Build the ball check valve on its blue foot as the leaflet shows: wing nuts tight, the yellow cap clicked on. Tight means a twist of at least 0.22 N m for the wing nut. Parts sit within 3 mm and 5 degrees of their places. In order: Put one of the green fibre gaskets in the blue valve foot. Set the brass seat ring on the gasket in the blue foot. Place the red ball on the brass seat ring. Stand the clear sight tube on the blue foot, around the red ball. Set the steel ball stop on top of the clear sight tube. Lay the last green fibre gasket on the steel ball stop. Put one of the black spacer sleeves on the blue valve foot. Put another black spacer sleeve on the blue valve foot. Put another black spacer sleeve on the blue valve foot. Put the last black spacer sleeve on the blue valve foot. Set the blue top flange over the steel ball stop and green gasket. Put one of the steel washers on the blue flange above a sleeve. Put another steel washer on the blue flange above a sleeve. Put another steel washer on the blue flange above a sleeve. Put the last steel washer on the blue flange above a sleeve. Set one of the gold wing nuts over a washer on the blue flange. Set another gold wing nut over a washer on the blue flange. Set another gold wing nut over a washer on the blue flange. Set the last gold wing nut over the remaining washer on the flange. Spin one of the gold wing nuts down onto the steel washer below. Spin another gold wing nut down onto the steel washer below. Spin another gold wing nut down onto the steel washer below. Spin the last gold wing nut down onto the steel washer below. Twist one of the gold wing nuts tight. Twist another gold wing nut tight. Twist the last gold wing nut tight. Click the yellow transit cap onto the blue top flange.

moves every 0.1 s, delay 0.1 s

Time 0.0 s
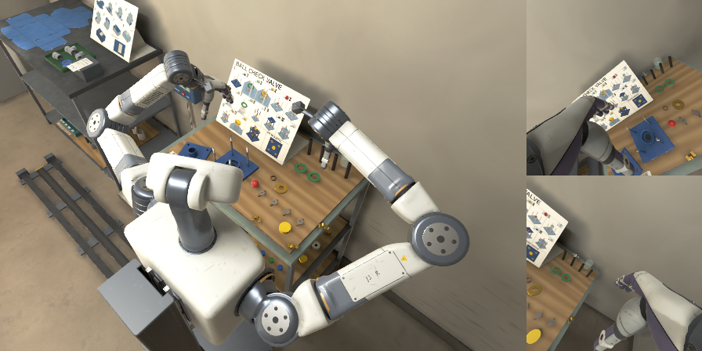C549 R551676420500600500568500574096t515488623i521606624m504606625r487607622l472604602e582646335 L462684480500600500432500426096t515512623i521394624m504394625r487393622l472396602e379684457

hold
B500503504
B500512513
B500525526
B500538539
B502548550
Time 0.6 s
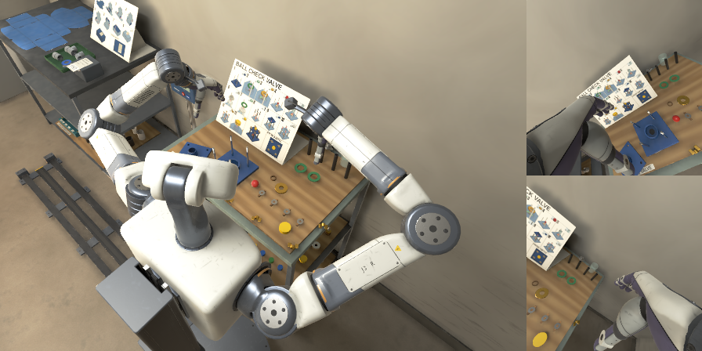C549 R544676428499600501564500577096t515488623i521606624m504606625r487607622l472604602e579646343 L452683484499600501436500423096t515512623i521394624m504394625r487393622l472396602e371684458

B504557559
B506563566
B510566570
B514566571
B516563568
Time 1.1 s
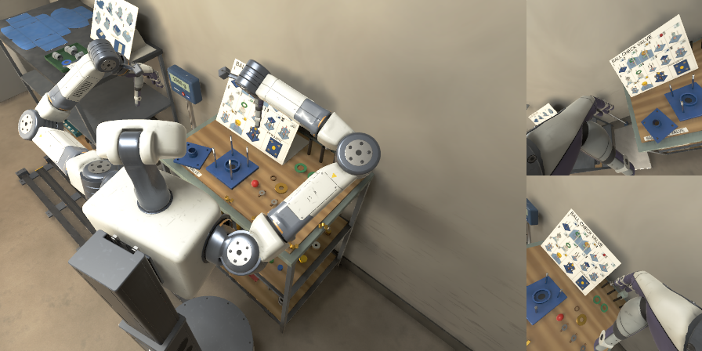C549 R492676472500600500543500590096t515488623i521606624m504606625r487607622l472604602e547646400 L389684503500600500457500410096t515512623i521394624m504394625r487393622l472396602e316684457

B517559564
B518552557
B518541547
B515531537
B509519523
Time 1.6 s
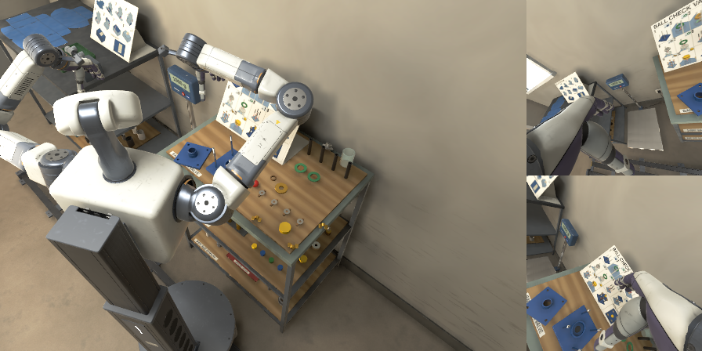C549 R452676500501600500526500597096t515488623i521606624m504606625r487607622l472604602e522646436 L345684512501600500474500403096t515512623i521394624m504394625r487393622l472396602e285684453

B504508510
hold
hold
hold
hold
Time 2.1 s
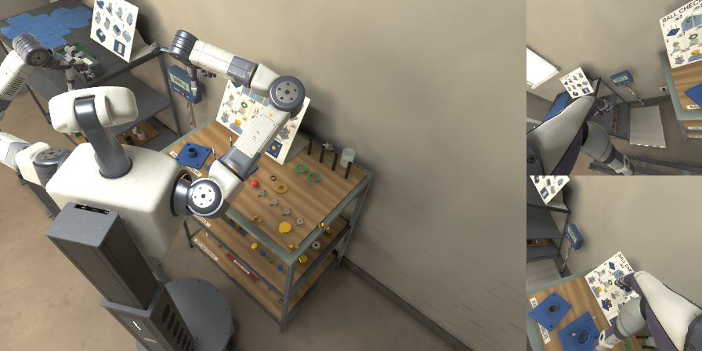C549 R448676502500600500523500597096t515488623i521606624m504606625r487607622l472604602e516646444 L341684511500600500477500403096t515512623i521394624m504394625r487393622l472396602e278684451

hold
hold
hold
hold
hold
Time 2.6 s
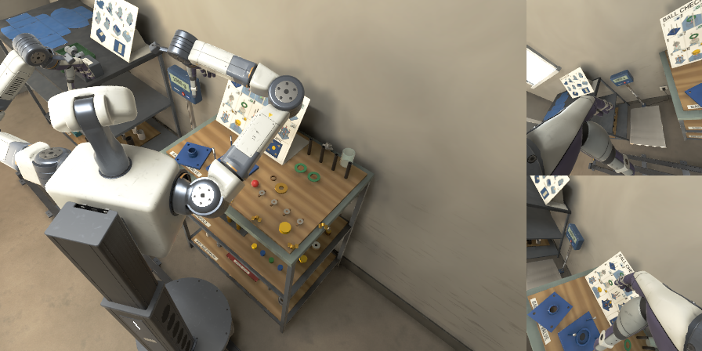C549 R447676503500600500523500597096t515488623i521606624m504606625r487607622l472604602e516646444 L340684512500600500477500403096t515512623i521394624m504394625r487393622l472396602e278684451

hold
hold
Rr500499500
Ri501500500m501500500r500480501l501492504
Ri502500500m502500500r501448487l503463506
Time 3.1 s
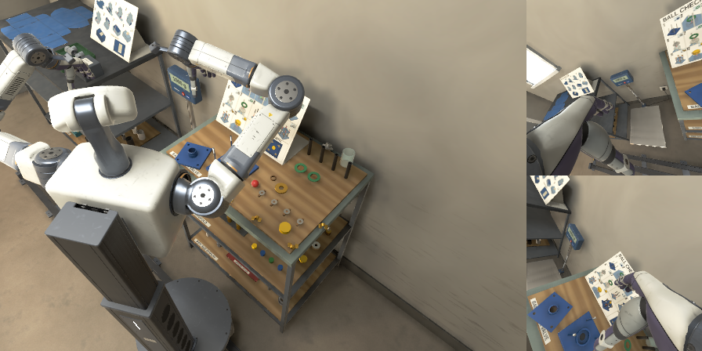C549 R447676503500600500523500597096t515488623i521606624m504606625r487606622l472604602e516646444 L340684512500600500477500403096t515512623i521394624m504394625r487393622l472396602e278684451

Ri502500500r502437457l507439486
Rr502457447l506445457
Rr502485460l505473453
Rr501499486
Rr500500498l500501493
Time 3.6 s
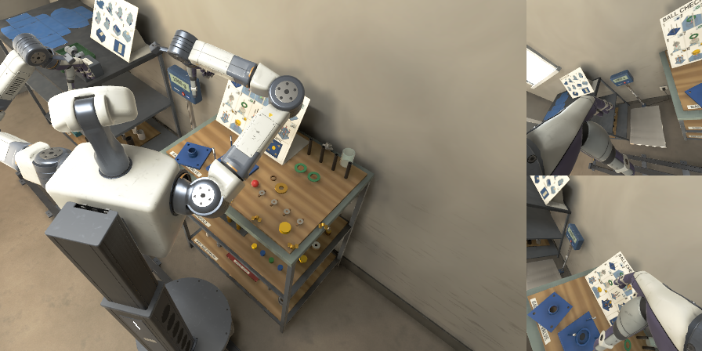C549 R447676503500600500523500597096t515488623i523606624m506606625r490540570l479538565e516646444 L340684512500600500477500403096t515512623i521394624m504394625r487393622l472396602e278684451

Rr500500498l501500498
R499501500500500501500r500501497l500500498
R496502499499500504500r500500498l500500498
R491504498498500508500r500500498
R486506497497501513500r500500499
R482507495495501518500e506510500
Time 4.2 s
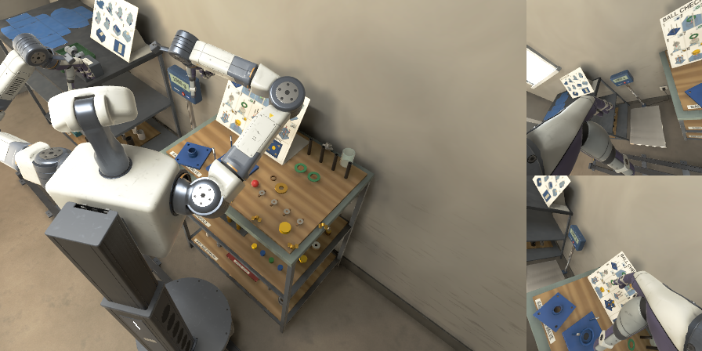C549 R445677502493600498523503597096t515488623i523606624m506606625r490540566l479538560e517648444 L340684512500600500477500403096t515512623i521394624m504394625r487393622l472396602e278684451

R477507493494502523500e509512499
R473505491492503527500e510515499
R469502489489504532500e511520501
R468497488486506536500e513523499
R468491487483508540500e514525498
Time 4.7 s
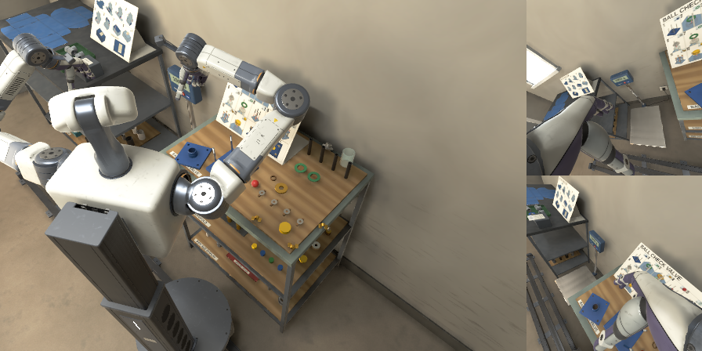C549 R432679498457590489522522595096t515488623i523606624m506606625r490540566l479538560e520654444 L340684512500600500477500403096t515512623i521394624m504394625r487393622l472396602e278684451

R469483485480510544500e514528497
R472474486476511547500e516530495
R479465488471513550500e517534493
R488457493466514552500e517535491
R500451499461515554500e516535489
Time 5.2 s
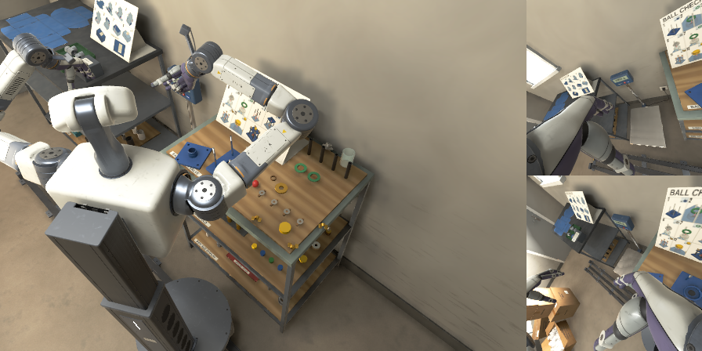C549 R415665491404522480501569572096t515488623i523606624m506606625r490540566l479538560e528670442 L340684512500600500477500403096t515512623i521394624m504394625r487393622l472396602e278684451

R513448507457514555500e517536486
R528449515454514556500
R543453523451513558500
R557462530449512559500
R569474535447510560500
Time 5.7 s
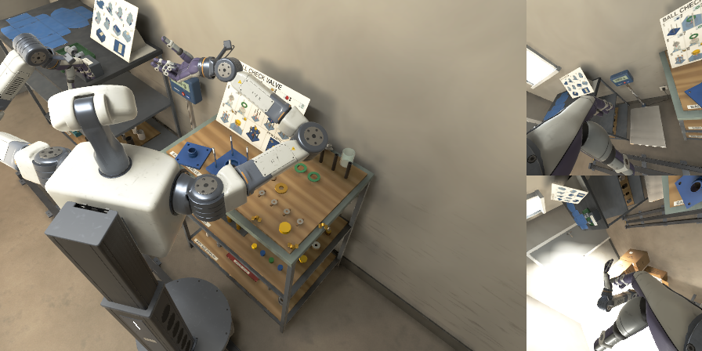C549 R428637499428434523437575519096t515488623i523606624m506606625r490540566l479538560e536686434 L340684512500600500477500403096t515512623i521394624m504394625r487393622l472396602e278683451

R578489539447509561500
R585505539448508562500
R589523537449508564500
R589539532451509564500e510527469
R585554525454510564500e509520469
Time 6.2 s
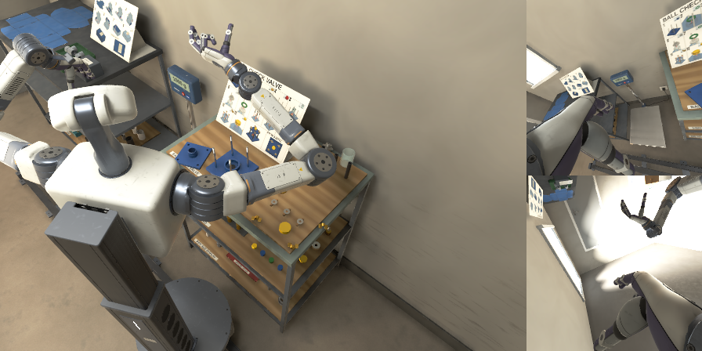C549 R465636517499444583400498498096t515488623i523606624m506606625r490540566l479538560e540697423 L340684512500600500477500403096t515512623i521394624m504394625r487393622l472396602e278683451

R579564515457512563500e508516469
R572572506459514561500
R563576495462517557500
R554575487466520552500l500501500
R546572480469523545500
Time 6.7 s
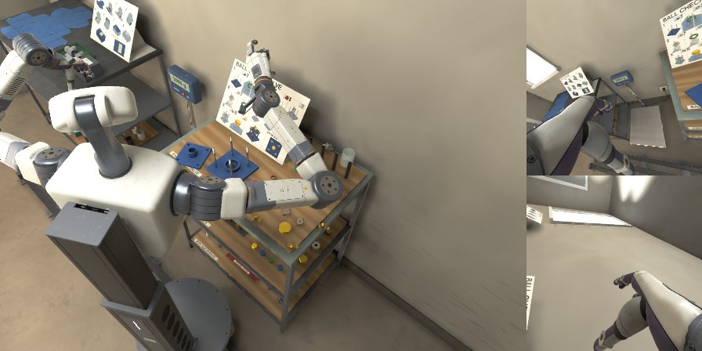C549 R503670524532533589451426545096t515488623i523606624m506606625r490540566l479538560e544704408 L340684512500600500477500403096t515512623i521394624m504394625r487393622l472396602e278684451

R538565476472524538500
R532558472474524531500e501504487
R527553469476523526500e500504490
R522546467477521521500e500503492
R518540466479520518500e500503493
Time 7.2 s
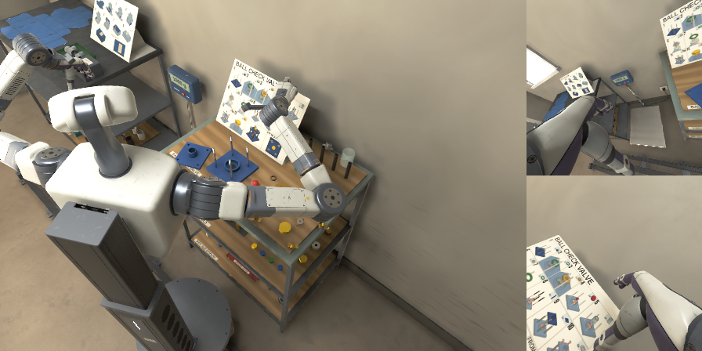C549 R521703511521584551520446581096t515488623i523606624m506606625r490540566l479539560e545706399 L340684512500600500477500403096t515512623i521394624m504394625r487393622l472396602e278684451

R514534467481519515500
R510529468482517513500
R508525470484515510500
R506520472486513508500e500501496
R504516476488511507500e500502497
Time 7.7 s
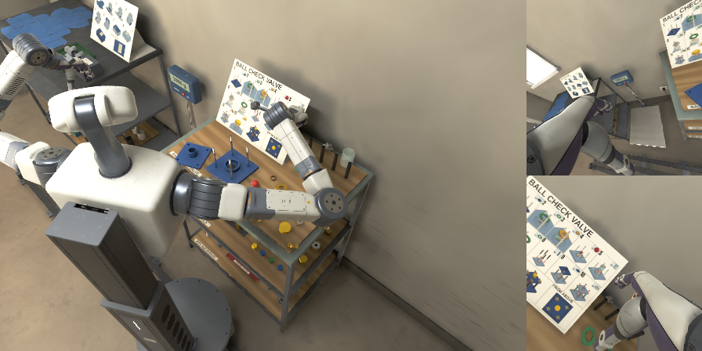C549 R527721492507599515557484580096t515488623i523606624m506606625r490540566l479539560e546706395 L340684512500600500477500403096t515512623i521394624m504394625r487393622l472396602e278684451

R502512480490508506500e500501498
R502509484492506504500e500501498
R502506489494505502500
R501503494
hold
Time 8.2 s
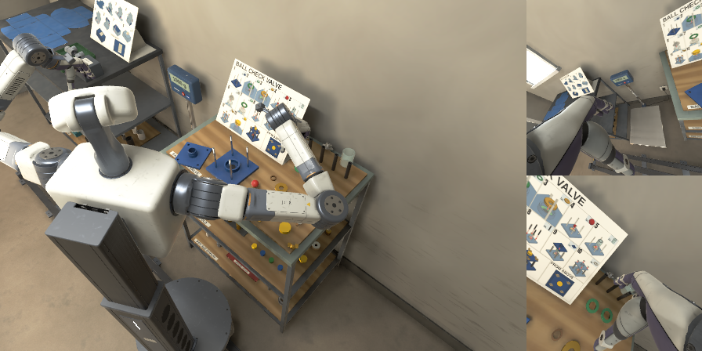C549 R528726483500600501568499574096t515488623i523606624m506606625r490540566l479539560e546707394 L340684512500600500477500403096t515512623i521394624m504394625r487393622l472396602e278684451

hold
R501501501t500501500i501499500m500499500
R509503507t500512501i500485501m500488500
R517508514i500485501
R523521518499500501500t500514501i500487500m500488500
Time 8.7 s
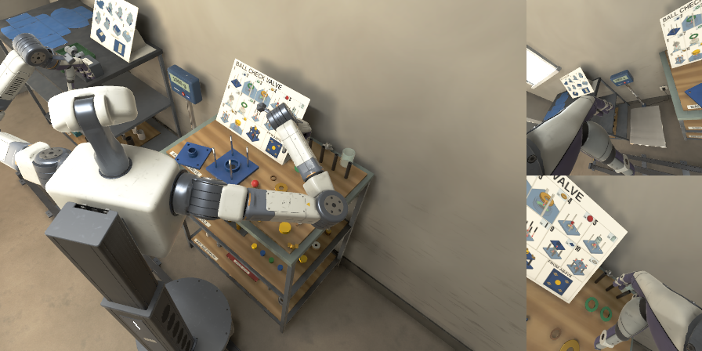C549 R530727484500600500568499574089t515494624i523596626m506600625r490540566l479539560e546707394 L340684512500600500477500403096t515512623i521394624m504394625r487393622l472396602e278684451

R523536519t500511500m500489500
R519552515t500505500i500495500m500495500
R513560511t500504500i500497500m500495500
R508561506t500504500i500497500m500499500
R504554503t500508500i500496500m500497500r500500498l500500498
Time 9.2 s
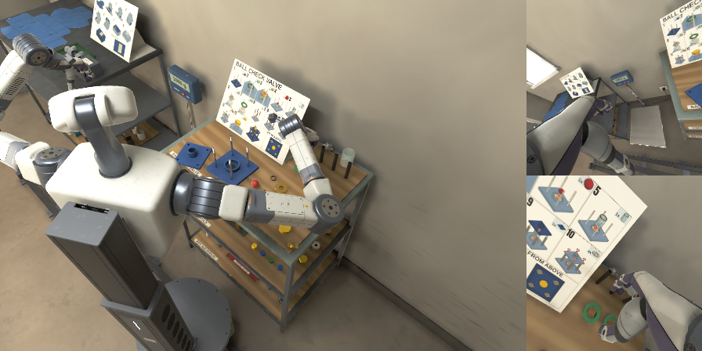C549 R539748491499600499568501574065t515506624i523586625m506588625r490540566l479539560e544713394 L340684512500600500477500403096t515512623i521394624m504394625r487393622l472396602e278684451

R501544501t500502500i500499500r499500500l501500500
R500532500t500498500i500501500r500500501
R499518500r500500501l500500501
hold
hold
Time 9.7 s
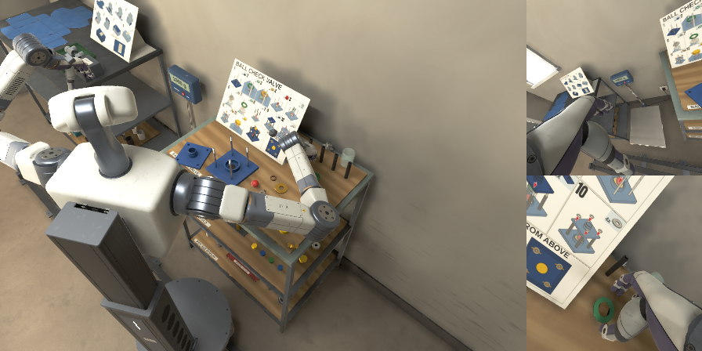C549 R540764492500600499568501574062t515508624i524586625m506586625r490540566l479539560e541719392 L340684512500600500477500403096t515512623i521394624m504394625r487393622l472396602e278684451

hold
hold
R501505500
R501510500
R501515500
R501515500
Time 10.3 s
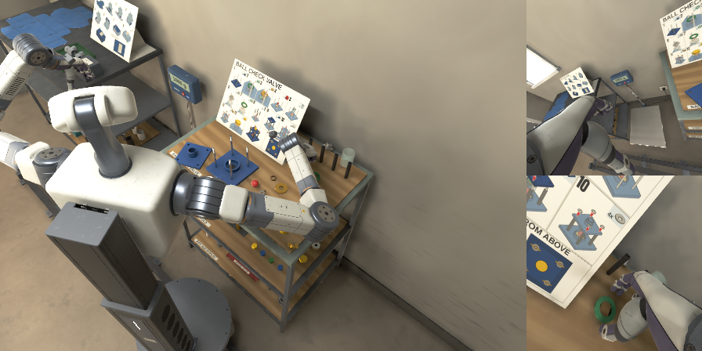C549 R540767492500600499568501574063t515508624i524586625m506586625r490540566l478539560e541720392 L340684512500600500477500403096t515512623i521394624m504394625r487393622l472396602e278684451

R500513500
R500510500
hold
R500503500
hold
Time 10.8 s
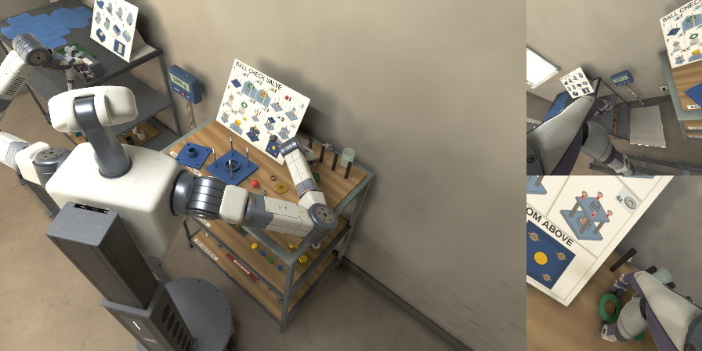C549 R540772492500600500568501574063t515508624i524586625m506586625r490540566l478539560e540722392 L340684512500600500477500403096t515512623i521394624m504394625r487393622l472396602e278684451

hold
hold
Rt500505500i500494500m501495500
hold
Rt500505500m500495500
Rt500504500i500495500m500495500
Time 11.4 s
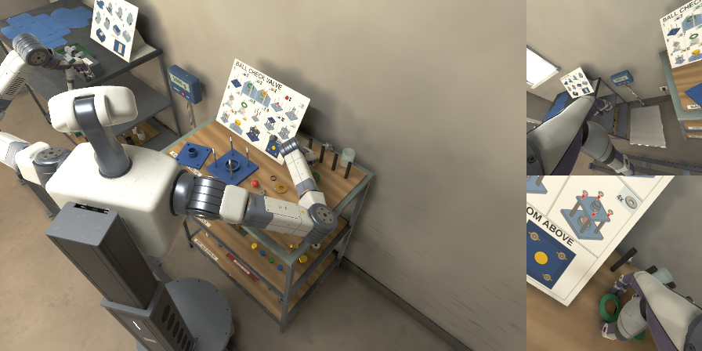C549 R540772492500600500568501574053t515512624i524580625m507581625r490540566l478539560e540722392 L340684512500600500477500403096t515512623i521394624m504394625r487393622l472396602e278684451

Rt500504500i500495500m500495500
Rt500504500i500495500m500495500
Rt500499500i500501500m500495500
Rt500502500i500499500m500499500
Rt500508499i500497500m500498499r500500498l501500499
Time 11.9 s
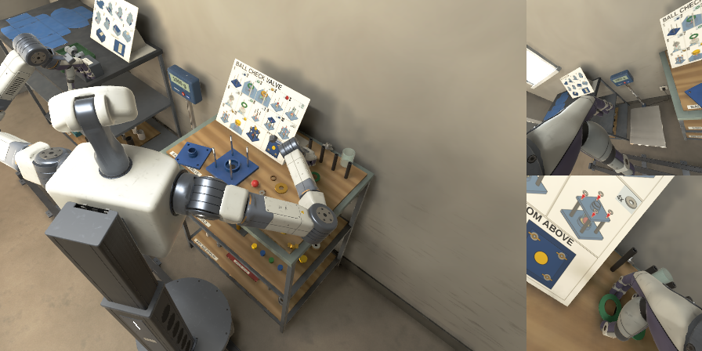C549 R540772492500600500568501574049t515513625i524577625m506576626r490540566l478539560e540722392 L340684512500600500477500403096t515512623i521394624m504394625r487393622l472396602e278684451

Rt501513498i500495499m500496498r500500497l501500497
Ri500495499r500500497
Rt501512498i499493499m500493498r500500497l501500497
Rm500493499r500500497l501500498
Rr500500497l500500498
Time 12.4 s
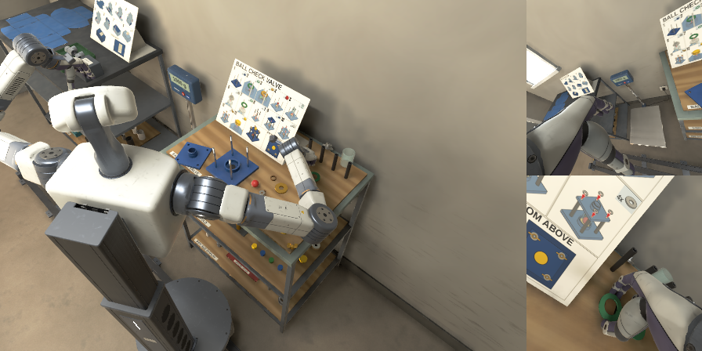C549 R540772492500600500568501574046t515515624i524576625m507576625r490540562l479539556e540722392 L340684512500600500477500403096t515512623i521394624m504394625r487393622l472396602e278684451

Rr500500497l500500498
R500498500
R500489498r500501497l500501498e504491499
R499477495500498500500
R495465489499494502500
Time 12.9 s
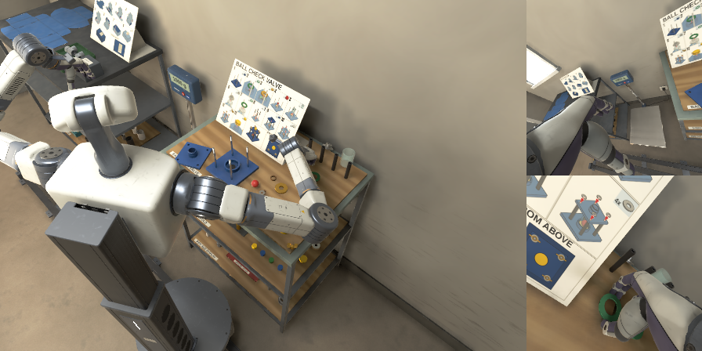C549 R540769492500600499568501574045t515515624i524576625m507575625r490540558l479540553e540721392 L340684512500600500477500403096t515512623i521394624m504394625r487393622l472396602e278684451

R488458483498489503500t500512499r500501499l500501498
R478454479497484504500
R467455479497479505500
R458459483498476505500r499501499
R453464487498473505500
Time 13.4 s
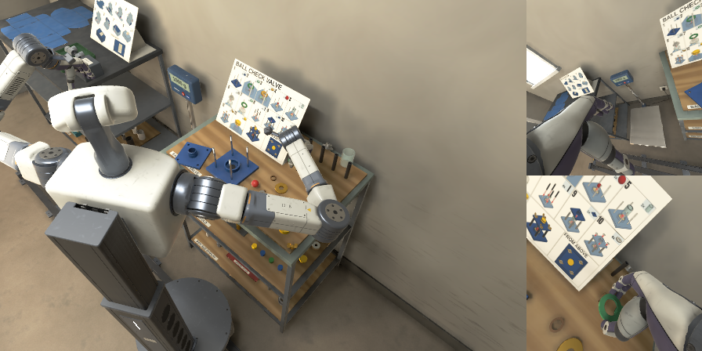C549 R528748482495600495544507589046t515515624i524576625m507575625r490542557l478541551e546705384 L340684512500600500477500403096t515512623i521394624m504394625r487393622l472396602e278684451

R449470491499471504500
R448474494500470504500
R446479497501470503500
R445482500501469502500
R443486503502469501500
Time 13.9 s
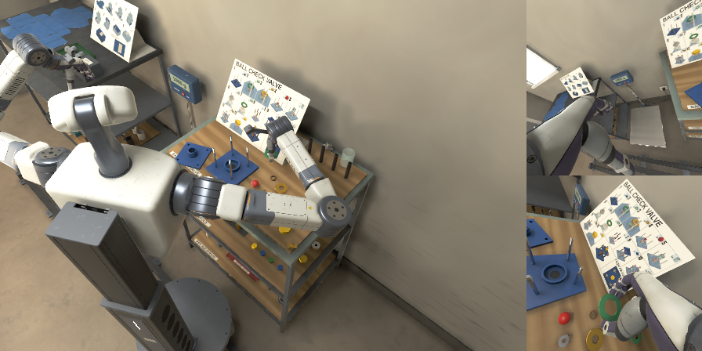C549 R505736479493599492502508600046t515515624i524576625m507575625r490542556l478541551e547704386 L340684512500600500477500403096t515512623i521394624m504394625r487393622l472396602e278684451

R444488506504470501500
R442492509504471500500
R443495514505472500500
R449501519504476499500
R459507523504481499500
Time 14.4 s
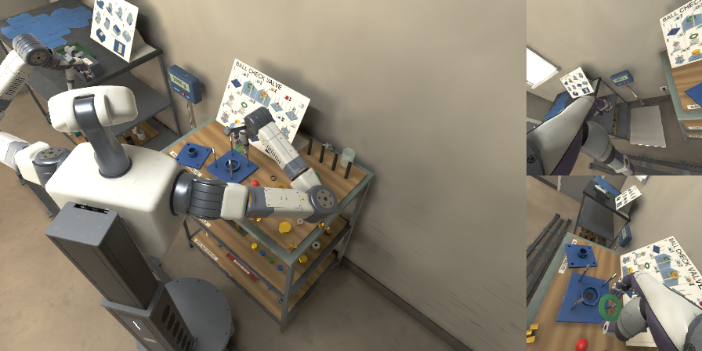C549 R476732485497600496451502587046t515515624i524576625m507575625r490542556l478541551e539718409 L340684512500600500477500403096t515512623i521394624m504394625r487393622l472396602e278684451

R473511523503486500500
R485513520502491500500
R495509512
R499504505501499500500
hold
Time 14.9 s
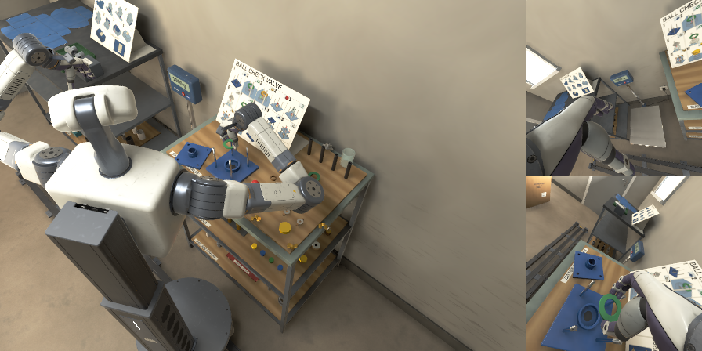C549 R468736493498600498439500579046t515515624i524576625m507575625r490542556l478541551e533722418 L340684512500600500477500403096t515512623i521394624m504394625r487393622l472396602e278684451

hold
hold
R499508500
R499516500501500499500
R499525500
R500530500
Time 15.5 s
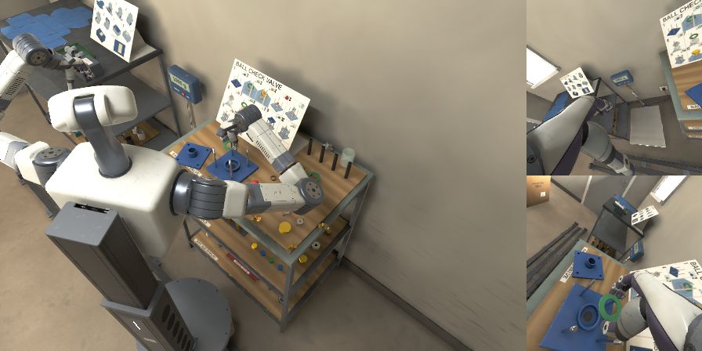C549 R468739493499600500439499579046t515515624i524576625m507575625r490542556l478541551e533723417 L340684512500600500477500403096t515512623i521394624m504394625r487393622l472396602e278684451

R500534500
R500535500
R500532500
R500528499
R500522499500500499500
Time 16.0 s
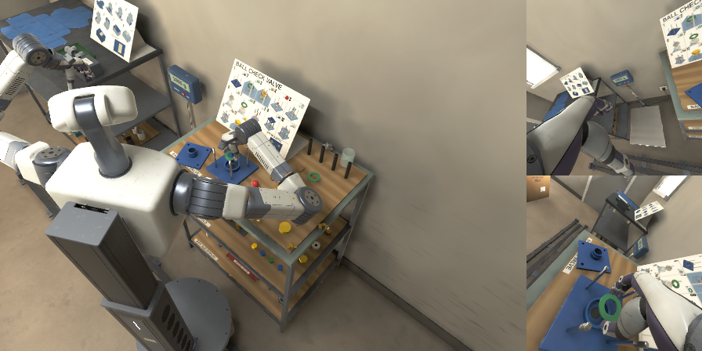C549 R468756493499600500439499579046t515515624i524576625m507575625r490542556l478541551e532729411 L340684512500600500477500403096t515512623i521394624m504394625r487393622l472396602e278684451

R500515500
R500508501t502513498r500501499
hold
hold
hold
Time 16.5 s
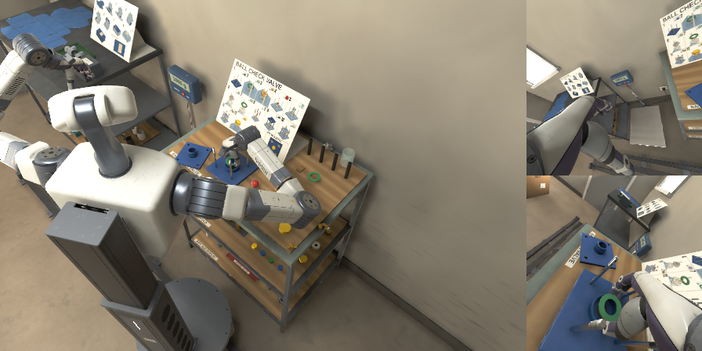C549 R468761493500600500439500579045t516515624i524576625m507575625r490543556l478541551e531731410 L340684512500600500477500403096t515512623i521394624m504394625r487393622l472396602e278684451

R499504500
R500508500t500512499
R500509500
R500506500
R500503500
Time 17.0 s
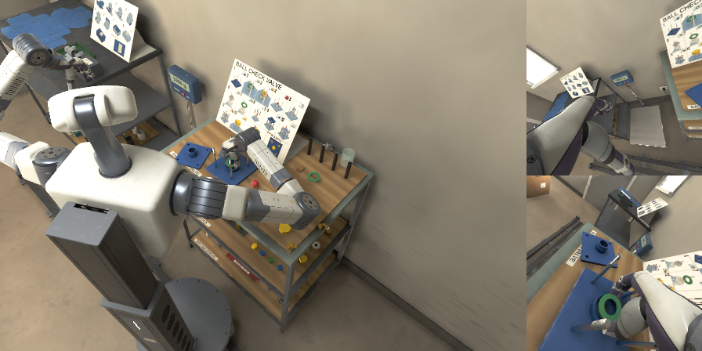C549 R468764493500600500439500579046t516515624i524576625m507575625r490543556l478541551e531732409 L340684512500600500477500403096t515512623i521394624m504394625r487393622l472396602e278684451

hold
hold
Rt500506499i500497499m500497499
Rt500499500i500499500m500499500
Rt500498500i500502500m500502500
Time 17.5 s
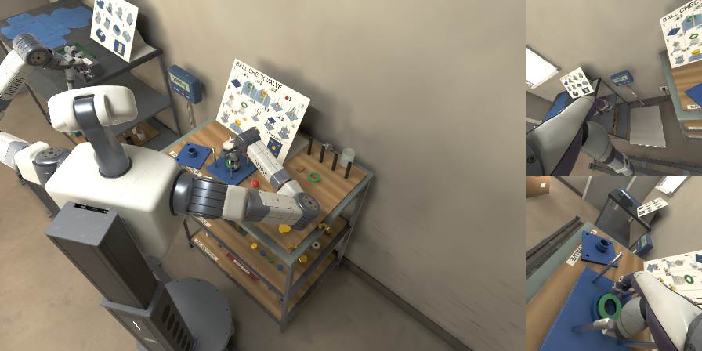C549 R468764493500600500439500579047t516514624i524576625m507575625r490543556l478541551e531732409 L340684512500600500477500403096t515512623i521394624m504394625r487393622l472396602e278684451

Rt500496500i500505500m500505500
Rt500495500i500508500m500509500r500499502l500499501
Rt500496500i500506500m500510500r500498506l501498505
Rt500499500m500508500r500499504
Rm500502500r500499503
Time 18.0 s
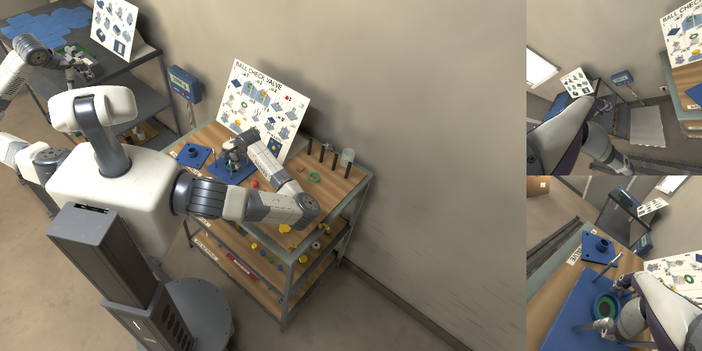C549 R468764493500600500439500579060t516508624i524583625m507585625r490541559l478540554e531732409 L340684512500600500477500403096t515512623i521394624m504394625r487393622l472396602e278684451

Rm500498500r500499505l500500502
hold
Rr500500504l500500502
hold
Rl500500502
R500499500r500500501
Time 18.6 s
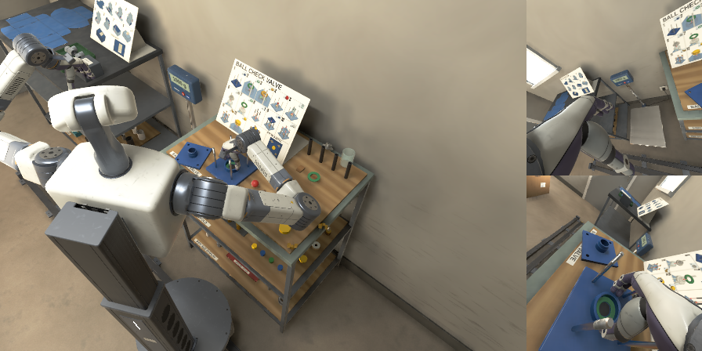C549 R468764493500600500439500579059t516509624i524584625m507584625r490540565l478539558e531732409 L340684512500600500477500403096t515512623i521394624m504394625r487393622l472396602e278684451

R500491500l501500502
R500483500
R500484500
hold
hold
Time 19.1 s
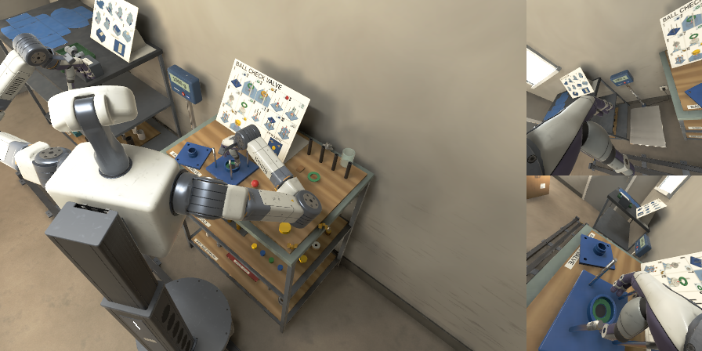C549 R468759493500600500439500579059t516509624i524584625m507584625r490540566l479539560e531730411 L340684512500600500477500403096t515512623i521394624m504394625r487393622l472396602e278684451

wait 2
Rt499498500i499504501m499495499
Rt499492501i496511501m498479489
Rt499484500i494515500m499466472
Rt500482498i494516498m500467458
Rt501487498i495511498m502483464
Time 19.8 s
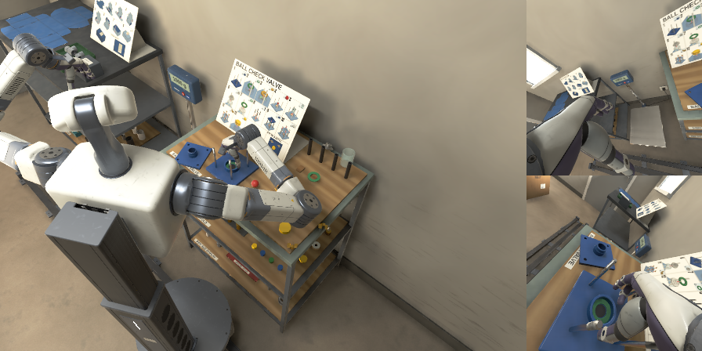C549 R468759493500600500439500579065t514495625i518600626m505550598r490540566l479539560e531730411 L340684512500600500477500403096t515512623i521394624m504394625r487393622l472396602e278684451

Ri497506498m501494478
hold
Rm500499496
hold
R500493500500499501500t500511501i500489500
R500482500500496500500i500488500
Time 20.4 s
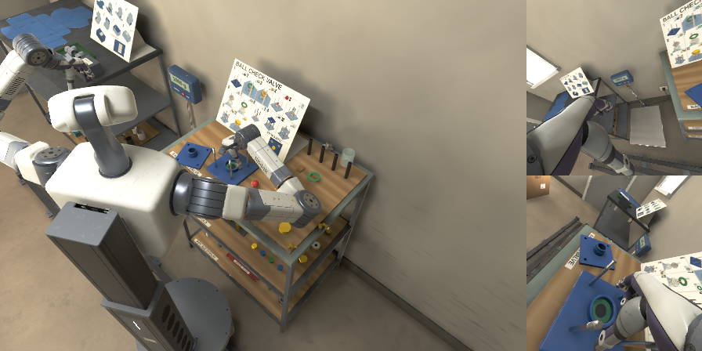C549 R468759493500600500439500579070t515488623i515602625m506544575r490540566l479539560e532730411 L340684512500600500477500403096t515512623i521394624m504394625r487393622l472396602e278684451

R506471498500492500500t500513500i500489499
R516466492499488500500t500510496i500490489
R531469484499483500500t500510491i500495492
R546478476499478499500t500505493i500496492
R556489471499476499500t500503494
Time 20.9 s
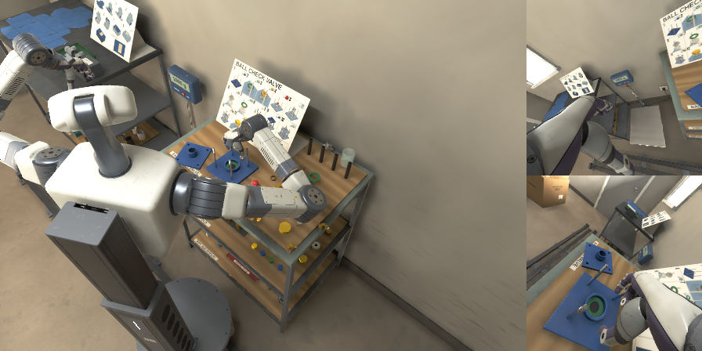C549 R476746489500600499425500566040t516508619i515584617m506544574r490540566l479539560e538720407 L340684512500600500477500403096t515512623i521394624m504394625r487393622l472396602e278684451

R560496468499477499500t500502499i500497499
R560502468499481500500t499501498i500500499
R561506467500486500500
R559514469500492500500i500501500
R556525470t500500499
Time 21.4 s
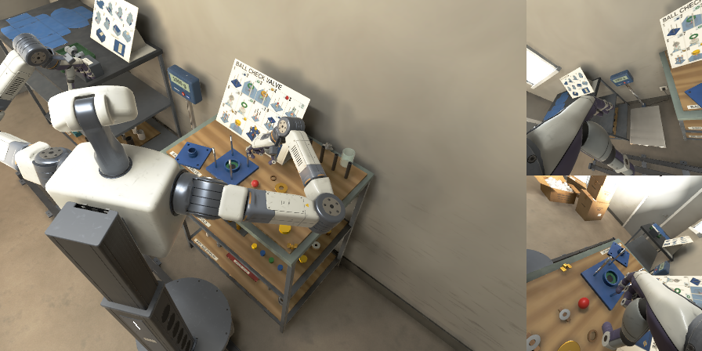C549 R505745474501600500408501540038t515510615i515583615m506544574r490540566l479539560e546707387 L340684512500600500477500403096t515512623i521394624m504394625r487393622l472396602e278684451

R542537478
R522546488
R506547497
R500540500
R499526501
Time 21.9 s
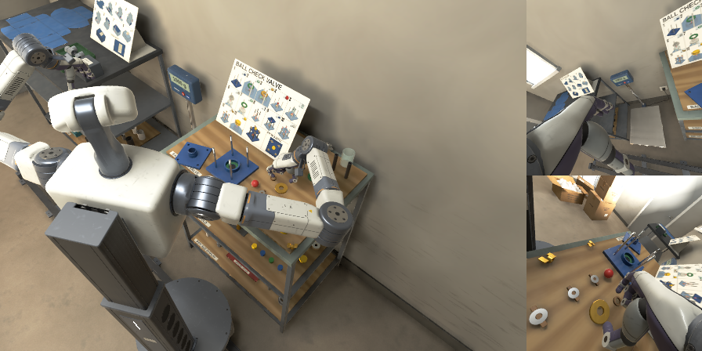C549 R518764466501600499408501539038t515511614i515583615m506544574r490540566l479539560e546706381 L340684512500600500477500403096t515512623i521394624m504394625r487393622l472396602e278684451

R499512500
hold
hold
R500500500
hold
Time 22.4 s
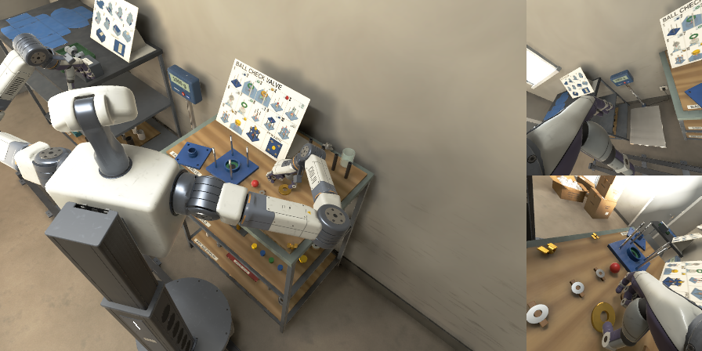C549 R518769466501600499408501539038t515511614i515583615m506544574r490540566l479539560e545708381 L340684512500600500477500403096t515512623i521394624m504394625r487393622l472396602e278684451

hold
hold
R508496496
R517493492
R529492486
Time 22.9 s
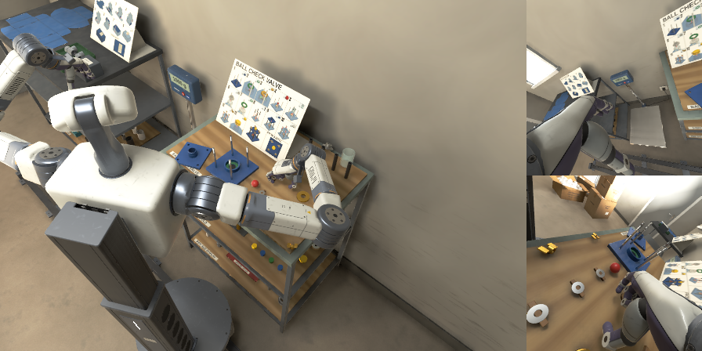C549 R519769466501600499408501538038t515511614i515583615m506544574r490540566l479539560e546707380 L340684512500600500477500403096t515512623i521394624m504394625r487393622l472396602e278684451

R535493483
R538495481
R537499482
R528506487
R517511492
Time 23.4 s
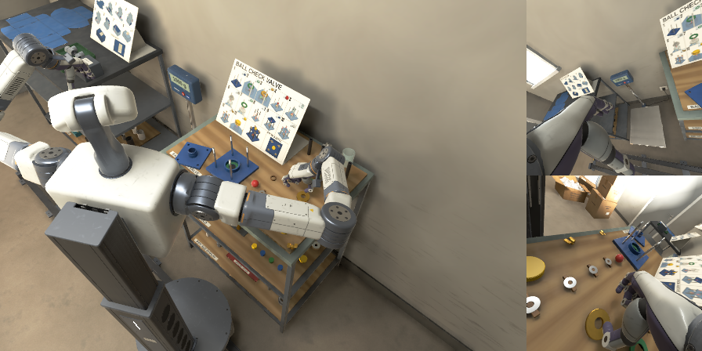C549 R535766458501600499408501539038t515511614i515583615m506544574r490540566l479539560e547697375 L340684512500600500477500403096t515512623i521394624m504394625r487393622l472396602e278684451

R507509496
R502505498
R500501500500500499500
hold
hold
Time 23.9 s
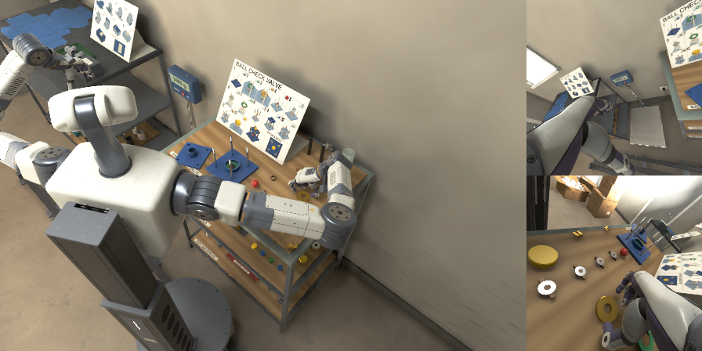C549 R539769456501600499408502539038t515511614i515583615m506544574r490540566l479539560e547697375 L340684512500600500477500403096t515512623i521394624m504394625r487393622l472396602e278684451

R500505500
R500510500
R500515500
R500515501e499509503
R500514501e499507503
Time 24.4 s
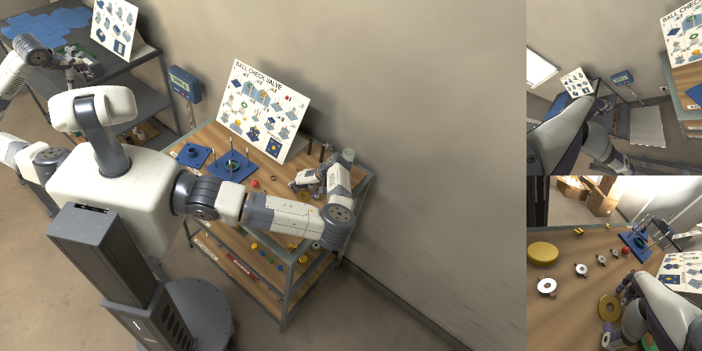C549 R539772456502600499408502539038t515511614i515583615m506544574r490540566l479539560e547699375 L340684512500600500477500403096t515512623i521394624m504394625r487393622l472396602e278684451

R500510501
hold
R500506499i499501501
hold
Ri499502501
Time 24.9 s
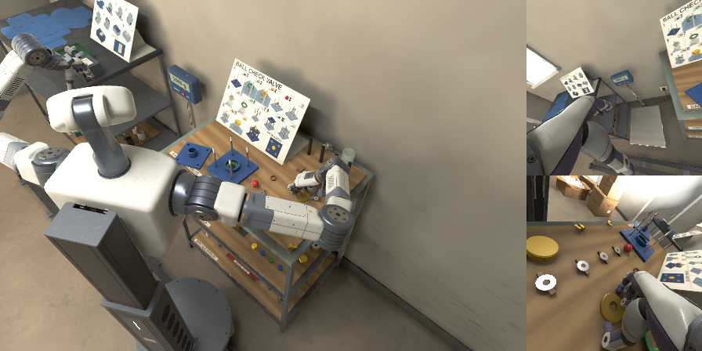C549 R539775456502600500408501539038t515510614i515582614m506544574r490540566l479539560e547701376 L340684512500600500477500403096t515512623i521394624m504394625r487393622l472396602e278684451

hold
R501507499t501505494i500496494
R501510500
R501510500t501505494i501495495
Rt500499501i501494498
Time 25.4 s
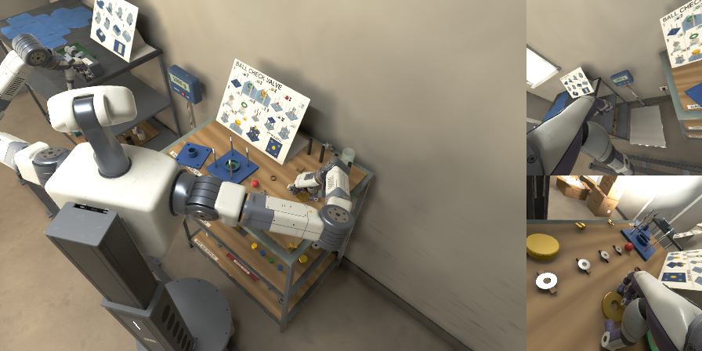C549 R539776456502600500408502539032t516515608i516580608m506544574r490540566l479539560e546702376 L340684512500600500477500403096t515512623i521394624m504394625r487393622l472396602e278684451

Ri501494500
Rt500503500i500497500
Rt501510498i501493498m500500497r500500497l500500498
Rt501517496i502487496
Rt502518495i503484495m500500497r500500497l501500497
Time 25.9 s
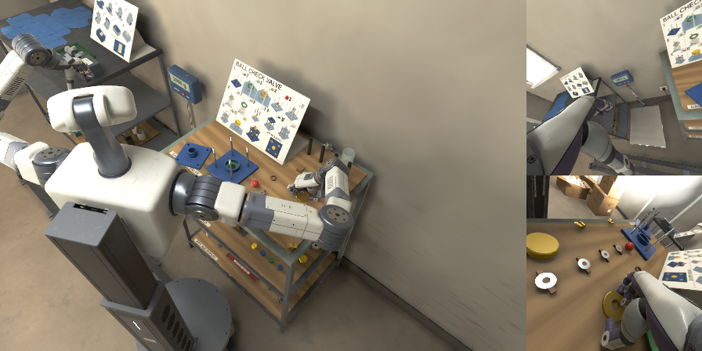C549 R539777456502600500408502539029t516516607i516577607m506544573r490540565l479539559e546702376 L340684512500600500477500403096t515512623i521394624m504394625r487393622l472396602e278684451

Rt502518495i503483495m500500497r500500497l501500497
Rm500500497r500500497
R500503499i502483495m500500497r500500497l500500498
R500498499t501516495m501500497r500500497l500500498
R499491499
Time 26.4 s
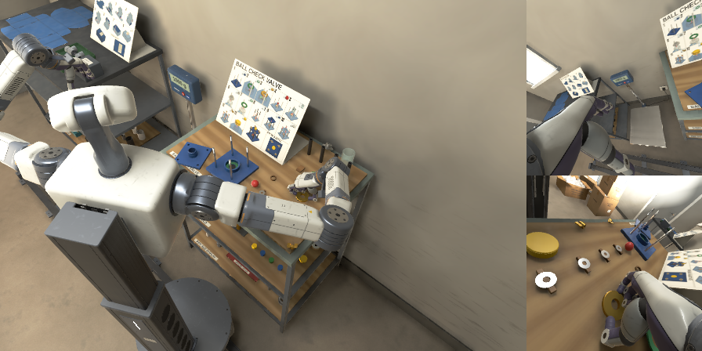C549 R539777456502600500408502539028t517518607i516578607m506544568r490540561l479539555e546702376 L340684512500600500477500403096t515512623i521394624m504394625r487393622l472396602e278684451

R498475500t500516495m500500497r500501497l500501498
R494459503
R483447509500499501500m500500497l500501498
R471445515500497503500
R459450522499494505500m500501498r500501499l500501499
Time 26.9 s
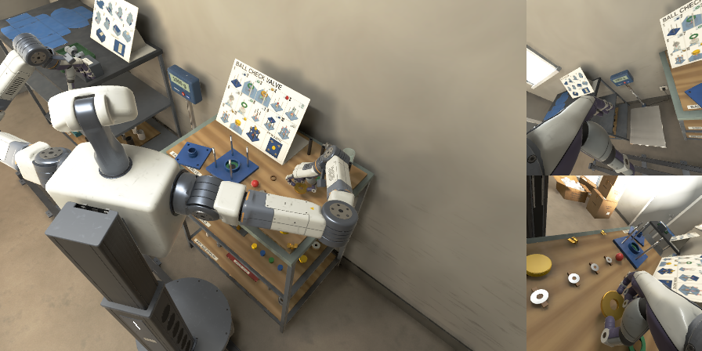C549 R535761458501600499407501538028t517518608i516578607m506544564r490541557l478541552e548694375 L340684512500600500477500403096t515512623i521394624m504394625r487393622l472396602e278684451

R452458526499490507500
R447467529499486507500
R445473530499483507500r499501499
R441479531499481505500
R439483532500479503500e481528566
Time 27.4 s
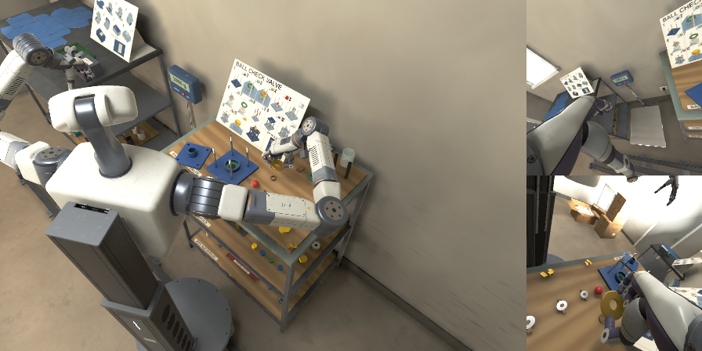C549 R511743471491600497402492518028t517518608i516578607m506545563r490542556l478541551e545709389 L340684512500600500477500403096t515512623i521394624m504394625r487393622l472396602e278684451

R438488532501478500500e477520568
R439492532502479497500
R437498531503480495500
R439504530504482494500
R448520525504485494500
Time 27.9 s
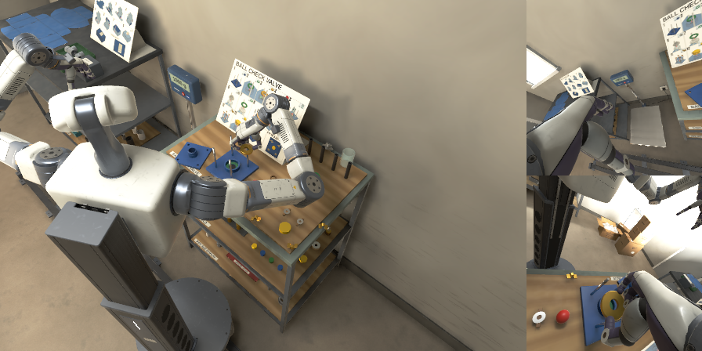C549 R481739486496600497402495483028t517518608i516578607m506545563r490542556l478541551e533719422 L340684512500600500477500403096t515512623i521394624m504394625r487393622l472396602e278684451

R462536519503490495500
R480549510502494497500
R493551503
R500545499
R501533499
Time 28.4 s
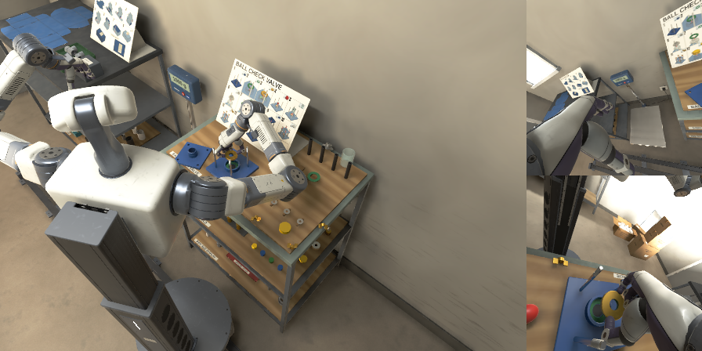C549 R468758493502600500405502470028t517518608i516578607m506545563r490542556l478541551e522726433 L340684512500600500477500403096t515512623i521394624m504394625r487393622l472396602e278684451

R500518500
hold
hold
hold
hold
R500500500t499516494r500501500
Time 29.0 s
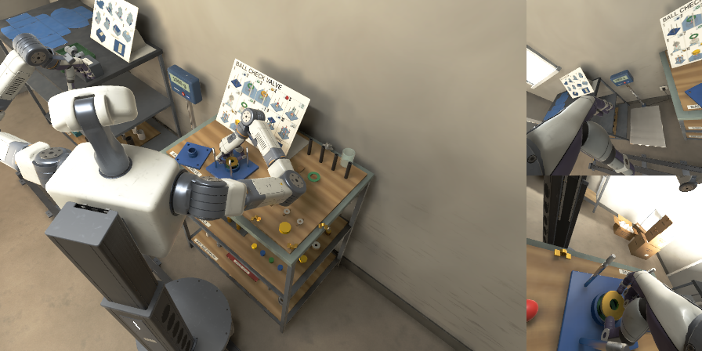C549 R468764493502600501405502470028t517518608i516578607m506545563r490542556l478541551e521730431 L340684512500600500477500403096t515512623i521394624m504394625r487393622l472396602e278684451

R500500500500500499500
R499501501499500495500
R499502501499500491500
R498504501499500491500
R499506500
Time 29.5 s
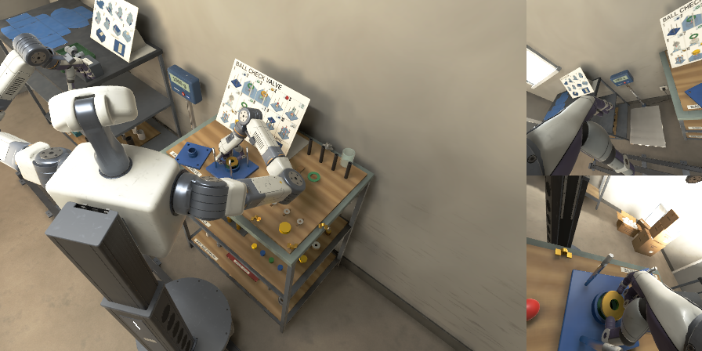C549 R468765493511599499405510470028t516518608i516578607m506545563r490543556l478541551e520729433 L340684512500600500477500403096t515512623i521394624m504394625r487393622l472396602e278684451

hold
hold
hold
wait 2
R500500500t500508497i502491498
Rt501500500i500499500
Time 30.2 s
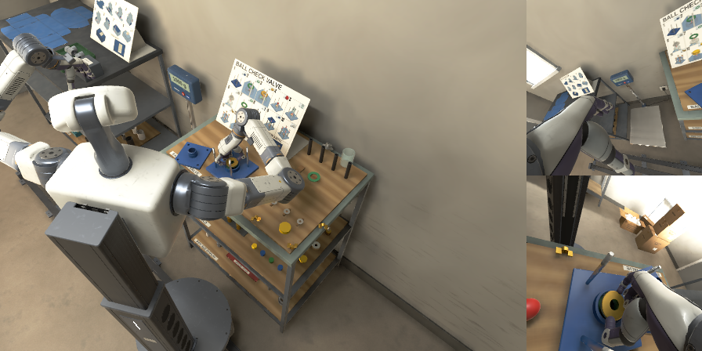C549 R468766493512599499405511470028t516518608i516578607m506545563r490543556l478541551e520729434 L340684512500600500477500403096t515512623i521394624m504394625r487393622l472396602e278684451

Rt500498500i499502502
Rt499496503i499505505
Rt498493507i499506508m500499503r500499502l500499501
Rt499494506m500499507r500498504l500499504
Rm500498507r500499503l500499503
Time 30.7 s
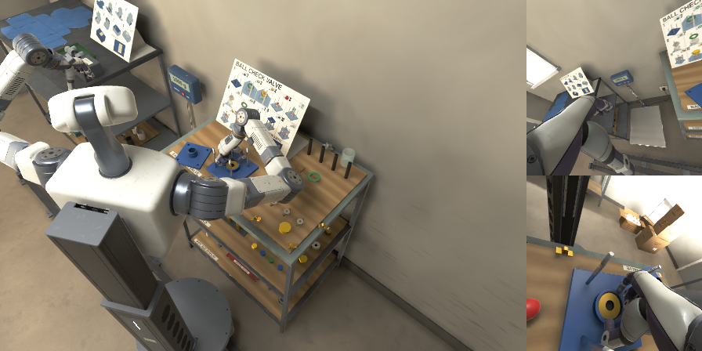C549 R468766493512599499405511470034t515514611i515582612m506545563r490543557l478541551e520729434 L340684512500600500477500403096t515512623i521394624m504394625r487393622l472396602e278684451

Ri499503502m500499507r500499507l501499505
R500501500i500504501m500500505r500499505l501499504
R500498500r500499505l501499504
R500497500i500505501r500500502
R500497500m500500501
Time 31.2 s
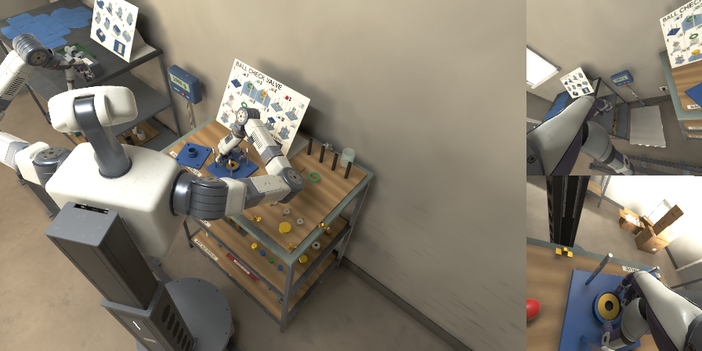C549 R468765493512599499405511470038t515510615i515584616m506543573r490540565l479539558e520728434 L340684512500600500477500403096t515512623i521394624m504394625r487393622l472396602e278684451

Ri500499500r500500501l500500501
hold
hold
R500494500
R500487500
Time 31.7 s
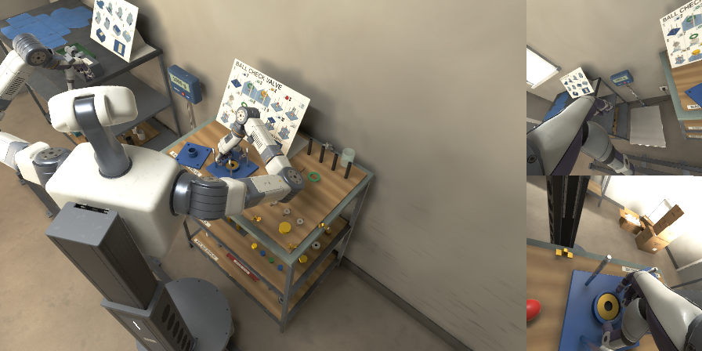C549 R468765493512599499405511470038t515510615i515584616m506543574r490540566l478539560e520728434 L340684512500600500477500403096t515512623i521394624m504394625r487393622l472396602e278684451

R500477500
R500470500
R500460500
R500454500e508474512
R500454500e510469511
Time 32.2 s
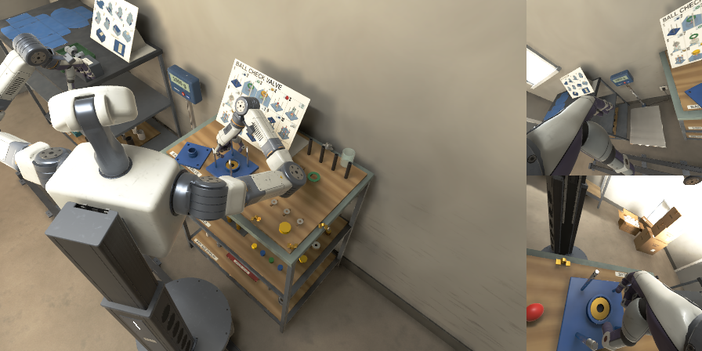C549 R468749493512599500405511470038t515510615i515584616m506543574r490540566l478539560e522722437 L340684512500600500477500403096t515512623i521394624m504394625r487393622l472396602e278684451

R500458500e511467510
R500467500e508472507
R500476500e506479505
R500487500
hold
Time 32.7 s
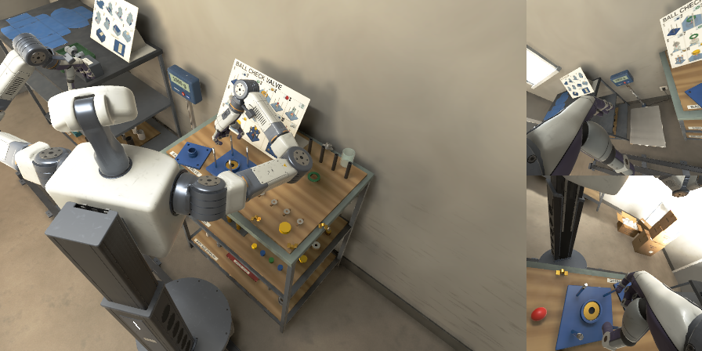C549 R468734493512599500405512470038t515510615i515584616m506543574r490540566l478539560e525711440 L340684512500600500477500403096t515512623i521394624m504394625r487393622l472396602e278684451

hold
hold
Rt500499501i500501501m500500501
Rt501495505i501506506m499501512
Rt503488508i504514508m498514534
Rt500482507i505515507m499537546
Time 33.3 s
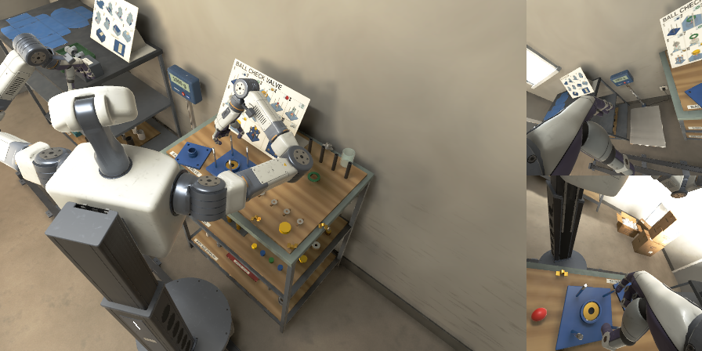C549 R468734493512599499405511470048t516505620i516592622m505544589r490540566l478539560e525710441 L340684512500600500477500403096t515512623i521394624m504394625r487393622l472396602e278684451

Rt498485504i506511503m501558537
Rt500491501i505504501m502544517
Rt499496499i504504499m502526502
Rm500512499
Rm500507500
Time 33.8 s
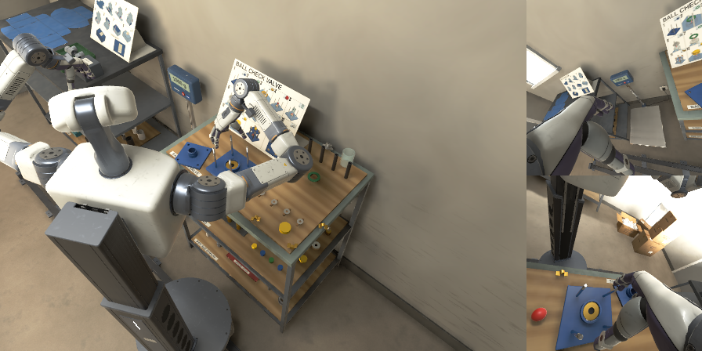C549 R468734493512599499405511470096t516489623i524604624m506601625r490540566l478539560e525710441 L340684512500600500477500403096t515512623i521394624m504394625r487393622l472396602e278684451

R501500499t500510501i500493501m500492500
R508500493500502501500t500519502i500483502m500487501
R517500484500504503500i500484501m500488500
R528501475500508505500t500514500i500487500m500488500
R535503468501510507500t500511500i500489500m500488500
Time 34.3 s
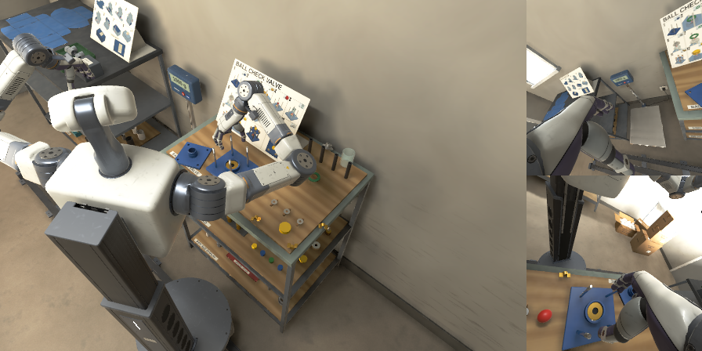C549 R473734488509600499404508475067t515507625i524587625m506591625r490540566l478539560e531711433 L340684512500600500477500403096t515512623i521394624m504394625r487393622l472396602e278684451

R541508462501511508500t500511500i500488500m500488500
R542514459501509507500t500504500i500495500m500490500
R536528465500506504500t500502500i500496500m500495500
R526542474t500499500i500499500m500499500
R514550487t500504500i499496500m500499500r500500499l501500499
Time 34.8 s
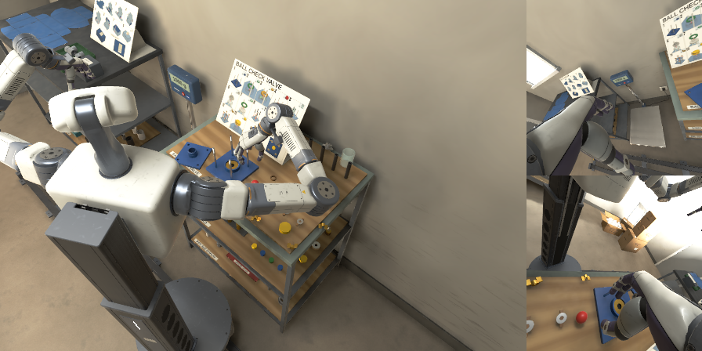C549 R490741472500600500401500487047t515516624i524577625m506577626r490540566l478539560e542711409 L340684512500600500477500403096t515512623i521394624m504394625r487393622l472396602e278684451

R506549495t500502500i500499500r500500499l501500500
R501540500t500504500i500498500m500497500
R499530500t499500500i500501500m500499500r500500501
R499516500t499500500
Rt500499500
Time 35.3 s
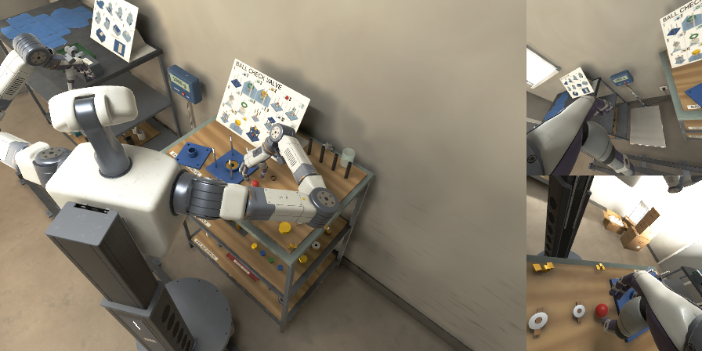C549 R492761470500600499401500487042t515518624i524576625m506576625r490540566l479539560e542716401 L340684512500600500477500403096t515512623i521394624m504394625r487393622l472396602e278684451

R500501500
hold
R500500500
R500503500e501497500
R500508500
R500514500
R499518500
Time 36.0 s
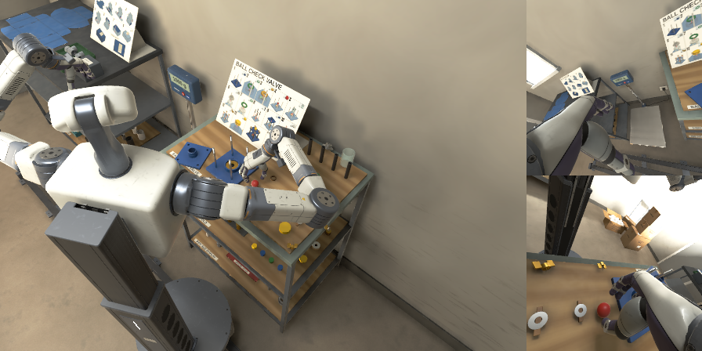C549 R492764470500600499401500487043t515518624i523576625m506576625r490540566l479539560e542716401 L340684512500600500477500403096t515512623i521394624m504394625r487393622l472396602e278684451

R500517501
R500514501501500500500
R500509500
hold
hold
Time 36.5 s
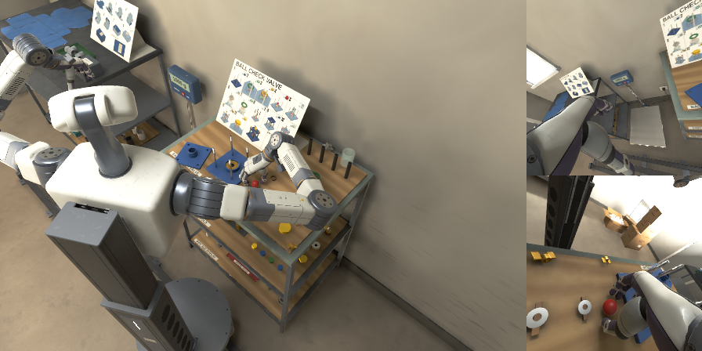C549 R492770470500600500401500487043t515518624i523576625m506576625r490540566l479539560e541718401 L340684512500600500477500403096t515512623i521394624m504394625r487393622l472396602e278684451

hold
Rt500505500i500495500m500495500
hold
Rt500505500i500495500m500495500
Rt500505500i500495500m500495500
Rt500504500i500495500m500495500
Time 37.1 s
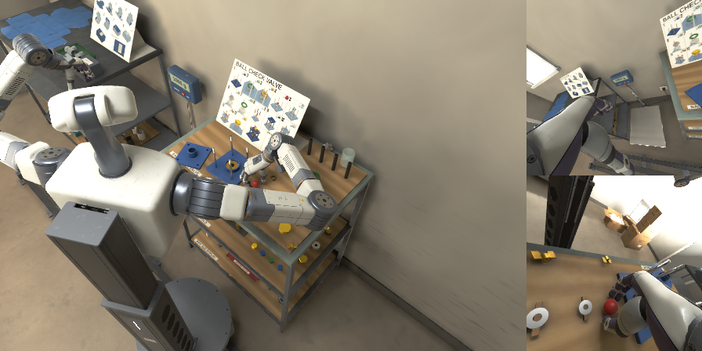C549 R492770470500600500401500487034t515522625i523571625m506571625r490540566l479539560e541718401 L340684512500600500477500403096t515512623i521394624m504394625r487393622l472396602e278684451

Rt500504500i500495500m500495500
Rt500505500i500495500m500494500
Rt500503499i500499499m500499499
Rt500507498i500498499m500498498r500500498l500500499
Rt501512497i499496499m500496498r500500497l500500497
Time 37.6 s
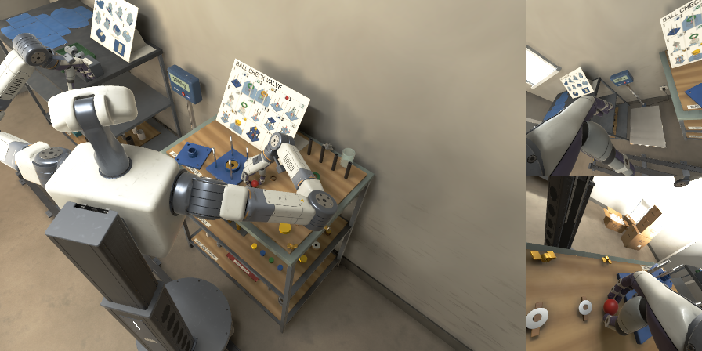C549 R492770470500600500401500487026t515525625i524566626m506566626r490540566l479539560e541718401 L340684512500600500477500403096t515512623i521394624m504394625r487393622l472396602e278684451

Rt501512497i499495499m500495498
Ri499494498m500494498r500500497l501500497
R500500500i499493498r500500497l501501497
hold
Ri499494499r500500497l500500498
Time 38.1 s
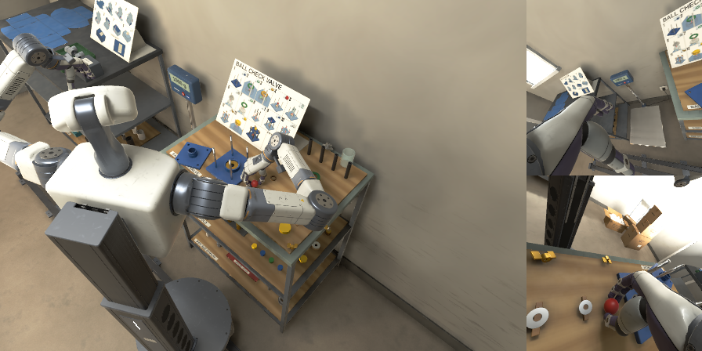C549 R492770470500600500401500487025t515527624i524567625m506566625r490540562l479539556e541718401 L340684512500600500477500403096t515512623i521394624m504394625r487393622l472396602e278684451

Rl500500498
R500494500r500501497l500500498
R500482500
R498467502500499500500
R495455504500498500500r500501498l500501499
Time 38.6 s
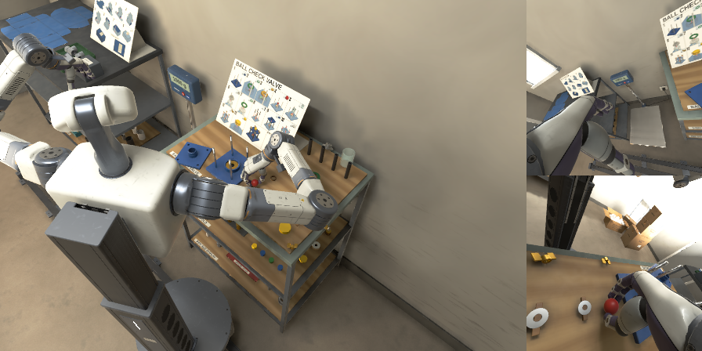C549 R492766470500600500401500487025t515527624i523567625m506566625r490541558l479540553e542716401 L340684512500600500477500403096t515512623i521394624m504394625r487393622l472396602e278684451

R489447511500495500500
R481445518499490500500
R471450528500486500500r499501499l500501499
R462462536500484500500
R457485541500484500500e467502565
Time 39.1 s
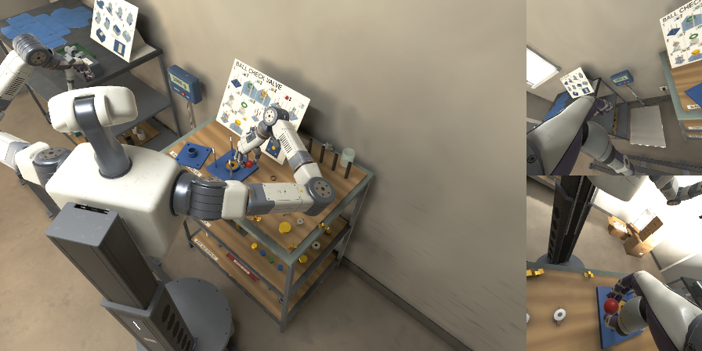C549 R483742478500600501404500473025t515527624i523567625m506566625r490542556l478541551e536714421 L340684512500600500477500403096t515512623i521394624m504394625r487393622l472396602e278684451

R457510541499485500500
R467533531500488500500
R482545517500493500500
R494546505501496500500
R500538500
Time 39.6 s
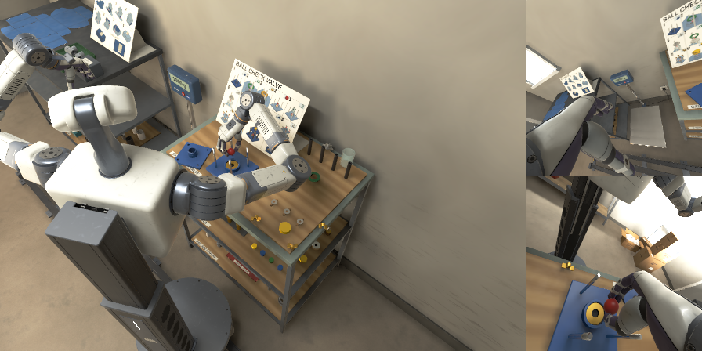C549 R468752493500600499411500455025t515527624i523567625m506566625r490542556l478542551e523720437 L340684512500600500477500403096t515512623i521394624m504394625r487393622l472396602e278684451

R500526499
R500513500
hold
hold
hold
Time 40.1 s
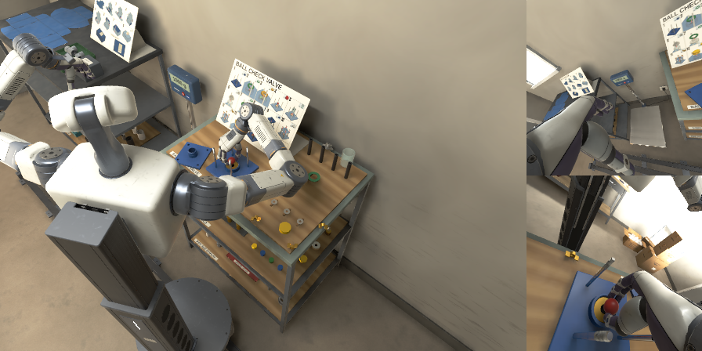C549 R468761493500600500411500454025t515527624i523567625m506566625r490542556l478542551e522723436 L340684512500600500477500403096t515512623i521394624m504394625r487393622l472396602e278684451

hold
hold
R500504500
R500508500
R500509500
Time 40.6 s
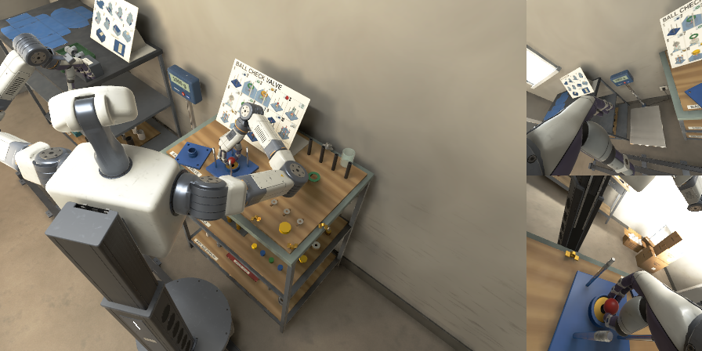C549 R468761493500600500411500454025t515527624i523567625m506566625r490542556l478542551e522723436 L340684512500600500477500403096t515512623i521394624m504394625r487393622l472396602e278684451

R500507500
R500505500
R500504499
hold
R500501500
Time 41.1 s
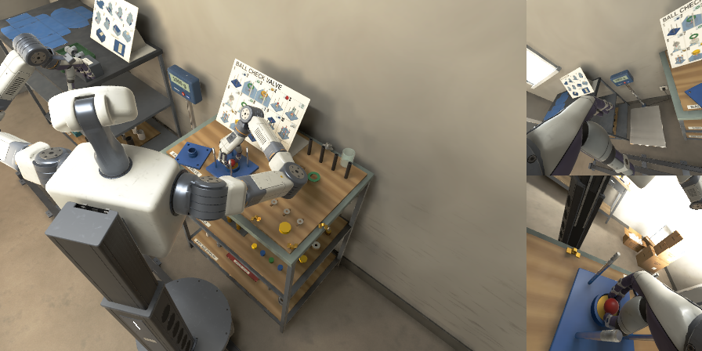C549 R468764493500600500411500454025t515527624i523567625m506566625r490542556l478542551e522724435 L340684512500600500477500403096t515512623i521394624m504394625r487393622l472396602e278684451

hold
hold
R500500500
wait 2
Rt500506499i500497499m500497499
Rt500499500i500499500m500499500
Rt500498500i500502500m500502500
Rt500496500i500505500m500504500
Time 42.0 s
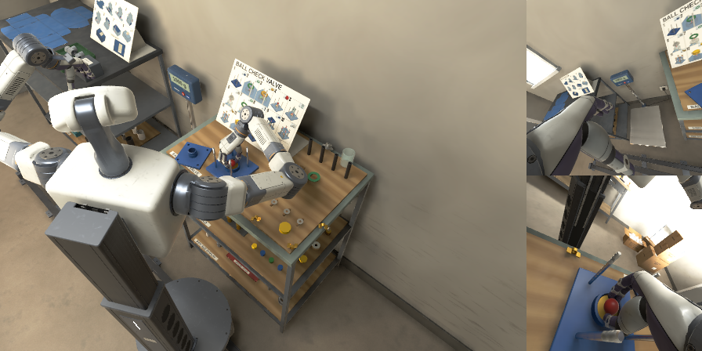C549 R468765493500600500411500454027t515525624i524567625m506567625r490542556l478542551e522724435 L340684512500600500477500403096t515512623i521394624m504394625r487393622l472396602e278684451

Rm500504500
hold
Rt500497500
Rt500496500
Rm500501500
hold
Rt501496501
Rt501495501i500502501m500501500
hold
R501499500t501489500i499509500m500507500r500499502l500499501
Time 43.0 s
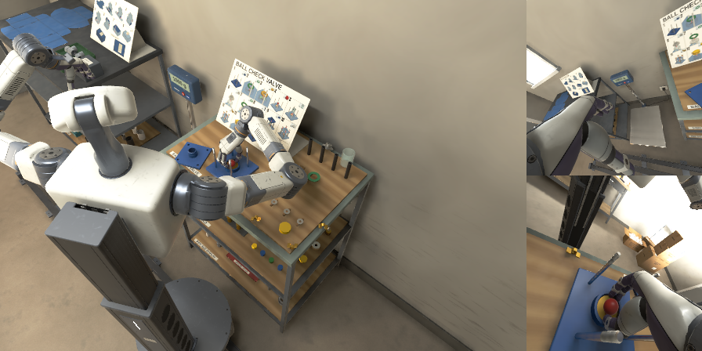C549 R468764493500600500411500454032t515523624i523570626m506571625r490542556l478542551e522724435 L340684512500600500477500403096t515512623i521394624m504394625r487393622l472396602e278684451

R501489500t501477500i499521499m500515500r500499504l500499504
R501475500t501474499i500523499l500499503
R500458500500501500500t500488500i501512499r500499506l501499505
R502447500500502500500t499502500i501499500e508478507
R512442501501507500500r500499505l500500503
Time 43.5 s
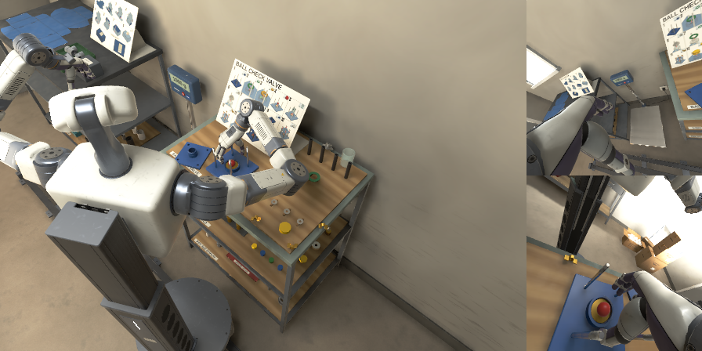C549 R468751493500600500411500455071t515502624i524590625m506586625r490540563l478540556e524719437 L340684512500600500477500403096t515512623i521394624m504394625r487393622l472396602e278684451

R526446502501512501500t500505500r500500502l500500502
R546462502502517501500i500498500r500500502
R562478503503520501500t500501500l501499502
R571491504503523501500
R572494504503524501500
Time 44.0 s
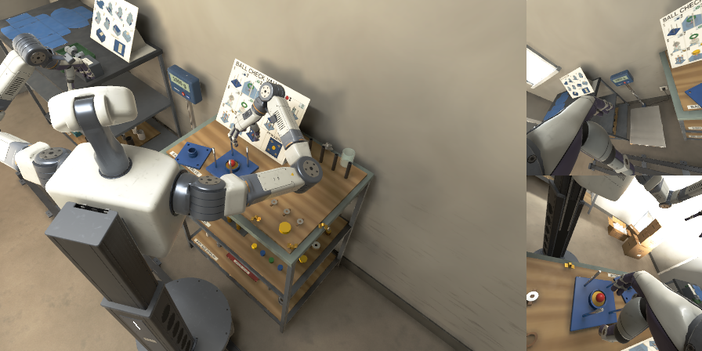C549 R487734494499600504403500477064t515507624i524586625m506586625r490540566l478539559e532711431 L340684512500600500477500403096t515512623i521394624m504394625r487393622l472396602e278684451

R571496504503525500500
R570497504504526499500e518488467
R570499504504527499500e516487469
R570499504504528499500e513488472
R570501504504528499500e510490477
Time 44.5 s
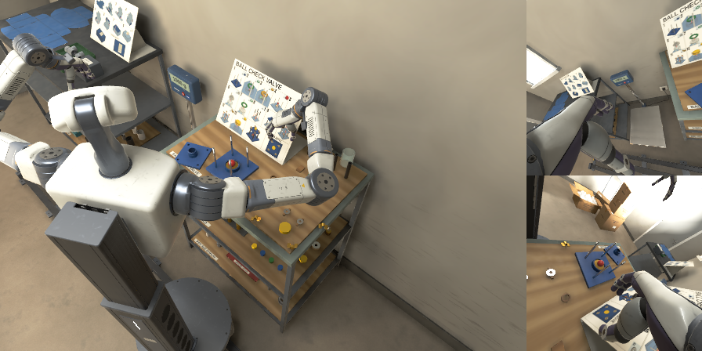C549 R522733496502600510402500521064t515507624i524586625m506586625r490540566l479539560e542706414 L340684512500600500477500403096t515512623i521394624m504394625r487393622l472396602e278684451

R569501504504527498500
R569502504504527497500
R569503505503526497500
R570505505503526497500
R570506506503525497500
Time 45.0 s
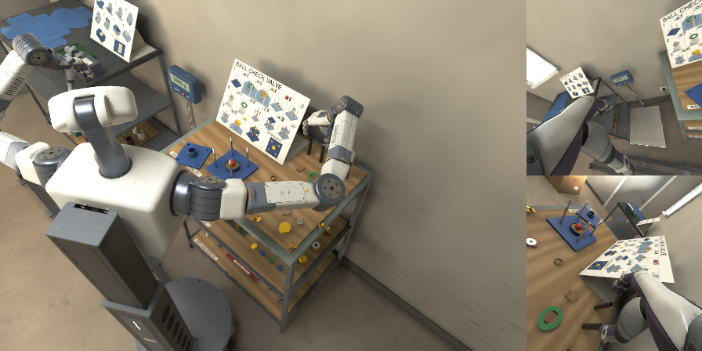C549 R556733498510599512421500562064t515507624i524586625m506586625r490540566l479539560e545703406 L340684512500600500477500403096t515512623i521394624m504394625r487393622l472396602e278684451

R570509505503523497500
R566513506502521497500
R552525505502518497500
R533535504501514497500
R515538502501509498500
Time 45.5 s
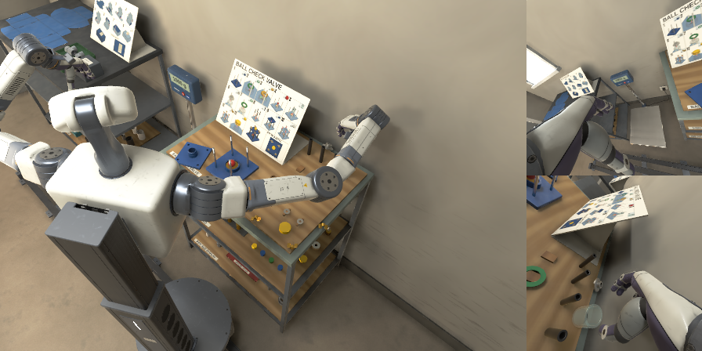C549 R588743500518598511450500586064t515507624i524586625m506586625r490540566l479539560e543702413 L340684512500600500477500403096t515512623i521394624m504394625r487393622l472396602e278684451

R505532501500506498500
R500520501e499506495
hold
hold
hold
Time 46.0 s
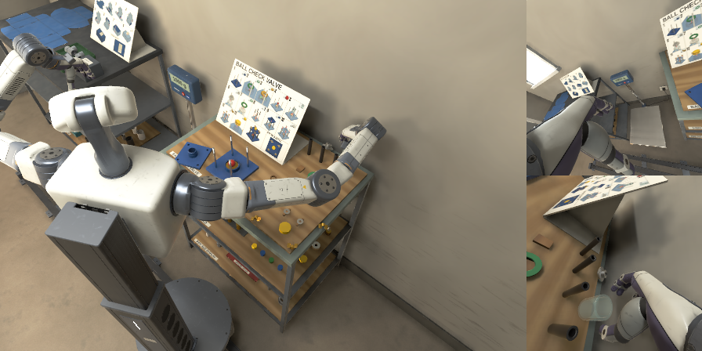C549 R589751500520597510454500589064t515507624i524586625m506586625r490540566l479539560e543705412 L340684512500600500477500403096t515512623i521394624m504394625r487393622l472396602e278684451

hold
R499507500
R499513501
R499519501
R500519501
R499517500
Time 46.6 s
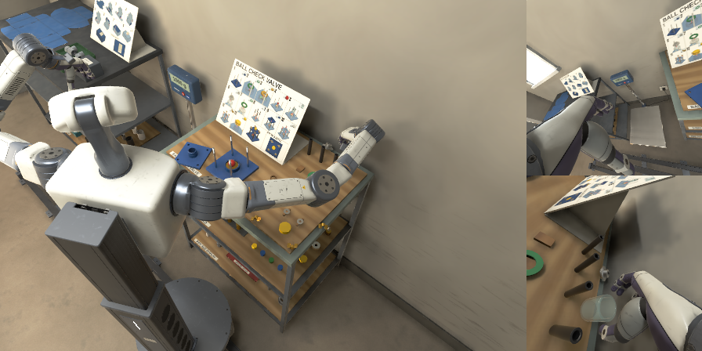C549 R589756500520597510454500589064t515507624i524586625m506586625r490540566l479539560e542708413 L340684512500600500477500403096t515512623i521394624m504394625r487393622l472396602e278684451

R500513500
R500507499
R500503500501500500500
hold
hold
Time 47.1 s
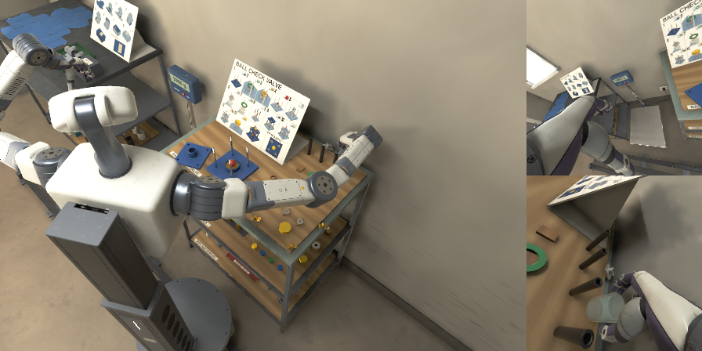C549 R589761500520597510454500589064t515507624i524586625m506586625r490540566l479539560e541709414 L340684512500600500477500403096t515512623i521394624m504394625r487393622l472396602e278684451

hold
Rt500506500i500494500m500495500
hold
Ri500494500m500495500
Rt500505500i500495500m500495500
Rt500504500i500495500m500495500
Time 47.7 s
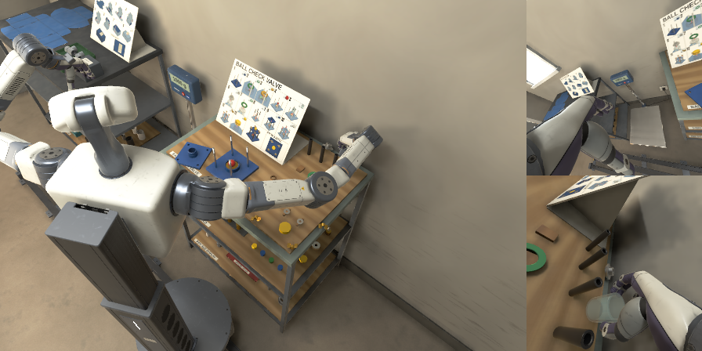C549 R589761500520597511454500589053t515512624i524580625m506581625r490540566l479539560e541709413 L340684512500600500477500403096t515512623i521394624m504394625r487393622l472396602e278684451

Rt500504500i500495500m500495500
Rt500499500i500500501m500495500
Rt500503500i500500501m500499500
Rt500508499i500498499m500499499r500500498l500500498
Rt501513499i499495499m500497499r500500497l501500497
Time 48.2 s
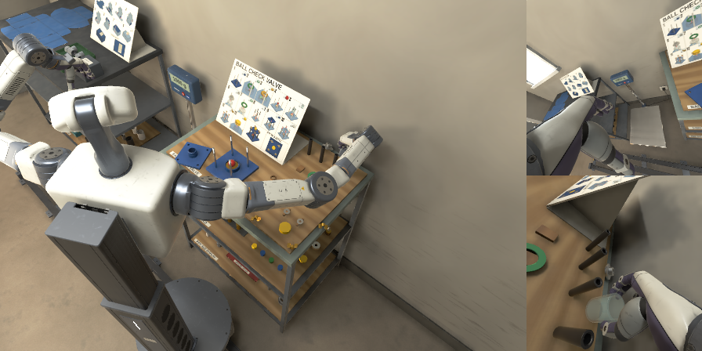C549 R589761500520597511454500589048t515513624i524577626m506577625r490540566l479539560e541709413 L340684512500600500477500403096t515512623i521394624m504394625r487393622l472396602e278684451

hold
Rt501512499i499493500m500494499r500500497l501501497
Rm500493499r500500497
Ri500493499l500500498
Rr500500497l500500498
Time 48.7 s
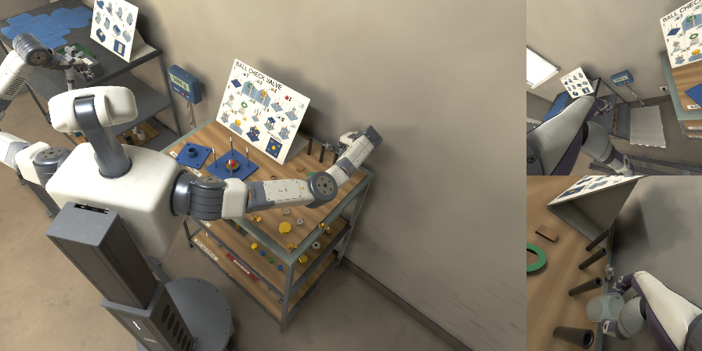C549 R589761500520597511454500589046t515516624i524577626m506577625r490540561l479540555e541709413 L340684512500600500477500403096t515512623i521394624m504394625r487393622l472396602e278684451

R500498500
R500488500t500512498r500501497l500501498
R500475500
R501459500500499500500
R500447500500498500500r500501498l500501499
R500438500500497500500
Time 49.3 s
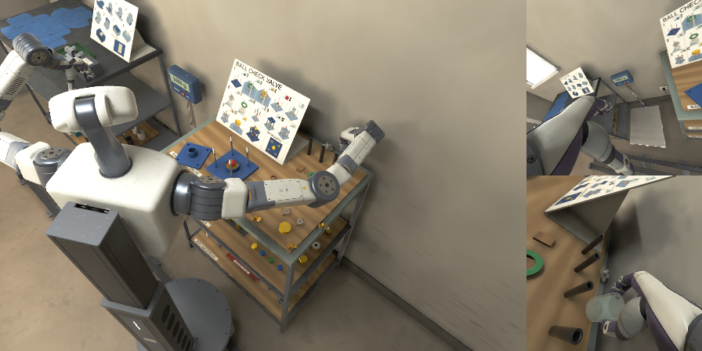C549 R589750500520597511453500588046t515515624i524576625m506576625r490541558l478541552e543704413 L340684512500600500477500403096t515512623i521394624m504394625r487393622l472396602e278684451

R497434499500497500500
R482438498500497500500r500501499l500501499e508477492
R464449497500496500500
R446465496500496500500
R436477495500496501500
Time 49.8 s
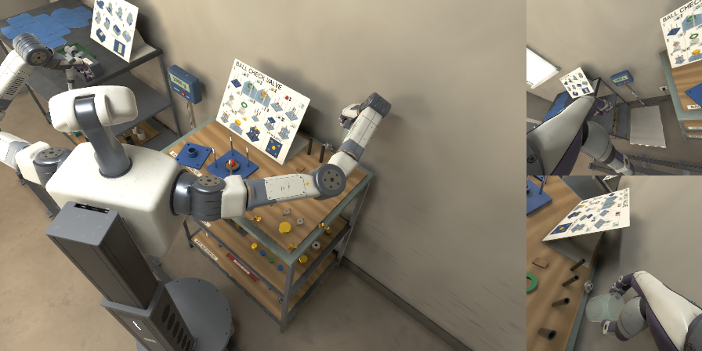C549 R582724500520597512449500586046t515515624i524576625m506576625r490542556l478542551e545696409 L340684512500600500477500403096t515512623i521394624m504394625r487393622l472396602e278684451

R430486495500495501500
R429490495500495501500
R429493495500495501500
R428495495500495501500
R428496495500494501500e501498495
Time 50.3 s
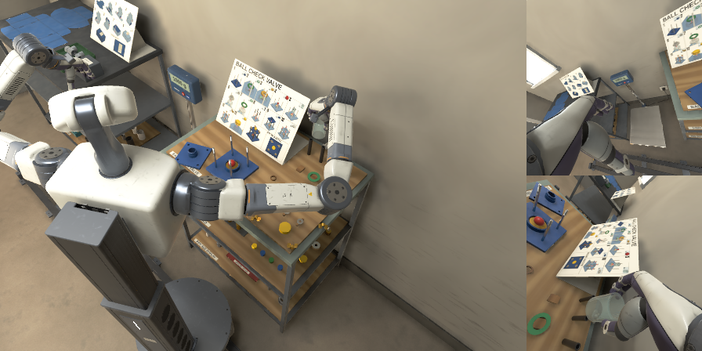C549 R547716497519597514442500582046t515516624i524576625m506576625r490542556l478542551e548696397 L340684512500600500477500403096t515512623i521394624m504394625r487393622l472396602e278684451

R428498495500494501500
R428499495500495501500t502512498r499501500
R429501495500495501500
R429502495500495501500
R430503496500495501500
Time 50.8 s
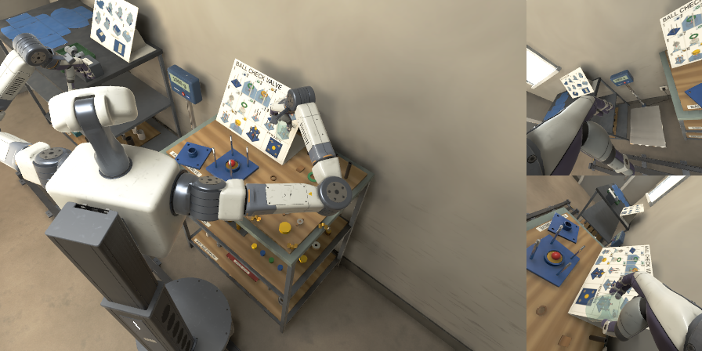C549 R512715495517597515435500576046t516516624i524576625m506576625r490543556l478542551e547698401 L340684512500600500477500403096t515512623i521394624m504394625r487393622l472396602e278684451

R429505496500495500500
R429508495500495500500
R430513495500496500500
R435520495500496501500
R453536497500496501500
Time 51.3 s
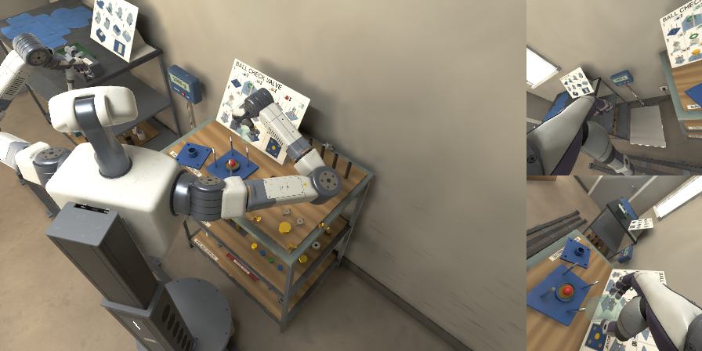C549 R478719493516597516430500571046t516516624i524576625m506576625r489543556l478542551e541705418 L340684512500600500477500403096t515512623i521394624m504394625r487393622l472396602e278684451

R472552498500496501500
R490559499
R498556499501498500500t499512498e499518484
R501544499
R500533499
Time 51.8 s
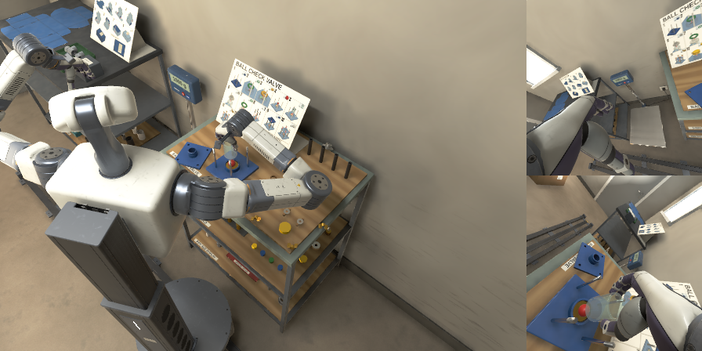C549 R468743492515597518427499568046t516516624i524576625m506576625r489543556l478542551e539715415 L340684512500600500477500403096t515512623i521394624m504394625r487393622l472396602e278684451

R499518500
hold
R500501500
hold
hold
R500504500t501512499m500494498
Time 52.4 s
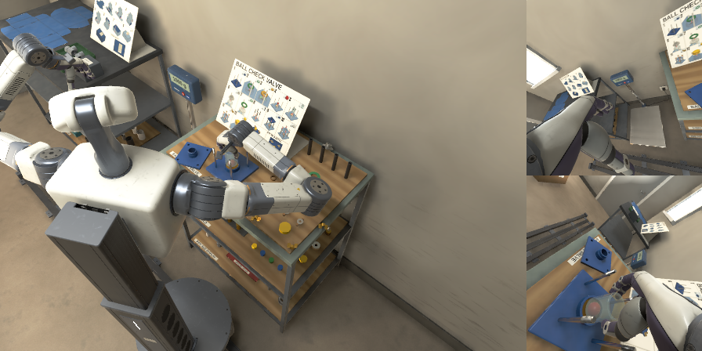C549 R468750492515597518426499568046t515516624i524576625m506576625r489543556l478542551e538717413 L340684512500600500477500403096t515512623i521394624m504394625r487393622l472396602e278684451

R500509501501500499500
R500510501
R500507500
R500505500
R500504500
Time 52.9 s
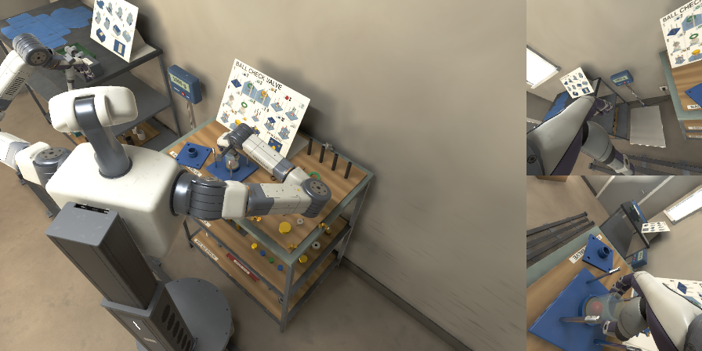C549 R468753492516597519426499568046t515515624i524576625m507576625r489543556l478542551e538718413 L340684512500600500477500403096t515512623i521394624m504394625r487393622l472396602e278684451

R500503500
R500502500
hold
hold
hold
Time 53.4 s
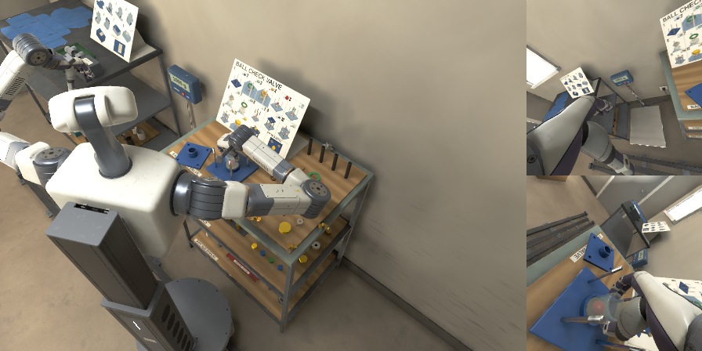C549 R468754492516597519426499568046t515515624i524576625m507576625r489543556l478542551e538719412 L340684512500600500477500403096t515512623i521394624m504394625r487393622l472396602e278684451

Rt501506500i500497500m500497500
Rt499500500i500499500m500499500
Rt500498500i500502500m500502500
Rt500496500i500504500m500504500
Rt500494500i500509500m500508500r500499502l500499501
Ri500507500r500500504l501498505
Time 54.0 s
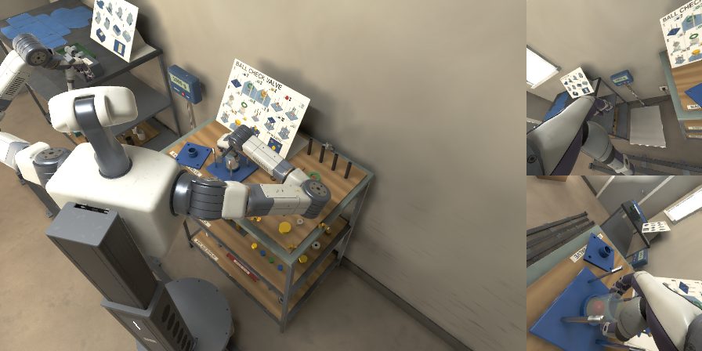C549 R468754492516597519426499568052t515512624i524579625m507579625r489543556l478542551e538719412 L340684512500600500477500403096t515512623i521394624m504394625r487393622l472396602e278684451

Rt500497500r500499504l500499503
Rr500498506l501498505
Rt500501500r500498505l500500503
Rr500499504
Rl501500502
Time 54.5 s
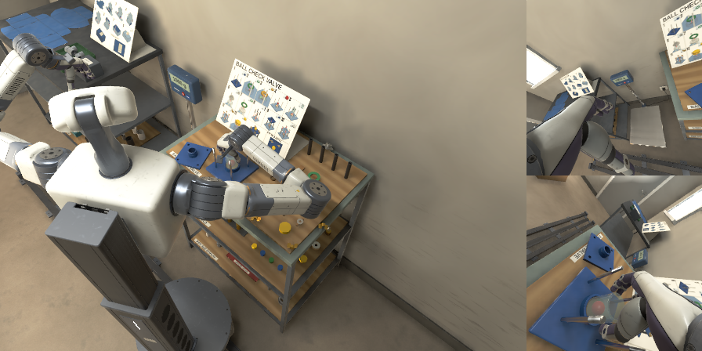C549 R468754492516597519426499568062t515508624i524585625m507585625r490541563l478540557e538719412 L340684512500600500477500403096t515512623i521394624m504394625r487393622l472396602e278684451

Rr500500502l501500501
hold
R500499500l500500501
R500493500
R500485500
R500479500l501499501
R500478500
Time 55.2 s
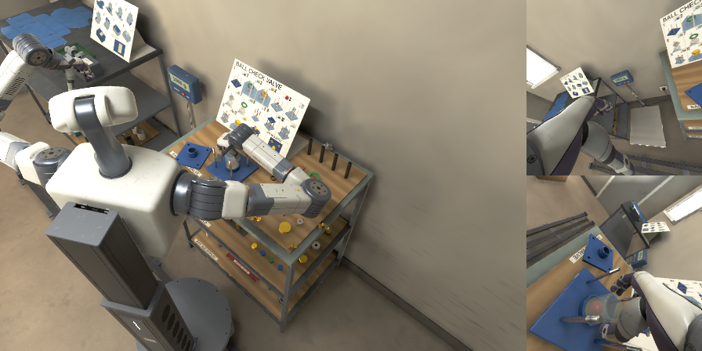C549 R468752492516597519426499568061t515509624i524585625m507585625r490540566l478540559e538718413 L340684512500600500477500403096t515512623i521394624m504394625r487393622l472396602e278684451

R500484500
hold
hold
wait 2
Rt500498500i498503500m499495499
Rt500491501i496510501m498479490
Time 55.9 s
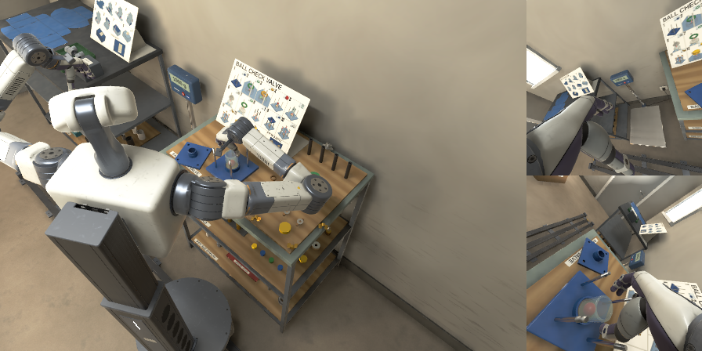C549 R468746492516597519426499568061t515509624i524585625m507585625r490540566l479539560e538716414 L340684512500600500477500403096t515512623i521394624m504394625r487393622l472396602e278684451

Rt500484500i494516500m499465472
Rt501482498i494514498m500467457
Ri495510497m503480465
hold
Rm500498493
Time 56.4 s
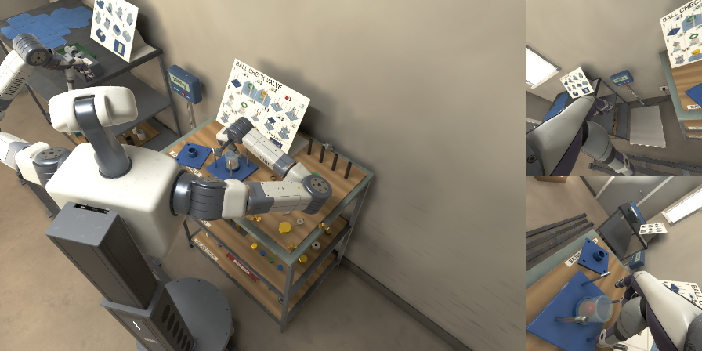C549 R468746492516597519426499568068t515489623i516601625m506544581r490540566l479539560e538716414 L340684512500600500477500403096t515512623i521394624m504394625r487393622l472396602e278684451

Rt500499500m500500495
Rm500500496
R502497495t499517501i499489500m500500497
R507493486t500517501
R517487476i500490500
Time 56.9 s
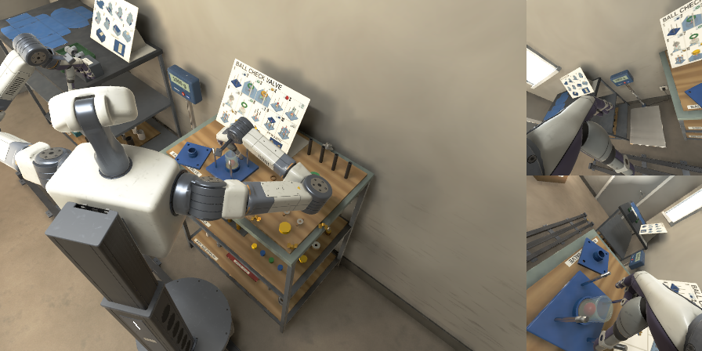C549 R468745492516597519426499568066t515491624i515600626m506543575r490540566l479539560e539715414 L340684512500600500477500403096t515512623i521394624m504394625r487393622l472396602e278684451

R529483469t500511500i500490500
R542481469501500500500t500514500i500488500
R554482473502500499500t500514500i500489500
R563485481502500498500t500505500i500494500
R568488490503499498500t500503500i500496500m500500499r500500499l500500499
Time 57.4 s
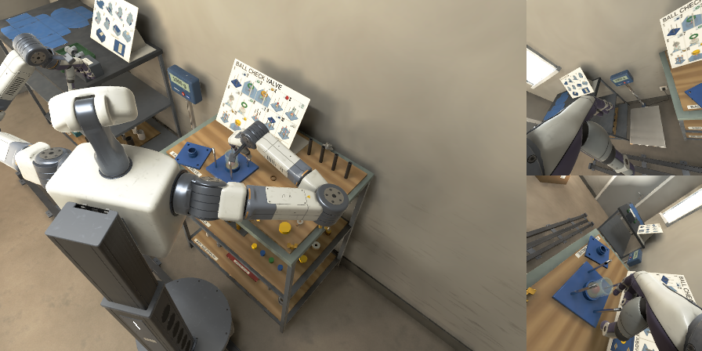C549 R483738479516597520426498568031t515515624i515580626m506543574r490540566l479539560e547702393 L340684512500600500477500403096t515512623i521394624m504394625r487393622l472396602e278684451

R570493499503499498500i500495500m500501500r501500500l500501500
R570496505504499497500t500503500i500496500l500500501
R570499510504499496500i500495500l500500501
R570502514505499496500t501508499i501491498m500500498r500500498l500500498
R568505519505499496500t500501500i500500499m500499500r499500500l500500499
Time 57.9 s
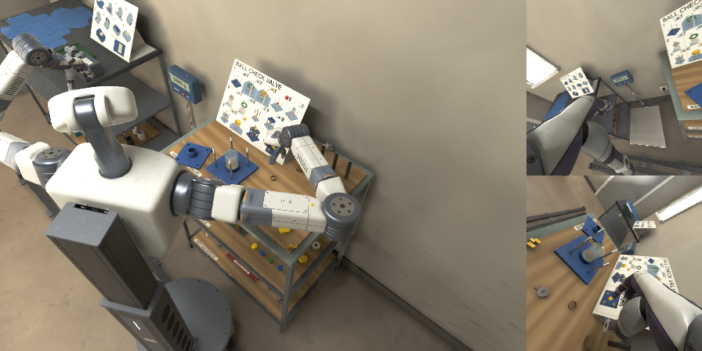C549 R520734479521594527425497566024t515520624i515573626m506544574r491540566l479539560e548684373 L340684512500600500477500403096t515512623i521394624m504394625r487393622l472396602e278684451

R566508522505499496500t500499500i500503500
R563511526505499496500l500500501
R562514530505499496500m500500501
R558518535505499496500e500529535
R554522539505499496500
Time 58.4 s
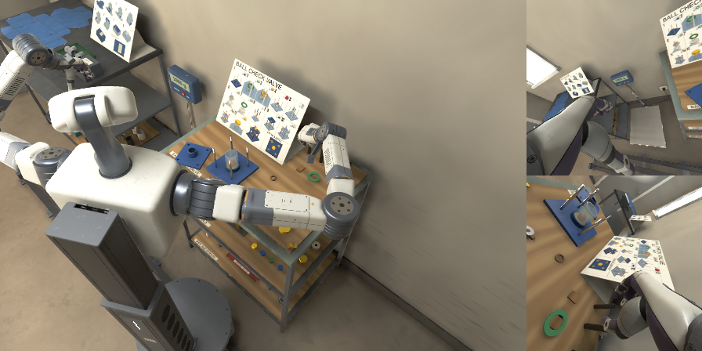C549 R549738490525591534424496565023t515520624i515574625m506543574r490540566l478539559e549691379 L340684512500600500477500403096t515512623i521394624m504394625r487393622l472396602e278684451

R547526544505499496500
R539531548505499496500
R527534549504499496500
R515535546503500497500
R505532539502500498500
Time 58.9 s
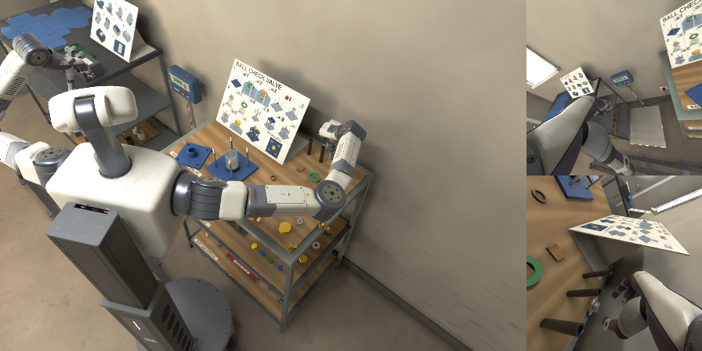C549 R571753513528586542423495563023t515520624i515574625m506543574r490540566l478539559e542709409 L340684512500600500477500403096t515512623i521394624m504394625r487393622l472396602e278684451

R499527529
R497518518501500498500
R498509508
hold
hold
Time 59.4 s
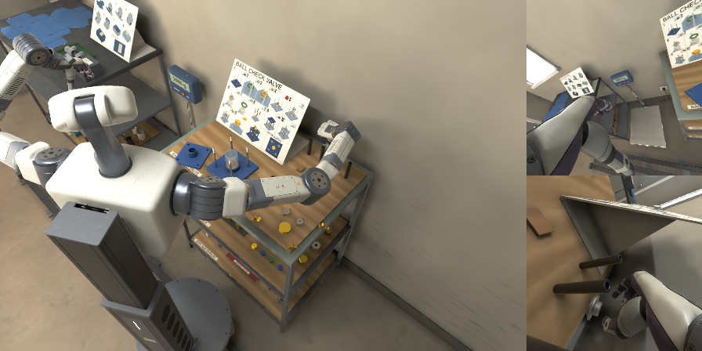C549 R571762523530585544423495563023t515520624i515574625m506543575r490540566l478539559e537713420 L340684512500600500477500403096t515512623i521394624m504394625r487393622l472396602e278684451

hold
R501503501
R502508502
R503512503
R503514504
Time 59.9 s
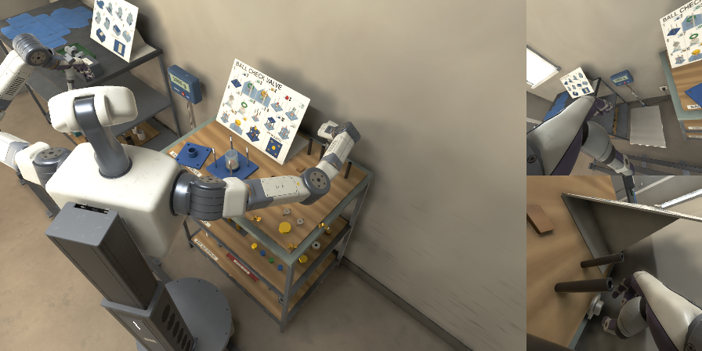C549 R572763523530585544423495563023t515520624i515574625m506543575r490540566l478539559e537713421 L340684512500600500477500403096t515512623i521394624m504394625r487393622l472396602e278684451

R502514503
R501514501
R501511499
R500508500
R500504500
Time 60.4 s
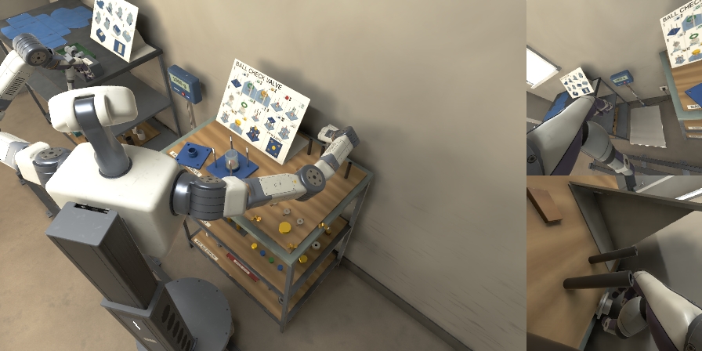C549 R573770524530585544423495563023t515520624i515574625m506543575r490540566l478539559e534715425 L340684512500600500477500403096t515512623i521394624m504394625r487393622l472396602e278684451

hold
R500500500
R500500500
hold
Rt500505500i500495500
hold
Rt500505500
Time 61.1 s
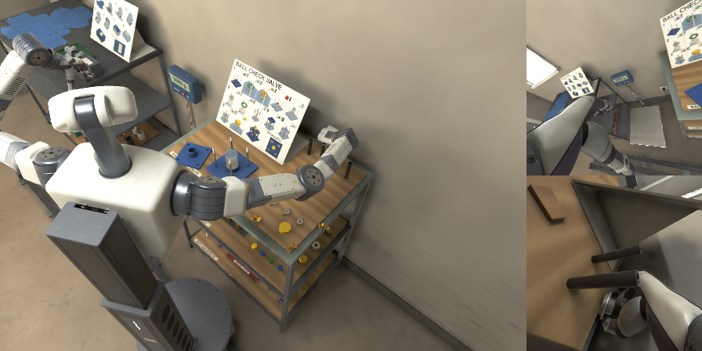C549 R573771524530585544423495563022t515521624i515573625m506543575r490540566l478539559e534715425 L340684512500600500477500403096t515512623i521394624m504394625r487393622l472396602e278684451

Rt500504500i500495500
Rt500504500
Ri500495500
Rt500499500i500498500
Rt500504499i500495499m500500499
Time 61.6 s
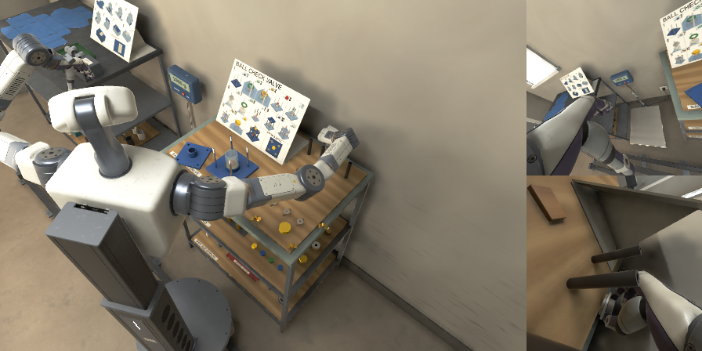C549 R573771524530585544423495563013t515526624i515567626m506543575r490540566l478539559e534715425 L340684512500600500477500403096t515512623i521394624m504394625r487393622l472396602e278684451

Rt500509498i501491498m500500497r500500497l501500498
Rt501514496i502488496
Rt501513497m500500497r500500497l501501497
Rt501513497i502487497m500500497r500500497
Ri501487497m500500497l501500498
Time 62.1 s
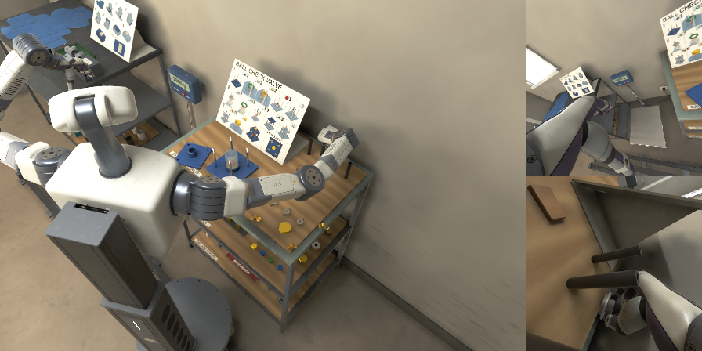C549 R573771524530585544423495563011t515528624i516565625m507543572r490540563l479540557e534715425 L340684512500600500477500403096t515512623i521394624m504394625r487393622l472396602e278684451

Rm500500497r500500497l500500498
Rm500500497l500500498
Rm500500497r500501497l500500498
R499496499
R498492498m500500497r500501497l500501498
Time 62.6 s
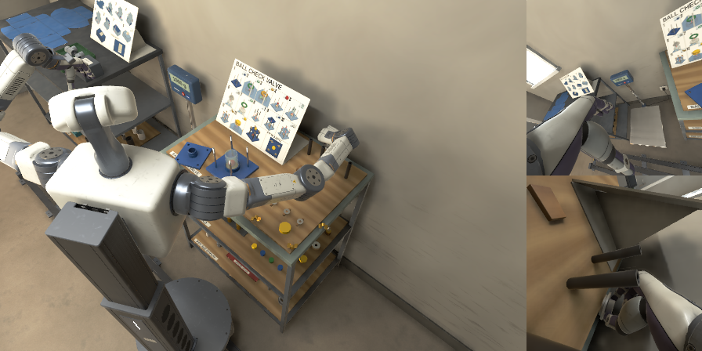C549 R573771524530585544423495563012t515527624i515565626m507543566r490541559l479540554e534715425 L340684512500600500477500403096t515512623i521394624m504394625r487393622l472396602e278684451

R497487497
R496482496
R495474494m500501499r500501499l500501499e513490481
R494469493e514486478
R493464491
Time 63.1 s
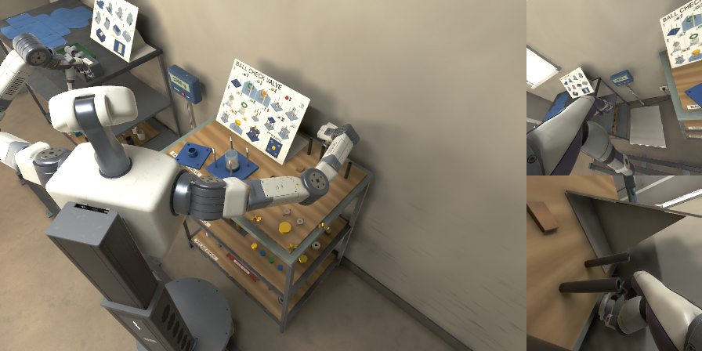C549 R571763523530585544423495563012t515527624i515565626m507544563r490542557l478542552e539712417 L340684512500600500477500403096t515512623i521394624m504394625r487393622l472396602e278684451

R491463491m500501499r500501499
R491463491
R492467491
R494473493
R495481494
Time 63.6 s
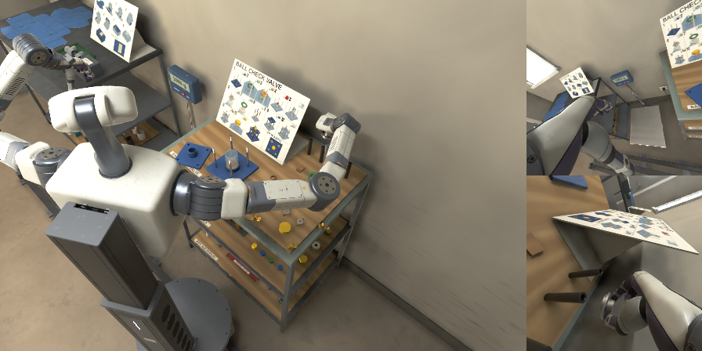C549 R567747519530585544423495563012t515527624i515565626m507545562r490543556l478542551e543707410 L340684512500600500477500403096t515512623i521394624m504394625r487393622l472396602e278684451

R497490497
hold
R500499500
hold
hold
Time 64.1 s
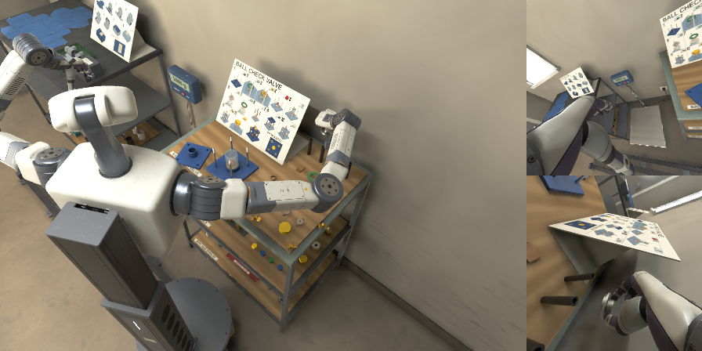C549 R566742517530585544423495563012t515527624i515565626m507545562r490543556l478542551e544705407 L340684512500600500477500403096t515512623i521394624m504394625r487393622l472396602e278684451

R500498500 L500498500
R500494500e501492500 L500494500e500494500
R500487500e501485499 L500488500e500487499
R500480499e501480499 L500481499e500481500
R499474499e500479500 L499475499e502480504
R499473499e500477500 L499473499e502478504
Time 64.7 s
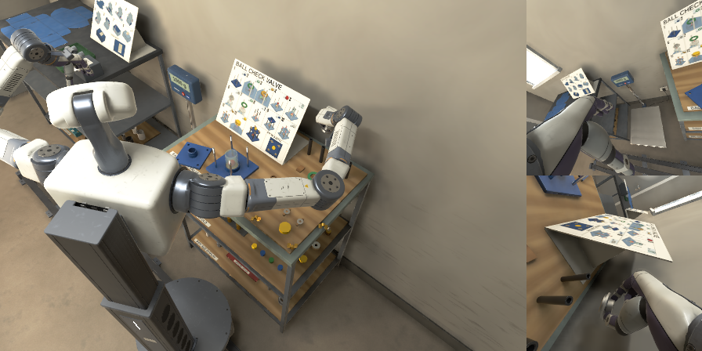C549 R566737517530585544423495563012t515527624i515565626m507545562r490543556l478542551e544698407 L340678512500600500477500403096t515512623i521394624m504394625r487393622l472396602e279678452

R500474500e500475500 L500474500e501477502
R500477500e500476500 L500477500e500476499
R500476500e500476500 L500477500e500476499
R500475500e500476500 L500476500e500476500
R500476500e500477500 L500477500e500476500
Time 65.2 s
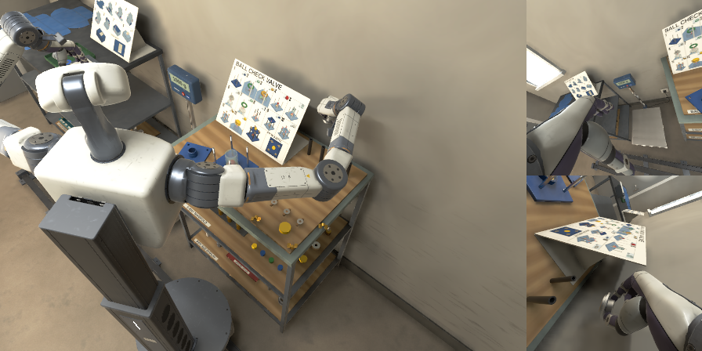C549 R566725517530585544423495563012t515527624i515565626m507545562r490543556l478542551e544687407 L340666512500600500477500403096t515512623i521394624m504394625r487393622l472396602e279667452

R500477500e500477500 L500477500e500478500
R500478500e500477500 L499478500e500477499
R500477500e500477500 L500478500e500477499
R500477500e500478500 L500478500e500477500
R500478500e500479500 L500478500e500479500
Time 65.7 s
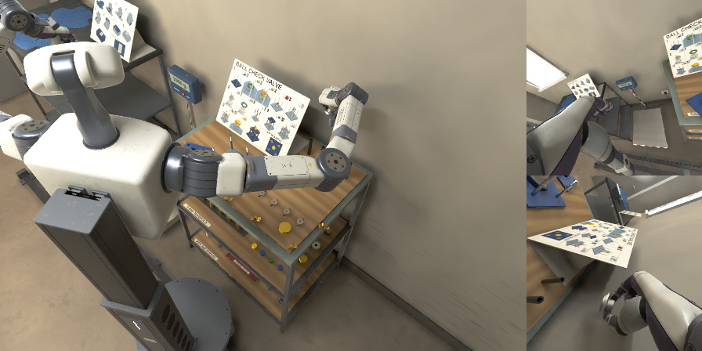C549 R566713517530585544423495563012t515527624i515565626m507545562r490543556l478542551e544676407 L340655512500600500477500403096t515512623i521394624m504394625r487393622l472396602e279656452

R500480500e500480500 L500479500e500480500
R500481500e500480499 L500481500e500481499
R499481500e500481499 L500482500e499481499
R499484499e500482499 L499485499e498482496
R500490499t499513497i502487496e499487500 L499491499e497485495
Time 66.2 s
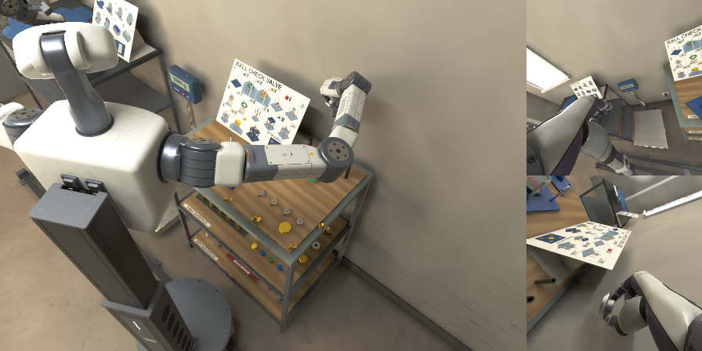C549 R566704517530585544423495563012t515527624i515565626m507545562r490543556l478542551e544666407 L340645512500600500477500403096t515512623i521394624m504394625r487393622l472396602e279646452

hold
L500500500
hold
hold
Rt502514496
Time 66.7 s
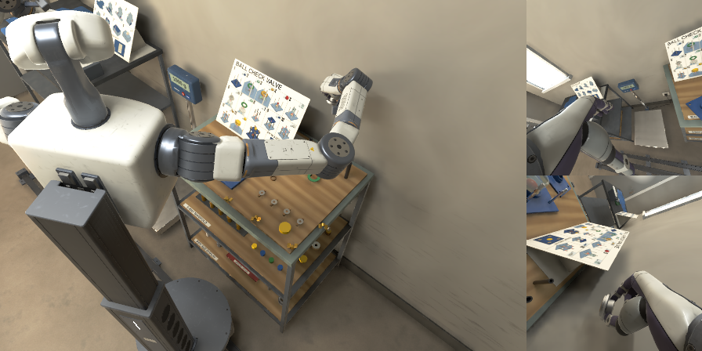C549 R566703517530585544423495563013t514527624i515564625m507545562r490543556l478542551e544665407 L340644512500600500477500403096t515512623i521394624m504394625r487393622l472396602e278644451

R497498499
R488493496501498499500
R477490493502496498500
R464490489503493497500
R453493486505490496500
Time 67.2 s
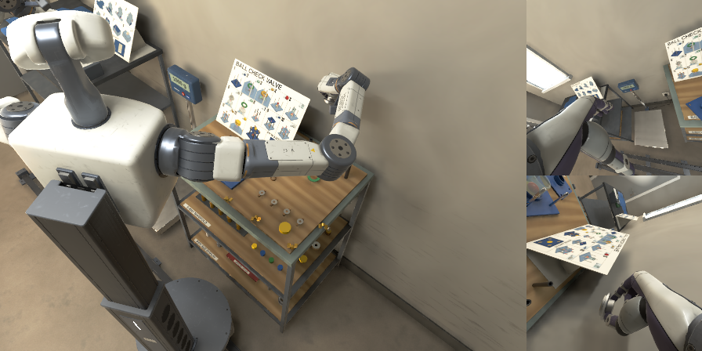C549 R562701516530584545421495561012t514527624i515565625m507545562r490543556l478542551e545664404 L340644512500600500477500403096t515512623i521394624m504394625r487393622l472396602e278644451

R443497483507486495500
R438500482508483495500
R436504481509481495500e503494475
R437507482510480495500e502495480
R439510482511479495500e501497483
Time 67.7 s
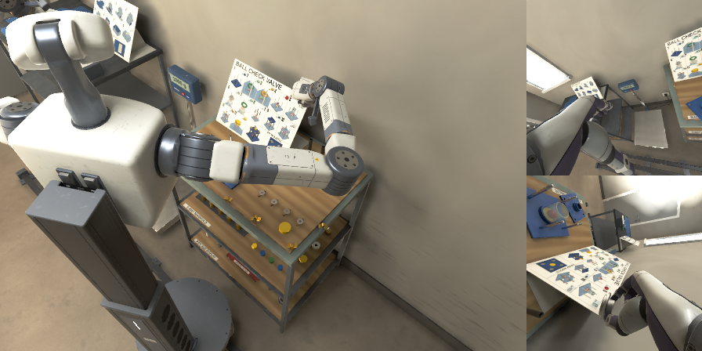C549 R535699509525576561409497541012t515527624i515565625m507545562r490543556l478542551e547662391 L340644512500600500477500403096t515512623i521394624m504394625r487393622l472396602e278644451

R439512482512479496500
R440514482512480497500
R440518482512480498500
R441522483511481498500
R442526484510483499500
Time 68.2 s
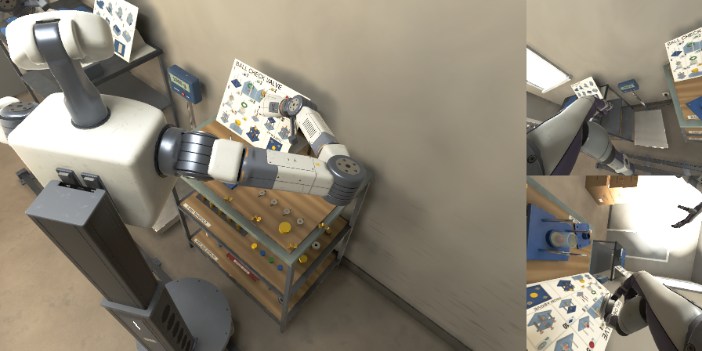C549 R505705501506561579400499508012t515527624i515565625m507545562r490543556l478542551e547663385 L340644512500600500477500403096t515512623i521394624m504394625r487393622l472396602e278644451

R444531484508487500500
R445537485506490500500e491528506
R450543486e490527509
R457548488e488528510
R468551491e485531506
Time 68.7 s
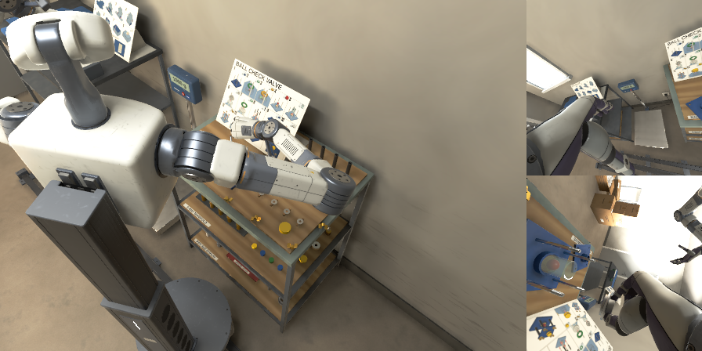C549 R476723494490550586401501488012t515527624i515565625m507545562r490543556l478542551e542679388 L340644512500600500477500403096t515512623i521394624m504394625r487393622l472396602e278644451

R480548494e484531502
R490540497e485527499
R496530498e488520498
R499516499
hold
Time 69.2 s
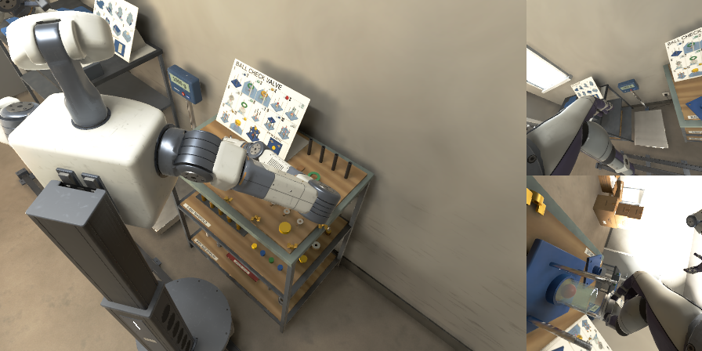C549 R468743491490550586401500488012t515527624i515565625m507545562r490543556l478542551e535690388 L340644512500600500477500403096t515512623i521394624m504394625r487393622l472396602e278644451

hold
R500501500500499500500
R500505500503499501500
R500509499506500502500
R501509499505501502500
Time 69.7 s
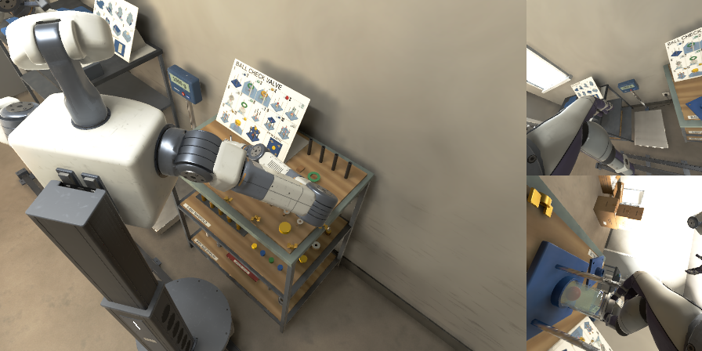C549 R468744491489549586401500487012t515527624i515565625m507545562r490543556l478542551e534692387 L340644512500600500477500403096t515512623i521394624m504394625r487393622l472396602e278644451

R501507499t501513497
R500504500
R500504500
R500503501
R500502500
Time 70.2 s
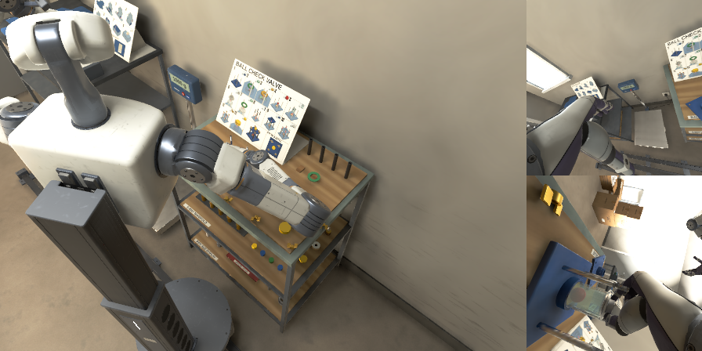C549 R468747491488545588401499488013t515527624i515565625m507545562r490543556l478542551e530697383 L340644512500600500477500403096t515512623i521394624m504394625r487393622l472396602e278644451

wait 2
R500500500
Rt501510498i502491498
Rt500503499i500497499
Rt500499500i500501500
Rt500497500i500503500
Rt500495500i500505500
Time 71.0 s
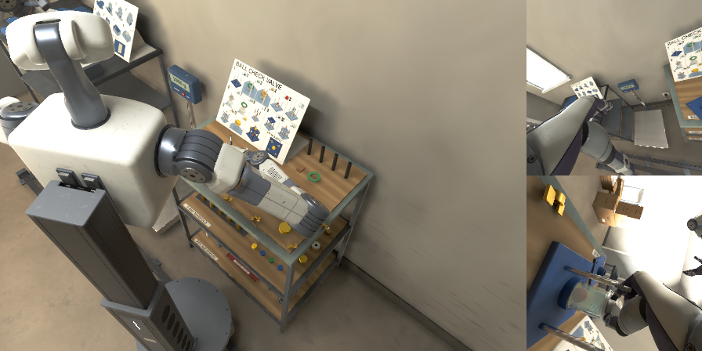C549 R468748491489545588401499488015t515525624i515567626m507545562r490543556l478542551e530698383 L340644512500600500477500403096t515512623i521394624m504394625r487393622l472396602e278644451

Rt500493500i500507500m500499505r500500503l501498502
Rt500496500i500505500m500498507r500499504l500499503
Rt500499500m500498508r500498507l501498505
Rm499500506r500499504l500499503
Rm499500505r500500504l500500502
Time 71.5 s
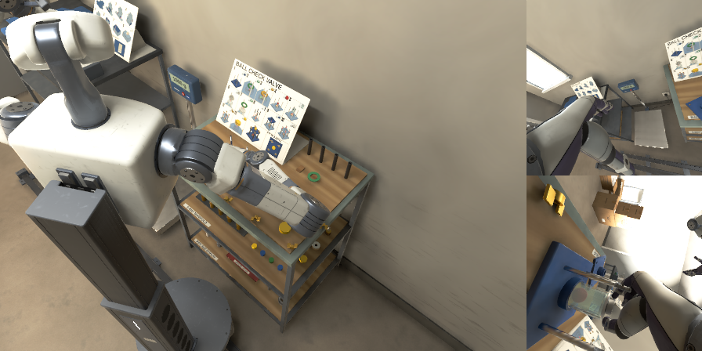C549 R468748491489545588401499488022t515521624i515573625m507543571r490541562l478540556e530698383 L340644512500600500477500403096t515512623i521394624m504394625r487393622l472396602e278644451

Rr500500502l500500502
Rm500500502
Rr500500502
Rr500500502l500500502
R500497500
R500492500r500499501
R500484500l501499501e509488503
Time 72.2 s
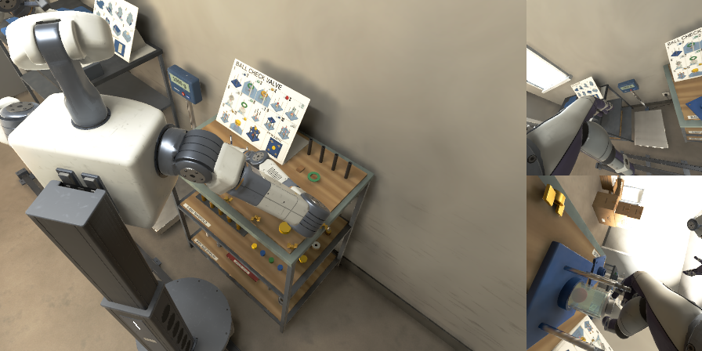C549 R468747491489545588401499488022t515521624i515573626m506543574r490541566l478540559e531697384 L340644512500600500477500403096t515512623i521394624m504394625r487393622l472396602e278644451

R500477500e514482505
R500474500e515479505
R500476500e513481505
R500483500e508487503
R500491500e504494501
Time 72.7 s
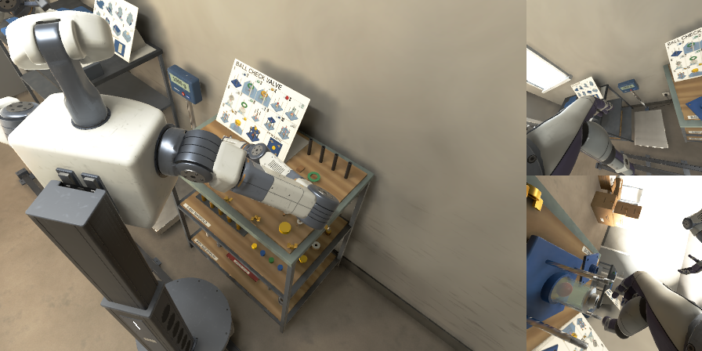C549 R468737491489545588401499488022t515521624i515573626m506543574r490540566l479539560e536688386 L340644512500600500477500403096t515512623i521394624m504394625r487393622l472396602e278644451

Re501499500
hold
hold
hold
Rt500496501i500504501m500500505
Rt500487502i502513502m499505523
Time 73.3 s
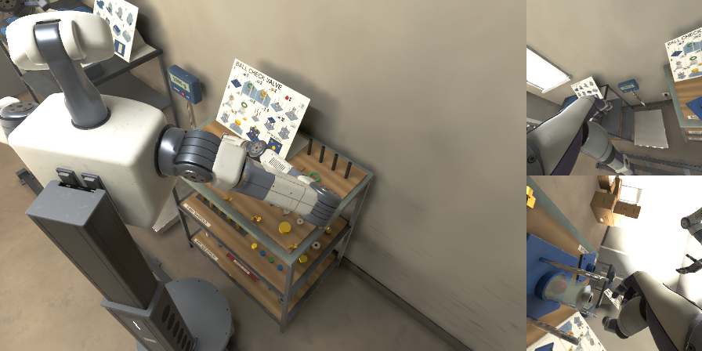C549 R468735491489545588401499488022t515521624i515573626m506543574r490540566l479539560e537688386 L340644512500600500477500403096t515512623i521394624m504394625r487393622l472396602e278644451

Rt500476501i505524501m498529544
Rt501473498i507526498m498552544
Rt501480497i506519497m501552527
Rm502537507
Ri502503499m502518500
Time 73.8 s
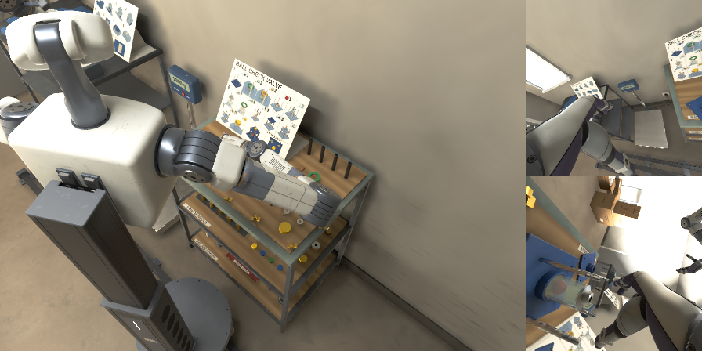C549 R468735491489545588401499488093t515490624i522604625m505594626r490540566l479539560e537688386 L340644512500600500477500403096t515512623i521394624m504394625r487393622l472396602e278644451

hold
R502500500t499505501i501495501m500493500
R512500499498501500500t500516501i500488500m500488500
R525499497494502500500i500490500m500488500
R540499495489503501500t500512500i500494499m500488500e513475494
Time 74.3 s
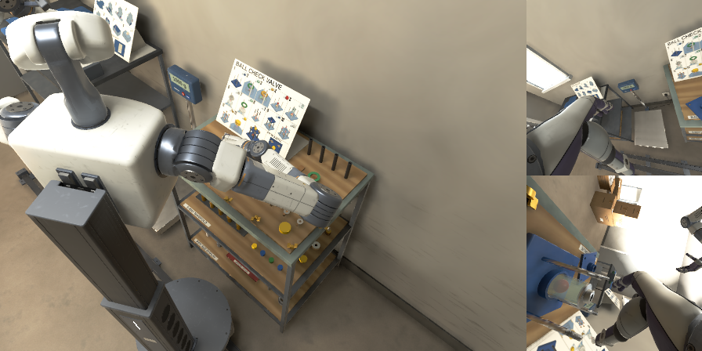C549 R472735491490548587401499489077t515501625i523592626m506594625r490540566l479539560e538686384 L340644512500600500477500403096t515512623i521394624m504394625r487393622l472396602e278644451

R551498495484505501500t500504500i500493499m500495500e516468495
R560499494479509501500t499504500i500496500m500495500e517463497
R564500494476512502500i500496500m500497500e514466499
R566502494473514503500t500504500i500501500m500498500l500500499
R565503495473516504500t501508500i500498500m500497500r500500498l500501498
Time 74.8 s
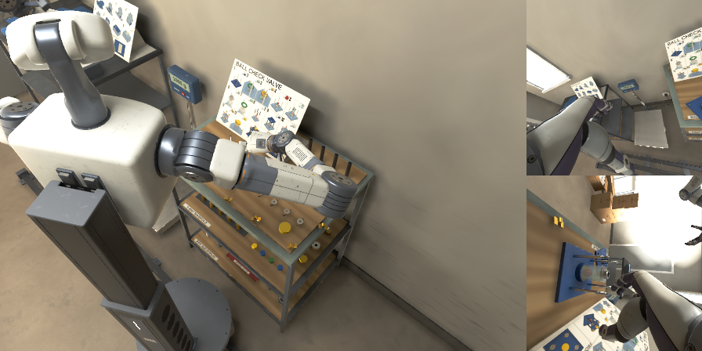C549 R501736487499575567400494505064t515508624i523587626m506586625r490540566l479539560e545671383 L340644512500600500477500403096t515512623i521394624m504394625r487393622l472396602e278644451

R563506495473518505500t500501500i500499500m500499500r499500500l500501500
R562508495474520505500t500498500l500500501
R563512496474521506500i500499500m500501500r500500501
R562516496476522506500
R560524496478523506500e497509520
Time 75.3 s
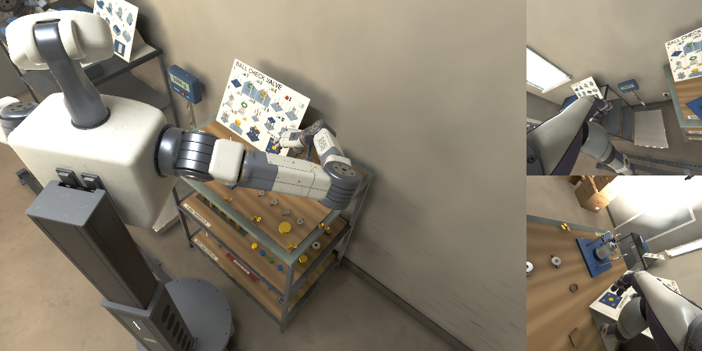C549 R528741483506595532407493536062t515509624i523586626m506586625r490540566l479539560e546668386 L340644512500600500477500403096t515512623i521394624m504394625r487393622l472396602e278644451

R557531496481522506500e495514524
R547538497484519506500
R534542497488515505500
R519540499492510503500
R509533499495506501500
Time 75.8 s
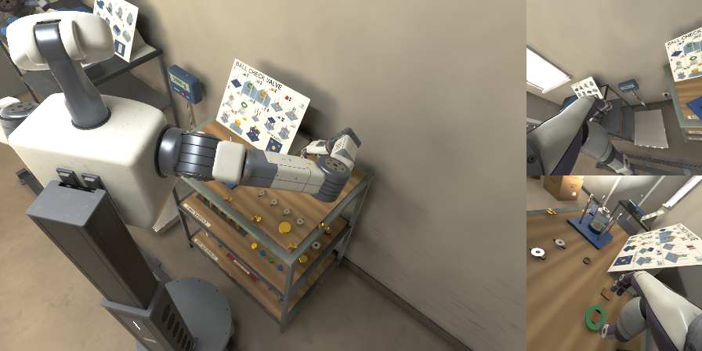C549 R551758480500600503424498564062t515508624i523586626m506586625r490540566l479539560e542676397 L340644512500600500477500403096t515512623i521394624m504394625r487393622l472396602e278644451

R502519500498503500500
hold
hold
R500500500
hold
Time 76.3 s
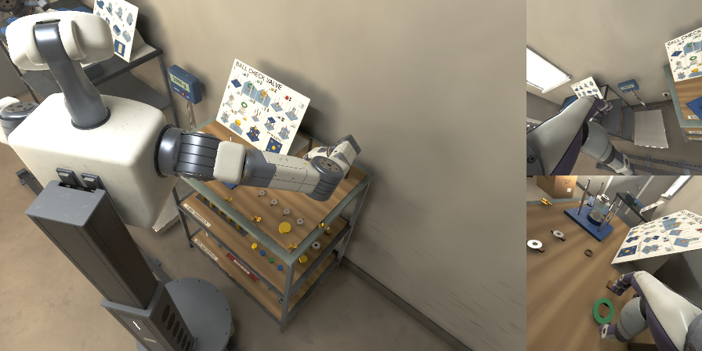C549 R552764480500600500426500567062t515508624i523586626m506586625r490540566l479539560e539681402 L340644512500600500477500403096t515512623i521394624m504394625r487393622l472396602e278644451

R500503500
R500508501
R500513500
R500515500
R500515500
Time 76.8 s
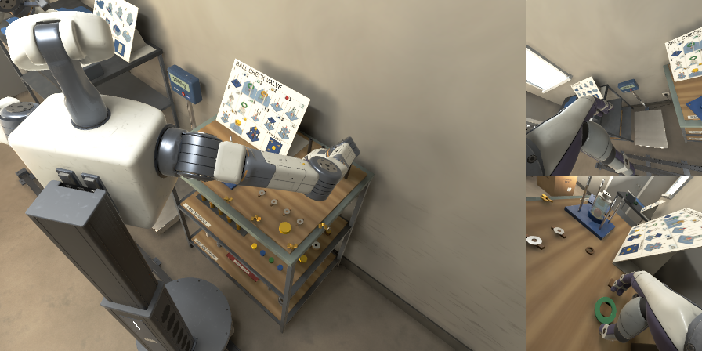C549 R552767480500600500426500567062t515508624i523586626m506586625r490540566l479539560e538682403 L340644512500600500477500403096t515512623i521394624m504394625r487393622l472396602e278644451

R500512501
R500508500500501499500
hold
hold
hold
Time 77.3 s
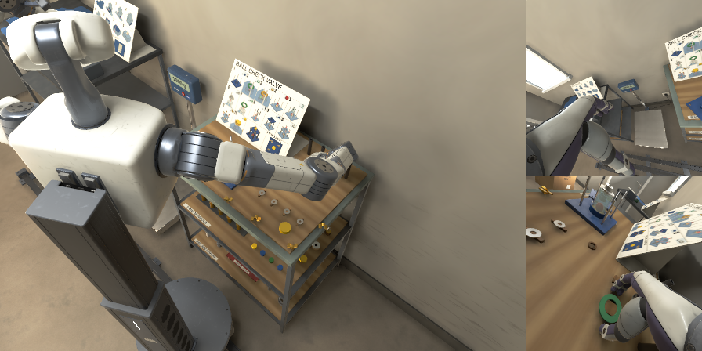C549 R552772480500600500427500568062t515508624i523586626m506586625r490540566l479539560e536685405 L340644512500600500477500403096t515512623i521394624m504394625r487393622l472396602e278644451

hold
Rt500505500i500496500m500495500
hold
Ri500496500m500495500
Rt500504500i500495500m500495500
Rt500504500i500495500m500495500
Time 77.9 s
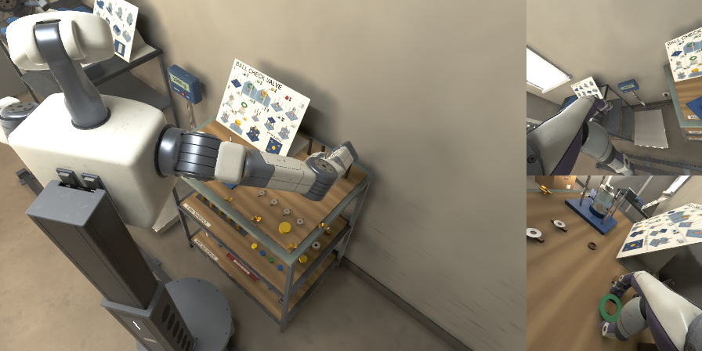C549 R552772480501600500427500568052t515513625i523581626m506580625r490540566l479539560e536685405 L340644512500600500477500403096t515512623i521394624m504394625r487393622l472396602e278644451

Rt500504500i500495500m500495500
Rt500499500i500495500m500495500
Rt500502500i500499500m500499500
Rt500508499i500498499m500498499r500500498l500500498
Rt501514498i500497499m500497498r500500497l501500497
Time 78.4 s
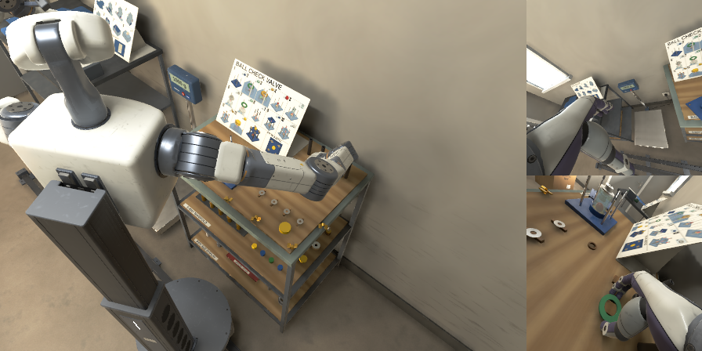C549 R552772480501600500427500568048t515513625i524577626m506576626r490540566l479539560e536685405 L340644512500600500477500403096t515512623i521394624m504394625r487393622l472396602e278644451

Ri500495499m500495498
Ri499493500m500494499r500500497l501501497
Rm500493499r500500497
Ri499493499l500500498
Rm500494499r500500497l500500498
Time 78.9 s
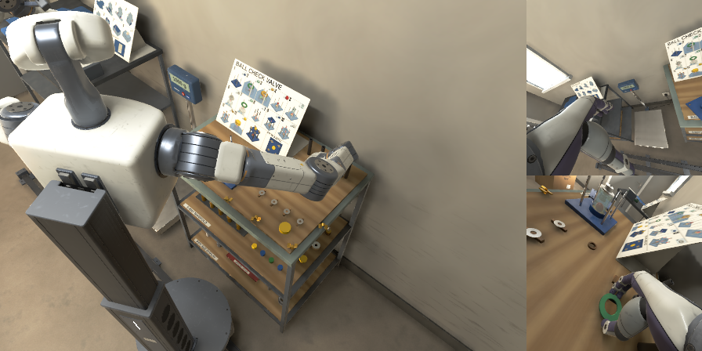C549 R552772480501600500427500568046t515516624i523577626m506576625r490540561l479540556e536685405 L340644512500600500477500403096t515512623i521394624m504394625r487393622l472396602e278644451

hold
R500494500500499500500t500512499r500501497l500501498
R500482500500498500500
R497467501500495500500e512480490
R491454501500491501500r499501498l500501498e515474489
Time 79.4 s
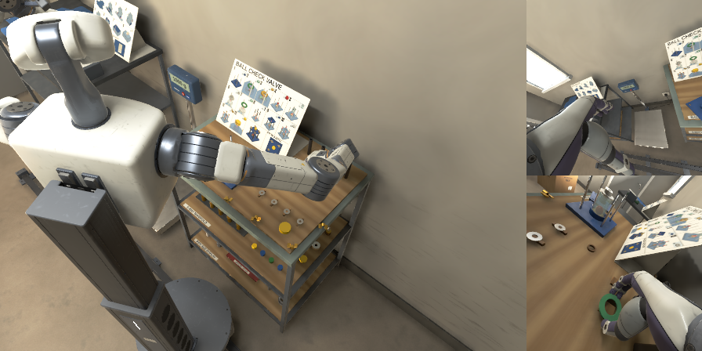C549 R552768480501600500426500567046t515515624i523576625m506576625r490541558l479540553e537684404 L340644512500600500477500403096t515512623i521394624m504394625r487393622l472396602e278644451

R481447503500485501500
R469445504500479501500
R457450507499475500500r500502499l500501499
R449457508499473500500
R442466509499471501500
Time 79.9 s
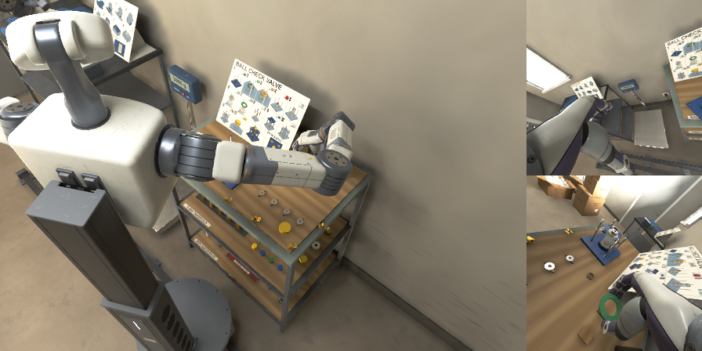C549 R536741483501600500407500537046t515515624i523576625m506576625r490543556l478542551e543672401 L340644512500600500477500403096t515512623i521394624m504394625r487393622l472396602e278644451

R439473509499470501500e495499523
R438480510499470501500e492502529
R437484510500470501500
R435490510500470501500
R433494510499470501500
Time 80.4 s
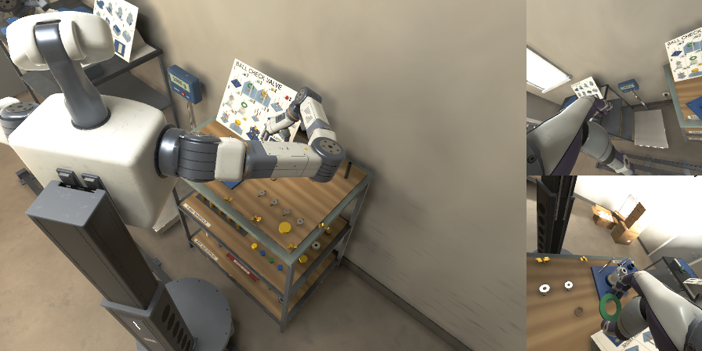C549 R506732487500600500401500487046t515515624i523576625m506576625r490543556l478542551e539674415 L340644512500600500477500403096t515512623i521394624m504394625r487393622l472396602e278644451

R433500510499472500500
R432505511499473501500e469512545
R437511510500476500500e468511541
R443518508500480501500e467512536
R458523506500486500500
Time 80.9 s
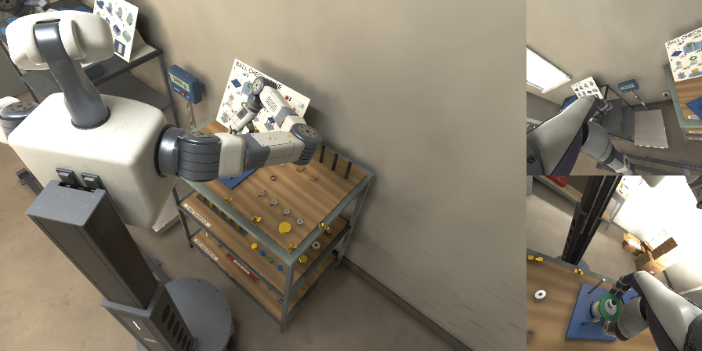C549 R478734492500600499414499449046t515515624i523576625m506576625r490543556l478542551e528678432 L340644512500600500477500403096t515512623i521394624m504394625r487393622l472396602e278644451

R474526503500491500500
R489521501500495500500t502513498
R497512500
hold
hold
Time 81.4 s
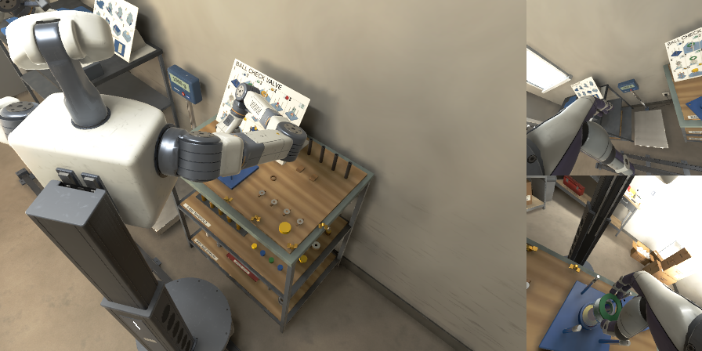C549 R468743493500600498421499439045t516516624i523577625m506576625r490543556l478542551e518683440 L340644512500600500477500403096t515512623i521394624m504394625r487393622l472396602e278644451

R500500500
Rt500512498
R500504500502500500500
R500508500503500501500
R500509499503500501500
R500507499
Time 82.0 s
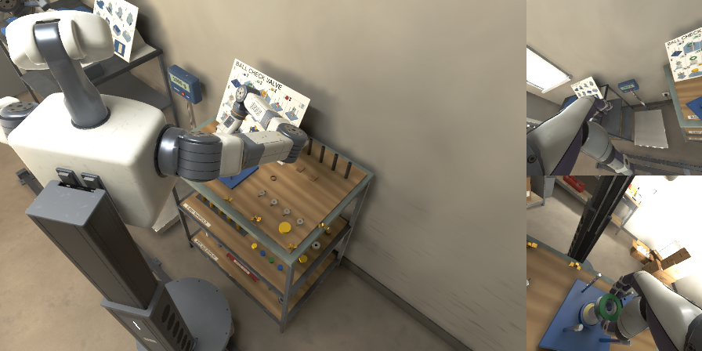C549 R468745493499600501421500439045t516516624i523577625m506576625r490543556l478542551e519684439 L340644512500600500477500403096t515512623i521394624m504394625r487393622l472396602e278644451

R500505500
R500506501
R500507501
R500507500
hold
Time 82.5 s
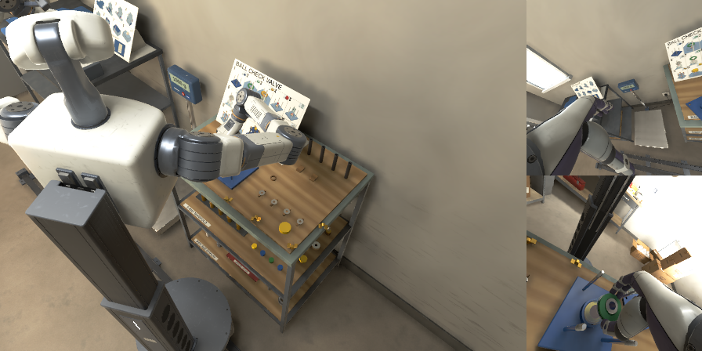C549 R468748493499600502420500439045t516516624i523577625m506576625r490543556l478542551e518686438 L340644512500600500477500403096t515512623i521394624m504394625r487393622l472396602e278644451

hold
R500501500
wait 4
Rt500506499i500497499m500497499
Rt500501500i500499500m500499500
Rt500498500i500502500m500502500
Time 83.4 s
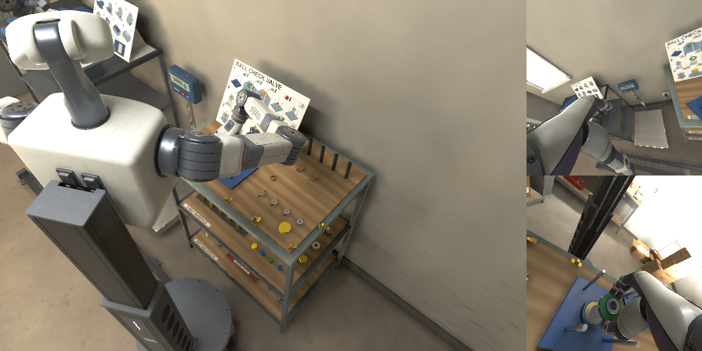C549 R468749493499600502420500439046t516516624i524577625m506576625r490543556l478542551e518686438 L340644512500600500477500403096t515512623i521394624m504394625r487393622l472396602e278644451

Rt500496500i500504500m500504500
Rt500494500i500507500m500508500r500499502l500499501
Ri500505500r500498504l500499503
Rt500498500m500504500l501497504
Rr500499506l501498505
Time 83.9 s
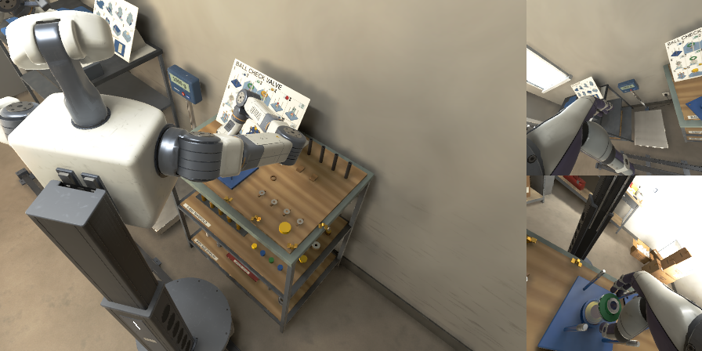C549 R468749493499600502420500439060t516509624i524584625m506584625r490541558l478541552e518686438 L340644512500600500477500403096t515512623i521394624m504394625r487393622l472396602e278644451

Rr500499505l500499502
Rr500500504l500500502
Rr500500502l500500502
Rr500500502
hold
R500499500l501500502
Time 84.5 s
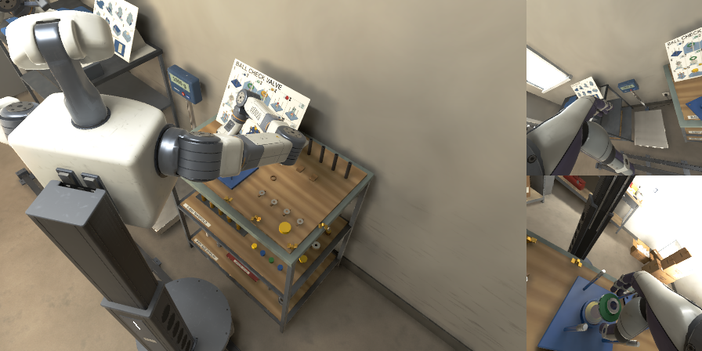C549 R468749493499600502420500439059t516510624i524584625m506584625r490540565l478539558e518686438 L340644512500600500477500403096t515512623i521394624m504394625r487393622l472396602e278644451

R500491500r500500501
R500483500
R500484500
R500492500
hold
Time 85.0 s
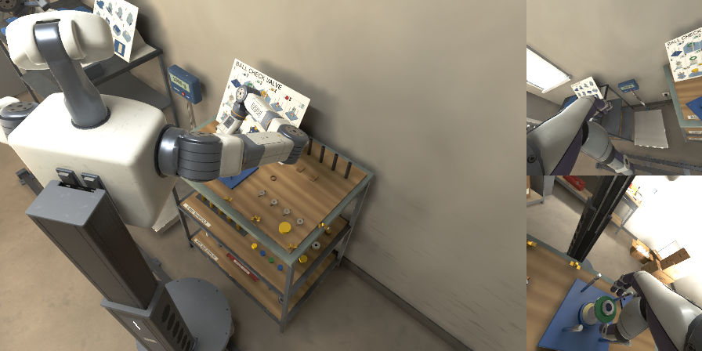C549 R468744493499600502420500439059t516510624i524584625m506584625r490540566l479539559e519684438 L340644512500600500477500403096t515512623i521394624m504394625r487393622l472396602e278644451

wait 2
R500500500i500501500m500499500
Rt499496501i498506501m500490498
Rt499488501i495514501m499470482
Rt500482500i494515500m499463463
Rt500483498i493515498m500472458
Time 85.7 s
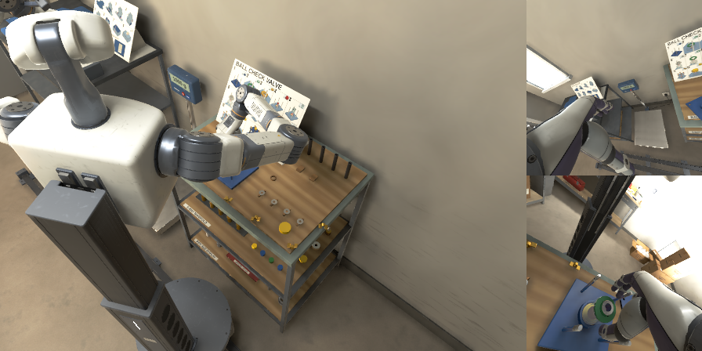C549 R468744493499600502420500439061t515505625i522591626m506571621r490540566l479539559e519684438 L340644512500600500477500403096t515512623i521394624m504394625r487393622l472396602e278644451

Rm501488468
Rm501497485
Rm501500493
hold
R500495500500502499500t500510501i500489501
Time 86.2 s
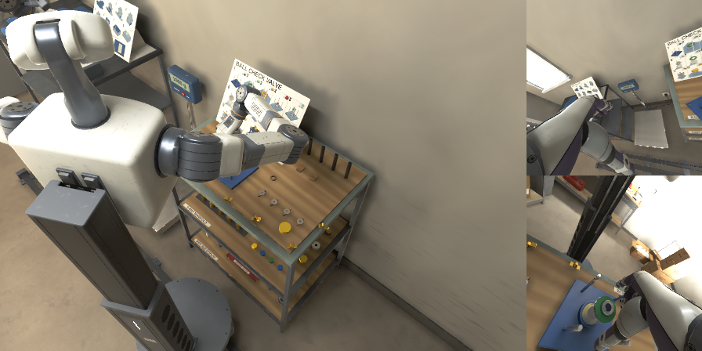C549 R468744493499600502420500439071t515488623i515604624m506543576r490540566l479539559e519684438 L340644512500600500477500403096t515512623i521394624m504394625r487393622l472396602e278644451

R500483500500505498500t500511501i500488501
R500469500500510496500t500514501i500487501
R500457498500516493500t500512500i500489500e517481495
R504455489500522491500t500512500i500488500e524479487
R513462473499527490500t500513500i500490500e533480470
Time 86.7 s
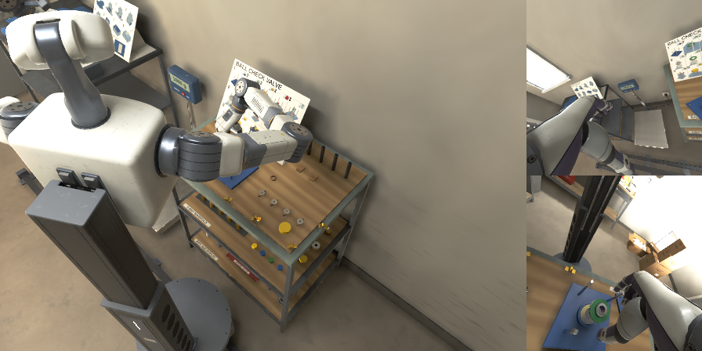C549 R468731493506600502412506453045t515505624i515587626m506544574r490540566l479539559e525678436 L340644512500600500477500403096t515512623i521394624m504394625r487393622l472396602e278644451

R525472462499531490500t500512500i500489500e538482455
R536480462499534490500t500510500i500488500e538479448
R544484470500535491500t500509500i500492500
R548488480500536492500t500508500i500494500
R549491489500537493500t500501499i500495499r500500499
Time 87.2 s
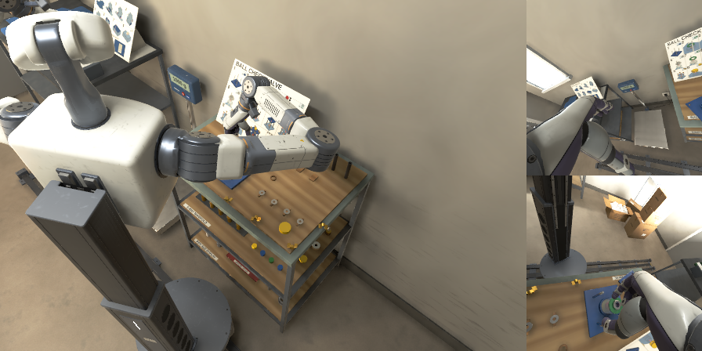C549 R484719477521597494402522504021t515521625i515571626m506544574r490540566l479539559e542668413 L340644512500600500477500403096t515512623i521394624m504394625r487393622l472396602e278644451

R550494495501538493500t500501500i500497500r500499500
R551497500502538494500t500502499i500496499r500500499
R551499503502537495500t501507499i501493499m500500498r500500498l500500498
R551501507503538496500t501500500i500499500m499500500r500501500l500500501
R550503510504537497500t500503500i500497500m500500499r500500499l500500499
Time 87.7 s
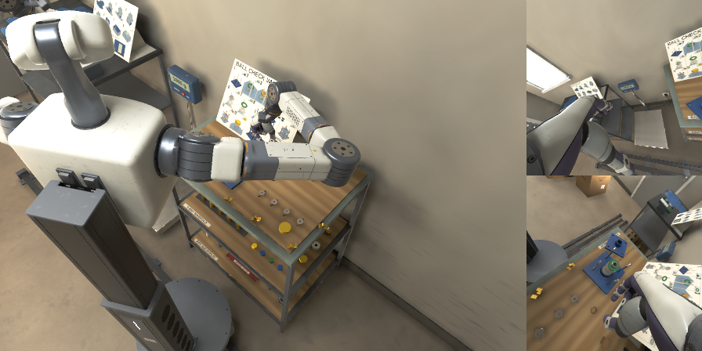C549 R508717475523596481426530560012t515527623i516564625m506544573r490540565l479539558e547660396 L340644512500600500477500403096t515512623i521394624m504394625r487393622l472396602e278644451

R549506514505537498500t499499501i499504501m500500501r500500501l500500501
R549508517506537499500m500500501
R548510521507537499500t500499500
R546514523507537499500i500502500
R544517527508536499500
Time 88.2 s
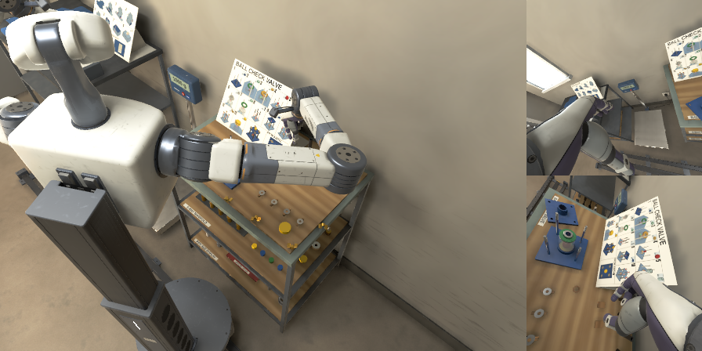C549 R532720483512597479477524594014t515526624i515567626m506544574r490540566l479539559e548659391 L340644512500600500477500403096t515512623i521394624m504394625r487393622l472396602e278644451

R541522532509535500500e497511515
R536527537510534500500
R530532542511532500500
R522535544511529500500
R512536544510524500500
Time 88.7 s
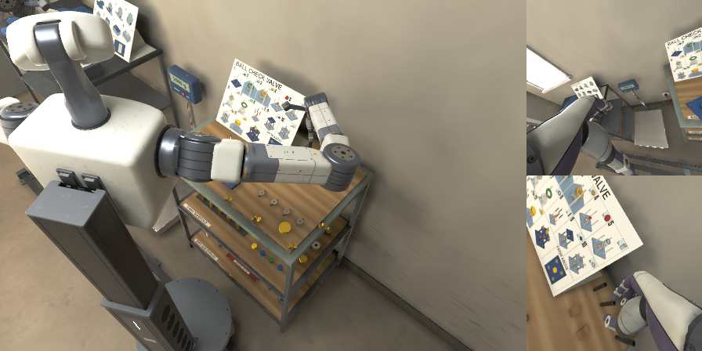C549 R548731497502599488528511596015t515526624i515568626m506544574r490540566l479539559e546665398 L340644512500600500477500403096t515512623i521394624m504394625r487393622l472396602e278644451

R503533538508518500500
R497528528505512499500
R496522518503507499500
hold
R499504503
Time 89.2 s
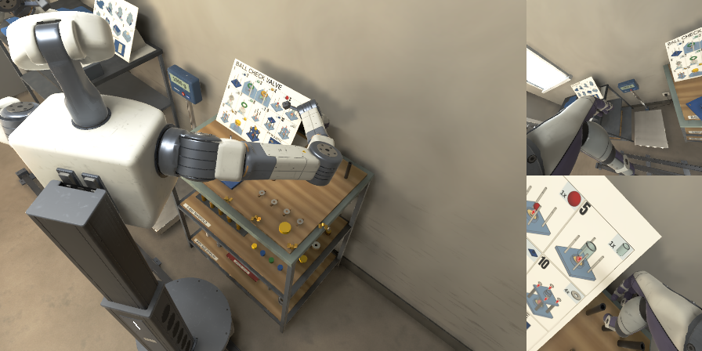C549 R551745514500600499554501584015t515526624i515568626m506544574r490540566l479539559e539677412 L340644512500600500477500403096t515512623i521394624m504394625r487393622l472396602e278644451

hold
hold
R499505500
R499510501
R500516500
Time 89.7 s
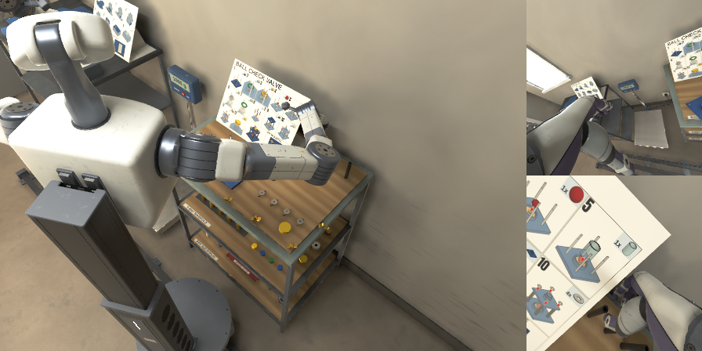C549 R551747515500600500554500584015t515526624i515568626m506544574r490540566l479539559e537679413 L340644512500600500477500403096t515512623i521394624m504394625r487393622l472396602e278644451

R500516500
R500515500
R500511500
hold
hold
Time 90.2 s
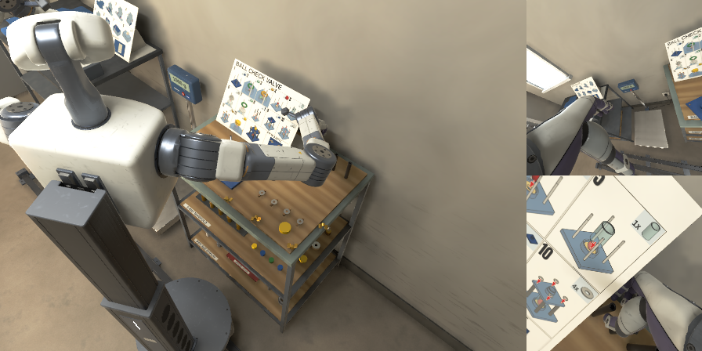C549 R551754515500600500554500584015t515526624i515568626m506544574r490540566l479539559e536681414 L340644512500600500477500403096t515512623i521394624m504394625r487393622l472396602e278644451

hold
Rt500504501i500495500
R500500500
Rt500504500i500494500
Rt500506500i500494500
Rt500506500i501494500
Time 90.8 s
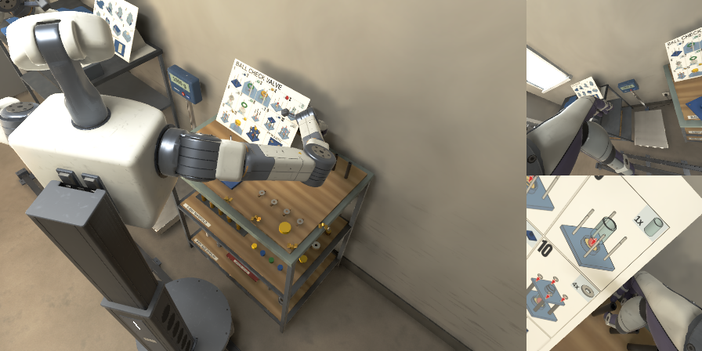C549 R551754515500600500554500584008t515530625i515562626m506544574r490540566l479539559e536681414 L340644512500600500477500403096t515512623i521394624m504394625r487393622l472396602e278644451

Ri501494500
Rt500502499i500496499
Rt501506497i501493497m500500498r500500499l500500499
Rt501508497i501492497m500500497r500500497l501500497
Rt500510498i501492498
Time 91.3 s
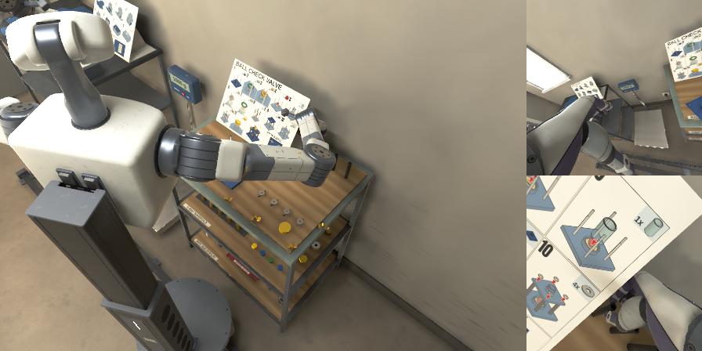C549 R551754515500600500554500584004t515532625i516558626m506544574r490540566l478539559e536681414 L340644512500600500477500403096t515512623i521394624m504394625r487393622l472396602e278644451

Rt500509498m500500497r500500497
Rm500500497r500500497l500500498
Rm500500497l500500498
Rm500500497r500500497l500500498
R500493500m500500497l500501498
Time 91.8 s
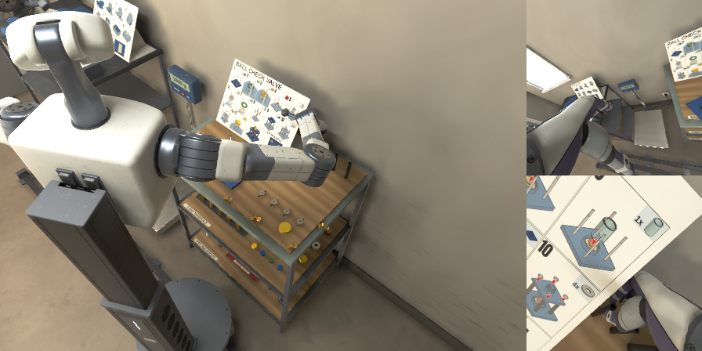C549 R551754515500600500554500584003t515533625i516559626m506544569r490540561l479539555e536681414 L340644512500600500477500403096t515512623i521394624m504394625r487393622l472396602e278644451

R500481500
R500465500m500500497r500501499l500501498
R500452500e511480493
R496445493e514476487
R489443482i502491497r499501499l500501500e517472477
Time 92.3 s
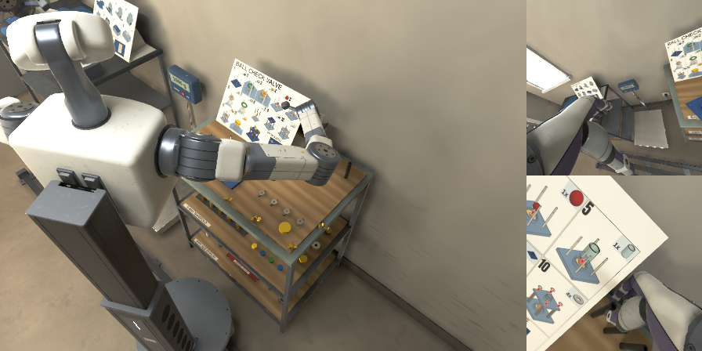C549 R551743515500600500554500584003t515533624i516559626m506544565r491541559l478541552e539677412 L340644512500600500477500403096t515512623i521394624m504394625r487393622l472396602e278644451

R474451472500499501500
R456462470500497501500
R440471473500493500500
R432479479500490500500
R429483485499487500500
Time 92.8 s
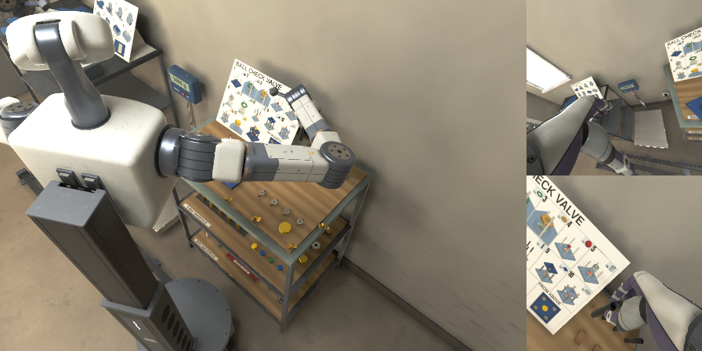C549 R536721504501600501551499586003t515533624i516558626m506544565r490542558l478541552e545667401 L340644512500600500477500403096t515512623i521394624m504394625r487393622l472396602e278644451

R427487490499485500500
R427489495500484500500e494507519
R426492497500483500500
R427494501500484500500
R426497506500484500500
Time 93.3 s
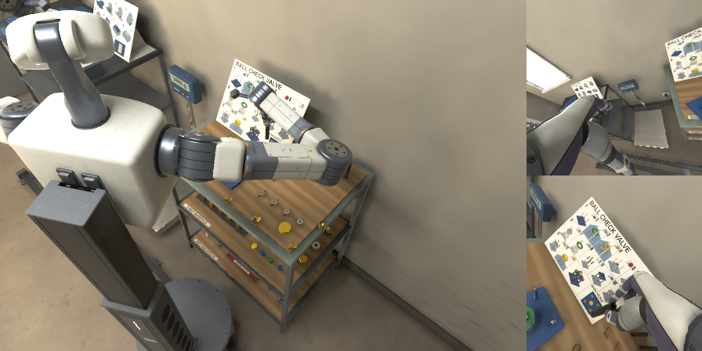C549 R501714499501600501529498596003t515533624i516558626m506544565r490542558l478541552e543669407 L340644512500600500477500403096t515512623i521394624m504394625r487393622l472396602e278644451

R431501512500486500500t502508498r500501499
R441505518500488500500e474516542
R456509521500492500500e477512535
R473513522500495500500
R487512517501497501500
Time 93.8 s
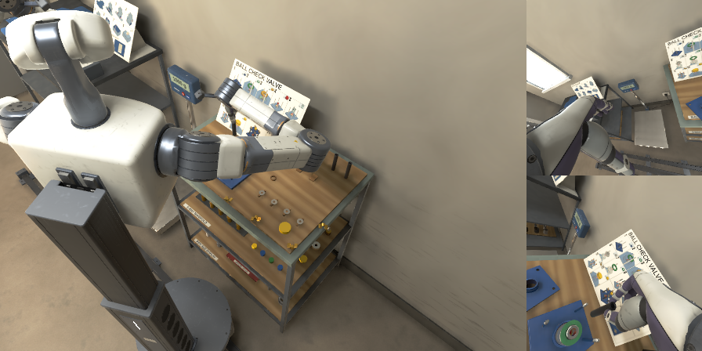C549 R471715505502600501507498600003t516533625i516558626m506544565r490542557l478541552e532677426 L340644512500600500477500403096t515512623i521394624m504394625r487393622l472396602e278644451

R496507509
hold
R500500499500500500500
hold
R500500500
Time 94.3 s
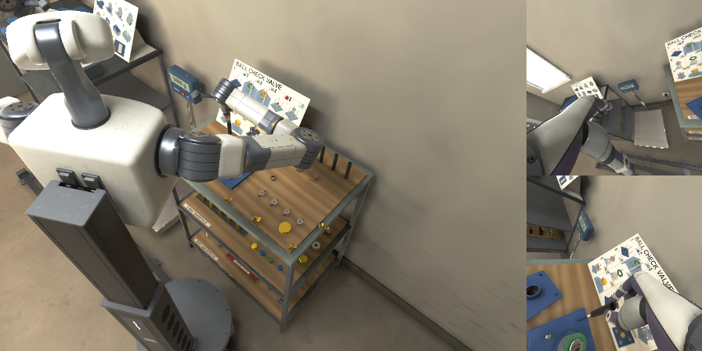C549 R468718509501600502505498600003t516533625i516558626m506544565r490542557l478541552e529680429 L340644512500600500477500403096t515512623i521394624m504394625r487393622l472396602e278644451

hold
R501504500
R501508500501500500500
R501510500
R501509500
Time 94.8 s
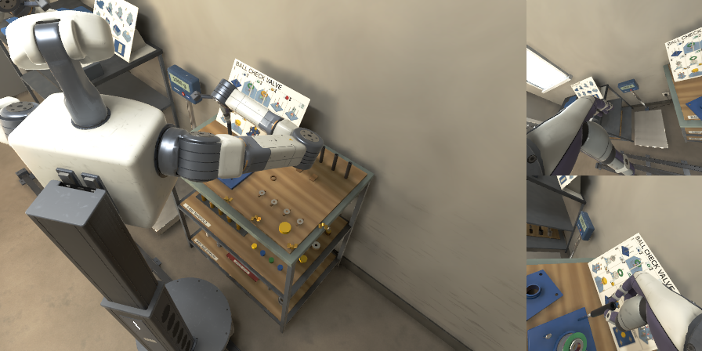C549 R468720509501600503504497600003t516533625i516558626m506544565r490542557l478541552e529681429 L340644512500600500477500403096t515512623i521394624m504394625r487393622l472396602e278644451

R501510500
R500513500
R500521500
R500530500
R500536500
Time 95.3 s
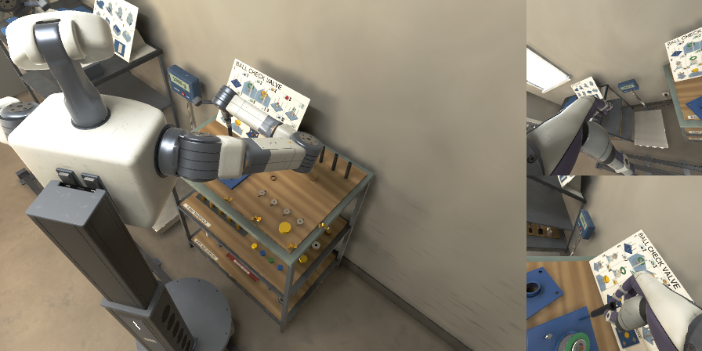C549 R468725510501600503504497600003t516533625i516558626m506544565r490542557l478541552e528683427 L340644512500600500477500403096t515512623i521394624m504394625r487393622l472396602e278644451

R500536500e495512496
R499535500e495511496
R500533500e495511496
R500528500e494510496
R500523499e495508497
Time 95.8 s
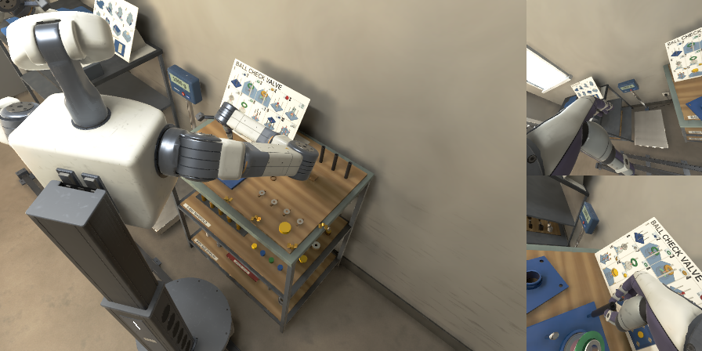C549 R468742510501600503504497600003t516533625i516558626m506544565r490542557l478541552e526689425 L340644512500600500477500403096t515512623i521394624m504394625r487393622l472396602e278644451

R500516500
R500511500
hold
hold
R500500500
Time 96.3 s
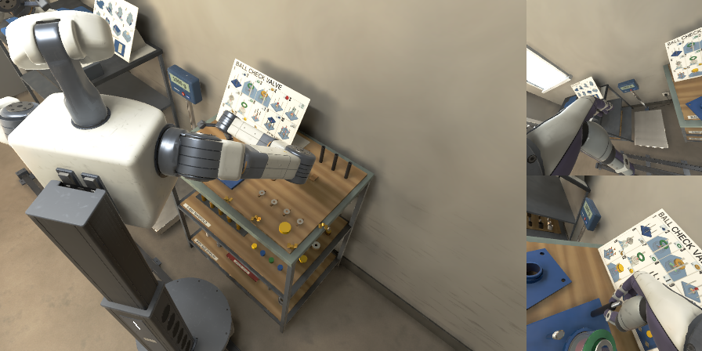C549 R468750509501600503504497600003t516533625i516558626m506544565r490542557l478541552e524691424 L340644512500600500477500403096t515512623i521394624m504394625r487393622l472396602e278644451

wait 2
Rt500504499i500496499
Rt500499500i500499500
Rt500498500i500502500
Rt500496500i500504500
Rt500492500i499510499m500500502r500500502l500500502
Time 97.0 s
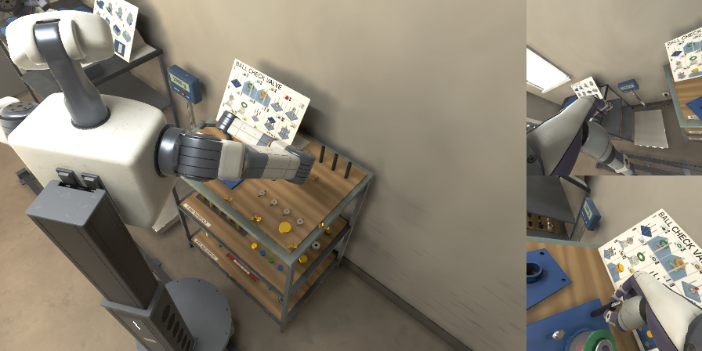C549 R468750509501600503504497600005t516531625i516559626m506544565r490542557l478541552e524691424 L340644512500600500477500403096t515512623i521394624m504394625r487393622l472396602e278644451

Rt499494499i499508499m500501504r500500503l501498503
Rt499498500m500500505r500500504l500499503
Ri499501500m500500503r500498506l501498503
Rm500500502r500498504l501498503
Rm500500502r500498503l501499503
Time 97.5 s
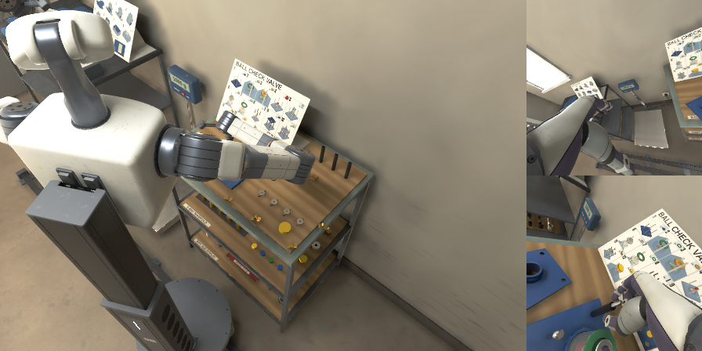C549 R468750509501600503504497600015t515526625i515569625m506544569r490541563l478540556e524691424 L340644512500600500477500403096t515512623i521394624m504394625r487393622l472396602e278644451

Ri500499500r500500502
Rm500500502
Rm500500503r500500501l500500501
R499498500m500500503
R499488500m500500504
R500475499m500500504
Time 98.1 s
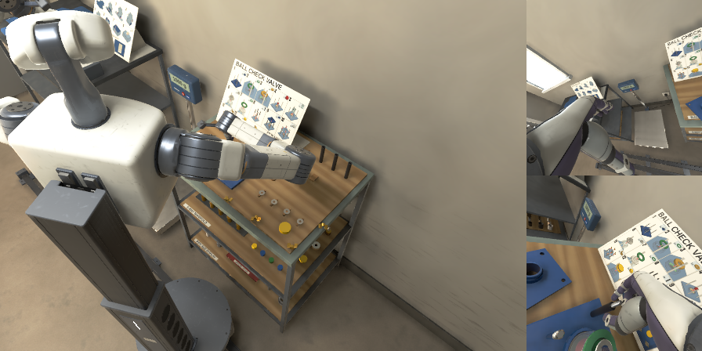C549 R468750509501600503504497600015t515526625i515568625m506544573r490540566l479539559e524691424 L340644512500600500477500403096t515512623i521394624m504394625r487393622l472396602e278644451

R504464492500501500500m500500502
R510460483500503500500m500500499
R530467475500505500500
R550479471499507500500e533473463
R566490473499509500500e534469455
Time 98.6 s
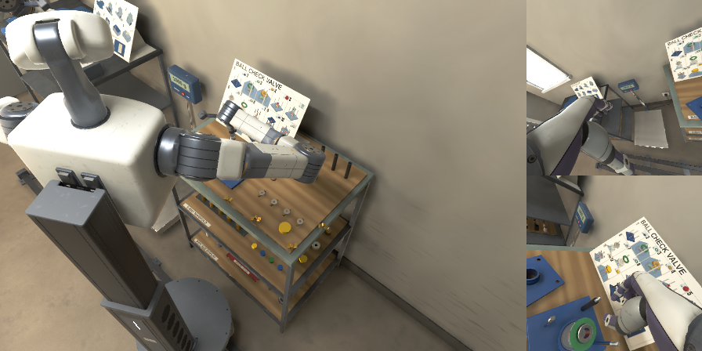C549 R478733501501600503510497599014t515526625i515568625m507544574r490540566l479539559e534683416 L340644512500600500477500403096t515512623i521394624m504394625r487393622l472396602e278644451

R570494479499510500500e529469456
R572498485499512500500e522472460
R573501490499512501500
R573503493499513501500
R574505496499513500500
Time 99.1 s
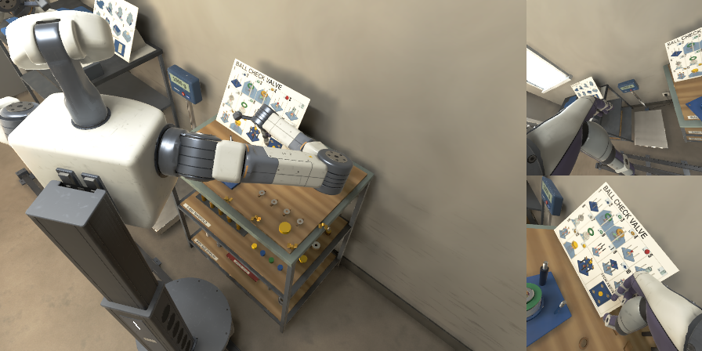C549 R512732494501600501529499596014t515526625i515567625m507544574r490540566l479539559e545669397 L340644512500600500477500403096t515512623i521394624m504394625r487393622l472396602e278644451

R574507499499513500500
R574509502500512500500
R572512506500511500500
R569514510500510500500
R561517516500509500500e497507517
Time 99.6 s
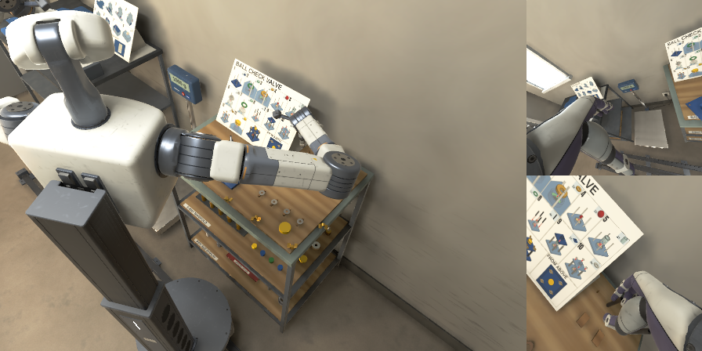C549 R544736494500600500546500589014t515526625i515567625m507544574r490540566l479539559e546666393 L340644512500600500477500403096t515512623i521394624m504394625r487393622l472396602e278644451

R549519520500507500500
R532521521500505500500
R516520518
R505513511500501499500
hold
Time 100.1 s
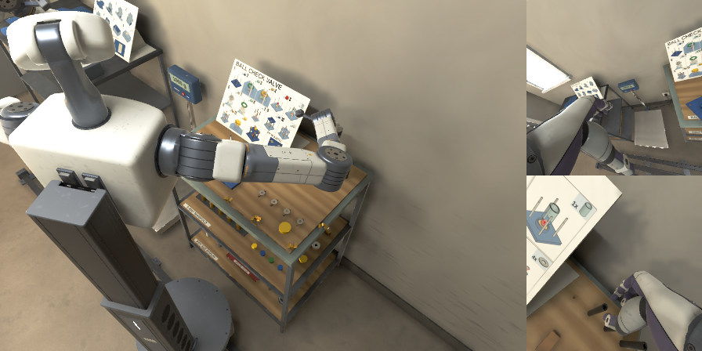C549 R562746503499600500554501584014t515526625i515567625m507544574r490540566l479539559e543671402 L340644512500600500477500403096t515512623i521394624m504394625r487393622l472396602e278644451

R500500500
hold
hold
R500506501
R500511501
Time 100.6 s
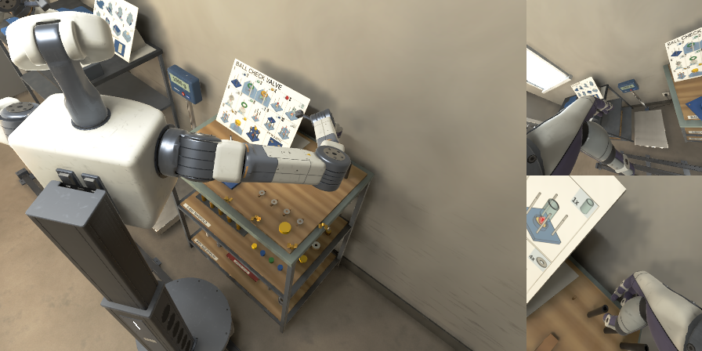C549 R563746503500600500554500584014t515526625i515567625m507544574r490540566l479539559e543672404 L340644512500600500477500403096t515512623i521394624m504394625r487393622l472396602e278644451

R500516500
R500516500
R500514500
R500510500
R500506500
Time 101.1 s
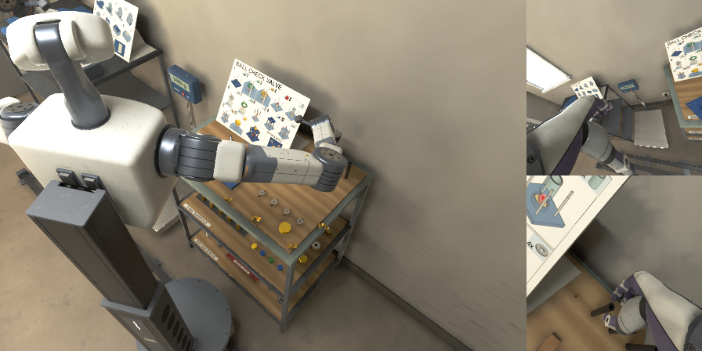C549 R563753503500600500554500584014t515526625i515567625m507544574r490540566l479539559e541676405 L340644512500600500477500403096t515512623i521394624m504394625r487393622l472396602e278644451

hold
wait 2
Rt500506500i500495500
hold
Rt500506500i500495500
Rt500506500i501494500
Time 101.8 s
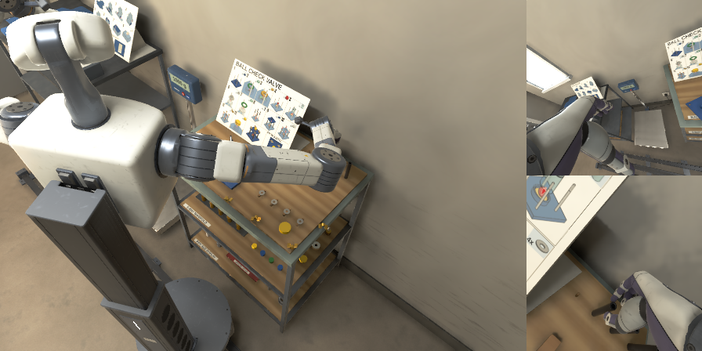C549 R563754503500600500554500584007t515531625i515563626m507544574r490540566l479539559e541676406 L340644512500600500477500403096t515512623i521394624m504394625r487393622l472396602e278644451

Rt500505500i501495500
hold
Rt500505498i500495498m500500499
Rt500508497i501492497m500500497r500500497l501501498
hold
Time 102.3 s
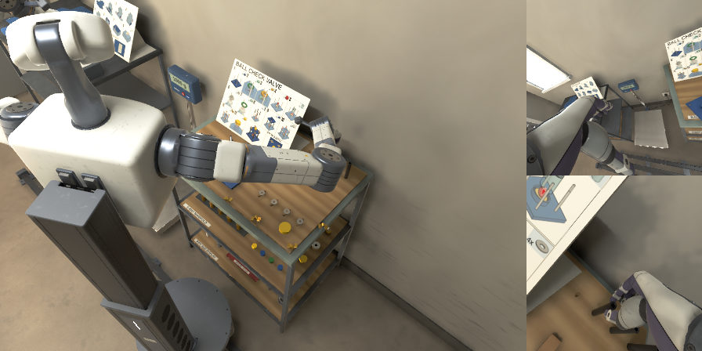C549 R563754503500600500554500584003t515534625i516561626m507544574r490540566l479539559e541676406 L340644512500600500477500403096t515512623i521394624m504394625r487393622l472396602e278644451

Rt500509498i501492498m500500497r500500497l501500497
Rm500500497r500500497l500500498
Rm500500497l500500498
Rt501509497m500500497r500500497l500500498
R500498500
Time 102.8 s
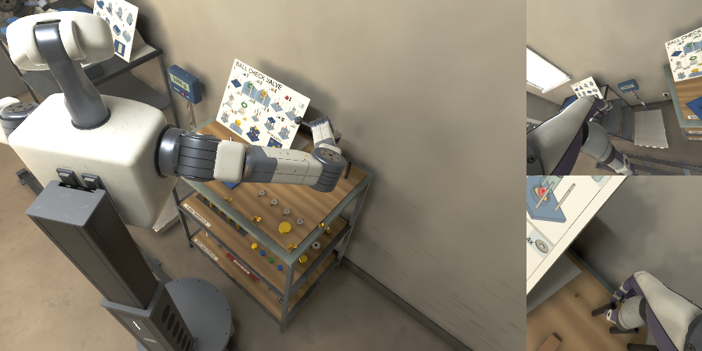C549 R563754503500600500554500584002t515535625i515560626m507544569r490540562l479539556e541676406 L340644512500600500477500403096t515512623i521394624m504394625r487393622l472396602e278644451

R500488500m500500497r500501497l500501498
R499475500
R495460500500499500500
R489450498500497500500t500508498i501491497m500500498r500501499l500501499
R474447497500493500500
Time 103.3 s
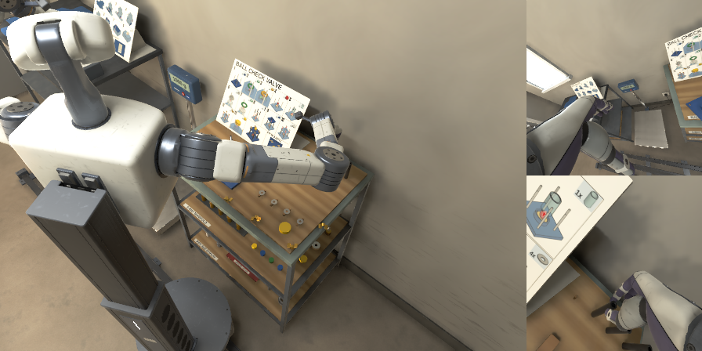C549 R561743503500600500553500585002t516535624i515560626m507544566r490541558l478540553e544670402 L340644512500600500477500403096t515512623i521394624m504394625r487393622l472396602e278644451

R459450494500490500500
R445457493500488500500e507480486
R440465491500488500500
R435472491500487501500
R433477491500486501500
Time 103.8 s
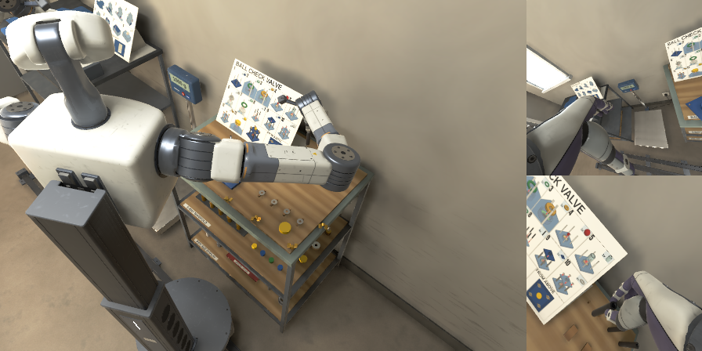C549 R539722500501600501538499592003t515534625i516560626m507544564r490542558l478541552e547662396 L340644512500600500477500403096t515512623i521394624m504394625r487393622l472396602e278644451

R431481491500485500500
R431485491500485500500
R429489491500486500500
R430493491500488501500
R435498491500490501500e493512522
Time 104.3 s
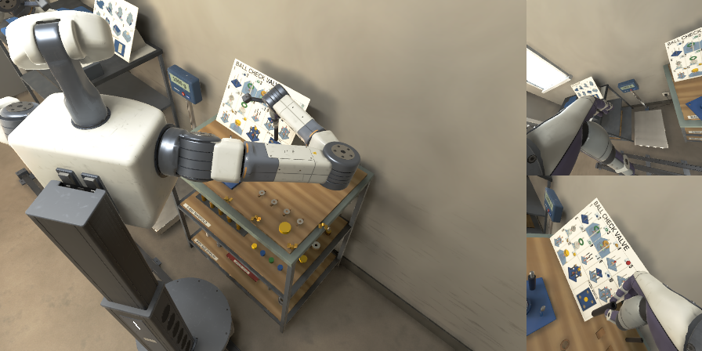C549 R506714496501600502516498599003t515534625i516560626m507544564r490542558l478541552e545665401 L340644512500600500477500403096t515512623i521394624m504394625r487393622l472396602e278644451

R445504492500492500500e492512522
R461511495500494500500
R475516497
R489513498
R496506499
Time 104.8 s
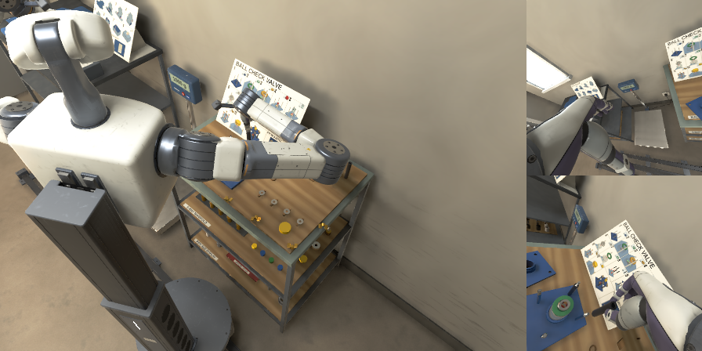C549 R486717493501600502505498600003t515534625i516560626m507544564r490542558l478541552e543670407 L340644512500600500477500403096t515512623i521394624m504394625r487393622l472396602e278644451

hold
hold
hold
R500504500
R500508500
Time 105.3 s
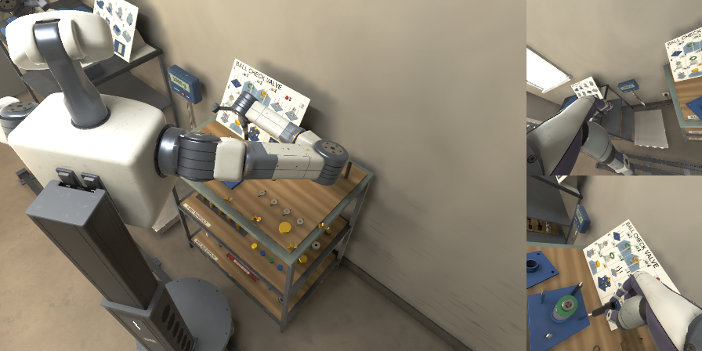C549 R485719493501600502505498600003t515534625i516560626m507544564r490542558l478541552e542671408 L340644512500600500477500403096t515512623i521394624m504394625r487393622l472396602e278644451

R500510500500500501500
R500509500
R501512500
R500517500
R500525500
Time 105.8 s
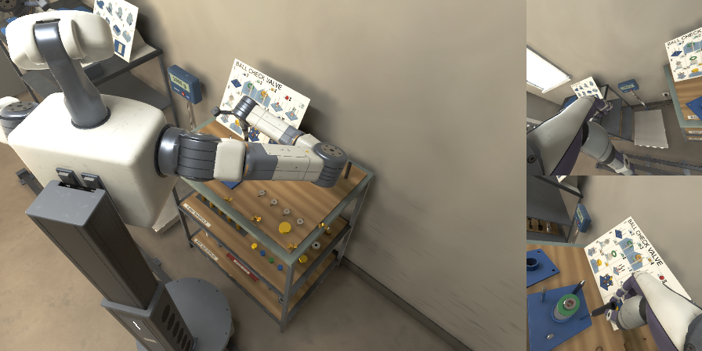C549 R485724493500600502505498600003t515534625i516560626m507544564r490542558l478541552e541673407 L340644512500600500477500403096t515512623i521394624m504394625r487393622l472396602e278644451

R499531500
R500534500
R500534500
R501533500
R500531500
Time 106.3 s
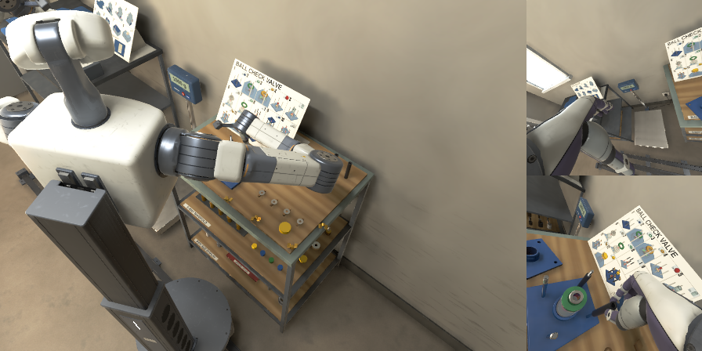C549 R485740493500600502505498600003t515534625i516560626m507544564r490542558l478541552e539680406 L340644512500600500477500403096t515512623i521394624m504394625r487393622l472396602e278644451

R500526500e496508501
R500522500
R500515500
R499510500
R500505500t501509498i501492498r500501499
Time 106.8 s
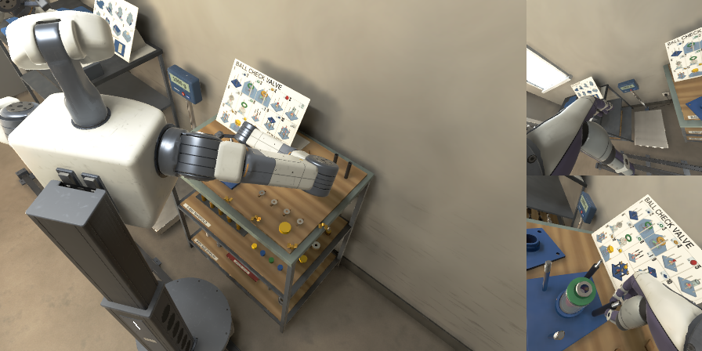C549 R485749493500600502505498600002t515534625i516560626m507544564r490542558l478541552e537683406 L340644512500600500477500403096t515512623i521394624m504394625r487393622l472396602e278644451

hold
hold
hold
Rt501506498i501493498
Rt500502499i500498499
Rt500499500i500501500
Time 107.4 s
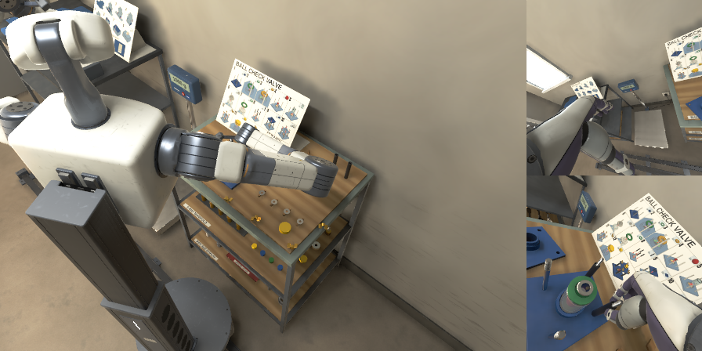C549 R485750493500600502505498600003t515535625i515560626m507544564r490542557l478541552e537683406 L340644512500600500477500403096t515512623i521394624m504394625r487393622l472396602e278644451

Rt500497500i500503500
Rt500495500i499505500
Rt500491499i499508499m500499504r500500503l501498502
Rt500494500i500505500m500500504r500499504l500498503
Rt500497500i500502500m500500504l500499502
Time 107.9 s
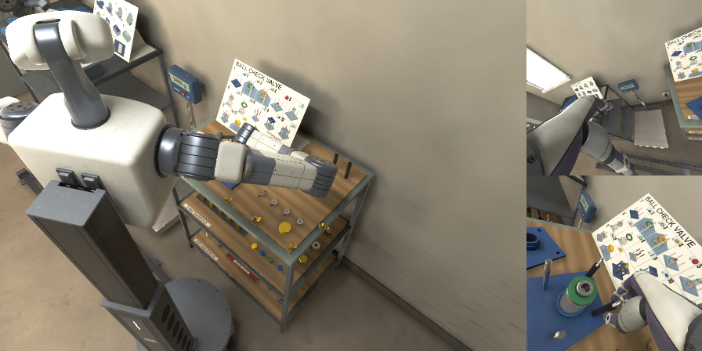C549 R485750493500600502505498600014t515526624i515568625m507543567r490542559l479540554e537683406 L340644512500600500477500403096t515512623i521394624m504394625r487393622l472396602e278644451

Rr500497504l500500502
Rm499500503r500498504
Rm499500504l500500502
Rm499500505
Rm500500506r500500502l500500502
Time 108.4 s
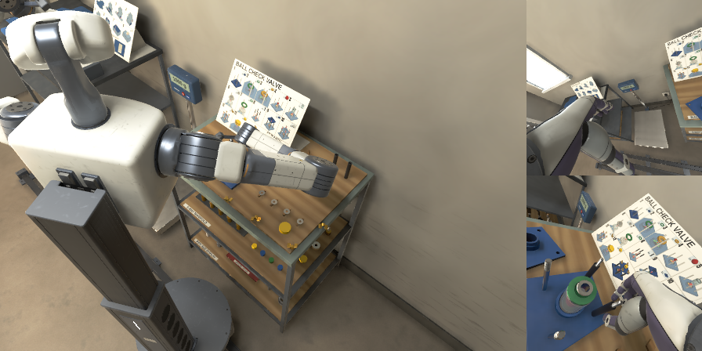C549 R485750493500600502505498600015t515526625i515568626m506543570r490539564l478540557e537683406 L340644512500600500477500403096t515512623i521394624m504394625r487393622l472396602e278644451

Rm500501506
R499494500m500501506r500501501l501499502
R499482500
R505468500500501500500
R516461500500503500500m500500499l500500501
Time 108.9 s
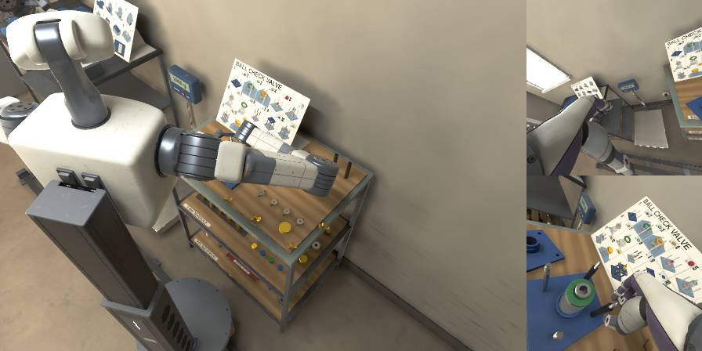C549 R485744493499600502506498600015t515526625i515568626m506544578r490540566l479539559e538681406 L340644512500600500477500403096t515512623i521394624m504394625r487393622l472396602e278644451

R534465500500506500500m500500497
R554477500499509500500
R569490499499513500500m500500498
R575496500499516500500m500499498e511476479
R574500500500518500500e508481482
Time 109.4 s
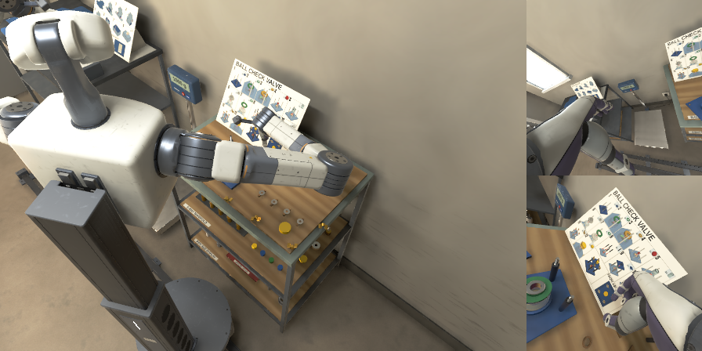C549 R510734493500600501522499597015t515526625i515567626m506544575r490540566l479539560e545669397 L340644512500600500477500403096t515512623i521394624m504394625r487393622l472396602e278644451

R573502500500519500500e506484486
R572504500500519500500
R573506500499519500500
R573508500499518499500
R573511499500517499500
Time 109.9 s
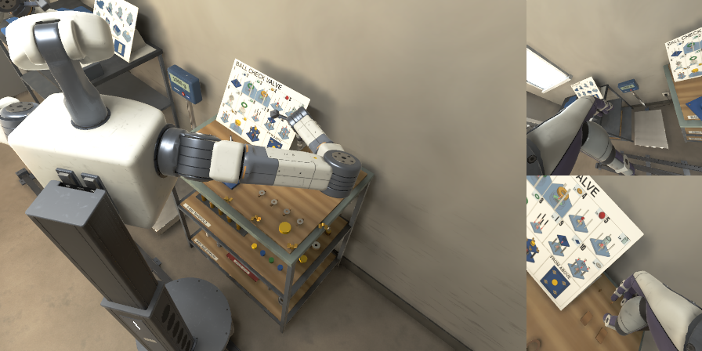C549 R546736493500600500551500586014t515526625i515567626m506543574r490540566l479539560e547664392 L340644512500600500477500403096t515512623i521394624m504394625r487393622l472396602e278644451

R569513500500515499500
R562515500500513500500
R547517500500509500500
R532520500500506499500
R516517500500503499500
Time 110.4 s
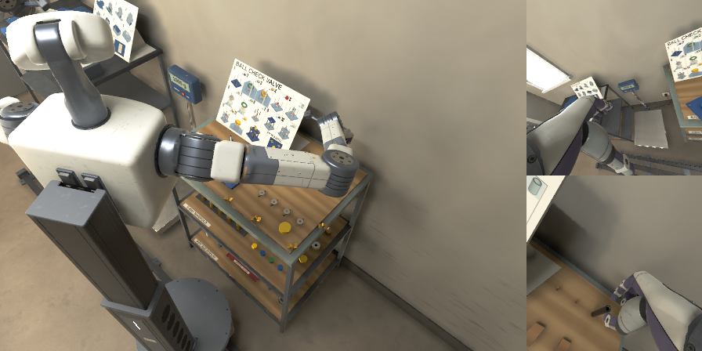C549 R572743492499600500566501575014t515526625i515567626m506543574r490540566l479539560e546667395 L340644512500600500477500403096t515512623i521394624m504394625r487393622l472396602e278644451

R506510500
hold
hold
hold
R500505500
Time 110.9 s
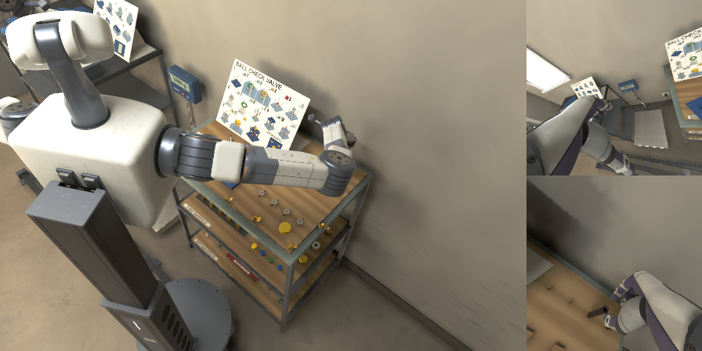C549 R574746492500600500568500574014t515526625i515567626m506543574r490540566l479539560e545669397 L340644512500600500477500403096t515512623i521394624m504394625r487393622l472396602e278644451

R500511500
R500516500
R500516500
R500513500
R500510500
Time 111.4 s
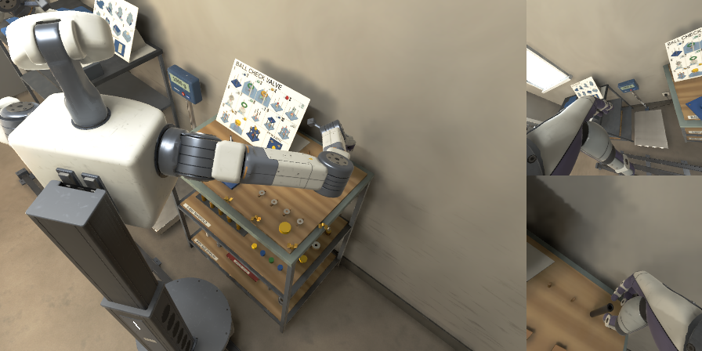C549 R574752492500600500568500574014t515526625i515567626m506543574r490540566l479539560e544672398 L340644512500600500477500403096t515512623i521394624m504394625r487393622l472396602e278644451

R500506500
hold
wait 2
Rt500506500i500494500
hold
Rt500506500i501494500
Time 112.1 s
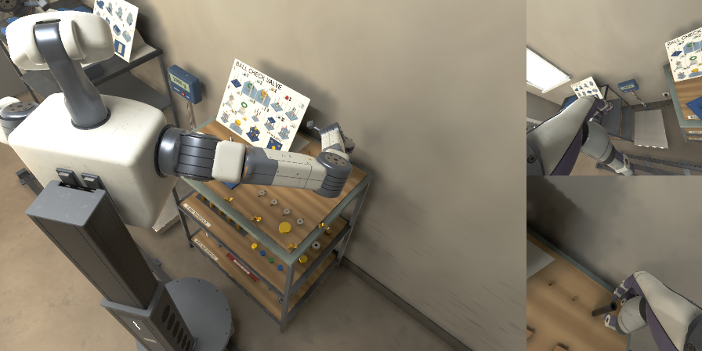C549 R574754492500600500568500574010t515529625i515565626m506543574r490540566l479539560e543673399 L340644512500600500477500403096t515512623i521394624m504394625r487393622l472396602e278644451

Rt500506500i501493500
Rt500506500i501494500
Rt500503499i500497499
Rt501507497i501493497m500500498r500500498l500501498
Rt501508497i501492497m500500497r500500497l501500497
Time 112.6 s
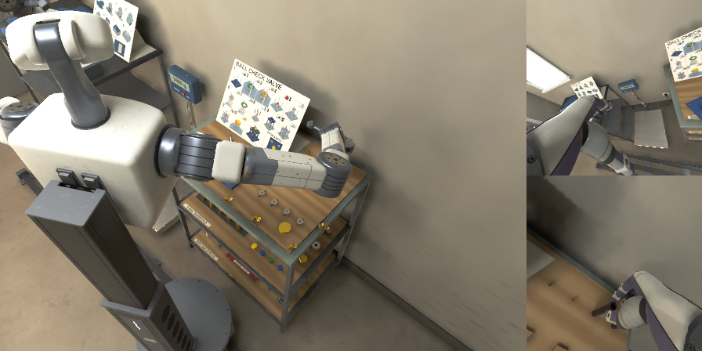C549 R574754492500600500568500574004t515533625i516560627m506543574r490540566l479539560e543673399 L340644512500600500477500403096t515512623i521394624m504394625r487393622l472396602e278644451

Rt500510497i501491497m500500497l501500497
Rm500500497r500500497l501500497
Rm500500497r499500497
hold
Rt501509498m500500497r500500497l500500498
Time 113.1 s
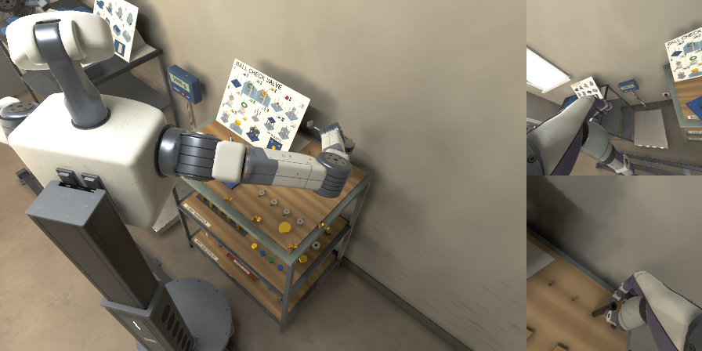C549 R574754492500600500568500574003t515533624i516560626m506543569r490540561l479539555e543673399 L340644512500600500477500403096t515512623i521394624m504394625r487393622l472396602e278644451

R500498500t501506499i501494499m500500497r500501498l500501498e501497500
R500488500m500501498l500501499e504490499
R499475500r500501500
R494460501500498500500m500500501r500501501l500500501
R484453500499495501500
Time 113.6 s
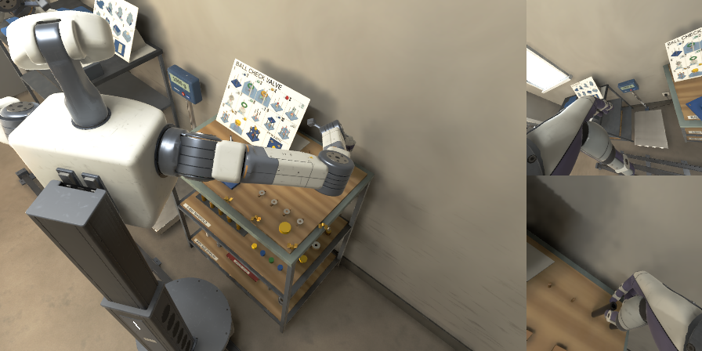C549 R574748492500600500568500574004t515533625i516560626m506544566r490541559l479540554e545668397 L340644512500600500477500403096t515512623i521394624m504394625r487393622l472396602e278644451

R468451500499491503500
R452456500498489504500
R440464500498486504500
R435471500498484503500t501507498i501493498
R433476501498482503500t501508498i501492498
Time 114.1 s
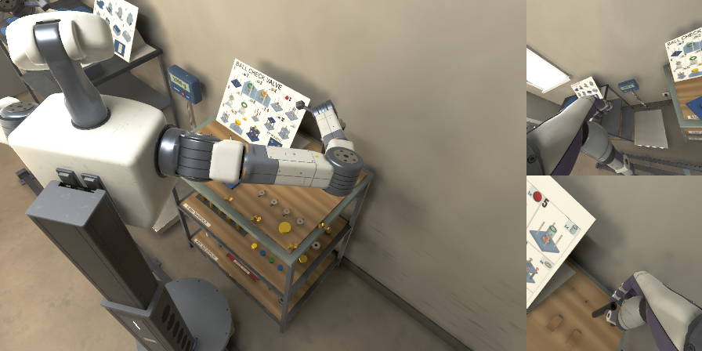C549 R557729492497600498557503582004t515533625i516560626m506544567r490542560l478540554e547661392 L340644512500600500477500403096t515512623i521394624m504394625r487393622l472396602e278644451

R431479501498481503500i501491497m500500499r500500499l500500499
R431483500498481503500t501509498r500500498l500501499
R430485500499480502500m500501498l500501498
R431487500500480501500r500501498e498504514
R430489500501480501500t500509497m500500498e497506518
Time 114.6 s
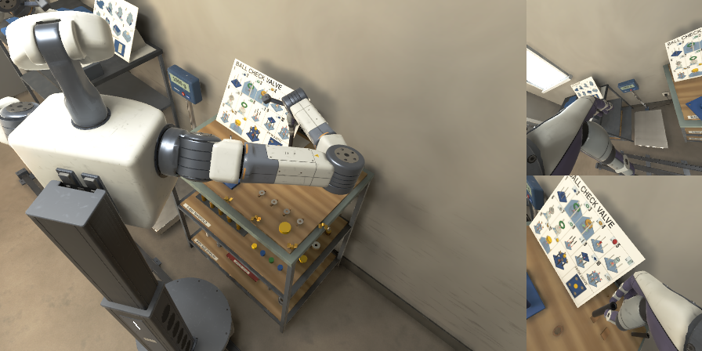C549 R521718492495600494525507597003t516533625i516559626m506544566r490542558l478541553e547661394 L340644512500600500477500403096t515512623i521394624m504394625r487393622l472396602e278644451

R429491500502480501500e495509522
R429492500502481500500e493513527
R429493500503481499500
R429495499503482499500
R428497499504484499500
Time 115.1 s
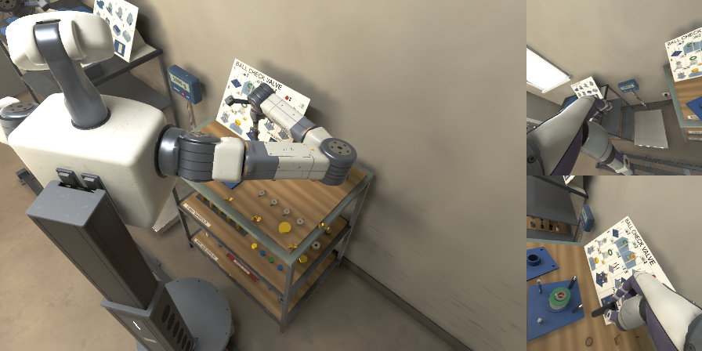C549 R490714492497600496496504600003t516534625i516560626m507544565r490542557l478541552e545666404 L340644512500600500477500403096t515512623i521394624m504394625r487393622l472396602e278644451

R429499499504486499500
R435502499503488500500
R444505500503491500500
R459511499502494500500e481515524
R473514499502496500500
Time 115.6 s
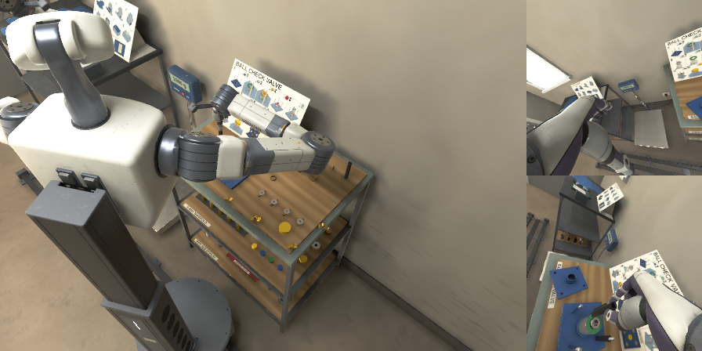C549 R458714492499600501474499596003t516534625i516560626m507544565r490542557l478541552e535677422 L340644512500600500477500403096t515512623i521394624m504394625r487393622l472396602e278644451

R488511499
R496505500500499500500
R500501500
hold
hold
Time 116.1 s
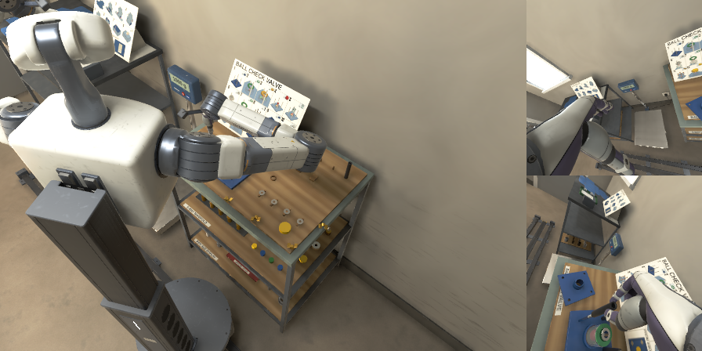C549 R451718492499600502470498595003t516534625i516560626m507544565r490542557l478541552e531680426 L340644512500600500477500403096t515512623i521394624m504394625r487393622l472396602e278644451

R501505500501500500500
R501510500
R501512499
R501509500
R501511500
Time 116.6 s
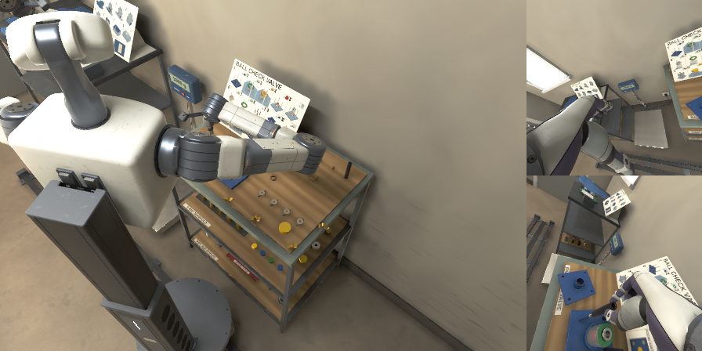C549 R451721492499600503470497595003t516534625i516560626m507544565r490542557l478541552e531681425 L340644512500600500477500403096t515512623i521394624m504394625r487393622l472396602e278644451

R500516500
R500524500
R500530500
R500535500
R500535500t499508498i502491497
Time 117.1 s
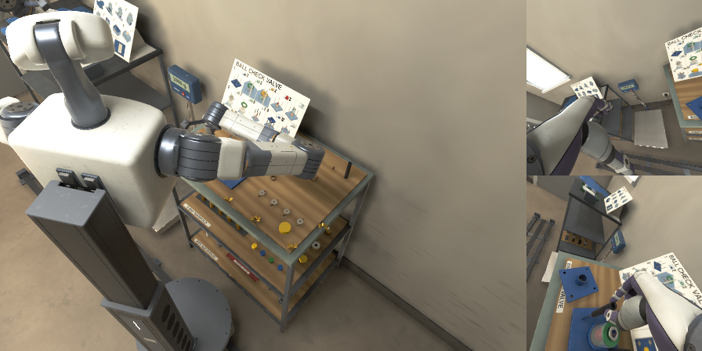C549 R452732492499600503470497595003t516534625i516560626m507544565r490542557l478541552e530686422 L340644512500600500477500403096t515512623i521394624m504394625r487393622l472396602e278644451

R500534500
R500531500e496510495
R500527500501500500500e496507497
R500522500t500507498i500492498e496506497
R500516500t500506498i500494498m500500501r500500501l501500501
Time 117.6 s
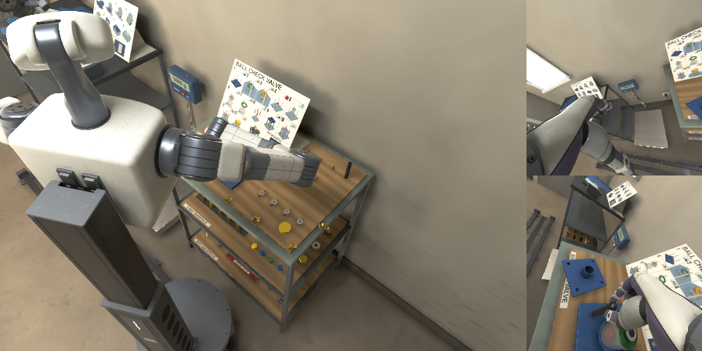C549 R452747492499600503470497595003t515533625i516559626m506544565r490542557l478541552e527691419 L340644512500600500477500403096t515512623i521394624m504394625r487393622l472396602e278644451

R500510500m500500502r500499502
Rm500500503l501499502
hold
R500500500
hold
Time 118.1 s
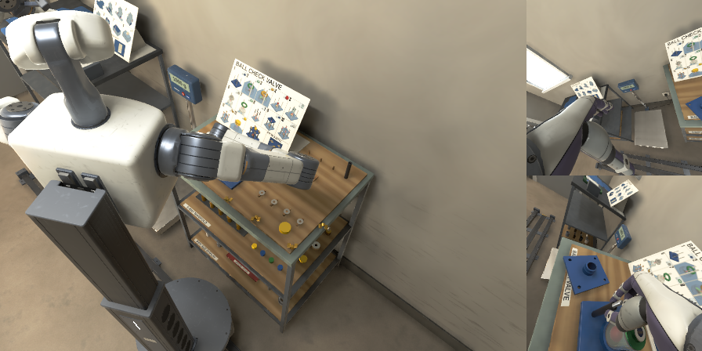C549 R451750492499600504470496595004t515533624i516560626m507544567r490541560l479540554e527692419 L340644512500600500477500403096t515512623i521394624m504394625r487393622l472396602e278644451

hold
Rt500503499i500497499
Rt500499500i500499500
Rt500498500i500502500
Rt500496500i500504500
Rt500493500i499508500m500500502r500500502l500500501
Rt500495500i499506500m500499504l500499502
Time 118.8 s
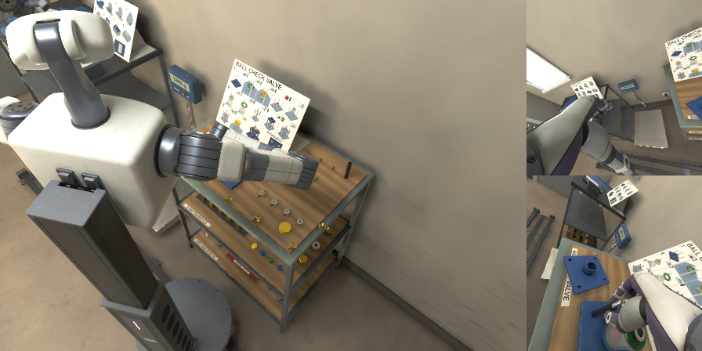C549 R452750492499600504470496595010t515529625i515564626m507544567r490541560l479540554e527692419 L340644512500600500477500403096t515512623i521394624m504394625r487393622l472396602e278644451

Rm500498505l500499504
Rm500499506r499500502l500499504
Rm499500505l500500502
Rm499501505r500500502l500500502
Rm499502505r500500502
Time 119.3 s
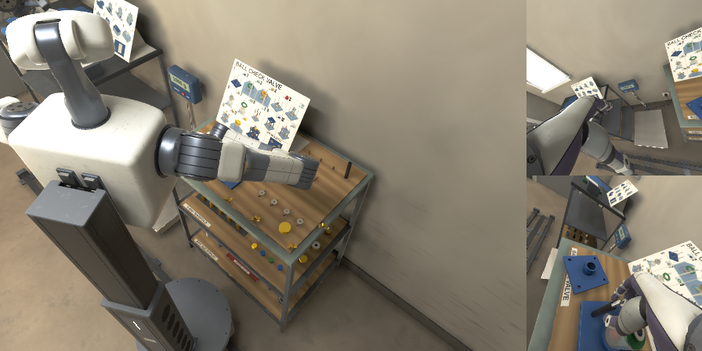C549 R452750492499600504470496595014t514526625i515568626m506542574r490541563l478539559e527692419 L340644512500600500477500403096t515512623i521394624m504394625r487393622l472396602e278644451

Rm500502504
Rr500500502
Rr500499501
Rr500499501
R500498500
R500487500m500500499
R502475500
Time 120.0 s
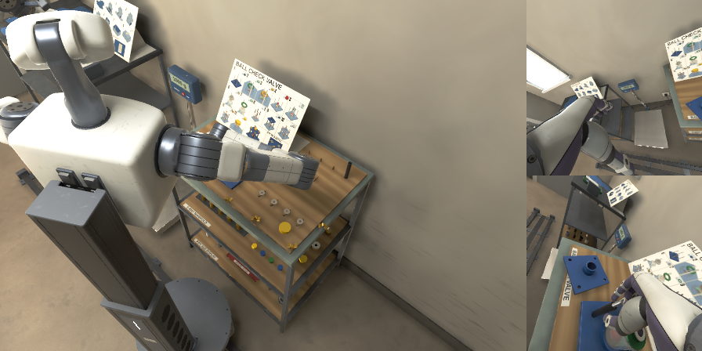C549 R452750492499600504470496595015t514526625i515568626m506544578r490540566l478539560e527692419 L340644512500600500477500403096t515512623i521394624m504394625r487393622l472396602e278644451

R511465499500502500500
R525463498500504500500m500500498
R546472496499508500500
R564483495499511500500m500499498
R574493494499514500500e529468461
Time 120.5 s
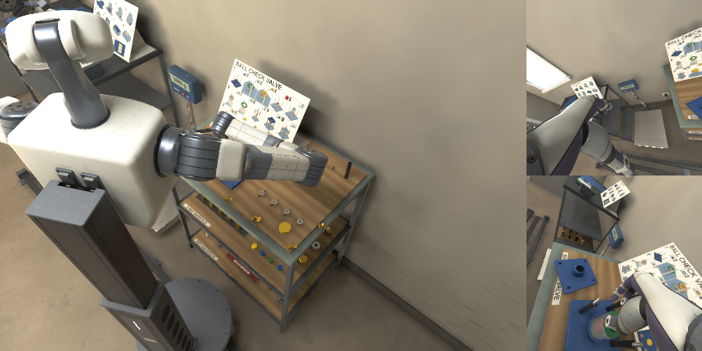C549 R463735491500600503477497597015t514526625i515568626m506544575r490540566l478539560e536681412 L340644512500600500477500403096t515512623i521394624m504394625r487393622l472396602e278644451

R576496494500515500500e525467460
R574498495500517500500
R574500495499518500500
R573502494499519500500
R574502494499519499500
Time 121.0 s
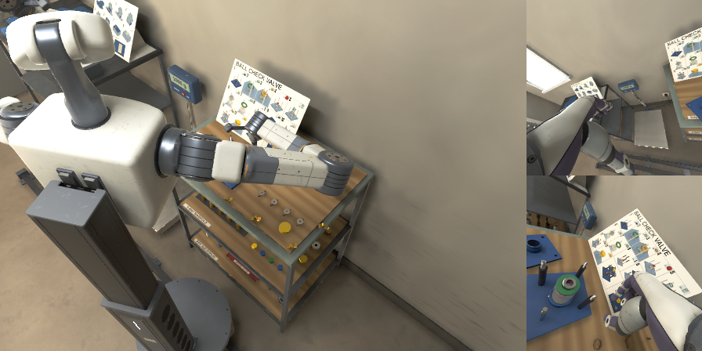C549 R500734488500600503504497600015t514526625i515568626m506543574r490540566l478539560e546667394 L340644512500600500477500403096t515512623i521394624m504394625r487393622l472396602e278644451

R573503494499520499500
R574503495499520500500
R574504495500520500500
R574505494500520500500
R573506494499519500500
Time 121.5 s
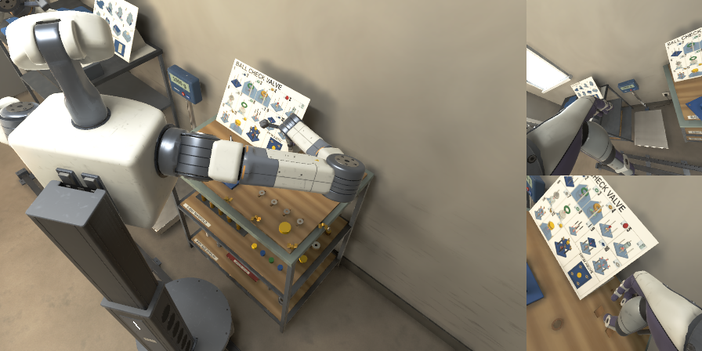C549 R535736485500600501536499593015t514526625i515568626m506543574r490540566l478539560e548660385 L340644512500600500477500403096t515512623i521394624m504394625r487393622l472396602e278644451

R574506494499518500500
R574508494500516500500e501496503
R572510495500515500500e500500506
R567511495500513499500
R557514496500510500500
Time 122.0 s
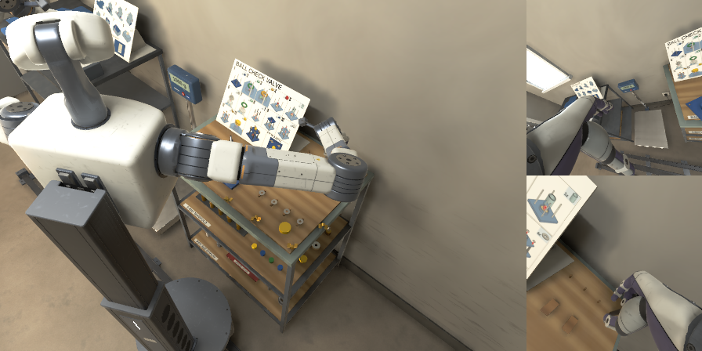C549 R571739482500600500561500579015t514526625i515568626m506543574r490540566l478539560e548660387 L340644512500600500477500403096t515512623i521394624m504394625r487393622l472396602e278644451

R541516496500507499500
R526517498500504499500
R512513499500502499500
R504506500
hold
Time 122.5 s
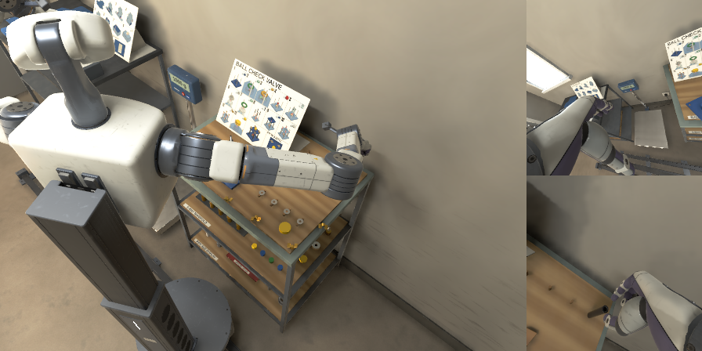C549 R586746481500600500568500574015t514526625i515567626m506543574r490540566l478539560e547664390 L340644512500600500477500403096t515512623i521394624m504394625r487393622l472396602e278644451

hold
hold
R500505500
R501511500
R500516501
R500516501
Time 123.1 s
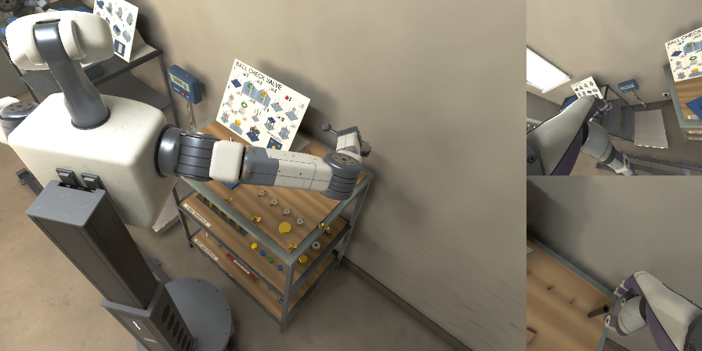C549 R586748481500600500568500574015t514526625i515567626m506543574r490540566l478539560e546665391 L340644512500600500477500403096t515512623i521394624m504394625r487393622l472396602e278644451

R500514500
R500511499
hold
R500502500
hold
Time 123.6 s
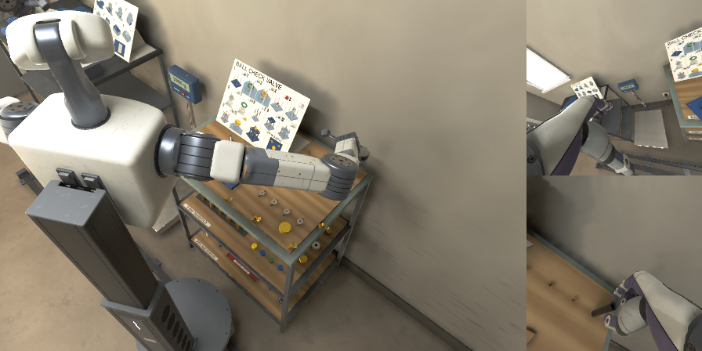C549 R586754481500600500568499574015t514526625i515567626m506543574r490540566l478539560e545668393 L340644512500600500477500403096t515512623i521394624m504394625r487393622l472396602e278644451

hold
R500500500
Rt501506500i501493500
hold
Ri500493500
Rt500505500i501493500
Rt500505500i501493500
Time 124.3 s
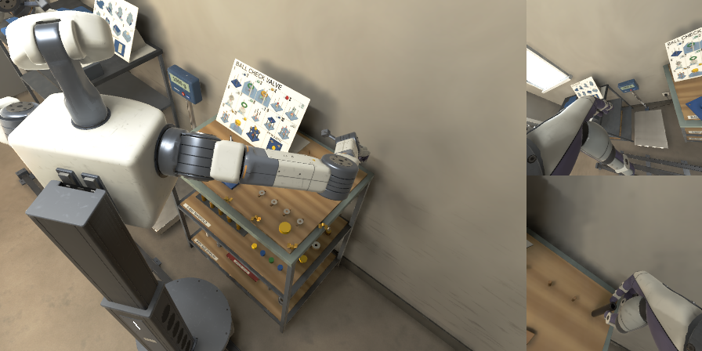C549 R586754481500600501568499574006t515531625i516561626m506543574r490540566l478539560e545668393 L340644512500600500477500403096t515512623i521394624m504394625r487393622l472396602e278644451

Rt500502499i501496499
Rt501507498i501493497m500500498r500500498l501500498
Rt501508497i501492496m500500497r500500497
Rt501510497i501491497m500500497l501500497
Rm500500497r500500497l501500497
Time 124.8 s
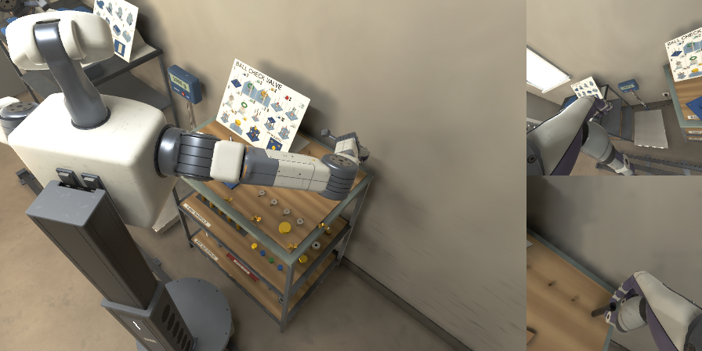C549 R586754481500600500568499574004t515532625i516558626m506543573r490540564l479539558e545668393 L340644512500600500477500403096t515512623i521394624m504394625r487393622l472396602e278644451

Rm500500497r500500497
L500500500
Rt500508498m500500497r500500497l500500498
R500498500
R500488500m500500497r500501498l500501498
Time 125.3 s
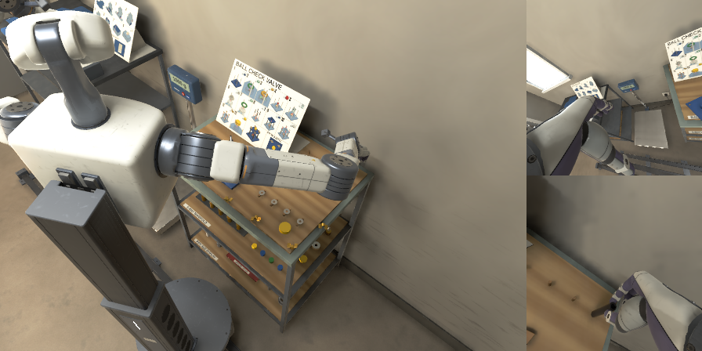C549 R586754481500600500568499574003t516532624i516558626m506544568r490540560l479539555e545668393 L340644512500600500477500403096t515512623i521394624m504394625r487393622l472396602e278644451

R499474500
R493459500500497500500
R484452499499492501500m500501498r500501499l500501499
R468451499499486502500
R452456498498482504500
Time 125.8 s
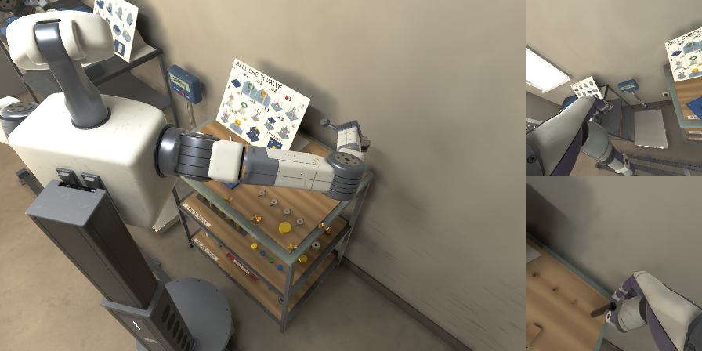C549 R583738481500600500563500578004t516532624i516558626m506544565r490541558l479541553e547661388 L340644512500600500477500403096t515512623i521394624m504394625r487393622l472396602e278644451

R441464498498478504500
R436471498498475504500
R434477498498473503500
R434480498499471503500
R435484498499470503500
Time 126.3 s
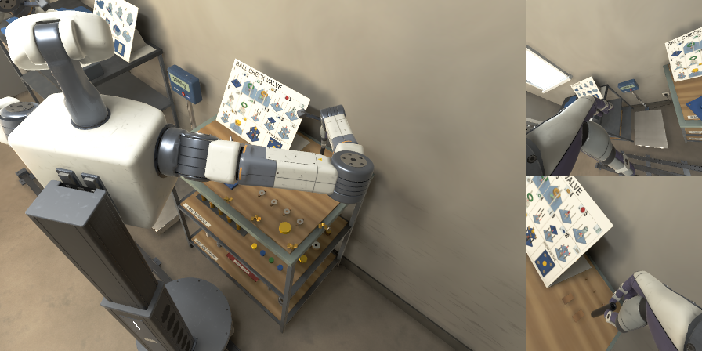C549 R554722480496600496529505596004t516532624i516558626m506545564r490542558l478541552e548651379 L340644512500600500477500403096t515512623i521394624m504394625r487393622l472396602e278644451

R435486498500469503500
R435488498500468502500
R435489498501467502500
R434492497502467501500
R434493497502468501500e501508514
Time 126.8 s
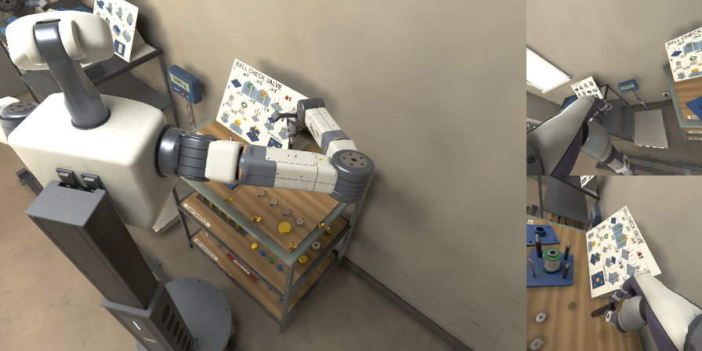C549 R523716478496600494477505597004t516532624i516558626m506545564r490542558l478541552e549651379 L340644512500600500477500403096t515512623i521394624m504394625r487393622l472396602e278644451

R433493497503469501500
R433494498503470501500
R431497497503470500500
R433499497504473500500
R437502497504477500500
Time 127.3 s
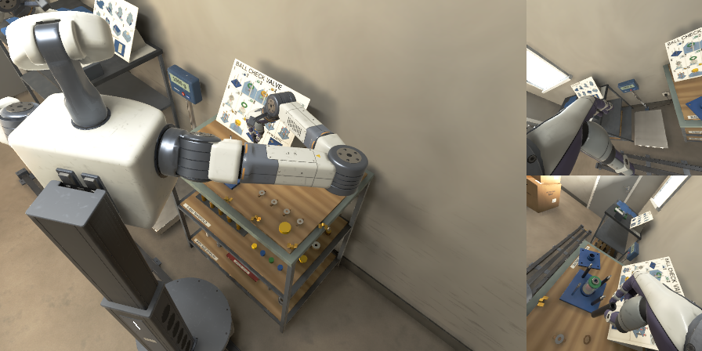C549 R490713477499600498432501573004t516532624i516558626m506545564r490542558l478541552e548657389 L340644512500600500477500403096t515512623i521394624m504394625r487393622l472396602e278644451

R445506497503482500500
R459511498502487500500
R473515498501492500500
R487511499
R496505499500499501500
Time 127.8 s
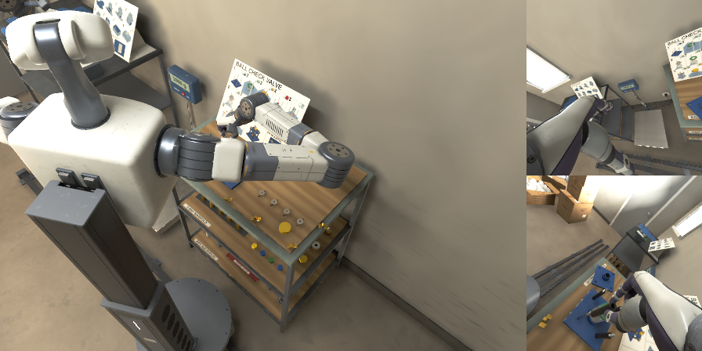C549 R469718476499600502416498554004t516532624i516558626m506545564r490542558l478541552e545667402 L340644512500600500477500403096t515512623i521394624m504394625r487393622l472396602e278644451

hold
hold
R500500500
R500503501
R500507501
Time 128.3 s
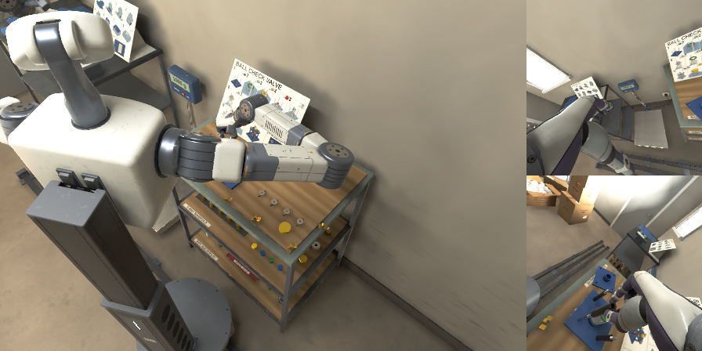C549 R468718476498600502416498554004t516532624i516558626m506545564r490542558l478541552e544668403 L340644512500600500477500403096t515512623i521394624m504394625r487393622l472396602e278644451

R500509501
R500508500
R500510500
R500515500
R500522500
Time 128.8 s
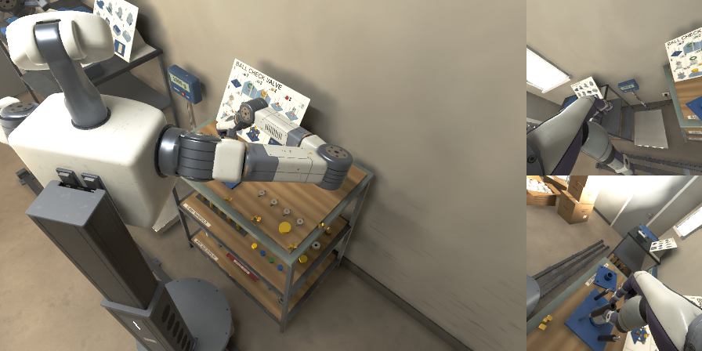C549 R468723476498600502416498554004t516532624i516558626m506545564r490542558l478541552e544670403 L340644512500600500477500403096t515512623i521394624m504394625r487393622l472396602e278644451

R500528500e497507501
R500532500
R500534500
R500534500
R500532500
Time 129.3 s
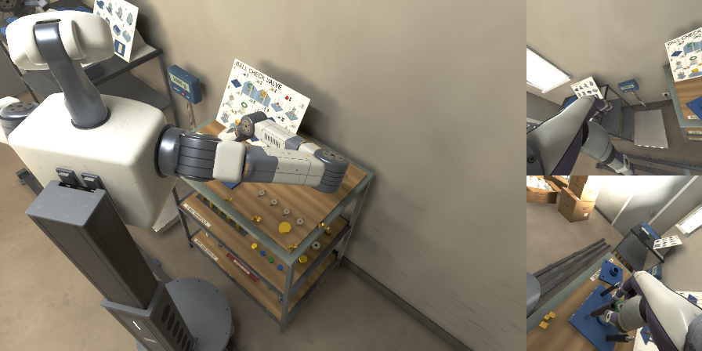C549 R469739477498600501416498554004t516532624i516558626m506545564r490542558l478541552e542675403 L340644512500600500477500403096t515512623i521394624m504394625r487393622l472396602e278644451

R500529500
R500525500
R500519500
R500513500
R500507500
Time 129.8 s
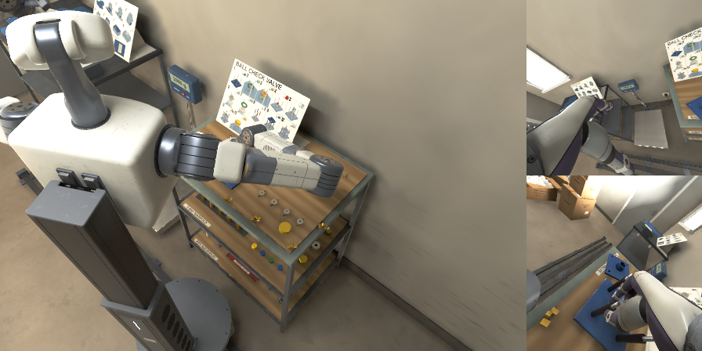C549 R468749476498600502416498554004t516532624i516558626m506545564r490542558l478541552e540679403 L340644512500600500477500403096t515512623i521394624m504394625r487393622l472396602e278644451

hold
hold
hold
Rt500504499i501496499
Rt501500500i500499500
Rt500498500i500502500
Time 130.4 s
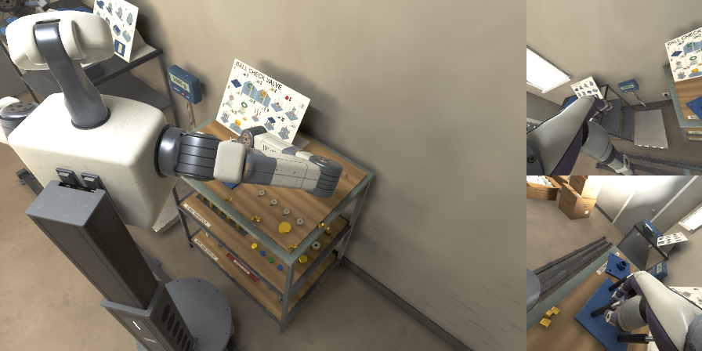C549 R468750477498600502416498554005t516532624i516559626m506545564r490542558l478541552e539680403 L340644512500600500477500403096t515512623i521394624m504394625r487393622l472396602e278644451

Rt500496500i499504500
Rt499493500i499509499m500500502r500500502l500500502
Rm500499505r500498503l500500503
Rt499498500m500500504r500499506l500499503
Ri500501500m500499506l500500503
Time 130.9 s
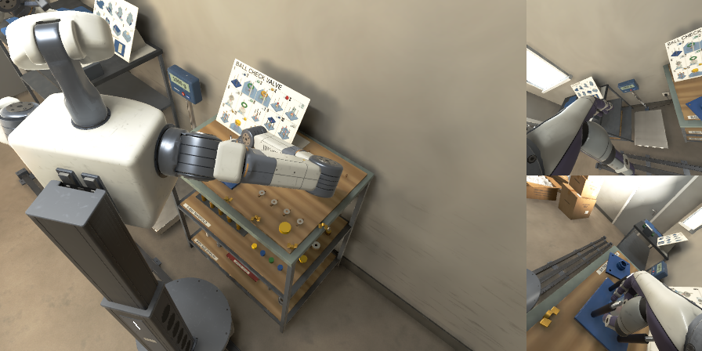C549 R468750476498600502416498554016t515525625i515567625m506544568r490540560l478541555e539680403 L340644512500600500477500403096t515512623i521394624m504394625r487393622l472396602e278644451

Rm500499505r500500504l500500502
Rl500500502
Rm500500503r500500502
Rm500501503l501499502
Rl501499502
R500499500m499501502
R500494500
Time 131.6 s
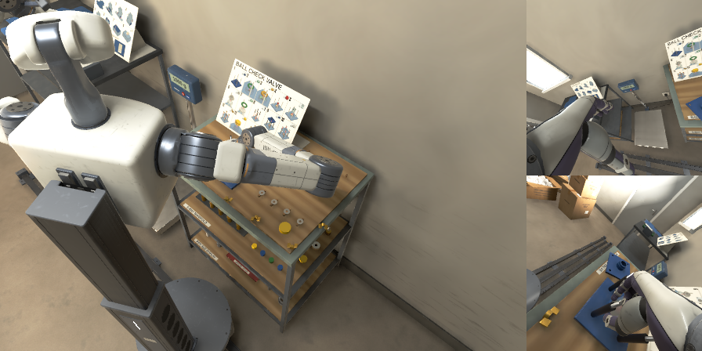C549 R468750477498600502416498554015t515526625i515567625m507544575r490540566l479539559e540680403 L340644512500600500477500403096t515512623i521394624m504394625r487393622l472396602e278644451

R500487500
R500478500m500500499
R500472500
R500471500
R500477500
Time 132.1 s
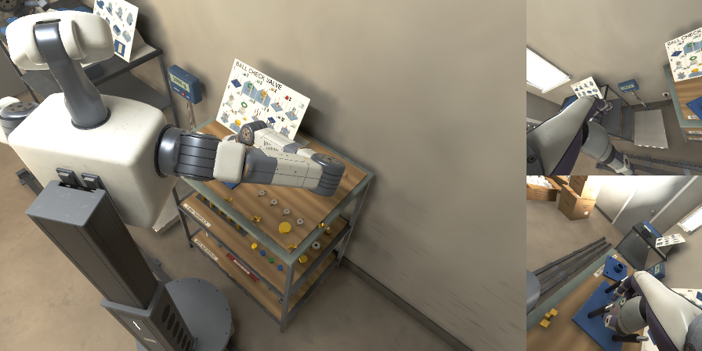C549 R468743477498600502416497554015t515526625i515567625m506544575r490540566l479539559e541677403 L340644512500600500477500403096t515512623i521394624m504394625r487393622l472396602e278644451

R501486500
R500495500
hold
hold
hold
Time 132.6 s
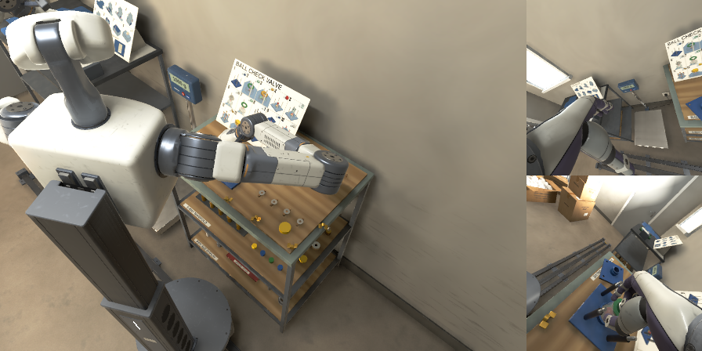C549 R468737476498600502416498554015t515526625i515567625m506544575r490540566l479539559e542675402 L340644512500600500477500403096t515512623i521394624m504394625r487393622l472396602e278644451

hold
Rt500496501i500506502m500499504
Rt500485502i500518502m499502520
Rt500472501i502528501m499523542
Rt500468498i506529498m499555545
Rt500476496i505520497m501553529
Ri506511497m501538509
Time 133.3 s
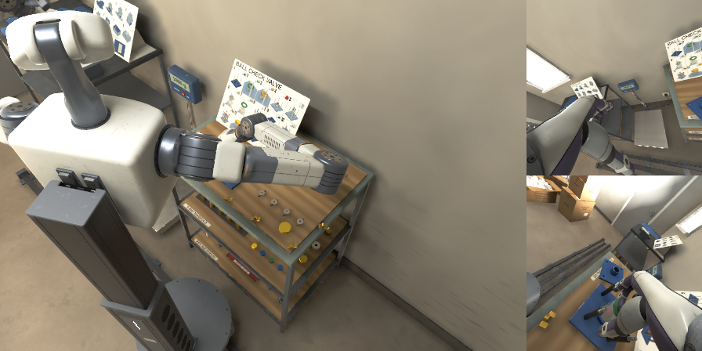C549 R468737476498600502416498554065t515500626i518595627m505565617r490540566l479539559e542675402 L340644512500600500477500403096t515512623i521394624m504394625r487393622l472396602e278644451

Rm501518500
hold
hold
R488500500t500517501i501489500m500489499
R474500500
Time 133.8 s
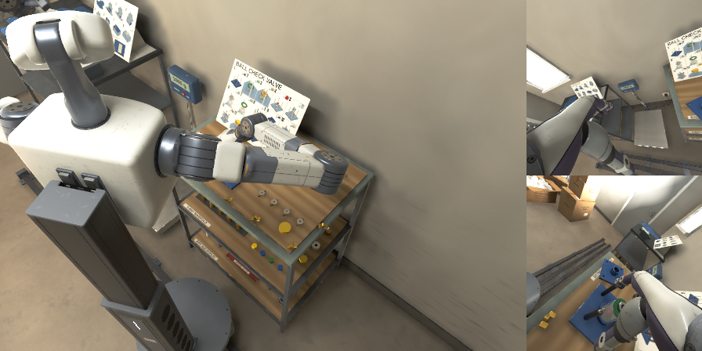C549 R468737476498600502416498554096t515488623i523604625m506606626r490540566l479539559e542675403 L340644512500600500477500403096t515512623i521394624m504394625r487393622l472396602e278644451

R458500503t500515501i500489500m500489500
R449501509500500499500t500512500i500490500m501488500e479523535
R440503518t500508500i500489500m501488500
R438506527t500504500i500499500m501500500
R439511535499500500500t500509500i500498500m500499500r500500499l500500499
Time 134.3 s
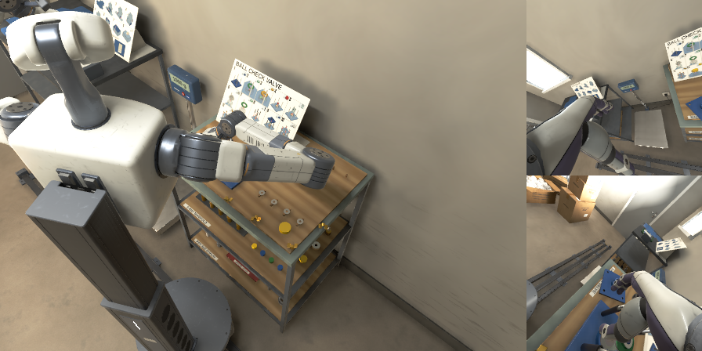C549 R449737480499600502416498554061t515510624i524585626m507587625r490540566l479539559e534684415 L340644512500600500477500403096t515512623i521394624m504394625r487393622l472396602e278644451

R444516541499500499500t500501500i500497500m500496500r499500500l500499500
R454525546t500506500i500494500r500500499l500500499
R465532549t500497500i500497500m500496500r500500501l500500501
R483538545
R496539539500500500500
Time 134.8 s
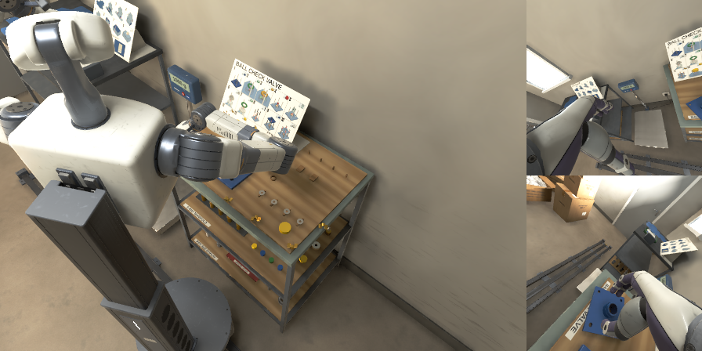C549 R424747499500600500416500554051t515516624i524581626m507582625r490540565l479539559e510695438 L340644512500600500477500403096t515512623i521394624m504394625r487393622l472396602e278644452

R506535527
R508528518
R506517508
hold
hold
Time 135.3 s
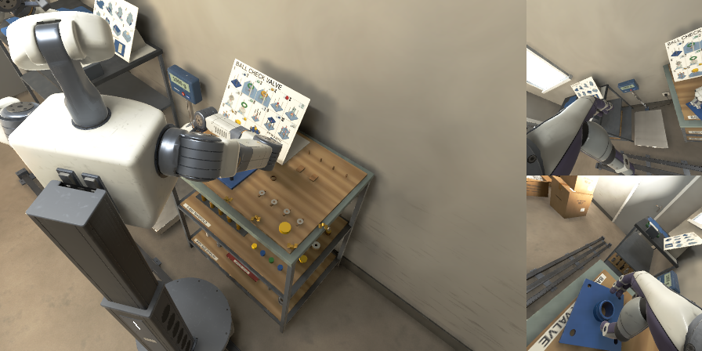C549 R424762512500600499416500554054t515513624i524581626m507582625r490540566l479539560e500698442 L340644512500600500477500403096t515512623i521394624m504394625r487393622l472396602e278644451

hold
hold
R501505500
R500510500
R500515499
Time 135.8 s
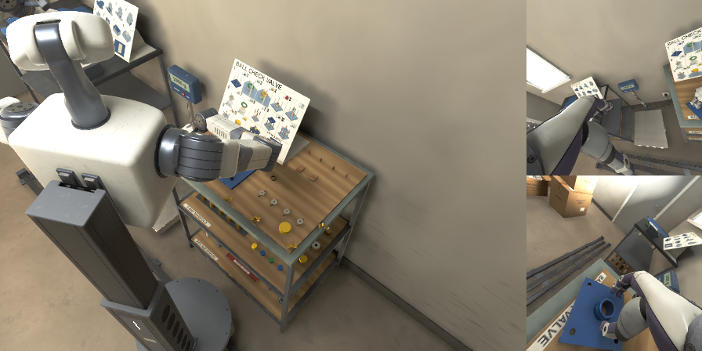C549 R425763512500600500416500554054t515512624i524581626m507582625r490540566l479539560e500699442 L340644512500600500477500403096t515512623i521394624m504394625r487393622l472396602e278644451

R499515499
R500514499
R499510500
hold
R500502500
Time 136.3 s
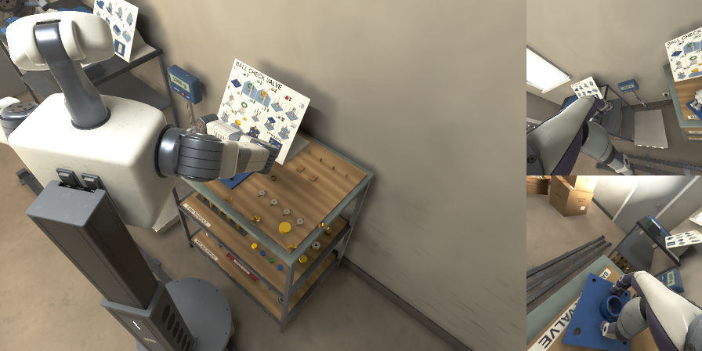C549 R424769512500600500416500554054t515512624i524581626m507582625r490540566l479539560e498701441 L340644512500600500477500403096t515512623i521394624m504394625r487393622l472396602e278644451

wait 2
Rt500505500i500495500m500495500
hold
Ri500495500m500495500
Rt500504500i500494500m500495500
Rt500504500i500494500m500495500
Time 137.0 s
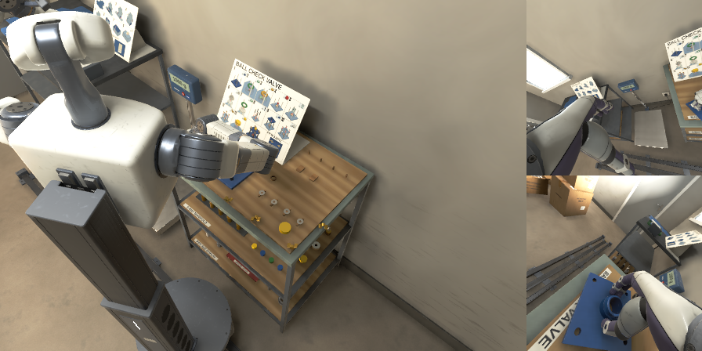C549 R424769512500600500416500554045t515517624i524576626m507577625r490540566l479539560e498701441 L340644512500600500477500403096t515512623i521394624m504394625r487393622l472396602e278644451

Ri500494500m500495500
Rt500504500i500494500m500495500
Rt500499500i500499500m500498500
Rt501508499i499496499m499497499r500500499l500500499
Rt501517497i499492498m499494498r500500497l500500497
Rt502523494i499489497m499491496l501500497
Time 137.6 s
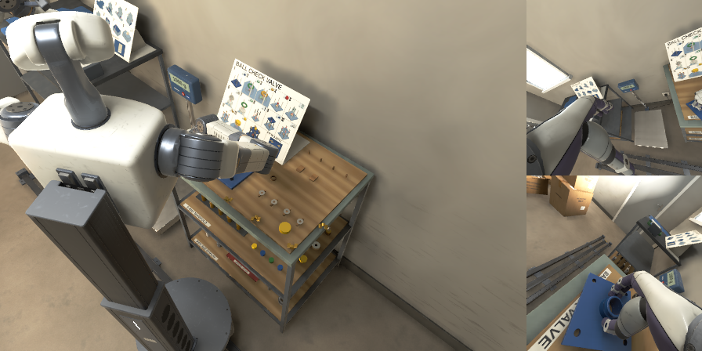C549 R424769512500600500416500554037t515519625i524570626m507571626r490540566l479539560e498701441 L340644512500600500477500403096t515512623i521394624m504394625r487393622l472396602e278644451

Rm500491497r500500497
Rt502522495i498487497m500489497r500500497l501501497
hold
Rt501519496i498489498m500491498r500500497
Rt501516497i499491498m500493498r500500497l500500498
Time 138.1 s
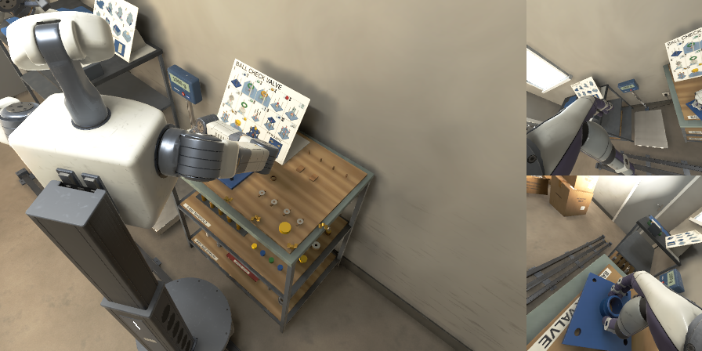C549 R424769512500600500416500554034t515521624i524569626m506570625r490540561l479540555e498701441 L340644512500600500477500403096t515512623i521394624m504394625r487393622l472396602e278644451

Rl500500498
R500498500r500501497l500500498
R500489500l500501498e505493503
R500476500500501500500
R500459501501503500500t501519495i498490497m500492497r499501499
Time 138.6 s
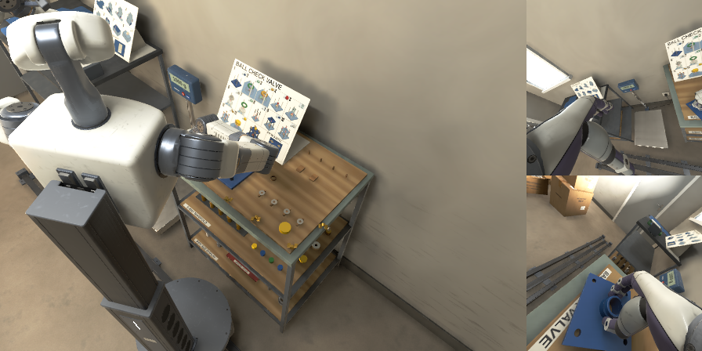C549 R424768512500600499416500554034t515520624i524569626m506570625r491541558l479540552e498700441 L340644512500600500477500403096t515512623i521394624m504394625r487393622l472396602e278644451

R500447500501505500500t502521495i498489497m500491497l500501499
R501439499500507500500t502523494i498488497m500490497r499501499
R505435498500509500500r500501499
R519441492500511500500r500502499
R535450485500512500500
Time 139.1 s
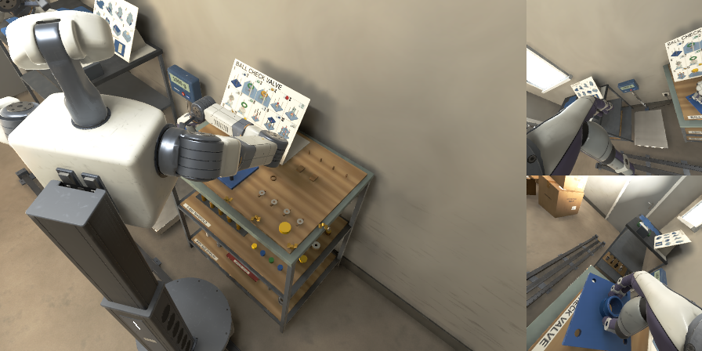C549 R425744511500600500421500561034t514521624i524569626m506570626r490542556l478542551e506693443 L340644512500600500477500403096t515512623i521394624m504394625r487393622l472396602e278644451

R549464479500512500500
R556474476500512501500e546483465
R560486473499512500500
R560492474499511500500
R555501476499509500500
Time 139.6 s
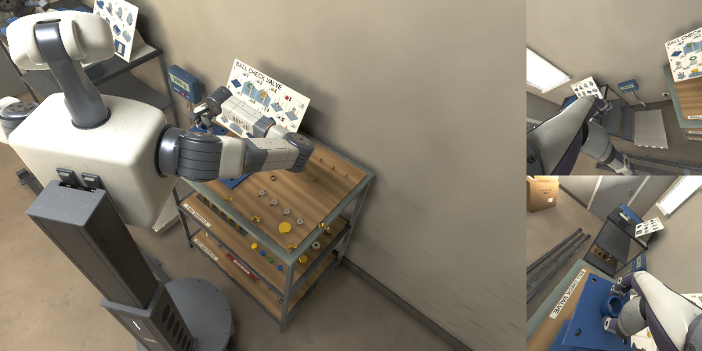C549 R450727501500600501437499577034t515521624i524569626m506571626r490543556l478542551e529684425 L340644512500600500477500403096t515512623i521394624m504394625r487393622l472396602e278644451

R546508480500507500500
R532514485500504500500
R519516491500502500500
R508512496500501500500
hold
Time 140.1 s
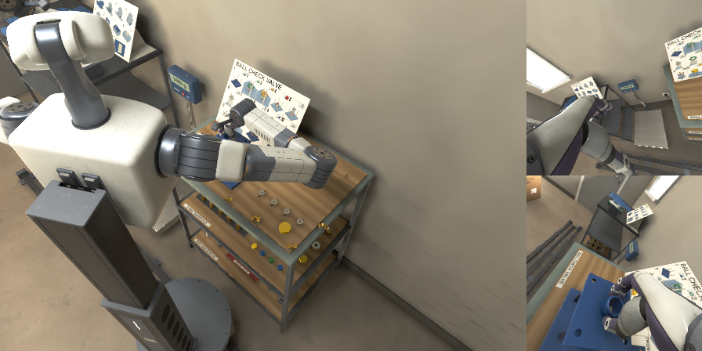C549 R468733493499600501444499583034t514521624i524569626m506571626r490543556l478542551e537681411 L340644512500600500477500403096t515512623i521394624m504394625r487393622l472396602e278644451

hold
hold
R500499500
R500501500
R500505499501501499500
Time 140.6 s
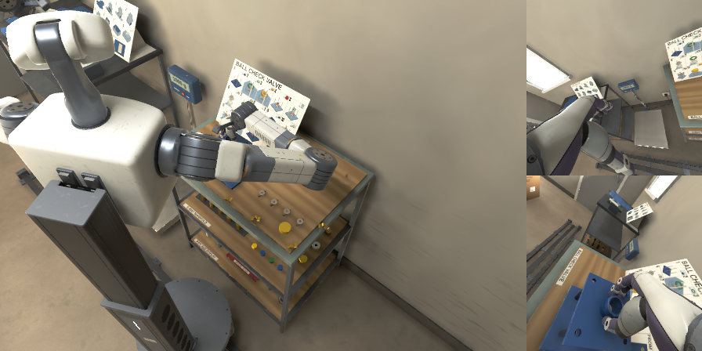C549 R468734493500600501444499583034t514521624i524569626m506571626r490543556l478542551e537682411 L340644512500600500477500403096t515512623i521394624m504394625r487393622l472396602e278644451

R500507499501502499500
R499506499
R499505500
R500506500
R500509499
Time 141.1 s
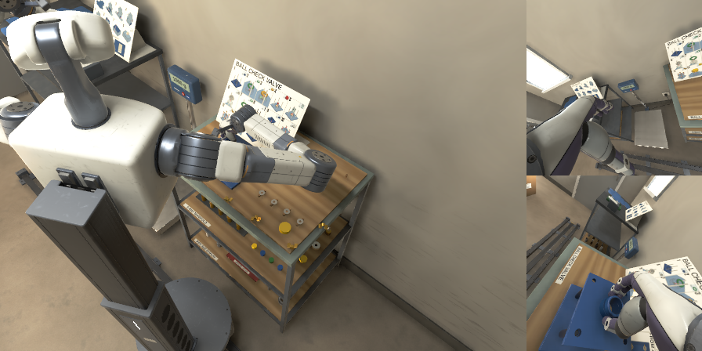C549 R468737493500600502445499584034t515521624i524569626m506571626r490543556l478542551e536683411 L340644512500600500477500403096t515512623i521394624m504394625r487393622l472396602e278644451

R500512499
R499512499
R500509500
R500505500
R500501500
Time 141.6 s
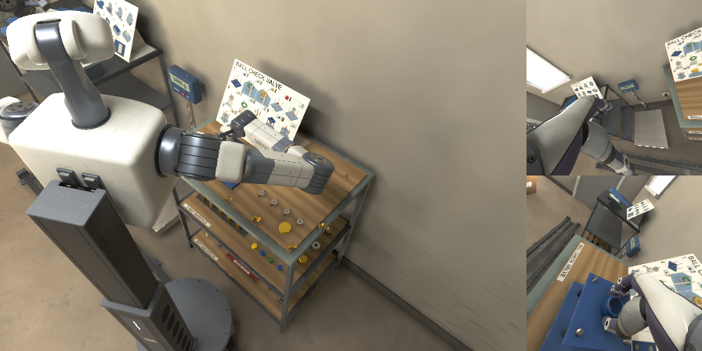C549 R468742493501600502445499584034t515521624i524569626m506571626r490543556l478542551e535685410 L340644512500600500477500403096t515512623i521394624m504394625r487393622l472396602e278644451

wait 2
R500500500t501511498i499493498m500495498
Rt500501500i500499500m500499500
Rt500498500i500502500m500502500
Rt500496500i500504500m500504500
Rt500492500i500511500m500509500r500499502l500499501
Rr500496504l501497503
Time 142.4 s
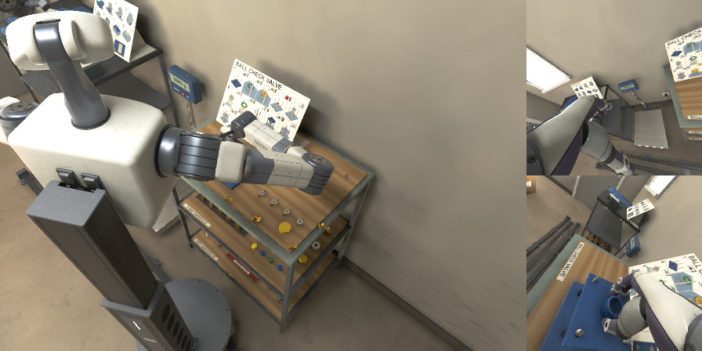C549 R468743493501600502445499584039t514518624i524572626m506573626r490543556l478542551e535685410 L340644512500600500477500403096t515512623i521394624m504394625r487393622l472396602e278644451

Rt501497500i499505500m500504500r500499505l500499504
Rt501501500r500499503l500499503
Rr500501505l500499506
hold
hold
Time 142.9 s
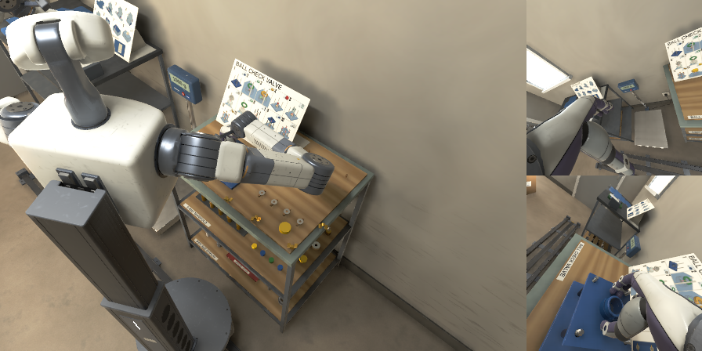C549 R468743493501600502445499584051t515514625i523580626m506580626r490541563l478539557e535685410 L340644512500600500477500403096t515512623i521394624m504394625r487393622l472396602e278644451

R500488500t500505500i500495500m500494500r500499503
R501476498
R509468491501499500500t500505500i500494500m500494500
R519472479500497500500t500504500i500495500m500496500
R533486466500495500500t500504500
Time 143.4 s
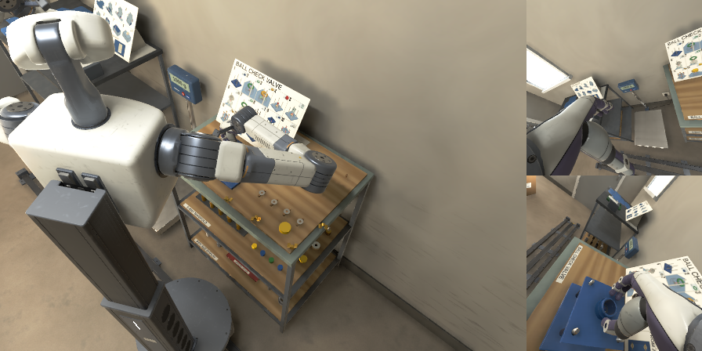C549 R469736492501600502445499584041t515518625i523575626m506574626r490540566l478539559e537682409 L340644512500600500477500403096t515512623i521394624m504394625r487393622l472396602e278644451

R542503457500493501500t500503499i500497499m500497499r500500499
R546521452500492501500t500502500m500499500r500500499
R544530454500491501500r499500500
R539540459500491501500i500501500r500500501
R534547466500492501500
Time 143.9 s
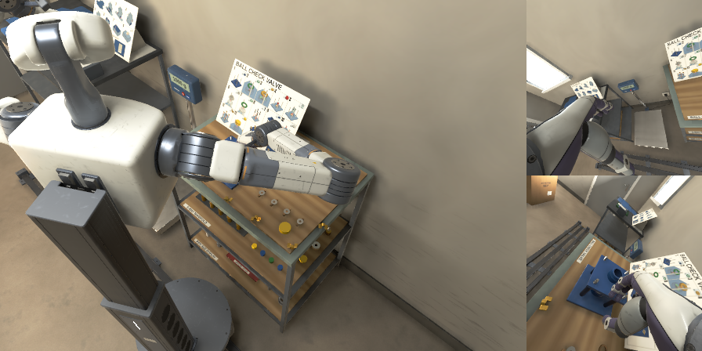C549 R489740470499600503435497576033t515522624i523570625m506571626r490540566l478539559e547664385 L340644512500600500477500403096t515512623i521394624m504394625r487393622l472396602e278644451

R526551474500493501500
R518549483500494501500
R509542491
R504532496500497500500e496515508
R500518499
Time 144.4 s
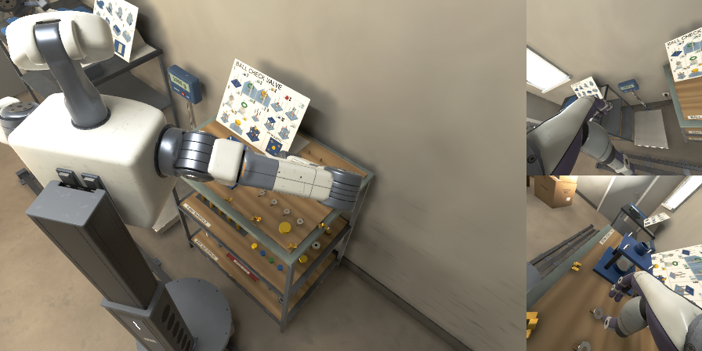C549 R499762460497600503428496570033t515523625i523571625m506571626r490540566l478539559e545668383 L340644512500600500477500403096t515512623i521394624m504394625r487393622l472396602e278644451

R500507500
hold
R500500500
hold
R500503500
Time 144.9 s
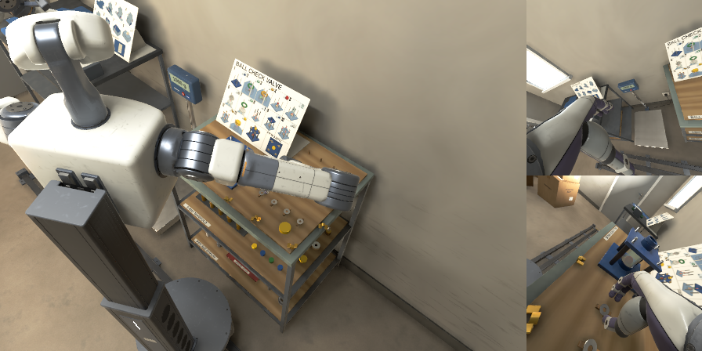C549 R499765460497600503427496569033t515523625i523571625m506571626r490540566l478539559e545669384 L340644512500600500477500403096t515512623i521394624m504394625r487393622l472396602e278644451

R500507500
R500512500
R499515501
R499515501
R500512500
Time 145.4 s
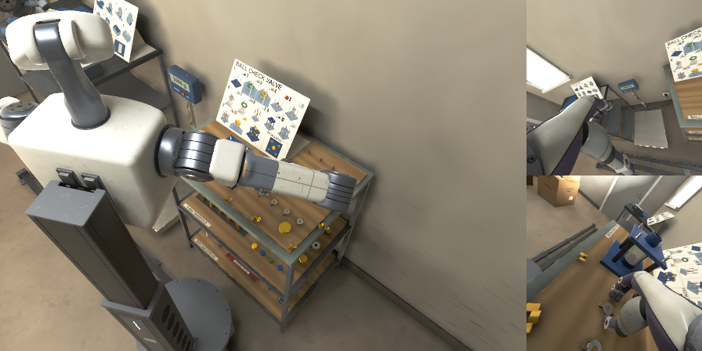C549 R499771460497600503427496569033t515523625i523571625m506571626r490540566l478539559e544673385 L340644512500600500477500403096t515512623i521394624m504394625r487393622l472396602e278644451

R500508500
hold
hold
Rt499500500
hold
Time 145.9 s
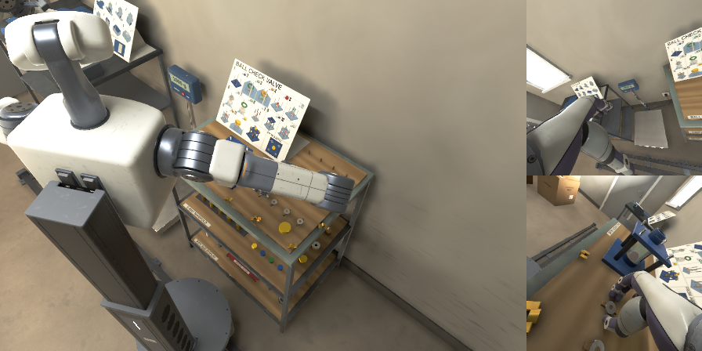C549 R499772460498600502427497569033t516523624i523571625m506571626r490540566l478539559e544674386 L340644512500600500477500403096t515512623i521394624m504394625r487393622l472396602e278644451

Rt499505500i500496500m500494499
R500501499
R500500499i500496500m500494500
Rt499506500i500496500m500495500
Ri500496500m500496500
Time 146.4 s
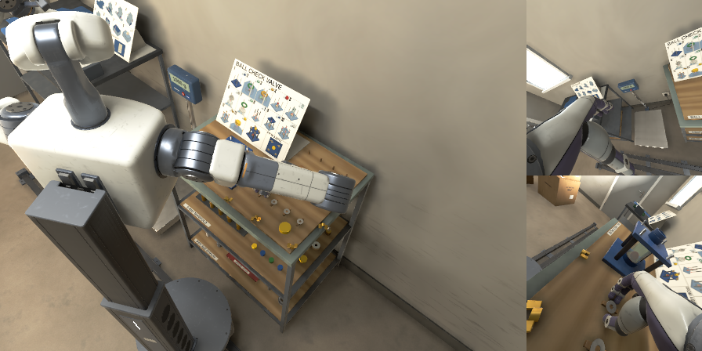C549 R499772460498600502427497569025t515525625i523566625m506564625r490540566l478539559e544674385 L340644512500600500477500403096t515512623i521394624m504394625r487393622l472396602e278644451

Rt500506499i500496500m500495500
Rt500507499i500496500m500495500
Rt500507499i500496500m500495500
Rt500502500i501500500m500499500
R500498501t500506498i500499499m500499498r500500498l501501499
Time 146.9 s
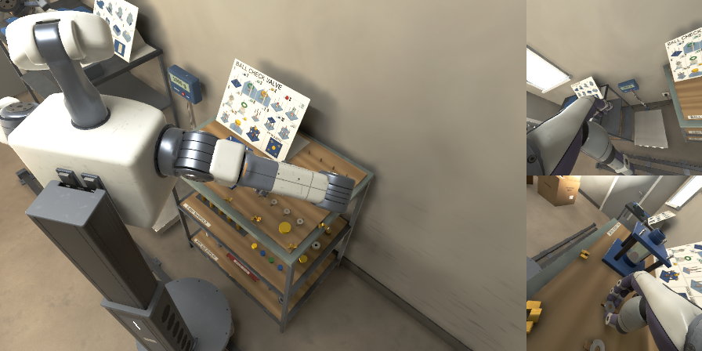C549 R499772460498600502427497569017t515529625i524562626m506559626r490540566l478539559e544674385 L340644512500600500477500403096t515512623i521394624m504394625r487393622l472396602e278644451

R500489501t501507498r500500497l501501497
R500476501t501508498i499496499m500496498
R498462504500499500500t500506499r500500497
R494452509500498500500r500500497l500500498
R488447519500496500500l500500498
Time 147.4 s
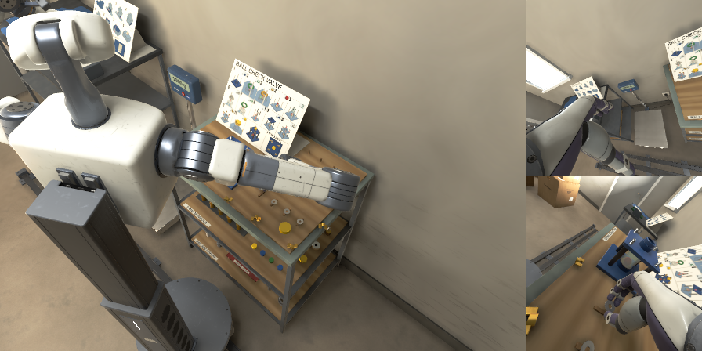C549 R498761461498600503427496568016t515530624i524562625m506559625r490540563l479540556e545669384 L340644512500600500477500403096t515512623i521394624m504394625r487393622l472396602e278644451

R482446528500496500500t500507498m500497499r500501497l500501498
R476451538500495500500
R471458545500495501500
R468468551500494501500e491519546
R467476553500494500500e486520555
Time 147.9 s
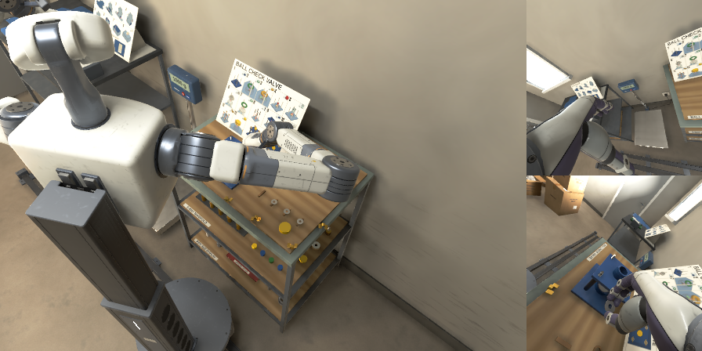C549 R487737480497600503421496561016t515530624i524562625m506559625r490541560l479541554e545669395 L340644512500600500477500403096t515512623i521394624m504394625r487393622l472396602e278644451

R465484556500494500500e481521559
R464491556500495500500e476520558
R467499552501496501500
R471506545501497500500
R480515530
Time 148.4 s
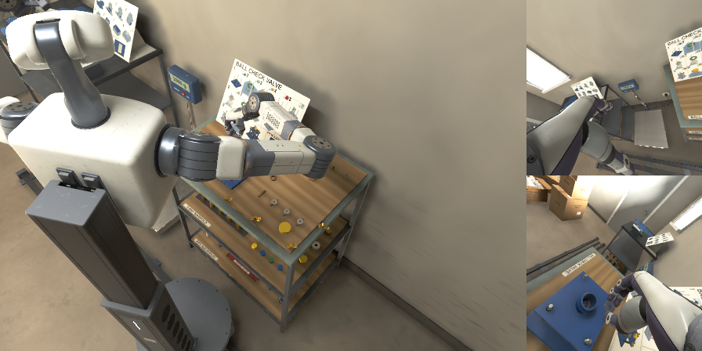C549 R472733503496600502417496555016t515530624i524562625m506559625r490541560l479541554e536677418 L340644512500600500477500403096t515512623i521394624m504394625r487393622l472396602e278644451

R489518518
R496514507
hold
hold
Rt502507498l500500499
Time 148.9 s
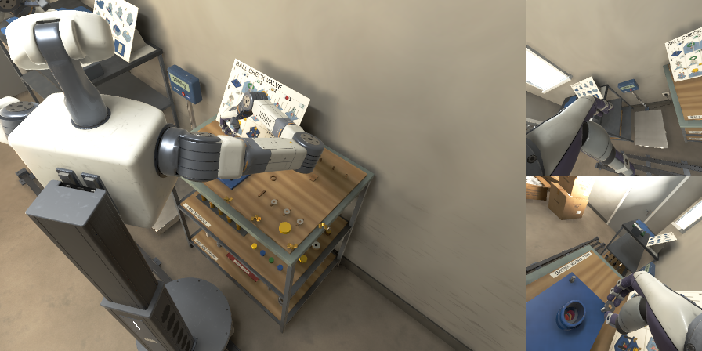C549 R468738510497600503416496554016t515530624i524562625m506559625r490541560l479541554e530682427 L340644512500600500477500403096t515512623i521394624m504394625r487393622l472396602e278644451

hold
R500502500
R501506500498500501500
R501509500
R501508500
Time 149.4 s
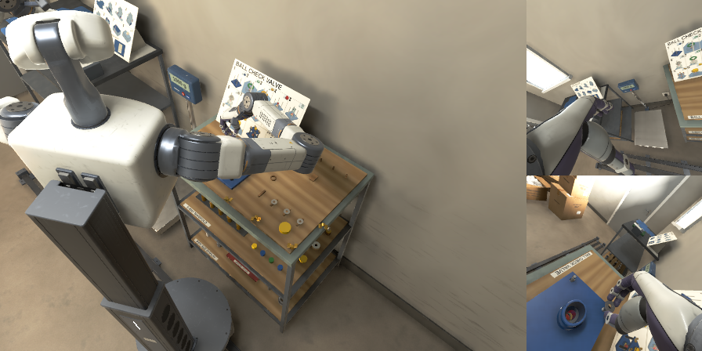C549 R468740510496600501416496554015t516530624i524562625m506559625r490541559l478541553e529682427 L340644512500600500477500403096t515512623i521394624m504394625r487393622l472396602e278644451

R501506500
R500505500t500507499m500498500
R500505500
R500505500
R500504500
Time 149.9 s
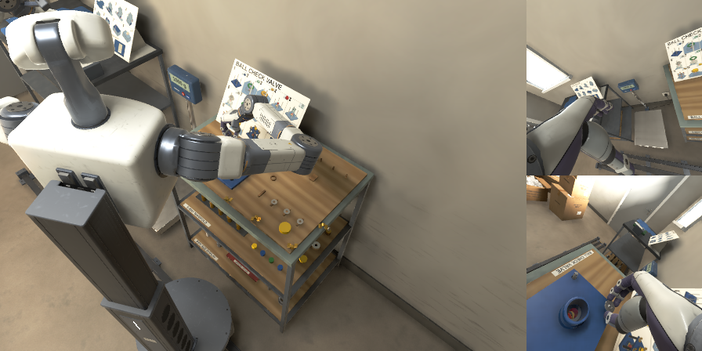C549 R468743510496600501416496555016t515530625i524562625m506559626r490541559l478541553e528683427 L340644512500600500477500403096t515512623i521394624m504394625r487393622l472396602e278644451

R500502500
hold
hold
Rt500503499i500498499m500498499
Rt501500500i500499500m500499500
Rt500498500i500502500m500502500
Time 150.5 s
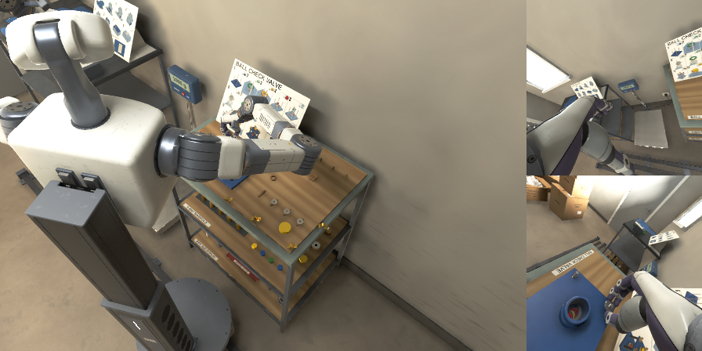C549 R468743510496600501416496555016t515530625i524563625m506559626r490541559l478541553e528684427 L340644512500600500477500403096t515512623i521394624m504394625r487393622l472396602e278644451

Rt500496500i500504500m500505500
Rt500492500i500508500m500512499r500500502l500500501
Rt500492500m500510499r500499504l500499504
Rt500492500i500503500m500506500r500499505
Rm500501500r500499504l501499504
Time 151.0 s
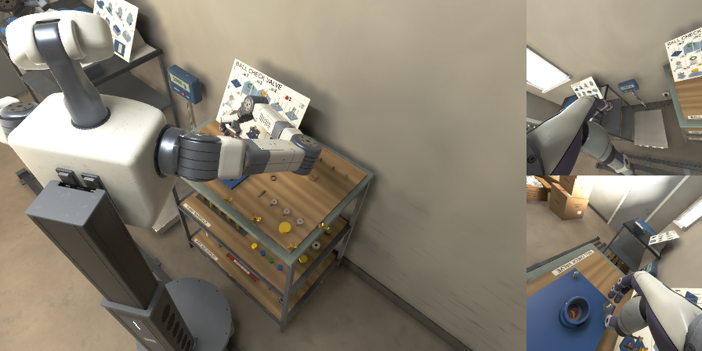C549 R468743510496600501416496555032t515523624i524571625m506570625r490540562l478540556e528684427 L340644512500600500477500403096t515512623i521394624m504394625r487393622l472396602e278644451

Rm500499500
Rt499498500r500500502l500500502
hold
Rl500500501
Rt499499500
R501499500t499500500i500501500m500501500
R502489499
R504478495t500501501
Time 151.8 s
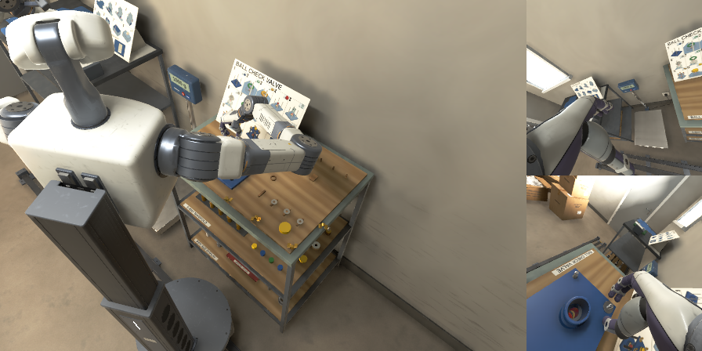C549 R468743510496600501416496555034t514521624i524570625m506570625r490540566l479539559e529683427 L340644512500600500477500403096t515512623i521394624m504394625r487393622l472396602e278644451

R512470484500501501500t501502500
R521471470500502500500
R531478456500503500500
R536486447500503500500e531474445
R540494443500504500500e529470439
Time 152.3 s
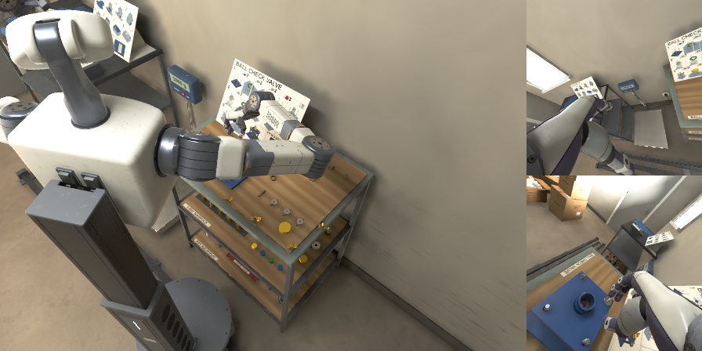C549 R477731497496600501418496557033t515523624i524571625m506571625r490540566l479539559e540674410 L340644512500600500477500403096t515512623i521394624m504394625r487393622l472396602e278644451

R540501443500504500500
R540509444500505500500
R539514445499505500500
R537522447499504499500
R536530449500504499500
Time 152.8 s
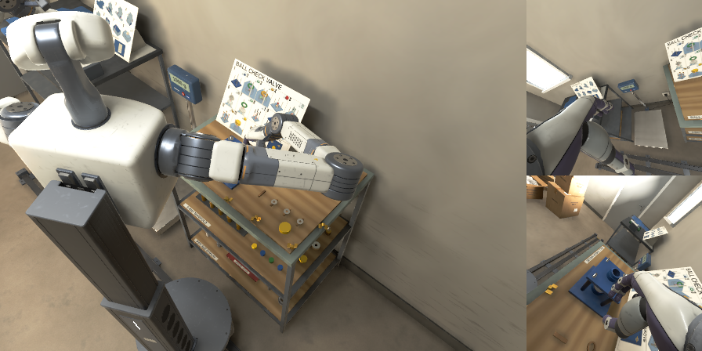C549 R496734470496600502423496563033t515523624i524571625m506571625r490540566l479539559e548658382 L340644512500600500477500403096t515512623i521394624m504394625r487393622l472396602e278644451

R533540455500504500500
R529547460500504500500
R521550471500503500500
R514550481500502499500
R507542491500502499500
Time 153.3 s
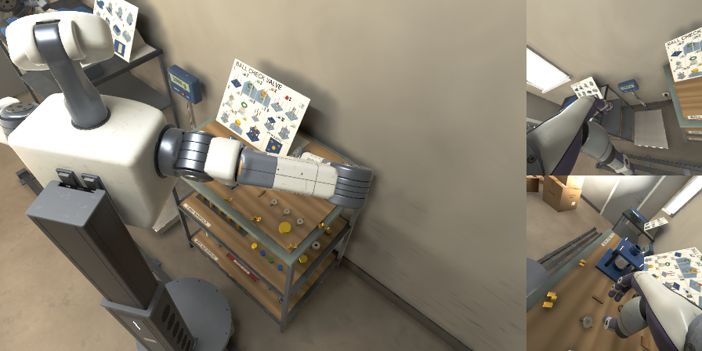C549 R509752451497600503426496567033t515523624i524571625m506571625r490540566l479539559e548654375 L340644512500600500477500403096t515512623i521394624m504394625r487393622l472396602e278644451

R502532496
R500518499
hold
hold
hold
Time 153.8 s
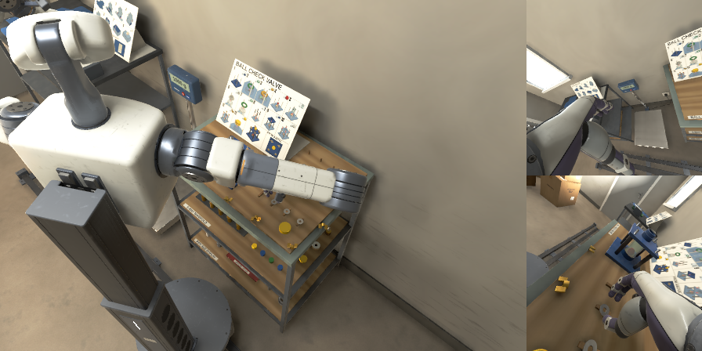C549 R511765449498600503428496569033t515523624i524571625m506571625r490540566l479539559e547661377 L340644512500600500477500403096t515512623i521394624m504394625r487393622l472396602e278644451

hold
R500505500
R500510500
R500515500
R500515501
R500513500
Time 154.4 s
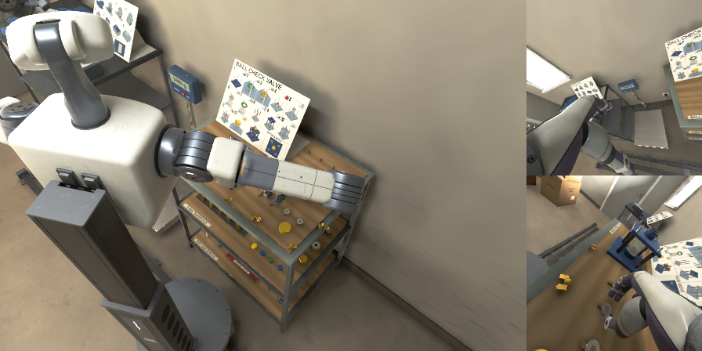C549 R511768449498600503427497569033t515523624i524571625m506571625r490540566l479539559e546664378 L340644512500600500477500403096t515512623i521394624m504394625r487393622l472396602e278644451

R500510500
R500506500
hold
hold
Rt499500501
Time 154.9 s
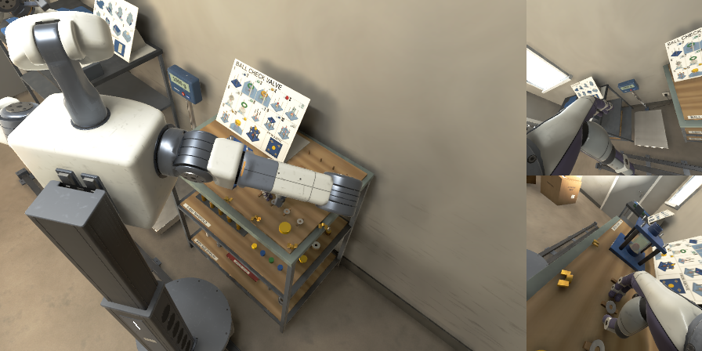C549 R511772449498600503428497569033t515523624i524571625m506571625r490540566l479539559e546667378 L340644512500600500477500403096t515512623i521394624m504394625r487393622l472396602e278644451

hold
R500502500t500503501i500495500m500495500
R500501500t500505500
Rt500505500i500495500m500495500
R500501501t500506500i500495500m500495500
Rt500506500i500495500m500495500
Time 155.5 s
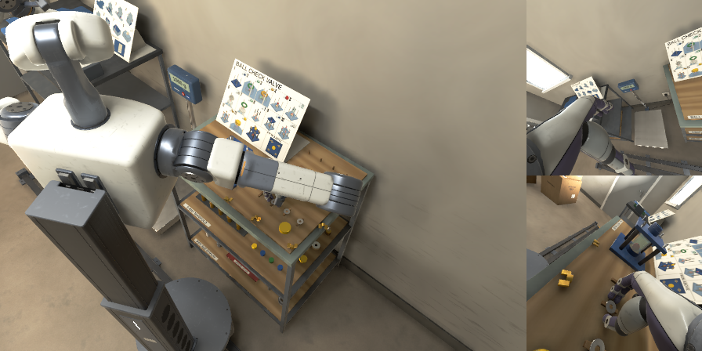C549 R511772449498600502427497569026t515525625i524566625m506566625r490540566l479539559e546666378 L340644512500600500477500403096t515512623i521394624m504394625r487393622l472396602e278644451

Rt499507499i500495500m500495500
R499501501t499509499i500495500m500495500
Rt500509499i500495500m500495500
R499495501t500504499i499499500m500499500
R499483501t500508498i499498499m500498499r500500499l500500499
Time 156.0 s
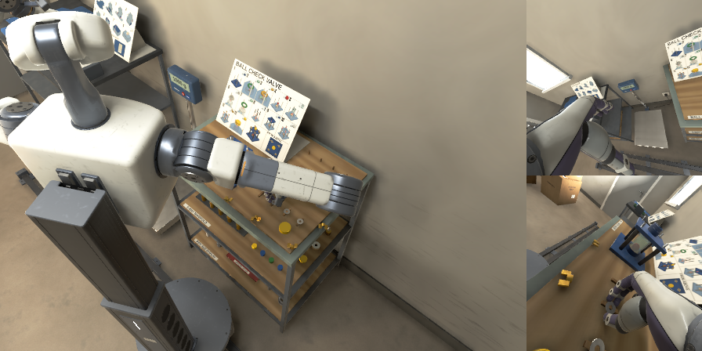C549 R511772449498600502427497569018t515527626i524560626m506560626r490540566l479539559e546666378 L340644512500600500477500403096t515512623i521394624m504394625r487393622l472396602e278644451

R498467504t501509497i499497498m500497497r500500497l500500497
R495454509m500496498
R489448518t501507498r500500497
R482446529500499501500r500500497l501501498
R476450540t500506499m500497499l501501498
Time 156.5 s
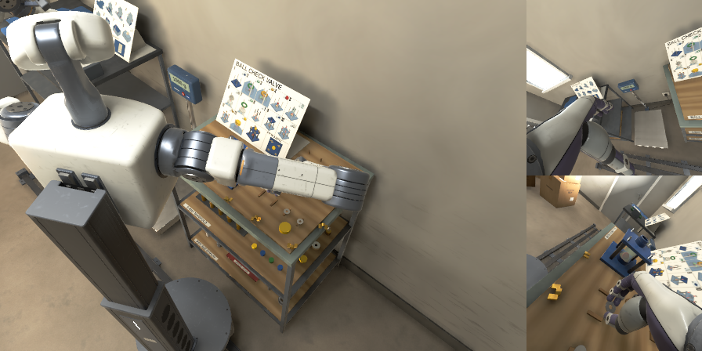C549 R509756452498600503427497569017t515529625i524561625m506560625r490540563l478539557e547657376 L340644512500600500477500403096t515512623i521394624m504394625r487393622l472396602e278644451

R472456548m500498499r500501498l500501498e500512524
R468465554e498521536
R466473557500500500500e495526546
R466482557
R469492552
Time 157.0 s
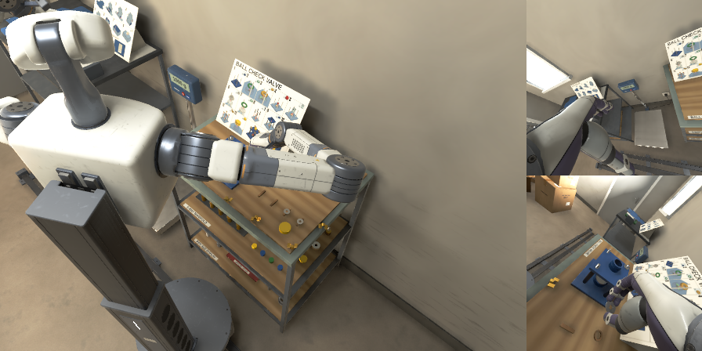C549 R494735478497600503427496568017t515528625i524561625m506560625r491541560l478541554e546666394 L340644512500600500477500403096t515512623i521394624m504394625r487393622l472396602e278644451

R475503541
R483512528
R492514514
R497509505
hold
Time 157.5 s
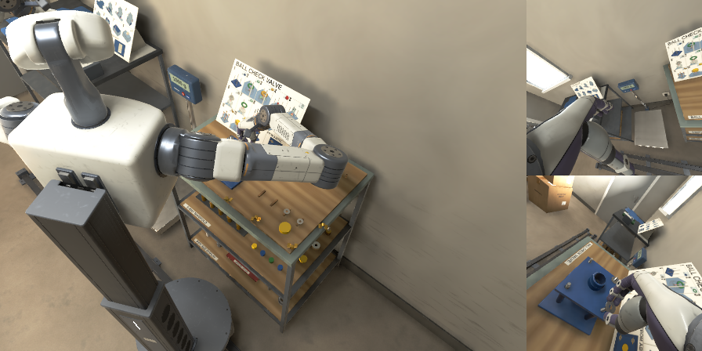C549 R485737493497600502427496568017t515528625i524561625m506560625r491541560l478541554e542673406 L340644512500600500477500403096t515512623i521394624m504394625r487393622l472396602e278644451

hold
hold
R500505500
R500509500500500499500
R500510500
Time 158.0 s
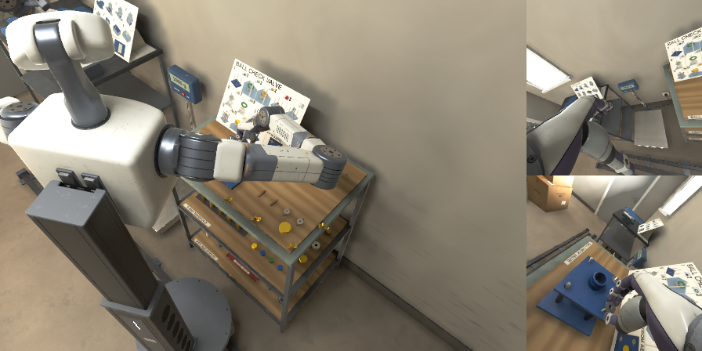C549 R485738493497600503427496568017t515528625i524561625m506560625r491541560l478541554e541674406 L340644512500600500477500403096t515512623i521394624m504394625r487393622l472396602e278644451

R500508500
R500506500
R500505499
R500504500501500500500
R501505500
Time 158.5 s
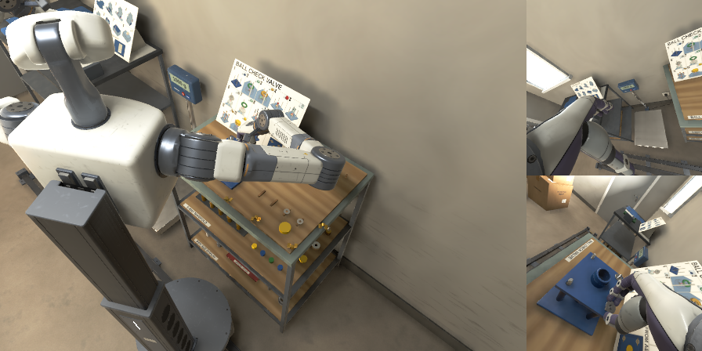C549 R485742493498600503427497568017t515528625i524561625m507560625r491541560l478541554e541676407 L340644512500600500477500403096t515512623i521394624m504394625r487393622l472396602e278644451

hold
hold
R500500500t502506499m500497499
hold
hold
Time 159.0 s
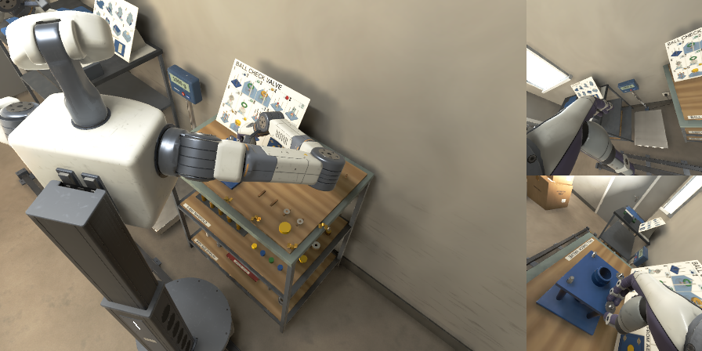C549 R485743493498600503427496568017t515528625i524561625m507560625r491541560l478541554e541676406 L340644512500600500477500403096t515512623i521394624m504394625r487393622l472396602e278644451

Rt500503499i500498499m500499499
Rt499500500i500499500m500501500
Rt499498500i500502500m500503500
Rt499496500i500505500m500504500
Rt500493500i500509500m500509500r500500501l500500501
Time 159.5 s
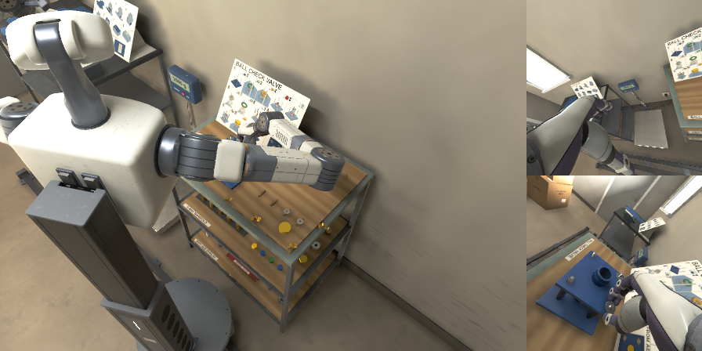C549 R485743493498600503427496568019t515527625i524561625m507562625r491541560l478541554e541676406 L340644512500600500477500403096t515512623i521394624m504394625r487393622l472396602e278644451

Rt500497499r500500502l500499503
Rm500505500r500499504l500499504
Rr500499504l501499503
Rt500501500r500500502l500500502
Rr499500502l500500501
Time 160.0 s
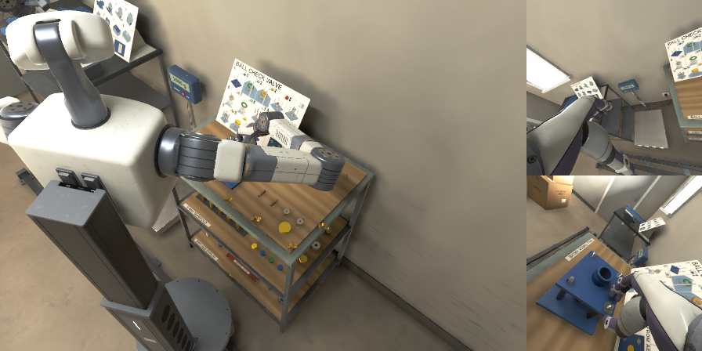C549 R485743493498600503427496568032t515523624i524570625m507570625r491540564l478539558e541676406 L340644512500600500477500403096t515512623i521394624m504394625r487393622l472396602e278644451

Rl500500501
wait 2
R501489498t500499500m500501500
R504478494500499500500
R513475481500497500500
R523482466499495500500
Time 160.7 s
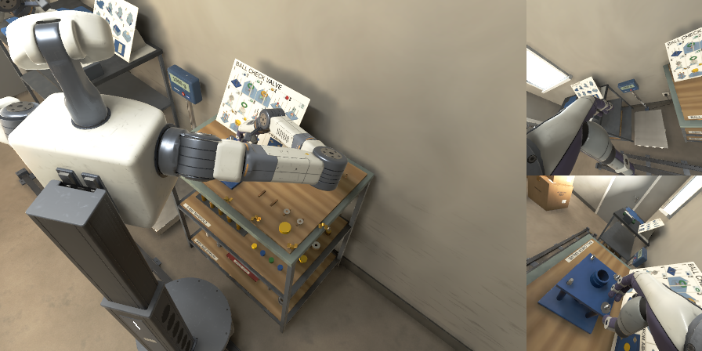C549 R487737491498600504426496567033t515523624i524570625m507571625r490540566l478539559e543672403 L340644512500600500477500403096t515512623i521394624m504394625r487393622l472396602e278644451

R533491452499493500500
R538498445499491501500
R540506442499490501500
R540511443500490501500
R538518445500490500500
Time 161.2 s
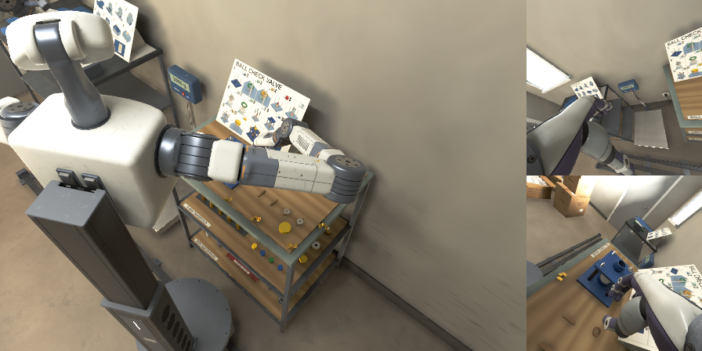C549 R502736468497600502418496557033t515523624i524570625m507571625r490540566l478539559e547661385 L340644512500600500477500403096t515512623i521394624m504394625r487393622l472396602e278644451

R538524446499491500500
R535531449499493500500
R533538454
R526543464500498500500
R519545474
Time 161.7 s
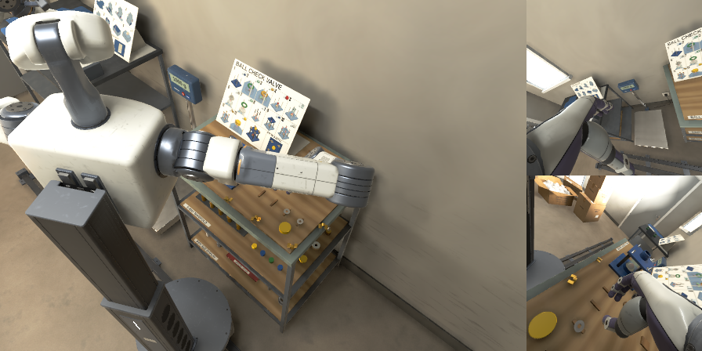C549 R519750443497600502412496548033t515523624i524570625m507571625r490540566l478539559e548650373 L340644512500600500477500403096t515512623i521394624m504394625r487393622l472396602e278644451

R509540486
R504532493
R501518498
R500507500
hold
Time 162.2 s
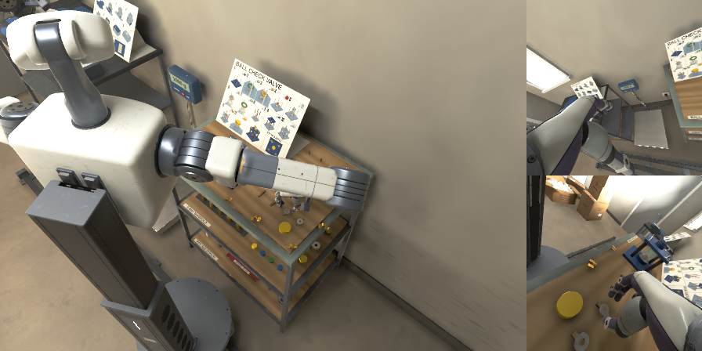C549 R523765438497600502412496547033t515523624i524570625m507571625r490540566l478539559e547657375 L340644512500600500477500403096t515512623i521394624m504394625r487393622l472396602e278644451

hold
hold
R499505500
R499510500
R499515500
R500515500e499509506
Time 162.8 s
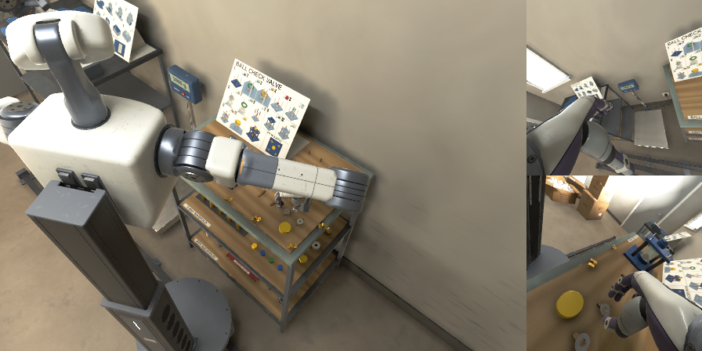C549 R522767438497600502412496547033t515523624i524570625m507571625r490540566l478539559e547659375 L340644512500600500477500403096t515512623i521394624m504394625r487393622l472396602e278644451

R500514500
R500510500
R500506500
hold
hold
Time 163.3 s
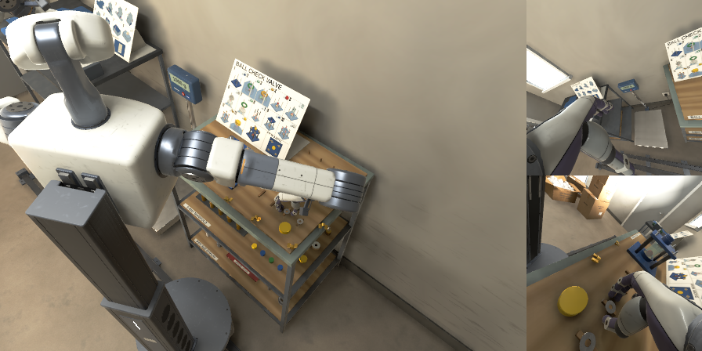C549 R523772438497600502412497547033t515523624i524570625m507571625r490540566l478539559e547662377 L340644512500600500477500403096t515512623i521394624m504394625r487393622l472396602e278644451

hold
hold
R500501500t500505500i499495500m500495500
R500500500t500504500
Rt500504500i500495500m500495500
Rt500505500i500495500m500495500
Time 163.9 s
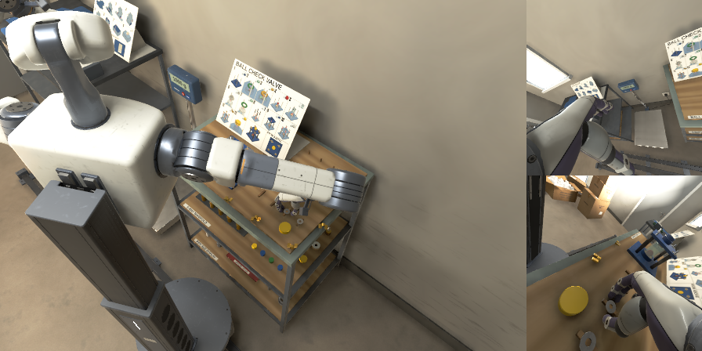C549 R523772438497600501412497547028t515524624i524567625m507567625r490540566l478539559e547662377 L340644512500600500477500403096t515512623i521394624m504394625r487393622l472396602e278644451

Rt500505500i500495500m500495500
Ri500495500m500495500
Rt500506500i500495500m500495500
Rt500504500m500495500
Rt500502500i500500499m500494500
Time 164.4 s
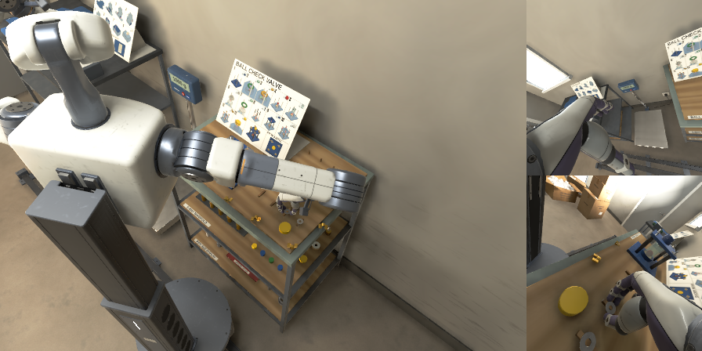C549 R523772438497600502412497547018t515527625i524560626m507560626r490540566l478539559e547662377 L340644512500600500477500403096t515512623i521394624m504394625r487393622l472396602e278644451

Rt500506498i499497499m499499499
Rt500510497i499496498m499498498r500501498l501500498
Ri499496499r500500497
Ri499496499l501500497
Rr500500497
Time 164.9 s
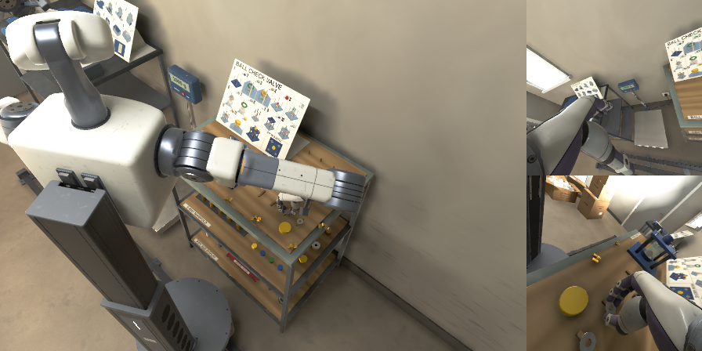C549 R523772438497600502412497547016t515528624i524560625m506559625r490540564l479539558e547662377 L340644512500600500477500403096t515512623i521394624m504394625r487393622l472396602e278644451

Rt501508499i499495499r500500497l500500498
R499495500
R499484500500499500500r500501498l500501498
R498470502500497500500
R493457506500494500500
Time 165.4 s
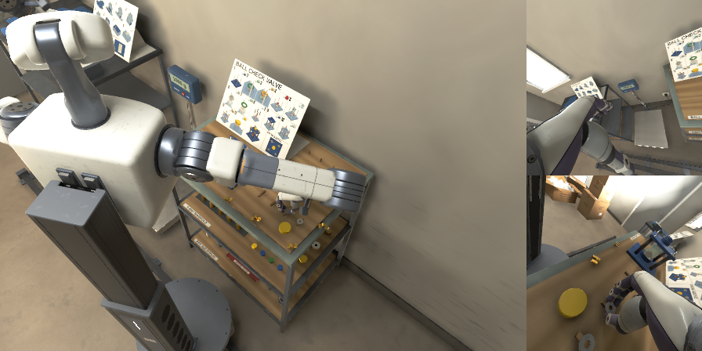C549 R522770438497600502412496547016t515528625i524560626m506559625r490540561l479540555e547660377 L340644512500600500477500403096t515512623i521394624m504394625r487393622l472396602e278644451

R484450513500490500500r500501499
R473449521500486500500
R463454528500483500500
R456460533499481501500
R453468537499480501500
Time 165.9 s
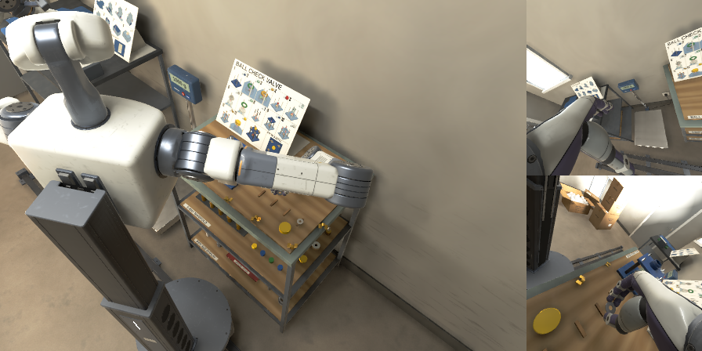C549 R511746447497600501404497527016t515528625i524560626m506559625r490541559l479540554e548655378 L340644512500600500477500403096t515512623i521394624m504394625r487393622l472396602e278644451

R450474539500479501500e497530543
R448479540500479500500e493532553
R447483540500478500500
R446487540499478501500
R446491541500479501500
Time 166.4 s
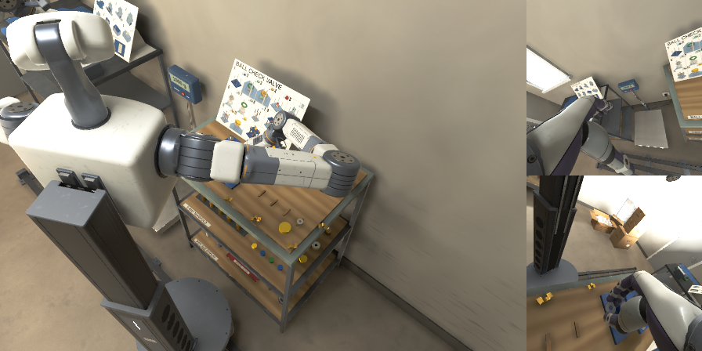C549 R486734465496600499400496492016t515528625i524560626m506559625r490541559l479540554e543671403 L340644512500600500477500403096t515512623i521394624m504394625r487393622l472396602e278644451

R446494541500481501500
R445498541500481500500
R447501539500483500500e458513565
R451506536500486500500
R461510529500490500500
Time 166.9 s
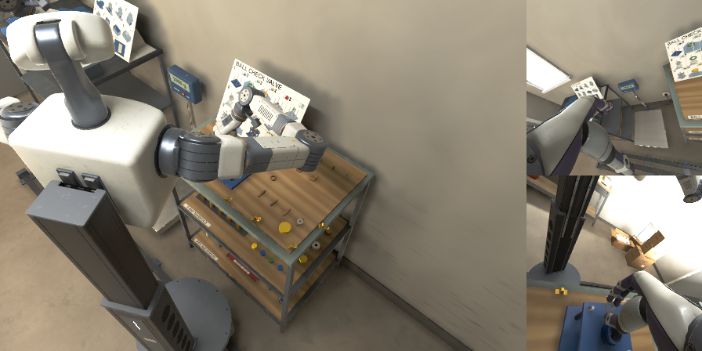C549 R461733485496600497408495461016t515528625i524560626m506559625r490541559l479540554e525680435 L340644512500600500477500403096t515512623i521394624m504394625r487393622l472396602e278644451

R474515519500494500500
R486515510501497500500
R495510503
hold
hold
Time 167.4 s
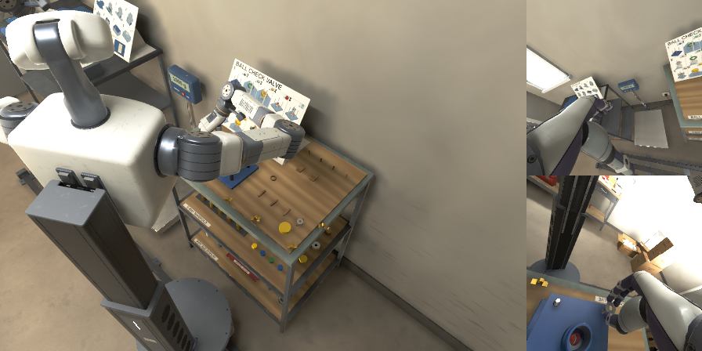C549 R451738492497600497411496454016t515528625i524560626m506559625r490541559l479540554e517683442 L340644512500600500477500403096t515512623i521394624m504394625r487393622l472396602e278644451

hold
R500504501498500498500
R500508501497500496500
R499509501t500508498l500500499
R500508500499500498500
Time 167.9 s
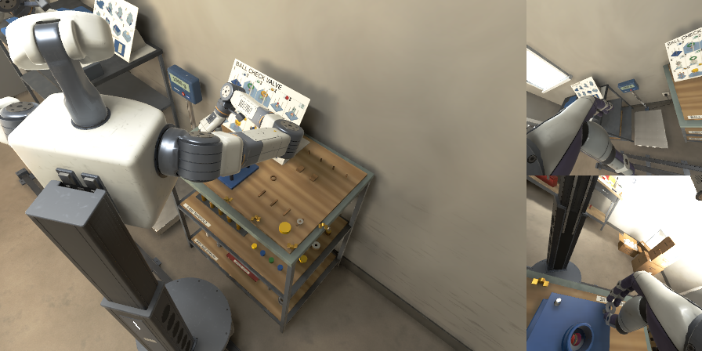C549 R451740492499600495411497454016t515528625i524560626m506559625r490541559l479540554e516683443 L340644512500600500477500403096t515512623i521394624m504394625r487393622l472396602e278644451

R500506500
R500505500
R500504500
R500505500
hold
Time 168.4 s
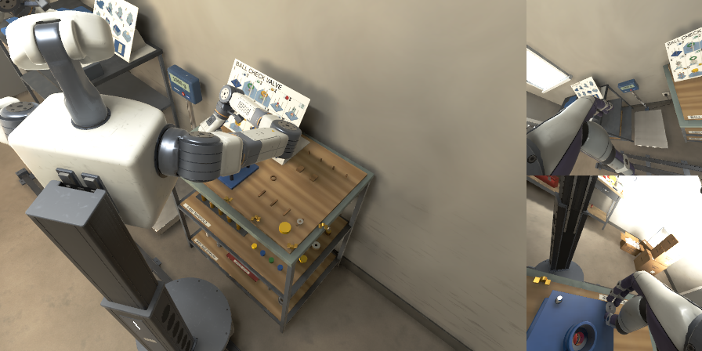C549 R451743492500600494411498454016t514528625i524560626m506559625r490542559l478540553e515684443 L340644512500600500477500403096t515512623i521394624m504394625r487393622l472396602e278644451

hold
hold
Rt500504499i500497499m500499500
Rt501500500i500500501m500499500
Rt500498500i500502500m500502500
Rt500496500i499504500m500504500
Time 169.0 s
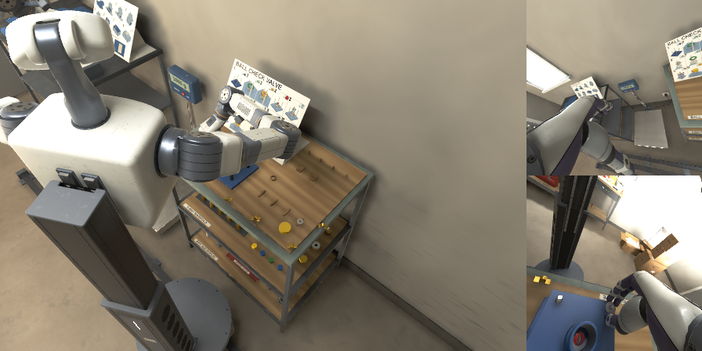C549 R451743492501600494411498454017t514528625i524561626m506560626r490542559l478540553e514684443 L340644512500600500477500403096t515512623i521394624m504394625r487393622l472396602e278644451

Rt500492500i500511499m500511500r500500502l500500502
Rt500492500i500509499m500509500r500499504l500500503
Ri500505499r500499505l500500503
Rt501496500r500499504
Rt501498499l500500502
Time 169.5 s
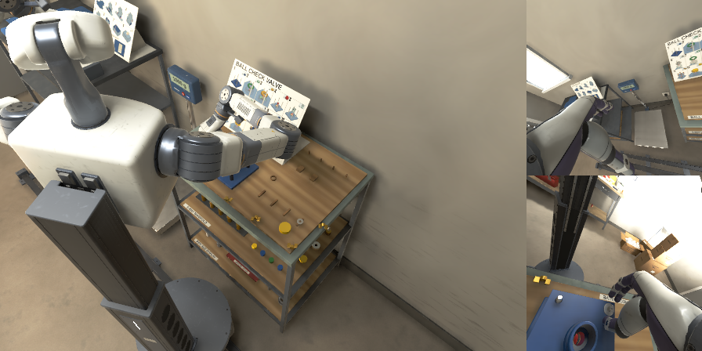C549 R451743492501600494411498454035t514520625i523570625m506570626r490540564l478540556e514684443 L340644512500600500477500403096t515512623i521394624m504394625r487393622l472396602e278644451

Rr500500502
hold
Rt500502500l501500501
hold
R500498500t500504501i500501500m500501500l501499502
R500488500t500503500i500498500m500499499r500500499l500499501
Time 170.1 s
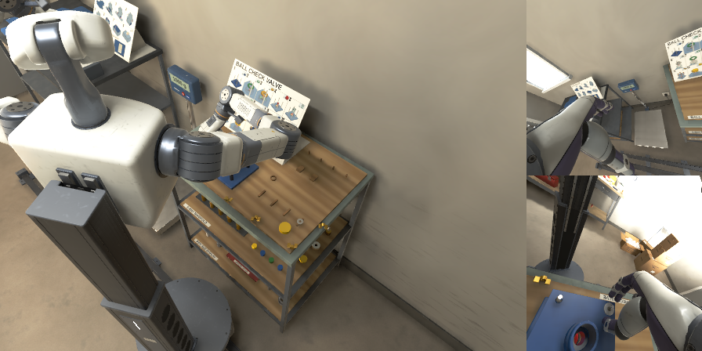C549 R451743492500600494411498454035t515521624i523570625m506570626r490540566l479540558e514684443 L340644512500600500477500403096t515512623i521394624m504394625r487393622l472396602e278644451

R502475499500502500500t500504500m500498499r500500497l500500498
R510466493500505500500t500501500i500501500m500501500r499500500l500499500e520485491
R522465483500508500500i500502500r500500501e532483479
R538473471500511501500l500500501e543484460
R551484460500513501500l500500501e549486442
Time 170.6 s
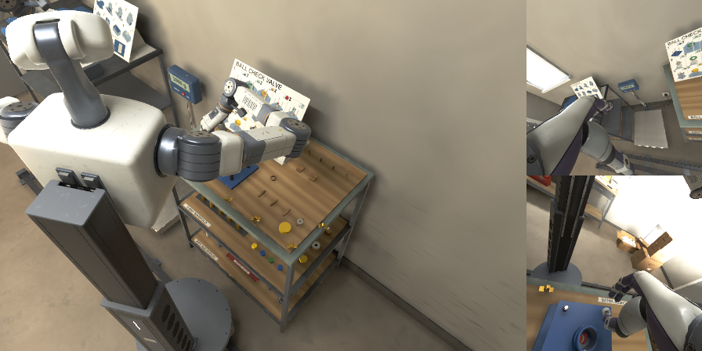C549 R458730487500600495407498463032t515524624i523571625m506571625r490540566l478539559e526678435 L340644512500600500477500403096t515512623i521394624m504394625r487393622l472396602e278644451

R558494455500515501500t500499500e547484433
R559499454501517500500
R557502455501518500500
R557505455500519500500
R557508455500519501500
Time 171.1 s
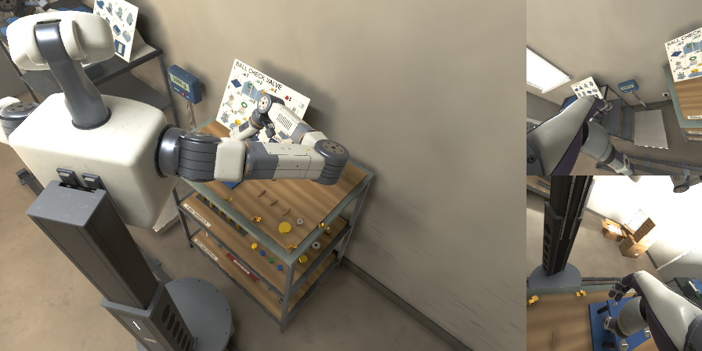C549 R486729465498600497401497490033t515523624i523571625m506571625r490540566l478539560e545668400 L340644512500600500477500403096t515512623i521394624m504394625r487393622l472396602e278644451

R557511455501519501500
R557515456501519500500
R556518457501519500500
R555523457500519500500
R553528459501518500500
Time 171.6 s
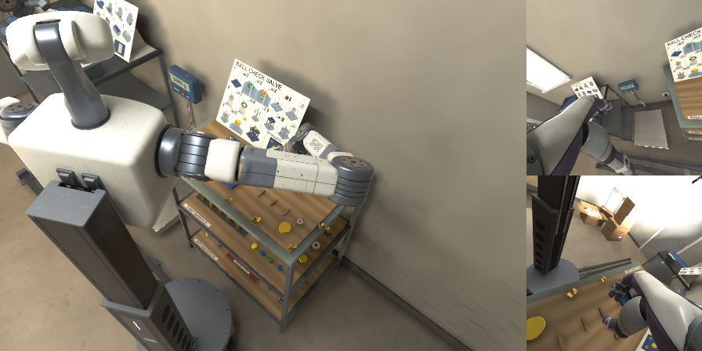C549 R510735445496600499402496519033t515523624i523571625m506571625r490540566l478539560e548652377 L340644512500600500477500403096t515512623i521394624m504394625r487393622l472396602e278644451

R550535461501516499500
R546542464501515499500
R536547472500512499500
R525548481500509500500
R513542490500506500500
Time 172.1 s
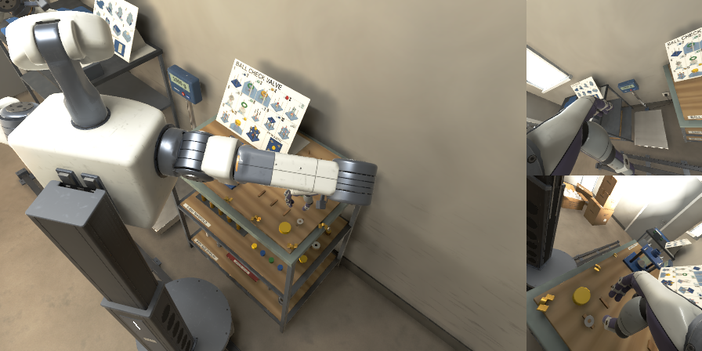C549 R533756428496600501410496544033t515523624i523571625m506571625r490540566l478539560e547646370 L340644512500600500477500403096t515512623i521394624m504394625r487393622l472396602e278644451

R505533495500504500500
R501519499500502499500
hold
hold
hold
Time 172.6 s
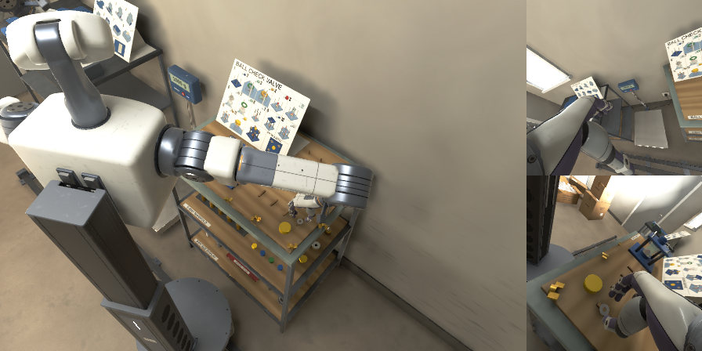C549 R534765427497600501412497548033t515523624i523571625m506571625r490540566l478539560e548652373 L340644512500600500477500403096t515512623i521394624m504394625r487393622l472396602e278644451

hold
R500505500
R499510500
R499515500
R500515500
R500513500
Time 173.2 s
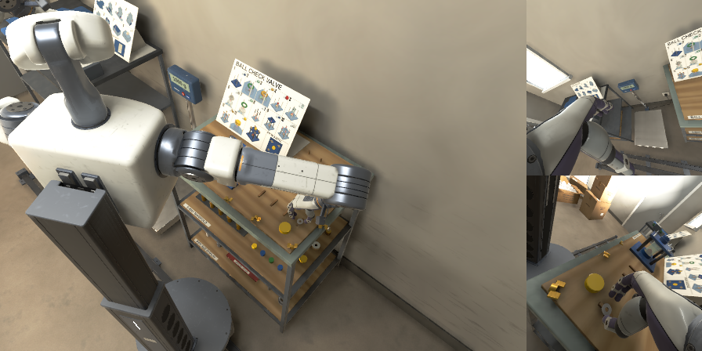C549 R534769427497600501412497547033t515523624i523571625m506571625r490540566l478539560e547656374 L340644512500600500477500403096t515512623i521394624m504394625r487393622l472396602e278644451

R500510500
R500506500
hold
hold
hold
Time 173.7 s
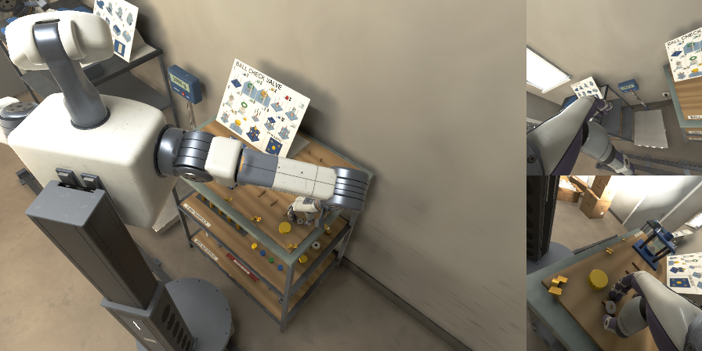C549 R534772427497600501412497548033t515523624i523571625m506571625r490540566l478539560e547658375 L340644512500600500477500403096t515512623i521394624m504394625r487393622l472396602e278644451

hold
R500501500t500504500i500496500m500495500
R500500500
R499500500501500501500i500496500m500495500
Rt500504500i500496500m500495500
R499500500t500504500i500496500m500495500
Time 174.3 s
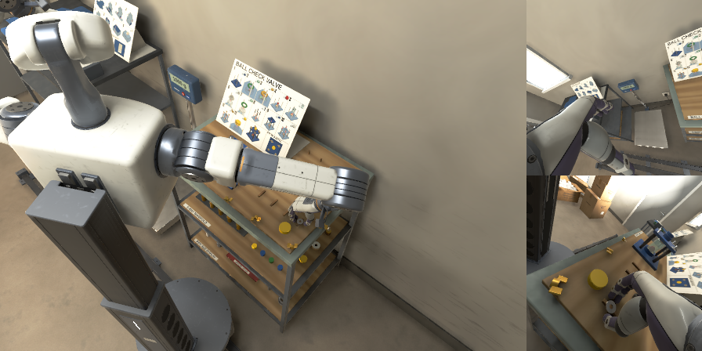C549 R534772427497600501412497547027t515525624i523567625m506567625r490540566l478539560e547657375 L340644512500600500477500403096t515512623i521394624m504394625r487393622l472396602e278644451

Rt500505500i500496500m500495500
Rt500505500i500496500m500495500
Rt500505500i500496500m500495500
Rt500501500i500495500m500495500
Rt500504499i500499500m500499499
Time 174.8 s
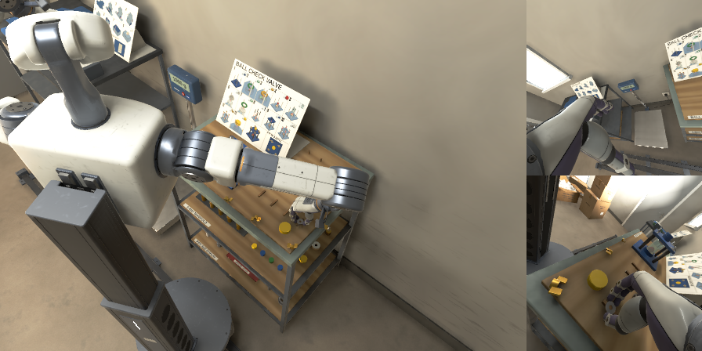C549 R534772427497600502412496548018t515527625i523562625m506560626r490540566l478539560e547657374 L340644512500600500477500403096t515512623i521394624m504394625r487393622l472396602e278644451

Rt500508498i500498499m500498498r500500498l501500498
Rt500509498i500499499r500500497
Rt500509498i500497499m500497499l501500497
Ri499497499r500500497
Rr500500497l500500497
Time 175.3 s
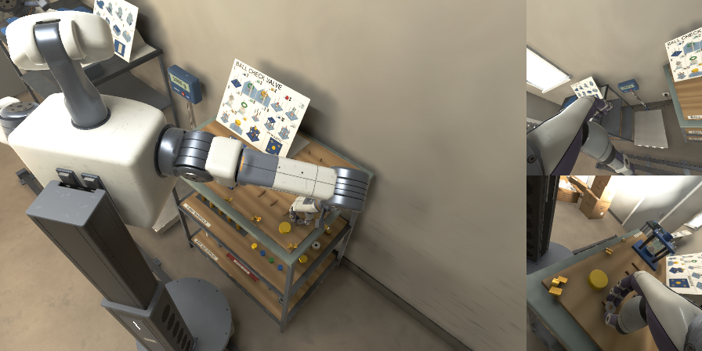C549 R534772427497600502412496548017t515529625i524561625m506559625r490540563l479539557e547657374 L340644512500600500477500403096t515512623i521394624m504394625r487393622l472396602e278644451

R500494501
R499482501500499500500
R496468504500497500500r500501498l500501499
R489457508500494500500
R478452517500490500500
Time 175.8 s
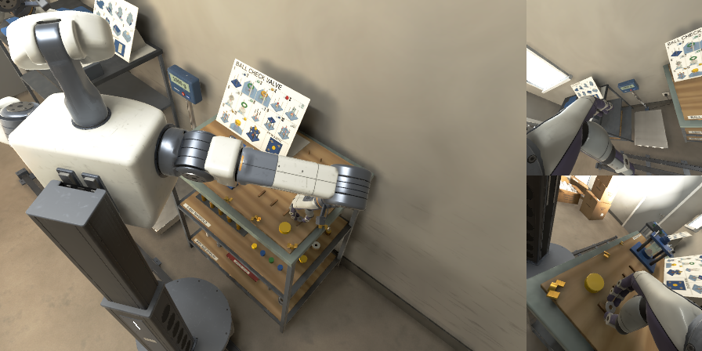C549 R534766427497600502411496546016t515529625i524561625m506559626r490540560l479539555e547653373 L340644512500600500477500403096t515512623i521394624m504394625r487393622l472396602e278644451

R466452525500486500500
R457456533499483500500
R452463537499482501500
R449470540499481501500
R446476540500480501500e501531534
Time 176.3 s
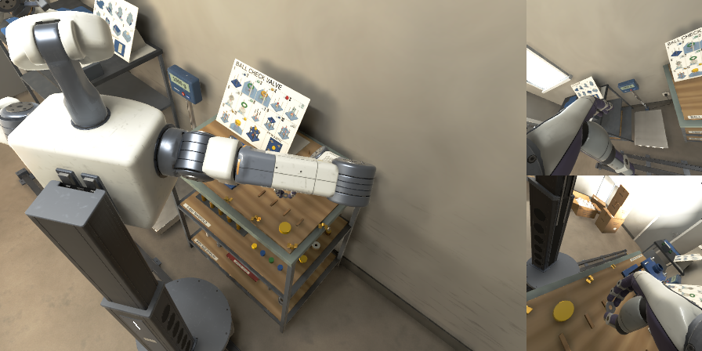C549 R515743441497600500402497522016t515529624i523561625m506559626r490541559l479540554e548651375 L340644512500600500477500403096t515512623i521394624m504394625r487393622l472396602e278644451

R445480541500479500500e499534545
R445483542500479500500t502507499i500496499m500496499r499501499l500501499e495535555
R443487543499480500500
R443491543500482500500
R445496540500485500500
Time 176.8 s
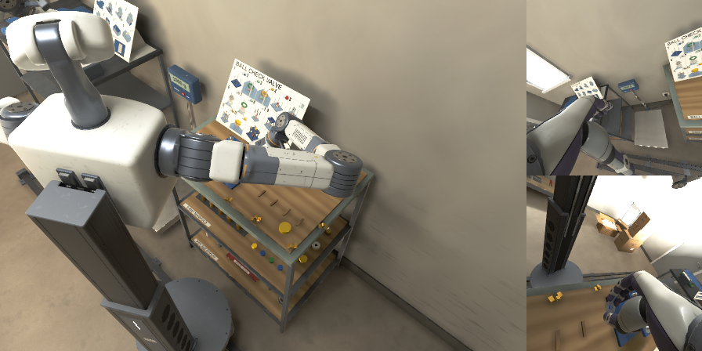C549 R491735459497600499401497490016t516529625i524561625m506559626r490542559l478541553e546665395 L340644512500600500477500403096t515512623i521394624m504394625r487393622l472396602e278644451

R450500536500488500500
R461507528500491500500
R474513519500494500500
R486514510e489508517
R495508504500499501500
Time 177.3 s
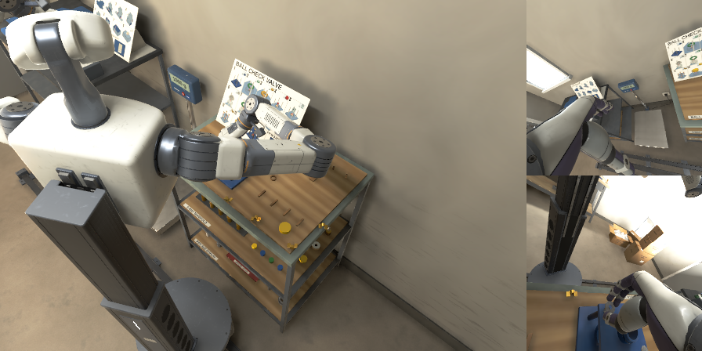C549 R470736475498600498404497471016t516529625i524561625m506559626r490542559l478541553e536677419 L340644512500600500477500403096t515512623i521394624m504394625r487393622l472396602e278644451

R499503501
Rt499507498i499496499
hold
R500500500501500500500
R500504500502500500500
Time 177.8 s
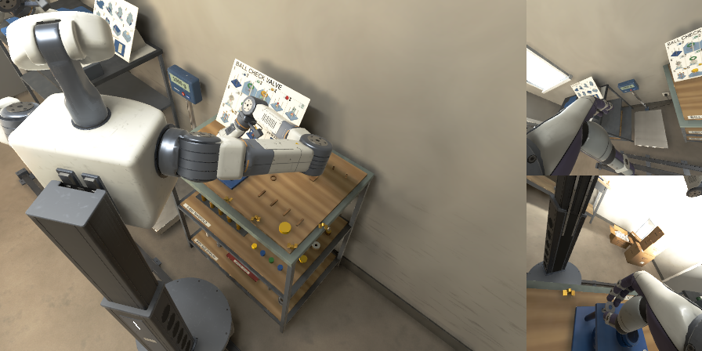C549 R468738476497600498405496470016t516529625i524561625m506559626r490542559l478541553e535678421 L340644512500600500477500403096t515512623i521394624m504394625r487393622l472396602e278644451

R500508500503500500500
R500509499503500500500
R500507500
R500506500
R500505500
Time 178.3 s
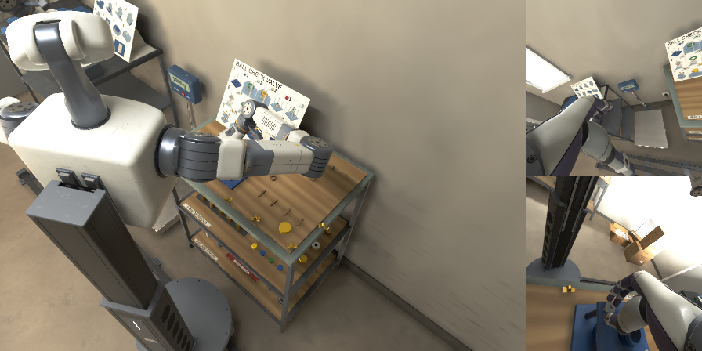C549 R468741476497600501405497470016t515529625i524561625m506559626r490542559l478541553e535679420 L340644512500600500477500403096t515512623i521394624m504394625r487393622l472396602e278644451

R500505500
R500505500
hold
hold
hold
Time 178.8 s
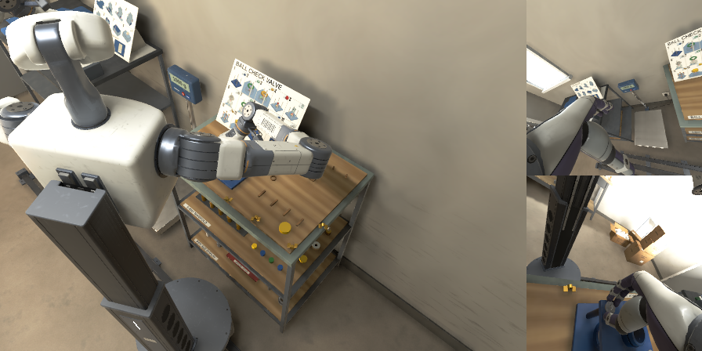C549 R468743476497600501405497470016t515529625i524561625m506559626r490542559l478541553e534680420 L340644512500600500477500403096t515512623i521394624m504394625r487393622l472396602e278644451

Rt501504499i499498499m500498499
Rt501500500i500500501m500499500
Rt500498500i500502500m500502500
Rt500496500i500504500m500504500
Rt500492500i500508499m500512499r500500502l500500501
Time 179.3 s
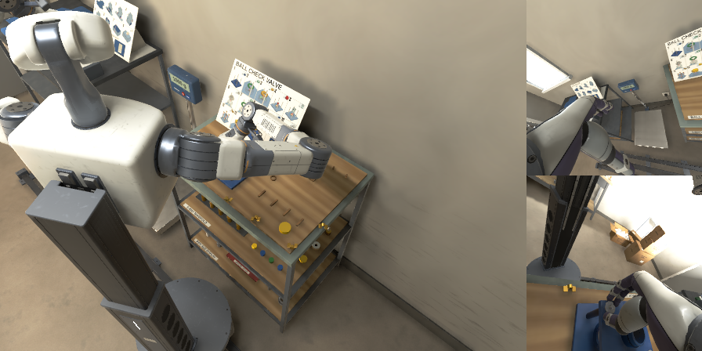C549 R468743476497600501405497470019t515527625i524562626m506560626r490542559l478541553e534680420 L340644512500600500477500403096t515512623i521394624m504394625r487393622l472396602e278644451

Rt500492500r500500503l501498503
Rm500507500r500500504
Rt500496500m500501500l500500502
Rr500500502l500500502
Rt499499500r500500502
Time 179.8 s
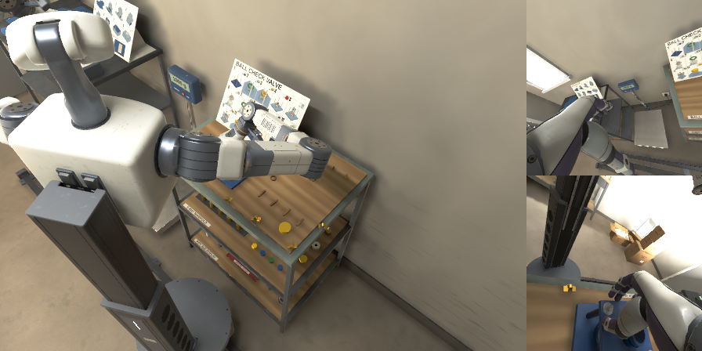C549 R468743476497600501405497470035t515520624i524570625m506571626r490542562l478540556e534680420 L340644512500600500477500403096t515512623i521394624m504394625r487393622l472396602e278644451

Rr500500502l500500502
hold
Rt499500500r500499501l501500501
R500499500t500501500r500499501
R500490500l501500501
R500480500t500502500r500499501l500500501
R500474500t500503500
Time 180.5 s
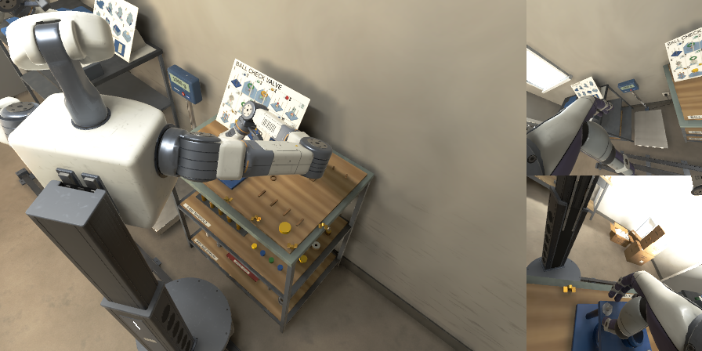C549 R468741476497600501405497470035t515520624i524570625m506570625r490541565l479539559e534679420 L340644512500600500477500403096t515512623i521394624m504394625r487393622l472396602e278644451

R500477499t500503500
R500485500
hold
hold
hold
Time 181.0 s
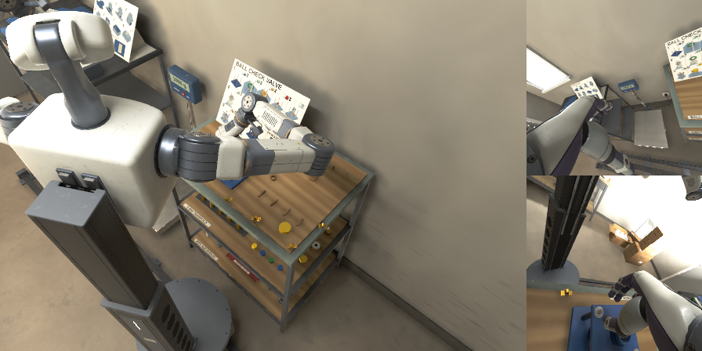C549 R468733476497600501405497470032t515523624i524570625m506570625r490540566l478539560e536676420 L340644512500600500477500403096t515512623i521394624m504394625r487393622l472396602e278644451

hold
B501502495
B503506487
B506511477
B509516467
B511521458
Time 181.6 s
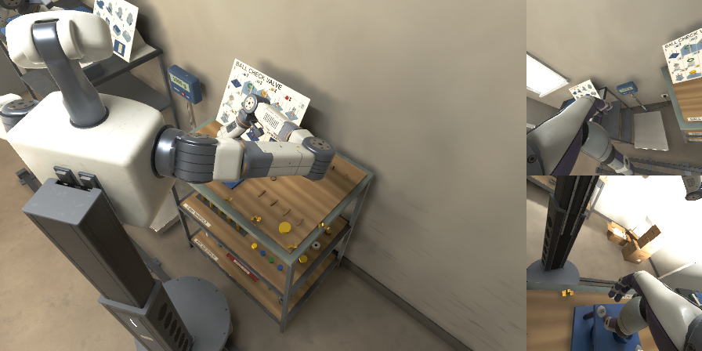C549 R470733475497600502403497476032t515523624i524570625m506570625r490540566l478539560e535676415 L345644518500600500471500404096t515512623i521394624m504394625r487393622l472396602e279644462

B512526449
B513530442
B514535435
B514539428
B513543424
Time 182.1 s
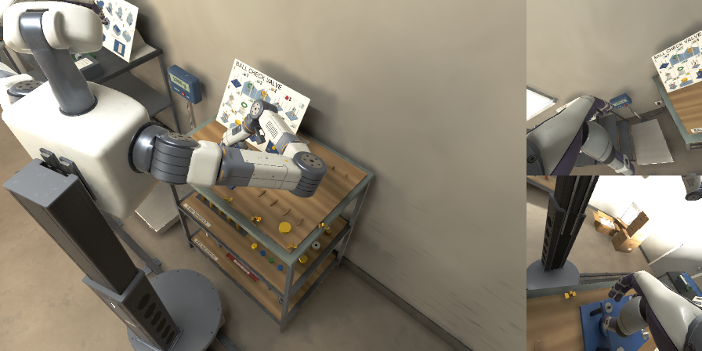C549 R475733471497600502400497497032t515523624i524570625m506570625r490540566l478539560e525676398 L361644539500600500452500413096t515512623i521394624m504394625r487393622l472396602e285644498

B511547419
B509550417
B506552414
B503553413
B500551415
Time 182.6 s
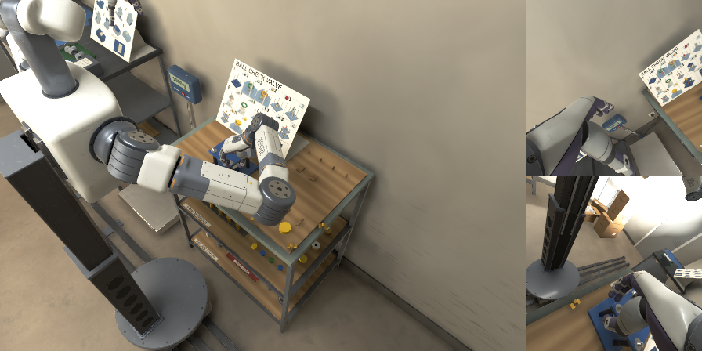C549 R473733461498600503403497524032t515523624i524570625m506570625r490540566l478539560e505676380 L382644558500600500430500429096t515512623i521394624m504394625r487393622l472396602e296644534

B497550417
B494547420
B491544424
B490540429
B489536435
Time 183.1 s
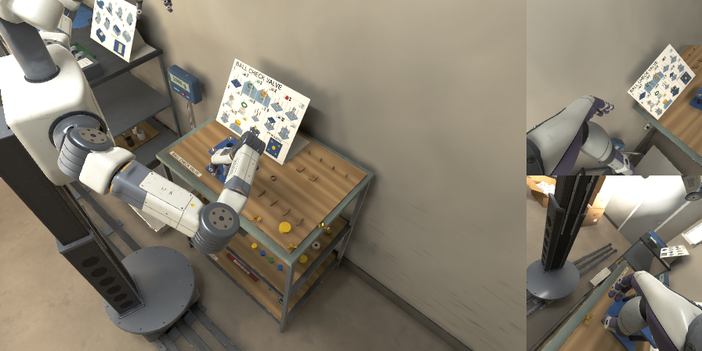C549 R464733447499600503414497551032t515523624i524570625m506570625r490540566l478539560e471676360 L405644566500600500412500452096t515512623i521394624m504394625r487393622l472396602e316644568

B489531442
B489526449
B490520458
B492515467
B495511477
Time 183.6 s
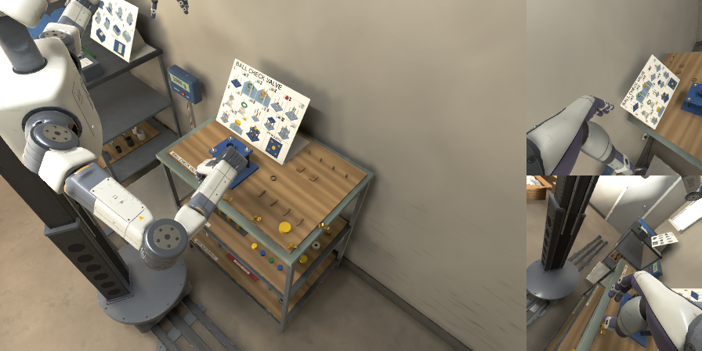C549 R453733436500600504425497567032t515523624i524570625m506570625r490540566l478539560e440676348 L418644564500600500405500470096t515512623i521394624m504394625r487393622l472396602e335644586

B497507486
hold
hold
hold
hold
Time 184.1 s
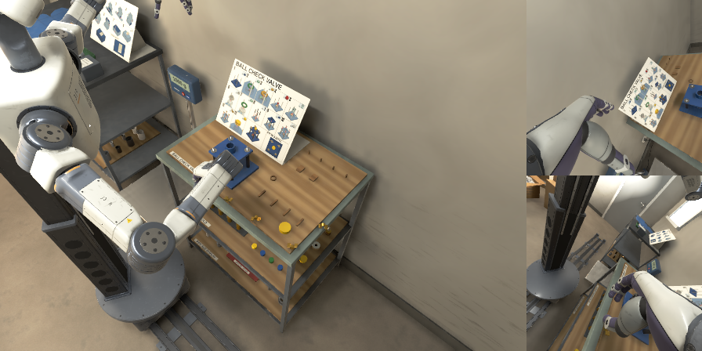C549 R452733434500600503427497568032t515523624i524570625m506570625r490540566l478539560e436676347 L420644563500600500404500472096t515512623i521394624m504394625r487393622l472396602e337644587

hold
hold
hold
Rt500498500i499503501m500497499
Rt500488502i498514503m499485489
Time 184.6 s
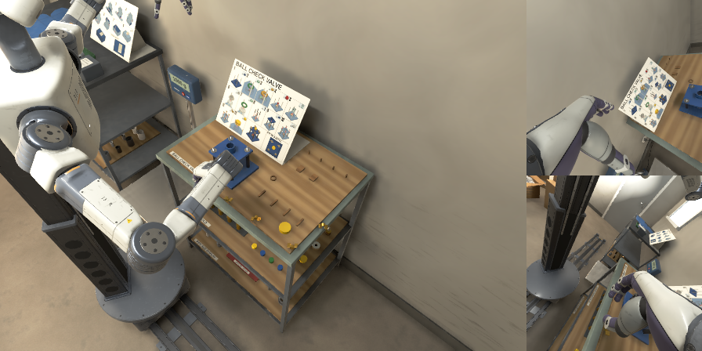C549 R452733434500600503427497568032t515523624i524571625m506570625r490540566l478539560e436676347 L420644563500600500404500472096t515512623i521394624m504394625r487393622l472396602e337644587

Rt500476501i495524501m499478473
Rt500470499i494528498m500478457
Rt500475497i494522496m501488463
Ri496512497m501498480
Rm500499492
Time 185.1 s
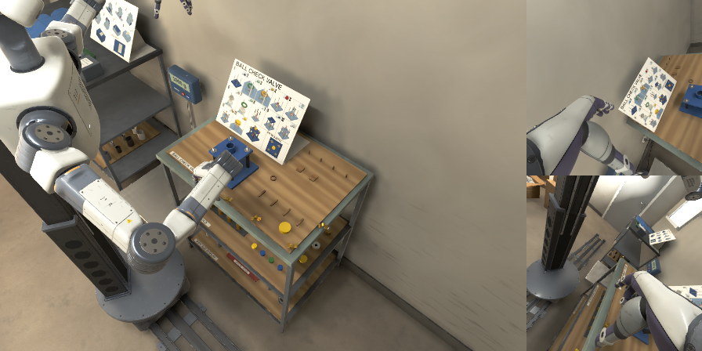C549 R452733434500600504427497568070t515489623i516605624m506544578r490540566l478539560e436676347 L420644563500600500404500472096t515512623i521394624m504394625r487393622l472396602e337644587

Rm500500496
Rt500506501i499497501
R505493498500504500500t500516501i499489502
R511485495501509500500t500515499i499489501
R523482489502517500500t500512495i500488498
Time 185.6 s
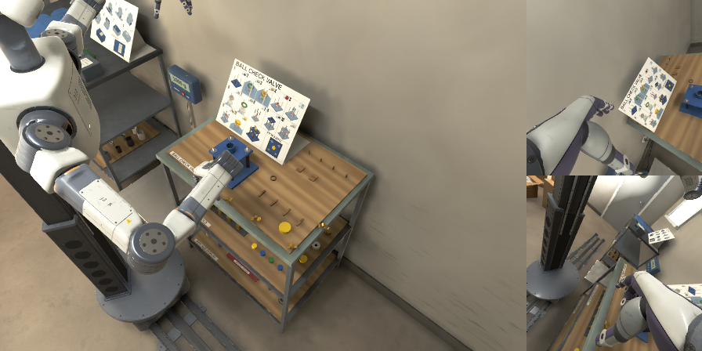C549 R453732434500600504429497571057t515498624i515598626m506544574r490540566l478539560e436676347 L420644563500600500404500472096t515512623i521394624m504394625r487393622l472396602e337644587

R534487483503524500500t500510489i500490493
R543494479504531499500t501511485i501487484
R546499478504535498500t501509493i500492494
R546502478504538498500t500504500i501494496m500500498r500501498l501500498
R545503480504539497500t500501497i501499496m500500501r500501500l501500500
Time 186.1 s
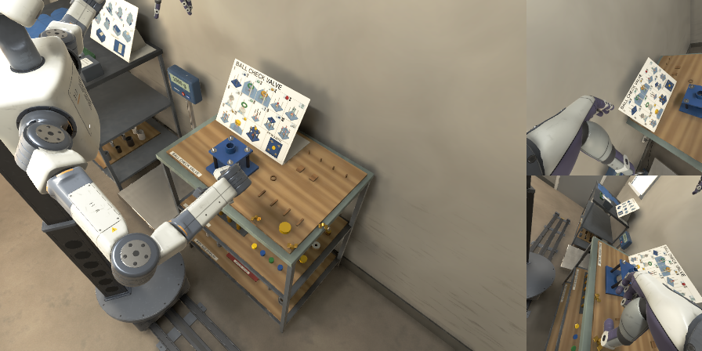C549 R471728426504600508468493595032t516515611i515580615m506544574r490540566l478539560e431672338 L420644563500600500404500472096t515512623i521394624m504394625r487393622l472396602e337644587

R542506481504539496500t499501497i500499498m500500499r500500499l500500499e486491483
R541508482504540495500t500503496i500499499m500500497r500500497l500500498
R539510482503540495500t499498500i499501499m500500501r500500501l500500501
R537511483502540495500t500499501i500499498m500500501r500500501l501500500
R535512485501539495500t500498500i500502499m500500502r500500502l500500502
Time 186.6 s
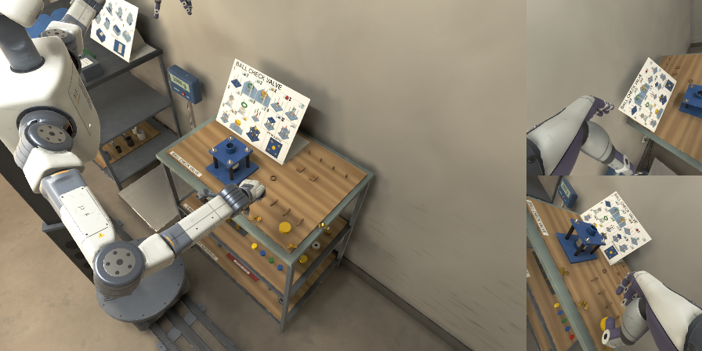C549 R494732415516598507539487591030t515516609i515578611m506544574r490540565l479539559e424669331 L420644563500600500404500472096t515512623i521394624m504394625r487393622l472396602e337644587

R533514487501538495500t501502499i500499501m500500499l500500499
R534516488501537494500t500504498i500498501m500500497r500500497l500500497
R535519487500539494500i500497500l501500497
R536522487499540494500t500502499m500500497r500500497
R536526487498540494500m500500497r500500497l501501498
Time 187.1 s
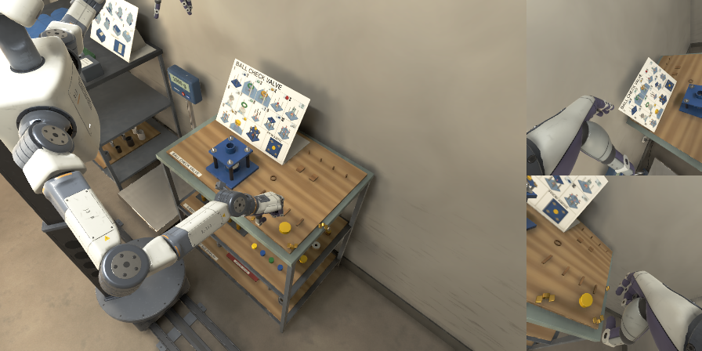C549 R511740408525597494584482550026t515519608i516576611m506544571r490540563l479539556e424681337 L420644563500600500404500472096t515512623i521394624m504394625r487393622l472396602e337644587

R535532487497540495500t500497499i500502496m500500504r500500502l500500502
R533538488497539495500r500500502l500500502
R528543491496537496500
R521545494496532497500t500499500m500500501r500500502l500500502e511528558
R512541498497524498500r500500502e509519550
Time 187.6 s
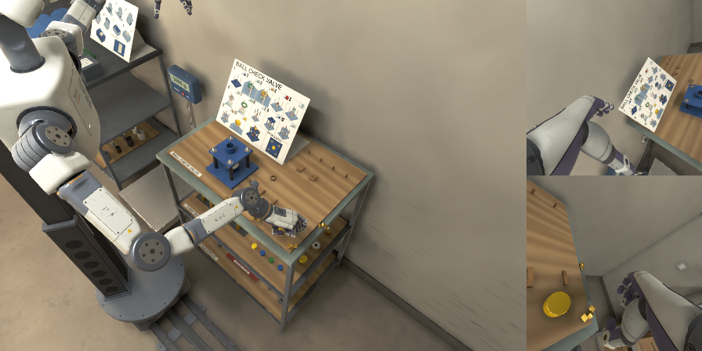C549 R524756402522595477597477498029t515516607i516578607m506544574r490540564l479540558e427697356 L420644563500600500404500472096t515512623i521394624m504394625r487393622l472396602e337644587

R505535499497516498500e506513538
R501524501498509498500
R500511501
hold
hold
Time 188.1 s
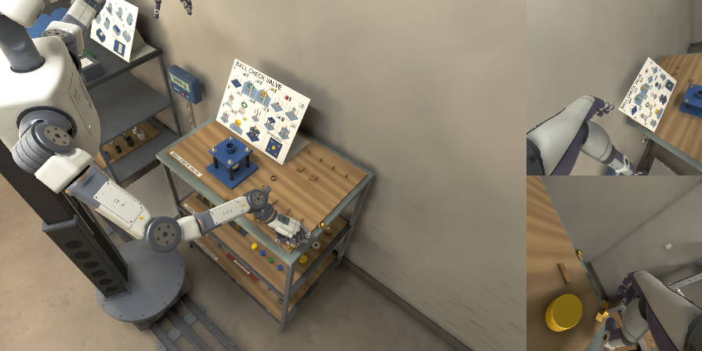C549 R527768401519594471594474480030t515516607i516578607m506543574r490540566l479540559e430703372 L420644563500600500404500472096t515512623i521394624m504394625r487393622l472396602e337644587

R500506500500501500500
R500511500
R500516500
R500516500
R500515500
R500511500
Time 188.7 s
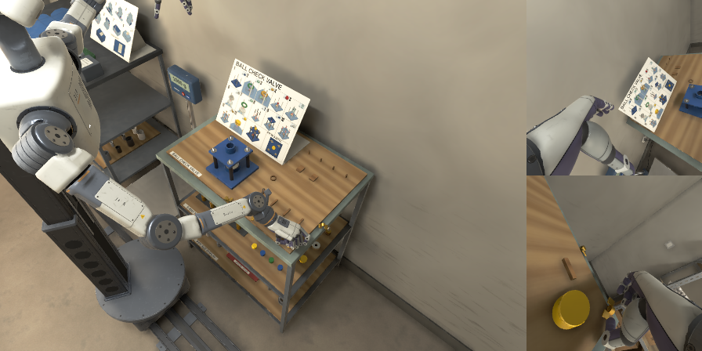C549 R527773401519594471594474479030t515516607i516578607m506543574r490540566l479540559e430704375 L420644563500600500404500472096t515512623i521394624m504394625r487393622l472396602e337644587

hold
L501500500
Rt502499500
hold
hold
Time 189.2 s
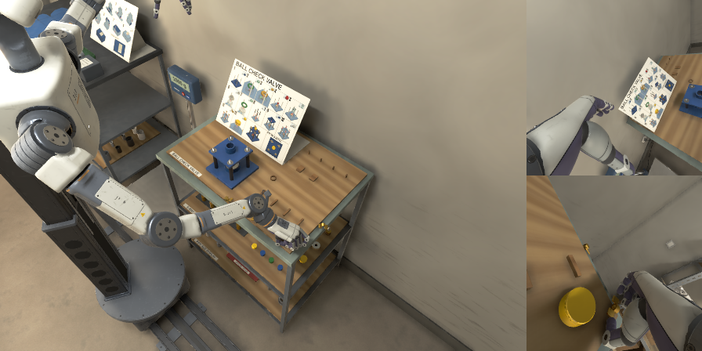C549 R526775401519594471594475479029t515517607i516578607m506543574r490540566l479540559e430704376 L420644563500600500404500472096t515512623i521394624m504394625r487393622l472396602e337644587

R500504499500500499500t502504500i500495500
Rt502505500i501495500
Ri501495500
Rt502505500i501495500
R502504499i500495500
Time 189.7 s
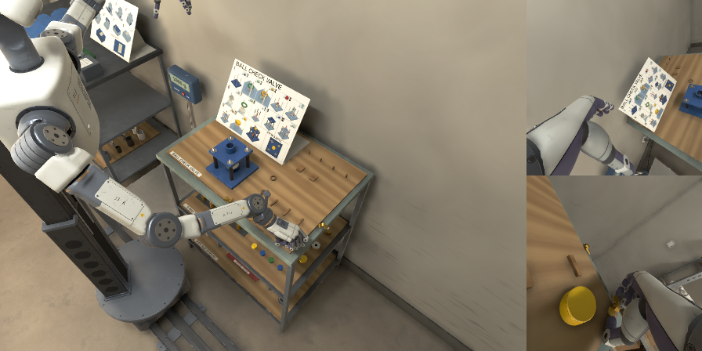C549 R526775401519594471594474479024t515519606i517573607m506543574r490540566l479540559e430705376 L420644563500600500404500472096t515512623i521394624m504394625r487393622l472396602e337644587

Ri500495500
Ri500501500
Rt501499500i500499500
Rt501501500i500497499m500500499r500500499
Rt502502500i501495499m500500497r500500497l500500497
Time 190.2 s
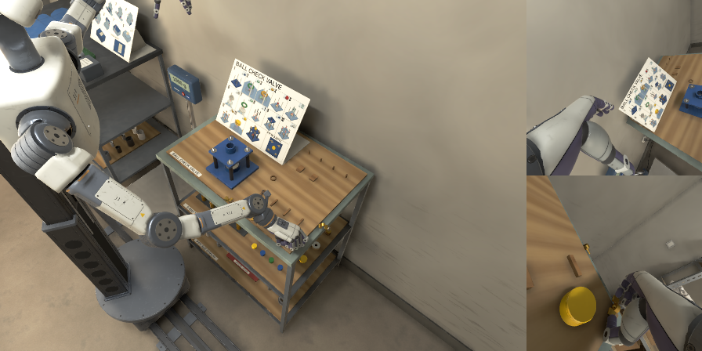C549 R526775401519594471594474479021t515520606i517569608m506543574r490540566l479540559e430705376 L420644563500600500404500472096t515512623i521394624m504394625r487393622l472396602e337644587

hold
Rt502503500m500500497r500500497l501500497
Rm500500497r500500497l501501498
Ri500495498m500500497l501501498
Rm500500497r500500497l500500498
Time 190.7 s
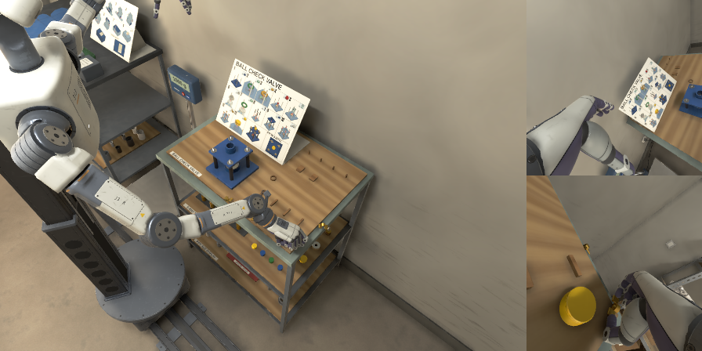C549 R526775401519594471594474479020t515521607i517570608m506544569r490540561l479540555e430705376 L420644563500600500404500472096t515512623i521394624m504394625r487393622l472396602e337644587

R501503499m500500497l500500498
R501498499
R501491499t501503499m500500497r500501498l500501498
R501475501503499500500
R498460504507496500500t500502498i501496499m500501499r500502499 L500500500
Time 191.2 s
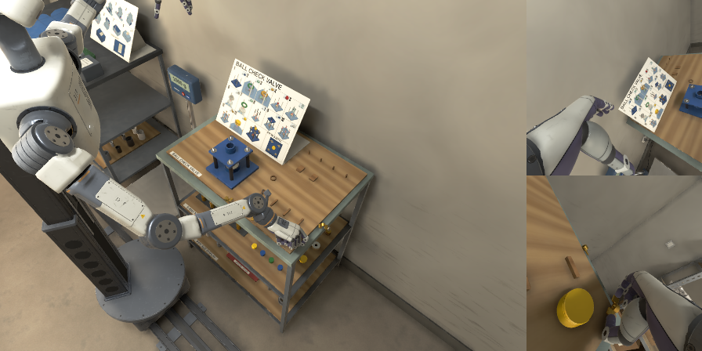C549 R527773401519594471594474479020t517521607i517569608m506544565r490540558l479541553e430705375 L420644563500600500404500472096t515512623i521394624m504394625r487393622l472396602e337645587

R492447513513492500500t499501498i500497499m500501501r500501501l500500501e495487460
R485445524517488500500m500500502l500499502e494485459
R482449534521485501500t499501499m500500502r500500502
R480457542524484502500t500502499i501496499
R478465546526483503500
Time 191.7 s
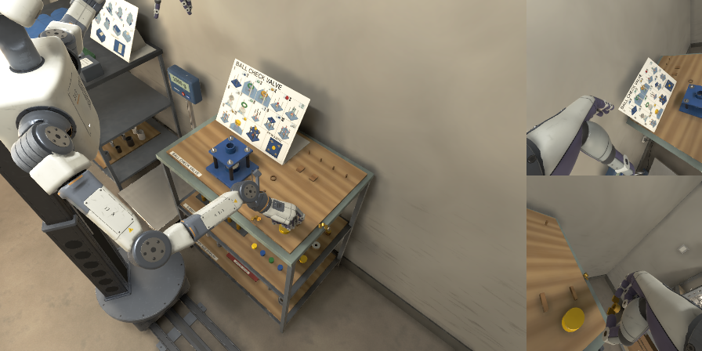C549 R520747415521598504597479491021t516521606i517570608m506544567r490542560l478540554e426698356 L420644563500600500404500472096t515512623i521394624m504394625r487393622l472396602e337644587

R477472548527483504500t500503499i501495499r499500499
R477477549528483506500m500500499l501501499
R477481550529483507500m500500498r500501498e501494494
R478486551529483508500
R478489552529484509500i501494498l500500499
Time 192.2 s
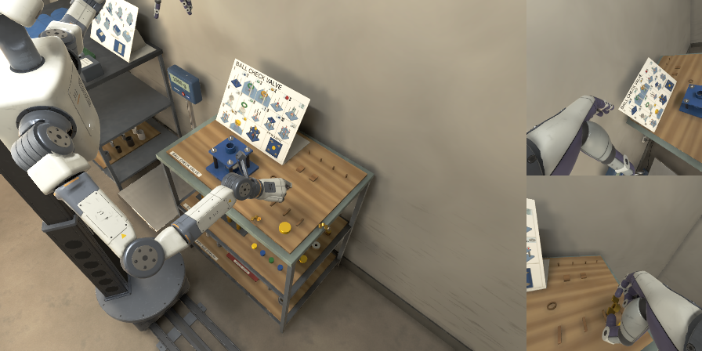C549 R508736440505586550599488511020t516522607i517570609m506544565r490542558l479541553e425696352 L420644563500600500404500472096t515512623i521394624m504394625r487393622l472396602e337644587

R478491554529484511500
R477493555528485512500
R477495557527486513500
R476498558525487513500
R476501560524488513500
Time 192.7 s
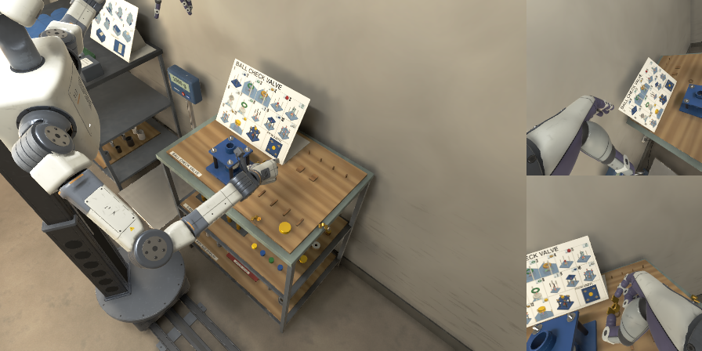C549 R498732465478558578595496530020t516522607i517570609m506544565r490542558l478541552e429697358 L420644563500600500404500472096t515512623i521394624m504394625r487393622l472396602e337644587

R475504561522489513500t499501499i500496498
R475508558518491512500m500500501r500499501l501500501
R478512549514493509500m500500502l501500502
R485518533509496506500r500499502
R492521518506498504500m500500502
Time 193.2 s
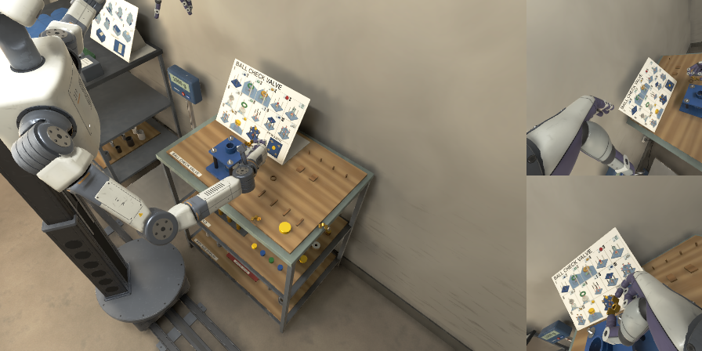C549 R485735493456524586589502545020t515521607i517570608m506544567r490541559l479541554e423712387 L420644564500600500404500472096t515512623i521394624m504394625r487393622l472396602e337644587

R498515506
hold
hold
hold
hold
R500501500503500501500
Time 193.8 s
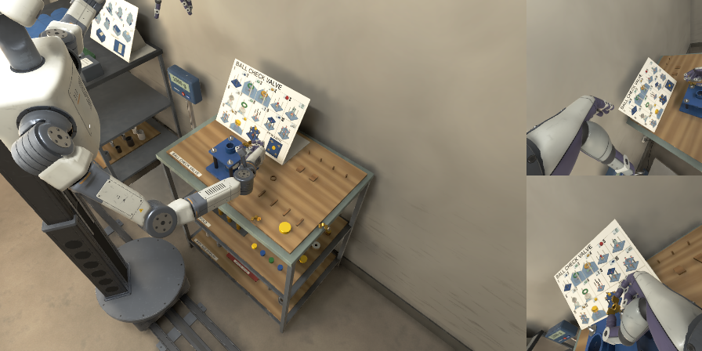C549 R484739494455522587589503545020t515521607i517570608m506544568r490541560l479541554e422713391 L420644563500600500404500472096t515512623i521394624m504394625r487393622l472396602e337644587

R500501499507500503500
R500501499508500503500
R500500499507500502500
hold
R500500500
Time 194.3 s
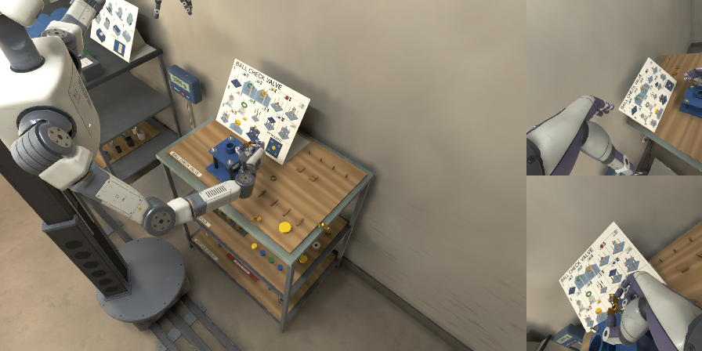C549 R484739494454512588589501546020t515521607i517570608m506544568r490541560l479541554e420715395 L420644563500600500404500472096t515512623i521394624m504394625r487393622l472396602e337644587

hold
hold
R500503500
R500507500501500501500
R500507500
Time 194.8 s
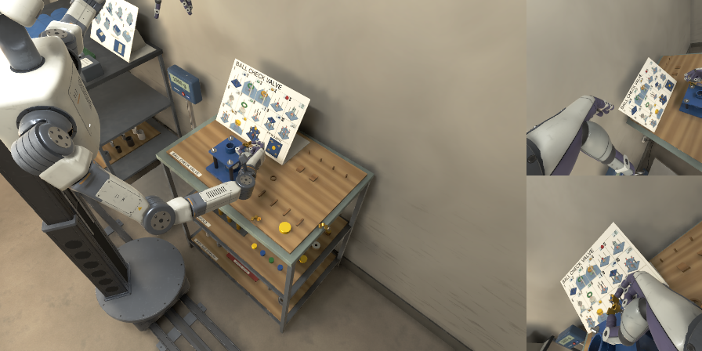C549 R484740494454511588589501546020t515521607i517570608m506544568r490541560l479541554e420715396 L420644563500600500404500472096t515512623i521394624m504394625r487393622l472396602e337644587

R501505501
R501503501
hold
hold
hold
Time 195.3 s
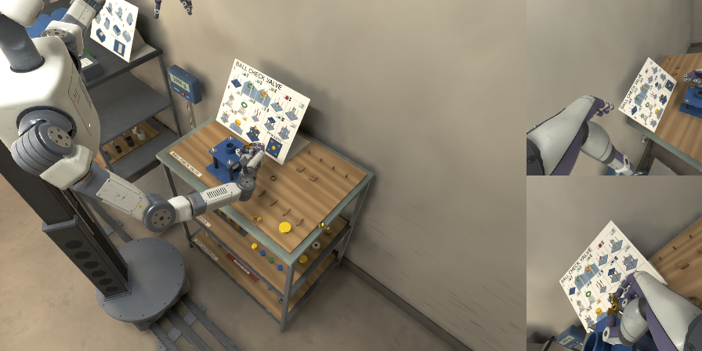C549 R485741494454510588589501546020t515521607i517570608m506544568r490541560l479541554e420715398 L420644563500600500404500472096t515512623i521394624m504394625r487393622l472396602e337644587

R500503500
R500505500
hold
hold
R500500500
hold
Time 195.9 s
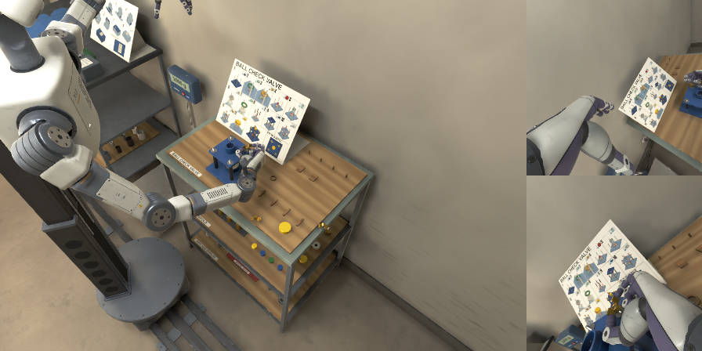C549 R485743494454510588589501546021t515521607i517569608m506544568r490541560l479541554e420714398 L420644563500600500404500472096t515512623i521394624m504394625r487393622l472396602e337644587

hold
Rt500501499i500498499
Rt499500500i500499500
Rt500498500i500502500
Rt499495500i499505500
Rt500494501i499509500m500500502r500500502l500499501
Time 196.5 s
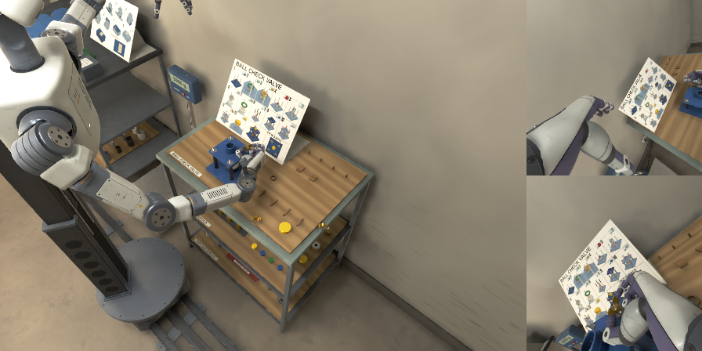C549 R485743494454510588589501546022t515520607i517570608m506544568r490541560l479541554e420714398 L420644563500600500404500472096t515512623i521394624m504394625r487393622l472396602e337644587

Rt500497500i499506500m500499504l500498503
Rt501499500m500499505r500500503l500499504
hold
R501499497m500500502r500500502l500500502
R503497493m500500501r499500502
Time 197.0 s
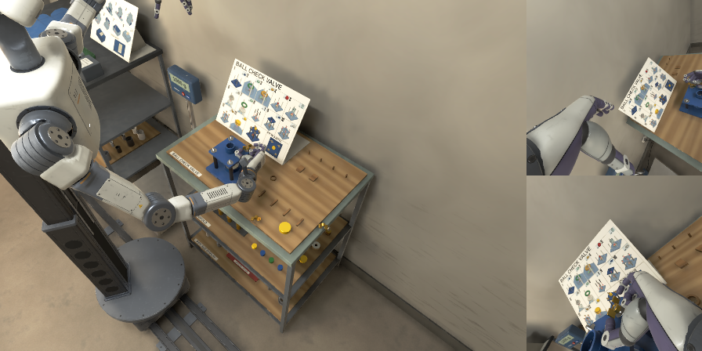C549 R485742494454510588589501546029t516516607i516577608m506543573r490541563l479539558e420714398 L420644563500600500404500472096t515512623i521394624m504394625r487393622l472396602e337644587

R504496491m500500501l500500501
hold
Rr500499501
hold
hold
R500489499497500498500
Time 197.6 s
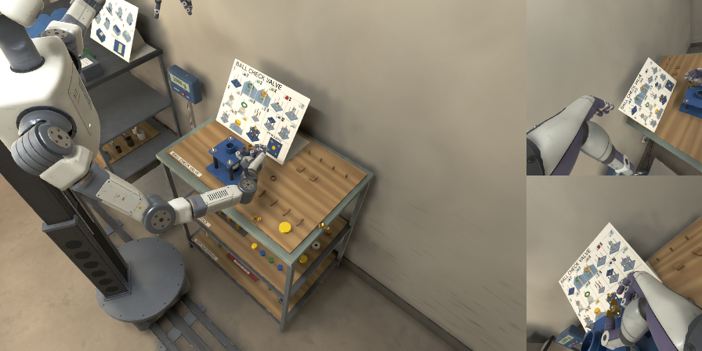C549 R486741492454510588589501546029t516516607i516577608m506543574r490540565l478539559e420714396 L420644563500600500404500472096t515512623i521394624m504394625r487393622l472396602e337644587

R499478496493500495500e506496472
R495474487485499490500e511490451
R490479478478500486500
R486486472474500483500
R484492473472500481500
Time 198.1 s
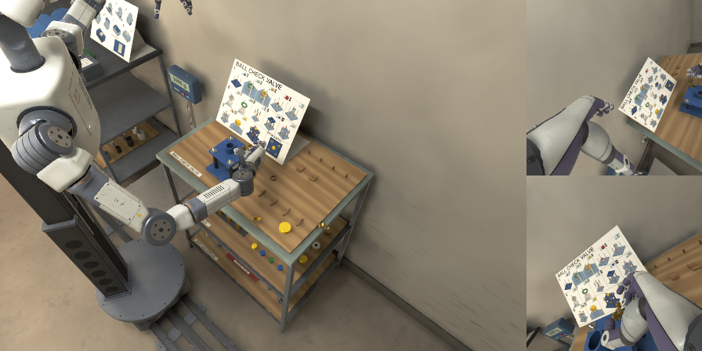C549 R484734486458536583589499546029t516516607i516577608m506543574r490540566l478539559e426708374 L420644563500600500404500472096t515512623i521394624m504394625r487393622l472396602e337645587

R485496476473500482500e522459455
R486499479475501483500
R488502482476503484500
R487505482474506483500
R488506480472511483500
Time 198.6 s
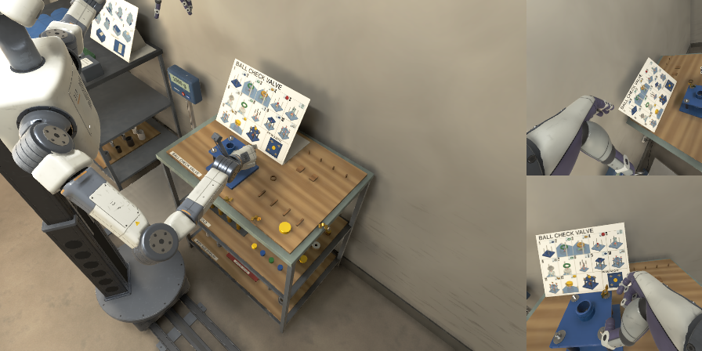C549 R477734475473574561589494546029t516516607i516577608m506543574r490540566l478539559e431697361 L420644563500600500404500472096t515512623i521394624m504394625r487393622l472396602e337644587

R487510479470515483500
R487512479470520483500
R486518480471524485500
R487522480473527488500e491522534
R487530479480531491500e487523534
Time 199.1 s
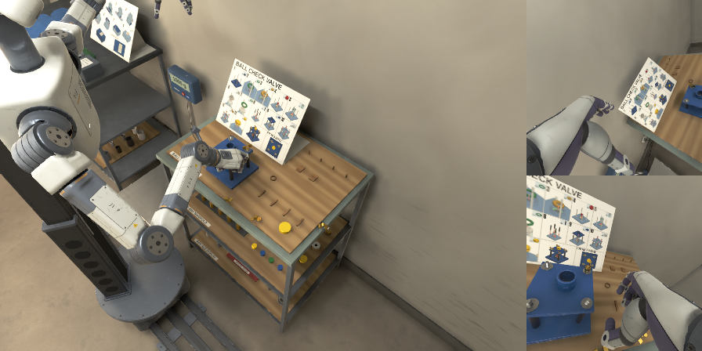C549 R472741463511598517596485522029t516516607i516577608m506543574r490540566l478539559e424707369 L420644563500600500404500472096t515512623i521394624m504394625r487393622l472396602e337644587

R488539477489535493500e479525530
R488546480495534494500e473526527
R491547485497530495500e475522528
R494543492498522496500
R497536496498515498500
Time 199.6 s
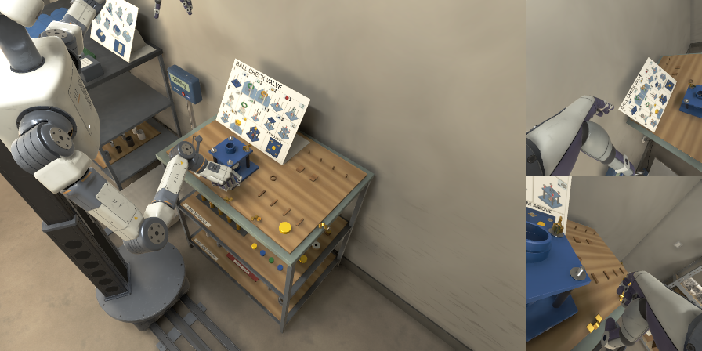C549 R467760453523597493593476474029t516516607i516577608m506543574r490540566l478539559e414717382 L420644563500600500404500472096t515512623i521394624m504394625r487393622l472396602e337644587

R499523499499507499500
R500511500
hold
hold
hold
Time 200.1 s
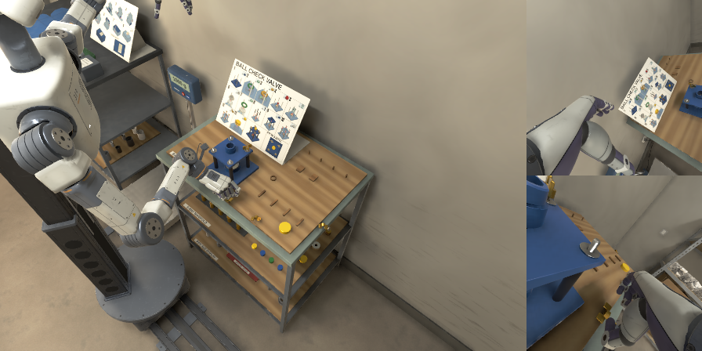C549 R467768452524597490590474465029t516516607i516577608m506543574r490540566l478539559e412719385 L420644563500600500404500472096t515512623i521394624m504394625r487393622l472396602e337644587

R501506500
R502511500501501501500
R501516500
R500517500
R500515500
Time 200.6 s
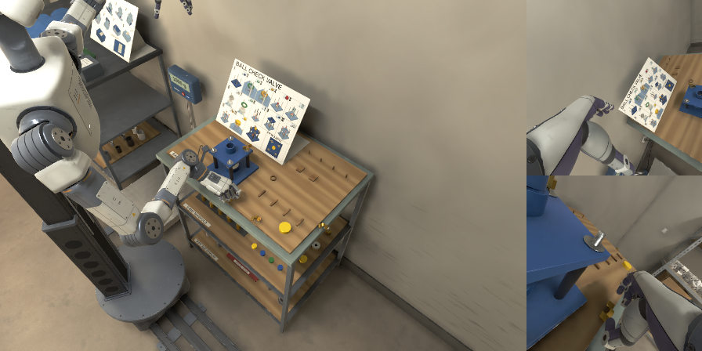C549 R467771452523597491590475464029t516516607i516577608m506543574r490540566l478539559e411719386 L420644563500600500404500472096t515512623i521394624m504394625r487393622l472396602e337644587

R500511500
R500506500
hold
hold
Rt501498500
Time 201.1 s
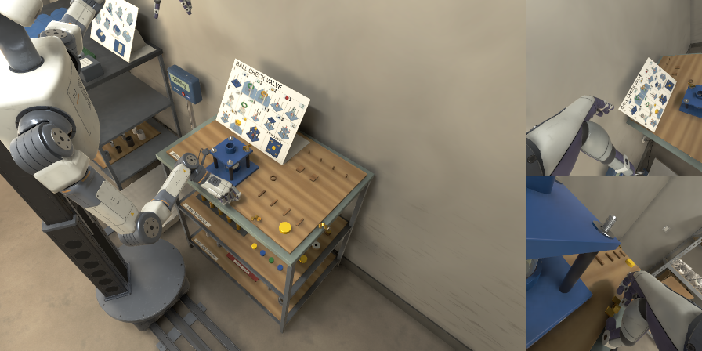C549 R467775452523597491590476464028t515517607i516577608m506543574r490540566l478539559e410720386 L420644563500600500404500472096t515512623i521394624m504394625r487393622l472396602e337644587

Rt502498500
Rt502505500i501495500
hold
Ri501495500
Rt502504500i501495500
Ri500495500
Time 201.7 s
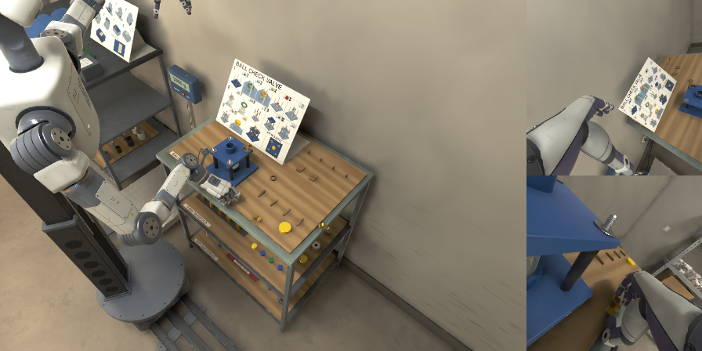C549 R467775453523597491590476465023t515519606i517571608m506543574r490540566l478539559e410720386 L420644563500600500404500472096t515512623i521394624m504394625r487393622l472396602e337644587

Ri500495500
Rt501500500i500499499
Rt501503500i501497498m500500498r500500498l501500498
Ri501496498m500500497r500500497
Rm500500497l501500497
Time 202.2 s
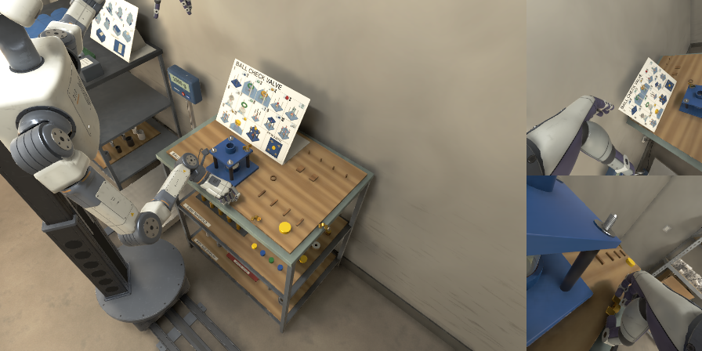C549 R467775453523597491590476465021t516521606i517570607m506543572r490540564l479539558e410720386 L420644563500600500404500472096t515512623i521394624m504394625r487393622l472396602e337644587

Rt501503500m500500497r500500497
Rm500500497r500500497l500500498
Rm500500497l500500498
R503503498i500495499m500500497r500500497l500501498
R503498498
R503492498501499500500m500500497r500501498l500501498e505497494
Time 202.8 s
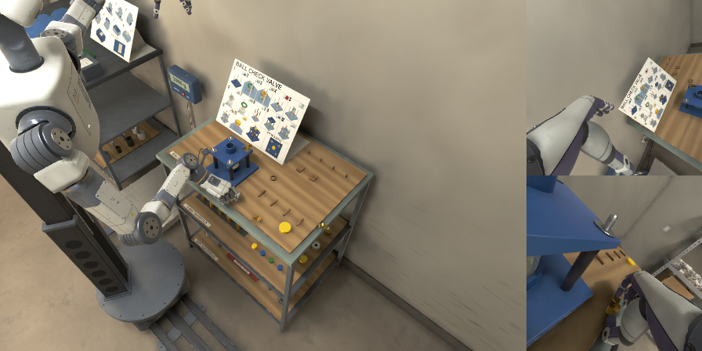C549 R467775452523597491590476465021t516521607i517570608m506543567r490540559l478540554e410720386 L420644563500600500404500472096t515512623i521394624m504394625r487393622l472396602e337644587

R502479499506495499500e506494480
R500467499513490499500e506491464
R500461498521483499500t499503498m500501499r500501499
R500462498528479500500
R501466500532476502500
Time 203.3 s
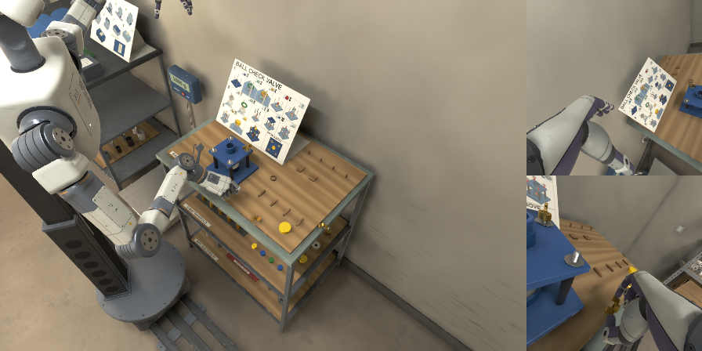C549 R467761453523595520596482478021t516521607i517570608m506544564r490541558l478541553e412715368 L420644563500600500404500472096t515512623i521394624m504394625r487393622l472396602e337645587

R502469503534476503500e500469439
R503473505534477505500e503467448
R502476507534477506500e505468459
R503478509534477508500
R504479512534477509500
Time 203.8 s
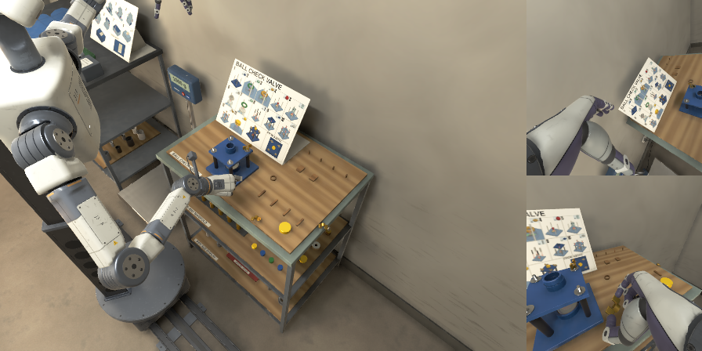C549 R467747458498570571599493509021t516521607i517570608m506544564r490541558l478541553e413701345 L420644563500600500404500472096t515512623i521394624m504394625r487393622l472396602e337644587

R505480515534477510500
R506482518534477510500
R507484522533477510500e540486528
R506487526531477509500
R504491530528477508500
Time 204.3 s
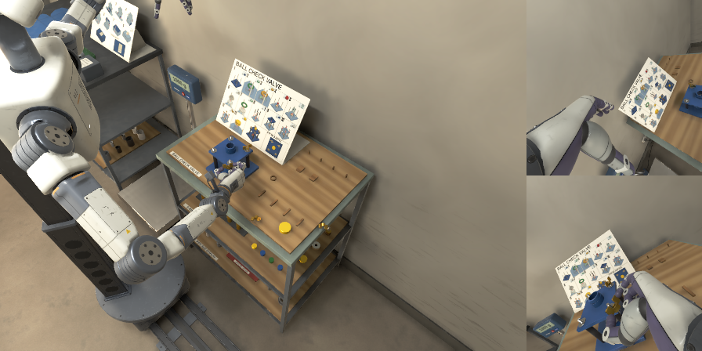C549 R468737468458521589590494544021t516521607i517570608m506544564r490541558l478541553e429693353 L420644563500600500404500472096t515512623i521394624m504394625r487393622l472396602e337644587

R502496531524480507500
R501506525517485505500
R500514516510491503500
R500512506504496501500
hold
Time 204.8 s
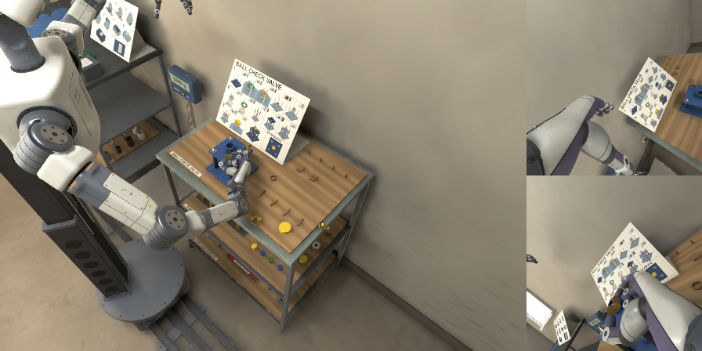C549 R468739478439495579579487560021t516521607i517570608m506544564r490541558l478541553e435699376 L420644564500600500404500472096t515512623i521394624m504394625r487393622l472396602e337644587

hold
hold
hold
R500504501501500500500
R500507501
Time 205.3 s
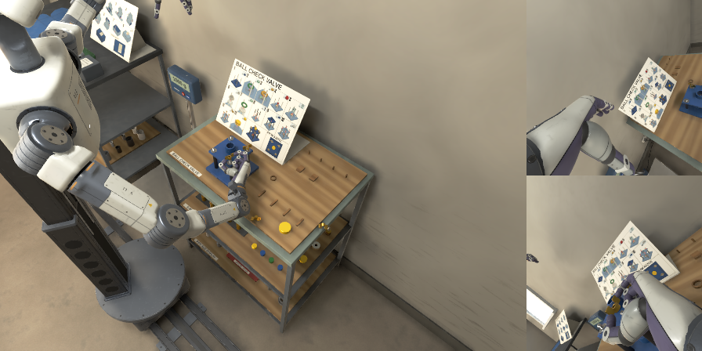C549 R468739477439495579579487560021t516521607i517570608m506544564r490541558l478541553e435700377 L420644563500600500404500472096t515512623i521394624m504394625r487393622l472396602e337644587

R500508500501500501500
R500505499
R500504500
hold
hold
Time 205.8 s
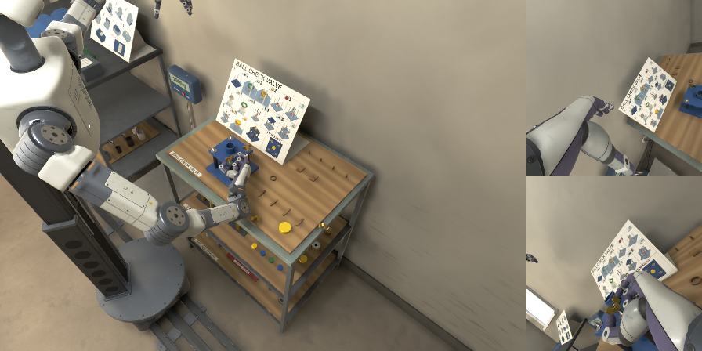C549 R468741478439494579579487560021t516521607i517570608m506544564r490541558l478541553e434701379 L420644563500600500404500472096t515512623i521394624m504394625r487393622l472396602e337644587

hold
R500503500
R500505500
hold
hold
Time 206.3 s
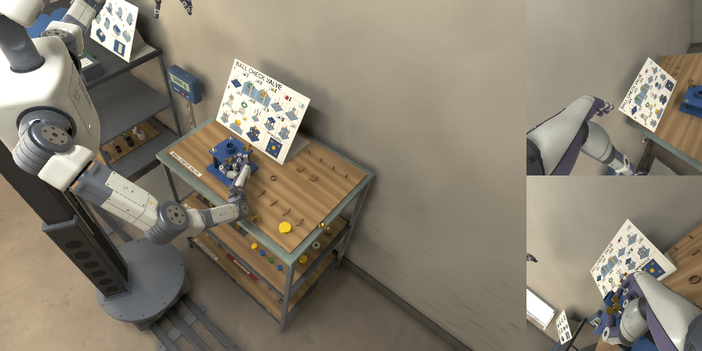C549 R468743477439494579579487560021t516521607i517570608m506544564r490541558l478541553e434702380 L420644563500600500404500472096t515512623i521394624m504394625r487393622l472396602e337644587

hold
Ri501497499r500501500
Rt500501500i500499500r500501500
Rt500499500i500501500r500499500
Rt499496500i499503500r500499500
Rt499495500i499505500
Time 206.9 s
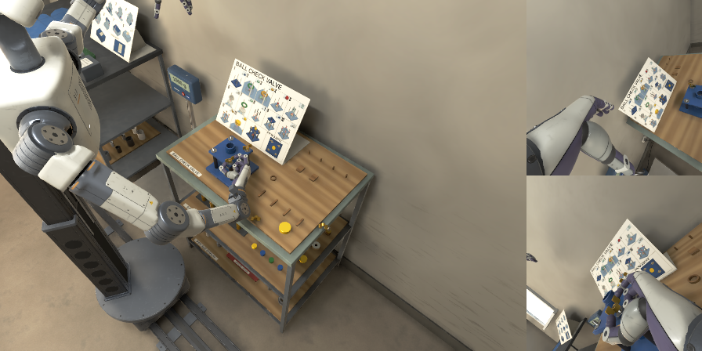C549 R468743477439494579579487560023t516520607i517571608m506544564r490541558l478541553e434702380 L420644563500600500404500472096t515512623i521394624m504394625r487393622l472396602e337644587

Ri499507500m500499504r500500503l500500502
Rt501498500m500500506r500500504
Ri500502499m500500506r500499503l501499505
R500500499m500500506r500500502
R503499496r500500502l500499504
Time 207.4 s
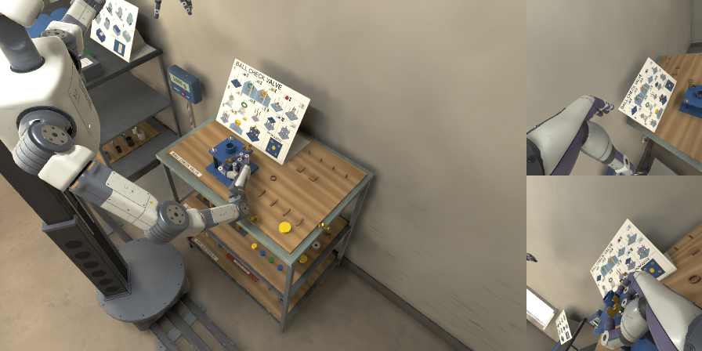C549 R468743478439494579579487560029t516516607i516577607m506544571r490540562l479540557e434702380 L420644563500600500404500472096t515512623i521394624m504394625r487393622l472396602e337644587

R506498492m500500503r500500502l500500502
R506498493r500500502
Rr500500502l501500501
Rr500500502
hold
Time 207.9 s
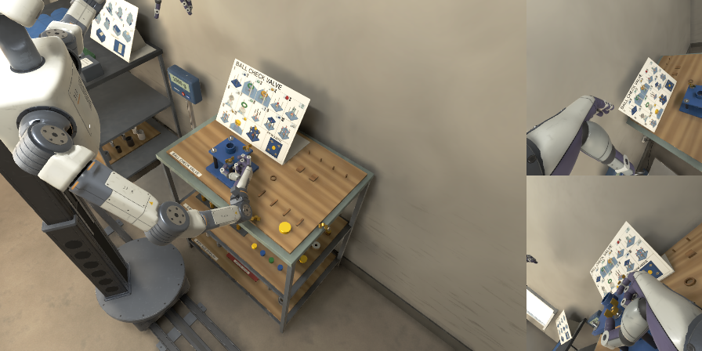C549 R470742475439494579579487560029t516516607i516577607m506544574r490541565l479539560e434701379 L420644563500600500404500472096t515512623i521394624m504394625r487393622l472396602e337644587

Rr500500501
R500493500
R500481499500501500500
R500466497500503499500
R499453494501506499500
R499443487501509499500
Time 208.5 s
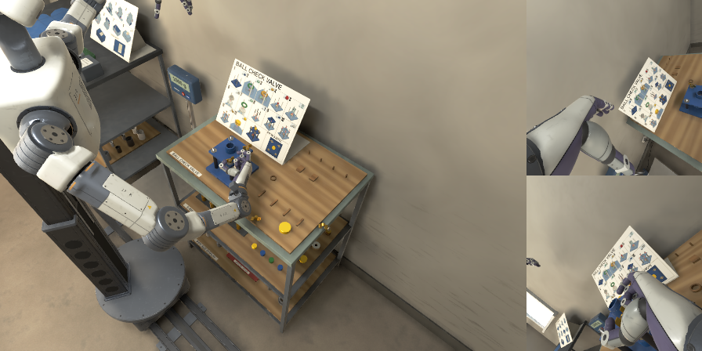C549 R470734475441494580580486558029t516516607i516577607m506544574r490541566l479539560e435698373 L420644563500600500404500472096t515512623i521394624m504394625r487393622l472396602e337644587

R499436478501513500500
R498436468500515500500
R497439460500516500500
R497445453498517499500
R497451447495518497500
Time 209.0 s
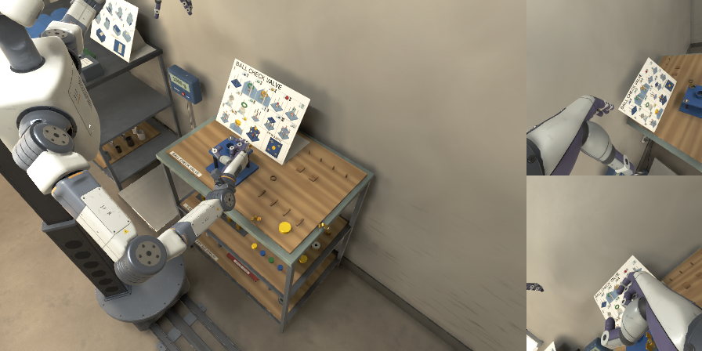C549 R470702459464495593592486535029t516516607i516577607m506544574r490541566l479539560e424686341 L420644563500600500404500472096t515512623i521394624m504394625r487393622l472396602e337644587

R497460447490518496500
R497468452485516495500
R497475457482514496500
R498480463482511496500
R498484467482510497500
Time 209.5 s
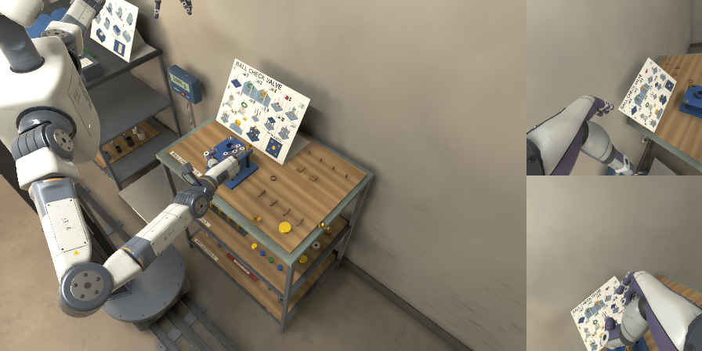C549 R470689438488518598598485515029t516516607i516577607m506544574r490541566l479539560e408674323 L420644563500600500404500472096t515512623i521394624m504394625r487393622l472396602e337644587

R499486470482509497500e474478483
R499487470482509498500e476477485
R500488470482508498500e479476487
R500490472483507498500e480483490
R500490473482507498500e481494494
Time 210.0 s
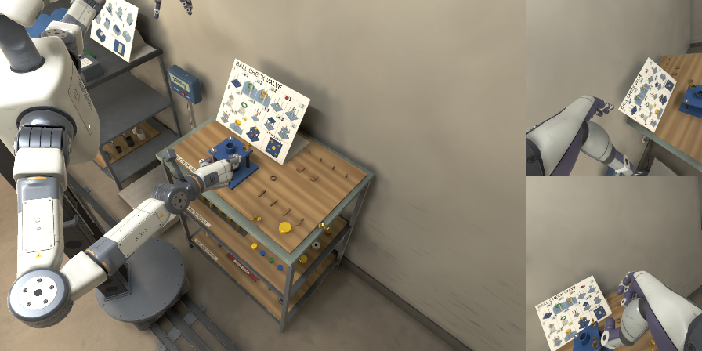C549 R469683422503550587599484505029t516516607i516577607m506544574r490541566l479539560e394661313 L420644563500600500404500472096t515512623i521394624m504394625r487393622l472396602e337644587

R500490469479507498500e479504496
R500488459473507499500
R500488451468506499500
R500489446465506499500
R500491445464506499500
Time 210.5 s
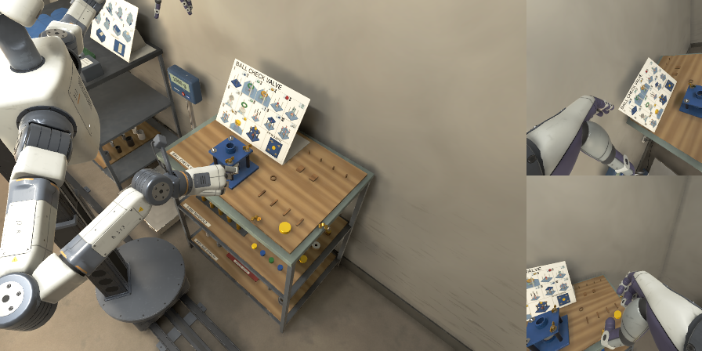C549 R469680403512579560599484502029t516516607i516577607m506544574r490541566l479539560e386662312 L420644563500600500404500472096t515512623i521394624m504394625r487393622l472396602e337644587

R501493444465506499500
R502495444468505499500
R502497446473505499500e492501499
R501498453479504499500e490503499
R501499461485503499500e490503500
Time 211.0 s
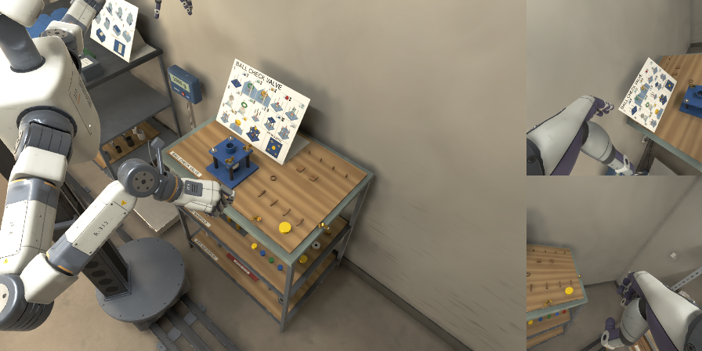C549 R469678376516598512599483502029t516516607i516577607m506544574r490541566l479539560e383662312 L420644563500600500404500472096t515512623i521394624m504394625r487393622l472396602e337644587

R501499473490502499500
R501500486
R501500496498500500500
hold
hold
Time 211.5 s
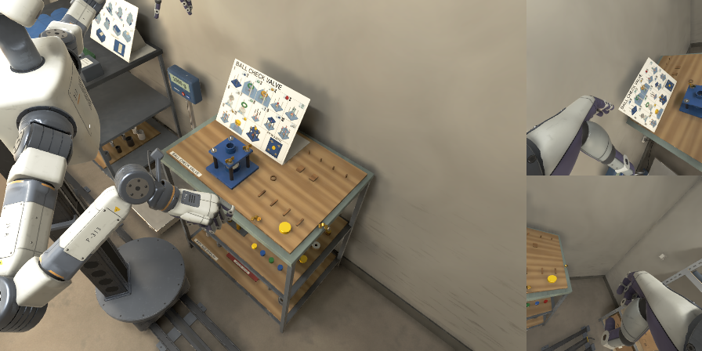C549 R470678366517599500599483502029t516516607i516577607m506544574r490541566l479539560e380664312 L420644563500600500404500472096t515512623i521394624m504394625r487393622l472396602e337644587

R499500500
B501497502
B504492504
B509486507
B512480511
B515474514
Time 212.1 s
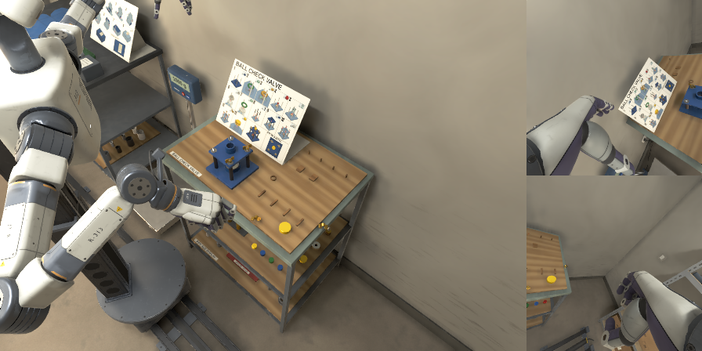C549 R472678365517598500598483503029t516516607i516577607m506544574r490541566l479539560e384664310 L420644562500600500404500471096t515512623i521394624m504394625r487393622l472396602e338644585

B519468517
B522463520
B523457523
B525452525
B527448527
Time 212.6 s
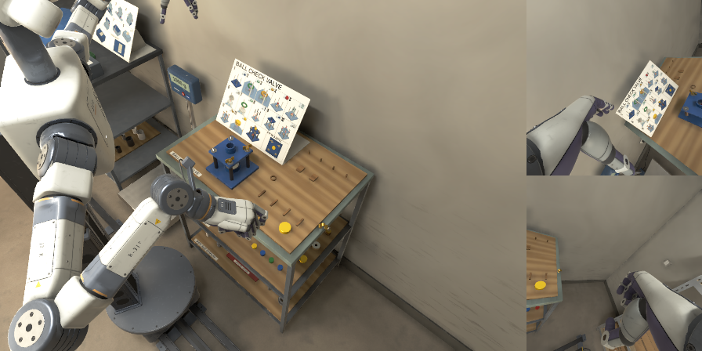C549 R491678360517599501598483509029t516516607i516577607m506544574r490541566l479539560e407664299 L427644554500600500406500465096t515512623i521394624m504394625r487393622l472396602e343644571

B528442530
B528439531
B529435532
B528433533
R501500500 B527430534
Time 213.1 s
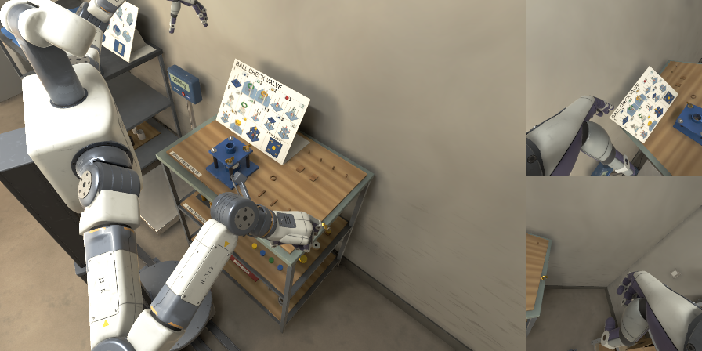C549 R526678351517599503596483521029t516516607i516577607m506544574r490541566l479539560e453664279 L440644536500600500411500454096t515512623i521394624m504394625r487393622l472396602e355644540

B526427535
L500500499 B524427535
B521428534
B519429534
B518429533
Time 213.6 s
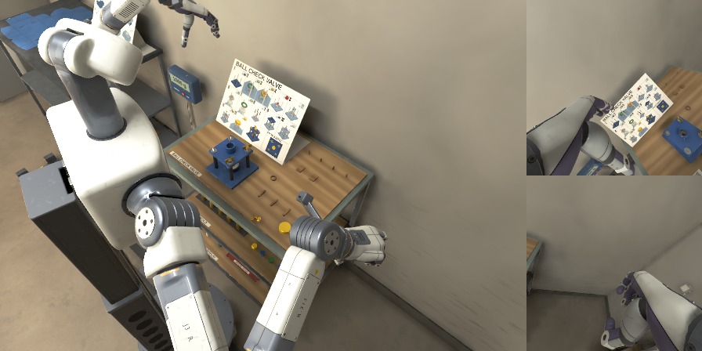C549 R557678343516599505593483531029t516516607i516577607m506544574r490541566l479539560e488664265 L451644517500600500417500445096t515512623i521394624m504394625r487393622l472396602e364644515

B515432532
B512435530
B511439529
B509444526
B507448524
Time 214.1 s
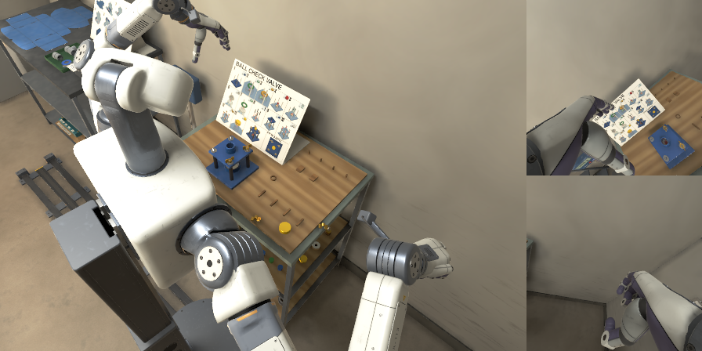C549 R589678335515599507589483543029t516516607i516577607m506544574r490541566l479539560e533664248 L462644494500600500424500435096t515512623i521394624m504394625r487393622l472396602e377644479

B505454522
B504459519
B502466516
B501473513
B501480510
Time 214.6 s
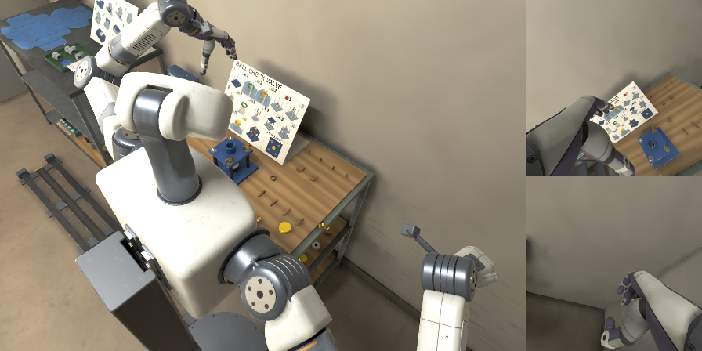C549 R605678331515599508586483548029t516516607i516577607m506544574r490541566l479539560e551664242 L468644482500600500429500430096t515512623i521394624m504394625r487393622l472396602e383644464

B501487506
B501494503
hold
hold
hold
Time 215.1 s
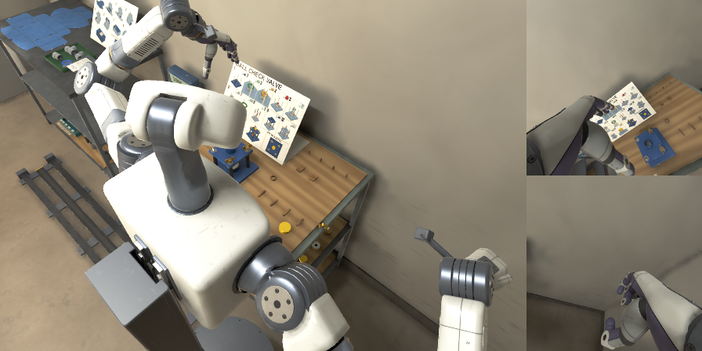C549 R609678331515599509585483550029t516516607i516577607m506544574r490541566l479539560e558664240 L469644478500600500430500428096t515512623i521394624m504394625r487393622l472396602e385644458

hold
hold
hold
hold
hold
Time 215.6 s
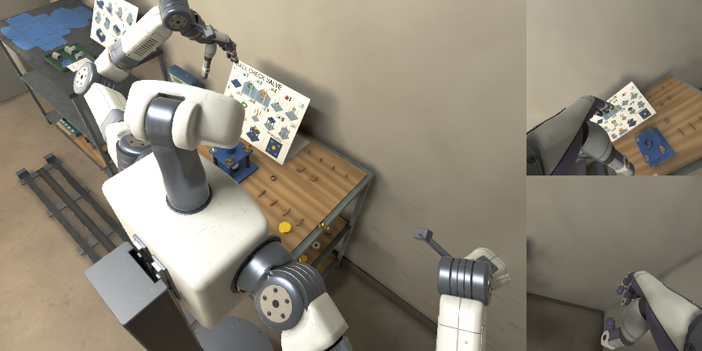C549 R609678331515599509585483550029t516516607i516577607m506544574r490541566l479539560e558664240 L469644478500600500430500429096t515512623i521394624m504394625r487393622l472396602e385644458

hold
hold
hold
Li499500500m500504500
Li498500500m500524497r500516501l500505502
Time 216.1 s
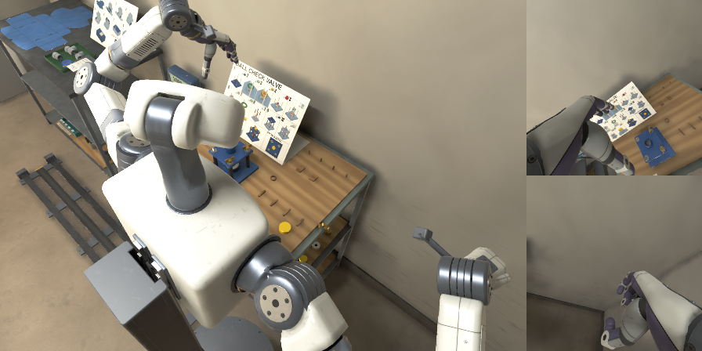C549 R609678331515599509585483550029t516516607i516577607m506544574r490541566l479539560e558664240 L469644478500600500430500429096t515512623i521394624m504394625r487393622l472396602e385644458

Li496500500m501551480r500543492l502529507
Li495500500m502555456r502562465l506558491
Lm502535456r503548448l507559463
Lm501512473l505533455
Lm500503492l501507468
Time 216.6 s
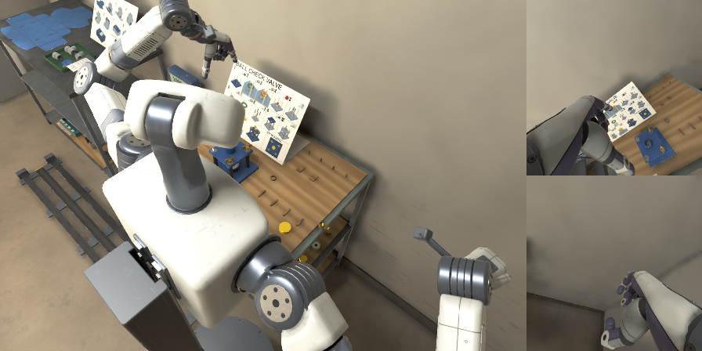C549 R609678331515599509585483550029t516516607i516577607m506544574r490541566l479539560e558664240 L469644478500600500430500428072t515512623i516395624m506454586r489456590l478454594e385644458

Lm500501495l500499489
Lr500500495l500500495
L500501500
L502503500500502500500
L506508500500504501500
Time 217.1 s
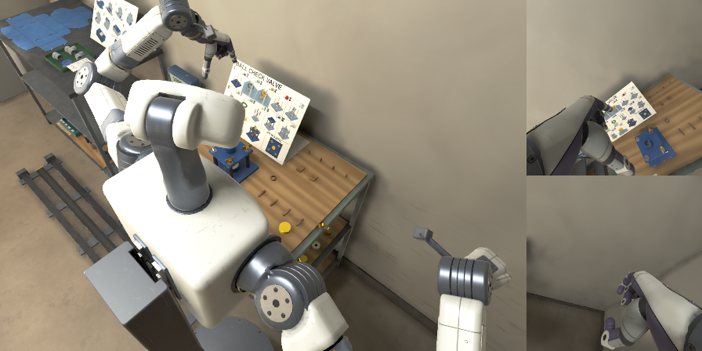C549 R609678331515599509585483550029t516516607i516577607m506544574r490541566l479539560e558664240 L469644478500600500430500429071t515512623i515396624m506456575r490460567l479461561e385644458

L510513499501506502500
L513518498501508502500e504508502
L516523497501510502500e506511503
L518528496501512502500e506514503
L520533495502514502500e505514502
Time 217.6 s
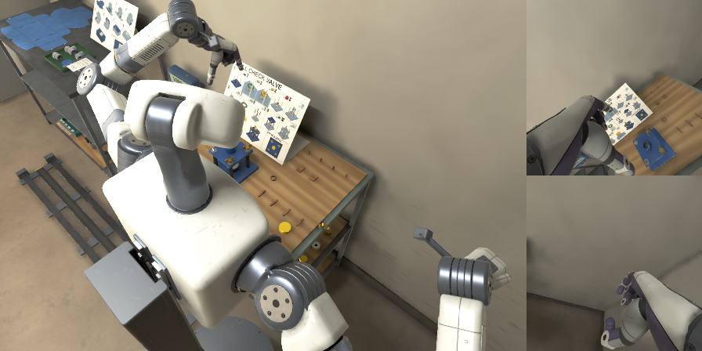C549 R609678331515599509585483550029t516516607i516577607m506544574r490541566l479539560e558664240 L473651478498600501423499436071t515512623i515396624m506456574r490460566l478461560e386647459

L522537492502515502500e505516502
L522541489502517501500e507520501
L522544486501518501500e505522500
L521547483501519500500e504524498
L520547480501519499500e502524496
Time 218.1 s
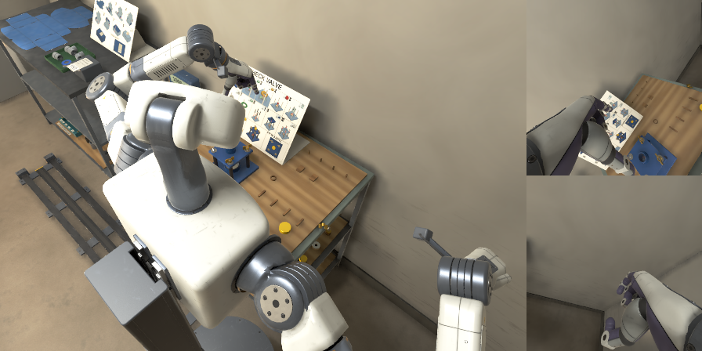C549 R609678331515599509585483550029t516516607i516577607m506544574r490541566l479539560e558664240 L484669473495600505409498459071t515512623i515396624m506456574r490460566l478461560e389656460

L519549476501520498500e500526494
L516548473500519497500e498529491
L513547471500518495500e496529488
L511546469500517494500e495528486
L508543467500516494500e493526484
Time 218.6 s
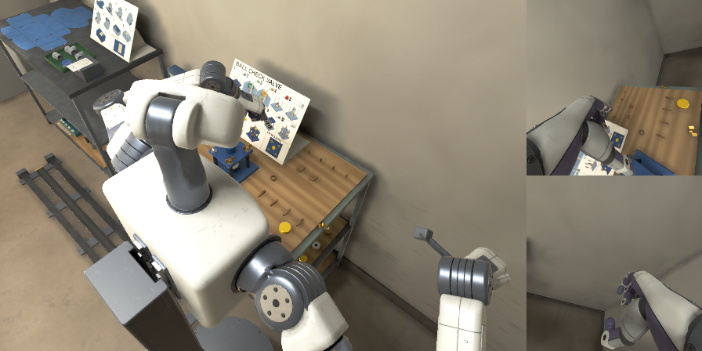C549 R609678331515599509585483550029t516516607i516577607m506544574r490541566l479539560e558664240 L492692462501600507401501490071t515512623i515396624m506456574r490460566l478461560e390669457

L506539467500515493500e492526482
L504535467500514493500e490524481
L502532468500512493500e489522480
L500527470500510493500e488518480
L498523472500508493500e487516480
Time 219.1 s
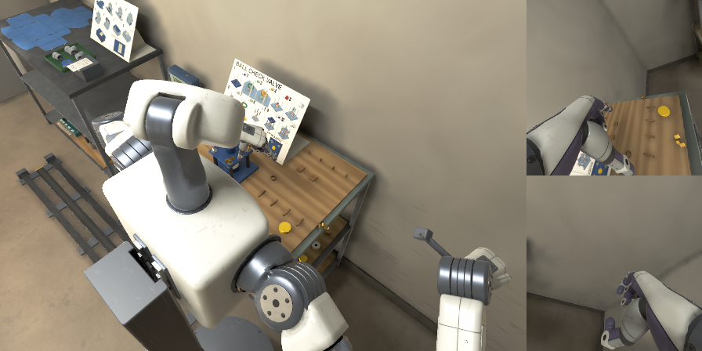C549 R609678331515599509585483550029t516516607i516577607m506544574r490541566l479539560e558664240 L496712445514599505402513516071t515512623i515396624m506456574r490460566l478461560e384683446

L497520475501507493500e488514480
L497516477501506494500e489511482
L497513481500505495500e490508484
L498510484500503496500e492506487
L498508488500502496500e493505488
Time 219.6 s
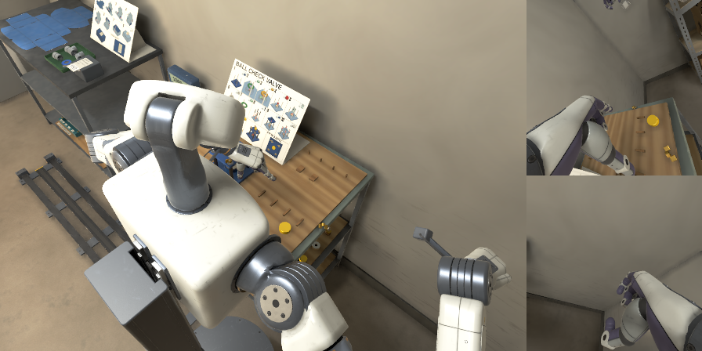C549 R609678331515599509585483550029t516516607i516577607m506544574r490541566l479539560e558664240 L495720434524597504406522526071t515512623i515396624m506456574r490460566l478461560e380687439

L498506491e495503491
L498503495500501499500e497502495
L499501498
hold
hold
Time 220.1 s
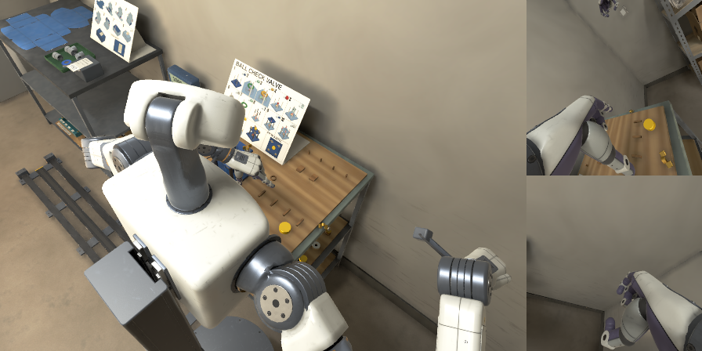C549 R609678331515599509585483550029t516516607i516577607m506544574r490541566l479539560e558664240 L494722430528596504407526528071t515512623i515396624m506456574r490460566l478461560e378689435

L500506500t500496501i500504501
L500514500501500499500t500488501i500512501
L500522500t500488501i500512500
L501527500502500499500t500488499
L501532500502499499500t500490494i500509489
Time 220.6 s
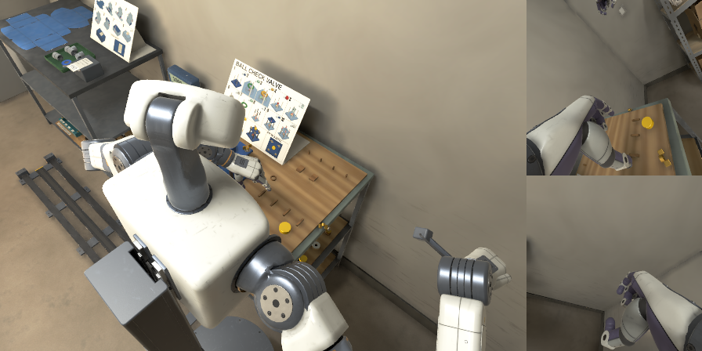C549 R609678331515599509585483550029t516516607i516577607m506544574r490541566l479539560e558664240 L494728430529596504408526528053t515501624i515409626m506456574r490460566l478461560e377690434

L500535500503499499500t500488486i501512482
L500536500503499499500t501489484
L500537500503499499500t501494495i500500499l500500499
L500537500503499499500t499495497i500504498m500500497r500500497l501500497
L500537500504499499500t499500499i500501498m500500499r500499500l500500499
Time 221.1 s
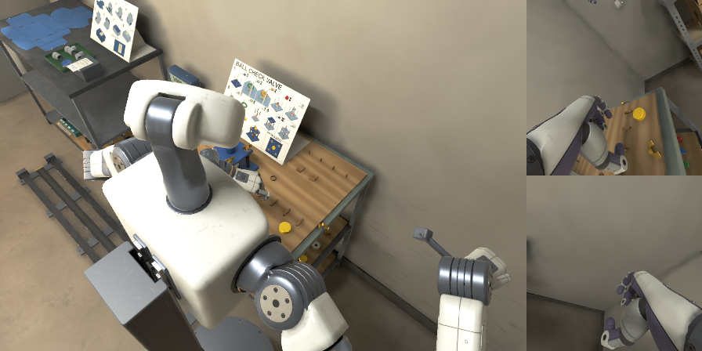C549 R609678331515599509585483550029t516516607i516577607m506544574r490541566l479539560e558664240 L495745431530595509408527528032t516485611i516420612m506456574r490460566l478461560e378696428

L500537499t499498497i500505495m500500499r500499499l500500499e504513486
L500536499503499499500t500497498i500503498m500500497r500500497l500499498
L500533500t501500498i500498500m500500501r500500501l500500501
L500529500502500499500m500500502
L500523500502500500500r500500502l500500502
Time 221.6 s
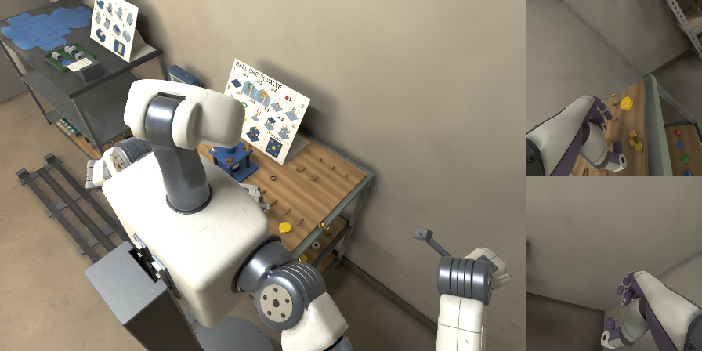C549 R609678331515599509585483550029t516516607i516577607m506544574r490541566l479539560e558664240 L495762430531594514408527528027t516483608i516424607m506456572r490460564l479461558e379701422

L500517500i500499500r500500501
L500510499
hold
hold
hold
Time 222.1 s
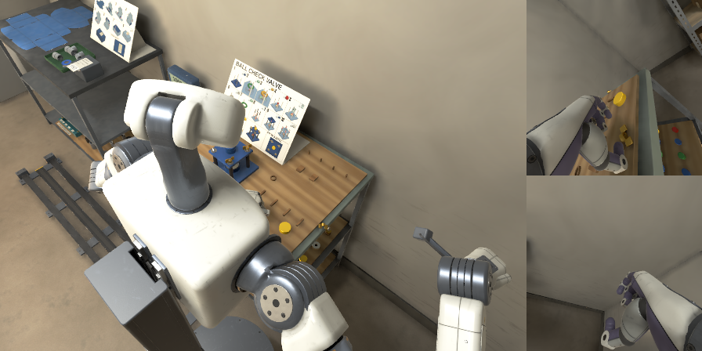C549 R609678331515599509585483550029t516516607i516577607m506544574r490541566l479539560e558664240 L495768430531594515408526528030t516484607i516422608m506456574r490460566l478461559e381703421

L500505500
L500510499501500501500
L500515499
L500516500
L500514501
L500510500
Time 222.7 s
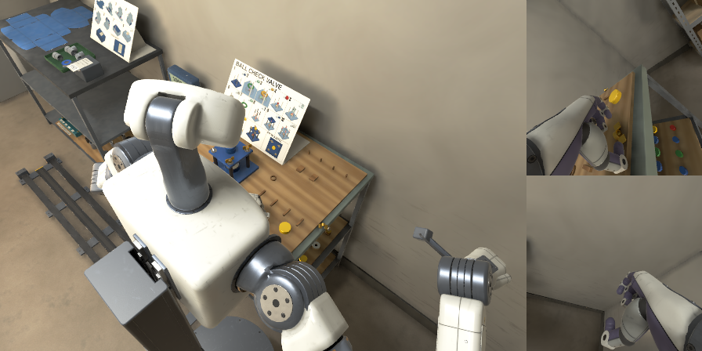C549 R609678331515599509585483550029t516516607i516577607m506544574r490541566l479539560e558664240 L495774430530594516407525529030t516484607i516422608m506456574r490460566l478461559e383705421

L500506500
hold
Lt500501500
hold
hold
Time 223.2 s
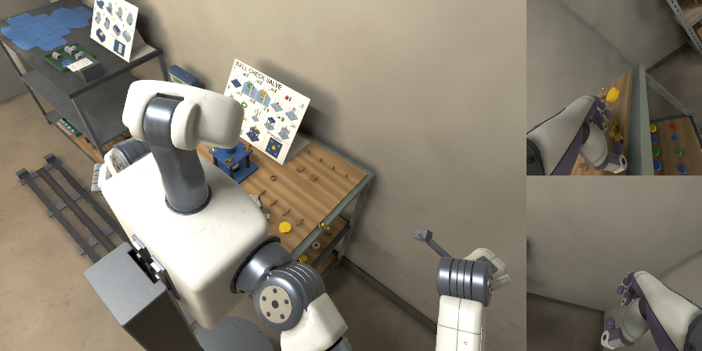C549 R609678331515599509585483550029t516516607i516577607m506544574r490541566l479539560e558664240 L494775430530594516407525529029t516483607i516422608m506456574r490460566l478461559e383705421

Lt501495500i501505500
L500504500500500500500i500505500
Li500505500
Lt501496500i500505500
Lt501496500i501505500
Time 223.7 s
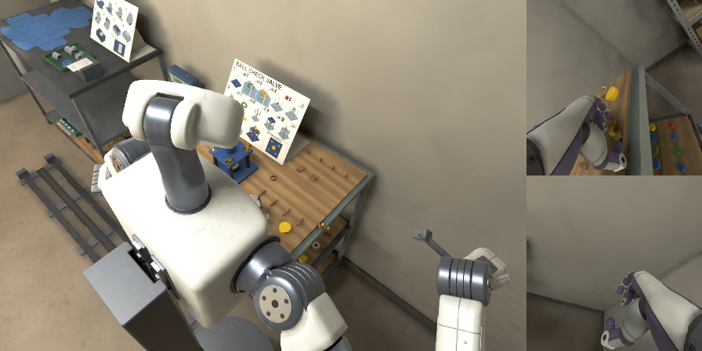C549 R609678331515599509585483550029t516516607i516577607m506544574r490541566l479539560e558664240 L494775430529594516407524528024t516481606i516427608m506456574r490460566l478461559e383705421

Li501505500
Li500501500
Lt501500501i500501500
Lt500498500i500503499m500500499r500500499l501500499
Lt501498500i501505498m500500497r500500497l501500497
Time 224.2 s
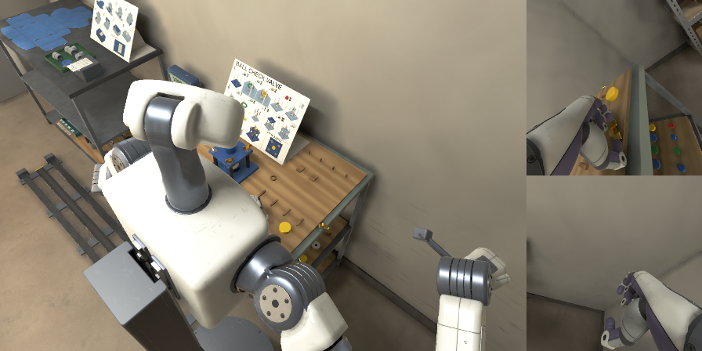C549 R609678331515599509585483550029t516516607i516577607m506544574r490541566l479539560e558664240 L494775430529594516407524529021t516480606i517430608m506456574r490460566l478461559e383705421

Lt501497499
Li501505498m500500497r500500497
Lm500500497r500500497l500500498
Lt500497500m500500497l500500498
Lm500500497r500500497l500500498
L502502499m500500497l500499498
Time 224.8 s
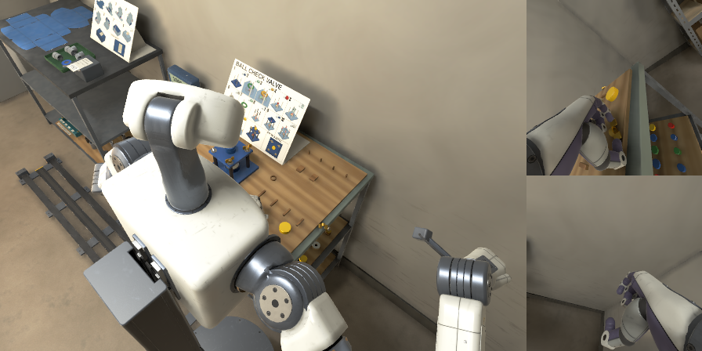C549 R609678331515599509585483550029t516516607i516577607m506544574r490541566l479539560e558664240 L494775431529594516407524529020t516479606i517430608m506456569r491460561l479460555e383705421

L502497499
L500489500499499500500m500499497r499499498l500499498
L494473501496497501500t500498499i500505499
L486457503491494503500t500499498i500504499m501500500r499498500l500499500e481485499
L478447510485490505500m500501502r500499501l500500501
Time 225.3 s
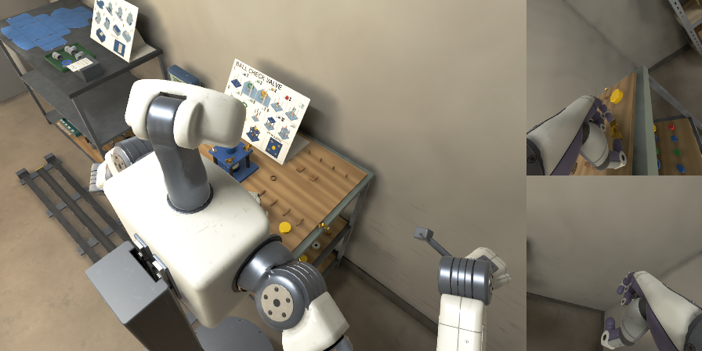C549 R609678331515599509585483550029t516516607i516577607m506544574r490541566l479539560e558664240 L492766431527595512406524524021t516479607i517431608m506455565r490459558l478459552e379702420

L472445521480487507500m500501503l500501502
L470451533475485507500t500499499r500500501
L471459541472483506500e483451531
L473467548470481505500t500498499e488459523
L474472551470480502500t500497499i501505498m500500499l501499499e492473512
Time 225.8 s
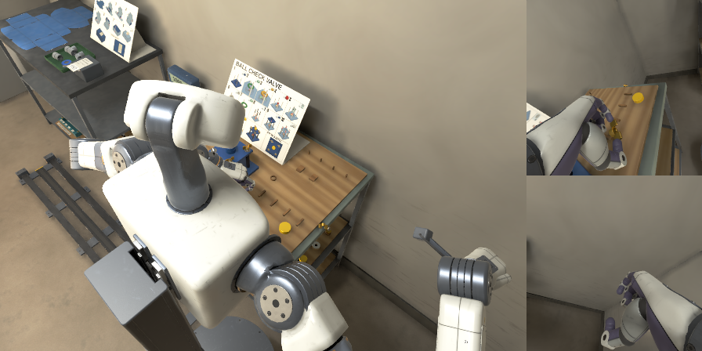C549 R609678331515599509585483550029t516516607i516577607m506544574r490541566l479539560e558664240 L479745443518597483402518494021t516479606i517431608m506456567r490458560l478460554e371686430

L476478553470479499500m500499498r500500499
L477483554470479496500
L479487555470478494500r500499498l500500499
L481490555471478492500
L482494557472478489500t499498499i501505499r500500499
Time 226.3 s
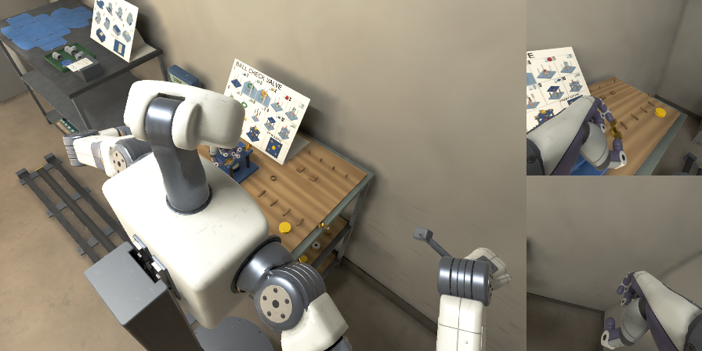C549 R609678331515599509585483550029t516516607i516577607m506544574r490541566l479539560e558664240 L469735467535577447412508454021t517479607i517430608m506455566r490458558l478459553e369681432

L484497558474478487500t499499499i501504499r500500501
L487502560476478486500m500501501l501500501
L491505560478479486500r500500501
L498510557482482487500t500498498i500505498
L505514551486484488500
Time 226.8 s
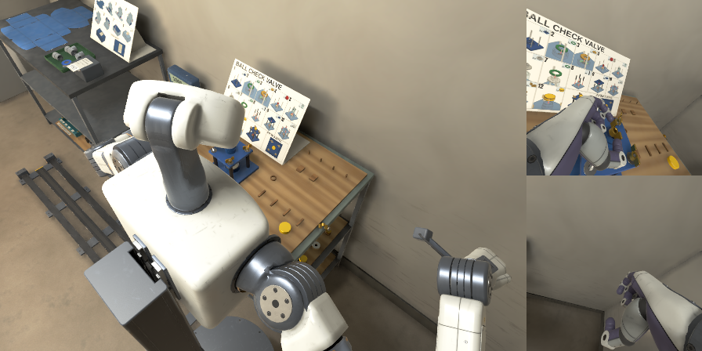C549 R609678331515599509585483550029t516516607i516577607m506544574r490541566l479539560e558664240 L464734498572537441437499423020t516479607i517431608m506456566r490458559l479459554e385696436

L512517536490489492500t500497498m500499499r500500499l500500499
L514517521494492495500
L510512509498496498500
Lt499499499i501504499
Lm500500501r500500501l500500501
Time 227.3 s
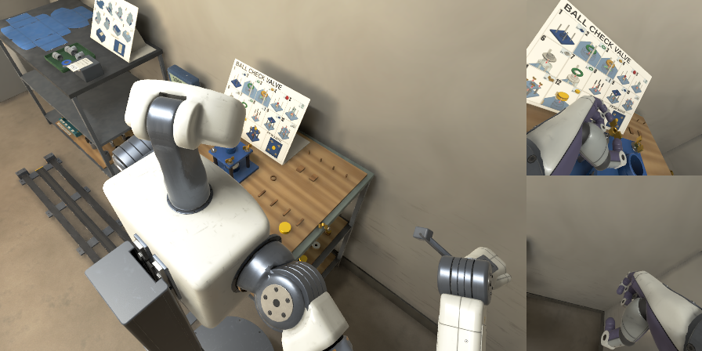C549 R609678331515599508585483550029t516516607i516577607m506544574r490541566l479539560e558664240 L469739509581525447446496416021t516478607i517430608m506455566r490458558l478459553e398701440

L500500500
Lm500501502r500500502l500500502
L500502501499500499500t500499499
L499505500497500496500
L499507499496500495500
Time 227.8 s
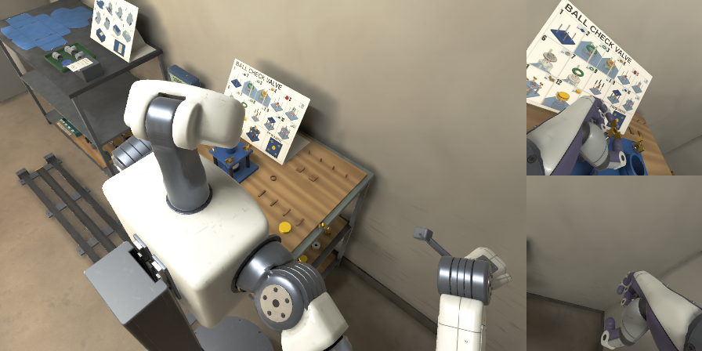C549 R609678331515599509585483550029t516516607i516577607m506544574r490541566l479539560e558664240 L469740509581524447446496416020t516479606i517430608m506456567r490458560l478459555e398701440

L500507499
L500505500
hold
L500502500
hold
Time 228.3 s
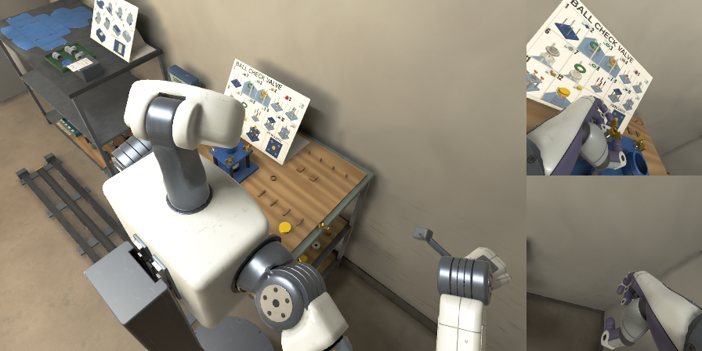C549 R609678331515599509585483550029t516516607i516577607m506544574r490541566l479539560e558664240 L469742509582519446446496416020t516479606i517430608m506456568r490458560l478459555e402703441

hold
hold
L500502500
L500504500
L500504500
hold
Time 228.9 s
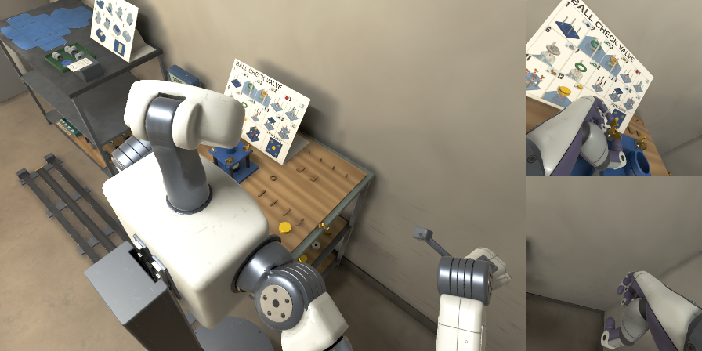C549 R609678331515599509585483550029t516516607i516577607m506544574r490541566l479539560e558664240 L469743509582519446446496416020t516479606i517430608m506456568r490458560l478459555e404703442

L500500500
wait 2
Li500502499
Lt501500500i500501500
Lt500502500i500498500
Lt499505500i500496500
Lt499506501i499491500m500500502r500501501l500501501
Lt500503500i499493499m500500504r500500502l501501503
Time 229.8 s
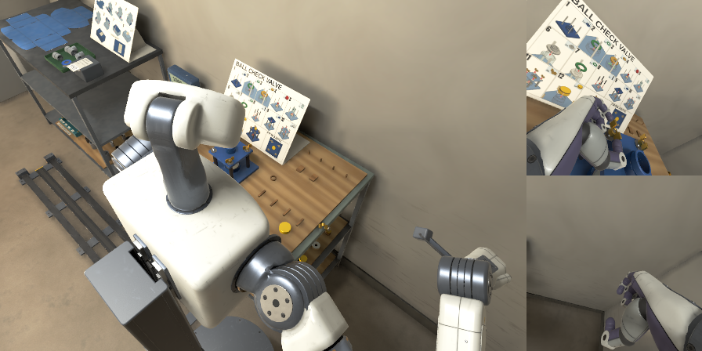C549 R609678331515599509585483550029t516516607i516577607m506544574r490541566l479539560e558664240 L469743509582519446446496416025t515482606i517427608m506456568r490458560l478459555e404703441

Lt501501500i499496499m500500505r500500502l501502503
Li500500499m500500504r500500502
L498499502m500500503r500500502l500500502
L493496504r500500502
L492495505
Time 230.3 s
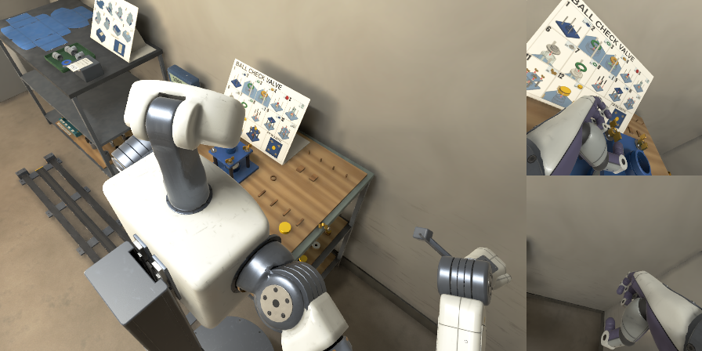C549 R609678331515599509585483550029t516516607i516577607m506544574r490541566l479539560e558664240 L469743509582519446446496416029t516484607i516422607m506457573r490459563l479461558e404703442

Lr500501501l500500501
L499499501r500501501
hold
L500500500r500501501
L500498500
L501488499501501501500e487495499
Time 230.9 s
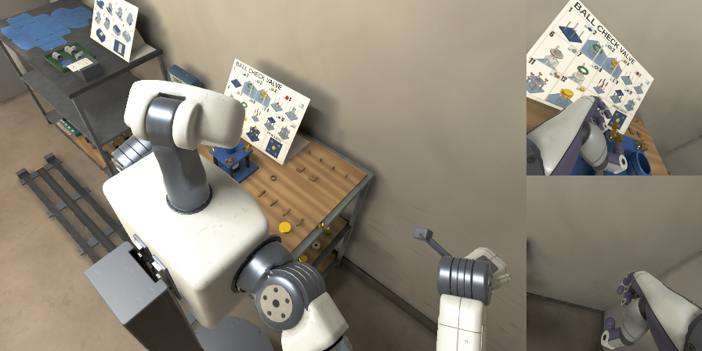C549 R609678331515599509585483550029t516516607i516577607m506544574r490541566l479539560e558664240 L467742510582519446446496416029t516484607i516422607m506457574r490460566l478461560e403702443

L503475497501502503500
L511463490503504507500
L521458481505506511500
L535458469508508515500
L544464460510510517500e472466508
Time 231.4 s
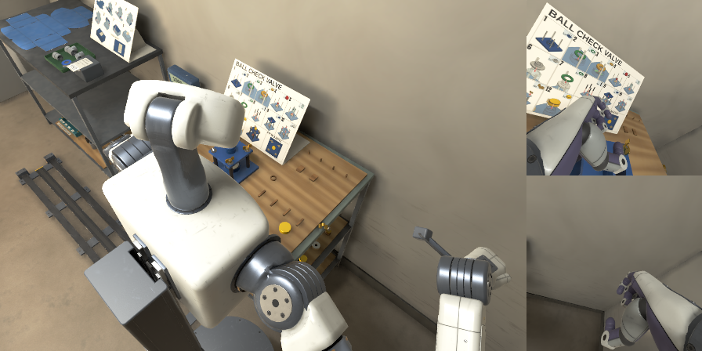C549 R609678331515599509585483550029t516516607i516577607m506544574r490541566l479539560e558664240 L472728506576531443441494419029t516484607i516422607m506457574r490460566l478461560e392697441

L551472455511513519500
L552478454513514521500
L552485454515515522500
L552490453516516521500
L551495454517517521500
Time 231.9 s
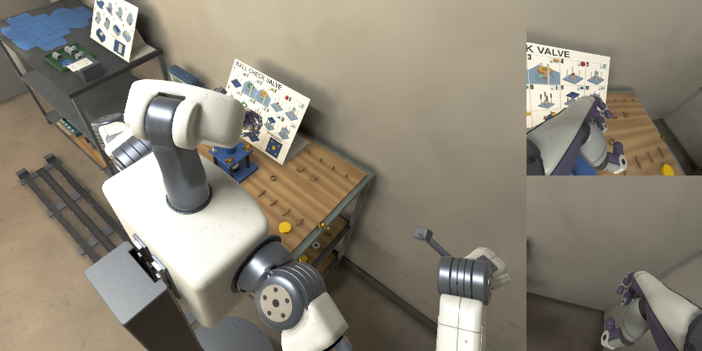C549 R609678331515599508585483550029t516516607i516577607m506544574r490541566l479539560e558664240 L497718481542568440426487434029t516484607i516422607m506457574r490460566l478461560e388680451

L551498455518517521500
L551502455520517521500
L550506456521517519500
L548509456522518518500
L548512455523519518500
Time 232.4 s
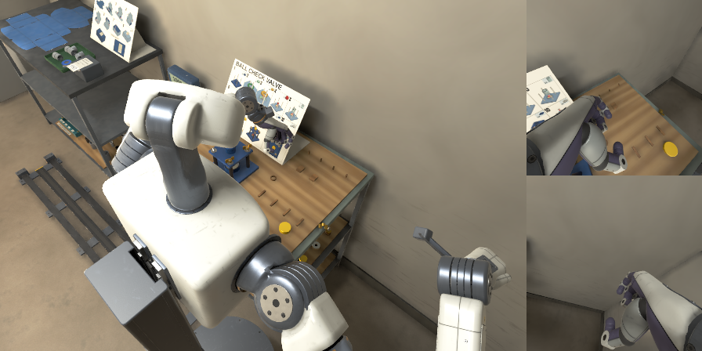C549 R609678331515599508585483550029t516516607i516577607m506544574r490541566l479539560e558664240 L517720462504590457416480449029t516484607i516422607m506457574r490460566l478461560e409684459

L547516455523520517500
L547521455523520516500
L544526456523520514500
L543532456523520512500
L539538459523519511500
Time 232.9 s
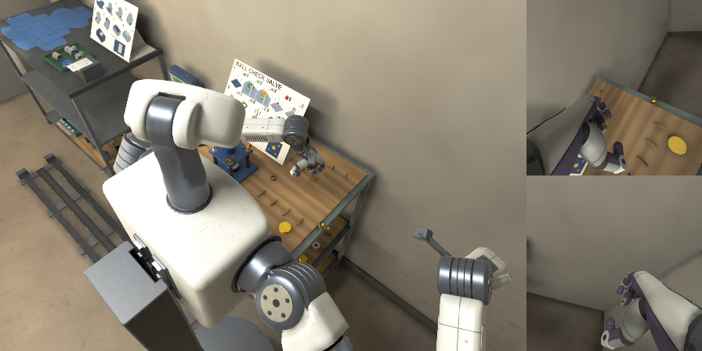C549 R609678331515599508585483550029t516516607i516577607m506544574r490541566l479539560e558664240 L538730442471596498409472469029t516484607i516422607m506457574r490460566l478461560e447688457

L536544461522519510500e558506470
L532551466521518508500e550508467
L527557471520517507500e541511464
L519559478517515505500e529515465
L511555485513512504500e519515469
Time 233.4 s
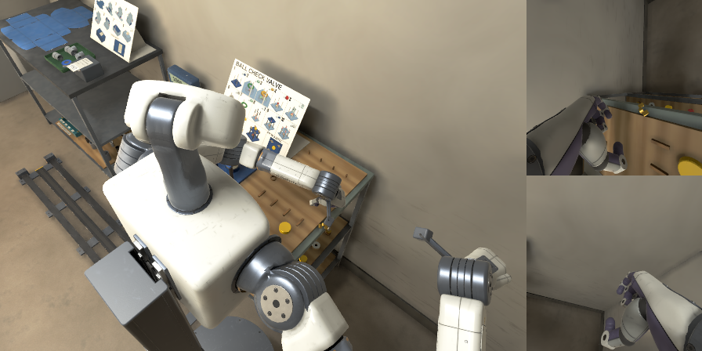C549 R609678331515599508585483550029t516516607i516577607m506544574r490541566l479539560e558664240 L554753427463583541407465486029t516484607i516422607m506457574r490460566l478461560e474692443

L505547492509509502500e509514477
L502535497505505501500e504511483
L500521499502503500500e501506492
hold
hold
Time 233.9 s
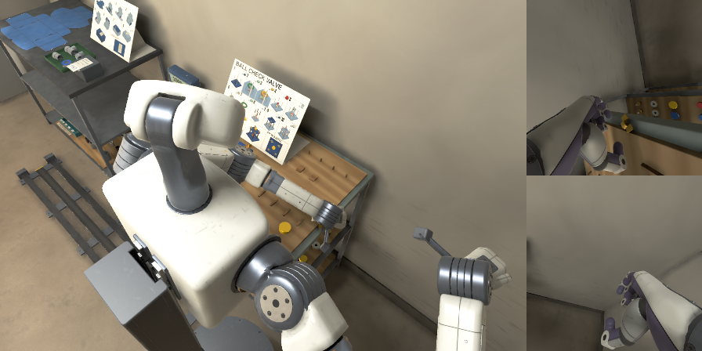C549 R609678331515599509585483550029t516516607i516577607m506544574r490541566l479539560e558664240 L556770424466576555407464492029t516484607i516422607m506457574r490460566l478461560e480697431

hold
L499504500
L499508500501499500500
L499512499
L499514499
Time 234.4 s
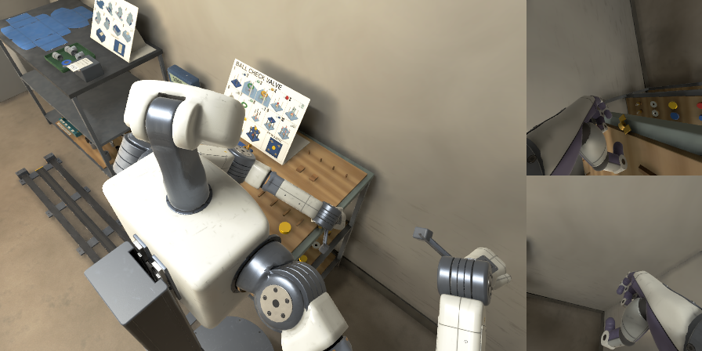C549 R609678331515599509585483550029t516516607i516577607m506544574r490541566l479539560e558664240 L556772425465576555407464492029t516484607i516422607m506457574r490460566l478461560e479698431

L500514499
L500512500
L500509500
L499506500
L500503500
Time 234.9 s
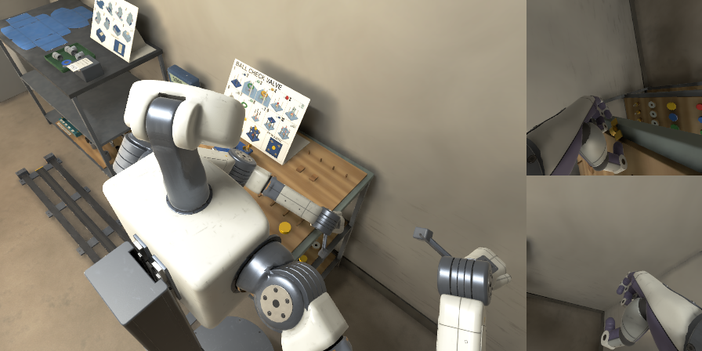C549 R609678331515599509585483550029t516516607i516577607m506544574r490541566l479539560e558664240 L555778424465576555407464491029t516484607i516422607m506457574r490460566l478461560e480700428

hold
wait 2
Lt500495499i500505500
hold
Lt501495500i501505500
Lt501497500i501505500
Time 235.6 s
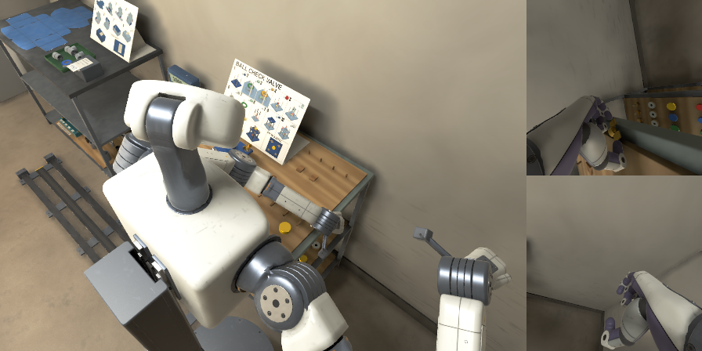C549 R609678331515599509585483550029t516516607i516577607m506544574r490541566l479539560e558664240 L555778424465576555407464492023t516480606i516427607m506457574r490460566l478461560e480700427

Li501505500
Li500505500
Lt500501500i500501500
Lt500498499i500502499m500500497r500500497l501500498
hold
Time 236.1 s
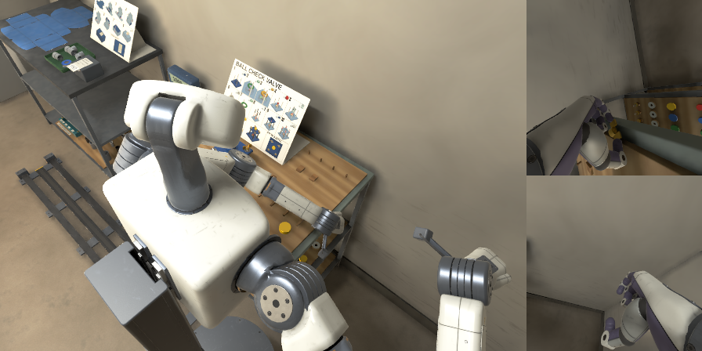C549 R609678331515599509585483550029t516516607i516577607m506544574r490541566l479539560e558664240 L556778424465576555407464492020t517479607i517430608m506457574r490460566l478461560e480700427

Lt500495499i501505499m500500497r500500497l501500497
Lt500496499m500500497r500500497l501500497
Lm500500497r500500497
Lm500500497r500500497l500500498
L500500500
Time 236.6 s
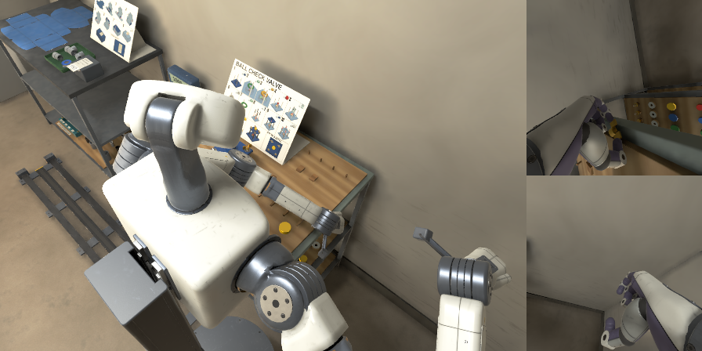C549 R609678331515599509585483550029t516516607i516577607m506544574r490541566l479539560e558664240 L556778424465576555407464492020t517478607i517430608m506456569r490460561l479461555e480700427

L500495500m500500497r500499498l500499498
L500487500499500500500
L499471502496497501500
L496458505491494503500m500499498r499499499l500499499
L490448511483490505500e491481530
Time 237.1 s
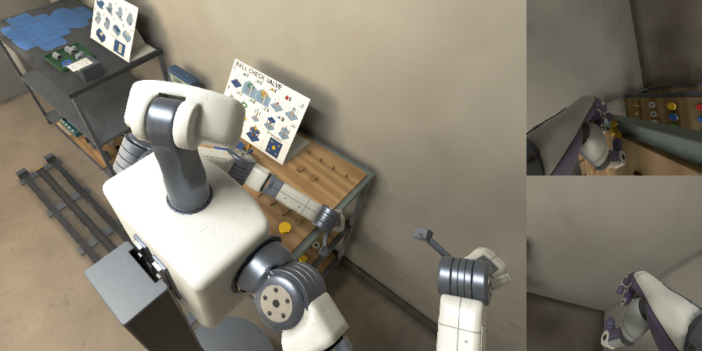C549 R609678331515599509585483550029t516516607i516577607m506544574r490541566l479539560e558664240 L555771424464578552408463491020t517478607i517430608m506456565r491460559l479460553e479698432

L482444517476487508500e485479534
L475446524472484508500r500499499e477482535
L469453527470483508500e471488532
L464461530468482506500e463493530
L460467531467481505500e458496526
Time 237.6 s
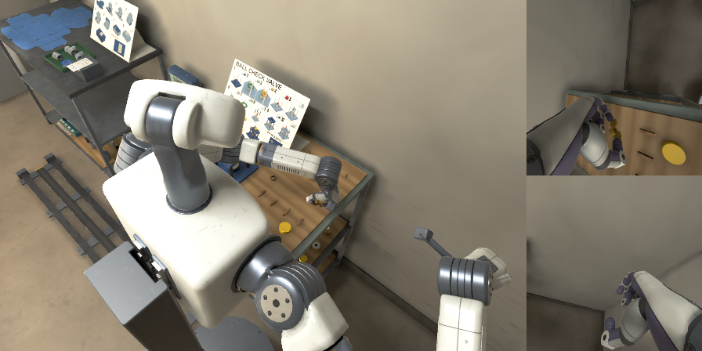C549 R609678331515599509585483550029t516516607i516577607m506544574r490541566l479539560e558664240 L546749431449585513414450488020t517478607i517430608m506455564r490458558l478459553e470691445

L458473533467480503500
L456477533468479501500
L455481534469478498500
L453484534470477496500
L452487534472476493500
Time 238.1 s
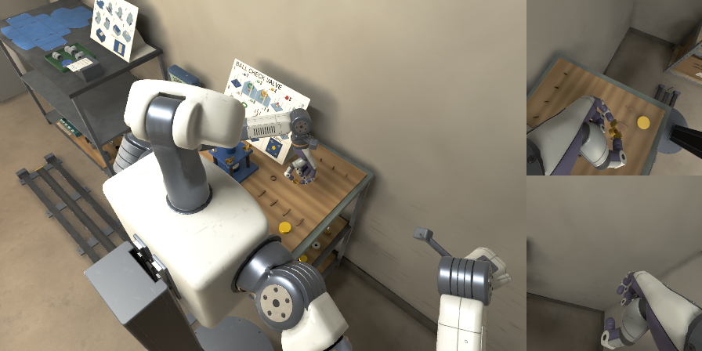C549 R609678331515599509585483550029t516516607i516577607m506544574r490541566l479539560e558664240 L526735444453574452419442490020t517478607i517430608m506455564r490458557l479459552e448691455

L450488534474475491500
L448490533477474489500
L447491533480473487500
L446493532484472485500
L444495533487471483500e428494478
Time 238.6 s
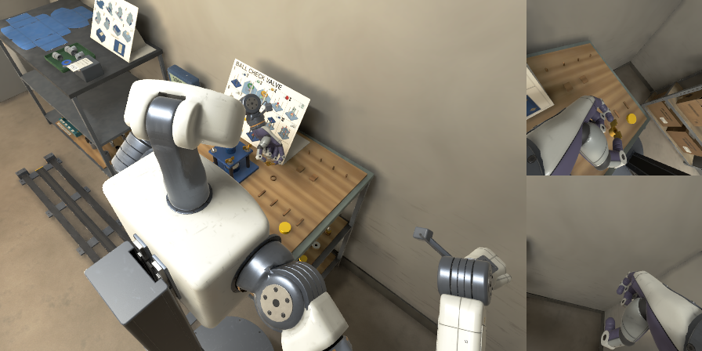C549 R609678331515599509585483550029t516516607i516577607m506544574r490541566l479539560e558664240 L501728461498548412416451476020t517478607i517430608m506455564r490458557l479459552e409693452

L443496532491471482500
L442497533495472482500
L441499533499473483500
L441501533502474483500
L439505534506475484500
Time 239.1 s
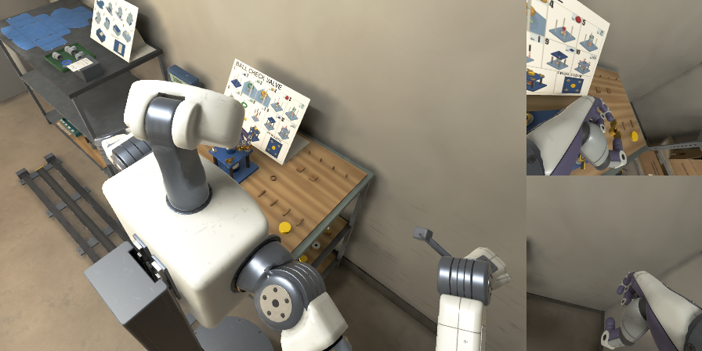C549 R609678331515599509585483550029t516516607i516577607m506544574r490541566l479539560e558664240 L478726475546533417422469445020t517478607i517430608m506455564r490458557l479459552e384690441

L441510532508478485500
L450519527508482487500
L464528519507486489500
L482533510505491493500
L494531503504494496500
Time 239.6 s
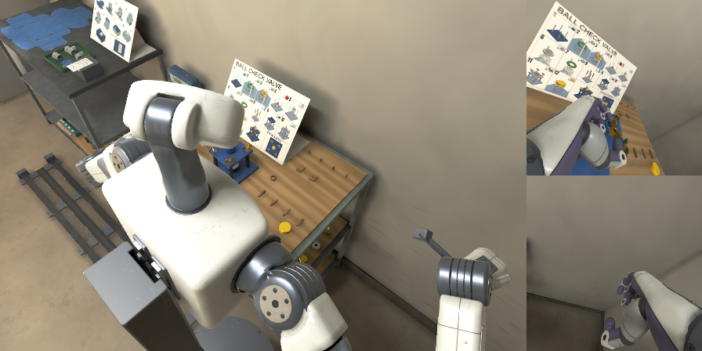C549 R609678331515599509585483550029t516516607i516577607m506544574r490541566l479539560e558664240 L452733492579526444444496418020t517478607i517430608m506455564r490458557l479459552e379700423

L501519499t500497499m500500501
L501508499t499499499i500504498m500500502r500500501
Lr500500502l500500501
Lm500501502l500501502
Lt500498499m500501502r500500502
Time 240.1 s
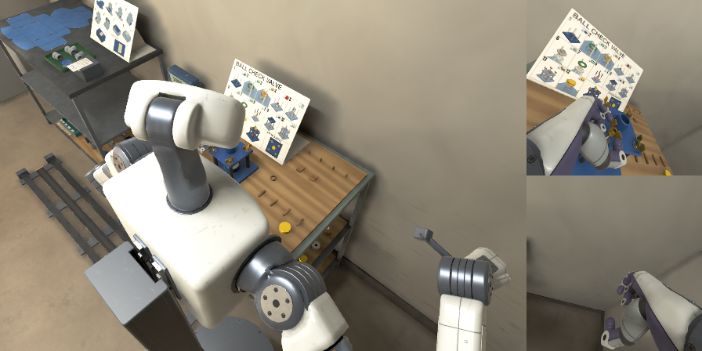C549 R609678331515599509585483550029t516516607i516577607m506544574r490541566l479539560e558664240 L452740492581525448446499416020t516478607i517430608m506455566r490458558l478459553e381703422

L500501500499500498500
L500502500497500495500
L500503500496500493500
L501504500496500494500
L501506500
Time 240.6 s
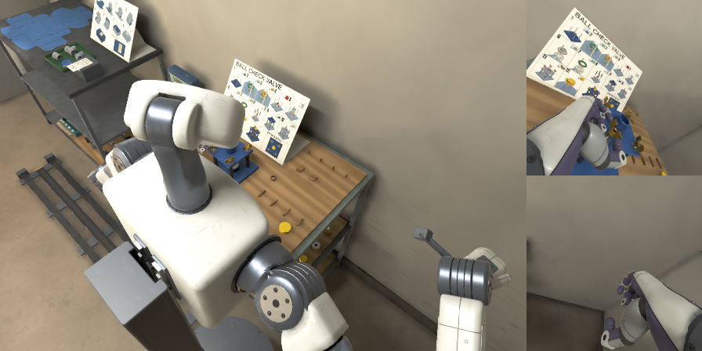C549 R609678331515599509585483550029t516516607i516577607m506544574r490541566l479539560e558664240 L452740492583519447446499416020t516478607i517430608m506456568r490458560l478460554e384705423

L500505500
L500503500e500498503
hold
hold
L500501500
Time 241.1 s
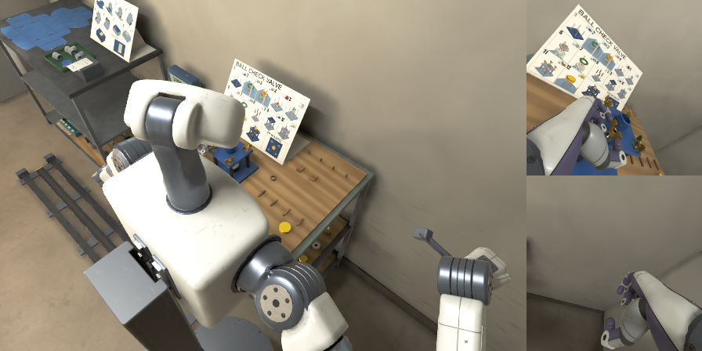C549 R609678331515599509585483550029t516516607i516577607m506544574r490541566l479539560e558664240 L452742492583516447446499416020t516478607i517430608m506456568r490458560l478460554e385705424

hold
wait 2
L500502500
L500504500
L500504500
hold
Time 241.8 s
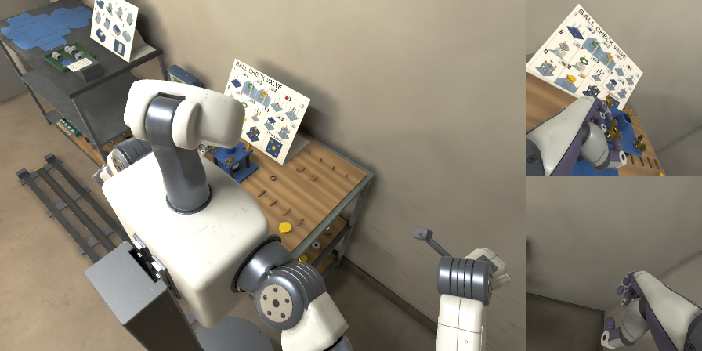C549 R609678331515599509585483550029t516516607i516577607m506544574r490541566l479539560e558664240 L452743492583516447446499416020t516478607i517430608m506456568r490458560l478460554e386706424

hold
L500499500500500499500
hold
hold
Lt500499499i500502499
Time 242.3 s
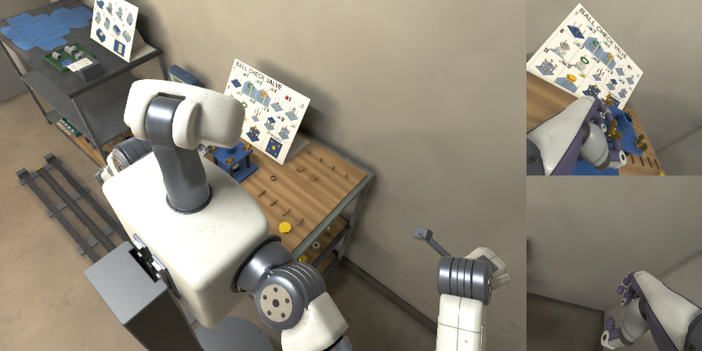C549 R609678331515599509585483550029t516516607i516577607m506544574r490541566l479539560e558664240 L452743492583515447446499416020t516478607i517430608m506456568r490458560l478460554e386706424

Lt500500499i500500501
Lt500502500i500498500
L500500500t499505500i499495500
Lt499506500i499492499m500500502r500500501l500500501
Lt500504500i499494499m500500504r500501503l500500502
Li500497500m500500505r500501504l500500503
Lm500500504r500502503l500500502
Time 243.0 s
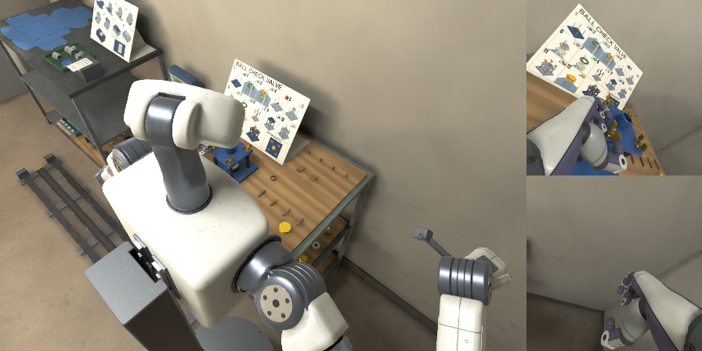C549 R609678331515599509585483550029t516516607i516577607m506544574r490541566l479539560e558664240 L452743492583515447446499416029t516484607i516422607m506457570r490459562l478460556e386706424

L497499501r500500502l500500502
L493496504m500500502r500500502
L492495505m500500501
Ll501500501
Ll501501501
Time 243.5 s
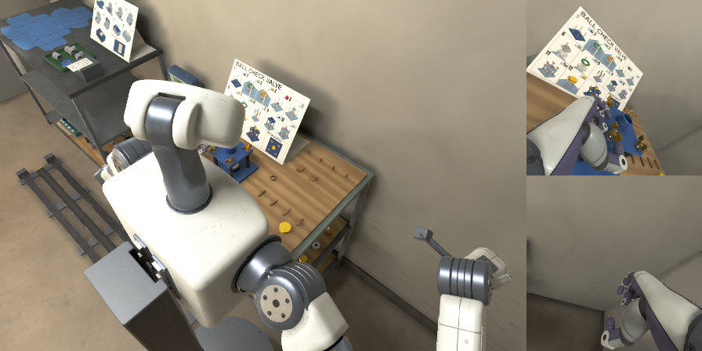C549 R609678331515599509585483550029t516516607i516577607m506544574r490541566l479539560e558664240 L450742493583515447446499416030t516484607i516422608m506457574r490460566l478460558e386705425

L500500500
hold
L500499500
L500494500
L500488500
L500482500
L500480500
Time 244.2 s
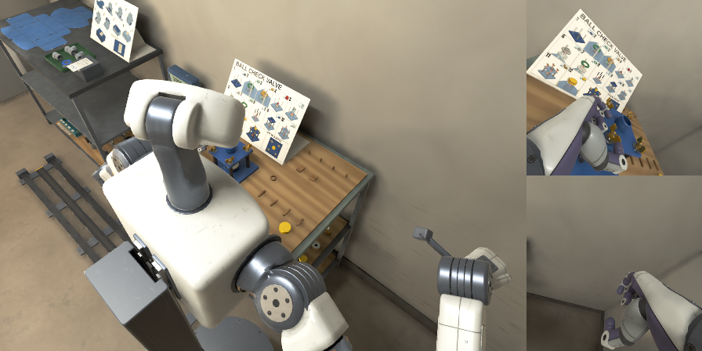C549 R609678331515599509585483550029t516516607i516577607m506544574r490541566l479539560e558664240 L450740493583515447446499416030t516484607i516422608m506457574r490460566l479461559e385704424

L500486500t500499500
L500494500
hold
hold
hold
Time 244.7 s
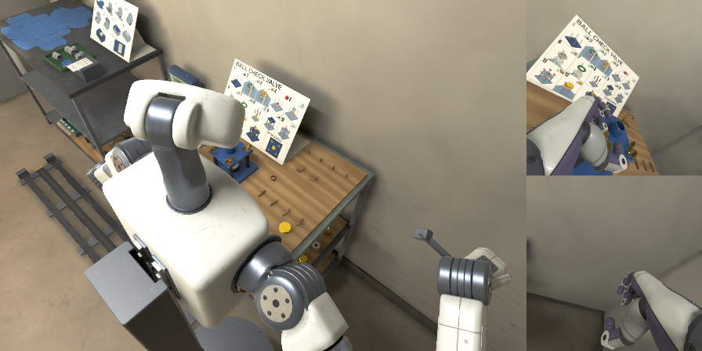C549 R609678331515599509585483550029t516516607i516577607m506544574r490541566l479539560e558664240 L450734493583515447446499416029t516483607i516422608m506457574r490460566l479461559e382703423

Lt504498501i500497501m500500501
Lt528484504i500482506m499501515r500501505l500500502
Lt547464497i502460505m498471545r498491535l500501513
Lt548446482i506449495m497419544r494449554l492479540
Lt525437469i508459488m499398515r493405532l481436537
Lt496445468i509475485m500422487r494405497l480419511
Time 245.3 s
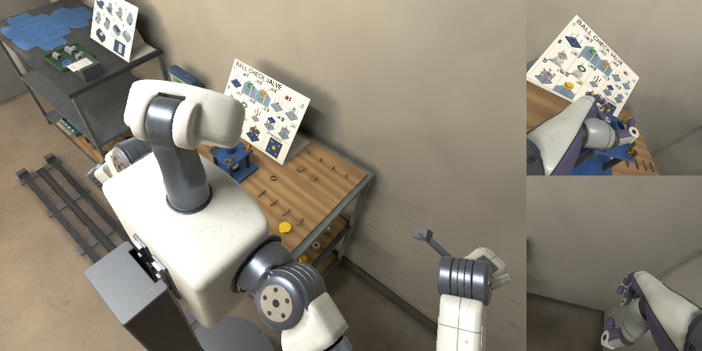C549 R609678331515599509585483550029t516516607i516577607m506544574r490541566l479539560e558664240 L450734493583515447446499416036t569442601i519375611m504407627r486435615l477454589e382703423

Lt485465478i506489490r498442477l488441490
Lt488486491i502499499m500493494l497478488
Lt495505505i494522518m500520512r500503501l501498498
Lt494522513i490554529m500567515r502550521l502518510
Lt483536513i492581522m501596483r506592502l511560507
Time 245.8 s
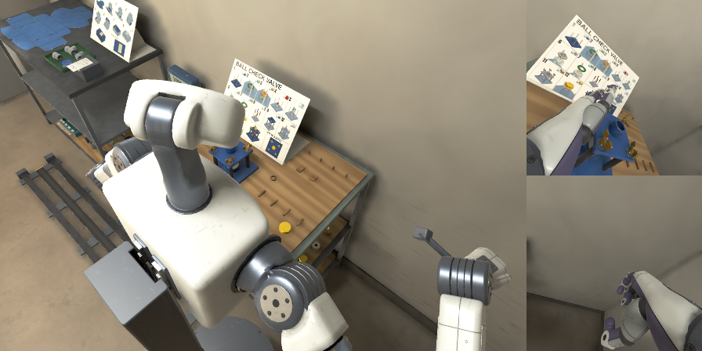C549 R609678331515599509585483550029t516516607i516577607m506544574r490541566l479539560e558664240 L450734493583515447446499416018t558401578i523371611m504365616r483361604l460384592e382703423

Lt471544502i497571507m502578457r507590463l516574479
Lt472537495i501539498m501537456r505553451l514556462
Li501512498m501508479l509520463
Lt490511496i500502499m501502493l503502482
Lt495504498i500504499m501500495r500500494
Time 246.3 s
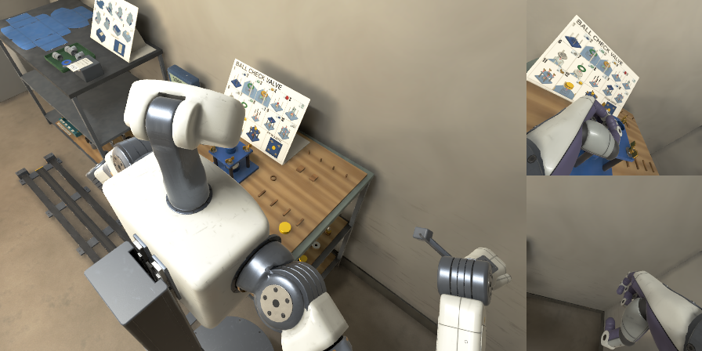C549 R609678331515599509585483550029t516516607i516577607m506544574r490541566l479539560e558664240 L450734493583515447446499416000t525453583i517448626m506456579r490460572l477462564e382703423

L500499501503501501500t497502498i500504499r500500495
L499499502508504503500
L499497503516507506500
L500497503522510508500
L501496503528513509500e498488515
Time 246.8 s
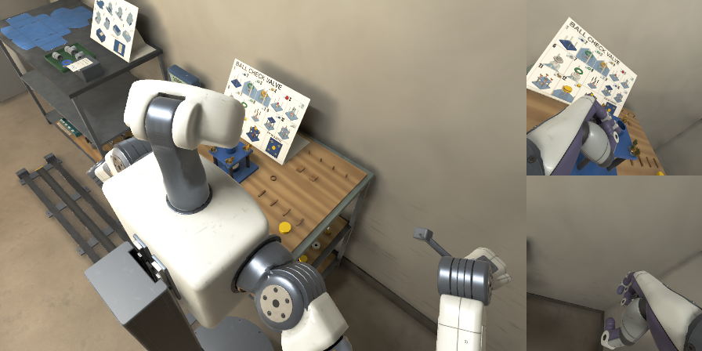C549 R609678331515599509585483550029t516516607i516577607m506544574r490541566l479539560e558664240 L450734494580524445442505418000t521456580i517452625m507456574r490460566l477461560e382702425

L501496503531516510500
L501496502533518511500
L501496502534518510500
L501496501534519510500
L501497501533520509500
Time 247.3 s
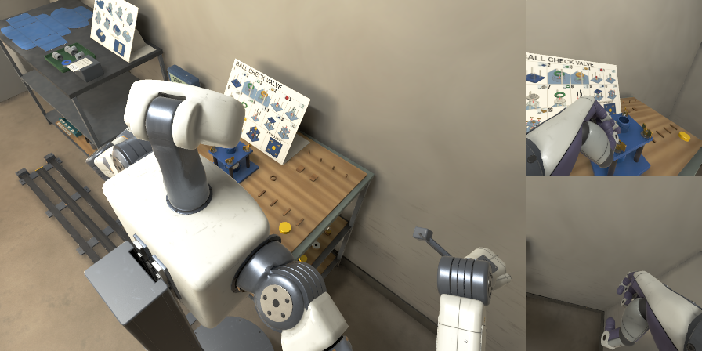C549 R609678331515599509585483550029t516516607i516577607m506544574r490541566l479539560e558664240 L449734495559563449421530446000t521456580i517452625m507456574r490460566l477461560e381696432

L501497500533521509500
L501498500532522508500e495487507
L500498500530521508500
L500500500527520507500
L500502499521516506500
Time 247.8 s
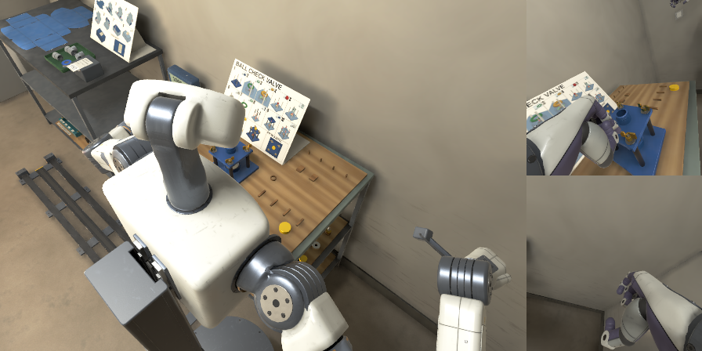C549 R609678331515599509585483550029t516516607i516577607m506544574r490541566l479539560e558664240 L449734497532593480406533500000t521456580i517452625m507456574r490460566l477461560e379690436

L500503500516513504500
L500503500510508502500
hold
L500501500501501500500
hold
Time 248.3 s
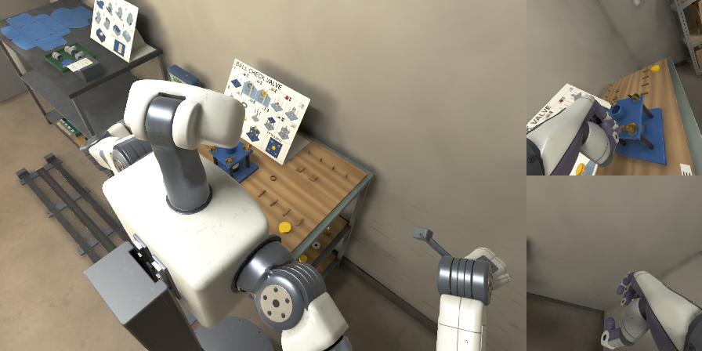C549 R609678331515599509585483550029t516516607i516577607m506544574r490541566l479539560e558664240 L449735497526596494406526521000t521456580i517452625m507456574r490460566l477461560e379689436

hold
L500506500
L500512499
L500516499
L501515500
L506511502
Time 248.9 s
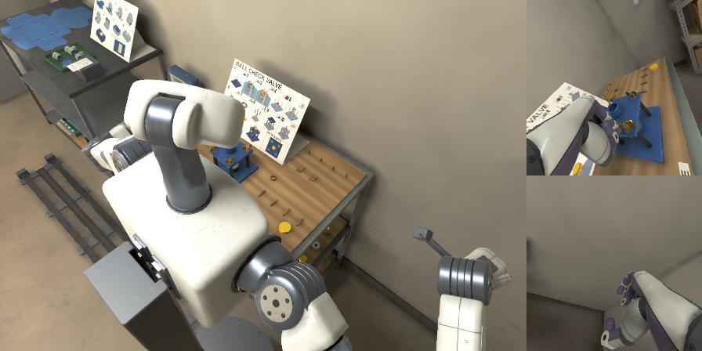C549 R609678331515599509585483550029t516516607i516577607m506544574r490541566l479539560e558664240 L448739497526597494406526522000t521456580i517452625m507456574r490460566l477461560e380690436

L513507502
L519503497
L519501488
L511500477
L497500471i499496501
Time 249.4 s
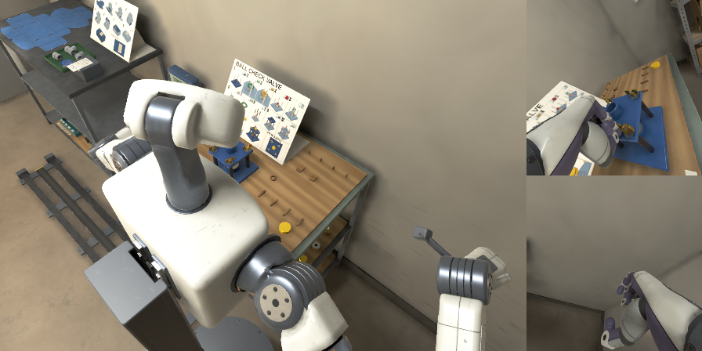C549 R609678331515599508585483550029t516516607i516577607m506544574r490541566l479539560e558664240 L455742495526597494406526521000t521456580i518455624m507456574r490460566l477461560e382693435

L482501479i499496501e478493483
L472501493e484492490
L476500513i500498501
L487500526i500498501
L507501527i500499500
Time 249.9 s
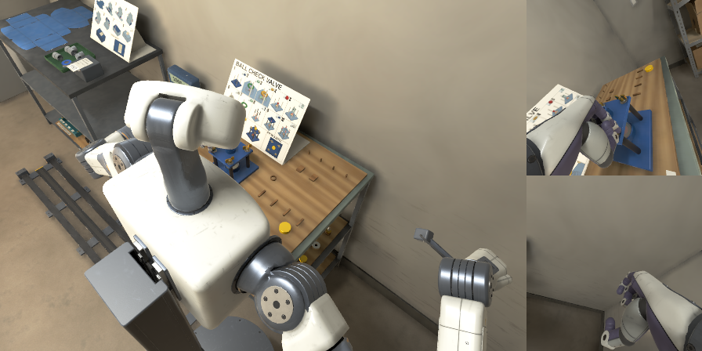C549 R609678330515599509585483550029t516516607i516577607m506544574r490541566l479539560e558664240 L447742491526596494406526522000t521456580i517450625m507456574r490460566l477461560e378691433

L522501519i500501500
L528500500i499500500
L523500483i499497501
L506501472
L488500473i499496501
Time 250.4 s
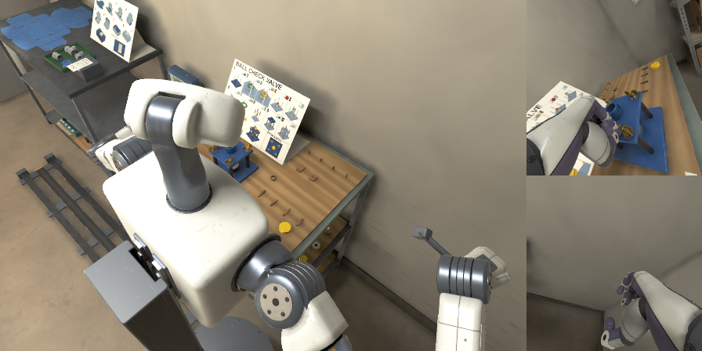C549 R609678331515599508585483550029t516516607i516577607m506544574r490541566l479539560e558664240 L455743495525597494406526522000t521456580i518454624m507456574r490460566l477461560e382693436

L475500486i499496501
L472500504i499497501
L483501521i499497501
L500501529i500499500
L518501523i500502499
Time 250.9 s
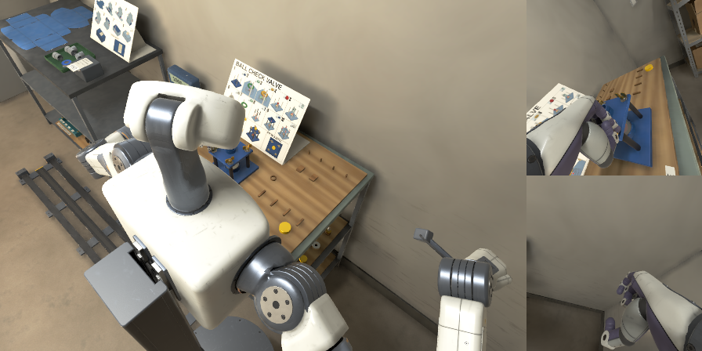C549 R609678330515599509585483550029t516516607i516577607m506544574r490541566l479539560e558664240 L447743491526596494406526522000t521456580i517448626m507456574r490460566l477461560e377692432

L528500510e514501513
L526501489i499499501
L514500474
L495501471
L479500479i500499500
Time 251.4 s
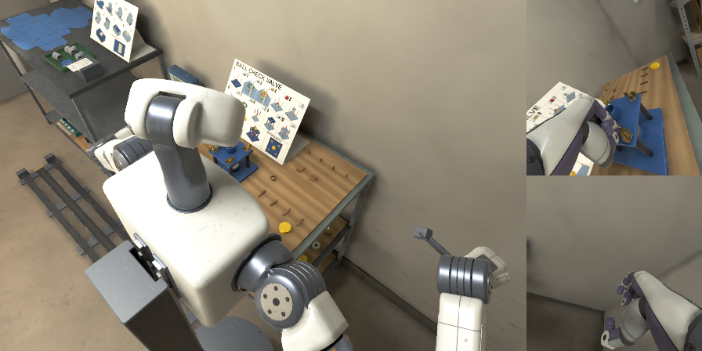C549 R609678331515599508585483550029t516516607i516577607m506544574r490541566l479539560e558664240 L455743493526597494406526521000t521456580i517453624m507456574r490460566l477461560e381692435

L473501498i499500500
L477501515i500503499
L494501527i501506498
L511500528i501505498
L525500516i500501500
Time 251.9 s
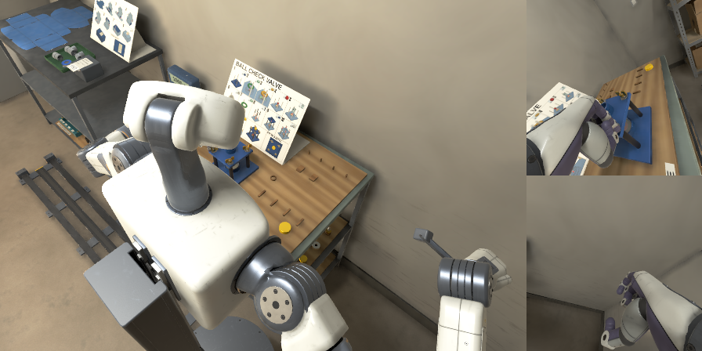C549 R609678330515599509585483550029t516516607i516577607m506544574r490541566l479539560e558664240 L447743494526596494406527522000t521456580i517453624m507456574r490460566l477461560e380692435

L529500498i499497501
L520501480
L504501471
L486500475
L474500488i499497501e481492487
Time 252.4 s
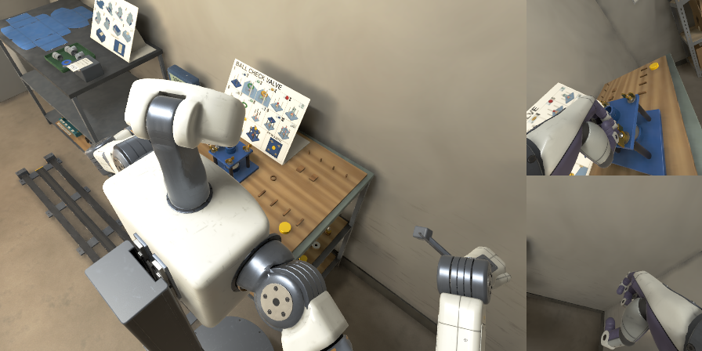C549 R609678331515599508585483550029t516516607i516577607m506544574r490541566l479539560e558664240 L454743491525597494406526521000t521456580i517451625m507456574r490460566l477461560e378693432

L475500509i499497501
L485501524i500500499
L503501527i500504499
L516501526501499501500i500505498
L523502514i500504499
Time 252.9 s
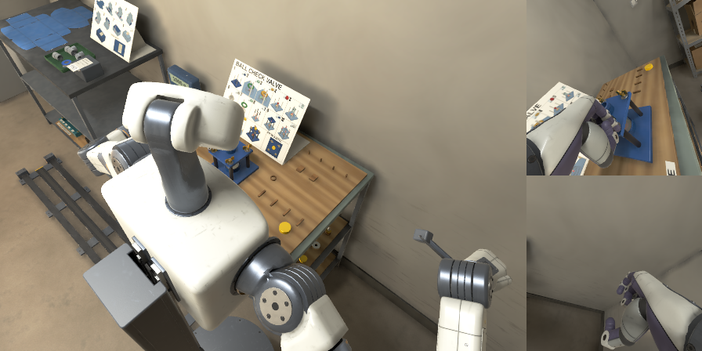C549 R609678330515598509585483550029t516516607i516577607m506544574r490541566l479539560e558664240 L447743495526596494406526522000t521456580i517452624m507456574r490460566l477461560e381691436

L522501502i500503499
L516500493
L511500490i500501500
L506500492i500498501
Li499497501
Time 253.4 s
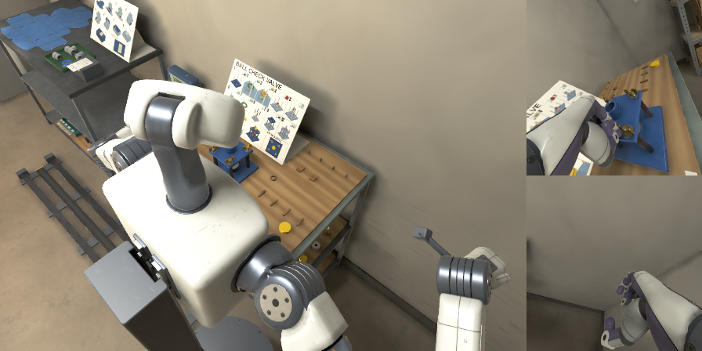C549 R609678331515599508585483550029t516516607i516577607m506544574r490541566l479539560e558664240 L454743496525597495406526521000t521456580i518459622m507456574r490460566l477461560e382693437

Li499494502
Li499494502
Li499493502
L503498496
L504488496i498493502
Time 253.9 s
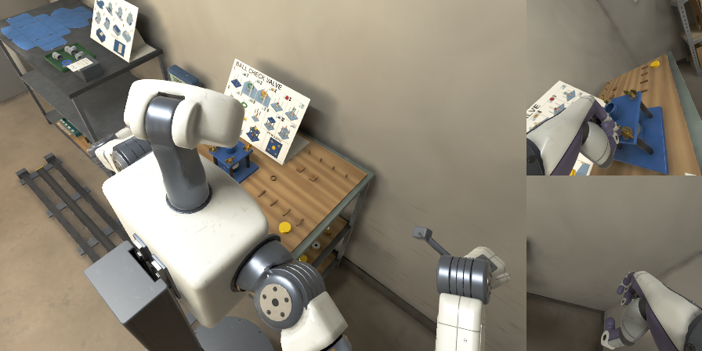C549 R609678331515599508585483550029t516516607i516577607m506544574r490541566l479539560e558664240 L454743496525597494406526521000t521457580i518457623m507456574r490460566l477461560e382693437

L505477498i498492502
L510469510500505500500i498492502
L515472524500510500500i499494501
L519483537500514500500i499497501
L520495541500515500500i500498501
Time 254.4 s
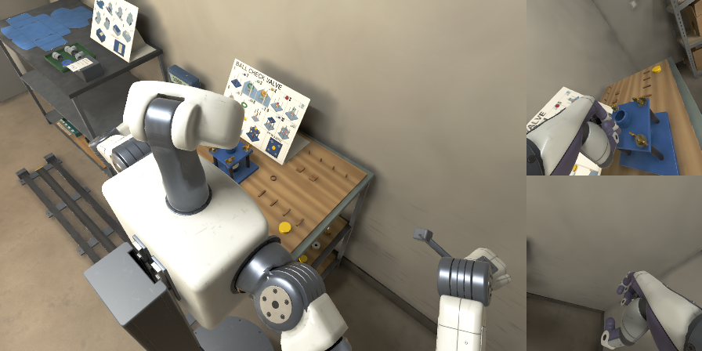C549 R609678330515599509585483550029t516516607i516577607m506544574r490541566l479539560e558664240 L457734499525597493407526527000t521456580i517453624m507456574r490460566l477461560e386689443

L518504536500514500500i500499500
L514508526500510500500i500501500
L508508513500506500500
L503504505
L500501501
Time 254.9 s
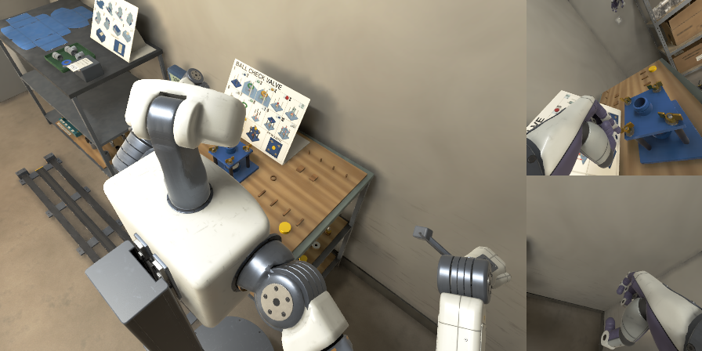C549 R609678331515599508585483550029t516516607i516577607m506544574r490541566l479539560e558664240 L465735514523596487415527545000t521456580i517452625m507456574r490460566l477461560e412686458

hold
hold
hold
L500501500
L500505500
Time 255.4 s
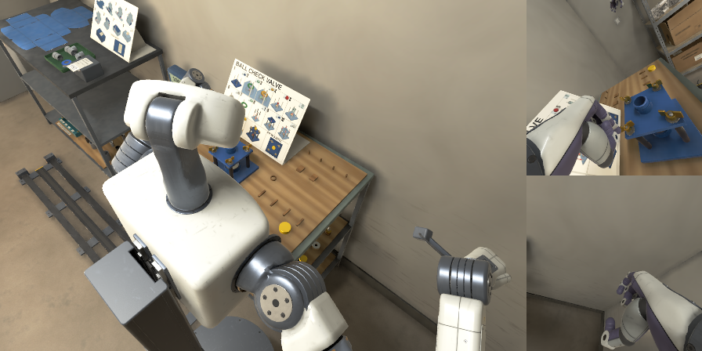C549 R609678331515599508585483550029t516516607i516577607m506544574r490541566l479539560e558664240 L465736514523596487415526545000t521456580i517452625m507456574r490460566l477461560e412686458

L500511500
L500515500
L501515500
L506511502
L512506502
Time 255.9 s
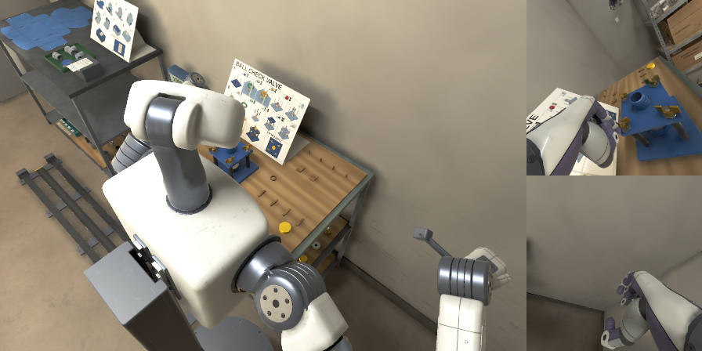C549 R609678331515599509585483550029t516516607i516577607m506544574r490541566l479539560e558664240 L465740514523596488415526545000t521456580i517452625m507456574r490460566l477461560e415687458

L518503497
L519501488
L511501478i500498501
L498501472i499495502
L482501479
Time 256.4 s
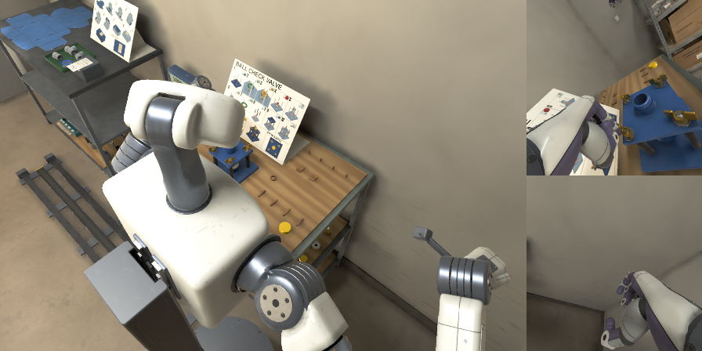C549 R609678331515599508585483550029t516516607i516577607m506544574r490541566l479539560e558664240 L472742510523597488415526545000t521456580i518454624m507456574r490460566l477461560e412691455

L472500493i499497501
L475499513
L487501525i500502499
L507501526i500503499
L524500521501499500500
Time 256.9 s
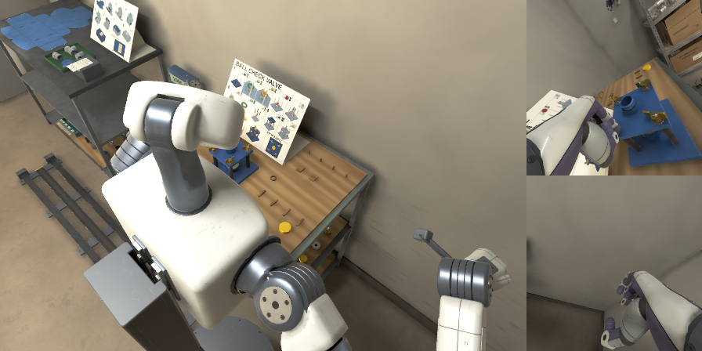C549 R609678330515598509585483550029t516516607i516577607m506544574r490541566l479539560e558664240 L463742511523596487415526545000t521456580i517450625m507456574r490460566l477461560e414688457

L529501502i501503499
L524501484i500501500
L506501471i500501500
L488500471i499498501
L474500487i499496501
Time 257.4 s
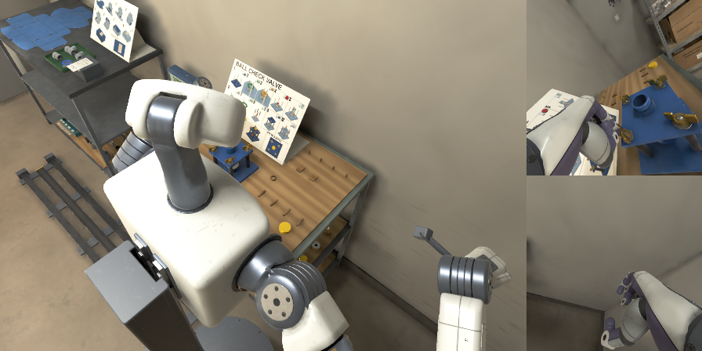C549 R609678331515599508585483550029t516516607i516577607m506544574r490541566l479539560e558664240 L472743510523597488414526545000t521456580i518456623m507456574r490460566l477461560e413691455

L472500505i499497501
L483501522
L499501528
L518501522i500503499
L529500509i500502499
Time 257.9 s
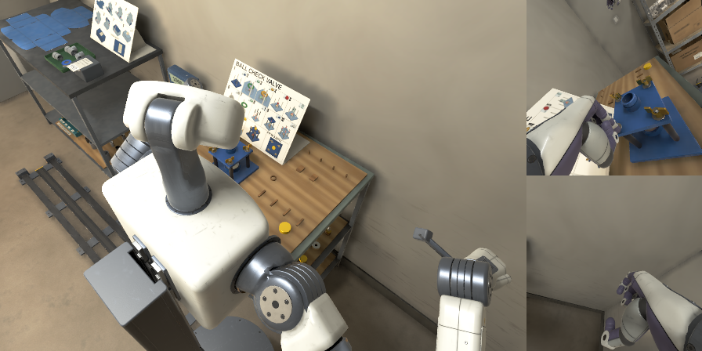C549 R609678331515599509585483550029t516516607i516577607m506544574r490541566l479539560e558664240 L464743513523596488414526545000t521456580i517451625m507456574r490460566l477461560e416688458

L527500489
L515500475
L495501472i499494502e464514481
L479500479
L472500497i499495502
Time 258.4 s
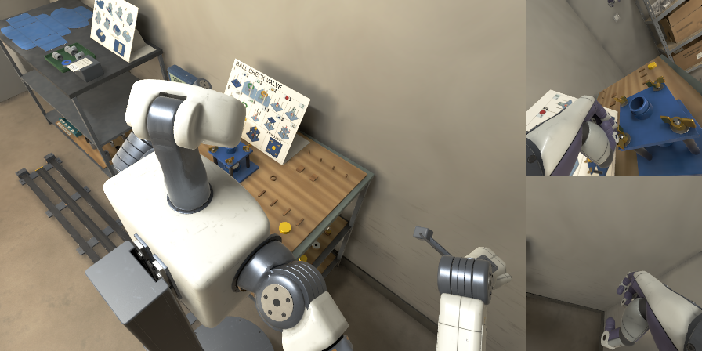C549 R609678331515599508585483550029t516516607i516577607m506544574r490541566l479539560e558664240 L471743508523597488414526545000t521456580i517453624m507456574r490460566l477461560e412692454

L477501514i500502500
L493501526
L510501527i501509497
L526501518i501508497
L531502500i500503499
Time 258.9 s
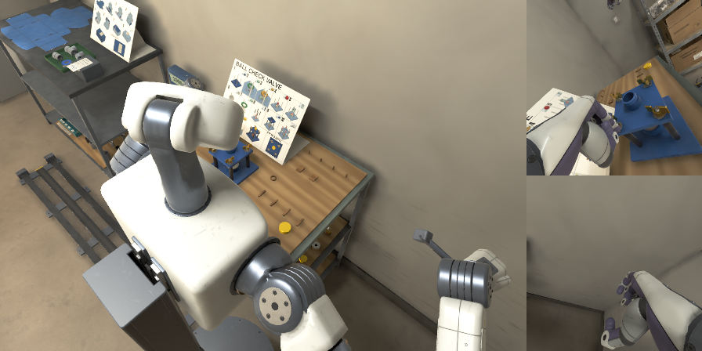C549 R609678330515598509585483550029t516516607i516577607m506544574r490541566l479539560e558664240 L465743513523596488414526545000t521456580i518454624m507456574r490460566l477461560e417687459

L520501482i500500501
L504501471
L485500474i499496501
L473500487i500498500
L474500508i499498500
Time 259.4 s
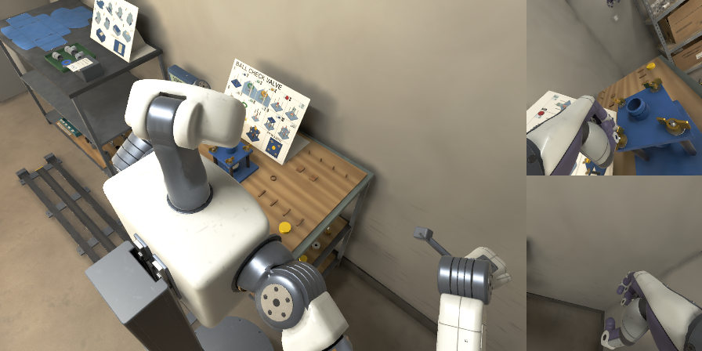C549 R609678331515599508585483550029t516516607i516577607m506544574r490541566l479539560e558664240 L470743507523597488414526545000t521456580i518454624m507456574r490460566l477461560e410692453

L484501524i499497500
L502501527
L516501521
L522500508
L521500498i499497501
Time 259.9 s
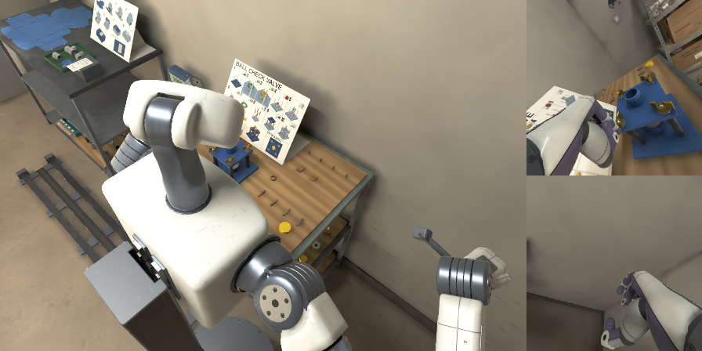C549 R609678331515599508585483550029t516516607i516577607m506544574r490541566l479539560e558664240 L465743514523596488414526544000t521456580i518454624m507456574r490460566l477461560e416687458

L515500492
L510500492i499496501
L506500494
Li499495502
Li499493502
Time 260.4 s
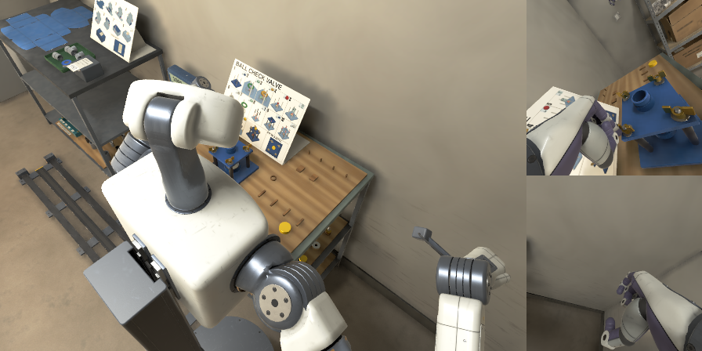C549 R609678331515599508585483550029t516516607i516577607m506544574r490541566l479539560e558664240 L471743513523597488414526545000t521457580i518457623m507456574r490460566l477461560e418689458

hold
hold
Li498492503
L503496497i498491503
L504486497i498490503
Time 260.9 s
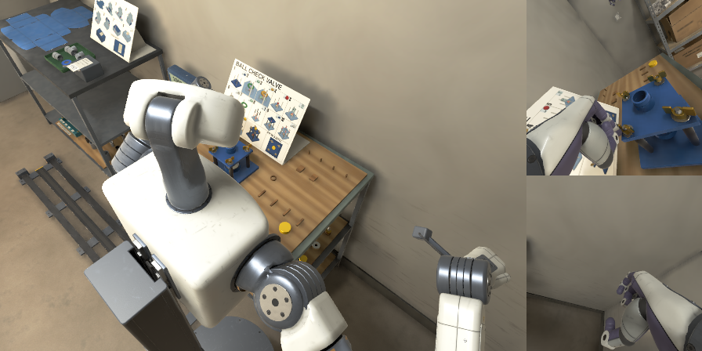C549 R609678331515599508585483550029t516516607i516577607m506544574r490541566l479539560e558664240 L471743513523597488414526545000t521457580i518457623m507456574r490460566l477461560e418689458

L507476493500502500500i498489503
L515471484500507500500i498488503
L522475475500512500500e498499500
L528485471500516500500i500499500
L528497473500516500500i500503499
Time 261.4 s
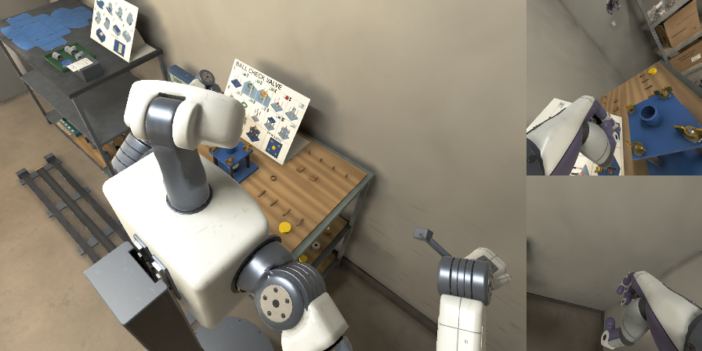C549 R609678330515599509585483550029t516516607i516577607m506544574r490541566l479539560e558664240 L477733506522597486420526554000t521456580i517449626m507456574r490460566l477461560e416689457

L523508479499513500500
L515510486499508500500i500499500
L507507493
L502502497500501500500i500498501
Li500498501
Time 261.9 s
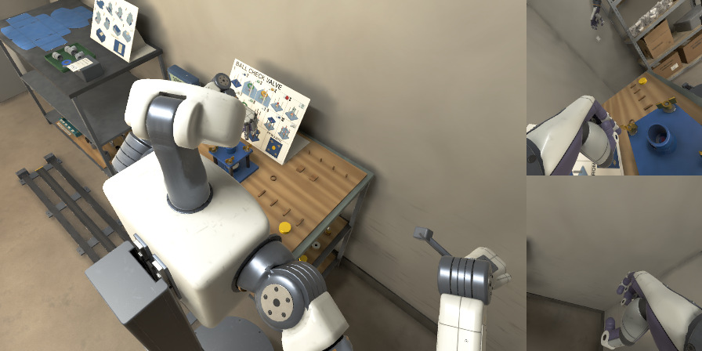C549 R609678331515599508585483550029t516516607i516577607m506544574r490541566l479539560e558664240 L485735499519597482429526565000t521456580i518454624m507456574r490460566l477461560e421691457

hold
hold
L500505501
L500510500
L500514500
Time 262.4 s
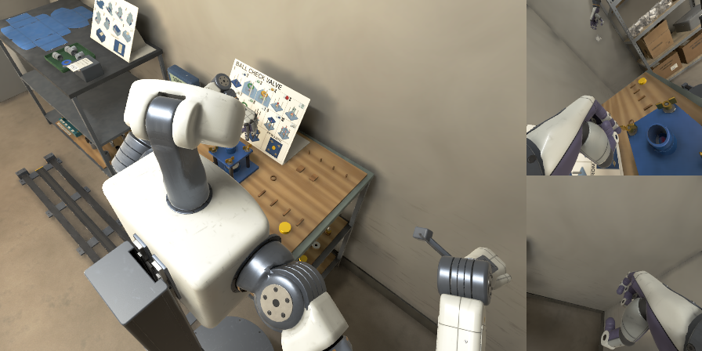C549 R609678331515599509585483550029t516516607i516577607m506544574r490541566l479539560e558664240 L485736499519597482429526565000t521456580i518452625m507456574r490460566l477461560e421691457

L500515500
L505512499
L511508496
L513504489
L511501480
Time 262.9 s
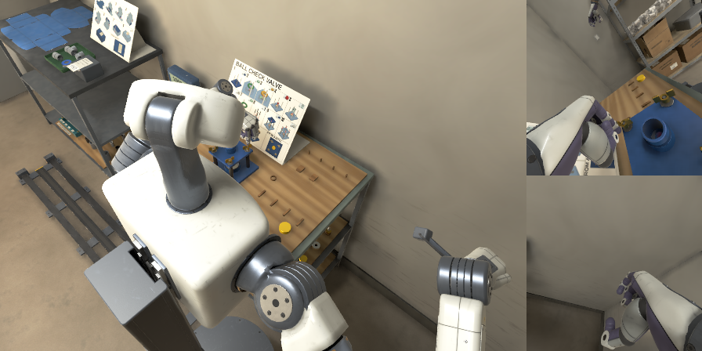C549 R609678331515599509585483550029t516516607i516577607m506544574r490541566l479539560e558664240 L487742498519597482429526565000t521456580i518453624m507456574r490460566l477461560e424693456

L499500475
L485500476i499496501
L474501490i499496501
L472500507
L484500523
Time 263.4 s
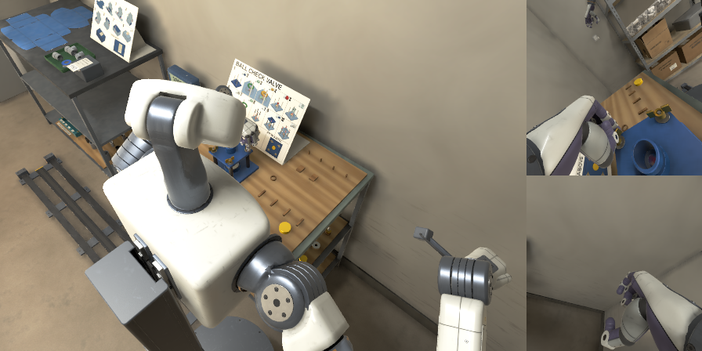C549 R609678331515599509585483550029t516516607i516577607m506544574r490541566l479539560e558664240 L483742490519597483429526565000t521456580i517448626m507456574r490460566l477461560e414696452

L501501529i500503499
L519501521
L531500508i500505499
L527501488
L514500474i500501500
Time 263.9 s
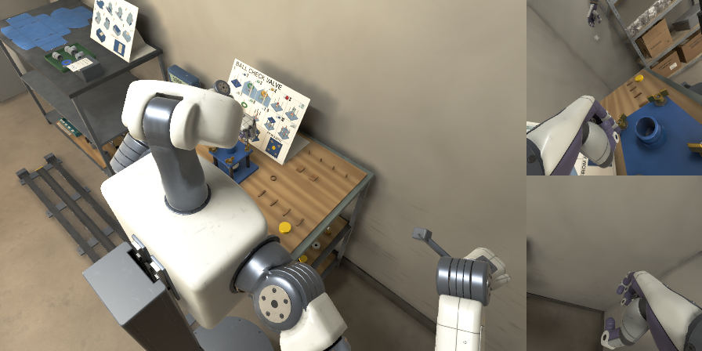C549 R609678331515599509585483550029t516516607i516577607m506544574r490541566l479539560e558664240 L485742498519596482429526565000t521456580i518454624m507456574r490460566l477461560e424692456

L493500472
L477500480i499496501e465506489
L472500499i499496501
L477501517
L494501527i499497501
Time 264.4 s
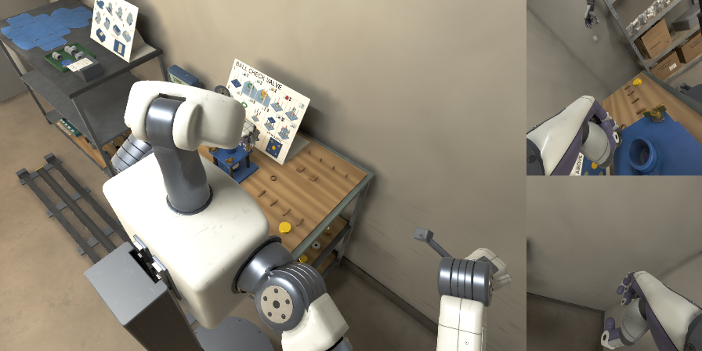C549 R609678330515599509585483550029t516516607i516577607m506544574r490541566l479539560e558664240 L482742491519597483429526565000t521456580i517452625m507456574r490460566l477461560e414695453

L512501526i499499500
L526501511i499498500
L530500494i500499500
L519500478i499496502
L502501470i498493502
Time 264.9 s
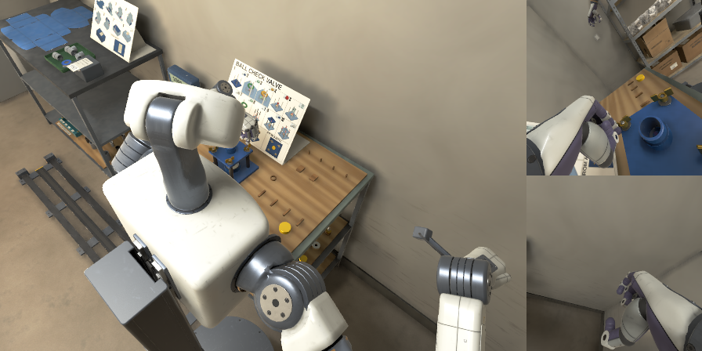C549 R609678331515599508585483550029t516516607i516577607m506544574r490541566l479539560e558664240 L488743497519597482429526565000t521456580i518455623m507456574r490460566l477461560e423694455

L483501477
L472501491i499495501
L475500510i500502500
L487500524i501505499
L506500526i501508497
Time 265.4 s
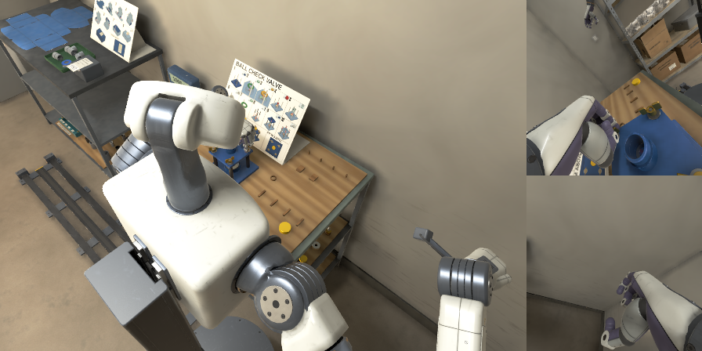C549 R609678331515599509585483550029t516516607i516577607m506544574r490541566l479539560e558664240 L480743492519597482429526565000t521456580i516443627m507456574r490460566l477461560e415695453

L523501521i501509497
L530501503
L526501486i499496501
L509501473i499497501
L491500471i499497501
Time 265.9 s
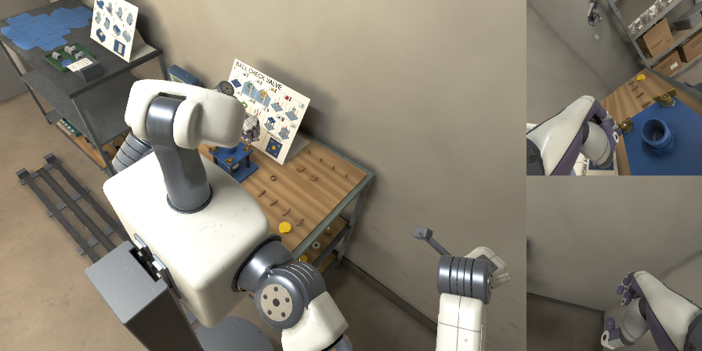C549 R609678331515599508585483550029t516516607i516577607m506544574r490541566l479539560e558664240 L489743495519597482429526565000t521456580i518456622m507456574r490460566l477461560e422695454

L476500485i500501500
L471500503i500499500
L482501520i501506498
L498502528i501509497
L514501523i502511496
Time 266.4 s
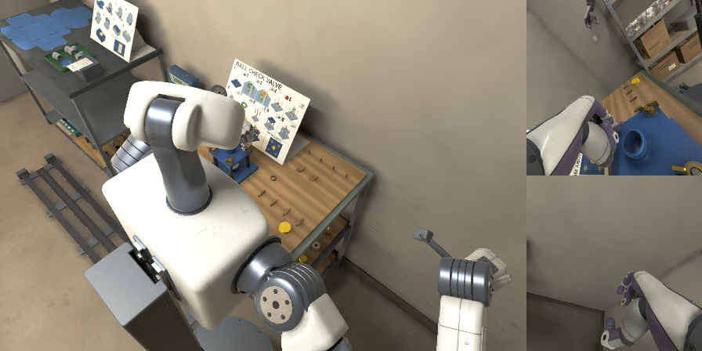C549 R609678331515599509585483550029t516516607i516577607m506544574r490541566l479539560e558664240 L480743494519597482429526565000t521456580i517451625m507456574r490460566l477461560e418694454

L524500511i501506497
L524500497i501503498
L518500489e501503497
L509500486
L503501486
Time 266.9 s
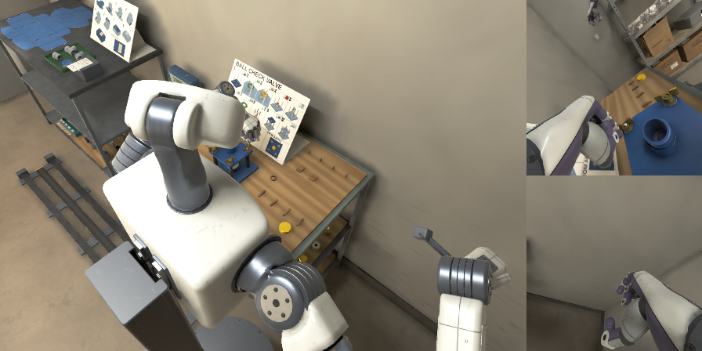C549 R609678331515599508585483550029t516516607i516577607m506544574r490541566l479539560e558664240 L488743497519597482429526565000t521456580i520464619m507456574r490460566l477461560e425693456

L501501490
Li499496503
Li499495503
Li499495503
Li499496502
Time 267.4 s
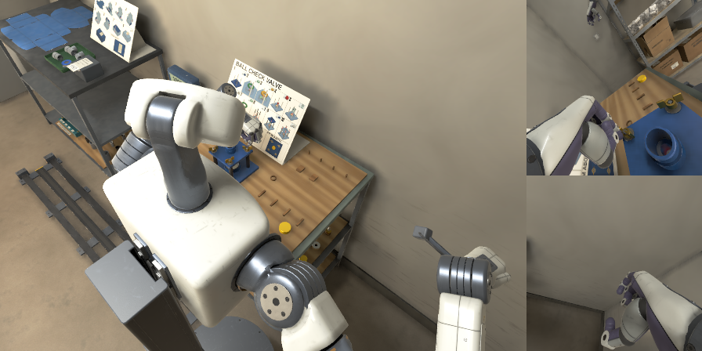C549 R609678331515599508585483550029t516516607i516577607m506544574r490541566l479539560e558664240 L489743494519597483429526565000t521456580i520465618m507456574r490460566l477461560e422694454

L499496495
L499484495i499495503
L494473492i498494503
L479469485
L463476478i498495502
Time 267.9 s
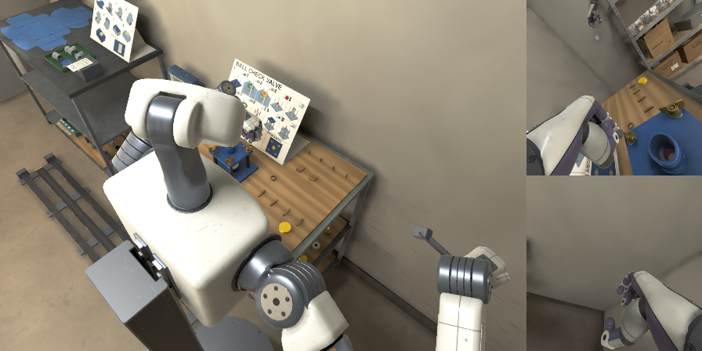C549 R609678331515599508585483550029t516516607i516577607m506544574r490541566l479539560e558664240 L489738493519597482429526565000t521456580i519461620m507456574r490460566l477461560e420694455

L453487475i499494503
L455499476i499494503
L465509482i499496502
L479512489
L492508495
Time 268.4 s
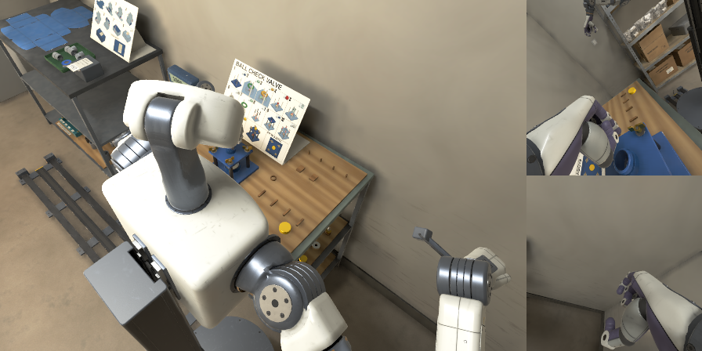C549 R609678331515599509585483550029t516516607i516577607m506544574r490541566l479539560e558664240 L470733483519597483429526565000t521456580i517453624m507456574r490460566l477461560e397694447

L498503498
hold
hold
L500506500
L500512500
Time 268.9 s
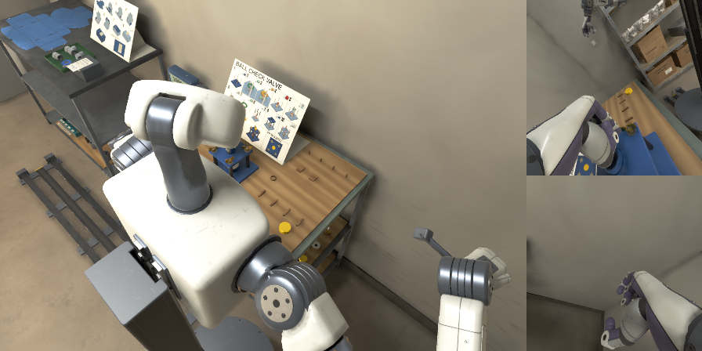C549 R609678331515599509585483550029t516516607i516577607m506544574r490541566l479539560e558664240 L468735481519597482429526565000t521456580i517453624m507456574r490460566l477461560e395694445

L500516500
L501515500
L506512499
L512507497
L515503489
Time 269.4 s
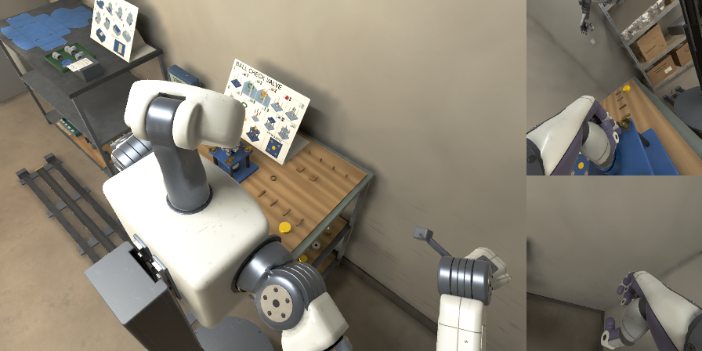C549 R609678331515599509585483550029t516516607i516577607m506544574r490541566l479539560e558664240 L469742481519597482429526565000t521456580i517453624m507456574r490460566l477461560e398696445

L512501481
L500500474i500498501
L486500476
L474500489i499497501e475491491
L472500506i499498501
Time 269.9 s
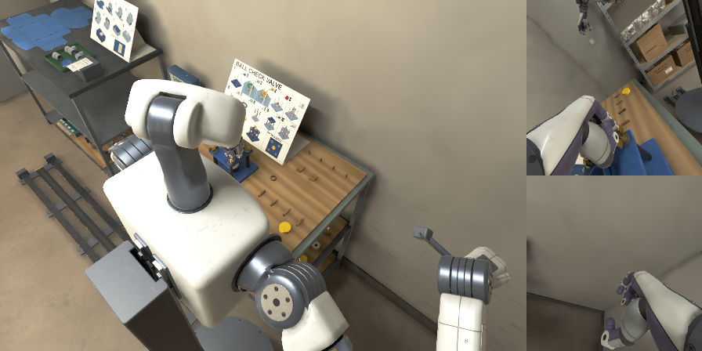C549 R609678331515599508585483550029t516516607i516577607m506544574r490541566l479539560e558664240 L470742473519597482429526565000t521456580i517452625m507456574r490460566l477461560e391697440

L484500522
L500501529i500502499
L518501521i501503499
L528501507
L525500487i500499501
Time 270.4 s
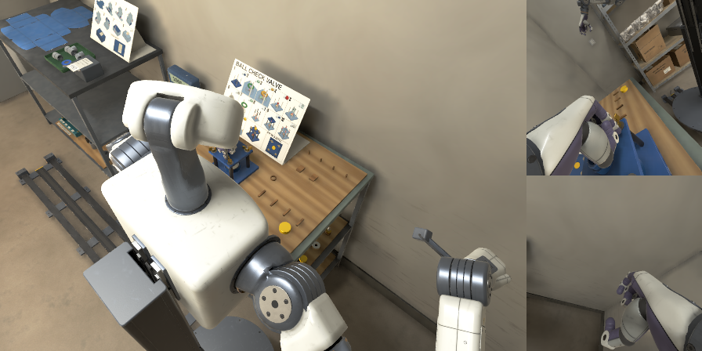C549 R609678331515599509585483550029t516516607i516577607m506544574r490541566l479539560e558664240 L466742481519597482429526565000t521456580i518454624m507456574r490460566l477461560e395695444

L513500474
L492500473i499497501
L477500481i498494502
L471500500
L477501516
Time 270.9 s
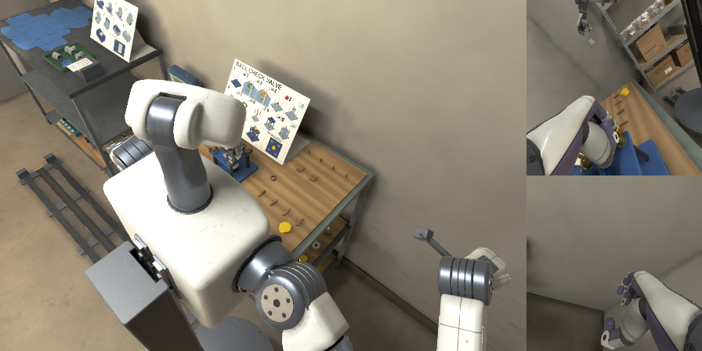C549 R609678331515599509585483550029t516516607i516577607m506544574r490541566l479539560e558664240 L468742473519597483429526565000t521456580i517450625m507456574r490460566l477461560e390696440

L494501527i499500500
L512501526i500502499
L527500514
L531501497i500502499
L519501479i499497501
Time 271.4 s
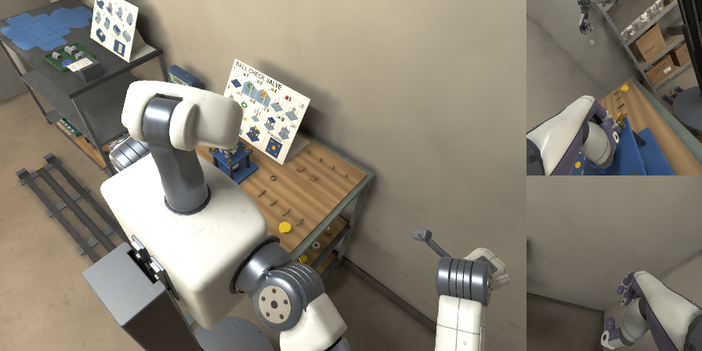C549 R609678331515599509585483550029t516516607i516577607m506544574r490541566l479539560e558664240 L468743481519597482429526565000t521456580i517452624m507456574r490460566l477461560e397696444

L502501471
L483500476i499496502
L473500490i499497501
L475500510
L486501524i500503499
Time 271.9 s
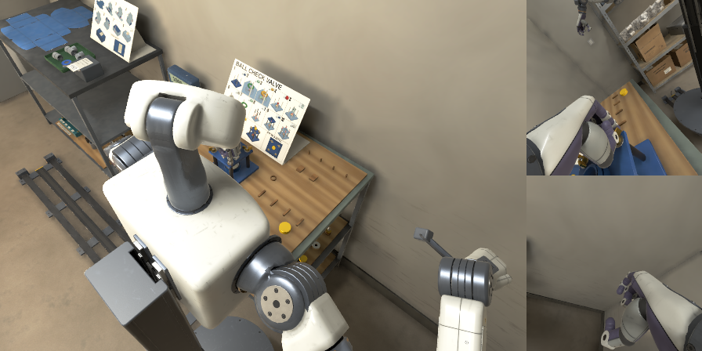C549 R609678331515599509585483550029t516516607i516577607m506544574r490541566l479539560e558664240 L467743473519597483429526565000t521456580i516447626m507456574r490460566l477461560e391697440

L506501527i501505498
L522501521i501507498
L530501503i501505499
L526500486i500503499e504505498
L509500473i500502499e486502490
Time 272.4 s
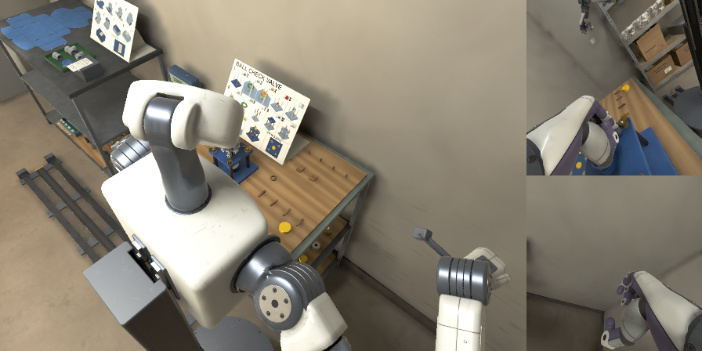C549 R609678331515599508585483550029t516516607i516577607m506544574r490541566l479539560e558664240 L471743480519597482429526565000t521456580i518456623m507456574r490460566l477461560e398697444

L491500471
L476500483i500499500
L470501500
L480500519
L496501528i499500500
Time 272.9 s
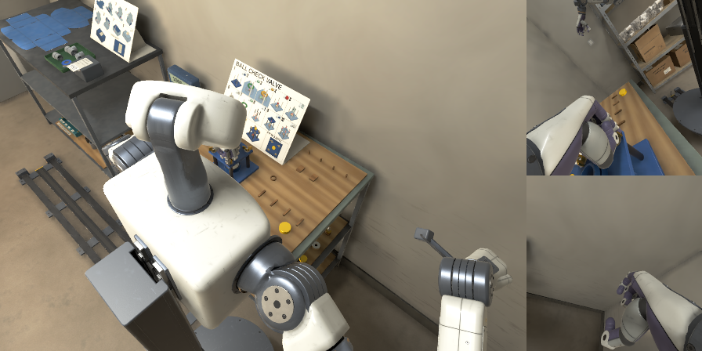C549 R609678330515599509585483550029t516516607i516577607m506544574r490541566l479539560e558664240 L466743473519597483429526565000t521456580i518455624m507456574r490460566l477461560e390696440

L514501524
L524501512i499498501
L524500498
L518500489i499496501
L509500487i499494502
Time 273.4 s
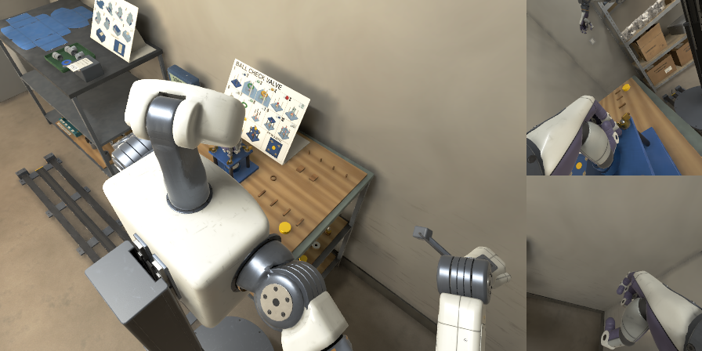C549 R609678331515599508585483550029t516516607i516577607m506544574r490541566l479539560e558664240 L471743481519597482429526565000t521456580i518457623m507456574r490460566l477461560e398697445

L504500488i499494502
L502501492
Li498493503
Li498491503
Li498490503
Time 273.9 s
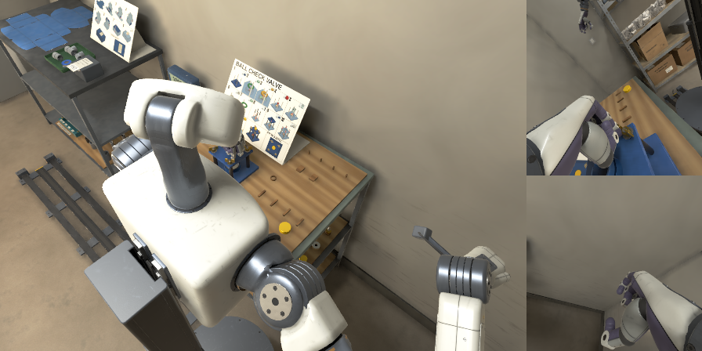C549 R609678332515599508585483550029t516516607i516577607m506544574r490541566l479539560e558664240 L473743478519597483429526565000t521456580i518458622m507456574r490460566l477461560e397697444

Li498489504
hold
hold
L501495496
L501489496i498491502
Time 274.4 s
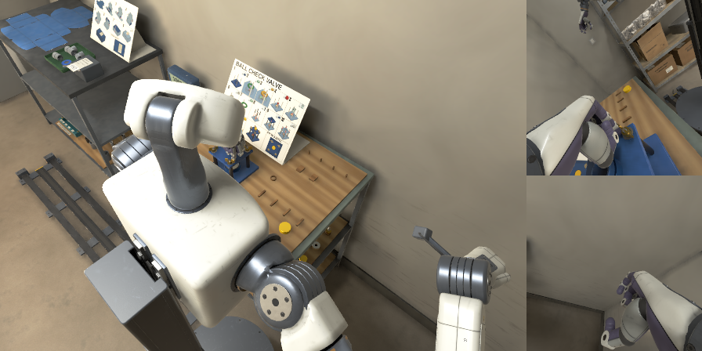C549 R609678331515599508585483550029t516516607i516577607m506544574r490541566l479539560e558664240 L473743478519597483429526565000t521456580i518455624m507456574r490460566l477461560e397698444

L500479496i498490502
L499473496
L499473497i499495501
L499479499i500504500
L500488501i501506499
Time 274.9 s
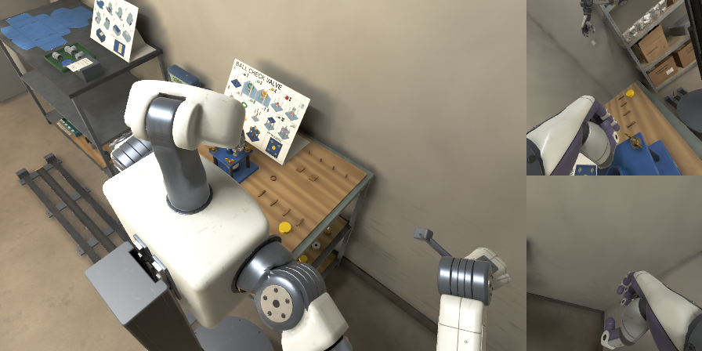C549 R609678331515599509585483550029t516516607i516577607m506544574r490541566l479539560e558664240 L473733477519597483429526565000t521456580i516445626m507456574r490460566l477461560e395694445

L500495501i501506499
Li501504499
hold
hold
Lt500500502i499497501m500500501
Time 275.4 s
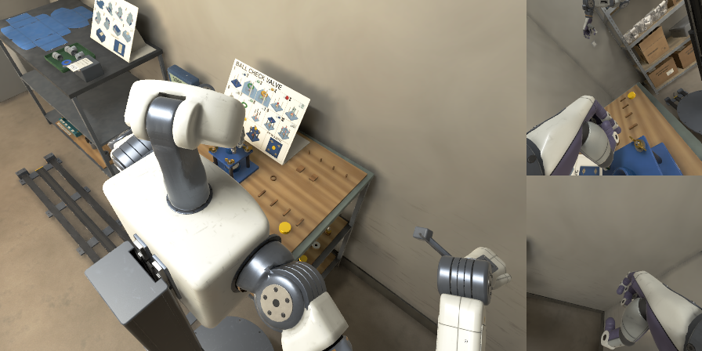C549 R609678331515599509585483550029t516516607i516577607m506544574r490541566l479539560e558664240 L473731477519597482429526565000t521456580i518452625m507456574r490460566l477461560e395694445

Lt499502518i499483504m499500512
Lt497519538i501465504m498491531
Lt495542541i503454500m499463546l501500500
Lt496552525i505463498m500441537
Lt498538507i506476497m502454519
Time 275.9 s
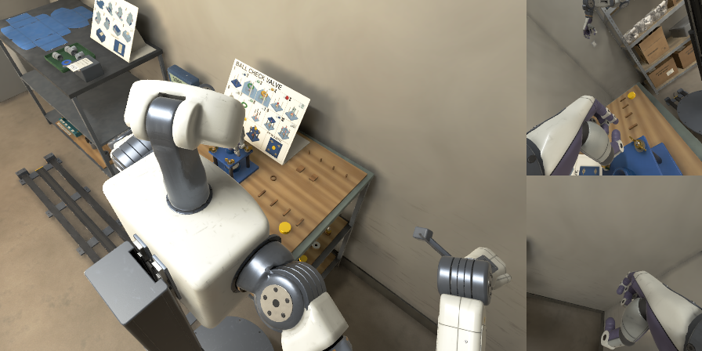C549 R609678331515599509585483550029t516516607i516577607m506544574r490541566l479539560e558664240 L473731477519597482429526565022t518472617i518423629m505447607r490460566l478461560e395694445

Lt499519498i504484496m502473502
Lt499507498m501488499
Lm500493500
Lt500492501i500506501m500508501
L499500500501496500500t500484501i500514501m500513500
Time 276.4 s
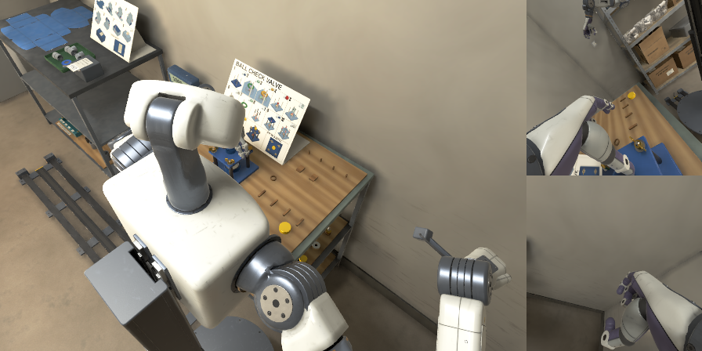C549 R609678331515599509585483550029t516516607i516577607m506544574r490541566l479539560e558664240 L473731477519597482429526565096t515511623i523394624m507395625r490460566l478461560e395694445

L497500500501490501500i500514501
L496500499502484502500t500489500i501510500m500511500
L495500499502480503500t500488500i501510500m500512500
L495500499502477503500t500486500i500510500m500512500e472492484
L496500499502474504500t500488500i500510500m500512500e472492482
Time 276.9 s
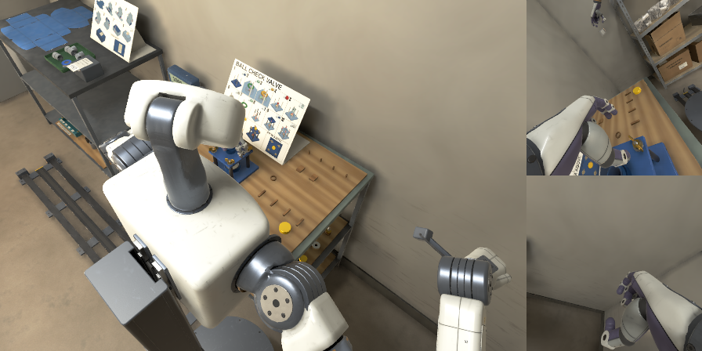C549 R609678331515599509585483550029t516516607i516577607m506544574r490541566l479539560e558664240 L472731477519597488417523552064t515492625i524413626m506413625r490460566l478461560e388693441

L497500499502473504500t500490500i500511500m500512500e474493481
L497500499501472504500t500496500m500507500
L497501499501472504500t500492499i499505499m500504499r500499499l501499499
L497501499501472504500t500498500i500505500m500503500l501500500
L498501499500473505500t500496499i500504499m500503499
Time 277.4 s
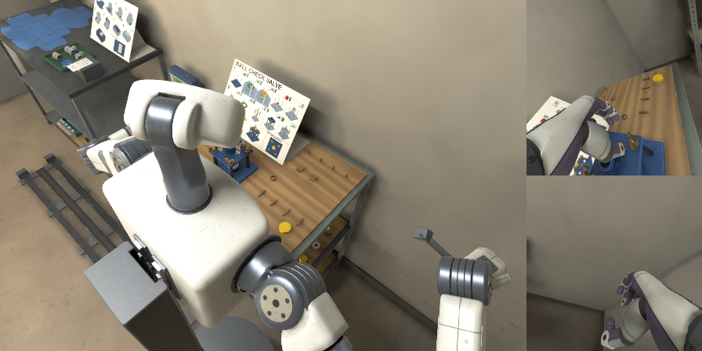C549 R609678331515599509585483550029t516516607i516577607m506544574r490541566l479539560e558664240 L470731477515599498402515511036t515478624i524427626m506428625r490460566l478461560e376690433

L498501500499473504500t502482495i499512498m500510497r500500498l500500498
L498502500499472505500t500494499i500503499m500503499r500501500l500500499
L498503500499472504500t501485496i499507498m500507498r500500498l500499498
L498503500498473504500t499511502i501495501m500495502r500500502l500500501
L498503500498473504500t499510502
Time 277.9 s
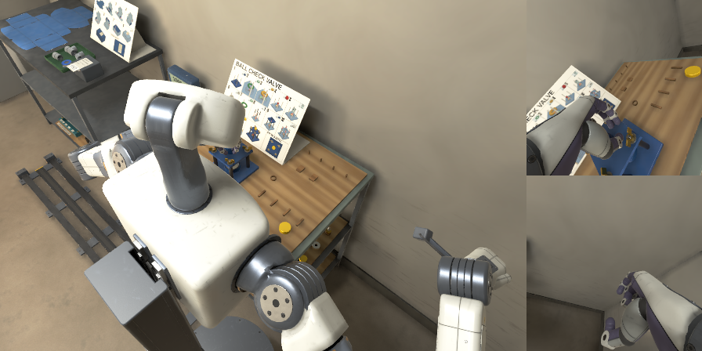C549 R609678331515599509585483550029t516516607i516577607m506544574r490541566l479539560e558664240 L468732477507600503408507461012t516463621i523437624m506436623r490460564l479461558e373692425

L499503501498475504500t499512503
L500504501498477503500
L500505501498483502500
L500505500499488502500
L500504500499494501500
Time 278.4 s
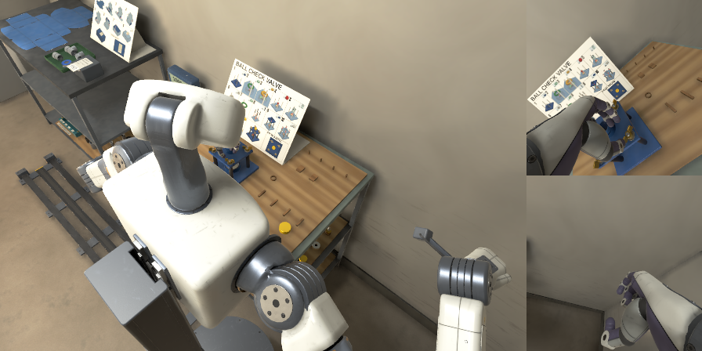C549 R609678331515599509585483550029t516516607i516577607m506544574r490541566l479539560e558664240 L468734477501600501428501431030t515476624i524431625m506431625r490460566l479461559e378700422

L500502500
hold
hold
L500508500500501501500t500495500i500504500m500504500
L500515500500502501500
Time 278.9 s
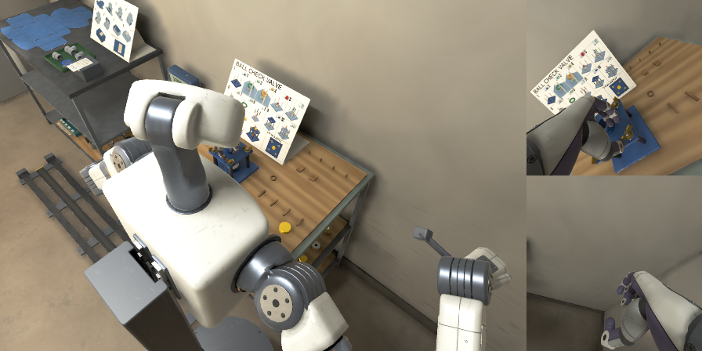C549 R609678331515599509585483550029t516516607i516577607m506544574r490541566l479539560e558664240 L468735477500600500430500428028t515475624i524432625m506431625r490460566l479461559e379701421

L500519500m500504500
L500516500500504500500t500495499r500500499
L500512500500519500500t501485496i499506499m500506498r500500497l500500498e492487508
L501507500500536500500t501494499i499502500m500502500r500500499l501500500e486469525
L501503502500547500500t501487496i499506498m500507498r500500498l500500498e487459537
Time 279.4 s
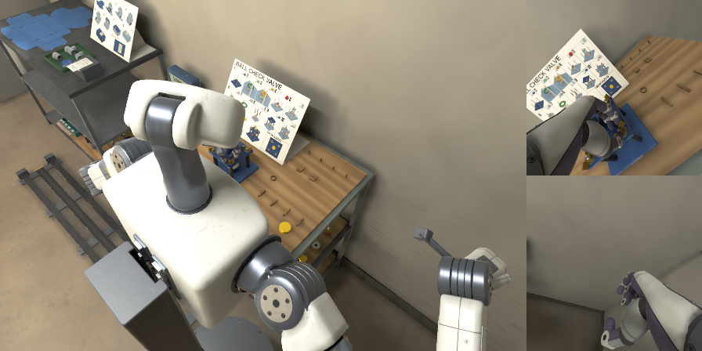C549 R609678331515599509585483550029t516516607i516577607m506544574r490541566l479539560e558664240 L468742477499600500415499447012t516465623i523437625m506438624r490460564l479461558e376697424

L502501502500549499500t499506501i501499500m500498501r500500502l500500501
L503501502499549499500t497507501e508477534
L503501501500550500500t496508502i501499501
L502501499500551500500t494505501i501500501
L501501498500551500500t495497499m500501500
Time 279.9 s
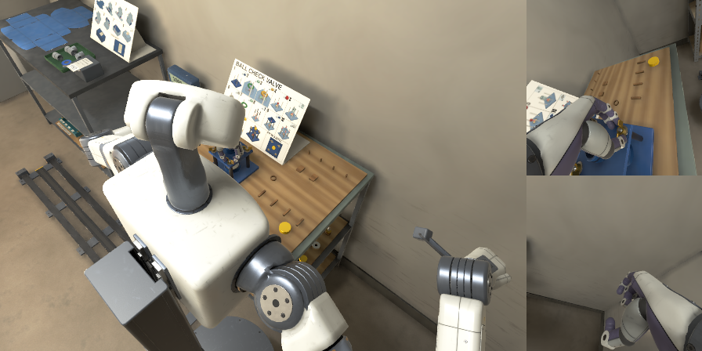C549 R609678331515599508585483550029t516516607i516577607m506544574r490541566l479539560e558664240 L469742478499600501403499525020t520472625i523436625m506436625r491460566l479461559e380687440

L501501498499552500500t496489497i500503499m500504499r500500497l500500498
L501501497499550500500t496488497i500504499m500505499l501500497
L500501497499540500500t494490498m500503499
L500501497499528501500t493492498i501504499r500500497l501499497
L499501497500515501500t492494498i501504499m500499500
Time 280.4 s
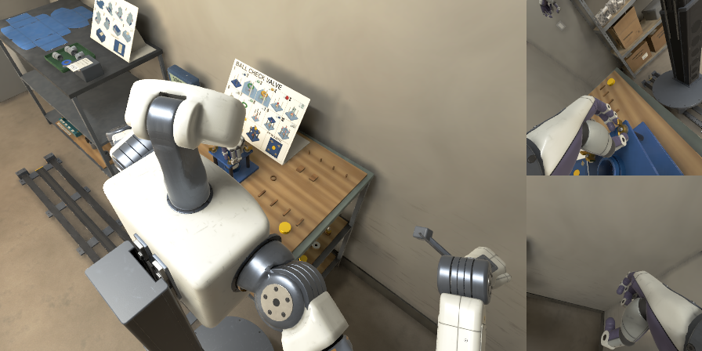C549 R609678331515599508585483550029t516516607i516577607m506544574r490541566l479539560e558664240 L470742477501600500441500580016t525469624i522435626m506441624r491460563l479461556e395690449

L499501497500507501500t491496499i502503499m500498501r499500497l500500498
Lt490496499m500497501r499499498l500499498
Lt490495499l500499499
Lt490494499m499500500
L498494498t493495499i501502500m499500500l500500501
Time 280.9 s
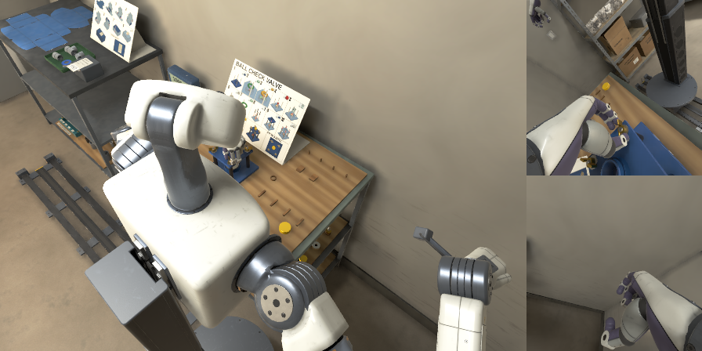C549 R609678331515599508585483550029t516516607i516577607m506544574r490541566l479539560e558664240 L470742477500600500444500583019t525471624i522435625m506438625r490459560l479459554e397690450

L498482498t492499500i501499500m500497500r500500502l500500502
L498473501500496500500t492504500i502497500m501493501r500500504l500500503
L497468506500486500500t491505500i502497500m501493501r500500504l501502505
L497476512500475500500t493505500i502497500l501502503
L498486518500466500500m500498500r500500502l500501503
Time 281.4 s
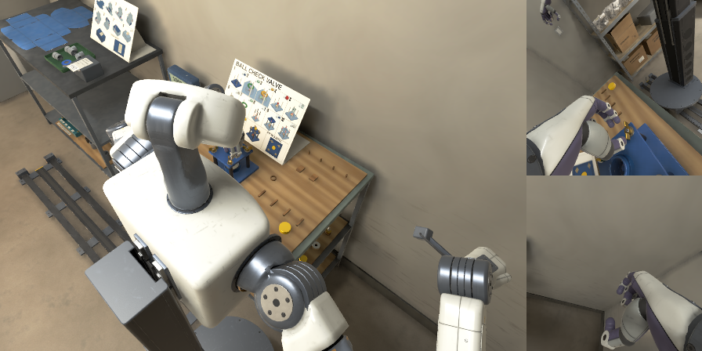C549 R609678331515599509585483550029t516516607i516577607m506544574r490541566l479539560e558664240 L469733479500600500435500576027t517474624i523432625m507432625r490459564l479460558e394687450

L499493521500461500500l500500501
L498496522500460500500r500500501
L498496519500460500500r500501501
L498497517500460499500
L498498516500460499500
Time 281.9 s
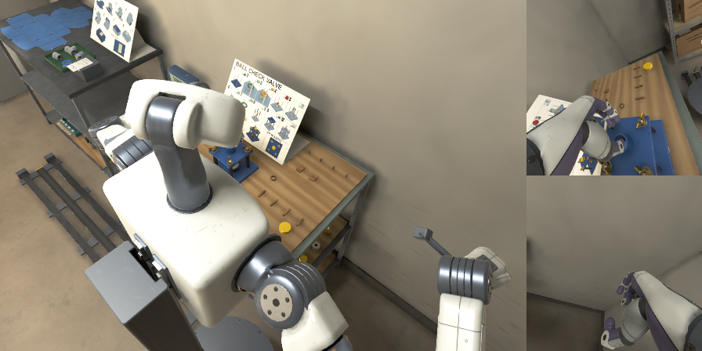C549 R609678331515599509585483550029t516516607i516577607m506544574r490541566l479539560e558664240 L468730489500600500401500516030t515476625i524430625m506431625r490460566l479461559e382682445

L499499517500460500500e485495490
L499499518501460500500e490498492
L499500518501460500500e494503492
L499501517500460500500e499509493
L499501517500460500500e506516494
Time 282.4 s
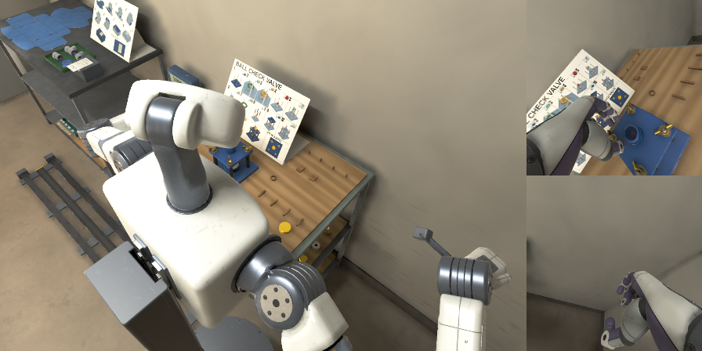C549 R609678331515599509585483550029t516516607i516577607m506544574r490541566l479539560e558664240 L468730497500600500413500451030t515476625i524430625m506431625r490460566l479461559e378682441

L499502518500460500500e513523495
L498503519500459500500
L499504520500461500500
L499506519500465500500
L499508516500471500500
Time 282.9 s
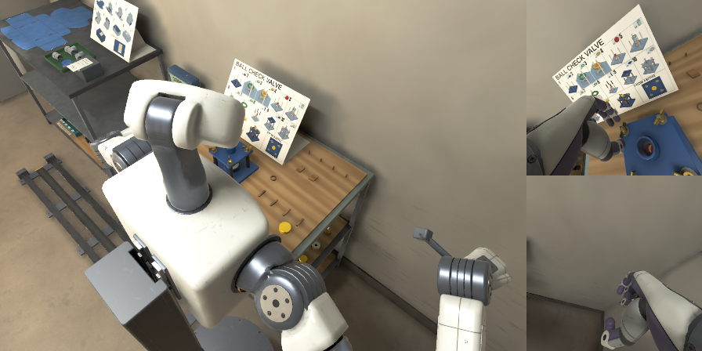C549 R609678331515599509585483550029t516516607i516577607m506544574r490541566l479539560e558664240 L467731506500600500455500411030t515476625i524430625m506431625r490460566l479461559e384691440

L499512511500479501500
L499511507501487501500
L500507503500494501500
L499502500500498500500
hold
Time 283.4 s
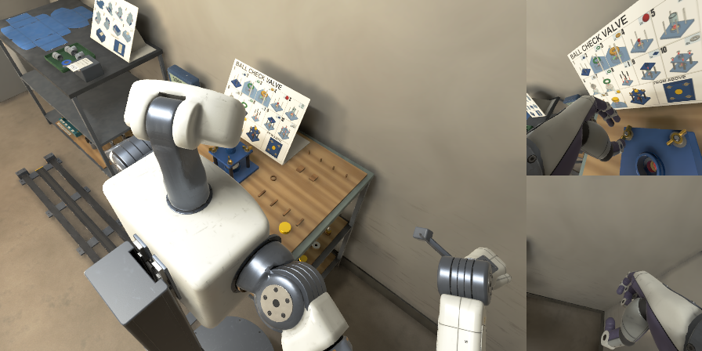C549 R609678331515599509585483550029t516516607i516577607m506544574r490541566l479539560e558664240 L467735510500600500480500402030t515476625i524430625m506431625r490460566l479461559e393698439

hold
L500507501500504500500t500494500i500505500m500505500
L500514501500508500500
L500519501t500498500i499503500m500502500
L500516500500506500500t501490498i499505499m500505499r500500499l500500499
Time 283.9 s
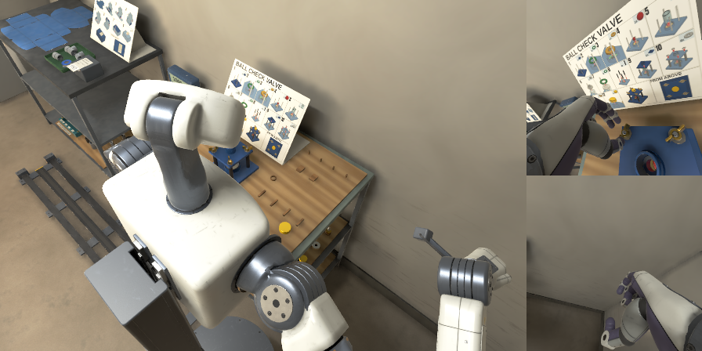C549 R609678331515599509585483550029t516516607i516577607m506544574r490541566l479539560e558664240 L467739510500600500473500404021t515471625i524435625m506435625r490460566l479461559e392698439

L501512500500520500500t500499500i500501500m500501500r500499500l501500500
L501507501500537500500t501490497i499505498m500505498r500499498l500500499
L500503502500547500500t500503500i500499500m500499500r500500501l500500501
L500500502500549500500t499504501
L501500502500547500500m500498501
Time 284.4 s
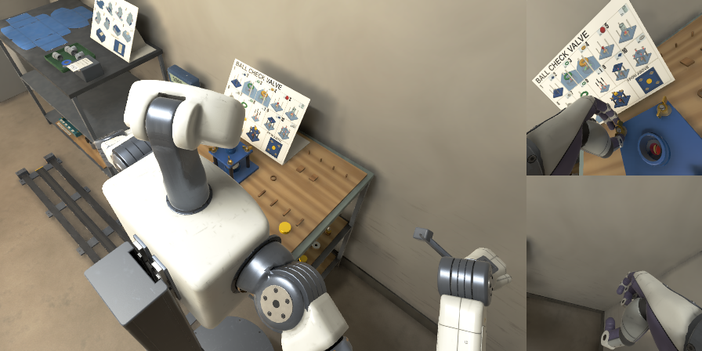C549 R609678331515599509585483550029t516516607i516577607m506544574r490541566l479539560e558664240 L467742510499600500426499432018t519469624i523435625m506437625r490460566l478461560e385688443

L501501501500546499500t496499500m500501500l501500500
L502501500499546499500t496491498i500504499m500504499r500500497l501500498
L502501500499550500500t496486496i500506498m499506498
L503500499500552500500t495489497i501506499m500504499r500500497l501500497
L504500498500553499500t493492498i501506499m500501500r500500497l501500497
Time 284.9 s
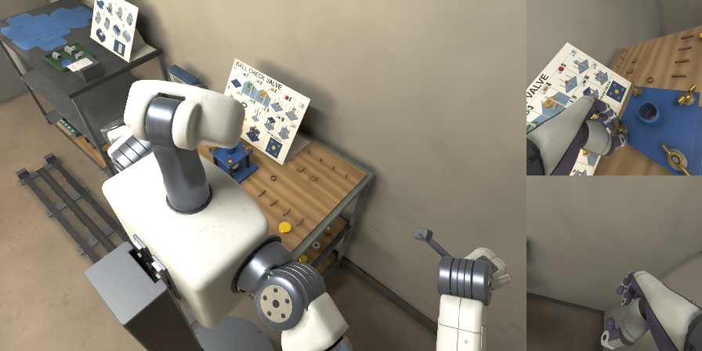C549 R609678331515599508585483550029t516516607i516577607m506544574r490541566l479539560e558664240 L467742511499600500400499504015t524468624i522433625m506442623r490460564l479461558e395686451

L503500497500545499500t492494498i501505499m500498500r500500497
L502500497500534500500t491496499m500497501r500500497l500500498
L501500496500520501500t489497499i502504499l500499498
L500500497500510501500m500498501r500499499
Lt488494499i503504499m500499500l500499499
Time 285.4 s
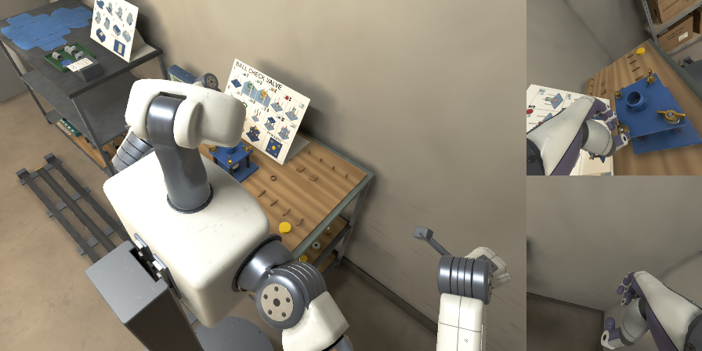C549 R609678331515599508585483550029t516516607i516577607m506544574r490541566l479539560e558664240 L469742511501600501413500549018t528470624i521434625m506439625r490460560l479460554e408686457

Lt488492498i503505499m500501499r500499499l500499499
Lt488490498i502506499m500503499r500499498l500499498
L499498496t490490498i501506499
L499487496500501500500t489495499i501503499m500499500r500500501l501500501
L500477496500499502500t488502500i502499500m500493501l501502503
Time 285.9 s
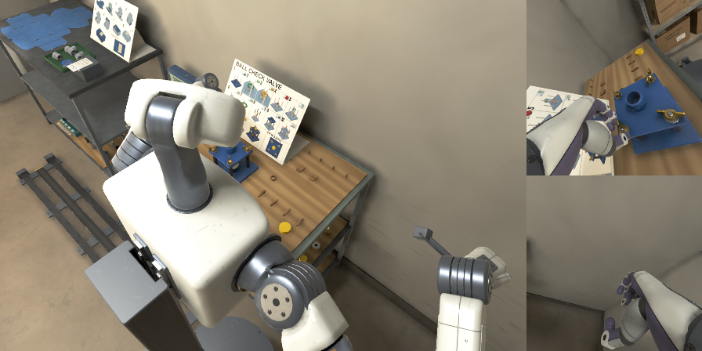C549 R609678331515599508585483550029t516516607i516577607m506544574r490541566l479539560e558664240 L469742511501600501413500549017t528469624i520434626m506441624r490459558l479459553e408686457

L505470492499492507500t488506501i503497500m500490502r500501506l500502506
L511469487498484514500t487507500i503497499l500501503
L515482485499474518500t493505500i502497500r500500504l500500502
L518492486501468519500t498502500i501499500m500499500l500500502
L517499488504464515500r500500502
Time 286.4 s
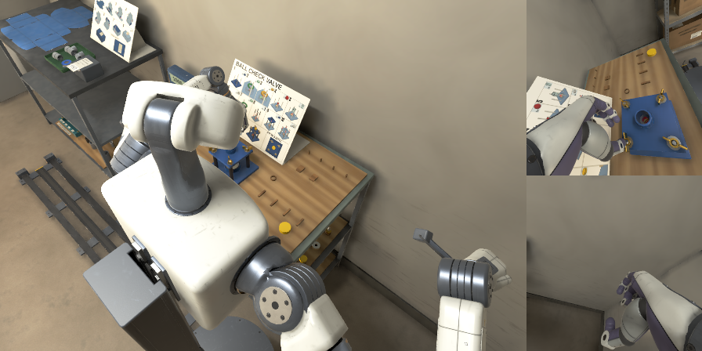C549 R609678330515599509585483550029t516516607i516577607m506544574r490541566l479539560e558664240 L472731506483598497405484526030t515476624i523431625m506431626r491460564l479461557e405683458

L515500488506462510500
L512499486508460503500l500500501
L511499485509460498500
L511500485509461493500
L511502486509463490500
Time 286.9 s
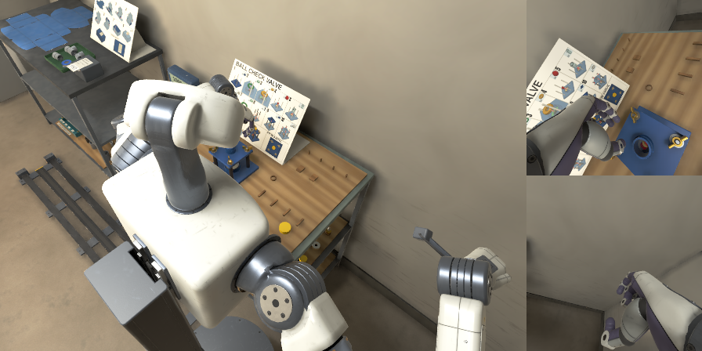C549 R609678331515599509585483550029t516516607i516577607m506544574r490541566l479539560e558664240 L479731499478597494413477456030t515476625i524431625m506431625r491460566l479461560e397683454

L510503488508466488500
L509505489507471487500
L507508491506479488500
L504509493504486491500e493509489
L502507496502493495500
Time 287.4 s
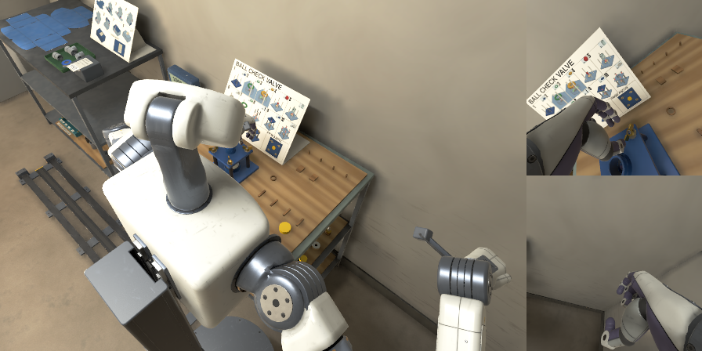C549 R609678331515599509585483550029t516516607i516577607m506544574r490541566l479539560e558664240 L484734494499600499437499422030t515476625i524431625m506431625r491460566l479461560e391689447

hold
hold
hold
L499501501t500498500i500501500m500501500
L499507501500500501500t500494500i500505500m500505500
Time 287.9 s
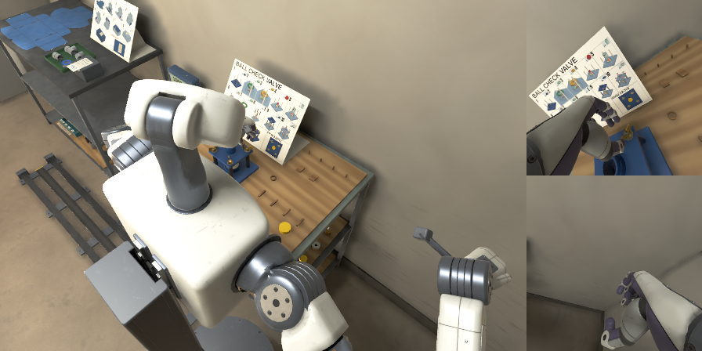C549 R609678331515599509585483550029t516516607i516577607m506544574r490541566l479539560e558664240 L484735494500600500439500421030t515476625i524431625m506431625r491460566l479461560e390689446

L499514501t500495500
L500518500t500496499i500501500m500502499
L500517500500503500500t501485495i499507498m500507497r499500498l500500498
L501512500500518500500t500494498i500503499m500503499r499500500l501500500
L501507501500534500500t501488496i499507498m500506498r500500498l500500498
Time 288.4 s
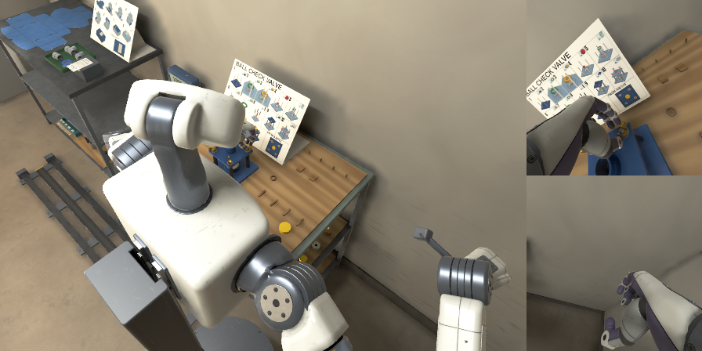C549 R609678331515599509585483550029t516516607i516577607m506544574r490541566l479539560e558664240 L484742494499600500433499426010t516464622i523439624m506439623r490460565l479461559e390690445

L501502503500543500500t501483494i499508498m500507498r500500497l501500497
L501501503500545500500t500490497i499504499m500504499
L502501503500545499500t500494499m500501500r500500497
L503501503500544499500t499499500i500502500m500497502r500500497l501499498
L503501502500545499500t498501501i501501500m500496502l500499498
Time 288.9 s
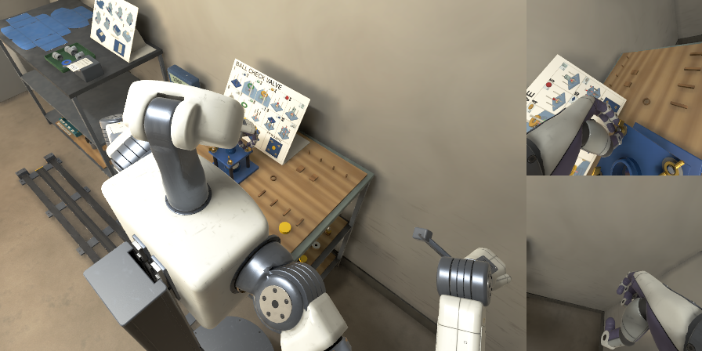C549 R609678331515599509585483550029t516516607i516577607m506544574r490541566l479539560e558664240 L484742494499600500402499481007t518463622i523439624m506443622r490460562l479461556e390682451

L503501501499548500500t496502500i501500500m500496501r500500497l500500498
L503501500499549500500t495502500m500497501r500499498l500499499
L503501499499550500500t495502500i501500500m500497501r500498500
L502501499500550500500t495502501r500499501l500500501
L502501498500550500500i501499500r500500503l500501502e549496516
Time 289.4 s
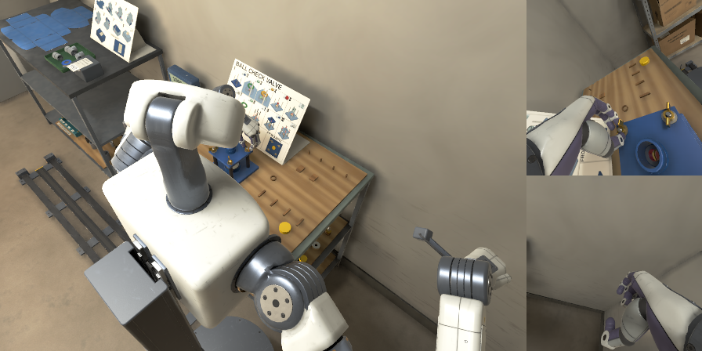C549 R609678331515599508585483550029t516516607i516577607m506544574r490541566l479539560e558664240 L485742494500600500417500556014t520466623i523437625m506438625r490459559l479459553e406686456

L501501498499543500500t493502500l500501503
L500501498499532501500t493501500i501500500r500500503
L499501498499519501500t492501500l501500502
L498501499500510501500t491498500i501502500m500501500
L497501499t491495499i501503500m500502499r500500499l500500499
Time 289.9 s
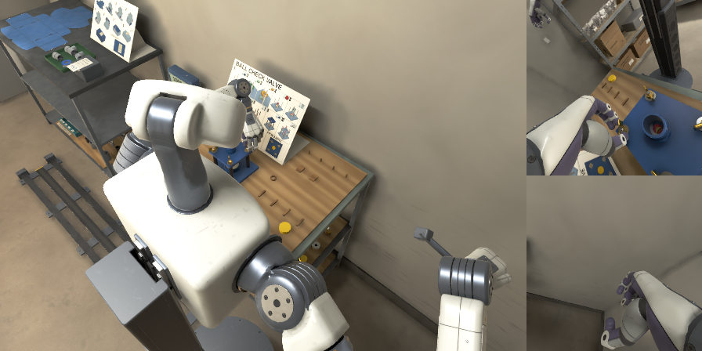C549 R609678331515599508585483550029t516516607i516577607m506544574r490541566l479539560e558664240 L487742494500600500457500590016t526468624i522437625m506438625r490459563l479460557e423684461

Lr500500497l500500498
Lt490497499i501503499
L497499499t493498500i501502499m500499500l500500498
L497488499500501500500t492501501i501500500m500497501r500500501l501500500
L497477496500498501500t492506501i502496500m500494501r500500502l500500502e489491504
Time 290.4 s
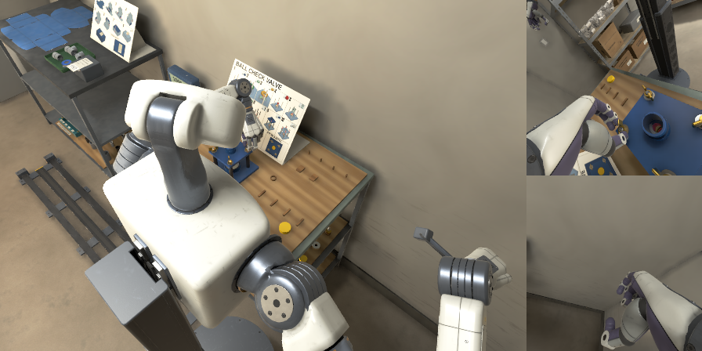C549 R609678331515599509585483550029t516516607i516577607m506544574r490541566l479539560e558664240 L486742494500600501457499590015t526467624i522436625m506439624r491459560l479460555e423684461

L496472487501491506500t491508500i502495500m500493501
L493474477502483512500t491506500i502496500r499500502
L490484472502475517500m500497500r499500502l500500502
L486489476503469518500i500499500
L483494483504465517500r500500502l500500502
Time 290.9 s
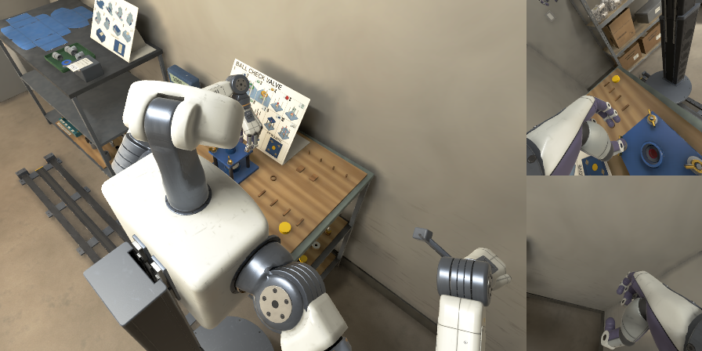C549 R609678331515599509585483550029t516516607i516577607m506544574r490541566l479539560e558664240 L483732486483599501437488577030t515476625i524431626m506431625r490459564l478460558e413680462

L480495488505463514500
L479496492506462512500r500500502
L478497494507462510500
L479498496507461508500
L480499498508462505500
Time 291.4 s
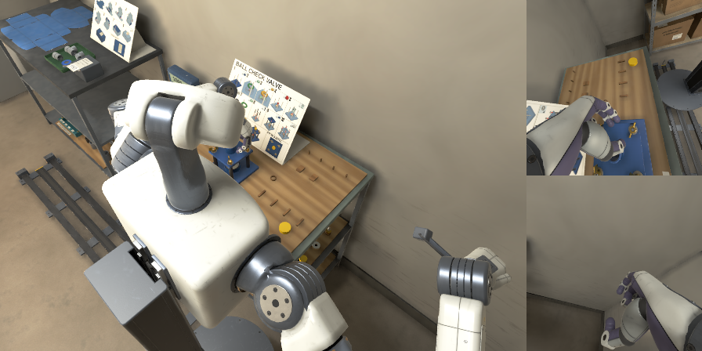C549 R609678331515599509585483550029t516516607i516577607m506544574r490541566l479539560e558664240 L471729480463592492408465519030t515476625i524431625m506431625r490459566l478460559e394672458

L480499501508461503500
L479500502509461501500
L479500503509461499500
L478501504510462498500
L478502506510462496500
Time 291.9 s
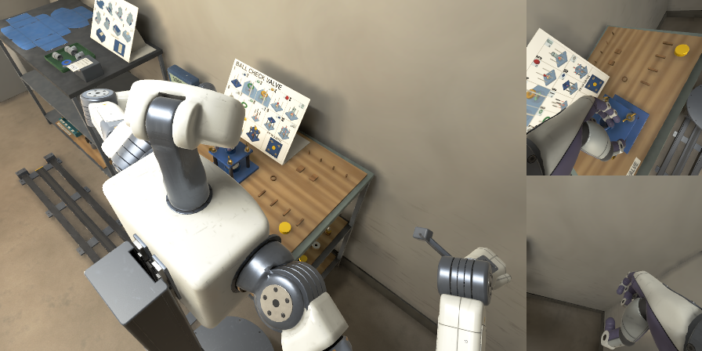C549 R609678331515599509585483550029t516516607i516577607m506544574r490541566l479539560e558664240 L462729481468593484415464461030t515476625i524431625m506431625r490459566l478460559e382662454

L479503508511462494500
L480504511512462492500
L480505514513464491500
L483506516512468490500
L487508517512472491500
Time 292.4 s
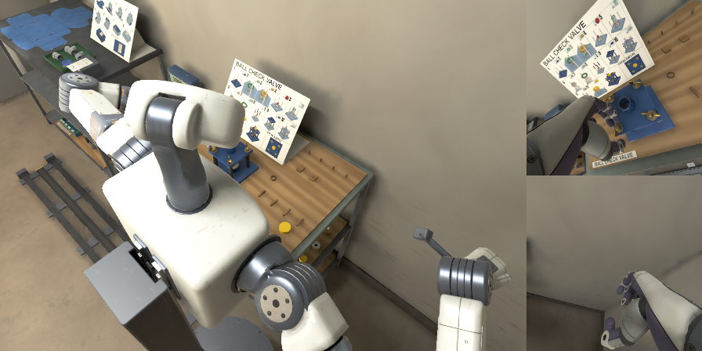C549 R609678331515599509585483550029t516516607i516577607m506544574r490541566l479539560e558664240 L453731486488599489452485414030t515476625i524431625m506431625r490459566l478460559e373647450

L492509516510478492500
L496509514507485494500
L498506509504492497500
hold
hold
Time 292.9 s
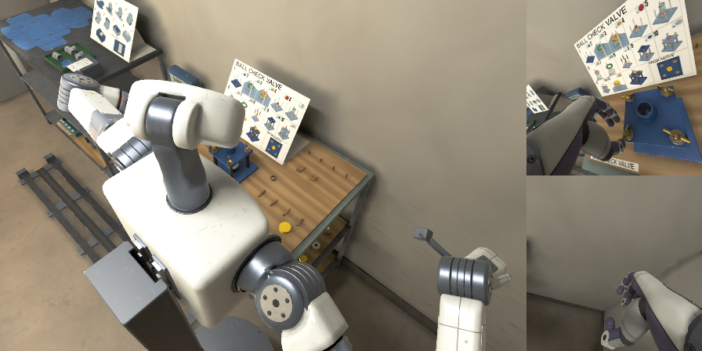C549 R609678331515599509585483550029t516516607i516577607m506544574r490541566l479539560e558664240 L450735493500600500477500403030t515476625i524431625m506431625r490459566l478460559e373647449

L500499499500500500500
hold
L500500500t500498500i500501500m500501500
L500505501t500494500i500505500m500505500
L500512501500501500500
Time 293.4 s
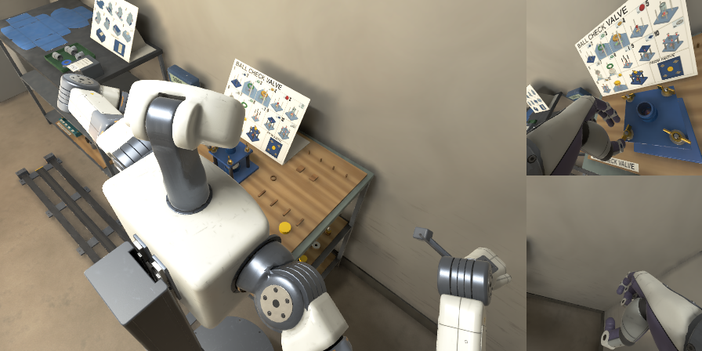C549 R609678331515599509585483550029t516516607i516577607m506544574r490541566l479539560e558664240 L450735493500600500477500403029t515475625i524431625m506431625r490459566l478460559e373647449

L500517500t500497500i500501500m500501500
L500517500500501500500t501488497i499505499m500504499r500500498l501500499
L500513500500513500500t500499500i500501500m500501500r500501500l501501501
L500509502500531500500t500501500
L500504502500539500500t500505501r500500501
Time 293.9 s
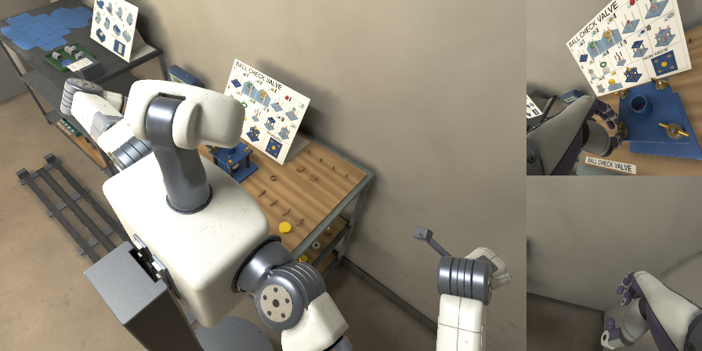C549 R609678331515599509585483550029t516516607i516577607m506544574r490541566l479539560e558664240 L451742493500600500460500409017t515468624i523436625m506436625r490460566l479461560e373649449

L500501502500534500500t499503500
L500500501500528500500t499502500
L500500501500525500500t498501500i500501500
L500500501500522499500
L500500501500514499500t497500500
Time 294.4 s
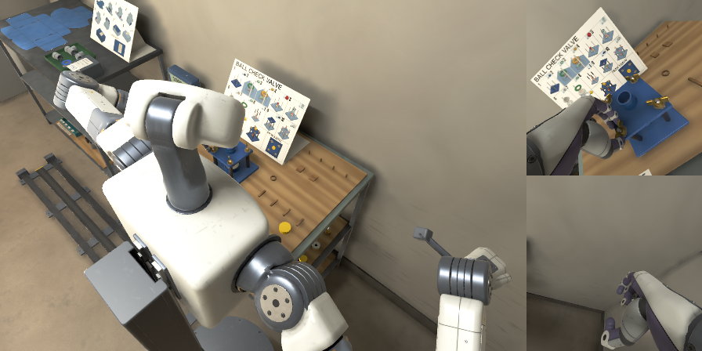C549 R609678331515599509585483550029t516516607i516577607m506544574r490541566l479539560e558664240 L451742493499600500424499435021t517471625i523435626m506436625r490460566l479461560e373645449

hold
L500500500i500502499
Lt496499499
Lt496500499i501500499m500498500
L500493500t495505500i501495500m500494500
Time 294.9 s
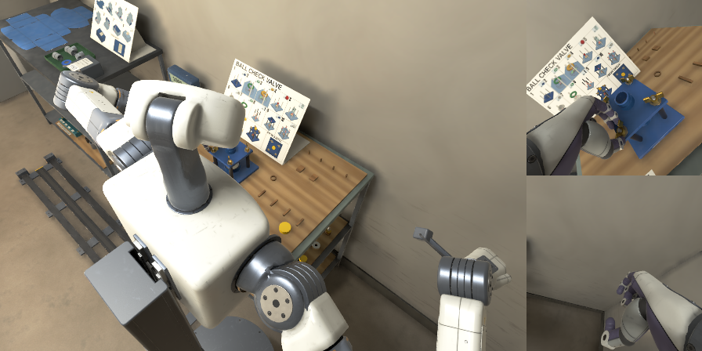C549 R609678331515599509585483550029t516516607i516577607m506544574r490541566l479539560e558664240 L451742493500600500419500442021t517472624i524436625m506436625r490460566l479461560e373645449

L500484500m500495500
L500479500500495500500t496505500i500495500
L500483499500486500500i500498500
L500490499500479500500t502500500i499500500
L500494500500476500500t503498500
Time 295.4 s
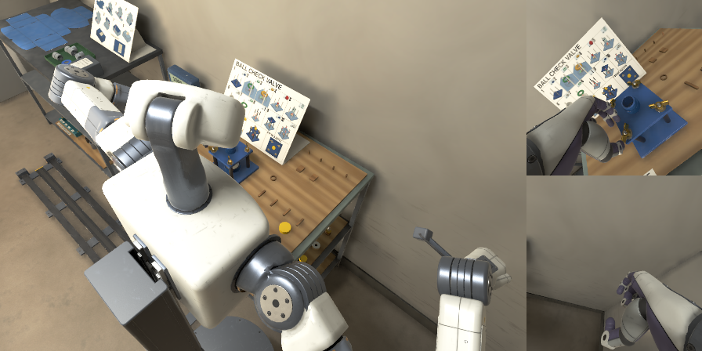C549 R609678331515599509585483550029t516516607i516577607m506544574r490541566l479539560e558664240 L451736493500600500426500433032t512478624i524430625m506431625r490460566l479461560e372640448

L500497501500478500500
L500500500500483500500
L499501500500490500500
L500501500500495500500
hold
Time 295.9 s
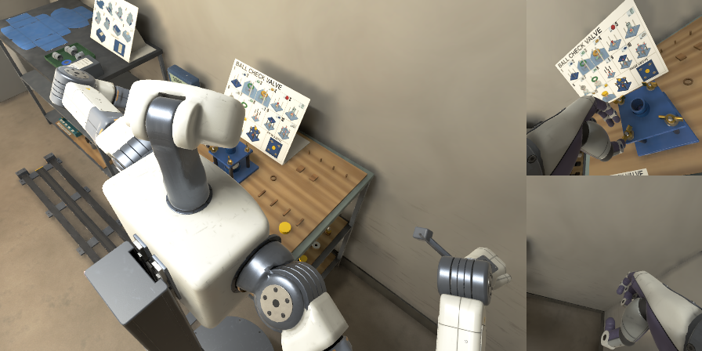C549 R609678331515599509585483550029t516516607i516577607m506544574r490541566l479539560e558664240 L450735493500600500448500415030t515476624i523431625m506431625r490460566l479461560e372641448

hold
hold
L500507499500501500500t500495500i500504500m500505500
L499514499
L499519499500501500500t500495500i500504500
L499516500500502500500t500495499l500500499
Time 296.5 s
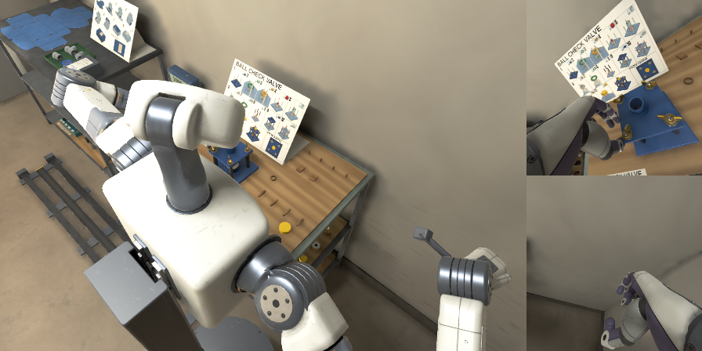C549 R609678331515599509585483550029t516516607i516577607m506544574r490541566l479539560e558664240 L451738493500600500447500415022t515472624i523434625m506435625r490460566l479461560e372644449

L500511500500510500500t501486496i499507499m500506498r500500497l500499498
L500506500500518500500t500495498i500502499m500503499r500500499l500500499
L501503501500524500500t500504501i501500500m500499500l500500501
L501501502500525500500t499506502r500500501
L501501502500518500500t499506502i501498501r500500501
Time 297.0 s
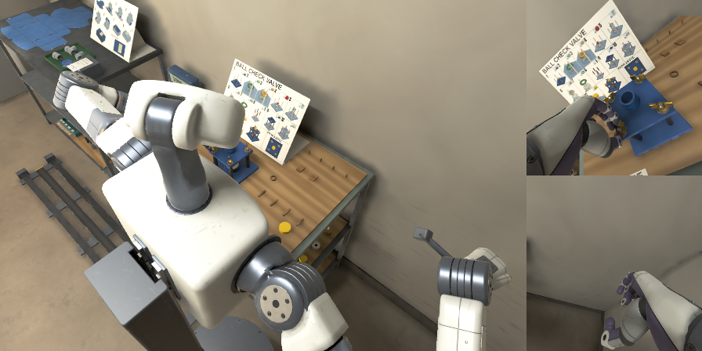C549 R609678331515599509585483550029t516516607i516577607m506544574r490541566l479539560e558664240 L450742493500600500432500427013t516466623i523437625m506439624r490460565l478461559e373645449

L501501501500509500500m500499501
L500500500t498502501
Lt497500500
hold
L500498500t498504499i500495500m500495500
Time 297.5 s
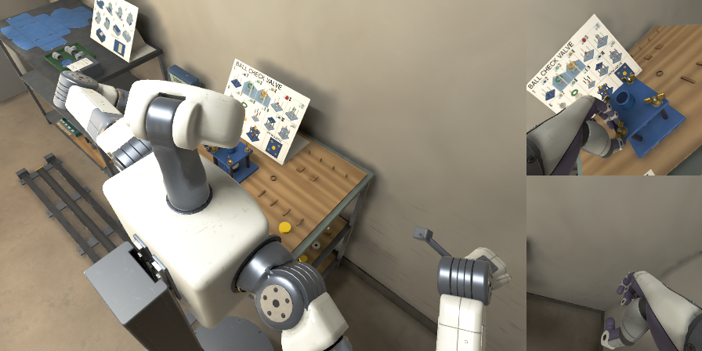C549 R609678331515599509585483550029t516516607i516577607m506544574r490541566l479539560e558664240 L451742493500600500421500439022t516473625i524435626m506436625r490460566l478461560e373645449

L500489500t498505499i500494500
L500481500500499500500t498505499i500494500
L500479500500493500500t500501500i500499500
L500484499500486500500t501499500
L500491499500480500500
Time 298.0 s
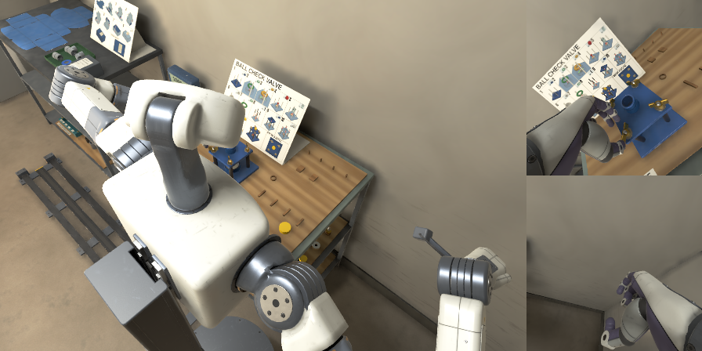C549 R609678331515599509585483550029t516516607i516577607m506544574r490541566l479539560e558664240 L451735493500600500426500433032t514477625i524430626m506431625r490460566l478461560e372640448

L500496500500478500500
L499500500500482500500
L500502500500487500500
L499502500
hold
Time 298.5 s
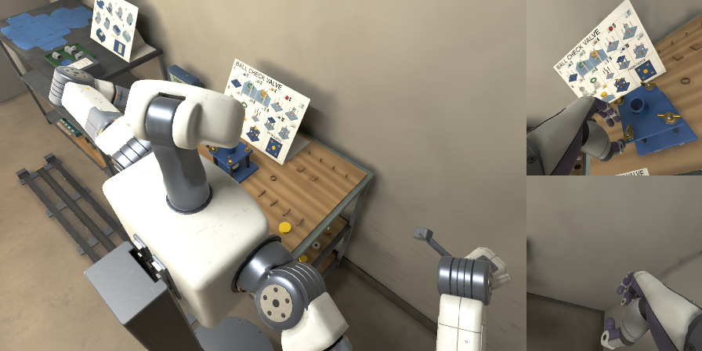C549 R609678331515599509585483550029t516516607i516577607m506544574r490541566l479539560e558664240 L451735493500600500446500416031t515476624i524430626m506431625r490460566l478461560e372641448

L500500500
hold
Lt500497500i500503500m500503500
L500506500t500495500i500506500m500505500
L500513499500499500500t500495500
L500518499t501493499i499504499m500503499l501500499
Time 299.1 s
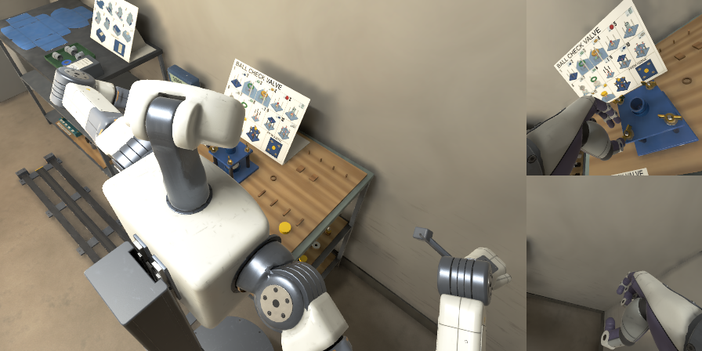C549 R609678331515599509585483550029t516516607i516577607m506544574r490541566l479539560e558664240 L451737493500600500446499416022t515472624i524435626m506435626r490460566l478461560e372643448

L500517500t500499500i500501500m500501500l501500500
L500512501500506500500t500499500
L500506500500516500500t500501500
L500502501500523500500
L501502500500525499500
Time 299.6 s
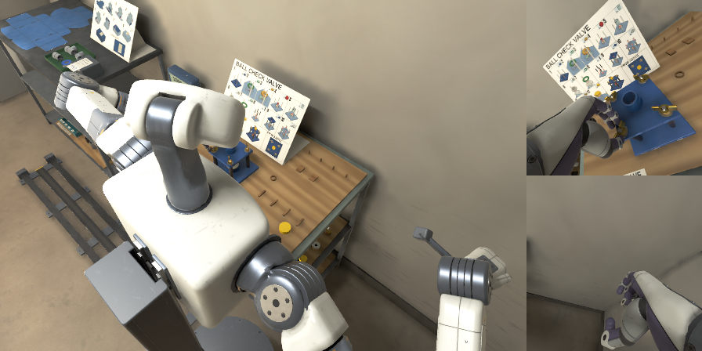C549 R609678331515599509585483550029t516516607i516577607m506544574r490541566l479539560e558664240 L451742493499600499433499426019t515470624i524436626m506436626r490460566l479461560e373645449

L501501502501520499500
L500500501501512500500
L500500501
L500500500500501500500t498499501
Lt497499500
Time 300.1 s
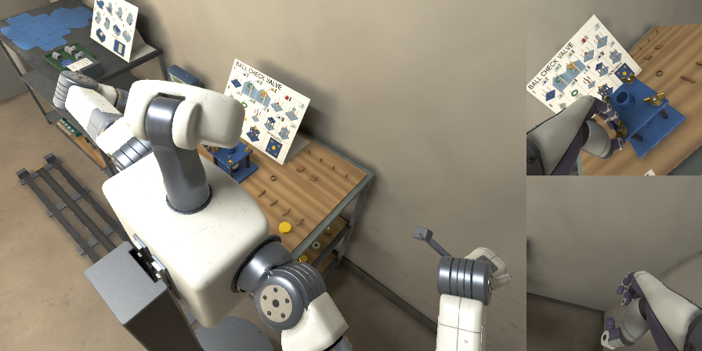C549 R609678331515599509585483550029t516516607i516577607m506544574r490541566l479539560e558664240 L451742493500600500420500440020t517471624i524436626m506436626r490460566l479461560e372645449

Lt497498500
L500500500t497502500i499496500m500496500
L500493500t497505499i499494499m500495499
L500484500500499500500t497506499i500494499m500495500
L500481500500494500500i500497500
L500484499500487500500i501500500
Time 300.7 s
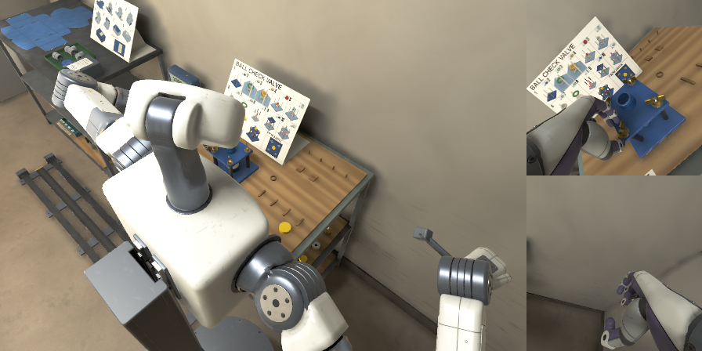C549 R609678331515599509585483550029t516516607i516577607m506544574r490541566l479539560e558664240 L451738493500600500421500439030t514476624i523430625m506431625r490460566l479461560e372641448

L500490499500481500500t501500500
L500493500500479500500t501499500i500501500
L500498501500482500500
L500500500500486500500
L499502499500492500500
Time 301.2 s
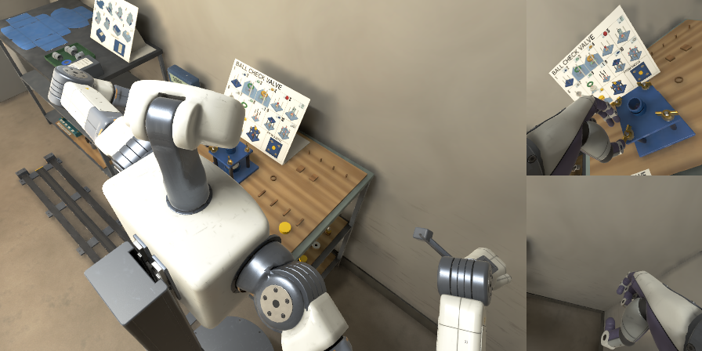C549 R609678331515599509585483550029t516516607i516577607m506544574r490541566l479539560e558664240 L451734493500600500440500420031t514476624i524431625m506430625r490460566l479461560e372641448

hold
hold
L501500500
hold
hold
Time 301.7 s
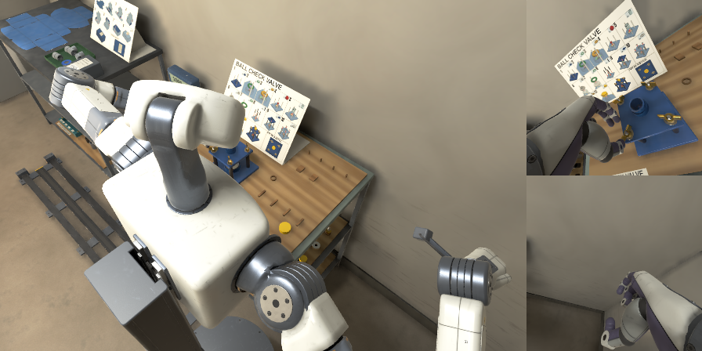C549 R609678331515599509585483550029t516516607i516577607m506544574r490541566l479539560e558664240 L451735493500600500446500416030t514476624i523431625m506430625r490460566l479461560e372642448

L500507500t501496500i500504500m500505500
L500514500
L500519500i500504500m500505500
L499516501500501500500t500497501i500503500
L500511500499509500500t500497500m500503499l500500499
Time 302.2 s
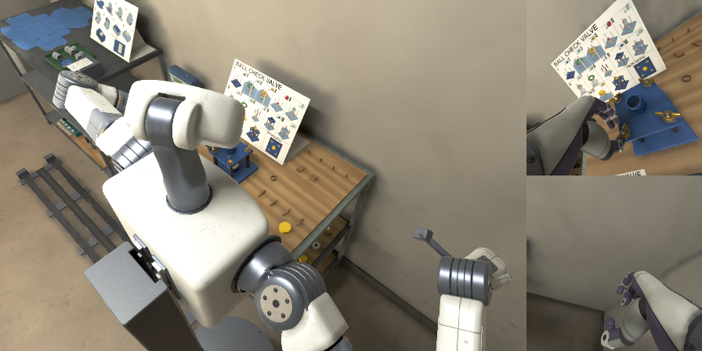C549 R609678331515599509585483550029t516516607i516577607m506544574r490541566l479539560e558664240 L451741493500600500445500416021t515472624i523435625m506436626r490460566l479461560e373646449

L500505500500518500500t501485496i499508498m500508497r500500498l500500498
L501502500500523500500t500499500i501500500m500499500r501500500l500499500
L500501501500524500500i500499501m500497501r500500501l500500501
L501501502500518500500t499505502i501497501r500500501l500500501
Lt498503501
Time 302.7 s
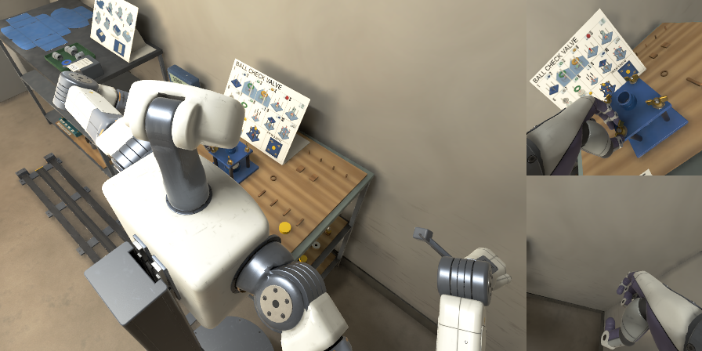C549 R609678331515599509585483550029t516516607i516577607m506544574r490541566l479539560e558664240 L451742493500600499423500436017t517469624i523437626m506437625r490460566l479461560e372645449

hold
hold
L499491500t497501499i500498500m500499500
L499483500t497506499i500493500m500495500
L500480500500494500500t497506499
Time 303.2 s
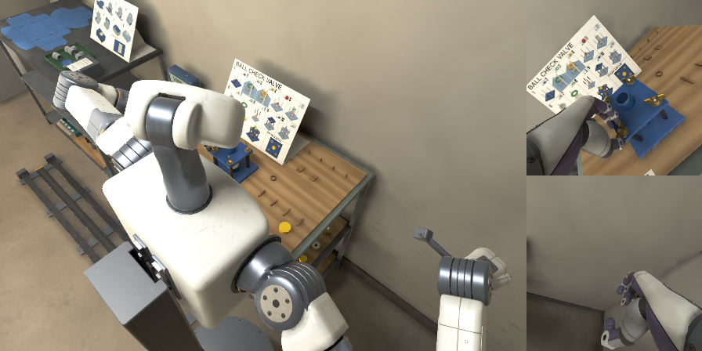C549 R609678331515599509585483550029t516516607i516577607m506544574r490541566l479539560e558664240 L451740493500600500420500440023t516473625i524434626m506435625r490460566l479461560e372645449

L500485499500486500500i500496500
L501490499500480500500t501500500i499500500
L500494500500479500500i500501500
L500498500500483500500
L499500500500487500500i500501500
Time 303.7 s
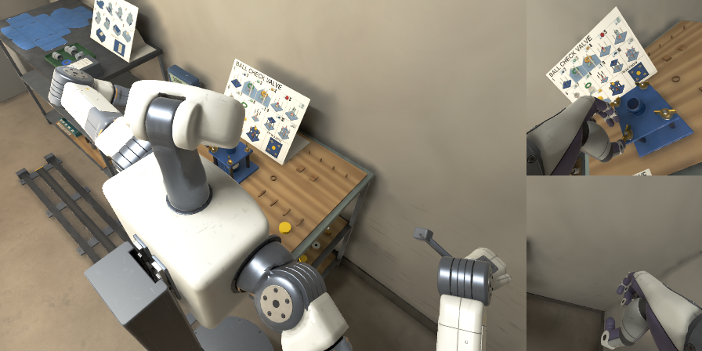C549 R609678331515599509585483550029t516516607i516577607m506544574r490541566l479539560e558664240 L451735493500600500440500420031t515476624i524430626m506431625r490460566l479461560e371641448

L500501499500493500500t500499500
L500501500
hold
hold
hold
L499507500t500495500i500505500m500505500
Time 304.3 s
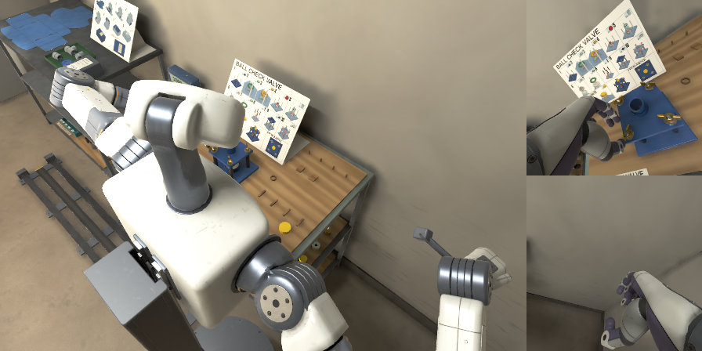C549 R609678331515599509585483550029t516516607i516577607m506544574r490541566l479539560e558664240 L451735493500600500445500417029t515476624i524431626m506431625r490460566l479461560e372642448

L499514500500499500500
L499518499
L500516500500501500500t501492498i500505498m500504498r500500499l500500499
L501511500500509500500t500501500i500501500m500501500r499500500l501500500
L501506501500518500500t501492498i499505499m500504499r500500499l500500499
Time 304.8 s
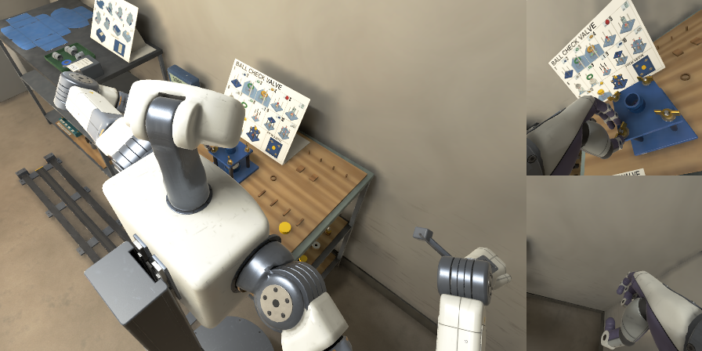C549 R609678331515599509585483550029t516516607i516577607m506544574r490541566l479539560e558664240 L451742493500600500442499418015t516468623i524438625m506437624r490460566l479461559e373646449

L500502500500523500500t501486496i499507498m500507498r500500497l501500497
L500501501500524499500t500502501i500498501m500499501r500500501l500500501
L501500502501518499500t499505501m500496501r500500501l500500501
L501500502501510499500
Lt497504501i501498500
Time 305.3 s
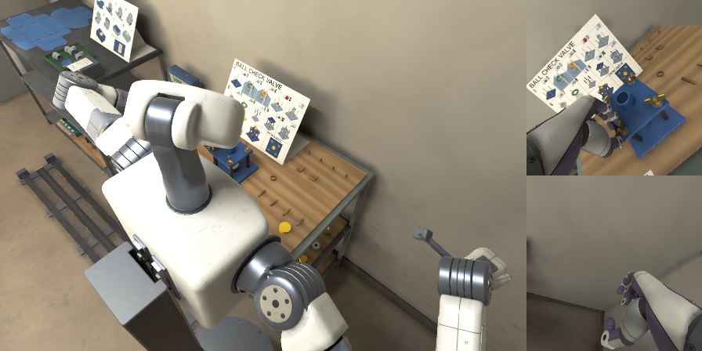C549 R609678331515599509585483550029t516516607i516577607m506544574r490541566l479539560e558664240 L451742493500600500420500440018t517470624i523436626m506437625r490460566l479461559e372645449

Li501500499
Lt497501500
Lt497499500i500501500
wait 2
L499501500t497498500
Lt497498499
hold
Lt497498499i499501499
Lt497498499
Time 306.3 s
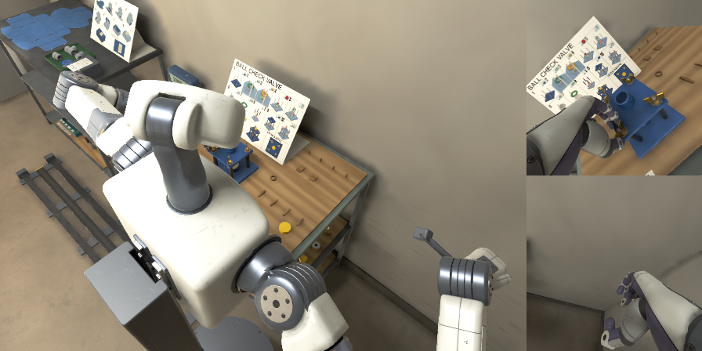C549 R609678331515599509585483550029t516516607i516577607m506544574r490541566l479539560e558664240 L451742493501600500420501440020t515471625i524436626m506436625r490460566l478461559e372645449

L500498501
L500489501t497498499
L500480498i500501500
L501478486t497497499
L502483471t499497499i500499500
L503494460t502500500i501500500
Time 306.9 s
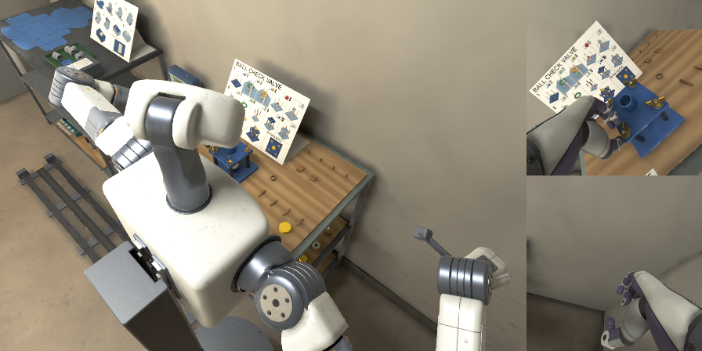C549 R609678331515599508585483550029t516516607i516577607m506544574r490541566l479539560e558664240 L451736490500600500420501441018t512469624i523437625m506436625r490460566l478461559e371638447

L503501459t502501501
L502504464
L501503474
L501502487t501500500
hold
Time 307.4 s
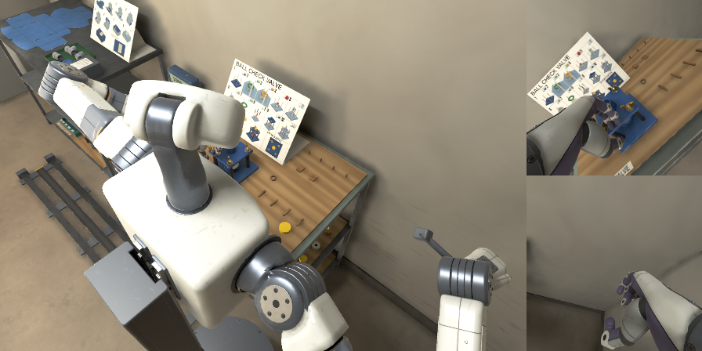C549 R609678331515599509585483550029t516516607i516577607m506544574r490541566l479539560e558664240 L452736474501600500420501441018t514470624i524437625m506436625r490460566l478461559e369636445

hold
L500500500
hold
B499505505
B499517518
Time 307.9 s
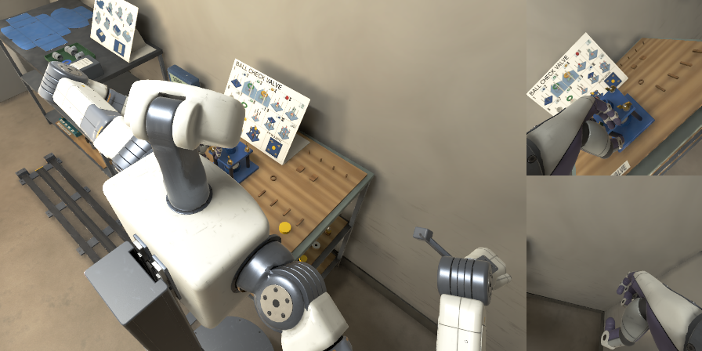C549 R609678331515599509585483550029t516516607i516577607m506544574r490541566l479539560e558664240 L452736474501600500420501441018t515470624i524437625m506436625r490460566l478461559e369636445

B499533534
B500547549
B501555557
B503557559
B505551553
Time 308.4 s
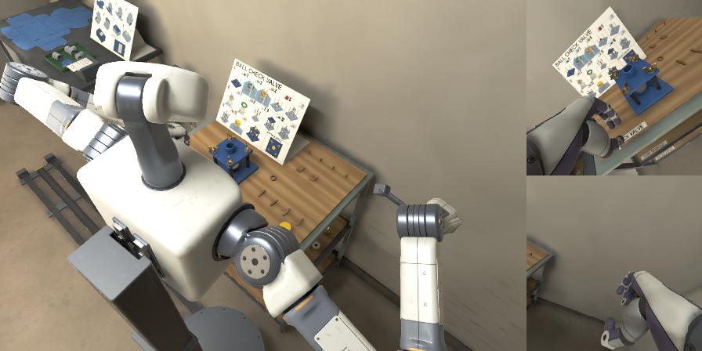C549 R590678373513599511575483564029t516516607i516577607m506544574r490541566l479539560e555664274 L410737487501600500431501428018t515470624i524437625m506436625r490460566l478461559e334636444

B505538540
B503522524
hold
hold
hold
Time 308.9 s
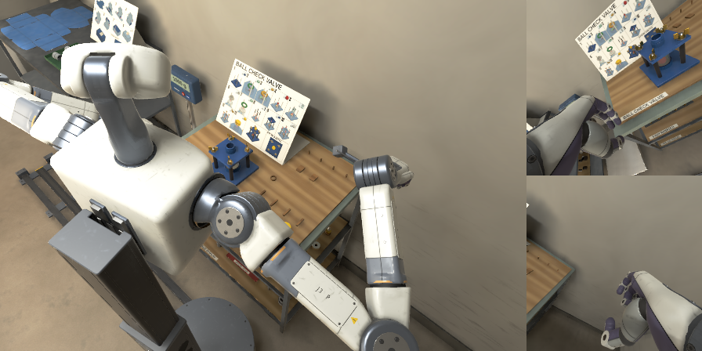C549 R579678392513599512570483570029t516516607i516577607m506544574r490541566l479539560e553664291 L391736491501600500437501422018t515470624i524437625m506436625r490460566l478461559e319636442

hold
hold
hold
hold
hold
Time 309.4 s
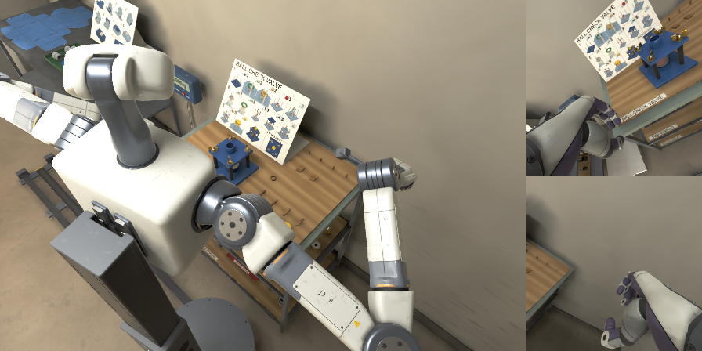C549 R579678392512599512570483570029t516516607i516577607m506544574r490541566l479539560e553664290 L392736491501600500437501423018t515470624i524437625m506436625r490460566l478461559e319636442

hold
L512496500t500506500i500494500m500494500
L524492501500499500500
L540490502
L552490503500498500500m500499500
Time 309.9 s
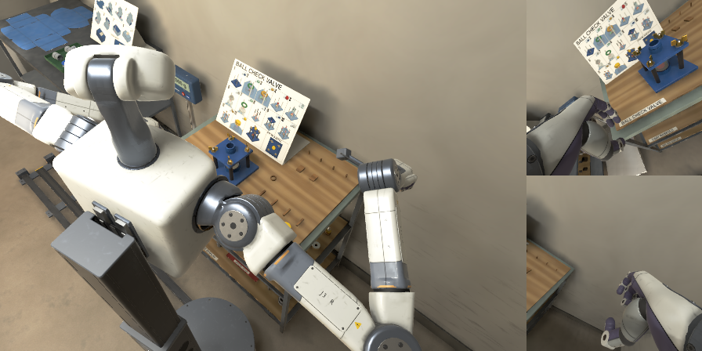C549 R580678391512599512570483570029t516516607i516577607m506544574r490541566l479539560e553664290 L400734491500600500438501422029t515475624i524431625m506431625r490460566l478461559e320641445

L563490503500497500500
L569491503500496500500
L573492503500496500500
L571495503500496501500
L566500503500497501500e557553530
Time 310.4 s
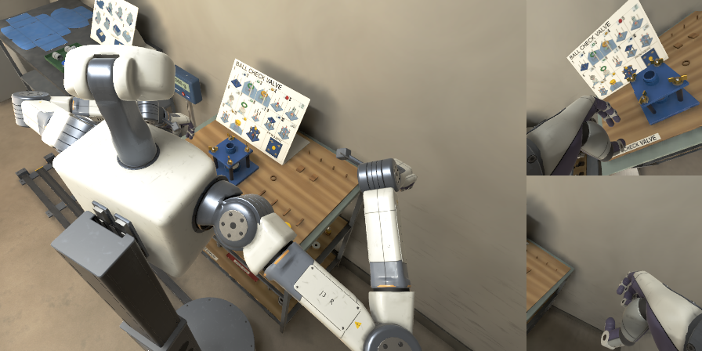C549 R580678391512599512570483570029t516516607i516577607m506544574r490541566l479539560e553664290 L432730492500600500442500418030t515476624i524431625m506431625r490460566l478461559e336670458

L558505502500498500500
L541511501
L526515500501499500500
L511512500
hold
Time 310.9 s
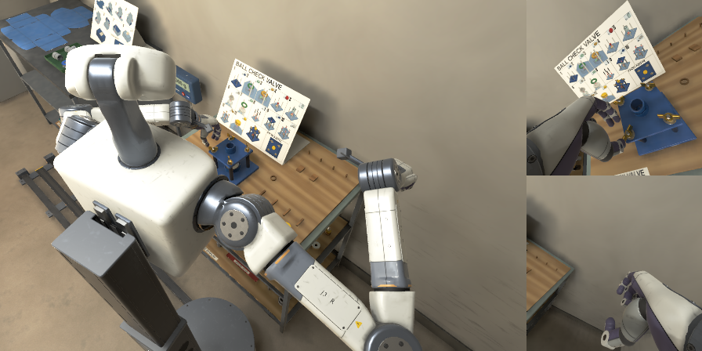C549 R580678391512599512570483570029t516516607i516577607m506544574r490541566l479539560e553664290 L451734493500600500444500417030t515476624i524431625m506431625r490460566l478461559e353683465

hold
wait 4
L500500500
hold
hold
L500508501499501500500t500495500i500504500m500504500
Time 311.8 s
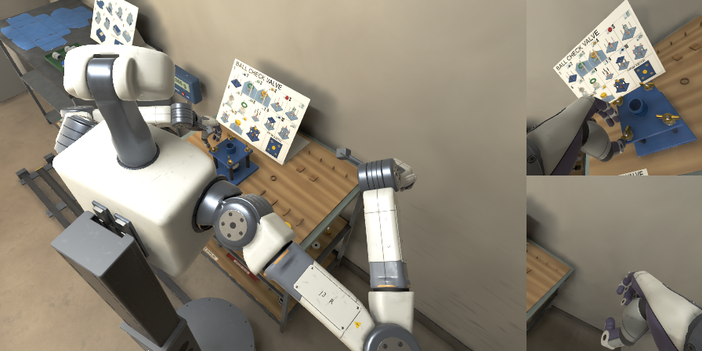C549 R580678391512599512570483570029t516516607i516577607m506544574r490541566l479539560e553664290 L451735493500600500444500417030t515476624i524431625m506431625r490460566l478461559e354684465

L499515501499502500500
L498519501m500505500
L499516501500505499500t500497499i499501500m500501500
L501512500500520499500t501485496i499506499m500506498r500500498l501500498
L501507500500537500500t500495499i499502500m500502499r500499500l501500500
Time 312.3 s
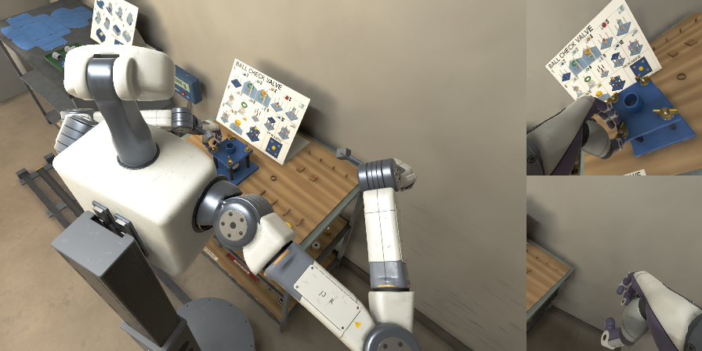C549 R580678391512599512570483570029t516516607i516577607m506544574r490541566l479539560e553664290 L451742493500600499435499424016t515468623i523436625m506436625r490460565l479461559e352685463

L501502501500545500500t501487496i499507498m500507497r500499498l500500498e491472511
L501501502500544499500t501486495i499507498m499506498r500500497l500500497
L502501502500542499500t498493498i500505499m500502500r500500497l501500497
L502500502500541499500m500500501r500500497l501499497
L503501501500540500500t496497499i500503499m500498501r500500497l501499498
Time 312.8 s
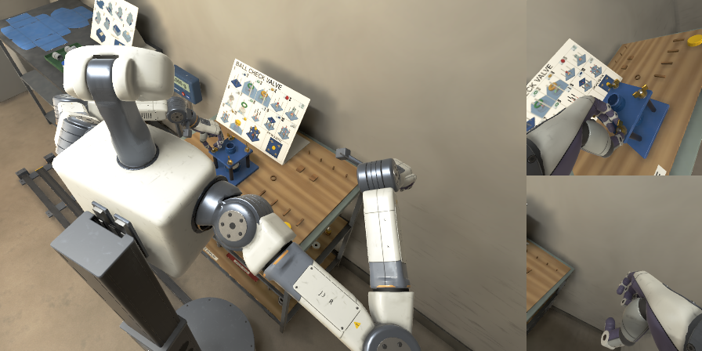C549 R580678391512599512570483570029t516516607i516577607m506544574r490541566l479539560e553664290 L451742493500600500402500478011t519465623i523436625m506443623r490460562l479461556e350675468

L503501501500543500500t494499500i501503499m500498501l500500498
L503501500500546500500t493501500i501501499m500497501r500500497l500500498
L502500499499541499500t494499500i501502500m500497501r500499499l500499499e526504511
L502501498499530499500t493499500l500499500
L501501498499518500500t492496499i501504499r500499501l500500501
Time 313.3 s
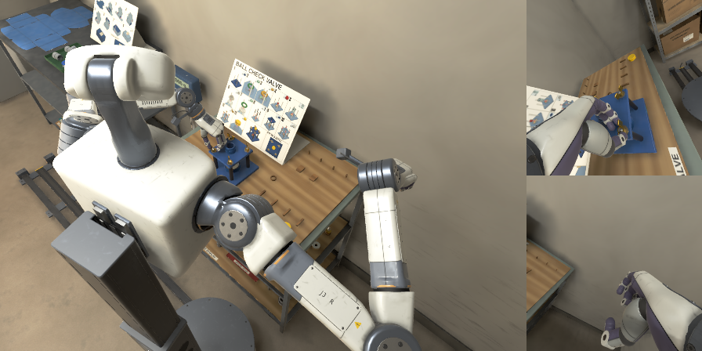C549 R580678391512599512570483570029t516516607i516577607m506544574r490541566l479539560e553664290 L452742494500600500409500542016t524468624i522435625m506439624r490459559l479460553e359675473

Lt491495499i501504499m500501500r499499500
Lt490496499l500500499
Lt490495499r500499499
Ll500499499
L499496498t491497499i501503499m500499500r500500499
L499485498t492505501i502496500m500492501r500501502l501500502
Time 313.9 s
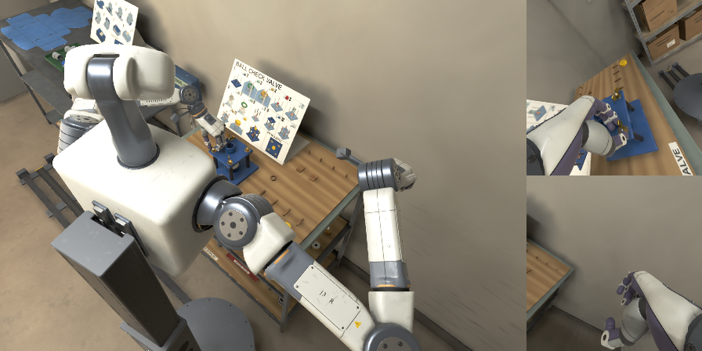C549 R580678391512599512570483570029t516516607i516577607m506544574r490541566l479539560e553664290 L453742494500600500414501551015t526467624i522435625m506440624r490458559l478459553e363676474

L504474493t490516501i502488500m500483501r500501505l501502503
L516467480500501500500t490520501i502485500m500481501l500502505
L529474467501499500500t492516500i501488500m500486500r500500502l500500503
L542487454500497500500r500500502l500500503
L549497449500496500500t499503500r500500502e527507507
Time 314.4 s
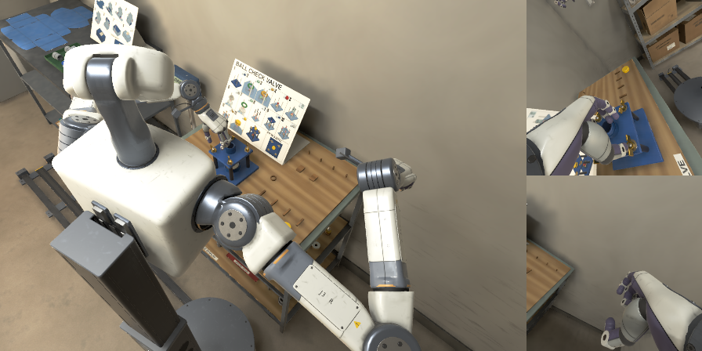C549 R580678391512599512570483570029t516516607i516577607m506544574r490541566l479539560e553664290 L458732487500600500414500551050t516486625i524420625m506420625r490459563l478461557e363673475

L551504446500496500500e534510507
L551507446500496500500r500500502l500500501e539511506
L550509445500495500500r500501501e544517502
L550511445500495499500e548520498
L550514445500495499500
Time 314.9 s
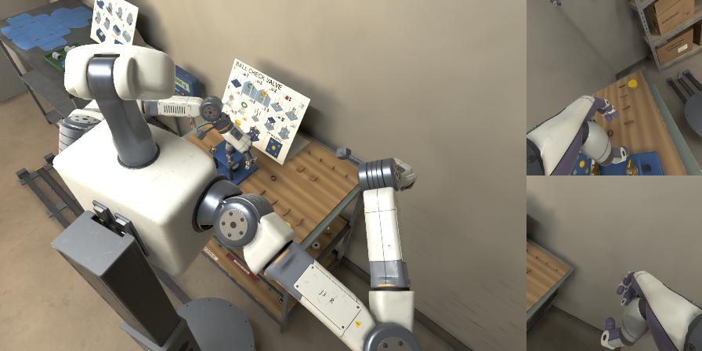C549 R580678391512599512570483570029t516516607i516577607m506544574r490541566l479539560e553664290 L484734459500600500410499544056t515489625i524418625m506418625r490459566l478461559e385680478

L549517448499496500500
L549521448499496500500
L547525450
L545530450
L541535455
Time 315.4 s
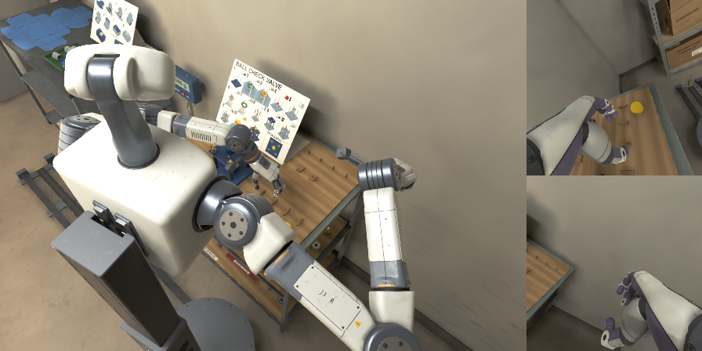C549 R580678391512599512570483570029t516516607i516577607m506544574r490541566l479539560e553664290 L507744434499600499408500539056t515489625i524418625m506418625r490460566l478461559e411693469

L534540463
L524541474
L513537486e514513481
L505528495e506508489
L501516500501499499500
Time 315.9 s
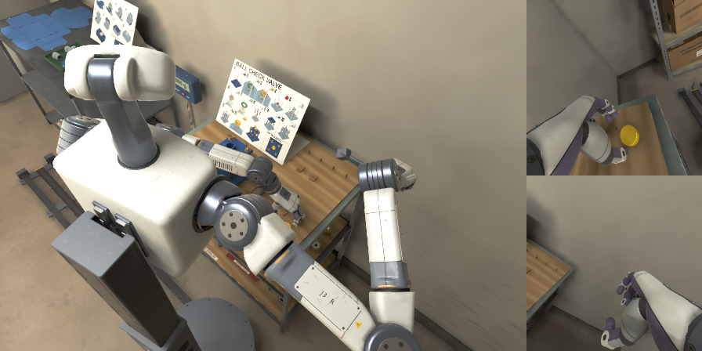C549 R580678391512599512570483570029t516516607i516577607m506544574r490541566l479539560e553664290 L520760420500600499408500539056t515489625i524418625m506418625r490460566l478461559e422700458

hold
hold
hold
L499505501
L499510501
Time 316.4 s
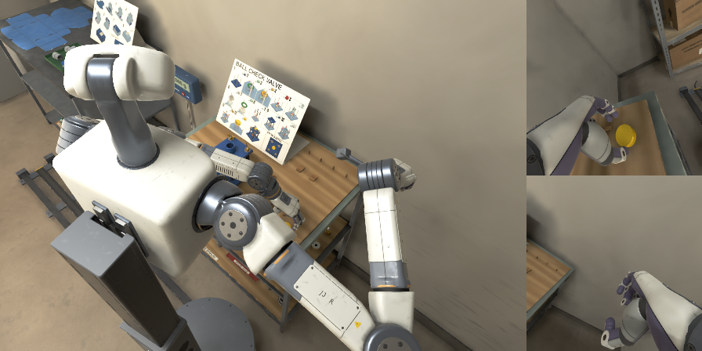C549 R580678391512599512570483570029t516516607i516577607m506544574r490541566l479539560e553664290 L521764420500600500408500538056t515489625i524418625m506418625r490460566l478461559e422701456

L499515501
L500516500
L500514500
L500510500
L500506500
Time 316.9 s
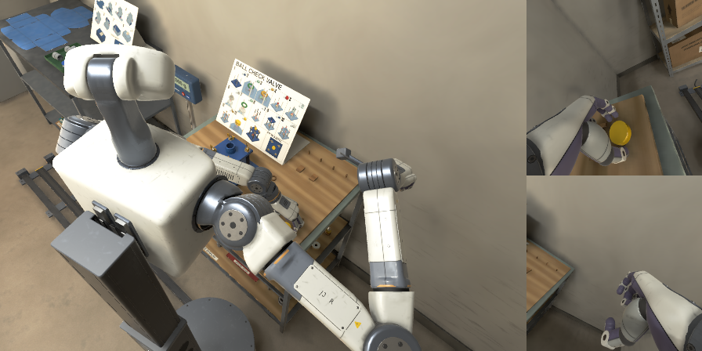C549 R580678391512599512570483570029t516516607i516577607m506544574r490541566l479539560e553664290 L520771420500600500408500538056t515489625i524418625m506418625r490460566l478461559e422703455

hold
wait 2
Lt500496500i500505500m500505500
hold
Lt500496500i500505500m500505500
Lt500496500i500505500m500505500
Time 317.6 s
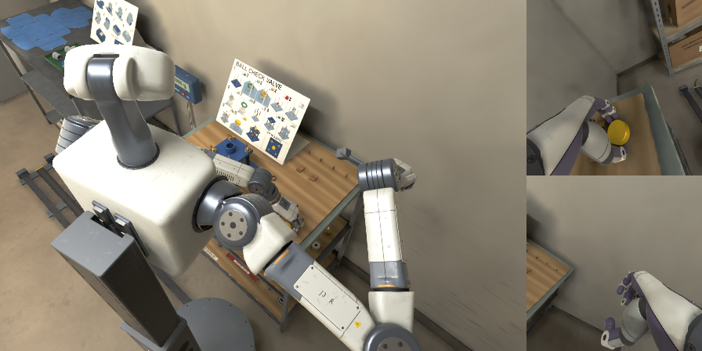C549 R580678391512599512570483570029t516516607i516577607m506544574r490541566l479539560e553664290 L520772420500600500408500538048t515486625i524422625m506422625r490460566l478461559e423704454

Lt500496500i500505500m500505500
Lt500496500i500505500m500505500
Lt500495500i500505500m500505500
Lt500499500i500505500m500505500
Lt500495499i499502500m500501500
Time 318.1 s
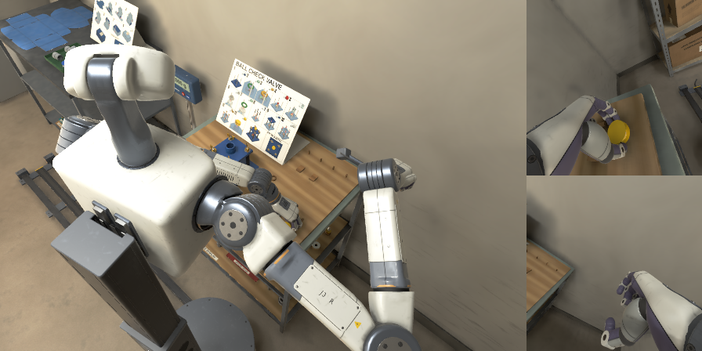C549 R580678391512599512570483570029t516516607i516577607m506544574r490541566l479539560e553664290 L520772420500600500408500538039t515483625i524429626m506429626r490460566l478461559e423704454

Lt501489498i499503499m500503499r500500498l501500498
Lt501482497i499505499m500504498r500500497
Lt501484497i499507498m500506498l501499497
Lt501484497i499509498m500508497r500500497
Lr500500497l500500498
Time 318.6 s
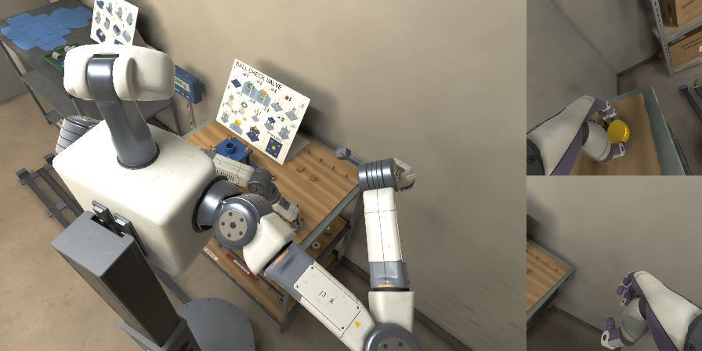C549 R580678391512599512570483570029t516516607i516577607m506544574r490541566l479539560e553664290 L520772420500600500408500538037t515480625i524428626m506428625r490460563l479460557e423704454

Ll500500498
Lm500508498r500500497l500500498
hold
L500498500r500499497l500499498
L499488500
L499476502
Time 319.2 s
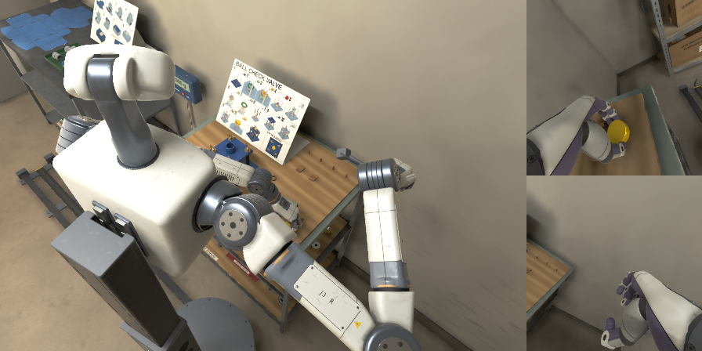C549 R580678391512599512570483570029t516516607i516577607m506544574r490541566l479539560e553664290 L520770420500600500408500538037t515480625i524429625m506428625r490459558l478459553e422703454

L496462506r499499499l500499498
L491454513
L483450524500496501500e481478529
L476452535499493502500r500499499
L470458543499489502500
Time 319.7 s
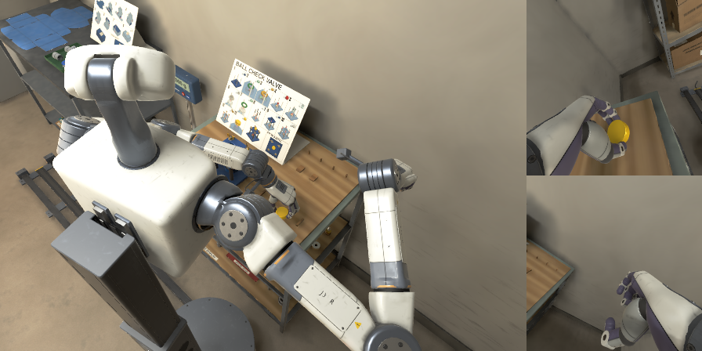C549 R580678391512599512570483570029t516516607i516577607m506544574r490541566l479539560e553664290 L514749428500600500406500534037t515480625i524429625m506428625r490458557l478458551e415695465

L467463547499487502500
L464469550500484502500
L464473551500483502500
L463479552500482502500
L462482553500482501500
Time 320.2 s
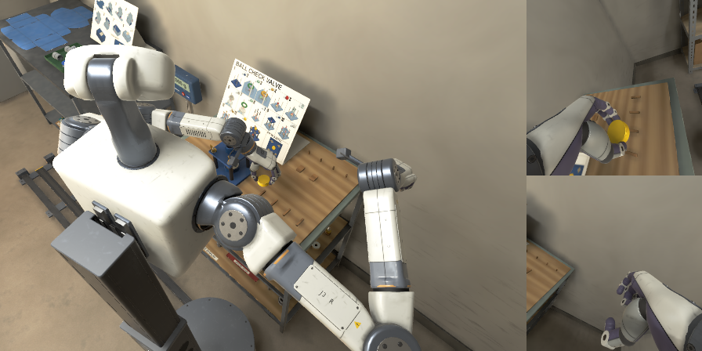C549 R580678391512599512570483570029t516516607i516577607m506544574r490541566l479539560e553664290 L497734452497600499400497509037t515480625i524429625m506428625r490458556l478458551e394687474

L462485554500483500500
L461488555500483499500e454483503
L460491555500484499500e455482501
L460494555501485499500e458483498
L464499550501488499500e464487496
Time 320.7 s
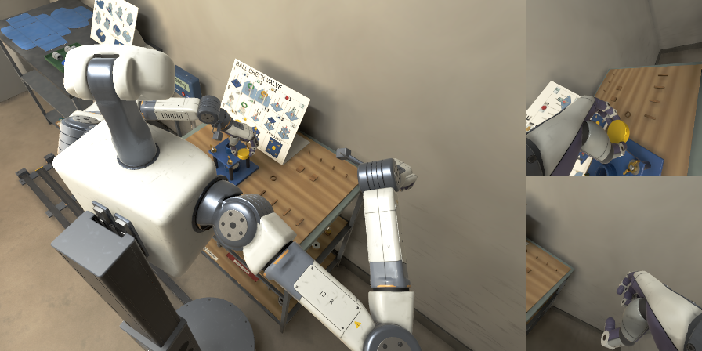C549 R580678391512599512570483570029t516516607i516577607m506544574r490541566l479539560e553664290 L480729476499600498401499483037t515480625i524429625m506428625r490458556l478458551e377681476

L469504543501490498500
L477511532501493499500
L485514521
L494512509500498500500
hold
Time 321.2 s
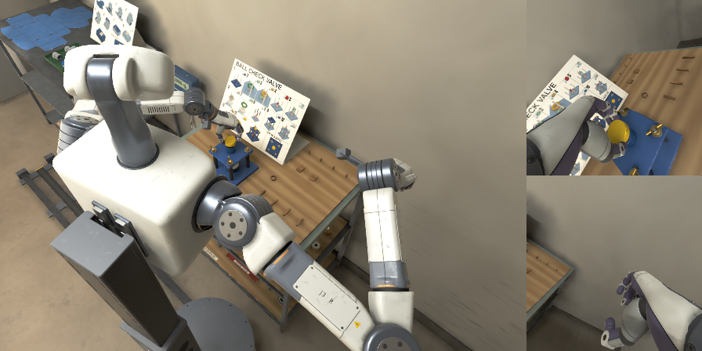C549 R580678391512599512570483570029t516516607i516577607m506544574r490541566l479539560e553664290 L469733493501600500404501471037t515480625i524429625m506428625r490458556l478458551e364677474

L500501500
hold
hold
L500505499501500500500
L500509499502500500500
L500510499
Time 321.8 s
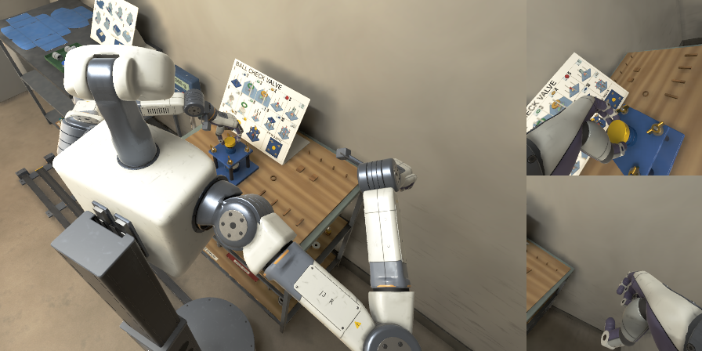C549 R580678391512599512570483570029t516516607i516577607m506544574r490541566l479539560e553664290 L468734493501600500405501470037t515480625i524429625m506428625r490458556l478458551e364678473

L500507500
L500505500
L500505500
L500506500
L500507500
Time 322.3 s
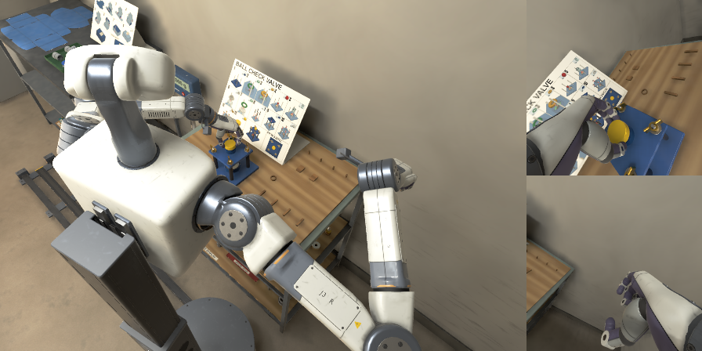C549 R580678391512599512570483570029t516516607i516577607m506544574r490541566l479539560e553664290 L468738493501600501405502470037t515480625i524429625m506428625r490458556l478458551e364680472

hold
hold
hold
Lt501474494i499513497m500513496l500500501
Lt503462486i498520494m499519492r500500501
L500502500t504459485i498521494m499520492r500499500
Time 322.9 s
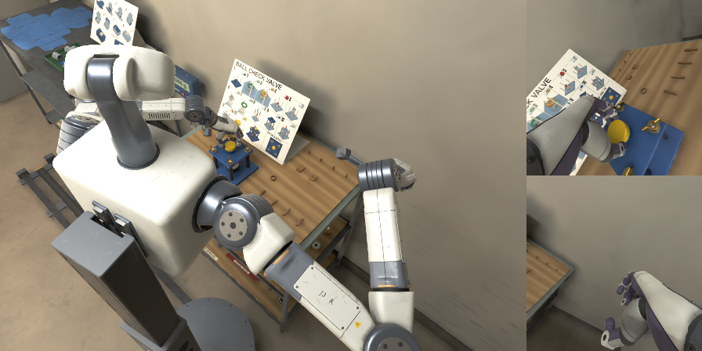C549 R580678391512599512570483570029t516516607i516577607m506544574r490541566l479539560e553664290 L468739493501600501405501470036t515480625i524429625m506429625r490458556l478458551e364680472

L500504500t505459484i497521494m499521492l501500500
L500506500i497522493
L500508500m500521492
L500511500
L500513500
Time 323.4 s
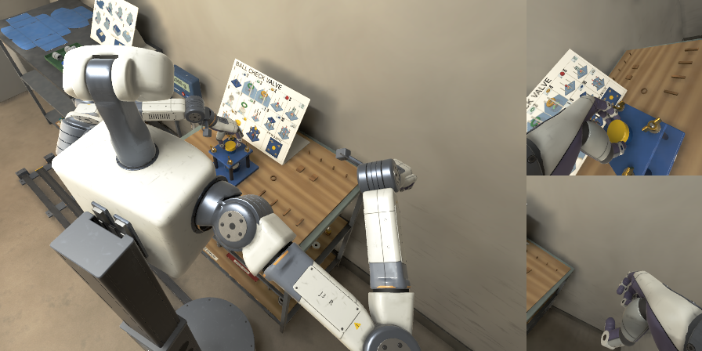C549 R580678391512598512570483570029t516516607i516577607m506544574r490541566l479539560e553664290 L468740493502600502405502470034t515480624i526431625m505430625r490457556l478458551e364681472

L499514500
L499515500
L499515500
hold
L499511500
L499507500
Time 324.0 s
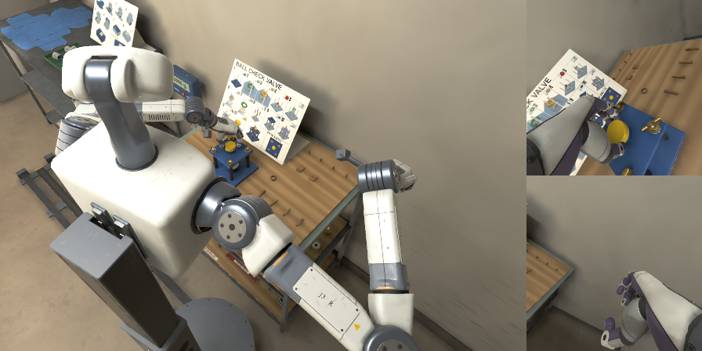C549 R580678390512598512570483570029t516516607i516577607m506544574r490541566l479539560e553664290 L469740493502600502405503470034t514480624i525431625m505431624r490457556l478458551e364681472

L499503500
L499500500
L499500500
hold
hold
Lt504465488i496517495m500516494r500500499l500500499
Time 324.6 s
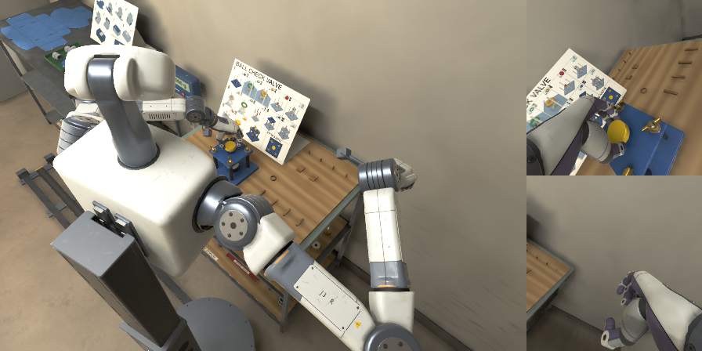C549 R580678391512599512570483570029t516516607i516577607m506544574r490541566l479539560e553664290 L468740493501600501405502470035t515480624i525430625m505430625r490457556l478458551e364681472

L500500500t502473493i497513497m500512496
L500499500t502481496i497509498m501509497
L499498500t501485497i498507499m501507498
Lt501488498i499506499m500506499
Lt501490499i499505499m500505499
Lt501491499i499505499r500500501l500500501
Lt501492499i499504499m500505499
Lt501493499m500504499r500501502l501501502
Lt500497500i500502500m500502500r500500501l500501501
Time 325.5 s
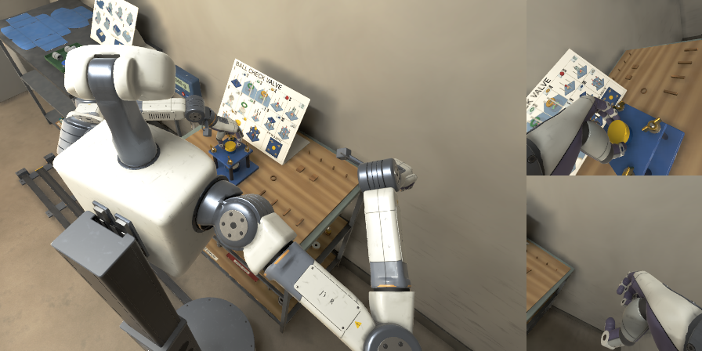C549 R580678391512599512570483570029t516516607i516577607m506544574r490541566l479539560e553664290 L468739493501600501405502470037t515481625i524429626m506428626r490457557l478458552e364681472

Lt499500500i500501500m500501500r500500499l500500499
Lt500502500i500498500m500498500
Lt500504500i500496500m500496500
L500500500t500508499i499490499m500491499r500501502l500500501
Lt500505499m500492499r500501504l501501504
Li499495500m500495500l501503504
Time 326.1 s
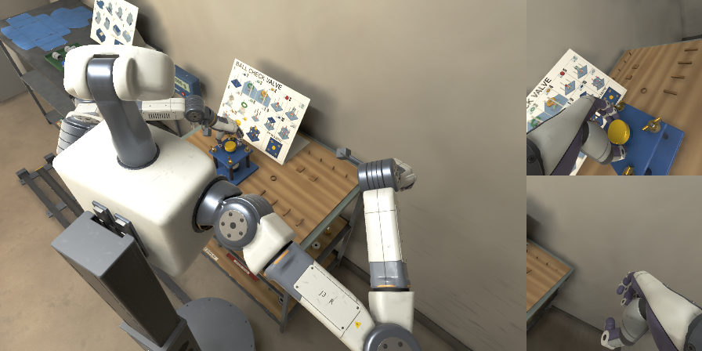C549 R580678391512599512570483570029t516516607i516577607m506544574r490541566l479539560e553664290 L468739493501600501405502470050t514487624i524422625m506421626r490458557l478458551e364680472

Lm500499500r500501506l501502505
Lt501499500l500500503
Lr500501505l500500503
Lr500500502
Lr500500502l500500502
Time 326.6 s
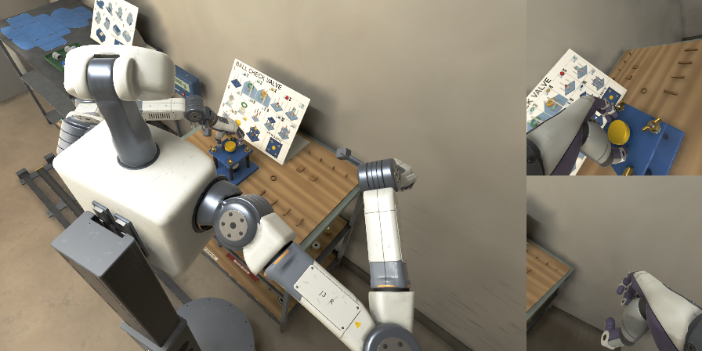C549 R580678391512599512570483570029t516516607i516577607m506544574r490541566l479539560e553664290 L468739493501600501405502470053t515487624i524419626m506419625r490460565l478461559e364680472

hold
L500499500t500506501i500494500m500494500l501500501
L500492500t500508501i500492500m500492500
L500482500t500507500
L499469497
L498460491
L494451478e489480504
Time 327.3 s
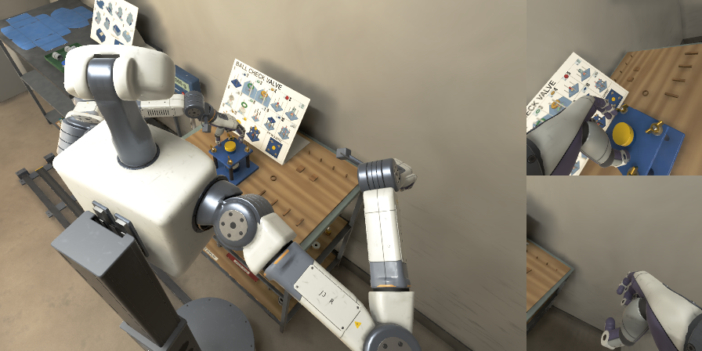C549 R580678391512599512570483570029t516516607i516577607m506544574r490541566l479539560e553664290 L468731492501600501405502470069t515495624i524411626m506411625r491460566l479461559e362677473

L491449463e487479503
L488454455
L488463455
L490475463
L493483471
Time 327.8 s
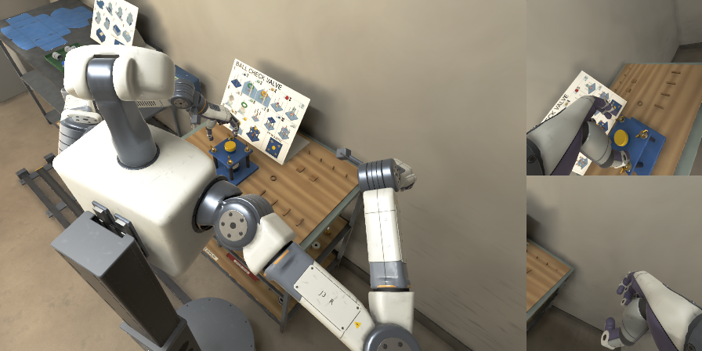C549 R580678391512599512570483570029t516516607i516577607m506544574r490541566l479539560e553664290 L463710474502600502405502470069t515495624i524411626m506411625r491460566l479461559e357669474

L496492484
hold
hold
hold
L500500499
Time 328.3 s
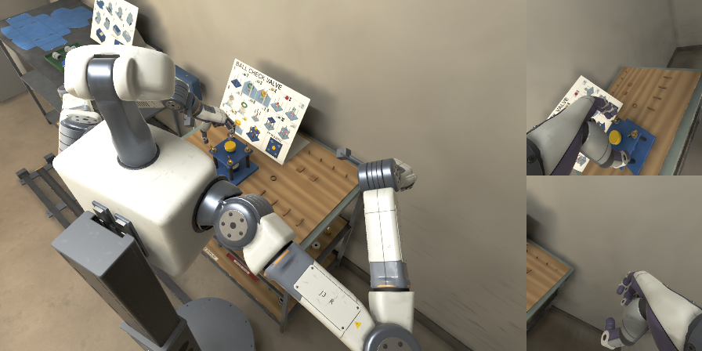C549 R580678391512599512570483570029t516516607i516577607m506544574r490541566l479539560e553664290 L462707469501600501405502470069t515495624i524411626m506411625r491460566l479461559e356669474

hold
hold
hold
hold
hold
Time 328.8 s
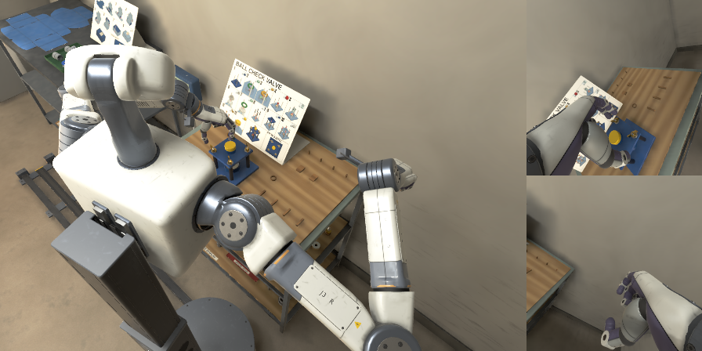C549 R580678391512599512570483570029t516516607i516577607m506544574r490541566l479539560e553664290 L462706469501600501405502470069t515495624i524411626m506411625r491460566l479461559e356669474

done
